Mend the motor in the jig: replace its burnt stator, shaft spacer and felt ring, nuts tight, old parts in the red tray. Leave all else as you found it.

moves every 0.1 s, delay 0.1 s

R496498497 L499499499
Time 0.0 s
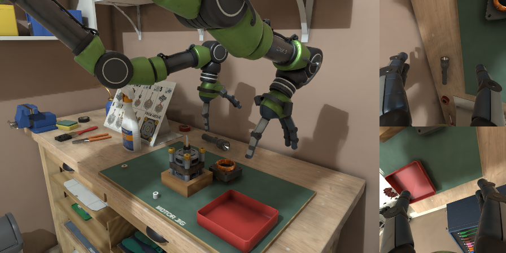C519 R556573415500600500588500547126t500425646i512574647m488574647e508486372 L531572489542588523423548459126t500575645i512426647m488426647e444524442

R496495497 L499496499
R496488497e500491500 L499489499e503488501
R497480497e500482500 L499480499e502480501
R496474496e500476499 L499476499e502473501
R496477496e500479499 L498478499e502474501
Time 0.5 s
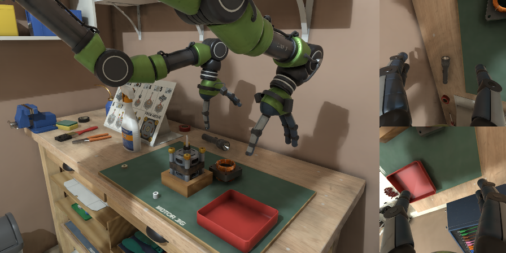C519 R556570416500600500588501547126t500425646i512574647m488574647e508483372 L531569489542588522423548458126t500575645i512426647m488426647e444522442

R496484496e500487499 L498486499e502481501
hold
L500498499
R497498497
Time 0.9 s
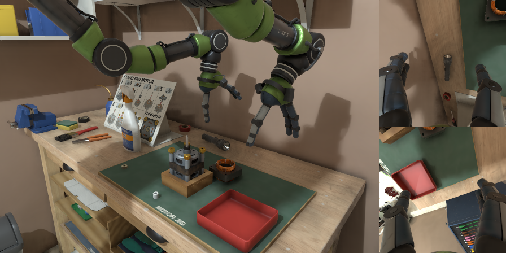C519 R555564415500600500588500547126t500425646i512574647m488574647e508478372 L530564489542588522423548458126t500575645i512426647m488426647e444516442

hold
hold
R500499499502500498500t500502500i500498500m500498500e498507498 L496498497501500498500
R504500502503500495500t500511500i500489500m500489500e496515496 L494497496502500497500
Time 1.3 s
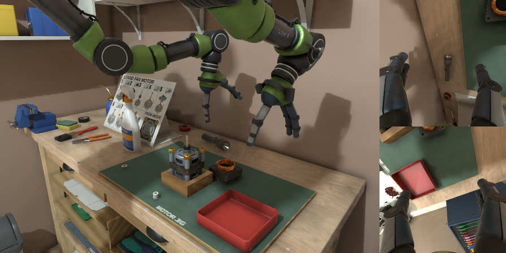C519 R556564415500600500588500547126t500425646i512574647m488574647e508478372 L531564489542588522423548458126t500575645i512426647m488426647e444515442

R508502506506501492500t500512500i500488500m500488500e493527493 L491497495503500495500
R511502508507503489500t500511499i500489499m500489499e488534490 L488496493503500494500
R513501508509505486500t500510499i500490499m500490499e484543486 L481494490504500491500
R514499507510507484500t500511500i500489500m500489500e481546484 L475492487505500490500
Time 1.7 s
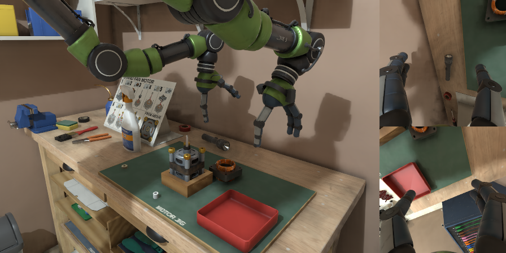C519 R559565418507600505589491546106t500437646i512561647m488561647e505486369 L528563488546585525425553460126t500575645i512426647m488426647e440520440

R511495503510510483500t500512500i500488500m500488500e478546482 L470491484506500489500
R508492500510513483500t500512500i500488500m500488500 L467491482506500490500
R505489495509515485500t500512500i500488500m500488500 L466491481505500491500
R502488492509516486500t500512500i500488500m500488500 L466492481504500492500
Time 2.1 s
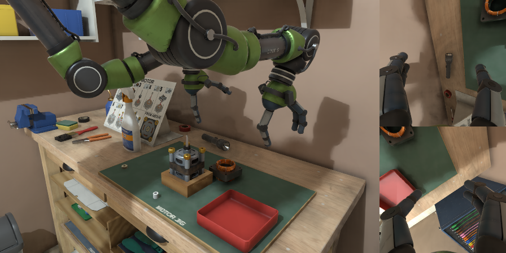C519 R564565420525596513589472536082t500450645i512549647m488549647e498503363 L521560484555578529431563463126t500575645i512426647m488426647e426530433

R500488487508517488500t500512500i500488500m500488500 L466493482504500493500
R499488483508519489500t500512500i500488500m500488500 L466495482503500494500
R498488479507520491500t500512500i500488500m500488500 L466496482503500495500
R497488475507520493500t500505500i500496500m500496500 L466496482502500495500
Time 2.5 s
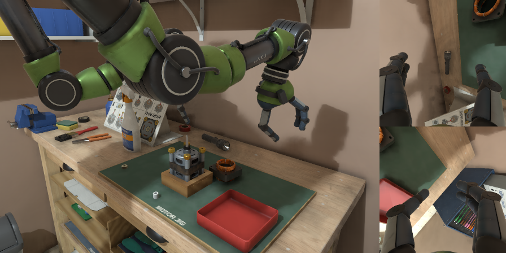C519 R565560417544588516588454511049t500466646i512533647m488533647e489515356 L508558477563570534438571467126t500575645i512426647m488426647e412536425

R497489472507520494500t500511497i500492498m500492498 L466497482502500496500
R497490469507521495500t500503500i500497500m500497500 L465498481502500497500
R496491467507521496500t500503500i500496500m500496500 L466499481
R496492465507522497500t500509498i500493499m500493499 L466500481501500499500
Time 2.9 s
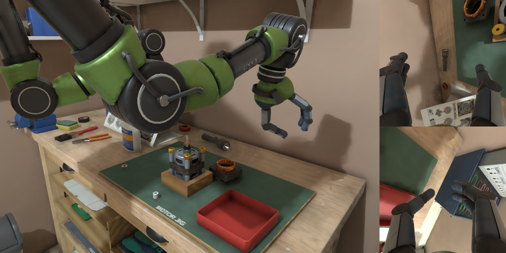C519 R565557409554584512584447489032t500476644i512525646m488525646e483523348 L498557471566566535442575469126t500575645i512426647m488426647e399540418

R496493464506522498500t500524490i500481494m500481494 L466501482
R495494463506522499500t500504499i500497499m500497499 L466503482
R494495463506522500500t500490504i500506502m500506502 L466504483
R493496463506522500500 L466505482499500501500
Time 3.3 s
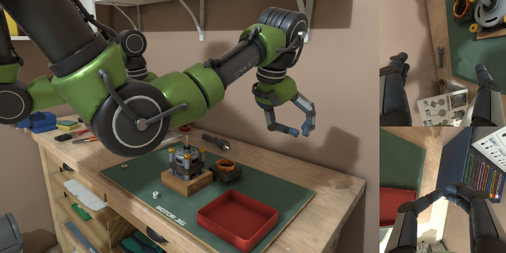C519 R564554395558581502575447460004t500492640i512512643m488512643e477529341 L485557464567565536443576470126t500575645i512426647m488426647e387540412

R492497462506522500500 L466505482
R491498462506521501500i500502501m500502501 L466506482499500502500
R490499462506521502500 L467507483499500503500
R490499463506522502500 L467508483498500503500
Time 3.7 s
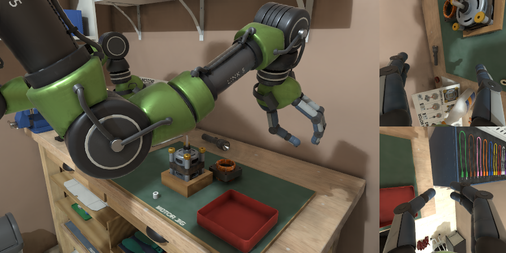C519 R562553382557582493562451438028t500477646i512522646m488522646e472533334 L473559458566566535442575469126t500575645i512426647m488426647e375539405

R489500464506522503500 L467510483498500504500
R488500465506522503500 L467510483498500504500
R486500467507521503500 L467510483498500504500
R485500468507521503500 L468510483498500504500
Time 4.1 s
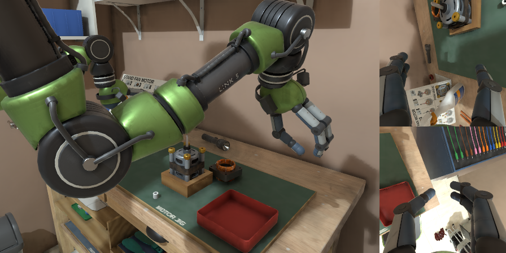C519 R559553371552584486547458423028t500477646i512522647m488522647e467535329 L463562453564569534439572467126t500575645i512426647m488426647e365537400

R484501469507521504500 L468511483497500505500
R484501471507521504500 L468512483497500505500
R484501473507521505500 L468512483497500506500
R483501474507521505500 L468512483497500506500
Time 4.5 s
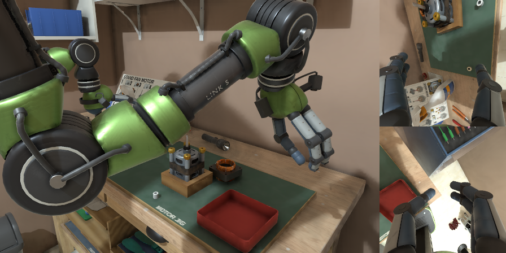C519 R553553358543588480524468409028t500477646i512522647m488522647e462537324 L451566446560574532435567465126t500575645i512426647m488426647e355533395

R483500476507521505500 L468512483497500506500
R482501478508521505500 L468513483497500506500
R481500481508521505500 L468513483497500506500
R480501483508520506500 L468512484497500506500
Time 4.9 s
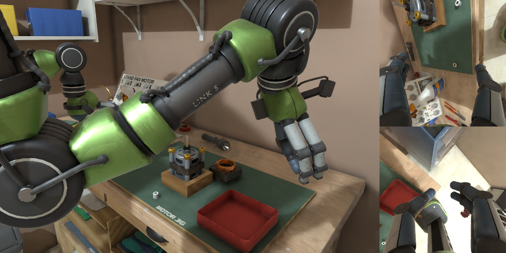C519 R547554350532592479502477403028t500477646i512522647m488522647e457539321 L440571440554579529430561463126t500575645i512426647m488426647e346528390

R481500486508520506500 L468512484497500507500
R481500488509520506500 L468512484496500507500
R482500492510520507500 L468513483496500507500
R482500495510519507500 L468513484496500507500
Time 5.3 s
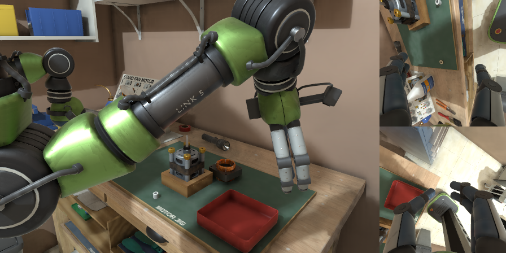C519 R541554345522596481482485403028t500477646i512522647m488522647e452540318 L430575435549583526426555461126t500575645i512426647m488426647e339523387

R483500498510519507500 L468513484496500507500
R483499501510518507500 L469512484497500507500
R485499504509516507500 L472511485497500506500
R488498505508513507500 L476509487497500506500
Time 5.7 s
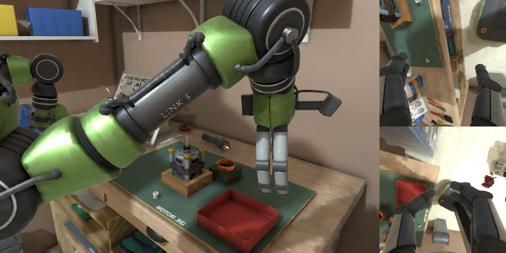C519 R534554344509599491458495409028t500477646i512522647m488522647e448540317 L418580428541589522422546458126t500575645i512426647m488426647e333517383

R492498506507510505500 L481507491
R494499505505507504500 L486505493498500503500
R496499503503504502500 L492503496499500502500
hold
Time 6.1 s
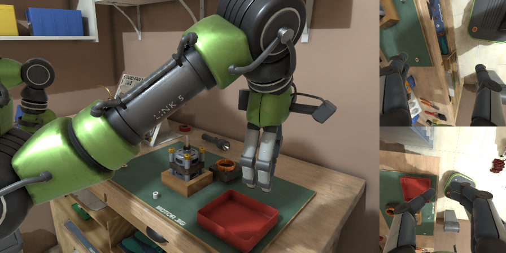C519 R531554346501600499446500416028t500477646i512522647m488522647e447540316 L411583424536591519419541457126t500575645i512426647m488426647e329513381

hold
hold
B500501501
B500507507
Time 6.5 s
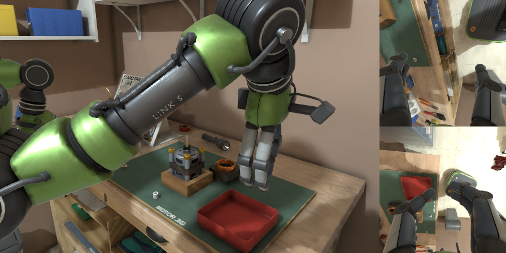C519 R530554346500600500445500416028t500477646i512522647m488522647e447540316 L410583424535592519419539457126t500575645i512426647m488426647e329513381

B500518519
B500532534
B500543546
B499552555
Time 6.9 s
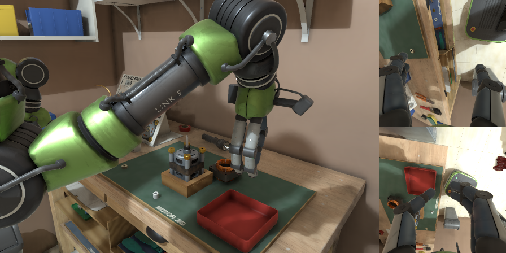C519 R527554362500600501451501413028t500477646i512522647m488522647e445540325 L401583431533592522422539451126t500575645i512426647m488426647e325513383

B498558561
B498560564
B498559563
B498554558
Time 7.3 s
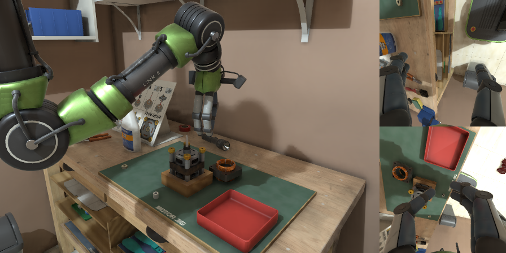C519 R509554409500600500468500405028t500477646i512522647m488522647e437540354 L373583454529592526432539438126t500575645i512426647m488426647e309513391

B498546550
B499536539
B500524526
B501511511
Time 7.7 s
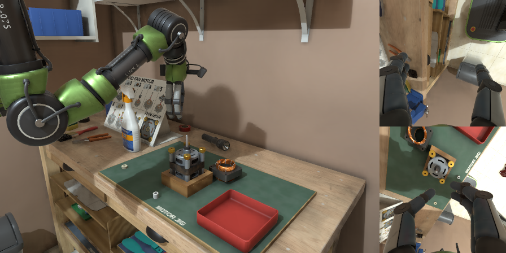C519 R490554439501600500481500402028t500477646i512522647m488522647e426540378 L349583465525592530441539429126t500575645i512426647m488426647e293513395

hold
hold
hold
hold
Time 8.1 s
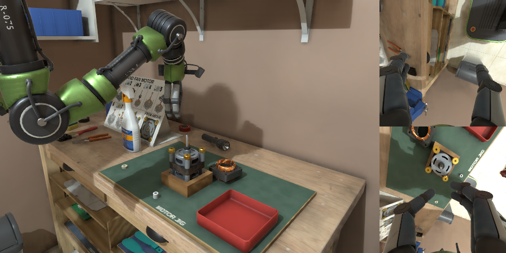C519 R490554440500600500482500402028t500477646i512522647m488522647e425540381 L349583466525592531442539429126t500575645i512426647m488426647e290513396

R496499502500500500500
hold
hold
hold
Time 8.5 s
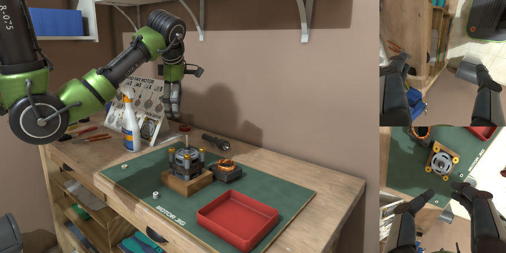C519 R490554441500600500482500402028t500477646i512522647m488522647e425540381 L349583466525592531442539429126t500575645i512426647m488426647e291513395

hold
R499508498500507500500
R497516498500514500500
R495523497500519500500
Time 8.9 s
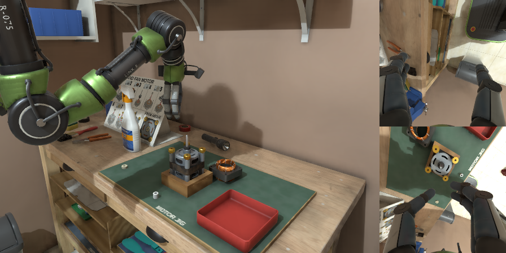C519 R490555440500600500478500403028t500477646i512522647m488522647e424540380 L349583466525592531442539429126t500575645i512426647m488426647e291513395

R495525497500520500500
R495529497500521500500
R495533497500520500500
R496539498500517499500
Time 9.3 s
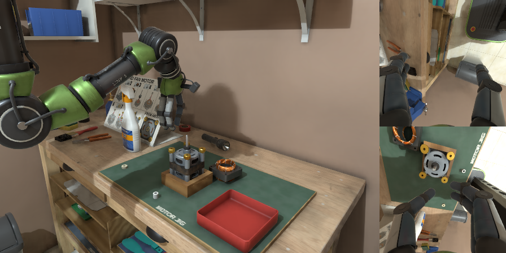C519 R488565440499600500455500411028t500477646i512522647m488522647e418540376 L349583466525592531442539429126t500575645i512426647m488426647e291513395

R497542498500513499500
R498540499500508499500
R499533499
R499521499
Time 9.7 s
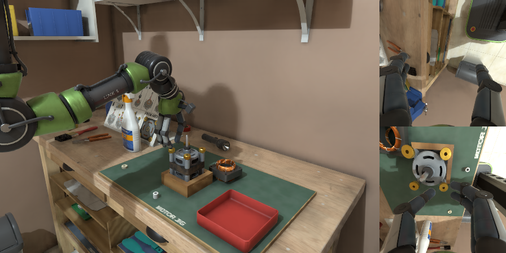C519 R487577439500600500442500418028t500477646i512522647m488522647e412540372 L349583466525592531442539429126t500575645i512426647m488426647e291513395

hold
R500502500
hold
R500500500
Rt500505500i500495500m500495500
R500500501t500506500
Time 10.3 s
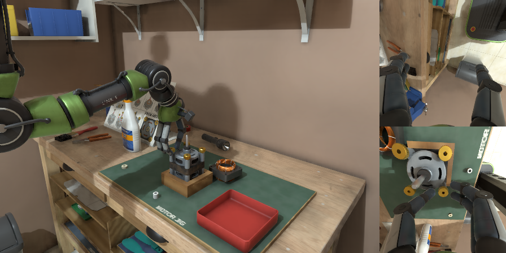C519 R487583439500600500442500419028t500477646i512522647m488522647e411540371 L349583466525592531442539429126t500575645i512426647m488426647e291513395

R500499501500497500500t500506500i500494500m500494500
R499499501500477500500t500502500i500499500m500499500
R499499500500455501500t500505498i500496499m500496499
R499500500500439500500t500510496i500492497m500492497
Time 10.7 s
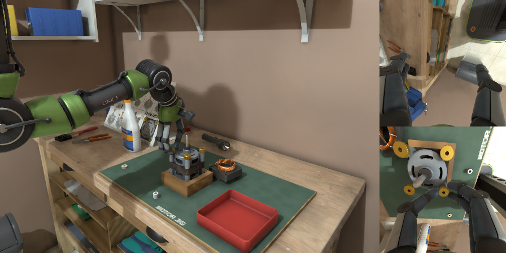C519 R487583439500600500444500417017t500483646i512517647m488517647e412540371 L349583466525592531442539429126t500575645i512426647m488426647e291513395

R499500501501433500500t500513494i500489496m500489496
R499499500501431500500
R499499500501432501500i500494498
R499498500500444501500t500511496
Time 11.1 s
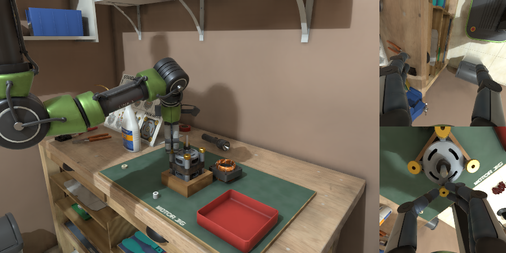C519 R487583439500600500521500402011t500485644i512512645m488514646e418540377 L349583466525592531442539429126t500575645i512426647m488426647e291513395

R499498499500463501500t500508497i500496499m500494498
R500499499500501500500t500503499i500499499m500498499
R500499499500535500500t500499500i500501500m500501500
R500499499500559500500t500498500i500502500m500502500
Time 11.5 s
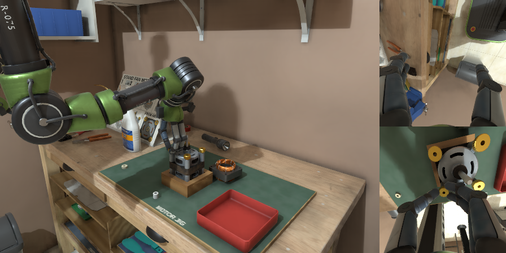C519 R487583439500600500563500423011t500485644i512512645m488515646e425540381 L349583466525592531442539429126t500575645i512426647m488426647e291513395

R500499499500567500500m500501500
R500499499500569500500
R501499500501567499500t500499500i500502501m500501500
R501500501501556499500t500503499i500499500m500498499
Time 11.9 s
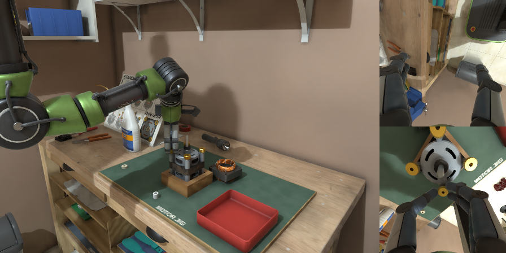C519 R487583439499600499505499400016t500482645i512514645m488516646e416540375 L349583466525592531442539429126t500575645i512426647m488426647e291513395

R501500501501537498500t500508498i500495499m500494499
R500500501501500499500t500512496i500492498m500492498
R499500500500465499500i500493497
R499500500500441500500i500492497m500491497
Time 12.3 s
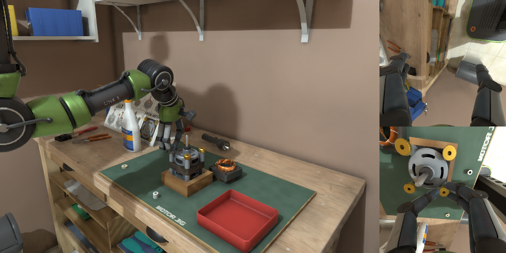C519 R487582439500600500450500414012t500485644i512513646m488515646e412540371 L349583466525592531442539429126t500575645i512426647m488426647e291513395

R499500500500433500500t500510496
R499499500501430500500
R499499500501432500500i500494498
R499499500501444501500
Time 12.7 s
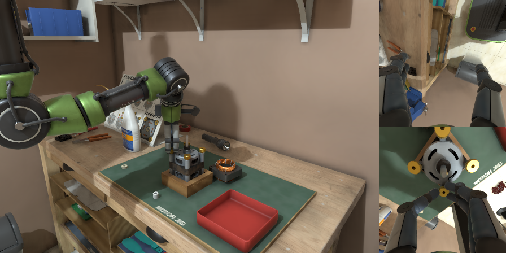C519 R487583439500600499510499401010t500485644i512512645m488514646e419540377 L349583466525592531442539429126t500575645i512426647m488426647e291513395

R500499499500463501500t500507497i500495498m500494498
R500499499500500501500t500502499i500498499m500498499
R500500500500535500500t500499500i500501500m500501500
R500500500500559500500t500499500i500502500m500502500
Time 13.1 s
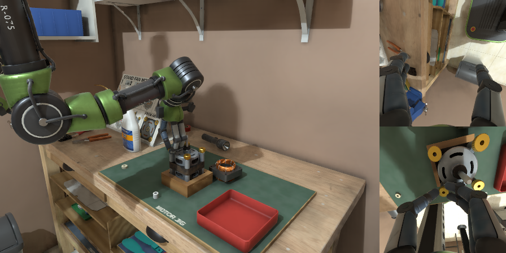C519 R487582439500600500563500423011t500485644i512512645m488514646e425540381 L349583466525592531442539429126t500575645i512426647m488426647e291513395

R500500499500567500500
R500499499500569500500
R500499500501567499500t500498501i500503501m500501500
R501499500501555499500t500503499i500499500m500498499
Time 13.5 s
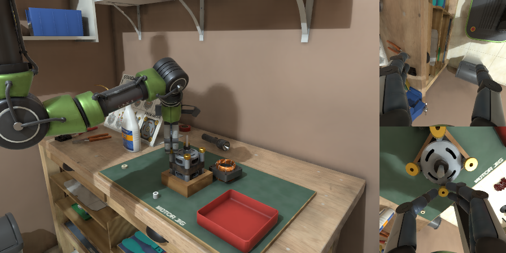C519 R487583439499600499505499400015t500483644i512514645m488516646e416540375 L349583466525592531442539429126t500575645i512426647m488426647e291513395

R501499501501536498500t500508498i500495499m500494499
R500499500501500499500t500511496i500492498m500492498
R499500500500465499500t500507497i500494498m500493498
R499500500500442500500t500505498m500494498
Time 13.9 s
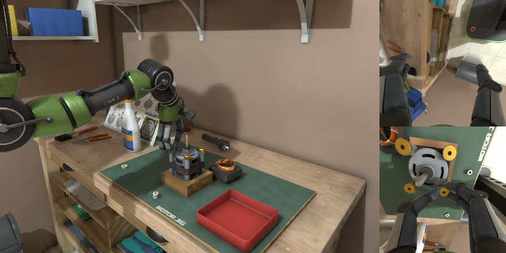C519 R487582439500600500448500414012t500485644i512514645m488515646e412540371 L349583466525592531442539429126t500575645i512426647m488426647e291513395

R499500500500433500500t500506498
R499500500501431500500t500508497m500494498
R499500500501432500500t500509497i500494498m500493498
R499499500501444501500t500510496
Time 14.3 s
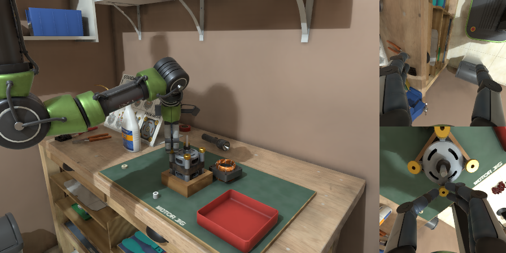C519 R487582439500600499510499401011t500485644i512512645m488514645e419540377 L349583466525592531442539429126t500575645i512426647m488426647e291513395

R499499500500463501500t500507498i500495499m500495499
R500500500500500501500t500502499i500498499m500498499
R500500500499535501500t500499500i500501500m500501500
R501500499500559500500t500498500
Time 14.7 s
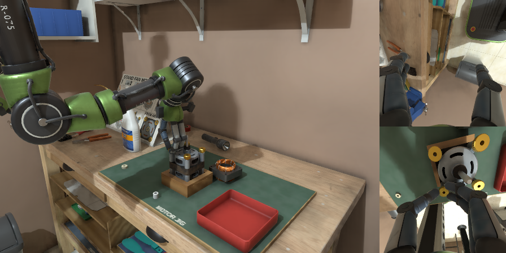C519 R487582439500600500564500423011t500485644i512512645m488515646e425540381 L349583466525592531442539429126t500575645i512426647m488426647e291513395

R500500499500568500500
R500500499500569500500i500501500
R500499500501567499500t500498501i500502501m500501500
R500499501501555499500t500503499i500499500m500497499
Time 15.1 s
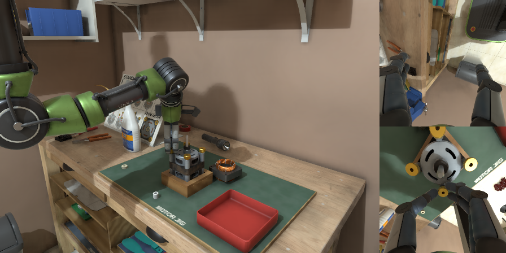C519 R487583439499600499495499400015t500482644i512513645m488516646e416540375 L349583466525592531442539429126t500575645i512426647m488426647e291513395

R500499501501537498500t500508497i500494498m500494498
R500499501501500499500t500511496i500492497m500492497
R499500500500465499500t500508497m500492497
R499500500500442500500i500492498
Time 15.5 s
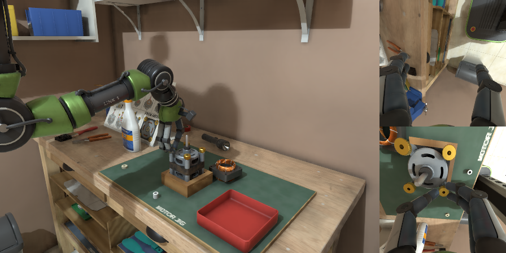C519 R487582439499600500450500414012t500485643i512513645m488514645e412540371 L349583466525592531442539429126t500575645i512426647m488426647e291513395

R499499500500433500500t500506498i500494498m500495498
R499499500501431500500t500508497i500494498m500494498
R499499500501432500500
R499499500501444501500t500509497
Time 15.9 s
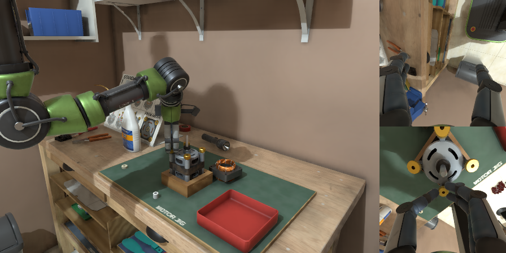C519 R487583439500600499510499401011t500484643i512512645m488513645e419540377 L349583466525592531442539429126t500575645i512426647m488426647e291513395

R500499500501463501500t500507498i500495498m500495499
R500499500500501501500t500502499i500498499m500498499
R501499500500536500500t500499500i500501500m500501500
R500500500500559500500t500499500
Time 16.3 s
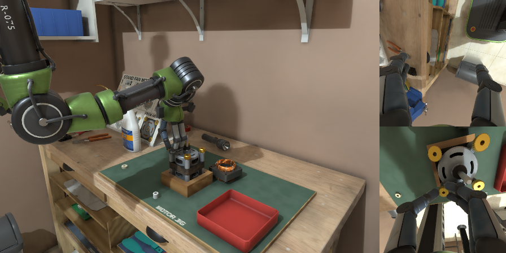C519 R487583439500600500565500424011t500485644i512512645m488514645e425540381 L349583466525592531442539429126t500575645i512426647m488426647e291513395

R500500500500567500500
R500500500500569500500
R500499500500567499500t500498501i500501501m500501501
R500499500501555499500t500503499i500497499m500497499
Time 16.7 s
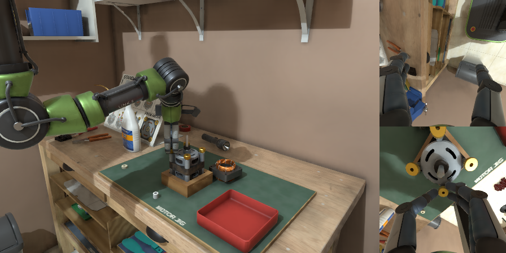C519 R487583439499600499495499400014t500483644i512513646m488515646e416540375 L349583466525592531442539429126t500575645i512426647m488426647e291513395

R501499501501540498500t500508497i500493498m500493498
R501499501501523498500t500510496i500492497m500492497
Ri500492497m500492497
Rt500507498i500492497
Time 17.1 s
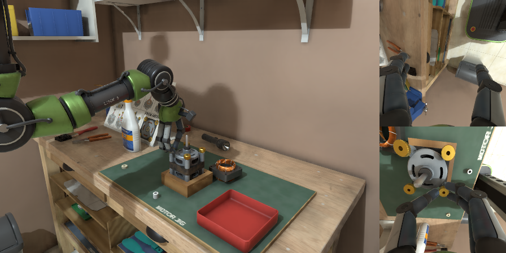C519 R487583439499600500444500417011t500485643i512512646m488515646e412540371 L349583466525592531442539429126t500575645i512426647m488426647e291513395

hold
Rt500506499i500493498m500493498
R500499500500496500500t500507497i500492497m500492497
R499499500500477500500t500507497
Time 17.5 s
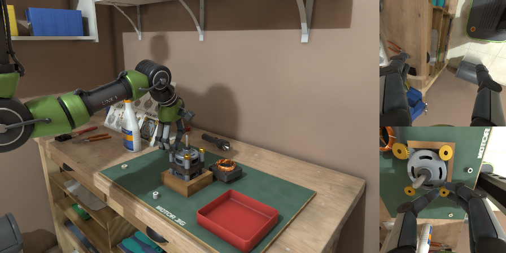C519 R487583439500600500441500419011t500485644i512512646m488515645e411540371 L349583466525592531442539429126t500575645i512426647m488426647e291513395

R499500500500455500500
R499500500500439500500t500504499i500495498m500496499
R499499500500433500500
R499499500500431500500t500506498i500495498m500495499
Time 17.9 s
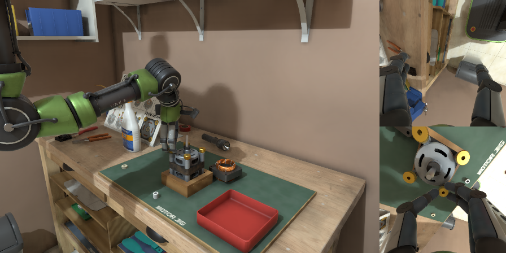C519 R487583439500600499490499401011t500484644i512512646m488514645e414540373 L349583466525592531442539429126t500575645i512426647m488426647e291513395

R499499500501433501500t500508497i500494498m500494498
R499499500501444501500t500509497i500493498
R499499500500463501500t500506498i500495498m500495498
R499499500500500500500t500502499i500498499m500498499
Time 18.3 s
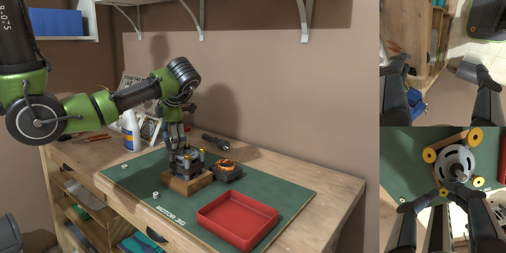C519 R487582439500600500560500420011t500485644i512512646m488513646e424540380 L349583466525592531442539429126t500575645i512426647m488426647e291513395

R500500500500535500500t500499500i500501500m500501500
R500500500500559500500t500498500i500502500m500501500
R500500499500568500500
R499499499500570500500
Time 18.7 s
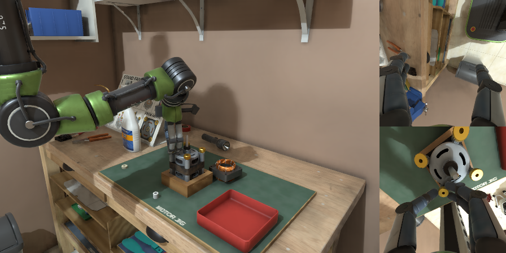C519 R487583439500600500536500407014t500483644i512513646m488515646e421540378 L349583466525592531442539429126t500575645i512426647m488426647e291513395

R500499500501567499500t500498501m500501500
R501499501501555499500t500503500i500497500m500498500
R501499501501537498500t500508498i500493498m500494498
R500499501501500499500t500511496i500491497m500492497
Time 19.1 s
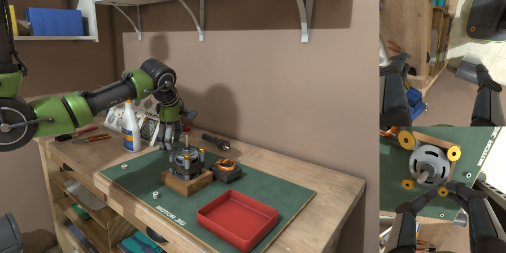C519 R487582439499600500454499411014t500483644i512513646m488515646e413540372 L349583466525592531442539429126t500575645i512426647m488426647e291513395

R499500500500465499500
R499500500500442500500t500508497m500493498
R499499500501433500500t500505498i500495498m500495499
R499499500501431500500t500507498i500494498
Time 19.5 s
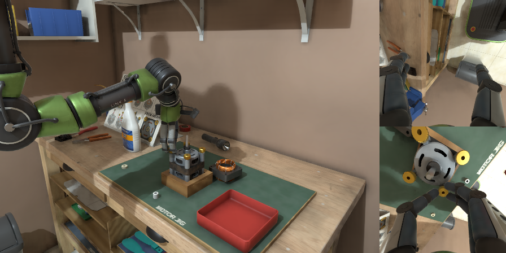C519 R487583439500600499480499402011t500484644i512512646m488513645e414540373 L349583466525592531442539429126t500575645i512426647m488426647e291513395

R499499500501433500500t500508497i500493497m500494498
R499499500501445500500t500510496i500492497m500493497
R499499500500463501500t500507497i500494498m500495498
R499499500500500501500t500502499i500498499m500498499
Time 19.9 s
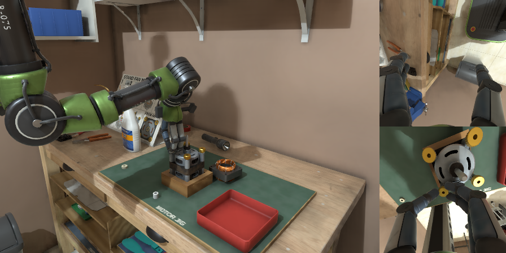C519 R487583439501600500555500417011t500484644i512512646m488513645e424540380 L349583466525592531442539429126t500575645i512426647m488426647e291513395

R500500500500535501500t500499500i500501500m500501500
R500499500500559500500t500498500i500502500m500501500
R500499500500567500500
R499499500500569500500
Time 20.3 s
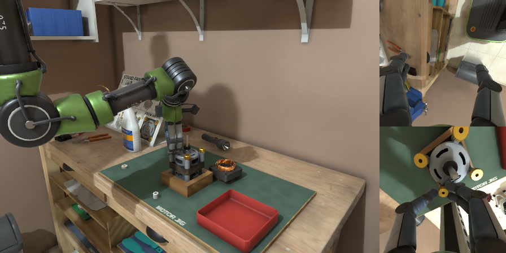C519 R487583439499600499526499403015t500482644i512513646m488515646e421540378 L349583466525592531442539429126t500575645i512426647m488426647e291513395

R500499500501568499500t500498501m500501500
R501499500501556498500t500502500i500497500m500498500
R501499501501537498500t500508498i500493498m500494498
R500499501501500499500t500511496i500491497m500492497
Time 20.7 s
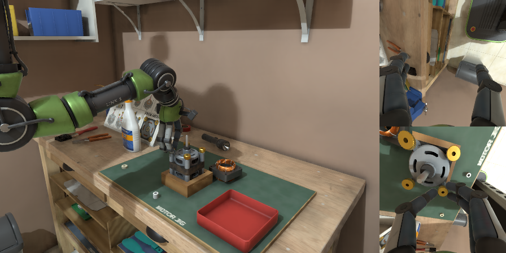C519 R487583439499600499459499409016t500481644i512514646m488515646e412540372 L349583466525592531442539429126t500575645i512426647m488426647e291513395

R499500501500465499500t500507497i500494497m500494498
R499500500500442500500t500506498i500494498
R499500500500433500500m500495499
R499499501501431500500t500507498i500493498m500495499
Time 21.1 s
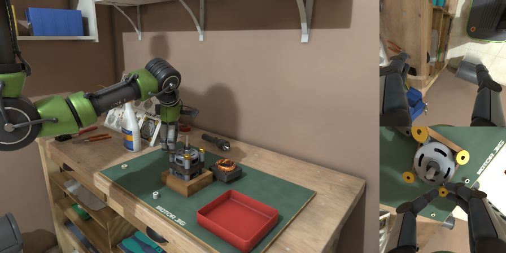C519 R487583439500600499490499401011t500484644i512512646m488513645e414540373 L349583466525592531442539429126t500575645i512426647m488426647e291513395

R499499500501433500500t500509497m500494498
R499499500501444501500i500492497m500493498
R499499500501463501500t500507498i500493498m500494498
R500500500500500501500t500502499i500498499m500498499
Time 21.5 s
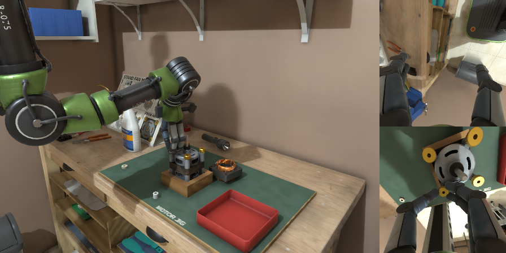C519 R487582439501600500555500417011t500485644i512512646m488513646e424540380 L349583466525592531442539429126t500575645i512426647m488426647e291513395

R500500500500535500500t500499500i500501500m500501500
R500500500500559500500t500498500i500502500m500501500
R500500500500568500500m500501500
R500499500500570500500
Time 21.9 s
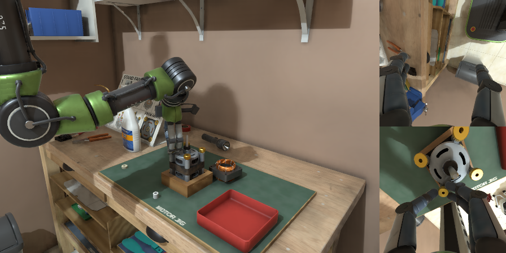C519 R487583439500600499526500403015t500482644i512514646m488515646e421540378 L349583466525592531442539429126t500575645i512426647m488426647e291513395

R500499500501567499500t500498501m500501500
R500499500501555498500t500502500i500497499m500498500
R501499501501536498500t500507498i500493498m500494498
R500499501501500499500t500511496i500491497m500491497
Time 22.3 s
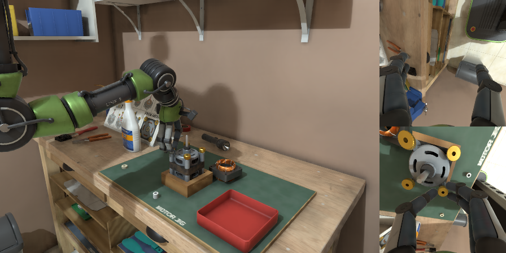C519 R487582439499600500454499411015t500482644i512514646m488515646e412540372 L349583466525592531442539429126t500575645i512426647m488426647e291513395

R499500501500465500500
R499500500500442500500t500505498i500494498m500495498
R499499501500433500500m500496499
R499499500501431500500t500507498i500494498m500495499
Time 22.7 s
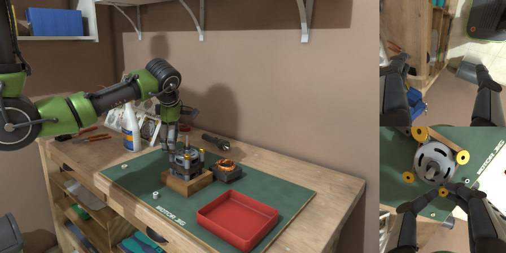C519 R487583439500600499490499401011t500484644i512512646m488513645e414540373 L349583466525592531442539429126t500575645i512426647m488426647e291513395

R499499500501433500500t500508497i500493497m500494498
R499499500501445500500t500509497i500491497m500493498
R499499500501463501500t500507498i500493498m500495498
R500499500500500501500t500502499i500498499m500498499
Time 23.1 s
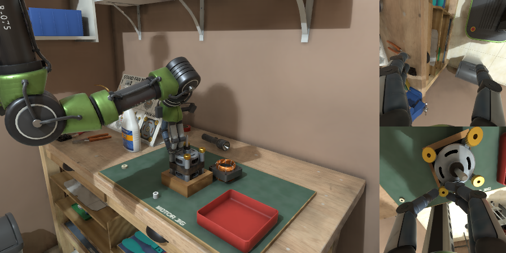C519 R487583439501600500560500420011t500484644i512512646m488513646e424540380 L349583466525592531442539429126t500575645i512426647m488426647e291513395

R500499500500535501500t500499500i500501500m500501500
R500499500500559500500t500498500i500502500m500501500
R500500500500567500500
R500500500500569499500
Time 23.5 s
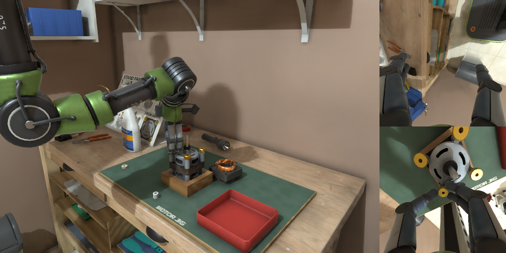C519 R487583439499600499526500403015t500482644i512514646m488515646e421540378 L349583466525592531442539429126t500575645i512426647m488426647e291513395

R500499500501568499500t500499501
R500499501501556499500t500503499i500497499m500497499
R501499501501537498500t500508498i500493498m500494498
R500499501501500499500t500510496i500491497m500492497
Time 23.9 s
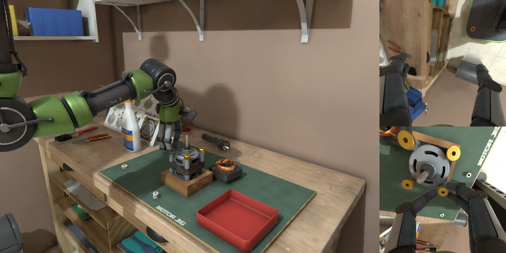C519 R487582439499600500453499412014t500483644i512514646m488514646e412540372 L349583466525592531442539429126t500575645i512426647m488426647e291513395

R499500500500465499500
R499500500500441500500t500504499i500494498m500494499
R499499501500433500500t500505499m500496499
R499499501501431500500t500507498i500494498m500495499
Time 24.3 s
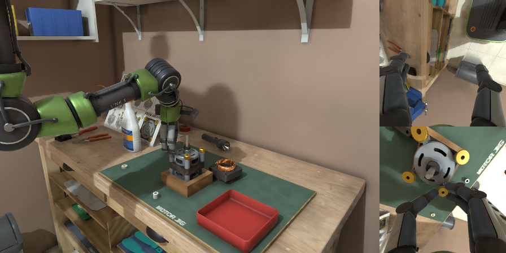C519 R487583439500600499490499401012t500483644i512512646m488512645e414540373 L349583466525592531442539429126t500575645i512426647m488426647e291513395

R499499501501433500500t500508497i500493498m500494498
R499499500501444501500t500509497i500491497m500493497
R499499500501463501500t500507498i500493498m500494498
R500500500500500501500t500502499i500498499m500498499
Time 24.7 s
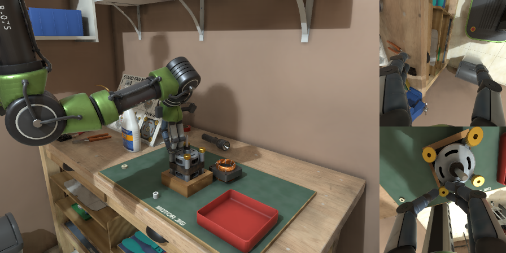C519 R487582439500600500560500420011t500484644i512512646m488513646e424540380 L349583466525592531442539429126t500575645i512426647m488426647e291513395

R500500500500536500500t500499500i500501500m500501500
R500500500499559500500t500498500i500502500m500502500
R500500500500567500500
R500499500500569500500t500499500
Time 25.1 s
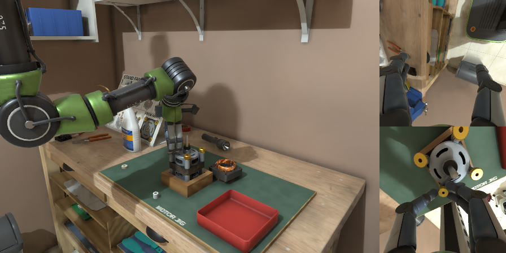C519 R487583439500600499535499406014t500483644i512513646m488515646e421540378 L349583466525592531442539429126t500575645i512426647m488426647e291513395

R501499500501568499500t500497501m500501500
R501499500501556498500t500502500i500497499m500498500
R501499501501540498500t500508498i500493498m500494498
R500499501501522498500t500512496i500491497m500491497
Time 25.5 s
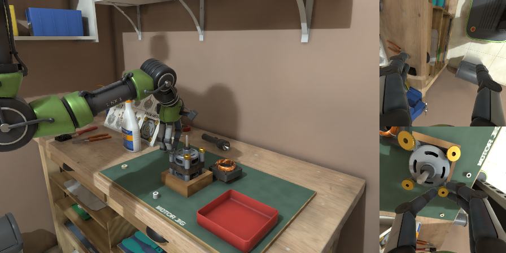C519 R487583439499600500453499412015t500482645i512514646m488515646e413540372 L349583466525592531442539429126t500575645i512426647m488426647e291513395

R500499501501510499500t500509496
Rt500509497i500491497m500491497
Rm500491497
hold
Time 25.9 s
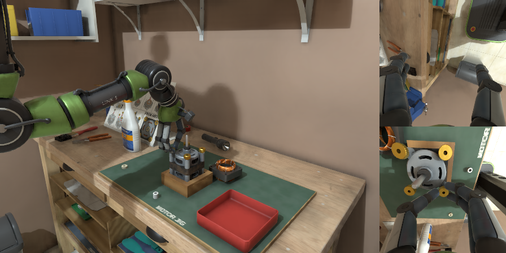C519 R487583439500600501441500419011t500485644i512512646m488514646e411540371 L349583466525592531442539429126t500575645i512426647m488426647e291513395

R500499500500496500500
R499500500499477500500
R499500500499455500500
R499500501500439500500
R498500501501433500500
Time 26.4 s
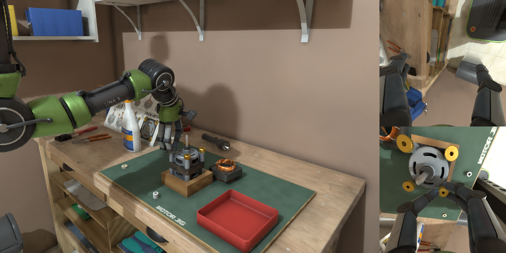C519 R487583439500600500454500411011t500485644i512512646m488513646e412540372 L349583466525592531442539429126t500575645i512426647m488426647e291513395

R498499500501431500500
R498499500501433500500
R498499500500444501500
R498499500500463501500t500507497i500494498m500494498
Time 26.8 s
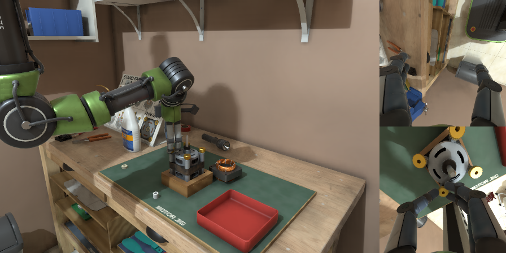C519 R487582439501600500531500405011t500485644i512512646m488513646e421540378 L349583466525592531442539429126t500575645i512426647m488426647e291513395

R499499500500500501500t500502499i500498499m500498499
R499500500500535500500t500499500i500501500m500501500
R500500500500559500500t500497500i500502500m500501500
R499500499500568500500m500501500
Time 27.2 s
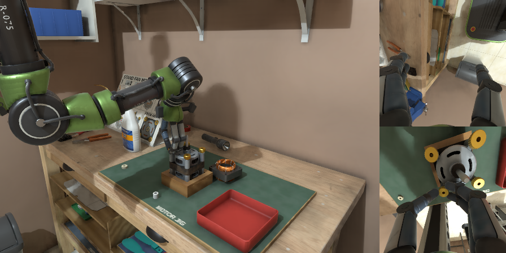C519 R487582439500600500559500420012t500484644i512512646m488514646e424540380 L349583466525592531442539429126t500575645i512426647m488426647e291513395

R500499499501570500500
R500499500501568499500t500498501
R501499501501556499500t500503500i500497499m500497499
R501499501501538498500t500508498i500493498m500494498
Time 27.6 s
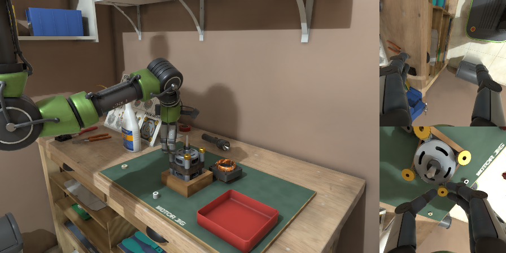C519 R487583439499600499476499403017t500481644i512514646m488515646e414540373 L349583466525592531442539429126t500575645i512426647m488426647e291513395

R501499501501501499500t500511496i500491497m500491497
R500499500500466499500t500507497i500492497m500494498
R499499500500442499500t500506498i500493498m500496499
R499499501501433499500
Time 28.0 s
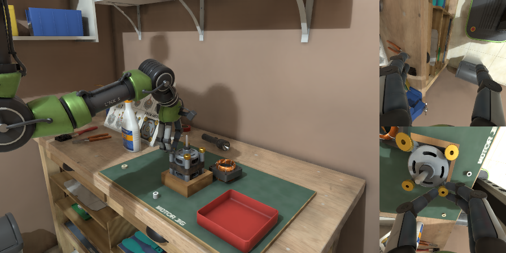C519 R487583439499600499462499408012t500484644i512513646m488512645e412540372 L349583466525592531442539429126t500575645i512426647m488426647e291513395

R499499501501431500500t500508498i500493498m500496499
R499499501501432501500t500509497i500491497m500495498
R499499500501444501500t500509497i500490496m500493498
R499499500501463501500t500507497i500492497m500495498
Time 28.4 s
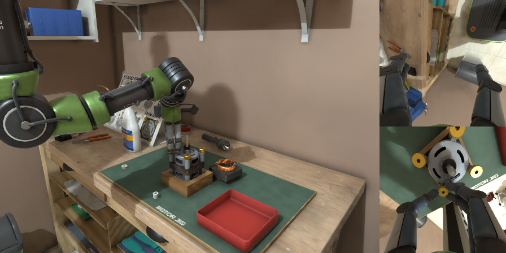C519 R487583439501600499531499405011t500484644i512513646m488512645e421540378 L349583466525592531442539429126t500575645i512426647m488426647e291513395

R500499500500501500500t500502499i500497499m500498499
R500499500499535500500t500499500i500501500m500501500
R500499500499559500500t500497500i500503500m500502500
R500499500500567500500t500498500
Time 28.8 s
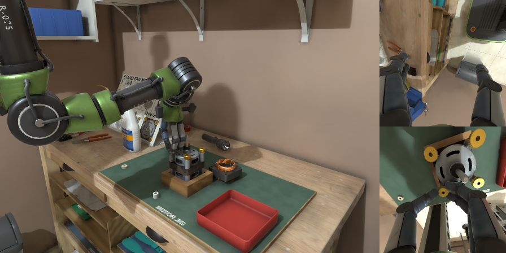C519 R487583439500600500552500415013t500483644i512513646m488514646e423540380 L349583466525592531442539429126t500575645i512426647m488426647e291513395

R500500500501570500500
R500500500501568499500t500501501i500502500m500502501
R501499500501556499500t500502500i500498499m500499500
R501499501501536498500t500506498i500493498m500495499
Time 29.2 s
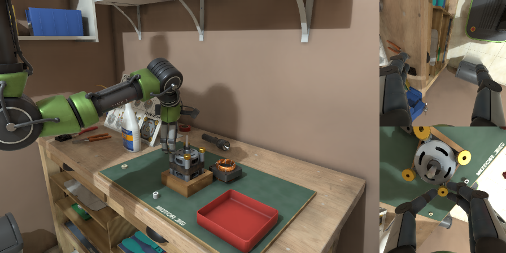C519 R487583439498600499474499403017t500481645i512516646m488515646e414540373 L349583466525592531442539429126t500575645i512426647m488426647e291513395

R500499501501499499500t500509496i500491497m500492497
R499500500500465499500t500509496i500491497m500492497
R499500500500442500500m500494498
R499500500500433500500t500509497i500492497m500494498
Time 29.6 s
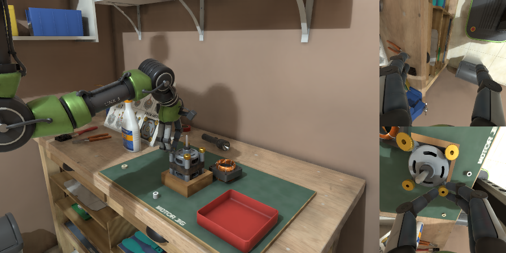C519 R487583439499600500462499408012t500484644i512513646m488512645e412540372 L349583466525592531442539429126t500575645i512426647m488426647e291513395

R499499501501431500500
R499499500501433500500
R499499500501444500500
R499499500501463501500t500506498i500494498m500495498
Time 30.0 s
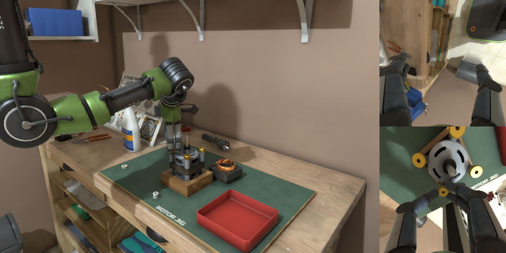C519 R487583439500600499540499408011t500484644i512513645m488512645e421540378 L349583466525592531442539429126t500575645i512426647m488426647e291513395

R500499500500500501500t500502499i500498499m500498499
R500499501500535501500t500499500i500501500m500501500
R500499500500559500500t500499500
R500500500500568500500
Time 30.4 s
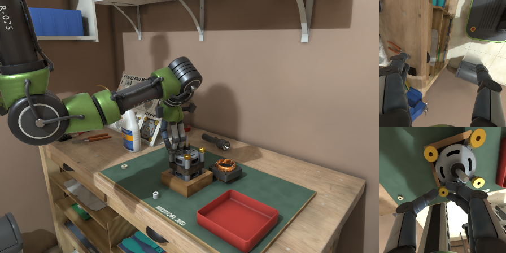C519 R487583439500600500559500419012t500484644i512513646m488513645e423540380 L349583466525592531442539429126t500575645i512426647m488426647e291513395

R500500500500570499500
R500499500501567499500t500498501i500501500m500501500
R501499500501555498500t500503499i500497499m500497499
R501499500501536499500t500509497i500493498m500494498
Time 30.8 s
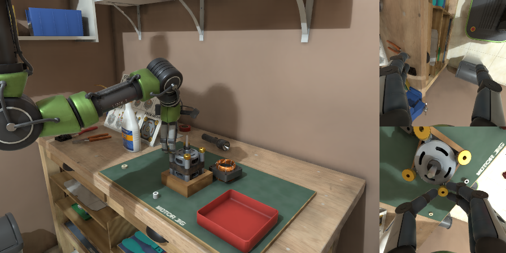C519 R487583439499600499475499403015t500482644i512515646m488514646e414540373 L349583466525592531442539429126t500575645i512426647m488426647e291513395

R500499500501500499500t500510496i500492497m500492497
R500500500500466499500t500507498i500494498m500494498
R499500500500442499500t500505499i500495499m500497499
R499499500500433500500
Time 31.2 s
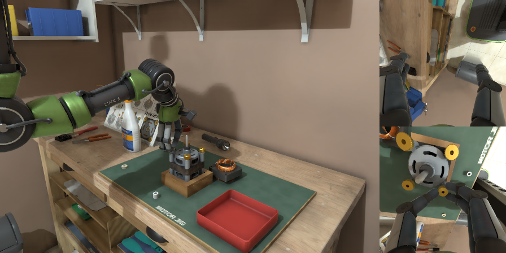C519 R487583439499600500462500408011t500484644i512513645m488512645e412540372 L349583466525592531442539429126t500575645i512426647m488426647e291513395

R499499500501430500500t500507498i500494498m500496499
R500499500501432501500t500509497i500493497m500495499
R500500501501444501500i500492497m500494498
R500499501500464501500t500506498i500494498m500496499
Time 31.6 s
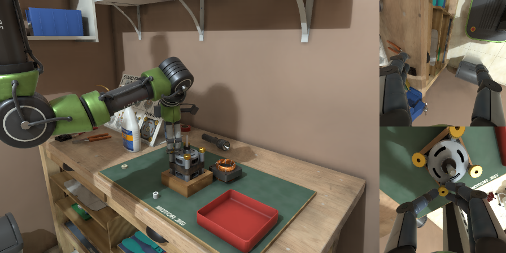C519 R486582439501600500541499409011t500484644i512513646m488512645e421540378 L349583466525592531442539429126t500575645i512426647m488426647e291513395

R500499501500501500500t500502499i500498499m500498499
R500500501500535500500t500499500i500501500m500501500
R501500500500559500500t500498500i500501500m500501500
R500500500500567500500i500501500
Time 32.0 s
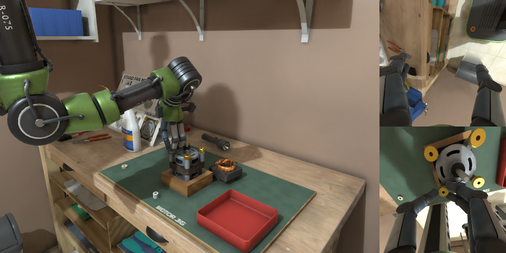C519 R487582439500600500553500415013t500483644i512514646m488513646e423540380 L349583466525592531442539429126t500575645i512426647m488426647e291513395

R500499500500570500500
R500499500501568499500t500499501m500501501
R501499500501556498500t500503499i500497499m500497499
R501499500501536498500t500508497i500493498m500494498
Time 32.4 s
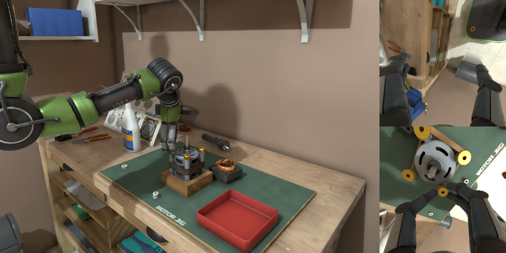C519 R487583439499600499484498401015t500482644i512515646m488514646e414540373 L349583466525592531442539429126t500575645i512426647m488426647e291513395

R500499501501500499500t500511496i500492497m500492497
R500500500500465499500t500508498i500494498m500494498
R499500500500442500500t500505499i500496499m500496499
R499499500501433500500m500497499
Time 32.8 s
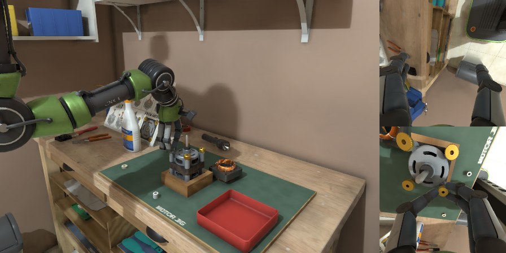C519 R487583439499600499462499408011t500484644i512513645m488512645e412540372 L349583466525592531442539429126t500575645i512426647m488426647e291513395

R499499500501431500500t500507498i500494498
R500499500501432500500t500508497i500493497m500495498
R500499501501444501500t500509496i500492497m500494498
R500499501500463501500t500507498i500494498m500496499
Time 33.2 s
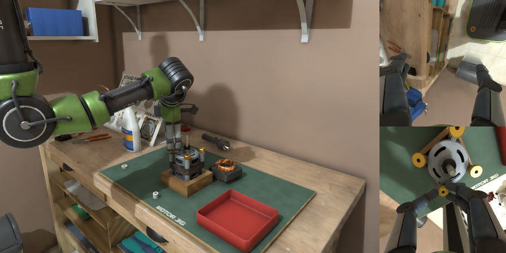C519 R486583439501600500540499408011t500484644i512513646m488512645e421540378 L349583466525592531442539429126t500575645i512426647m488426647e291513395

R500499501500501501500t500502500i500498500m500499500
R500500500500535500500t500499500i500501500m500501500
R501500500500559500500t500498500i500502500m500501500
R500500500500567500500
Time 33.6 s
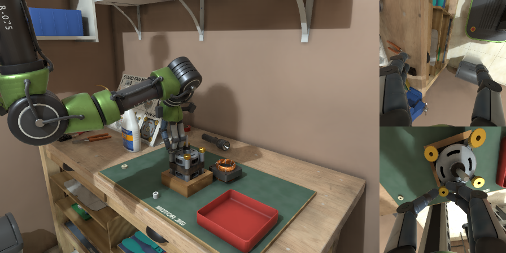C519 R487582439500600500553500415013t500483645i512514646m488513646e423540380 L349583466525592531442539429126t500575645i512426647m488426647e291513395

R500499500500570500500i500501500
R500499500501568499500t500498501i500501501m500501501
R501499500501556499500t500503499i500498499m500497499
R501499501501540498500t500508498i500494498m500494498
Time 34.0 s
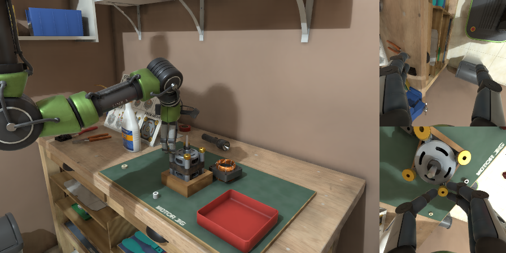C519 R487582439499600499475499403016t500482645i512516646m488514646e414540373 L349583466525592531442539429126t500575645i512426647m488426647e291513395

R501499501501523499500t500512496i500491497m500491497
R500500500500510499500
Rt500507497
Rt500505498i500495499m500494498
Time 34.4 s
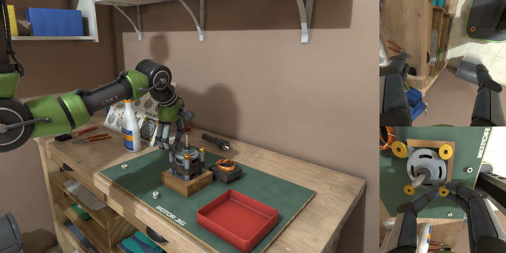C519 R487582439499600500442500419011t500485644i512513645m488513646e411540371 L349583466525592531442539429126t500575645i512426647m488426647e291513395

hold
R500500500500496500500
R500500500500477500500
R499500500500455500500
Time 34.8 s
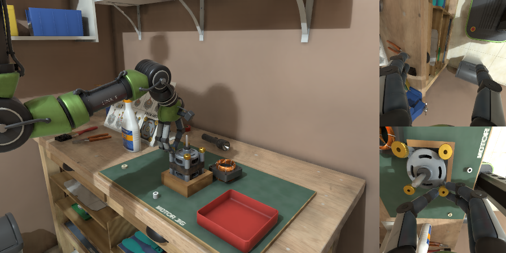C519 R487582439500600500444500417012t500484644i512513646m488512646e411540371 L349583466525592531442539429126t500575645i512426647m488426647e291513395

R499500500500439500500
R499500500501432500500t500508498i500494498
R500500500501431500500t500509497i500493497m500494498
R500499500501433501500t500510497i500492497
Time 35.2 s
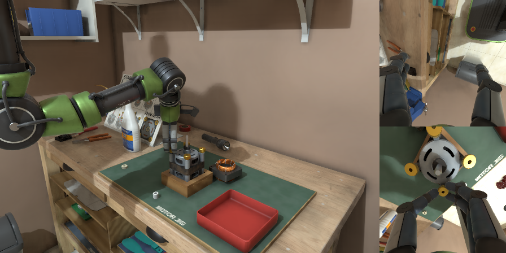C519 R486582439500600499511499401011t500484644i512513646m488511646e416540375 L349583466525592531442539429126t500575645i512426647m488426647e291513395

R500499500501444501500t500510496
R500499500500463501500t500507497i500494498m500495498
R500500501500500501500t500502499i500498499m500498499
R500500501499535500500t500499500i500501500m500501500
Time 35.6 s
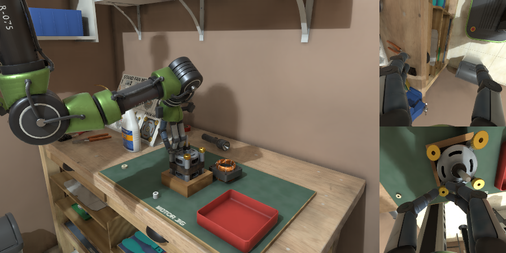C519 R486582439500600501563500423011t500485644i512513646m488511646e425540381 L349583466525592531442539429126t500575645i512426647m488426647e291513395

R501500500500559500500t500498500i500502500m500502500
R500500500500568500500t500498500
R500500500501570500500
R500499500501567499500t500499501
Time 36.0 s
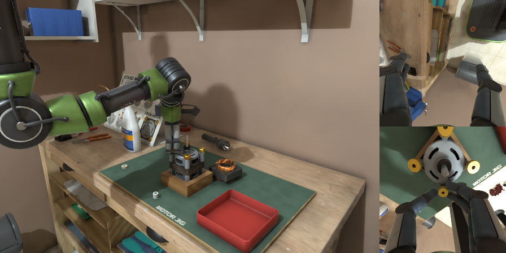C519 R487583439499600499515499401016t500482644i512515646m488515646e418540376 L349583466525592531442539429126t500575645i512426647m488426647e291513395

R500499500501555499500t500503499i500498499m500499499
R500499500501536499500t500508498i500494498m500494498
R500500500500500499500t500511496i500491497m500491497
R500500500500465499500t500508497i500494498m500493498
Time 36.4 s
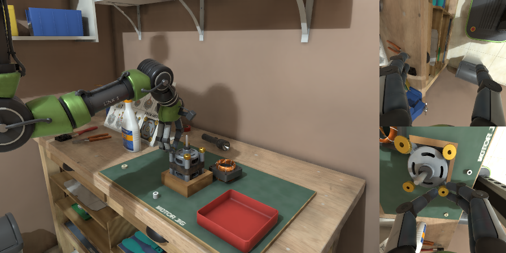C519 R487582439499600500448500414012t500484644i512514645m488513645e412540371 L349583466525592531442539429126t500575645i512426647m488426647e291513395

R499500500500442500500t500506498i500496499m500495499
R499500500501433500500i500495499
R499499500501430500500t500508497i500494498
R500499500501432500500t500509497i500492497m500495498
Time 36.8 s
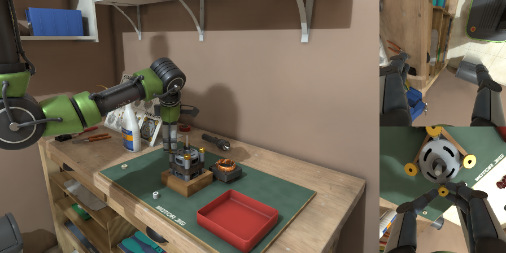C519 R486583439500600499510499401011t500484644i512514646m488511645e416540375 L349583466525592531442539429126t500575645i512426647m488426647e291513395

R500499501501444501500m500494498
R500499501500463501500t500507498i500494498m500496499
R500500501500500501500t500502499i500498499m500498499
R500500501500535500500t500499500i500501500m500501500
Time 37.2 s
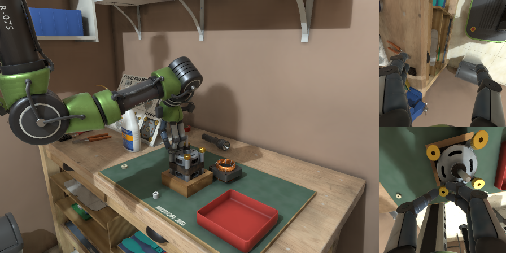C519 R486582439500600500565500424011t500484644i512514646m488512646e425540381 L349583466525592531442539429126t500575645i512426647m488426647e291513395

R501500500500559500500t500498500i500502500m500501500
R500500500500567500500
R500500500500569500500i500501500
R500499500501567499500t500498501i500501501m500501500
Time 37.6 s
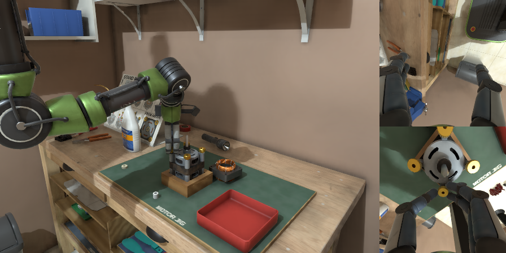C519 R487583439499600499515499401015t500482644i512515646m488514646e418540376 L349583466525592531442539429126t500575645i512426647m488426647e291513395

R501499500501555499500t500503500i500498500m500497500
R501499500501536498500t500508498i500494498m500494498
R500500500500499499500t500512496i500491497m500491497
R499500500500465499500t500510496
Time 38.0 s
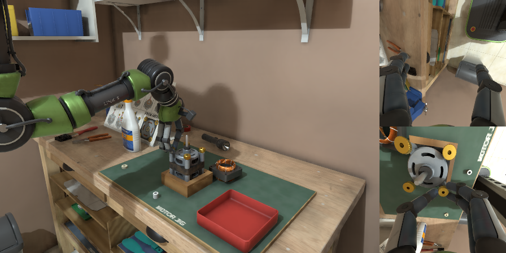C519 R487582439499600500448500415012t500484644i512514646m488513646e412540371 L349583466525592531442539429126t500575645i512426647m488426647e291513395

R499500500500442500500t500506498i500495499m500493498
R499500500501433500500t500507498
R499499500501430500500t500508497i500494498m500494498
R499499500501432500500t500510496i500493497m500493497
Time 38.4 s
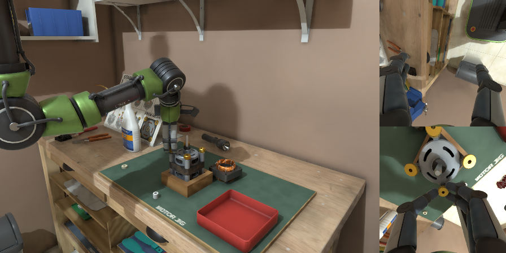C519 R486583439500600499510499400011t500484644i512513646m488511646e416540375 L349583466525592531442539429126t500575645i512426647m488426647e291513395

R500499500501444501500i500492497
R500499501500463501500t500507497i500494498m500495498
R500499501500499501500t500502499i500498499m500498499
R500499501500534501500t500499500i500501500m500501500
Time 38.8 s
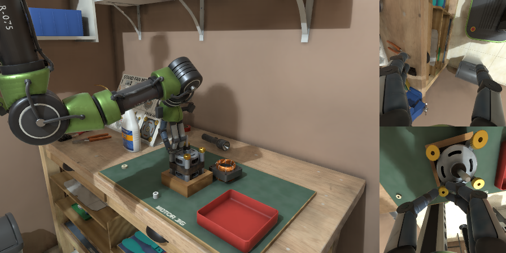C519 R486583439500600500564500423011t500484644i512513646m488511646e425540381 L349583466525592531442539429126t500575645i512426647m488426647e291513395

R501499500500558500500t500498500i500502500m500502500
R500500500500567500500t500498500i500502500
R500500500500569500500
R500499500501567499500t500498501i500501501m500501500
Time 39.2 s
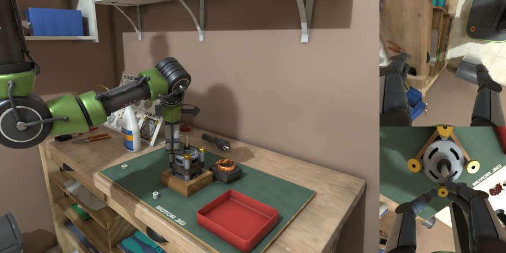C519 R487583439499600499505499400016t500482644i512515646m488514646e418540376 L349583466525592531442539429126t500575645i512426647m488426647e291513395

R501499500501555498500t500503500i500497500m500499500
R500499501501536498500t500508497i500493498m500494498
R500500501501500499500t500512496i500491497m500491497
R499500500500465500500m500491497
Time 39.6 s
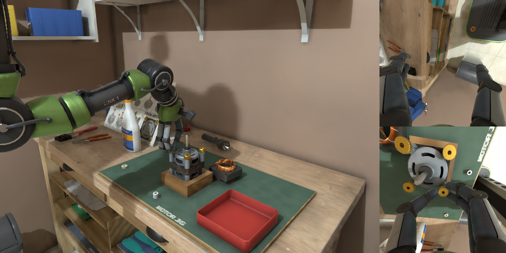C519 R487582439500600500448500415012t500484644i512513646m488513646e412540371 L349583466525592531442539429126t500575645i512426647m488426647e291513395

R499500500500442500500t500507498i500494498m500493498
R499500500500433500500t500508497i500493497
R500499500501430500500t500509496i500492497m500494498
R500499500501432500500t500509497
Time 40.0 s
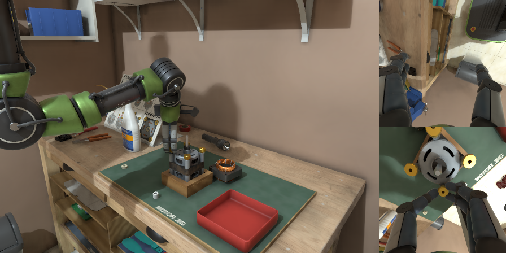C519 R486583439500600499510499400011t500484644i512513646m488511645e416540375 L349583466525592531442539429126t500575645i512426647m488426647e291513395

R500499500501444501500
R500499500501463501500t500507498i500494498m500495498
R500499501500500501500t500502499i500498499m500498499
R500500501500534500500t500499500i500501500m500501500
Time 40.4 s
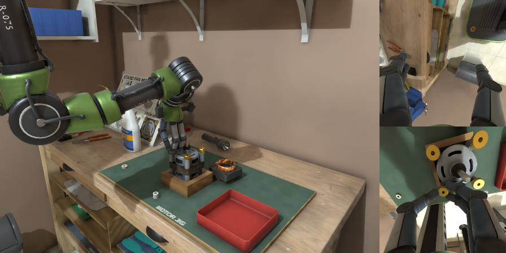C519 R486582439500600500563500422011t500484644i512513646m488511645e425540381 L349583466525592531442539429126t500575645i512426647m488426647e291513395

R500500501500558500500t500498500i500502500m500501500
R500500500500567500500i500501500
R500499500500569500500
R500499500501567499500t500498501i500501501m500501501
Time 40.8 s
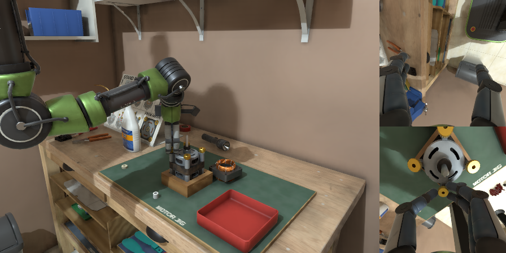C519 R487583439499600499505499400015t500482644i512515646m488514646e418540376 L349583466525592531442539429126t500575645i512426647m488426647e291513395

R501499500501555499500t500503500i500498500m500498500
R501499500501536499500t500508498i500494498m500494498
R500500500501500499500t500512496i500491497m500490497
R499500500500465499500t500510496m500491496
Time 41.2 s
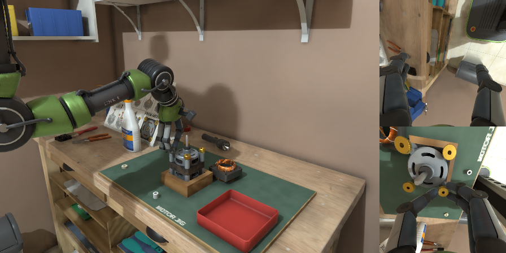C519 R487582439499600500450499414013t500483644i512514646m488513646e412540371 L349583466525592531442539429126t500575645i512426647m488426647e291513395

R499500500500442499500t500510496i500492497m500491496
R499500500500433500500m500492497
R499499500501430500500m500493498
R499499500501432501500
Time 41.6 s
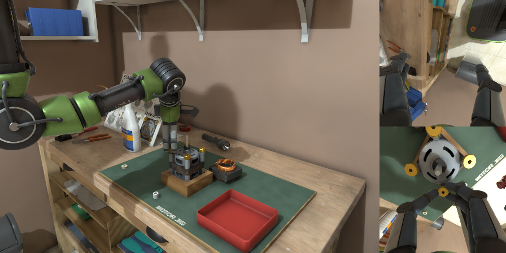C519 R487583439500600499510499401010t500484644i512513646m488511645e416540375 L349583466525592531442539429126t500575645i512426647m488426647e291513395

R500499500501444501500
R500499500500463501500t500507497i500494498m500495498
R500499501500500500500t500502499i500498499m500498499
R500500501500534500500t500499500i500501500m500501500
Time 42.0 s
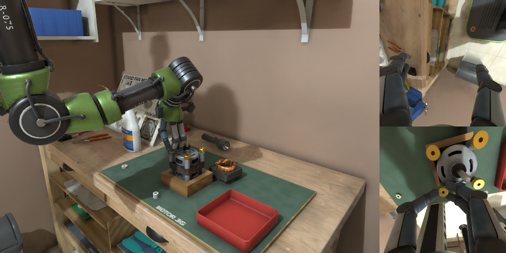C519 R486583439500600500565500424011t500484644i512513646m488511646e425540381 L349583466525592531442539429126t500575645i512426647m488426647e291513395

R501500501500558500500t500498500i500502500m500502500
R500500500500567500500
R500499500500569500500
R500499500501567499500t500497501i500502501m500501500
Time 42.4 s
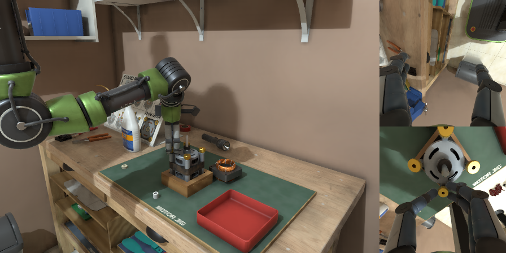C519 R487583439499600499505499400016t500482644i512515646m488514646e418540376 L349583466525592531442539429126t500575645i512426647m488426647e291513395

R501499500501556499500t500502500i500498500m500497499
R500499500501541499500t500507498i500494498m500493498
R500499500501523499500t500511496i500491497m500491497
hold
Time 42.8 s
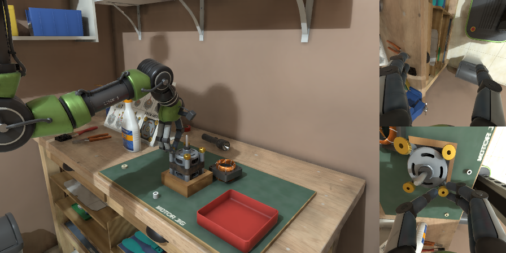C519 R487582439499600500449499414014t500483644i512514646m488513646e412540371 L349583466525592531442539429126t500575645i512426647m488426647e291513395

Rt500505498i500496499m500494498
hold
Rt500505499
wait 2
R500500500500477500500
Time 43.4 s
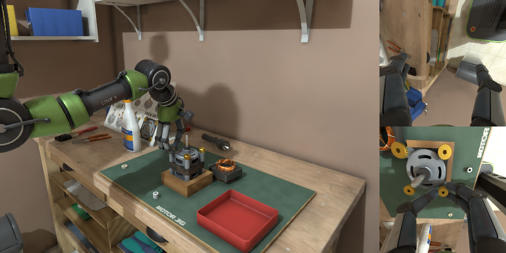C519 R487582439500600500441500419012t500484644i512513646m488512646e411540370 L349583466525592531442539429126t500575645i512426647m488426647e291513395

R499500500500454500500
R500500500500437500500
R499500500500432500500t500507497i500495498
R500500500501430500500t500509497i500494498m500494498
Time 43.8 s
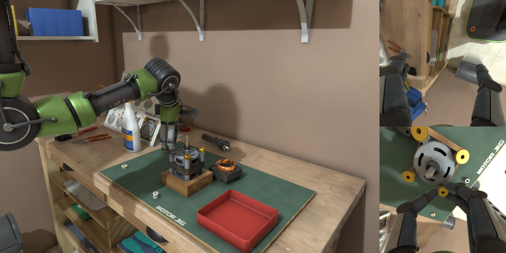C519 R487582439500600499490499401012t500483644i512513646m488511645e414540373 L349583466525592531442539429126t500575645i512426647m488426647e291513395

R499500500501432501500t500510497i500493498m500493498
R500499500501444501500t500510496i500492497m500492497
R500499500500464501500t500507497i500494498m500494498
R500500500500501501500t500502499i500498499m500498499
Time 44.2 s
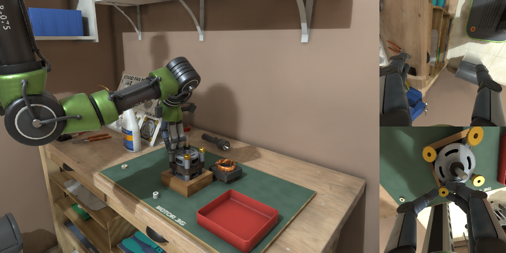C519 R487582439500600500560500420011t500484644i512513646m488512646e424540380 L349583466525592531442539429126t500575645i512426647m488426647e291513395

R500500501499535500500t500499500i500501500m500501500
R501500500499559500500t500498500i500502500m500501500
R500500500500567500500
R500500500501569500500
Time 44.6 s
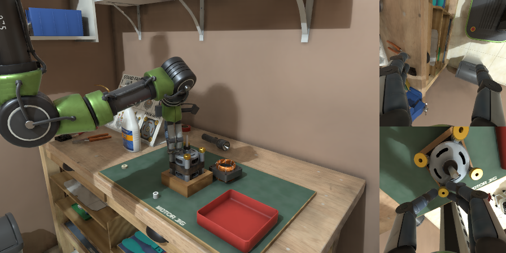C519 R487583439499600499526499403015t500482644i512514646m488514646e421540378 L349583466525592531442539429126t500575645i512426647m488426647e291513395

R500499500501567499500t500498501i500501501m500500501
R501499500501556499500t500502500i500498500m500497499
R501499501501537498500t500507498i500494498m500493498
R500500500500500499500t500512496i500491497m500490496
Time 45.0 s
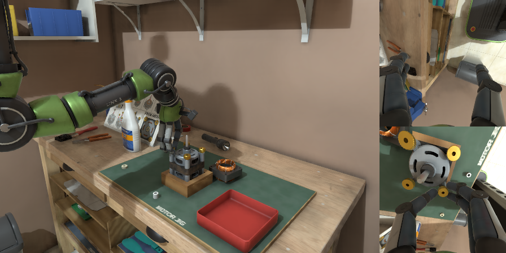C519 R487582439499600500459499409016t500481645i512515646m488514647e412540372 L349583466525592531442539429126t500575645i512426647m488426647e291513395

R499500500500465499500
R499500500500441500500t500506499i500495499m500493498
R499500501501433500500t500506498m500494498
R499499501501431500500t500508498
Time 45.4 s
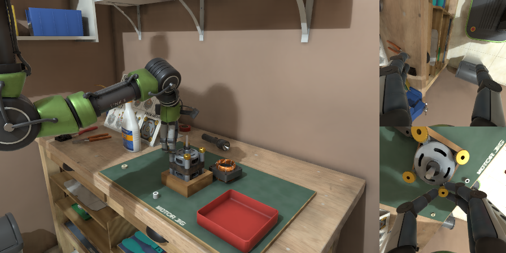C519 R487582439500600499490499401011t500484644i512512646m488512646e414540373 L349583466525592531442539429126t500575645i512426647m488426647e291513395

R499500500501433500500t500509497i500494498m500492497
R499500500501444500500t500510496i500492497m500491497
R499500500500463501500t500507497i500494497m500493497
R500500500500500501500t500502499i500498499m500498499
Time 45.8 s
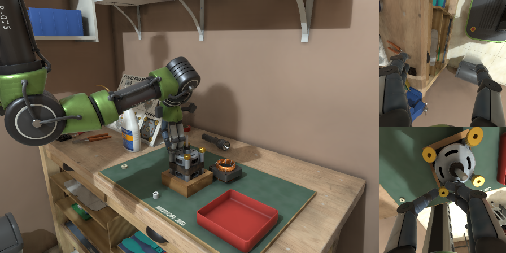C519 R487582439501600500555500417011t500485644i512513646m488513646e424540380 L349583466525592531442539429126t500575645i512426647m488426647e291513395

R500500500500535501500t500499500i500501500m500501500
R500499500500559500500t500497500i500503500m500502500
R500499500500568500500
R500499500500570499500
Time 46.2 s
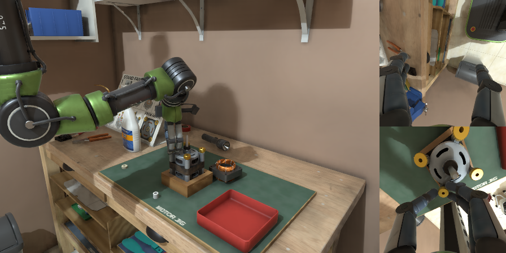C519 R487583439500600500536500407015t500483644i512514646m488515647e421540378 L349583466525592531442539429126t500575645i512426647m488426647e291513395

R501499500501568499500t500502501i500499501m500499500
R501499500501555499500
R501499501501540498500t500498501i500501501m500501500
R501499501501523498500t500502499i500498499m500497499
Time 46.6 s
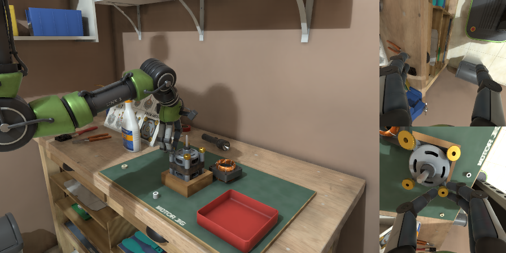C519 R487582439499600499459499409016t500482645i512515647m488515646e413540372 L349583466525592531442539429126t500575645i512426647m488426647e291513395

Rt500507496i500494497m500493497
Rt500511495i500492496m500490496
Rm500491497
R500499500t500508497i500492497m500490497
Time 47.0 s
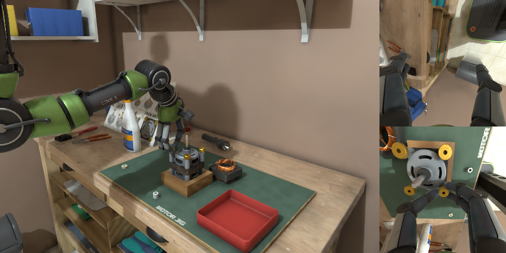C519 R487583439500600500441500419011t500485643i512513645m488514646e411540370 L349583466525592531442539429126t500575645i512426647m488426647e291513395

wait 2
R499499500500477500500i500493498
R499499500499454501500
R499499500500437500500
R499499501500432500500
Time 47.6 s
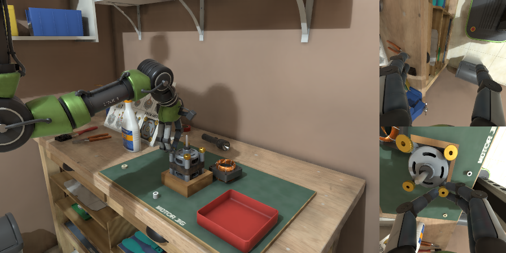C519 R487583439500600499461499408011t500484644i512513645m488512646e412540372 L349583466525592531442539429126t500575645i512426647m488426647e291513395

R499498500501430500500
R499497500501432501500
R499497500501444501500
R499497500501460501500
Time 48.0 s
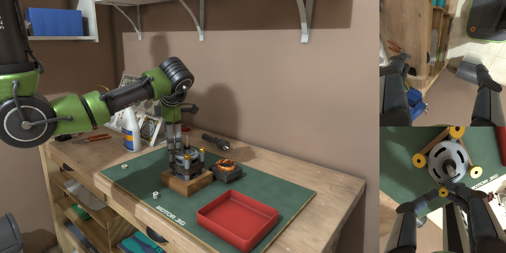C519 R487582439500600500541499409011t500484644i512513646m488512646e421540378 L349583466525592531442539429126t500575645i512426647m488426647e291513395

R499497500500478500500
R499497500500490500500
hold
hold
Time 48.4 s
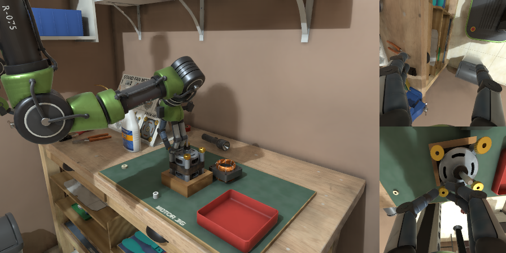C519 R487582439500600500570500429011t500484644i512512646m488513646e426540382 L349583466525592531442539429126t500575645i512426647m488426647e291513395

hold
R500499500500524500500t500504499i500497499m500496498
R500500500500547500500t500499500i500499500m500499500
R500500500500564500500t500499500i500502500m500501500
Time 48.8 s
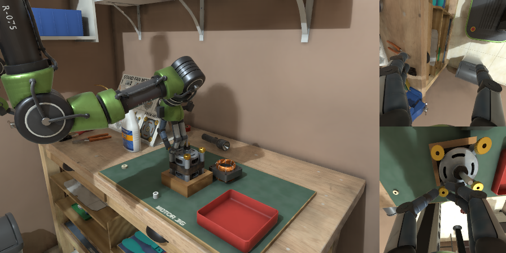C519 R487582439500600500570500429011t500484644i512512646m488513646e426540381 L349583466525592531442539429126t500575645i512426647m488426647e291513395

R500501500500568500500t500499500m500501500
R500501500500569500500
R500500500500567499500t500500502i500503501m500502500
R500500500501555499500i500503501
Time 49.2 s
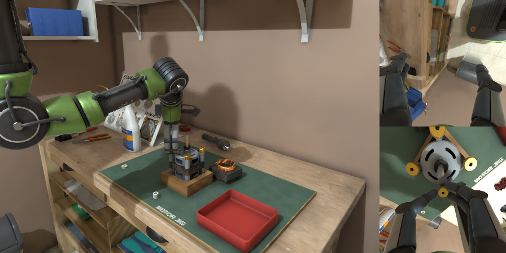C519 R487582439499600499505499400015t500482644i512514646m488515647e416540375 L349583466525592531442539429126t500575645i512426647m488426647e291513395

R500500500501536498500t500497501i500498501m500497500
R500500500501499499500t500504498i500496499m500495499
R499500500500465499500t500509496i500492497m500491497
R499499500500441500500t500513495i500490496m500489496
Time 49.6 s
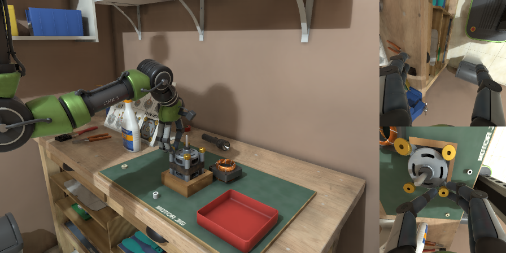C519 R487582439499600500450500414016t500481645i512514647m488514647e412540371 L349583466525592531442539429126t500575645i512426647m488426647e291513395

R499499501500433500500m500491497
R499498501501431500500i500493498
R499497500501433500500
R499497500501444500500
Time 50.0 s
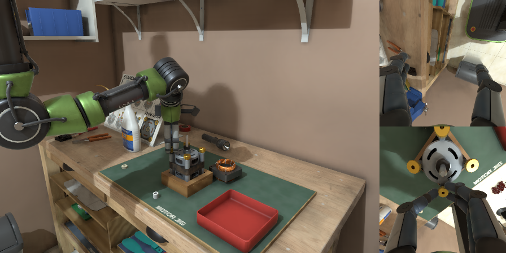C519 R487583439500600499510499401011t500484644i512512646m488512646e418540377 L349583466525592531442539429126t500575645i512426647m488426647e291513395

R499497500500459501500
R499497500500477501500
hold
hold
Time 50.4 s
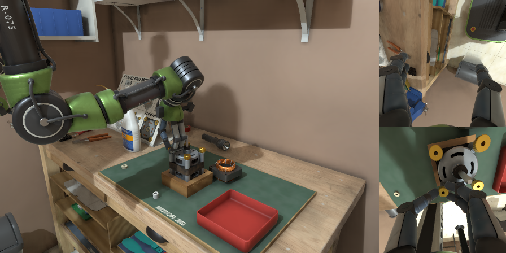C519 R487582439500600500569500428011t500485644i512512646m488513646e426540382 L349583466525592531442539429126t500575645i512426647m488426647e291513395

hold
R500499500500523500500t500507497i500494497m500493497
R500499500500547500500t500502499i500498499m500498499
R500500500500564500500t500499500i500501500m500501500
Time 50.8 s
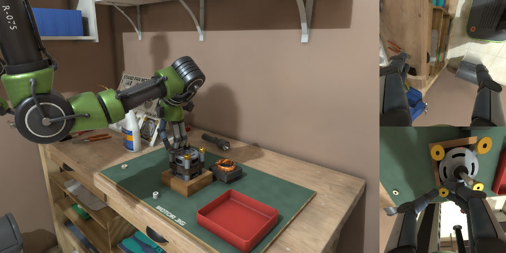C519 R487582439500600500567500426011t500484644i512512646m488513647e426540381 L349583466525592531442539429126t500575645i512426647m488426647e291513395

R500500499500568500500t500498500i500503500m500502500
R500500499500569499500t500498500i500503500m500502500
R500500500500567499500t500501500i500501500m500499500
R500500500501555498500m500499500
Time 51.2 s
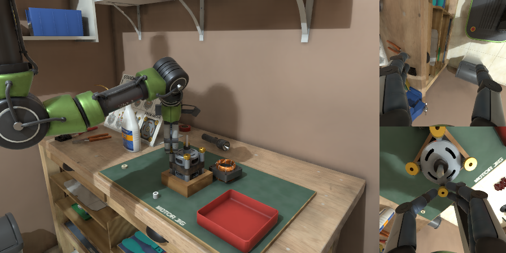C519 R487582439499600499505499400015t500482645i512514646m488515647e416540375 L349583466525592531442539429126t500575645i512426647m488426647e291513395

R500500501501536498500t500498501i500498501m500497500
R500500500501499499500t500501500i500499500m500497499
R499500500500465500500t500506498i500496498m500494497
R500500500500442500500t500508497i500494497m500493497
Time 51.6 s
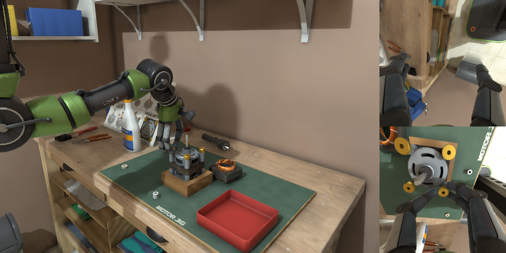C519 R487582439500600500450500414016t500481645i512514647m488514647e412540371 L349583466525592531442539429126t500575645i512426647m488426647e291513395

R500499500500433500500t500506498i500496499m500496499
R500498500501430500500t500506498i500496499m500496499
R500497500501432500500t500507497i500495498m500495498
R499497500501444501500t500509496i500494497m500494497
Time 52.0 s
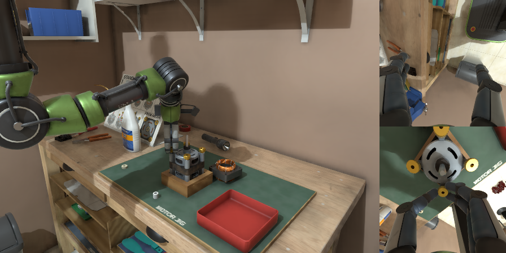C519 R487582439500600499510499400012t500483644i512513646m488512646e418540377 L349583466525592531442539429126t500575645i512426647m488426647e291513395

R500497500501459501500i500493497m500493497
R499498500500476501500t500509497i500492497m500492497
R499499500t500507498i500493498m500493498
Rt500505499i500495499m500495499
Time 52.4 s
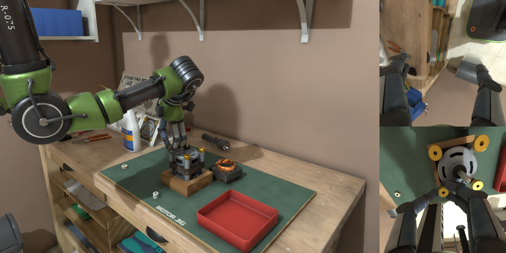C519 R487582439500600500569500427011t500485643i512513645m488512646e426540381 L349583466525592531442539429126t500575645i512426647m488426647e291513395

hold
Rm500495498
hold
hold
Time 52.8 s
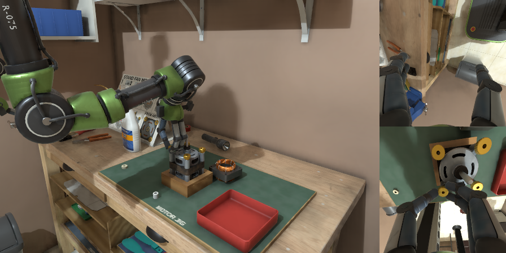C519 R487582439500600500571500429011t500484644i512513646m488512646e427540382 L349583466525592531442539429126t500575645i512426647m488426647e291513395

R499489499
R496480499
R483483496
R467496494
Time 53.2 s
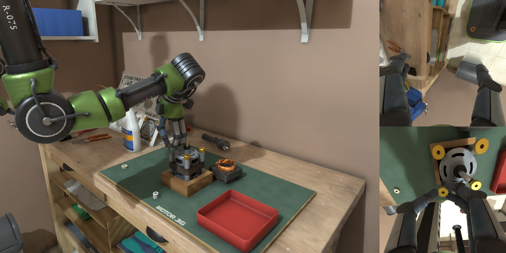C519 R486579439500600500571500429011t500484644i512513646m488512646e427540382 L349583466525592531442539429126t500575645i512426647m488426647e291513395

R455515491
R453529491
R458538491
R464541493
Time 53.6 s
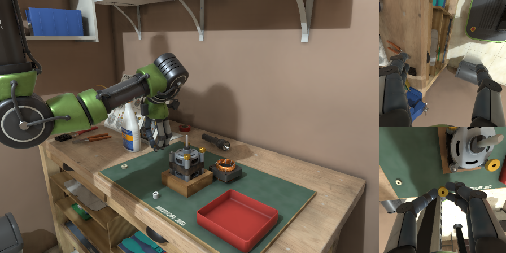C519 R476580437500600500571500429011t500484644i512513646m488512646e417540375 L349583466525592531442539429126t500575645i512426647m488426647e291513395

R473542495
R481541496
R489539497t500507498i500494498m500494498
R494535498t500508497i500493497
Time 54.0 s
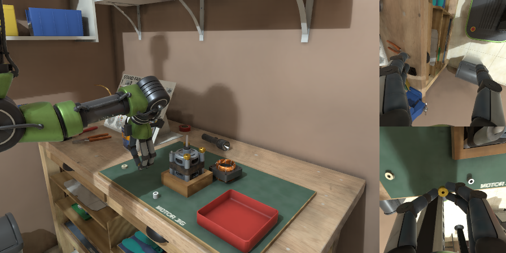C519 R463596435500600500571500429011t500484644i512513646m488512646e408539369 L349583466525592531442539429126t500575645i512426647m488426647e291513395

R497532499t500509497i500492497m500492497
R499527500
R500518500t500508497m500493497
Rt500507498i500494498m500495498
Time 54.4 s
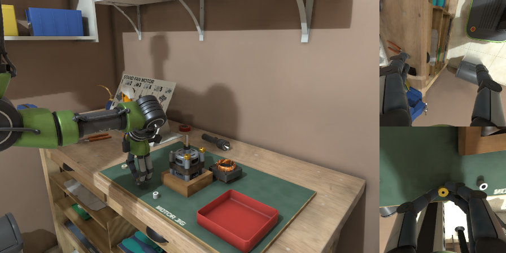C519 R462607434500600500571500429011t500484644i512513646m488511646e408539368 L349583466525592531442539429126t500575645i512426647m488426647e291513395

Rt500502499i500498499m500498499
Rt500499500i500501500m500501500
Rt500498500i500502500m500502500
Rt500497500i500503500m500503500
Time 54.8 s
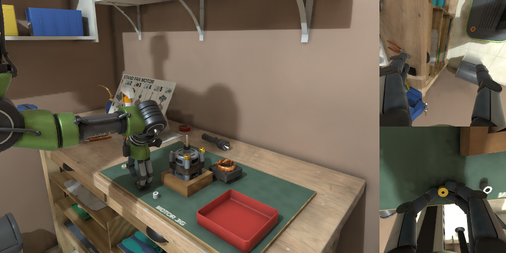C519 R462610434500600500571500429012t500483644i512513646m488512646e408539368 L349583466525592531442539429126t500575645i512426647m488426647e291513395

Ri500503500
Rm500502500
Ri500503500m500505500
Ri500503500
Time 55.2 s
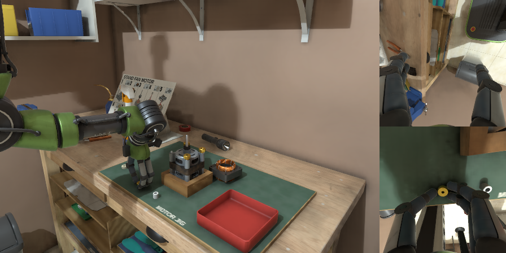C519 R462610434500600500571500429019t500480645i512517646m488515646e408539368 L349583466525592531442539429126t500575645i512426647m488426647e291513395

Rt500499501
hold
hold
R501487500
R502474501500502500500t500498500i500503500m500503500
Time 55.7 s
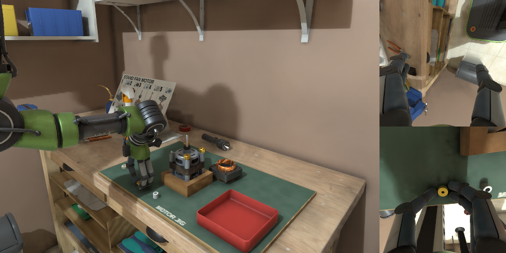C519 R462610434500600500571500429023t500479645i512519646m488519646e408539368 L349583466525592531442539429126t500575645i512426647m488426647e291513395

R508464501500508500500
R515464501500514500500
R521468502500519500500
R524474503500522500500
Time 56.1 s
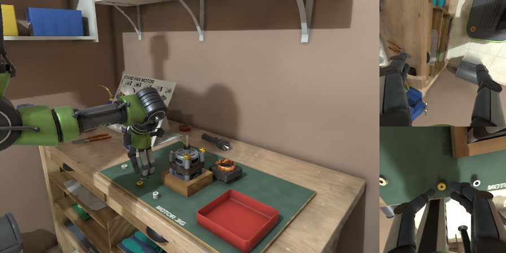C519 R463601434500600500567500426027t500477645i512522646m488522646e408539368 L349583466525592531442539429126t500575645i512426647m488426647e291513395

R525478503500523500500
R525479503500523500500
R525479503500523500500
R524479503500523500500
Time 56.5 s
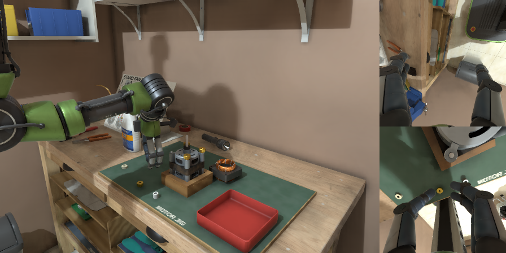C519 R472591435500600500542500409028t500477645i512522646m488522646e410540370 L349583466525592531442539429126t500575645i512426647m488426647e291513395

R524479503500523499500
R525479502500523499500
R524479502500523499500
R524480502500523500500
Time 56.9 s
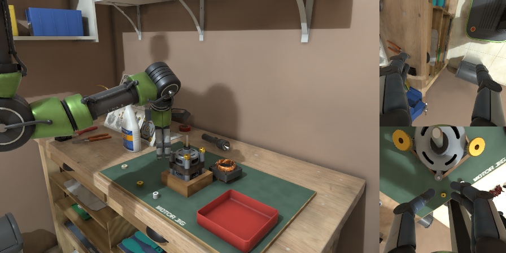C519 R481584437500600500516500401028t500477645i512522646m488522646e412540373 L349583466525592531442539429126t500575645i512426647m488426647e291513395

R524480503500522500500
R525480503500522500500
R525480503500523500500
R526480503500523499500
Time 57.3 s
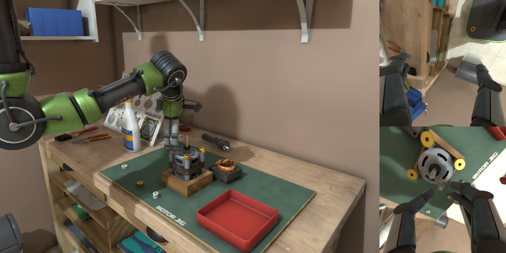C519 R490577438500600500488500401028t500477645i512522646m488522646e417540375 L349583466525592531442539429126t500575645i512426647m488426647e291513395

R526481503500523499500
R526482503500523499500
R526483503500523500500
R527486503500523500500
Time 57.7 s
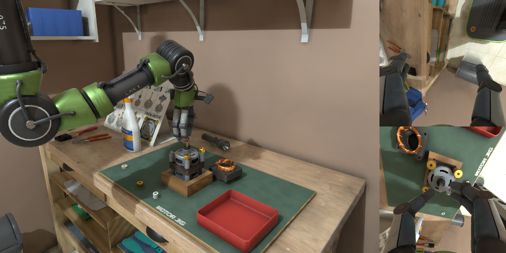C519 R499570439500600500461500408028t500477645i512522646m488522646e422540379 L349583466525592531442539429126t500575645i512426647m488426647e291513395

R527494503500522500500
R525506502499520500500
R517521501499514499500
R510532501500508499500
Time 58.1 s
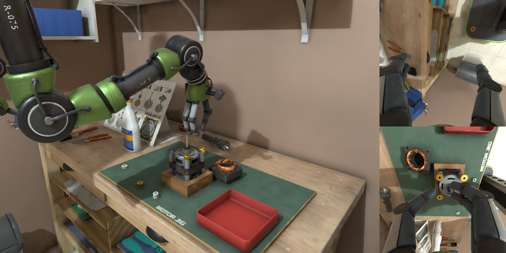C519 R508568440499600500438500421028t500477645i512522646m488522646e428540383 L349583466525592531442539429126t500575645i512426647m488426647e291513395

R503537500
R500534499
R499522499
hold
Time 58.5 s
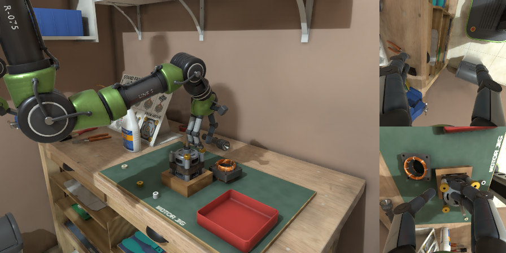C519 R511580440500600500433500426028t500477645i512522646m488522646e427540382 L349583466525592531442539429126t500575645i512426647m488426647e291513395

hold
hold
R499500500
hold
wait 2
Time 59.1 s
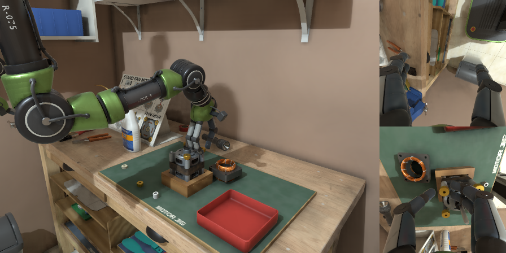C519 R511582440500600500433500426028t500477645i512522646m488522646e427540382 L349583466525592531442539429126t500575645i512426647m488426647e291513395

R499499500
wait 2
Rt500505500i500496500m500496500
R498500500
Rt500505500i500496500m500496500
Rt500504500i500496500m500496500
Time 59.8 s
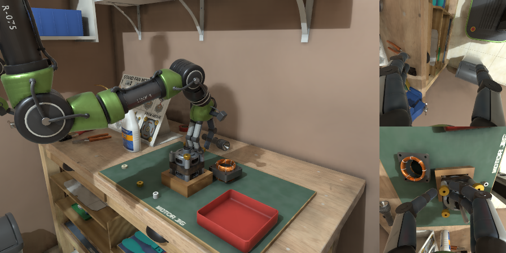C519 R511582440500600500433500426021t500481645i512519646m488519646e427540382 L349583466525592531442539429126t500575645i512426647m488426647e291513395

Ri500496500m500496500
Rt500501500i500501500m500500501
Rt500504498i500499499m500499499
Rt500509496i500495498m500495498
Rt500512495i500491498m500492497
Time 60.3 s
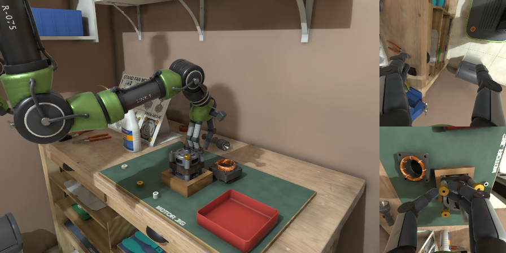C519 R510582440500600500433500426016t500484645i512517646m488516646e426540382 L349583466525592531442539429126t500575645i512426647m488426647e291513395

R499499499i500492498
R499499499500488500500t500511496m500494498
R498499499499466500500i500492497
R498499499499446500500
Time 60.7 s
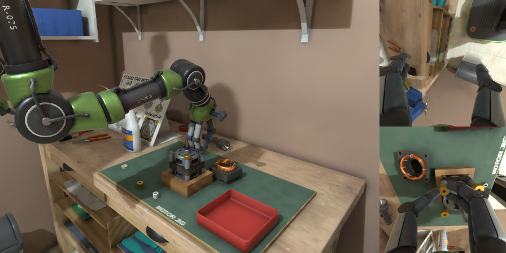C519 R510583440500600500435500424011t500486644i512515646m488513645e427540382 L349583466525592531442539429126t500575645i512426647m488426647e291513395

R498499499500434500500
R499499499501431500500
R499498499501430500500
R499498499501435501500
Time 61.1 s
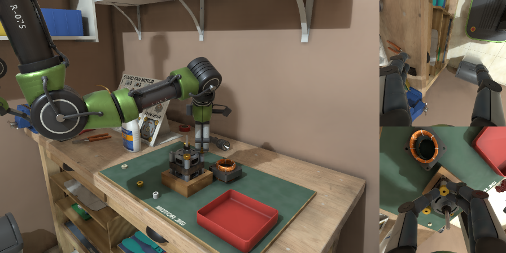C519 R510583440501600499509499400011t500486644i512515646m488513645e434539384 L349583466525592531442539429126t500575645i512426647m488426647e291513395

R500499500501443501500
R500499500501472501500t500505498i500496499m500498499
R501499500500511500500t500499500i500499500m500499500
R501499500500545500500t500498500i500502500m500501500
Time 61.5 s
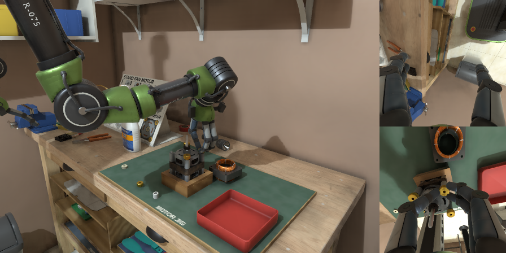C519 R510583440500600500560500420011t500486644i512515646m488514645e443536389 L349583466525592531442539429126t500575645i512426647m488426647e291513395

R501499500500563500500t500498500m500501500
R500499500501568500500i500502500
R500499500501569499500i500501500
R500499500501564499500t500501500
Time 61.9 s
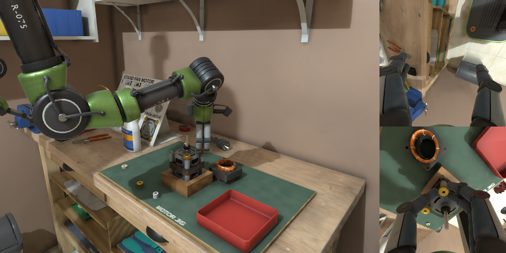C519 R510583440499600499492499400016t500483645i512517646m488515646e435539385 L349583466525592531442539429126t500575645i512426647m488426647e291513395

R500499500501555499500t500505498i500496499m500497499
R500499500501527499500t500510496i500493498m500494498
R499499500500488499500t500511496i500492498m500493498
R498499500500454499500t500506498i500496499m500496499
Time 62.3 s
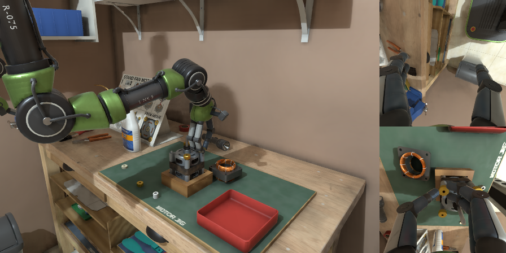C519 R510582440500600500442500419012t500485644i512515645m488514645e427540382 L349583466525592531442539429126t500575645i512426647m488426647e291513395

R498499500500437500500
R499499500501431500500t500507498i500495498m500497499
R499499500501430500500t500508497i500494498m500496499
R499499500501434500500t500509496i500493497m500495498
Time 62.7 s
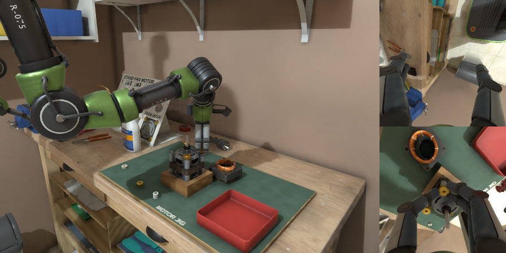C519 R510583440500600499509499400011t500485644i512515645m488513645e434539384 L349583466525592531442539429126t500575645i512426647m488426647e291513395

R499499500500443501500m500494498
R500499500500472501500t500504499i500496499m500497499
R500499500500512501500t500499500i500500501m500500501
R501499500500545501500t500498500i500502500m500501500
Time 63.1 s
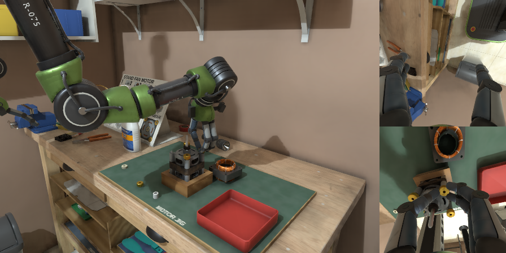C519 R510583440501600500559499420012t500485644i512515645m488513645e443536389 L349583466525592531442539429126t500575645i512426647m488426647e291513395

R500499500500563500500t500499500
R500499500501568500500m500500499
R500499500501569499500i500499500
R500499500501564499500t500500501i500500501m500500501
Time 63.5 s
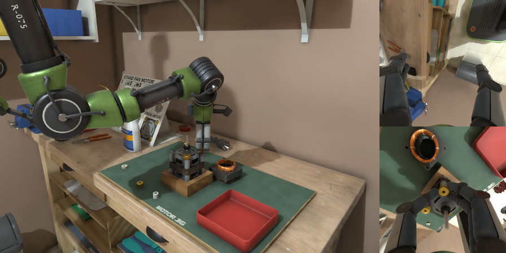C519 R510582440499600499491499400015t500483644i512517645m488515645e435539385 L349583466525592531442539429126t500575645i512426647m488426647e291513395

R500499500501555499500t500505499i500497500m500496500
R500499500501527499500t500509497i500493498m500493498
R499500500500487499500t500510496m500492497
R498500500500454499500t500510496i500492497m500491497
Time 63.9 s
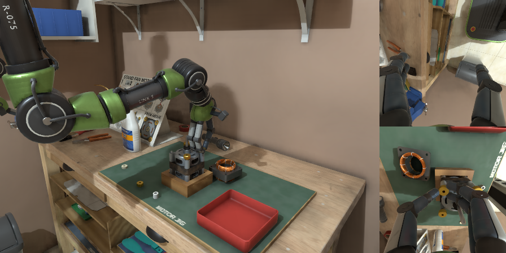C519 R510582440499600500441500419012t500485644i512515646m488514646e427540382 L349583466525592531442539429126t500575645i512426647m488426647e291513395

R498499500500437500500
R499499500501431500500m500494498
R499499500501430500500
R499499500501435500500
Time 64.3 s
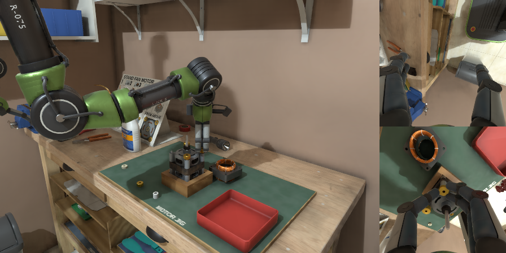C519 R510582440500600499499499400011t500485644i512514645m488512645e434539384 L349583466525592531442539429126t500575645i512426647m488426647e291513395

R499499500501444501500
R500499500500472501500t500505498i500496499m500497499
R500499501500511501500t500499500i500499500m500499500
R500499501500545501500t500498500i500502500m500501500
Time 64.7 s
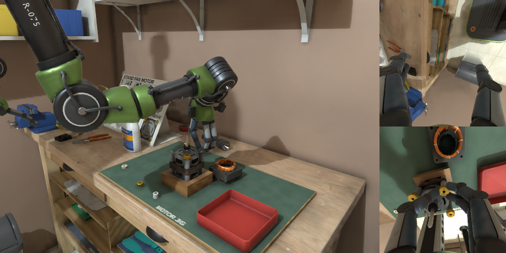C519 R510582440500600500559500420012t500485644i512515646m488513646e443537389 L349583466525592531442539429126t500575645i512426647m488426647e291513395

R500499500500563500500
R500499500500568500500
R500499500501569499500
R500499500501564499500
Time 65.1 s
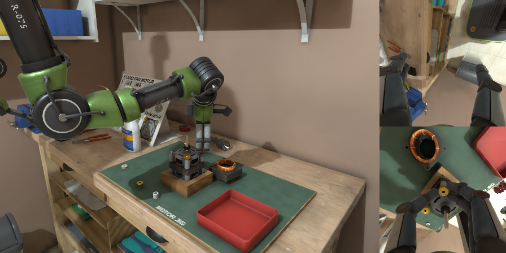C519 R510582440499600499492499400015t500483644i512516646m488515646e435539385 L349583466525592531442539429126t500575645i512426647m488426647e291513395

R500499500501555499500t500505499i500496499m500496499
R500499500501527499500t500509497i500492498m500492498
R499500500500488499500t500510497
R499500500500454499500i500492498m500492497
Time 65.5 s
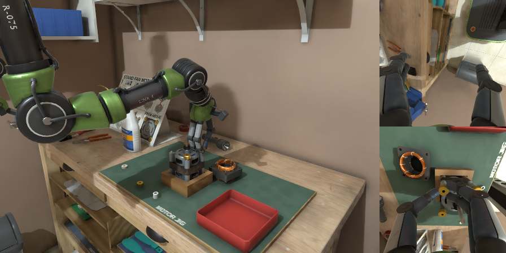C519 R510582440499600500442500419012t500485644i512515645m488513646e427540382 L349583466525592531442539429126t500575645i512426647m488426647e291513395

R499500500500437500500
R499500500501432500500t500510496
R499499500501430500500
R499499500501435500500
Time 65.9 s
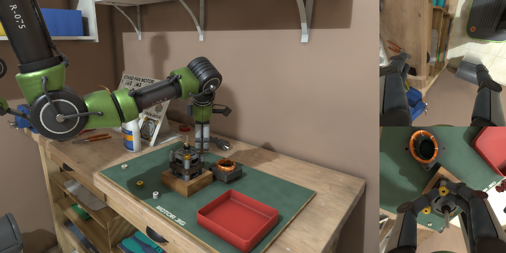C519 R510582440500600499509499400011t500485644i512514646m488512645e434539384 L349583466525592531442539429126t500575645i512426647m488426647e291513395

R499499500500444501500
R500500501500472501500t500505499i500496499m500496499
R500500501500512501500t500499500i500499500m500499500
R500500501500545501500t500498500i500501500m500501500
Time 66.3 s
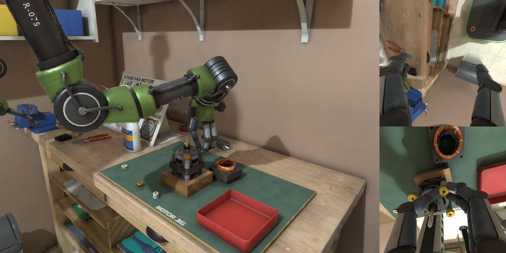C519 R510582440501600500560500420012t500485644i512514646m488513646e443536389 L349583466525592531442539429126t500575645i512426647m488426647e291513395

R500500500500563500500i500502500
R500499500500568500500
R500499500501570499500i500501500
R500499500501565499500t500497501i500501500m500501500
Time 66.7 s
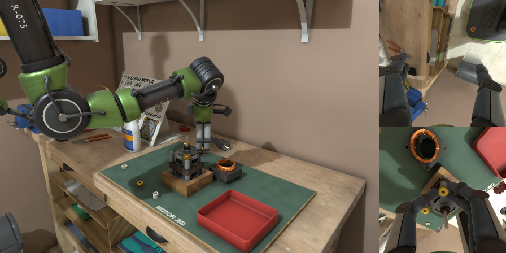C519 R510583440499600499503499400015t500483644i512516646m488515646e435539385 L349583466525592531442539429126t500575645i512426647m488426647e291513395

R500499500501556499500t500502500i500497499m500497499
R500499500501540498500t500507498i500494498m500494498
Rt500511496i500491497m500491497
R500499500500508499500
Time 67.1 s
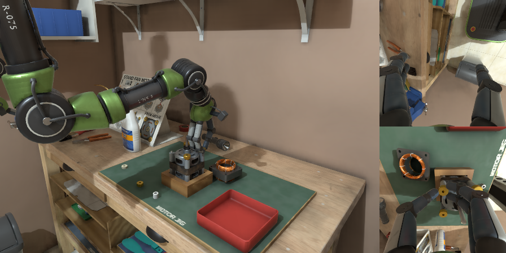C519 R510582440499600500438499421013t500484644i512515645m488513646e427540382 L349583466525592531442539429126t500575645i512426647m488426647e291513395

R500499500i500492498m500492498
hold
hold
R499500500500477500500i500492497m500493497
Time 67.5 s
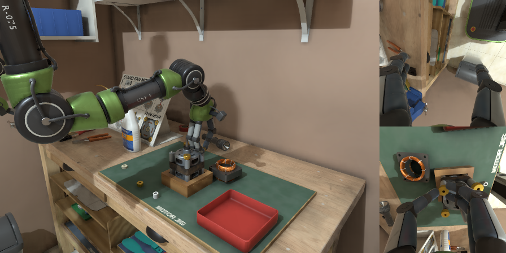C519 R510582440500600500433500426011t500485644i512514646m488512646e427540382 L349583466525592531442539429126t500575645i512426647m488426647e291513395

R499500500500454500500
R499500500500437500500
R499499500501432500500
R499499500501431500500
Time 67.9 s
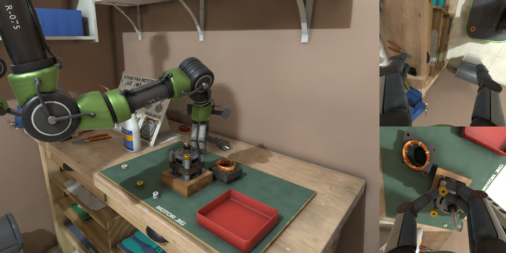C519 R510582440500600499479499402010t500485644i512514646m488511645e430540383 L349583466525592531442539429126t500575645i512426647m488426647e291513395

R499499500501432501500
R499499500501439501500
R499499500500454501500t500506498i500494498m500496499
R500499501500492501500t500502499i500498499m500498499
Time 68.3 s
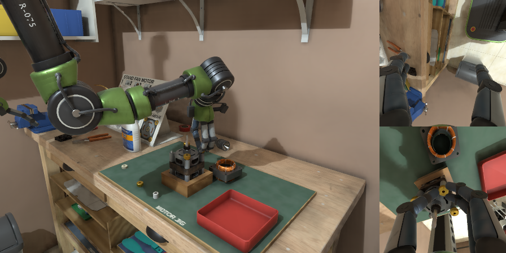C519 R510582440501600500553500415011t500485644i512514646m488511645e441537387 L349583466525592531442539429126t500575645i512426647m488426647e291513395

R500499501500530501500t500499500i500501500m500501500
R500499500500557500500t500499500i500501500m500501500
R500500500500567500500i500501500
R499500500500569500500
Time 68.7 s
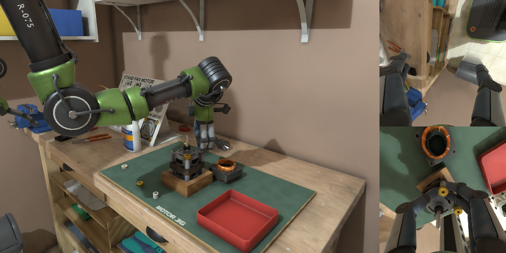C519 R510582440500600499523499403014t500483644i512515646m488514646e439538387 L349583466525592531442539429126t500575645i512426647m488426647e291513395

R500499500501568499500t500497501i500501500m500501500
R500499500501560499500t500502500i500498500m500497500
R500499500501546499500t500507498i500494498m500494498
R499500500500508499500t500511496i500492497m500491497
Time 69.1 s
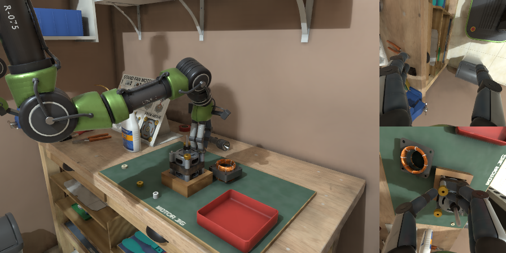C519 R510582440499600500449499414014t500482644i512515646m488513646e429540383 L349583466525592531442539429126t500575645i512426647m488426647e291513395

R499500500500470499500
R499500500500443499500i500492498
R499499500500433500500t500509497
R499499500501431500500
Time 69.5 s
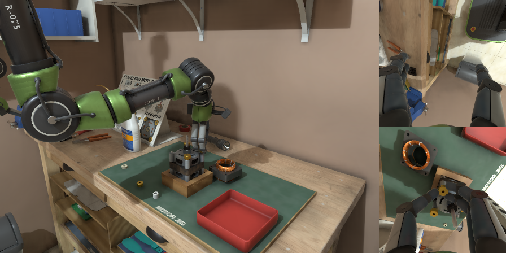C519 R510583440500600499478499402011t500484644i512513645m488511645e430540383 L349583466525592531442539429126t500575645i512426647m488426647e291513395

R499499500501431500500i500492497
R499499500501439501500
R499499500500454501500t500507498i500493498m500496499
R499499500500492501500t500502499i500498499m500498499
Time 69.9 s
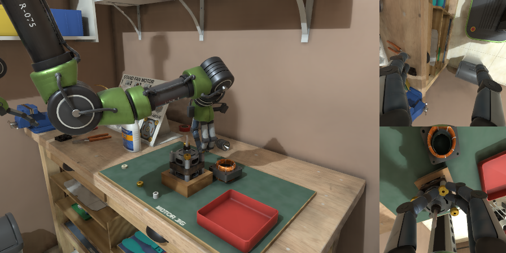C519 R510582440501600500553500415011t500484644i512513646m488511645e440537387 L349583466525592531442539429126t500575645i512426647m488426647e291513395

R500499501500530501500t500499500i500501500m500501500
R500499500500557500500t500498500i500502500m500501500
R500499500500567500500
R499500500501569500500
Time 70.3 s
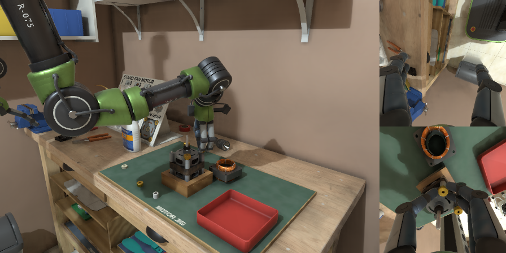C519 R510582440500600499523499403015t500482644i512515646m488514646e439538387 L349583466525592531442539429126t500575645i512426647m488426647e291513395

R500499500501567499500t500498501m500501500
R500499500501559499500t500502500i500497500m500498500
R500499500500545498500t500507498i500494498m500494498
R499500500500508499500t500511496i500491497m500491497
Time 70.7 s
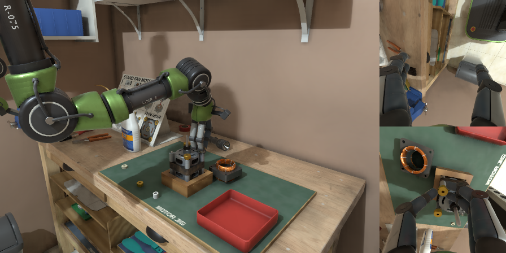C519 R510582440499600500455499411016t500481645i512515646m488514646e429540382 L349583466525592531442539429126t500575645i512426647m488426647e291513395

R499500500500470499500
R499500500500443500500t500510496i500492497m500492497
R499499500500433500500t500510497
R499499500501430500500m500494498
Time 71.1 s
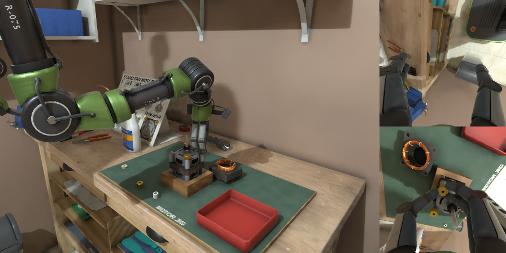C519 R510582440500600499478499402011t500484644i512513645m488510645e430540383 L349583466525592531442539429126t500575645i512426647m488426647e291513395

R499499500501431501500t500509497
R499499500501439501500
R499499500501454501500t500507497i500494498m500495498
R499499500500492501500t500502499i500498499m500498499
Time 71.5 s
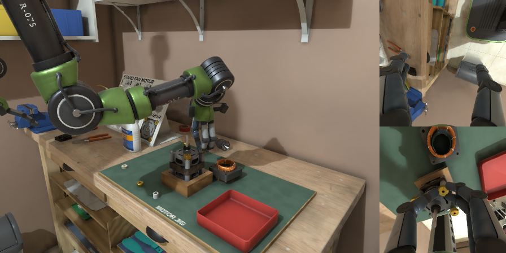C519 R510582440501600500553500415011t500484644i512513646m488511646e441537387 L349583466525592531442539429126t500575645i512426647m488426647e291513395

R500499501500530501500t500499500i500501500m500501500
R500499501500557500500t500498500i500502500m500502500
R500499500500567500500
R499500500500569500500
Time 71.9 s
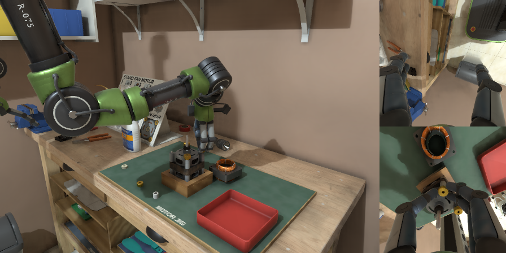C519 R510582440500600499523499403015t500482644i512515646m488514646e439538387 L349583466525592531442539429126t500575645i512426647m488426647e291513395

R500499500501568499500t500500501i500502501m500501500
R500499500501560499500t500502500i500498500m500498500
R500499500501545498500t500507498i500494498m500494498
R499500500500507499500t500511496i500491497m500491497
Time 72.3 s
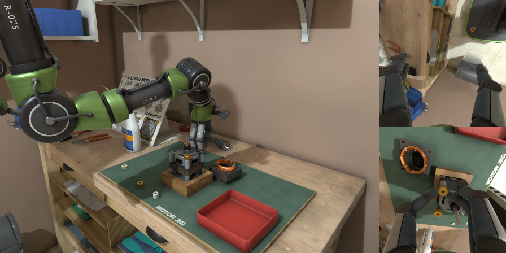C519 R510582440499600500448499415015t500482645i512515646m488514646e429540383 L349583466525592531442539429126t500575645i512426647m488426647e291513395

R499500500500469499500
R499500500500443500500i500492497m500492497
R499499500500433500500m500494498
R499499500501431500500
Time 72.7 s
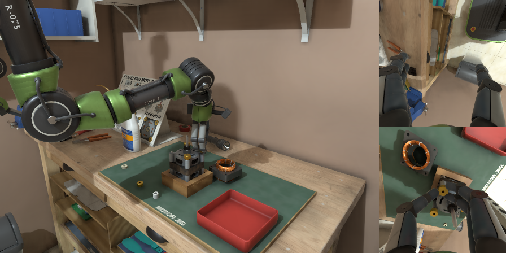C519 R510582440500600499469499405011t500484644i512513645m488511645e430540383 L349583466525592531442539429126t500575645i512426647m488426647e291513395

R499499500501431500500
R499499500501439501500
R499499500501454501500t500507497i500494498m500495498
R500499500500492501500t500502499i500498499m500498499
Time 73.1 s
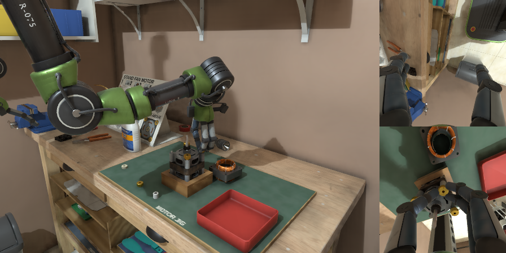C519 R510582440501600500553499415011t500484644i512514645m488511645e441537387 L349583466525592531442539429126t500575645i512426647m488426647e291513395

R500499501500530500500t500499500i500501500m500501500
R500499501500556500500t500498500i500502500m500501500
R500499500500566500500
R499499500501569500500
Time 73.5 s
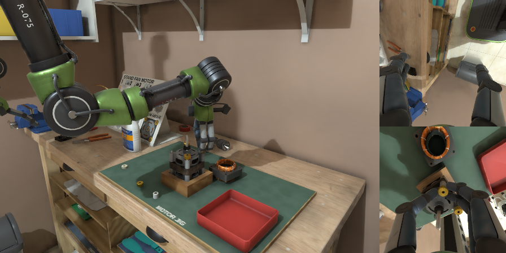C519 R510582440500600499523499403015t500482644i512515646m488514646e439538386 L349583466525592531442539429126t500575645i512426647m488426647e291513395

R500499500501568499500t500497502i500502501m500501501
R500499500501560499500t500502500i500498500m500498500
R500499500501545499500t500508498i500494499m500494498
R499500500500507499500t500512495i500491497m500491496
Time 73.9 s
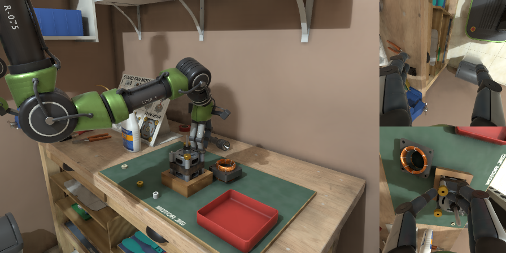C519 R510582440499600500455499411017t500481645i512516646m488514646e429540382 L349583466525592531442539429126t500575645i512426647m488426647e291513395

R499500500500469499500t500510496m500492497
R499500500500443499500t500510496i500492497m500492497
R499499500500433500500m500493498
R499499500501431500500
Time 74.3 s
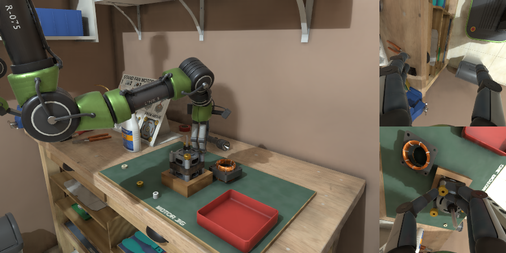C519 R510582440500600499478499402011t500484644i512513645m488511645e430540383 L349583466525592531442539429126t500575645i512426647m488426647e291513395

R499499500501431501500t500509497
R499499500501439501500
R499499500500454501500t500507498i500494498m500495498
R499499500500492501500t500502499i500498499m500498499
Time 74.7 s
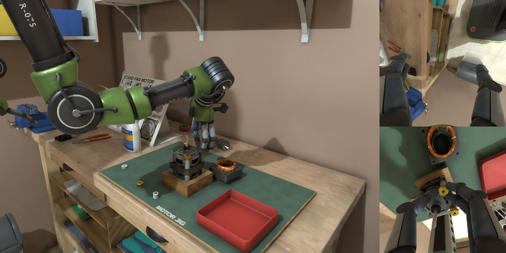C519 R510582440501600500553500415011t500484644i512513645m488511645e441537387 L349583466525592531442539429126t500575645i512426647m488426647e291513395

R500499501500530501500t500499500i500501500m500501500
R500499500500556500500t500499500i500501500m500501500
R500499500500566500500i500501500
R499500500501568499500
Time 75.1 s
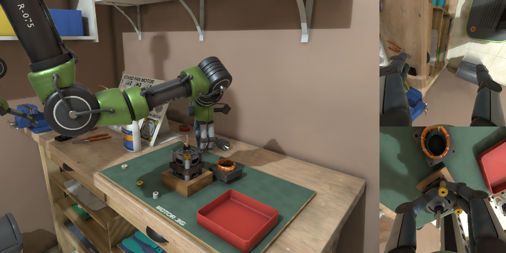C519 R510582440500600499523499403014t500482644i512514646m488513646e439538387 L349583466525592531442539429126t500575645i512426647m488426647e291513395

R500499500501568499500t500497501i500502501m500501500
R500499500501560499500t500502500i500498500m500498500
R500499500501549499500t500507498i500494498m500494498
R500500500501530499500t500511496i500491497m500491497
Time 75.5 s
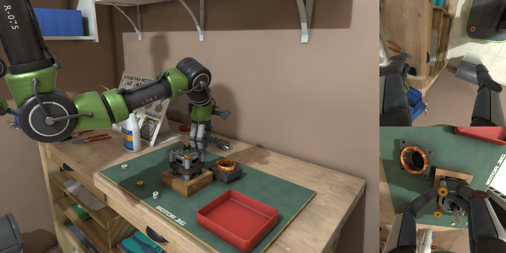C519 R510582440499600500448499415015t500482645i512515646m488513646e429540383 L349583466525592531442539429126t500575645i512426647m488426647e291513395

hold
R499499500500504499500t500509497m500490497
R499499500i500493498
hold
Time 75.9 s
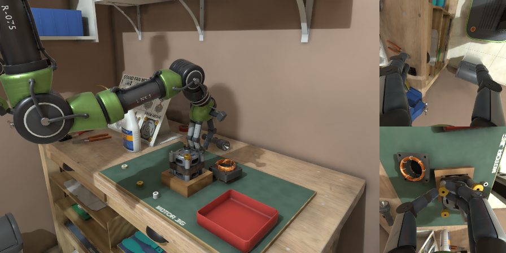C519 R510582440500600501433500426011t500484644i512513645m488512646e426540382 L349583466525592531442539429126t500575645i512426647m488426647e291513395

R500499500500496500500
R499500500499477500500
R499500500499455500500
R499500500500439500500
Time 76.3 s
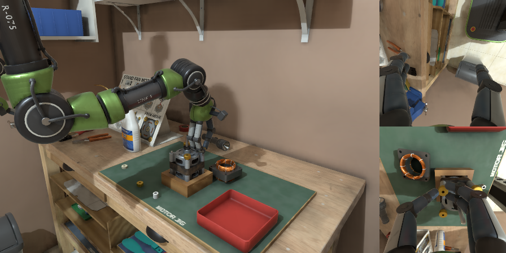C519 R510582440500600499444500417011t500484644i512513646m488511646e427540382 L349583466525592531442539429126t500575645i512426647m488426647e291513395

R499500500501432501500
R498500500501431501500
R498500500501432500500
R498499500501440500500
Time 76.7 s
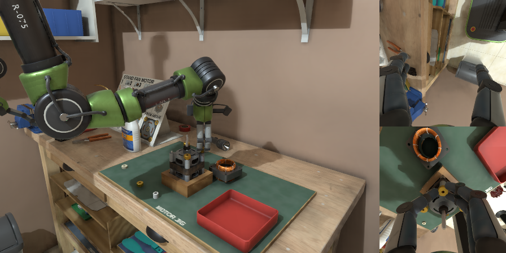C519 R510582440500600499510499401011t500484644i512513646m488511646e435539385 L349583466525592531442539429126t500575645i512426647m488426647e291513395

R499499500500455501500t500507497i500495498m500494497
R499500501500492501500t500502499i500498499m500498499
R499500501500530501500t500499500i500501500m500501500
R499499500500557500500t500497500i500502500m500501500
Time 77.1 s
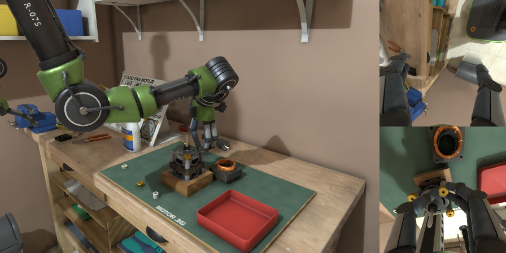C519 R510582440500600500557500417012t500484644i512513646m488513646e443536389 L349583466525592531442539429126t500575645i512426647m488426647e291513395

R499499500500568500500i500502500
R500499500500570499500
R500499500501569499500t500501501i500501500m500503500
R501499500501561498500t500501500i500498500m500500499
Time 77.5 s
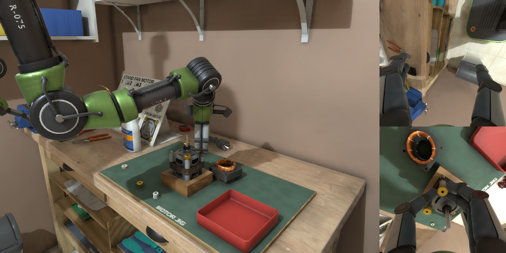C519 R510583440499600499483498402016t500481644i512515646m488513646e433539384 L349583466525592531442539429126t500575645i512426647m488426647e291513395

R501498501501546498500t500505499i500495499m500494499
R501499501501508498500t500509496i500492497m500490497
R500499500501470499500t500510496i500493497m500491497
R499499500500444499500t500508497i500493497
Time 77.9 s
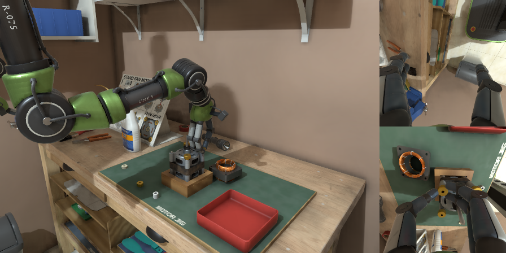C519 R510583440499600500446499416012t500483644i512513645m488511645e427540382 L349583466525592531442539429126t500575645i512426647m488426647e291513395

R500499500500434500500t500509497i500492498
R499499500501431500500
R499498500501431501500m500494498
R499498501501439501500
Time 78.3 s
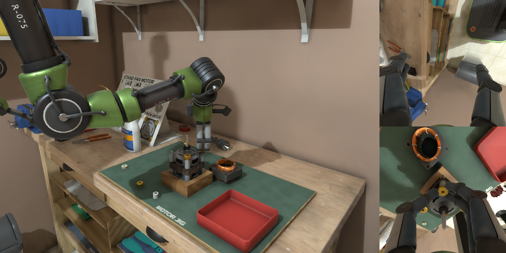C519 R510583440501600499520499402011t500484644i512513646m488510645e435539385 L349583466525592531442539429126t500575645i512426647m488426647e291513395

R499498501501454501500t500506498i500493497m500495498
R500499501500492501500t500502499i500497499m500498499
R500499501500530500500t500499500i500501500m500500499
R500499500500557500500t500498500m500501500
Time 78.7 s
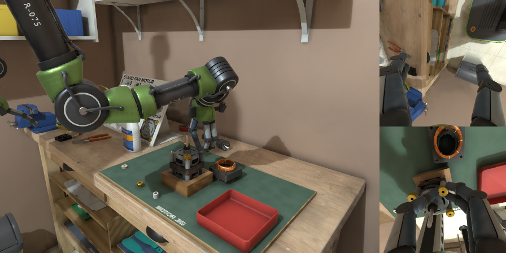C519 R510583440500600500557500418012t500483644i512513646m488511646e443536389 L349583466525592531442539429126t500575645i512426647m488426647e291513395

R499499500500567500500t500499500
R499499500501569500500i500501500
R500499500501568499500t500497501m500501500
R500499500501560499500t500502500i500497499m500498499
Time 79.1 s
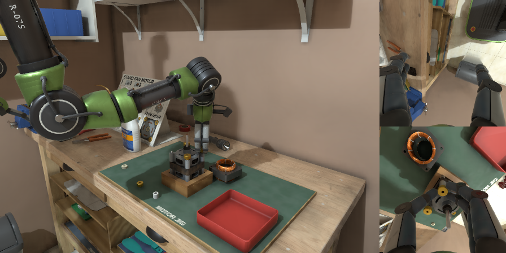C519 R510582440499600499492499400015t500482644i512515646m488513646e433539384 L349583466525592531442539429126t500575645i512426647m488426647e291513395

R500499500501545498500t500507498i500493498m500494498
R500500500500508499500t500511496i500491497m500492497
R499500500500470499500
R499500500500444500500t500509497i500492497m500493498
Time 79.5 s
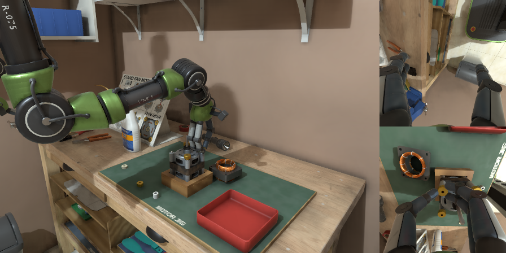C519 R510582440500600500446500416011t500483644i512512645m488511645e427540382 L349583466525592531442539429126t500575645i512426647m488426647e291513395

R499499500500433500500m500494498
R499499500501431500500
R499499500501432500500
R499499501501440501500
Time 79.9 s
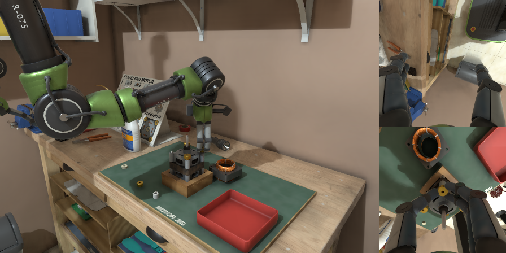C519 R510582440500600499520499402010t500484644i512512645m488510645e435539385 L349583466525592531442539429126t500575645i512426647m488426647e291513395

R499499501500455501500t500506498i500494498m500496499
R499499501500492501500t500502499i500498499m500498499
R499499501500530500500t500499500i500501500m500500499
R499499500500557500500t500498500m500500499
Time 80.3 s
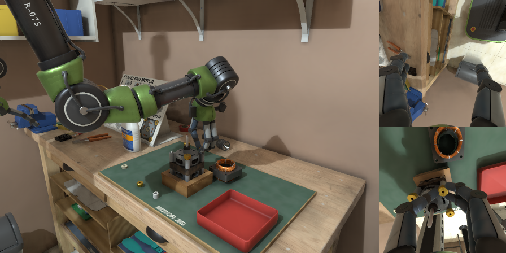C519 R510582440500600500556500417012t500483644i512513646m488511645e443536389 L349583466525592531442539429126t500575645i512426647m488426647e291513395

R500499500500567500500t500499500
R500499500501570499500m500499500
R500499500501569499500t500498501m500502501
R500499500501561498500t500503499i500497499m500498500
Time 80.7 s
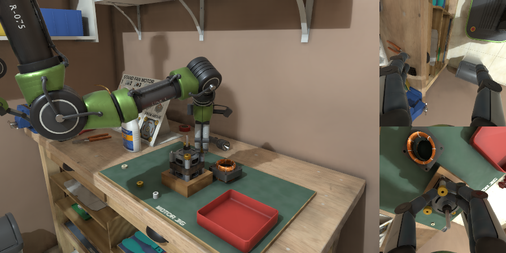C519 R510582440499600499482499402015t500481644i512514646m488512645e433539384 L349583466525592531442539429126t500575645i512426647m488426647e291513395

R501499501501545498500t500509497i500493498m500495498
R500499501500508499500t500511496i500492497m500493497
R500499500500470499500t500509497m500494498
R499499500500444499500i500492497m500494498
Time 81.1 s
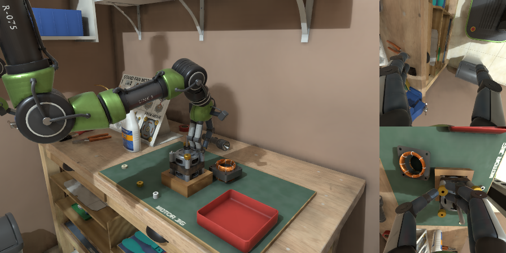C519 R510582440499600500442499419011t500483643i512513645m488511645e427540382 L349583466525592531442539429126t500575645i512426647m488426647e291513395

R499499500501433500500
R499499500501431500500i500491497
R499499500501432501500
R499499500501440501500
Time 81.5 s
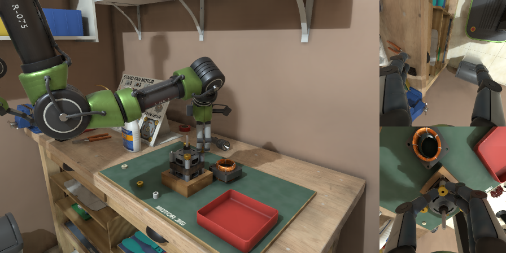C519 R510582440500600499510499400011t500484643i512513645m488510645e435539385 L349583466525592531442539429126t500575645i512426647m488426647e291513395

R499499501500454501500t500506498i500493498m500496499
R499499501500492500500t500502499i500498499m500499499
R499499501500530500500t500499500i500501500m500501500
R499499500500557500500
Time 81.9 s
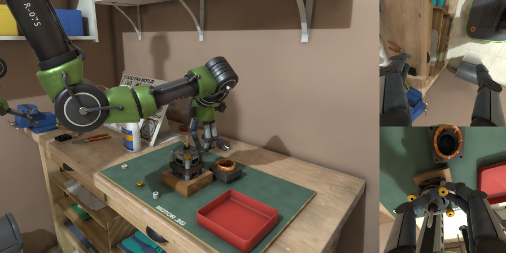C519 R510582440500600500556500417012t500483643i512513646m488512645e443536389 L349583466525592531442539429126t500575645i512426647m488426647e291513395

R500499500500567500500
R500500500501569500500
R500499500501568499500t500498501m500501501
R500499500501561499500t500503500i500497499m500498500
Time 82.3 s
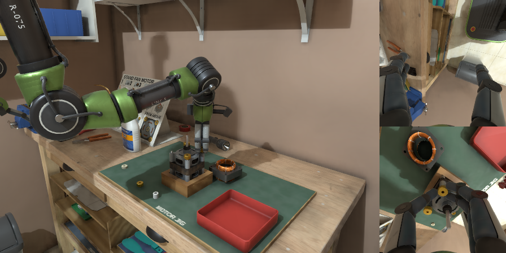C519 R510582440499600499492499400014t500482644i512514646m488513645e433539384 L349583466525592531442539429126t500575645i512426647m488426647e291513395

R500499500501546499500t500508498i500493498m500494498
R500500500500508499500t500510496i500492497m500492497
R499500500500470499500t500510496i500492497m500492497
R499500500500443499500t500509497m500493498
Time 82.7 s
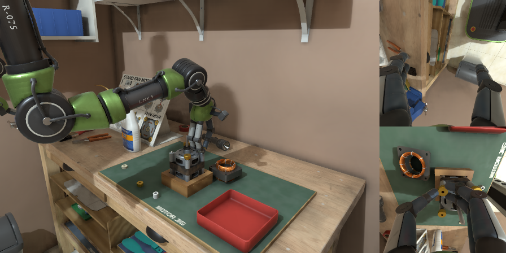C519 R510582440499600500445499416011t500484644i512513645m488511645e427540382 L349583466525592531442539429126t500575645i512426647m488426647e291513395

R499499500501433500500i500492497m500494498
R499499500501431500500m500495498
R499499500501432500500
R499499500501440500500
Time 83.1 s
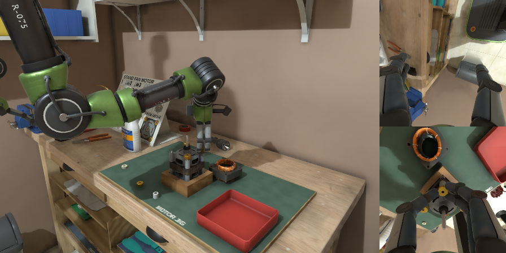C519 R510582440500600499520499402010t500484644i512513645m488510645e435539385 L349583466525592531442539429126t500575645i512426647m488426647e291513395

R499499500500455501500t500507498i500493498m500496499
R499499501500492501500t500502499i500498499m500498499
R499499501500530501500t500499500i500501500m500501500
R499499500500557500500t500498500i500501500
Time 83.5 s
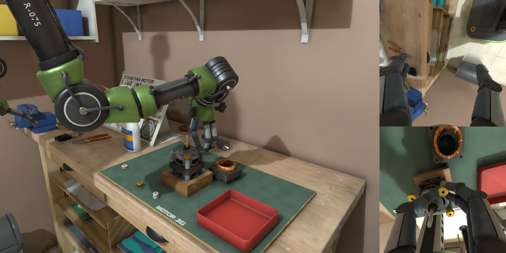C519 R510582440500600500556500417012t500483644i512513646m488512646e443536389 L349583466525592531442539429126t500575645i512426647m488426647e291513395

R500499500500567500500
R500500500500570499500
R500499500501569499500t500499501i500501501m500501501
R500499500501561498500t500504499i500497499m500497499
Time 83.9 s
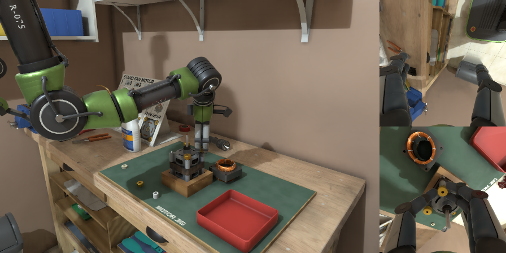C519 R510582440499600499493499400015t500481644i512514646m488513646e433539384 L349583466525592531442539429126t500575645i512426647m488426647e291513395

R501499500501549498500t500509497i500493497m500493497
R501499501501531498500t500511496i500492497m500492497
Ri500493498
Ri500492498m500493498
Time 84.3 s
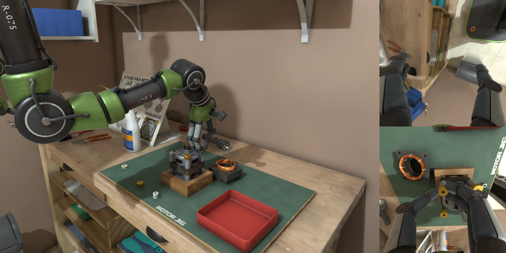C519 R510582440500600500434500425011t500484644i512513645m488511645e427540382 L349583466525592531442539429126t500575645i512426647m488426647e291513395

hold
R500499499500500500500i500491497
R500499499500496500500
R500499499500477500500
R499499499500455500500
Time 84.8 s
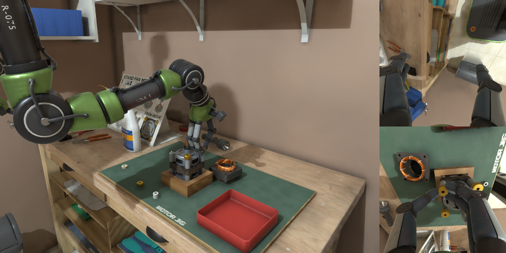C519 R510582440500600500433500426011t500484644i512513646m488511645e426540382 L349583466525592531442539429126t500575645i512426647m488426647e291513395

R499499499500439500500
R500499500500432500500
R500499500501430500500
R499499500501431501500
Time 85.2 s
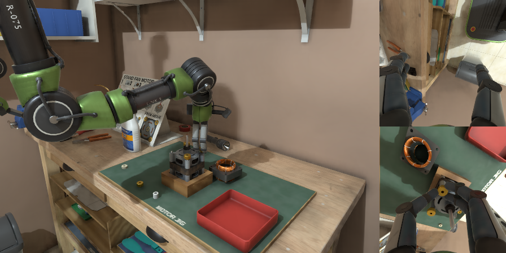C519 R510582440500600499488499401010t500483644i512512646m488510645e432539384 L349583466525592531442539429126t500575645i512426647m488426647e291513395

R499499501501438501500
R499499501501454501500t500507498i500494498m500496499
R499499501501491501500t500502499i500498499m500499499
R500499501500529501500t500499500i500501500m500501500
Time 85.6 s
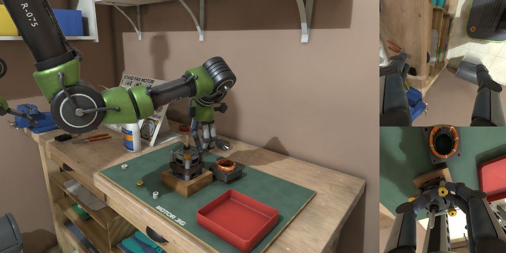C519 R510582440501600500557499418011t500484644i512513646m488510645e443537388 L349583466525592531442539429126t500575645i512426647m488426647e291513395

R500499501500556500500t500498500i500502500m500501500
R500499500500566500500i500501500
R499499500501569499500
R500499500501568499500t500501502i500503501m500501501
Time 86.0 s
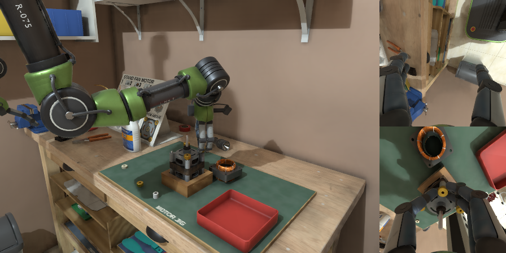C519 R510582440500600499513499401015t500481644i512514646m488513646e436538385 L349583466525592531442539429126t500575645i512426647m488426647e291513395

R500499500501560499500t500501501i500499500m500498500
R500499501501545499500t500505498i500495498m500494498
R499500501500507499500t500510496i500490497m500490496
R499500500500469499500t500507497i500494498m500493497
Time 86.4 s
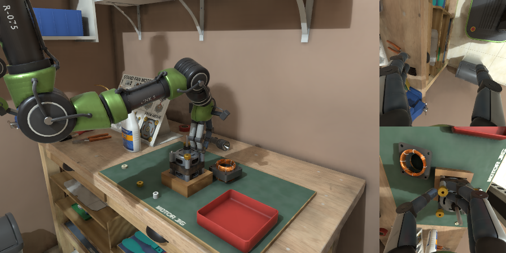C519 R510582440499600500448499415015t500481645i512515646m488513647e428540382 L349583466525592531442539429126t500575645i512426647m488426647e291513395

R499500500500443500500m500494498
R499499500501433500500i500494499
R499499500501431500500t500508497i500493498m500494498
R499499500501431500500t500509497i500492497m500493498
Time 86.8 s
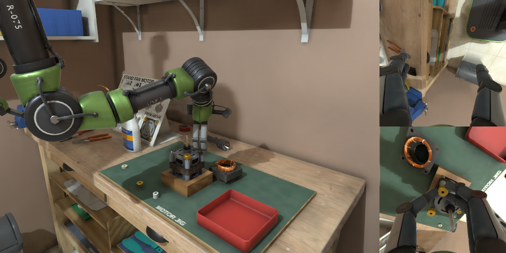C519 R510582440500600499489499401011t500483644i512513646m488511646e432539384 L349583466525592531442539429126t500575645i512426647m488426647e291513395

R499499500501439501500i500491497
R499499501500454501500t500507498i500494498m500495498
R499499501500492501500t500502499i500498499m500498499
R499499501500530501500t500499500i500501500m500501500
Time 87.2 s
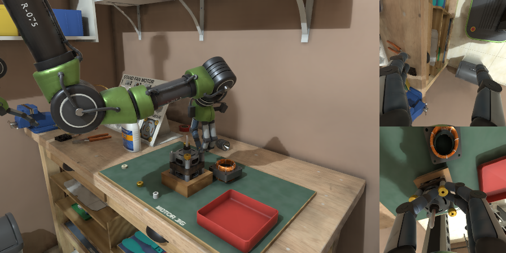C519 R510582440501600500558500418011t500483644i512512646m488511646e443537388 L349583466525592531442539429126t500575645i512426647m488426647e291513395

R500499500500557500500t500498500i500502500m500501500
R499500500500567500500
R499500500501569500500t500499500
R499499500501568499500t500501501i500503500m500503500
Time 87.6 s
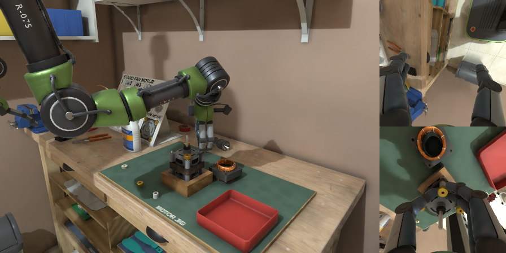C519 R510582440500600499513499401015t500481644i512514646m488514647e436538385 L349583466525592531442539429126t500575645i512426647m488426647e291513395

R500499500501560499500m500504500
R500499500501545499500i500499501m500501500
R500500500500508499500t500501500i500498500m500497500
R499500500500470499500t500506498i500494499m500492498
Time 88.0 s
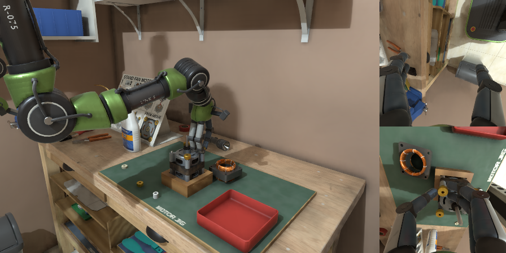C519 R510582440499600500443499418017t500482645i512516646m488516647e428540382 L349583466525592531442539429126t500575645i512426647m488426647e291513395

R499500500500443499500t500511495i500491496m500489496
R499499500500433500500t500512495i500491496m500490496
R499499500501430500500i500492497m500493498
R499498500501431501500
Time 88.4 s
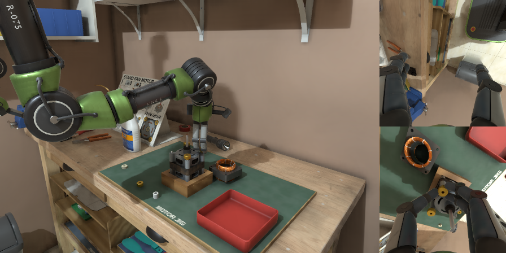C519 R510583440500600499478499402011t500484644i512513646m488511645e432539384 L349583466525592531442539429126t500575645i512426647m488426647e291513395

R499498500501439501500m500493498
R499498500500455501500t500507498i500494498m500494498
R499499500500492501500t500502499i500498499m500498499
R500499500500530500500t500499500i500501500m500501500
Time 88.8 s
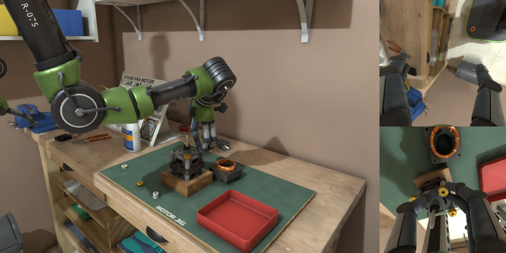C519 R510582440501600500558500418011t500484644i512513646m488511646e443537388 L349583466525592531442539429126t500575645i512426647m488426647e291513395

R500499500500557500500t500498500i500502500m500502500
R500499500500567500500
R499499500501569500500
R500499500501567499500t500498501
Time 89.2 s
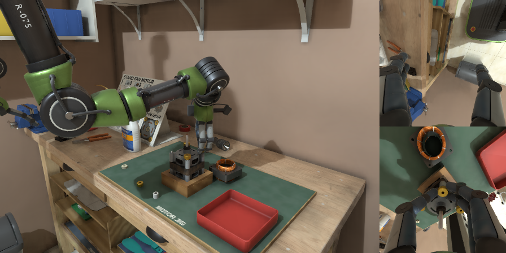C519 R510582440500600499512499401016t500482644i512515646m488514646e436538385 L349583466525592531442539429126t500575645i512426647m488426647e291513395

R500499500501559499500t500501501i500502500m500503500
R500499500501545498500t500502501i500499501m500501501
R499500500500508499500t500502500i500501500
R499500500500470499500t500504498i500497499m500496499
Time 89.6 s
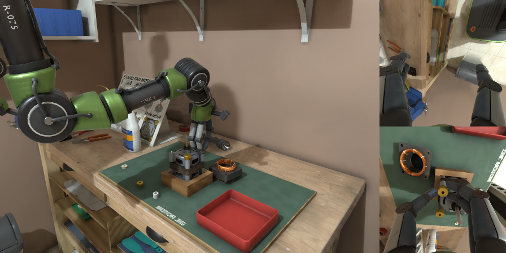C519 R510582440499600500448499414017t500481645i512516646m488515646e428540382 L349583466525592531442539429126t500575645i512426647m488426647e291513395

R499500500500443500500t500508497i500494498m500492497
R500499500500433500500t500511495i500491497m500490496
R499499500501430500500m500493497
R499499500501431500500t500511496m500493497
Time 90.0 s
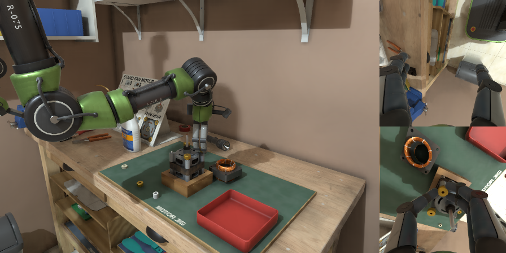C519 R510583440500600499488499401011t500484644i512513645m488511646e432539384 L349583466525592531442539429126t500575645i512426647m488426647e291513395

R499498500501439501500
R499498500500454501500t500507497i500494498m500494498
R499499500500492501500t500502499i500498499m500498499
R500499500500530501500t500499500i500501500m500501500
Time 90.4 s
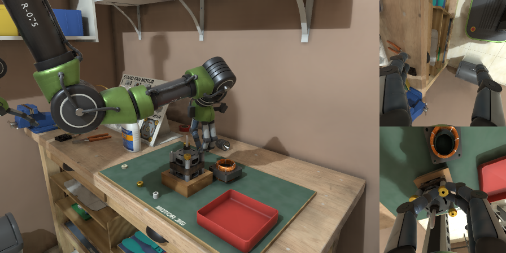C519 R510583440501600500558500418011t500484644i512513645m488511646e443537388 L349583466525592531442539429126t500575645i512426647m488426647e291513395

R500499500500557500500t500498500i500502500m500501500
R500499500500567500500
R499499500501569499500
R500499500501567499500t500498501i500502501m500501500
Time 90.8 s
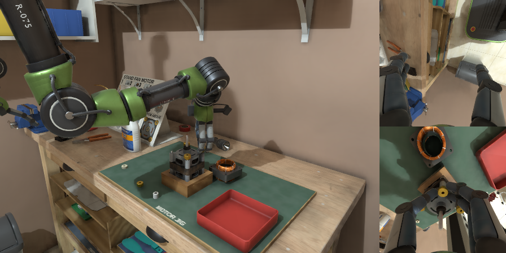C519 R510583440500600499523499403015t500482644i512515646m488513646e436538385 L349583466525592531442539429126t500575645i512426647m488426647e291513395

R500499500501559499500t500503500i500498500m500497500
R501499500501545499500t500508497i500494498m500494498
R499499500500508499500t500511496i500491497m500491497
R499499500500470499500t500507497i500495498m500494497
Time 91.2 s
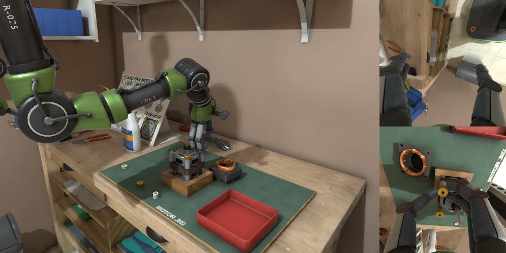C519 R510582440499600500444500417013t500483644i512514646m488513646e428540382 L349583466525592531442539429126t500575645i512426647m488426647e291513395

R499499500500443499500t500506498i500496499m500495498
R499499500501433500500t500507498i500495499m500495499
R499499500501430500500
R499499500501431501500t500508498i500494498m500494498
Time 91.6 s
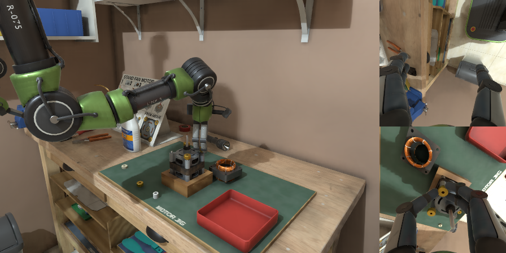C519 R510582440500600499488499401011t500484644i512513645m488511645e432539384 L349583466525592531442539429126t500575645i512426647m488426647e291513395

R499499500500439501500t500509497i500493497m500493497
R499499500500455501500t500507498i500494498m500494498
R499499500500492501500t500502499i500498499m500498499
R500499500500530501500t500499500i500501500m500501500
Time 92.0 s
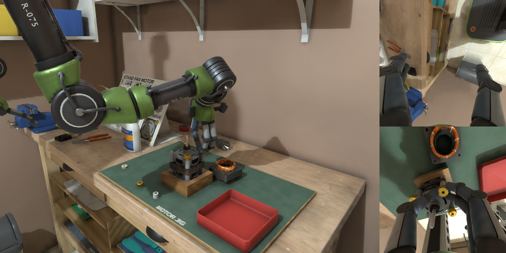C519 R510582440501600500558499418011t500484644i512513646m488511646e443537388 L349583466525592531442539429126t500575645i512426647m488426647e291513395

R500499500500557500500t500498500i500502500m500502500
R500499500500567500500i500502500
R499500500501569499500
R499499500501567499500t500498501i500502501
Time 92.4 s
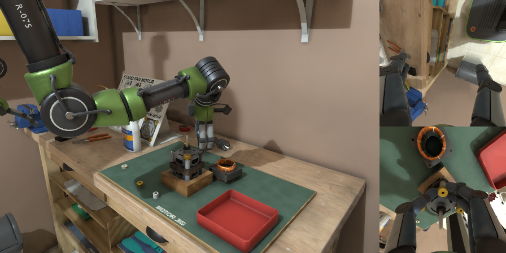C519 R510582440500600499512499401016t500482644i512515646m488514646e436538385 L349583466525592531442539429126t500575645i512426647m488426647e291513395

R500499500501559499500t500503500i500498500m500497499
R500499500501548499500t500508498i500494499m500493498
R500500500500531499500t500512496i500491497m500491497
R500500500500515499500t500508497i500494498m500493498
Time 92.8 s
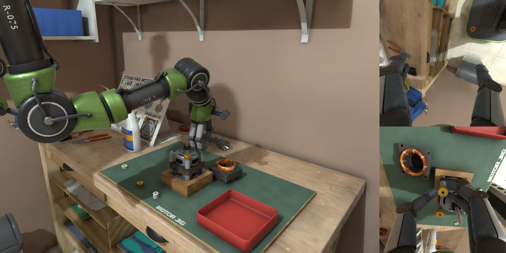C519 R510582440499600500448499414015t500482645i512515646m488513646e428540382 L349583466525592531442539429126t500575645i512426647m488426647e291513395

Rt500506498
hold
hold
R499500500500477500500
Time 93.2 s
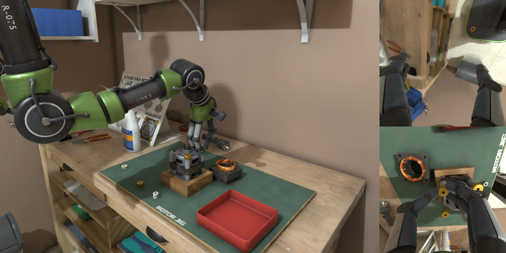C519 R511582440500600500432500426012t500484644i512513646m488512646e427540382 L349583466525592531442539429126t500575645i512426647m488426647e291513395

R499500500500454500500
R499500500500437500500
R499499500500431500500t500507497
R499499500501430500500t500509497i500494498m500494498
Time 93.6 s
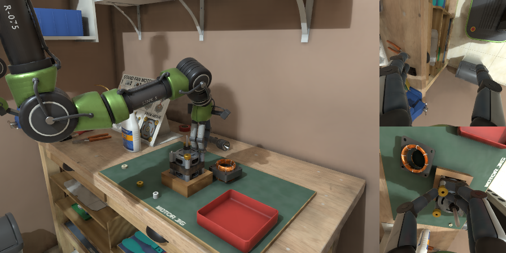C519 R510582440500600499459499409011t500484645i512513646m488511646e430540383 L349583466525592531442539429126t500575645i512426647m488426647e291513395

R499499500501431501500t500510496i500493497m500493497
R499499500501440501500t500510496i500492497
R499499500500455501500t500507497i500494498m500494498
R499499500500492501500t500502499i500498499m500498499
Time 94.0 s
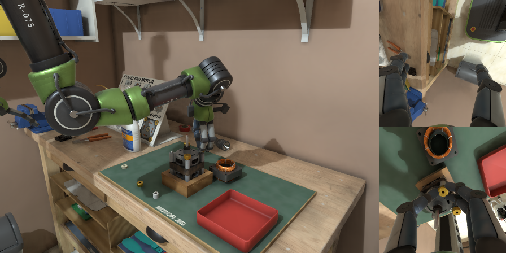C519 R510582440501600500547500412010t500484644i512513646m488511646e441537387 L349583466525592531442539429126t500575645i512426647m488426647e291513395

R500499500500530501500t500499500i500501500m500501500
R500500500500557500500t500498500i500502500m500502500
R500500500500567500500i500502500
R499499500500569500500t500499500
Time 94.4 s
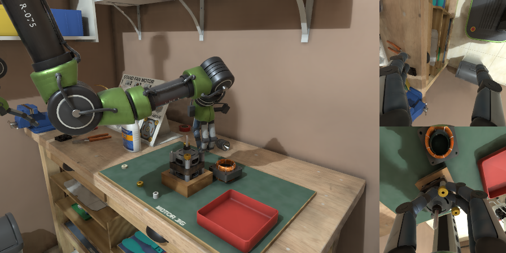C519 R510582440500600499532499405014t500482644i512514646m488513646e439538387 L349583466525592531442539429126t500575645i512426647m488426647e291513395

R500499500501568499500t500498501i500502501m500501500
R500499500501560499500t500503500i500498500m500497500
R500499500501548498500t500508497i500494498m500494498
R500499500500530498500t500512496i500491497m500491497
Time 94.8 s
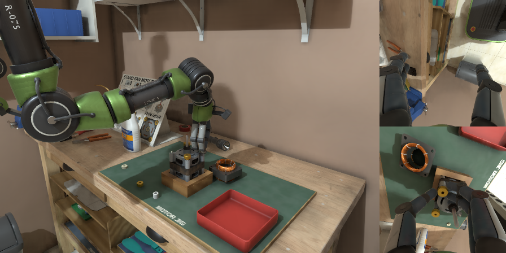C519 R510582440499600499462499407017t500481645i512516646m488514646e429540383 L349583466525592531442539429126t500575645i512426647m488426647e291513395

R500499500m500492497
R500499500500505499500t500508497i500494498
Rt500505499i500496499m500493498
hold
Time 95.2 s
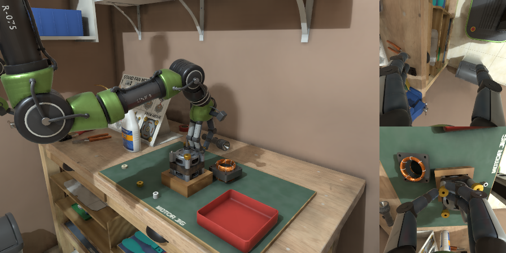C519 R511582440500600500433500426011t500484644i512513645m488513646e426540382 L349583466525592531442539429126t500575645i512426647m488426647e291513395

R499499500500496500500
R499500500500476500500
R499500500500455501500
R499499500500439501500
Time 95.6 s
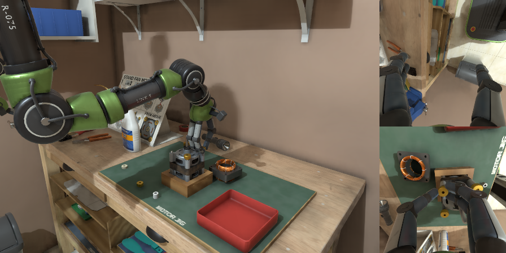C519 R510582440500600500434500424012t500484645i512513646m488512646e427540382 L349583466525592531442539429126t500575645i512426647m488426647e291513395

R499498500500432500500t500508497i500494498
R499498500501430500500t500509496
R499498500501431500500t500510496i500492497m500493497
R499497500501440501500
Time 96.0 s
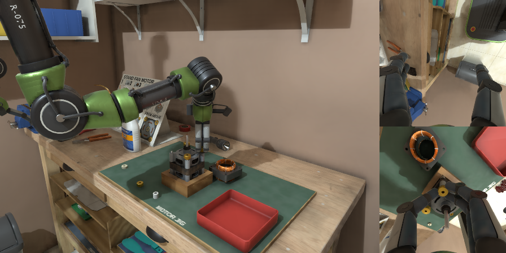C519 R510582440501600499510499400011t500484644i512513646m488511646e435539385 L349583466525592531442539429126t500575645i512426647m488426647e291513395

R499497500500451501500
R499497500500469501500
hold
hold
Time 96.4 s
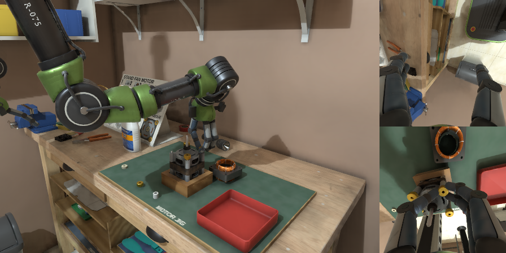C519 R510582440500600500563500422011t500484644i512513646m488511646e444536389 L349583466525592531442539429126t500575645i512426647m488426647e291513395

hold
hold
R500498500500523500500t500504498i500496498m500496498
R500499501500546500500t500499500i500499500m500499500
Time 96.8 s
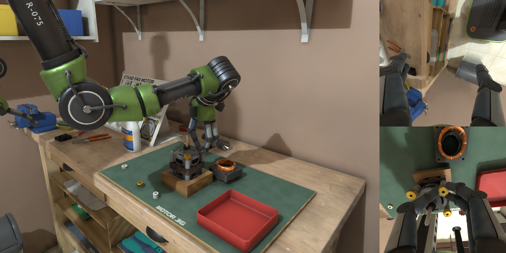C519 R510582440500600500569500427011t500484644i512513646m488511646e445536390 L349583466525592531442539429126t500575645i512426647m488426647e291513395

R500500500500563500500t500499500i500502500m500501500
R499500500500568499500t500498500i500503500m500502500
R499501500500569499500t500499500
R499500500501568499500t500501500i500499500m500498499
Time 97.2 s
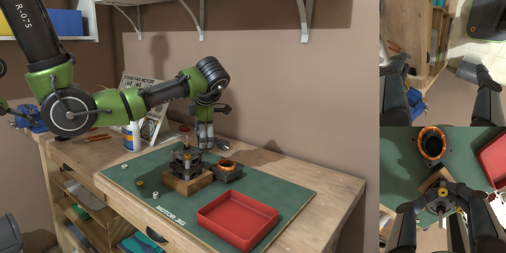C519 R510582440499600499513499401015t500482645i512514646m488514647e436538385 L349583466525592531442539429126t500575645i512426647m488426647e291513395

R500500500501560499500i500499500
R500500500501545499500t500503501i500497501m500503500
R500500500500507499500t500500501i500501500m500499500
R499500500500469499500t500504499i500497499m500495499
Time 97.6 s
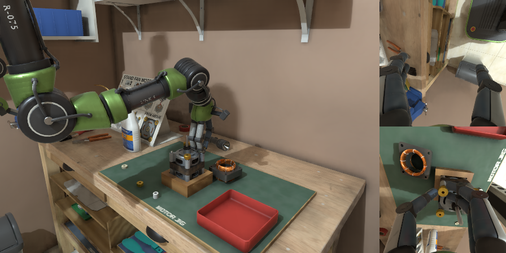C519 R510582440499600500448499415015t500482645i512515646m488513646e428540382 L349583466525592531442539429126t500575645i512426647m488426647e291513395

R499500500500443500500t500505497i500496498
R499499500500433500500t500504498i500497499m500497499
R499498500501431500500t500504498i500497499m500498499
R499497500501431500500t500505498i500496499m500497499
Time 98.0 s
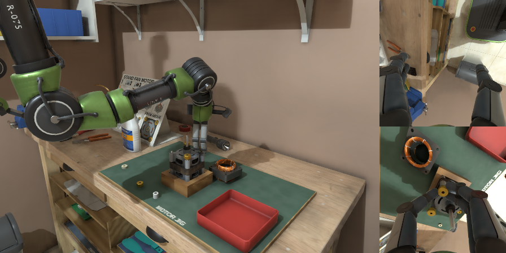C519 R510582440500600499478499402012t500483645i512514646m488512646e432539384 L349583466525592531442539429126t500575645i512426647m488426647e291513395

R499497500501439501500t500507497i500495498m500496498
R499497500500450501500t500507497i500493497m500495498
R499497500500469501500t500508497i500492497m500494498
Rt500509497m500493498
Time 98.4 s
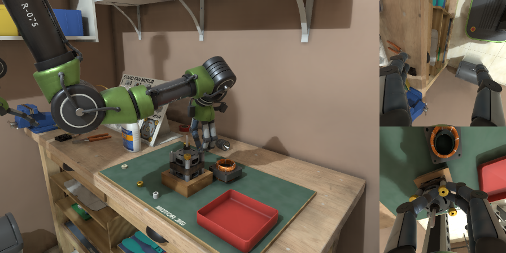C519 R510582440501600500559500419011t500484644i512514646m488512646e443537388 L349583466525592531442539429126t500575645i512426647m488426647e291513395

Ri500491497
Rt500509497m500492497
R499497500500499500500
hold
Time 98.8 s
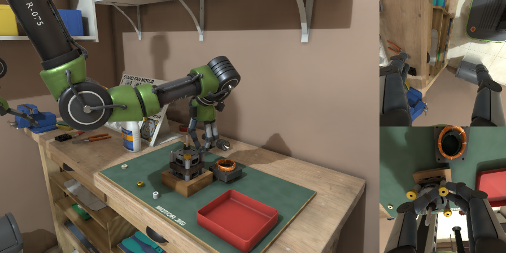C519 R510582440500600500568500427011t500485644i512514646m488511646e445536390 L349583466525592531442539429126t500575645i512426647m488426647e291513395

hold
R500499500500523500500t500507498i500493498m500494498
R500499500500546500500t500502499i500498499m500498499
R500500500500564499500t500499500i500501500m500501500
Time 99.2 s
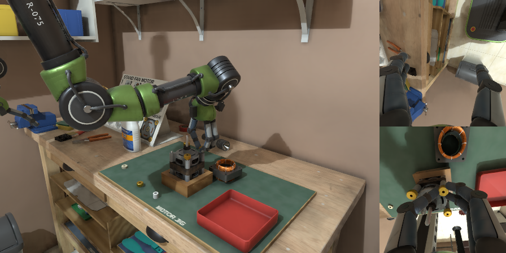C519 R510582440500600500565500424011t500484644i512513646m488511646e444536389 L349583466525592531442539429126t500575645i512426647m488426647e291513395

R500500500500568499500t500498500i500503500m500502500
R500501500501569499500m500502500
R500500500501568499500t500501500i500501500m500499500
R500500500501560499500i500499500
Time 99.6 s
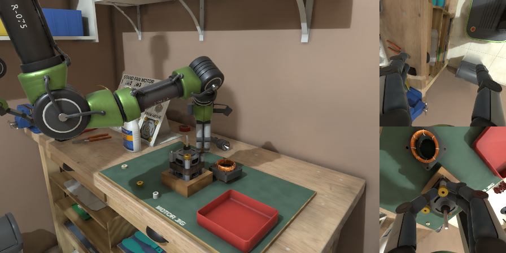C519 R510582440499600499492499400016t500482645i512515646m488514647e433539384 L349583466525592531442539429126t500575645i512426647m488426647e291513395

R500500500501545499500t500498501i500497501
R499500500501507499500t500501500i500499500m500497499
R498500500500469499500t500506498i500496499m500494498
R499500500500443500500t500509497i500495498m500492497
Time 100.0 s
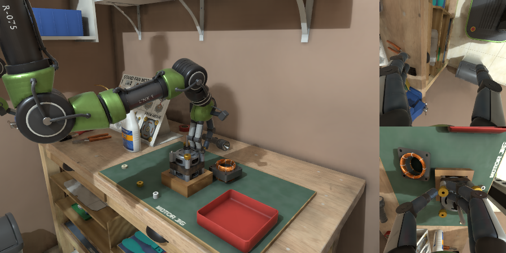C519 R510582440500600500441500419016t500481645i512514647m488514647e427540382 L349583466525592531442539429126t500575645i512426647m488426647e291513395

R499499500500433500500t500504499i500498499m500497499
R499498500500431500500t500505499i500498499m500497499
R499497500501432500500t500506498i500496498m500496498
R499497500501440501500t500507497i500495498m500495498
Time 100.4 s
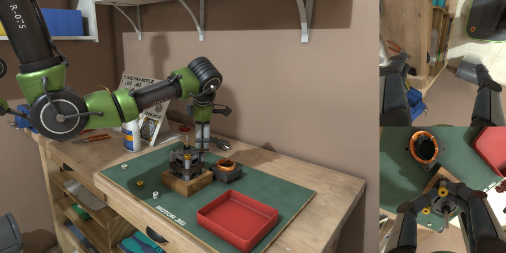C519 R510582440501600499510499400013t500483645i512514646m488512646e435539385 L349583466525592531442539429126t500575645i512426647m488426647e291513395

R499497500500451501500t500508496i500494497m500493497
R499497500500469501500t500509496i500493497
Rm500491496
R498497499500495501500
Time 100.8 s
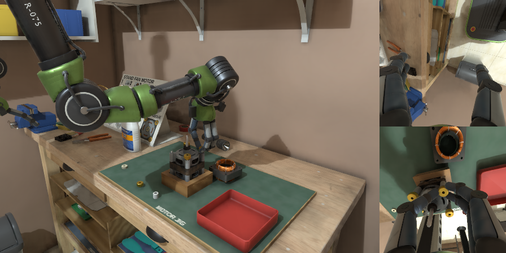C519 R510582440501600500566500425011t500485644i512513645m488513646e444536389 L349583466525592531442539429126t500575645i512426647m488426647e291513395

R498499499t500504499i500497499m500494498
hold
R499498500
R498487502500501500500
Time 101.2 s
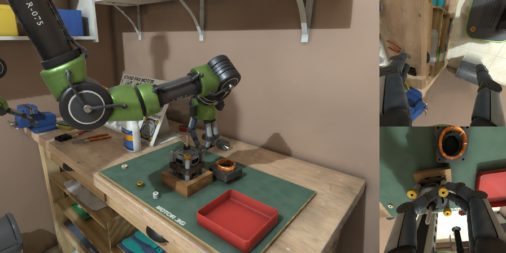C519 R510582440500600500569500428012t500484644i512513645m488512646e445536390 L349583466525592531442539429126t500575645i512426647m488426647e291513395

R496476504499502500500
R492474510
R487480516500500500500
R484489520500499500500
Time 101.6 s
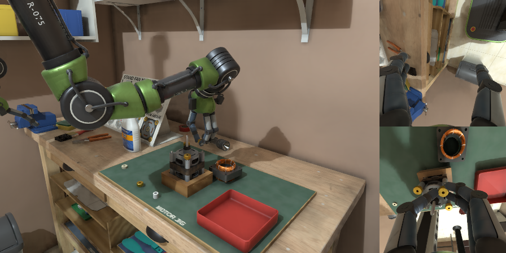C519 R509576441500600500568500427012t500484644i512513645m488512646e445536390 L349583466525592531442539429126t500575645i512426647m488426647e291513395

R482495523
R477502531500499500500
R470507540
R465513547
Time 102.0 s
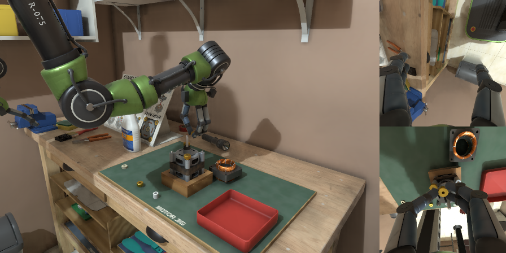C519 R503573450500600499569500427012t500484644i512513645m488512646e444536392 L349583466525592531442539429126t500575645i512426647m488426647e291513395

R464518549
R468525544t500507497m500493497
R474532535t500508497i500496499m500492497
R482537524t500509496i500495498m500491496
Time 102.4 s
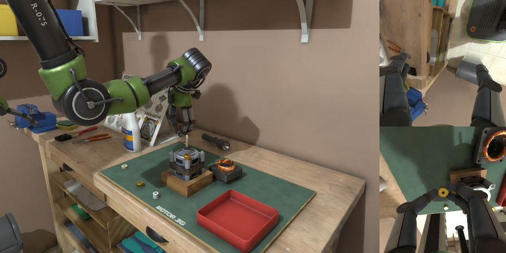C519 R493578464500600499569499428012t500484644i512513645m488512646e440536396 L349583466525592531442539429126t500575645i512426647m488426647e291513395

R489539514i500494498
R494538507
R497536502t500508497
R499535500
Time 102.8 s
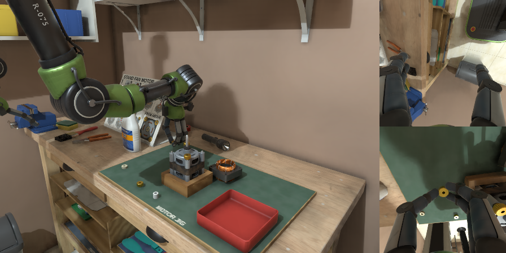C519 R486593473500600499569500428011t500485644i512513645m488512646e439536398 L349583466525592531442539429126t500575645i512426647m488426647e291513395

R499535499
R499533499
R499529499
R500518499
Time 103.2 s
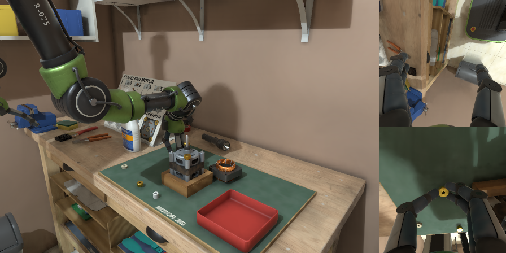C519 R486605473500600499569500428011t500485644i512513645m488512646e440535399 L349583466525592531442539429126t500575645i512426647m488426647e291513395

R500508499t500506498i500496498m500493497
Rt500502499i500499499m500498499
Rt500499500i500501500m500501500
Rt500498500i500502500m500502500
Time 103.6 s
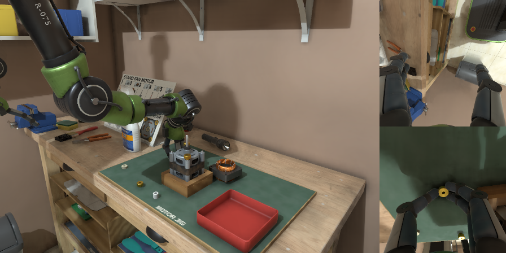C519 R486610473500600500569500428012t500484644i512513645m488513646e440535399 L349583466525592531442539429126t500575645i512426647m488426647e291513395

Rt500498500i500502500m500502500
Ri500502500
hold
hold
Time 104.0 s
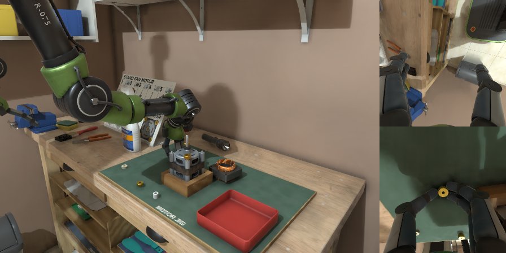C519 R486610473500600500569500428016t500482644i512515645m488515646e440535399 L349583466525592531442539429126t500575645i512426647m488426647e291513395

hold
R499487500t500498500i500502500m500502500
R499474500
R500457500i500504500m500505500
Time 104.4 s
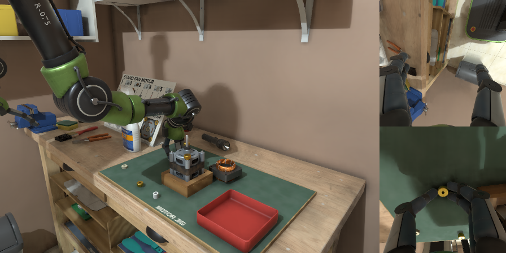C519 R486609473500600500569500428018t500481644i512517645m488516646e440535399 L349583466525592531442539429126t500575645i512426647m488426647e291513395

R499447499t500498501i500504501m500505500
R499440499t500498501
R499438499t500498501
R500437499
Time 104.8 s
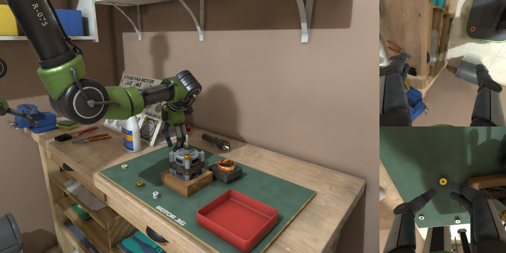C519 R486595473500600500569500428024t500479644i512520646m488520646e439536398 L349583466525592531442539429126t500575645i512426647m488426647e291513395

R500438499
R500442499i500501500
R500449500500500500500
R504467501501497497500
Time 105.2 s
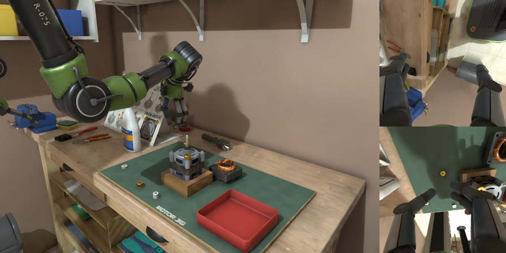C519 R486571473500600500569500428026t500478645i512521646m488521646e440535399 L349583466525592531442539429126t500575645i512426647m488426647e291513395

R509485501501493492500
R516498501502487486500t500499500
R522501503503482481500
R528501504504475476500
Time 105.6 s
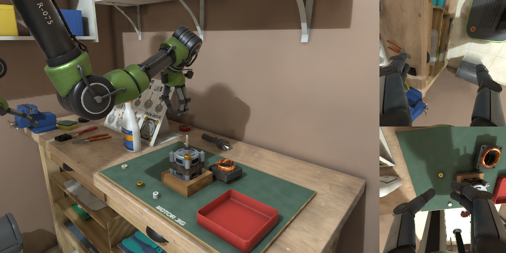C519 R489563473508600502574495433027t500478645i512522646m488521646e442534401 L349583466525592531442539429126t500575645i512426647m488426647e291513395

R532499505504470473500
R532497506502466471500
R529494508501464471500
R524493509499463472500
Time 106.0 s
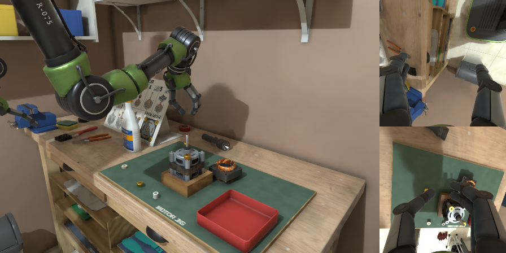C519 R501563476535593514587473459028t500477645i512522646m488521646e441535401 L349583466525592531442539429126t500575645i512426647m488426647e291513395

R520492509497462473500
R516492508495462475500
R512492507493461476500
R507492506491460478500
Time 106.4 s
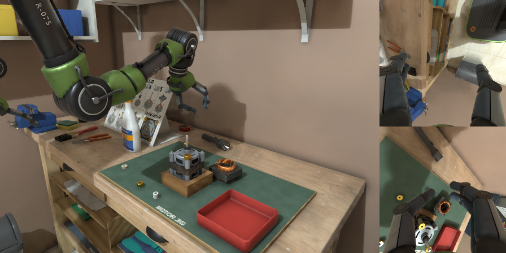C519 R509560479553578533583444500028t500477645i512522646m488521646e440535400 L349583466525592531442539429126t500575645i512426647m488426647e291513395

R503494505490460479500
R499496503488460481500
R496498501486460482500
R493500498484459484500
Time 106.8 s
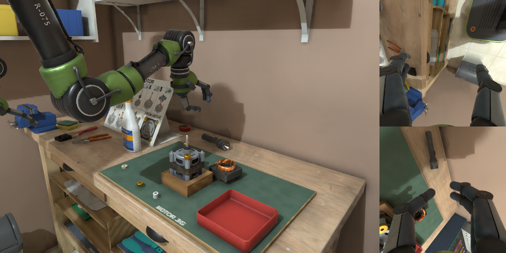C519 R511558482553570548560429537028t500477645i512522646m488521646e439535400 L349583466525592531442539429126t500575645i512426647m488426647e291513395

R491502494482459486500
R489504490480460488500
R488506486478461490500
R487507481477461492500
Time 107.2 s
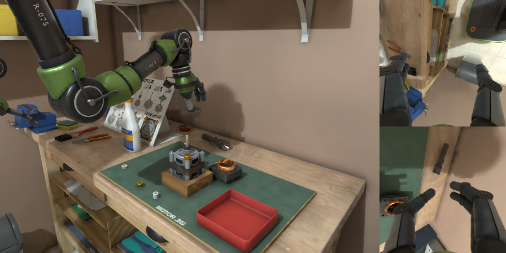C519 R508559481537572558514434574028t500477645i512522646m488521646e438536399 L349583466525592531442539429126t500575645i512426647m488426647e291513395

R487507477475462493500
R487507473474462495500
R487506469472463497500
R488504464471464499500
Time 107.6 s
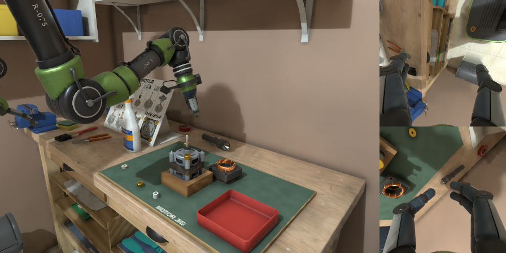C519 R504562473519586548471458586028t500477645i512522646m488521646e437536399 L349583466525592531442539429126t500575645i512426647m488426647e291513395

R489502461470466500500
R491500461472470502500
R493498465474475503500
R494497471480482503500
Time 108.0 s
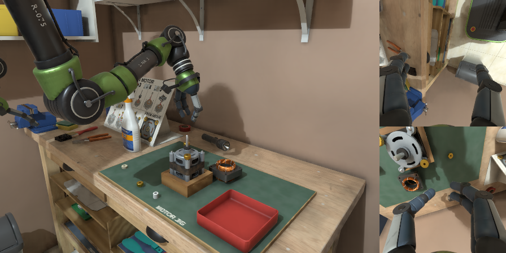C519 R500563460505598521436487576028t500477645i512522646m488521646e436536398 L349583466525592531442539429126t500575645i512426647m488426647e291513395

R496499478485488502500
R497508487491500501500
R498519494495511500500
R499532498498518500500
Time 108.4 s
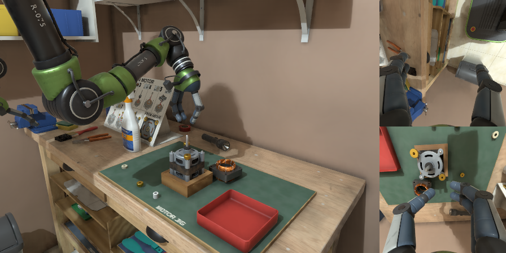C519 R499563451500600501425499566028t500477645i512522646m488521646e435536398 L349583466525592531442539429126t500575645i512426647m488426647e291513395

R500541499500520500500
R500543499500515500500
R499538499501509500500
R499524499
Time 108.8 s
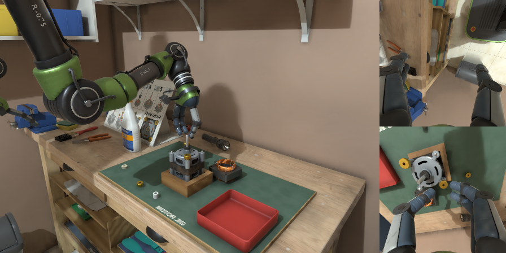C519 R498576451500600499440500580028t500477645i512522646m488521646e436536398 L349583466525592531442539429126t500575645i512426647m488426647e291513395

hold
R499502499500500500500
hold
hold
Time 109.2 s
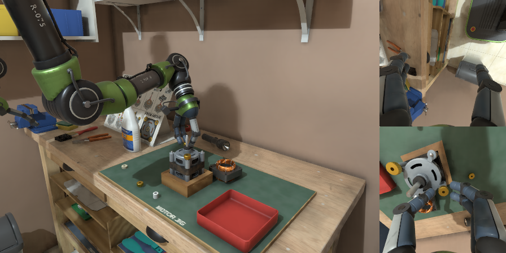C519 R498582451500600500443500582028t500477645i512522646m488521646e435537398 L349583466525592531442539429126t500575645i512426647m488426647e291513395

Rt500503500i500496500m500497500
Rt500504500m500496500
Rt500504500i500496500m500496500
Rt500504500i500496500m500496500
Rt500504500i500496500m500496500
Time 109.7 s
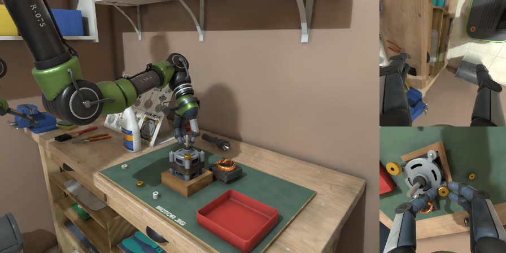C519 R498582451500600500443500582021t500480645i512519646m488518646e435537398 L349583466525592531442539429126t500575645i512426647m488426647e291513395

Rt500501500i500499500m500499500
Rt500505498i500496499m500496499
Rt500510496i500492497m500492497
R500499500500496500500t500508497i500494498m500493498
R500499500500477500500
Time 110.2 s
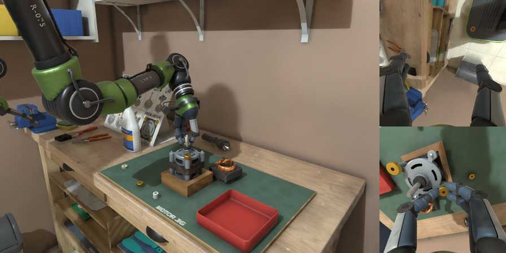C519 R498582451500600500443500582012t500485644i512513646m488514646e435537398 L349583466525592531442539429126t500575645i512426647m488426647e291513395

R500499500500455500500t500507498
R500499500500438500500
R500499500501432500500
R499499500501431499500t500509497i500495499m500494498
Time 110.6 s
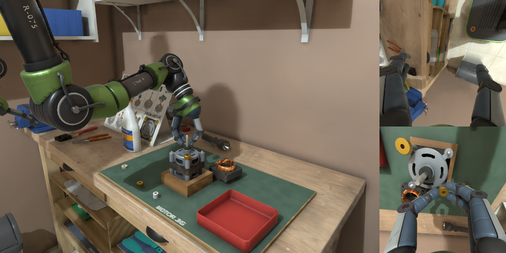C519 R499582451499600499409499541012t500485644i512513646m488514646e431538393 L349583466525592531442539429126t500575645i512426647m488426647e291513395

R499499501501433499500t500510496i500494498m500492497
R499499501501441499500t500511496i500494498
R499499501501457499500t500508497i500496498m500494498
R499499500501494499500t500503499i500499499m500498499
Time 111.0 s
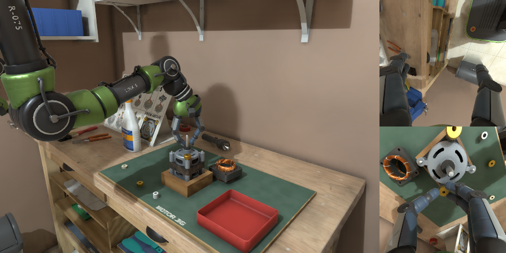C519 R499582451499600499406499467011t500485644i512512646m488513646e425540384 L349583466525592531442539429126t500575645i512426647m488426647e291513395

R499500499501531500500t500499500i500501500m500501500
R499500499500557500500t500498500i500502500m500502500
R499500499500567500500t500498500m500502500
R500499499500570499500i500502500
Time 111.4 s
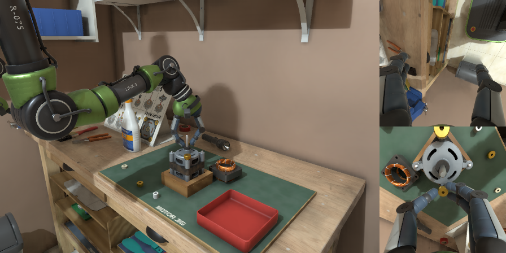C519 R498582451499600500400499499015t500482645i512514645m488515646e426540385 L349583466525592531442539429126t500575645i512426647m488426647e291513395

R500499499499569499500i500502501
R500499499499560499500t500501500i500502501
R500499499499544500500t500503501i500499501m500498501
R500499499499506500500t500501500i500499500m500499500
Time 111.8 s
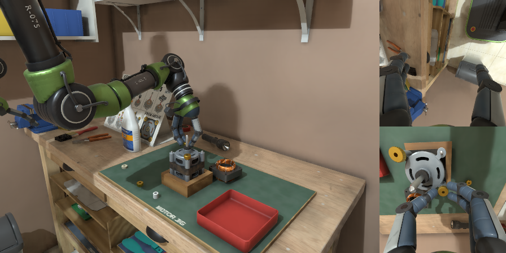C519 R498583451500600501428500570017t500482645i512516646m488516646e432538394 L349583466525592531442539429126t500575645i512426647m488426647e291513395

R500499500499469500500t500506498i500495499m500495499
R499499500499443500500t500510496i500492497m500492497
R499499499500433500500t500507497i500493497m500494498
R499499499500431500500t500507497i500494498
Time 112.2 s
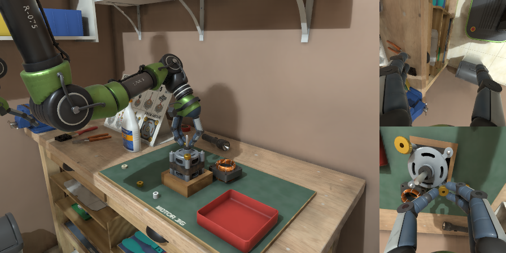C519 R499583451499600500414500551012t500484645i512514646m488513646e431538393 L349583466525592531442539429126t500575645i512426647m488426647e291513395

R499499500501432500500t500509497m500495498
R499498500501441499500t500510496i500494498m500494498
R500498500501457499500t500508497i500495498m500495498
R499499499501494499500t500503499i500498499m500498499
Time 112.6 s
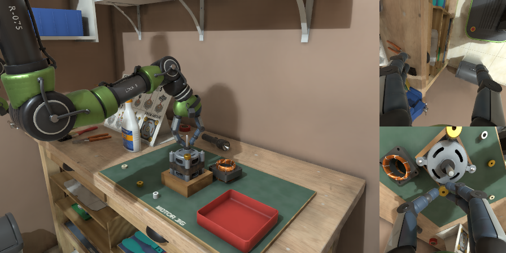C519 R499583451499600499406499467011t500484644i512513646m488513646e425540384 L349583466525592531442539429126t500575645i512426647m488426647e291513395

R499499499501531499500t500499500i500501500m500501500
R499499499501557500500t500497500i500502500m500502500
R500499499500567499500
R500499499500569499500
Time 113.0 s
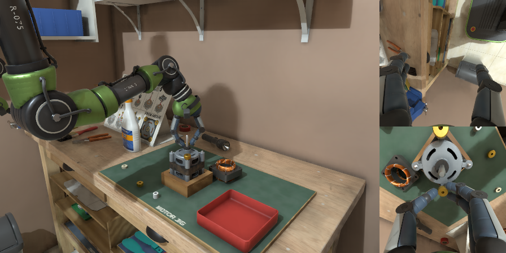C519 R498583451499600500400499500016t500481645i512514646m488515646e426540385 L349583466525592531442539429126t500575645i512426647m488426647e291513395

R500499499499568499500t500499501i500502501m500501501
R500499499499559500500t500504499i500498499m500498499
R500499499499544500500t500507498i500495499m500494499
R500499499499506500500t500510496i500492497m500491497
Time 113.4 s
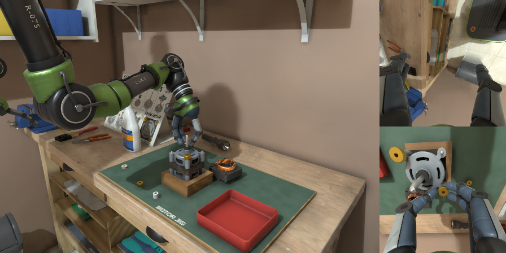C519 R498582451500600500428500570015t500483645i512514646m488515646e432538394 L349583466525592531442539429126t500575645i512426647m488426647e291513395

R500499500500469501500t500509496i500492497m500491497
R500499500500443501500
R500499500500433500500t500509497i500492497
R499499500500431499500
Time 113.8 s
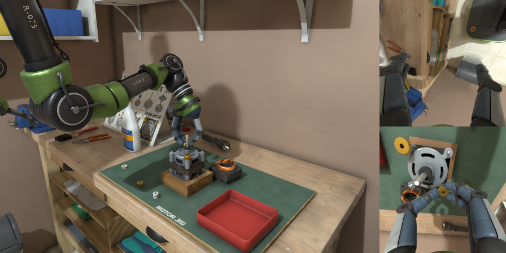C519 R498583451499600500409499542011t500485644i512513645m488513646e431538393 L349583466525592531442539429126t500575645i512426647m488426647e291513395

R499499500501432499500
R499499500501441499500i500493498
R500499500501457499500t500507497i500495498m500495498
R499499500501494499500t500502499i500498499m500498499
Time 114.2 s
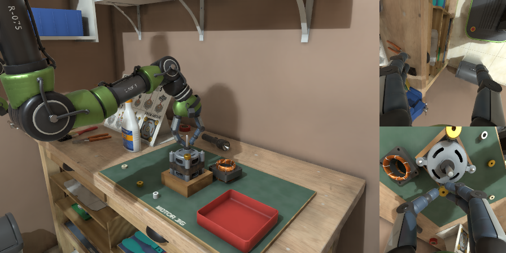C519 R498582451499600499406499467011t500484644i512512645m488513646e425540384 L349583466525592531442539429126t500575645i512426647m488426647e291513395

R499499499501531500500t500499500i500501500m500501500
R499499499501557500500t500499500i500502500m500501500
R500499499500567500500m500501500
R500499499499569499500
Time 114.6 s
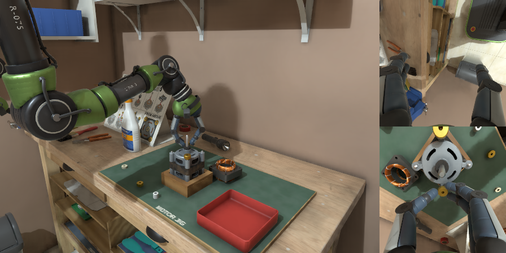C519 R498582451499600500401499490014t500482644i512513645m488514646e426540385 L349583466525592531442539429126t500575645i512426647m488426647e291513395

R500499499499568499500t500499501i500501501
R500499499499559499500t500504499i500497500m500496499
R500499499499544500500t500509497i500493498m500492498
R500499499499506500500t500510496i500492497m500491497
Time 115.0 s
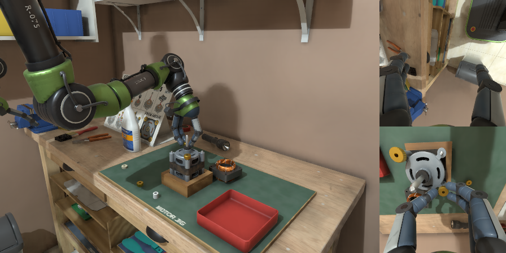C519 R498582451500600501423500564015t500482645i512514646m488515646e432538394 L349583466525592531442539429126t500575645i512426647m488426647e291513395

R500500500500469501500t500509497i500492497m500490497
R500499500500443501500
R500499500500433500500
R500499500500431499500m500492497
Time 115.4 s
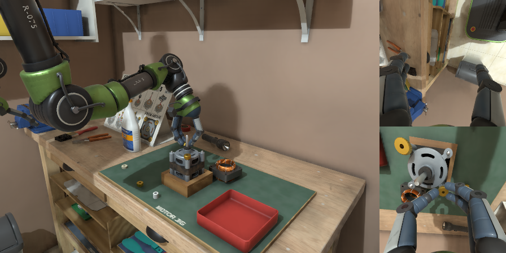C519 R498582451499600500409499542011t500484644i512512645m488513646e431538392 L349583466525592531442539429126t500575645i512426647m488426647e291513395

R500500500500432499500
R500499501501441499500
R500499501501457499500t500507498i500495499m500494498
R500499500501494499500t500502499i500498499m500498499
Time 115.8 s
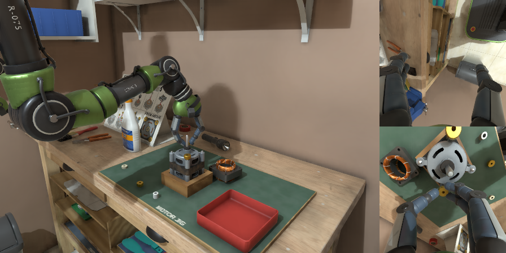C519 R498582451500600499406499467011t500484644i512512645m488513646e425540384 L349583466525592531442539429126t500575645i512426647m488426647e291513395

R499500499501531500500t500499500i500501500m500501500
R499500499501557500500t500498500i500502500m500502500
R500500500500567500500i500502500m500501500
R500500500499570499500
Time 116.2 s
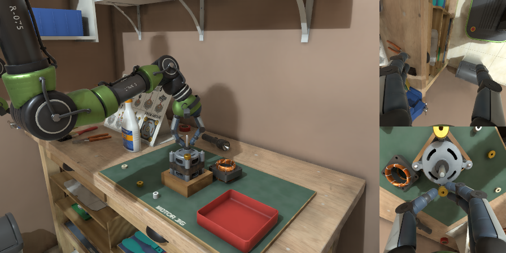C519 R498582451499600500400499500015t500482644i512513646m488515646e426540385 L349583466525592531442539429126t500575645i512426647m488426647e291513395

R500499499499568499500t500498501i500501501
R500499499499560499500t500503500i500498500m500497499
R500499498499548500500t500508498i500494498m500493498
R499499499499529500500t500511496i500491497m500491497
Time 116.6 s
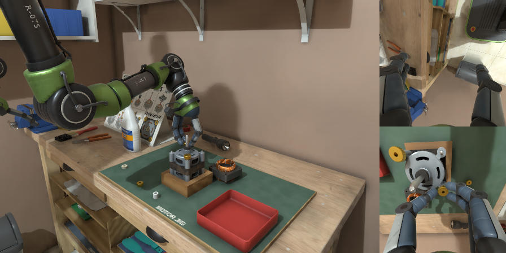C519 R498582451500600500428500570014t500482645i512514646m488514646e432538394 L349583466525592531442539429126t500575645i512426647m488426647e291513395

R499499499499514501500
Rt500509497i500491497m500490497
Rt500505498i500495498m500494498
R500499499500500500500
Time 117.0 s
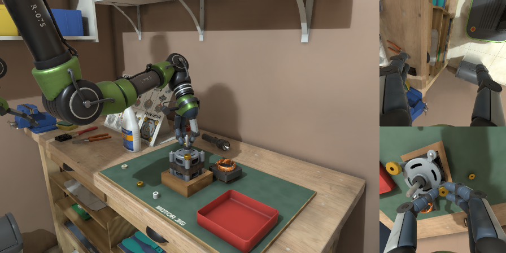C519 R498582451500600500443500582011t500484644i512512646m488513646e435537398 L349583466525592531442539429126t500575645i512426647m488426647e291513395

R500499499500496500500
R500499499500477500500
R500499499501455500500
R500499500501439500500
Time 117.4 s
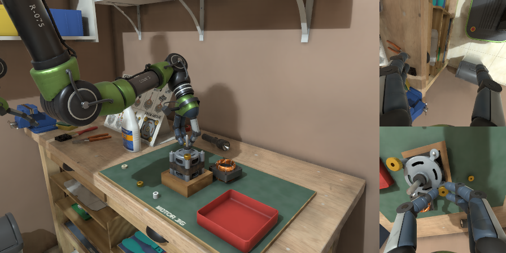C519 R498583451500600500431500573011t500484644i512512646m488513646e435537397 L349583466525592531442539429126t500575645i512426647m488426647e291513395

R500499500500432500500
R500499500500431499500t500506498i500494498m500494498
R500499500501433499500t500508498i500493498m500493498
R500499500501442499500t500509497i500492497m500492497
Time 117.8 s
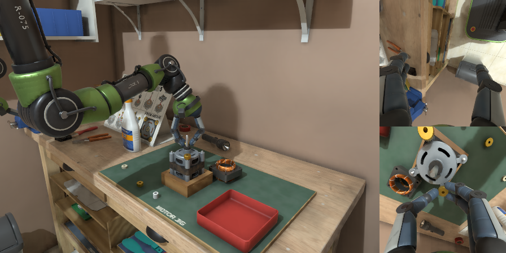C519 R498582451499600499400499501011t500484644i512512646m488512646e428539388 L349583466525592531442539429126t500575645i512426647m488426647e291513395

R501499500501457499500t500507497i500494498m500494498
R500499499501494499500t500502499i500498499m500498499
R500499499500531499500t500499500i500501500m500501500
R500499499500557500500t500498500i500502500m500502500
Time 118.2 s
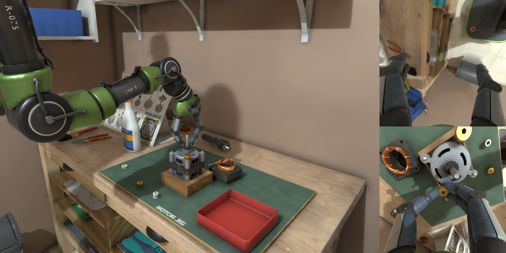C519 R498582451500600500407500465012t500483644i512512646m488513646e424540382 L349583466525592531442539429126t500575645i512426647m488426647e291513395

R500499499500567500500
R500500499500569499500
R500500499499568499500t500500501i500503500m500502500
R500499499499560499500t500498501i500501500m500500501
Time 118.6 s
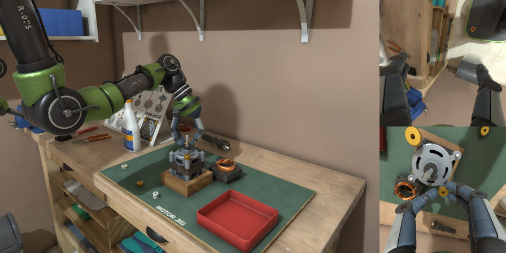C519 R498582451499600501405499530016t500482644i512514646m488515646e429539389 L349583466525592531442539429126t500575645i512426647m488426647e291513395

R500499499499544500500t500503499i500497499m500496499
R500499499499507500500t500508497i500492498m500492498
R500500499499469501500t500511496i500490497m500490496
R500499499499443501500m500492497
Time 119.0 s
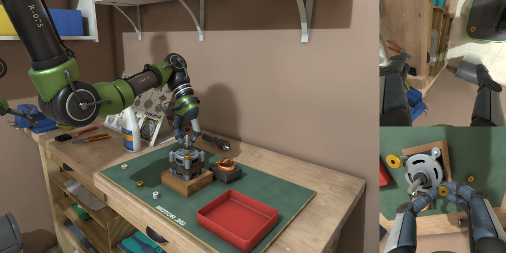C519 R499582451500600500430500571012t500484644i512514646m488513646e434537396 L349583466525592531442539429126t500575645i512426647m488426647e291513395

R500499499500433500500t500505499i500493498m500496499
R500499499500431499500t500506498i500492497m500495498
R500499499501432499500t500508497i500491497m500494498
R500499499501441499500t500509496m500493497
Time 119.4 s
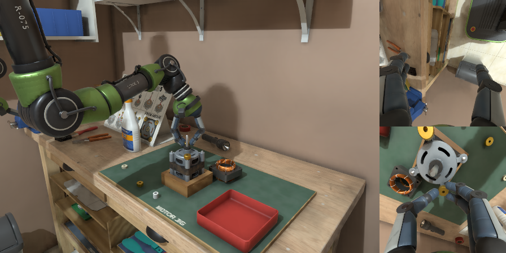C519 R499582451499600499401499512012t500484644i512513646m488513646e428539388 L349583466525592531442539429126t500575645i512426647m488426647e291513395

R500499499501457499500t500507498i500493498m500495498
R500499499501494499500t500502499i500498499m500498499
R500499498500531500500t500499500i500501500m500501500
R500500498500557500500t500498500i500502500m500502500
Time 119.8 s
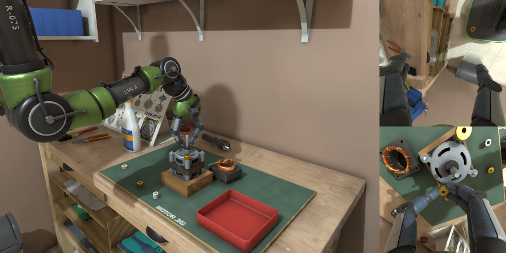C519 R498582451500600500406500465012t500484644i512514646m488513646e424540382 L349583466525592531442539429126t500575645i512426647m488426647e291513395

R500500499500567500500
R500500499500569499500
R500499499500568499500t500498501
R500499499499559499500t500502500i500497499m500496499
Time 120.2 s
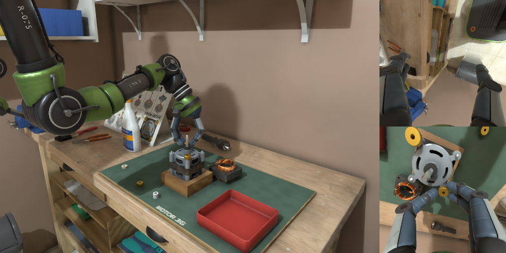C519 R498583451499600501409499541016t500482644i512515646m488516646e429539389 L349583466525592531442539429126t500575645i512426647m488426647e291513395

R500499499499544500500t500507498i500493498m500493498
R500499499499506500500t500511496i500491497m500490497
R500499500499469501500
R500499500499442501500i500490497
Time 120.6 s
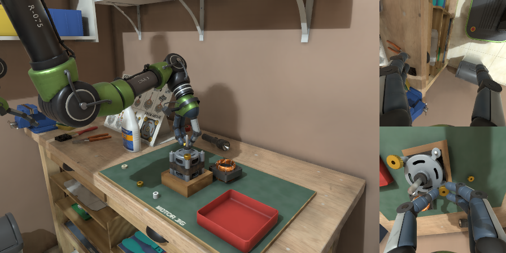C519 R499582451501600500434500575012t500485644i512514646m488513646e434537396 L349583466525592531442539429126t500575645i512426647m488426647e291513395

R500499500500433500500t500508497
R499499499500431500500
R499499500501433499500
R500499500501441499500
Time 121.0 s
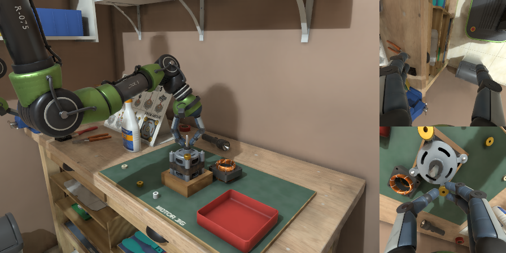C519 R499582451499600499400499501011t500485644i512513646m488512646e428539388 L349583466525592531442539429126t500575645i512426647m488426647e291513395

R500499500501457499500t500507497i500494497m500495498
R500499499501494499500t500502499i500498499m500498499
R500499498501531500500t500499500i500501500m500501500
R500499498501556500500t500498500i500502500m500502500
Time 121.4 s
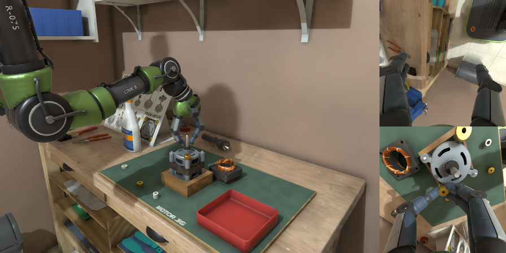C519 R499582451500600500406500465012t500484644i512513646m488513646e424540383 L349583466525592531442539429126t500575645i512426647m488426647e291513395

R500500499500566500500
R500500499500569499500
R500499499499568500500t500498501
R500499499499560500500t500503500i500496499m500496499
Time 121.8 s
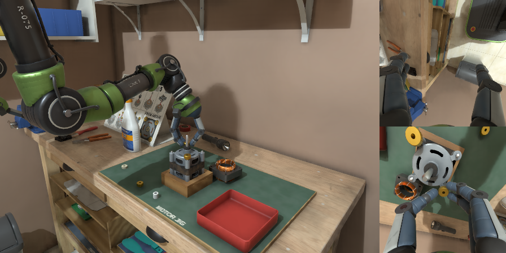C519 R499583451500600501408500540016t500482644i512515646m488516646e429539389 L349583466525592531442539429126t500575645i512426647m488426647e291513395

R500499499499544500500t500505498i500494498m500494498
R499499499499507500500t500509497i500492497m500492497
R500499500499469501500t500508497i500492497m500492497
R500499500500443501500i500492497
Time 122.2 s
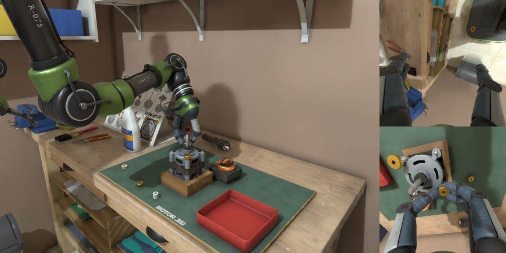C519 R499582451500600500430500572012t500485643i512513646m488513645e434537396 L349583466525592531442539429126t500575645i512426647m488426647e291513395

R499499500500433500500t500506498i500493498m500495499
R499499499500431499500
R499499500500432499500t500507497i500492497m500494498
R500499500501441499500t500508497i500492497
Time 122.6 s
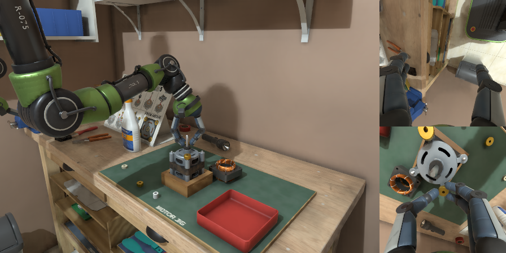C519 R499582451499600499401499512011t500484644i512513646m488513646e428539388 L349583466525592531442539429126t500575645i512426647m488426647e291513395

R500499500501457499500t500506498i500494498m500495498
R500499499501494500500t500502499i500498499m500499499
R500499498501531500500t500499500i500501500m500501500
R500500498501557500500t500499500m500501500
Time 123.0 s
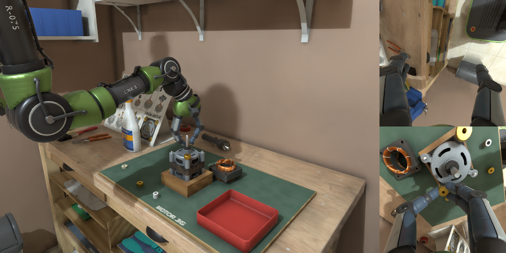C519 R499582451500600499406500465012t500484644i512513646m488513646e424540383 L349583466525592531442539429126t500575645i512426647m488426647e291513395

R500500499500567500500i500501500
R500500500500569499500i500501500
R500499499499568499500t500498501m500499500
R499499499499560500500t500503500i500496499m500496499
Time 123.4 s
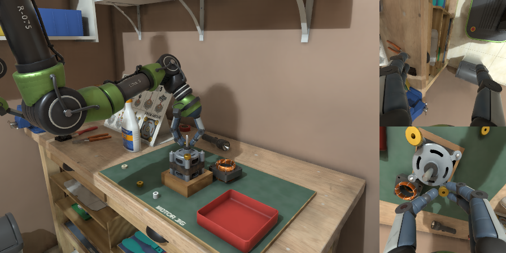C519 R499582451500600501408499540015t500483644i512514646m488515646e429539389 L349583466525592531442539429126t500575645i512426647m488426647e291513395

R499499499499544500500t500508498i500492498m500492498
R499499499499506501500t500510496i500491497m500491497
R500499500499469501500t500509497i500491497m500491497
R500499500500443501500t500509497m500491497
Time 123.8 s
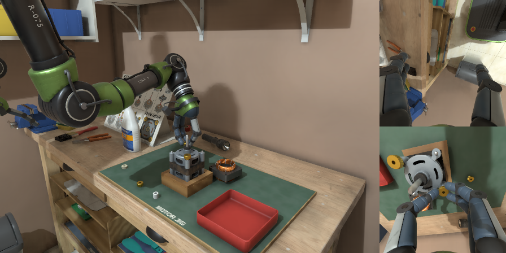C519 R499582451500600500430500571011t500485644i512513646m488513646e434537396 L349583466525592531442539429126t500575645i512426647m488426647e291513395

R500499500500433500500t500505498i500494498m500495498
R500499500500431499500t500506498
R500499500501433499500t500508498i500493498m500494498
R500499500501441499500t500509497i500492497m500492497
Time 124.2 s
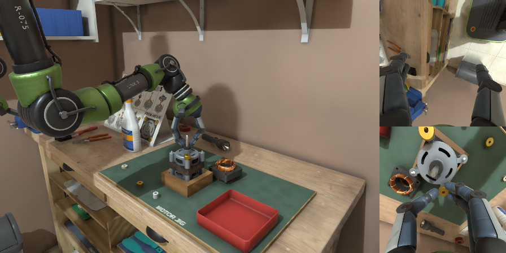C519 R499582451499600499400499501011t500484644i512512646m488513646e428539388 L349583466525592531442539429126t500575645i512426647m488426647e291513395

R500499500501457499500t500507497i500494498m500494498
R500500499501494499500t500502499i500498499m500498499
R499500499501531500500t500499500i500501500m500501500
R499500499500557500500t500498500i500502500m500502500
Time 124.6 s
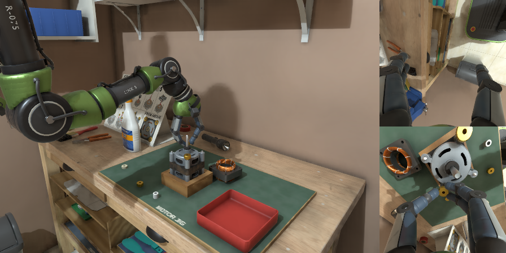C519 R499582451500600500407500464012t500484644i512512646m488514646e424540382 L349583466525592531442539429126t500575645i512426647m488426647e291513395

R500500499500567500500
R500500499500570499500
R500499499500569499500t500498501
R500499499499560500500t500502499i500497499m500496499
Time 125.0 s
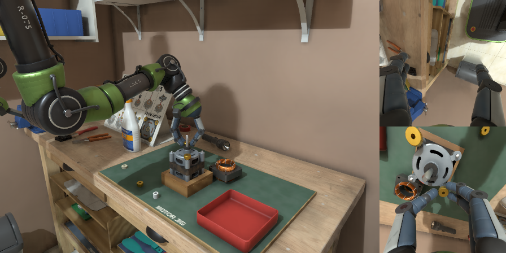C519 R499583451500600501408499540016t500482644i512514646m488516646e429539389 L349583466525592531442539429126t500575645i512426647m488426647e291513395

R500499499499548500500t500508498i500493498m500493498
R499499499499529500500t500511496i500491497m500491497
R500499499499514500500
Rt500508497i500491497m500491497
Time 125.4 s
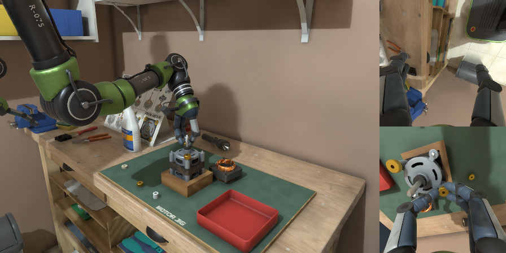C519 R498582451501600500441500581011t500485644i512512646m488514646e435537397 L349583466525592531442539429126t500575645i512426647m488426647e291513395

Ri500492497
hold
R500499499500496501500
R500499500500477501500
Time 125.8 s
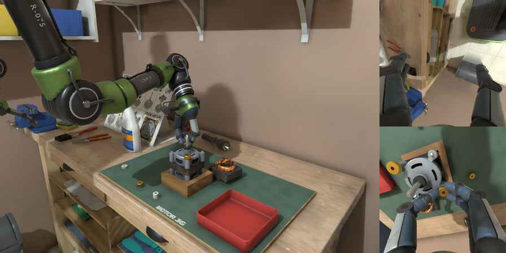C519 R499582451500600500442500582011t500485644i512512646m488513646e435537398 L349583466525592531442539429126t500575645i512426647m488426647e291513395

R500499500500455500500
R500499500500439500500t500507498i500493498m500493498
R500499500501433500500t500505499i500495499m500495499
R500499500501431500500t500506498i500494498m500495498
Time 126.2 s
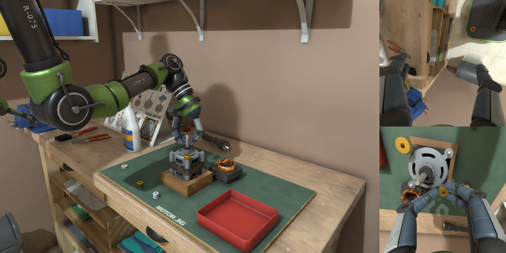C519 R499582451499600499409499542011t500484644i512512646m488513646e431538393 L349583466525592531442539429126t500575645i512426647m488426647e291513395

R500499500501432499500t500507497m500494497
R500499501501441498500t500509497i500493497m500493497
R500499501501457498500t500507498i500494498m500494498
R500499500501495499500t500502499i500498499m500498499
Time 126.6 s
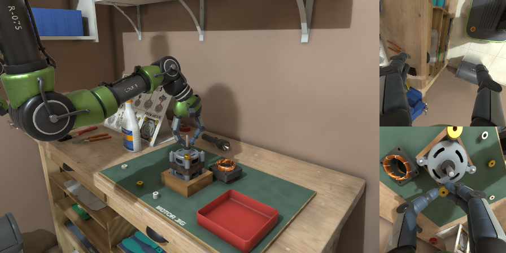C519 R499582451499600499404499473011t500484644i512512646m488513646e425540384 L349583466525592531442539429126t500575645i512426647m488426647e291513395

R500499499500531500500t500499500i500501500m500501500
R500500499500557500500t500497500i500502500m500502500
R500500500500567500500i500502500
R500500500500570499500
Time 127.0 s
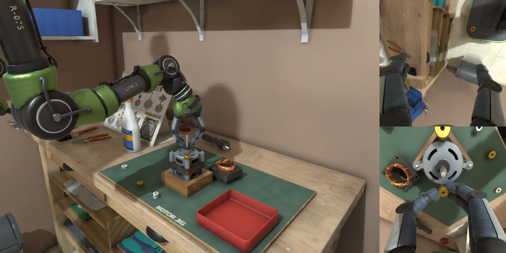C519 R499582451499600500400499499015t500482644i512514646m488515646e426540385 L349583466525592531442539429126t500575645i512426647m488426647e291513395

R500499499499569499500t500501501i500503500m500501500
R500499498499560499500t500501501i500498500m500499500
R500499498499544500500t500505499i500494499m500495499
R499499499499507500500t500509496i500491497m500492497
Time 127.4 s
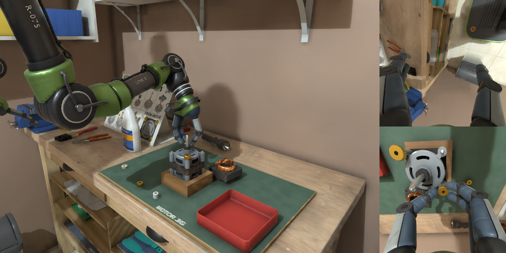C519 R499582451500600501428500569016t500482645i512515646m488515646e433538394 L349583466525592531442539429126t500575645i512426647m488426647e291513395

R500499499499469501500t500510496i500490496m500492497
R500499500499443501500i500489496m500492497
R500499499500434500500t500505498i500493498m500496499
R500499500500432499500t500506498i500492498m500495499
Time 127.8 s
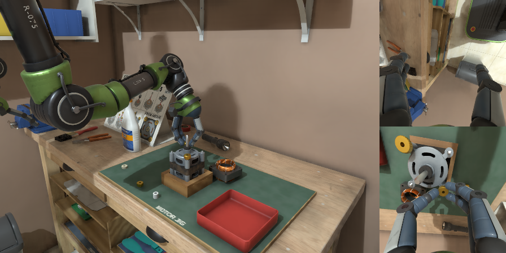C519 R499582451499600500414499550011t500484644i512513646m488512645e431538393 L349583466525592531442539429126t500575645i512426647m488426647e291513395

R500499500501433499500t500507497i500491497m500494498
R500499500501441499500t500509497m500493498
R500499500501457499500t500507497i500493497m500494498
R500499499501494499500t500502499i500498499m500498499
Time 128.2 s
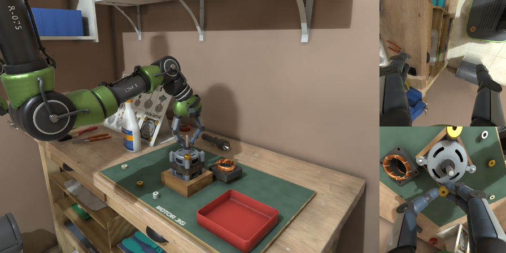C519 R499582451499600499404499474011t500484644i512513646m488512646e425540384 L349583466525592531442539429126t500575645i512426647m488426647e291513395

R500500499500531500500t500499500i500501500m500501500
R500500499500557500500t500498500i500502500m500502500
R500500499500567499500i500502500
R500499499500569499500
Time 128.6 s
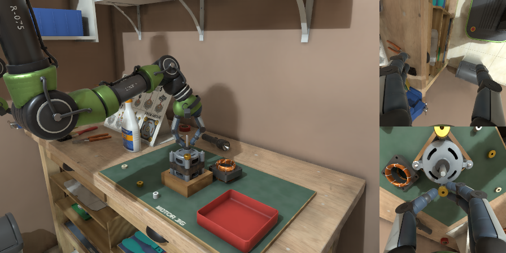C519 R499582451499600500400499500015t500482644i512514646m488514646e426540385 L349583466525592531442539429126t500575645i512426647m488426647e291513395

R500499499499568499500t500498501i500501500m500501500
R500499499499560500500t500502500i500498499m500498499
R500499499499544500500t500507498i500493498m500494498
R500499499499506500500t500511496i500490496m500491497
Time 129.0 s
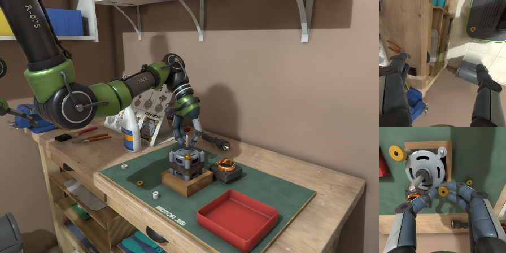C519 R499582451500600501428500570015t500482644i512515646m488515646e433538395 L349583466525592531442539429126t500575645i512426647m488426647e291513395

R500499499499469501500
R499499499500443501500t500508497i500490497m500493498
R499499499500433500500t500504499i500493498m500497500
R499499499500431499500t500505499i500492498
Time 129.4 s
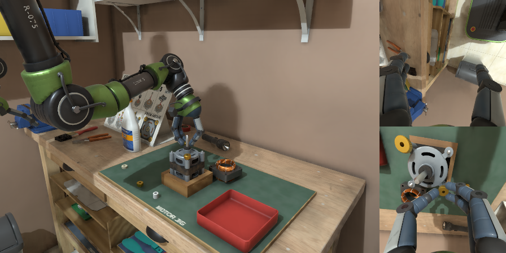C519 R499582451499600500414499551011t500485644i512514646m488511645e431538393 L349583466525592531442539429126t500575645i512426647m488426647e291513395

R500499499500432499500t500507497i500492497m500496498
R500500500501441499500t500508497i500491497m500494498
R500500500501457499500t500507497i500493497m500495498
R500499499501494499500t500502499i500498499m500499499
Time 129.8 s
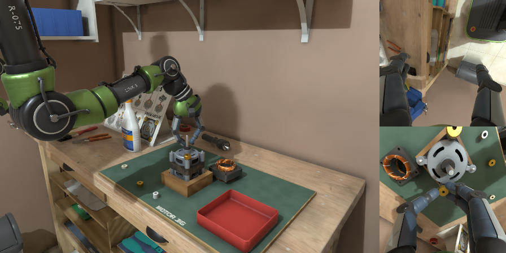C519 R499582451499600499406499467011t500485644i512513646m488512645e425540384 L349583466525592531442539429126t500575645i512426647m488426647e291513395

R500499498501531500500t500499500i500501500m500501500
R500500498500557500500t500497500i500502500m500502500
R500500499500567500500m500502500
R500499499500569499500t500499500
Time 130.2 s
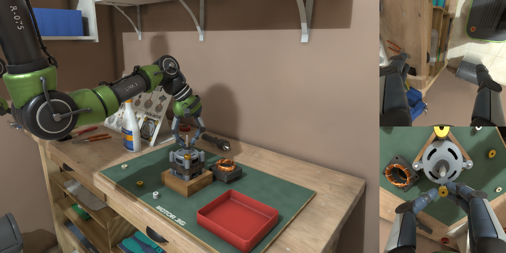C519 R499582451499600500400499501015t500482644i512515646m488514646e426540385 L349583466525592531442539429126t500575645i512426647m488426647e291513395

R500499499500568499500t500501502i500502501m500501501
R500499499499559500500t500501500i500498499m500498500
R500499499499543500500t500505498i500494498m500495498
R500499499499506501500t500510496i500489497m500490497
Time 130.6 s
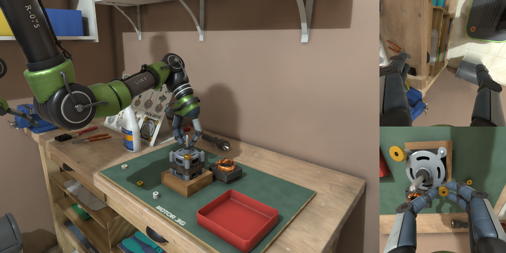C519 R499582451500600501428500570015t500482645i512515646m488515646e432538394 L349583466525592531442539429126t500575645i512426647m488426647e291513395

R500500500499469501500t500510497i500489497m500491497
R500499500500443501500t500508497
R499499499500433500500t500504499i500493497m500497499
R499499499500431499500
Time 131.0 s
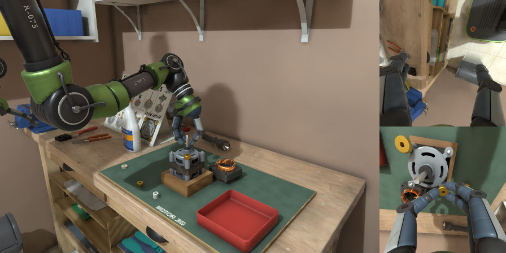C519 R499582451499600500409499542011t500484644i512513646m488512645e431538393 L349583466525592531442539429126t500575645i512426647m488426647e291513395

R500500500500432499500t500506498i500492497m500496499
R500500500501441499500t500508497m500495498
R500499500501457499500t500506498i500494498m500496499
R500499499501494499500t500502499i500498499m500499499
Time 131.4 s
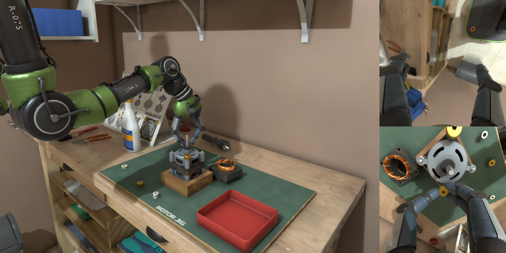C519 R499582451499600499406499467011t500484644i512513646m488512646e425540384 L349583466525592531442539429126t500575645i512426647m488426647e291513395

R500500498501531500500t500499500i500501500m500501500
R500500498501556500500t500498500i500502500m500502500
R500500499500566500500
R500499500500569499500t500499500
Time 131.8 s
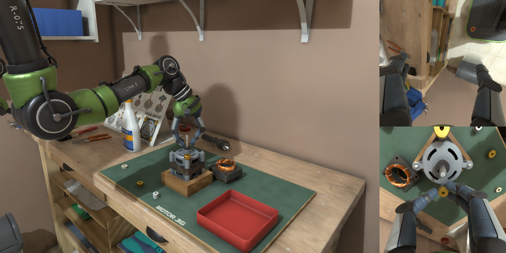C519 R499582451499600500400499500015t500482644i512514646m488515646e426540385 L349583466525592531442539429126t500575645i512426647m488426647e291513395

R500499499499568499500t500499501i500499500
R500499499499560499500t500503500i500497499m500497499
R500499499499544500500t500506498i500494498m500495498
R500499499499506501500t500509496i500492497m500492497
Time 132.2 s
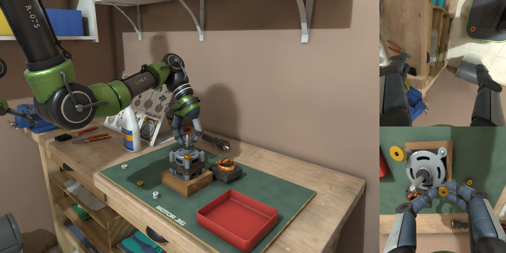C519 R499582451500600501423500564016t500482645i512514646m488515646e432538394 L349583466525592531442539429126t500575645i512426647m488426647e291513395

R500499500500469501500t500508497i500491497m500492498
R500499500500442501500m500492498
R499499500500433500500t500506498i500492497m500495498
R499499500500431499500t500504499i500494498m500497499
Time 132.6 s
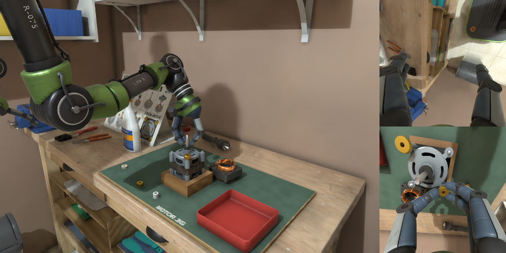C519 R499582451499600500409499541011t500484644i512513646m488512646e431538393 L349583466525592531442539429126t500575645i512426647m488426647e291513395

R500499500501433499500t500506498i500493497m500496498
R500499500501441499500t500507497i500492497m500495498
R500499500501457499500t500506498i500494498
R500499499501494499500t500502500i500498500m500498500
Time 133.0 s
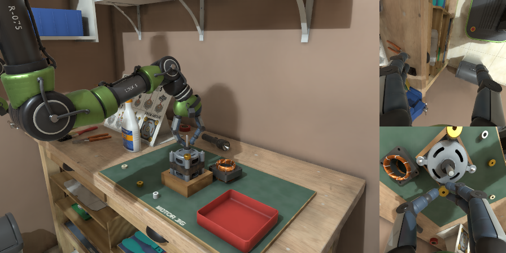C519 R499582451499600499403499474011t500484644i512513646m488512645e425540384 L349583466525592531442539429126t500575645i512426647m488426647e291513395

R500499499501531500500t500499500i500501500m500501500
R500500499500557500500t500498500i500502500m500501500
R500500499500566500500
R500500499500569499500i500501500
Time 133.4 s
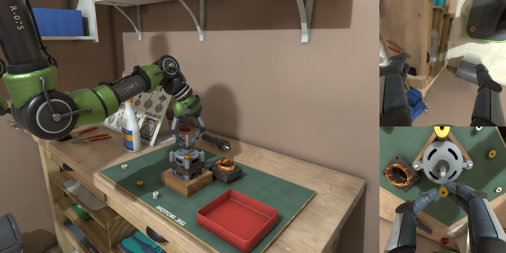C519 R499582451499600500400499490015t500483644i512514646m488515646e426540385 L349583466525592531442539429126t500575645i512426647m488426647e291513395

R500499499500568499500t500498501m500501500
R500499499499560500500t500502500i500497499m500497499
R500499499499548500500t500507498i500493498m500493498
R499499499499530501500t500511496i500491497m500491497
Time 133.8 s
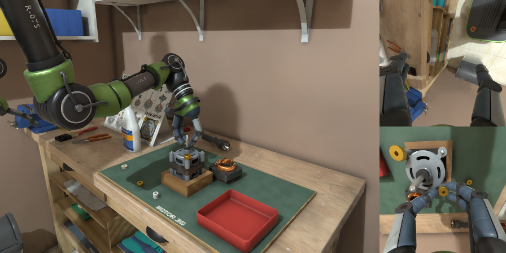C519 R499582451500600501428500570015t500482644i512514646m488514646e432538394 L349583466525592531442539429126t500575645i512426647m488426647e291513395

hold
Rt500509497i500491497m500491497
hold
hold
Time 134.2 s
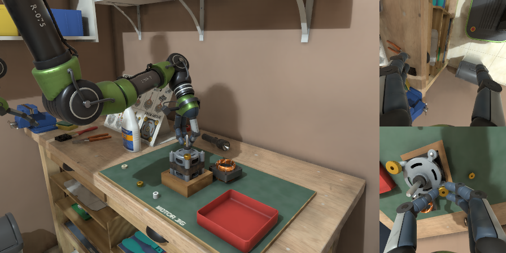C519 R499582451500600500443500582011t500485644i512513646m488513646e435537398 L349583466525592531442539429126t500575645i512426647m488426647e291513395

R500499500500477500500
R500499500500454500500t500505498i500495498m500495498
R500499500500436500500
R500499500500432499500
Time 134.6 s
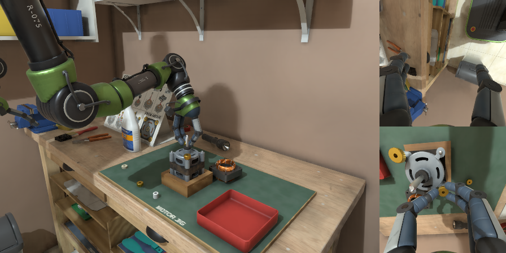C519 R499582451499600500426499567011t500484644i512513646m488512646e433537395 L349583466525592531442539429126t500575645i512426647m488426647e291513395

R500499500500431499500t500507498i500494498m500495498
R500499500501433499500t500508497i500493497m500494498
R500499500501441499500t500509497i500492497m500492498
R500499500501457499500t500507498i500494498m500494498
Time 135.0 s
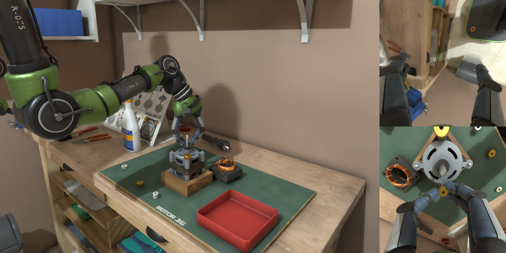C519 R499582451499600499402499482011t500484644i512512646m488513646e426540386 L349583466525592531442539429126t500575645i512426647m488426647e291513395

R500499500501494499500t500502499i500498499m500498499
R500500499500531500500t500499500i500501500m500501500
R500500499500557500500t500498500i500502500m500502500
R500500499500567500500
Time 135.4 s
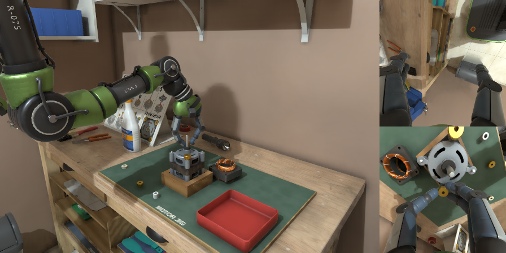C519 R499582451499600500404499471013t500483644i512513646m488514646e425540383 L349583466525592531442539429126t500575645i512426647m488426647e291513395

R500499499500570499500
R500499499499569499500t500500501i500502500m500502500
R500499499499560499500i500499500m500498500
R500499499499544500500t500505499i500495499m500495499
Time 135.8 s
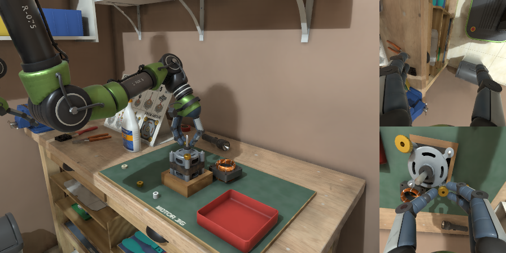C519 R499582451500600501413499549016t500482644i512515646m488515646e431538392 L349583466525592531442539429126t500575645i512426647m488426647e291513395

R500499499499506500500t500509496i500491497m500491497
R500500499499469501500t500510496i500491497m500492497
R500499499499443500500t500508497m500493498
R499499499500434500500t500505499i500493498m500496499
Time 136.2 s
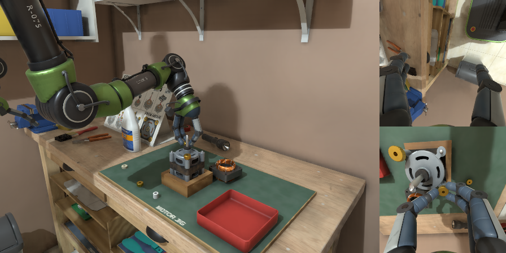C519 R499583451499600500419499559011t500484644i512514646m488512645e433538395 L349583466525592531442539429126t500575645i512426647m488426647e291513395

R499499499500431499500
R500499499500433499500t500507497i500492497m500494498
R500499500501441499500t500509497i500492497
R501499500501457499500t500507497i500493498m500495498
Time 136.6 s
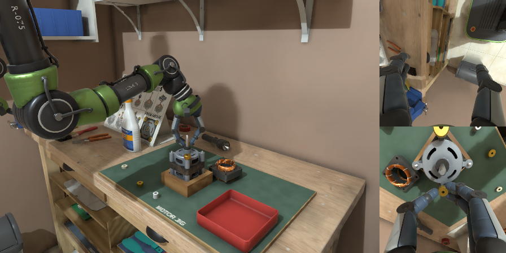C519 R499582451499600499400499491012t500484644i512513646m488512646e426540385 L349583466525592531442539429126t500575645i512426647m488426647e291513395

R500499499501494499500t500502499i500498499m500498499
R500500498500531500500t500498500i500501500m500501500
R500500498500557500500t500497501i500502500m500502500
R500500499500567500500t500498500
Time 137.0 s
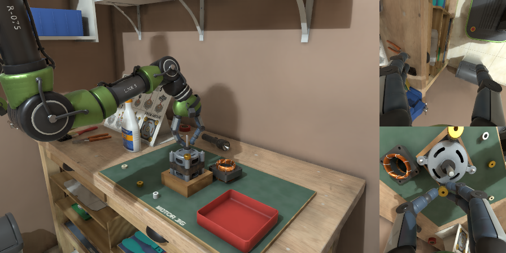C519 R499582451499600500402499480014t500482644i512514646m488514646e425540383 L349583466525592531442539429126t500575645i512426647m488426647e291513395

R500499499500569499500
R500499499500568499500t500499500m500501500
R500499499499559499500t500501501i500501500m500502500
R500499499499544500500t500502501i500499500m500499500
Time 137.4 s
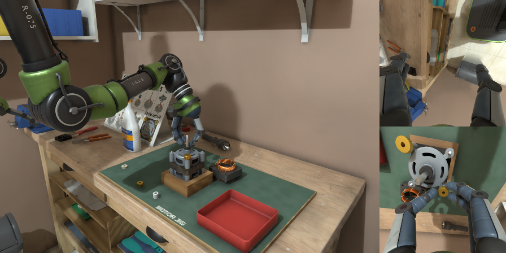C519 R499582451500600501418500558018t500481645i512516646m488516646e431538392 L349583466525592531442539429126t500575645i512426647m488426647e291513395

R499499499499506501500t500504500
R499500500499469501500t500501499i500498499
R499500500500443501500t500505497i500495498m500496498
R499499499500433500500t500506497i500493498m500495498
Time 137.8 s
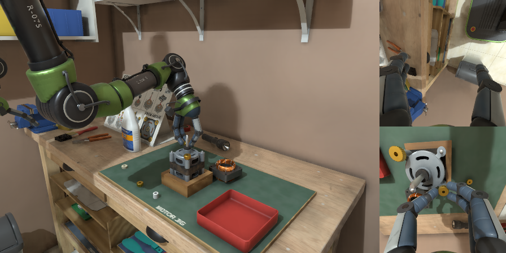C519 R499583451499600500419500559015t500483645i512515646m488515646e433538395 L349583466525592531442539429126t500575645i512426647m488426647e291513395

R500499499500431499500t500507497m500495498
R500499500501432499500t500508497i500494498m500495498
R500499500501441499500t500509497i500494498m500493498
R500498500501457499500t500507497i500496498m500495498
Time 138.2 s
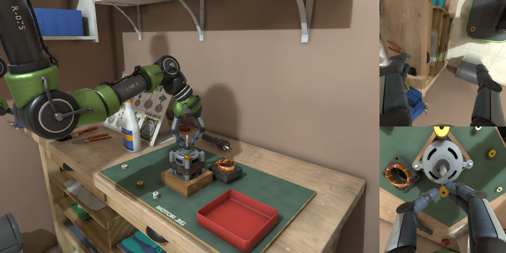C519 R499583451499600499400499491012t500484644i512513646m488513645e426540386 L349583466525592531442539429126t500575645i512426647m488426647e291513395

R500498500501494499500t500502499i500499499m500499499
R499499499501531500500t500499500i500501500m500501500
R499499499501557500500t500498500i500501500m500501500
R500499499500567499500t500499500
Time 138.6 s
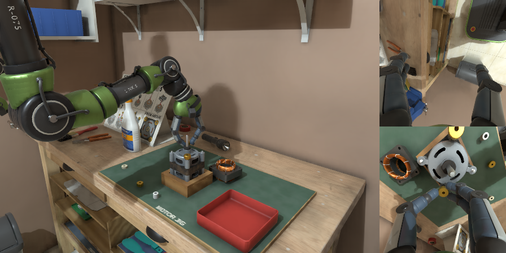C519 R499582451499600500402499480014t500483644i512514646m488515645e425540384 L349583466525592531442539429126t500575645i512426647m488426647e291513395

R500499499499569499500
R500499499499568499500t500498501i500501501m500502501
R500499499499560500500t500502500i500498500m500498500
R500499499499544500500t500507498i500494498m500494498
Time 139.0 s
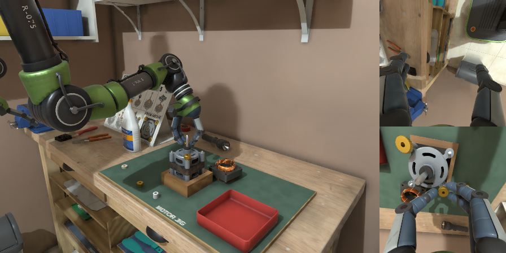C519 R499582451500600501418500558017t500481645i512515646m488516646e431538392 L349583466525592531442539429126t500575645i512426647m488426647e291513395

R500499499499506500500t500511496i500491497m500491497
R500500500500469500500
R500499500500443501500i500491497m500492498
R500499500500433500500t500504499i500494498m500496499
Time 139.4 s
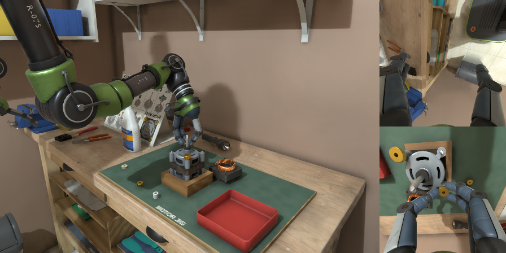C519 R499583451500600500419500559011t500485644i512513646m488513645e433538395 L349583466525592531442539429126t500575645i512426647m488426647e291513395

R500499500500431500500t500505499i500494498
R500499500500432499500t500507498i500493498m500494498
R500499500501441499500t500509497
R500499500501457499500t500507497i500494498m500495498
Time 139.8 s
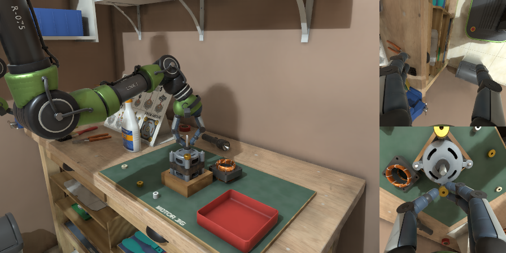C519 R499582451499600499402499482011t500484644i512513646m488513646e426540386 L349583466525592531442539429126t500575645i512426647m488426647e291513395

R500500500501494499500t500502499i500498499m500498499
R499500499501531500500t500499500i500501500m500501500
R500500499501557500500t500498500i500502500m500502500
R500500499500567500500m500501500
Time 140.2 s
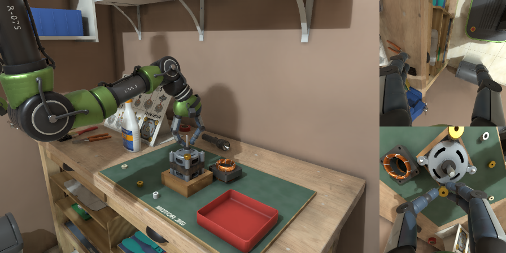C519 R499582451499600500402499480014t500483644i512514646m488514646e425540383 L349583466525592531442539429126t500575645i512426647m488426647e291513395

R500499499499569499500
R500499499499568499500t500498501m500501500
R500499499499560499500t500502500i500497499m500497499
R500499499499544500500t500507498i500493498m500494498
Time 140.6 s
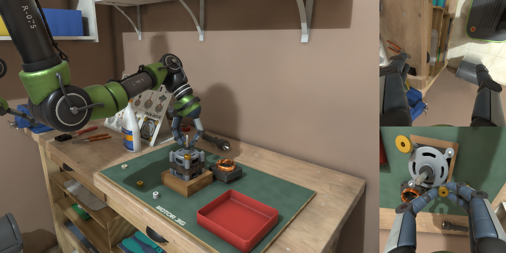C519 R499582451500600501418500558017t500482645i512515646m488516646e431538392 L349583466525592531442539429126t500575645i512426647m488426647e291513395

R499499499499506500500t500511496i500490497m500491497
R500499500500469501500
R500499500500442501500t500509497i500491497m500492498
R500499500500433500500t500505499i500494498m500496499
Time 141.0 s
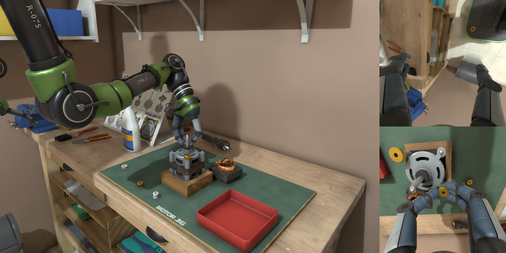C519 R499583451500600500419500559011t500485644i512513646m488513645e433538395 L349583466525592531442539429126t500575645i512426647m488426647e291513395

R500499500500431499500t500505498m500495499
R500499500500433499500t500507497i500493497m500494498
R500499500501441499500t500509496i500492497m500493497
R500499500501457499500t500507498i500494498m500494498
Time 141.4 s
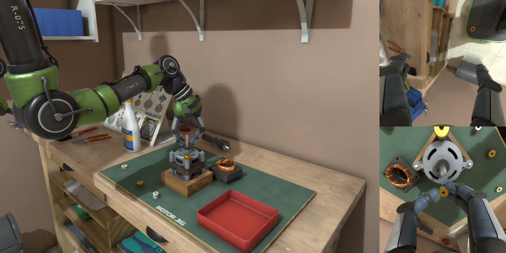C519 R499582451499600499402499482011t500485644i512513646m488513646e426540386 L349583466525592531442539429126t500575645i512426647m488426647e291513395

R500499500501494499500t500502499i500498499m500498499
R500499499500531500500t500499500i500501500m500501500
R500500499500557500500t500498500i500502500m500502500
R500500499500567500500i500502500
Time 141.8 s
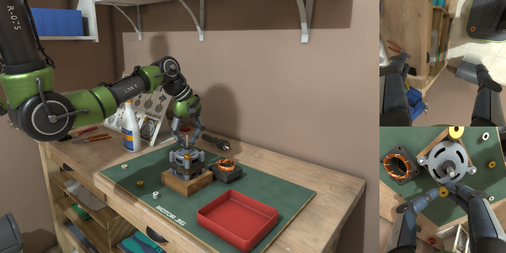C519 R499582451499600500402499480014t500483644i512514646m488515646e425540383 L349583466525592531442539429126t500575645i512426647m488426647e291513395

R500500499500569499500
R500499499500568499500t500497501m500501500
R499499499499560499500t500502500i500497499m500497499
R499499499499548500500t500507498i500493498m500493498
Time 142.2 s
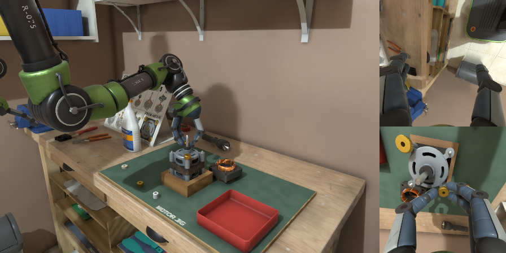C519 R499582451500600501418500557017t500481645i512515646m488516646e431538392 L349583466525592531442539429126t500575645i512426647m488426647e291513395

R499499499499529500500t500511496i500491497m500491497
R500499499499514501500i500492497
Rt500507498i500493498m500494498
Rt500505499i500494499m500496499
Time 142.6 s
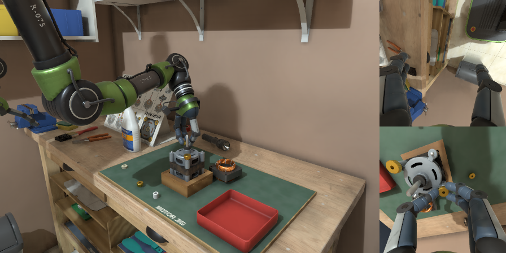C519 R499582451500600500442500582011t500485644i512513646m488513645e435537398 L349583466525592531442539429126t500575645i512426647m488426647e291513395

Rt500506498i500493498m500495499
R499499499500496500500t500507497i500492497m500493498
R500500500500477500500
R500500500500455500500
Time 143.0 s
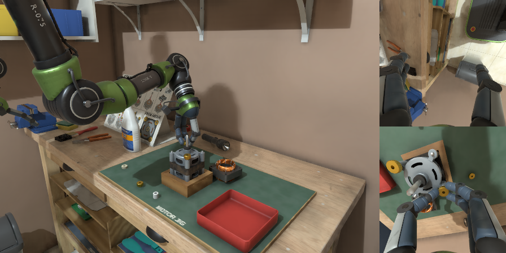C519 R499582451500600500442500581011t500485644i512513646m488513646e436536398 L349583466525592531442539429126t500575645i512426647m488426647e291513395

R500499500500438500500t500505499i500494498m500497499
R500499500501432500500t500506498
R500499500501431500500m500496499
R500499500501433499500t500507497i500493497m500495498
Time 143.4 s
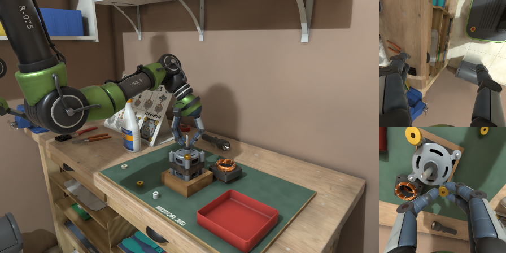C519 R499582451499600499405499532011t500484644i512513646m488512646e430539390 L349583466525592531442539429126t500575645i512426647m488426647e291513395

R500499500501442499500t500509497i500491497m500494498
R500499500501457499500t500507497i500493497m500495498
R500500499501494499500t500502499i500498499m500498499
R500500499501531499500t500499500i500501500m500501500
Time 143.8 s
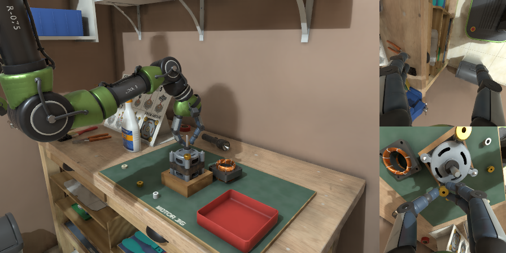C519 R499582451499600499409499459011t500485644i512513646m488513646e425540383 L349583466525592531442539429126t500575645i512426647m488426647e291513395

R500500499500557500500t500497500i500502500m500502500
R500500499500567500500i500502500
R500499499500569499500
R500499499499568499500t500501501i500499500
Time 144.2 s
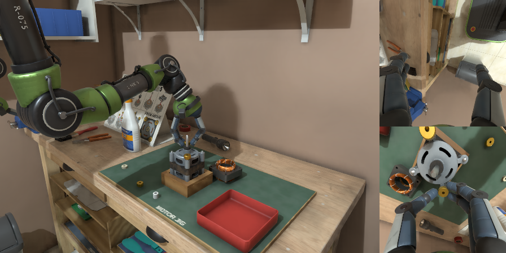C519 R499583451499600500402499521016t500482644i512515646m488515646e427539387 L349583466525592531442539429126t500575645i512426647m488426647e291513395

R499499499499560500500m500501500
R499499499499548500500t500502501i500501500
R499499499499530500500t500501500i500499500m500499500
Rt500505498i500495499m500495499
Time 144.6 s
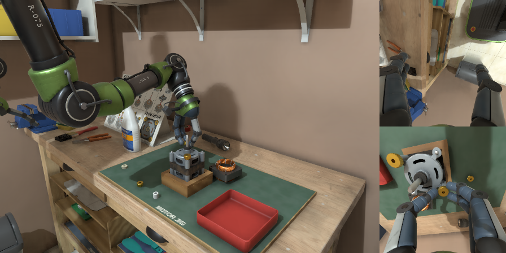C519 R499582451500600501433500574016t500483645i512515646m488516646e434537396 L349583466525592531442539429126t500575645i512426647m488426647e291513395

Rt500507497i500493498m500493498
Rt500503499i500497499m500497499
Rt500503498i500496498
R500499499500496500500t500505498i500495498m500496499
R500499499500477501500
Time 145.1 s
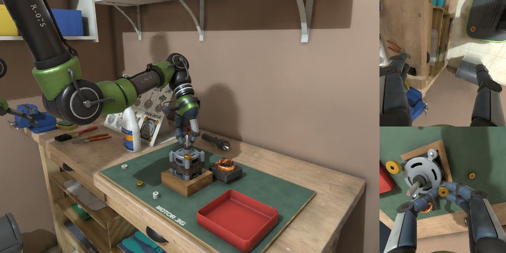C519 R499582451500600500443500582013t500484644i512514646m488513646e435536398 L349583466525592531442539429126t500575645i512426647m488426647e291513395

R500499500500455501500t500506498i500494498m500495498
R500499500500439500500
R499498499500432499500m500496499
R499498499501431499500t500507498i500492498
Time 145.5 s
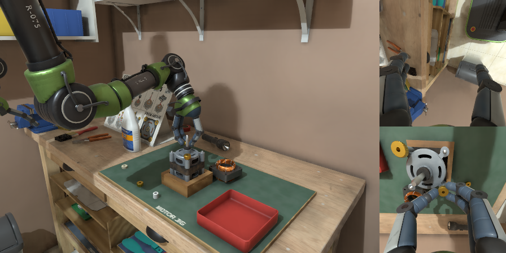C519 R499582451499600500414499551012t500484644i512514646m488512645e432538393 L349583466525592531442539429126t500575645i512426647m488426647e291513395

R500497499501432499500t500509497i500492497m500495498
R500497500501441499500t500510497i500491497m500494498
R500497500501453499500
R500497499501471499500t500510496m500493497
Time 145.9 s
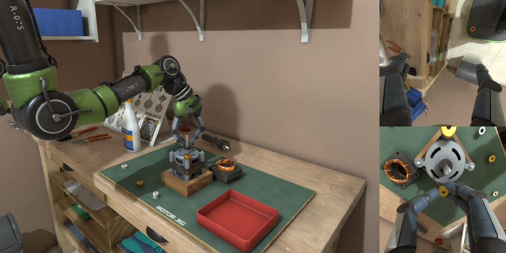C519 R499582451499600499402499482011t500484644i512513646m488512646e425540384 L349583466525592531442539429126t500575645i512426647m488426647e291513395

R500497499i500490496
hold
hold
hold
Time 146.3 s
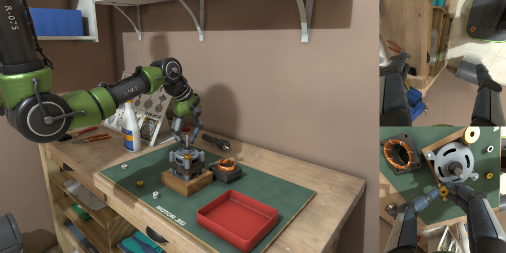C519 R499582451500600499413500450011t500485644i512513646m488512646e424540382 L349583466525592531442539429126t500575645i512426647m488426647e291513395

R500499499500523500500t500505498i500495498m500496498
R500499498500547500500t500499500i500499500m500499500
R500500498500564500500t500499500i500502500m500501500
R500500499500569499500t500498500i500503500m500503500
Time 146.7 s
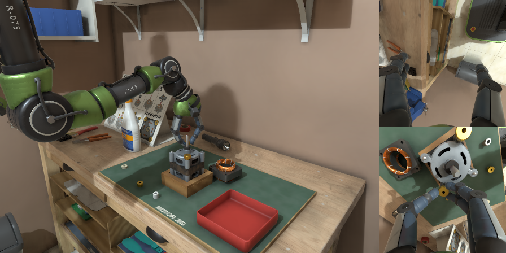C519 R499582451500600499408500461012t500484644i512513646m488513646e425540383 L349583466525592531442539429126t500575645i512426647m488426647e291513395

R500500499500569499500
R500500499500568499500t500501499i500501500m500498499
R500500499500559500500t500502500i500499500
R499500499499544500500t500502501i500497500m500501500
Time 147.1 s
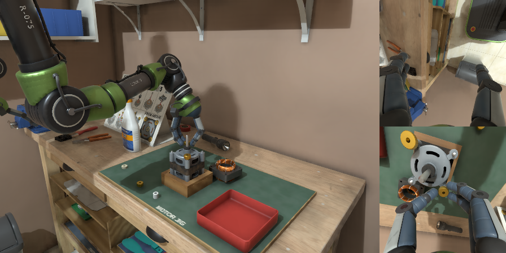C519 R499582451500600501413500550016t500482644i512516646m488515646e431538392 L349583466525592531442539429126t500575645i512426647m488426647e291513395

R499500499499506501500t500502501i500501500
R499499500499469501500t500501500i500499500m500499500
R499499500500442501500t500505498i500495498m500495499
R499498500500433500500t500509496i500491497m500492498
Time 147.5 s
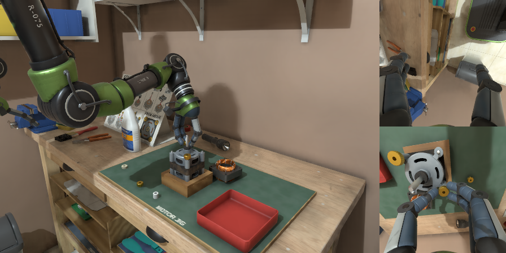C519 R499582451500600500425500566015t500483645i512516647m488516646e433538395 L349583466525592531442539429126t500575645i512426647m488426647e291513395

R499498499500431499500t500510495m500492497
R500497500500432499500i500492497
R500497500501441499500t500510496i500491497m500492497
R500496500501453499500
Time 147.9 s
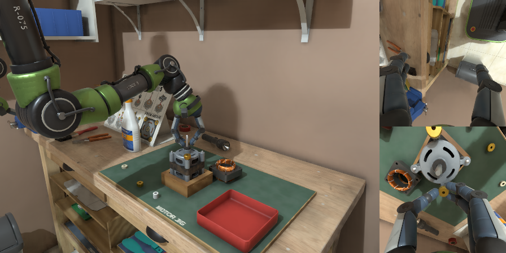C519 R499582451499600499400499491011t500485644i512514646m488513645e426540386 L349583466525592531442539429126t500575645i512426647m488426647e291513395

R500496499502471499500
hold
hold
hold
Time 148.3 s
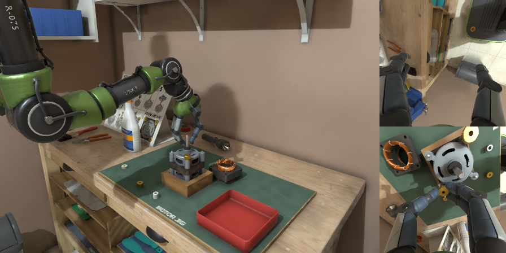C519 R499582451500600500413500451011t500485644i512514646m488513646e424540382 L349583466525592531442539429126t500575645i512426647m488426647e291513395

hold
R500499499500522500500t500505498i500495498m500496498
R500500499500546500500t500499500i500499500m500499500
R500500499500563500500t500498500i500502500m500502500
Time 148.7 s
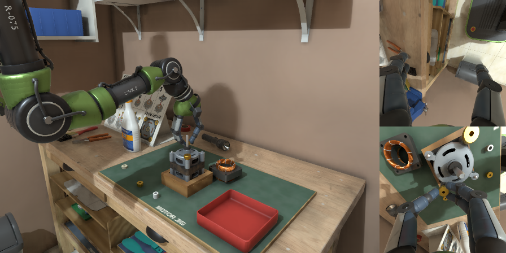C519 R499582451500600500411500455011t500485644i512514646m488513646e424540382 L349583466525592531442539429126t500575645i512426647m488426647e291513395

R500500499500568499500m500502500
R500500499499569499500i500502500
R499500499499568500500t500502500i500499500m500499500
R499500499499560500500i500499500m500498500
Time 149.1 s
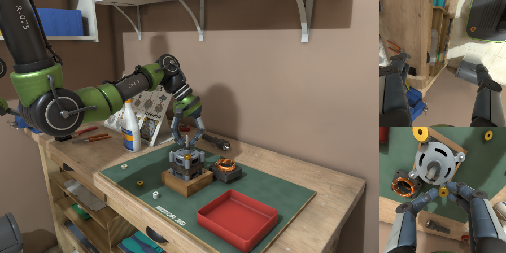C519 R499582451500600501402499521015t500483644i512515646m488515646e429539389 L349583466525592531442539429126t500575645i512426647m488426647e291513395

R499500499499544500500t500499501m500499500
R499500499499506500500t500503499i500496499m500497499
R499500499499468501500t500508497i500492497m500493498
R499499499500442501500t500506497i500494497m500495498
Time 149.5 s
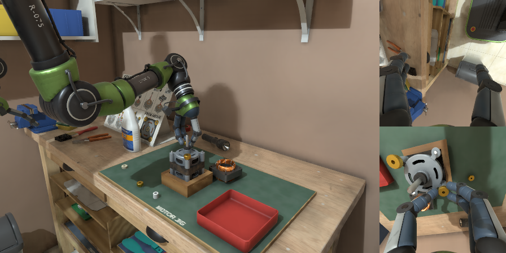C519 R499582451501600500434500575014t500483645i512515646m488514646e434537396 L349583466525592531442539429126t500575645i512426647m488426647e291513395

R499498499500433500500t500504498i500495498m500498499
R499497499500431500500t500505498i500495498m500498499
R500497500500432499500t500506498i500494498m500497499
R500497500501441499500t500508497i500493498m500495498
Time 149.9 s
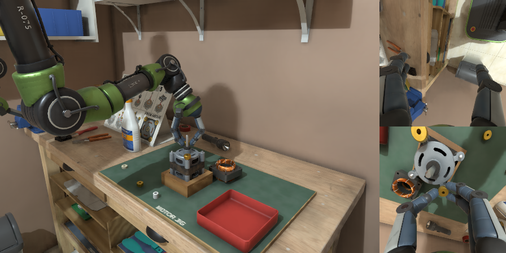C519 R499582451499600499401499512012t500484644i512514646m488513645e428539388 L349583466525592531442539429126t500575645i512426647m488426647e291513395

R500497500502453499500t500509497m500494498
R500498500502471499500t500508497i500492497
R500499500501485499500t500509497i500491497m500493498
Rt500507498i500492497m500495498
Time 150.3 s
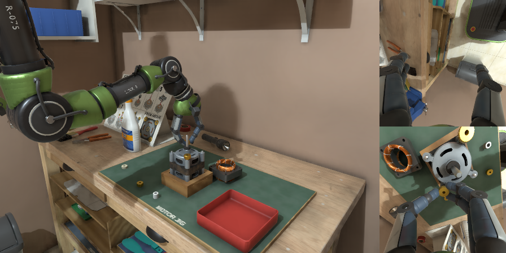C519 R499582451500600499410499457011t500485644i512514646m488513645e424540382 L349583466525592531442539429126t500575645i512426647m488426647e291513395

R500500500500499500500t500505499i500493498m500496499
hold
R499497500i500494498
R497487499
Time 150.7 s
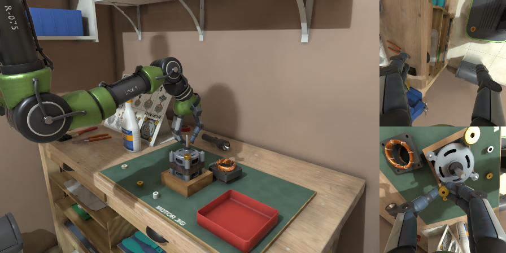C519 R499582451500600500414500450011t500485644i512514646m488512646e424540382 L349583466525592531442539429126t500575645i512426647m488426647e291513395

R492480499
R477489499
R461507499
R451527499
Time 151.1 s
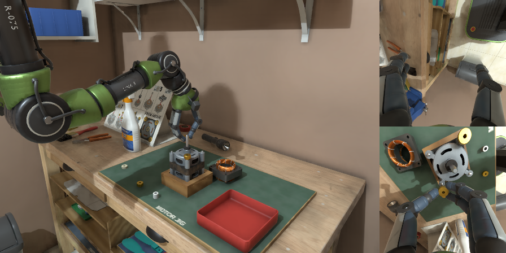C519 R496577451500600500413500450011t500484644i512514646m488512646e423540381 L349583466525592531442539429126t500575645i512426647m488426647e291513395

R450538499
R451545499
R454547499
R461547499501500501500
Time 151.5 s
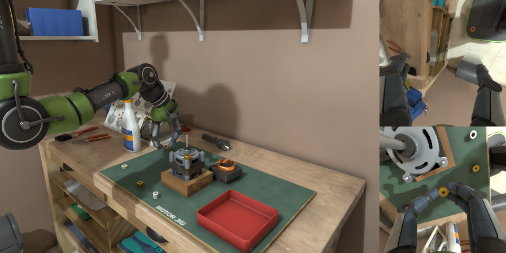C519 R479588451501600500413500450011t500484644i512514646m488512646e415540372 L349583466525592531442539429126t500575645i512426647m488426647e291513395

R470545500
R481540500
R490533500t500508497i500493497m500495498
R497521500t500506497m500496498
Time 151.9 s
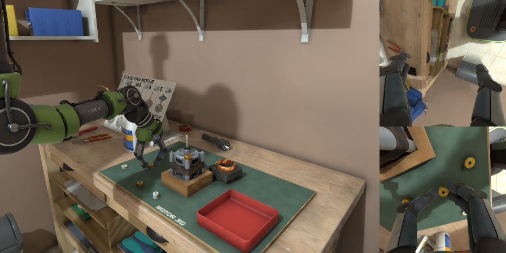C519 R468604451500600500413500450011t500485644i512514646m488512646e413540366 L349583466525592531442539429126t500575645i512426647m488426647e291513395

Rt500504499i500496499m500497499
Rt500501500i500499500m500499500
Rt500499500i500501500m500501500
Rt500498500i500502500m500502500
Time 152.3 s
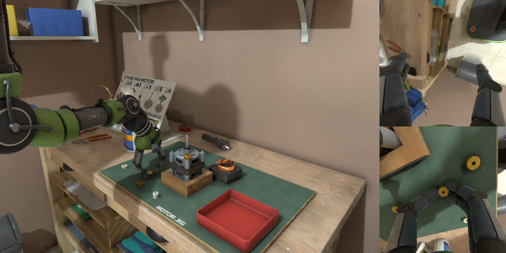C519 R467610451500600500413500450012t500484645i512514646m488513646e413540366 L349583466525592531442539429126t500575645i512426647m488426647e291513395

Rt500497500i500503500m500504500
hold
Ri500503500m500503500
Rm500503500
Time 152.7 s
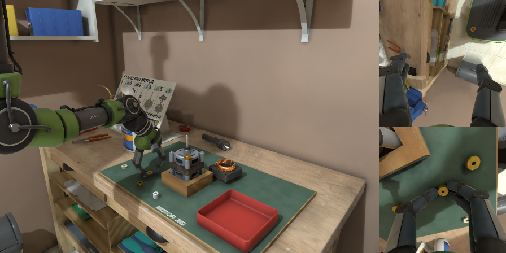C519 R467610451500600500413500450018t500481645i512517646m488516646e413540366 L349583466525592531442539429126t500575645i512426647m488426647e291513395

Rt500499500i500502500
Rt500499501m500502501
Rt500499501i500501500
hold
Rt500499500
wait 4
R501500500
hold
hold
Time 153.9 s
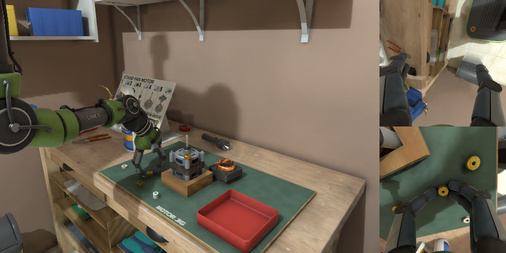C519 R467610451500600500413500450024t500479646i512520647m488520647e413540366 L349583466525592531442539429126t500575645i512426647m488426647e291513395

hold
R500487499
R500474499500501500500
R503461497500505500500
R507455494499509500500
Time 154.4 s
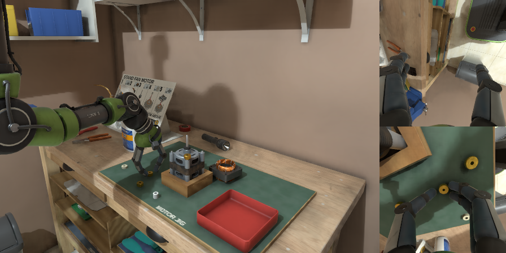C519 R467608451500600500413500450024t500479646i512520647m488520647e413540366 L349583466525592531442539429126t500575645i512426647m488426647e291513395

R512455491499515500500
R515460489499519500500t500498500i500502500m500502500
R517468487500521500500
R518475487500522500500i500502500m500502500
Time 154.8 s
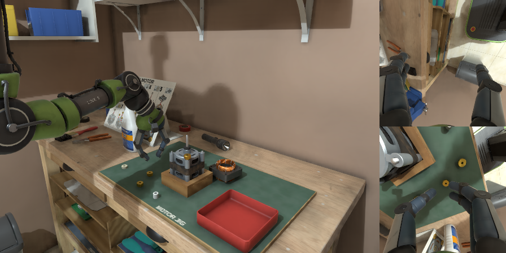C519 R471591448500600500407500464025t500478646i512520647m488520647e413540366 L349583466525592531442539429126t500575645i512426647m488426647e291513395

R518480486500522500500
R517483487499522500500
R517484487499522500500
R517485487499522500500
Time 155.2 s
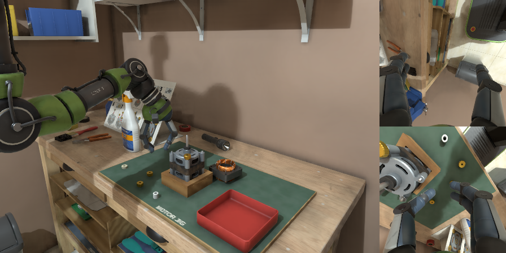C519 R477583444500600501401500490028t500477646i512522647m488522647e414540369 L349583466525592531442539429126t500575645i512426647m488426647e291513395

R517485486499523500500
R517485487500523500500
R517485486500522500500
R518485487499522500500
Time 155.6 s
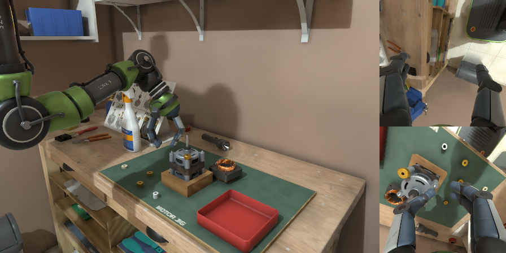C519 R482579440500600500401500514028t500477646i512522647m488522647e417540374 L349583466525592531442539429126t500575645i512426647m488426647e291513395

R518486486499522500500
R518487486499522500500
R518489486499522500500
R519490486499522500500
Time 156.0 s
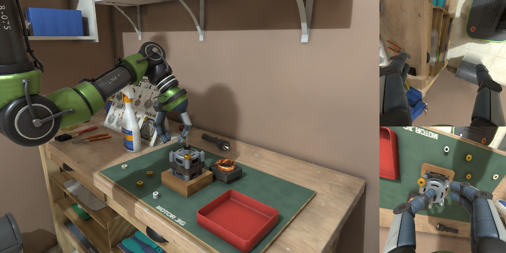C519 R489573434499600500410499543028t500477646i512522647m488522647e420540378 L349583466525592531442539429126t500575645i512426647m488426647e291513395

R519493485500522500500
R519498485500522499500
R516511487500518500500
R512523491499513500500
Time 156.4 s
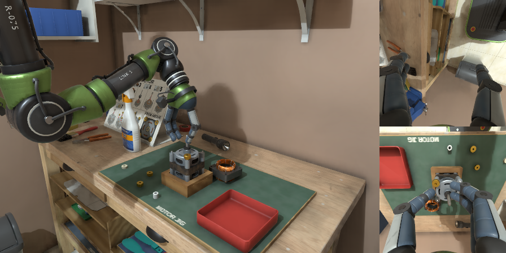C519 R496571429500600501424499565028t500477646i512522647m488522647e425540383 L349583466525592531442539429126t500575645i512426647m488426647e291513395

R506530494499508500500
R502530497
R500521499
hold
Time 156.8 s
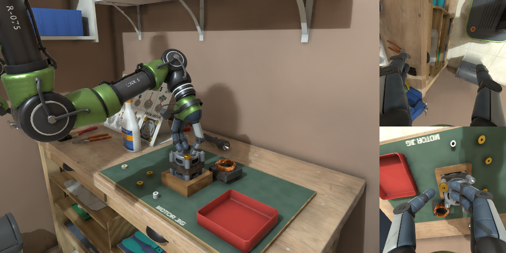C519 R500580427500600500433500574028t500477646i512522647m488522647e426540383 L349583466525592531442539429126t500575645i512426647m488426647e291513395

hold
hold
Rt500504500i500496500m500495500
Rt500505500i500495500m500494500
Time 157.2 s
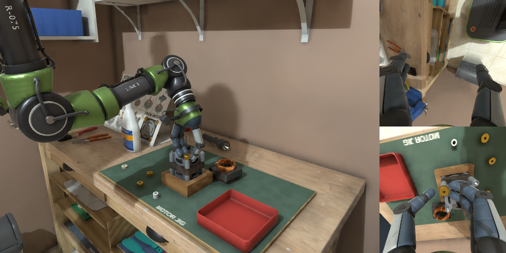C519 R499582427500600500433500574028t500477646i512522647m488522647e425540383 L349583466525592531442539429126t500575645i512426647m488426647e291513395

R499500500t500505500i500495500m500494500
Rt500505500i500495500m500496500
Rt500504499i500497499m500496499
Rt500508497i500494498m500493497
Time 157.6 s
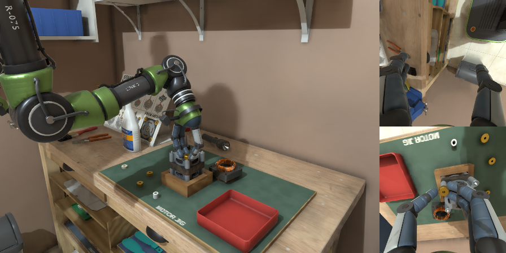C519 R499582427500600500433500574015t500483646i512516647m488516647e425540383 L349583466525592531442539429126t500575645i512426647m488426647e291513395

R500500500500496500500t500508497i500494498m500493497
R500500500501477500500t500506498i500496499m500495498
R500499500501454500500t500507498i500496499m500494498
R500499500500438500500t500507497
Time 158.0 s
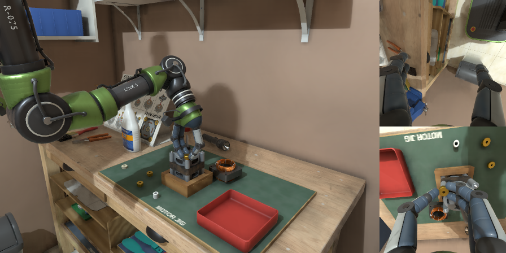C519 R499583427499600500423499564012t500485645i512514646m488514646e424540382 L349583466525592531442539429126t500575645i512426647m488426647e291513395

R499499501500433499500t500508497i500495498m500493498
R499499501500436499500t500509497i500494498m500492498
R500499501501447499500t500507497i500496498m500494498
R500499500501484499500t500503499i500499500m500498499
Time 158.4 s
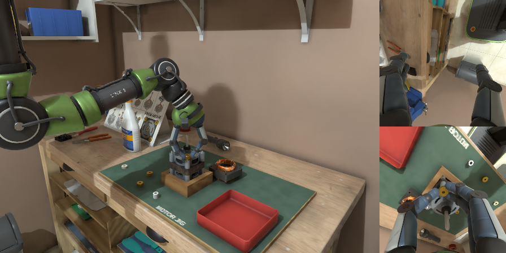C519 R499582428499600499400499501011t500485645i512513646m488513646e416540375 L349583466525592531442539429126t500575645i512426647m488426647e291513395

R499499499501525499500t500499500i500501500m500501500
R499499499500555500500t500498500i500502500m500502500
R499500499500566500500t500501500i500501500m500500499
R500499500500565499500t500501499
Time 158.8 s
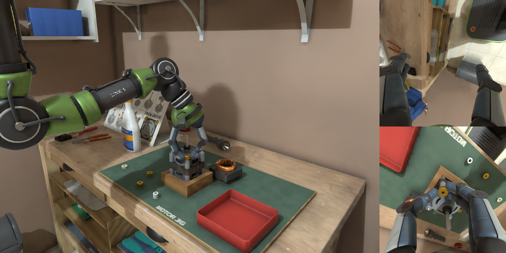C519 R499582427499600500400499509015t500482645i512514646m488515647e416540375 L349583466525592531442539429126t500575645i512426647m488426647e291513395

R500499500499554499500t500499500i500502501m500501500
R500499500499516499500t500504499i500498500m500497500
R500499500499474500500t500509497i500494498m500493498
R500500500500444501500t500512496i500491497m500490497
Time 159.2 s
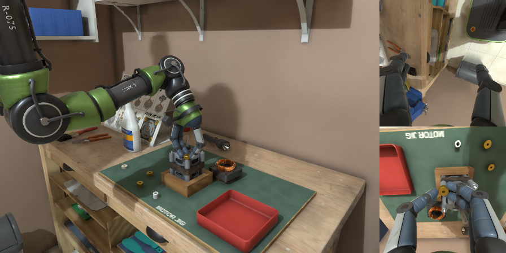C519 R499582427500600500424500565015t500483645i512515646m488515646e423540381 L349583466525592531442539429126t500575645i512426647m488426647e291513395

R500499500500434500500m500492497
R499499500501435499500t500511496i500492497
R500499500501446498500t500508497i500494498m500494498
R500499499501484499500t500503499i500498499m500498499
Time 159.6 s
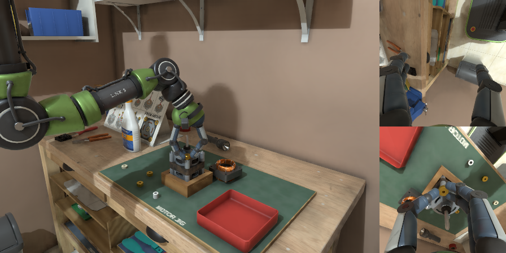C519 R499583428499600500400499492011t500485644i512513646m488513646e416540375 L349583466525592531442539429126t500575645i512426647m488426647e291513395

R500499499500525499500t500499500i500501500m500501500
R499499499500555500500t500498500i500502500m500502500
R500499499500565499500t500501500i500501500m500500499
R500499499500565499500t500502500m500499500
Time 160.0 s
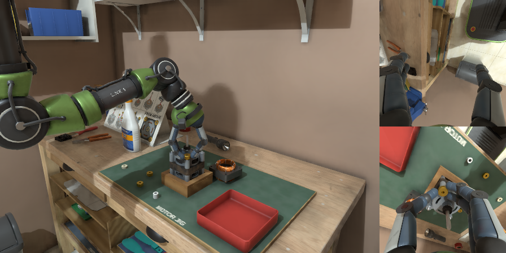C519 R499582427499600500402499519015t500482645i512515646m488515646e417540375 L349583466525592531442539429126t500575645i512426647m488426647e291513395

R500499499499554499500t500499501i500501501m500502501
R500499500499516500500t500503499i500498500m500497500
R500500500499474500500t500508497i500494498m500493498
R500500500500444501500t500509496i500493497m500492497
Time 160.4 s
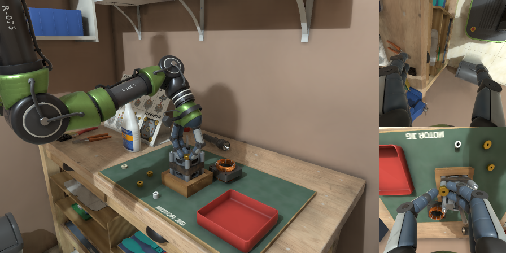C519 R499582427500600500424500565015t500483645i512515646m488516646e423540381 L349583466525592531442539429126t500575645i512426647m488426647e291513395

R500499500500434500500t500506497i500495498m500496498
R500499500501435499500t500507497i500495498m500495498
R500498500501446499500t500506498i500496499m500496499
R500499500501484499500t500502500i500499500m500499500
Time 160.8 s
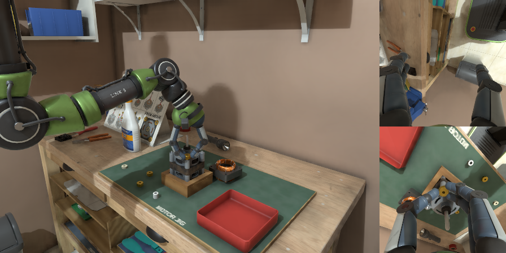C519 R499583427499600499400499492012t500485644i512513645m488513646e416540375 L349583466525592531442539429126t500575645i512426647m488426647e291513395

R499499500501525499500t500499500i500501500m500501500
R499499499500555499500t500498500i500502500m500501500
R500499499500565499500t500501500i500500499m500499500
R501499500500565499500i500499500
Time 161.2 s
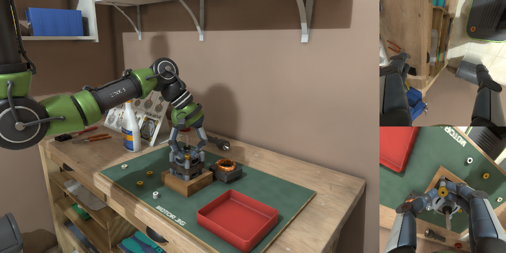C519 R499583427499600500400499509015t500482645i512514646m488515646e416540375 L349583466525592531442539429126t500575645i512426647m488426647e291513395

R500499500500554499500t500498501i500502501m500501500
R500499500499516500500t500502499i500499500m500496499
R500500500499474501500t500507497i500495498m500493497
R500500500499444501500t500511495i500492497m500490496
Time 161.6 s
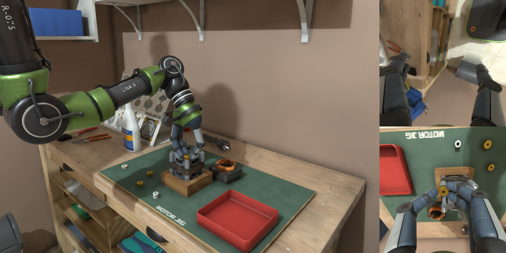C519 R499582427500600500421500562014t500483645i512515646m488514646e423540381 L349583466525592531442539429126t500575645i512426647m488426647e291513395

R500499500500434500500t500509496i500492497m500493497
R499498500501436499500t500509497i500492498m500493498
R500498500501446499500t500507498i500494498m500495498
R500499499501484499500t500502499i500498499m500498499
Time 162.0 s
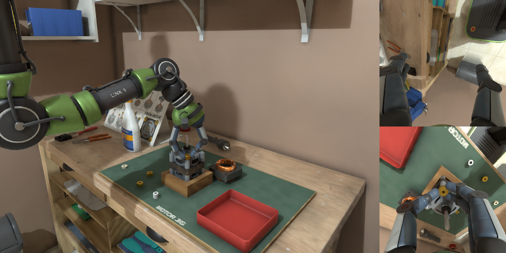C519 R499583428499600499400499492011t500485644i512513646m488513645e416540375 L349583466525592531442539429126t500575645i512426647m488426647e291513395

R500499499501525499500t500499500i500501500m500501500
R500499499500555499500i500501500m500501500
R500499499500565499500t500502500i500499500m500499500
R500499499500564499500i500499500
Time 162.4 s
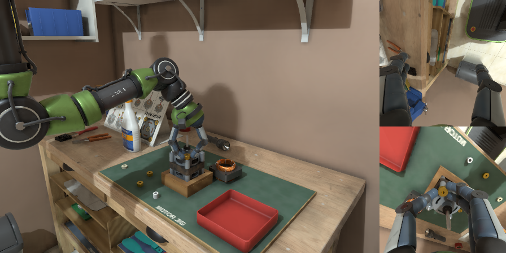C519 R499582427499600500402499519015t500483644i512514646m488515646e417540375 L349583466525592531442539429126t500575645i512426647m488426647e291513395

R500499499500554499500t500500501m500499500
R500499500499516500500t500504498i500496499m500494498
R500500501499475500500t500509496i500493497m500491496
R500500501500444501500t500509496m500491497
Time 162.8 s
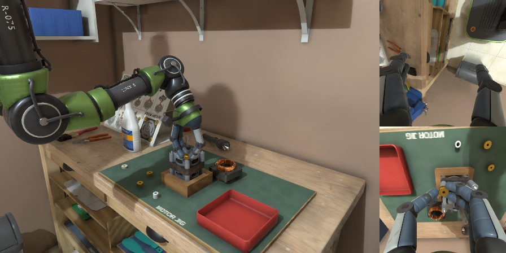C519 R499582427500600500421500562012t500484644i512513646m488514646e423540381 L349583466525592531442539429126t500575645i512426647m488426647e291513395

R500499500500434500500t500505499i500495499m500495499
R500499500501436499500t500506498
R500499501501447498500t500505498i500496499
R500499500501484499500t500502499i500499499m500498499
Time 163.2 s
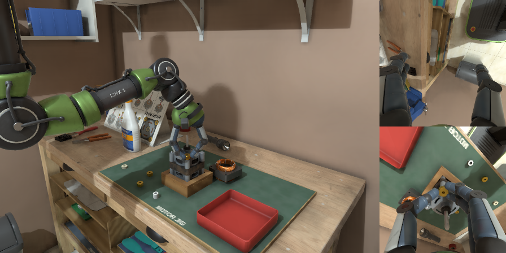C519 R499582427499600500400499492011t500484644i512512646m488513646e416540375 L349583465525592531442539429126t500575645i512426647m488426647e291513395

R500500500500525500500t500499500i500501500m500501500
R500500500500555500500
R500500500500566499500t500502499i500499499m500499499
R500499500500565499500
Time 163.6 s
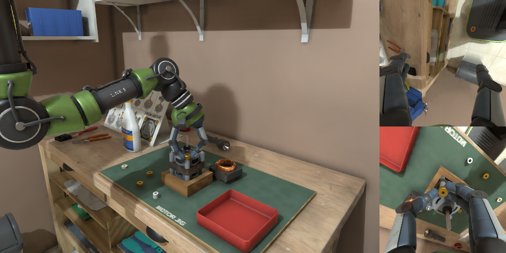C519 R499583427499600500400499508014t500483644i512513646m488515646e417540375 L349583466525592531442539429126t500575645i512426647m488426647e291513395

R500499499499554499500t500499501i500501501m500499500
R500498500499516500500t500502500i500498500m500496499
R501499500499475500500t500507498i500494499m500493498
R500499500500445500500t500510496i500492497m500491497
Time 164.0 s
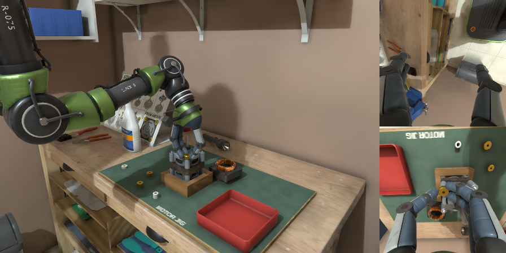C519 R499582427500600500421500561013t500483644i512513646m488514646e423540381 L349583466525592531442539429126t500575645i512426647m488426647e291513395

R500499500500435500500t500505498i500495498m500495498
R500499501501436499500t500506498i500494498m500494498
R501499501501447499500t500505499i500496499m500495499
R500499500501485499500t500502500i500499500m500498500
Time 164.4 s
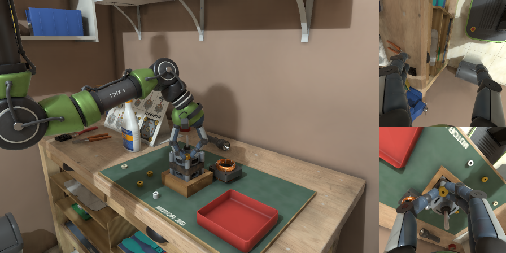C519 R499583427499600500400499491011t500484644i512512646m488513646e416540375 L349583466525592531442539429126t500575645i512426647m488426647e291513395

R500499500500526499500t500499500i500501500m500501500
R499500499500555500500t500498500i500502500m500502500
R500500499500566500500t500500501i500501500m500499500
R501499499500565499500t500505499i500497499m500495499
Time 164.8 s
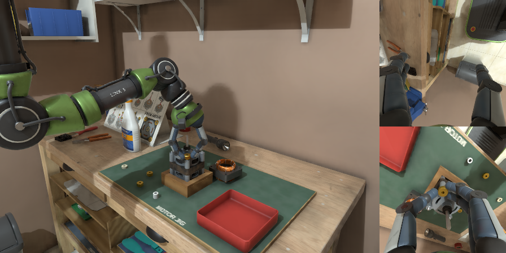C519 R499582427499600500402499519015t500482645i512514646m488515646e416540375 L349583466525592531442539429126t500575645i512426647m488426647e291513395

R500499500499558499500t500509497i500493498m500492497
R500499500499539500500t500512495i500490497m500489496
R500499500499520500500t500510496
hold
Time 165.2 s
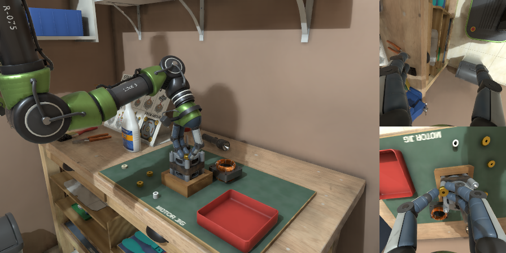C519 R499583427500600500429500570011t500485644i512512646m488514646e424540382 L349583466525592531442539429126t500575645i512426647m488426647e291513395

Ri500492497
hold
R501499500500496500500t500508497i500493498m500491497
R501499500500477500500
R501499501500454501500
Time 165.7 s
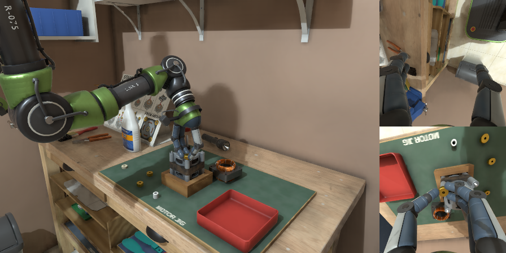C519 R499583427500600500432500573011t500485644i512512646m488514646e425540382 L349583466525592531442539429126t500575645i512426647m488426647e291513395

R500499501500438500500t500506498i500494498m500493498
R500499501501433500500t500504499i500496498m500495498
R500499501501436499500
R500499501501447499500i500497499m500496499
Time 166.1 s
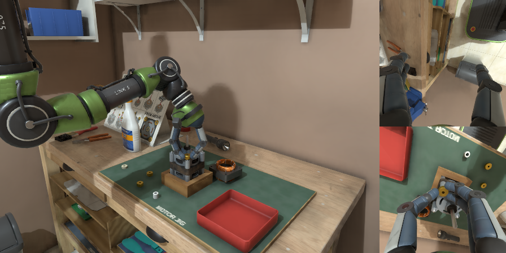C519 R499583427499600500402499519011t500484645i512512646m488513646e418540376 L349583466525592531442539429126t500575645i512426647m488426647e291513395

R500499500501485498500t500502499i500499500m500499500
R500499500500526499500t500499500i500501500m500501500
R499500500500555500500t500498500i500502500m500502500
R500500500500566500500t500501500i500501500m500500499
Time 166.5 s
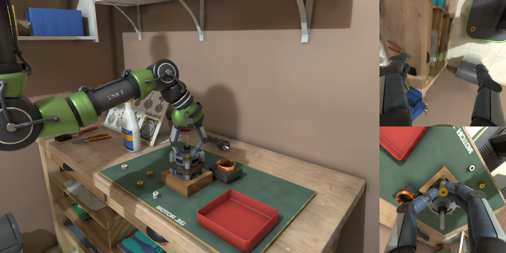C519 R499582427499600500401499490013t500483645i512513646m488514647e415540374 L349583465525592531442539429126t500575645i512426647m488426647e291513395

R500499499499565499500t500501500
R500499499499555499500t500501500
R500499499499517500500t500504498i500496498m500496499
R500500499499475500500t500509496i500492497m500493498
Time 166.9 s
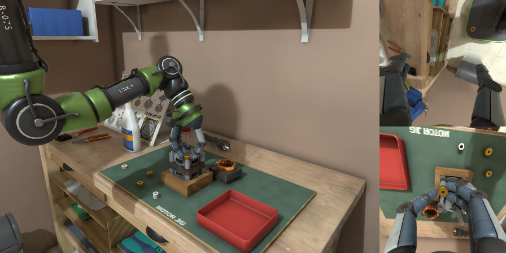C519 R499582428500600501420499560015t500482645i512514646m488514646e422540380 L349583466525592531442539429126t500575645i512426647m488426647e291513395

R500500500499445500500t500510496i500492497m500492497
R500499500500435500500t500506498i500493498m500496499
R499498500500436499500t500507498i500492498m500495499
R500498500501446499500t500506498i500494498m500496499
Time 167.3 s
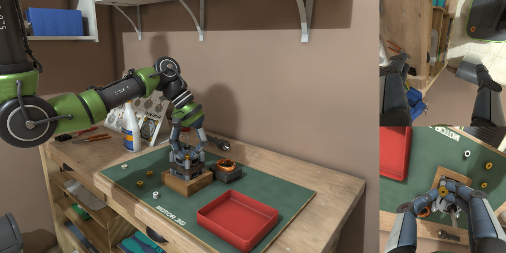C519 R499583428499600500405499530011t500484644i512513646m488511645e418540376 L349583466525592531442539429126t500575645i512426647m488426647e291513395

R500499499501484499500t500502499i500498499m500499499
R500499499501525499500t500500499i500501500m500501500
R500500499500555500500t500498500i500502500m500502500
R500500499500566499500t500501500i500501500m500499500
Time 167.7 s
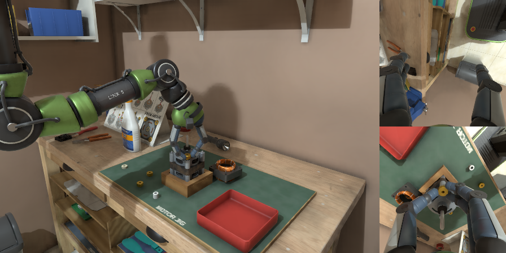C519 R499582428499600500400499490013t500482644i512513646m488513646e415540374 L349583466525592531442539429126t500575645i512426647m488426647e291513395

R501499499499565499500
R500499499499554499500t500498501m500501500
R500499500499516500500t500502499i500496499m500497499
R500499500499474500500t500507497i500493497m500493497
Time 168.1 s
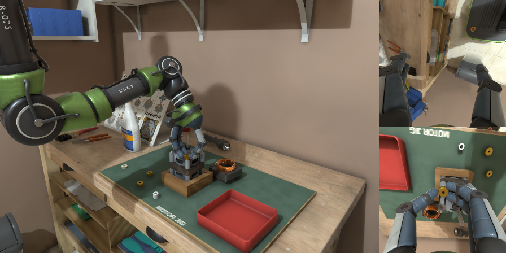C519 R499582427500600501420500561015t500482645i512514646m488514647e422540380 L349583466525592531442539429126t500575645i512426647m488426647e291513395

R500500500500445501500t500511496i500491497m500490497
R500499500500434500500t500509497i500491497m500492497
R500499500501436499500t500507498m500494498
R500499500501446499500t500506498i500494498m500495498
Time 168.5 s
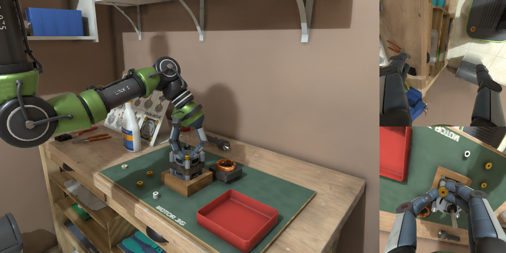C519 R499583428499600500402499520011t500484644i512512646m488512646e418540376 L349583466525592531442539429126t500575645i512426647m488426647e291513395

R500499500501484499500t500502499i500499499m500498499
R500499500500525499500t500499500i500502500m500501500
R500499500500555500500i500502500m500501500
R500499499500566499500t500501500i500499500m500499500
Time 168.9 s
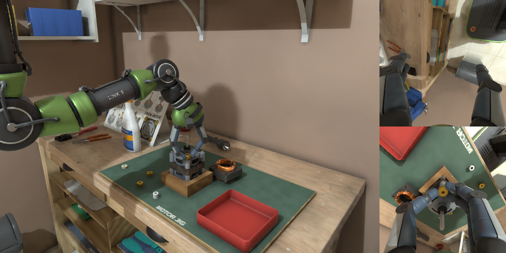C519 R499582428499600500401499483012t500483644i512513646m488513646e415540374 L349583466525592531442539429126t500575645i512426647m488426647e291513395

R500499499500565499500i500499500
R500499499499554499500t500498501i500501501m500501500
R500499500499516500500t500502499i500498499m500496498
R500500500499474501500t500507497i500494497m500493497
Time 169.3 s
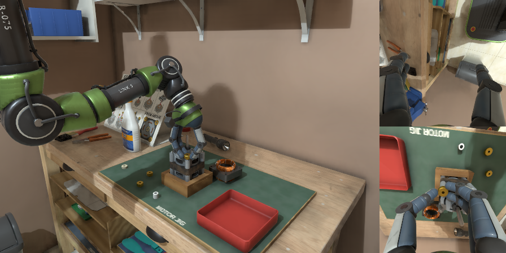C519 R499582427500600501416500554014t500482644i512513646m488514646e422540380 L349583466525592531442539429126t500575645i512426647m488426647e291513395

R500500500500445501500t500511496i500492497m500491497
R500499500500434500500t500505499i500495499m500496499
R500499500501436499500t500506498i500494498m500496499
R500499500501446498500t500505498i500495498
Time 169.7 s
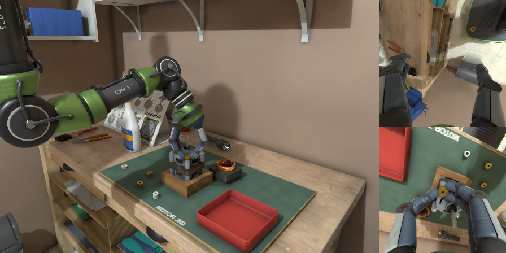C519 R499583428498600500405499530011t500484644i512513646m488512645e418540376 L349583466525592531442539429126t500575645i512426647m488426647e291513395

R500499500501484499500t500502499i500499499m500499499
R500499499500525499500t500499500i500501500m500501500
R500500499500555500500i500501500
R500500499500566499500t500500502i500504501m500504501
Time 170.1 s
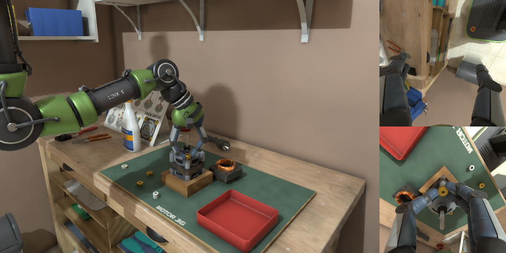C519 R499582428499600500400499490013t500482644i512513646m488513646e415540374 L349583466525592531442539429126t500575645i512426647m488426647e291513395

R500499500500565499500t500498501i500501501m500502501
R500499500499554499500t500502499i500497499m500497499
R500499500499515500500t500508497i500491498m500491498
R500499500499474500500t500511496i500490497m500490497
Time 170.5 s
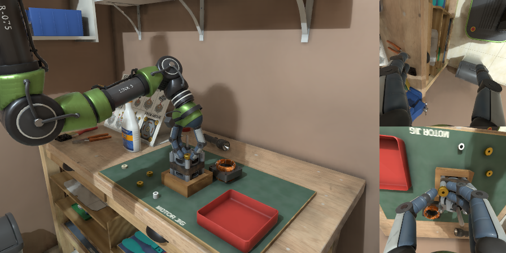C519 R499582427500600501421500561016t500481645i512514646m488515646e423540380 L349583466525592531442539429126t500575645i512426647m488426647e291513395

R500499500500444501500i500491497
R500499500501435500500t500510496i500491496m500492497
R500499500501436499500
R500499501501447499500t500507498i500494498m500494498
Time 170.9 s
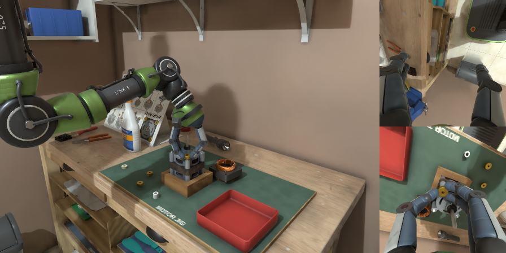C519 R499583427498600500402499520011t500484644i512512646m488512646e418540376 L349583466525592531442539429126t500575645i512426647m488426647e291513395

R500499501500484499500t500502499i500498499m500498499
R500499500500525499500t500499500i500501500m500501500
R500499500500555499500t500498500i500502500m500502500
R500499500500566499500t500501500i500501500m500499500
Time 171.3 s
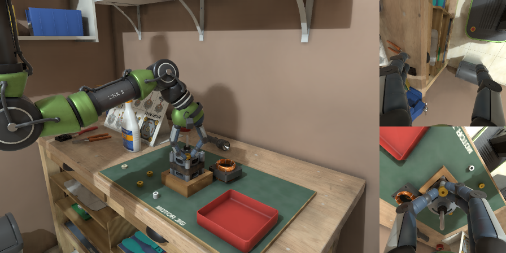C519 R499582428499600499401499483012t500483644i512512646m488513646e415540374 L349583466525592531442539429126t500575645i512426647m488426647e291513395

R500499500500565499500m500499500
R500499499500554500500t500498501i500501500m500501500
R500499499500516500500t500502499i500497499m500497499
R500500500499475500500t500508497i500493498m500493497
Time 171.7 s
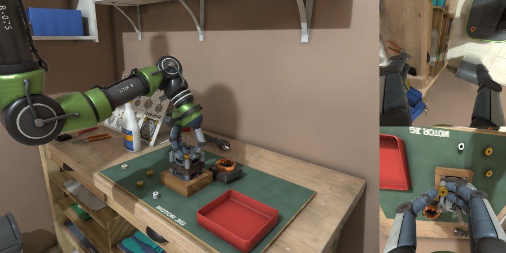C519 R499582428500600501416500554014t500482644i512514646m488514646e422540380 L349583466525592531442539429126t500575645i512426647m488426647e291513395

R500500500499445500500t500511496i500491497m500491497
R500499500500434500500t500505498i500494498m500496498
R500499500501436500500t500506498i500494498m500496499
R500499500501446499500t500505498i500495498m500497499
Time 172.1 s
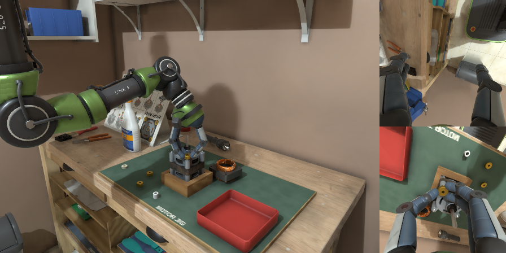C519 R499582428499600500402499520011t500484644i512513646m488511645e418540376 L349583466525592531442539429126t500575645i512426647m488426647e291513395

R500499500501484499500t500502500i500498500m500499500
R500499499500525499500t500499500i500501500m500501500
R500500499500555499500i500501500
R500500499500566499500t500499500m500501500
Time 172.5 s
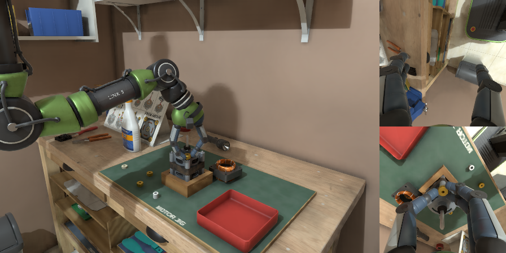C519 R499582428499600500400499490013t500482644i512513646m488513646e415540374 L349583466525592531442539429126t500575645i512426647m488426647e291513395

R500499499500565499500t500503500i500497500m500497500
R500499499499558500500t500507498i500494498m500493498
R500499500499539500500t500511496i500491497m500490497
Rm500490496
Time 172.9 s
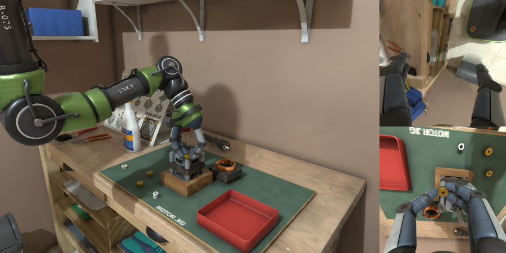C519 R499582427500600501416499555014t500483644i512513646m488514646e423540380 L349583466525592531442539429126t500575645i512426647m488426647e291513395

Ri500492497m500490496
hold
hold
R501499500500477500500t500509497
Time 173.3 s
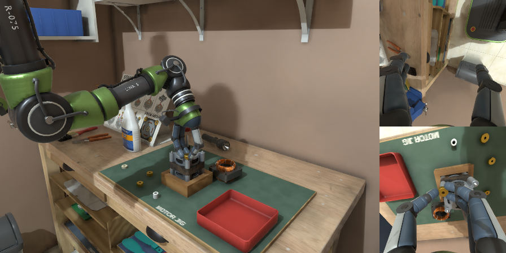C519 R499582427500600500433500574011t500484644i512511646m488513646e425540382 L349583466525592531442539429126t500575645i512426647m488426647e291513395

R501499500500454500500
R501499501500437500500
R501499501500433500500
R501499501501435499500
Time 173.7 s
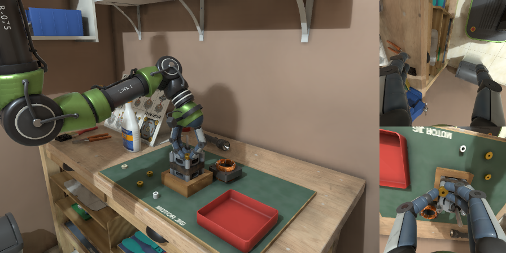C519 R499583427499600500408499539011t500484644i512511646m488512646e420540378 L349583466525592531442539429126t500575645i512426647m488426647e291513395

R501499501501447499500t500507498i500495498m500493498
R500499501501485499500t500502499i500498499m500498499
R500499500500526499500t500499500i500501500m500501500
R500500500500555500500t500498500i500502500m500502500
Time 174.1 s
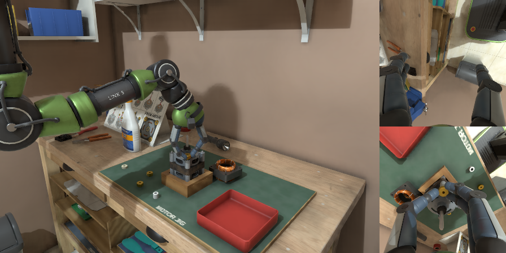C519 R500582428499600500402499479011t500484644i512512646m488513646e414540374 L349583465525592531442539429126t500575645i512426647m488426647e291513395

R500500500500566499500t500500499i500499500m500499500
R500499500499566499500t500501500i500499500
R500499499499556499500t500498501i500501500m500499500
R501499499499517500500t500503500i500498499m500497499
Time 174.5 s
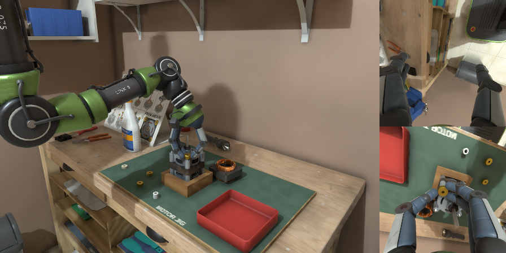C519 R499583428499600501411499545014t500482644i512513646m488514646e421540378 L349583466525592531442539429126t500575645i512426647m488426647e291513395

R501500499499476500500t500508497i500493497m500493497
R500500499499446500500t500511496i500491497m500491497
R500499500500436499500t500507497i500492497m500495498
R500499500500436499500i500491497m500495498
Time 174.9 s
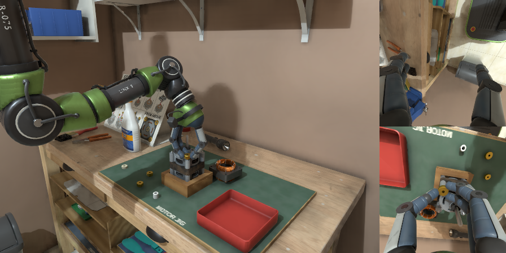C519 R500583428499600500408499539011t500484644i512514646m488511645e420540378 L349583466525592531442539429126t500575645i512426647m488426647e291513395

R500499499501447499500t500506498i500493497m500496498
R500499499501485499500t500502499i500498499m500498499
R500499499500526499500t500499500i500501500m500501500
R500499499500555500500t500498500i500502500m500501500
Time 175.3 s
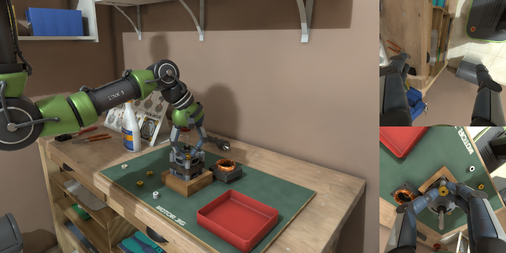C519 R499582428499600500402499479012t500484644i512514646m488512646e414540374 L349583466525592531442539429126t500575645i512426647m488426647e291513395

R500499499500566500500t500501500i500499500m500499500
R500499499500565499500i500499500
R500499499499554499500t500500501m500499500
R500500499499516500500t500504499i500496498m500495498
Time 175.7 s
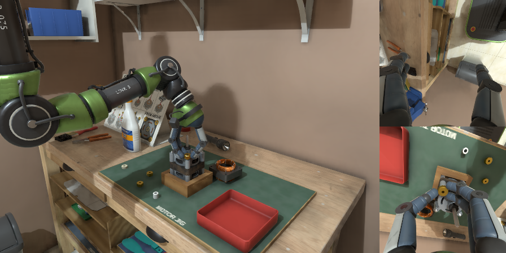C519 R499582428499600501412499547014t500483644i512514646m488513646e421540379 L349583466525592531442539429126t500575645i512426647m488426647e291513395

R500500500499474500500t500509497i500492497m500491497
R500500500499445500500t500509496
R500499500500434500500t500506498i500494498m500495498
R500499499500436500500t500506498i500493498m500495498
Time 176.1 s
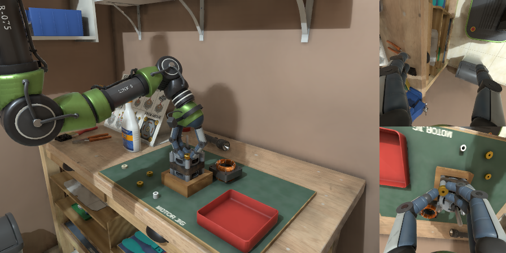C519 R500583428499600500408499539011t500484644i512514646m488511645e420540378 L349583466525592531442539429126t500575645i512426647m488426647e291513395

R500499500501446499500t500505498i500494498m500496498
R500499499501484498500t500502499i500498499m500498499
R500499499500525499500t500499500i500501500m500501500
R500499499500555500500t500499500i500502500m500501500
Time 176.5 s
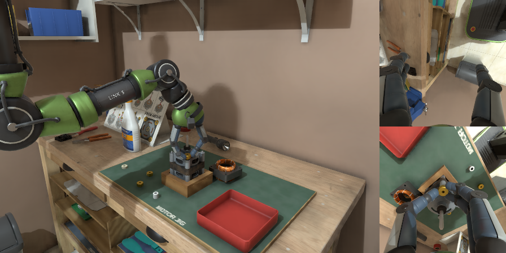C519 R499582428499600500402499480012t500484644i512514646m488511646e414540374 L349583466525592531442539429126t500575645i512426647m488426647e291513395

R501499499500565500500t500501500i500500499m500499500
R501499499500564499500i500499500
R500499499499554499500t500500501i500500501m500499500
R500499500499516500500t500504499i500496500m500495498
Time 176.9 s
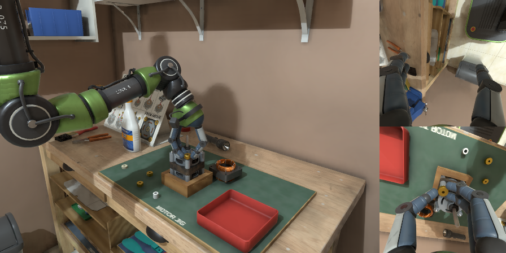C519 R499582428499600501408499538014t500482644i512514645m488513646e421540379 L349583466525592531442539429126t500575645i512426647m488426647e291513395

R500500500499475500500t500509497i500493498m500491497
R500500500500445500500t500509496i500492497
R500499500500434500500t500508497i500492497
R500499500501435499500t500509497i500491497m500492497
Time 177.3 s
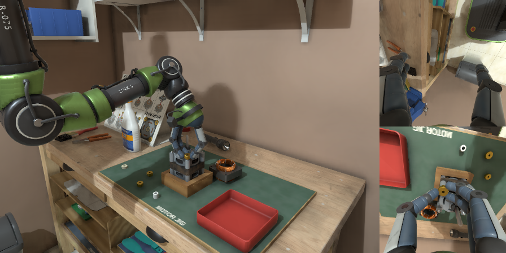C519 R500582428499600500408499540011t500484644i512514646m488512646e420540378 L349583466525592531442539429126t500575645i512426647m488426647e291513395

R500499500501446499500t500507498i500493498m500494498
R500499500501484499500t500502499i500498499m500498499
R500500499500525499500t500499500i500501500m500501500
R500500499500555500500t500498500i500502500m500502500
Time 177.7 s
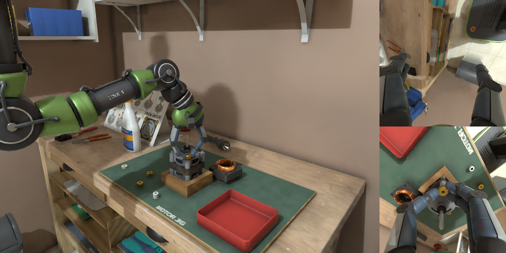C519 R499582428499600500402499480012t500484644i512513646m488512646e414540374 L349583466525592531442539429126t500575645i512426647m488426647e291513395

R501500499500565499500t500501500i500501500m500499500
R501499499500564499500m500499500
R500499500499554499500t500498501i500501500m500501500
R500499500499516500500t500501500i500497500m500496499
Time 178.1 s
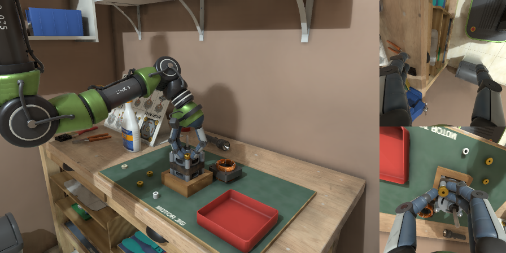C519 R500583427500600501412499547015t500483644i512515646m488514647e421540379 L349583466525592531442539429126t500575645i512426647m488426647e291513395

R500499500499475500500t500507497i500494498m500493497
R500500500500445501500t500511496i500491497m500490497
R500499500500434500500t500508497i500492497m500493497
R500499500501435499500t500508497i500491497
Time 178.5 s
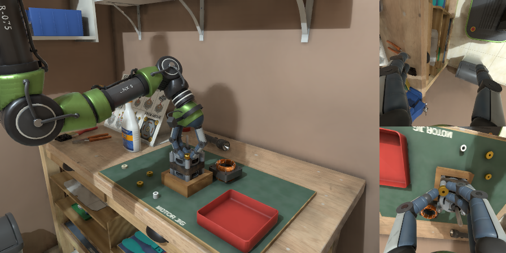C519 R500583428499600500408499540011t500484644i512514646m488511646e420540378 L349583466525592531442539429126t500575645i512426647m488426647e291513395

R500499500501446499500t500506498i500494498m500495498
R500499499501484499500t500502499i500498499m500498499
R500499499500525499500t500499500i500501500m500501500
R500499499500555499500t500498500i500502500m500502500
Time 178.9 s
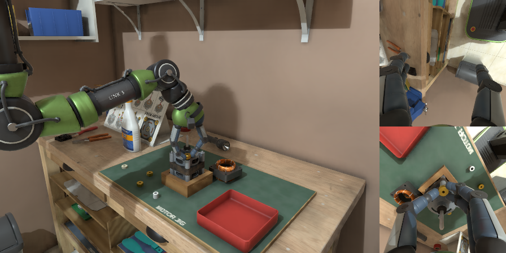C519 R499582428499600500402499480011t500484644i512514646m488511646e415540374 L349583466525592531442539429126t500575645i512426647m488426647e291513395

R500499499500565499500t500501500i500501500m500499500
R500499499500564499500i500499500
R500499499500554500500t500500501m500499500
R500499500500516500500t500504499i500495499m500495498
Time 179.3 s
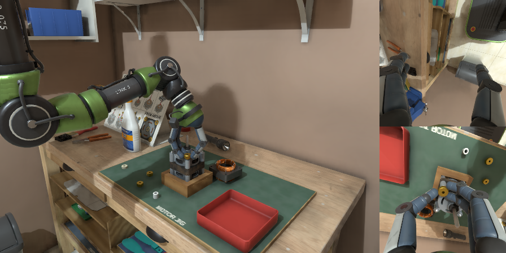C519 R499582427500600500412500547015t500483644i512515646m488514646e421540379 L349583466525592531442539429126t500575645i512426647m488426647e291513395

R501499500499475500500t500509496i500492497m500491496
R500500500500444500500t500507497i500493497m500493497
R500499500500434500500t500506498i500494498m500495499
R500499500501436499500t500505499
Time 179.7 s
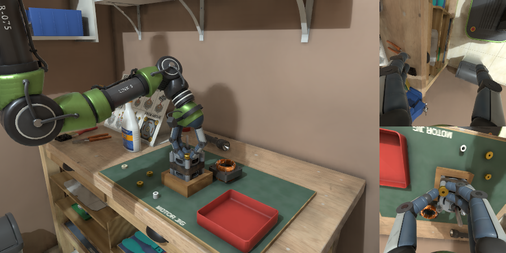C519 R500583428499600500408499539011t500484644i512513646m488512645e420540378 L349583466525592531442539429126t500575645i512426647m488426647e291513395

R501499501501447499500t500505499i500495499m500496499
R500499500501484499500t500502499i500499499m500498499
R500499500500525499500t500499500i500501500m500501500
R500500500500555500500i500501500
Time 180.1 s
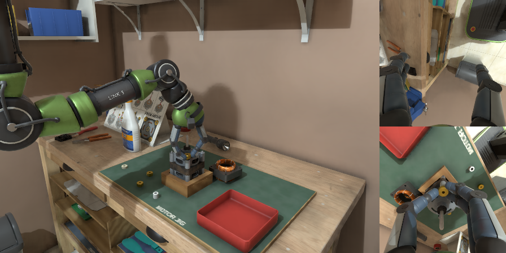C519 R499582428499600500402499480012t500484644i512513646m488513646e415540374 L349583466525592531442539429126t500575645i512426647m488426647e291513395

R500500500500566499500t500499501
R501499499500565499500t500503499i500498499m500496499
R500499499499557499500t500508498i500494499m500493498
R500499499499539500500t500511495i500491497m500490496
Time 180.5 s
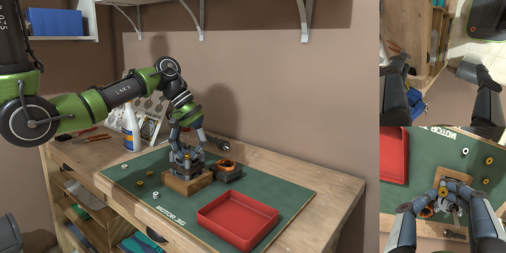C519 R499583427500600501412499547015t500482645i512514646m488514646e421540379 L349583466525592531442539429126t500575645i512426647m488426647e291513395

R500499500t500510496
Ri500491497m500491497
Rt500505499i500494498m500494498
Rt500506498
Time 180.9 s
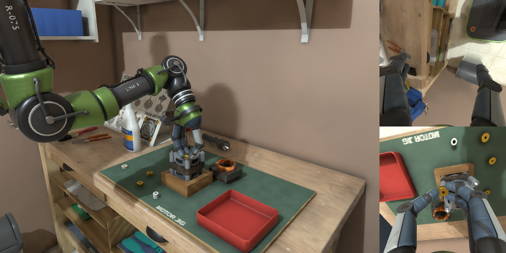C519 R500583427500600500433500574011t500485644i512513646m488512646e425540383 L349583466525592531442539429126t500575645i512426647m488426647e291513395

R500499500500496500500t500506498
R500499500500477500500
R500499500500455500500
R500499500500439500500
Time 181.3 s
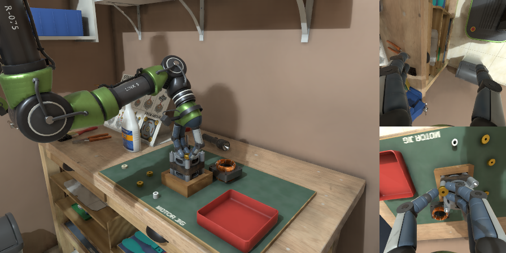C519 R500583428500600500427500569011t500484644i512513646m488512646e424540382 L349583466525592531442539429126t500575645i512426647m488426647e291513395

R500499500501433500500
R500499500501436499500i500493497
R500499500501447498500t500506498i500495498m500495498
R500499500501485498500t500502499i500498499m500498499
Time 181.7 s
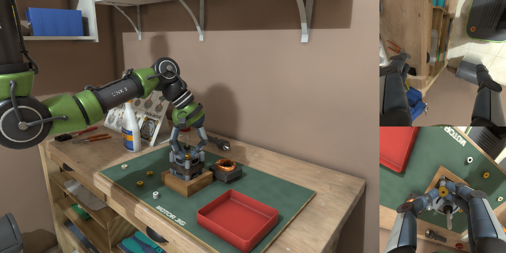C519 R499582428498600500400498510011t500484644i512513646m488512646e416540375 L349583466525592531442539429126t500575645i512426647m488426647e291513395

R500499499500525499500t500499500i500501500m500501500
R500500499500555500500t500498500i500502500m500502500
R500500499500566500500t500500499i500501500m500499500
R501499500500565499500t500501500m500499500
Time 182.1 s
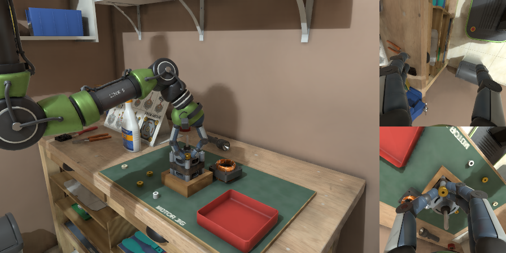C519 R499582428499600500400499499014t500482644i512514646m488514646e417540375 L349583466525592531442539429126t500575645i512426647m488426647e291513395

R500499500500554499500t500498501i500501500m500501500
R500499500499516500500t500502500i500497500m500497499
R500500500499475501500t500507498i500493498m500493498
R500500500499445501500t500511496i500491497m500491497
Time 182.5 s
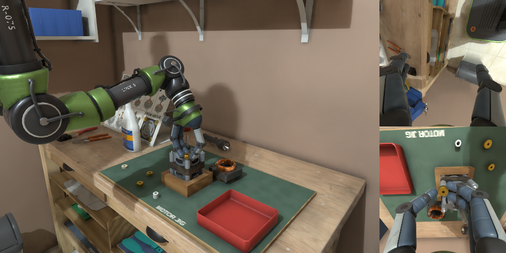C519 R500582428501600501423500564016t500482645i512515646m488515646e423540381 L349583466525592531442539429126t500575645i512426647m488426647e291513395

R500499499500435500500t500505498i500494498m500496498
R499499499501436499500t500506498i500493497m500496498
R500499499501446499500t500505498i500494498m500497499
R500499499501484499500t500502500i500499500m500499500
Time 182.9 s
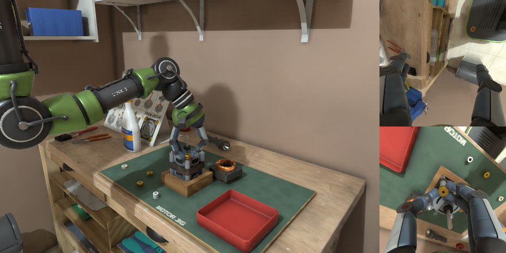C519 R500582428499600499400499501012t500484644i512514646m488512646e416540375 L349583466525592531442539429126t500575645i512426647m488426647e291513395

R500499499500525499500t500499500i500502500m500501500
R500500499500555500500t500498500i500502500m500501500
R500500499500566500500t500500499i500501500m500499500
R500499499500565499500
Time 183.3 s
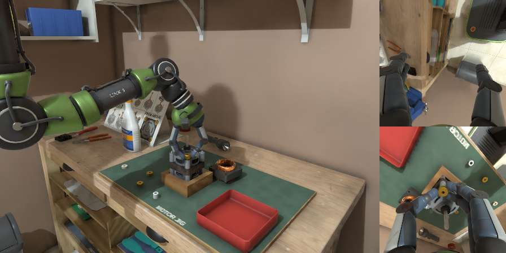C519 R499582428499600500400499499014t500483645i512515646m488513646e417540375 L349583466525592531442539429126t500575645i512426647m488426647e291513395

R500499500499554499500t500497501i500501500m500501500
R500499500499515499500t500502500i500497499m500497499
R500500500499474500500t500507498i500493498m500493497
R499500500500445501500t500511496i500491497m500490496
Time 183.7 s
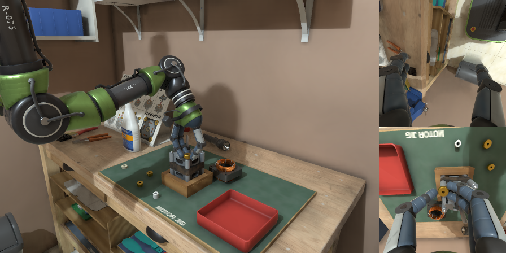C519 R500582428500600500424500565016t500481645i512516646m488514646e423540381 L349583466525592531442539429126t500575645i512426647m488426647e291513395

R500499500500435500500m500493497
R500499500500435499500t500509497i500491497m500493498
R500498499501446499500t500507498i500494498m500495499
R500499499501484499500t500502499i500498499m500498499
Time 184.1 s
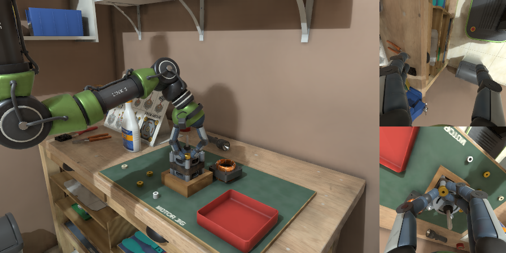C519 R499583428499600499400499501011t500484644i512514646m488511645e417540375 L349583466525592531442539429126t500575645i512426647m488426647e291513395

R500499499501525499500t500499500i500501500m500501500
R500499499500554499500t500499500i500501500
R500499499500565499500t500501500i500499500m500499500
R501499499500564499500i500499500m500498499
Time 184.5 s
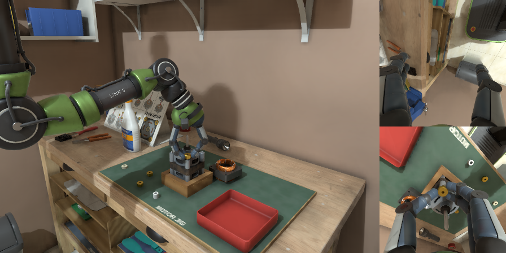C519 R499582428499600500400499509014t500482644i512514646m488513646e417540375 L349583466525592531442539429126t500575645i512426647m488426647e291513395

R501499499499554500500t500497501i500501500m500501500
R500499500499516500500t500502500i500498500m500497499
R500499500499475500500t500507498i500494498m500493498
R500500500500444500500t500511496i500491497m500490497
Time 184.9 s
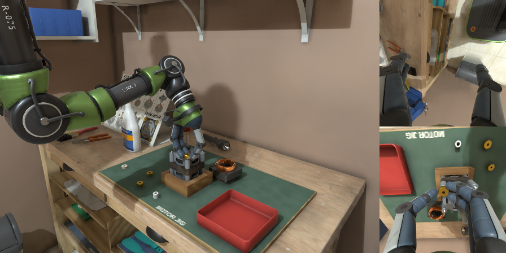C519 R500582427500600500424500565016t500482645i512515646m488514646e424540381 L349583466525592531442539429126t500575645i512426647m488426647e291513395

R500499500500434500500t500505498i500495498m500495498
R500499500501435500500t500506498i500494498
R500499500501446499500t500505498i500495498
R500499499501484499500t500502500i500498500m500499500
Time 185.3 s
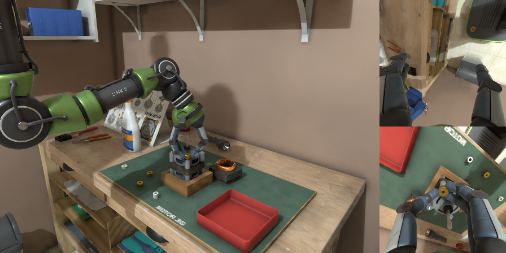C519 R499582428499600499401499510011t500484644i512514646m488511646e416540375 L349583466525592531442539429126t500575645i512426647m488426647e291513395

R500499499500525499500t500499500i500501500m500501500
R500500499500555500500t500498500i500502500m500502500
R500500499500566499500t500501500i500501500m500499500
R501499499500565499500
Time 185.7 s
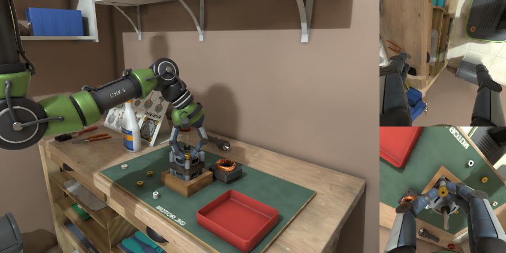C519 R499582428499600500400499509015t500482645i512514646m488513646e417540375 L349583466525592531442539429126t500575645i512426647m488426647e291513395

R501499500499554499500t500498501i500501501m500501501
R500499500499516500500t500502499i500497499m500497498
R500499500500474500500t500507497i500493498m500493497
R499500500500444500500t500511495i500491496m500491496
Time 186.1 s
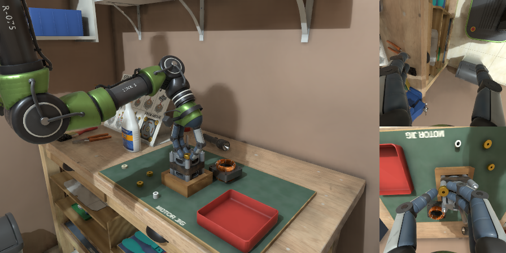C519 R500582428500600500424500565016t500482645i512515647m488514647e424540381 L349583466525592531442539429126t500575645i512426647m488426647e291513395

R500499500500434500500t500508497i500492497m500494498
R500499500500435499500t500508497i500492497m500493498
R500498500501446499500t500506498i500494498m500495498
R500499499501484499500t500502499i500498499m500498499
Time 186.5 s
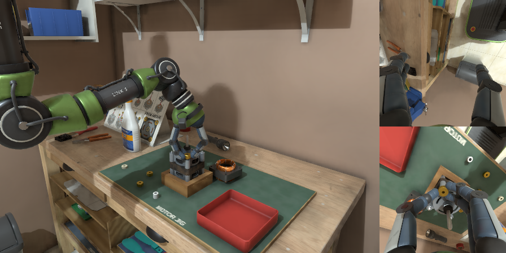C519 R500583428499600499400499501011t500484644i512514646m488512645e417540375 L349583466525592531442539429126t500575645i512426647m488426647e291513395

R500499499501525499500t500499500i500501500m500501500
R500499499500554499500i500501500m500501500
R500499499500565499500t500499502i500503501m500505501
R501499499500564499500t500498502i500501501m500501501
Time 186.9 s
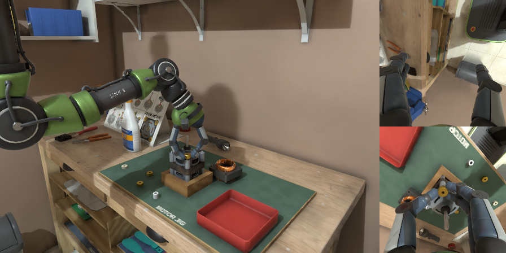C519 R499583428499600500400499509014t500482644i512514646m488513646e417540375 L349583466525592531442539429126t500575645i512426647m488426647e291513395

R501499500500554499500t500502499i500497499m500497499
R500499500499516500500t500508496i500492497m500491497
R500499500499475501500t500512495i500490496m500489496
R500499500500444501500i500491497
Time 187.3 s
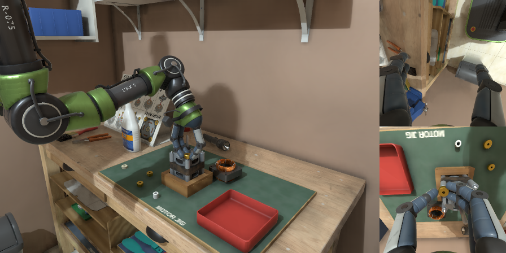C519 R500582427500600501424500565015t500483645i512515646m488514646e423540381 L349583466525592531442539429126t500575645i512426647m488426647e291513395

R500499500500434500500t500505499i500494499m500495499
R499499500501435499500t500506498i500493498m500495498
R500499500501446498500t500505498i500495498m500495498
R500499500501484499500t500502499i500499499m500498499
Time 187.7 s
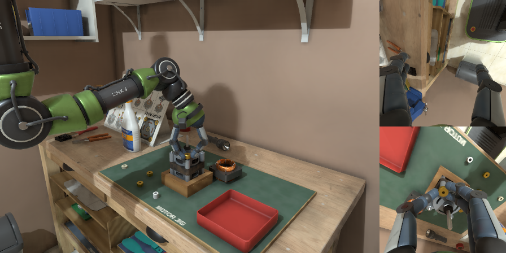C519 R499582428499600499400499501011t500484644i512513646m488512646e416540375 L349583466525592531442539429126t500575645i512426647m488426647e291513395

R500499500501525499500t500500499i500501500m500501500
R500499499500555500500t500499500i500502500m500501500
R500499499500565499500t500498501i500501500
R501499500500564499500t500503500i500497499m500496499
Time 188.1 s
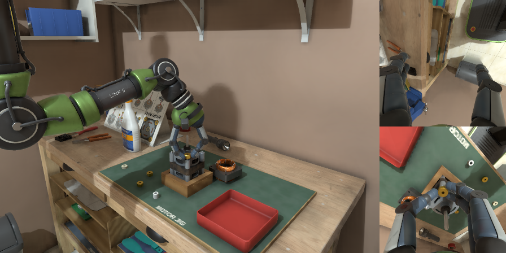C519 R499583427499600500400499509014t500482644i512514646m488514646e417540375 L349583466525592531442539429126t500575645i512426647m488426647e291513395

R500499500499558499500t500508498i500493498m500492498
R500499500499539500500t500511496i500491497m500490497
R500499500499520500500
Rm500490496
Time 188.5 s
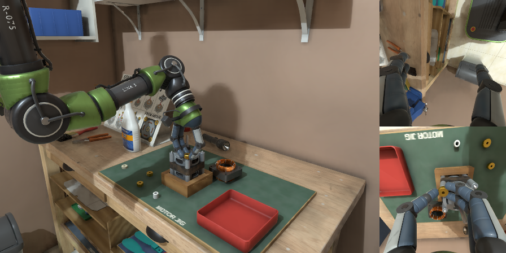C519 R499582427500600500429500570012t500484644i512513645m488513646e424540382 L349583466525592531442539429126t500575645i512426647m488426647e291513395

hold
hold
R500499500500477501500t500506498i500494498m500493497
R501499500500453501500t500505499i500495499m500493498
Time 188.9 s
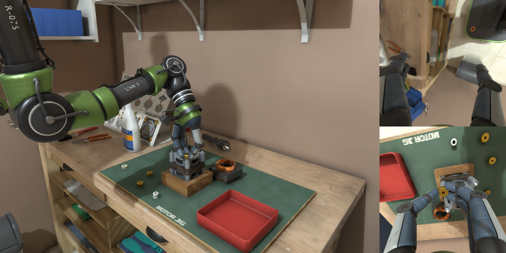C519 R499582427500600500433500574011t500484644i512512645m488513646e425540383 L349583466525592531442539429126t500575645i512426647m488426647e291513395

R501499500501436500500m500494498
R500499500501433499500t500506498
R500500501501436499500t500507497i500493497m500493497
R501500501501447499500t500506498i500495498m500494498
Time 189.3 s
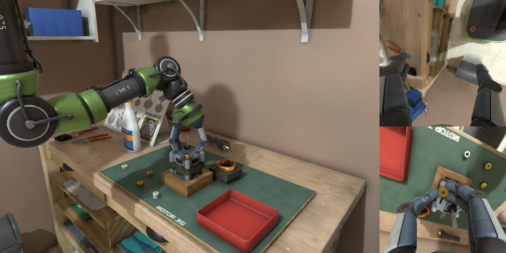C519 R499582427498600500404499530012t500484644i512513646m488513646e418540376 L349583466525592531442539429126t500575645i512426647m488426647e291513395

R501500500501485499500t500502499i500499499m500498499
R500499500500526499500t500499500i500501500m500501500
R499500500500555500500t500497500i500502500m500502500
R500500500500566499500t500499500i500501500m500500499
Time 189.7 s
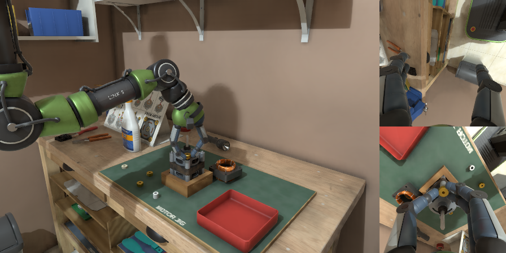C519 R499582428499600500400499490013t500483644i512513646m488514646e415540374 L349583465525592531442539429126t500575645i512426647m488426647e291513395

R501500499499565499500t500501500m500499500
R501499499499554499500t500498501i500501501m500501501
R500499499499516500500t500502499i500497499m500497499
R500499500499475500500t500507498i500493498m500493498
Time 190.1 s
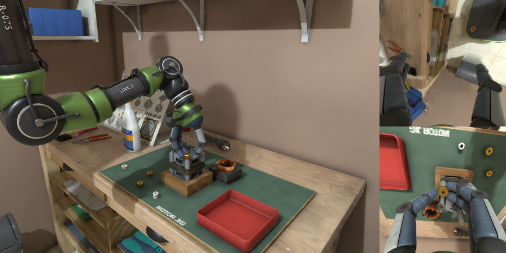C519 R500583428500600501416499554015t500482645i512515646m488514646e423540380 L349583466525592531442539429126t500575645i512426647m488426647e291513395

R499500500499445500500t500511496i500490497m500491497
R500499499500435500500t500507497i500493497m500495498
R500499499500436499500t500507497i500492497m500496498
R500499499501447499500t500506498i500494498
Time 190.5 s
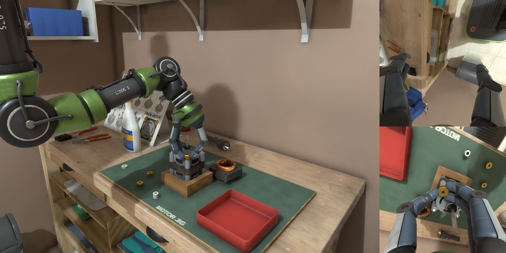C519 R500583428499600500402499520011t500484644i512514646m488511645e418540376 L349583466525592531442539429126t500575645i512426647m488426647e291513395

R500499499501485499500t500502500i500498500m500498500
R500499499500526499500t500499500i500501500m500501500
R500499499500555500500t500498500i500502500m500501500
R500499499500565500500t500501500i500500499m500499500
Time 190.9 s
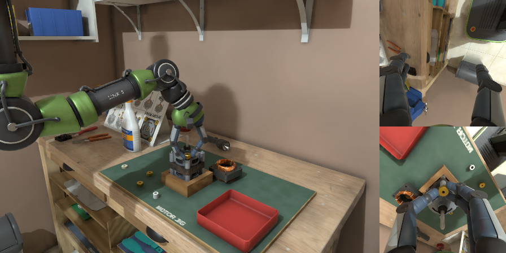C519 R499582428499600500400499490013t500483644i512514646m488512646e415540374 L349583466525592531442539429126t500575645i512426647m488426647e291513395

R500499499500564499500i500499500
R500499499499554499500t500497501i500501500m500501500
R500499499499516500500t500502500i500497500m500497499
R500499500499475500500t500507498i500494498m500494498
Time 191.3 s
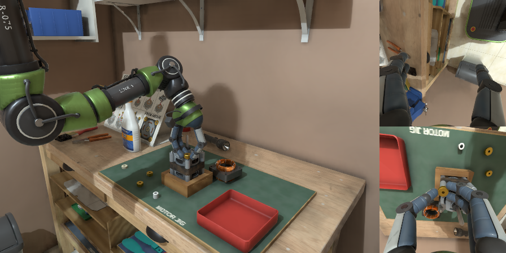C519 R499582427500600501420500560015t500482645i512515646m488513646e423540380 L349583466525592531442539429126t500575645i512426647m488426647e291513395

R500500500500445501500t500511496i500491497m500491497
R500499500500434500500t500508497i500492497m500493498
R500499500500435499500t500506498i500494498m500496499
R500499500501446498500t500505498i500495498
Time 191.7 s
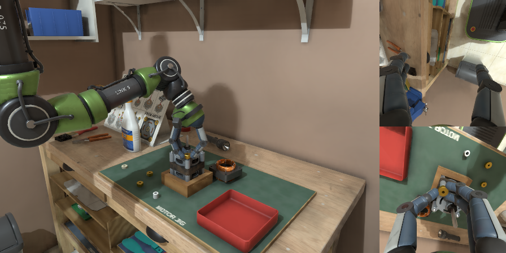C519 R500583428498600500402498520011t500484644i512514646m488511646e418540376 L349583466525592531442539429126t500575645i512426647m488426647e291513395

R500499499501484499500t500502499i500498499m500499499
R500499499501525499500t500499500i500501500m500501500
R500500499500555500500t500498500i500502500m500502500
R500500499500566500500t500501500i500501500m500499500
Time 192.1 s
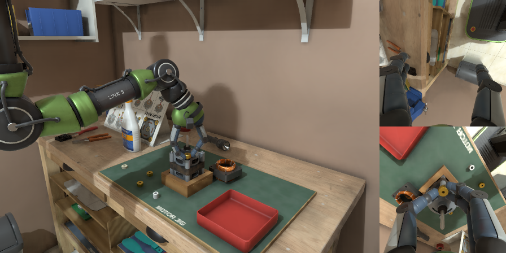C519 R499582428499600500401499483012t500483644i512514646m488512646e415540374 L349583466525592531442539429126t500575645i512426647m488426647e291513395

R501499499499565499500i500499500
R500499499499554499500t500498501i500501500m500501500
R500499500499516499500t500502500i500498500m500497499
R500499500500474500500t500507497i500494498m500493497
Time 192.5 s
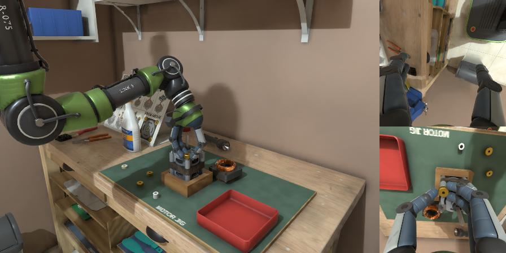C519 R499582427500600500421500561015t500482645i512515646m488514647e423540380 L349583466525592531442539429126t500575645i512426647m488426647e291513395

R500500500500444501500t500511496i500491497m500490496
R500499500500434500500t500508497i500493498m500493498
R500499500500435499500t500508497i500492497m500493497
R500498500501446498500t500506498i500494498m500495498
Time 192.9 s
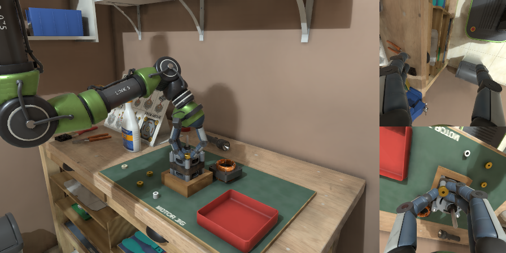C519 R500583428498600500402499520011t500484644i512514646m488511646e418540376 L349583466525592531442539429126t500575645i512426647m488426647e291513395

R500499499501484499500t500502499i500498499m500498499
R500499499501525499500t500499500i500501500m500501500
R500499499500555500500t500498500i500502500m500502500
R500499499500565499500t500501500i500501500m500499500
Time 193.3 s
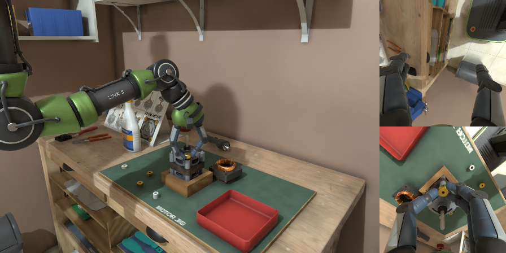C519 R499582428499600500400499491013t500483644i512514646m488513646e415540374 L349583466525592531442539429126t500575645i512426647m488426647e291513395

R501499499500564499500i500499500
R501499500499554499500t500501500i500499500m500499500
R500499500499516500500t500504499i500496499m500494498
R500499500499475500500t500509496i500492497m500491496
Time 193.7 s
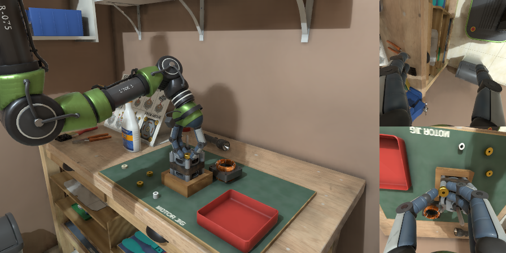C519 R500582427500600501420500560014t500483644i512515646m488514646e423540380 L349583466525592531442539429126t500575645i512426647m488426647e291513395

R500500500500444501500m500491496
R500499500500434500500t500505498i500494498m500495498
R500499500501435499500t500506498i500493498m500494498
R500499500501446499500t500505499i500494499m500495499
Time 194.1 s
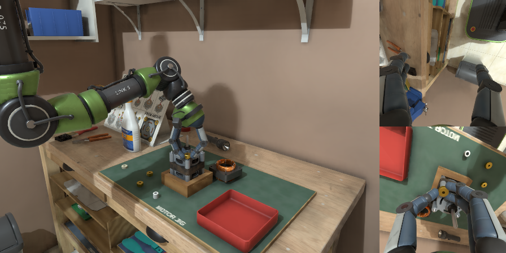C519 R500583428498600499402499520011t500484644i512514646m488512645e418540376 L349583466525592531442539429126t500575645i512426647m488426647e291513395

R500499500501484499500t500502499i500498499m500498499
R500499499500525499500t500500499i500501500m500501500
R500499499500555499500i500501500
R500499499500565499500t500502500i500499500m500499500
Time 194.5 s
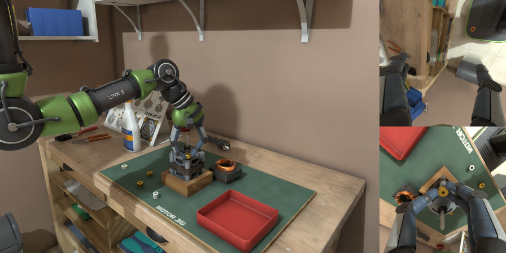C519 R499582428499600500401499484012t500483644i512513646m488512646e415540374 L349583466525592531442539429126t500575645i512426647m488426647e291513395

R501499500500564499500t500497502i500501501m500500501
R500499500500554499500t500502500i500497499m500496499
R500499500500516500500t500507498i500494498m500492497
R500499500500475500500t500510496i500491497m500490496
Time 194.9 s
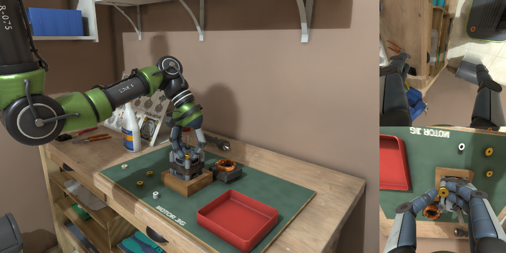C519 R499582427500600500416500554016t500482645i512514646m488515647e423540380 L349583466525592531442539429126t500575645i512426647m488426647e291513395

R500500500500444501500t500506498i500494498m500494498
R500499500500434500500i500494498
R500499500500435499500i500493497
R501499500501447498500i500494498
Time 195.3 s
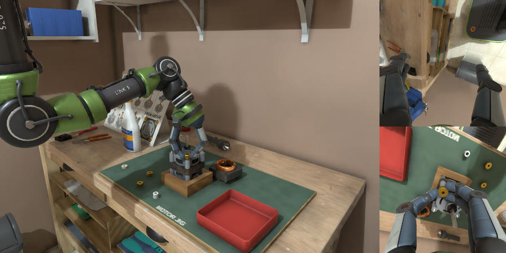C519 R499582428498600500402499520011t500484644i512513646m488512646e418540376 L349583466525592531442539429126t500575645i512426647m488426647e291513395

R501499500501485499500t500502499i500498499m500498499
R500499500501525499500t500499500i500501500m500501500
R500500500500555500500t500498500i500502500m500501500
R500500499500565500500t500498501i500501500
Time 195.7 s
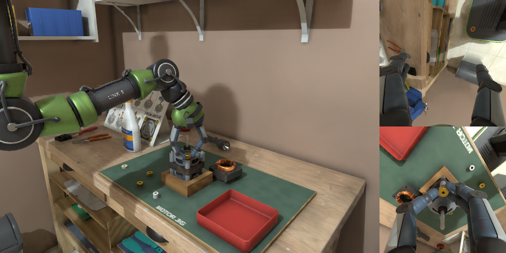C519 R499582428499600500400499491013t500483644i512513646m488513646e415540374 L349583466525592531442539429126t500575645i512426647m488426647e291513395

R501499499500565499500t500503499i500497499m500497499
R500499500499558499500t500508498i500493498m500493498
R500499500499539500500t500511496i500491497m500490496
R500499500499520500500
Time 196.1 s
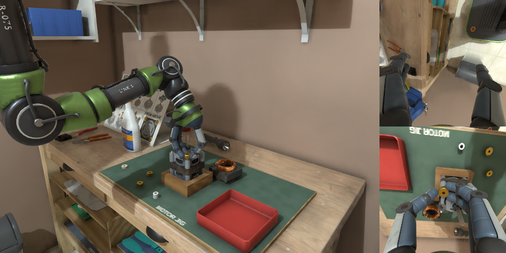C519 R499582427500600501416499555014t500483644i512513646m488514646e423540380 L349583466525592531442539429126t500575645i512426647m488426647e291513395

Rm500491497
hold
hold
R501499500500476501500
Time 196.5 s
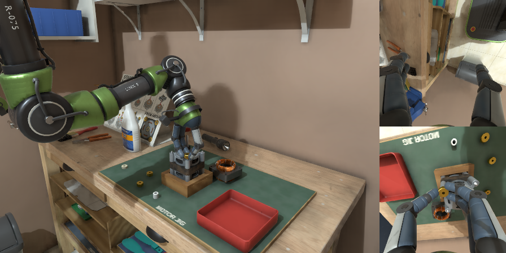C519 R499582427500600500433500574011t500484644i512512645m488513646e425540383 L349583466525592531442539429126t500575645i512426647m488426647e291513395

R501499501500453501500
R500498501500436500500t500507498i500494498m500493497
R500498501501433499500t500505499i500494498m500495498
R500497501501436499500t500506498i500493498m500494498
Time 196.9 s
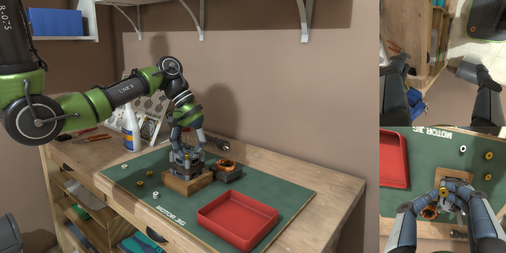C519 R500582427499600500408499539011t500484644i512512646m488512646e420540378 L349583466525592531442539429126t500575645i512426647m488426647e291513395

R500497501501443499500t500508497m500493498
R501497501501462499500t500510496i500492497m500492497
R501497500501481499500
Ri500490496m500491496
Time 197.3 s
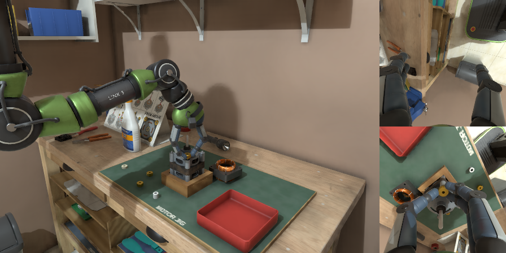C519 R500582428499600500404499472011t500484644i512513646m488512646e414540373 L349583465525592531442539429126t500575645i512426647m488426647e291513395

R500497500500499499500
hold
hold
R500499500500523500500t500507497i500492497m500493497
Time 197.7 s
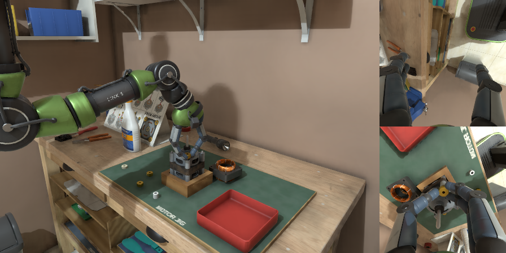C519 R500582428500600500406500467011t500485644i512513646m488512646e413540373 L349583466525592531442539429126t500575645i512426647m488426647e291513395

R500500499500546500500t500502499i500497499m500497499
R500500499500564500500t500499500i500501500m500501500
R500500500500568500500
R500500500499566500500
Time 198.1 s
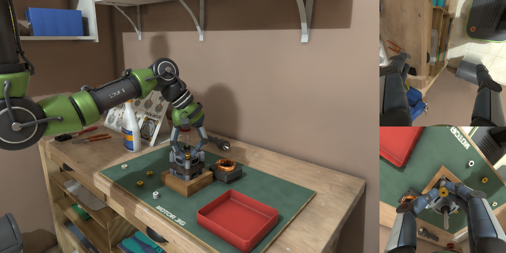C519 R500582427499600500400499498012t500484644i512512646m488513647e417540375 L349583466525592531442539429126t500575645i512426647m488426647e291513395

R500500500499554500500t500499501i500499500m500498500
R500500499499516500500t500504499i500494498m500494498
R500500499499475500500t500509497i500490497m500491497
R499500499499446500500t500511496i500489496m500491496
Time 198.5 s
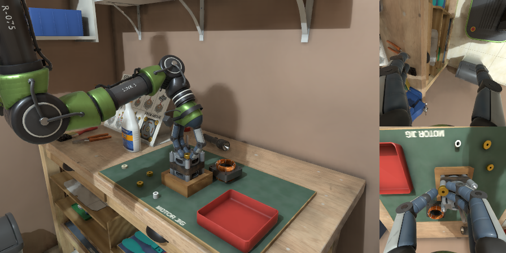C519 R500582428500600501423499564014t500482645i512514647m488513647e423540381 L349583466525592531442539429126t500575645i512426647m488426647e291513395

R499498500500435499500t500508497m500494498
R500498500500436499500t500509497i500489496m500494498
R500497500500443499500i500489496m500494498
R501497499501462499500m500493497
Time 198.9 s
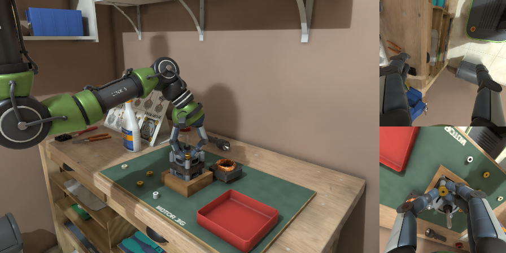C519 R499582428499600500400499500010t500484644i512513646m488511646e416540375 L349583466525592531442539429126t500575645i512426647m488426647e291513395

R501498499501480499500t500509496
hold
hold
hold
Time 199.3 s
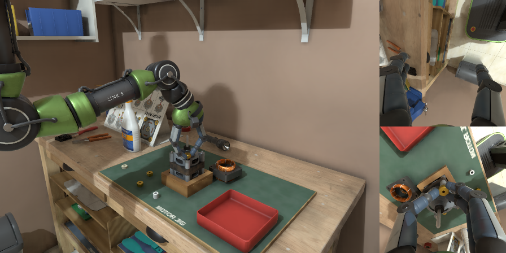C519 R500582428500600500406500466010t500485644i512514647m488511646e414540373 L349583466525592531442539429126t500575645i512426647m488426647e291513395

R500499499500524500500t500506498i500490497m500494498
R500500499500547500500t500502499i500497499m500498499
R500500498500564500500t500499500i500501500m500501500
R500501498499568500500
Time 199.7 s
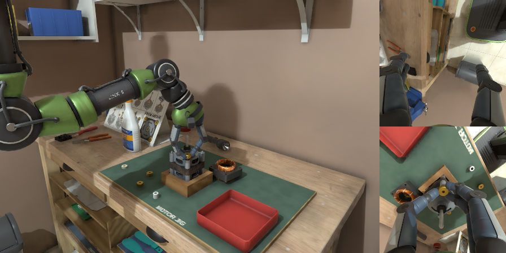C519 R499582428499600500401499488011t500484644i512513647m488511646e415540374 L349583466525592531442539429126t500575645i512426647m488426647e291513395

R500501499499565500500i500501500m500501500
R499500500499554499500t500499500i500498499m500498499
R499500500499516500500t500504499i500493498m500493498
R499500500499474500500t500509497i500490497m500491497
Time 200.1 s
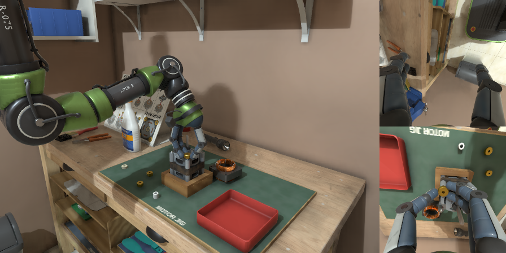C519 R500582428500600501416499554014t500483644i512515647m488514647e423540380 L349583466525592531442539429126t500575645i512426647m488426647e291513395

R500499500500445501500
R500498499500434500500t500507498i500494498m500496499
R500497500501436499500t500508497i500493497m500496498
R500497500501442498500t500509497i500492497m500494498
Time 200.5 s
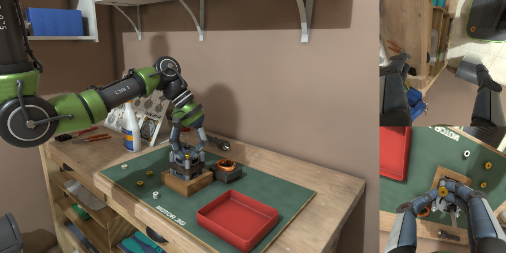C519 R499582428499600500405499530011t500483644i512513647m488510646e418540376 L349583466525592531442539429126t500575645i512426647m488426647e291513395

R501497500501461498500t500510496i500491496m500493497
R501497500
hold
Ri500490496
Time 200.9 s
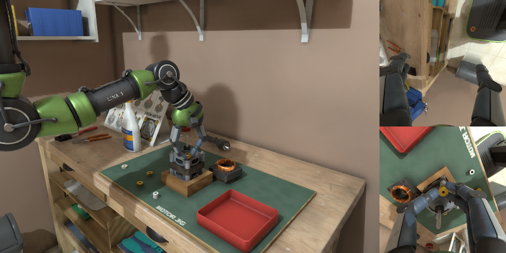C519 R499582428500600500405500468011t500484644i512513647m488511646e414540373 L349583466525592531442539429126t500575645i512426647m488426647e291513395

hold
R500498500500504500500t500507498i500492497m500494498
R500498499500523500500t500502499i500497499m500498499
R500499499500545500500t500499500i500501500m500501500
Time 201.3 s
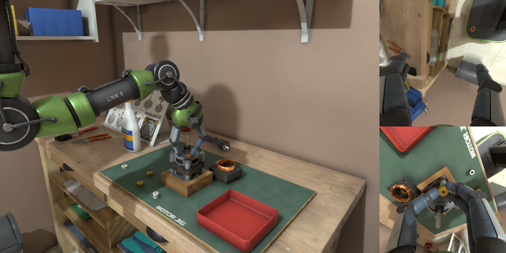C519 R499582428500600500405500470011t500484644i512513647m488511646e413540373 L349583466525592531442539429126t500575645i512426647m488426647e291513395

R500500499500561500500t500498500i500502500m500502500
R500501499500567500500t500501500i500501500m500500499
R500501499500565500500t500501500
R500500499499554500500t500498501i500499500m500499500
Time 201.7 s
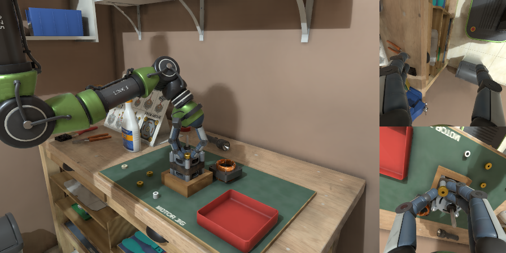C519 R499582428500600501407499538015t500482644i512515647m488514646e419540377 L349583466525592531442539429126t500575645i512426647m488426647e291513395

R500500500499516500500t500502499i500495498m500496499
R500500500499474500500t500507497i500492497m500492497
R499500500499444500500t500511496i500489496m500490496
R499498499500434500500m500493497
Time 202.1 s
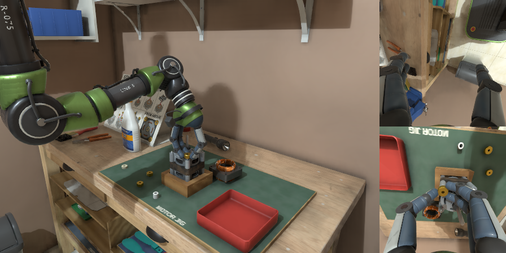C519 R500583428499600500412499548012t500484644i512514646m488511645e422540380 L349583466525592531442539429126t500575645i512426647m488426647e291513395

R499497500500436499500
R500496500501443499500
R501496500501461499500
R501498500501480499500m500494498
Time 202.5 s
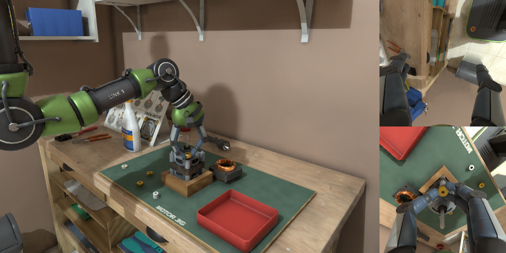C519 R499582428499600499401499484011t500484644i512513646m488510645e415540374 L349583466525592531442539429126t500575645i512426647m488426647e291513395

hold
Rt500505498i500493497m500497499
hold
R499497500
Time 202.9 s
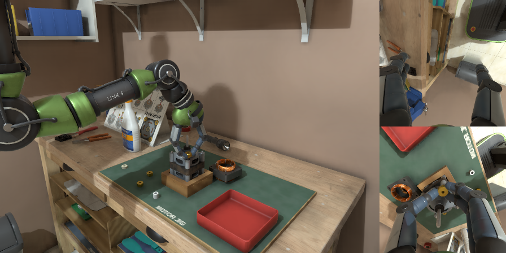C519 R500582428500600500406500467011t500484644i512513646m488510645e414540373 L349583466525592531442539429126t500575645i512426647m488426647e291513395

R499488500t500506498i500494498m500497499
R500479497
R505484484500504500500
R510498469500508501500
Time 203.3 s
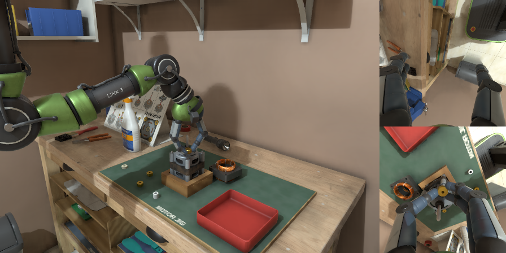C519 R500578428500600500406500467011t500483644i512513646m488510645e414540373 L349583466525592531442539429126t500575645i512426647m488426647e291513395

R513519461500511501500
R513534462500511500500
R509542471500508500500t500507498i500493497
R506542481500505499500t500508498i500492497m500495499
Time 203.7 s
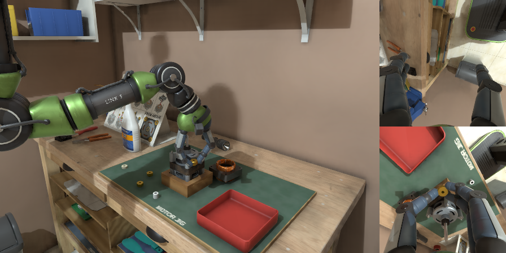C519 R504582417499600501403499477011t500483644i512513646m488510645e412540373 L349583466525592531442539429126t500575645i512426647m488426647e291513395

R503539491499503499500t500509497i500491496m500494498
R501537496t500510496i500490496
R499535499
R499534500500500500500t500507497i500492497m500495498
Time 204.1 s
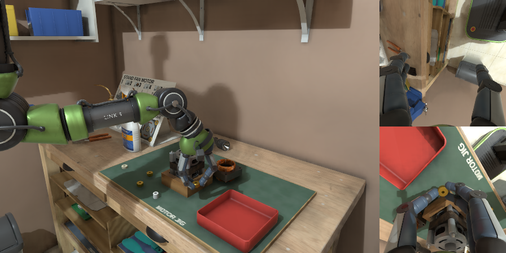C519 R505598412500600500402500482010t500484644i512513646m488510646e410540373 L349583466525592531442539429126t500575645i512426647m488426647e291513395

R499531500t500506498m500496498
R500527500t500505499i500493498m500497499
R500518500
Rt500505498i500495498m500498499
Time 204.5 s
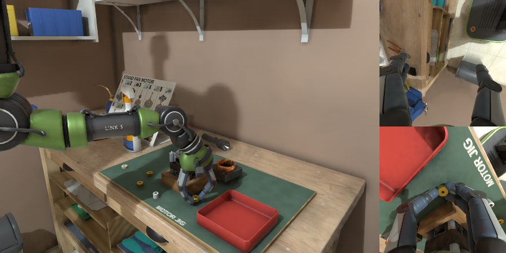C519 R505609412499600500402499482011t500483644i512513646m488510646e411540373 L349583466525592531442539429126t500575645i512426647m488426647e291513395

Rt500502499i500498499m500499499
Rt500499500i500501500m500501500
Rt500498500i500502500m500502500
Rt500497500i500503500m500503500
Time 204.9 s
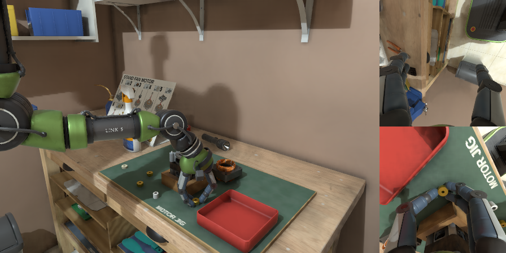C519 R505610412499600500402499482014t500482644i512514647m488512646e411540373 L349583466525592531442539429126t500575645i512426647m488426647e291513395

hold
hold
Rt500500501i500503499m500505500
Ri500503500m500505501
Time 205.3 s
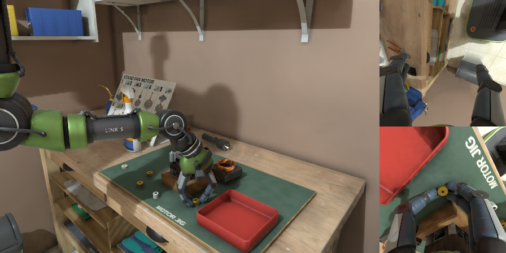C519 R505610412499600500402499482018t500480644i512517647m488514646e411540373 L349583466525592531442539429126t500575645i512426647m488426647e291513395

Rt500500501m500505501
Rt500499500
Rt500499500
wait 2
R500489500
R500477500
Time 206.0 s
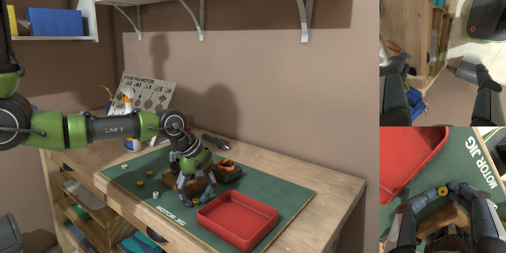C519 R505610412499600500402499482023t500479645i512519647m488519647e411540373 L349583466525592531442539429126t500575645i512426647m488426647e291513395

R500465500
R499458501
R499453504
R498450509t500497500i500504500m500503500
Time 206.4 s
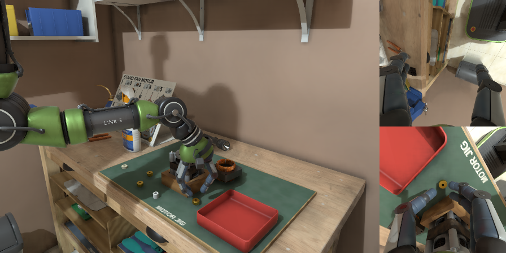C519 R505600412500600500402500482023t500479645i512519647m488520647e410540373 L349583466525592531442539429126t500575645i512426647m488426647e291513395

R497449516500500500500
R495449524i500503500m500503500
R493451533
R491454540
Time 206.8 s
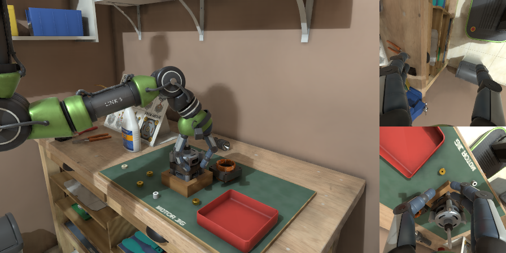C519 R504582416500600500402500482029t500477645i512523647m488522647e412540373 L349583466525592531442539429126t500575645i512426647m488426647e291513395

R490457546
R489464547
R491484541
R493506531
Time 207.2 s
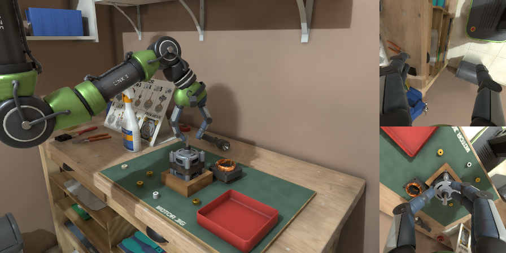C519 R501569429500600500402500482030t500476645i512523647m488523647e420540378 L349583466525592531442539429126t500575645i512426647m488426647e291513395

R496526517
R498534507
R499535501
R499530499
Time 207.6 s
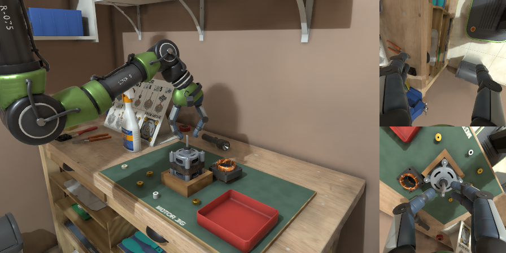C519 R499573439500600500402500482030t500476645i512523647m488523647e422540380 L349583466525592531442539429126t500575645i512426647m488426647e291513395

R499520499
hold
hold
Rt500504500i500496500m500496500
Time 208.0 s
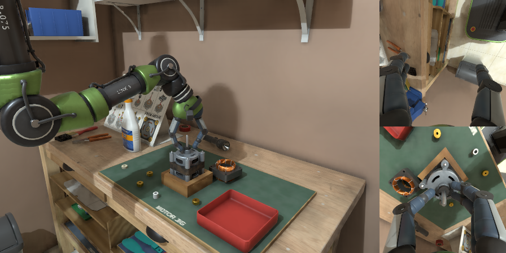C519 R499581439500600500402500482030t500476645i512523647m488523647e420540378 L349583466525592531442539429126t500575645i512426647m488426647e291513395

Rt500508500i500492500m500492500
Rt500503499i500497499m500497499
Rt500502500i500497500m500497500
Rt500504500i500495500m500495500
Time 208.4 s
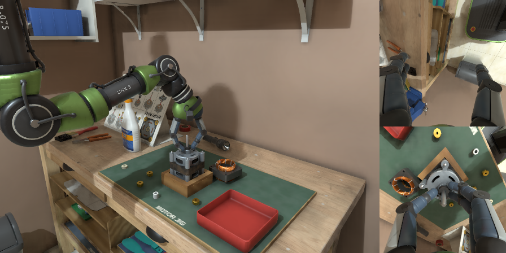C519 R499581439500600500402500482019t500481645i512518646m488518646e420540378 L349583466525592531442539429126t500575645i512426647m488426647e291513395

Rt500503500i500496500m500496500
Rt500504500i500495500m500495500
Rt500501499i500499499m500499499
Rt500505498i500497498m500497498
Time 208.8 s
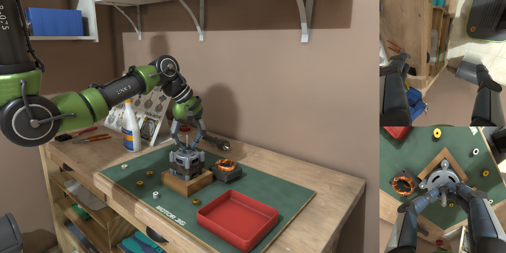C519 R499581439500600500402500482013t500484645i512514647m488515647e420540378 L349583466525592531442539429126t500575645i512426647m488426647e291513395

Ri500496498m500496498
Rt500505498
hold
Rt500502500i500499500m500498500
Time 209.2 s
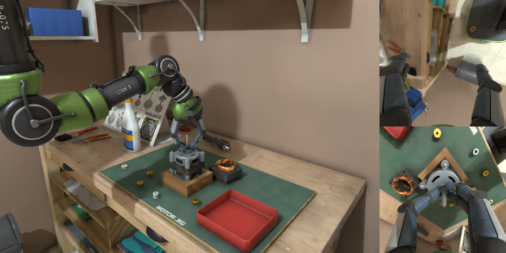C519 R499581439500600500402500482011t500485644i512514646m488514646e420540378 L349583466525592531442539429126t500575645i512426647m488426647e291513395

hold
Rm500497499
Rt500503499i500498500m500496499
hold
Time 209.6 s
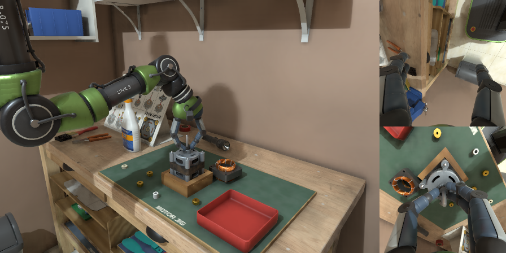C519 R499581439500600500402500482012t500485645i512514646m488514646e420540378 L349583466525592531442539429126t500575645i512426647m488426647e291513395

hold
R499491500
R499481500
R500471500
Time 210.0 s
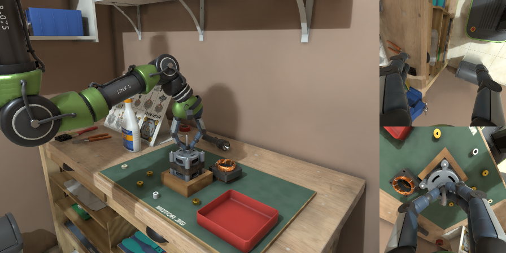C519 R499579439500600500402500482011t500485645i512513646m488514646e420540378 L349583466525592531442539429126t500575645i512426647m488426647e291513395

R500467500
R500465499
R502467497500501500500
R510475488500506500500
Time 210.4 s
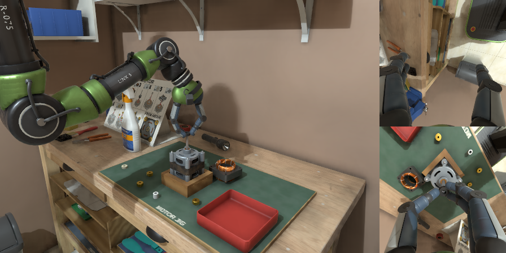C519 R499568439500600500402500482011t500485645i512513646m488514646e422540380 L349583466525592531442539429126t500575645i512426647m488426647e291513395

R520487479500512500500
R528505469500517500500
R532521464500520500500
R534531462500521500500
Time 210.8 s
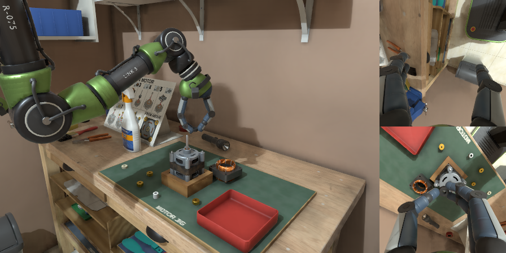C519 R505564434500600501400500493011t500485645i512513646m488514646e425540382 L349583466525592531442539429126t500575645i512426647m488426647e291513395

R535535461499521500500t500504499i500497499m500496499
R535535462499521500500
R534536462499521499500t500505498m500495498
R534535462500521499500i500496499
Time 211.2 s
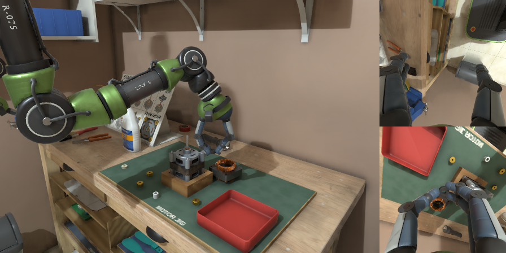C519 R519577419499600500402499522011t500485645i512513646m488514647e428540382 L349583466525592531442539429126t500575645i512426647m488426647e291513395

R534535462500521499500
R531532464500520499500
R528528469499518499500
R521522476499513499500
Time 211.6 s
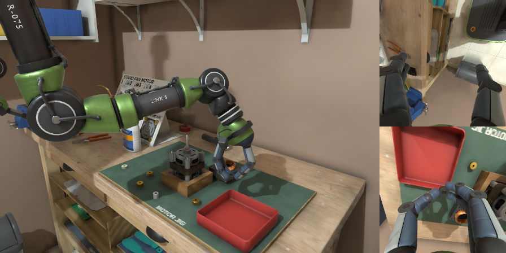C519 R530589406499600501411499545011t500486645i512513646m488514646e434539383 L349583466525592531442539429126t500575645i512426647m488426647e291513395

R515515484499509499500
R507508491
hold
R499500499500501500500
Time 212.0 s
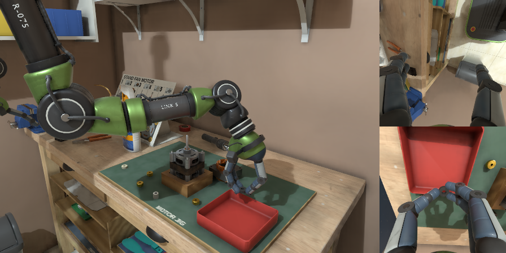C519 R536594401500600500416500554011t500486645i512513646m488514646e439538383 L349583466525592531442539429126t500575645i512426647m488426647e291513395

hold
hold
R498508500
R497517500
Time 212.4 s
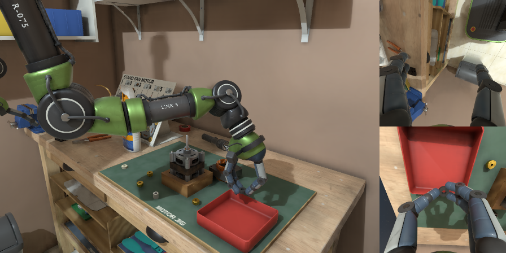C519 R536594401500600500416500555011t500486645i512513646m488514646e439538383 L349583466525592531442539429126t500575645i512426647m488426647e291513395

R496526500
R498529500
R499529500
R499525500
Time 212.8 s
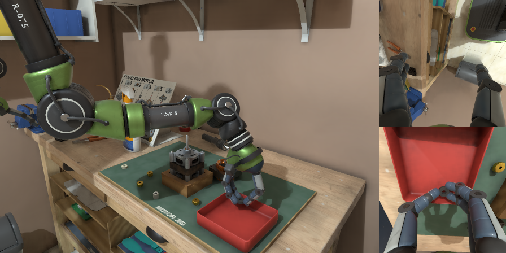C519 R535603401500600500416499555011t500486645i512513647m488514646e439538383 L349583466525592531442539429126t500575645i512426647m488426647e291513395

R499516499
Rt500503499i500497499m500496499
R499501500t500501500i500499500m500499500
R499500500t500499500i500501500m500501500
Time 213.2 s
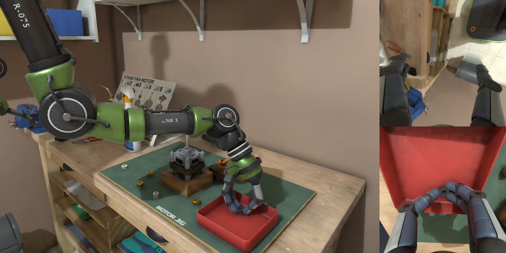C519 R535609400500600500416500555011t500485645i512513647m488514646e440538384 L349583466525592531442539429126t500575645i512426647m488426647e291513395

Rt500498500i500502500m500502500
Rt500497500i500504500m500503500
Rt500496500i500505500m500504500
Rt500496500i500506500m500505500
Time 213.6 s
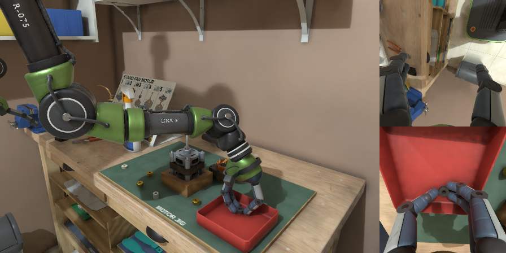C519 R535609400500600500416500555017t500483645i512516647m488516647e439538384 L349583466525592531442539429126t500575645i512426647m488426647e291513395

Rt500497500
Rt500498500
hold
hold
Rt500499501
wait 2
R499488500
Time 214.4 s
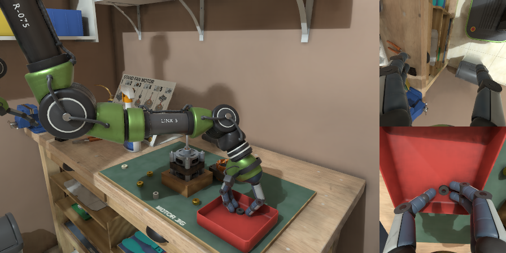C519 R535609400500600500416500555026t500478646i512521647m488521647e439538384 L349583466525592531442539429126t500575645i512426647m488426647e291513395

R498475501t500497500i500502500m500503500
R494463506
R487457513i500502500m500502500
R479454523
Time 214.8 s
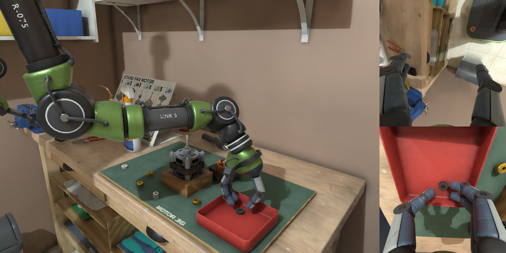C519 R535604401500600500416500555028t500476646i512522647m488522647e438538383 L349583466525592531442539429126t500575645i512426647m488426647e291513395

R472453530
R468453534
R466453536
R466454536
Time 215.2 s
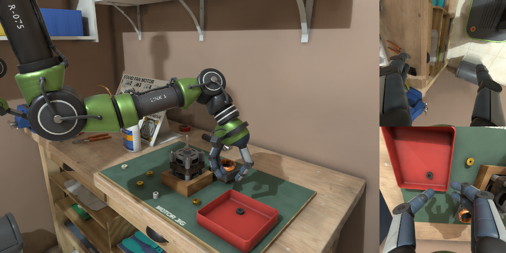C519 R526586410500600500416500555031t500475646i512523647m488523647e433539384 L349583466525592531442539429126t500575645i512426647m488426647e291513395

R466455536
R466455536
R466456537
R465459539
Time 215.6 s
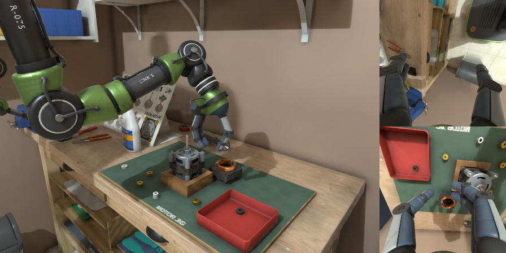C519 R514570423501600500416500555031t500475646i512523647m488523647e431539385 L349583466525592531442539429126t500575645i512426647m488426647e291513395

R465466539
R470487533
R477511525
R486530514
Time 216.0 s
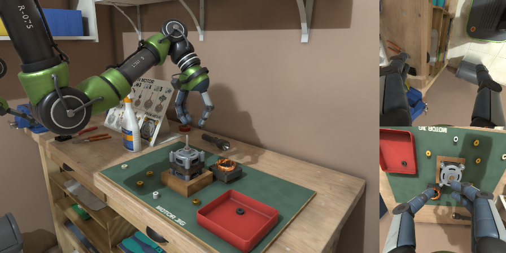C519 R503559436501600500416500555031t500475646i512523647m488523647e432539390 L349583466525592531442539429126t500575645i512426647m488426647e291513395

R494539506
R498541501
R500541499500500500500
R499537499
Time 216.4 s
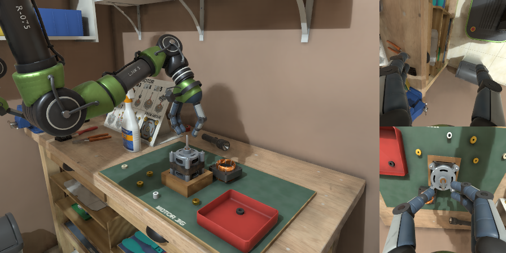C519 R499569439500600500416500555031t500475646i512523647m488523647e429539388 L349583466525592531442539429126t500575645i512426647m488426647e291513395

R499531499
R499520500
hold
hold
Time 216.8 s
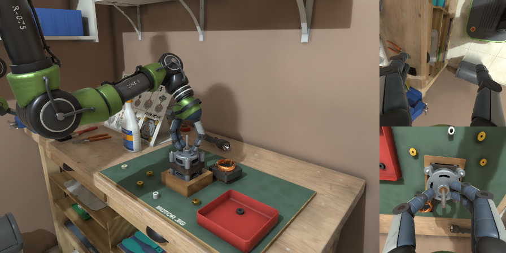C519 R499581439500600500416500555031t500475646i512523647m488523647e427540386 L349583466525592531442539429126t500575645i512426647m488426647e291513395

Rt500505500i500495500m500496500
Rt500513500i500488500m500488500
Rt500510500i500491500m500491500
Rt500505498i500496499m500496499
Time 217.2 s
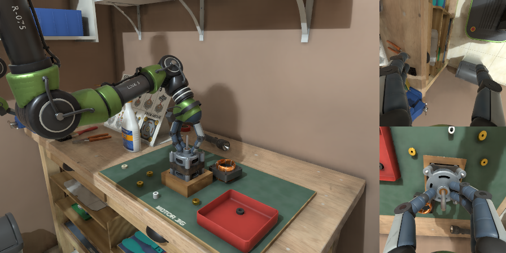C519 R499583439500600500416500555026t500478646i512521647m488521647e427540386 L349583466525592531442539429126t500575645i512426647m488426647e291513395

Rt500507496i500495497m500495497
Rt500512494i500491496m500491496
hold
Rt500512496i500490497m500490497
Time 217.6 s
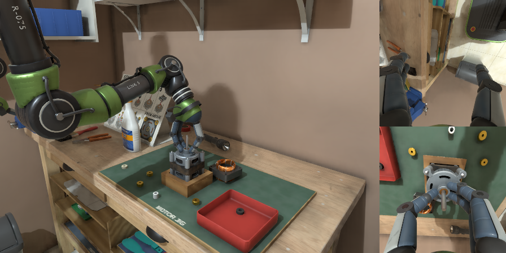C519 R499583439500600500416500555016t500483645i512516646m488516646e427540386 L349583466525592531442539429126t500575645i512426647m488426647e291513395

hold
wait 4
R499498499
hold
hold
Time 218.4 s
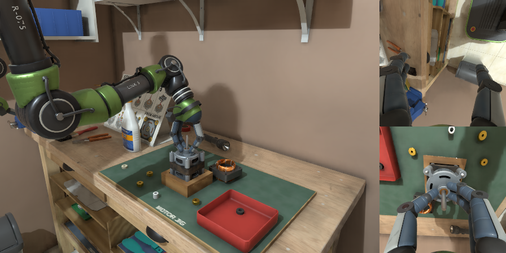C519 R499583439500600500416500555015t500484645i512516647m488516646e427540386 L349583466525592531442539429126t500575645i512426647m488426647e291513395

hold
R499490500
R499480500
R500470500
R500466499
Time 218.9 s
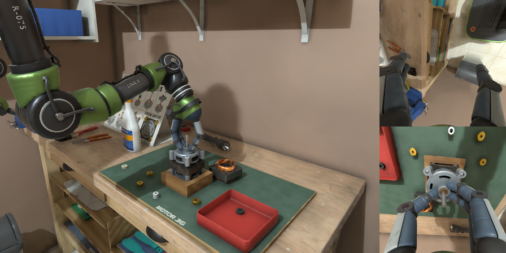C519 R499580439500600500416500555015t500484645i512516647m488516647e427540386 L349583466525592531442539429126t500575645i512426647m488426647e291513395

R500464499
R499464499
R499464500
R500465501
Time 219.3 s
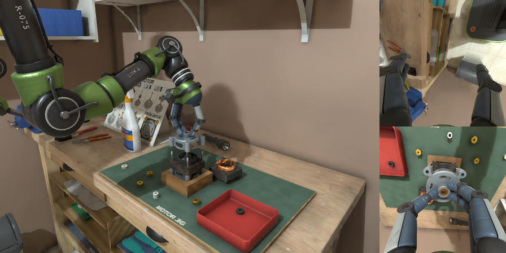C519 R499568439500600500416500555015t500484645i512516647m488516647e429539388 L349583466525592531442539429126t500575645i512426647m488426647e291513395

R502464507
R504467516
R508482533
R512502546
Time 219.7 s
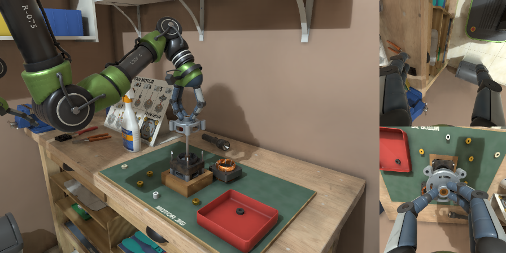C519 R500556441500600500416500555015t500484645i512516647m488516647e433538393 L349583466525592531442539429126t500575645i512426647m488426647e291513395

R513523552
R512538549
R511546545
R510549542
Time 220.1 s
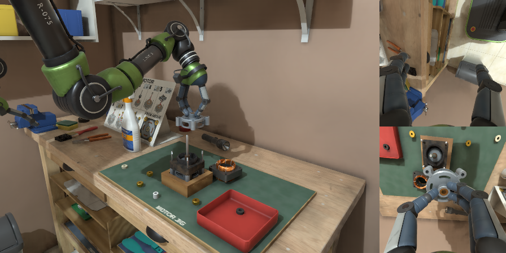C519 R503559456500600499416500555015t500484645i512516647m488516647e439534404 L349583466525592531442539429126t500575645i512426647m488426647e291513395

R509549539
R508548535
R507547528
R505546520
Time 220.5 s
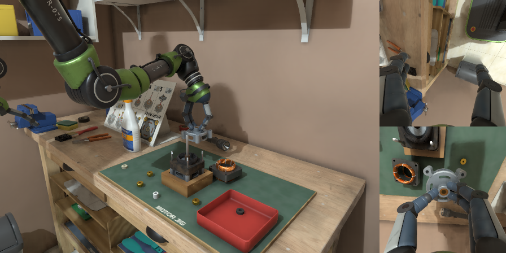C519 R507576470499600499416500555015t500484645i512516647m488516647e443530412 L349583466525592531442539429126t500575645i512426647m488426647e291513395

R503544513
R501541507
R500536503
R499530500
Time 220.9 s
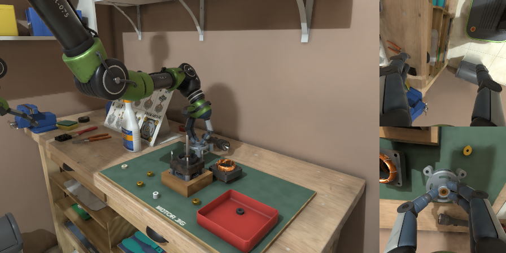C519 R509592478500600499416500555015t500484645i512516647m488516647e446527417 L349583466525592531442539429126t500575645i512426647m488426647e291513395

R499519500
Rt500508497i500492497m500492497
R500502499t500503499i500497499m500497499
Rt500499500i500501500m500501500
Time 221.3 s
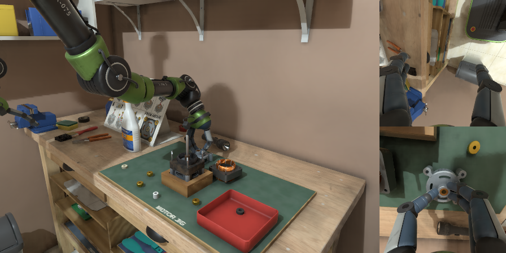C519 R509602479500600500416500555015t500484645i512516647m488516647e447525419 L349583466525592531442539429126t500575645i512426647m488426647e291513395

Rt500498500i500502500m500502500
R499499499t500497500i500503500m500503500
Rt500496500i500504500m500504500
Rt500495500i500505500m500505500
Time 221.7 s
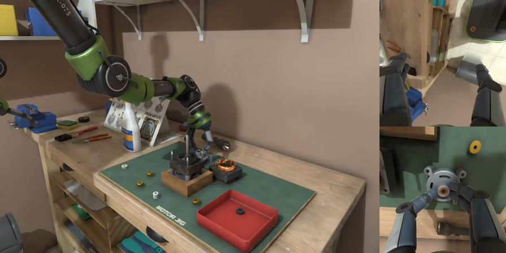C519 R509602478500600500416500555020t500481645i512518647m488518647e447525419 L349583466525592531442539429126t500575645i512426647m488426647e291513395

hold
Rm500502500
hold
hold
hold
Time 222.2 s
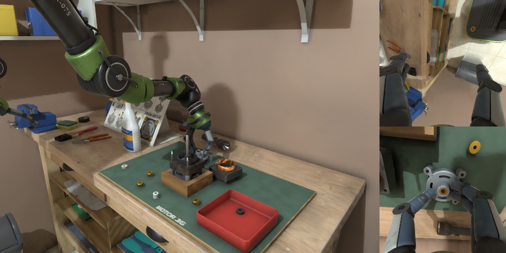C519 R509602479500600500416500555030t500476645i512523647m488523647e447525419 L349583466525592531442539429126t500575645i512426647m488426647e291513395

R499486498t500492500i500508500m500508500
R499475496t500483500i500517500m500517500
R498471492t500477500i500523500m500523500
R496476487500501500500t500474500i500526500m500526500
R495481484500502500500i500519500m500519500
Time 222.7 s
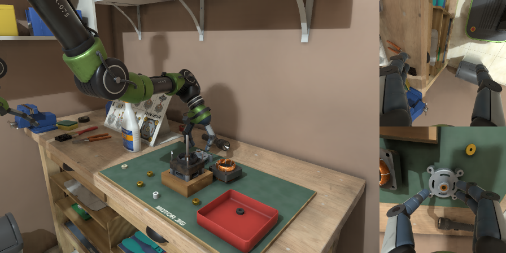C519 R509597478500600500416500555052t500465646i512534647m488534647e446527417 L349583466525592531442539429126t500575645i512426647m488426647e291513395

R495482483500503500500i500511499m500511499
R495483483
R495483482500502500500
R495484481500502500500t500499500m500501500
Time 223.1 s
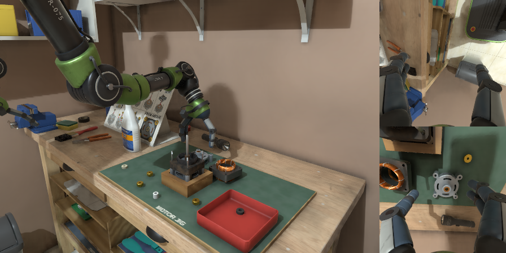C519 R508590473500600500418500557095t500443646i512556647m488556647e443530412 L349583466525592531442539429126t500575645i512426647m488426647e291513395

R494485480500503500500
R494485479
R493485479500502500500
R494485479500503500500
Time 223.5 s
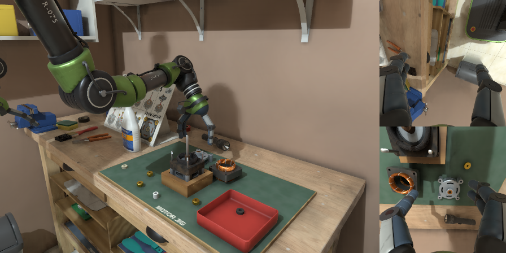C519 R506584466500600500419500559098t500442646i512557647m488557647e440533406 L349583466525592531442539429126t500575645i512426647m488426647e291513395

R494485479
R494485479499503500500
R494486479
R494486479500503500500
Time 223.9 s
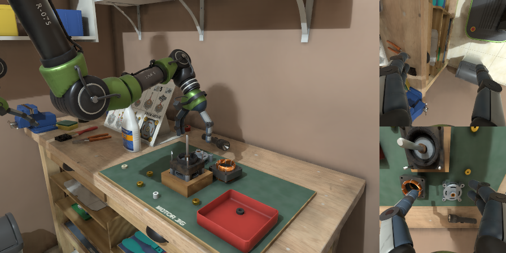C519 R504579458500600500421500562098t500442646i512557647m488557647e438535401 L349583466525592531442539429126t500575645i512426647m488426647e291513395

R494486479
R494485479500503500500
R494485479
R493485479499503500500
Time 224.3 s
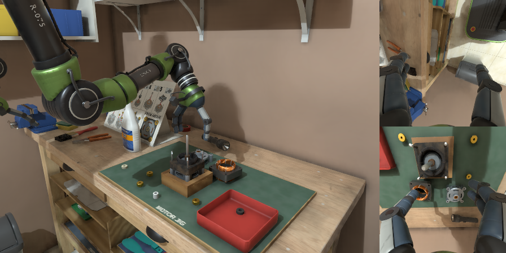C519 R502574451500600501423500564098t500442646i512557647m488557647e435537397 L349583466525592531442539429126t500575645i512426647m488426647e291513395

R493486480
R494486480500503501500
R495489480
R495502483500502500500
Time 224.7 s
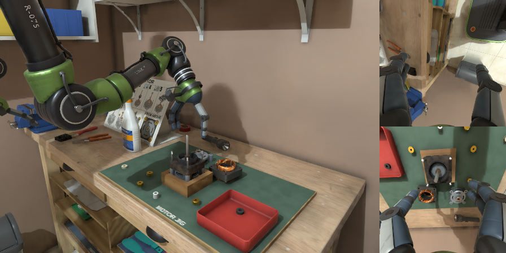C519 R500569444500600500425500566098t500442646i512557647m488557647e433538393 L349583466525592531442539429126t500575645i512426647m488426647e291513395

R496519487
R497533492
R498541496500501500500
R499543499
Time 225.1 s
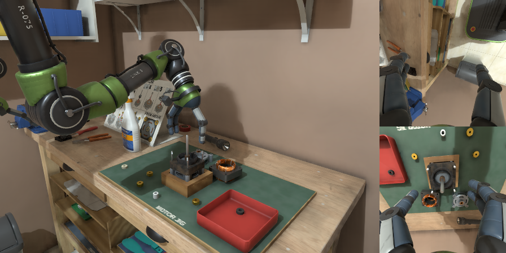C519 R499574439500600500426500567098t500442646i512557647m488557647e430539389 L349583466525592531442539429126t500575645i512426647m488426647e291513395

R500544500
R500539500500500500500
R500532499
R499519499
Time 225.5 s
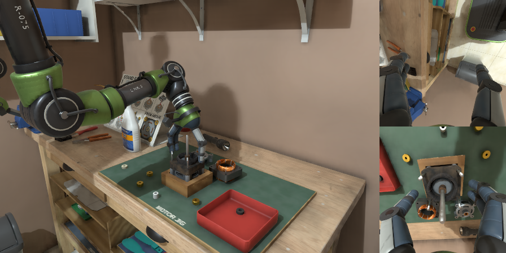C519 R499589439500600500427500568098t500442646i512557647m488557647e428539387 L349583466525592531442539429126t500575645i512426647m488426647e291513395

R499509499
hold
Rt500504500i500496500m500496500
Rt500511500i500488500m500488500
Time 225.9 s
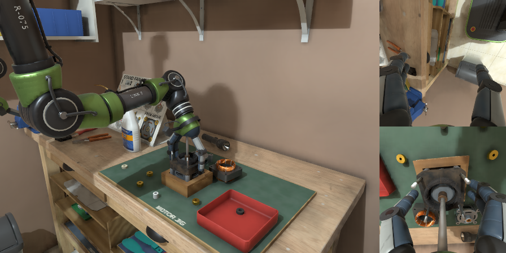C519 R499594439500600500427500568098t500442646i512557647m488557647e428539387 L349583466525592531442539429126t500575645i512426647m488426647e291513395

Rt500511500i500488500m500488500
Rt500501500i500499500m500499500
Rt500507500i500494500m500495500
Rt500517499i500487500m500487500
Rt500527496i500479498m500480498
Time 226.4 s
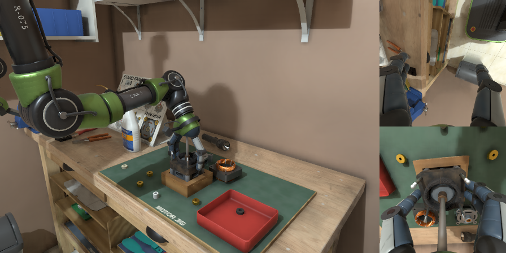C519 R499594439500600500427500568081t500451646i512548647m488548647e428539387 L349583466525592531442539429126t500575645i512426647m488426647e291513395

hold
Rt500526496i500478498m500479498
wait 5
R499489500
R499479500
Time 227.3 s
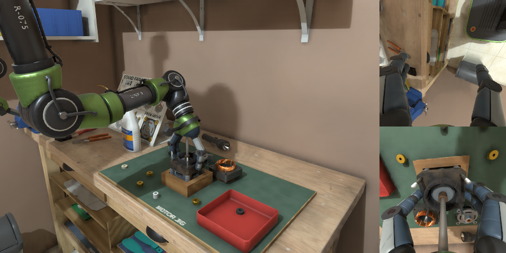C519 R499594439500600500427500568076t500453645i512547647m488546647e428539387 L349583466525592531442539429126t500575645i512426647m488426647e291513395

R500468500
R500462500
R499457500
R499457500
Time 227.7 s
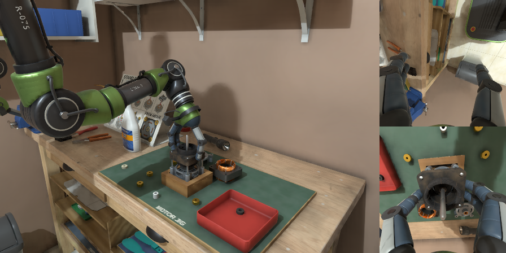C519 R499584439500600500427500568076t500454645i512547647m488546647e428539387 L349583466525592531442539429126t500575645i512426647m488426647e291513395

R499458500
R499460499
R499460499
R500460498
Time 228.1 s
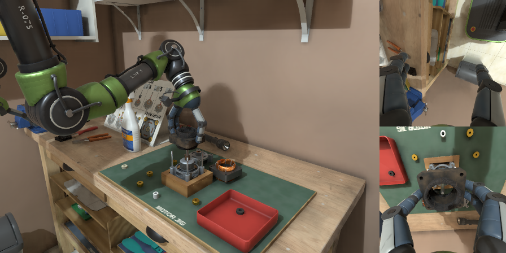C519 R499571439500600500427500568076t500454645i512547647m488546647e430539389 L349583466525592531442539429126t500575645i512426647m488426647e291513395

R503464493
R507469483
R516480466
R524492452
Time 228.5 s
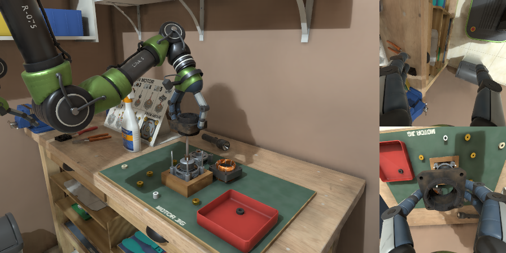C519 R500559436500600500427500568076t500454645i512547647m488547647e432538391 L349583466525592531442539429126t500575645i512426647m488426647e291513395

R528508443
R526519445
R517517461
R509511478
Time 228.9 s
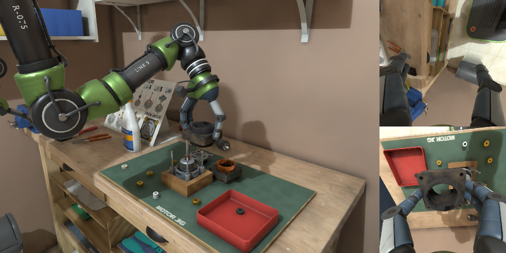C519 R510563418499600500427499568076t500454645i512547647m488546647e431539386 L349583466525592531442539429126t500575645i512426647m488426647e291513395

R510515478
R515524470
R513522471
R508513480
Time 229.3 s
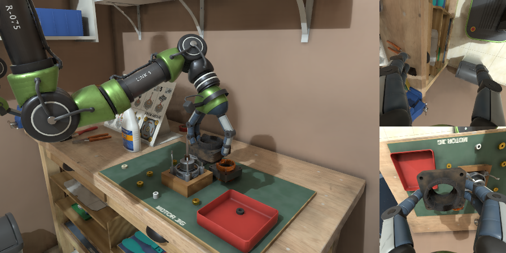C519 R515570409500600500427500568076t500454645i512547647m488546647e430540383 L349583466525592531442539429126t500575645i512426647m488426647e291513395

R510515477
R515523468
R513521471
R509513481
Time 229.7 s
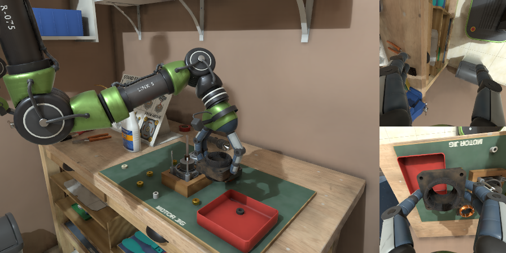C519 R519578400500600500427500568076t500454645i512547647m488546647e428540381 L349583466525592531442539429126t500575645i512426647m488426647e291513395

R509513480
R513521472
R514522470
R511517476
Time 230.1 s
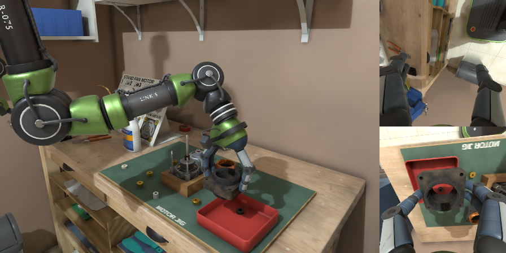C519 R524585392500600500427500568076t500454645i512547647m488546647e429540380 L349583466525592531442539429126t500575645i512426647m488426647e291513395

R507508486
hold
hold
hold
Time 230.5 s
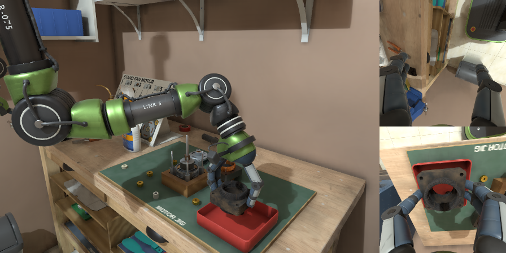C519 R527589387500600500427500568076t500454645i512547647m488546647e430540379 L349583465525592531442539429126t500575645i512426647m488426647e291513395

hold
hold
R498497500
R498496500
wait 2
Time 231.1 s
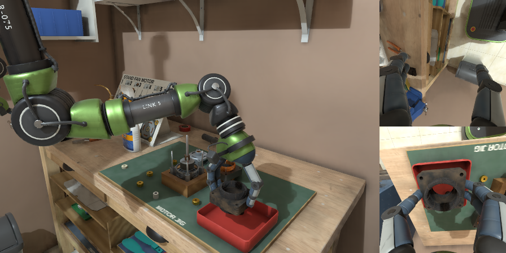C519 R526589387500600500427500568076t500454645i512547647m488546647e429540379 L349583466525592531442539429126t500575645i512426647m488426647e291513395

hold
R500506501500501500500
R501515502
R501524501
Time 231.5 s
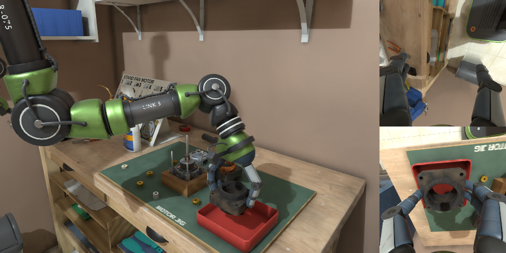C519 R526589387500600500427500568076t500454645i512547647m488546647e430540379 L349583466525592531442539429126t500575645i512426647m488426647e291513395

R500526501
R499526500
R499523500
R499514500
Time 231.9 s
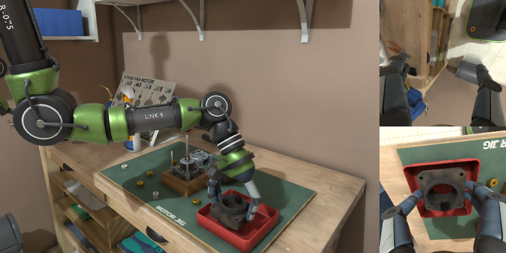C519 R527600387500600500427500569076t500454645i512547647m488546647e430540380 L349583466525592531442539429126t500575645i512426647m488426647e291513395

R499507500t500519498i500483499m500484499
Rt500507500i500494500m500495500
R498499500t500499500i500501500m500501500
Rt500498500i500502500m500502500
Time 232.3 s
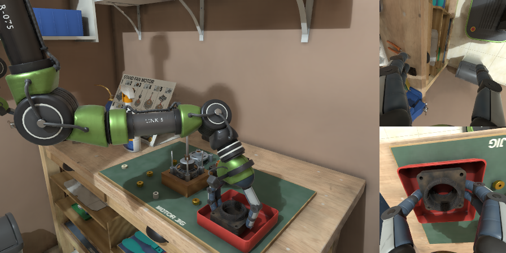C519 R527603387500600500427500569077t500453645i512547647m488547647e431540380 L349583466525592531442539429126t500575645i512426647m488426647e291513395

Rt500497500i500503500m500503500
Rt500497500i500504500m500504500
Rt500494500i500504500m500504500
Rt500496500
Rt500498500
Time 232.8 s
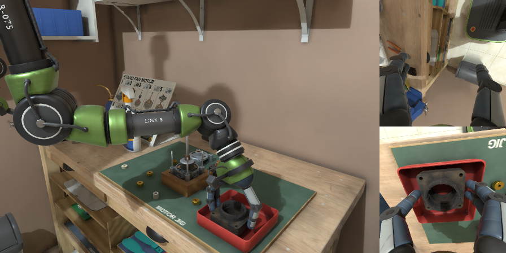C519 R527603387500600500427500569086t500448645i512551647m488551647e431540380 L349583466525592531442539429126t500575645i512426647m488426647e291513395

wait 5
R500500500
hold
hold
hold
R499488500
R499475500
R499462502
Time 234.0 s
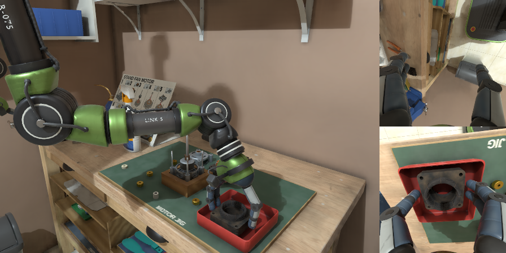C519 R527602387500600500427500569090t500446645i512553647m488552647e431540380 L349583466525592531442539429126t500575645i512426647m488426647e291513395

R496455505t500504500i500496500m500496500
R491452515t500512500i500488500m500488500
R485453527t500512500
R479458539t500512500i500488500m500488500
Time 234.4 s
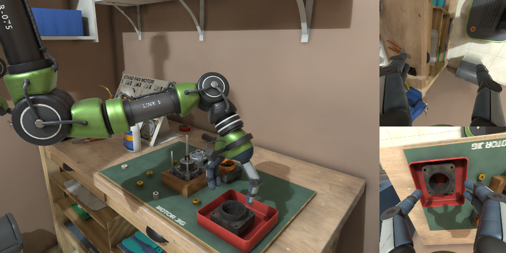C519 R526589389500600500427500569081t500450645i512548647m488548647e430540380 L349583466525592531442539429126t500575645i512426647m488426647e291513395

R475463547t500512500i500488500m500488500
R473466551t500512500i500488500m500488500
R472467552t500512500i500488500m500488500
R472468553t500512500i500488500m500488500
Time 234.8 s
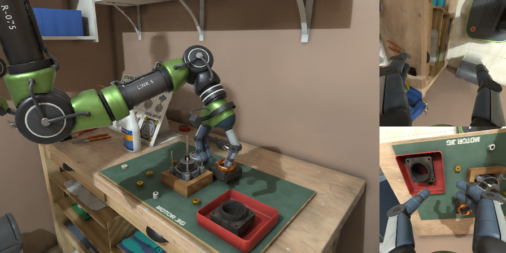C519 R517573406501600500427501568047t500468646i512532647m488532647e429540381 L349583466525592531442539429126t500575645i512426647m488426647e291513395

R471472554t500502499i500498499m500498499
R470481556t500506499i500495499m500495499
R470492556t500501500i500499500m500499500
R472505552t500504500i500496500m500496500
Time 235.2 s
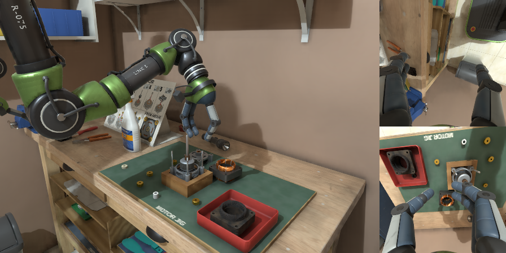C519 R507565425501600500427501569031t500476645i512524646m488524646e430539386 L349583466525592531442539429126t500575645i512426647m488426647e291513395

R477517543t500505499i500495499m500495499
R485528527t500500501i500499500m500499500
R493536512501499500500t500503500i500498500m500498500
R497541502t500500501
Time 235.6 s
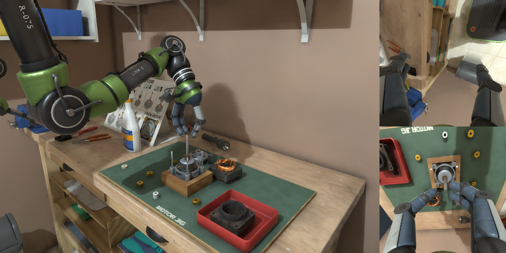C519 R500569438500600499427501569024t500479645i512521646m488521646e431539390 L349583466525592531442539429126t500575645i512426647m488426647e291513395

R499542499t500503499
R500538499t500499500
R500531499
R500519500500500500500
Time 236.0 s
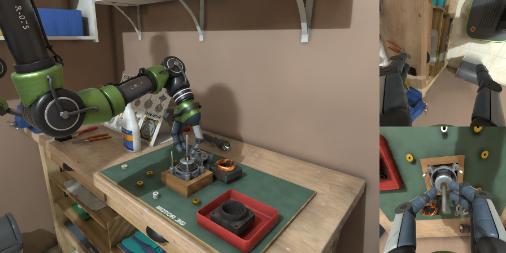C519 R499584439500600500427500568022t500480645i512520646m488520646e429539388 L349583466525592531442539429126t500575645i512426647m488426647e291513395

R499509500
hold
Rt500503500i500497500m500497500
Rt500504500i500496500m500496500
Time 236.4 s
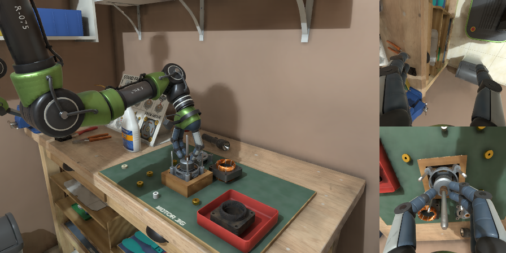C519 R499589439500600500427500568024t500479645i512520646m488520646e428539387 L349583466525592531442539429126t500575645i512426647m488426647e291513395

Rt500504500
Rt500504500i500496500m500496500
Rt500504500i500496500m500496500
Rt500504500m500496500
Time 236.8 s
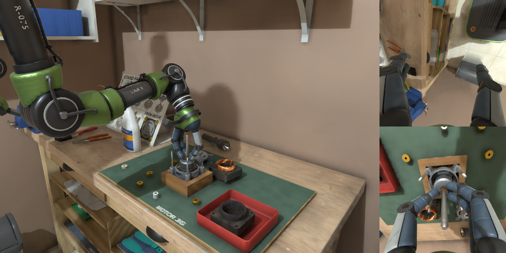C519 R499589439500600500427500568014t500484645i512515646m488515646e428539387 L349583466525592531442539429126t500575645i512426647m488426647e291513395

Rt500504500i500496500m500496500
Rt500504500i500496500m500496500
Rt500499500i500496500m500501500
Rt500502499i500499500m500499500
Rt500506498i500498499m500496499
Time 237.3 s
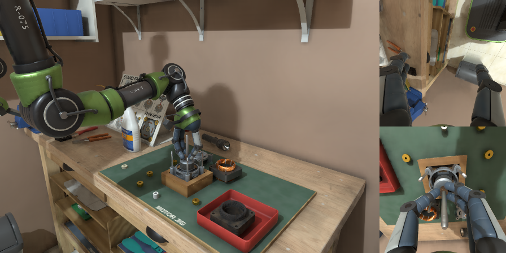C519 R499589439500600500427500568008t500487646i512512647m488512647e428539387 L349583466525592531442539429126t500575645i512426647m488426647e291513395

hold
hold
Ri500497499
hold
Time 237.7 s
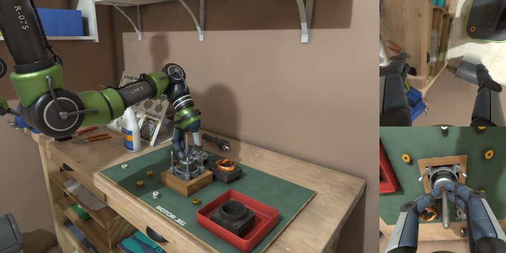C519 R499589439500600500427500568006t500488645i512512647m488512647e428539387 L349583466525592531442539429126t500575645i512426647m488426647e291513395

hold
R500490500
R500479500m500496498
R500469500
R499465499t500505498
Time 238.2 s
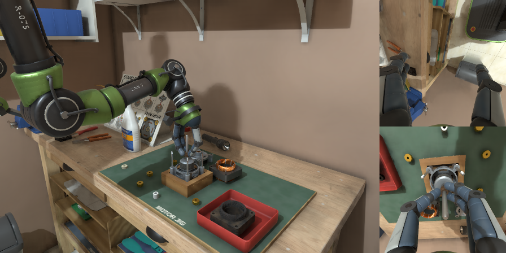C519 R499585439500600500427500568006t500488645i512512647m488512647e429539388 L349583466525592531442539429126t500575645i512426647m488426647e291513395

R499464499
R499463499i500496499m500496499
R500463500t500505498
R502463498
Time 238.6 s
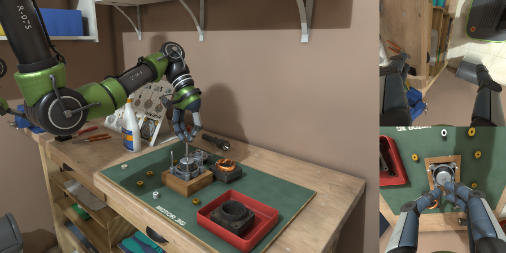C519 R499572439500600500427500568006t500489645i512511647m488512646e430539389 L349583466525592531442539429126t500575645i512426647m488426647e291513395

R509466491i500496498
R517472481t500505498m500495498
R529489470
R538507461t500506498
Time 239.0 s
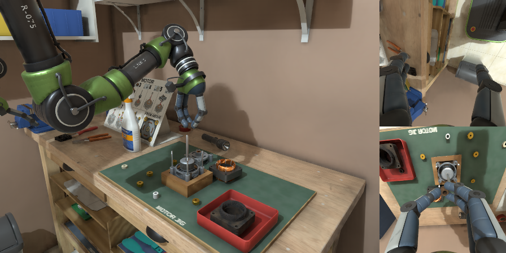C519 R503561435500600500427500568005t500489645i512511646m488511646e433538391 L349583466525592531442539429126t500575645i512426647m488426647e291513395

R543523456
R543531455
R542535456
R541537457500501499500
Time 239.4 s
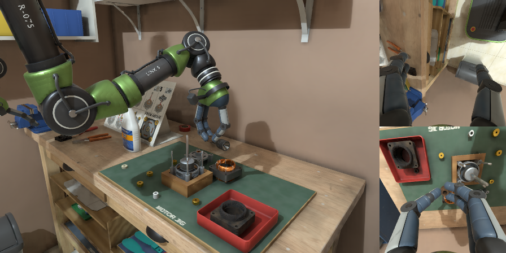C519 R518568421499600500427499568005t500489645i512511646m488511646e436538388 L349583466525592531442539429126t500575645i512426647m488426647e291513395

R541537458
R541538459
R539536460
R536533463
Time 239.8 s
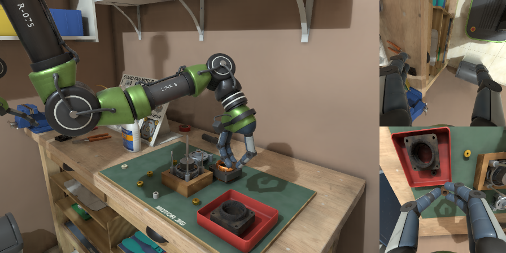C519 R533581406499600500427499569005t500489645i512511646m488511646e440537386 L349583466525592531442539429126t500575645i512426647m488426647e291513395

R528526471
R520518479
R510510489
R504504495
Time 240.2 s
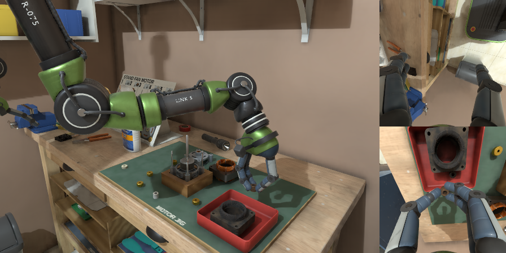C519 R542590397499600500427499569005t500489645i512511646m488511646e446536385 L349583466525592531442539429126t500575645i512426647m488426647e291513395

hold
hold
hold
R499511500
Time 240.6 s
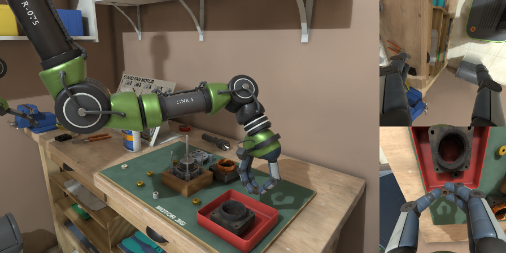C519 R543591396500600500427500569005t500489645i512511646m488511646e447536385 L349583466525592531442539429126t500575645i512426647m488426647e291513395

R499523500
R499533500
R499535500
R499533500
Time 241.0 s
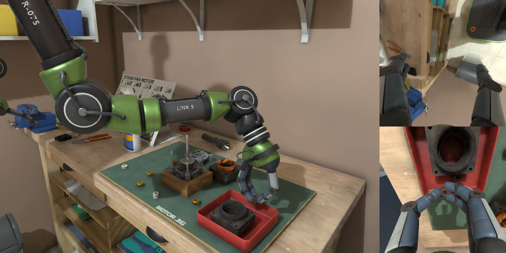C519 R543599396500600500427500569005t500489645i512511646m488511646e447536385 L349583466525592531442539429126t500575645i512426647m488426647e291513395

R498529500
R499518500
R499508500t500505498
Rt500502499i500498499m500498499
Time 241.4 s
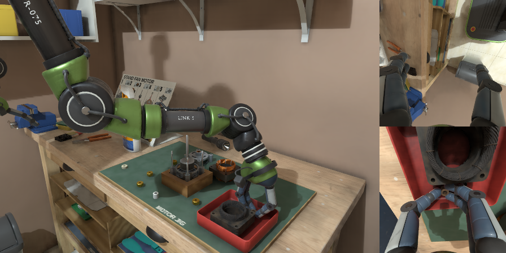C519 R543608396500600500427500569005t500489645i512511646m488511646e449535385 L349583466525592531442539429126t500575645i512426647m488426647e291513395

Rt500497500i500502500m500502500
Rt500494500i500505500m500505500
Rt500494500
Ri500504500m500504500
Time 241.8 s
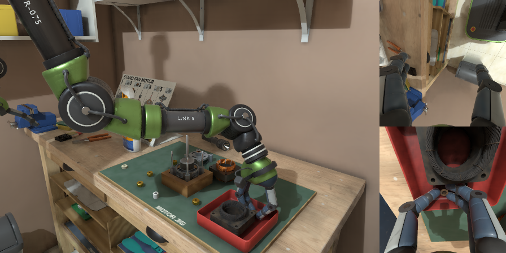C519 R543609396500600500427500569012t500485645i512514646m488514646e449535385 L349583466525592531442539429126t500575645i512426647m488426647e291513395

R499500500i500502500m500502500
hold
hold
hold
R499487500
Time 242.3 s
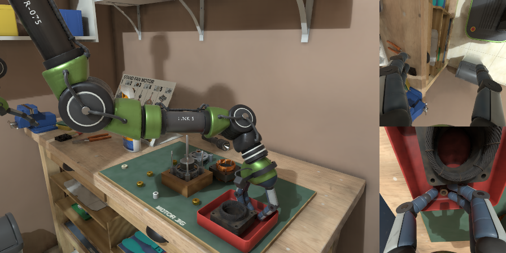C519 R543609396500600500427500569018t500482645i512517646m488517646e449535385 L349583466525592531442539429126t500575645i512426647m488426647e291513395

R499475500
R496462501m500499500
R489458503t500497500i500503500m500503500
R473466509
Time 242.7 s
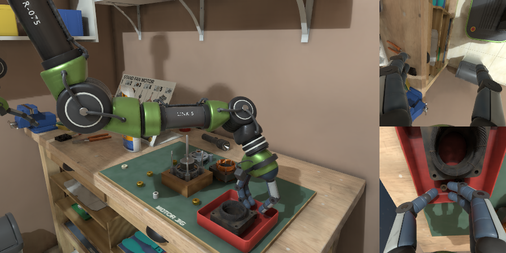C519 R543602396501600500427500569018t500482645i512517646m488517646e447536385 L349583466525592531442539429126t500575645i512426647m488426647e291513395

R457479515
R444493519
R438502521
R436506522
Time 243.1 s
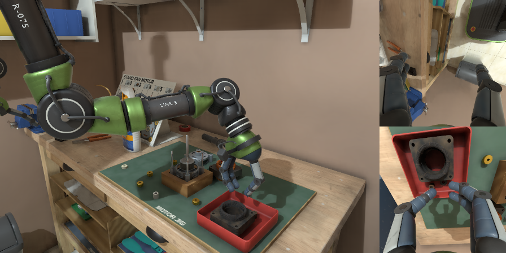C519 R533593399501600500427501569023t500479645i512520646m488520646e436539383 L349583466525592531442539429126t500575645i512426647m488426647e291513395

R437508522
R437508521
R437509521
R437509521
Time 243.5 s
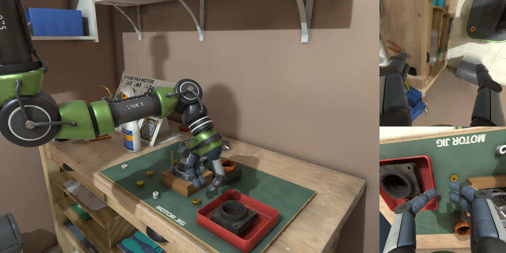C519 R509595408501600500427501569024t500479645i512520646m488520646e420540378 L349583466525592531442539429126t500575645i512426647m488426647e291513395

R439508521
R444507520
R451507517
R463505513501499501500
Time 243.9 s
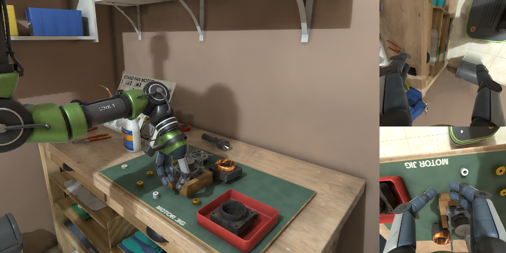C519 R487598415501600500427501569024t500479645i512520646m488520646e410540369 L349583466525592531442539429126t500575645i512426647m488426647e291513395

R475504509
R486502505
R494501503500500501500
hold
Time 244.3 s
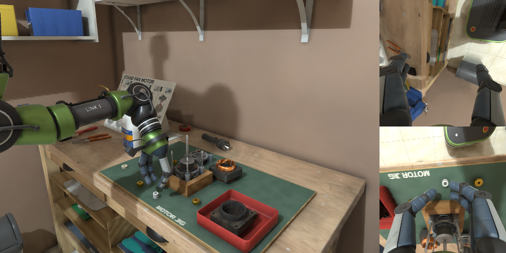C519 R477600418501600500427501568024t500479645i512520646m488520646e408539364 L349583466525592531442539429126t500575645i512426647m488426647e291513395

hold
hold
hold
R501510500
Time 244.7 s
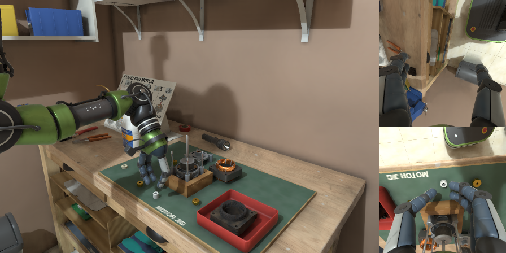C519 R476600419500600500427500568024t500479645i512520646m488520646e409539364 L349583466525592531442539429126t500575645i512426647m488426647e291513395

R501520500
R501527500
R500526500
R500517500
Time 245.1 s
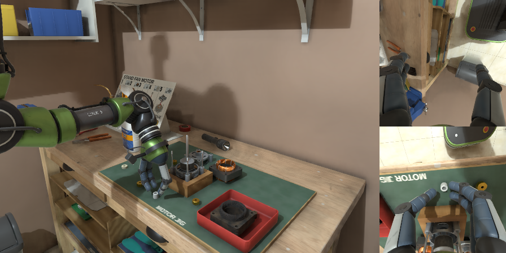C519 R477606419500600500427500568024t500479645i512520646m488520646e409539365 L349583466525592531442539429126t500575645i512426647m488426647e291513395

R499508500
hold
Rt500503500i500496500m500496500
R500500500t500504500m500495500
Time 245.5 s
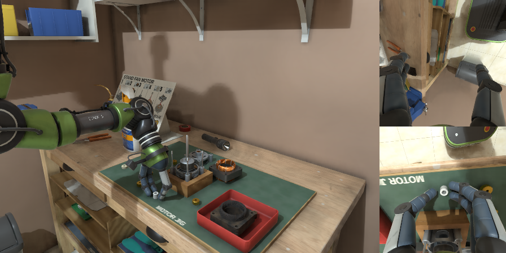C519 R477610419500600500427500568024t500479645i512520646m488520646e409539366 L349583466525592531442539429126t500575645i512426647m488426647e291513395

Rt500504500i500496500
Rt500504500i500496500m500495500
Rt500504500i500496500m500495500
Rt500504500i500496500m500495500
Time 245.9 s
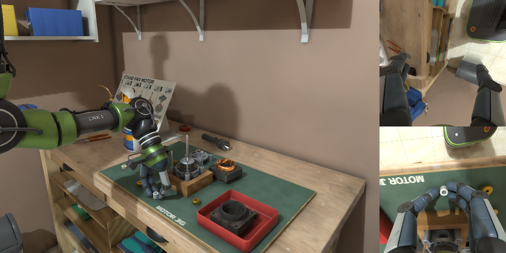C519 R477610419500600500427500568013t500484645i512515646m488514647e409539366 L349583466525592531442539429126t500575645i512426647m488426647e291513395

Rt500504500i500496500m500495500
Rt500504500i500496500m500495500
Rt500499500i500499500m500499500
Rt500503499i500498499m500498499
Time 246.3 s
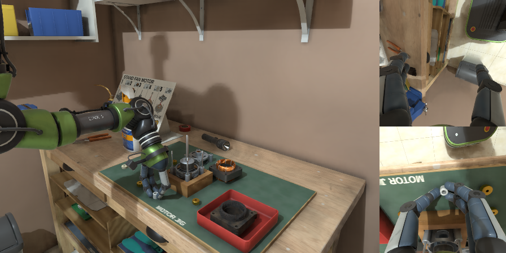C519 R477610419500600500427500568007t500487646i512512647m488510647e410539366 L349583466525592531442539429126t500575645i512426647m488426647e291513395

Rt500506497i500496498m500496498
Rt500507497
Ri500495499m500495498
Ri500495498
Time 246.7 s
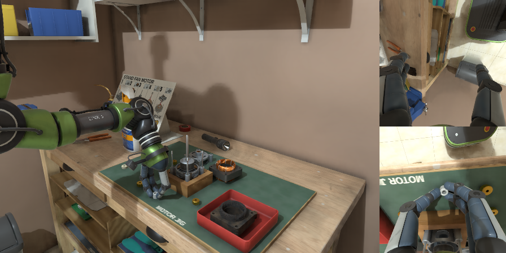C519 R477610419500600500427500568005t500488645i512511646m488510647e410539366 L349583466525592531442539429126t500575645i512426647m488426647e291513395

hold
hold
R500486500
R501472501
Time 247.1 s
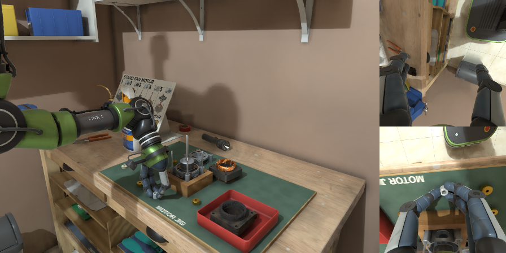C519 R477610419500600500427500568005t500488645i512511646m488510647e409539366 L349583466525592531442539429126t500575645i512426647m488426647e291513395

R504457503
R507450506
R513444511
R518443516
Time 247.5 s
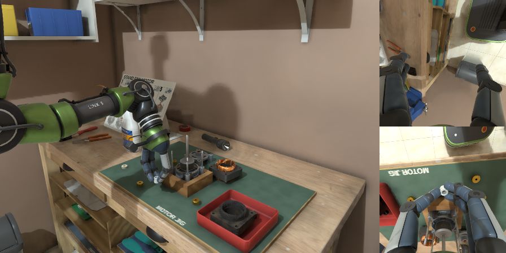C519 R478595420500600500427500568005t500488645i512511646m488510647e409539366 L349583466525592531442539429126t500575645i512426647m488426647e291513395

R524443521
R528444525
R533449529
R536456531
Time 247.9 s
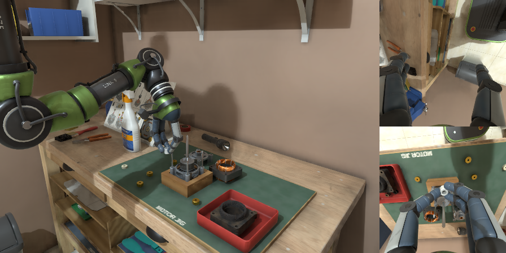C519 R486575428500600500427500568005t500488645i512511646m488510647e417540375 L349583466525592531442539429126t500575645i512426647m488426647e291513395

R535473530
R530488526
R519498517
hold
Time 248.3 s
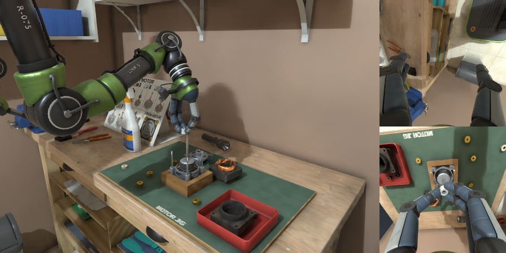C519 R498566438500600500427500568005t500488645i512511646m488510647e430539389 L349583466525592531442539429126t500575645i512426647m488426647e291513395

hold
hold
hold
hold
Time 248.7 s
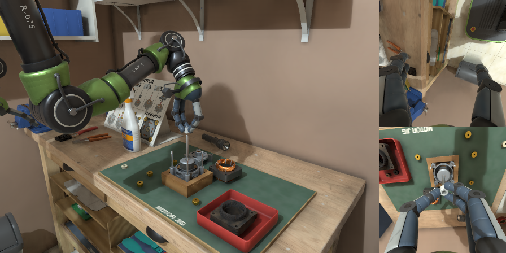C519 R499566439500600500427500568005t500488645i512511646m488510647e432538391 L349583466525592531442539429126t500575645i512426647m488426647e291513395

hold
hold
R499502499
R499504499
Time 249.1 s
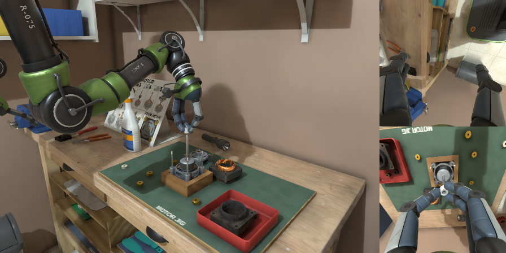C519 R499566439500600500427500568005t500488645i512511646m488510647e431539391 L349583466525592531442539429126t500575645i512426647m488426647e291513395

R499506499
R499506499
R499506499
R500506500
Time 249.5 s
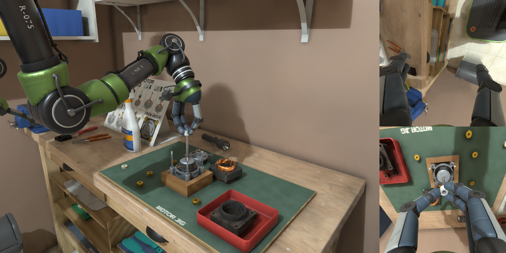C519 R499568439500600500427500568005t500488645i512511646m488510647e431539390 L349583466525592531442539429126t500575645i512426647m488426647e291513395

R500505500
hold
hold
Rt500505499m500494498
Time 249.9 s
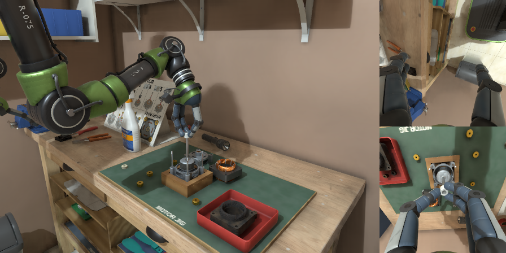C519 R499570439500600500427500568005t500488645i512511646m488510647e431539390 L349583466525592531442539429126t500575645i512426647m488426647e291513395

hold
hold
R499509499
R499518499
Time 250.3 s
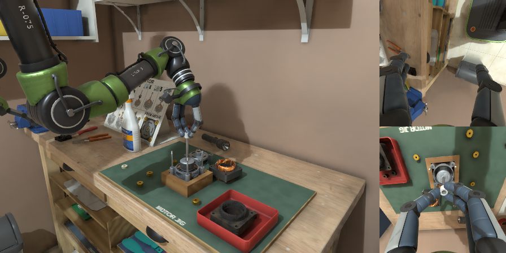C519 R499570439500600500427500568005t500488645i512511646m488509647e431539390 L349583466525592531442539429126t500575645i512426647m488426647e291513395

R499525499
R500527500
R500527500
R499527500
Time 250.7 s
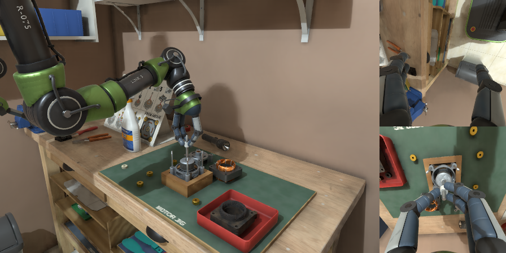C519 R499577439500600500427500568005t500488645i512511646m488509647e429539389 L349583466525592531442539429126t500575645i512426647m488426647e291513395

R499526499
R499523499
R499515499
Rt500504498i500497499m500496498
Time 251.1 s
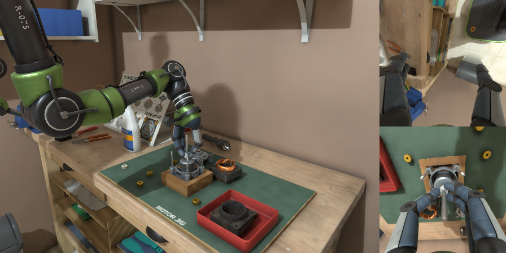C519 R499587439500600500427500568005t500488645i512511646m488509647e429539388 L349583466525592531442539429126t500575645i512426647m488426647e291513395

Rt500501500i500499500m500499500
Rt500499500i500501500m500501500
Rt500498500i500502500m500502500
Rt500497500i500503500m500503500
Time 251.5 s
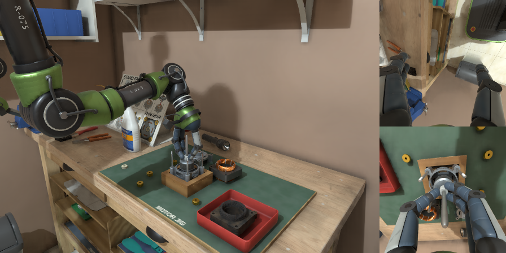C519 R499589439500600500427500568007t500486646i512512647m488510647e428539387 L349583466525592531442539429126t500575645i512426647m488426647e291513395

Rt500496500i500504500m500504500
Rt500494500i500506500m500509500
Ri500505500
Rm500505500
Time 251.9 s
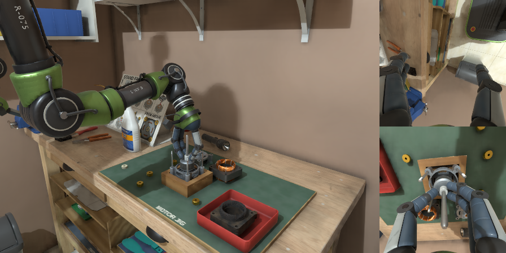C519 R499589439500600500427500568016t500482646i512516646m488515647e428539387 L349583466525592531442539429126t500575645i512426647m488426647e291513395

Ri500502500
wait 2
R500488500t500492500i500508500m500508500
R500476500t500484500i500517500m500516500
R500463500t500477500i500523500m500523500
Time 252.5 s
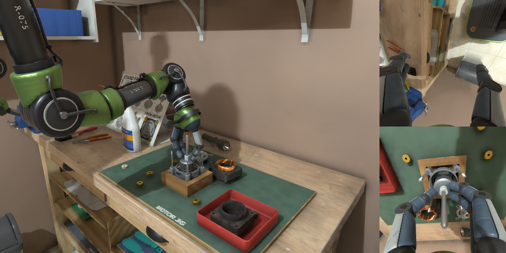C519 R499588439500600500427500568026t500478646i512521647m488521647e428539387 L349583466525592531442539429126t500575645i512426647m488426647e291513395

R500457499t500474500i500526500m500526500
R503455500t500477500i500523500m500524500
R508462502500501500500m500515499
R523486507500503500500t500493499
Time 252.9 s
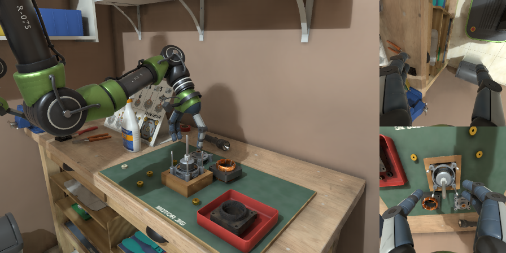C519 R499574439500600500427500568084t500449646i512549647m488549648e430539389 L349583466525592531442539429126t500575645i512426647m488426647e291513395

R538513512500505500500
R549533515500506501500m500501500
R553539516500506500500
R551539515500506500500
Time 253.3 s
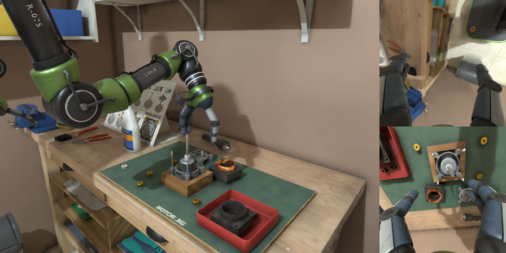C519 R508573442500600500429500571097t500442645i512556647m488556647e438536396 L349583466525592531442539429126t500575645i512426647m488426647e291513395

R546535514500506499500
R536527510501505499500
R526519507501504499500
R514511504
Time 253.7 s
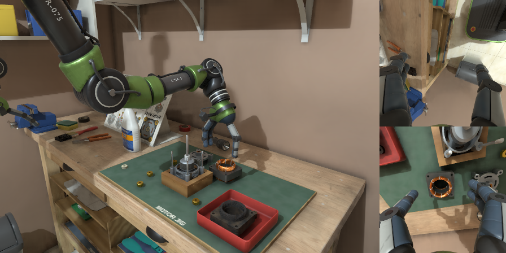C519 R525586447499600499435500576098t500442645i512556647m488557647e451530405 L349583466525592531442539429126t500575645i512426647m488426647e291513395

hold
hold
hold
R498508500
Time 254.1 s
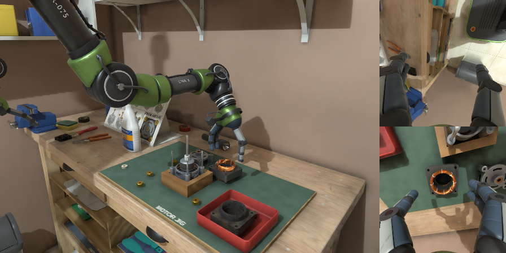C519 R531590449499600500437500578098t500442645i512556647m488557647e454528407 L349583466525592531442539429126t500575645i512426647m488426647e291513395

R498518500
R499527500
R499530499
R499528499
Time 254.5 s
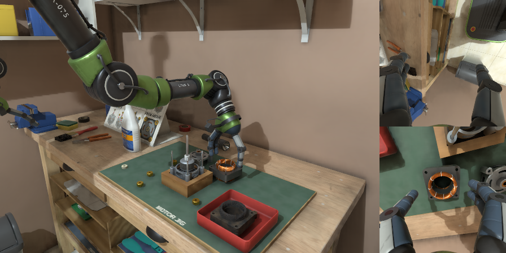C519 R530595449500600500437500578098t500442645i512556647m488557647e454528407 L349583466525592531442539429126t500575645i512426647m488426647e291513395

R499523499
R499514499
hold
hold
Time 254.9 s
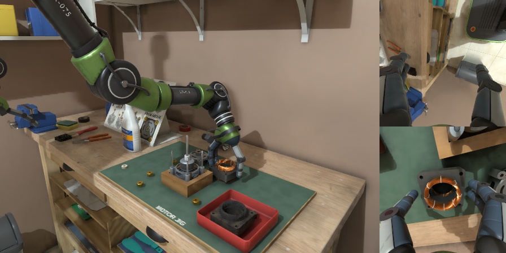C519 R530604449500600500437500578098t500442645i512556647m488557647e456527408 L349583466525592531442539429126t500575645i512426647m488426647e291513395

R499500499t500505500i500497500m500496500
Rt500513500i500489500m500488500
Rt500513500i500489500
Rt500501500i500499500m500499500
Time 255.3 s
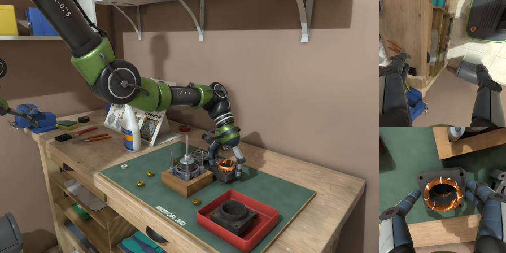C519 R530605449500600500437500578083t500450645i512550647m488550647e456527408 L349583466525592531442539429126t500575645i512426647m488426647e291513395

R499499500t500507500i500495500m500495500
Rt500518499i500487500m500487500
Rt500527496i500480498m500479498
hold
Rt500527496i500479498m500479498
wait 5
R499487500
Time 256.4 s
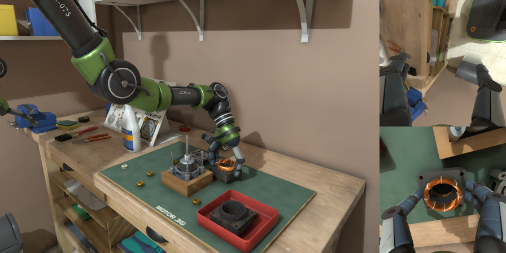C519 R530605449500600500437500578076t500454645i512547647m488547647e456527408 L349583466525592531442539429126t500575645i512426647m488426647e291513395

R499475500
R498460499
R495448498
R490443497500499499500
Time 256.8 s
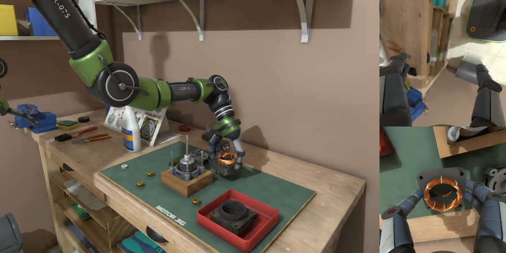C519 R530597449500600500437500578076t500454645i512547647m488547647e454528407 L349583466525592531442539429126t500575645i512426647m488426647e291513395

R485442495500498500500
R478444493500497500500
R472445491500496500500
R465446490500495500500
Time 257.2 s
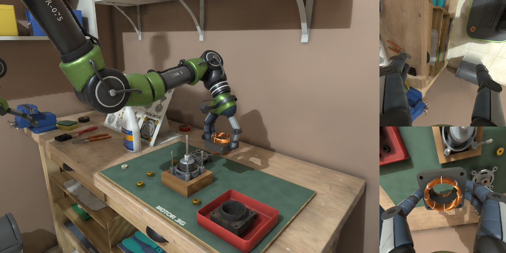C519 R525578447500600501435500576076t500454645i512547647m488547647e450531404 L349583466525592531442539429126t500575645i512426647m488426647e291513395

R459448488499495500500
R455454487499495500500
R453463486500495500500
R457479487500495501500
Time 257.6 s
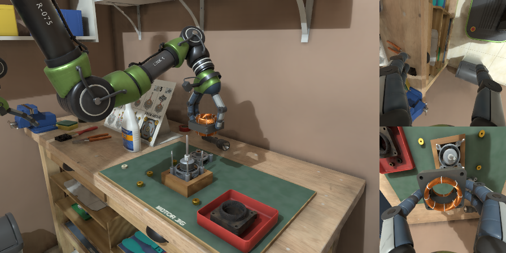C519 R513563444501600500431500572076t500454645i512547647m488547647e442535399 L349583466525592531442539429126t500575645i512426647m488426647e291513395

R464494489500496501500
R475512493499497501500
R485525496
R492534498
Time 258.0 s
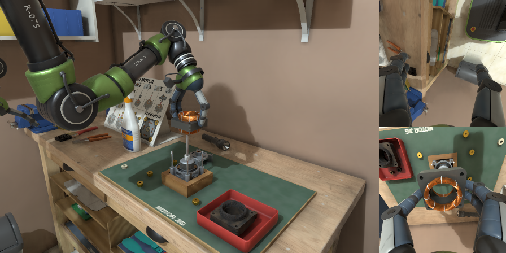C519 R500561440500600500427500568076t500454645i512547647m488547647e434538393 L349583466525592531442539429126t500575645i512426647m488426647e291513395

R497537498
R498534499
R499528499
R499517499
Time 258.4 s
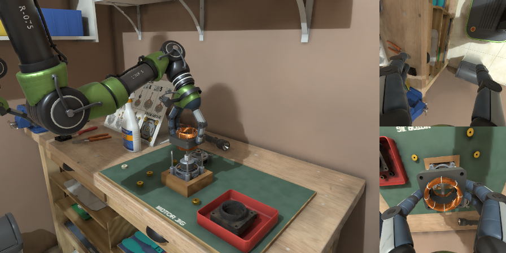C519 R499574439500600500427500568076t500454645i512547647m488547647e430539390 L349583466525592531442539429126t500575645i512426647m488426647e291513395

hold
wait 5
R498496499
hold
hold
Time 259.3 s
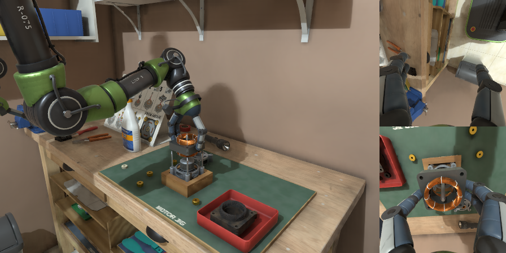C519 R499578439500600500427500568076t500454645i512547647m488547647e429539389 L349583466525592531442539429126t500575645i512426647m488426647e291513395

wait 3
R500498499
R500500499
R499502499
R499503500
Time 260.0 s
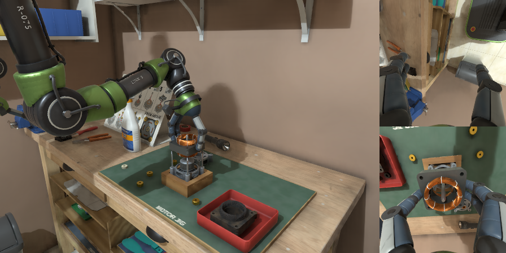C519 R499578439500600500427500568076t500454645i512547647m488547647e429539389 L349583466525592531442539429126t500575645i512426647m488426647e291513395

R498503500
R499503500
R499502499
R499503499
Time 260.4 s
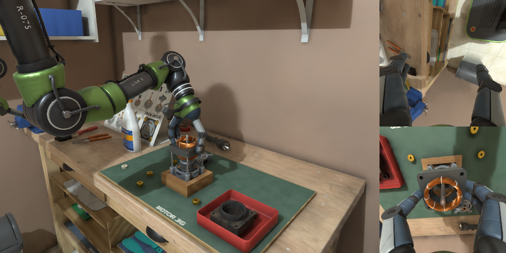C519 R499580439500600500427500568076t500454645i512547647m488547647e429539388 L349583466525592531442539429126t500575645i512426647m488426647e291513395

R499503499
R499503499
R499503499
R499503499
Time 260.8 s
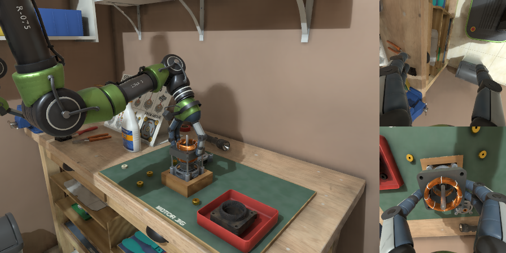C519 R499583439500600500427500568076t500454645i512547647m488547647e429539388 L349583466525592531442539429126t500575645i512426647m488426647e291513395

R499502500
R499500500
hold
hold
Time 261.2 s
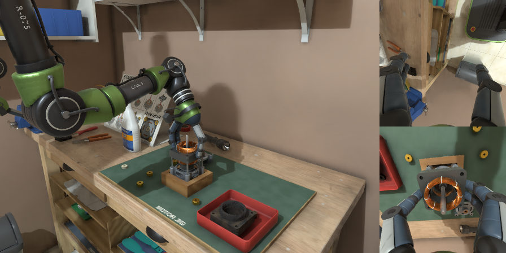C519 R499584439500600500427500568076t500454645i512547647m488547647e429539388 L349583466525592531442539429126t500575645i512426647m488426647e291513395

hold
R499504499
R499511499
R499518499
R499519499
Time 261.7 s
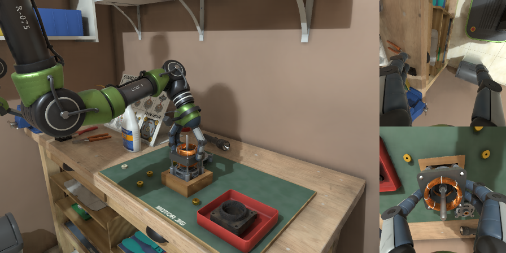C519 R499587439500600500427500568076t500454645i512547647m488547647e429539388 L349583466525592531442539429126t500575645i512426647m488426647e291513395

R499517499
R499512499
R499506500
R499503500t500520498i500484499m500484499
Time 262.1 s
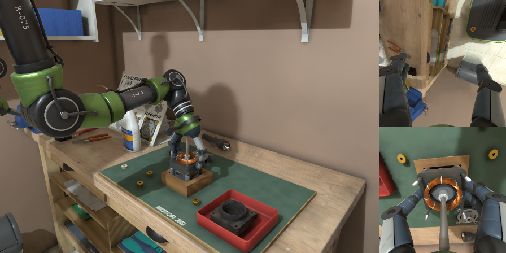C519 R499594439500600500427500568076t500454645i512547647m488547647e428539387 L349583466525592531442539429126t500575645i512426647m488426647e291513395

Rt500507500i500495500m500495500
Rt500499500i500501500m500501500
Rt500498500i500502500m500502500
Rt500497500i500503500m500503500
Rt500497500i500504500m500504500
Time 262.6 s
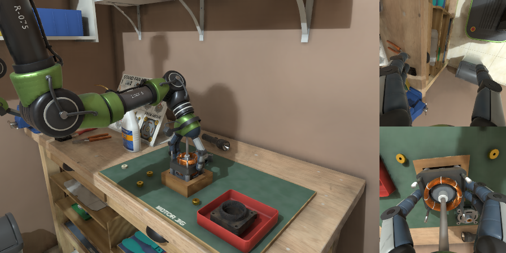C519 R499594439500600500427500568079t500452645i512548647m488548647e428539387 L349583466525592531442539429126t500575645i512426647m488426647e291513395

Rt500494500i500504500m500504500
Rt500496500
hold
hold
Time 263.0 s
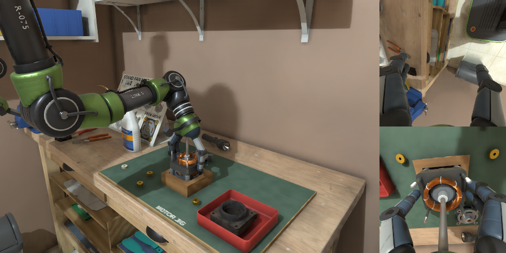C519 R499594439500600500427500568090t500446645i512553647m488553647e428539387 L349583466525592531442539429126t500575645i512426647m488426647e291513395

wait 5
R500500500
hold
hold
hold
R499490499
R499479499
R499467499
R500460499
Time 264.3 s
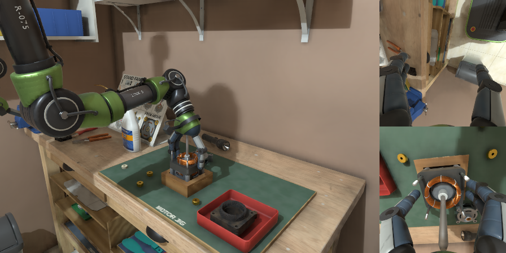C519 R499592439500600500427500568090t500446645i512553647m488553647e428539387 L349583466525592531442539429126t500575645i512426647m488426647e291513395

R500455500
R500454500t500505500i500496500m500496500
R500457503500500500500t500513500i500488500m500488500
R502465509500499500500t500513500m500488500
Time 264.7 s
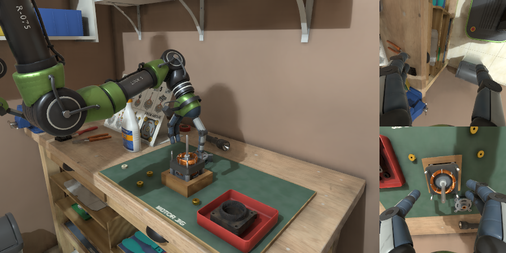C519 R499577439500600500427500568088t500447645i512552647m488552647e430539389 L349583466525592531442539429126t500575645i512426647m488426647e291513395

R506488524500497500500t500512500i500488500m500488500
R510512538500495500500t500512500i500488500m500488500
R513528548500494500500t500512500i500488500m500488500
R514533551500494500500t500512500i500488500m500488500
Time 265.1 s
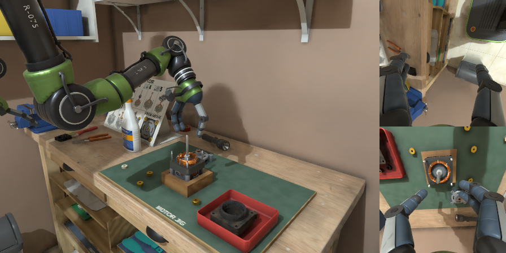C519 R501571446500600500425500566057t500463645i512538647m488537647e434538394 L349583466525592531442539429126t500575645i512426647m488426647e291513395

R514534552500493500500t500502500i500498500m500498500
R513534551501493500500t500510497i500492498m500492498
R512532548501493500500t500501500i500498500m500498500
R510529542501495500500t500509498i500492498m500492498
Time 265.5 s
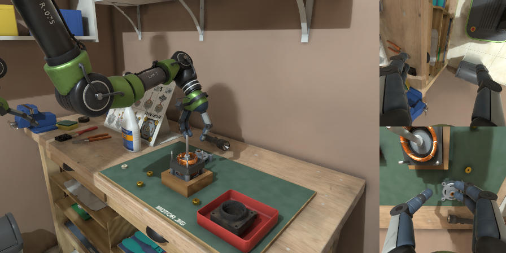C519 R506583464500600499420500560038t500473645i512528646m488528646e440533406 L349583466525592531442539429126t500575645i512426647m488426647e291513395

R508522533501496499500t500500502i500498501m500498501
R506515523501497499500t500505499i500496499m500496499
R503508512t500512496i500490498m500490498
Rt500497501i500500501m500501501
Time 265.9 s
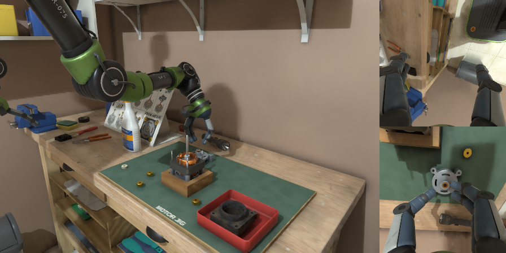C519 R509592477500600499417500556028t500478645i512523646m488523646e446527416 L349583466525592531442539429126t500575645i512426647m488426647e291513395

hold
hold
hold
R500510499501501500500t500499500
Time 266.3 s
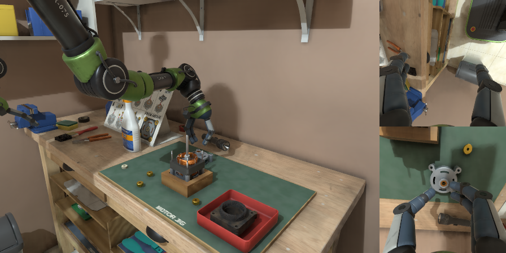C519 R509592478500600500416500555028t500477645i512522647m488522647e446527417 L349583466525592531442539429126t500575645i512426647m488426647e291513395

R499520499501502500500
R499527499500502500500
R499525499
R499517500
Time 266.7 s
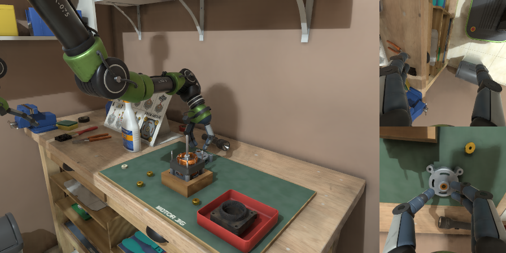C519 R509598478500600500417500556031t500475646i512523647m488523647e447526418 L349583466525592531442539429126t500575645i512426647m488426647e291513395

R499508499
hold
Rt500504500i500495500m500495500
Rt500512500i500488500m500487500
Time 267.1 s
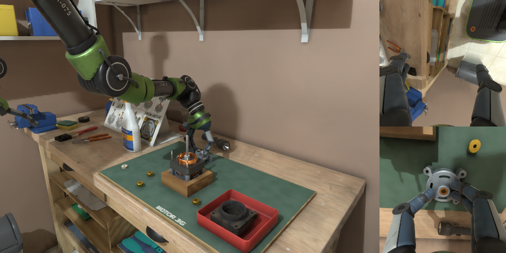C519 R509603478500600500418500557031t500475646i512523647m488524647e447525419 L349583466525592531442539429126t500575645i512426647m488426647e291513395

Rt500512500
Rt500504499i500496499m500496499
Rt500506497i500495497m500495497
Rt500511494i500491495m500491495
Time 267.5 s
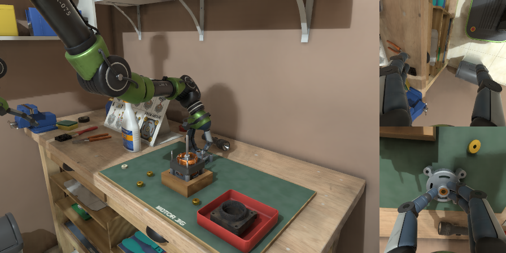C519 R509602478500600500418500557017t500482647i512516648m488516648e447525419 L349583466525592531442539429126t500575645i512426647m488426647e291513395

Rt500512495
Rt500513495i500490496m500489496
hold
hold
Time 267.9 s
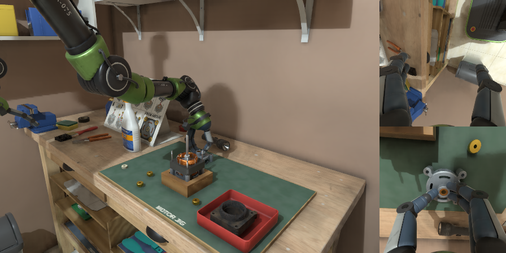C519 R509603478500600500418500557015t500483645i512515646m488516646e447525419 L349583466525592531442539429126t500575645i512426647m488426647e291513395

hold
R500488499
R500477499
R500464499
R499457499
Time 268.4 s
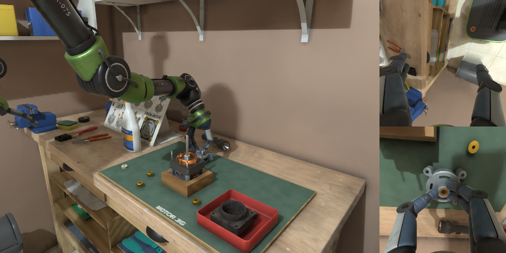C519 R509600478500600500418500557015t500483645i512515646m488516646e447526418 L349583466525592531442539429126t500575645i512426647m488426647e291513395

R498452496
R497451493
R496450486
R495450480
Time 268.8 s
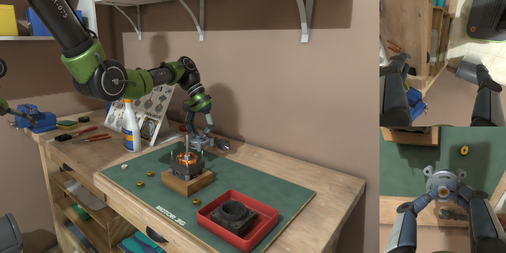C519 R509584477500600500418500557015t500483645i512515646m488516646e445528416 L349583466525592531442539429126t500575645i512426647m488426647e291513395

R492452470
R490454463
R488457456
R487461452500499500500
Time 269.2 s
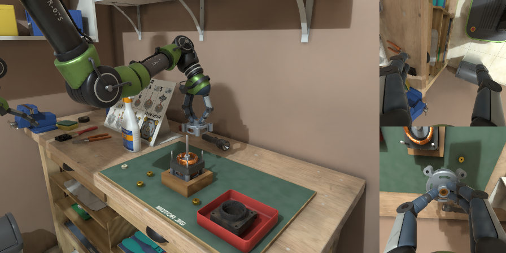C519 R507567469500600500418500557015t500483645i512515646m488516646e443531410 L349583466525592531442539429126t500575645i512426647m488426647e291513395

R486469447
R485480444
R485497447499499501500
R487513453
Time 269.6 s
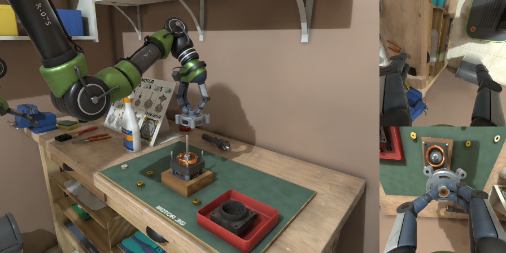C519 R503557454501600501417500556015t500483645i512515646m488516646e438536400 L349583466525592531442539429126t500575645i512426647m488426647e291513395

R492523469
R496526485
R498519496
R499510500
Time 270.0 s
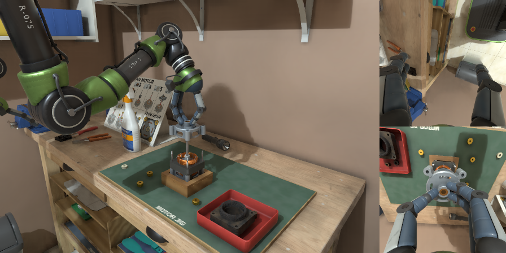C519 R499561439500600501417500555015t500483645i512515646m488516646e431539390 L349583466525592531442539429126t500575645i512426647m488426647e291513395

hold
hold
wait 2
R499500500500499500500
R499500500500498500500
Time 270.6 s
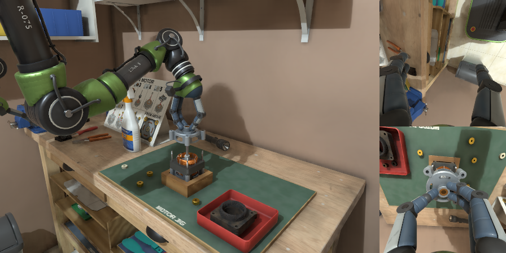C519 R499565439500600500417500555015t500483645i512515646m488516646e430539389 L349583466525592531442539429126t500575645i512426647m488426647e291513395

R499502500
R499504500
R499506499
R499506499
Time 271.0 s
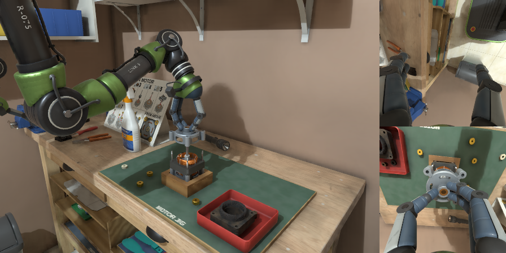C519 R499566439500600500416500554015t500483645i512515646m488516646e430539389 L349583466525592531442539429126t500575645i512426647m488426647e291513395

R499506499
R499506499
R499506500
R500506500
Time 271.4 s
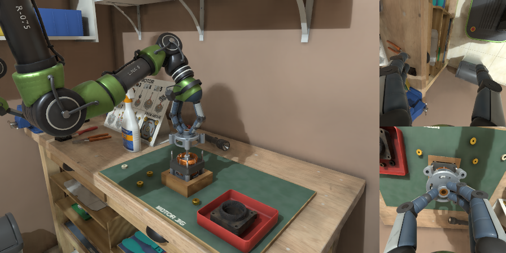C519 R499568439500600500416500554015t500483645i512515646m488516646e429539388 L349583466525592531442539429126t500575645i512426647m488426647e291513395

R500506500
R499506499
R499506499
R499506499
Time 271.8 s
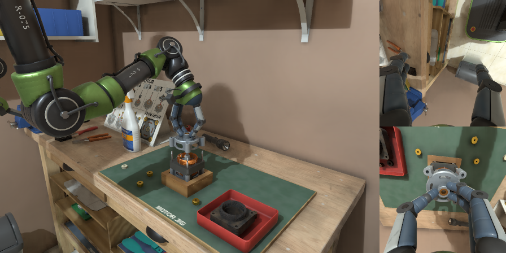C519 R499570439500600500416500554015t500483645i512515646m488516646e429539388 L349583466525592531442539429126t500575645i512426647m488426647e291513395

R500506500
R500506500
R500506500
R499505499
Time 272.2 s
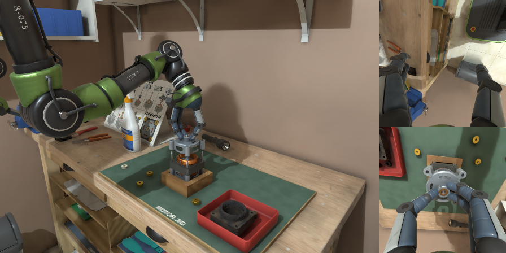C519 R499573439500600500416500554015t500483645i512515646m488516646e428539387 L349583466525592531442539429126t500575645i512426647m488426647e291513395

R499505499
R499506500
R499506500
R499506500
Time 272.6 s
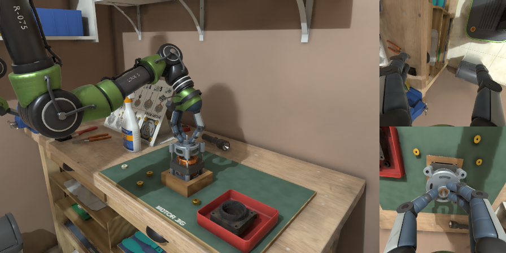C519 R499575439500600500416500554015t500483645i512515646m488516646e428539387 L349583466525592531442539429126t500575645i512426647m488426647e291513395

R499506499
R500506499
hold
hold
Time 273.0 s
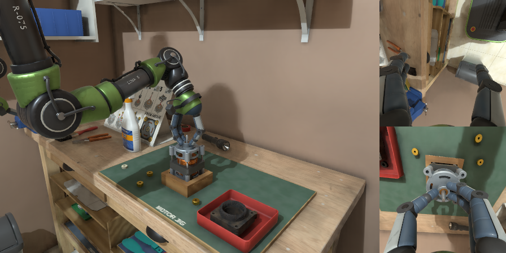C519 R499578439500600500416500554015t500483645i512515646m488516646e427540386 L349583466525592531442539429126t500575645i512426647m488426647e291513395

hold
R499505500
R499510500
R499513500
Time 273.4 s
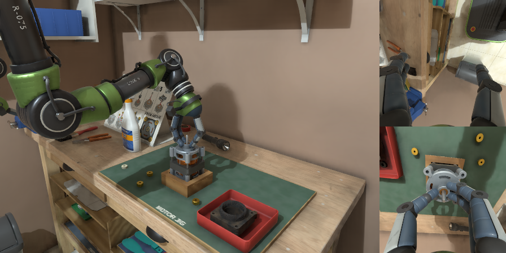C519 R499578439500600500416500554015t500483645i512515646m488516646e427540386 L349583466525592531442539429126t500575645i512426647m488426647e291513395

R499511499
R499507499
Rt500509497i500492498m500492498
Rt500503499i500497499m500497499
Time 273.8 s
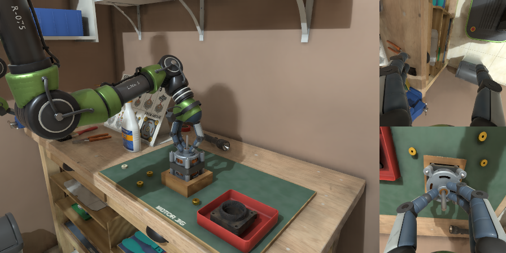C519 R499583439500600500416500554015t500483645i512515646m488516646e427540386 L349583466525592531442539429126t500575645i512426647m488426647e291513395

Rt500499500i500501500m500501500
R500500500t500498500i500502500m500502500
Rt500497500i500503500m500503500
Rt500496500i500504500m500504500
Rt500495500i500506500m500505500
hold
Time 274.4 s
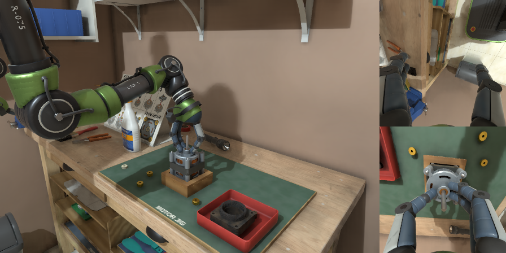C519 R499583439500600500416500554021t500480645i512518647m488519647e427540386 L349583466525592531442539429126t500575645i512426647m488426647e291513395

hold
hold
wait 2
R499489499
R499477499500500499500
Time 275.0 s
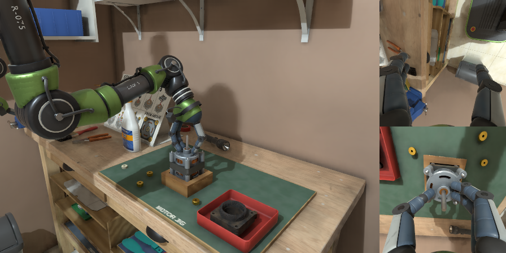C519 R499583439500600500416500554031t500476645i512523647m488523647e427540386 L349583466525592531442539429126t500575645i512426647m488426647e291513395

R499463500
R498457500
R492456503
R484462507i500499500m500499500
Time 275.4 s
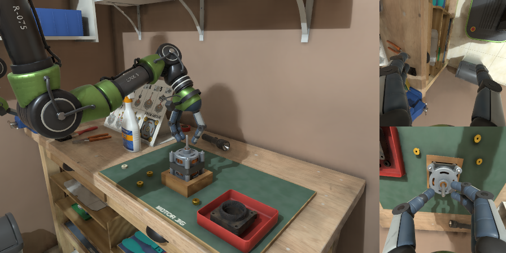C519 R499575439501600500416500554031t500476645i512524647m488523647e428539387 L349583466525592531442539429126t500575645i512426647m488426647e291513395

R470484514t500503499i500497499m500497499
R458509519t500499500i500499500m500499500
R451528522t500500501
R449535523
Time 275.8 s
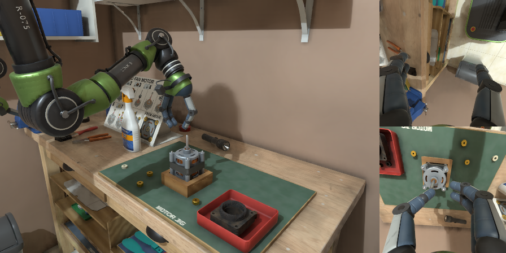C519 R492564442501600500416501554028t500477645i512522646m488522646e427539388 L349583466525592531442539429126t500575645i512426647m488426647e291513395

R448537523
R449537523
R449537523
R450537524
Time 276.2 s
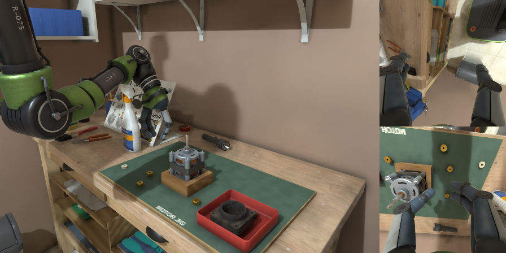C519 R475576450501600500416501554029t500476646i512523647m488522647e422540384 L349583466525592531442539429126t500575645i512426647m488426647e291513395

R449537523
R450536523
R454533521
R461528519
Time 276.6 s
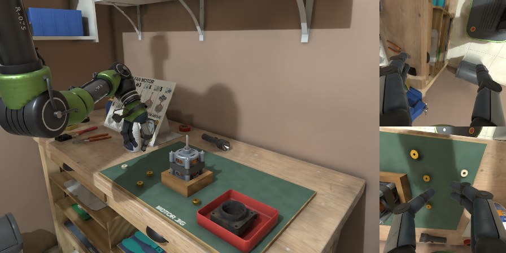C519 R455591459501600499416501554029t500476646i512523647m488522647e421540385 L349583466525592531442539429126t500575645i512426647m488426647e291513395

R471521513
R480514509
R490507504
hold
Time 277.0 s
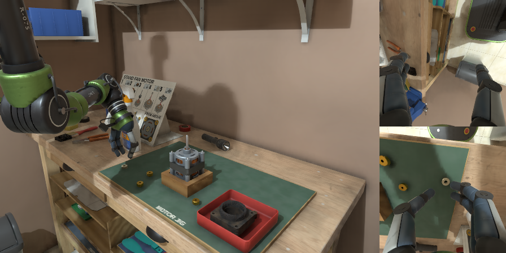C519 R443599465501600500416501554029t500476646i512523647m488522647e420540389 L349583466525592531442539429126t500575645i512426647m488426647e291513395

hold
hold
R501510499
R501520499
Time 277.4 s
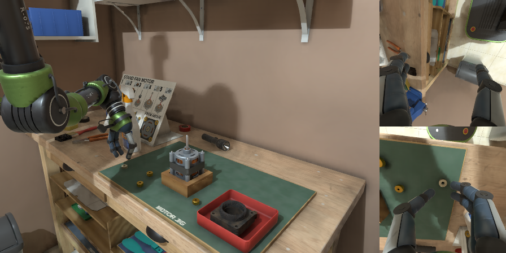C519 R442600465501600500416501554029t500476646i512523647m488522647e420540389 L349583466525592531442539429126t500575645i512426647m488426647e291513395

R501527499500500501500
R501525499t500505500i500496500m500496500
R501518499t500506500i500495500m500495500
R500510499t500506500i500495500m500495500
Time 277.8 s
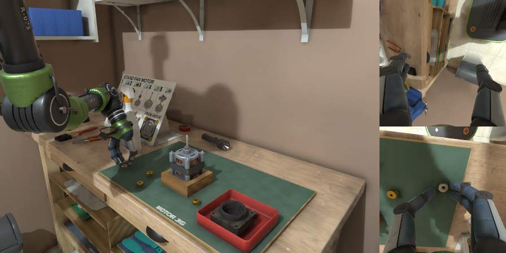C519 R442608465500600500416500554027t500477646i512522647m488522647e420540390 L349583466525592531442539429126t500575645i512426647m488426647e291513395

Rt500506500i500495500m500495500
Rt500506500i500495500m500495500
Rt500507499i500495500m500495500
Rt500507499i500495500m500495500
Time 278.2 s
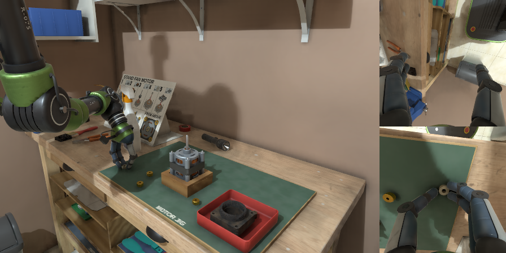C519 R443610465500600500416500554015t500483646i512516647m488515647e420539390 L349583466525592531442539429126t500575645i512426647m488426647e291513395

Rt500502499i500499500m500499500
Rt500505498i500497499m500497499
Rt500507497i500496498m500496498
hold
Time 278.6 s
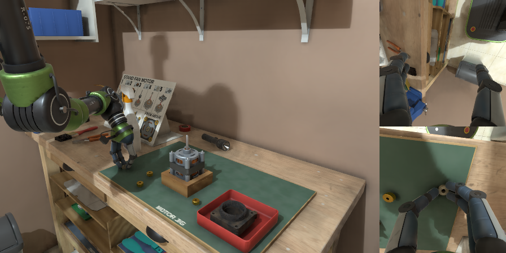C519 R443610465500600500416500554012t500484646i512514647m488514647e420539390 L349583466525592531442539429126t500575645i512426647m488426647e291513395

hold
R500488499
R502475498
R510460495
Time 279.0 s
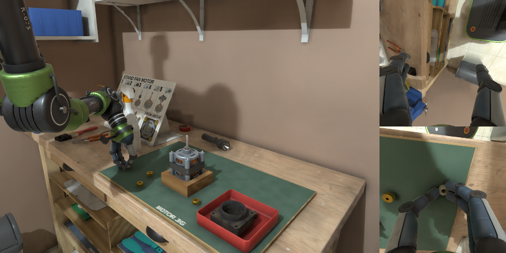C519 R443610465500600500416500554011t500485645i512513646m488513647e420540390 L349583466525592531442539429126t500575645i512426647m488426647e291513395

R519454490
R531453485
R540455480
R547458477
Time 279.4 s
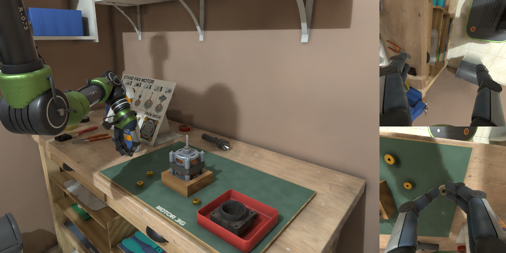C519 R448595462500600500416499554010t500486645i512513646m488513647e420540386 L349583466525592531442539429126t500575645i512426647m488426647e291513395

R549459476
R549460477
R549461477t500505499m500495498
R551464476
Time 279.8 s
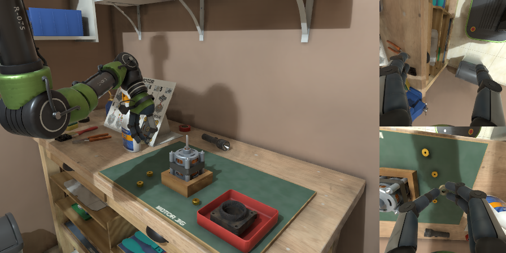C519 R465580455499600500416499554010t500486645i512513646m488513647e422540384 L349583466525592531442539429126t500575645i512426647m488426647e291513395

R554468474
R556476473
R556484473
R550491476
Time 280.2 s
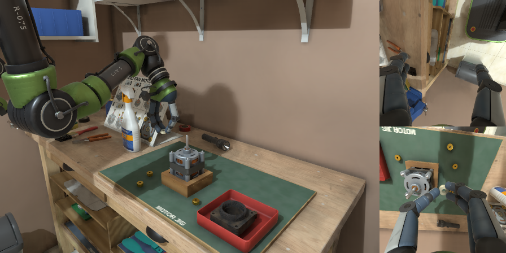C519 R483569446499600500416499554010t500486646i512513646m488513646e425540386 L349583466525592531442539429126t500575645i512426647m488426647e291513395

R541497480
R525500488
hold
R502500498t500503499i500498499m500497499
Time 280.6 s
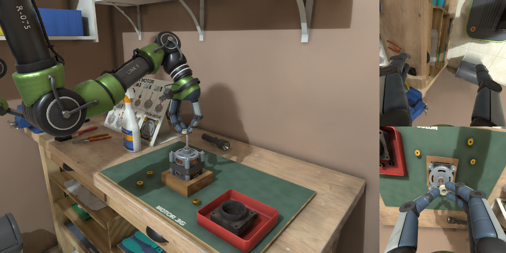C519 R498567440499600500416499554010t500486646i512513646m488513646e429539388 L349583466525592531442539429126t500575645i512426647m488426647e291513395

hold
R499499500500500499500
hold
R500500500
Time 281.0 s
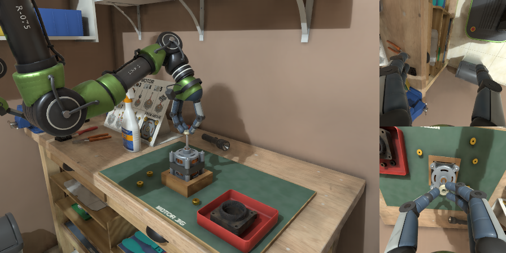C519 R499567439500600500416500554010t500486646i512513646m488513646e429539388 L349583466525592531442539429126t500575645i512426647m488426647e291513395

R500501499
R499503499
R499504499
R499505500
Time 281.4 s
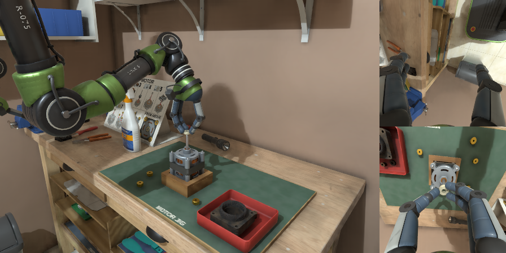C519 R499567439500600500416500554010t500486646i512513646m488513646e429539388 L349583466525592531442539429126t500575645i512426647m488426647e291513395

R499506500
R499506500
R500506499
hold
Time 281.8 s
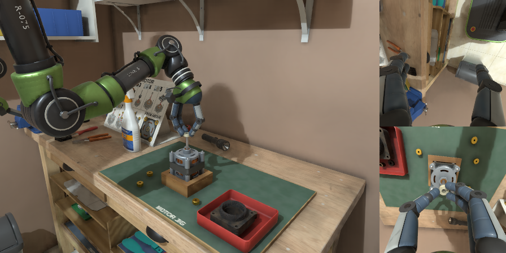C519 R499569439500600500416500554010t500486646i512513646m488513646e429539388 L349583466525592531442539429126t500575645i512426647m488426647e291513395

hold
hold
R499506500
R499513500
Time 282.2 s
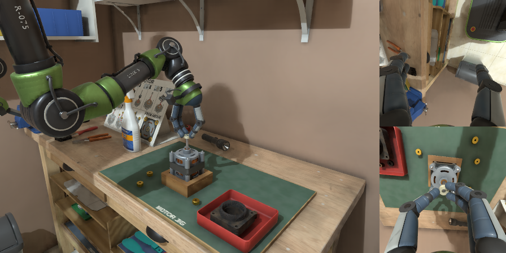C519 R499570439500600500416500554010t500486646i512513646m488513646e428539387 L349583466525592531442539429126t500575645i512426647m488426647e291513395

R499519500
R499521500
R500518499
R499515499
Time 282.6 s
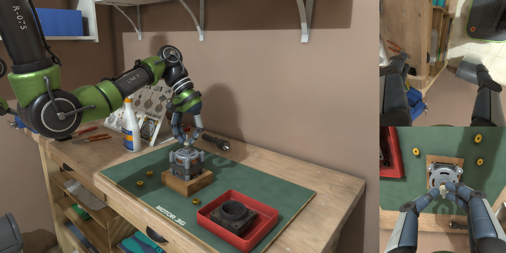C519 R499577439500600500416500554010t500486646i512513646m488513646e428540386 L349583466525592531442539429126t500575645i512426647m488426647e291513395

hold
R499504500t500503499m500497499
Rt500501500i500499500m500499500
Rt500499500i500501500m500501500
Rt500498500i500502500m500502500
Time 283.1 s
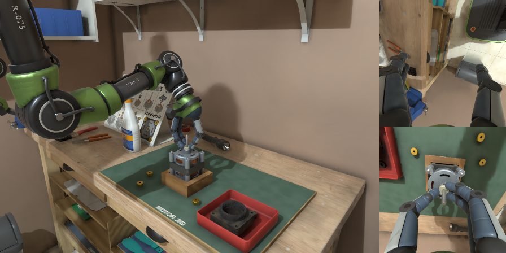C519 R499580439500600500416500554011t500485646i512513646m488514647e427540386 L349583466525592531442539429126t500575645i512426647m488426647e291513395

Rt500497500i500504500m500504500
Rt500496500i500505500m500505500
Rt500493499i500508500m500507500
Ri500505500m500505500
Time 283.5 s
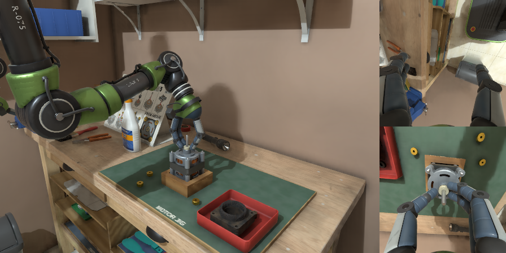C519 R499580439500600500416500554018t500482646i512517646m488517647e427540386 L349583466525592531442539429126t500575645i512426647m488426647e291513395

hold
Rt500499500
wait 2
R500488499
R500475499
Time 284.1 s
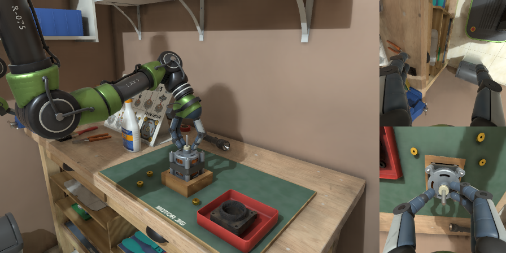C519 R499580439500600500416500554028t500477645i512521646m488522647e427540386 L349583466525592531442539429126t500575645i512426647m488426647e291513395

R500461499
R500455496500498500500m500499500
R503460484500493500500t500504499i500498499m500497499
R507472470500486500500t500501500i500501500m500499500
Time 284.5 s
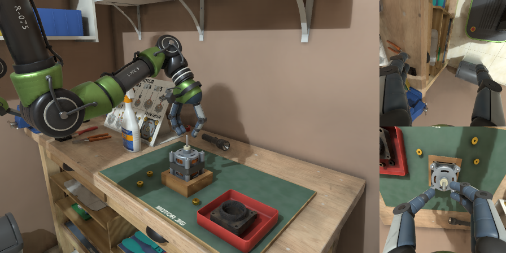C519 R499567438500600500415500553028t500477645i512521646m488522647e428539387 L349583466525592531442539429126t500575645i512426647m488426647e291513395

R508497461500481500500t500503499i500498500m500497499
R509519460500478500500t500499501i500500501m500501501
R508535462500477500500m500501500
R508542465500477499500
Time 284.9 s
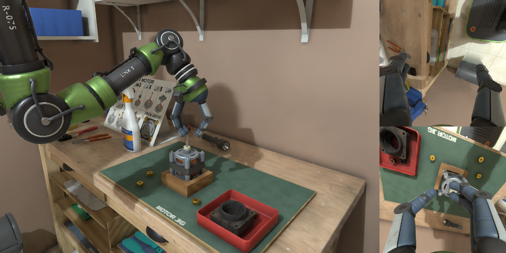C519 R502567426500600500405499532025t500478645i512521647m488520647e424540381 L349583466525592531442539429126t500575645i512426647m488426647e291513395

R507546469500477499500
R506548472500477499500
R504549478500477499500
R503549483500478499500
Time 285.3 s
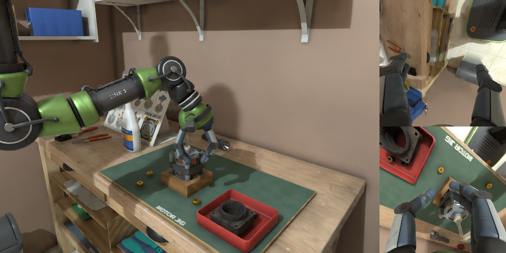C519 R505583415499600500400499505026t500477646i512521647m488521646e415540374 L349583466525592531442539429126t500575645i512426647m488426647e291513395

R502547490500480499500
R501540494500484499500
R500526498500489499500
R500512499
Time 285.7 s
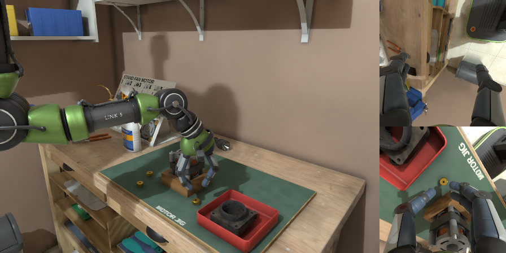C519 R506598411500600500402500482026t500477646i512521647m488521646e410540373 L349583466525592531442539429126t500575645i512426647m488426647e291513395

hold
hold
hold
R499510500
R499520500
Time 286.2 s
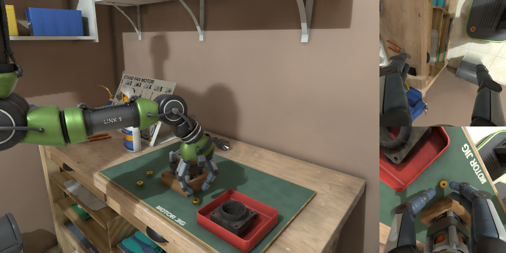C519 R506600411500600500402500479026t500477646i512521647m488521646e410540373 L349583466525592531442539429126t500575645i512426647m488426647e291513395

R499526499
R500525500
R500517500
hold
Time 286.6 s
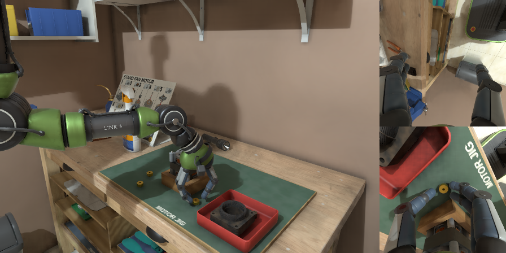C519 R506607411500600500402500479026t500477646i512521647m488521646e410540373 L349583466525592531442539429126t500575645i512426647m488426647e291513395

hold
Rt500505500i500495500m500496501
Rt500506500
Rt500506500i500494500m500495500
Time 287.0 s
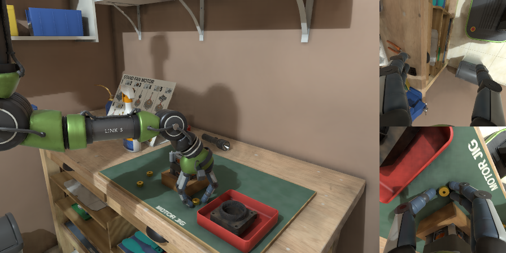C519 R506610411500600500402500479025t500479646i512520647m488521647e411540373 L349583466525592531442539429126t500575645i512426647m488426647e291513395

Rt500506500i500494500m500494500
Rt500503499i500498499m500497499
Rt500506497i500496498m500495498
Rt500509496i500494497m500493497
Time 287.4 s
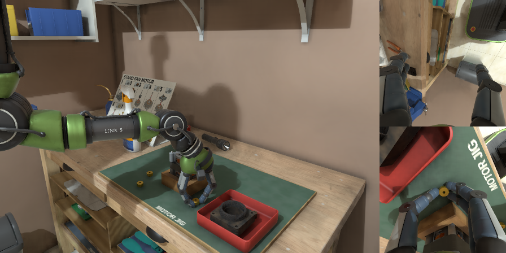C519 R506610411500600500402500479014t500484646i512515647m488516647e411540373 L349583466525592531442539429126t500575645i512426647m488426647e291513395

hold
Ri500493498
hold
hold
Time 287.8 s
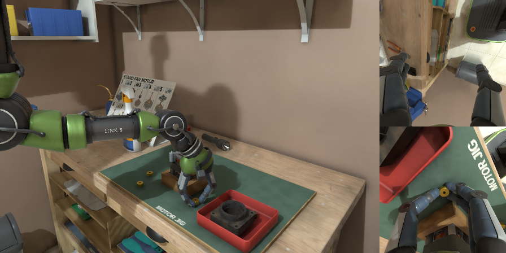C519 R506610411500600500402500479012t500486645i512514646m488515646e411540373 L349583466525592531442539429126t500575645i512426647m488426647e291513395

Ri500494498
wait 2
R500488500
R500475500
R499461502
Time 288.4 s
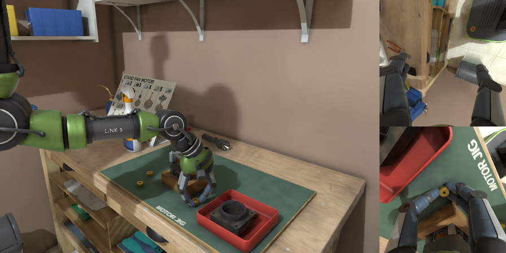C519 R506609411500600500402500479012t500486645i512514646m488515646e410540373 L349583466525592531442539429126t500575645i512426647m488426647e291513395

R497452505500499501500
R495446511500497501500
R493444518500496501500
R490447526500494500500
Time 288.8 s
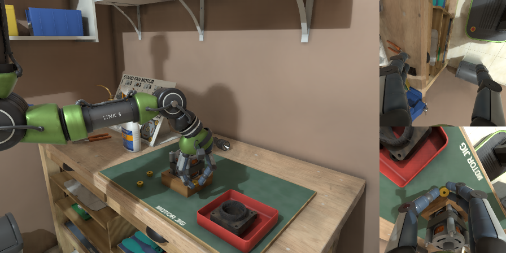C519 R505594413500600500402500478012t500486645i512514646m488515646e410540373 L349583466525592531442539429126t500575645i512426647m488426647e291513395

R488453532500493500500
R487475533500492500500
R489496529500493501500
R492507519
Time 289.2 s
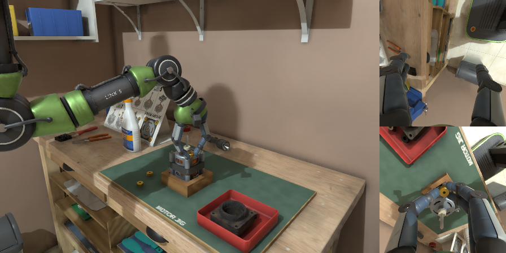C519 R501578423501600500405501470012t500486645i512514646m488515646e413540373 L349583466525592531442539429126t500575645i512426647m488426647e291513395

hold
hold
R500500500501500500500
hold
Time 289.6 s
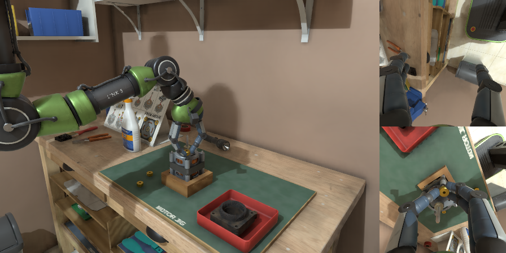C519 R499579428500600500406500467012t500486645i512514646m488515646e414540373 L349583466525592531442539429126t500575645i512426647m488426647e291513395

hold
R500501500
R501503500
R501504500
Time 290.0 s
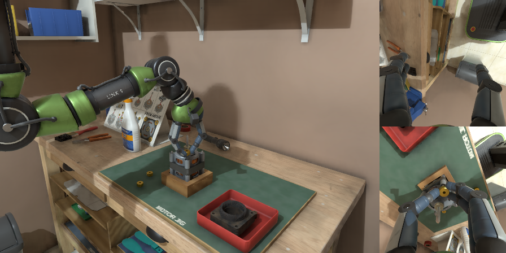C519 R499580428500600500406500467012t500486645i512514646m488515646e414540373 L349583466525592531442539429126t500575645i512426647m488426647e291513395

R501504500
R500504500
hold
R499503500
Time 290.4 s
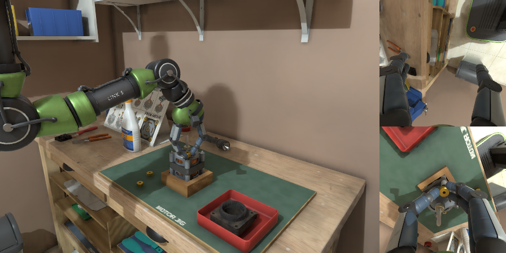C519 R500581428500600500406500467012t500486645i512514646m488515646e414540373 L349583466525592531442539429126t500575645i512426647m488426647e291513395

hold
hold
R500500500
hold
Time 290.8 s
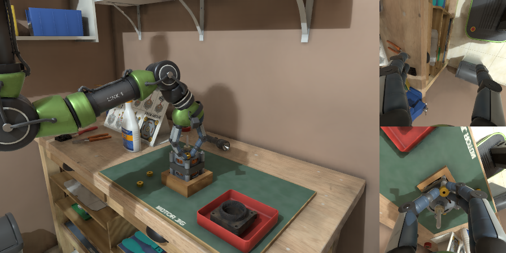C519 R500582428500600500406500467012t500486645i512514646m488515646e413540373 L349583466525592531442539429126t500575645i512426647m488426647e291513395

hold
R500500500t500503499i500497499m500497499
R500501500500504500500t500499500i500499500m500499500
R499501500500523500500t500501500
R499501499500545500500t500501500i500499500m500499500
R500501499500561500500
R500500499499567500500
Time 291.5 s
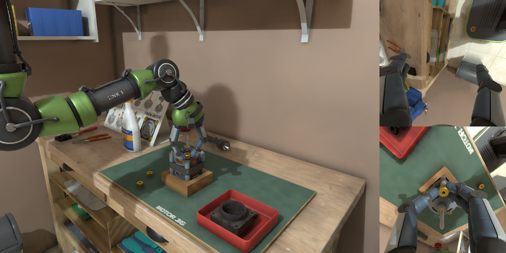C519 R500582428499600500402500481014t500484646i512514647m488515647e415540374 L349583466525592531442539429126t500575645i512426647m488426647e291513395

R500499500499566500500t500503499
R500499500499556499500t500498499i500504500m500503500
R500499500499518499500i500505500m500504500
R500499500500475500500t500498499m500504499
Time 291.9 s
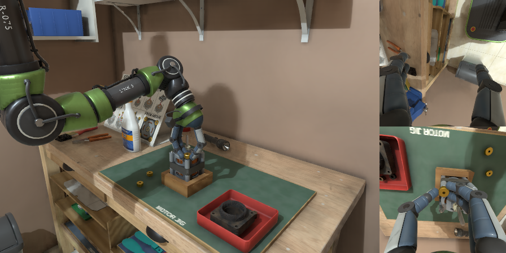C519 R500582427500600501416499555014t500484646i512514647m488516647e423540380 L349583466525592531442539429126t500575645i512426647m488426647e291513395

R499500500500445501500t500499500m500501500
R499499500500434500500i500500499m500499500
R500499500500434499500t500503499i500496499m500496499
R501499500501444498500t500502501i500497500m500497500
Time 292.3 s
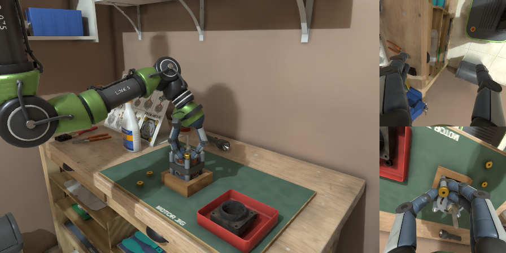C519 R499583428499600500402499522020t500482645i512519647m488519647e418540376 L349583466525592531442539429126t500575645i512426647m488426647e291513395

R501499500501483499500t500501500i500499500m500499500
R500499500501525499500t500505498i500497499m500497499
R500500500500555500500t500511495i500492497m500491497
R500500500500565500500t500511496
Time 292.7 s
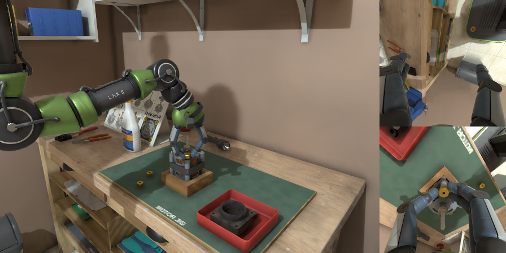C519 R500582427499600500400499490015t500484645i512516646m488516646e415540374 L349583466525592531442539429126t500575645i512426647m488426647e291513395

R500499499500565499500t500511496i500493498m500492497
R499498499500556499500t500508497i500495498m500494498
R500498500499518499500t500502499i500498499m500498499
R500499501499476500500t500499500i500501500m500501500
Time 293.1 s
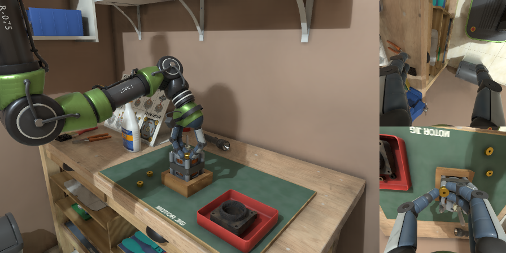C519 R500583427500600501421500561011t500486644i512514645m488514646e422540380 L349583466525592531442539429126t500575645i512426647m488426647e291513395

R500499501500445500500t500498500m500502500
R500499500500434500500t500501500i500498500m500499500
R500499500500434499500m500499500
R500499500501445499500t500501500i500500501
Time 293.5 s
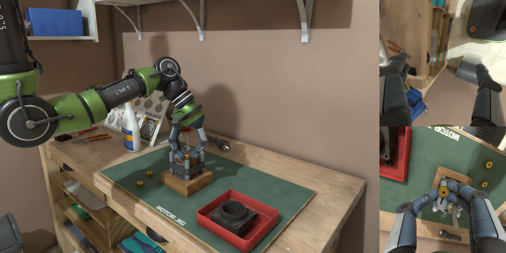C519 R500582428499600500402499522015t500483644i512515646m488515646e418540376 L349583466525592531442539429126t500575645i512426647m488426647e291513395

R500499500501483499500t500505498i500497499m500496499
R500500500501525499500t500510496i500493497m500493497
R499500500500555500500m500492497
R500500499500566500500t500509497i500495499
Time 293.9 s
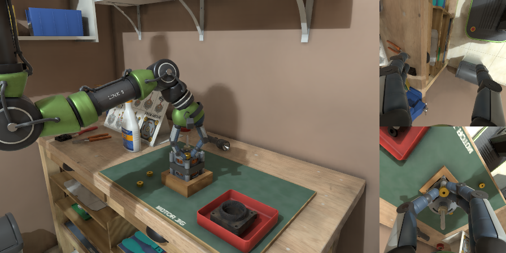C519 R500582427499600500400499490012t500485644i512513645m488514646e415540374 L349583466525592531442539429126t500575645i512426647m488426647e291513395

R500499500500566499500t500510497i500495499m500492498
R500499500499556499500t500507497i500496499m500494498
R500499500499518499500t500502499i500498499m500498499
R500499501499476500500t500499500i500500499m500501500
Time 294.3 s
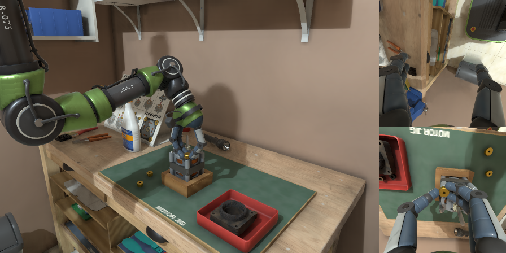C519 R500582427500600501421499561011t500485644i512513646m488514646e423540380 L349583466525592531442539429126t500575645i512426647m488426647e291513395

R500500501500445500500t500499500i500501499
R500499501500434500500t500501500i500498500m500499500
R500499500501435499500i500497500
R501499500501445499500t500501500i500500501
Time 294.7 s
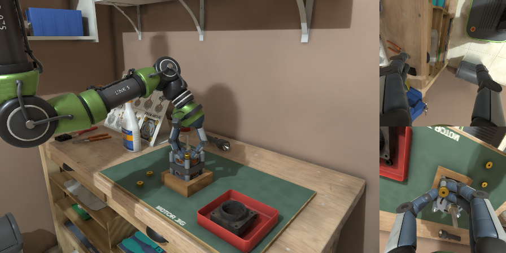C519 R499583428499600500402499521014t500483644i512515645m488515646e418540376 L349583466525592531442539429126t500575645i512426647m488426647e291513395

R501499500501484499500t500506498i500498499m500496499
R500500499500525499500t500510496i500494497m500493497
R500500499500555500500i500492496m500492497
R500500499500566500500t500506498i500495498m500494498
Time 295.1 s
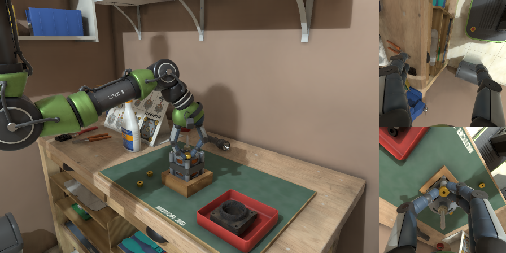C519 R500582428499600500400499490012t500485644i512514646m488514646e415540374 L349583466525592531442539429126t500575645i512426647m488426647e291513395

R500499499500566499500t500507498i500495499
R500499499499556499500t500506498i500496499m500495499
R500499500499517500500t500502499i500498499m500498499
R500499500499475500500t500499500i500500499m500501500
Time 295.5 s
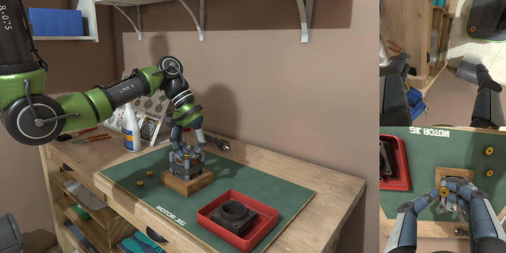C519 R500582427500600501421500561011t500485644i512514646m488514646e423540380 L349583466525592531442539429126t500575645i512426647m488426647e291513395

R500500500500445500500t500499500
R500499500500434500500t500501500i500498500m500499500
R500499500500435499500t500498501i500502501m500501501
R500499500501444499500t500503499i500499500m500498499
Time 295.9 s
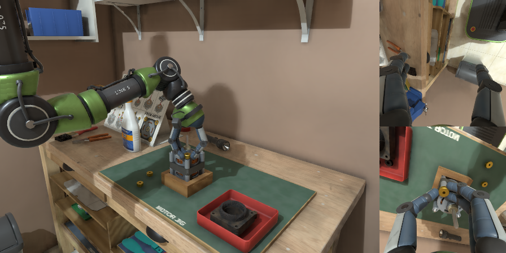C519 R500583427499600500402499522014t500484644i512515645m488515646e418540376 L349583466525592531442539429126t500575645i512426647m488426647e291513395

R500499500501483499500t500508497i500495498m500494498
R500499500501524499500t500511496i500492497m500491497
R500500500500555500500t500508498i500495499m500493498
R500499500500566500500t500506498i500498500
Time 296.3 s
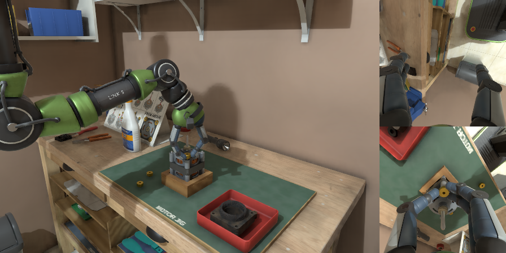C519 R500582427499600500400499490012t500485644i512513645m488514646e415540374 L349583466525592531442539429126t500575645i512426647m488426647e291513395

R500499500500566499500t500508497i500497499
R500499500500556499500t500506498i500497499m500494498
R500499500499518499500t500502499i500499499m500498499
R500499501499476500500t500499500i500501500m500501500
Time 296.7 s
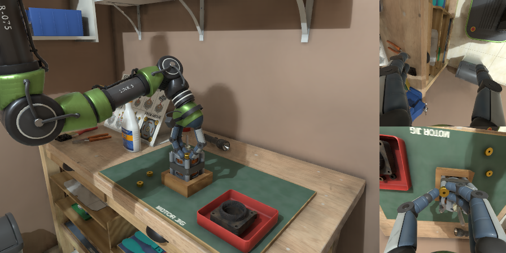C519 R500582427500600501421499561011t500485644i512513645m488514646e423540380 L349583466525592531442539429126t500575645i512426647m488426647e291513395

R500500501500445500500t500498500i500501500m500502500
R500499501500434500500t500501500i500499500m500499500
R500499500500435499500m500499500
R501499500501445499500t500501500i500500501
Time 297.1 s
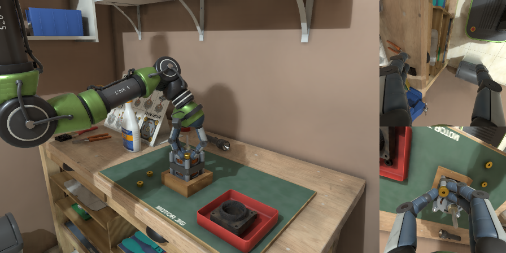C519 R500583428499600500402499521015t500483644i512515645m488516646e418540376 L349583466525592531442539429126t500575645i512426647m488426647e291513395

R500500500501483499500t500505498i500497499m500496499
R500500500501525499500t500510496i500493497m500492497
R499500500500555500500t500508497i500494497m500493497
R500499499500566500500t500506498i500496499m500495498
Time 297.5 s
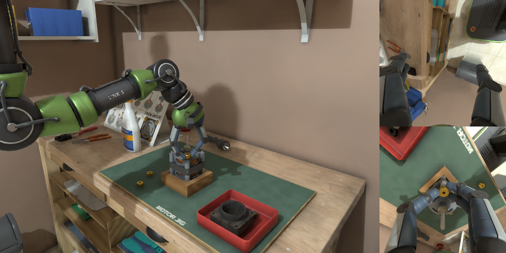C519 R500582428499600500401499490012t500485644i512514645m488514646e415540374 L349583466525592531442539429126t500575645i512426647m488426647e291513395

R500499499500566499500t500507497i500496499m500494498
R500499499499556499500t500506498i500496499m500495499
R500499500499518499500t500502499i500498499m500498499
R500499500499476500500t500499501i500500499m500501500
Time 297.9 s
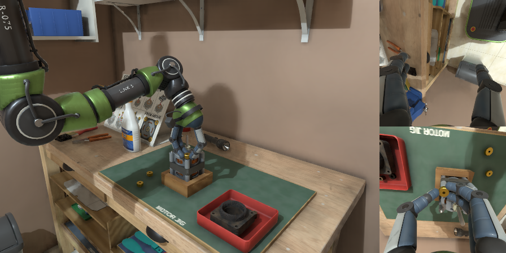C519 R500583427500600501416499554012t500485644i512514645m488514646e422540380 L349583466525592531442539429126t500575645i512426647m488426647e291513395

R500499500500446500500t500498500i500501499
R500499500500435500500t500498501i500501501
R500499500500435499500t500504499i500498500m500497499
R500499500500441499500t500509497i500494499m500493498
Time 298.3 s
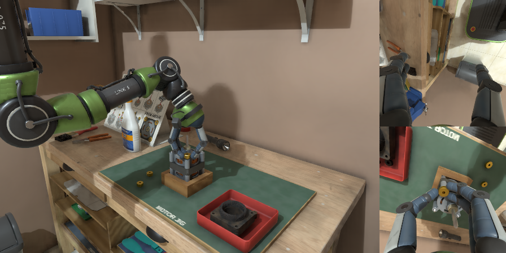C519 R500582427499600500402499521015t500483644i512516645m488515646e418540376 L349583466525592531442539429126t500575645i512426647m488426647e291513395

R501499501501460499500t500511496i500492498m500491498
R501499501501479499500m500492498
Ri500493498m500491497
Rm500490496
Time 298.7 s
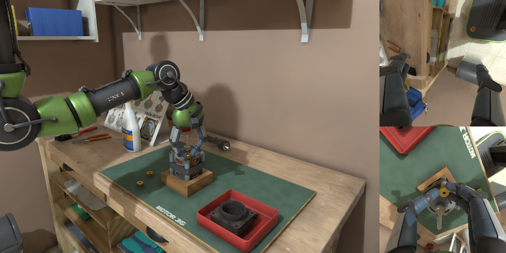C519 R500582428500600500405500468011t500486644i512513645m488514646e414540373 L349583466525592531442539429126t500575645i512426647m488426647e291513395

hold
R500500500501504500500
R499500500500523500500
R499500499500545500500
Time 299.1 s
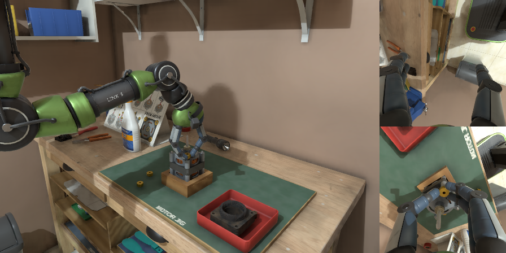C519 R500582428500600500406500466011t500486644i512513646m488514646e413540373 L349583466525592531442539429126t500575645i512426647m488426647e291513395

R499500499500562500500
R499500499500568500500
R499499500500566500500
R500499500499556500500t500507498i500496499m500493498
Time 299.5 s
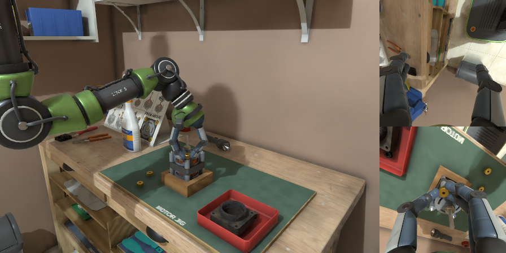C519 R500582427499600501402499518010t500485644i512512645m488513646e418540376 L349583466525592531442539429126t500575645i512426647m488426647e291513395

R500499500499518500500t500502499i500499499m500498499
R500499500499476500500t500499500i500501500m500501500
R500500500499445500500t500498500i500502500m500502500
R500500500500434500500t500501500i500499500m500500499
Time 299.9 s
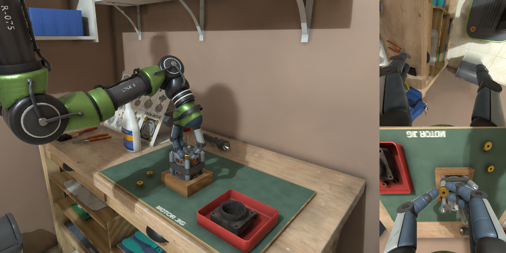C519 R499582427500600501418499557013t500484644i512513646m488514646e422540380 L349583466525592531442539429126t500575645i512426647m488426647e291513395

R499500500500435499500m500499500
R500499500501445499500t500498501i500502501m500502501
R500499500501483499500t500503499i500499500m500499500
R500500500501525499500t500508497i500495498m500494498
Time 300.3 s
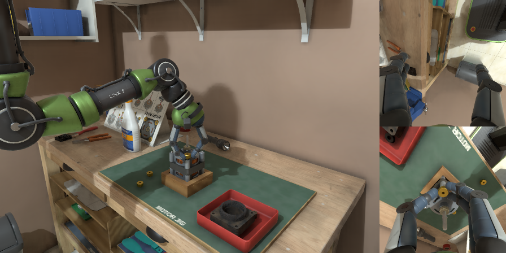C519 R499582427499600500401499485015t500482645i512514646m488515646e415540374 L349583466525592531442539429126t500575645i512426647m488426647e291513395

R499500500500555500500t500512495i500491497m500491497
R500500499500566500500t500507497i500495498m500495498
R500499499500565500500t500508497m500495498
R499499499499556499500t500506498m500496499
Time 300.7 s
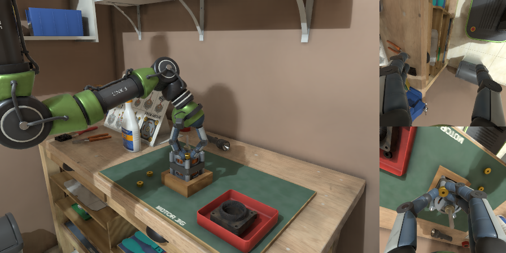C519 R499582427499600501404499528011t500484644i512512645m488513645e419540377 L349583466525592531442539429126t500575645i512426647m488426647e291513395

R499499500499518499500t500502500i500498500m500498500
R500499500499476500500t500499500i500501500m500501500
R500500500500445500500t500498500
R500499500500434500500t500501500i500499500m500499500
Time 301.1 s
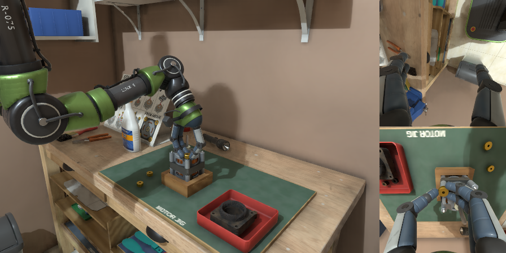C519 R499582427500600501418500557013t500483645i512514646m488514646e422540380 L349583466525592531442539429126t500575645i512426647m488426647e291513395

R500499500500435499500m500499500
R500499500500445499500t500498501i500501501m500502501
R500500500501483499500t500503499i500498499m500498499
R500500500501524499500t500508497i500494498m500494498
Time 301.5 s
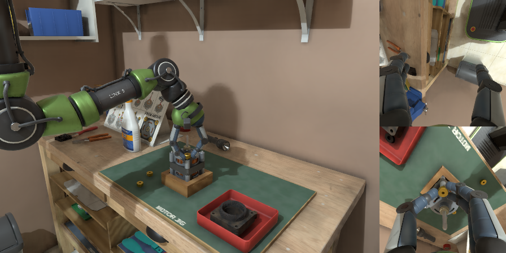C519 R499582427499600499401499485015t500482645i512514646m488514646e415540374 L349583466525592531442539429126t500575645i512426647m488426647e291513395

R500500500500554500500t500511496i500492497m500491497
R500500499500566500500t500510496
R500499499500566499500
R500499499499556499500t500507497i500496498m500494498
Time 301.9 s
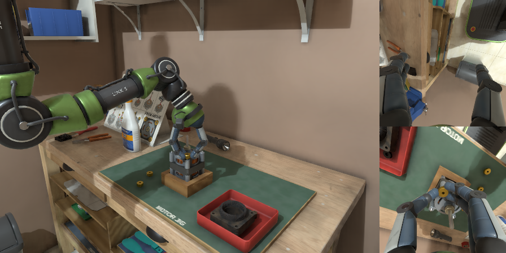C519 R499582427499600500402499518011t500484644i512512645m488513646e419540377 L349583466525592531442539429126t500575645i512426647m488426647e291513395

R500499500499518499500t500502499i500498499m500498499
R500499500499476500500t500499500i500501500m500501500
R500499500500445500500t500498500i500501500m500502500
R500499500500434500500t500501500i500499500m500499500
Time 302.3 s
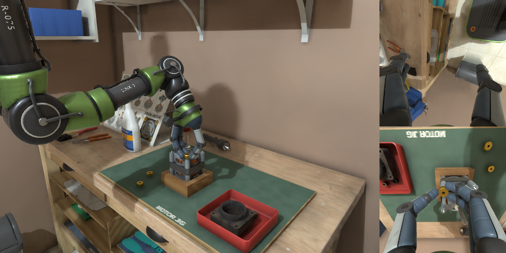C519 R499583427500600500418500557013t500483644i512513646m488514646e422540380 L349583466525592531442539429126t500575645i512426647m488426647e291513395

R500499500500434499500t500501500m500499500
R501499501500445499500i500499500m500499500
R501499500501483499500t500505498i500497499m500497499
R500500500501525499500t500510496i500493497m500493497
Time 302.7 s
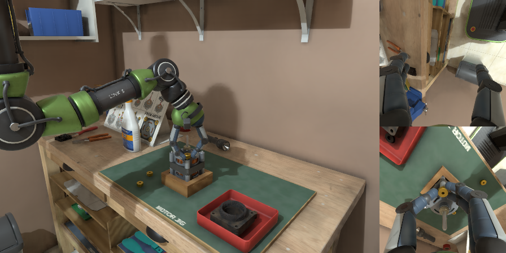C519 R499582427499600499401499485014t500482645i512513646m488514646e415540374 L349583465525592531442539429126t500575645i512426647m488426647e291513395

R499500499501554500500i500492497m500492497
R500500499500565500500t500509497i500492497m500492497
R500499499500566500500i500493498m500493498
R500499499499556499500t500507498i500495499m500495499
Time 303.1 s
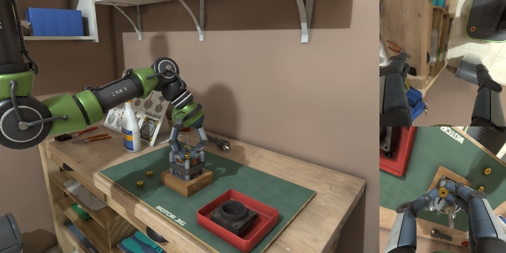C519 R499583427499600501404499528011t500484644i512512645m488513645e418540376 L349583466525592531442539429126t500575645i512426647m488426647e291513395

R500499500499518499500t500502499i500498499m500498499
R500499500499475500500t500499500i500500499m500500499
R500499500500445500500t500498500i500500499m500501499
R500499500500434500500t500501500i500498500m500499500
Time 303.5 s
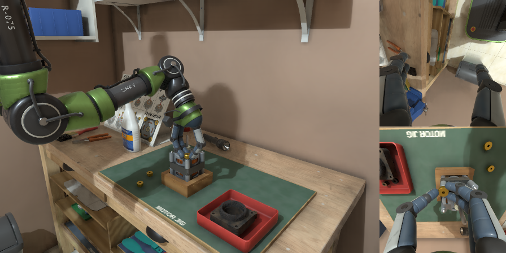C519 R499583427500600500418500557013t500483644i512513646m488514645e422540380 L349583466525592531442539429126t500575645i512426647m488426647e291513395

R500499500500434499500t500498501i500501501m500502501
R501499500501444499500t500503500i500498500m500498500
R501499500501483499500t500508497i500494498m500494498
R500500500501525499500t500511496i500492497m500492497
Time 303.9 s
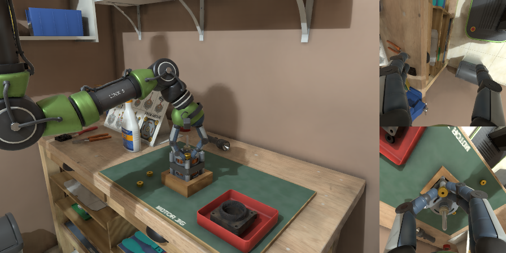C519 R499582427499600499401499485015t500482645i512514646m488515646e415540374 L349583466525592531442539429126t500575645i512426647m488426647e291513395

R499500500500555499500
R500499500500565499500t500508497i500495498m500492497
R500499500500566499500t500510497m500491498
R500499500500556499500t500507498i500496499m500493498
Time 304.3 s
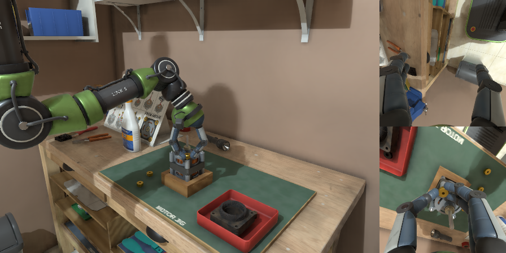C519 R499583427499600500404499528011t500484644i512511645m488513645e418540376 L349583466525592531442539429126t500575645i512426647m488426647e291513395

R500499500500518500500t500502499i500499499m500498499
R501499501499476500500t500499500i500501500m500501500
R501500501500446500500t500498500
R500499501500435499500t500501500i500498500m500499500
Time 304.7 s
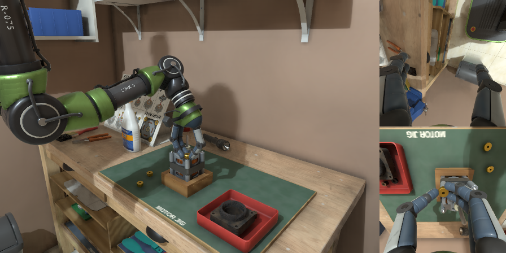C519 R499582427500600501421500562012t500484644i512512645m488514646e422540380 L349583466525592531442539429126t500575645i512426647m488426647e291513395

R500499500500435499500
R501499500500445499500t500498501i500502501m500502501
R501499500501483499500t500503499i500499500m500499500
R500500499501525499500t500508497i500495498m500494498
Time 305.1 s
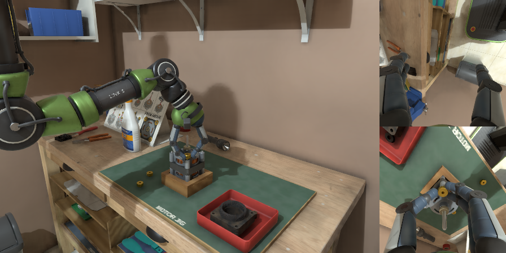C519 R499582427499600500400499492014t500482645i512513646m488514646e415540374 L349583466525592531442539429126t500575645i512426647m488426647e291513395

R499500499500555500500t500511496i500491497m500491497
R500500499500566500500t500506498i500495498m500495498
R500499499500566500500t500507498m500495499
R500499499499556499500t500506498m500496499
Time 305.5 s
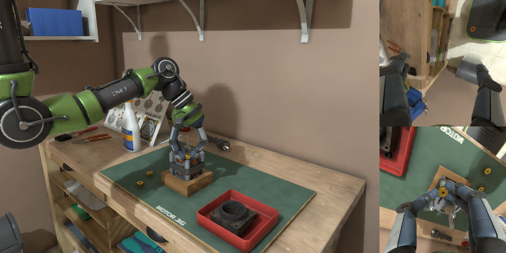C519 R499582427499600501402499518012t500484644i512512646m488513646e419540377 L349583466525592531442539429126t500575645i512426647m488426647e291513395

R500499500499517499500t500502499i500498499m500498499
R500500500499475500500t500499500i500501500m500500499
R500500500500445500500t500498500i500501500m500502500
R500499500500434500500t500499501m500501501
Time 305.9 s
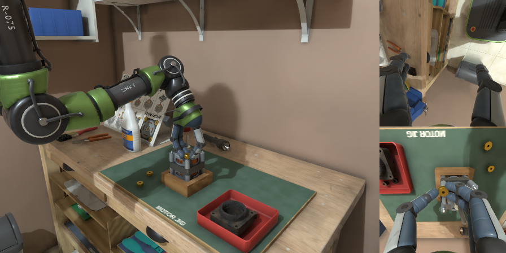C519 R499582427500600500418500557013t500483644i512514646m488513646e422540380 L349583466525592531442539429126t500575645i512426647m488426647e291513395

R500499500500434499500t500504500i500496499m500497500
R501499500501441499500t500509497i500492497m500492497
R501499501501460498500t500511496i500491497m500490497
R501499501501479498500m500492497
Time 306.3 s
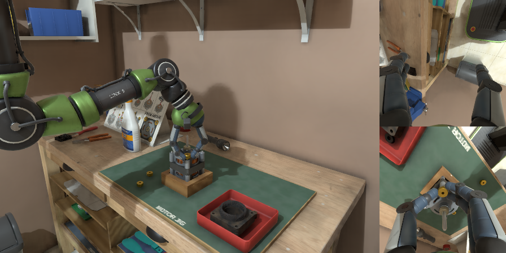C519 R499582427499600499401499484012t500483645i512512645m488513646e415540374 L349583465525592531442539429126t500575645i512426647m488426647e291513395

Rt500508497i500495498
Rt500506498i500496499m500493498
hold
R500499501501504500500
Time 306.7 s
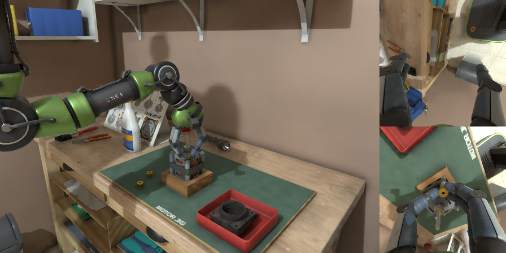C519 R500582427500600500406500467011t500484644i512511645m488513646e413540373 L349583466525592531442539429126t500575645i512426647m488426647e291513395

R500499500500523501500i500495498
R500499500500545501500t500508497i500494498m500491497
R500499500500562500500t500509496m500491496
R500499500500568499500t500510496i500494498m500490496
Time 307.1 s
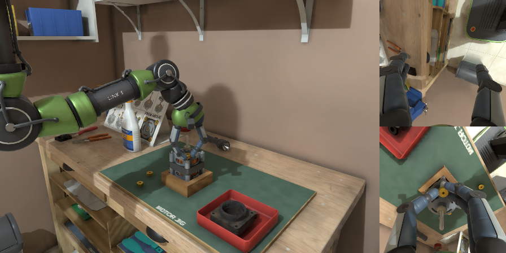C519 R499582427499600500401499489011t500484644i512511645m488513646e415540374 L349583466525592531442539429126t500575645i512426647m488426647e291513395

R500499500500566499500
R500499500499556499500t500507497i500495498m500493497
R501499501499518500500t500502499i500498499m500498499
R501499501499476500500t500499500i500501500m500501500
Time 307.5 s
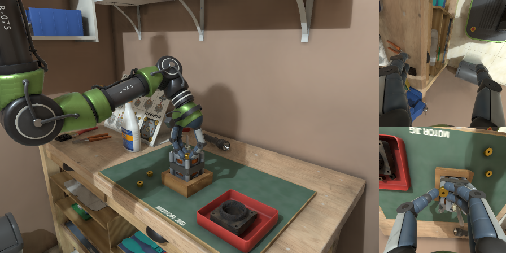C519 R499583427500600501420499560011t500484644i512511645m488513646e422540380 L349583466525592531442539429126t500575645i512426647m488426647e291513395

R501499501500446500500t500498500i500502500m500502500
R501499501500435499500t500500499i500499500m500501500
R500499500500435499500t500501500i500498500
R500499500500445499500t500497501i500501500
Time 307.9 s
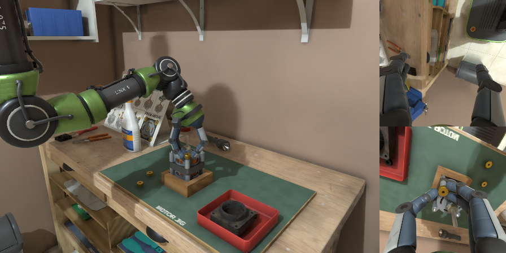C519 R500582428499600500405499531015t500482644i512514646m488515646e418540376 L349583466525592531442539429126t500575645i512426647m488426647e291513395

R500500500501483499500t500502500i500497499m500497499
R500500500501525499500t500507498i500494498m500493498
R500501499500555500500t500511496i500490497m500491497
R500500499500566500500i500492497
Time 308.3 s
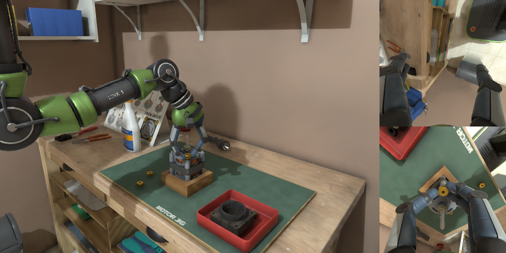C519 R499582428499600500401499483015t500482644i512514646m488514646e415540374 L349583466525592531442539429126t500575645i512426647m488426647e291513395

R501499499499565500500t500510496i500492497m500493497
R500499499499555499500t500508498i500494498m500495498
R500499500499517499500t500502499i500498499m500498499
R500499500500476500500t500499500i500501500m500501500
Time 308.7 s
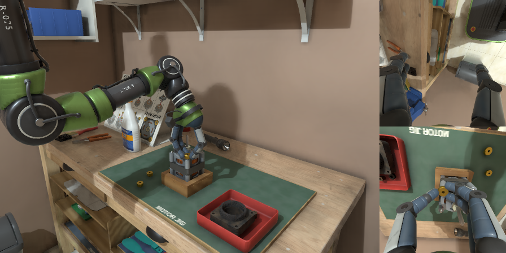C519 R500582428499600501416499555011t500484644i512512646m488512645e423540380 L349583466525592531442539429126t500575645i512426647m488426647e291513395

R500500500500445500500t500498500i500501500m500502500
R500499500500434500500t500501500i500499500m500501500
R500499500500434499500t500501500m500499500
R501499500501444498500t500498501i500500501m500502501
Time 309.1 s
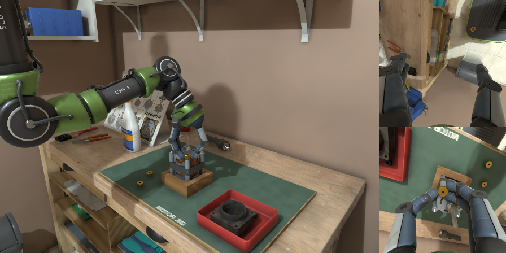C519 R499582428499600500402499522015t500482644i512515646m488513646e418540376 L349583466525592531442539429126t500575645i512426647m488426647e291513395

R501500500501483498500t500502500i500497499m500498500
R500500500501525499500t500507497i500493497m500494498
R500500499500555500500t500511496i500490496m500491497
R500499499500565500500t500508497i500493497m500493497
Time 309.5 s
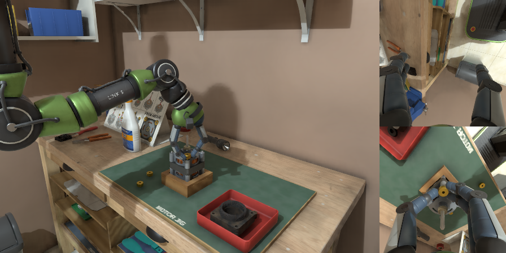C519 R499582428500600500401500484014t500483645i512514647m488514646e415540374 L349583466525592531442539429126t500575645i512426647m488426647e291513395

R501499500500565499500t500509497
R500499500499556499500t500506498i500495498m500495498
R500499500499518500500t500502499i500498499m500498499
R501499500499476500500t500499500i500501500m500501500
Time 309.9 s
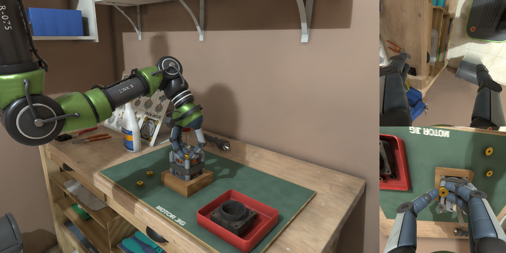C519 R499583427500600501421500561011t500484644i512512646m488513646e422540380 L349583466525592531442539429126t500575645i512426647m488426647e291513395

R501499500500445500500t500498500i500501500m500502500
R500499500500434500500t500501500i500499500m500499500
R499499500500434499500t500501500m500499500
R500499500501444499500t500497501i500501500m500502500
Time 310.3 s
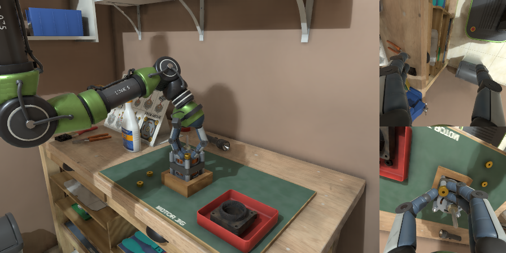C519 R499583428499600500402499522015t500482644i512515646m488514646e418540376 L349583466525592531442539429126t500575645i512426647m488426647e291513395

R501499500501483499500t500502500i500498500m500499500
R501500500501525499500t500507498i500494498m500495498
R500500500500555500500t500511496i500491497m500491497
R500500500500565500500t500507497i500494497m500493497
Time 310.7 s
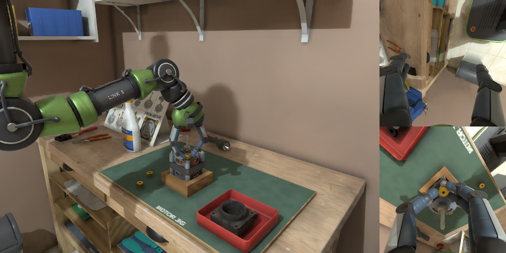C519 R499582428499600500400499490013t500483644i512513646m488514646e415540374 L349583466525592531442539429126t500575645i512426647m488426647e291513395

R500499500500565499500t500508497i500494498
R500499499499556499500t500506497i500495498m500495498
R500499500499518500500t500502500i500498500m500498500
R500499500499476500500t500499500i500501500m500501500
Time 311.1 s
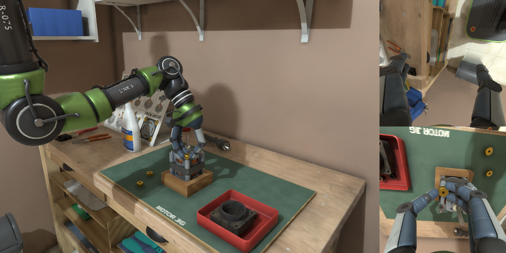C519 R499583427500600501421500561011t500484644i512512646m488513645e422540380 L349583466525592531442539429126t500575645i512426647m488426647e291513395

R500499500500445500500t500498500i500501500m500502500
R500499500500434500500t500501500i500499500m500500499
R500499500500435499500t500501500m500499500
R501499500501445499500t500500501m500500501
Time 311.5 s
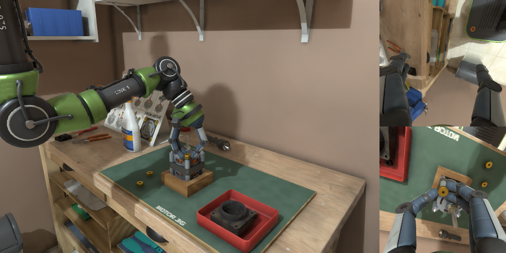C519 R499582428499600500402499521015t500482644i512514646m488514645e418540376 L349583466525592531442539429126t500575645i512426647m488426647e291513395

R500500500501483499500t500505499i500495498m500497500
R500500500501524499500t500510496i500492496m500493497
R500500500500554500500t500507497i500493497m500494498
R500500500500566500500t500505498i500496499
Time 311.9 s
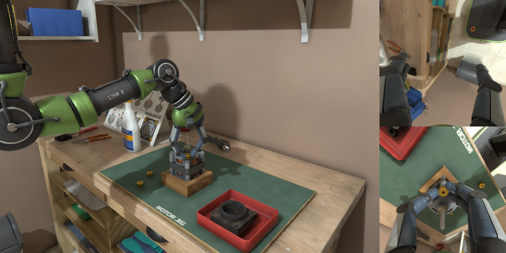C519 R499582427499600500400499490012t500484644i512512646m488513646e415540374 L349583466525592531442539429126t500575645i512426647m488426647e291513395

R500499500500566499500t500506498i500496499
R500499500499556499500t500505498i500496499
R500499500499518499500t500502499i500498499m500498499
R501499500499476500500t500499500i500501500m500501500
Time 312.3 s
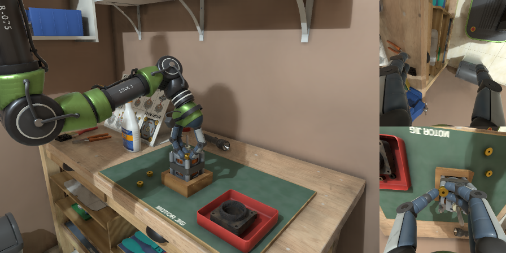C519 R499582427500600501420500560012t500484644i512512646m488513646e422540380 L349583466525592531442539429126t500575645i512426647m488426647e291513395

R501499500500446500500t500499500m500502500
R500499500500435500500t500501500i500499500m500499500
R500499500500435499500i500497499m500499500
R500499500501445499500t500498501i500499500m500501501
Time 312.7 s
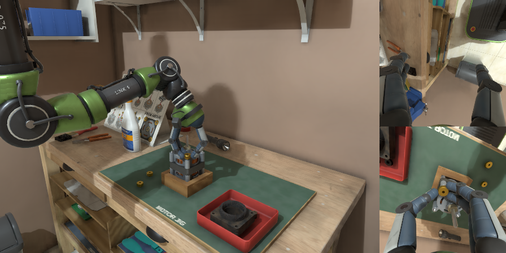C519 R499582428499600500402499521015t500483644i512515646m488514646e418540376 L349583466525592531442539429126t500575645i512426647m488426647e291513395

R500500500501483499500t500503499i500497499m500498499
R500500500501525499500t500508497i500493498m500494498
R500500500500555500500t500510496i500491497m500492497
R500500500500566500500i500493497
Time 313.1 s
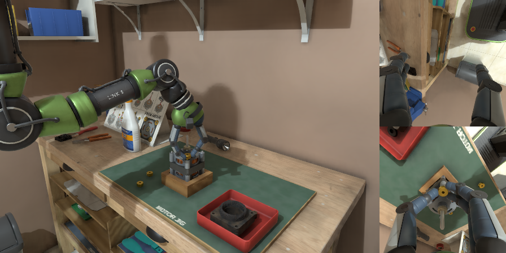C519 R499582428500600500400500490013t500483644i512513646m488514646e415540374 L349583466525592531442539429126t500575645i512426647m488426647e291513395

R500499499500565500500t500510497m500493498
R500499499500556499500t500507498i500495498m500495498
R500499500499518500500t500502499i500498499m500498499
R500499500499476500500t500499500i500501500m500501500
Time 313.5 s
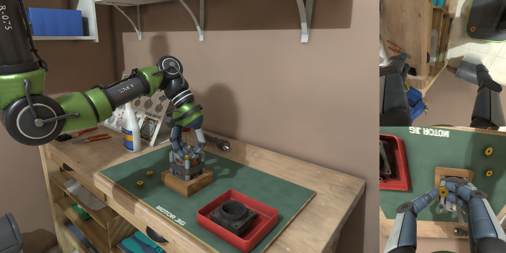C519 R499582427500600501421499561011t500484644i512513646m488513646e422540380 L349583466525592531442539429126t500575645i512426647m488426647e291513395

R500500500499445500500t500498500m500501500
R500499500500434500500t500499501m500501501
R500499500500434499500t500504499i500495498m500497499
R500499500501441499500t500510497i500492498m500493498
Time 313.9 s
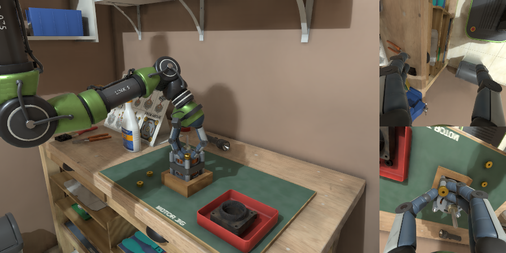C519 R499582428499600500405499532015t500482644i512515646m488514646e418540376 L349583466525592531442539429126t500575645i512426647m488426647e291513395

R501499500501460498500t500511496i500491497m500492497
R501499501501479499500m500492497
R500499501501493499500
hold
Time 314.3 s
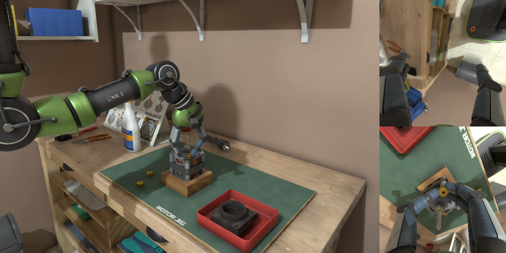C519 R500582428500600500405500468011t500485644i512512646m488513646e414540373 L349583466525592531442539429126t500575645i512426647m488426647e291513395

hold
R500500500500523500500
R500500500500546501500
R500499500500564500500
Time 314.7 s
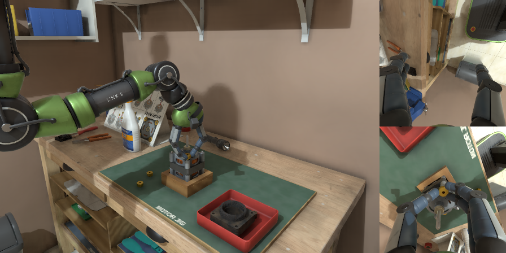C519 R499582428500600500404500472011t500484644i512512645m488513646e414540373 L349583466525592531442539429126t500575645i512426647m488426647e291513395

R500499500500568500500
R500499500499567499500
R500499500499556499500t500507498i500495499m500493498
R500499500499518499500t500502499i500498499m500498499
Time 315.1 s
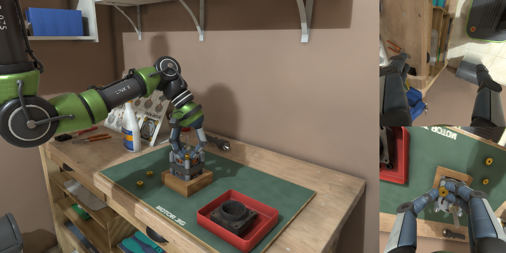C519 R499582427499600501407499537011t500484644i512512645m488513646e421540378 L349583466525592531442539429126t500575645i512426647m488426647e291513395

R500499500499476500500t500499500i500501500m500501500
R500500500500445500500t500498500i500501500m500502500
R500500500500434500500t500501500i500499500m500500499
R500500500500435499500m500499500
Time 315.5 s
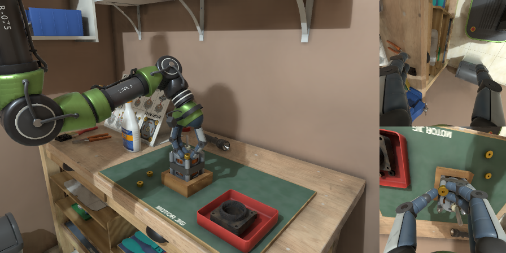C519 R500582428499600500409499541014t500482644i512514646m488514646e420540378 L349583466525592531442539429126t500575645i512426647m488426647e291513395

R501499500500445499500t500498501i500501500m500502501
R500499500501483499500t500503499i500497499m500499500
R500500499501525499500t500508497i500494498m500494498
R499500499500555500500t500511496i500490497m500491497
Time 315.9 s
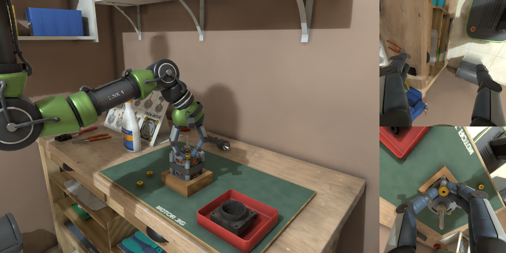C519 R500582428499600500402499479016t500482645i512515646m488515646e414540374 L349583466525592531442539429126t500575645i512426647m488426647e291513395

R500500499500566500500t500506498i500495498m500495498
R500499499500566500500t500507498i500495499
R500499499500556499500t500506498i500496499m500496499
R500499500499517500500t500502500i500498500m500498500
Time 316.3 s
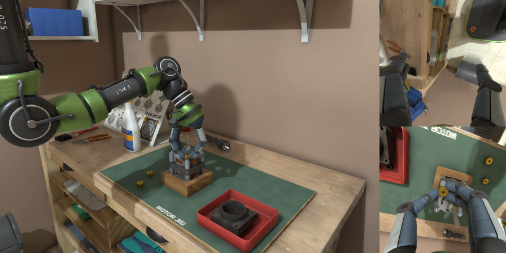C519 R499582427499600501412499547012t500484644i512513646m488513645e421540379 L349583466525592531442539429126t500575645i512426647m488426647e291513395

R500500500499475500500t500499500i500500499m500501500
R500500500499445500500t500498500i500501500m500501500
R500500500500434499500t500500499i500499500m500500499
R500499500501434499500t500501500i500498500m500499500
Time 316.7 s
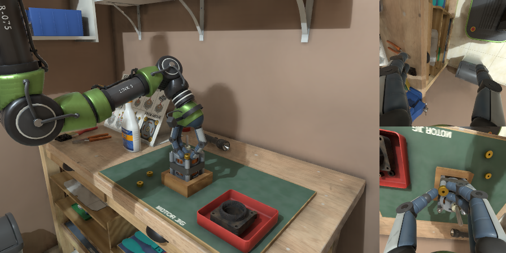C519 R500582428499600500409499541014t500483644i512515646m488514646e420540378 L349583466525592531442539429126t500575645i512426647m488426647e291513395

R501499500501444499500t500498501i500501500m500502501
R501499500501483499500t500503500i500497499m500498500
R500499500501525499500t500508497i500493497m500494498
R500500500500555499500t500511496i500491497m500491497
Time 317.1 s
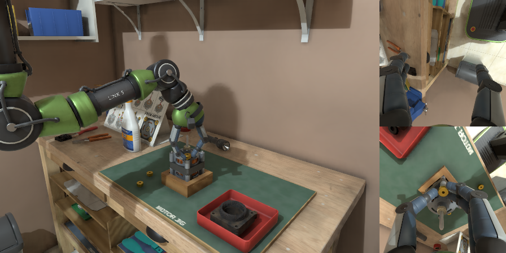C519 R500582427499600500402499479015t500482645i512514646m488515646e414540374 L349583466525592531442539429126t500575645i512426647m488426647e291513395

R500500500500565499500t500508497i500494498m500493498
R500499500500565499500t500509496m500493497
R500499500500556500500t500506498m500494498
R501499500499518500500t500502499i500498499m500498499
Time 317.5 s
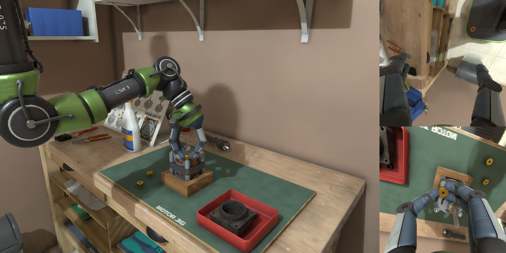C519 R499583427500600501411499546011t500484644i512512646m488513646e420540378 L349583466525592531442539429126t500575645i512426647m488426647e291513395

R501499501499476500500t500499500i500501500m500501500
R501499501500445500500t500498500i500502500m500502500
R500499500500434500500t500501500i500499500m500499500
R500499500500435499500t500501500m500499500
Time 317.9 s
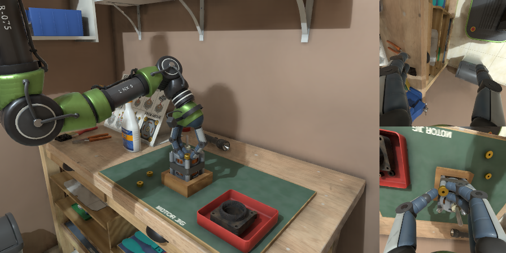C519 R500582428499600500409499541015t500482644i512514646m488514646e420540378 L349583466525592531442539429126t500575645i512426647m488426647e291513395

R500499500501445498500t500497501i500501500m500501500
R501499500501483499500t500502499i500498499m500498499
R500500500501525499500t500507498i500494498m500494498
R500500500500555500500t500511496i500491497m500491497
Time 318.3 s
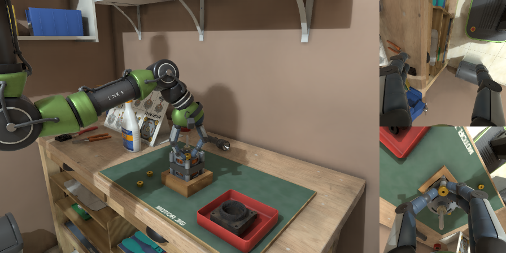C519 R499582428499600500402499480016t500481645i512515646m488514646e414540373 L349583466525592531442539429126t500575645i512426647m488426647e291513395

R500500500500566500500t500507498i500494498m500494498
R500499499500565499500
R500499499499556499500t500505499i500496499m500496499
R500499500499517500500t500502500i500498500m500499500
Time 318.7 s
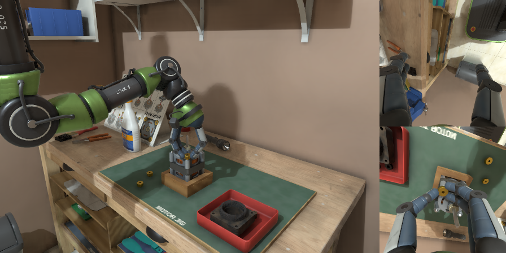C519 R499582428499600501408499538011t500484644i512512646m488512645e421540379 L349583466525592531442539429126t500575645i512426647m488426647e291513395

R500499500499476500500t500499500i500501500m500501500
R500500500500445500500t500498500
R500500500500434500500t500501499i500498499m500499499
R500499500500435500500
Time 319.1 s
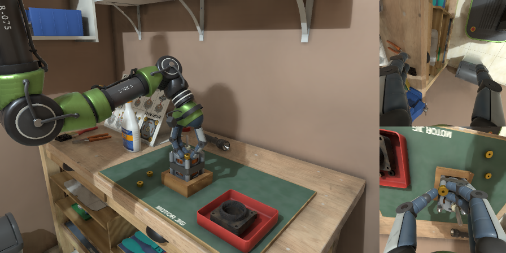C519 R500582428499600500409499541015t500482644i512515646m488513646e420540378 L349583466525592531442539429126t500575645i512426647m488426647e291513395

R501499500501445499500t500499501i500499500m500501501
R501499500501483499500t500503499i500497499m500498500
R500500500501524499500t500508497i500494498m500494498
R500500499500554500500t500510496i500491497m500492497
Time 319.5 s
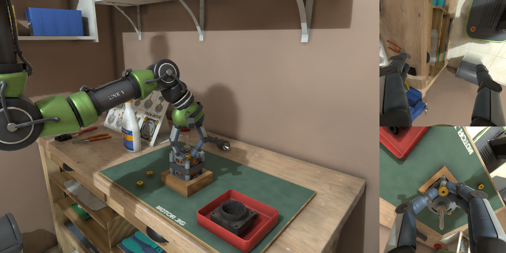C519 R500582428499600500402499480015t500482645i512514646m488514646e415540374 L349583466525592531442539429126t500575645i512426647m488426647e291513395

R500500499500565499500
R500499500500566499500t500510497m500493498
R500499500499556499500t500507498i500495498m500494498
R500499500499518500500t500502499i500498499m500498499
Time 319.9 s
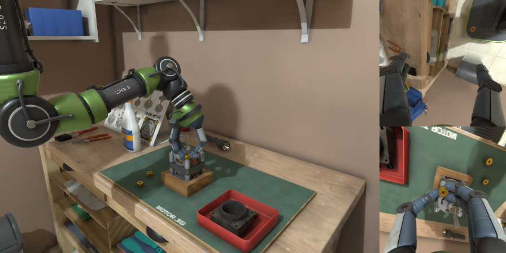C519 R499582427499600501407499537011t500484644i512512646m488513646e420540378 L349583466525592531442539429126t500575645i512426647m488426647e291513395

R501499500499476500500t500499500i500501500m500501500
R500500500500446500500t500499500i500501500m500501500
R500499500500435500500t500501500i500498500m500499500
R500499500500435499500m500499500
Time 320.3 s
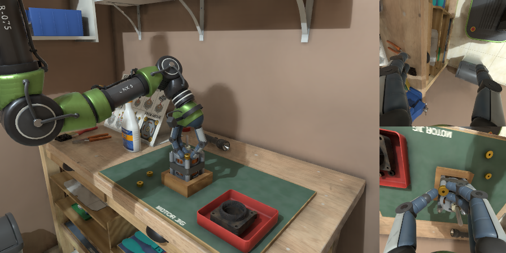C519 R500582428499600500409499541014t500483644i512515646m488513646e420540378 L349583466525592531442539429126t500575645i512426647m488426647e291513395

R501499500501444499500t500499501i500499500m500501500
R501500500501483499500t500504499i500497499m500497499
R500500500501524499500t500508497i500493497m500493498
R500500500500555500500t500510496i500491496m500491497
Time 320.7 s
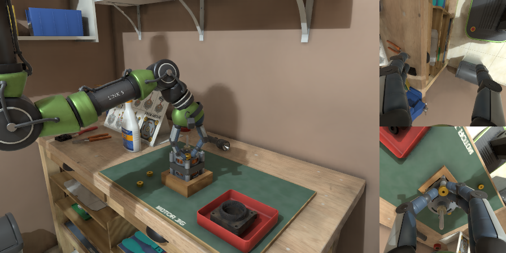C519 R500582428499600500402499480014t500483645i512514647m488514646e414540374 L349583466525592531442539429126t500575645i512426647m488426647e291513395

R500500499500566500500t500510496i500491497m500491497
R500499499500566500500i500493498
R500499499499556499500t500507498i500494498m500494498
R500499500499517499500t500502499i500498499m500498499
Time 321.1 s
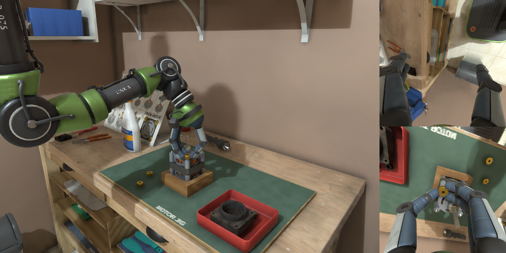C519 R499583427499600501412499547011t500484644i512513646m488512646e421540379 L349583466525592531442539429126t500575645i512426647m488426647e291513395

R500499500499475500500t500499500i500501500m500501500
R500499500500445500500t500498500i500501500m500502500
R500499500500434500500t500499501i500499500m500501501
R500499500500434499500t500504499i500495498m500496499
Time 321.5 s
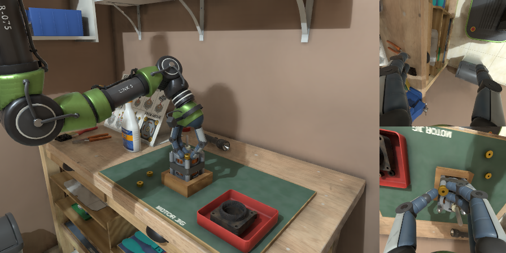C519 R500582428499600500409499541014t500482644i512515646m488513646e420540378 L349583466525592531442539429126t500575645i512426647m488426647e291513395

R500499500501441499500t500509497i500491497m500492497
R501499500501460498500t500511496i500490497m500491497
R501499500501479499500
Ri500492497
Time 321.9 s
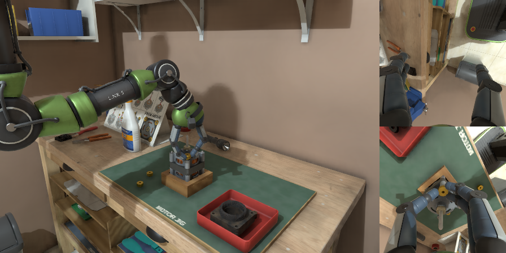C519 R499582428499600500404499473011t500484644i512513646m488512646e414540373 L349583466525592531442539429126t500575645i512426647m488426647e291513395

hold
Rm500491497
R500499500500504499500
R500500500500523500500
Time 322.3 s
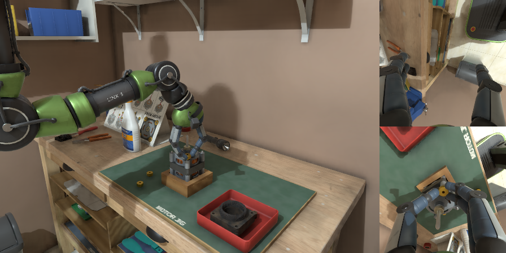C519 R500582428500600500406500467011t500485644i512512646m488513646e413540373 L349583466525592531442539429126t500575645i512426647m488426647e291513395

R500500500500545500500
R500500500500562500500
R500500500500567500500
R500499500500566499500
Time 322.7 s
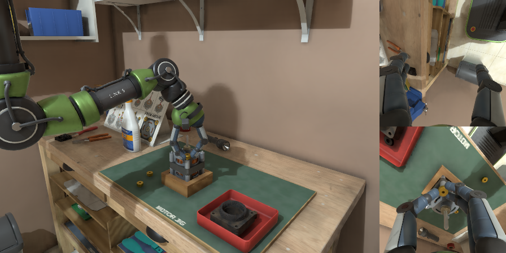C519 R499582428499600500400499508011t500484644i512512646m488512646e417540375 L349583466525592531442539429126t500575645i512426647m488426647e291513395

R500499500499556499500t500507498i500494498m500494498
R500499500499518500500t500502499i500498499m500498499
R501499500499476500500t500499500i500501500m500501500
R500500500500445501500t500498500i500502500m500502500
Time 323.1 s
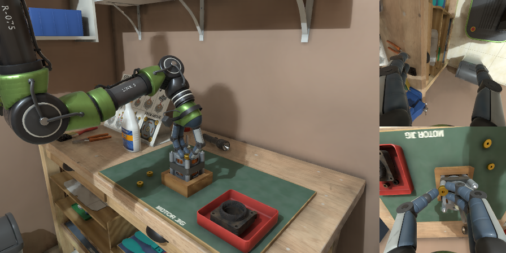C519 R499582428500600501425500566012t500484644i512513646m488512646e423540381 L349583466525592531442539429126t500575645i512426647m488426647e291513395

R500500500500434500500t500501500i500499500m500501500
R500500500500434499500t500501500
R500499500500444498500t500498501i500501500m500501500
R500499500501483499500t500502500i500497499m500497499
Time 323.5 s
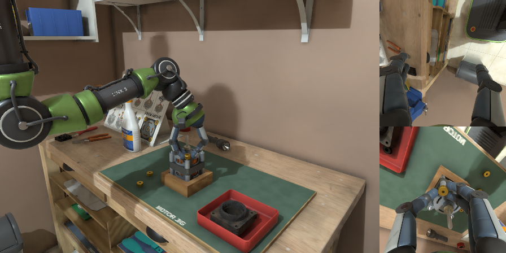C519 R500582428499600500400499502015t500483644i512515647m488514646e416540375 L349583466525592531442539429126t500575645i512426647m488426647e291513395

R500500500501525499500t500507498i500493498m500493498
R500500499501555500500t500511496i500490497m500490497
R500500499500566500500t500506497i500495498m500495498
R500499499500566500500t500508497i500494498m500494498
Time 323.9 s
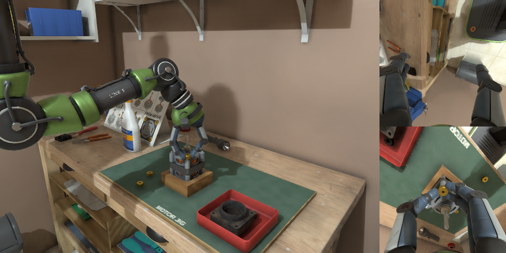C519 R499582428499600501400499508011t500484644i512513646m488512646e417540375 L349583466525592531442539429126t500575645i512426647m488426647e291513395

R500499499499556500500t500506498i500495498m500495498
R500499500499517500500t500502500i500498500m500498500
R500499500499475500500t500499500i500501500m500501500
R500500500500445500500t500498500i500502500m500502500
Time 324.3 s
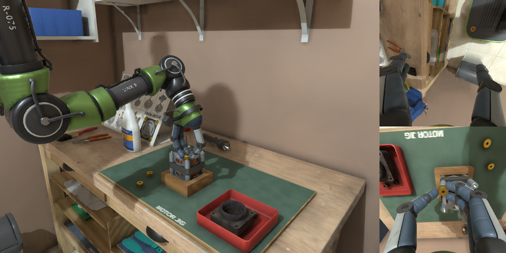C519 R500582428500600501425499566012t500484644i512513646m488512646e424540381 L349583466525592531442539429126t500575645i512426647m488426647e291513395

R500500500500434499500t500500499i500499500m500501500
R500499500500434499500t500501500
R500499500501444498500t500498501i500499500m500501500
R501499500501482499500t500502500i500497499m500497499
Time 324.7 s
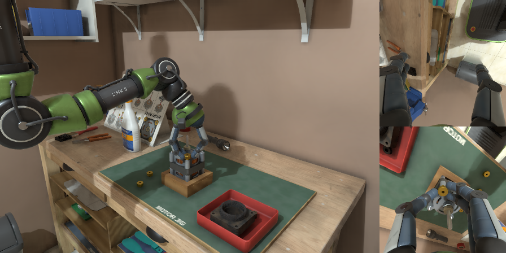C519 R499582428499600500400499502015t500482644i512514647m488513646e417540375 L349583466525592531442539429126t500575645i512426647m488426647e291513395

R501499500501524499500t500508497i500493497m500493498
R500500500500555500500t500509497i500492497
R500500500500566499500t500508497m500492497
R501499500500566499500t500509497
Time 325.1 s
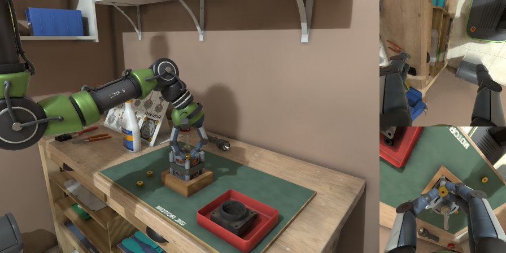C519 R499582428499600500400499508012t500483644i512512646m488512646e417540375 L349583466525592531442539429126t500575645i512426647m488426647e291513395

R501499500500556499500t500507498i500495498m500494498
R501499500499517500500t500502499i500498499m500498499
R501499500499475500500t500499500i500501500m500501500
R500499501499445500500t500498500i500501500m500502500
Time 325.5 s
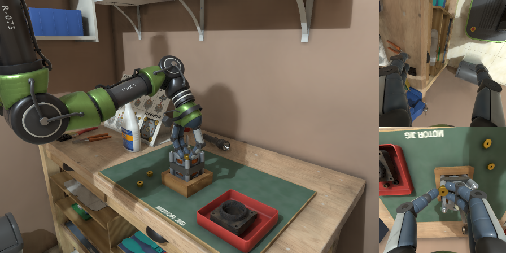C519 R499582427500600501424500565012t500484644i512513646m488512646e423540381 L349583466525592531442539429126t500575645i512426647m488426647e291513395

R500499500500434500500t500500499i500499500m500500501
R500499500500435499500t500501500m500499500
R500499500501444499500t500498501i500501500m500501500
R500499500501483499500t500501500i500497499m500498499
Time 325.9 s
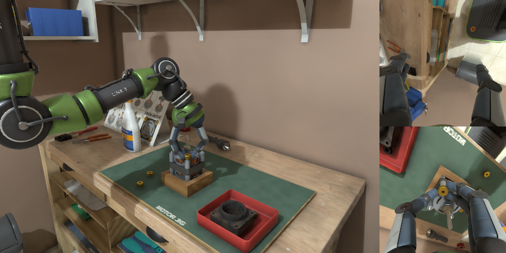C519 R499582428499600499400499502015t500482644i512515646m488513647e416540375 L349583466525592531442539429126t500575645i512426647m488426647e291513395

R500500500501524499500t500506498i500493498m500494498
R500500499500555500500t500511496i500490496m500491496
R501500500500566500500t500508497i500494497m500493497
R501499499500566499500t500509497i500494498m500494498
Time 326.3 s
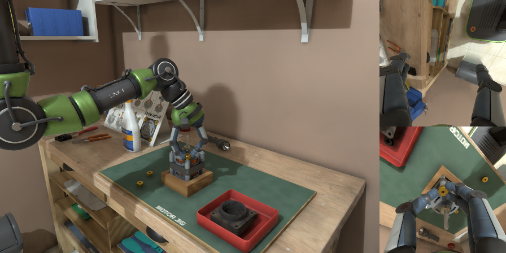C519 R499582428499600500400499508012t500483644i512512646m488511645e417540375 L349583466525592531442539429126t500575645i512426647m488426647e291513395

R500499499500555499500t500507498i500495499m500495499
R500499500500517499500t500502500i500498500m500498500
R500499500499475500500t500499500i500500499m500500499
R500500500499445500500t500498500i500500499m500501499
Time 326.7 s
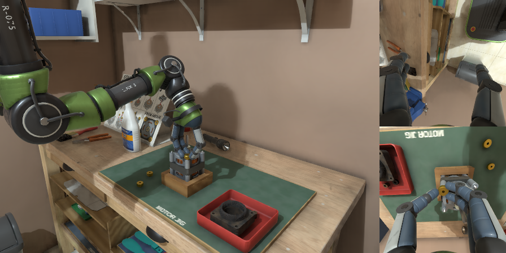C519 R500582428500600501424500566012t500484644i512513646m488512646e423540381 L349583466525592531442539429126t500575645i512426647m488426647e291513395

R500499500500434500500t500500499i500498500m500500499
R500499500500435500500t500501500i500497500m500499500
R501499500501444499500t500500501i500499500m500500501
R501500500501482499500t500505499i500497498m500497499
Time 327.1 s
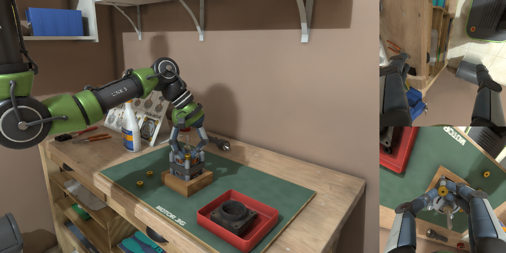C519 R499582428499600500400499502014t500482644i512514646m488512645e416540375 L349583466525592531442539429126t500575645i512426647m488426647e291513395

R501500500501524499500t500510497i500493497m500493498
R500500500500555499500t500509496i500492497m500492497
R500499499500566499500t500510496i500492497m500491497
R500499499500565499500
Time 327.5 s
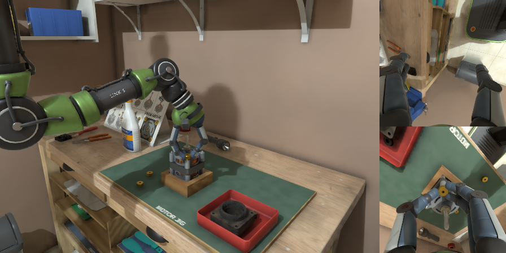C519 R499582428499600500400499499012t500484644i512513646m488512646e417540375 L349583466525592531442539429126t500575645i512426647m488426647e291513395

R500499499500555500500t500507498i500494498m500494498
R500499500499517500500t500502499i500498499m500498499
R500499500499476500500t500499500i500501500m500501500
R500499500500445500500t500498500i500501500m500502500
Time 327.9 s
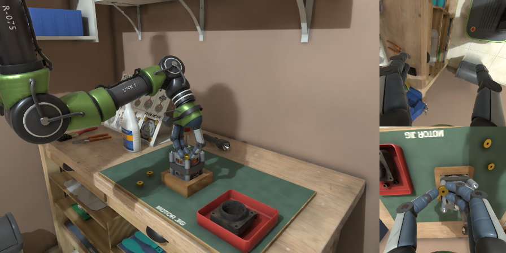C519 R500582428500600501424499565011t500484644i512513646m488511646e424540381 L349583466525592531442539429126t500575645i512426647m488426647e291513395

R500499500500434500500t500501500i500499500m500499500
R500499500501434499500m500499500
R500499500501445498500t500500501i500499500
R501499500501483498500t500504499i500496499m500496499
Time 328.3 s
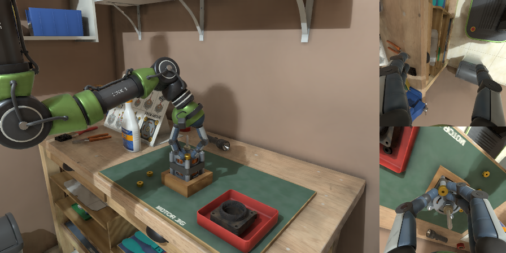C519 R499582428498600499400498502014t500483644i512515646m488513646e417540375 L349583466525592531442539429126t500575645i512426647m488426647e291513395

R500500500501524499500t500509496i500492497m500493497
R500500500500554500500t500508497i500493498
R500500500500565500500t500506498i500495499m500494498
R500499500500566499500t500507498i500496499
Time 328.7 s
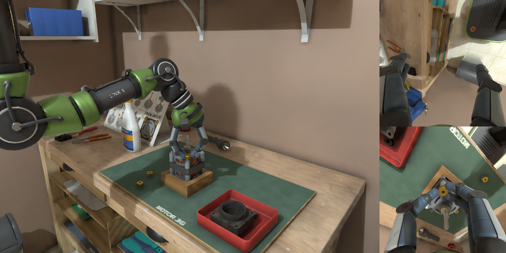C519 R499583428499600500400499508011t500484644i512512645m488512645e417540375 L349583466525592531442539429126t500575645i512426647m488426647e291513395

R500499499500556499500t500506498i500496499m500495499
R500499500500518500500t500502499i500499499m500498499
R500499500499475500500t500499500i500501500m500501500
R500500500499445500500t500498500i500501500
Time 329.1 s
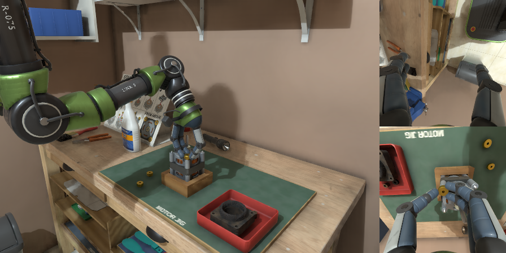C519 R500582427501600501424500565012t500484644i512513646m488512646e423540381 L349583466525592531442539429126t500575645i512426647m488426647e291513395

R500499500500434500500t500498501m500501501
R500499500500435500500t500503500i500496499m500498500
R501499500501441499500t500508498i500493498m500494498
R501499501501460498500t500512496i500491497m500491497
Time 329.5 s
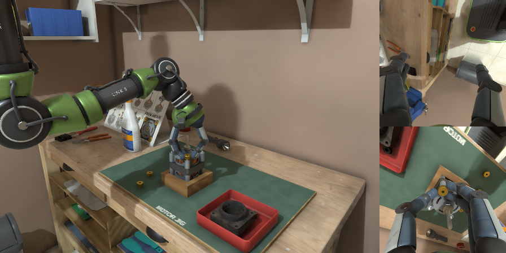C519 R499582428499600500400499502015t500482645i512514646m488513646e417540375 L349583466525592531442539429126t500575645i512426647m488426647e291513395

R501499501501479498500t500510496i500491497m500492497
Ri500490496m500491496
hold
Rt500507497i500490497m500492497
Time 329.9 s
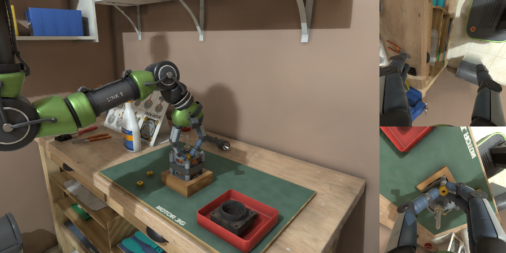C519 R499582428500600500406500467011t500485644i512514646m488512646e413540373 L349583466525592531442539429126t500575645i512426647m488426647e291513395

R501499500500504500500t500509497m500491497
R500499499500523500500i500490496
R500499499500545501500
R500500499500561500500t500509497
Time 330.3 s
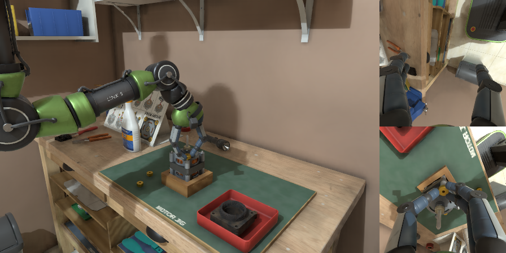C519 R499582428500600500403500474011t500485644i512513646m488512646e414540373 L349583466525592531442539429126t500575645i512426647m488426647e291513395

R501500499500567500500t500505498i500495498m500496498
R501499499500566499500t500506498
R500499499500556499500t500505499i500496499m500496499
R500499499499517500500t500502500i500498500m500498500
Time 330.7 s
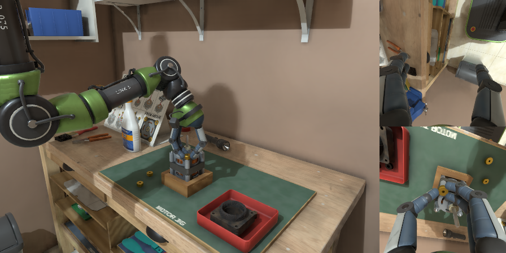C519 R500582428500600501412499547011t500484645i512513646m488512646e421540379 L349583466525592531442539429126t500575645i512426647m488426647e291513395

R500499500499475500500t500499500i500500499m500499500
R500500500500445501500t500498500i500501500m500501500
R500500500500435500500t500500499i500498499m500499499
R500499499500435499500t500500499i500499499m500500499
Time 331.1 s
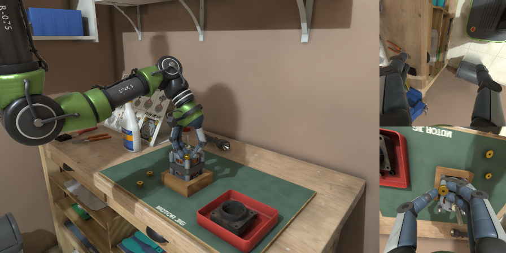C519 R500582428499600500409499541014t500483645i512515646m488512646e420540378 L349583466525592531442539429126t500575645i512426647m488426647e291513395

R500499500501444498500t500502500i500501500m500501500
R501499499501482499500t500503499i500498499m500497499
R501500499501524499500t500508498i500494499m500492498
R500500499500554500500t500509497i500491498m500490497
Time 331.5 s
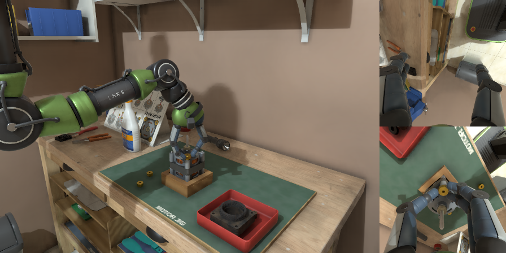C519 R500582428500600500402500480014t500483645i512516646m488513646e414540374 L349583466525592531442539429126t500575645i512426647m488426647e291513395

R500500499500565500500t500506498i500495499m500492497
R500499499500565499500t500507497i500495498m500491496
R501499499500556499500t500506498i500496499m500493498
R501499500499518499500t500502499i500499499m500498499
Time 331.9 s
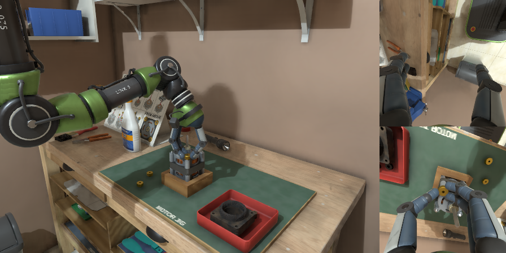C519 R499582427499600501412499547011t500484644i512513646m488512646e421540379 L349583466525592531442539429126t500575645i512426647m488426647e291513395

R501500500499476500500t500499500i500501500m500501500
R500500500500445501500t500497500i500501500m500502500
R500499500500434500500t500499500i500499500m500501500
R500499500501434499500
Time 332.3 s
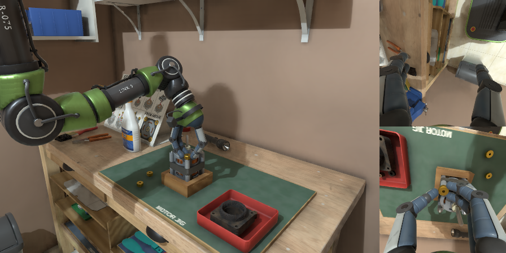C519 R500582428499600500409499541015t500483644i512515646m488514646e420540378 L349583466525592531442539429126t500575645i512426647m488426647e291513395

R500499500501444498500t500501501
R501499500501482499500t500500501m500498499
R500500500501524499500t500505498i500496498m500494498
R500500500500554500500t500509496i500492497m500491497
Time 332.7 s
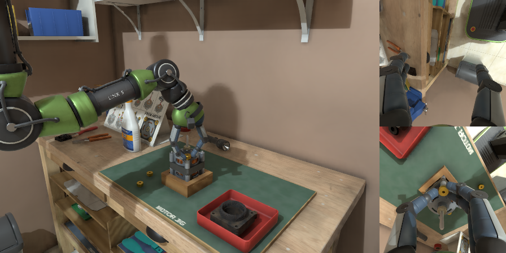C519 R500582428499600500402499480015t500482645i512515646m488515647e414540374 L349583466525592531442539429126t500575645i512426647m488426647e291513395

R500500500500565500500t500504498i500496499m500495498
R501499500500565499500t500505498m500495498
R501499500500556499500t500504499m500496499
R501499500499518499500t500501500i500499500m500498500
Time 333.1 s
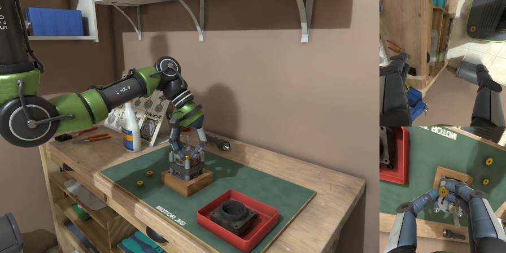C519 R499583427499600501411499547012t500484644i512513646m488513646e421540379 L349583466525592531442539429126t500575645i512426647m488426647e291513395

R501499500499476500500t500499500i500500499m500501500
R500500501500445501500t500498500i500501499m500501500
R500499500500434500500t500501500i500498499m500499500
R500499500500434499500t500501500m500499500
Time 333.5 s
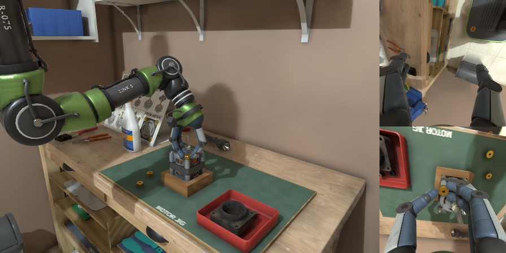C519 R500582428499600500409499541015t500483644i512515646m488514646e420540378 L349583466525592531442539429126t500575645i512426647m488426647e291513395

R501499500501444498500t500498501i500501501
R501499500501482499500t500502499i500499500m500496498
R500500500501524499500t500507497i500495498m500493497
R500500500500554500500t500511496i500492497m500491496
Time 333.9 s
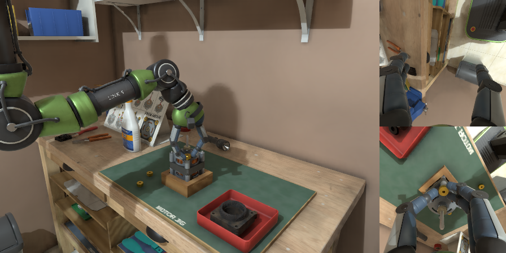C519 R500582428500600500402500480015t500482645i512515646m488514647e414540374 L349583466525592531442539429126t500575645i512426647m488426647e291513395

R500500500500565500500t500509497m500491497
R501499499500566500500i500495499
R500499499500556499500t500506498i500496499m500494498
R500499500500518499500t500502499i500498499m500498499
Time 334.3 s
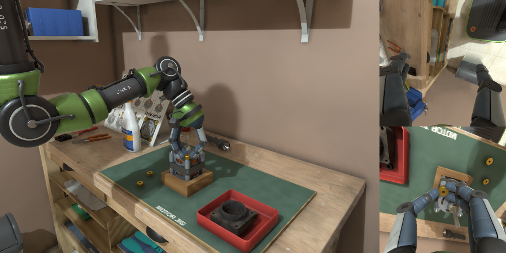C519 R500583427499600501412499547011t500485644i512513645m488513646e421540379 L349583466525592531442539429126t500575645i512426647m488426647e291513395

R500499500499475500500t500499500i500500499m500500499
R500500500499445501500t500498500i500500499m500501499
R500499500500434500500t500501500i500498500m500499500
R500499500501435499500t500498501i500501501m500501501
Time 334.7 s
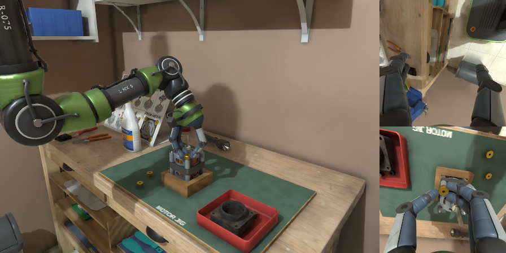C519 R500582428500600500413500549014t500484644i512515646m488514646e420540378 L349583466525592531442539429126t500575645i512426647m488426647e291513395

R500499500501445499500t500503500i500498500m500497500
R500499500501483499500t500508498i500494498m500493498
R500500500500524499500t500510496i500492497m500491497
R500500500500554500500t500506497i500495498m500493497
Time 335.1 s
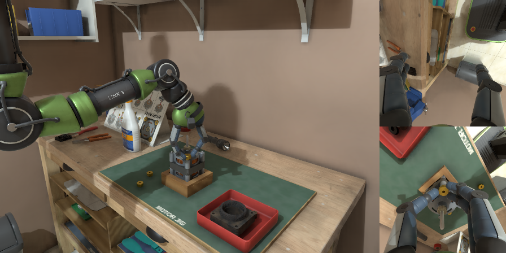C519 R500582428499600500402499480014t500483644i512515646m488514646e414540374 L349583466525592531442539429126t500575645i512426647m488426647e291513395

R500500499500566500500t500506498i500496499m500493498
R500499499500566499500t500507498
R500499500500556499500t500506498m500494498
R500499500499518500500t500502499i500499499m500498499
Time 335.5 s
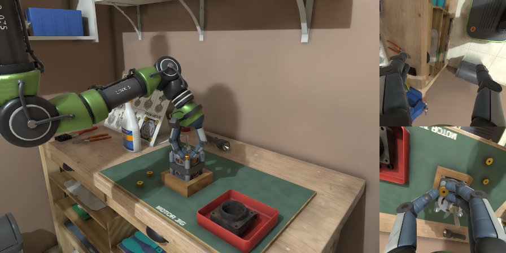C519 R500582427499600501412499547011t500485644i512513646m488513646e421540379 L349583466525592531442539429126t500575645i512426647m488426647e291513395

R500500501499476500500t500499500i500501500m500500499
R500500501500445500500t500498500m500501500
R500499500500434500500t500501500i500499500m500499500
R500499500500435499500
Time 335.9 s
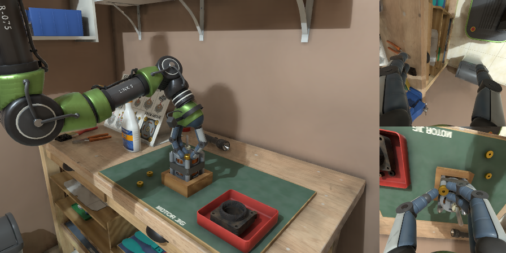C519 R500582428499600500409499541014t500483644i512515646m488514646e420540378 L349583466525592531442539429126t500575645i512426647m488426647e291513395

R501499500501445499500t500498501i500500501m500499500
R500500500501483499500t500503499i500497499m500497499
R500500499501524499500t500507497i500493497m500493497
R500500499500554500500t500510496i500491496m500491496
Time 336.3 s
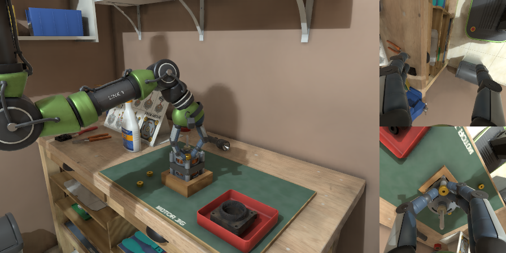C519 R500582428499600500402499480015t500483644i512515647m488514646e415540374 L349583466525592531442539429126t500575645i512426647m488426647e291513395

R501500499500565500500i500493498m500492497
R500499499500566500500
R500499499500556499500t500507498i500495499m500494498
R500499500499518499500t500502499i500498499m500498499
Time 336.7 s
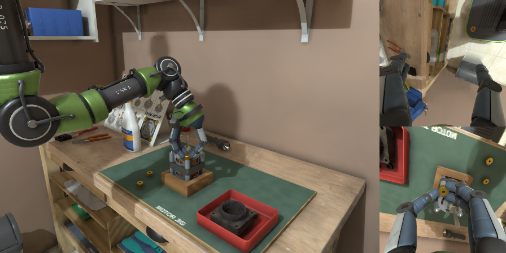C519 R500583427499600501412499547011t500485643i512513646m488512646e421540379 L349583466525592531442539429126t500575645i512426647m488426647e291513395

R500499500499475500500t500499500i500500499m500501500
R500499500500445500500t500498500i500501499
R500499500500436500500t500498501i500500501
R500499500500448499500t500504499i500495499m500497499
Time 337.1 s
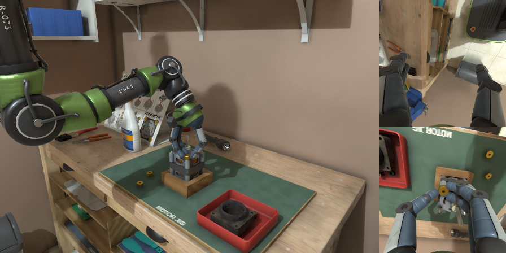C519 R500582428499600500413499549013t500483644i512515646m488513646e420540378 L349583466525592531442539429126t500575645i512426647m488426647e291513395

R501499500501463499500t500509497i500492498m500493498
R501500500501475499500t500510496i500491496m500491497
R501499500501479499500t500509497i500491497
R500499500500480499500
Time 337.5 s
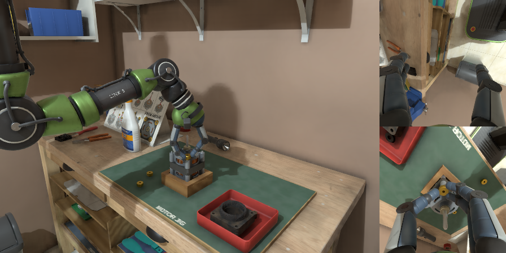C519 R500582428499600500400499490011t500485643i512514646m488512646e415540374 L349583466525592531442539429126t500575645i512426647m488426647e291513395

R500499500500481499500
R501500500500486500500i500489496m500492497
hold
hold
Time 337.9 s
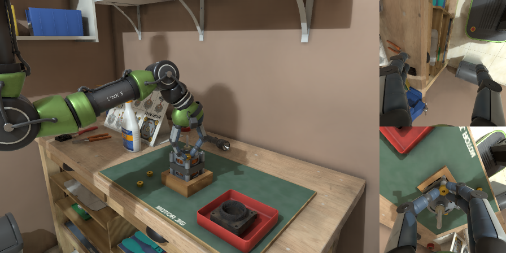C519 R500582428500600500405500469010t500485643i512514646m488512645e414540373 L349583466525592531442539429126t500575645i512426647m488426647e291513395

hold
hold
R500500499501523500500
R500500499501546500500
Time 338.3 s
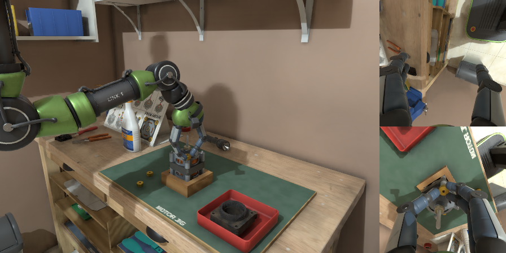C519 R500582428500600500405500468010t500485643i512514646m488512645e414540373 L349583466525592531442539429126t500575645i512426647m488426647e291513395

R500500499500563500500
R500500499500568500500t500507498i500493497m500493498
R500499499499566500500t500508497i500493497
R500499499499556499500t500507498i500494498m500494498
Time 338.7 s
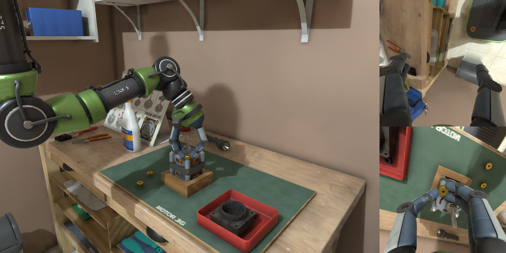C519 R500582428499600501404499528011t500484644i512512646m488512646e419540377 L349583466525592531442539429126t500575645i512426647m488426647e291513395

R501499500499517499500t500502499i500499500m500497499
R502499501500478500500t500499500i500503501m500499499
R500500500500501500500t500498500i500504500m500500499
hold
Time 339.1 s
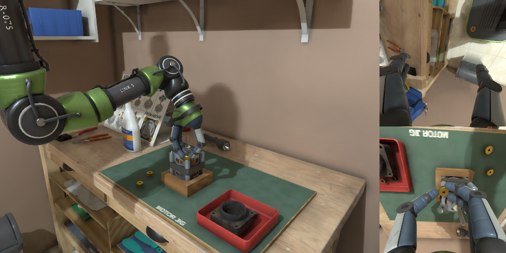C519 R499582427500600500415500553013t500484644i512513646m488515646e422540380 L349583466525592531442539429126t500575645i512426647m488426647e291513395

hold
R500500500
hold
Rm500498500
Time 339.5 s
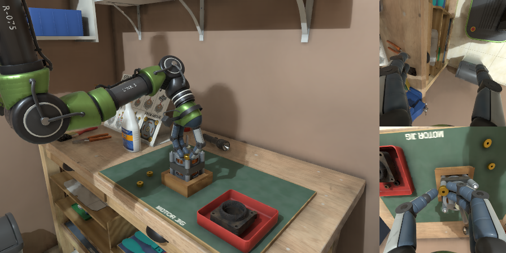C519 R500582427500600500425500566015t500483644i512515646m488515646e423540381 L349583466525592531442539429126t500575645i512426647m488426647e291513395

R499499499
R499499499500498500500m500498499
R500498500500481500500
R500498500500458500500m500498499
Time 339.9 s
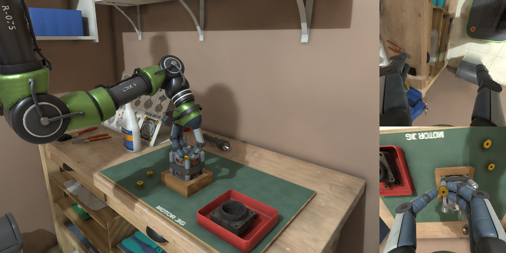C519 R499582427500600500424500565015t500483644i512515646m488515646e423540381 L349583466525592531442539429126t500575645i512426647m488426647e291513395

R500498500500441500500m500498499
R499498500500434500500
R499499500501439499500
R500499500501450499500
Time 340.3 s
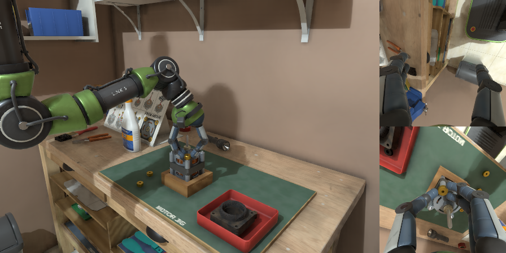C519 R499582427499600499400499503015t500482644i512515646m488514645e417540376 L349583466525592531442539429126t500575645i512426647m488426647e291513395

R501499500501467498500
Rm500500501
hold
Rt500499501i500500501m500503501
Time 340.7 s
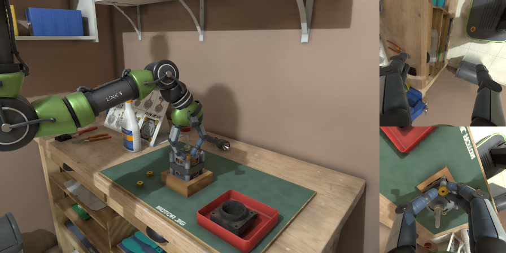C519 R499582427501600500406500466015t500482644i512515646m488514646e413540373 L349583466525592531442539429126t500575645i512426647m488426647e291513395

R500500500t500502502i500497501m500503501
Rt500502501
Rt500504500i500496500
Rt500499500i500498500
Rt500510496i500493497m500492497
Rt500520491i500485493m500484494
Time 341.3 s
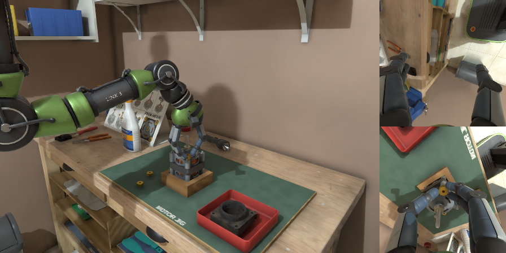C519 R500582427501600500406501466014t500483646i512513647m488517647e413540373 L349583466525592531442539429126t500575645i512426647m488426647e291513395

Rt500522489i500483492m500483493
Ri500484492
Ri500485493
Rm500486494
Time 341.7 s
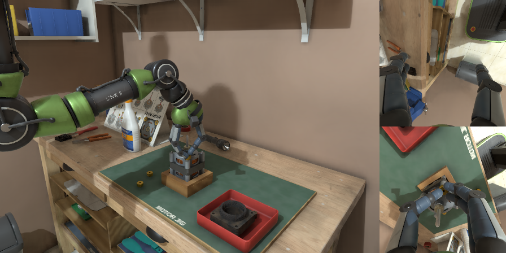C519 R500581427501600500406501466003t500491642i512510645m488512645e413540373 L349583466525592531442539429126t500575645i512426647m488426647e291513395

R499503500t500516491i500484492
R499505500500500501500t500517491m500485493
Rt500518490i500483492m500484493
hold
Rt500519489i500482491m500483492
hold
Rt500520488i500481490m500482491
hold
R499505500500509501500t500522487i500479490m500481491
R499505500500521501500
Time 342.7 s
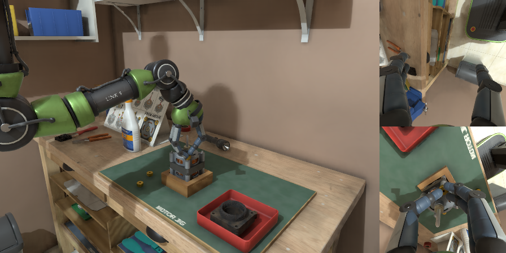C519 R500581427501600500406501466003t500491642i512510645m488512645e413540373 L349583466525592531442539429126t500575645i512426647m488426647e291513395

R499505500500530501500t500523486i500478489m500480490
R499505500500534500500
R499505500500535500500t500524485i500477488m500478489
R499505499500535501500
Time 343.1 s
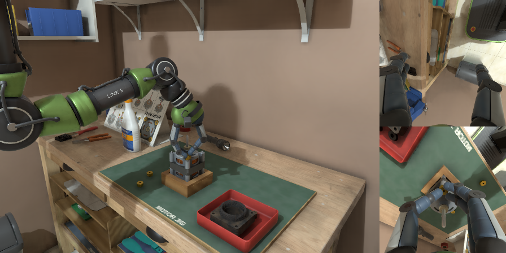C519 R500581427501600500400501494003t500491642i512510645m488512645e415540374 L349583466525592531442540429126t500575645i512426647m488426647e291513395

R500505500500530501500t500526483i500476487m500477488
R500505500500522501500
R500505500500516500500
R500505500500514500500t500527482i500475486m500476487
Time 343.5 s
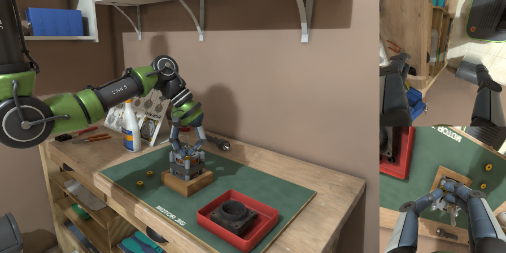C519 R499581427501600500404501527003t500491642i512510645m488512645e418540377 L349583466525592531442539429126t500575645i512426647m488426647e291513395

R500505500500513501500
R500505500500513501500t500528480i500474485m500475486
R501500500500497500500
hold
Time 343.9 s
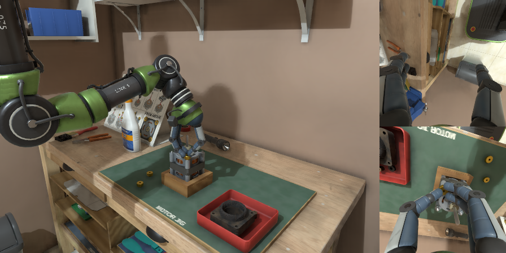C519 R499581427501600500410500543003t500491642i512510645m488512645e420540378 L349583466525592531442540429126t500575645i512426647m488426647e291513395

hold
hold
hold
Rt500527482i500475486m500476487
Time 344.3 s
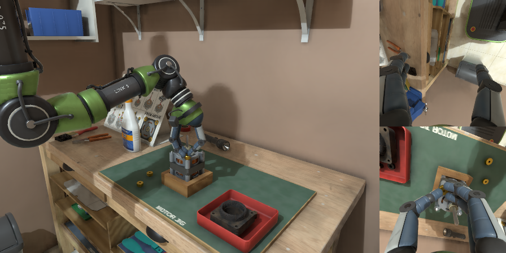C519 R499581427501600500407500538003t500491642i512510645m488512645e419540377 L349583466525592531442539429126t500575645i512426647m488426647e291513395

Rt500515492i500486493m500486494
Rt500497500i500502499m500501499
Rt500488503i500510501m500508501
Rt500486504i500511502m500509502
Rt500486504i500511502m500509502
R500501500500500501500t500495502i500504501m500504501
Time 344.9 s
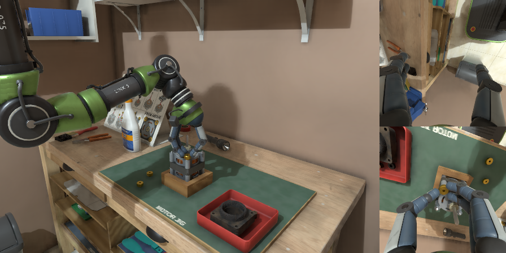C519 R500581427501600500407501537018t500482644i512517646m488517646e419540377 L349583466525592531442539429126t500575645i512426647m488426647e291513395

Rt500501500m500501500
Ri500499500m500499500
R499497500
R498487501500499500500
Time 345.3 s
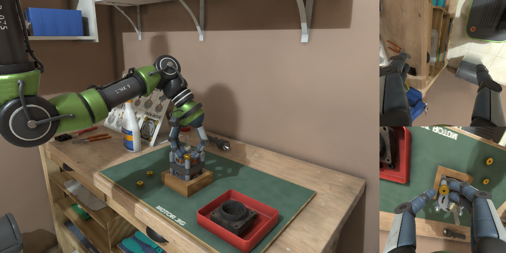C519 R500582427500600500407500537025t500478646i512521647m488521647e420540378 L349583466525592531442539429126t500575645i512426647m488426647e291513395

R496475503500497500500t500499500m500501500
R486468510500492500500m500501500
R475469518499486500500
R467480523499481500500
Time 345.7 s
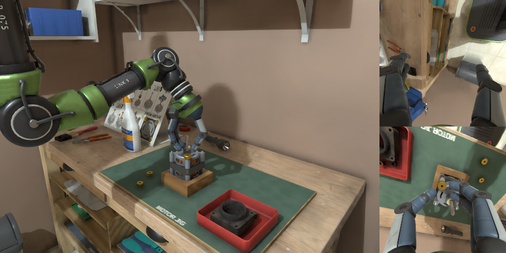C519 R499576428500600500407500536025t500479646i512521647m488521646e420540378 L349583466525592531442539429126t500575645i512426647m488426647e291513395

R464494526500478500500
R464509526500477500500
R465520526501477500500
R465526525500477501500
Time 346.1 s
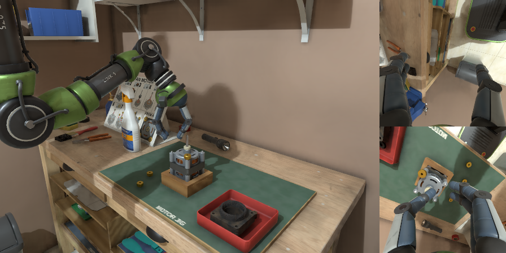C519 R488570436501600499401501514026t500478646i512521647m488521647e417540375 L349583466525592531442539429126t500575645i512426647m488426647e291513395

R466529524501478501500
R469531523501478501500
R473533520501478500500
R478537516500477500500
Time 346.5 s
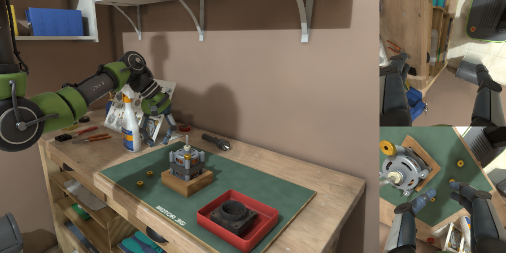C519 R475581446501600499401500483026t500478646i512521647m488521647e415540370 L349583466525592531442539429126t500575645i512426647m488426647e291513395

R484539511500477500500
R490540507501479501500
R495536503501483501500
R498525501501489500500
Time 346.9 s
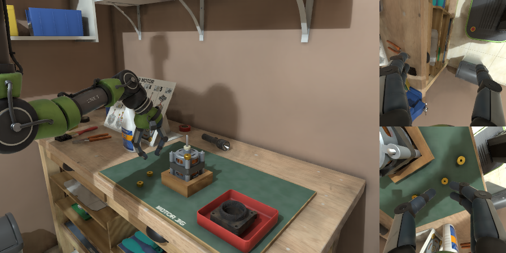C519 R468594450501600499410500457026t500478646i512521647m488521647e414540366 L349583466525592531442539429126t500575645i512426647m488426647e291513395

hold
hold
hold
hold
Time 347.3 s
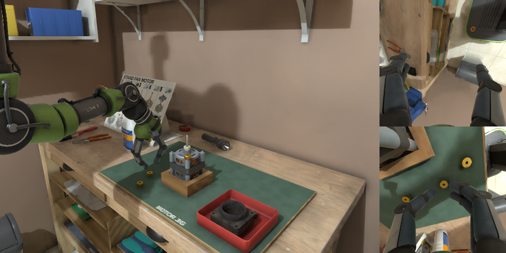C519 R468600451501600500414500448026t500478646i512521647m488521647e413540365 L349583466525592531442539429126t500575645i512426647m488426647e291513395

R500510500
R499520500
R499526500
R500524500
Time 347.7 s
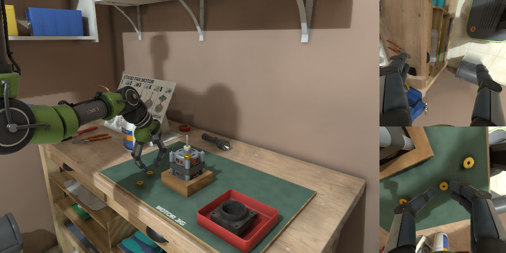C519 R468604451500600500414500449026t500478646i512521647m488521647e413540366 L349583466525592531442539429126t500575645i512426647m488426647e291513395

R500516500
R500508499
hold
Rt500505500i500495500m500496500
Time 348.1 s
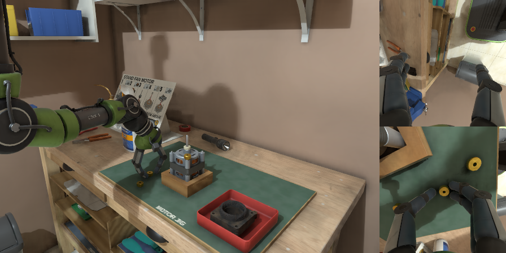C519 R468610451501600500414500449026t500478646i512521647m488521647e413540366 L349583466525592531442539429126t500575645i512426647m488426647e291513395

Rm500495500
Rt500505500i500495500m500495500
R500500500t500505500i500495500m500495500
Rt500504500i500496500m500495500
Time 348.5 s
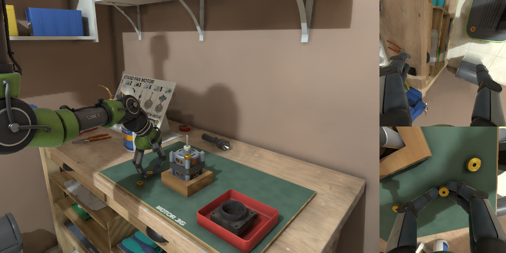C519 R468610451501600500414500449016t500483646i512516647m488516647e413540366 L349583466525592531442539429126t500575645i512426647m488426647e291513395

Rt500503499i500498499m500498499
Rt500506497i500496498m500496498
Rt500508496i500494497m500494497
hold
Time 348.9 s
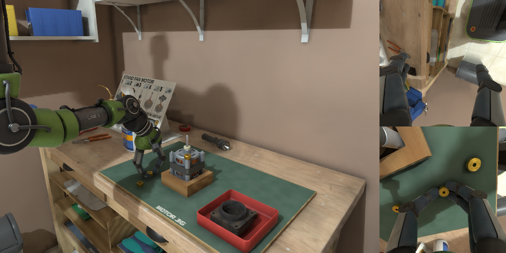C519 R468610451501600500414500449012t500485645i512514647m488515646e413540366 L349583466525592531442539429126t500575645i512426647m488426647e291513395

Ri500493498m500493498
Rt500507498
hold
hold
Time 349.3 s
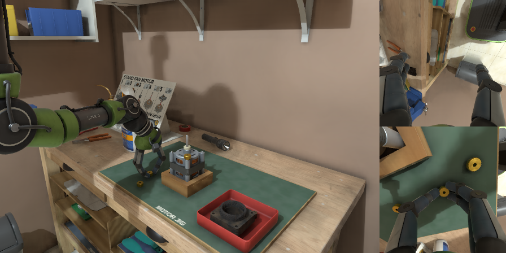C519 R468610451501600500414500449012t500486645i512514647m488515646e413540366 L349583466525592531442539429126t500575645i512426647m488426647e291513395

hold
R501487500
R505473500
R515458500
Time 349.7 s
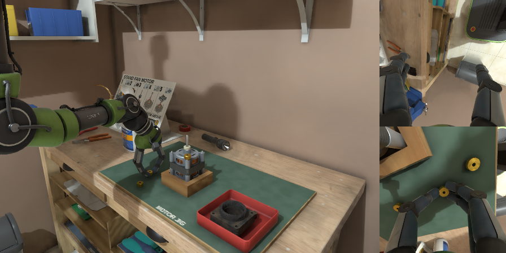C519 R468608451501600500414500449012t500485645i512514647m488515646e413540366 L349583466525592531442539429126t500575645i512426647m488426647e291513395

R526450500
R536446500500501501500
R542447500
R548453500
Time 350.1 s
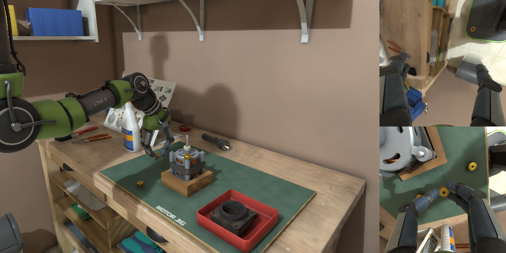C519 R477591451500600500414500449012t500485645i512514647m488515646e414540369 L349583466525592531442539429126t500575645i512426647m488426647e291513395

R551462500
R549478500
R541493500
R526501500500501499500
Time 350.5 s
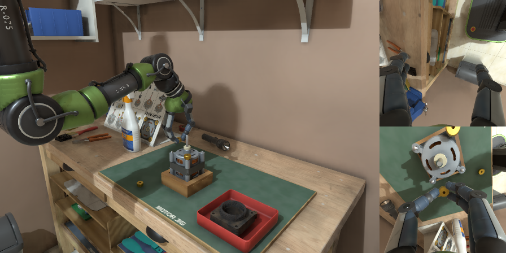C519 R494579451499600500414500449012t500485645i512514647m488515646e421540379 L349583466525592531442539429126t500575645i512426647m488426647e291513395

hold
hold
hold
hold
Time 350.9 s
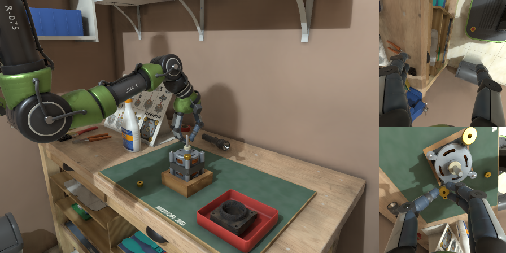C519 R499580451500600500413500450012t500485645i512514647m488515646e424540382 L349583466525592531442539429126t500575645i512426647m488426647e291513395

R500501499
R500503499
R500505499
R499505499
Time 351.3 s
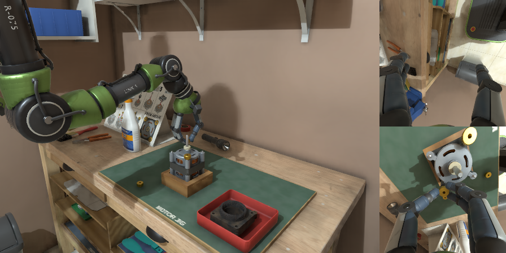C519 R499580451500600500413500450012t500485645i512514647m488515646e424540382 L349583466525592531442539429126t500575645i512426647m488426647e291513395

R499504499
R499503499
R499502500
R499502500
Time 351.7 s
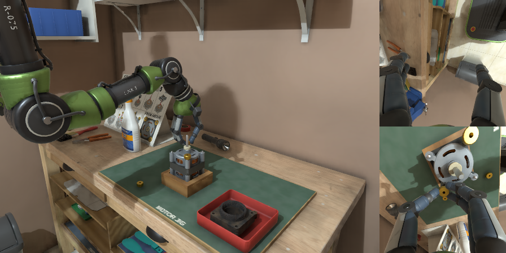C519 R499582451500600500413500450012t500485645i512514647m488515646e424540382 L349583466525592531442539429126t500575645i512426647m488426647e291513395

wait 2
Rt500506498i500495498m500496498
Rt500502499i500498499m500499499
R500501500500504500500t500501500i500501500m500500501
R500501499500523501500t500501500i500499500m500500501
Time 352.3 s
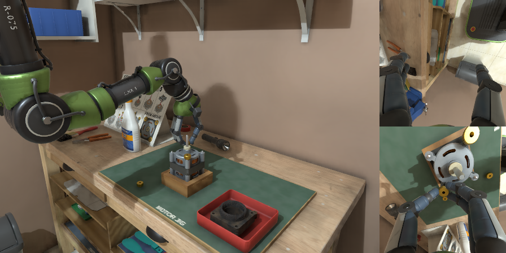C519 R499582451500600500413500450013t500484645i512514646m488515646e424540382 L349583466525592531442539429126t500575645i512426647m488426647e291513395

R499501499499545501500t500501500i500499500m500499500
R499500499499561500500i500499500
R500500499499567499500
R500499499500569499500
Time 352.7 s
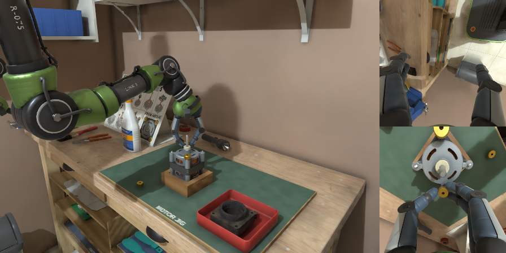C519 R498583451499600500400499500014t500483646i512514647m488515647e426540385 L349583466525592531442539429126t500575645i512426647m488426647e291513395

R500499499500568499500t500503499
R500498499499560499500
R500498499499544500500t500499499i500504500m500503500
R500499500499506500500t500498499i500505500m500504500
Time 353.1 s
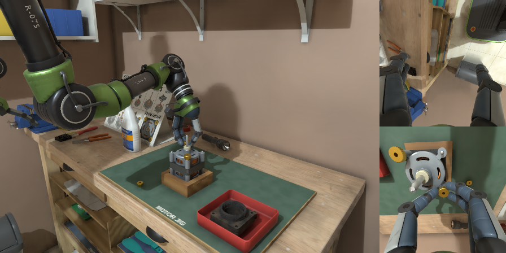C519 R499583451500600501428500570014t500484646i512514647m488515647e432538394 L349583466525592531442539429126t500575645i512426647m488426647e291513395

R500499500500469501500t500498499
R499499500500442500500t500498500m500501500
R499499499500433500500
R499499499500431499500
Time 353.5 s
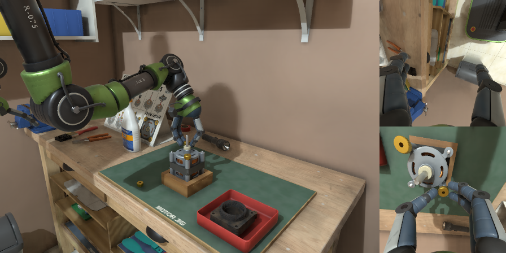C519 R499583451499600500409499542020t500481645i512519647m488519647e431538393 L349583466525592531442539429126t500575645i512426647m488426647e291513395

R500499500501432499500i500499500
R501499500501441499500t500503499i500497499m500497499
R501499501501456499500t500507498i500494498m500494498
R501499500501494499500t500511496i500491497m500491497
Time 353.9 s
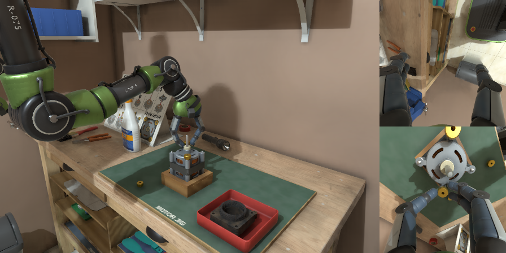C519 R499582451499600499406499467018t500482645i512517646m488517646e425540384 L349583466525592531442539429126t500575645i512426647m488426647e291513395

R500500499501531499500t500510496i500492497m500492497
R499499499501557499500t500510496i500493498m500492498
R499499499500567499500t500508497i500496499m500494498
R499499499500569500500t500509497i500496499m500493498
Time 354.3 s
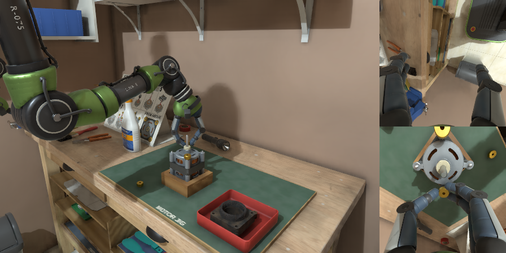C519 R499583451499600500401499490011t500485644i512512645m488514645e426540385 L349583466525592531442539429126t500575645i512426647m488426647e291513395

R499499499500568500500i500495499
R499499499499560500500t500510496
R499499499499544500500t500507497i500496498m500494498
R500499500499507500500t500502499i500499499m500498499
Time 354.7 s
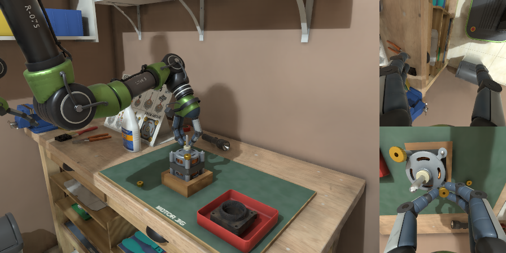C519 R499583450500600501428499569011t500485644i512513645m488514646e432538394 L349583466525592531442539429126t500575645i512426647m488426647e291513395

R500499500499469500500t500499500i500501500m500501500
R500499500500443500500t500499500i500501500
R500499500500433500500m500501500
R500499500500431499500
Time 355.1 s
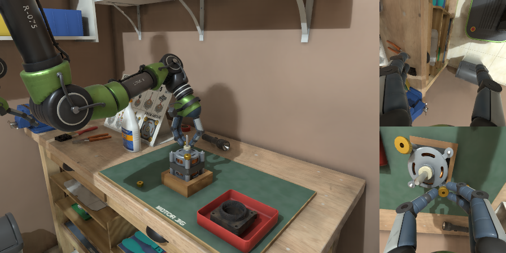C519 R499583451499600500409499541015t500483644i512515646m488515646e431538393 L349583466525592531442539429126t500575645i512426647m488426647e291513395

R500499500501433499500t500498501i500502501m500501501
R500499500501441499500t500503500i500498500m500498500
R500499500501457499500t500508497i500494498m500494498
R500500500501494499500t500511496i500492497m500491497
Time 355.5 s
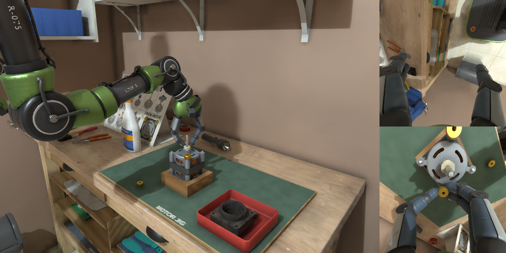C519 R499582451499600499406499467014t500483645i512515646m488515646e425540384 L349583466525592531442539429126t500575645i512426647m488426647e291513395

R499500499501531500500
R499499499501557500500t500507498i500494499m500493498
R499499499500567500500i500495499
R499499499499570499500t500509497m500493498
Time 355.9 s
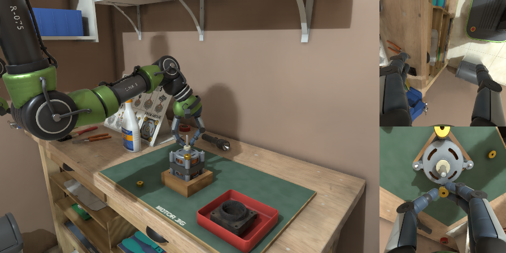C519 R499583451499600501400499499011t500484644i512512645m488514646e426540385 L349583466525592531442539429126t500575645i512426647m488426647e291513395

R500499499499569499500t500510496i500494498
R500499499499560499500t500511496i500493498m500492497
R500499499499544500500t500508497i500495498m500494498
R500499499499506500500t500502499i500498499m500498499
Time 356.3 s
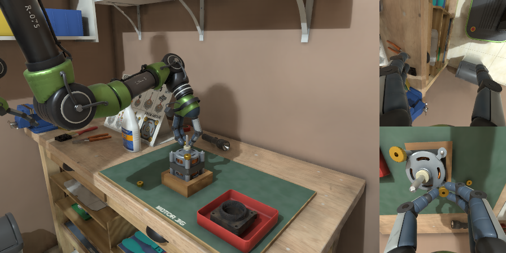C519 R499582451500600501423500564011t500485644i512513646m488514646e432538394 L349583466525592531442539429126t500575645i512426647m488426647e291513395

R500500500499469501500t500499500i500501500m500501500
R500500500500443500500t500497500i500501500m500502500
R500500500500434500500t500498500
R500499500500431499500
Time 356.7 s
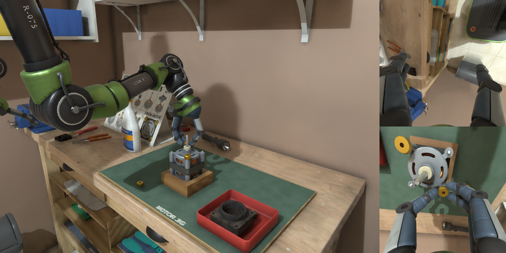C519 R499583451499600500414499550015t500483644i512515646m488515646e431538393 L349583466525592531442539429126t500575645i512426647m488426647e291513395

R500499500501433499500t500498501i500502500
R500499500501441499500t500502500i500498500m500497500
R500499500501457499500t500507498i500494498m500494498
R500499499501494499500t500511496i500490497m500491497
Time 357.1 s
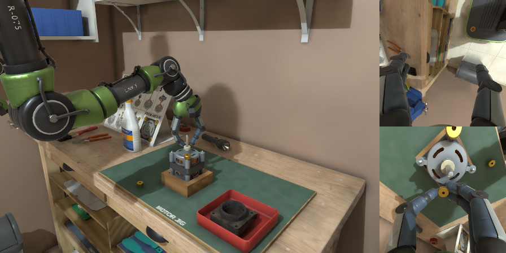C519 R499582451499600499406499467015t500482645i512515646m488515646e425540384 L349583466525592531442539429126t500575645i512426647m488426647e291513395

R500500499501531500500
R500500499501557500500t500509496m500492497
R500499499500567500500
R500499499500570499500t500509497
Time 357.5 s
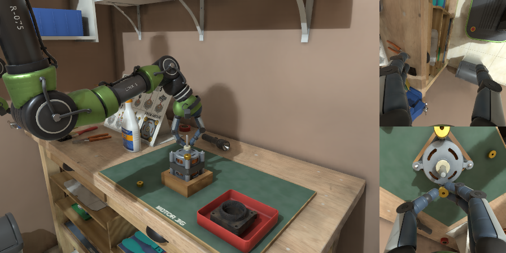C519 R499583451499600500401499490011t500485644i512512645m488513646e426540385 L349583466525592531442539429126t500575645i512426647m488426647e291513395

R500499499499568499500m500491497
R499499499499559500500
R500499499499544500500t500507498i500495499m500494498
R500499500499507500500t500502499i500498499m500498499
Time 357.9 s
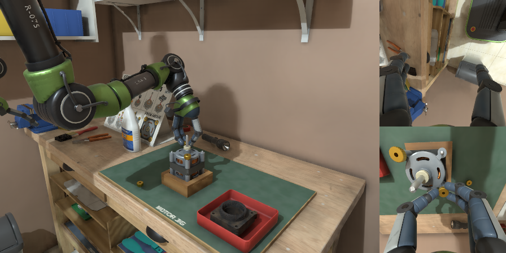C519 R498583451500600501428500569011t500485644i512512645m488513646e432538394 L349583466525592531442539429126t500575645i512426647m488426647e291513395

R500499500499469500500t500499500i500501500m500501500
R500499500500442501500t500498500m500501500
R500499500500433500500
R500500499500431500500m500501500
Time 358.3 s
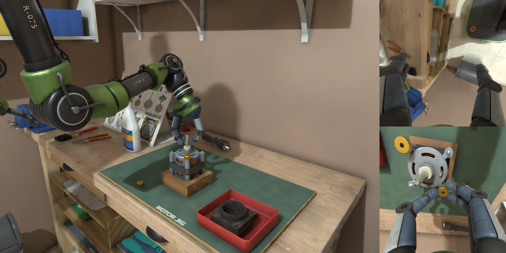C519 R499582451499600500414499551014t500483644i512514646m488514646e431538393 L349583466525592531442539429126t500575645i512426647m488426647e291513395

R500500499501432499500t500497501i500501500
R500500500501441499500t500502500i500497500m500498500
R500499500501453499500t500508498i500494498m500494498
R500499500501471499500t500511496i500491497m500491497
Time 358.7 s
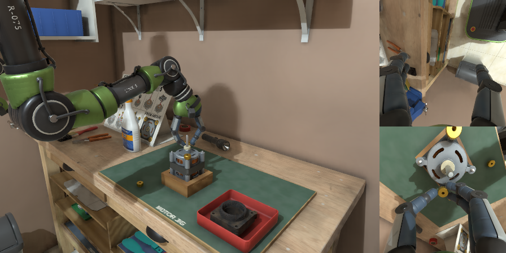C519 R499582451499600499406499466015t500482645i512513646m488514646e425540384 L349583466525592531442539429126t500575645i512426647m488426647e291513395

R500499500
Rt500510496i500492497m500492497
hold
Rt500509497
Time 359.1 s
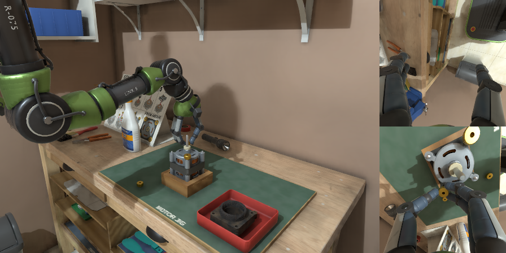C519 R499583451500600500413500450011t500484644i512512646m488513645e424540382 L349583466525592531442539429126t500575645i512426647m488426647e291513395

R500499500500504500500i500492497
R499499499500523500500
R499499499500545500500
R499499499500561500500
R500499499500568499500
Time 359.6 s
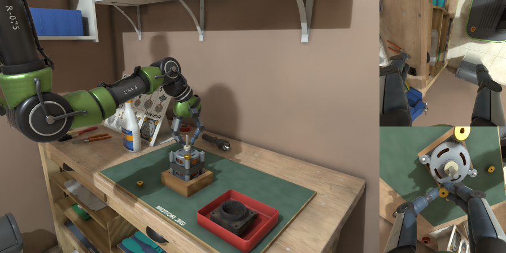C519 R499583451499600500404499471011t500484644i512511645m488513645e425540383 L349583466525592531442539429126t500575645i512426647m488426647e291513395

R500499499500570499500
R500499499499568499500
R500499499499559500500
R500499499499544500500t500507497i500495498m500493498
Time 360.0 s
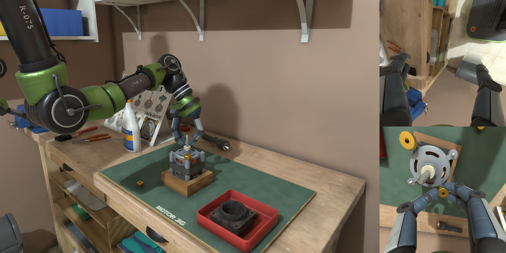C519 R499583451500600501409499541010t500484644i512511645m488513645e431538392 L349583466525592531442539429126t500575645i512426647m488426647e291513395

R500499499499507500500t500502499i500498499m500498499
R500499500499469500500t500499500i500501500m500501500
R500499500500443501500t500498500i500501500m500502500
R500499500500433500500
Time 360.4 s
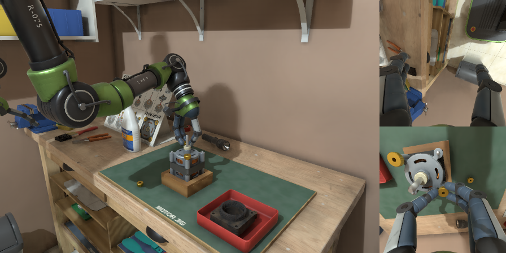C519 R499583451500600500425500566013t500483644i512513646m488514646e433538395 L349583466525592531442539429126t500575645i512426647m488426647e291513395

R500499499500431500500
R500500499501432499500t500498501i500501501m500501501
R500500500501441499500t500503500i500497500m500498500
R500500500501457499500t500507498i500494498m500494498
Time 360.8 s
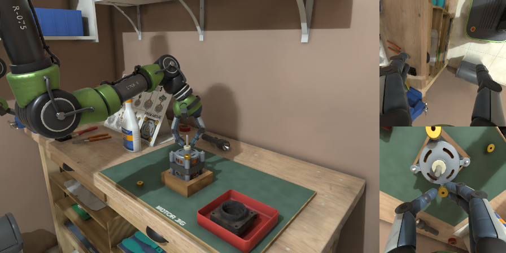C519 R499582451499600499400499491016t500481644i512514646m488515646e426540385 L349583466525592531442539429126t500575645i512426647m488426647e291513395

R500499500501494499500t500512496i500490497m500490497
R499499499501531500500i500491496
R500499499501557500500t500508497i500493497m500494498
R500499499500567500500t500507498i500496498m500495498
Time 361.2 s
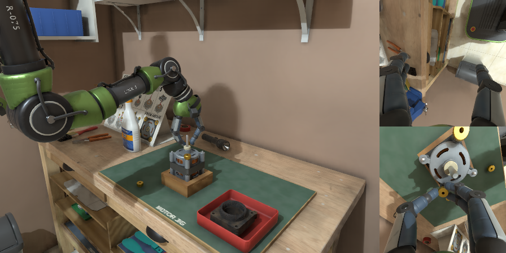C519 R499583451500600500407499464011t500484644i512512646m488513646e425540383 L349583466525592531442539429126t500575645i512426647m488426647e291513395

R500499499499570499500t500508497i500495498m500494498
R499499499499569499500t500509497i500494498m500492497
R499499499499560499500t500510497i500493498m500491497
R500499499499544500500t500507497i500495498m500493497
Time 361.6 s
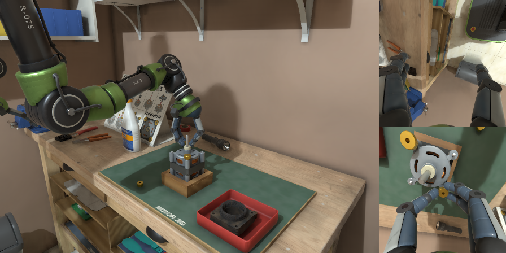C519 R499583451499600501408499540011t500484644i512511646m488513646e431538392 L349583466525592531442539429126t500575645i512426647m488426647e291513395

R500499500499507500500t500502499i500498499m500498499
R500499500499470500500t500499500i500501500m500501500
R500499500500443500500t500498500i500502500m500502500
R500499500500433500500
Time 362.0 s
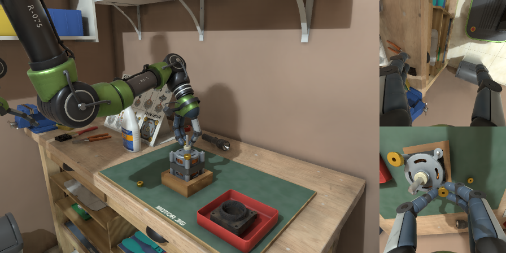C519 R499583451500600500430500571012t500484644i512512646m488514646e433538395 L349583466525592531442539429126t500575645i512426647m488426647e291513395

R500499499500431500500
R500499500501433499500t500499501
R500500500501441499500t500503500i500497500m500498500
R500500500501457499500t500507498i500494498m500494498
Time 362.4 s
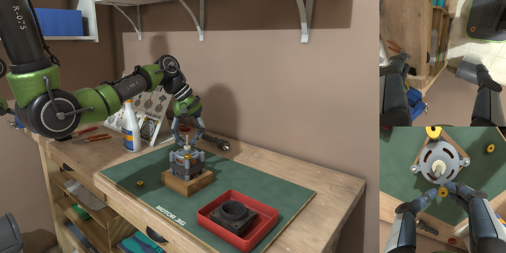C519 R499582451499600499400499491016t500481645i512514646m488515646e426540385 L349583466525592531442539429126t500575645i512426647m488426647e291513395

R500500499501494499500t500511496i500491497m500491497
R500500499501531500500t500508497i500493497m500494498
R500499499500557500500t500506498i500494498
R500499499500567500500
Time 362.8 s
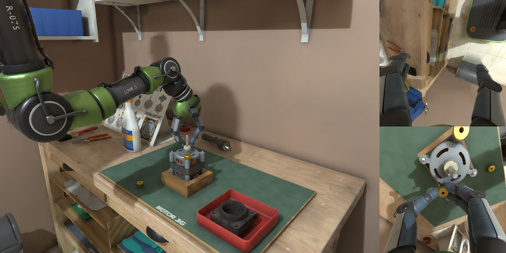C519 R499583451500600500404499471012t500484644i512511646m488513645e425540383 L349583466525592531442539429126t500575645i512426647m488426647e291513395

R499499499500570499500t500508497i500494498
R500499499500568499500t500509497i500493498m500493498
R500499499499559499500t500510496i500492497m500492497
R500499499499543500500t500508497i500494498m500494498
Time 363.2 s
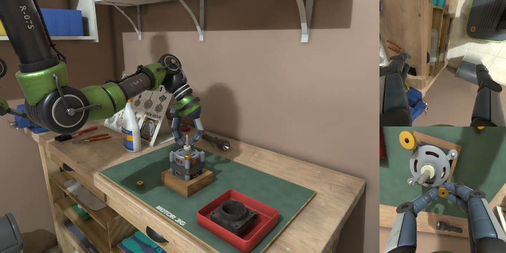C519 R499583451499600501409499541011t500484644i512511646m488513645e431538392 L349583466525592531442539429126t500575645i512426647m488426647e291513395

R500499499499506500500t500502499i500498499m500498499
R500499500500469501500t500499500i500501500m500501500
R500499500500443501500t500497500i500501500m500502500
R500499499500433500500t500498500
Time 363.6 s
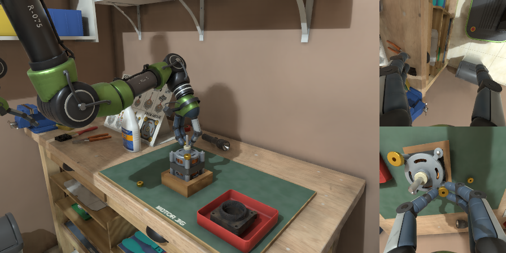C519 R499583451500600500425500566013t500483644i512513646m488514646e433538395 L349583466525592531442539429126t500575645i512426647m488426647e291513395

R500500499500431499500
R500499500501433499500t500501501i500503500m500502501
R500499501501441499500t500502500i500500499m500498500
R500499501501457499500t500506498i500494498m500495499
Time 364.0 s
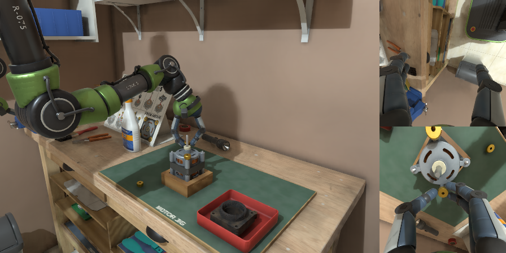C519 R499583451499600499400499491016t500481644i512514646m488516646e426540385 L349583466525592531442539429126t500575645i512426647m488426647e291513395

R500500500501494499500t500509496i500490497m500492497
R499500499501531500500t500509496m500492497
R500500499501557500500t500508497
R500499499500567499500t500509497i500493498
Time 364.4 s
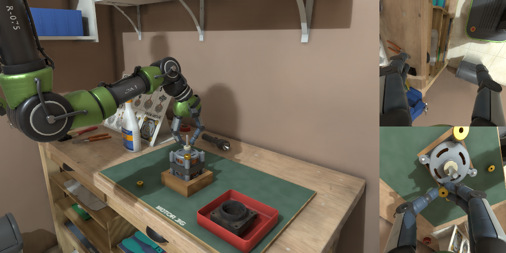C519 R499583451499600500404499471012t500484644i512511645m488513645e425540383 L349583466525592531442539429126t500575645i512426647m488426647e291513395

R500499499500570499500
R500499499499568499500
R500499499499559499500
R500499499499543500500t500507498i500494498m500495498
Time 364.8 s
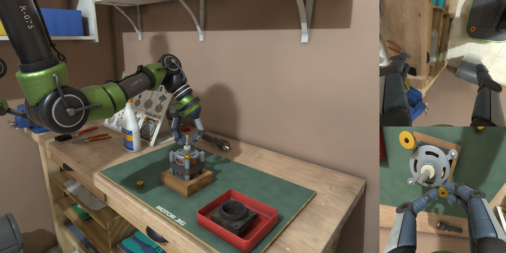C519 R499583451500600501413499550011t500484644i512511646m488513645e431538392 L349583466525592531442539429126t500575645i512426647m488426647e291513395

R500499499499506500500t500502499i500498499m500498499
R500500499500469501500t500499500i500501500m500501500
R500499499500443500500t500498500m500501500
R500499499500433500500t500499500
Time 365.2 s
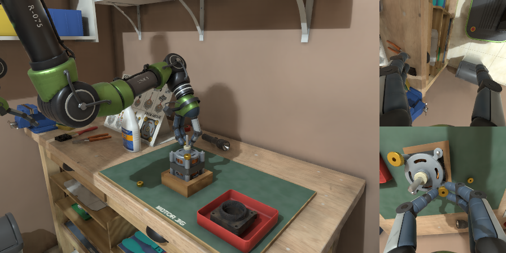C519 R499582451500600500425500566013t500483644i512513646m488514645e433538395 L349583466525592531442539429126t500575645i512426647m488426647e291513395

R500499500500431499500
R500499500501432499500t500499501m500501501
R500500501501441499500t500503500i500496499m500497500
R500499500502457499500t500508498i500493498m500494498
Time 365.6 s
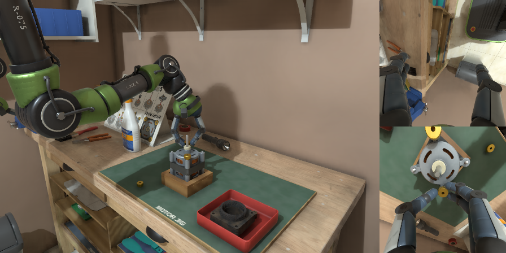C519 R499582451499600499400499502015t500482644i512513646m488515646e426540385 L349583466525592531442539429126t500575645i512426647m488426647e291513395

R500500500501494499500t500511496i500491497m500492497
R500499500501531500500t500507497i500493498m500494498
R500499500500557500500t500506498i500495499
R500499500500567500500
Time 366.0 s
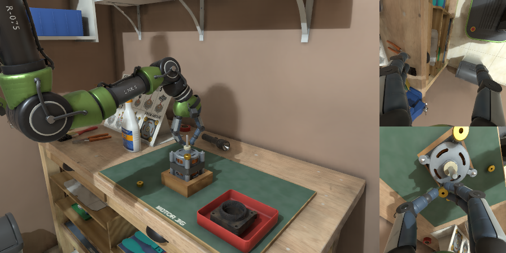C519 R499583451499600499404499472011t500484644i512510646m488513646e425540383 L349583466525592531442539429126t500575645i512426647m488426647e291513395

R500499499500570499500t500507498i500494498m500493498
R500499499500568499500t500509497i500493497
R500499499499560499500t500510496m500492497
R500499499499544500500t500507498i500494498m500494498
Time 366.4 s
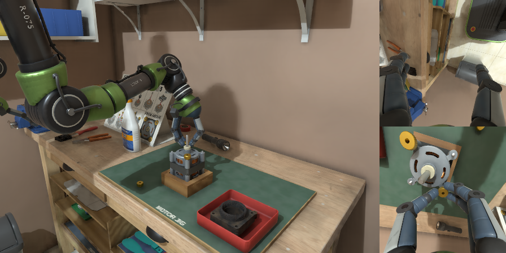C519 R498583451499600501413499549011t500484644i512510646m488513646e431538392 L349583466525592531442539429126t500575645i512426647m488426647e291513395

R500499499499507500500t500502499i500498499m500498499
R501499500499469500500t500499500i500501500m500501500
R501499500500443500500t500497500i500502500m500502500
R500499500500434500500m500502500
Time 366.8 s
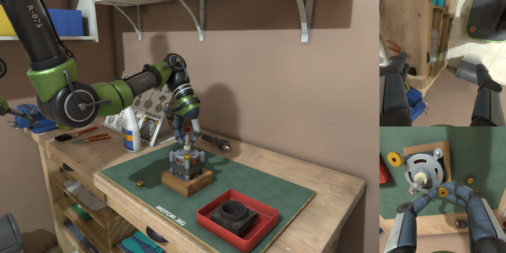C519 R499582451500600500425500566013t500483644i512512646m488514646e433538395 L349583466525592531442539429126t500575645i512426647m488426647e291513395

R500500499500432499500
R500500500501433499500t500502501m500499500
R500500500501441499500
R500499500501453499500t500503501i500501500
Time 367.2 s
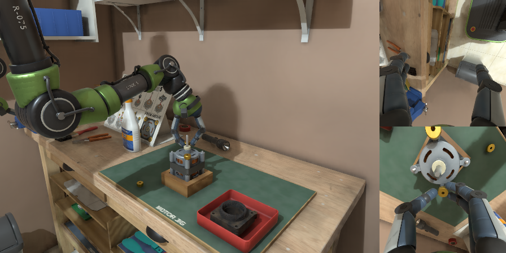C519 R499582451499600499400499491016t500481645i512514646m488515646e426540385 L349583466525592531442539429126t500575645i512426647m488426647e291513395

R500499500501471499500t500501500i500498500
Rt500505497i500494498m500496498
R500500500501496500500
Rt500505498m500495499
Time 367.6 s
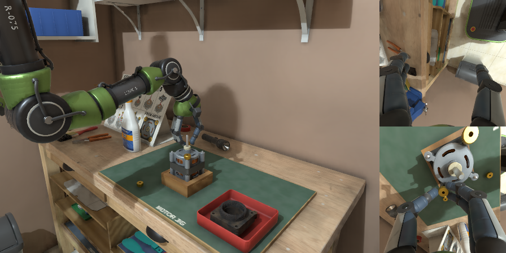C519 R499582451500600499413500451014t500483645i512513646m488514646e424540382 L349583466525592531442539429126t500575645i512426647m488426647e291513395

Rt500506498i500494498m500495499
R500499499500504500500i500493498
R499499499500523500500t500506498m500495498
R499499499500545500500
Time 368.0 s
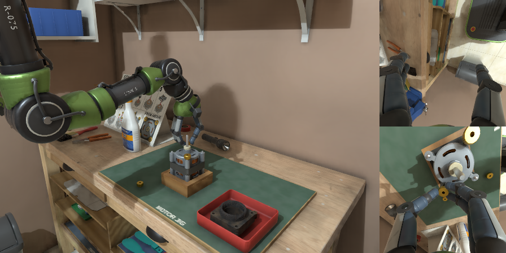C519 R499582451500600500413500451012t500484644i512513646m488513646e424540382 L349583466525592531442539429126t500575645i512426647m488426647e291513395

R499500499500561500500
R500499499500567500500t500508497m500495498
R500499499500569500500t500509497m500494498
R500499499499568499500t500510496i500494497m500493497
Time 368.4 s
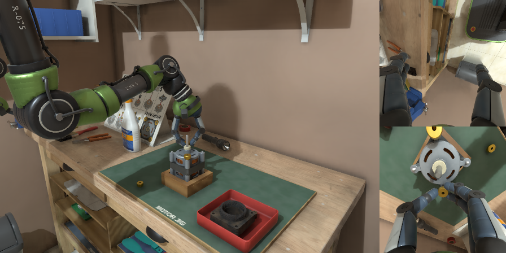C519 R499583451499600501401499510011t500484644i512511646m488513646e427540387 L349583466525592531442539429126t500575645i512426647m488426647e291513395

R500499499499560499500t500510496i500493497m500492497
R500499499499544500500t500507497i500495498m500494498
R500499499499507500500t500502499i500498499m500498499
R500499500499469501500t500499500i500501500m500501500
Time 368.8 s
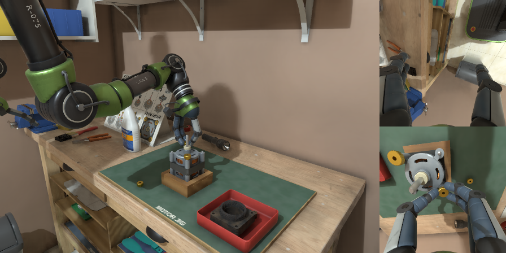C519 R499583451500600501432500573011t500484644i512511646m488513646e434537396 L349583466525592531442539429126t500575645i512426647m488426647e291513395

R500499500499443500500t500498500i500502500m500502500
R500499500500433500500t500498500
R500499499500431500500
R500499500501432499500t500498501m500501501
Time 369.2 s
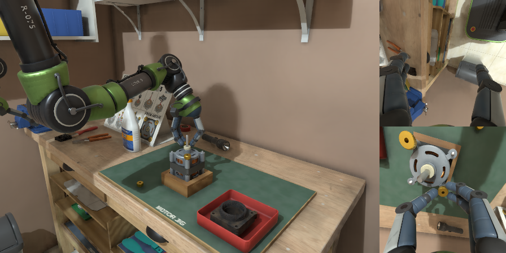C519 R499583451499600500405499532016t500482644i512514646m488515646e429539390 L349583466525592531442539429126t500575645i512426647m488426647e291513395

R500500500501441499500t500503499i500499499m500498499
R500500500501457499500t500508498i500493498m500494498
R500500500501494499500t500511496i500491497m500491497
R499500499501531500500t500507498i500493498m500494499
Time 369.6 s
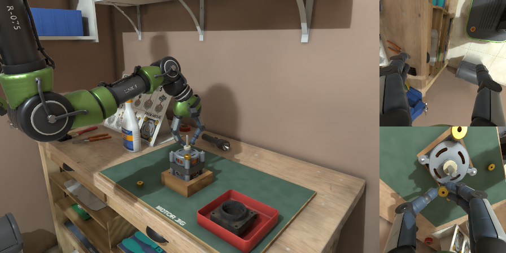C519 R499582451500600499408499462013t500483644i512513646m488514645e424540383 L349583466525592531442539429126t500575645i512426647m488426647e291513395

R499499499501557500500t500507498i500493498
R500499499500567500500t500508497m500494498
R500499499500570499500t500510496m500493497
R500499499499569499500i500494498m500492497
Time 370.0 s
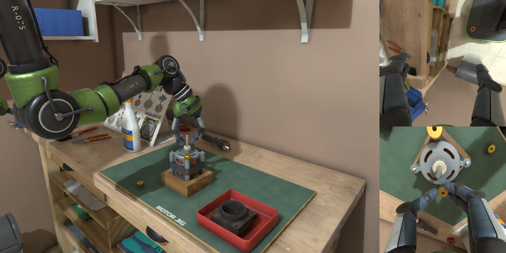C519 R499582451499600500400499510011t500484644i512510645m488513646e427540387 L349583466525592531442539429126t500575645i512426647m488426647e291513395

R500499499499560499500
R500499499499544500500t500507498i500495498m500494498
R500499499499507500500t500502499i500498499m500498499
R500499500499470500500t500499500i500501500m500501500
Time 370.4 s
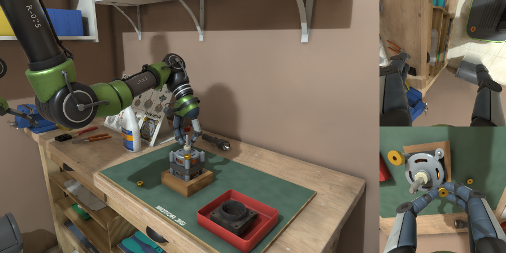C519 R498582451500600501432500573011t500484644i512511646m488513646e434537396 L349583466525592531442539429126t500575645i512426647m488426647e291513395

R500499500500443500500t500498500i500501500m500502500
R500500500500434500500
R500500499500431500500m500501500
R500499500501433499500t500498501i500501500
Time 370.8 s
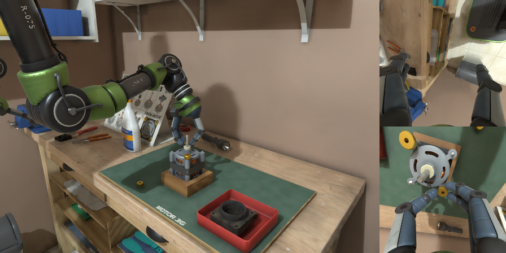C519 R499582451499600500405499532015t500482644i512513646m488515646e429539390 L349583466525592531442539429126t500575645i512426647m488426647e291513395

R500499500501441499500t500502499i500497499m500497499
R500499500501457499500t500507498i500493498m500494498
R500500500501494499500t500511497i500491497m500492498
R500500499501531500500t500507498i500493498m500495499
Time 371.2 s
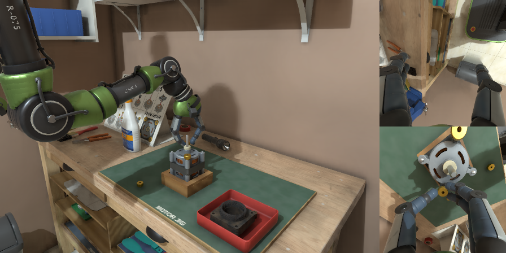C519 R499582451499600499408499461013t500482644i512512646m488513645e424540383 L349583466525592531442539429126t500575645i512426647m488426647e291513395

R500500499501557500500t500505498i500495498m500496499
R500500499500567500500t500506498
R500499499499570499500t500507498i500495498m500494498
R500499499499569499500t500509497i500494498m500493497
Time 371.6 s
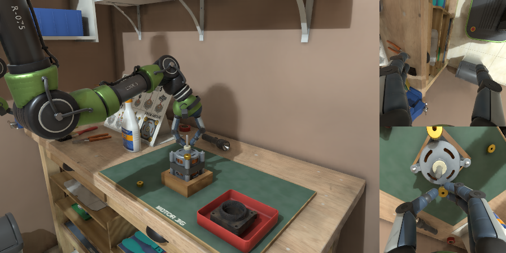C519 R499583451499600501400499499011t500483644i512511645m488513646e427540387 L349583466525592531442539429126t500575645i512426647m488426647e291513395

R500499499499560499500m500492497
R500499499499544500500t500506498i500495498m500494498
R500499499499507500500t500502499i500498499m500498499
R500500500499470500500t500499500i500501500m500501500
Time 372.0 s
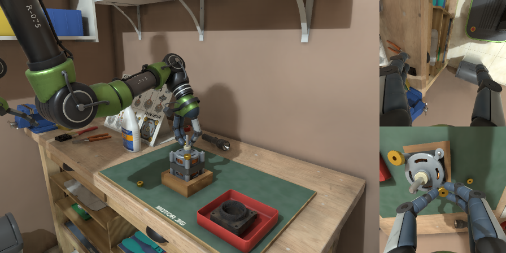C519 R498583451500600501428500569011t500484644i512511646m488513646e434537396 L349583466525592531442539429126t500575645i512426647m488426647e291513395

R500499500500443500500t500498500i500501500m500502500
R500499500500433500500m500501500
R500499499500431500500
R500500500500433499500t500498501i500501500m500501501
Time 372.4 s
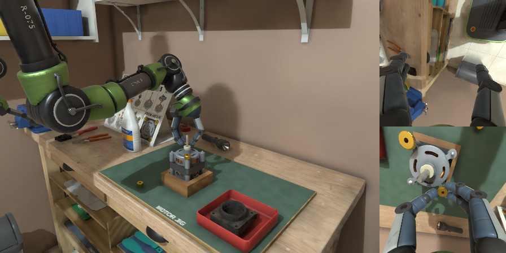C519 R499582451499600500409499541015t500482644i512513646m488514646e429539390 L349583466525592531442539429126t500575645i512426647m488426647e291513395

R500500500501441499500t500503500i500497499m500498500
R501500500501457499500t500508498i500493498m500494498
R500499499501494499500t500511496i500491497m500491497
R500499499501531500500t500507497i500493498m500494498
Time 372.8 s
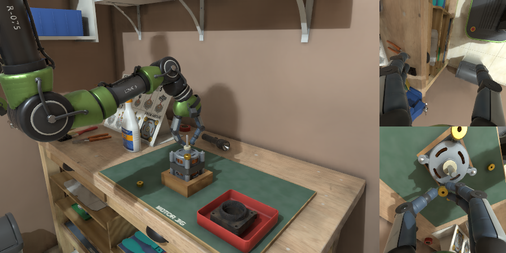C519 R499583451500600499408499461013t500483644i512513646m488514646e424540383 L349583466525592531442539429126t500575645i512426647m488426647e291513395

R500499499501557500500t500506498m500495499
R500499499500567500500i500495499
R500499499499570499500t500507498i500494498m500494498
R500499499499569499500t500508497m500493497
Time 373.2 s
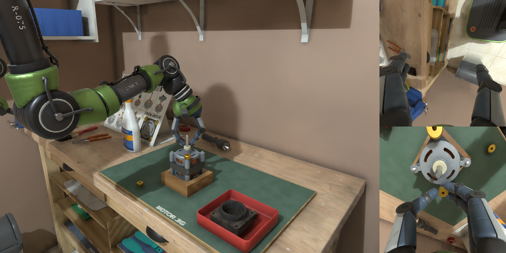C519 R499583451499600501400499510012t500483644i512511646m488513646e427540387 L349583466525592531442539429126t500575645i512426647m488426647e291513395

R500499499499560499500t500509497i500493497m500491497
R500499499499544500500t500507498i500495498m500494498
R500499499499506500500t500502499i500498499m500498499
R500499500500469501500t500499500i500501500m500501500
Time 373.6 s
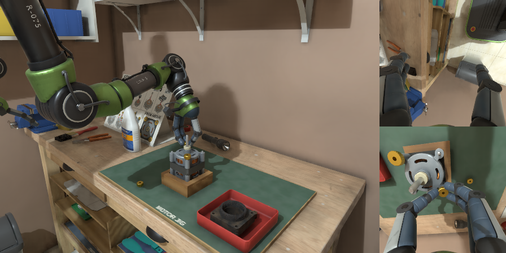C519 R498582451500600500432500573011t500484644i512511646m488513646e434537396 L349583466525592531442539429126t500575645i512426647m488426647e291513395

R500499500500443500500t500497500i500502500m500502500
R500499500500433500500
R500500499500431499500
R500500500500432499500t500501501i500501500m500502500
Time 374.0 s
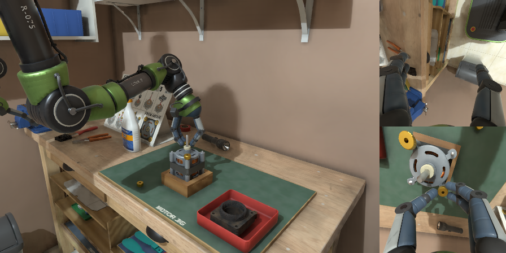C519 R499582451499600500409499542016t500482644i512514646m488515646e429539390 L349583466525592531442539429126t500575645i512426647m488426647e291513395

R500500500501441499500t500502500i500500499m500498499
R500499500501457499500t500507498i500494498m500493498
R500499499501494499500t500510496i500490497m500490497
R500500499501531500500t500507497i500493498m500493498
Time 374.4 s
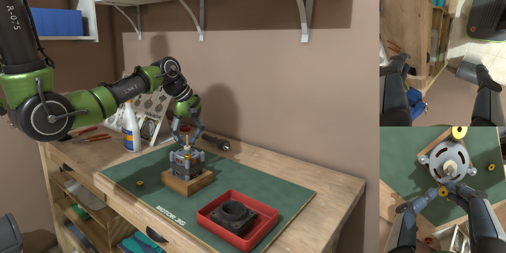C519 R499582451500600499408499462014t500483644i512513646m488514645e424540383 L349583466525592531442539429126t500575645i512426647m488426647e291513395

R500499499501557500500t500505498i500495499m500496499
R500499499500567500500
R500499499499570499500t500507498m500494499
R500499499499568499500t500508497i500495498m500493498
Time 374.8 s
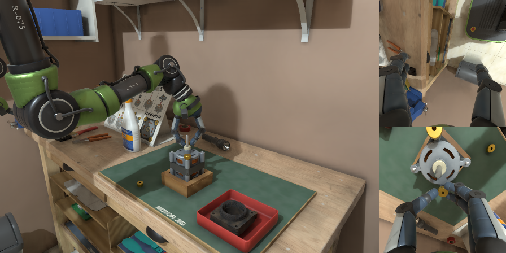C519 R499582451499600501401499510012t500483644i512511646m488513646e427540387 L349583466525592531442539429126t500575645i512426647m488426647e291513395

R500499499499559499500t500509497i500494498m500491497
R500499499499543500500t500506498i500495498m500493497
R500499500499506500500t500502499i500498499m500498499
R500500500500469501500t500499500i500501500m500501500
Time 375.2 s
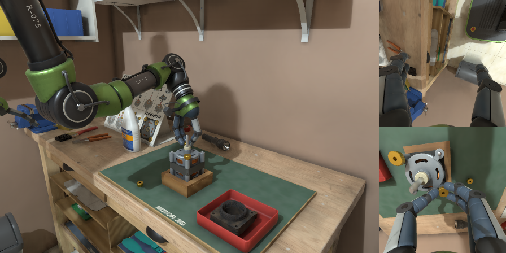C519 R498582451500600500428500569011t500484644i512511646m488513646e434537396 L349583466525592531442539429126t500575645i512426647m488426647e291513395

R500500500500443501500t500498500i500502500m500502500
R500500500500433500500
R500499499500431499500
R500499500501432499500t500497501i500501500
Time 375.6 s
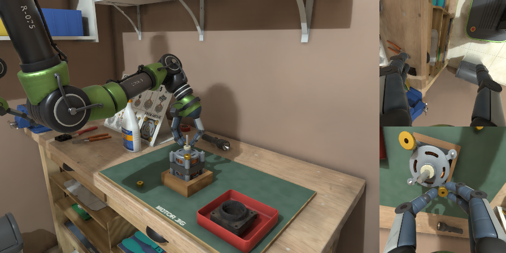C519 R499583451499600500409499542015t500482644i512513646m488515646e429539390 L349583466525592531442539429126t500575645i512426647m488426647e291513395

R500499500501441499500t500502500i500497499m500497499
R500499501501453499500t500507498i500494498m500493498
R500499500501471499500t500511496i500491497m500491497
hold
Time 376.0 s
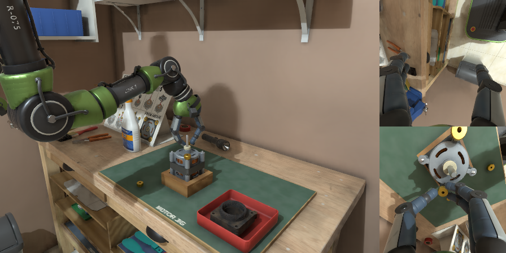C519 R499582451500600499408499461013t500482644i512512646m488514646e424540383 L349583466525592531442539429126t500575645i512426647m488426647e291513395

Rt500509497i500492497m500493498
Rt500507498i500493498m500494498
R500499500t500504499i500495499m500496499
R500499500501504500500
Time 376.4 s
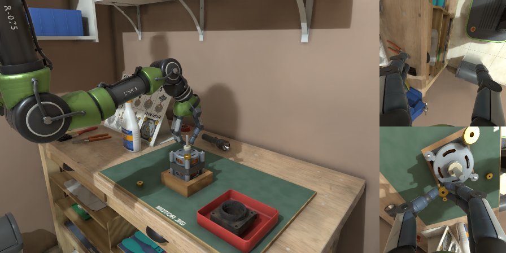C519 R499582451500600500413500450012t500484644i512512646m488513646e424540382 L349583466525592531442539429126t500575645i512426647m488426647e291513395

R500500499500523500500i500494498
R500500499500545500500m500495498
R500500499500561500500t500506498i500494498m500494498
R500500499500568500500
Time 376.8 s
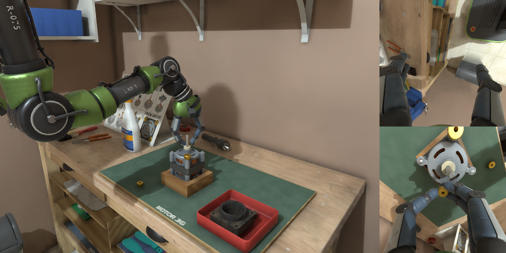C519 R499582451499600500404499471012t500483644i512511646m488513646e425540383 L349583466525592531442539429126t500575645i512426647m488426647e291513395

R500500499500569500500t500508498m500493498
R500499499499568499500t500509497i500494498m500492497
R500499499499559499500t500510497m500491497
R500499499499544500500t500507497i500495498m500493497
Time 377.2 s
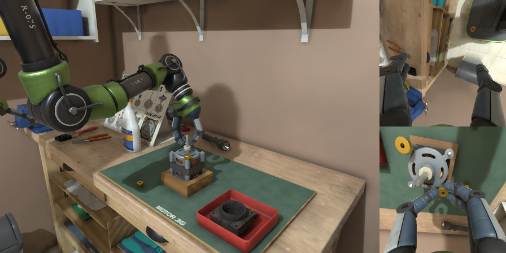C519 R498582451500600501418500557011t500484644i512510646m488513646e431538392 L349583466525592531442539429126t500575645i512426647m488426647e291513395

R500500500499506500500t500502499i500498499m500498499
R500500500499469501500t500499500i500501500m500501500
R500500500500443501500t500497500i500502500m500502500
R500500500500433500500
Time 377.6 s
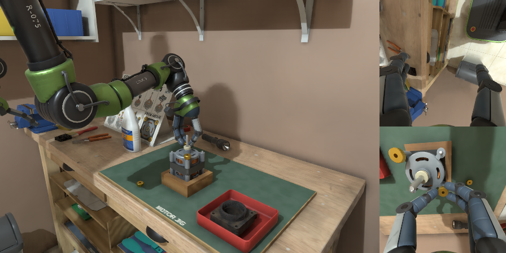C519 R499582451500600500425500566013t500483644i512512646m488514646e433538395 L349583466525592531442539429126t500575645i512426647m488426647e291513395

R500500499500431500500
R500499500501432499500t500501501i500501500m500502500
R500499500501441499500t500502500i500500499m500498500
R500499500501457499500t500507498i500494498m500493498
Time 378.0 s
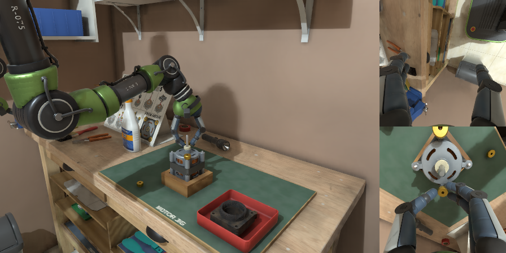C519 R499583451499600499402499482016t500481645i512514646m488516646e426540385 L349583466525592531442539429126t500575645i512426647m488426647e291513395

R500499500501494499500t500510496i500490497m500490497
R500500499501531500500t500507497i500493498m500494498
R500499499501557500500t500506498i500495499
R500499499500567499500
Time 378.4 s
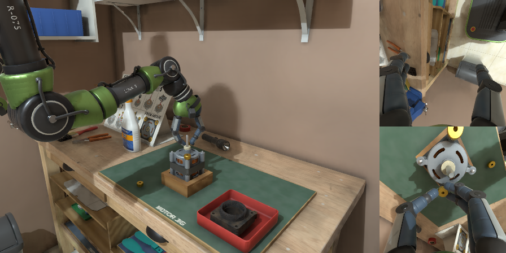C519 R499583451499600500404499472011t500483644i512511645m488513646e425540383 L349583466525592531442539429126t500575645i512426647m488426647e291513395

R500499499499569499500t500507498m500494498
R500499499499568499500t500508497i500494498m500493498
R500499499499559500500t500509497m500492497
R500499499499544500500t500507498i500495498m500494498
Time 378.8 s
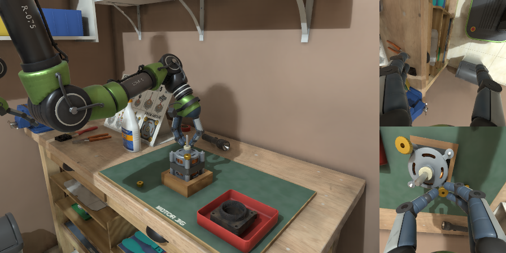C519 R498583451500600501418500558011t500484644i512511646m488513646e431538392 L349583466525592531442539429126t500575645i512426647m488426647e291513395

R500499499499506500500t500502499i500498499m500498499
R500499500500469500500t500499500i500501500m500501500
R500499500500443500500t500498500i500501500m500502500
R500500500500433500500
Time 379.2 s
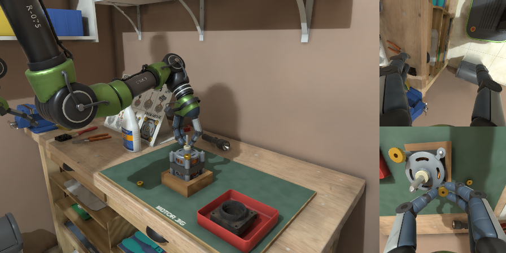C519 R499582451500600500419500559014t500483644i512513646m488514646e433538395 L349583466525592531442539429126t500575645i512426647m488426647e291513395

R500500499500431500500m500501500
R500500500501432499500t500498501i500501500
R500499500501441499500t500502500i500498500m500497500
R500499500501457499500t500507498i500494498m500494498
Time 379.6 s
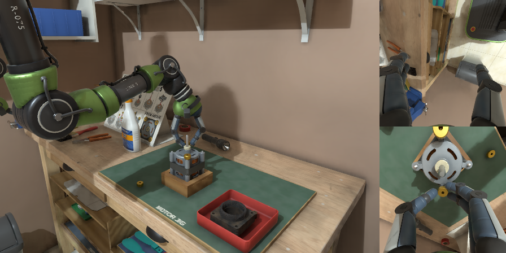C519 R499583451499600499402499481016t500481645i512514646m488515646e426540385 L349583466525592531442539429126t500575645i512426647m488426647e291513395

R500499500501494499500t500511496i500491497m500491497
R500500499501531500500t500508497i500493497m500494497
R500499499501557500500t500506498i500494498m500495498
R500499499500567500500i500495499m500495499
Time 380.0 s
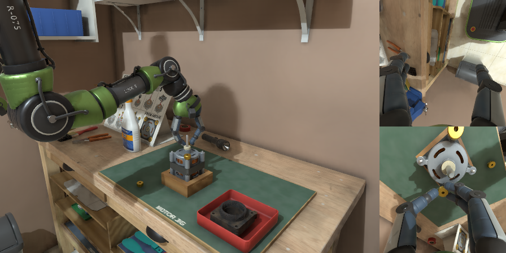C519 R499583451499600500402499480011t500483644i512511645m488513645e425540383 L349583466525592531442539429126t500575645i512426647m488426647e291513395

R500499499499570499500t500507498
R500499499499568499500t500508497i500494498m500493498
R500499499499559499500t500509497i500493497m500491497
R500499499499544500500t500507498i500495498m500493498
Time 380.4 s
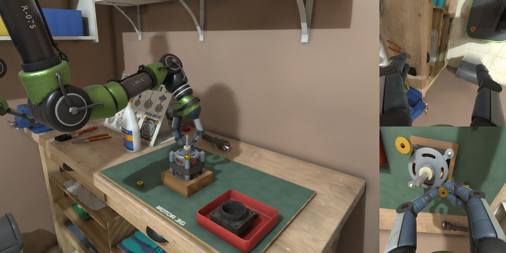C519 R499583451500600501418500558011t500484644i512511646m488514646e431538392 L349583466525592531442539429126t500575645i512426647m488426647e291513395

R500499500499506500500t500502499i500498499m500498499
R500499500500469501500t500499500i500501500m500501500
R500499500500443501500t500497500i500502500m500502500
R500500500500433500500
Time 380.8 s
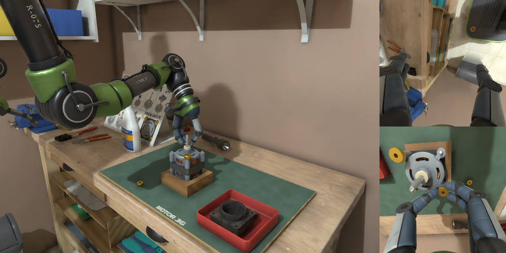C519 R499582451499600500419499559014t500483644i512513646m488514646e433538395 L349583466525592531442539429126t500575645i512426647m488426647e291513395

R500500500500431499500
R500500500501432499500t500501501i500503500m500501500
R500499500501441499500t500501500i500500499m500498499
R500499500501457499500t500506498i500494498m500494498
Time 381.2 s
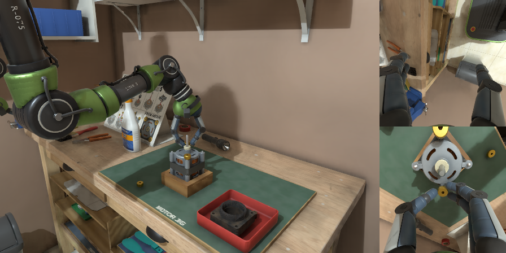C519 R499583451499600499402499482017t500481645i512515646m488516646e426540385 L349583466525592531442539429126t500575645i512426647m488426647e291513395

R500499500501494499500t500510496i500489497m500490497
R500500499501531500500t500507497i500492498m500493498
R500499499501557500500t500505499i500495499m500496499
R500499499500567500500i500497499
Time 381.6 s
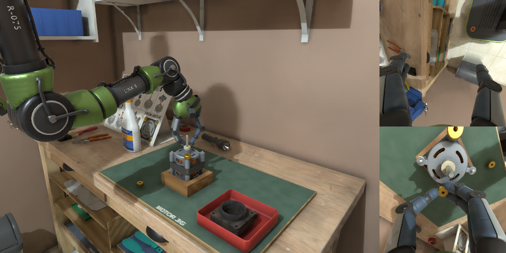C519 R499583451499600499404499471012t500483644i512511645m488513645e425540383 L349583466525592531442539429126t500575645i512426647m488426647e291513395

R500499499500569499500t500507498i500496499m500495498
R500500499499568499500t500508497i500495498m500493498
R500499499499559499500t500509497i500494498m500492497
R500499499499544500500t500506498i500495499m500494498
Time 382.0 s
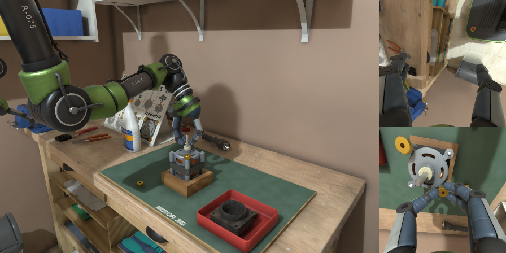C519 R499583451500600501413499549011t500484644i512511645m488513646e431538392 L349583466525592531442539429126t500575645i512426647m488426647e291513395

R500499500499506500500t500502499i500498499m500498499
R500500500500469501500t500499500i500501500m500501500
R500500500500442500500t500498500i500502500m500502500
R500500499500433500500
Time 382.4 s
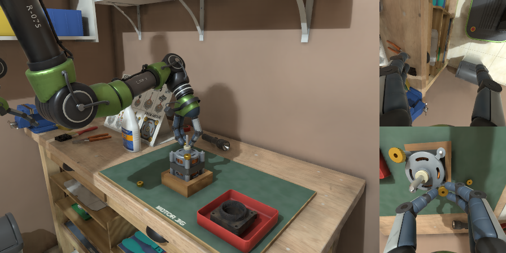C519 R499583451499600500419499559014t500483644i512513646m488514646e433538395 L349583466525592531442539429126t500575645i512426647m488426647e291513395

R500499499500431499500t500499500
R500499500501433499500t500498501
R500499501501441499500t500503499i500499499m500497499
R500499501501457499500t500508498i500494498m500493498
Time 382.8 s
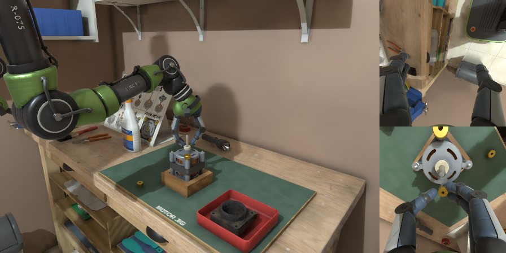C519 R499583451499600499402499482017t500481645i512514646m488516646e426540385 L349583466525592531442539429126t500575645i512426647m488426647e291513395

R500499500501494499500t500501501i500501501m500499501
R500500499501531500500t500500501i500499500m500500501
R500500499501557500500t500504498i500495498m500496498
R500500499500567500500t500510495i500492496m500492496
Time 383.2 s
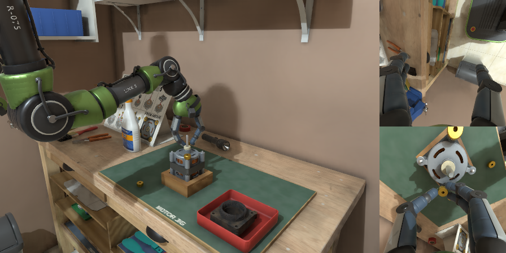C519 R499582451499600500402499480015t500482645i512513646m488514647e425540383 L349583466525592531442539429126t500575645i512426647m488426647e291513395

R500499499500569499500i500493498
R500499499499568499500t500510496m500492497
R500498499499560499500t500509497
R500498499499544500500t500507498i500495498m500494498
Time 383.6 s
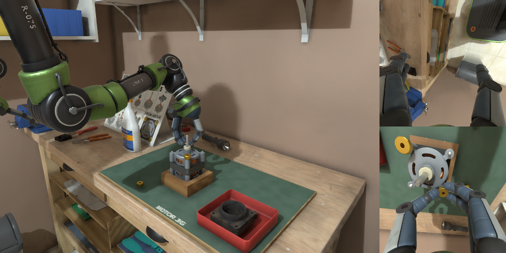C519 R499583451500600501413499549011t500484643i512511645m488513645e430539392 L349583466525592531442539429126t500575645i512426647m488426647e291513395

R500499500499506500500t500502499i500498499m500498499
R500499500500469501500t500499500i500501500m500501500
R500499500500443501500t500499500
R500499500500433500500
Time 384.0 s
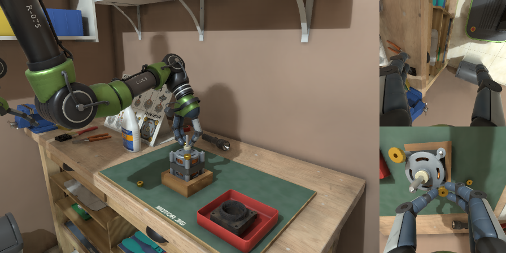C519 R499583451500600500425500566013t500483644i512512646m488514646e433538395 L349583466525592531442539429126t500575645i512426647m488426647e291513395

R500499500500431499500
R500499500501432499500t500498501i500500501
R500499500501441499500t500503499i500496499m500497499
R500500500501453499500t500509497i500493497m500493498
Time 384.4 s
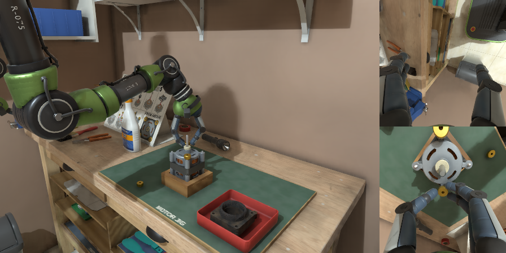C519 R499582451499600499402499481015t500482644i512514646m488515646e426540385 L349583466525592531442539429126t500575645i512426647m488426647e291513395

R500500500501471499500t500510496i500491496m500492497
Rt500508498i500493498m500494499
R500499500t500505499i500495499m500496499
hold
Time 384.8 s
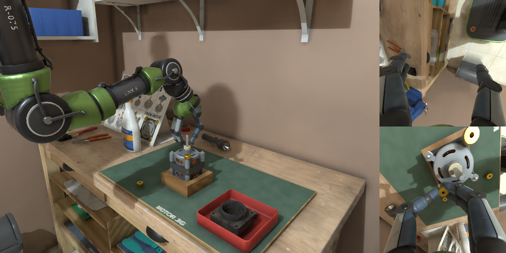C519 R499582451500600500413500450011t500484644i512512646m488513646e424540382 L349583466525592531442539429126t500575645i512426647m488426647e291513395

Rm500495498
R500500500500504500500
R499500500500523500500
R499500499500545500500
R500500499500561500500t500506498i500495498
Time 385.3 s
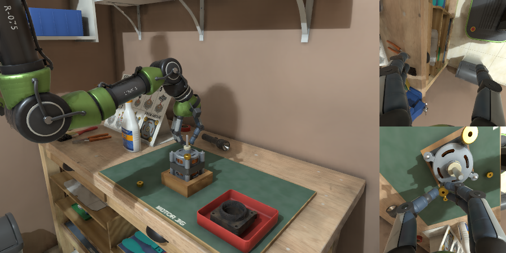C519 R499582451500600500410500456011t500484644i512511646m488513646e424540382 L349583466525592531442539429126t500575645i512426647m488426647e291513395

R500500500500568500500t500508497i500495498m500494498
R500500500500570499500t500509497i500494498m500493498
R500499499499569499500t500509496i500494497m500493497
R500499499499560499500t500510496i500493497m500492497
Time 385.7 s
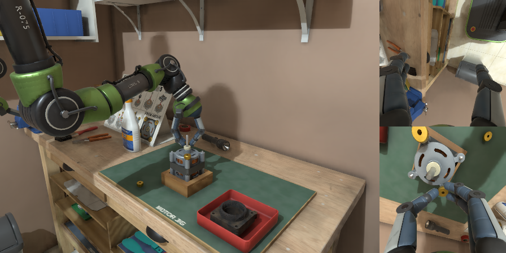C519 R499583451499600501405499530011t500484644i512511646m488513645e429539389 L349583466525592531442539429126t500575645i512426647m488426647e291513395

R500499499499544500500t500508497i500494498m500494498
R500499500499506500500t500502499i500498499m500498499
R500499500499469501500t500499500i500501500m500501500
R500499500500443500500t500497500i500502500m500502500
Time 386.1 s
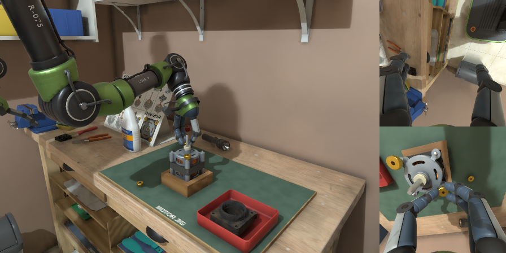C519 R499582451500600500434500575011t500484644i512512646m488513646e434537396 L349583466525592531442539429126t500575645i512426647m488426647e291513395

R500500500500433500500
R500500500500431499500
R500499500500432499500t500501501i500501500m500502501
R500499500501441499500t500501500i500499499m500499500
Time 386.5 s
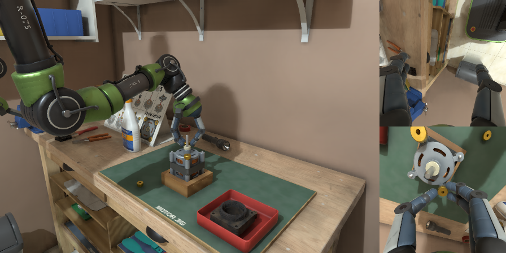C519 R499583451499600500402499522016t500481644i512514646m488515646e428539388 L349583466525592531442539429126t500575645i512426647m488426647e291513395

R500499500501457499500t500506499i500493498m500495499
R500500499501494499500t500510496i500490497m500491497
R500500499501531500500
R500500499501557500500t500506498i500494498m500496499
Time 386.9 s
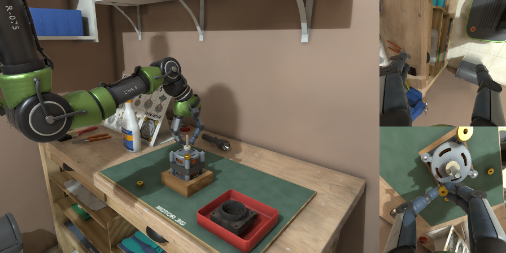C519 R499582451500600499408500460012t500483644i512512646m488513645e424540383 L349583466525592531442539429126t500575645i512426647m488426647e291513395

R500499500500567500500
R500499499500570499500t500507498m500494498
R500499499499569499500t500508497i500494498m500493497
R500499499499560499500t500509497i500493498
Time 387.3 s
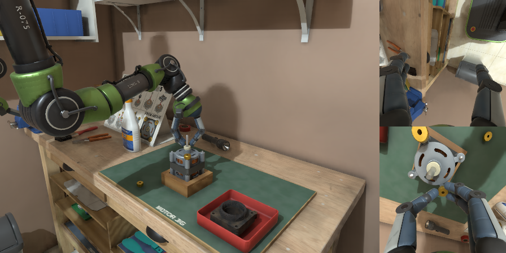C519 R499582451499600501405499530011t500483644i512511645m488513646e429539389 L349583466525592531442539429126t500575645i512426647m488426647e291513395

R500499499499544500500t500507498i500494498m500494498
R500499499499507500500t500502499i500498499m500498499
R500500500500469501500t500499500i500501500m500501500
R500499500500443500500t500498500i500501500m500502500
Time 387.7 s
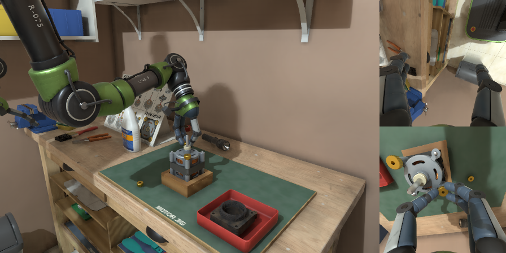C519 R499582451500600500434500575012t500484644i512512646m488513646e434537396 L349583466525592531442539429126t500575645i512426647m488426647e291513395

R500500500500433500500
R500499499500431499500
R500499500500432499500t500499501m500501501
R500499500501441499500t500503500i500496499m500497500
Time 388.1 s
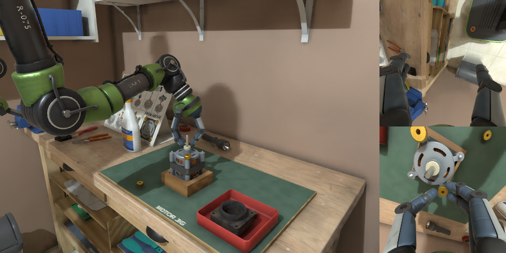C519 R499583451499600500402499522016t500481644i512514646m488515646e428539388 L349583466525592531442539429126t500575645i512426647m488426647e291513395

R500500500501457499500t500508497i500493497m500493498
R500500500501495499500t500511496i500491497m500492497
R500500499501531500500t500507497i500493497m500495498
R500499499501557500500t500505499i500494498m500496499
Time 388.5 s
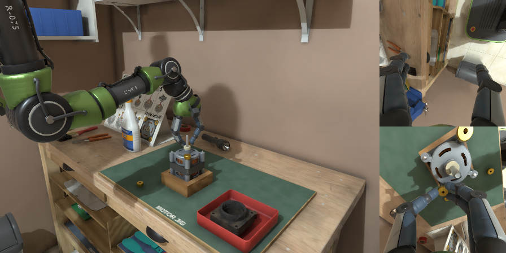C519 R499583451500600499408499460012t500484644i512512646m488512645e424540383 L349583466525592531442539429126t500575645i512426647m488426647e291513395

R500499499500567500500
R500499499499570499500t500507498i500494498m500495498
R500499499499568499500t500509497i500493498m500494498
R500499499499559499500t500510496i500492497m500493497
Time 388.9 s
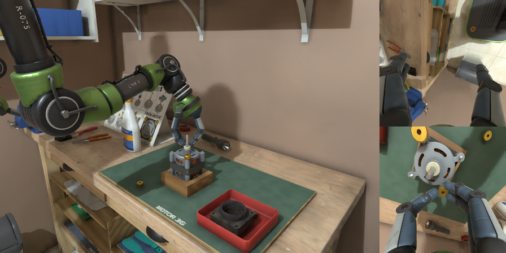C519 R499583451499600501405499531012t500483644i512512645m488512646e429539390 L349583466525592531442539429126t500575645i512426647m488426647e291513395

R500499499499543500500t500507497i500494498m500495498
R500499499499506500500t500502499i500498499m500498499
R500499500500469501500t500499500i500501500m500501500
R500499500500443501500t500498500i500501500m500502500
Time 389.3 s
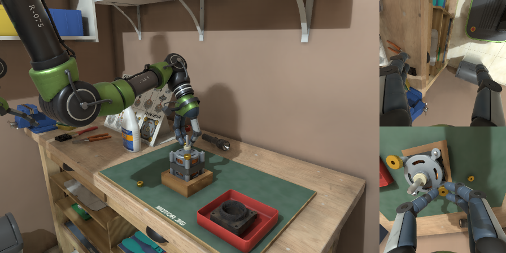C519 R499582451500600500434500575012t500484644i512512646m488513646e434537396 L349583466525592531442539429126t500575645i512426647m488426647e291513395

R499500499500433500500t500498500
R499500499500431499500
R500500500501432499500t500499501
R500499500501441499500t500504499i500498499m500498499
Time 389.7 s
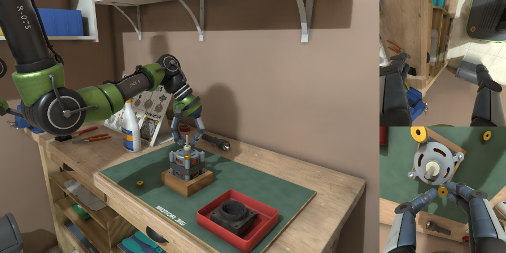C519 R499583451499600499401499512016t500481644i512514646m488515646e428539388 L349583466525592531442539429126t500575645i512426647m488426647e291513395

R501499500501457499500t500509497i500493497m500493498
R500499500501494499500t500511496i500491497m500492497
R500499500501531500500t500507498i500493498m500494499
R500499499501557500500t500505499i500495499m500495499
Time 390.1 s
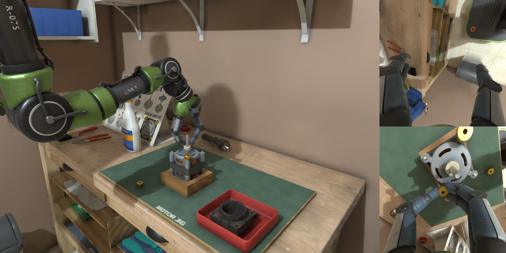C519 R499583451500600499409499459012t500484644i512513645m488513645e424540383 L349583466525592531442539429126t500575645i512426647m488426647e291513395

R500499499500567499500t500504499m500496499
R500499499500569499500t500506498i500495498m500495498
R500500499499568499500t500508497i500494498m500494498
R500499499499559500500t500509496i500493497m500493497
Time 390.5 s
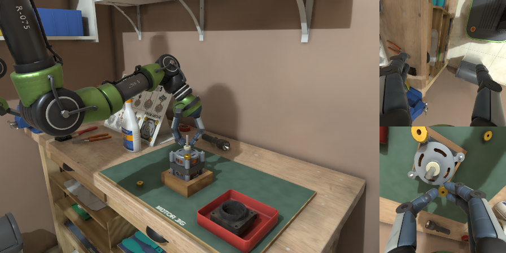C519 R499582451499600500405499531012t500483644i512512646m488512646e429539390 L349583466525592531442539429126t500575645i512426647m488426647e291513395

R500499499499543500500t500507498i500495498m500495498
R500499499500506500500t500502499i500498499m500498499
R500499499500469500500t500499500i500501500m500501500
R500499500500443500500t500498500i500501500m500502500
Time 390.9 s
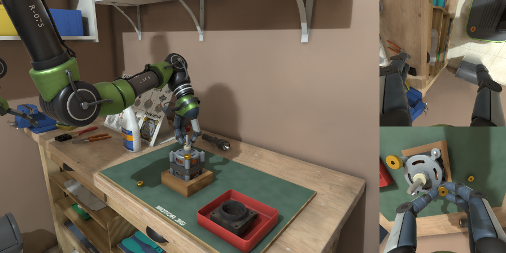C519 R499583451500600500434500575012t500484644i512513646m488513645e434537396 L349583466525592531442539429126t500575645i512426647m488426647e291513395

R499500499500433500500
R500500500500431499500t500499500
R500499500501432499500t500499501m500501501
R500499501501441499500t500504499i500498499m500497499
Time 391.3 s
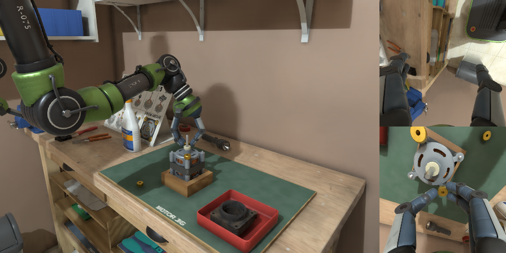C519 R499583451499600499401499512016t500481644i512514646m488514646e428539388 L349583466525592531442539429126t500575645i512426647m488426647e291513395

R500499500501456499500t500509497i500493498m500493498
R500499500501494499500t500511496i500491497m500491497
R500499499501531499500t500509497i500491497
R500499499501557500500t500507498i500494498m500495498
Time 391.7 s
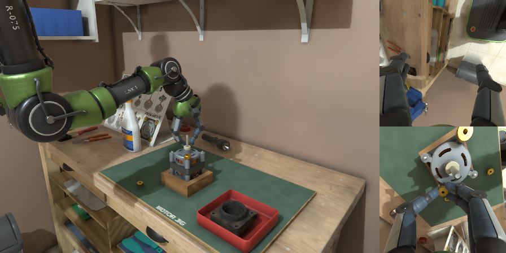C519 R499583451500600499408499460011t500484644i512512645m488512645e424540383 L349583466525592531442539429126t500575645i512426647m488426647e291513395

R500499499500567499500
R500499499500569499500t500508497i500494498m500493498
R500499499499568499500t500509497i500493498
R500499499500559500500
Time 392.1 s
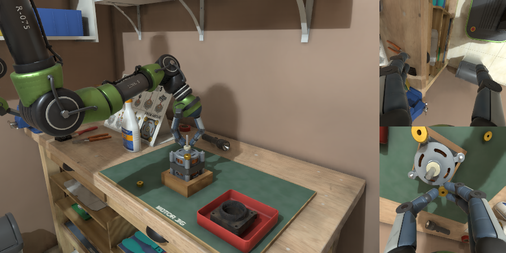C519 R499583451499600500402499521011t500484644i512511645m488513645e429539389 L349583466525592531442539429126t500575645i512426647m488426647e291513395

R500499499499544500500t500507498i500494498m500494498
R500499499499506500500t500502499i500498499m500498499
R500500500500469500500t500499500i500501500m500501500
R500500500500442500500t500498500m500501500
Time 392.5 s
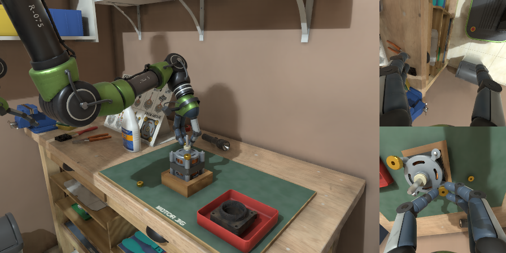C519 R499582451500600500435500576011t500484644i512512646m488513646e434537397 L349583466525592531442539429126t500575645i512426647m488426647e291513395

R500500500500433500500
R500499500500431500500
R500499500501432499500t500499501
R500499500501441499500t500504499i500496499m500496499
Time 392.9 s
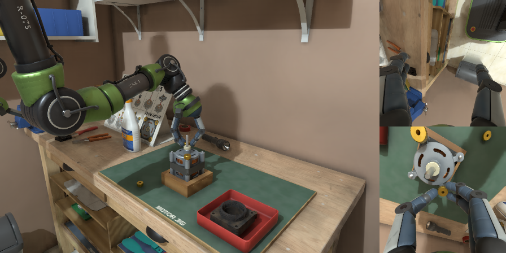C519 R499583451499600499401499512015t500482644i512514646m488514646e428539388 L349583466525592531442539429126t500575645i512426647m488426647e291513395

R500499500502453499500t500509497i500492497m500493497
R501499501501471499500t500510496i500491497m500492497
R500499501501486499500t500510497m500492498
Rt500509497i500492497
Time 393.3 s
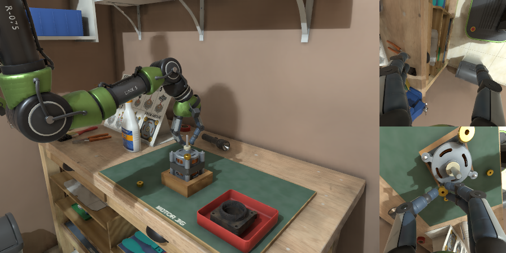C519 R499583451499600499410499456012t500483644i512512646m488512645e424540382 L349583466525592531442539429126t500575645i512426647m488426647e291513395

R500499500m500492497
hold
hold
R499499500500523500500
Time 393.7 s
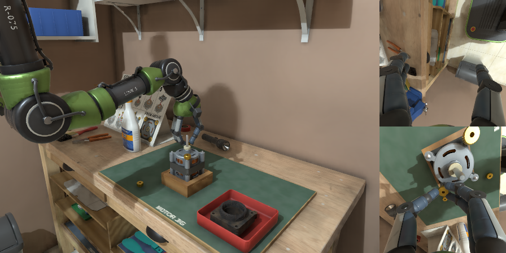C519 R499582451500600500413500450011t500484644i512512646m488513646e424540382 L349583466525592531442539429126t500575645i512426647m488426647e291513395

R499499499500546501500
R500499499500563500500
R500499500500568499500
R500499499500570499500
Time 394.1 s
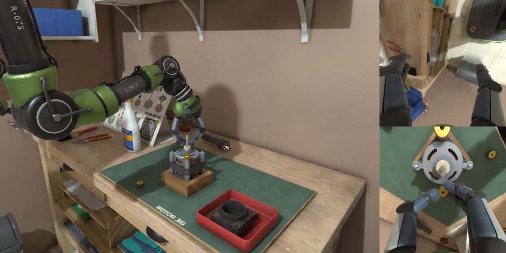C519 R499583451499600500400499500011t500484644i512511646m488512646e426540385 L349583466525592531442539429126t500575645i512426647m488426647e291513395

R500499499499569499500
R500499499499560500500
R500499499499544500500t500506498i500495498m500494498
R500499499499507500500t500502499i500498499m500498499
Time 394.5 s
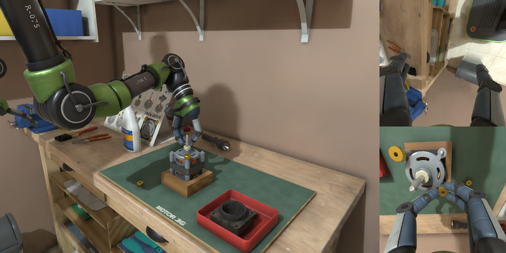C519 R499583451500600501428499569011t500484644i512511646m488512646e432538394 L349583466525592531442539429126t500575645i512426647m488426647e291513395

R500499500499469500500t500499500i500501500m500501500
R500499500500443500500t500498500i500502500m500502500
R500499500500436500500
R500499499500447499500m500501500
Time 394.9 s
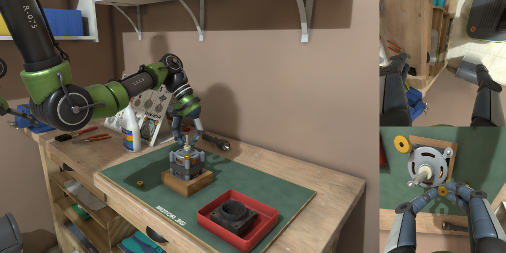C519 R499582451499600500409499542015t500482644i512514646m488514646e431538393 L349583466525592531442539429126t500575645i512426647m488426647e291513395

R500499499500461499500
R500500500501472499500
R500500500501476500500t500501500
R500500500501477500500t500502500i500499500
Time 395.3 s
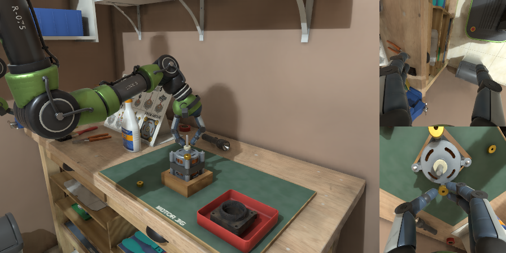C519 R499582451500600500400500495016t500482644i512514646m488515646e426540386 L349583466525592531442539429126t500575645i512426647m488426647e291513395

R500499500500476500500t500501502i500501501m500500501
R500500500500472500500t500502502
R499500499500469500500t500499500i500499499
R500500499501477500500t500502498i500496498m500497499
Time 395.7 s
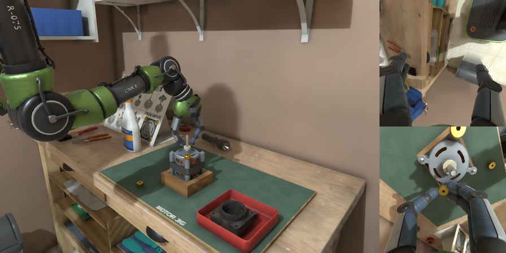C519 R499582451500600499405500469016t500483646i512516647m488515647e425540383 L349583466525592531442539429126t500575645i512426647m488426647e291513395

Rt500503498
R500499500501496500500t500504498i500496499m500496498
Rt500505499i500495499m500495498
Rt500506498i500494498m500494498
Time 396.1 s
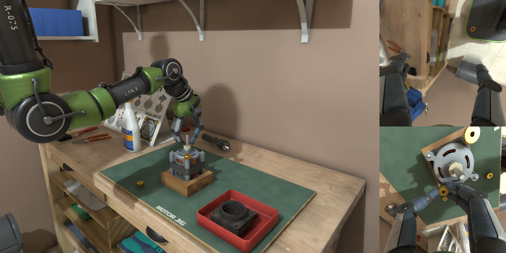C519 R499582451500600500413500450013t500484644i512514646m488514646e424540382 L349583466525592531442539429126t500575645i512426647m488426647e291513395

Rt500505499i500495499m500496499
Rt500501500i500499500m500499500
R499498500t500499500i500501500m500501500
Rt500498500i500502500m500502500
R499498500t500503499i500497499m500497499
Rt500514495i500488496m500488496
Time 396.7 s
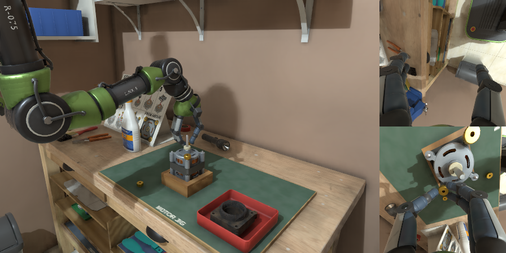C519 R499582451500600500414500450015t500483645i512515646m488515646e424540382 L349583466525592531442539429126t500575645i512426647m488426647e291513395

R500499499t500518492i500485494m500485494
Rt500518492i500485494m500486494
Rt500519491i500481492m500484493
R500503499t500513494i500485494m500486494
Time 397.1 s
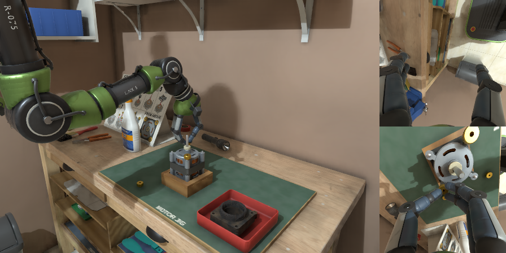C519 R499581451500600501414500450004t500490642i512512646m488510645e424540382 L349583466525592531442539429126t500575645i512426647m488426647e291513395

R500505499t500514493i500484493
Rt500515492m500485493
Rt500516492
Ri500483492m500484492
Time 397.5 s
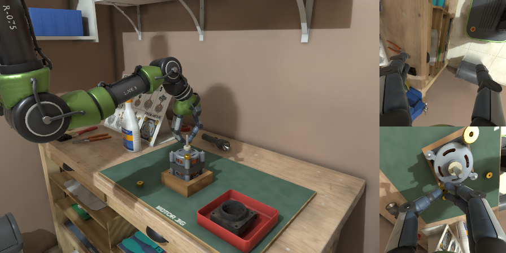C519 R499581451500600501414501450003t500491642i512511645m488510645e424540382 L349583466525592531442539429126t500575645i512426647m488426647e291513395

Rt500517491i500482492
Rt500518490i500482491m500483491
R500505499499502500500
R500505499499512500500t500519490i500480491m500482491
R500505499499523500500t500520488i500480490
R500505499500531501500i500479490m500481490
R500505499500534501500
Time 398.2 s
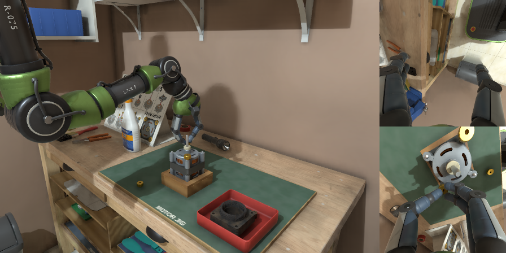C519 R499581451501600500408501460003t500491642i512511645m488509645e424540382 L349583466525592531442539429126t500575645i512426647m488426647e291513395

R500505498500535501500t500522487i500478489m500480489
R500505498499536500500
R500505498499536500500t500523486i500477488m500479488
R500505498499536500500
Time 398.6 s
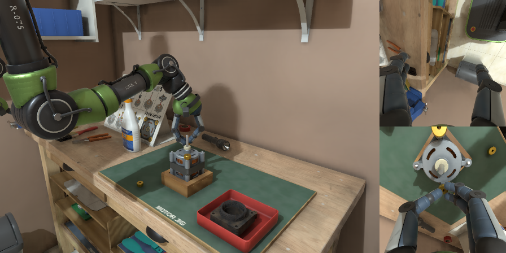C519 R499581451500600501400500499003t500491642i512511645m488509645e426540386 L349583466525592531442539429126t500575645i512426647m488426647e291513395

R500505498500536501500t500524485i500476488m500478488
R499505498500536501500
R499505498500536501500t500526484i500475487m500477487
R499505498499535501500
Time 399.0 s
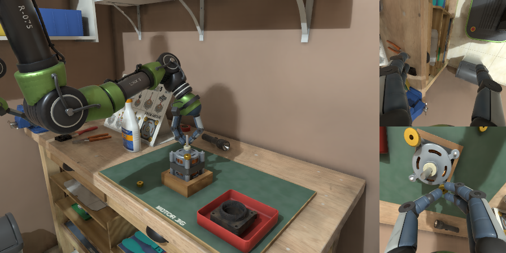C519 R499581451501600501407500536003t500491642i512511645m488509645e430539391 L349583466525592531442539429126t500575645i512426647m488426647e291513395

R499505498499535501500t500527483i500474486m500475486
R499505498499534501500
R499505498500525500500
hold
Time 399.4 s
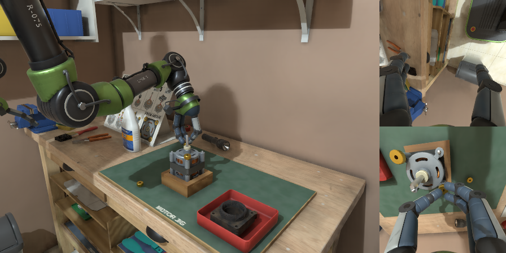C519 R499581451500600500432500573003t500491642i512511645m488509645e434537397 L349583466525592531442539429126t500575645i512426647m488426647e291513395

R500500500500497500500
hold
hold
hold
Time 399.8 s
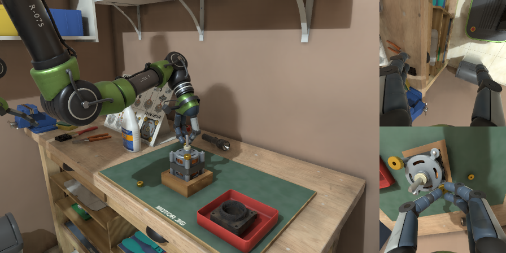C519 R499581451501600500437500578002t500491642i512511645m488509645e435537397 L349583466525592531442539429126t500575645i512426647m488426647e291513395

hold
Rm500476486
R500500499500499501500t500518490i500483491m500484492
Rt500501500i500498499m500500499
Rt500489503i500508501m500510501
Rt500487504i500509501m500512501
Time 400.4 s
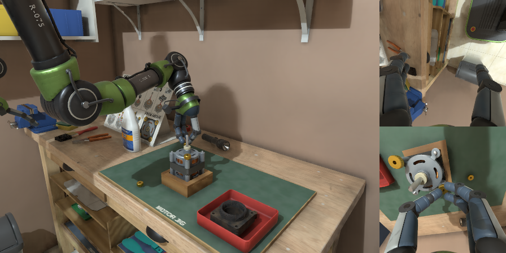C519 R499581451500600500436500577003t500491642i512511645m488509645e435537397 L349583466525592531442539429126t500575645i512426647m488426647e291513395

Rt500485504i500510501m500512502
Rt500492503i500504501m500505501
Rt500499500m500501500
Rt500502500i500499500m500499500
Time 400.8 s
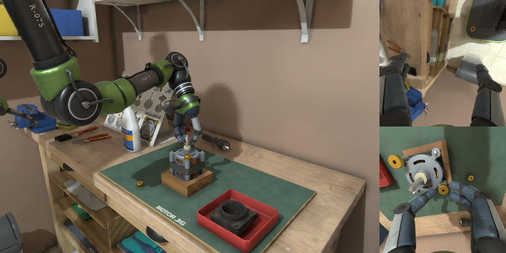C519 R499581451500600500435500576027t500477646i512521647m488521646e435537397 L349583466525592531442539429126t500575645i512426647m488426647e291513395

R500495500t500502499i500500499m500499500
R500486500500499500500i500500499m500500501
R500475500500495500500i500501500
R499465499500491500500
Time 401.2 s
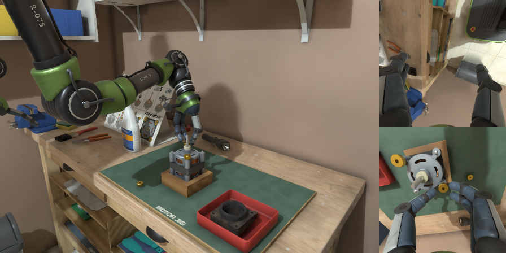C519 R499580451500600500435500576025t500478645i512520646m488521647e435537397 L349583466525592531442539429126t500575645i512426647m488426647e291513395

R499460499500488500500m500500499
R499459499500487500500
R500468502502491499500
R500482507506498499500
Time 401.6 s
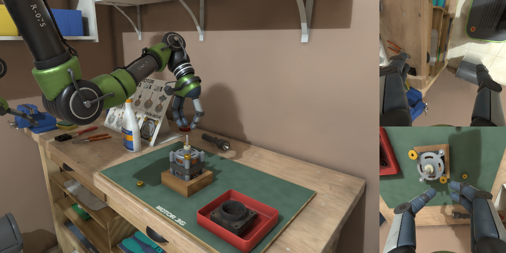C519 R499566451500600500425500566025t500478645i512521646m488521646e435536398 L349583466525592531442539429126t500575645i512426647m488426647e291513395

R502494515511507498500
R503500523516515498500
R505502530521521498500
R506501535526527498500
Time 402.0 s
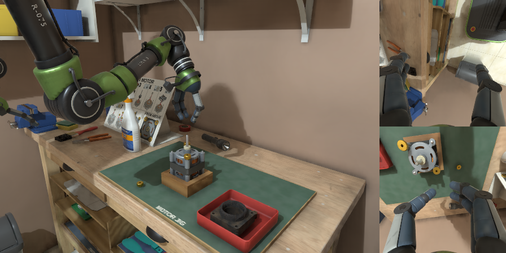C519 R500563456502599511429494570026t500478645i512521646m488521646e436536399 L349583466525592531442539429126t500575645i512426647m488426647e291513395

R508498537529532499500
R509495536530535500500
R511493533529536502500
R511492529528537504500
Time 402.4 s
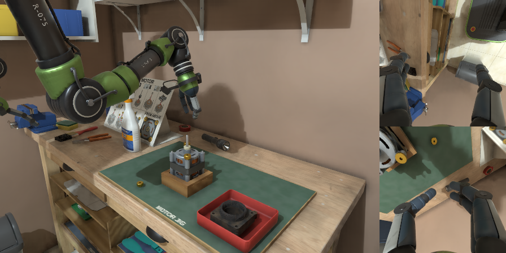C519 R503562471515589543462465586026t500478645i512521646m488521646e437536399 L349583466525592531442539429126t500575645i512426647m488426647e291513395

R511492524526538506500
R511492519524539508500
R511493514522539509500
R510494510521540511500
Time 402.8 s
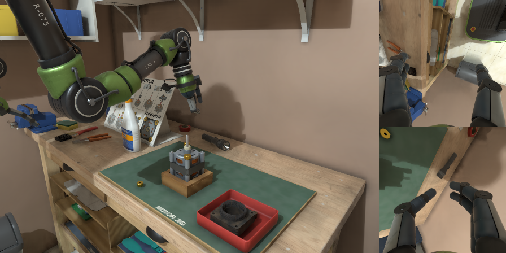C519 R507559480532575557504438579026t500478645i512521646m488521646e438536400 L349583466525592531442539429126t500575645i512426647m488426647e291513395

R508495506519540513500
R506497503517540515500
R503499500515540516500
R500501497513540518500
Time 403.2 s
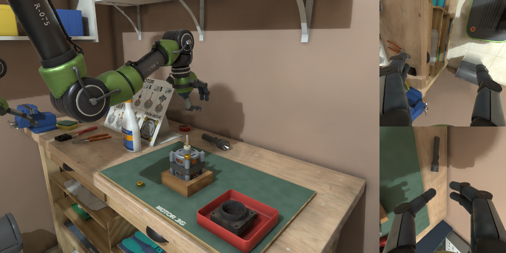C519 R511558482548569553547428551026t500478645i512521646m488521646e439535400 L349583466525592531442539429126t500575645i512426647m488426647e291513395

R497503494511540520500
R494505492510540521500
R489506491508539523500
R485507491506539524500
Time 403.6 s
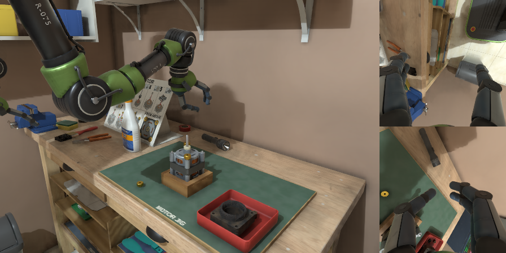C519 R510560480554575538578439510026t500478645i512521646m488521646e440535400 L349583466525592531442539429126t500575645i512426647m488426647e291513395

R480507490503538526500
R476507490502537527500
R472505490500536528500
R468503490498535530500
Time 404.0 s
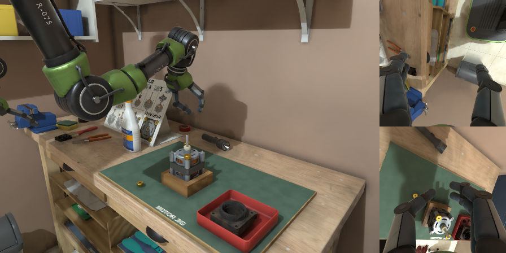C519 R503562477541589519589466469026t500478645i512521646m488521646e441535401 L349583466525592531442539429126t500575645i512426647m488426647e291513395

R467501492497532529500
R468499493496528527500
R472497495496522522500
R478496496496516517500
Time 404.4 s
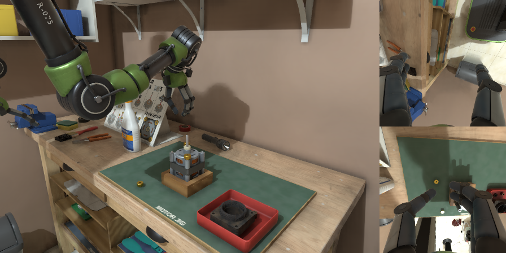C519 R491563474513599504578492438026t500478645i512521646m488521646e442534401 L349583466525592531442539429126t500575645i512426647m488426647e291513395

R485502497497510511500
R492512498499505506500
R496526498
R499539499
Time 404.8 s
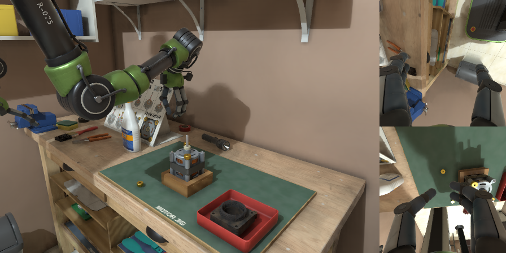C519 R486564473501600500571500429026t500478645i512521646m488521646e442534401 L349583466525592531442539429126t500575645i512426647m488426647e291513395

R499549499
R500554499
R500554499
R500552499
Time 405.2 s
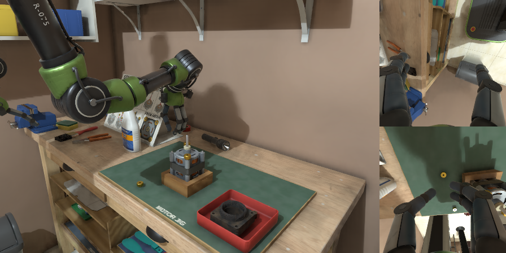C519 R486582473500600500571500429026t500478645i512521646m488521646e440535399 L349583466525592531442539429126t500575645i512426647m488426647e291513395

R499545499
R499537499
R499526499
R499514499
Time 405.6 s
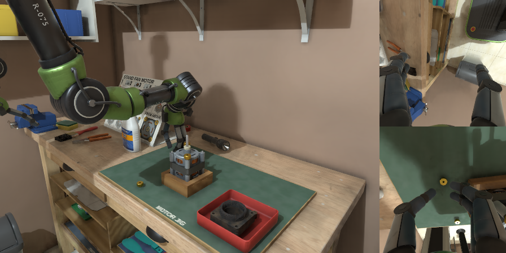C519 R486596473500600500571500429026t500478645i512521646m488521646e439536398 L349583466525592531442539429126t500575645i512426647m488426647e291513395

hold
hold
hold
hold
R500510500
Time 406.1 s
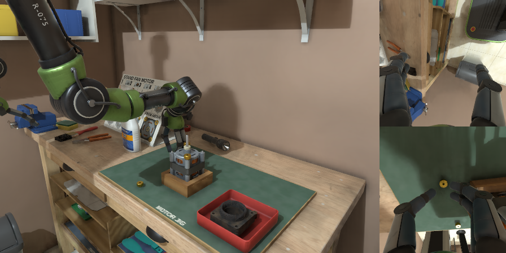C519 R486600473500600501571500429026t500478645i512521646m488521646e439536398 L349583466525592531442539429126t500575645i512426647m488426647e291513395

R500520500499501500500
R500526500
R499524499
R499516499
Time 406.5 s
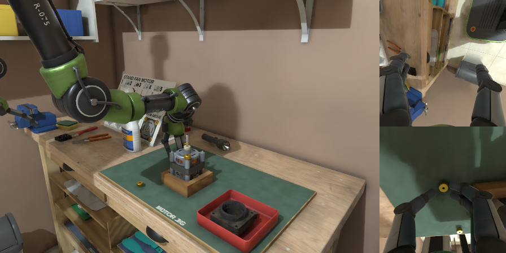C519 R486607473500600499570500429026t500478645i512521646m488521646e440535399 L349583466525592531442539429126t500575645i512426647m488426647e291513395

hold
hold
Rt500503500i500496500m500497500
Rt500504500i500495500m500496500
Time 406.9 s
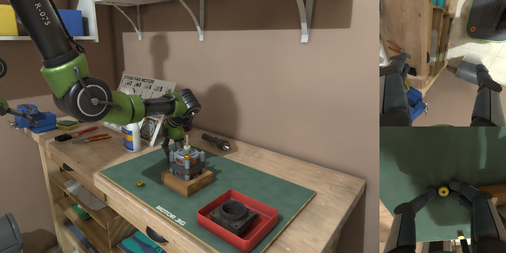C519 R486610473500600500570500428026t500478645i512521646m488521646e440535399 L349583466525592531442539429126t500575645i512426647m488426647e291513395

Rt500504500
Rt500504500i500495500m500496500
Rt500504500i500495500m500496500
Rt500504500m500496500
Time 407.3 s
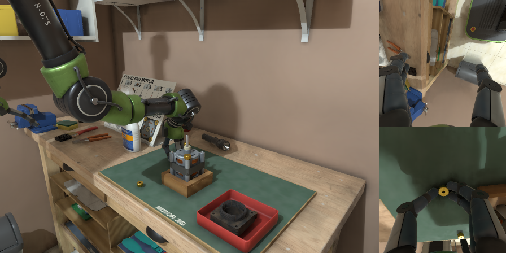C519 R486610473500600500570500428016t500483645i512516647m488516646e440535399 L349583466525592531442539429126t500575645i512426647m488426647e291513395

Rt500501500i500499500m500501500
Rt500503498i500497498m500499499
Rt500507497i500494497m500496498
Rt500508497i500493497m500495498
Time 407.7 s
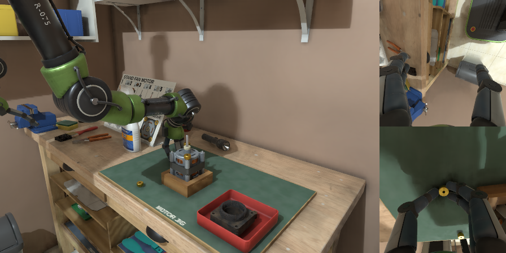C519 R486610473500600500570500428014t500484645i512515647m488516646e440535399 L349583466525592531442539429126t500575645i512426647m488426647e291513395

hold
Rm500495499
Rt500503499i500496499m500497500
Rm500497499
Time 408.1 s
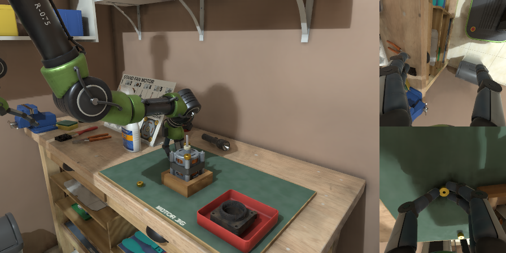C519 R486610473500600500570500428012t500486645i512514646m488515646e440535399 L349583466525592531442539429126t500575645i512426647m488426647e291513395

hold
hold
hold
R500486500
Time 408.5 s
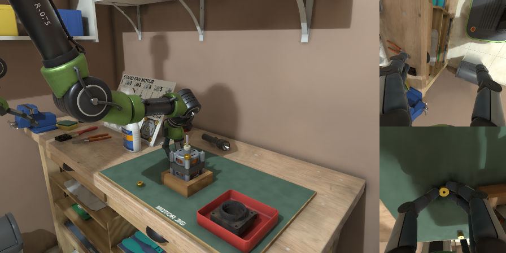C519 R486610473500600500570500428012t500485645i512515646m488515646e440535399 L349583466525592531442539429126t500575645i512426647m488426647e291513395

R500473499
R502458497
R503451493
R508447487t500505498i500495498m500496499
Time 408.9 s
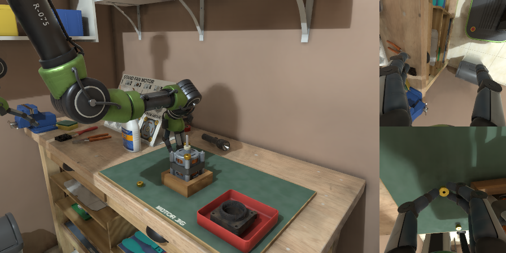C519 R486602473500600500570500428012t500485645i512514646m488515646e439536398 L349583466525592531442539429126t500575645i512426647m488426647e291513395

R513447479t500506498i500494498
R521449470i500493498m500495499
R527453462t500506498m500495498
R532458456500501500500
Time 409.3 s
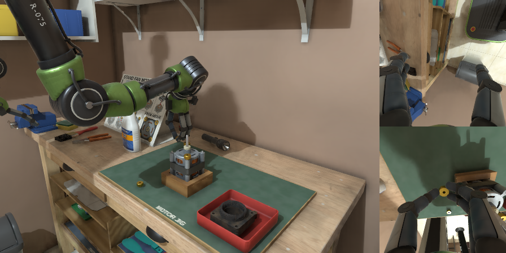C519 R490584467500600500570500428012t500485645i512514646m488515646e439536396 L349583466525592531442539429126t500575645i512426647m488426647e291513395

R534464453t500507498m500495498
R533477454500503500500
R529491458499504500500
R523503466499504501500
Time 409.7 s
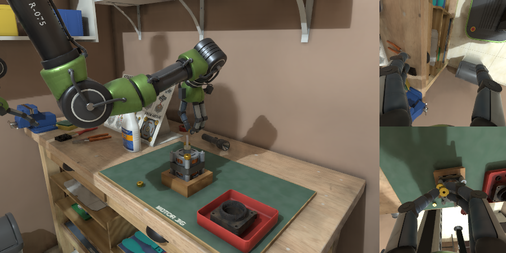C519 R502571452500600501569500427011t500485645i512514646m488514646e443536393 L349583466525592531442539429126t500575645i512426647m488426647e291513395

R517510475t500505498i500495498m500496499
R511519483499499500500t500504498i500496498m500497499
R508525488500496499500
R504521493i500496499
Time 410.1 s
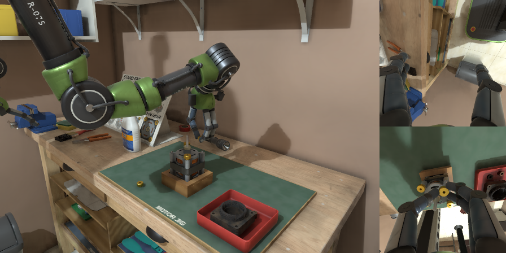C519 R509574442499600500567501425012t500485645i512514646m488514646e446535390 L349583466525592531442539429126t500575645i512426647m488426647e291513395

hold
hold
hold
hold
R499501500
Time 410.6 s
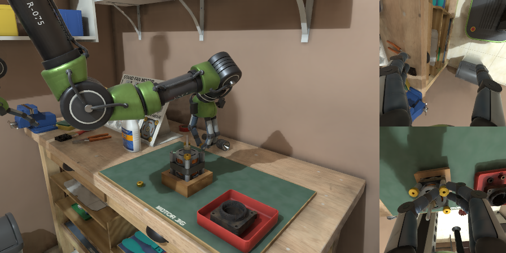C519 R510579440500600501569500428012t500485645i512514647m488515646e446536390 L349583466525592531442539429126t500575645i512426647m488426647e291513395

R499503500499500500500
R499504500
R499504500
R499503500
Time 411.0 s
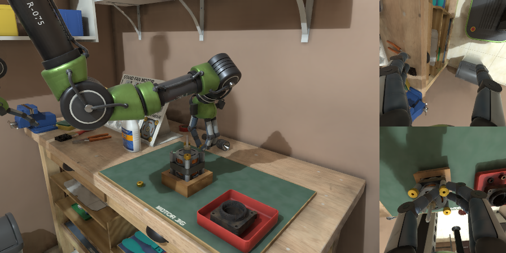C519 R510580440500600500569500428012t500485645i512514647m488515646e446536390 L349583466525592531442539429126t500575645i512426647m488426647e291513395

R499503500
hold
R499502499
hold
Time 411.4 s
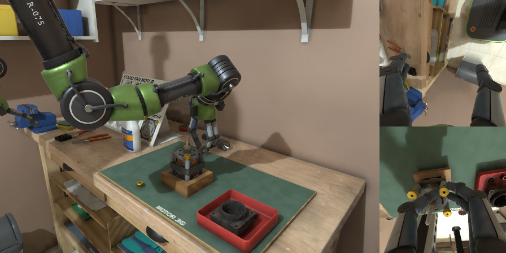C519 R510582440500600500569500428012t500485645i512514647m488515646e446536390 L349583466525592531442539429126t500575645i512426647m488426647e291513395

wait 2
Rt500506498i500495498m500495499
R500501500500504500500t500507498i500494498
R500501500500523500500
R500501500500545500500i500495498
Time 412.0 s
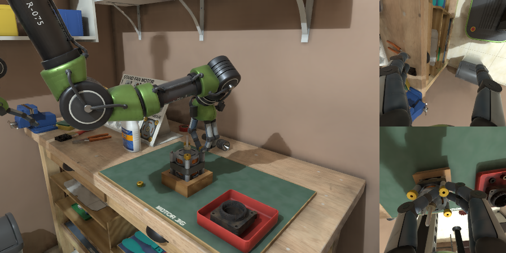C519 R510582440500600500568500427011t500485645i512513646m488514646e445536390 L349583466525592531442539429126t500575645i512426647m488426647e291513395

R500501500501562500500t500508497m500495498
R500501499501568500500
R500500499501570499500i500495498m500494498
R500500499501568499500t500509497
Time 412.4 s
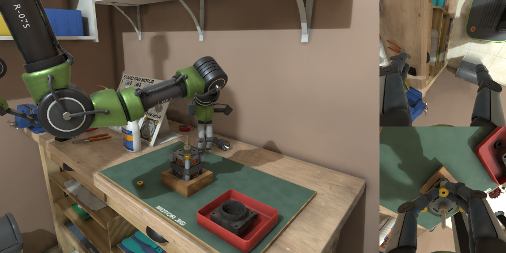C519 R511582440499600499503499400011t500485645i512512646m488514646e437538386 L349583466525592531442539429126t500575645i512426647m488426647e291513395

R500500500501561499500i500494498m500494498
R500500500501545499500t500507497i500496498m500495498
R499501500500508499500t500502499i500498499m500498499
R499501500500470499500t500499500i500501500m500501500
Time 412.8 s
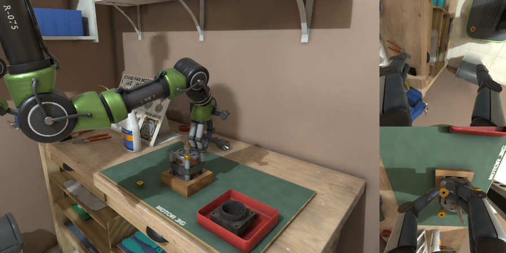C519 R511582440499600500441499419011t500485645i512513646m488514646e428540382 L349583466525592531442539429126t500575645i512426647m488426647e291513395

R499500500500444500500t500498500i500502500m500502500
R499500501501434500500t500498500i500502500m500503500
R499500501501431500500
R499499501501432500500i500501501m500501501
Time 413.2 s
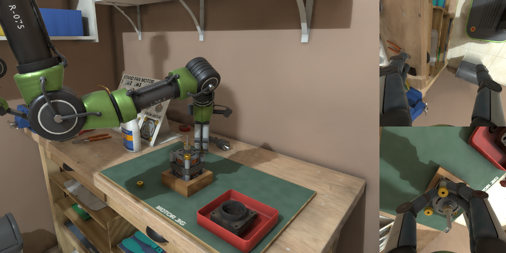C519 R510583440500600499499499400016t500482645i512515646m488516645e433539384 L349583466525592531442539429126t500575645i512426647m488426647e291513395

R499498500501440501500t500504499i500498500m500498500
R499498500500455501500t500508498i500495499m500495499
R500499500500492501500t500511496i500492497m500492497
R500499500500530500500t500508497m500494498
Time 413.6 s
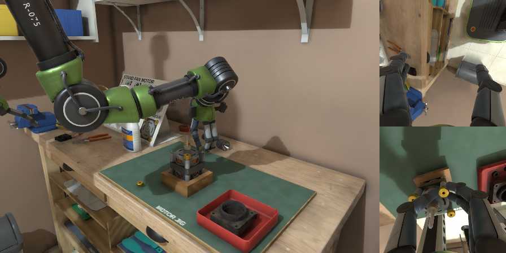C519 R510583440500600500558500418013t500484644i512514646m488515646e443536388 L349583466525592531442539429126t500575645i512426647m488426647e291513395

R500499499500557500500t500506498i500495499
R500498499500567500500i500497499
R500499499501569500500t500507498i500496499m500494498
R500499499501568499500t500508497i500495498m500493498
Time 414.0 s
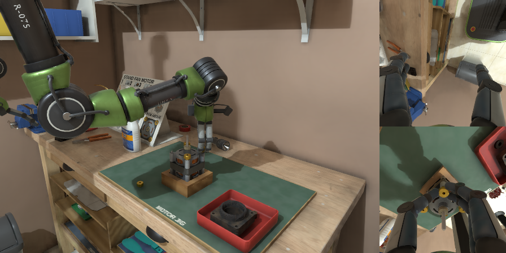C519 R511583440499600499502499400011t500485644i512512646m488514646e436538386 L349583466525592531442539429126t500575645i512426647m488426647e291513395

R499499500501560499500t500510496i500494498m500492498
R499498500501545499500t500508497i500495498m500494498
R499499500500508499500t500502499i500499499m500498499
R498499500500470499500t500499500i500501500m500501500
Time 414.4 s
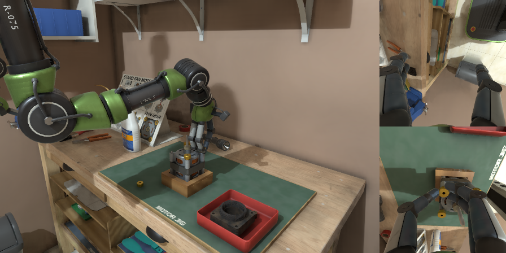C519 R511583440499600500441500419011t500485644i512512646m488514646e428540382 L349583466525592531442539429126t500575645i512426647m488426647e291513395

R498499500500444499500t500498500i500502500m500502500
R499499500500433500500
R499499500501431500500
R499499501501432500500t500499501i500501501
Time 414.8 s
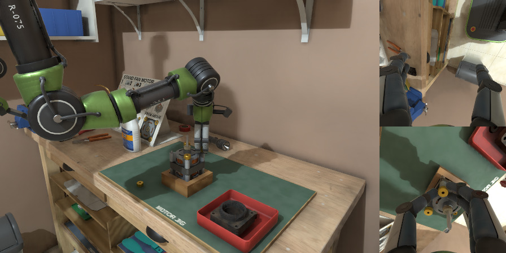C519 R510583440500600499489499401016t500482645i512515646m488516646e433539384 L349583466525592531442539429126t500575645i512426647m488426647e291513395

R499499500501440501500t500503500i500498500m500497500
R499499500500455501500t500507497i500494498m500494498
R500499500500492501500t500511495i500490496m500491497
R500499500500530500500t500508497i500494498m500494498
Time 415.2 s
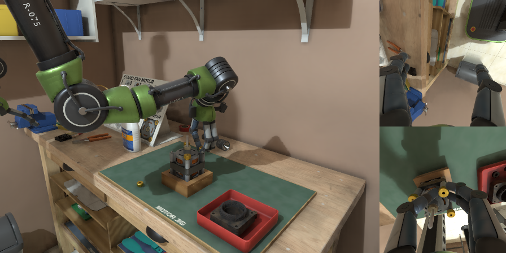C519 R510583440500600500561500421012t500484644i512513646m488514646e443536388 L349583466525592531442539429126t500575645i512426647m488426647e291513395

R500498500500557500500t500506499i500496499
R500498499500567500500
R499498499500569500500t500506498
R500499499501568499500t500508497i500495499m500493498
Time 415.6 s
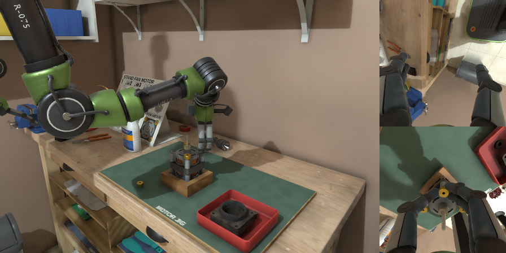C519 R511583440499600499502499400012t500485645i512512646m488514646e436538386 L349583466525592531442539429126t500575645i512426647m488426647e291513395

R500499500501560499500t500509496i500494498m500492497
R499499500501545498500t500507497i500495498m500494498
R499499500500508499500t500502499i500499499m500498499
R498499500500470499500t500499501i500501500m500501500
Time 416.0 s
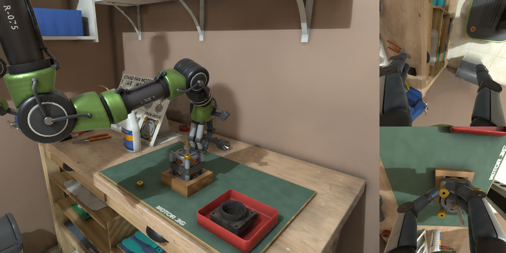C519 R511583440499600500441500419011t500485644i512512646m488514646e428540382 L349583466525592531442539429126t500575645i512426647m488426647e291513395

R499499500500443500500t500498500i500502500m500502500
R499499501500433500500t500498500i500502500m500502500
R499499501501431500500
R499499500501432500500t500501500i500498500m500499500
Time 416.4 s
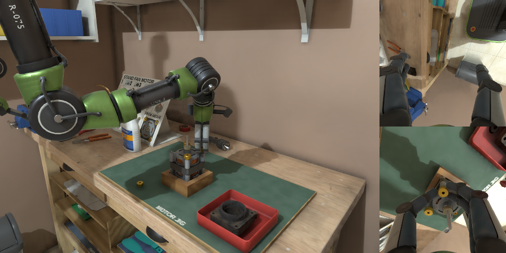C519 R511583440500600499499499400016t500482645i512515646m488516646e433539384 L349583466525592531442539429126t500575645i512426647m488426647e291513395

R499499500501440501500t500502500m500499500
R499499500500455501500t500502501i500499501m500498501
R499499500500492501500t500501500i500499500m500499500
R499499500500530501500t500506498i500495498m500496499
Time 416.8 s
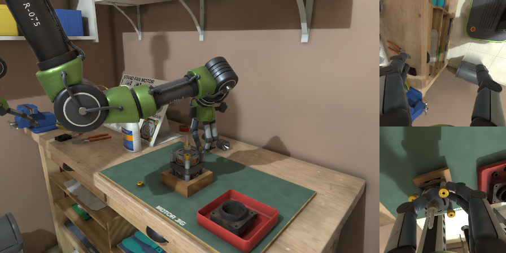C519 R511582440500600500561500421015t500483645i512514647m488516647e443536389 L349583466525592531442539429126t500575645i512426647m488426647e291513395

R499499499500557500500t500510495i500492496m500492496
R499499499500567500500m500491497
R499499499500569500500t500510496i500493497m500490496
R499498499501568500500i500493498m500490497
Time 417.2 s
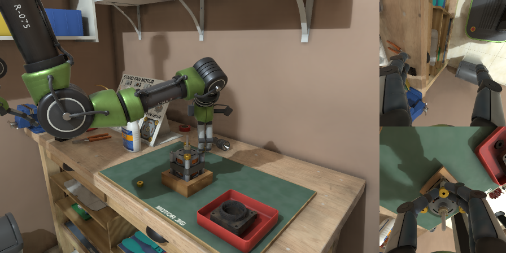C519 R511583440500600499503499400011t500485644i512511645m488514646e436538385 L349583466525592531442539429126t500575645i512426647m488426647e291513395

R499498500501560499500
R499498500501545498500t500508498i500495499m500493498
R499498501500508499500t500503499i500498499m500498499
R498498501500471499500t500499500i500501500m500501500
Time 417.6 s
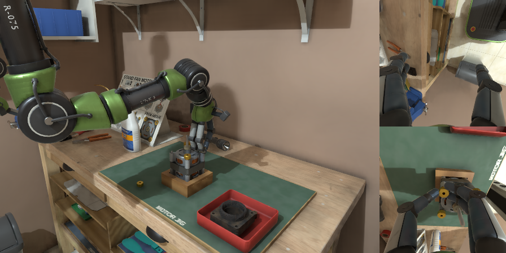C519 R511583440499600500441500419011t500485644i512511646m488514646e428540382 L349583466525592531442539429126t500575645i512426647m488426647e291513395

R498499501500444500500t500498499i500502499m500502499
R498499500500434500500i500501499
R499499500501431500500m500501500
R499499500501432500500t500497502i500502501m500499501
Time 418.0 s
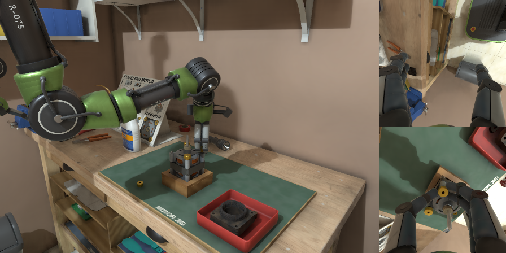C519 R510583440500600499499499400016t500482644i512515646m488516645e433539384 L349583466525592531442539429126t500575645i512426647m488426647e291513395

R499499500501439500500t500501500i500499500m500499500
R499499500500451501500t500507498i500494498m500495498
R499499500500469501500t500512496i500490497m500492497
hold
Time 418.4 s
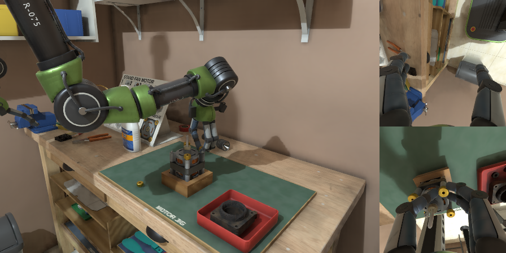C519 R510583440501600500559500419014t500483644i512514646m488514645e443536389 L349583466525592531442539429126t500575645i512426647m488426647e291513395

Rm500493498
Ri500492497m500493498
hold
R500499500500504500500
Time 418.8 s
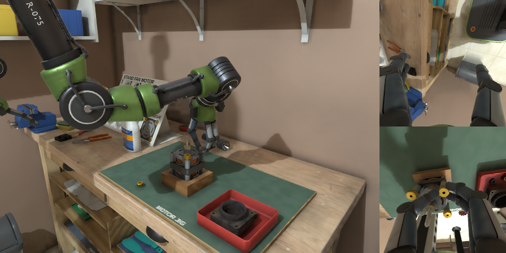C519 R510583440500600500569500428011t500485644i512513646m488513645e445536390 L349583466525592531442539429126t500575645i512426647m488426647e291513395

R500499500500523500500
R500499500500545500500
R500499500500562500500
R500499500500568500500
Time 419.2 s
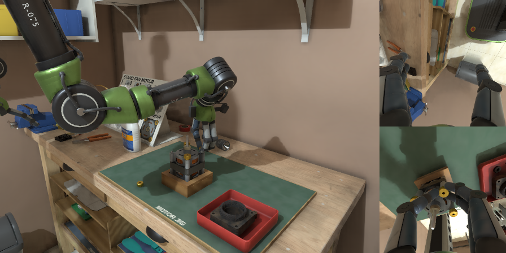C519 R510583440500600500550500414011t500485644i512512645m488514646e442537388 L349583466525592531442539429126t500575645i512426647m488426647e291513395

R500499500500569499500t500507497i500495498
R500499499500567499500t500509497i500494498m500492497
R500499500501559498500
R500499500501545498500t500507498i500495499m500494498
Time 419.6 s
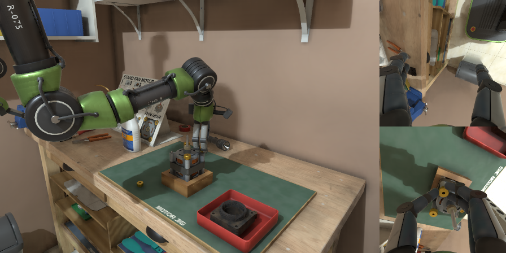C519 R511583440499600499462499407011t500485644i512512645m488513646e431539384 L349583466525592531442539429126t500575645i512426647m488426647e291513395

R499499500501508499500t500502499i500498499m500498499
R499499500500470500500t500499500i500500499m500501500
R499499500500443500500t500498500i500501500m500501500
R499499500500433500500
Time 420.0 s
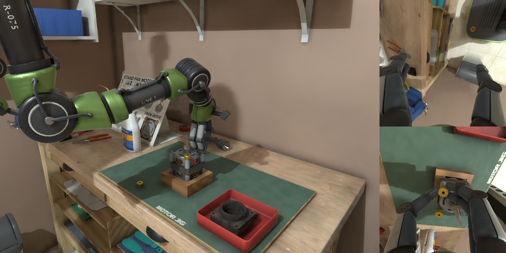C519 R511582440499600500459499409014t500483644i512514646m488514646e429540382 L349583466525592531442539429126t500575645i512426647m488426647e291513395

R499499500501430500500m500501500
R499499500501431500500t500498501i500501501m500501501
R499499500501439500500t500502500i500498500m500498500
R498499500500454501500t500507498i500494498m500494498
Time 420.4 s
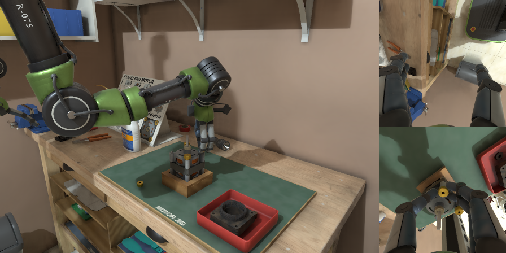C519 R511582440501600500530499404016t500482644i512515646m488515646e438538386 L349583466525592531442539429126t500575645i512426647m488426647e291513395

R498499500500492501500t500512496i500491497m500491497
R499499500500530501500t500510496i500492497
R500499500500557501500t500508497
R500499499500567500500i500494498m500491497
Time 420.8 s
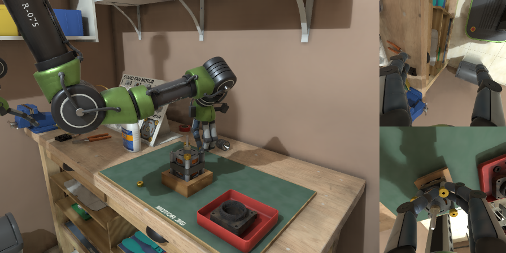C519 R511583440500600500542500409011t500485644i512512646m488514646e442537388 L349583466525592531442539429126t500575645i512426647m488426647e291513395

R499499499500569500500t500508497
R499499500501568499500t500509497i500493498m500490497
R500499500501560499500i500493497m500491497
R500499500501545498500t500507498i500494498m500494498
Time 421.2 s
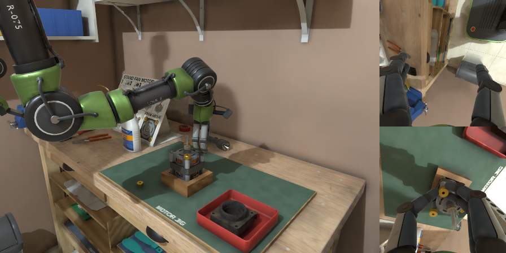C519 R511583440499600499462499407011t500485644i512512646m488513646e431539383 L349583466525592531442539429126t500575645i512426647m488426647e291513395

R499499500500507499500t500502499i500498499m500498499
R499499500500469499500t500499500i500501500m500501500
R499499501500443500500t500498500i500502500m500502500
R499499501500433500500
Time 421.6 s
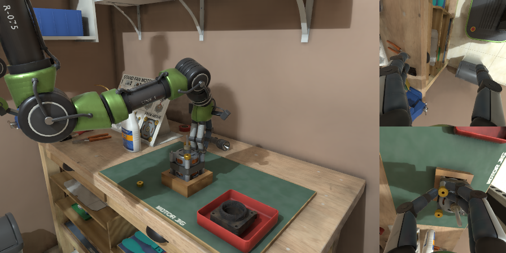C519 R511582440500600500460499408014t500483645i512514646m488514646e429540382 L349583466525592531442539429126t500575645i512426647m488426647e291513395

R499500501500431500500
R499499500501432500500t500502500i500498500m500499500
R499499500501440501500t500503500
R499499499500455501500t500502501i500499500m500501500
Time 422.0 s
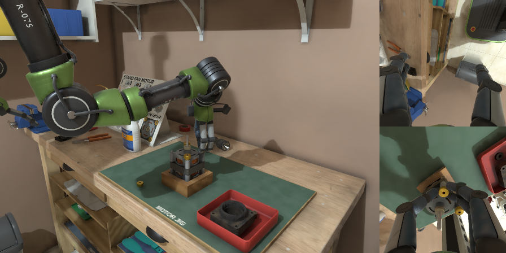C519 R511583440501600499530499405016t500482644i512515646m488516646e438538386 L349583466525592531442539429126t500575645i512426647m488426647e291513395

R499499500500492501500t500501500i500498499m500498499
R499499500500530501500t500505498i500495498m500494498
R499499499500557501500t500508496i500493497m500491497
R499499499500567500500t500504498i500497499m500494498
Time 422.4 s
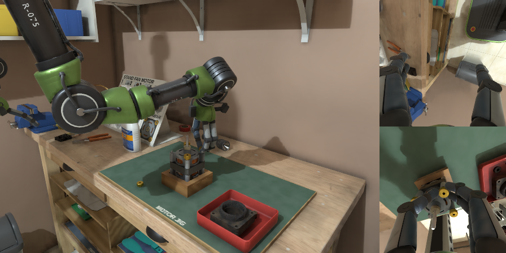C519 R511583440500600500542500409012t500485645i512512646m488515646e442537388 L349583466525592531442539429126t500575645i512426647m488426647e291513395

R499499499500569500500t500504498i500497499m500494498
R499499499500568499500t500506498i500496499m500493498
R499499500501560499500t500508497
R499498501501546498500t500506498m500494498
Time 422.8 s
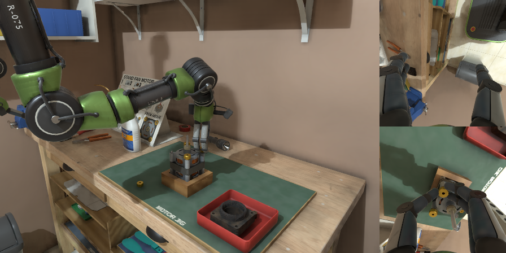C519 R511583440499600499463499407011t500484644i512511645m488514646e431539384 L349583466525592531442539429126t500575645i512426647m488426647e291513395

R498499501501508499500t500502499i500499499m500498499
R498499501500471499500t500499500i500501500m500501500
R498499501500444500500t500498500i500502500m500502500
R499499501500433500500
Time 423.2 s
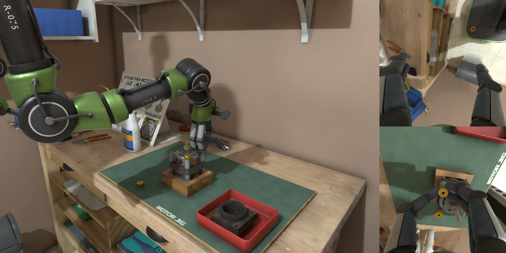C519 R511583440500600499460499409014t500483644i512513646m488515646e429540382 L349583466525592531442539429126t500575645i512426647m488426647e291513395

R499499500501431500500
R499499500501432500500t500498501i500501500
R499499500501440501500t500502500i500498500m500497500
R499499500500455501500t500506498i500494498m500494498
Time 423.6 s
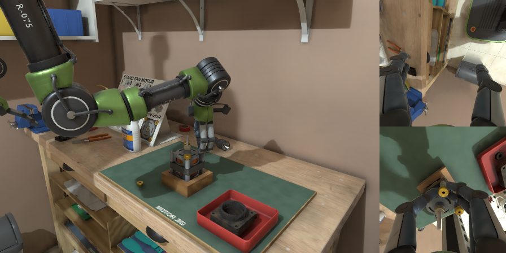C519 R510583440501600500539499408017t500481645i512515646m488516646e438538386 L349583466525592531442539429126t500575645i512426647m488426647e291513395

R499499500500492501500t500511496i500491497m500491497
R500499500500530500500
R500498500500557500500t500509497i500492498m500491497
R500498499500567500500i500493498
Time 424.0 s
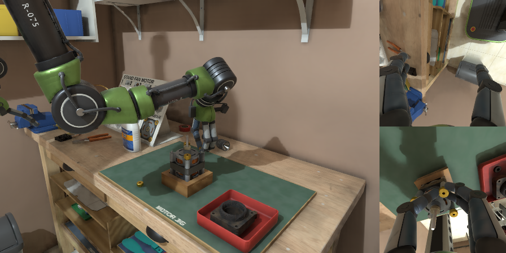C519 R511583440500600500542500409011t500485644i512512645m488514646e442537388 L349583466525592531442539429126t500575645i512426647m488426647e291513395

R500498499500569500500t500509497
R500499500501568499500
R500499500501560499500
R499498500501545498500t500507497i500496498m500494498
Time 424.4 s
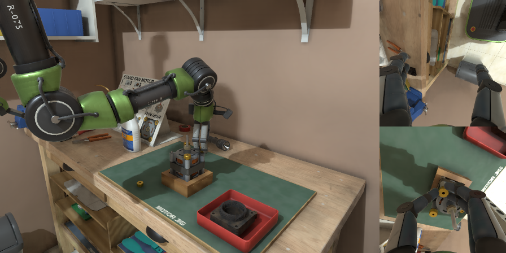C519 R511583440499600499462499407010t500485644i512511646m488513646e431539384 L349583466525592531442539429126t500575645i512426647m488426647e291513395

R499498500500507499500t500502499i500498499m500498499
R499499500500470499500t500499500i500501500m500501500
R499499501500443500500t500498500i500502500m500502500
R499499501500433500500
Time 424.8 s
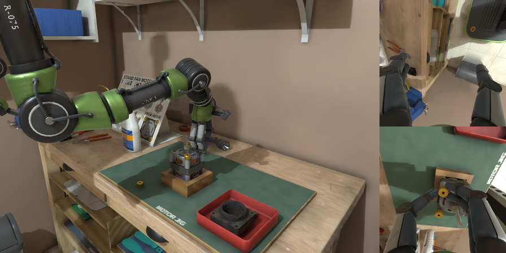C519 R511583440499600499452499412013t500483644i512513646m488514646e429540382 L349583466525592531442539429126t500575645i512426647m488426647e291513395

R499499500501431500500
R499499500501432500500t500498501i500501500m500501500
R499499500501440501500t500502500i500499500m500498500
R499499500500454501500t500506498i500494498m500494498
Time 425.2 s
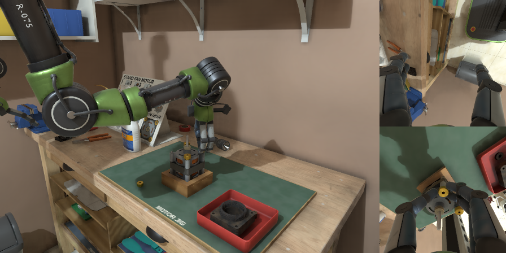C519 R511582440501600500539499408017t500481645i512515646m488516646e438538386 L349583466525592531442539429126t500575645i512426647m488426647e291513395

R499499500500492501500t500511496i500491497m500491497
R499499500500530501500
R499499499500557500500t500507498i500495499
R499499499500567500500
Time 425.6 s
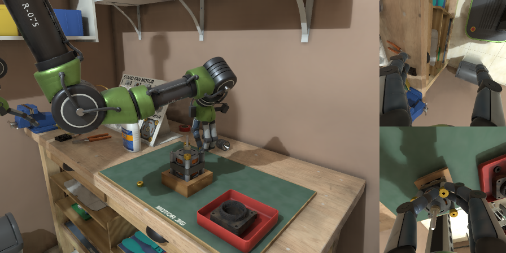C519 R511583440500600500542500409011t500485644i512511645m488514646e442537388 L349583466525592531442539429126t500575645i512426647m488426647e291513395

R499499499500569500500t500507497i500495498m500491497
R499499500500568500500t500509497i500494498m500491497
R499499500501560499500
R499499500501545498500t500507498i500495499m500493498
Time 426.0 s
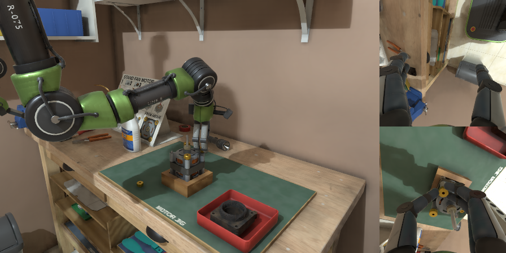C519 R511583440499600499463499407011t500485644i512511646m488514646e431539383 L349583466525592531442539429126t500575645i512426647m488426647e291513395

R499499500500508499500t500502499i500498499m500497499
R498499500500470499500t500499500i500501500m500501500
R498499501500443500500t500498500i500502500m500502500
R499499501500433500500
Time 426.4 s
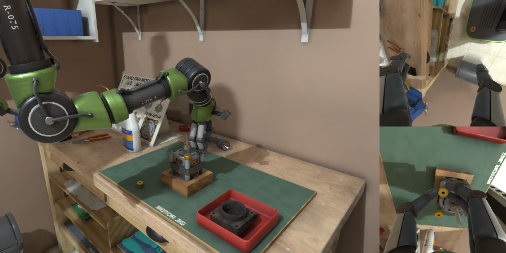C519 R511582440500600500452499412013t500483644i512512646m488514646e429540382 L349583466525592531442539429126t500575645i512426647m488426647e291513395

R499499501500431500500
R499499500501432500500t500498501i500501500
R499499500501440501500t500503499i500497499m500497499
R499499500500451501500t500508498i500492498m500493498
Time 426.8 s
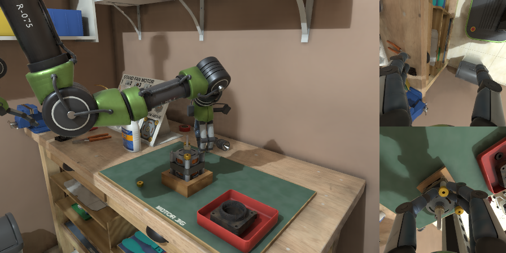C519 R510582440501600500539499408017t500482645i512515646m488516646e438538386 L349583466525592531442539429126t500575645i512426647m488426647e291513395

R499499500500469501500t500511496i500490497m500491497
hold
Rt500509496i500491496m500491497
Rt500509497i500491497
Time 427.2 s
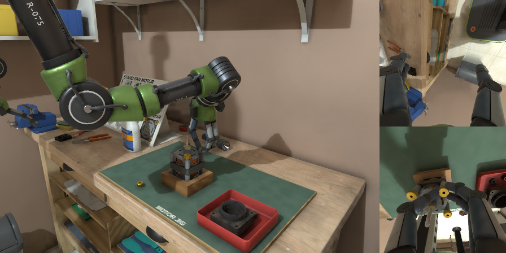C519 R510582440500600500569500427011t500485644i512512646m488514646e445536390 L349583466525592531442539429126t500575645i512426647m488426647e291513395

Rt500505498i500495498m500494498
R499499499500504500500
R499499499500523500500
R500499500500545500500
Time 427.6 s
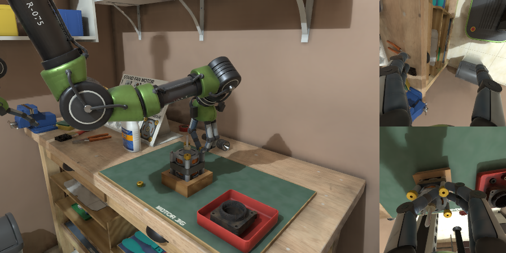C519 R510582440500600500568500427011t500484644i512512646m488514646e445536390 L349583466525592531442539429126t500575645i512426647m488426647e291513395

R500499500500562500500
R499499499500568500500
R499499499500569499500t500507498i500495498m500493498
R499499499500567499500t500509497i500494498m500492497
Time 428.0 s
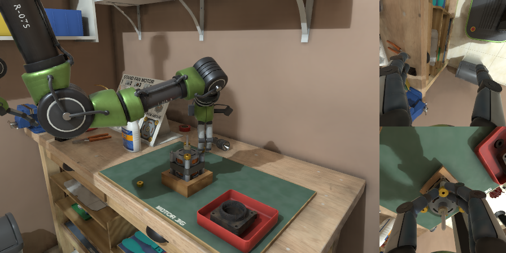C519 R511582440499600499502499400011t500484644i512512646m488514646e437538385 L349583466525592531442539429126t500575645i512426647m488426647e291513395

R499499500501559499500t500510496i500493497m500492497
R499499500501545499500t500508497i500495498m500494498
R499499500500508499500t500502499i500498499m500498499
R498499500500470499500t500499500i500501500m500501500
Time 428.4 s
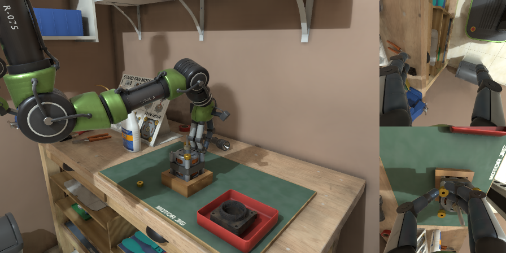C519 R511582440499600500441500420011t500484644i512511646m488513646e428540382 L349583466525592531442539429126t500575645i512426647m488426647e291513395

R498499500500443499500t500498500i500502500m500502500
R499499500500433500500
R499499500500431500500
R499499500501432500500t500498501i500501501
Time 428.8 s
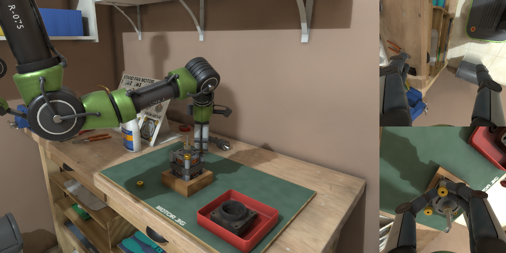C519 R510582440500600499499499400016t500482644i512514646m488515646e432539384 L349583466525592531442539429126t500575645i512426647m488426647e291513395

R499499500501440501500t500503499i500497499m500497499
R499499500500455501500t500508498i500493498m500493498
R499499500500492501500t500511496i500491496m500492497
R500499500500530501500t500507498i500494498m500495499
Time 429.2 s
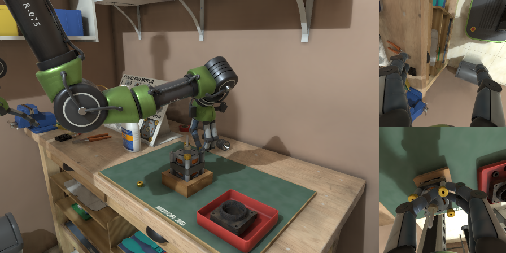C519 R510582440500600500558500418013t500483644i512513646m488513645e443537388 L349583466525592531442539429126t500575645i512426647m488426647e291513395

R500499500500557500500t500505498
R500499499500567500500
R499499499500569499500t500506498m500494498
R500499499501568499500t500507497i500494498m500493497
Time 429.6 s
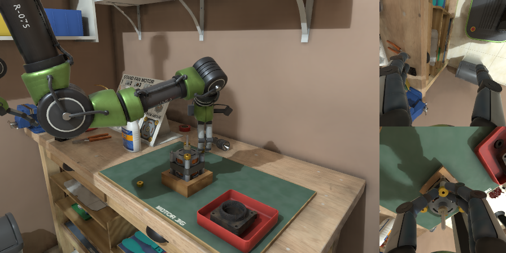C519 R511582440500600499513499401012t500484644i512512645m488513646e436538385 L349583466525592531442539429126t500575645i512426647m488426647e291513395

R500499500501560499500t500509497
R500499500501545499500t500507497i500495498m500495498
R499499500500507499500t500502499i500498499m500498499
R499499500500470499500t500499500i500501500m500501500
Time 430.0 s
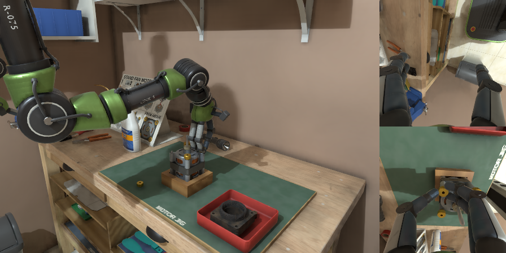C519 R511582440499600500441500420011t500484644i512512646m488513645e428540382 L349583466525592531442539429126t500575645i512426647m488426647e291513395

R499499500500443499500t500498500i500501500
R499499500500433500500i500501500
R499499500501431500500m500501500
R499499501501432501500t500499501m500501501
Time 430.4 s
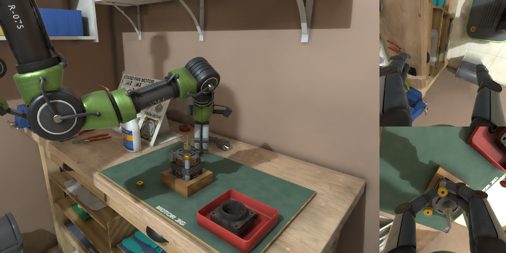C519 R510582440500600499499499400016t500481644i512514646m488514645e433539384 L349583466525592531442539429126t500575645i512426647m488426647e291513395

R499499500501440501500t500504499i500496499m500497499
R499499500500455501500t500509498i500492498m500493498
R499499500500492501500t500510496i500491497m500492497
R500499500500530501500t500509497i500491497m500493498
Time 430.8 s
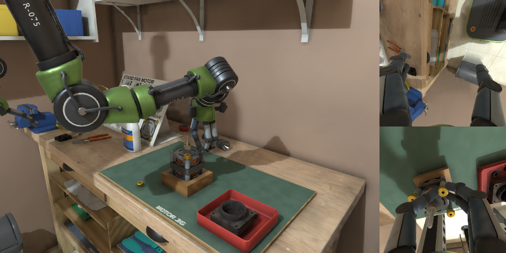C519 R510582440500600500561500421012t500484644i512513646m488512645e443537388 L349583466525592531442539429126t500575645i512426647m488426647e291513395

R500499500500557500500m500492498
R500499500500567500500t500507498i500494498m500493498
R500499500500569499500i500494498
R500499500501568499500t500509497i500493497m500492497
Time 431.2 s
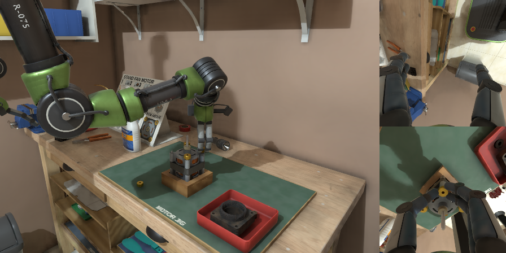C519 R511582440500600499512499401011t500484644i512512646m488512646e436538385 L349583466525592531442539429126t500575645i512426647m488426647e291513395

R500499500501560499500
R500499500501545499500t500507498i500494498m500494498
R500499500500507499500t500502499i500498499m500498499
R499499500500469499500t500499500i500501500m500501500
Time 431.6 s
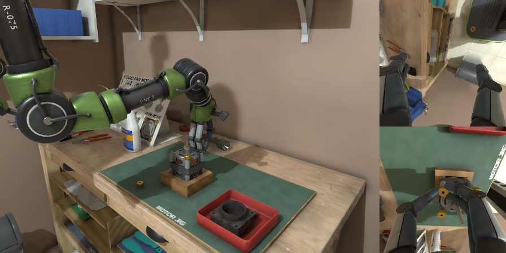C519 R511582440499600500440500420011t500484644i512512646m488512646e428540382 L349583466525592531442539429126t500575645i512426647m488426647e291513395

R499500500500443500500t500498500i500502500m500502500
R499500500500433500500
R499500500501430500500
R499499501501432501500t500501501i500503500m500503500
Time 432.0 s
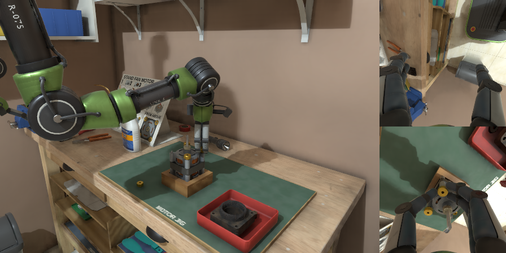C519 R510583440500600499489499401016t500481644i512514646m488514646e433539384 L349583466525592531442539429126t500575645i512426647m488426647e291513395

R499498500501440501500t500501500i500500499m500500499
R499498500500455501500t500505499i500495499m500495499
R499499500500492501500t500509496i500491497m500491497
R499499500500530501500t500508497i500493498m500493498
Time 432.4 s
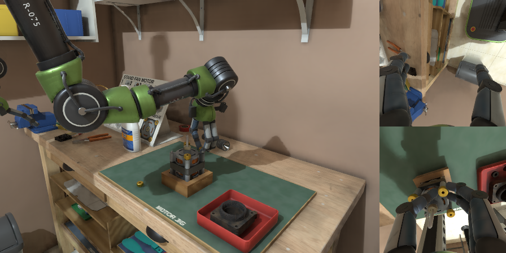C519 R511582440501600500561500421013t500483644i512513645m488514646e443537388 L349583466525592531442539429126t500575645i512426647m488426647e291513395

R499499500500557501500i500494498m500492498
R499499499500567500500
R499499500500569499500t500506498i500496499m500494498
R500499500501568499500t500507498i500495499m500493498
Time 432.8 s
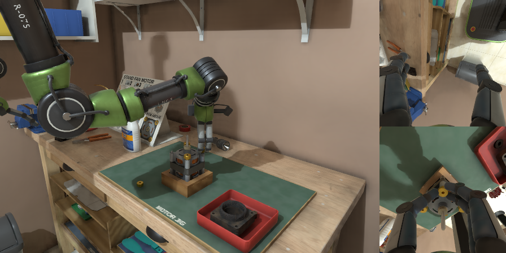C519 R511582440499600499502499400011t500484644i512512645m488513646e436538385 L349583466525592531442539429126t500575645i512426647m488426647e291513395

R500499500501560499500t500509497i500494498m500492497
R500499500501545499500t500507498i500495499m500494498
R499499500501507499500t500502499i500498499m500498499
R499499500500470499500t500499500i500501500m500501500
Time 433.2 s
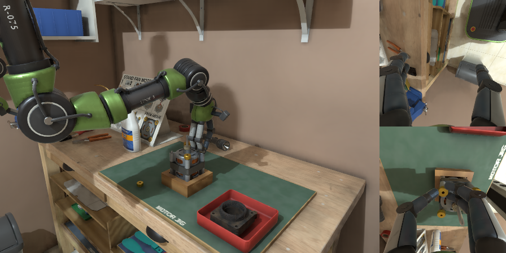C519 R511582440499600500441499420012t500484644i512512646m488513646e428540382 L349583466525592531442539429126t500575645i512426647m488426647e291513395

R499500500500443499500t500498500i500502500m500502500
R499500501500433500500
R499500501501431500500m500501500
R499498501501432501500t500499500i500502500m500501500
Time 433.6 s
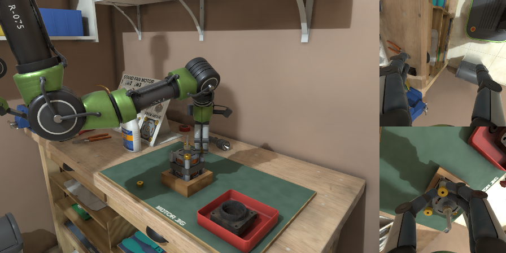C519 R510583440500600499499499400016t500481644i512514646m488515646e433539384 L349583466525592531442539429126t500575645i512426647m488426647e291513395

R499498500501440501500t500503499i500497499m500497499
R499498500500455501500t500506498i500494498m500494498
R499499499500492501500t500509497i500491497m500492497
R499499500500530501500t500509497m500492497
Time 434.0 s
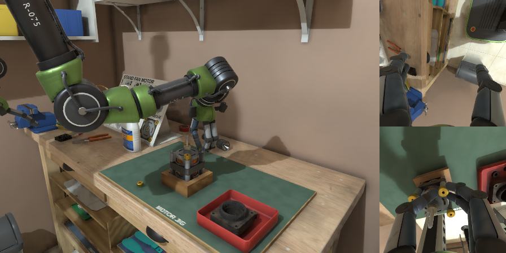C519 R510582440500600500561500421012t500483644i512513645m488513646e443536388 L349583466525592531442539429126t500575645i512426647m488426647e291513395

R499499499500557500500
R499499499500567500500t500505499i500497500m500495499
R499499499500569499500t500506498i500496499m500494498
R500499500501568499500t500507498m500493498
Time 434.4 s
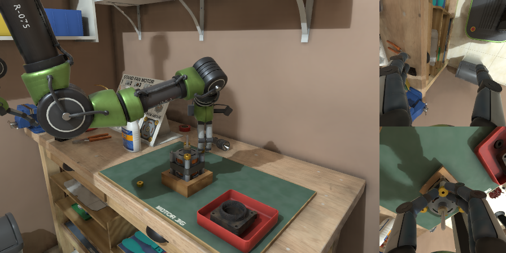C519 R511582440500600499513499401011t500484644i512512645m488513645e436538385 L349583466525592531442539429126t500575645i512426647m488426647e291513395

R500499500501560499500t500509496i500494497m500492497
R500499500501545499500t500507497i500496498m500494498
R499499500500508499500t500502499i500499499m500498499
R499499500500470499500t500499500i500501500m500501500
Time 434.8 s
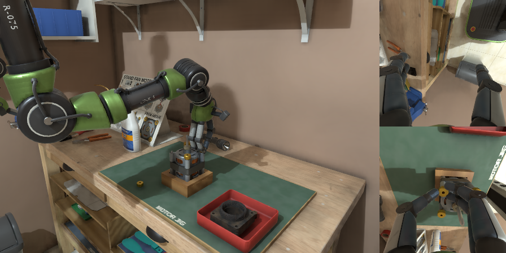C519 R511582440499600500444500417011t500484644i512512645m488513646e428540382 L349583466525592531442539429126t500575645i512426647m488426647e291513395

R499499500500443500500t500498500i500501500m500502500
R499499500500433500500t500499500i500501500
R499499500501431500500
R499499500501432500500t500497502i500502501m500501501
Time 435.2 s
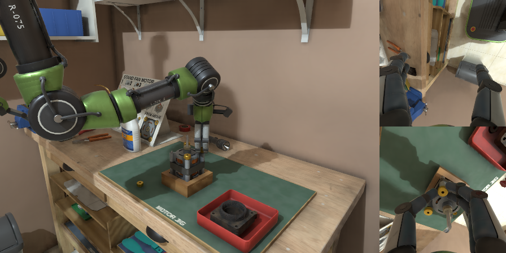C519 R510582440500600499499499400016t500482644i512514646m488515646e433539384 L349583466525592531442539429126t500575645i512426647m488426647e291513395

R499499500501440501500t500501500i500498500m500498500
R499499500500451501500t500507498i500494498m500494498
R498499500500469501500t500512496i500490497m500490497
Ri500492497m500492497
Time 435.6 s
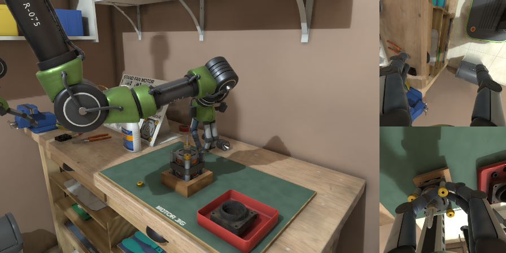C519 R511582440501600500559500419014t500482644i512513646m488514646e443536389 L349583466525592531442539429126t500575645i512426647m488426647e291513395

Ri500492497m500492497
hold
hold
hold
R499499500500523500500
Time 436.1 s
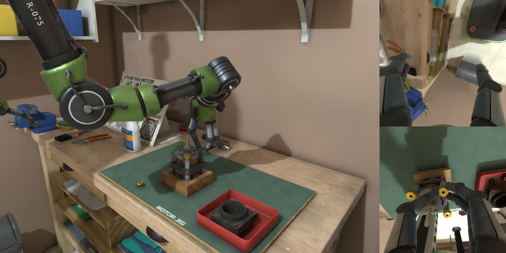C519 R510582440500600500569500427011t500484644i512512646m488513646e445536390 L349583466525592531442539429126t500575645i512426647m488426647e291513395

R500499500500546500500
R499499499500563500500
R499499499500568500500
R499499499500569499500
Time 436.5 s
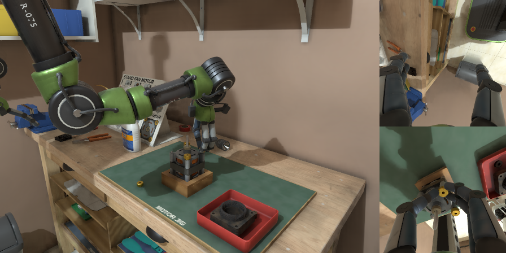C519 R511583440500600499542500409011t500484644i512511645m488513646e439538387 L349583466525592531442539429126t500575645i512426647m488426647e291513395

R499499500501568499500
R499499500501560499500
R499499500501545499500t500507498i500495499m500494498
R499499500500508499500t500502499i500498499m500498499
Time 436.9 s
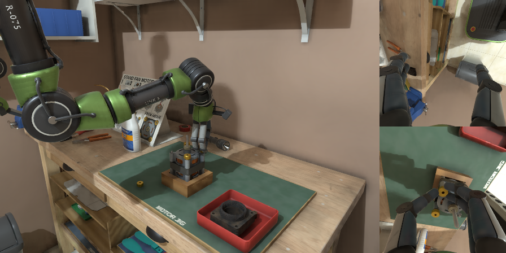C519 R511583440499600500455499411011t500484644i512511645m488513646e429540383 L349583466525592531442539429126t500575645i512426647m488426647e291513395

R499499500500470499500t500499500i500501500m500501500
R499499500500444499500t500499500i500502500m500502500
R499499500500433500500
R499499500501431500500
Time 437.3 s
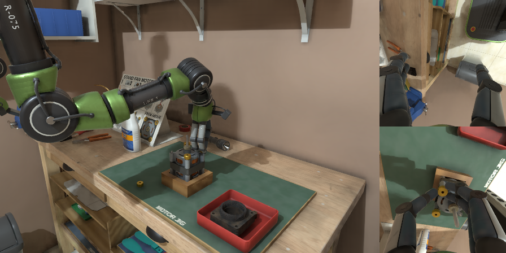C519 R510582440500600499469499405014t500482644i512513646m488514646e430540383 L349583466525592531442539429126t500575645i512426647m488426647e291513395

R499499500501432500500t500501501i500503501m500503501
R499499500501440501500t500501500i500499500m500499500
R499499500500455501500t500505499i500495499m500496499
R499499500500492501500t500509496i500491497m500492497
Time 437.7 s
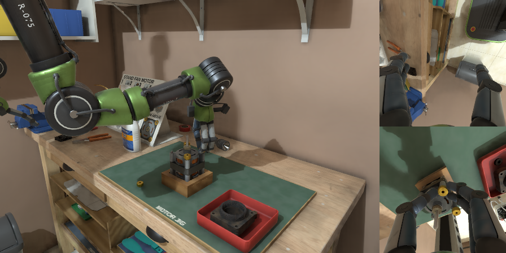C519 R510582440501600500547500412016t500482645i512515646m488515646e441537387 L349583466525592531442539429126t500575645i512426647m488426647e291513395

R500499500500530500500t500508497
R500499500500557500500t500508497i500492497m500493498
R500499499500567500500
R500499499500569500500m500493498
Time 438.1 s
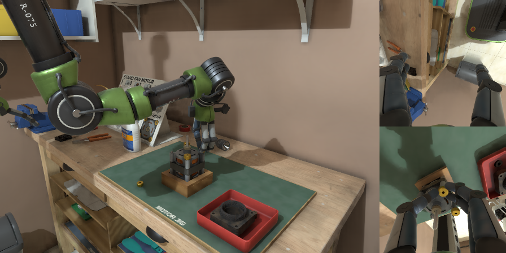C519 R510583440500600499533499406011t500484644i512512646m488513645e439538387 L349583466525592531442539429126t500575645i512426647m488426647e291513395

R500499499501568499500t500510496i500492497m500493497
R500499500501560499500
R500499500501545498500t500508497i500494498m500495498
R500499500500508499500t500502499i500498499m500498499
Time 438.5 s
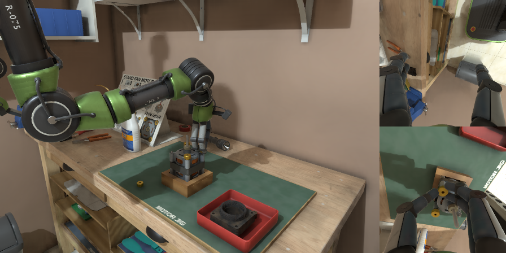C519 R511583440499600500455499411011t500484644i512512646m488512645e429540383 L349583466525592531442539429126t500575645i512426647m488426647e291513395

R499499499500470499500t500499500i500501500m500501500
R499499500500443500500t500498500i500502500m500502500
R499499500501433500500
R499499500501430500500
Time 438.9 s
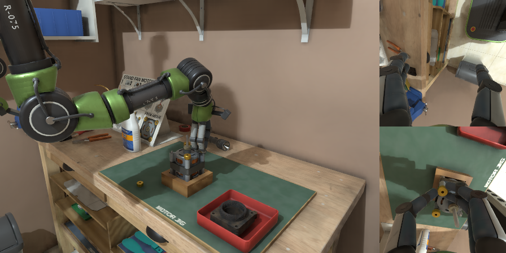C519 R510583440500600499469499405015t500482644i512514646m488513645e430540383 L349583466525592531442539429126t500575645i512426647m488426647e291513395

R499499500501432500500t500499501m500501501
R499499500501440500500t500504499i500497499m500498500
R499499500500455501500t500509497i500492497m500493498
R499499500500492501500t500511496i500491497m500492497
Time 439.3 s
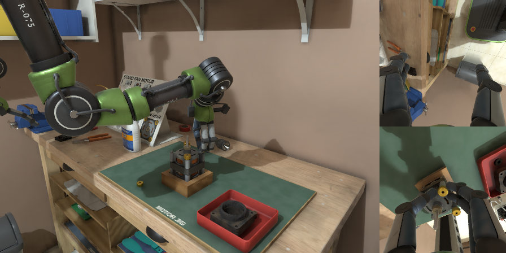C519 R510583440501600500547500412016t500481645i512514646m488514646e441537387 L349583466525592531442539429126t500575645i512426647m488426647e291513395

R500499500500530501500t500507498i500493498m500494498
R500498500500557500500t500508498i500492498m500493498
R500498500500567500500t500505499i500495499m500496499
R500499500500569500500t500506498
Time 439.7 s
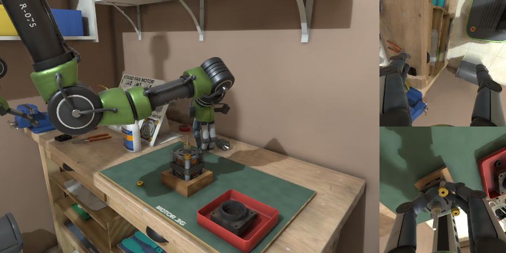C519 R510583440500600499533499405011t500483644i512512646m488512646e439538387 L349583466525592531442539429126t500575645i512426647m488426647e291513395

R500499500501567499500t500507497i500494498m500495498
R500499500501560499500t500509496i500493497m500494497
R500499500501545499500t500507497i500494498m500495498
R500499500501508499500t500502499i500498499m500498499
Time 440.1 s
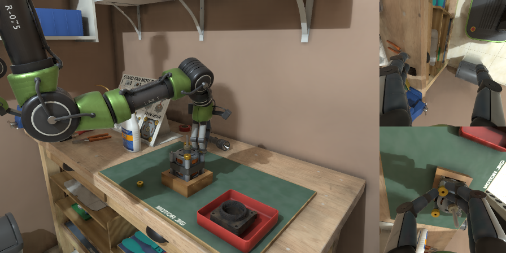C519 R510583440499600499463499407011t500484644i512512646m488512646e429540383 L349583466525592531442539429126t500575645i512426647m488426647e291513395

R499499499500469499500t500499500i500501500m500501500
R499499500500443500500t500497500i500502500m500502500
R499499500500433500500t500498500
R499499500501431500500
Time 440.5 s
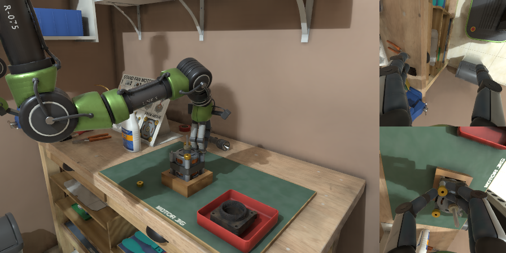C519 R510582440500600499469499405015t500481644i512514646m488513646e430540383 L349583466525592531442539429126t500575645i512426647m488426647e291513395

R499499500501432500500t500501501i500502500m500503501
R499499500501439501500t500501500i500499499m500499500
R498499500500454501500t500500501i500499500m500500501
R499499500500492501500t500503501
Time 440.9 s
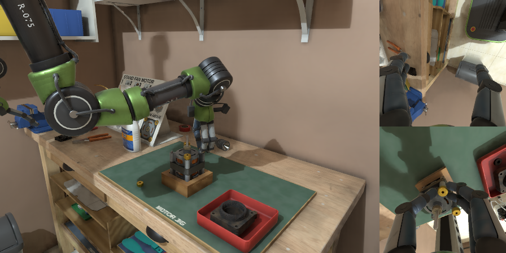C519 R510582440501600500538499408017t500481645i512515646m488515646e441537387 L349583466525592531442539429126t500575645i512426647m488426647e291513395

R499499500500530501500i500500501
R499499500500557501500t500501499m500498499
R499499499500567500500t500505498i500496499m500494498
R499499499500569500500t500509496i500492497m500491497
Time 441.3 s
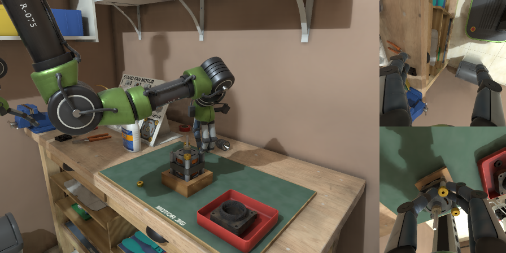C519 R511583440500600499533499405015t500482646i512515647m488515647e439538387 L349583466525592531442539429126t500575645i512426647m488426647e291513395

R500499499501568499500t500510496
R501499500501560499500t500512495i500492497m500492497
R501499500501545498500t500509497i500494498m500495498
R500499500500507499500t500502499i500498499m500498499
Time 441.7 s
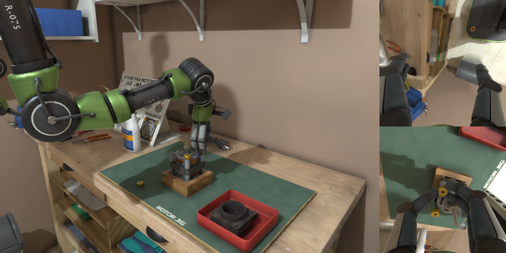C519 R510583440499600499455499411011t500484644i512512646m488511646e429540383 L349583466525592531442539429126t500575645i512426647m488426647e291513395

R499499499500470499500t500498500i500501500m500501500
R499499499500443500500t500497500i500502500m500502500
R500499500501433500500t500498500i500502500
R499499501501431500500m500502500
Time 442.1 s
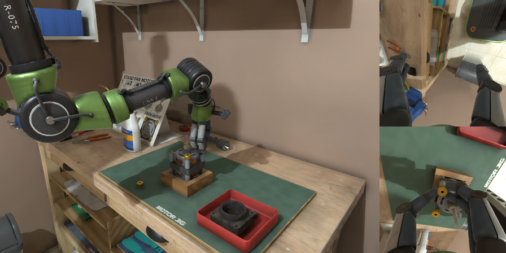C519 R510582440500600499469499405015t500481645i512514646m488513646e430540383 L349583466525592531442539429126t500575645i512426647m488426647e291513395

R499499501501432500500t500502501i500502501m500504501
R499499500501440501500t500502500i500499500m500501500
R499499500500454501500t500505499i500495499m500495499
R499499500500492501500t500503500i500499500m500499500
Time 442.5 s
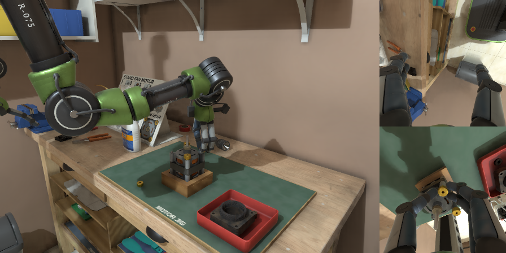C519 R510582440501600500546499411017t500482645i512516647m488515646e441537387 L349583466525592531442539429126t500575645i512426647m488426647e291513395

R499499500500530501500t500502500i500498500m500499500
R499499499500557501500t500507497i500496498m500496498
R499499499500567500500t500511495i500492497m500491497
R499499499500569499500
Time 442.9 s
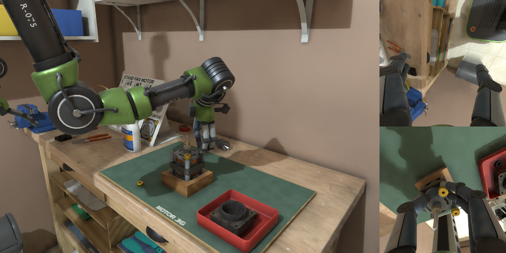C519 R511583440500600499533500405013t500483645i512513646m488514646e439538387 L349583466525592531442539429126t500575645i512426647m488426647e291513395

R500498499501568499500t500511496
R500498499501560499500i500492497
R500498500501545499500t500508497i500494498m500495498
R499499500500508499500t500503499i500498499m500498499
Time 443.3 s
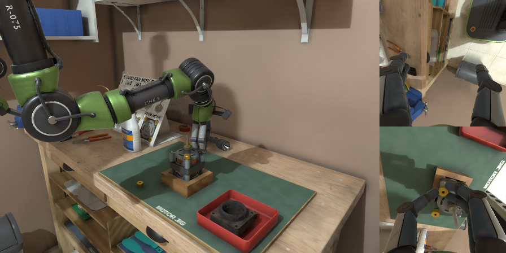C519 R511583440499600499463499407011t500484644i512512646m488512646e429540383 L349583466525592531442539429126t500575645i512426647m488426647e291513395

R499499500500470499500t500499500i500501500m500501500
R499499500500443499500t500498500i500502500m500502500
R499499500501433499500
R499499500501431500500
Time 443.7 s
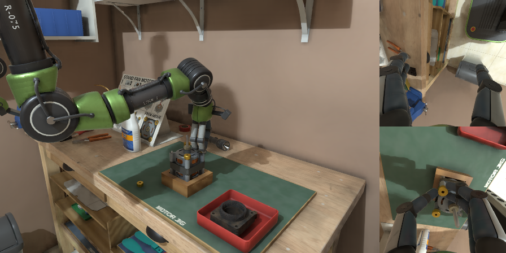C519 R510583440500600499469499405015t500482645i512514646m488514646e430539383 L349583466525592531442539429126t500575645i512426647m488426647e291513395

R499499500501432500500t500499501m500501501
R499498500500440501500t500503499i500497499m500498499
R499499500500451501500t500509497i500493498m500494498
R499499500500469501500t500512495i500491497m500491497
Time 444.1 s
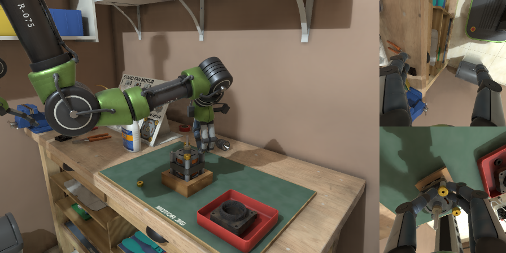C519 R510582440501600500547500412016t500482645i512515646m488515646e441537387 L349583466525592531442539429126t500575645i512426647m488426647e291513395

Rt500510496
Rt500509497i500491497
Rm500492497
hold
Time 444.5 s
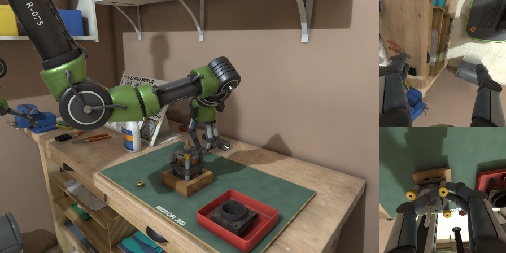C519 R510583440500600500569500427011t500485644i512513646m488513646e445536390 L349583466525592531442539429126t500575645i512426647m488426647e291513395

R499499500500504500500i500492497
R499499500500523500500
R500499500500545500500
R500499499500561500500
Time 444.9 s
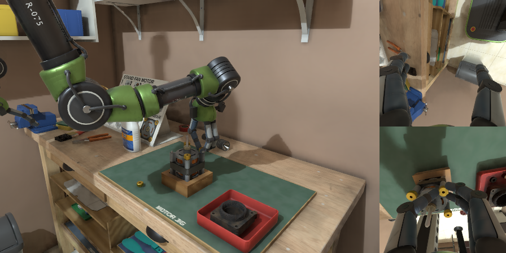C519 R510583440500600500567500425011t500485644i512513646m488513646e444536389 L349583466525592531442539429126t500575645i512426647m488426647e291513395

R500499499500568500500
R500499499500569499500
R500499499500568499500
R500499499501560499500
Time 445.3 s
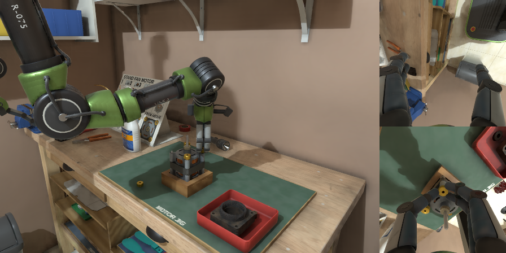C519 R510583440499600499492499400011t500484644i512512646m488512645e433539384 L349583466525592531442539429126t500575645i512426647m488426647e291513395

R500499499501545498500t500507497i500494498m500495498
R500499499501507499500t500502499i500498499m500498499
R499499499500469499500t500499500i500501500m500501500
R499499500500443500500t500498500i500502500m500502500
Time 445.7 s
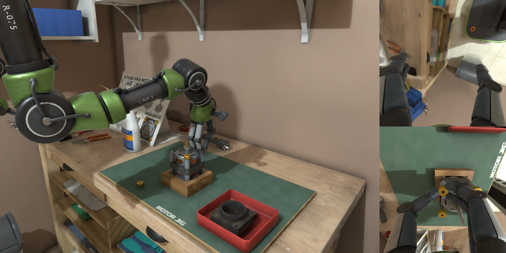C519 R511582440500600500441500419012t500484644i512513646m488512645e427540382 L349583466525592531442539429126t500575645i512426647m488426647e291513395

R499499500500433500500
R499500500500431500500
R499499500501432500500t500499501i500501501m500502501
R499499500501440501500t500503499i500498500m500498500
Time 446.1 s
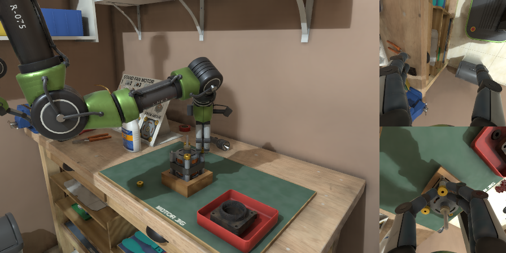C519 R510582440500600499499499400016t500481645i512514646m488514645e435539385 L349583466525592531442539429126t500575645i512426647m488426647e291513395

R499498500501455501500t500509497i500494498m500494498
R499499500500492501500t500512496i500491497m500491497
R499499500500530501500
R499499499500557501500
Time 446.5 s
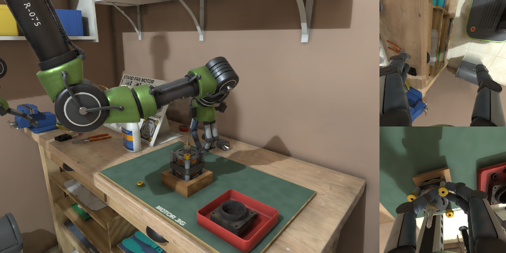C519 R510583440500600500560500420012t500484644i512512645m488513645e443536389 L349583466525592531442539429126t500575645i512426647m488426647e291513395

R499499499500567500500i500493498m500491498
R499499499500569500500
R500499499500568499500m500492497
R500499499501560499500
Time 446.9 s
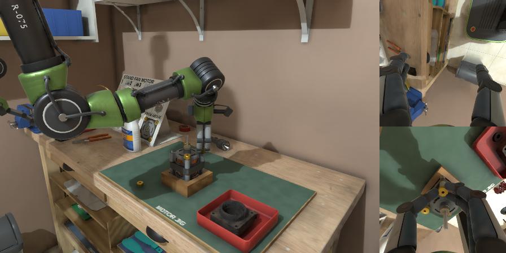C519 R511583440499600499492499400011t500484644i512512646m488512646e433539384 L349583466525592531442539429126t500575645i512426647m488426647e291513395

R500499500501545498500t500508497i500496498m500494497
R499499500501508499500t500503499i500499499m500498499
R499499500500470499500t500499500i500501500m500501500
R499499500500444500500t500498500i500502500m500502500
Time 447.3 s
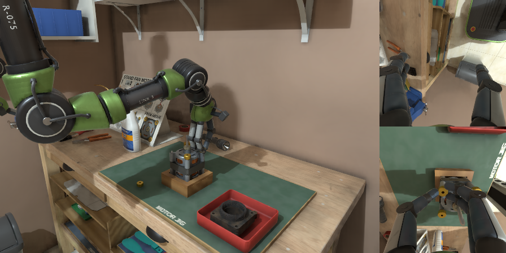C519 R511583440499600500441500419011t500484644i512512646m488512646e427540382 L349583466525592531442539429126t500575645i512426647m488426647e291513395

R499499500500434500500t500498500
R499499500501431500500
R499499500501432500500t500501501i500503501m500503501
R499499500501439501500t500502500i500500501m500499500
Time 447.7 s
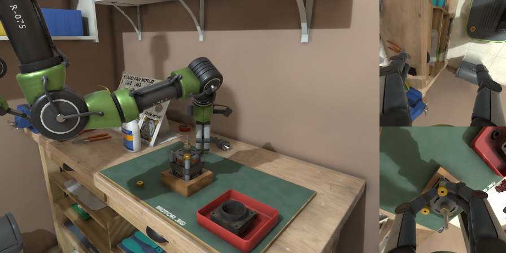C519 R510583440500600499509499400016t500481645i512514646m488514646e435539385 L349583466525592531442539429126t500575645i512426647m488426647e291513395

R499499500500455501500t500506498i500495499m500495499
R499499500500492501500t500511496i500490497m500490497
R499499500500530501500t500509497i500492497m500493498
R499499499500557500500m500493498
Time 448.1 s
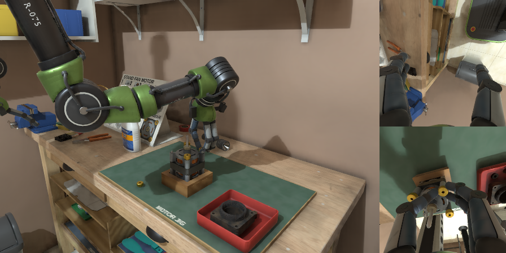C519 R510583440500600500560500420012t500483644i512512646m488513646e443536389 L349583466525592531442539429126t500575645i512426647m488426647e291513395

R499498499500567500500t500508497m500492497
R499499499500569499500t500510497i500493498m500491497
R500499500501568499500t500511496
R500499500501561499500
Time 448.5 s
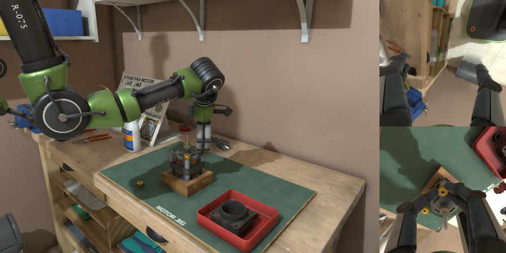C519 R511583440499600499492499400011t500484644i512511646m488512646e433539384 L349583466525592531442539429126t500575645i512426647m488426647e291513395

R500498500501546499500t500508497i500495498m500494498
R499499500500508499500t500502499i500498499m500498499
R499499500500470499500t500499500i500501500m500501500
R499499500500443499500t500498500i500502500m500502500
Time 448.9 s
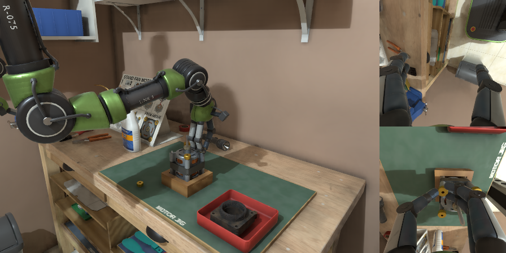C519 R511583440499600500442499419012t500483644i512512646m488512646e428540382 L349583466525592531442539429126t500575645i512426647m488426647e291513395

R499499500501434500500t500498500
R499499500501431500500t500499500
R499499500501432501500t500502500i500498500m500499500
R499499500501439501500
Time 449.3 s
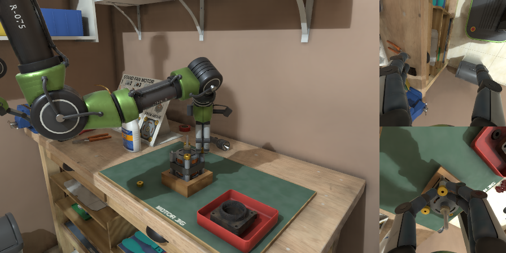C519 R510583440500600499510499400016t500480645i512514646m488514646e435539385 L349583466525592531442539429126t500575645i512426647m488426647e291513395

R499499500500455501500t500502500i500501500m500500501
R499499500500492501500t500501500i500498499m500499500
R499499500500530501500t500505498i500494498m500496498
R499499500500557500500m500495498
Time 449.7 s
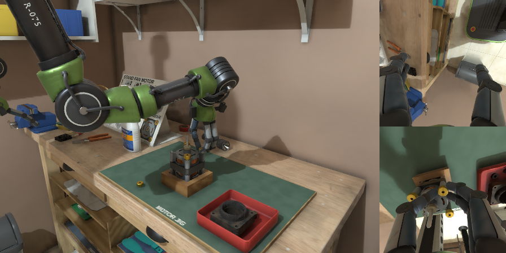C519 R510583440500600500561500421015t500482645i512514647m488514647e443536389 L349583466525592531442539429126t500575645i512426647m488426647e291513395

R499499499500567500500t500506498m500494498
R499498499500570499500t500507498i500495499m500493498
R500498500501569499500t500508497i500494498m500493497
R500498500501561499500t500510496m500493497
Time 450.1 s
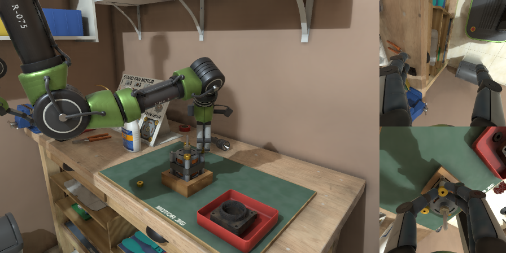C519 R511583440499600499492499400012t500483644i512511646m488512646e433539384 L349583466525592531442539429126t500575645i512426647m488426647e291513395

R500498500501545499500t500508497i500495498m500494498
R499499500501508499500t500502499i500498499m500498499
R499499500500470499500t500499500i500501500m500501500
R499499500500444499500t500497500i500502500m500502500
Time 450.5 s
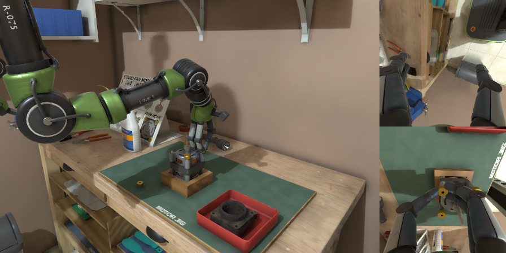C519 R511583440499600500442499419012t500483644i512511646m488512646e428540382 L349583466525592531442539429126t500575645i512426647m488426647e291513395

R499499500500433500500t500498500i500502500
R499499501501431500500m500502500
R499499501501432500500t500502501i500503500m500503500
R499499500501440501500t500502500i500500499m500500499
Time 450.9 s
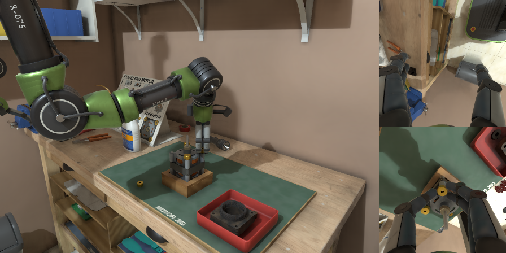C519 R510583440500600499510499400017t500480644i512514646m488514646e435539385 L349583466525592531442539429126t500575645i512426647m488426647e291513395

R499499500500455501500t500505498i500493498m500494498
R499499500500492501500t500509496i500490497m500490497
R499499500500530501500t500507497m500492498
R499498499500557500500t500505499i500494499m500495499
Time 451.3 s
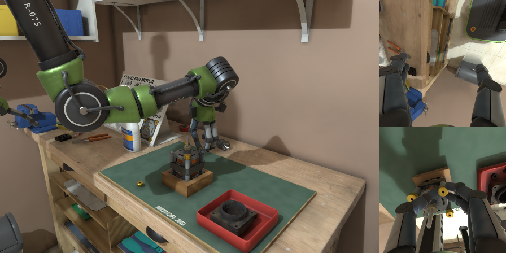C519 R510583440500600500560500420012t500483644i512512646m488512645e443536389 L349583466525592531442539429126t500575645i512426647m488426647e291513395

R499498499500567500500m500494499
R499499500500569500500t500507498i500495498m500494498
R500499500501568499500t500509496i500494497m500493497
R500499500501561499500
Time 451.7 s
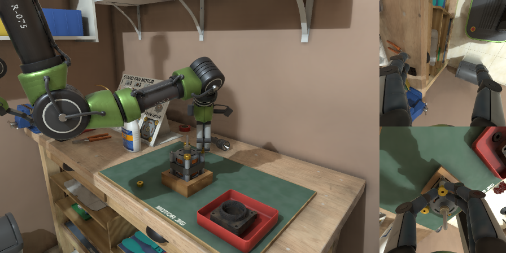C519 R510582440499600499492499400012t500482644i512511646m488511646e433539384 L349583466525592531442539429126t500575645i512426647m488426647e291513395

R500499500501546498500t500508497i500494498m500494498
R500499500501508499500t500502500i500498500m500498500
R499499500500470499500t500499500i500501500m500501500
R499499500500443500500t500498500i500502500m500502500
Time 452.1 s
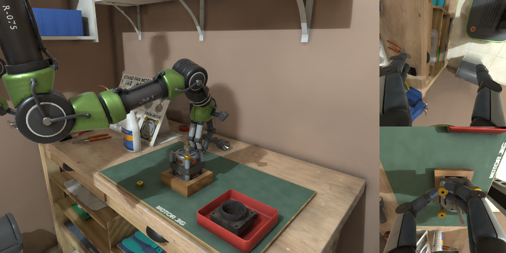C519 R511583440499600500442500419012t500483644i512511646m488512646e427540382 L349583466525592531442539429126t500575645i512426647m488426647e291513395

R499499500500433500500
R500499501501431500500
R499499501501432500500t500498501
R499499500501440501500t500503500i500496499m500497500
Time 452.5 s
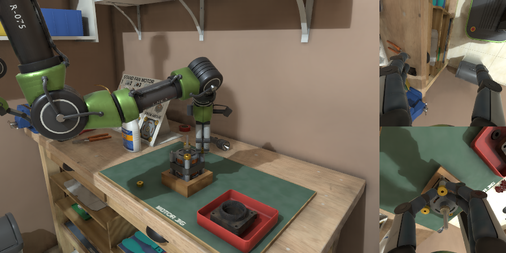C519 R510583440500600499500499400016t500480644i512514646m488513646e435539385 L349583466525592531442539429126t500575645i512426647m488426647e291513395

R499499500500451501500t500508498i500492498m500493498
R499499500500469501500t500511496i500491497m500491497
Rm500493497
Rt500509497i500490496m500492497
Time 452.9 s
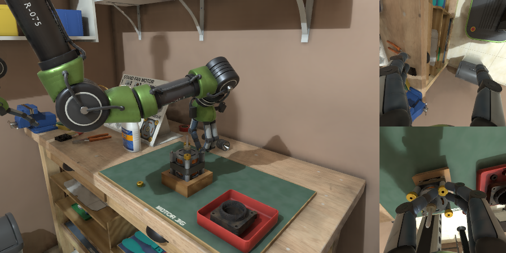C519 R510583440501600500566500425011t500483644i512512646m488511646e444536389 L349583466525592531442539429126t500575645i512426647m488426647e291513395

Rt500507498i500491497m500494498
Rt500508498i500490497m500493498
Rt500509497i500490496m500492497
R499499500500510500500
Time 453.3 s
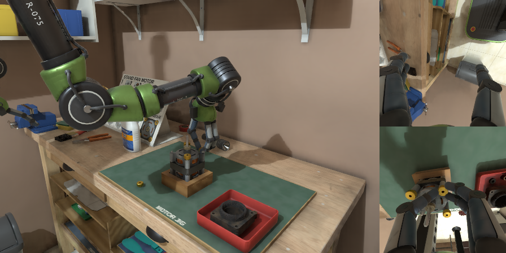C519 R510582440500600500569500427011t500484644i512512646m488511646e445536390 L349583466525592531442539429126t500575645i512426647m488426647e291513395

R499499500500532500500
R499499500500553500500
R499499500500565500500
R500499500500568499500
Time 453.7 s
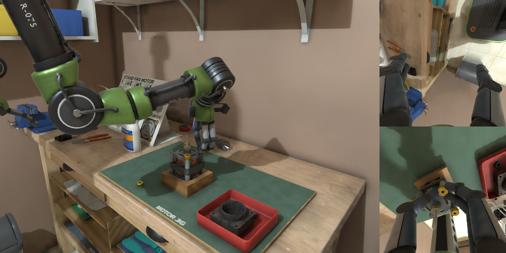C519 R510583440500600499534499406011t500484644i512512646m488511646e441537387 L349583466525592531442539429126t500575645i512426647m488426647e291513395

R500499500501569499500
R500499500501565499500
R500499500501556499500
R500499500501531499500t500505498i500495498m500496498
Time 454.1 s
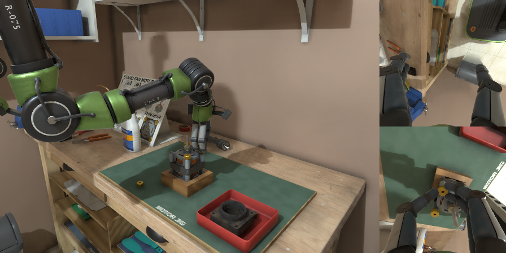C519 R510583440499600500456499410011t500483644i512511646m488511646e430540383 L349583466525592531442539429126t500575645i512426647m488426647e291513395

R499499500500492499500t500501500i500499500m500499500
R499500500500499500500t500498500i500502500m500500499
Rt500498500i500503500m500501500
hold
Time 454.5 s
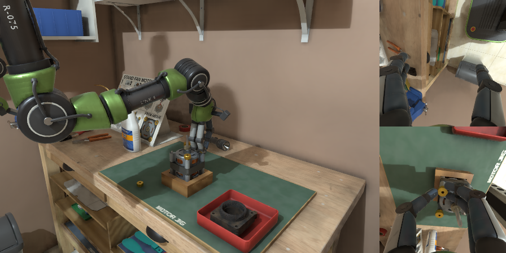C519 R511583440500600500449500414013t500482645i512512646m488513646e428540382 L349583466525592531442539429126t500575645i512426647m488426647e291513395

hold
Ri500501500
Rt500502500
R500499500
R500498500500498500500t500502500
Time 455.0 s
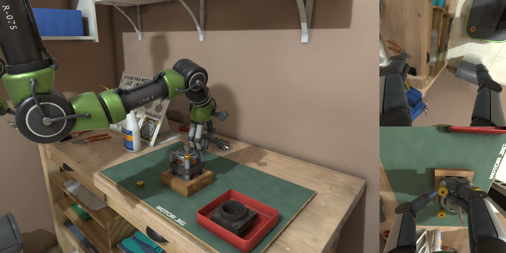C519 R511583440499600500442500419015t500482644i512514646m488514646e427540382 L349583466525592531442539429126t500575645i512426647m488426647e291513395

R499497499500481500500t500502500
R499497499500459500500
R499498499500441500500t500502499
R499498500501433500500t500503499
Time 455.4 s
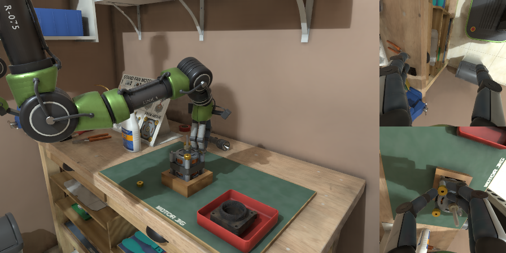C519 R510582440499600499468499405015t500482645i512514646m488514646e429540383 L349583466525592531442539429126t500575645i512426647m488426647e291513395

R499499500501431501500t500503499
R499499500501432501500
R499499500501444501500
R499499500501460501500
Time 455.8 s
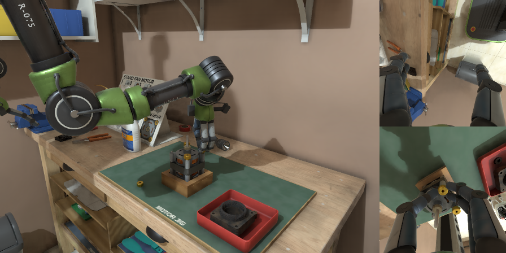C519 R510582440500600500546500411014t500483644i512515646m488514646e440537387 L349583466525592531442539429126t500575645i512426647m488426647e291513395

R498499499500477501500
Rt500502499
R499499499t500502499
Rt500498501i500501501m500498500
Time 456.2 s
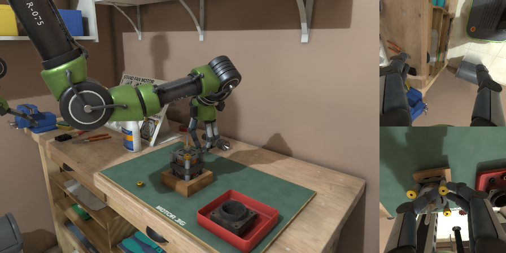C519 R510582440499600500569501427014t500484644i512515646m488514646e445536390 L349583466525592531442539429126t500575645i512426647m488426647e291513395

Rm500496500
Rt500497501
Rt500502500i500497499m500498499
Rt500513495i500489496m500491496
Rt500519492i500485494m500487494
Rt500519491i500485493m500486493
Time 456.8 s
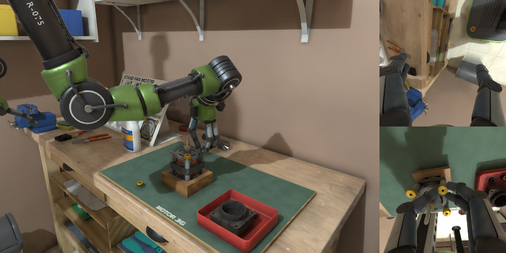C519 R510582439499600500569501428011t500484645i512514646m488511646e446536390 L349583466525592531442539429126t500575645i512426647m488426647e291513395

Ri500484493m500487494
hold
R499503500t500514493m500487494
R499505500i500485493m500486493
Rt500515492i500484493
Rt500516491m500485492
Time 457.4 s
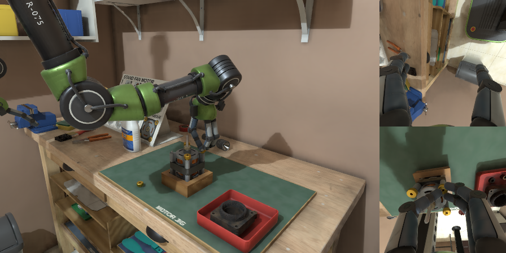C519 R510581440499600500569501428002t500490642i512511645m488508645e446536390 L349583466525592531442539429126t500575645i512426647m488426647e291513395

Ri500483492m500484492
Rt500517491i500482492
Rt500518490i500482491
R499505500500501500500t500519490i500481491m500483491
R499505500500510500500
R500505500500521500500t500520488i500480490m500482490
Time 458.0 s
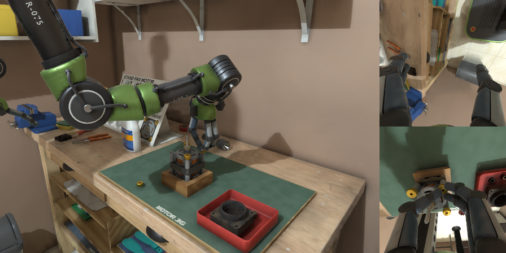C519 R510581440499600500569500428002t500490642i512511645m488508645e446536390 L349583466525592531442539429126t500575645i512426647m488426647e291513395

R500505500500530500500
R500505500499534500500t500521487i500479489m500480489
R500505500499535500500
R500505500500535500500t500523487i500478489
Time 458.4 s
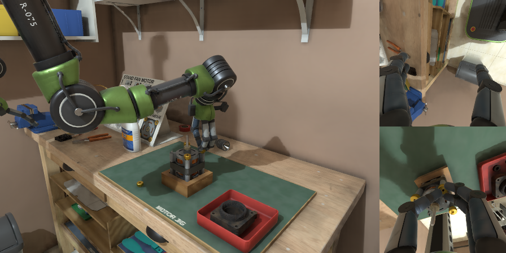C519 R510581440500600500545500411002t500490641i512511645m488508645e441537387 L349583466525592531442539429126t500575645i512426647m488426647e291513395

R501505500500536500500
R501505500500535500500t500524485i500477488m500478488
R501505500500530500500
R501505500500522500500t500525484i500476487m500477487
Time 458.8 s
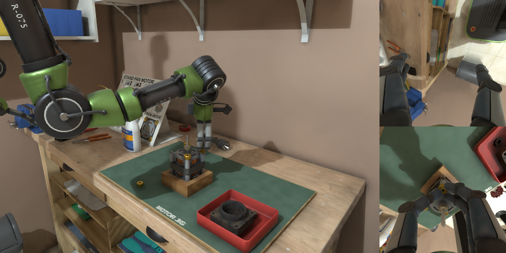C519 R510581440500600500511500401002t500490641i512511645m488508645e435539385 L349583466525592531442539429126t500575645i512426647m488426647e291513395

R501505500500516500500
R501505499500514500500t500527483i500475486m500476486
R501505499500513500500
R501501500500498500500
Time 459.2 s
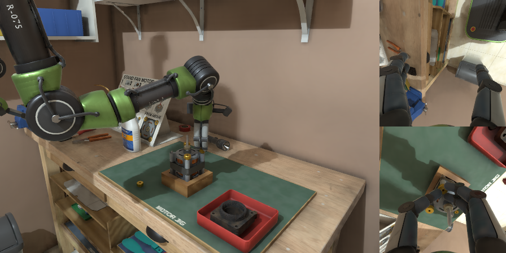C519 R510581440500600500484500401002t500490641i512511645m488508645e432539384 L349583466525592531442540429126t500575645i512426647m488426647e291513395

hold
hold
hold
hold
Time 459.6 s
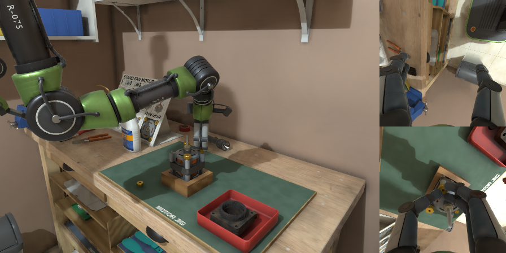C519 R510581440499600500485500401002t500490641i512511645m488508645e432539384 L349583466525592531442539429126t500575645i512426647m488426647e291513395

R500500500
hold
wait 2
R500500500500500500500
hold
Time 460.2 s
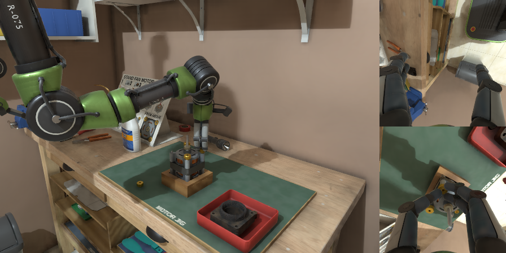C519 R510581440499600500485500401002t500490641i512511645m488508645e432539384 L349583466525592531442539429126t500575645i512426647m488426647e291513395

hold
hold
R500500500500500500500
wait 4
Rt500525485i500476488m500478488
R501500500500499499500t500513494i500487494m500490495
Rt500496502i500502500m500505500
Rt500489504i500509501m500512502
R501501500t500487504i500510501m500513502
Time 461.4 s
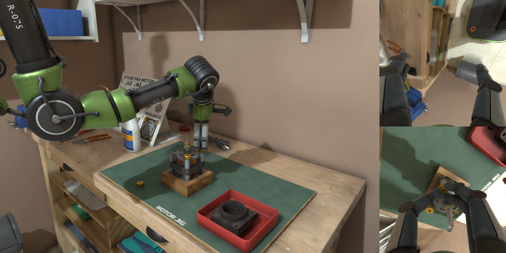C519 R510581440499600500485500401002t500490641i512511645m488508645e432539384 L349583466525592531442539429126t500575645i512426647m488426647e291513395

Rt500487504i500508501
Rt500495502i500503501m500504501
R498498500t500499500m500501500
R497488500t500502499i500499500m500499500
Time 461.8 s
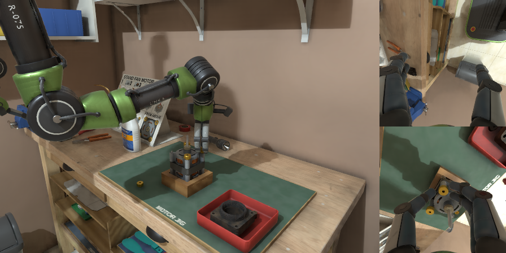C519 R511582440500600500485500401027t500477646i512521646m488521647e432539384 L349583466525592531442539429126t500575645i512426647m488426647e291513395

R494477499499498500500t500501499i500500499m500501500
R484473498499493500500i500501500m500501500
R471476497500486500500i500501500
R461487496500482500500
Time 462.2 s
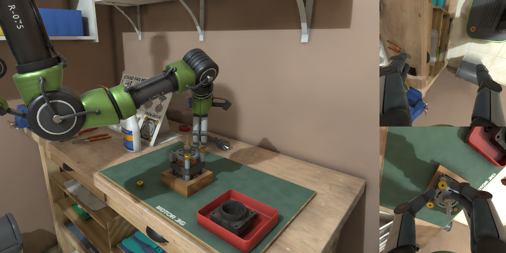C519 R509576440500600500488500401026t500478645i512521646m488521647e432539384 L349583466525592531442539429126t500575645i512426647m488426647e291513395

R458497496500480500500
R458509495500479500500m500499500
R460517496500479501500
R463523496500479501500
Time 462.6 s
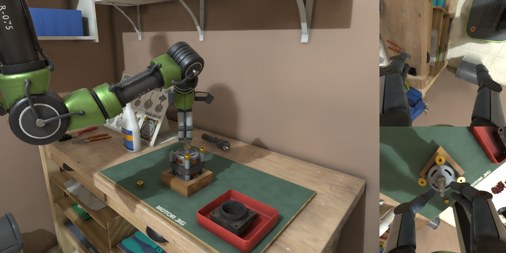C519 R495574438501600500511500401026t500478645i512521646m488521647e424540380 L349583466525592531442539429126t500575645i512426647m488426647e291513395

R465527496500479501500
R465529496500479500500
R464530496500479500500
R464529496500479500500
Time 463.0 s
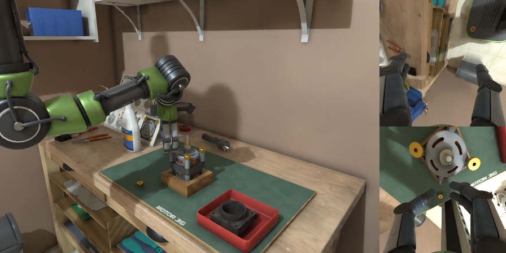C519 R484581437500600500533500406026t500478645i512521646m488521647e417540375 L349583466525592531442539429126t500575645i512426647m488426647e291513395

R464529496500479501500
R465528496500479501500
R466528496500480501500
R472524497500483500500
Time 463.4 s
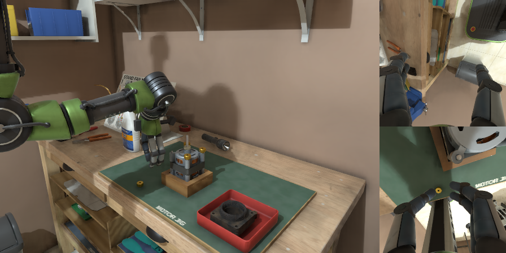C519 R470593436500600500558499419026t500478645i512521646m488521647e411540371 L349583466525592531442539429126t500575645i512426647m488426647e291513395

R478518497500487500500
R488510499500492500500
R494504499
hold
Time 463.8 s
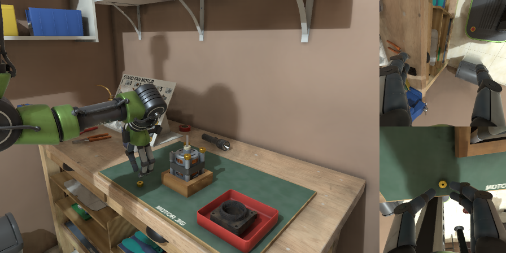C519 R462600435501600500571499430026t500478645i512521646m488521647e408539368 L349583466525592531442539429126t500575645i512426647m488426647e291513395

hold
R500500500
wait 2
R500510500
R501520500
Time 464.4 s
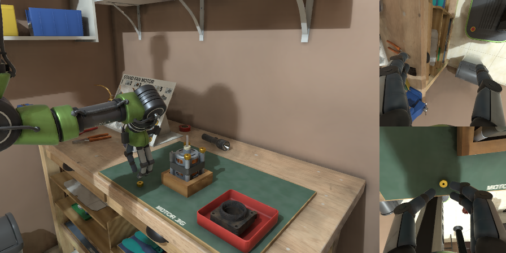C519 R461600434500600500572499431026t500478645i512521646m488521647e408539368 L349583466525592531442539429126t500575645i512426647m488426647e291513395

R501526500
R501525500
R500517500
hold
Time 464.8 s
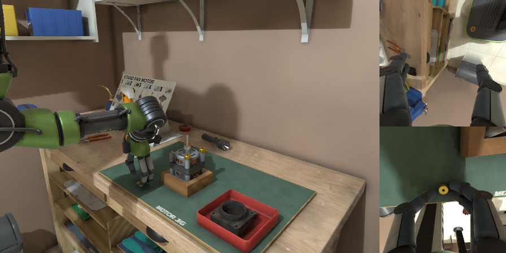C519 R462609435500600499572499431026t500478645i512521646m488521647e409539368 L349583466525592531442539429126t500575645i512426647m488426647e291513395

hold
Rt500504500i500496500m500496500
Rm500495500
Rt500504500i500496500m500495500
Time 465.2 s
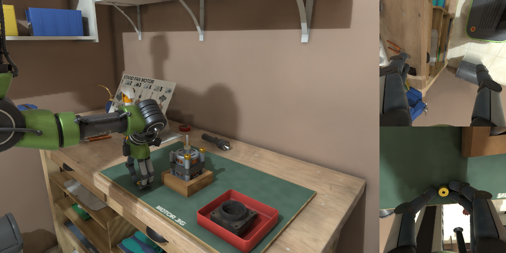C519 R462610435500600500572499431022t500480645i512520646m488519647e409539368 L349583466525592531442539429126t500575645i512426647m488426647e291513395

Rt500504500i500496500m500495500
Rt500504500i500496500m500496500
Rt500504500i500496500
Rt500502499i500499500m500498499
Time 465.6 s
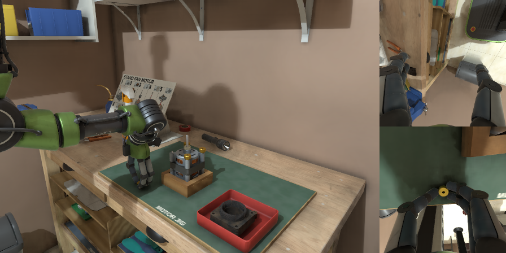C519 R462610435500600500572499431014t500484646i512515646m488515647e409539368 L349583466525592531442539429126t500575645i512426647m488426647e291513395

Rt500505498i500498499m500495498
hold
Ri500497498
Rt500505498i500496498m500494498
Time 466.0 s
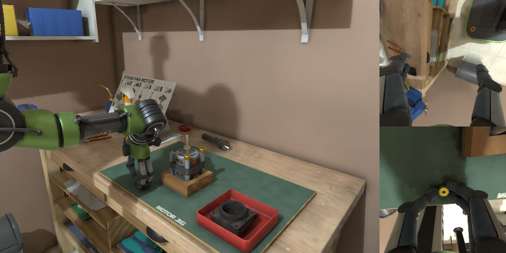C519 R462610435500600500572499431013t500485645i512515646m488514647e409539368 L349583466525592531442539429126t500575645i512426647m488426647e291513395

Ri500496499
hold
hold
R501487500
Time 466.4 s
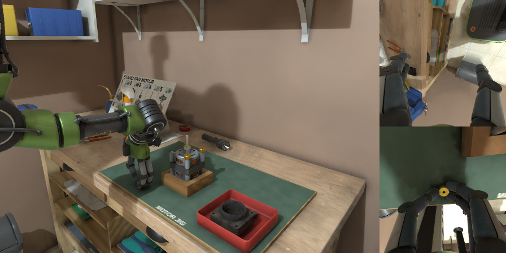C519 R462610435500600500572499431012t500485645i512514646m488514646e409539368 L349583466525592531442539429126t500575645i512426647m488426647e291513395

R503473500
R508457502
R515450503
R525446505500501501500
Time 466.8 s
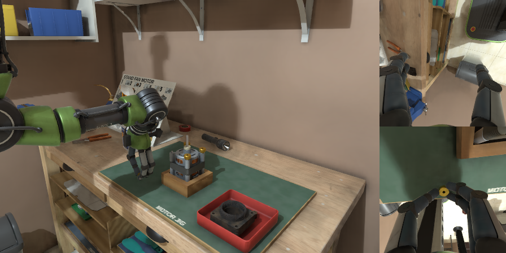C519 R463600435501600500572500431012t500485645i512514646m488514646e408539368 L349583466525592531442539429126t500575645i512426647m488426647e291513395

R534447506t500506498i500495498m500494498
R542452507t500507498m500493498
R546460508500501500500i500494498
R544478507t500506498i500495499m500494498
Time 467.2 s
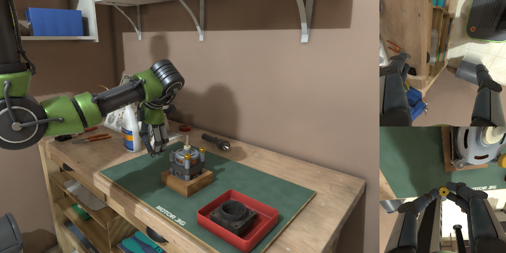C519 R475582437500600500571500430011t500485645i512514646m488513647e416540375 L349583466525592531442539429126t500575645i512426647m488426647e291513395

R538495506t500505498i500497499m500495498
R524503503
R511503502
hold
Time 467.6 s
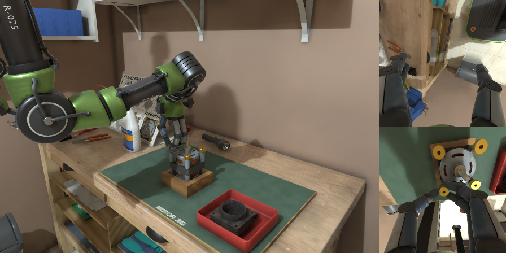C519 R487579439500600500571501430012t500485645i512514646m488513647e427540382 L349583466525592531442539429126t500575645i512426647m488426647e291513395

hold
hold
R498501500
R498503500
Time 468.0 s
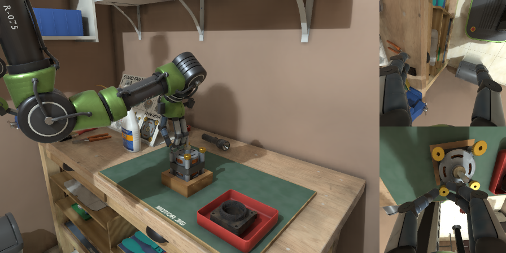C519 R487580439500600500571500430012t500485645i512515646m488513647e428540382 L349583466525592531442539429126t500575645i512426647m488426647e291513395

R498504499
R498504499
R499504499
R499503500
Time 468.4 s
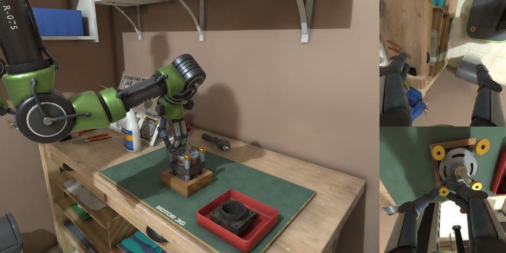C519 R487581439500600500571500429012t500485645i512515646m488513647e427540382 L349583466525592531442539429126t500575645i512426647m488426647e291513395

R499503500
R499502500
hold
hold
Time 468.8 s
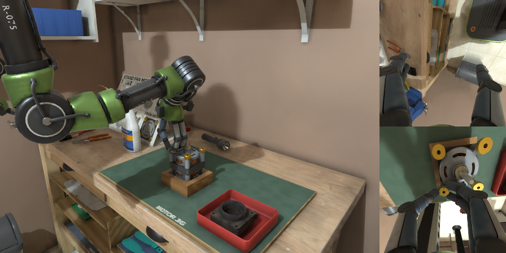C519 R487582439500600500571500430012t500485645i512514646m488513646e427540382 L349583466525592531442539429126t500575645i512426647m488426647e291513395

hold
R500501500
R500501500500504500500t500504499
R500501500500523500500m500496499
R500501500500545500500m500495498
R501501500500562500500t500506498i500496499
R501501500500568500500m500494498
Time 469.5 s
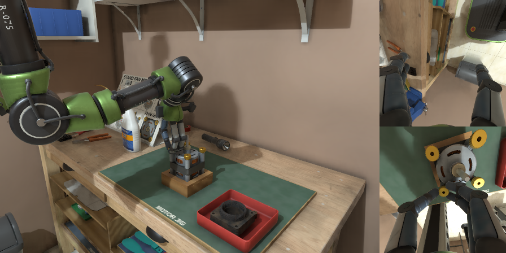C519 R487582439500600500553500415012t500485645i512514646m488513646e424540380 L349583466525592531442539429126t500575645i512426647m488426647e291513395

R501500500500570499500
R500500500501567499500
R500500500501556499500m500495499
R500500500501537499500t500505498i500498499m500497499
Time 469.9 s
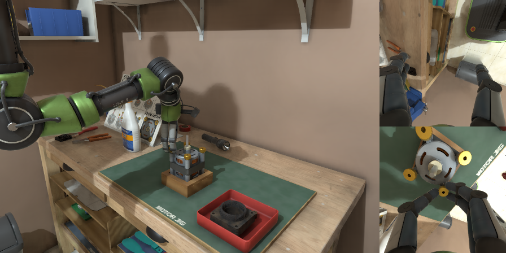C519 R487582439499600499475498403011t500485645i512514646m488513646e414540374 L349583466525592531442539429126t500575645i512426647m488426647e291513395

R500501500501500499500t500502500i500499500m500499500
R499501499500465499500t500499500i500501500m500501500
R499501500500442500500t500498500i500502500m500502500
R499500500500433500500t500497500i500503500m500503500
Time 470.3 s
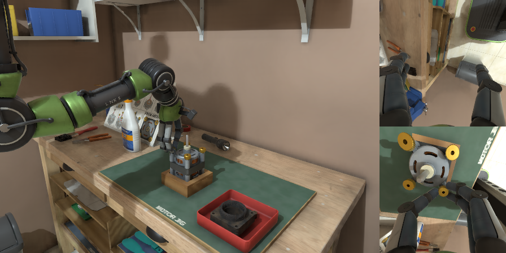C519 R487582439500600499462499408013t500484646i512514646m488513647e413540372 L349583466525592531442539429126t500575645i512426647m488426647e291513395

R500499501501431500500
R500499500501433501500t500501500i500499500m500500499
R500499500501444501500i500499500m500501500
R500499500500463501500t500503500i500498500m500499500
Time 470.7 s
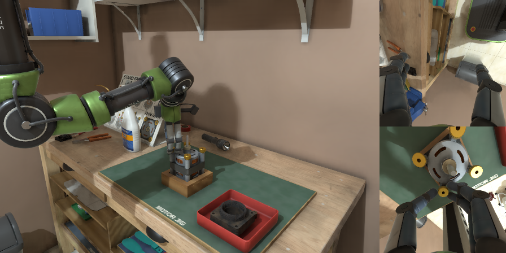C519 R487583439501600499540499408018t500481646i512517646m488515646e421540378 L349583466525592531442539429126t500575645i512426647m488426647e291513395

R500499500500500501500t500503499m500498500
R500499500500535501500t500507497i500495498m500494498
R500499500500559500500t500510496i500493498m500491497
R500499499500567500500t500507497i500495498m500493497
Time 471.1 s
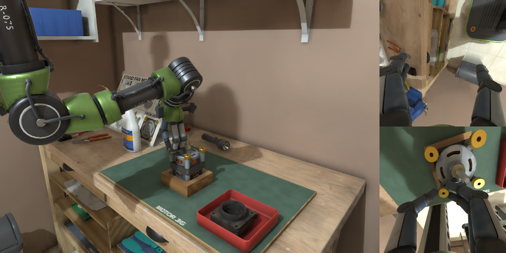C519 R487583439500600500553500415014t500484645i512514646m488515646e424540380 L349583466525592531442539429126t500575645i512426647m488426647e291513395

R500499499500569499500t500508497m500493498
R500499500501567499500t500509496i500495498
R500498500501555498500t500511496i500494498m500493498
R500498500501537498500t500508497i500496499m500495498
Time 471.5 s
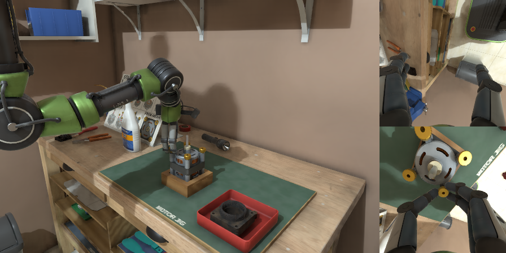C519 R487583439499600499475498403011t500485645i512513645m488513646e414540373 L349583466525592531442539429126t500575645i512426647m488426647e291513395

R500498500501500499500t500502499i500498499m500498499
R499499500500465500500t500499500i500501500m500501500
R499499500500442500500t500497500i500502500m500502500
R499499500500433500500
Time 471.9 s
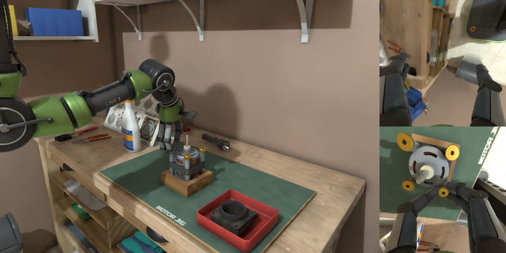C519 R487583439499600499462499408013t500483645i512514646m488513646e413540372 L349583466525592531442539429126t500575645i512426647m488426647e291513395

R499499500501431500500
R500499500501432500500t500498501i500502501m500502501
R500499500501444501500t500503500i500498500m500498500
R500499500500463501500t500508497i500494498m500494498
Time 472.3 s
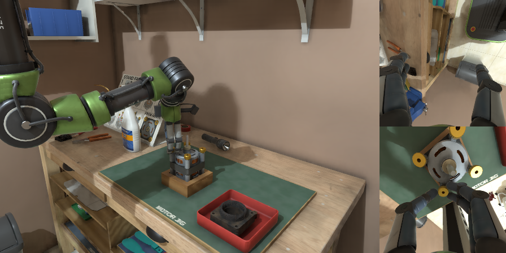C519 R487583439501600500540499409017t500481645i512516646m488515646e421540378 L349583466525592531442539429126t500575645i512426647m488426647e291513395

R500499500500501501500t500512496i500490497m500490497
R500500500500535501500i500492497
R500499500500559500500t500505498i500496499m500494498
R500499500500567500500
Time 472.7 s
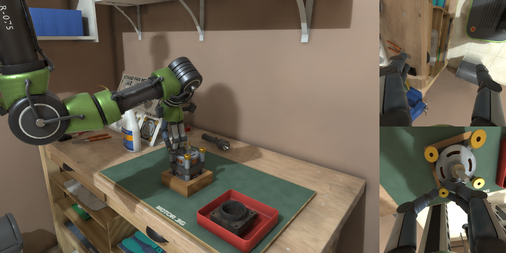C519 R487583439500600500552500415011t500485644i512513645m488514646e424540380 L349583466525592531442539429126t500575645i512426647m488426647e291513395

R500499500500569499500t500506498m500493498
R500499500501567499500t500508497i500495498m500492497
R500499500501555499500t500509497i500494498
R500499500501536499500t500507497i500495498m500494497
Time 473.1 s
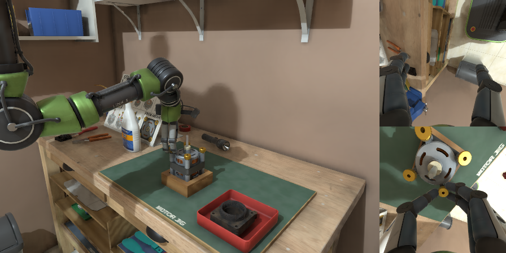C519 R487583439499600499475499403012t500484644i512513646m488513646e414540373 L349583466525592531442539429126t500575645i512426647m488426647e291513395

R499499500500500499500t500502499i500498499m500498499
R499500500500465499500t500499500i500501500m500501500
R499500500500442500500t500498500i500502500m500502500
R499499500500433500500
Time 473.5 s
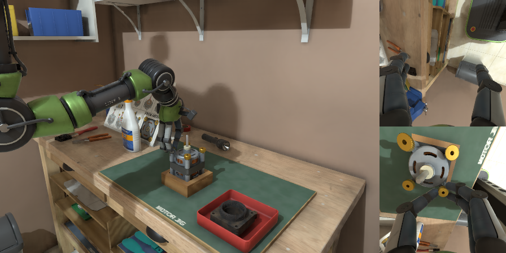C519 R487583439500600499462499408013t500483644i512514646m488513646e413540372 L349583466525592531442539429126t500575645i512426647m488426647e291513395

R499499501501431500500
R499499501501432500500t500500501i500502501m500502501
R500499500501444501500t500502500i500498500m500498500
R500499500500463501500t500506498i500494498m500494498
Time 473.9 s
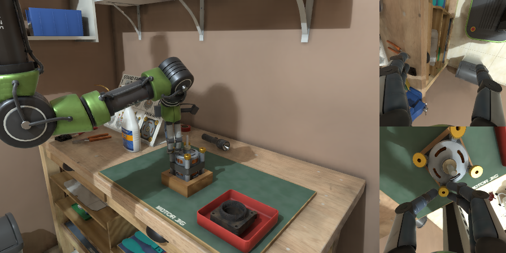C519 R487583439501600499531499405016t500482644i512516646m488515646e421540378 L349583466525592531442539429126t500575645i512426647m488426647e291513395

R500499500499501501500t500510496i500491497m500490497
R500500500499535501500
R500499500500559500500t500505499i500496499m500494498
R500499499500567500500
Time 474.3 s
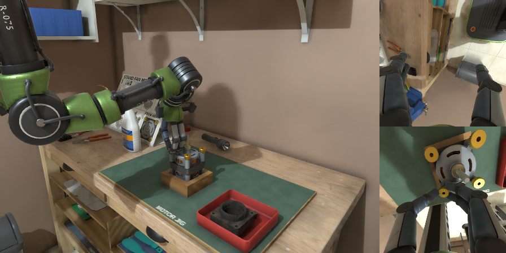C519 R487583439500600500559500419011t500485644i512513645m488514646e424540380 L349583466525592531442539429126t500575645i512426647m488426647e291513395

R500499499501569499500t500506498i500496499m500493497
R500499500501567499500t500508497i500495498m500492497
R500499500501555499500t500509496i500494498m500491497
R500499500501536499500t500507498i500496499m500494498
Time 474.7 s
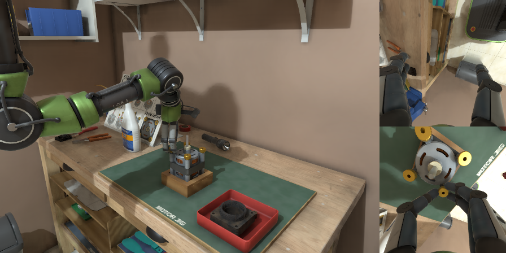C519 R487583439499600499484499401011t500484644i512512645m488513646e414540373 L349583466525592531442539429126t500575645i512426647m488426647e291513395

R499499500500500499500t500502499i500499499m500498499
R498500500500465499500t500499501i500501500m500501500
R498500500500442500500t500498500i500502500m500502500
R499500500500433500500i500501500
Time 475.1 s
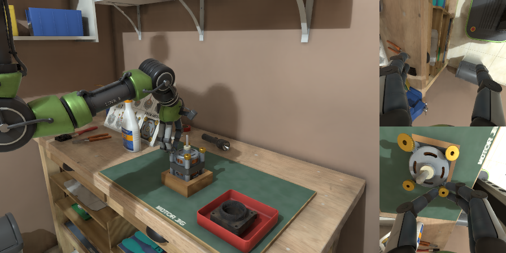C519 R487582439500600499462499408013t500483644i512513646m488514646e413540372 L349583466525592531442539429126t500575645i512426647m488426647e291513395

R500499501501431500500m500501500
R500499501501433500500t500498501i500502501
R499499500501444501500t500503499i500498499m500497499
R499499500500459501500t500508498i500494498m500493498
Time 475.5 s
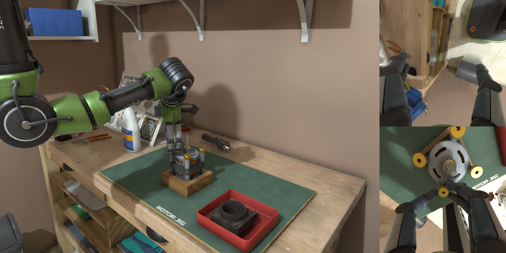C519 R487583439501600500540499408016t500482644i512515646m488515646e421540378 L349583466525592531442539429126t500575645i512426647m488426647e291513395

R500499500499477501500t500511496i500491497m500491497
hold
Ri500492497m500492497
R500499500500500500500t500509497m500491497
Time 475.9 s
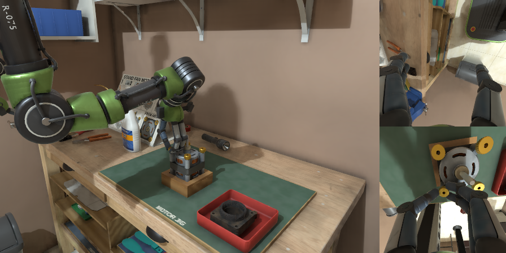C519 R487583439500600500570500429011t500485644i512514645m488513646e427540382 L349583466525592531442539429126t500575645i512426647m488426647e291513395

hold
R500499500500504500500
R500499500500523500500
R500499500500545500500
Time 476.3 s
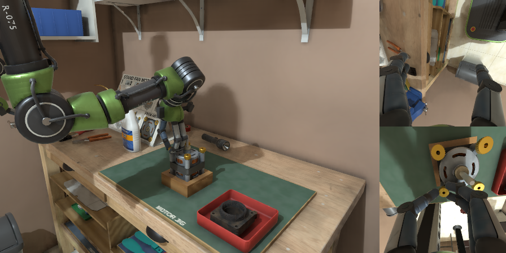C519 R487583439500600500569500427011t500485644i512513645m488513646e427540382 L349583466525592531442539429126t500575645i512426647m488426647e291513395

R500499500500562500500
R500499500500568499500t500507498i500495499m500493498
R500499499501569499500t500506498i500496499m500494498
R500499499501566499500t500507497i500495498m500493497
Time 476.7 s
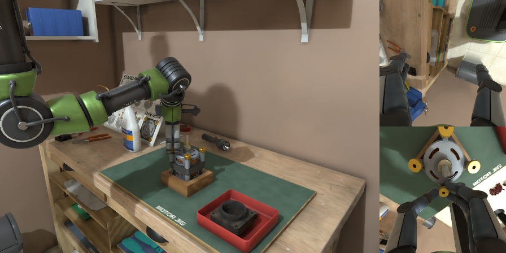C519 R487583439499600499505499400011t500485644i512513646m488513646e419540377 L349583466525592531442539429126t500575645i512426647m488426647e291513395

R500499499501555499500t500509497i500494498m500492497
R500499500501536499500t500507497i500495498m500494497
R499499500500500499500t500502499i500499499m500498499
R499500500500465499500t500499500i500501500m500501500
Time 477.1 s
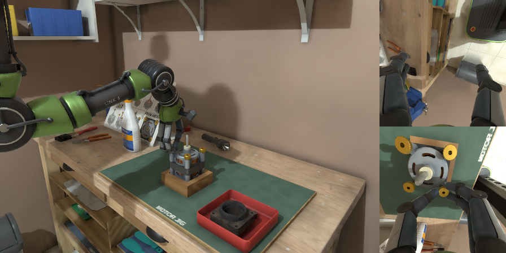C519 R487582439499600500448500415011t500485644i512513646m488513646e412540371 L349583466525592531442539429126t500575645i512426647m488426647e291513395

R499500500500441500500t500498500i500502500m500502500
R499500500500433500500
R499499501501431500500
R499499500501433500500t500498501i500501501
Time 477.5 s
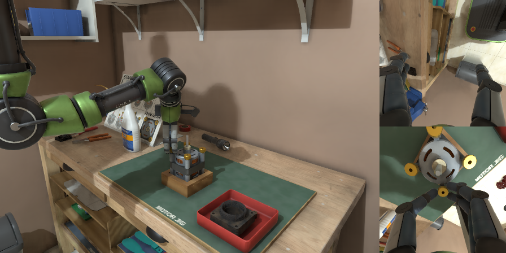C519 R487583439500600499510499401016t500482644i512515646m488515646e416540375 L349583466525592531442539429126t500575645i512426647m488426647e291513395

R499499500501444501500t500503499i500497499m500498499
R500499500500463501500t500506498i500495498m500495498
R500499500499500501500t500510496i500492497m500492497
R500499500499535501500t500509497i500493498m500492498
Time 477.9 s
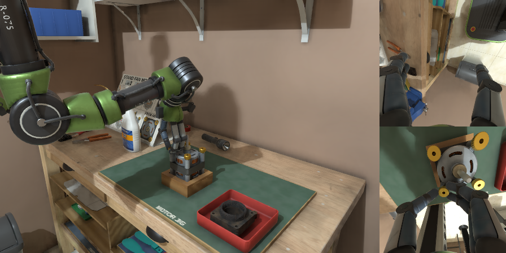C519 R487583439500600500565500424013t500484644i512514645m488514645e425540381 L349583466525592531442539429126t500575645i512426647m488426647e291513395

R500499500500558500500
R500499499500567500500t500506498i500496499m500493498
R500499499501569499500t500508497i500495498m500492497
R500499499501567499500
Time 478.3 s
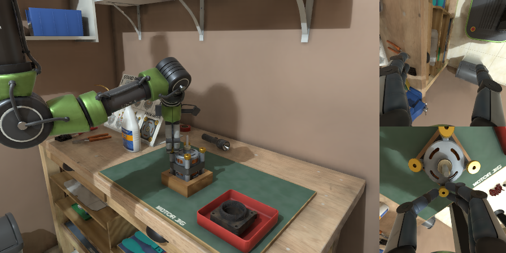C519 R487583439500600499516499401011t500485644i512513645m488513646e418540377 L349583466525592531442539429126t500575645i512426647m488426647e291513395

R500499500501555499500t500509497i500494498m500492497
R500499500501536499500t500507498i500495499m500494498
R499499500500500499500t500502499i500498499m500498499
R499499500500466499500t500499500i500501500m500501500
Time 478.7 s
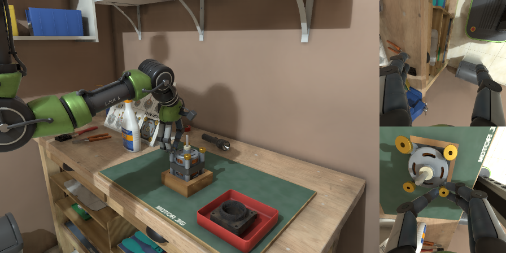C519 R487583439499600500448500414011t500485644i512513646m488513646e412540372 L349583466525592531442539429126t500575645i512426647m488426647e291513395

R499500500500442500500t500499500
R499500500500433500500
R499499501501431500500
R499499500501433501500t500500501i500502501m500503501
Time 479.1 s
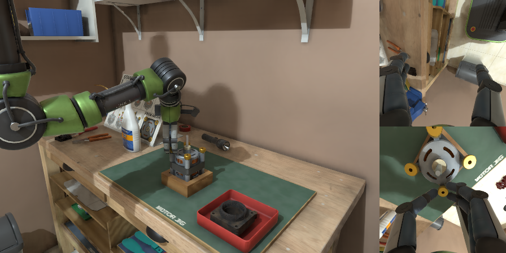C519 R487583439500600499511499401015t500482644i512515646m488514646e416540375 L349583466525592531442539429126t500575645i512426647m488426647e291513395

R500499500501444501500t500498501i500501501m500501501
R500499500500463501500t500502499i500497499m500498499
R500499500500500501500t500508497i500492498m500492498
R500499500499535500500t500512496i500490497m500490497
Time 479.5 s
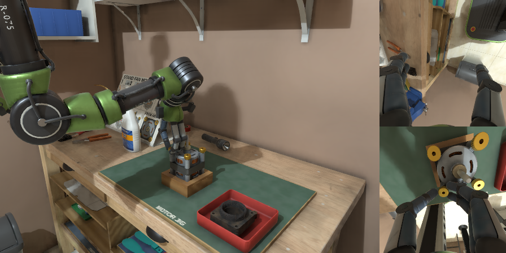C519 R487583439501600500564500423016t500482645i512516646m488515646e425540381 L349583466525592531442539429126t500575645i512426647m488426647e291513395

R500499500500559500500t500506498i500495498m500494498
R500499500500567500500m500494498
R500499499501569500500t500507497i500495498m500493497
R500499500501567499500t500508497i500494498m500492497
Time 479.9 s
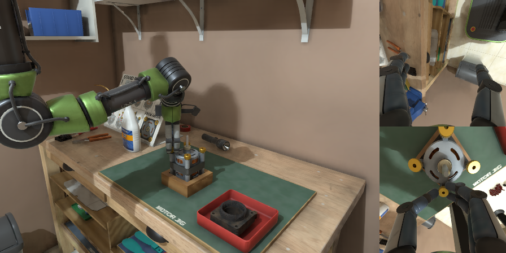C519 R487583439499600499505499400012t500484644i512513646m488513646e418540377 L349583466525592531442539429126t500575645i512426647m488426647e291513395

R500499500501555499500t500510496i500493497m500492497
R500499500501536498500t500508497i500495498m500494498
R500499500500500499500t500502499i500498499m500498499
R499499500500466499500t500499500i500501500m500501500
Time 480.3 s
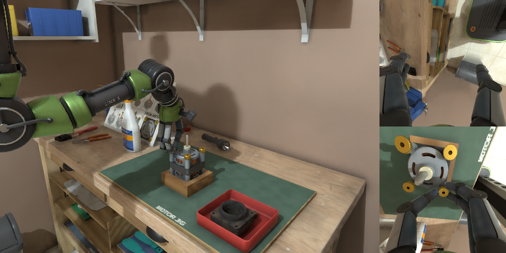C519 R487583439500600500448500414011t500485644i512513646m488513646e412540371 L349583466525592531442539429126t500575645i512426647m488426647e291513395

R499499500500442500500t500498500i500502500m500502500
R499499500500433500500i500501500
R500499501501431500500
R500499500501433500500t500499501
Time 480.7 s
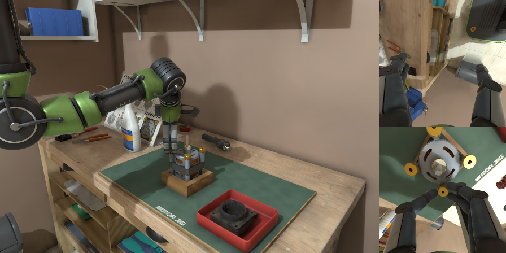C519 R487583439500600499500499400016t500482644i512515646m488514646e416540375 L349583466525592531442539429126t500575645i512426647m488426647e291513395

R499499500501444501500t500504499i500496499m500496499
R499499500500463501500t500509498i500492498m500492498
R500499500499500501500t500510496i500492497m500491497
R500500500499535501500t500509497i500491497m500491497
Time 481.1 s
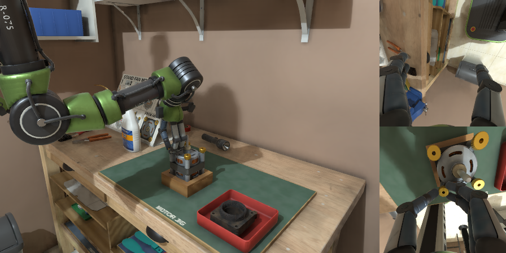C519 R487582439500600500565500424012t500485644i512514646m488513646e425540381 L349583466525592531442539429126t500575645i512426647m488426647e291513395

R500499500500559500500i500491497
R500499500500567500500t500505499i500495499m500495499
R501499500500569499500t500506498m500495498
R501500500501567499500t500508497i500493498m500494498
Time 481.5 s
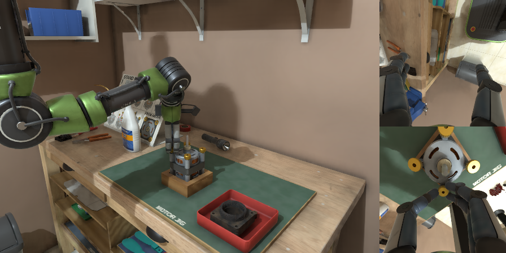C519 R487582439499600499505499400011t500484644i512513646m488512646e418540377 L349583466525592531442539429126t500575645i512426647m488426647e291513395

R501500500501555498500t500509496i500492497m500493497
R500499500501536498500t500507497i500494498m500494498
R500499500500500499500t500502499i500498499m500498499
R499500500500465500500t500499500i500501500m500501500
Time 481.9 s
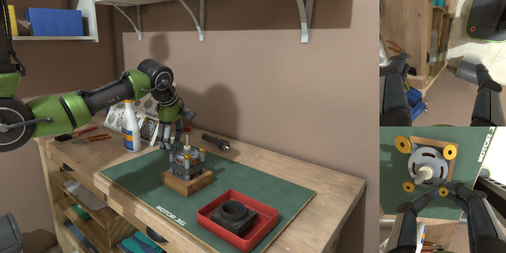C519 R487582439500600500448500414011t500484644i512513646m488512646e412540371 L349583466525592531442539429126t500575645i512426647m488426647e291513395

R500500500500442500500t500498500i500502500m500502500
R499500500501433500500t500498500m500502500
R500499501501430500500
R499499501501432501500t500501501i500502500m500503500
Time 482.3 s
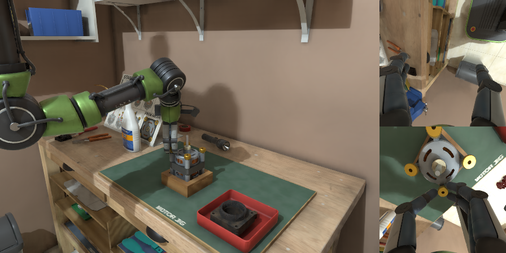C519 R487583439500600499500499400016t500482644i512515646m488514646e416540375 L349583466525592531442539429126t500575645i512426647m488426647e291513395

R499499501500444501500t500501500i500499499m500499500
R499499500500463501500t500505499i500494499m500495499
R500499500500500501500t500508497i500491498m500491498
R500499500500535501500t500509496i500491497m500491497
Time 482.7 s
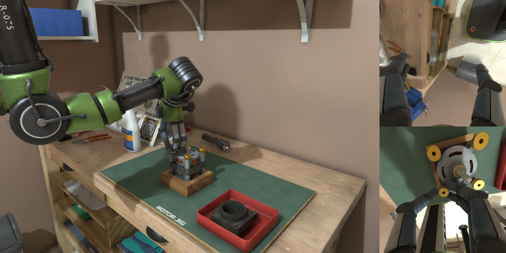C519 R487583439501600500565500424013t500484644i512514646m488514646e425540381 L349583466525592531442539429126t500575645i512426647m488426647e291513395

R500499500500559500500t500509497i500491497m500490497
R500499500500567500500
R500499500500569500500t500509497
R500499500501566499500m500492497
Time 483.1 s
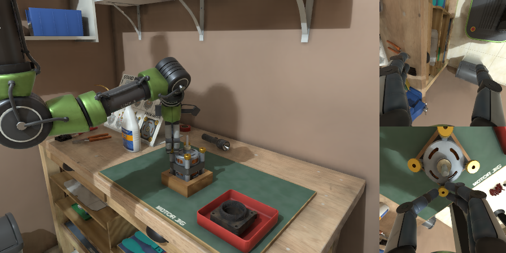C519 R487583439500600499505499400011t500484644i512512646m488512646e418540376 L349583466525592531442539429126t500575645i512426647m488426647e291513395

R500499500501555499500
R500499500501536498500t500507498i500494498m500494498
R500499500501500499500t500502499i500498499m500498499
R499500500500465499500t500499500i500501500m500501500
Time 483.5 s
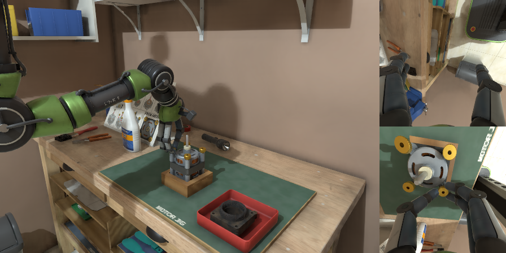C519 R487582439500600500448500415011t500484644i512512646m488512646e412540371 L349583466525592531442539429126t500575645i512426647m488426647e291513395

R499500500500442500500t500498500i500502500m500502500
R499500501500433500500
R500499501500430500500
R500499501501432501500t500502501
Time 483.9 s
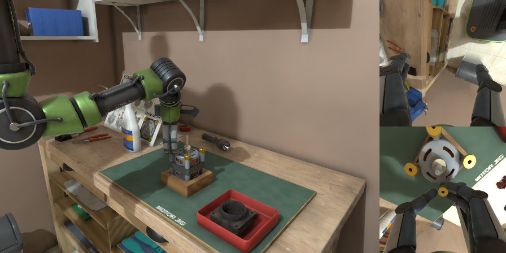C519 R487583439500600499510499401016t500482644i512515646m488514646e416540375 L349583466525592531442539429126t500575645i512426647m488426647e291513395

R500499500501444501500t500502501i500500501
R499499500500460501500t500500501
R499499500500477501500t500502499i500496499m500497499
Rt500507497i500492497m500493498
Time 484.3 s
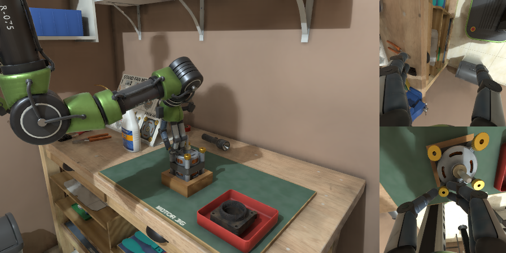C519 R487582439501600500567500426015t500483645i512516647m488515646e425540381 L349583466525592531442539429126t500575645i512426647m488426647e291513395

Rt500510496i500490496m500490497
hold
Rt500509496i500490496m500489496
R500499500499504500500t500505498i500494498m500493498
R500499500499523500500
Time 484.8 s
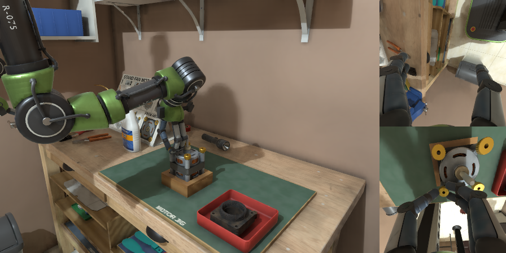C519 R487582439500600500571501430011t500485644i512513646m488513646e427540382 L349583466525592531442539429126t500575645i512426647m488426647e291513395

R500499500500546499500
R500500500500562499500t500506498
R500499500501568499500
R500499500501569499500t500507498m500492497
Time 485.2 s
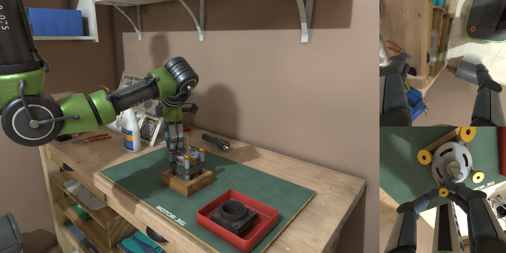C519 R487583439500600499544499410011t500485644i512513646m488513646e421540378 L349583466525592531442539429126t500575645i512426647m488426647e291513395

R500499500501566499500t500508497i500493498m500491497
R501499500501554499500t500509496i500492497
R501499500501536499500t500508497i500494498m500493497
R500499500500500499500t500502499i500498499m500498499
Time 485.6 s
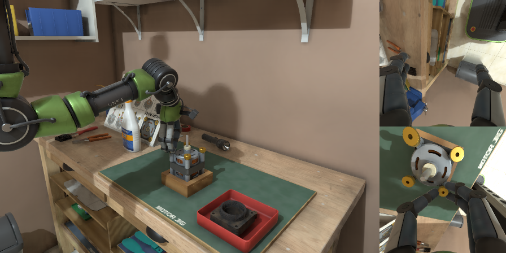C519 R487582439499600499459499409011t500484644i512513646m488512646e413540372 L349583466525592531442539429126t500575645i512426647m488426647e291513395

R499500500500465499500t500499500i500501500m500501500
R499500500500441500500t500497500i500502500m500502500
R499500500500433500500i500502500
R500499500501431500500m500502500
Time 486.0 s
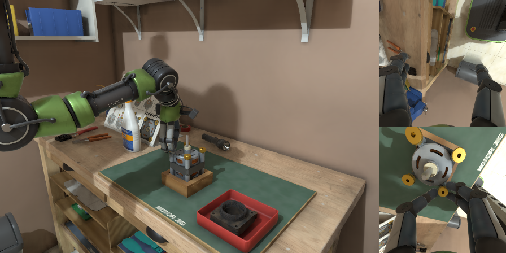C519 R487583439500600499480499402015t500482644i512514647m488514647e414540373 L349583466525592531442539429126t500575645i512426647m488426647e291513395

R500499500501433501500t500501500i500499500m500499500
R499499500500444501500t500502501i500501500m500501500
R499499500500463501500t500501501i500499500m500499500
R499499500500500501500
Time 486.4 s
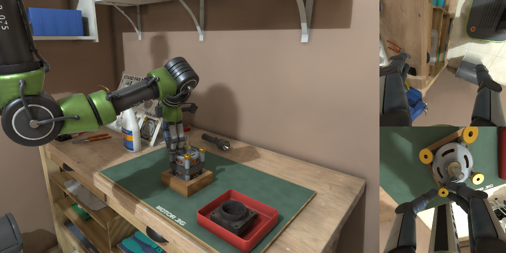C519 R487583439501600500549500413016t500482644i512515647m488515647e424540380 L349583466525592531442539429126t500575645i512426647m488426647e291513395

R500500500500535501500t500503499i500495499m500495499
R500499499500559500500t500508497i500492497m500492497
R499499499500567500500
R499499500500569500500t500508497m500491497
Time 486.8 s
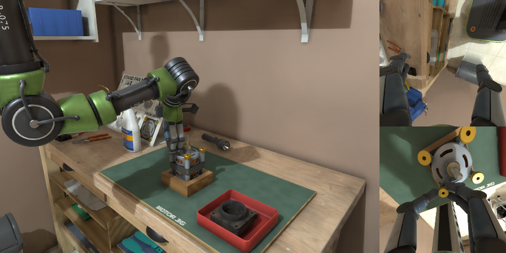C519 R487583439500600499536499407013t500483645i512512646m488514647e421540378 L349583466525592531442539429126t500575645i512426647m488426647e291513395

R500499500501567499500t500510496i500494498m500491497
R500499500501556499500
R500499500501537498500t500508497i500495498m500494498
R500499500501500499500t500502499i500498499m500498499
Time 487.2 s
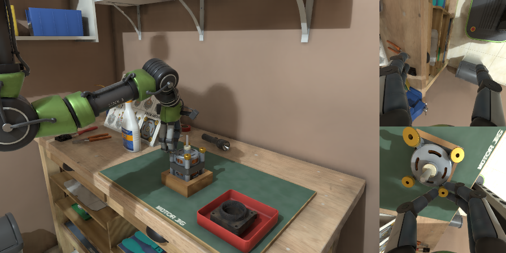C519 R487583439499600499459499409011t500484644i512512646m488513646e413540372 L349583466525592531442539429126t500575645i512426647m488426647e291513395

R499499500500466499500t500499500i500501500m500501500
R499499501500442500500t500497500i500502500m500502500
R499499501500433500500
R499499501501431500500
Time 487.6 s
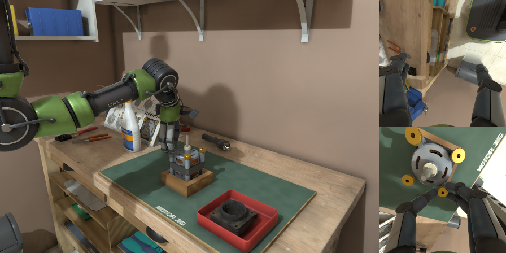C519 R487583439500600499470499405014t500482645i512513646m488514646e414540373 L349583466525592531442539429126t500575645i512426647m488426647e291513395

R500499500501433501500t500501501i500503500m500502500
R499499500501444501500t500501500i500498500m500498500
R500499500500463501500t500505499i500495499m500495499
R500499500500500501500t500509496i500491497m500491497
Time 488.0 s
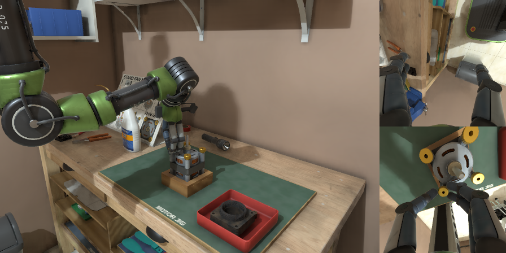C519 R487582439501600500555500417017t500481645i512516646m488515646e424540380 L349583466525592531442539429126t500575645i512426647m488426647e291513395

R500500500499535501500t500510496i500491497m500491497
R500499500500559500500t500506498i500494498m500493497
R500499500500567500500i500496499m500493498
R500499500500569499500t500506498i500495498m500492497
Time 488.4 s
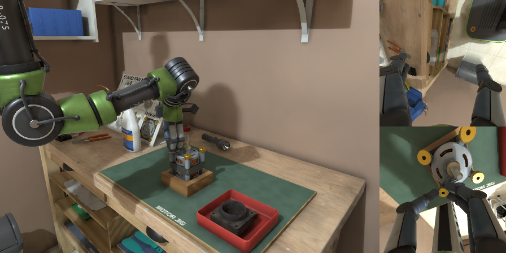C519 R487583439500600499544500410011t500484644i512512645m488513646e421540378 L349583466525592531442539429126t500575645i512426647m488426647e291513395

R500499500501567499500t500508497i500494498
R500499500501555499500t500510497i500493498m500491497
R500499500501537498500t500507497i500495498m500493497
R500499500500500499500t500502499i500498499m500498499
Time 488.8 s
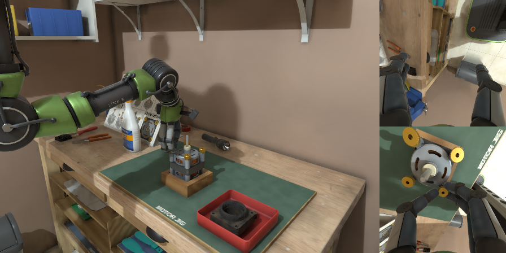C519 R487583439499600499459499409011t500484644i512512646m488513646e413540372 L349583466525592531442539429126t500575645i512426647m488426647e291513395

R499499500500466499500t500499500i500501500m500501500
R499499500500442500500t500498500i500502500m500502500
R499500501501433500500
R499499501501430500500
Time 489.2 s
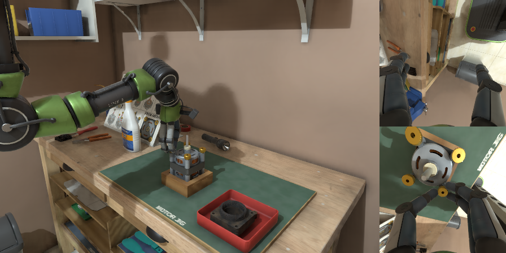C519 R487583439500600499480499402015t500482644i512514646m488514646e414540373 L349583466525592531442539429126t500575645i512426647m488426647e291513395

R500499500501432501500t500501501i500503500m500502500
R500499500500444501500t500501500i500498499m500498499
R500499500500464501500t500506498i500494498m500494498
R500499500500501501500t500510496i500490497m500490497
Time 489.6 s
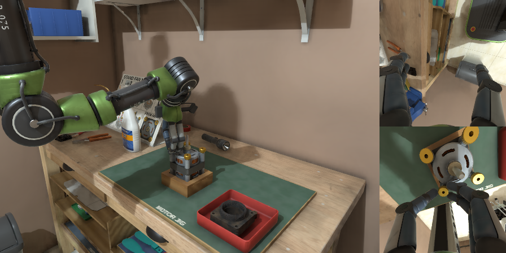C519 R487582439501600500556500417016t500482645i512515646m488515646e424540380 L349583466525592531442539429126t500575645i512426647m488426647e291513395

R499499500500535500500t500507497i500493498m500493498
R500499500500558500500i500495499m500493498
R499499500500567500500t500507498m500492498
R500499499500569500500t500508497i500494498m500491497
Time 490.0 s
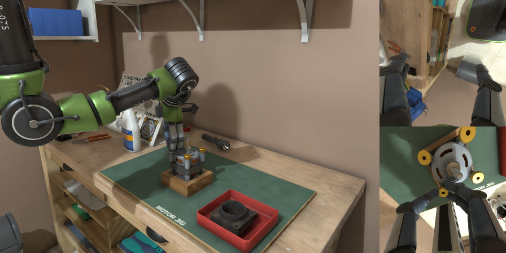C519 R487583439500600499536499407011t500484644i512512645m488513646e421540378 L349583466525592531442539429126t500575645i512426647m488426647e291513395

R500499500501568499500
R500499500501556499500t500509497m500491497
R500499501501537498500t500507498i500495499m500493498
R499499500501500499500t500502499i500498499m500498499
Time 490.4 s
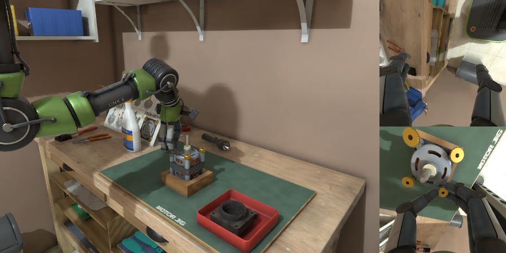C519 R487583439499600499466499406011t500484644i512511645m488512646e413540372 L349583466525592531442539429126t500575645i512426647m488426647e291513395

R499500500500465499500t500499500i500501500m500501500
R499500500500442500500t500498500i500501500
R499500501500433500500i500501500
R499499501501431500500m500501500
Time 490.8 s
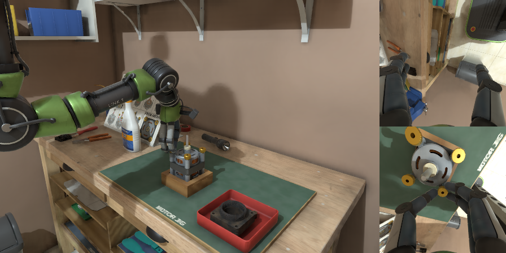C519 R487583439500600499480499402014t500482644i512513646m488513646e414540373 L349583466525592531442539429126t500575645i512426647m488426647e291513395

R500499501501432500500t500501502i500504501m500503501
R500499500501444501500
R500499500500463501500t500501500i500498500m500498500
R500499500499501501500t500506497i500492498m500493498
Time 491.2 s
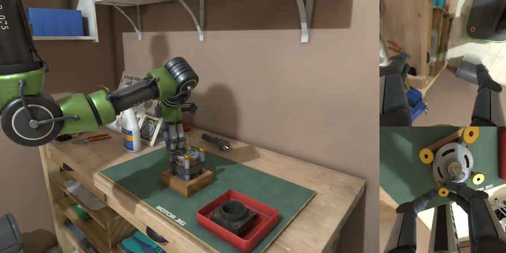C519 R487583439501600500549500413017t500482645i512516646m488515647e424540380 L349583466525592531442539429126t500575645i512426647m488426647e291513395

R499499500499535501500t500511495i500489496m500489496
R500499500500559500500t500511496i500490497m500488496
R499499499500567500500t500506498i500495499m500491497
R499499499501569499500t500507498m500491497
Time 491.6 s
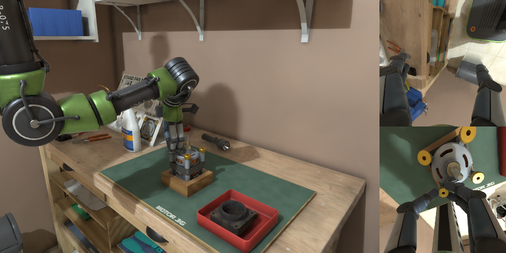C519 R487583439500600499544499410011t500484644i512511645m488514646e421540378 L349583466525592531442539429126t500575645i512426647m488426647e291513395

R499499500501567499500t500508497i500494498m500490497
R500499500501556499500m500491497
R500499501501537499500t500506498i500496499m500494498
R499499501501500499500t500502499i500499499m500498499
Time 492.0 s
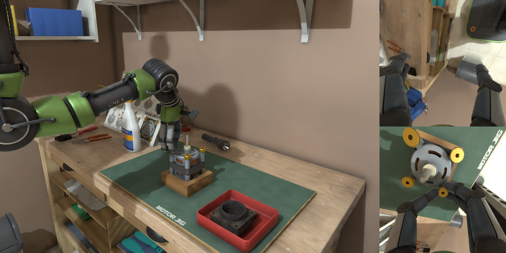C519 R487583439499600499459499409011t500484645i512511646m488513647e413540372 L349583466525592531442539429126t500575645i512426647m488426647e291513395

R499499501500465499500t500499500i500501500m500501500
R499499501500442500500t500498500i500502500m500502500
R499499501500433500500t500498500i500502500m500503500
R499499501501431500500
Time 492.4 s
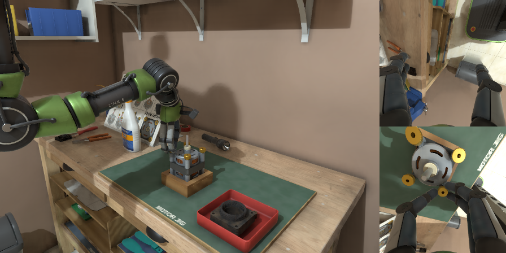C519 R487583439500600499470499404014t500482645i512513646m488514647e414540373 L349583466525592531442539429126t500575645i512426647m488426647e291513395

R500499500501433500500t500503501m500499500
R500499500501444501500t500502500i500497499m500496499
R500499500500459501500t500506498i500493498m500493498
R499499500500477501500t500510495i500490496m500490496
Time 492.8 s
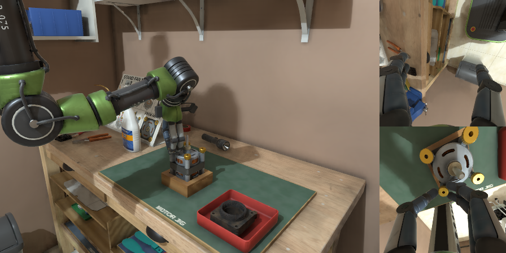C519 R487582439501600500549499413016t500482645i512515647m488515647e424540380 L349583466525592531442539429126t500575645i512426647m488426647e291513395

hold
Rt500510496i500491497m500490496
R499499499t500509497
R499499499499500500500t500505499i500495499m500493498
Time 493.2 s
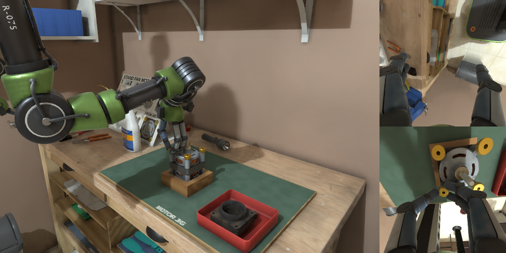C519 R487582439500600501571500429011t500485644i512512646m488513646e427540382 L349583466525592531442539429126t500575645i512426647m488426647e291513395

hold
Rt500506498
hold
Rt500505498m500494498
R499500500500513500500i500496499
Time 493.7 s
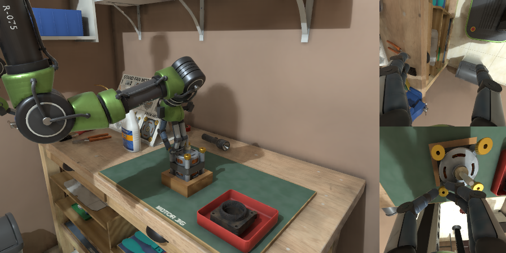C519 R487582439500600500571500429011t500484645i512512646m488513646e427540382 L349583466525592531442539429126t500575645i512426647m488426647e291513395

R500500500500535500500t500504499m500495498
R500500500500555500500
R500499500500565500500m500494498
R500499500501568499500t500506498
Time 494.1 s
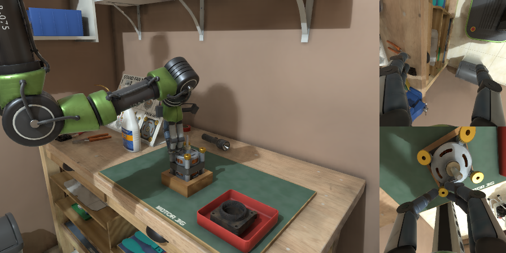C519 R487583439500600499535499406012t500484645i512511646m488513646e423540379 L349583466525592531442539429126t500575645i512426647m488426647e291513395

R500499500501569499500m500493498
R500499500501562498500m500494498
R500499500501548498500t500505498
R500499500501519499500t500502499i500498499m500497499
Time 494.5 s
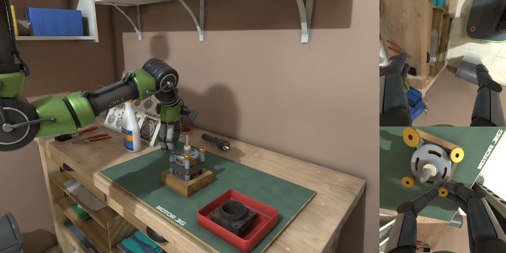C519 R487582439499600499459499409011t500484645i512512646m488513647e413540373 L349583466525592531442539429126t500575645i512426647m488426647e291513395

R499500500500481499500t500499500i500499500m500499500
R499500500500452500500t500499500i500501500m500501500
R499500501500436500500t500498500i500503500m500503500
R499499501501431500500
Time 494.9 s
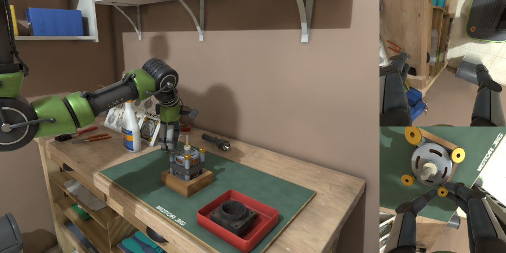C519 R487583439500600499480499402014t500481645i512513647m488513647e413540373 L349583466525592531442539429126t500575645i512426647m488426647e291513395

R499499501501430500500t500499500
R500499500501438501500t500502500i500498500m500499500
R500499500500452501500t500503500m500499500
R500499500500481501500t500504501i500499500
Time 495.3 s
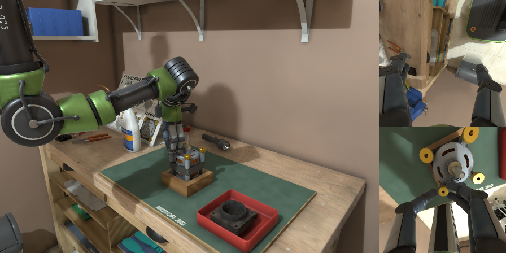C519 R487583439501600500555500417016t500481645i512515647m488515647e422540379 L349583466525592531442539429126t500575645i512426647m488426647e291513395

R500499500500519501500t500501500i500498499m500498499
R500499500500549500500t500505498i500494498m500494498
R500500499500564500500t500508496i500492497m500491497
R499499499500569500500m500492497
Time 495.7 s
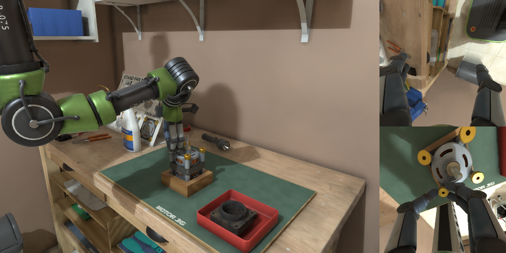C519 R487583439500600500535500407012t500484645i512512646m488514646e422540379 L349583466525592531442539429126t500575645i512426647m488426647e291513395

R499499499500570500500t500508497i500494498m500491497
R500499500501562499500t500509496i500494498
R500499501501548498500t500511496i500493498
R499498501501519498500t500505498i500497499m500496499
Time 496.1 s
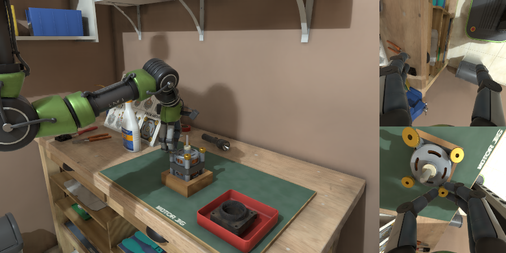C519 R487583439499600499466499406011t500484644i512511646m488512646e413540373 L349583466525592531442539429126t500575645i512426647m488426647e291513395

R499499500500482499500t500499501i500500499m500499500
R499499500500452500500t500498501i500501500m500501500
R499500501500436500500t500498500i500502500m500502500
R499499501501431500500
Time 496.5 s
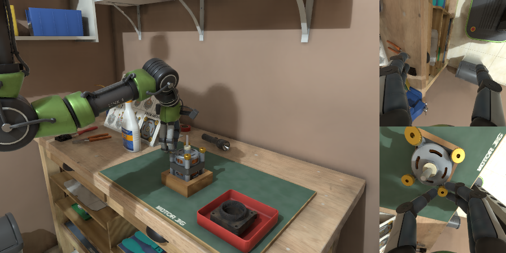C519 R487583439500600499470499405014t500482645i512512646m488513646e413540373 L349583466525592531442539429126t500575645i512426647m488426647e291513395

R499499501501430500500
R500499500501438501500t500502499i500498499m500499499
R499499500500452501500t500503500i500497499
R500499500500482501500t500503501i500501500m500501500
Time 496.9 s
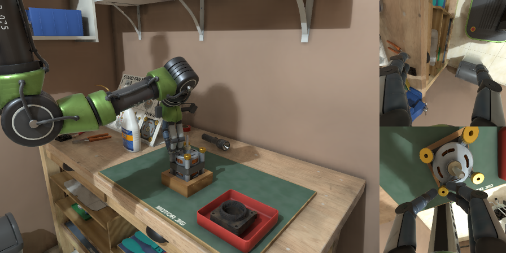C519 R487582439501600500549500413016t500481645i512515646m488514646e422540379 L349583466525592531442539429126t500575645i512426647m488426647e291513395

R500499500499519501500t500498500i500501500m500501500
R500500500500549501500t500503498i500497499m500497499
R499500499500564500500t500507497i500493498m500493498
R499499499500568499500t500510496i500491497m500491497
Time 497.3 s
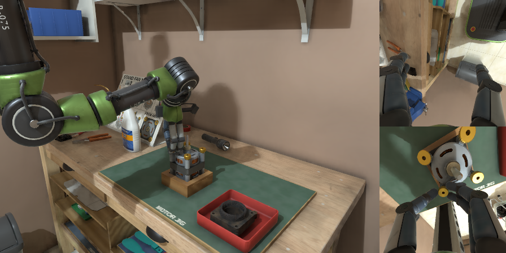C519 R487583439500600499535500406014t500483644i512514646m488515646e422540379 L349583466525592531442539429126t500575645i512426647m488426647e291513395

R500499499500569499500m500492497
R500499500501562499500t500510497
R501498500501549499500t500510496m500494498
R500498500501519499500t500505498i500496499m500497499
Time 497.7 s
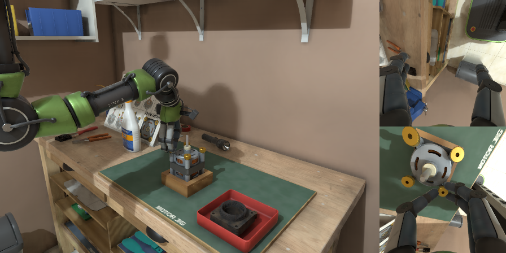C519 R487583439499600499459499409011t500484644i512512645m488512645e413540373 L349583466525592531442539429126t500575645i512426647m488426647e291513395

R499499500500482499500t500499500i500499500m500499500
R499499500500451499500t500498500i500501500m500501500
R499499500500436499500
R500499501501431500500
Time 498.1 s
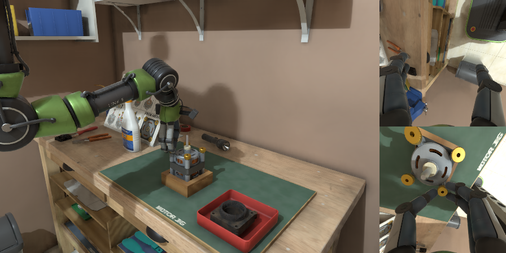C519 R487583439500600499480499402015t500481644i512514646m488513646e413540373 L349583466525592531442539429126t500575645i512426647m488426647e291513395

R500500501501431501500
R500499500501438501500t500501502i500503501m500504501
R499499500500452501500t500500501i500499500m500499500
R499499500500481501500t500504499i500495499m500495499
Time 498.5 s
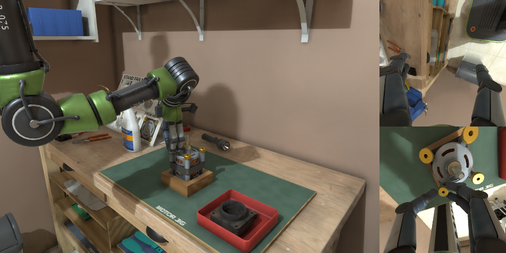C519 R487582439501600500555500417016t500482645i512515647m488515646e423540379 L349583466525592531442539429126t500575645i512426647m488426647e291513395

R500500500500519501500t500510496i500490497m500490497
R500500500500549500500
R500499500500564500500i500492497m500491497
R500499500500568499500t500509496i500492497
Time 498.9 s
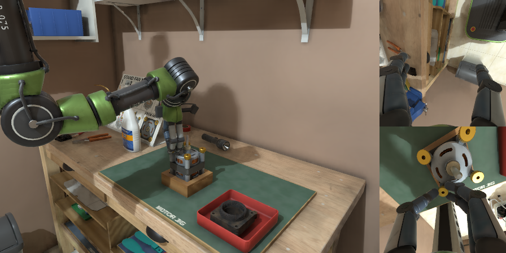C519 R487583439500600499535499406011t500484644i512512646m488512646e422540379 L349583466525592531442539429126t500575645i512426647m488426647e291513395

R500499500500569499500
R501499500501562499500t500510496i500491497m500492497
R501499500501548499500
R500499500501519499500t500505499i500496499m500496499
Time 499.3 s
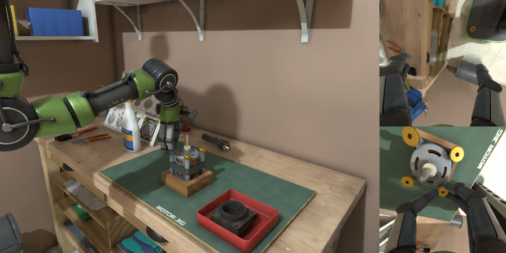C519 R487583439499600499459499409011t500484644i512512646m488511646e413540373 L349583466525592531442539429126t500575645i512426647m488426647e291513395

R500499500500481499500t500499500i500500499m500499500
R499499500500451499500t500498500i500501500m500501500
R500500500500436500500t500498500i500502500m500502500
R500499501501431500500
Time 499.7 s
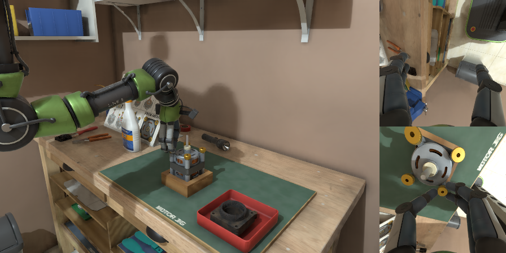C519 R487583439500600499470499405014t500482645i512513646m488512646e413540373 L349583466525592531442539429126t500575645i512426647m488426647e291513395

R500499501501430501500
R499499500501437501500t500502500i500498500m500499500
R499499500500451501500t500504499
R499500500500481501500t500503501i500499500m500501500
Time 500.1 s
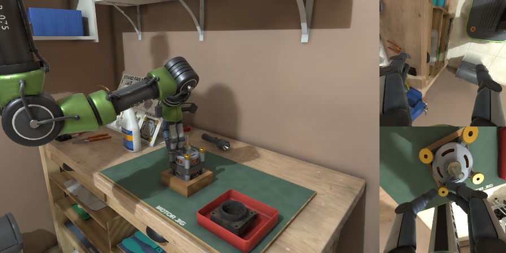C519 R487582439501600500555500417015t500482645i512514647m488513646e423540379 L349583466525592531442539429126t500575645i512426647m488426647e291513395

R500500500500519501500t500499501i500498500m500499500
R500500500500549501500t500503499i500494498m500495498
R500499500500564500500t500508496i500492497m500491497
R500499500500568500500t500509496m500491497
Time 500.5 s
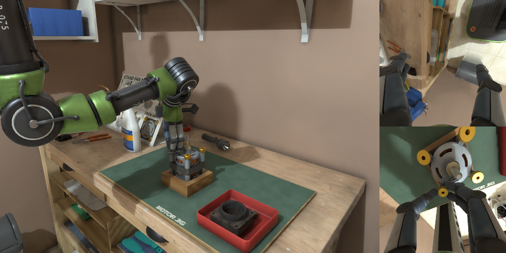C519 R487583439500600499535500406013t500483645i512512646m488513646e422540379 L349583466525592531442539429126t500575645i512426647m488426647e291513395

R499499500500569499500t500509497m500491497
R499498500501562499500t500509497i500494498
R499498500501548498500t500510496m500490496
R499498500501519499500t500505498i500497499m500495498
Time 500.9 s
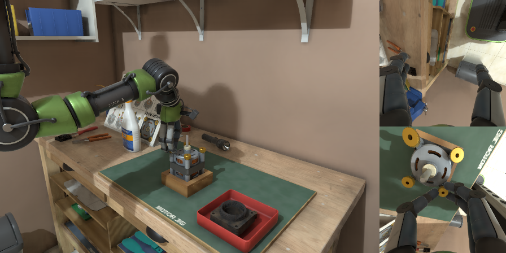C519 R487583439499600499466499406011t500484644i512511646m488512646e413540373 L349583466525592531442539429126t500575645i512426647m488426647e291513395

R499499500500481499500t500499500i500500499m500499500
R499499500500452500500t500498500i500502500m500502500
R499499501500436500500t500498500i500502500m500503500
R499499501501431500500
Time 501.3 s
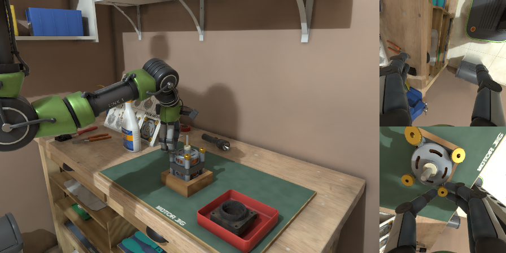C519 R487583439500600499480499402015t500481645i512513646m488513646e413540373 L349583466525592531442539429126t500575645i512426647m488426647e291513395

R499499501501430500500
R499499500501438501500t500503501i500501500m500499500
R499499500500452501500
R499500500500469501500
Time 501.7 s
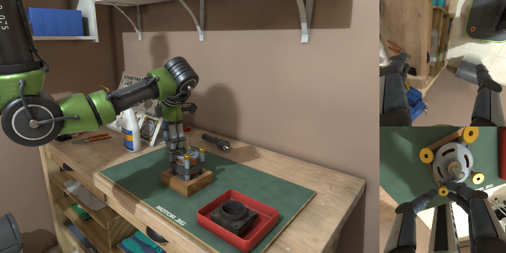C519 R487582439501600500555500417016t500482645i512515647m488515646e422540379 L349583466525592531442539429126t500575645i512426647m488426647e291513395

Rt500502499i500496499m500498499
R500499500500494500500t500505497i500494498m500495498
Rt500503498i500495499m500497499
Rt500503499m500496499
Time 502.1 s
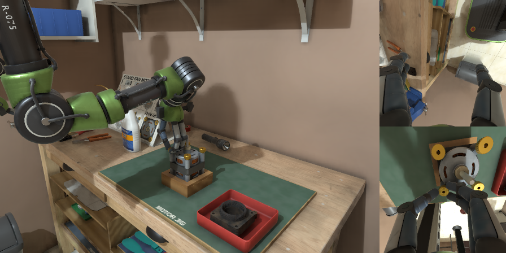C519 R487582439500600500571500429013t500484644i512514646m488514646e427540382 L349583466525592531442539429126t500575645i512426647m488426647e291513395

Rt500505498i500495498m500496499
R500500500500513500500i500494498
R500500500500535500500t500507498i500493498m500495499
R500499500500555500500i500494498m500494498
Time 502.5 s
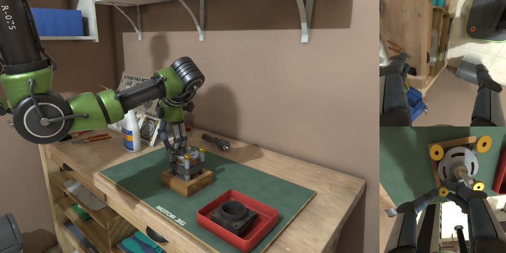C519 R487583439500600500569500427012t500484644i512513646m488513646e426540382 L349583466525592531442539429126t500575645i512426647m488426647e291513395

R500499500500565500500
R500499500500568500500
R500499499501569499500t500508497i500493498m500494498
R501499500501561499500t500509496i500493497m500493497
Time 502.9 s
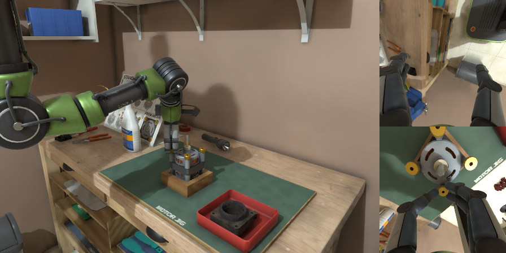C519 R487582439499600499494499400011t500484645i512513646m488512646e417540376 L349583466525592531442539429126t500575645i512426647m488426647e291513395

R501499500501548499500
R500499500501518499500t500505499i500496499m500497499
R499499499500481499500t500499500i500499500m500499500
R499500499500451499500t500498500i500501500m500501500
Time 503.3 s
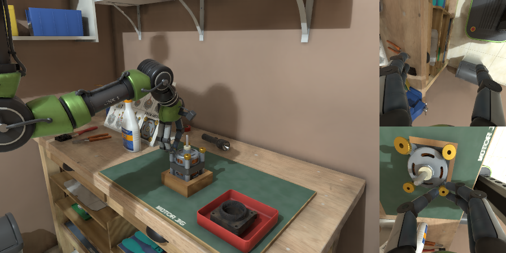C519 R487582439499600500448500414011t500484644i512513646m488512646e412540371 L349583466525592531442539429126t500575645i512426647m488426647e291513395

R499500500500436500500t500498500i500502500m500503500
R500500501500431500500t500499500
R499499501500431501500
R499499500501438501500t500502500m500501500
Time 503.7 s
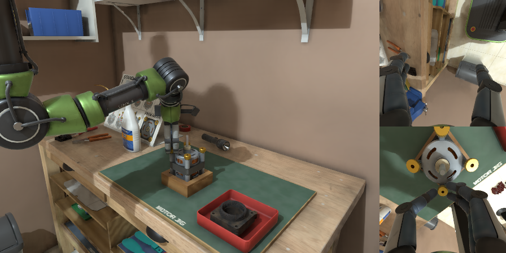C519 R487583439501600499521499402017t500481645i512515647m488515646e417540376 L349583466525592531442539429126t500575645i512426647m488426647e291513395

R499499500501452501500i500501500
R499499500500481501500t500500501i500499500
R500499500500519501500t500503499i500496499m500497500
R500499500499549501500t500508497i500492497m500493498
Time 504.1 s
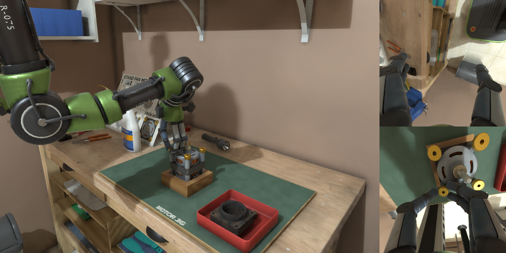C519 R487582439500600500563500422016t500482645i512515647m488515646e425540381 L349583466525592531442539429126t500575645i512426647m488426647e291513395

R500500499500564500500t500511495i500490496m500491497
R500499499500568499500t500508497i500494498m500493498
R500499499501569499500t500509496i500494498m500493497
R500499499501562499500i500494498m500493497
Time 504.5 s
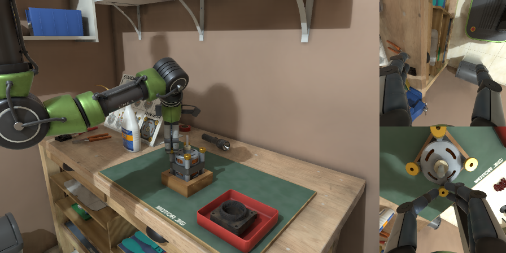C519 R487583439499600499505499400011t500484644i512511645m488513646e417540376 L349583466525592531442539429126t500575645i512426647m488426647e291513395

R500499500501548499500t500510496
R499498500501519499500t500505498i500497499m500497499
R499499500500482499500t500500501i500500499m500500501
R498499500500452499500t500498500i500501500m500501500
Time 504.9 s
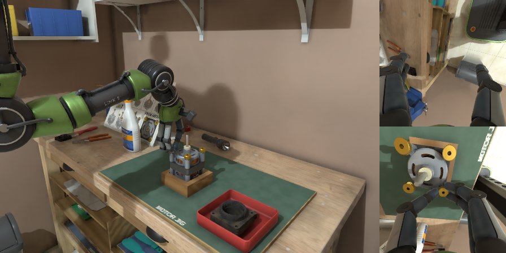C519 R487583439499600500449499414011t500484644i512512646m488513646e412540371 L349583466525592531442539429126t500575645i512426647m488426647e291513395

R499499500500436500500i500502500m500502500
R499499501501431500500i500501500
R500499501501430501500
R499499500501438501500t500501500m500499500
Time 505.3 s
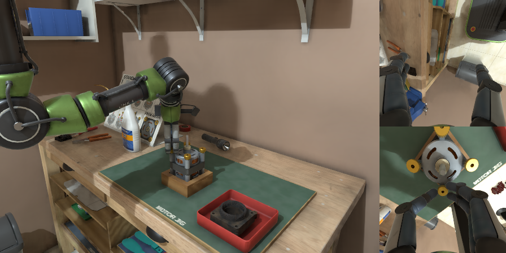C519 R487583439500600499521499402016t500482644i512514646m488515646e417540376 L349583466525592531442539429126t500575645i512426647m488426647e291513395

R500499500500452501500t500505499i500495499m500495499
R500500500500482501500t500509497i500492497m500492497
R500500500500519500500t500510496i500491497m500492497
R500499500500549500500m500492498
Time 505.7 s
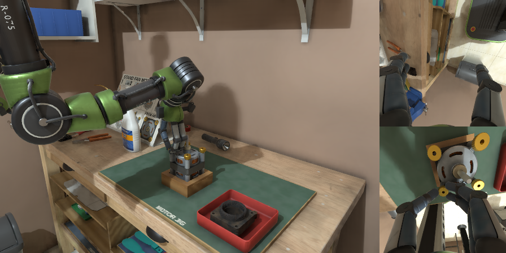C519 R487583439500600500563500422012t500484644i512513645m488513645e426540381 L349583466525592531442539429126t500575645i512426647m488426647e291513395

R500499500500564500500t500509497
R500499499500569500500
R500499499500570499500m500493497
R500499500501562499500
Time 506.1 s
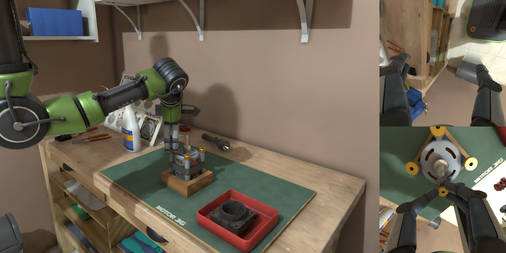C519 R487583439499600499495499400011t500484644i512512645m488512646e417540376 L349583466525592531442539429126t500575645i512426647m488426647e291513395

R500499500501548498500
R500499500501518499500t500505498i500497499m500497499
R499499500500481499500t500499500i500499500m500499500
R499499500500452500500t500498500i500501500m500501500
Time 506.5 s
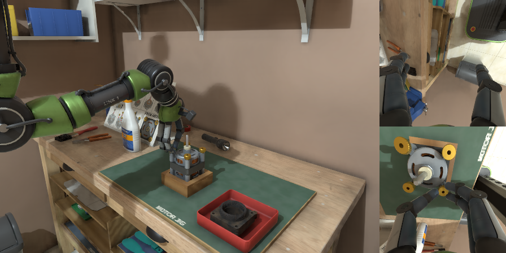C519 R487583439500600500448500414011t500484644i512512646m488512646e412540371 L349583466525592531442539429126t500575645i512426647m488426647e291513395

R499500500500436500500i500501500
R500500501501432500500
R500500501501430500500m500501500
R500499500501438501500i500498500m500499500
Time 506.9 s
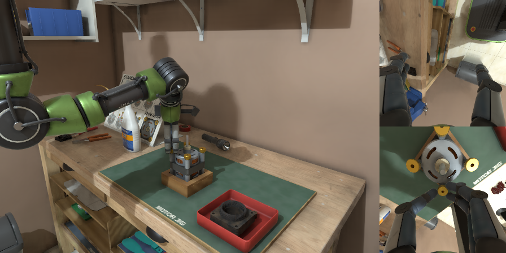C519 R487583439500600499521499402015t500481644i512514646m488513646e417540376 L349583466525592531442539429126t500575645i512426647m488426647e291513395

R500499500500452501500t500505499i500495499m500496499
R500499500500482501500t500509497i500492497m500492497
R500499500500519500500t500509497i500491497m500492497
R500499500500549500500t500509497i500491497m500492497
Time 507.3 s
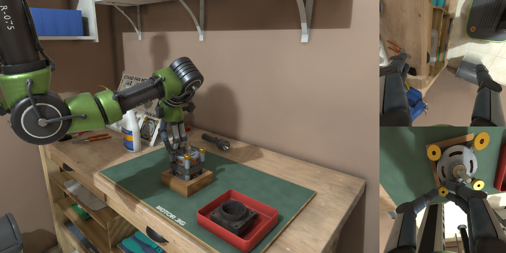C519 R487583439500600500565500424012t500484644i512513646m488512646e425540381 L349583466525592531442539429126t500575645i512426647m488426647e291513395

R500499500500564500500
R501499500500568500500
R501499500500569500500
R501499500501562499500
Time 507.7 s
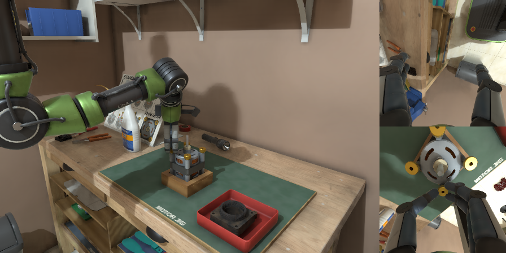C519 R487583439499600499505499400011t500484644i512512646m488511645e417540376 L349583466525592531442539429126t500575645i512426647m488426647e291513395

R501499500501548498500
R500499500501518498500t500505499i500496499m500496499
R500499500500481499500t500499500i500499500m500499500
R500499500500451500500t500498500i500501500m500501500
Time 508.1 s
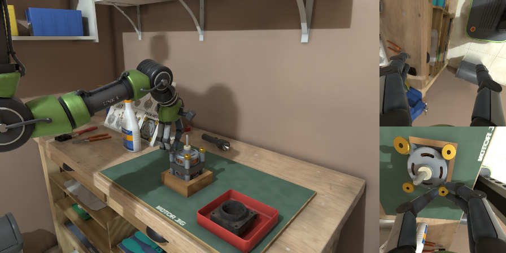C519 R487583439500600500450500413012t500483644i512513646m488512646e412540371 L349583466525592531442539429126t500575645i512426647m488426647e291513395

R500500500500436500500m500502500
R500499501501431500500i500501499
R499500501501430501500
R499499500501437501500t500501502i500503501m500504501
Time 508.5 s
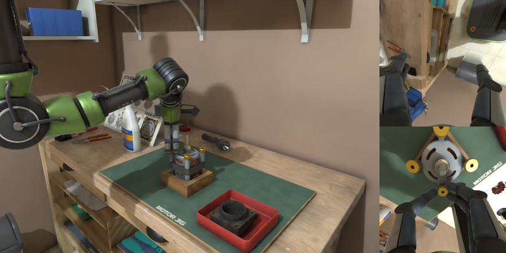C519 R487583439501600499520499402015t500481644i512514646m488513646e417540376 L349583466525592531442539429126t500575645i512426647m488426647e291513395

R499499500500451501500t500500501i500498500m500499500
R499499500500480501500t500505499i500494499m500495499
R499499500500518501500t500511496i500490497m500490497
R500499500500548501500t500509496
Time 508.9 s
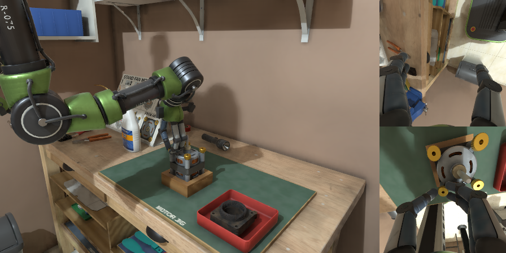C519 R487583439501600500563500422013t500483645i512513646m488513646e425540381 L349583466525592531442539429126t500575645i512426647m488426647e291513395

R500499500500564500500i500492497m500491497
R500499500500568500500t500509496m500491497
R500499500501569499500t500510496i500492497m500490497
R500499500501562499500m500491497
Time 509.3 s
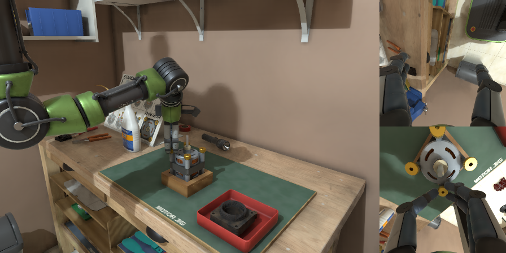C519 R487583439499600499505499400011t500483644i512511646m488512646e417540376 L349583466525592531442539429126t500575645i512426647m488426647e291513395

R500498500501548498500
R500499500501518499500t500505498i500496498m500496498
R500499500500481499500t500499500i500499500m500500499
R499499500500452500500t500498500i500501500m500501500
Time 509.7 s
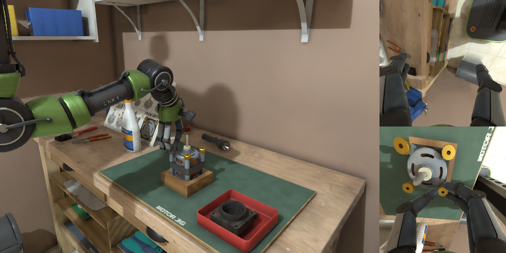C519 R487583439499600500448500414011t500483644i512512646m488512646e412540371 L349583466525592531442539429126t500575645i512426647m488426647e291513395

R499499501500436500500t500498500i500502500m500502500
R500499501501431500500
R500500501501430500500
R499499500501438501500t500502501i500501500
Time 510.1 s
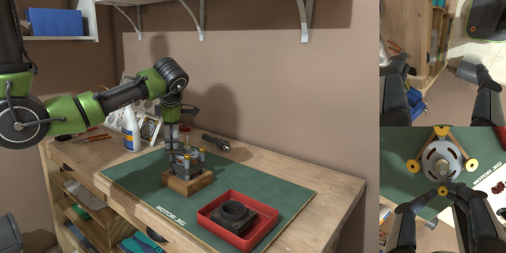C519 R487583439501600499521499402016t500481644i512514646m488514646e417540376 L349583466525592531442539429126t500575645i512426647m488426647e291513395

R499499500500451501500m500501500
R499499500500468501500t500503501
Rt500501500i500499500m500499500
R499499500500494501500t500505498i500495499m500495499
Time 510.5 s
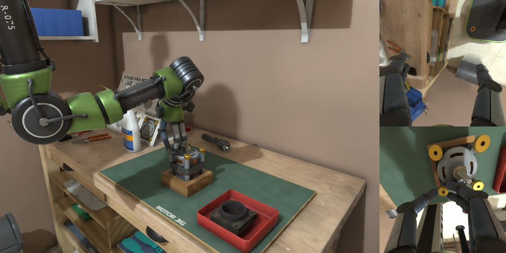C519 R487582439501600500567500426015t500482645i512515646m488515646e426540381 L349583466525592531442539429126t500575645i512426647m488426647e291513395

hold
Rt500503499i500496499m500496499
Rt500503498m500495498
R499500500500503500500t500505498i500495498m500494498
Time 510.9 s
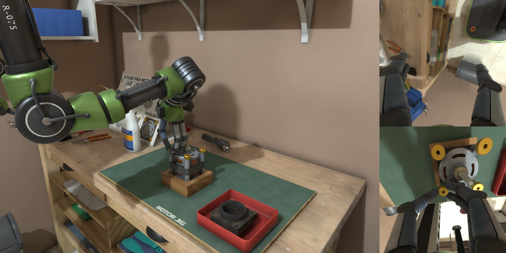C519 R487582439500600500571500429013t500484645i512514646m488514646e427540382 L349583466525592531442539429126t500575645i512426647m488426647e291513395

R499500500500521500500
R500500500500543500500t500506498i500494498m500493498
R500499500500560500500
R500499499500567500500t500508497i500494498m500492497
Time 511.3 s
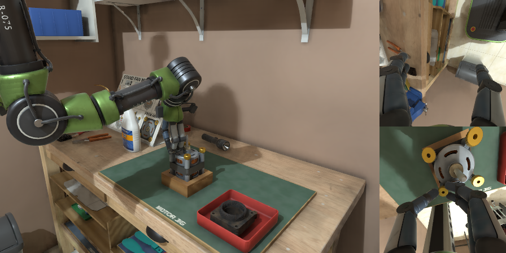C519 R487583439500600500554500416012t500484644i512513646m488513646e424540380 L349583466525592531442539429126t500575645i512426647m488426647e291513395

R500499499500569499500t500509497i500493498m500492497
R500499500500568499500t500510496i500492497m500491496
R500499500501556498500
R500499500501539498500t500508497i500495498m500493498
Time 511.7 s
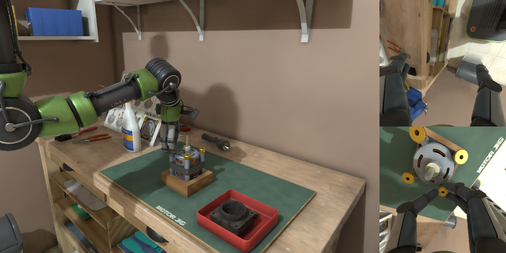C519 R487583439499600499467498406011t500484644i512512646m488512646e414540374 L349583466525592531442539429126t500575645i512426647m488426647e291513395

R500499500501503499500t500503499i500498499m500498499
R500499500500468499500t500499500i500501500m500501500
R500500500500443500500t500498500i500502500m500502500
R499500500500434500500t500498500m500502500
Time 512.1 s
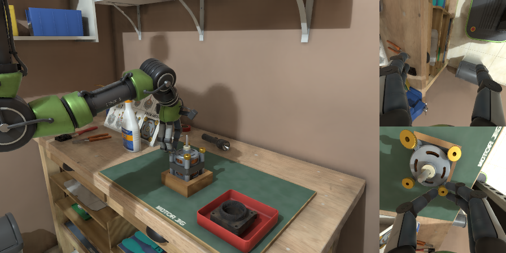C519 R487582439500600499460499408013t500483645i512513646m488513646e412540372 L349583466525592531442539429126t500575645i512426647m488426647e291513395

R499499501501431500500
R499499500501432500500t500501501i500503501m500503501
R499499500501443501500t500499501i500501501m500501501
R499499500500460501500t500503499i500497499m500497499
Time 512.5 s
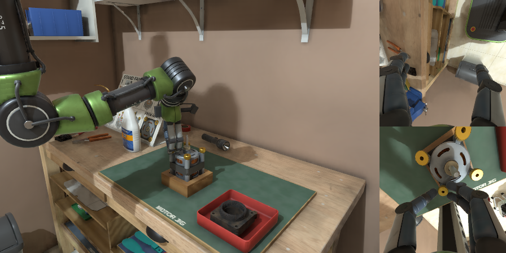C519 R487583439501600500547499412017t500481645i512515646m488515646e421540378 L349583466525592531442539429126t500575645i512426647m488426647e291513395

R500499500499496501500t500509496i500492497m500492497
R500500500499532501500t500501500i500499500m500499500
R500499500500557501500t500503499i500497499m500497499
R500499499500567500500t500508498i500495499m500493498
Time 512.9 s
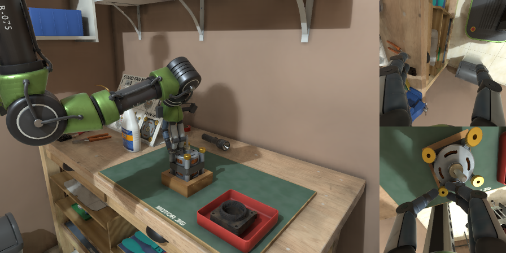C519 R487583439500600499554499416013t500483644i512513646m488514646e424540380 L349583466525592531442539429126t500575645i512426647m488426647e291513395

R500499499501569499500t500511496i500492497m500490496
R500499499501568499500i500494498
R500499500501557499500t500511496i500494498m500491497
R500499500501540499500t500509497i500496499m500493498
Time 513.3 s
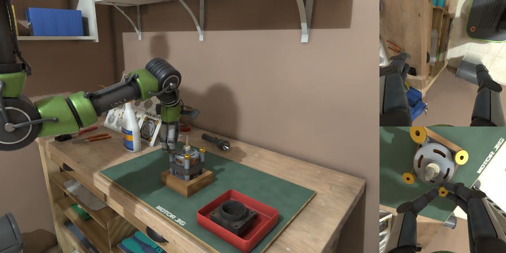C519 R487583439499600499468499405011t500484644i512511645m488513646e414540373 L349583466525592531442539429126t500575645i512426647m488426647e291513395

R499499500500504499500t500503499i500499499m500497499
R500500500500500500500t500499500i500501500m500500499
R500500500t500498500i500502500m500501499
Rt500498500
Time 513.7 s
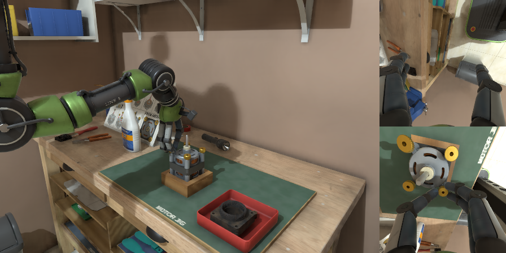C519 R487582439499600500452499412014t500483645i512512646m488515646e412540372 L349583466525592531442539429126t500575645i512426647m488426647e291513395

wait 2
Rt500502500
R500499500i500500499
R500498500500496500500
R499498500500477500500
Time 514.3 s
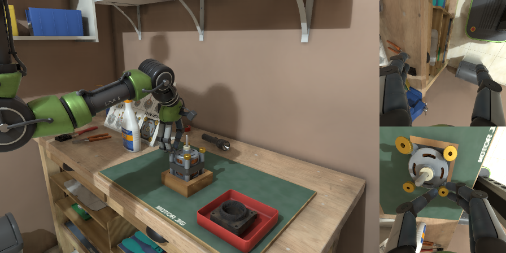C519 R487582439499600500451499413015t500482645i512514646m488516646e412540372 L349583466525592531442539429126t500575645i512426647m488426647e291513395

R499498500500455500500
R499498500501439500500t500501499
R499498500501432501500
R499499500501431501500
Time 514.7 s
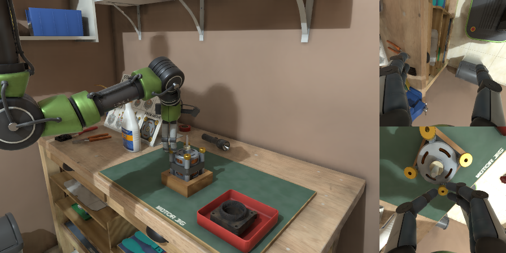C519 R487582439499600499501499400015t500482645i512514645m488515646e415540375 L349583466525592531442539429126t500575645i512426647m488426647e291513395

R500499500501434501500
R500499500501451501500i500499500
R500499500501470501500t500502500
R499500499500487501500
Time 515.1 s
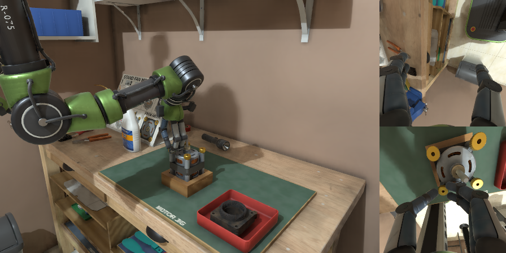C519 R487582439500600500562500422015t500483644i512514645m488515646e426540381 L349583466525592531442539429126t500575645i512426647m488426647e291513395

R499500499
Rt500501500
Rt500498501i500503501m500498501
Rm500497501
Rt500498501m500497501
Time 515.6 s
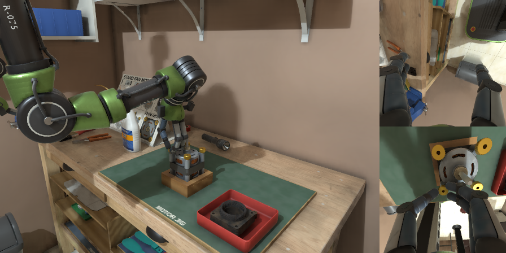C519 R487582439499600500571501429014t500483645i512514645m488515646e428540382 L349583466525592531442539429126t500575645i512426647m488426647e291513395

Rm500495500
Rt500511496i500493498m500492497
Rt500519492i500487495m500487494
Ri500487495
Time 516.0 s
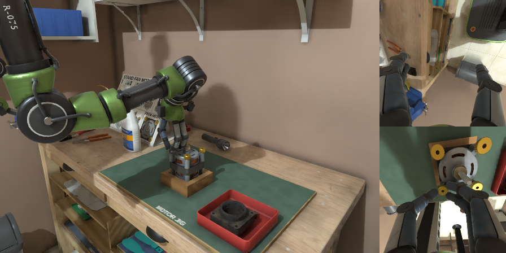C519 R487582439499600500571501429011t500484645i512513645m488512647e428540382 L349583466525592531442539429126t500575645i512426647m488426647e291513395

Rt500518492i500488496m500484493
Ri500488496
R499503499t500513493i500488495
R499505500t500514493m500485493
Rt500515492i500487494
Rt500516492m500484492
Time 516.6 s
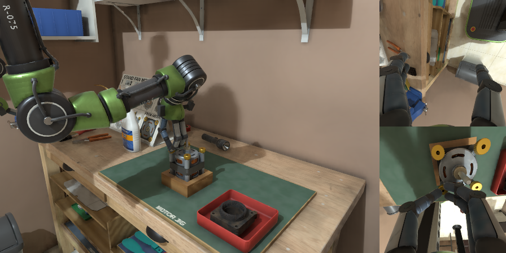C519 R487581439499600500571501429003t500490642i512510645m488510646e428540382 L349583466525592531442539429126t500575645i512426647m488426647e291513395

Ri500486494m500483492
Rt500517491i500485493
Rt500518490m500482491
R499506500500502500500
R499506500500511500500t500519489i500484492m500481490
R500506500499523500500
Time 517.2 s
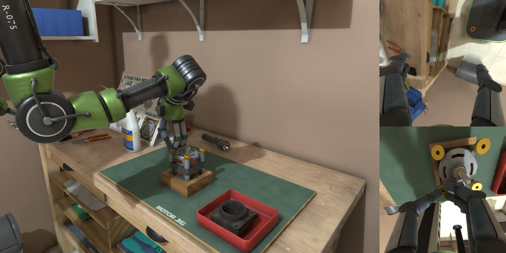C519 R487581439499600500570501428003t500490642i512510645m488510646e428540382 L349583466525592531442539429126t500575645i512426647m488426647e291513395

R500506500499531500500t500521488i500482491m500480489
R500505500499533500500
R500505500500528500500t500522488i500481491m500479489
R500505500500521501500t500523487m500478489
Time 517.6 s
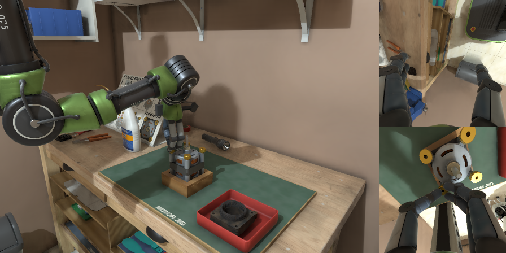C519 R487581439500600500542500409003t500490642i512510645m488510646e423540380 L348583466525592531442540429126t500575645i512426647m488426647e291513395

R500505500500515501500
R500505500500513500500t500524486i500480490m500477488
R500505500500512500500
R501500500500497500500t500525485i500479489m500476487
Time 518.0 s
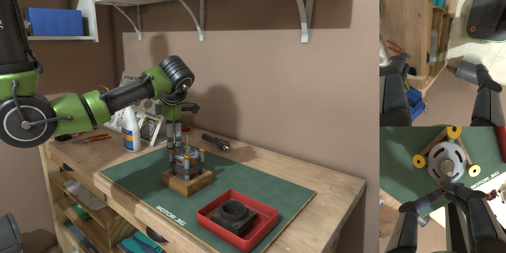C519 R487581439500600500525500403003t500490642i512510645m488510646e420540378 L349583466525592531442539429126t500575645i512426647m488426647e291513395

Rt500526484i500478489m500475487
hold
Rt500527483i500477488m500474486
hold
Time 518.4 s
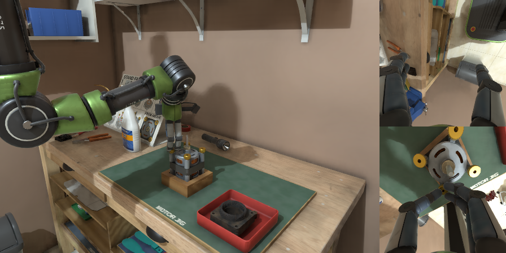C519 R487581439499600500529500404003t500490642i512510645m488510646e420540378 L349583466525592531442539429126t500575645i512426647m488426647e291513395

R500500500t500528481i500476486m500473484
hold
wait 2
Rt500527482i500477487m500474485
R500500500500499499500t500517491i500486493m500484492
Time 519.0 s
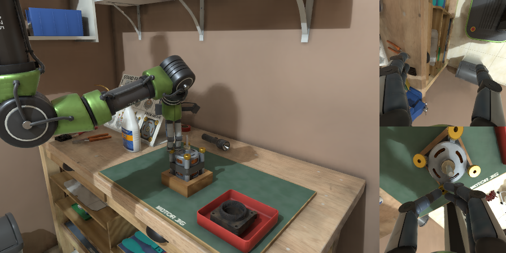C519 R487581439499600500529500404003t500490642i512510645m488510646e420540378 L349583466525592531442539429126t500575645i512426647m488426647e291513395

Rt500499500i500501499m500500498
Rt500489504i500509502m500510501
Rt500487504i500511502m500511501
R500501501t500486504m500511502
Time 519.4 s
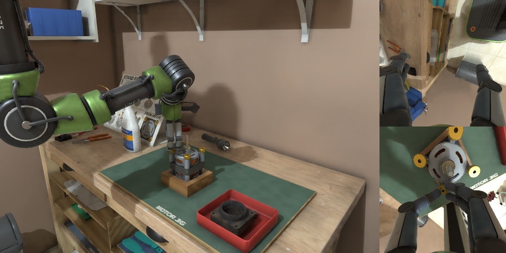C519 R487581439500600500530500404011t500486643i512514645m488514645e420540378 L349583466525592531442539429126t500575645i512426647m488426647e291513395

Rt500493502i500504501m500504501
R500498500t500496500i500504500m500504500
R500489499500501500500t500494499i500508500m500507500
R500477499500502500500
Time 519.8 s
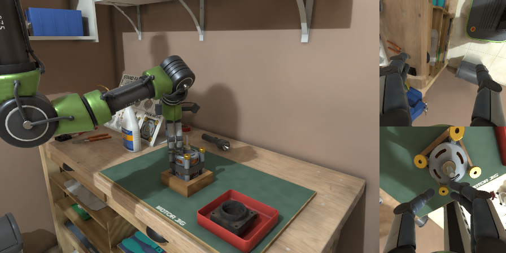C519 R487581439500600500530500405029t500475646i512522647m488522647e420540378 L349583466525592531442539429126t500575645i512426647m488426647e291513395

R499465499500503500500
R498457497500503500500t500497500i500504500m500504500
R493453489500503500500t500490500i500511500m500511500
R488453479500504500500t500485500i500515500m500515500
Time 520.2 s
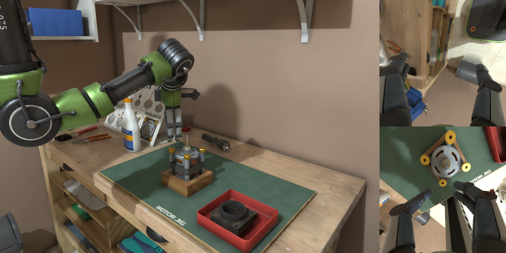C519 R487571439500600500527500404040t500471645i512528647m488528647e422540379 L349583466525592531442539429126t500575645i512426647m488426647e291513395

R483458469499504500500t500488500
R481464465499504501500
R483473469
R488482477
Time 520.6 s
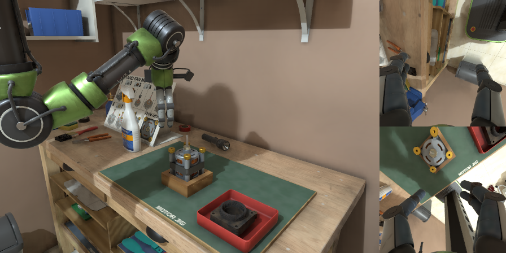C519 R482555429500600500522500402068t500457645i512542647m488542647e419540377 L349583466525592531442539429126t500575645i512426647m488426647e291513395

R493490488500501500500
hold
hold
hold
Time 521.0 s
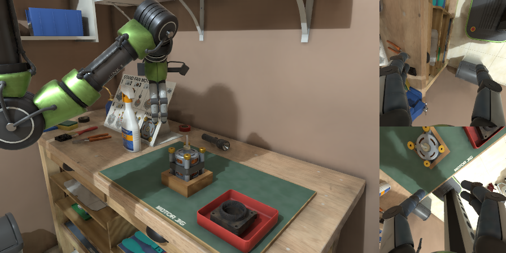C519 R479551424500600500521500402069t500456645i512543647m488543647e416540376 L349583466525592531442539429126t500575645i512426647m488426647e291513395

hold
hold
hold
hold
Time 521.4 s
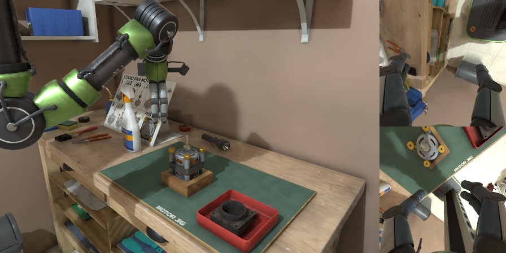C519 R479551424500600500521500402069t500456645i512543647m488543647e416540376 L349583466525592531442539429126t500575645i512426647m488426647e291513395

hold
hold
hold
hold
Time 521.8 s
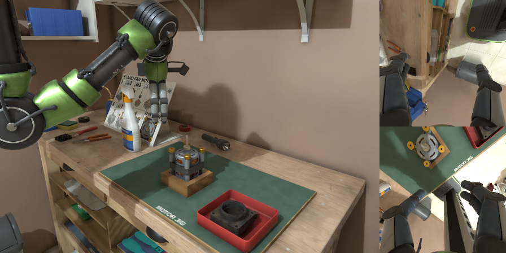C519 R479551424500600500521500402069t500456645i512543647m488543647e416540376 L349583466525592531442539429126t500575645i512426647m488426647e291513395

done
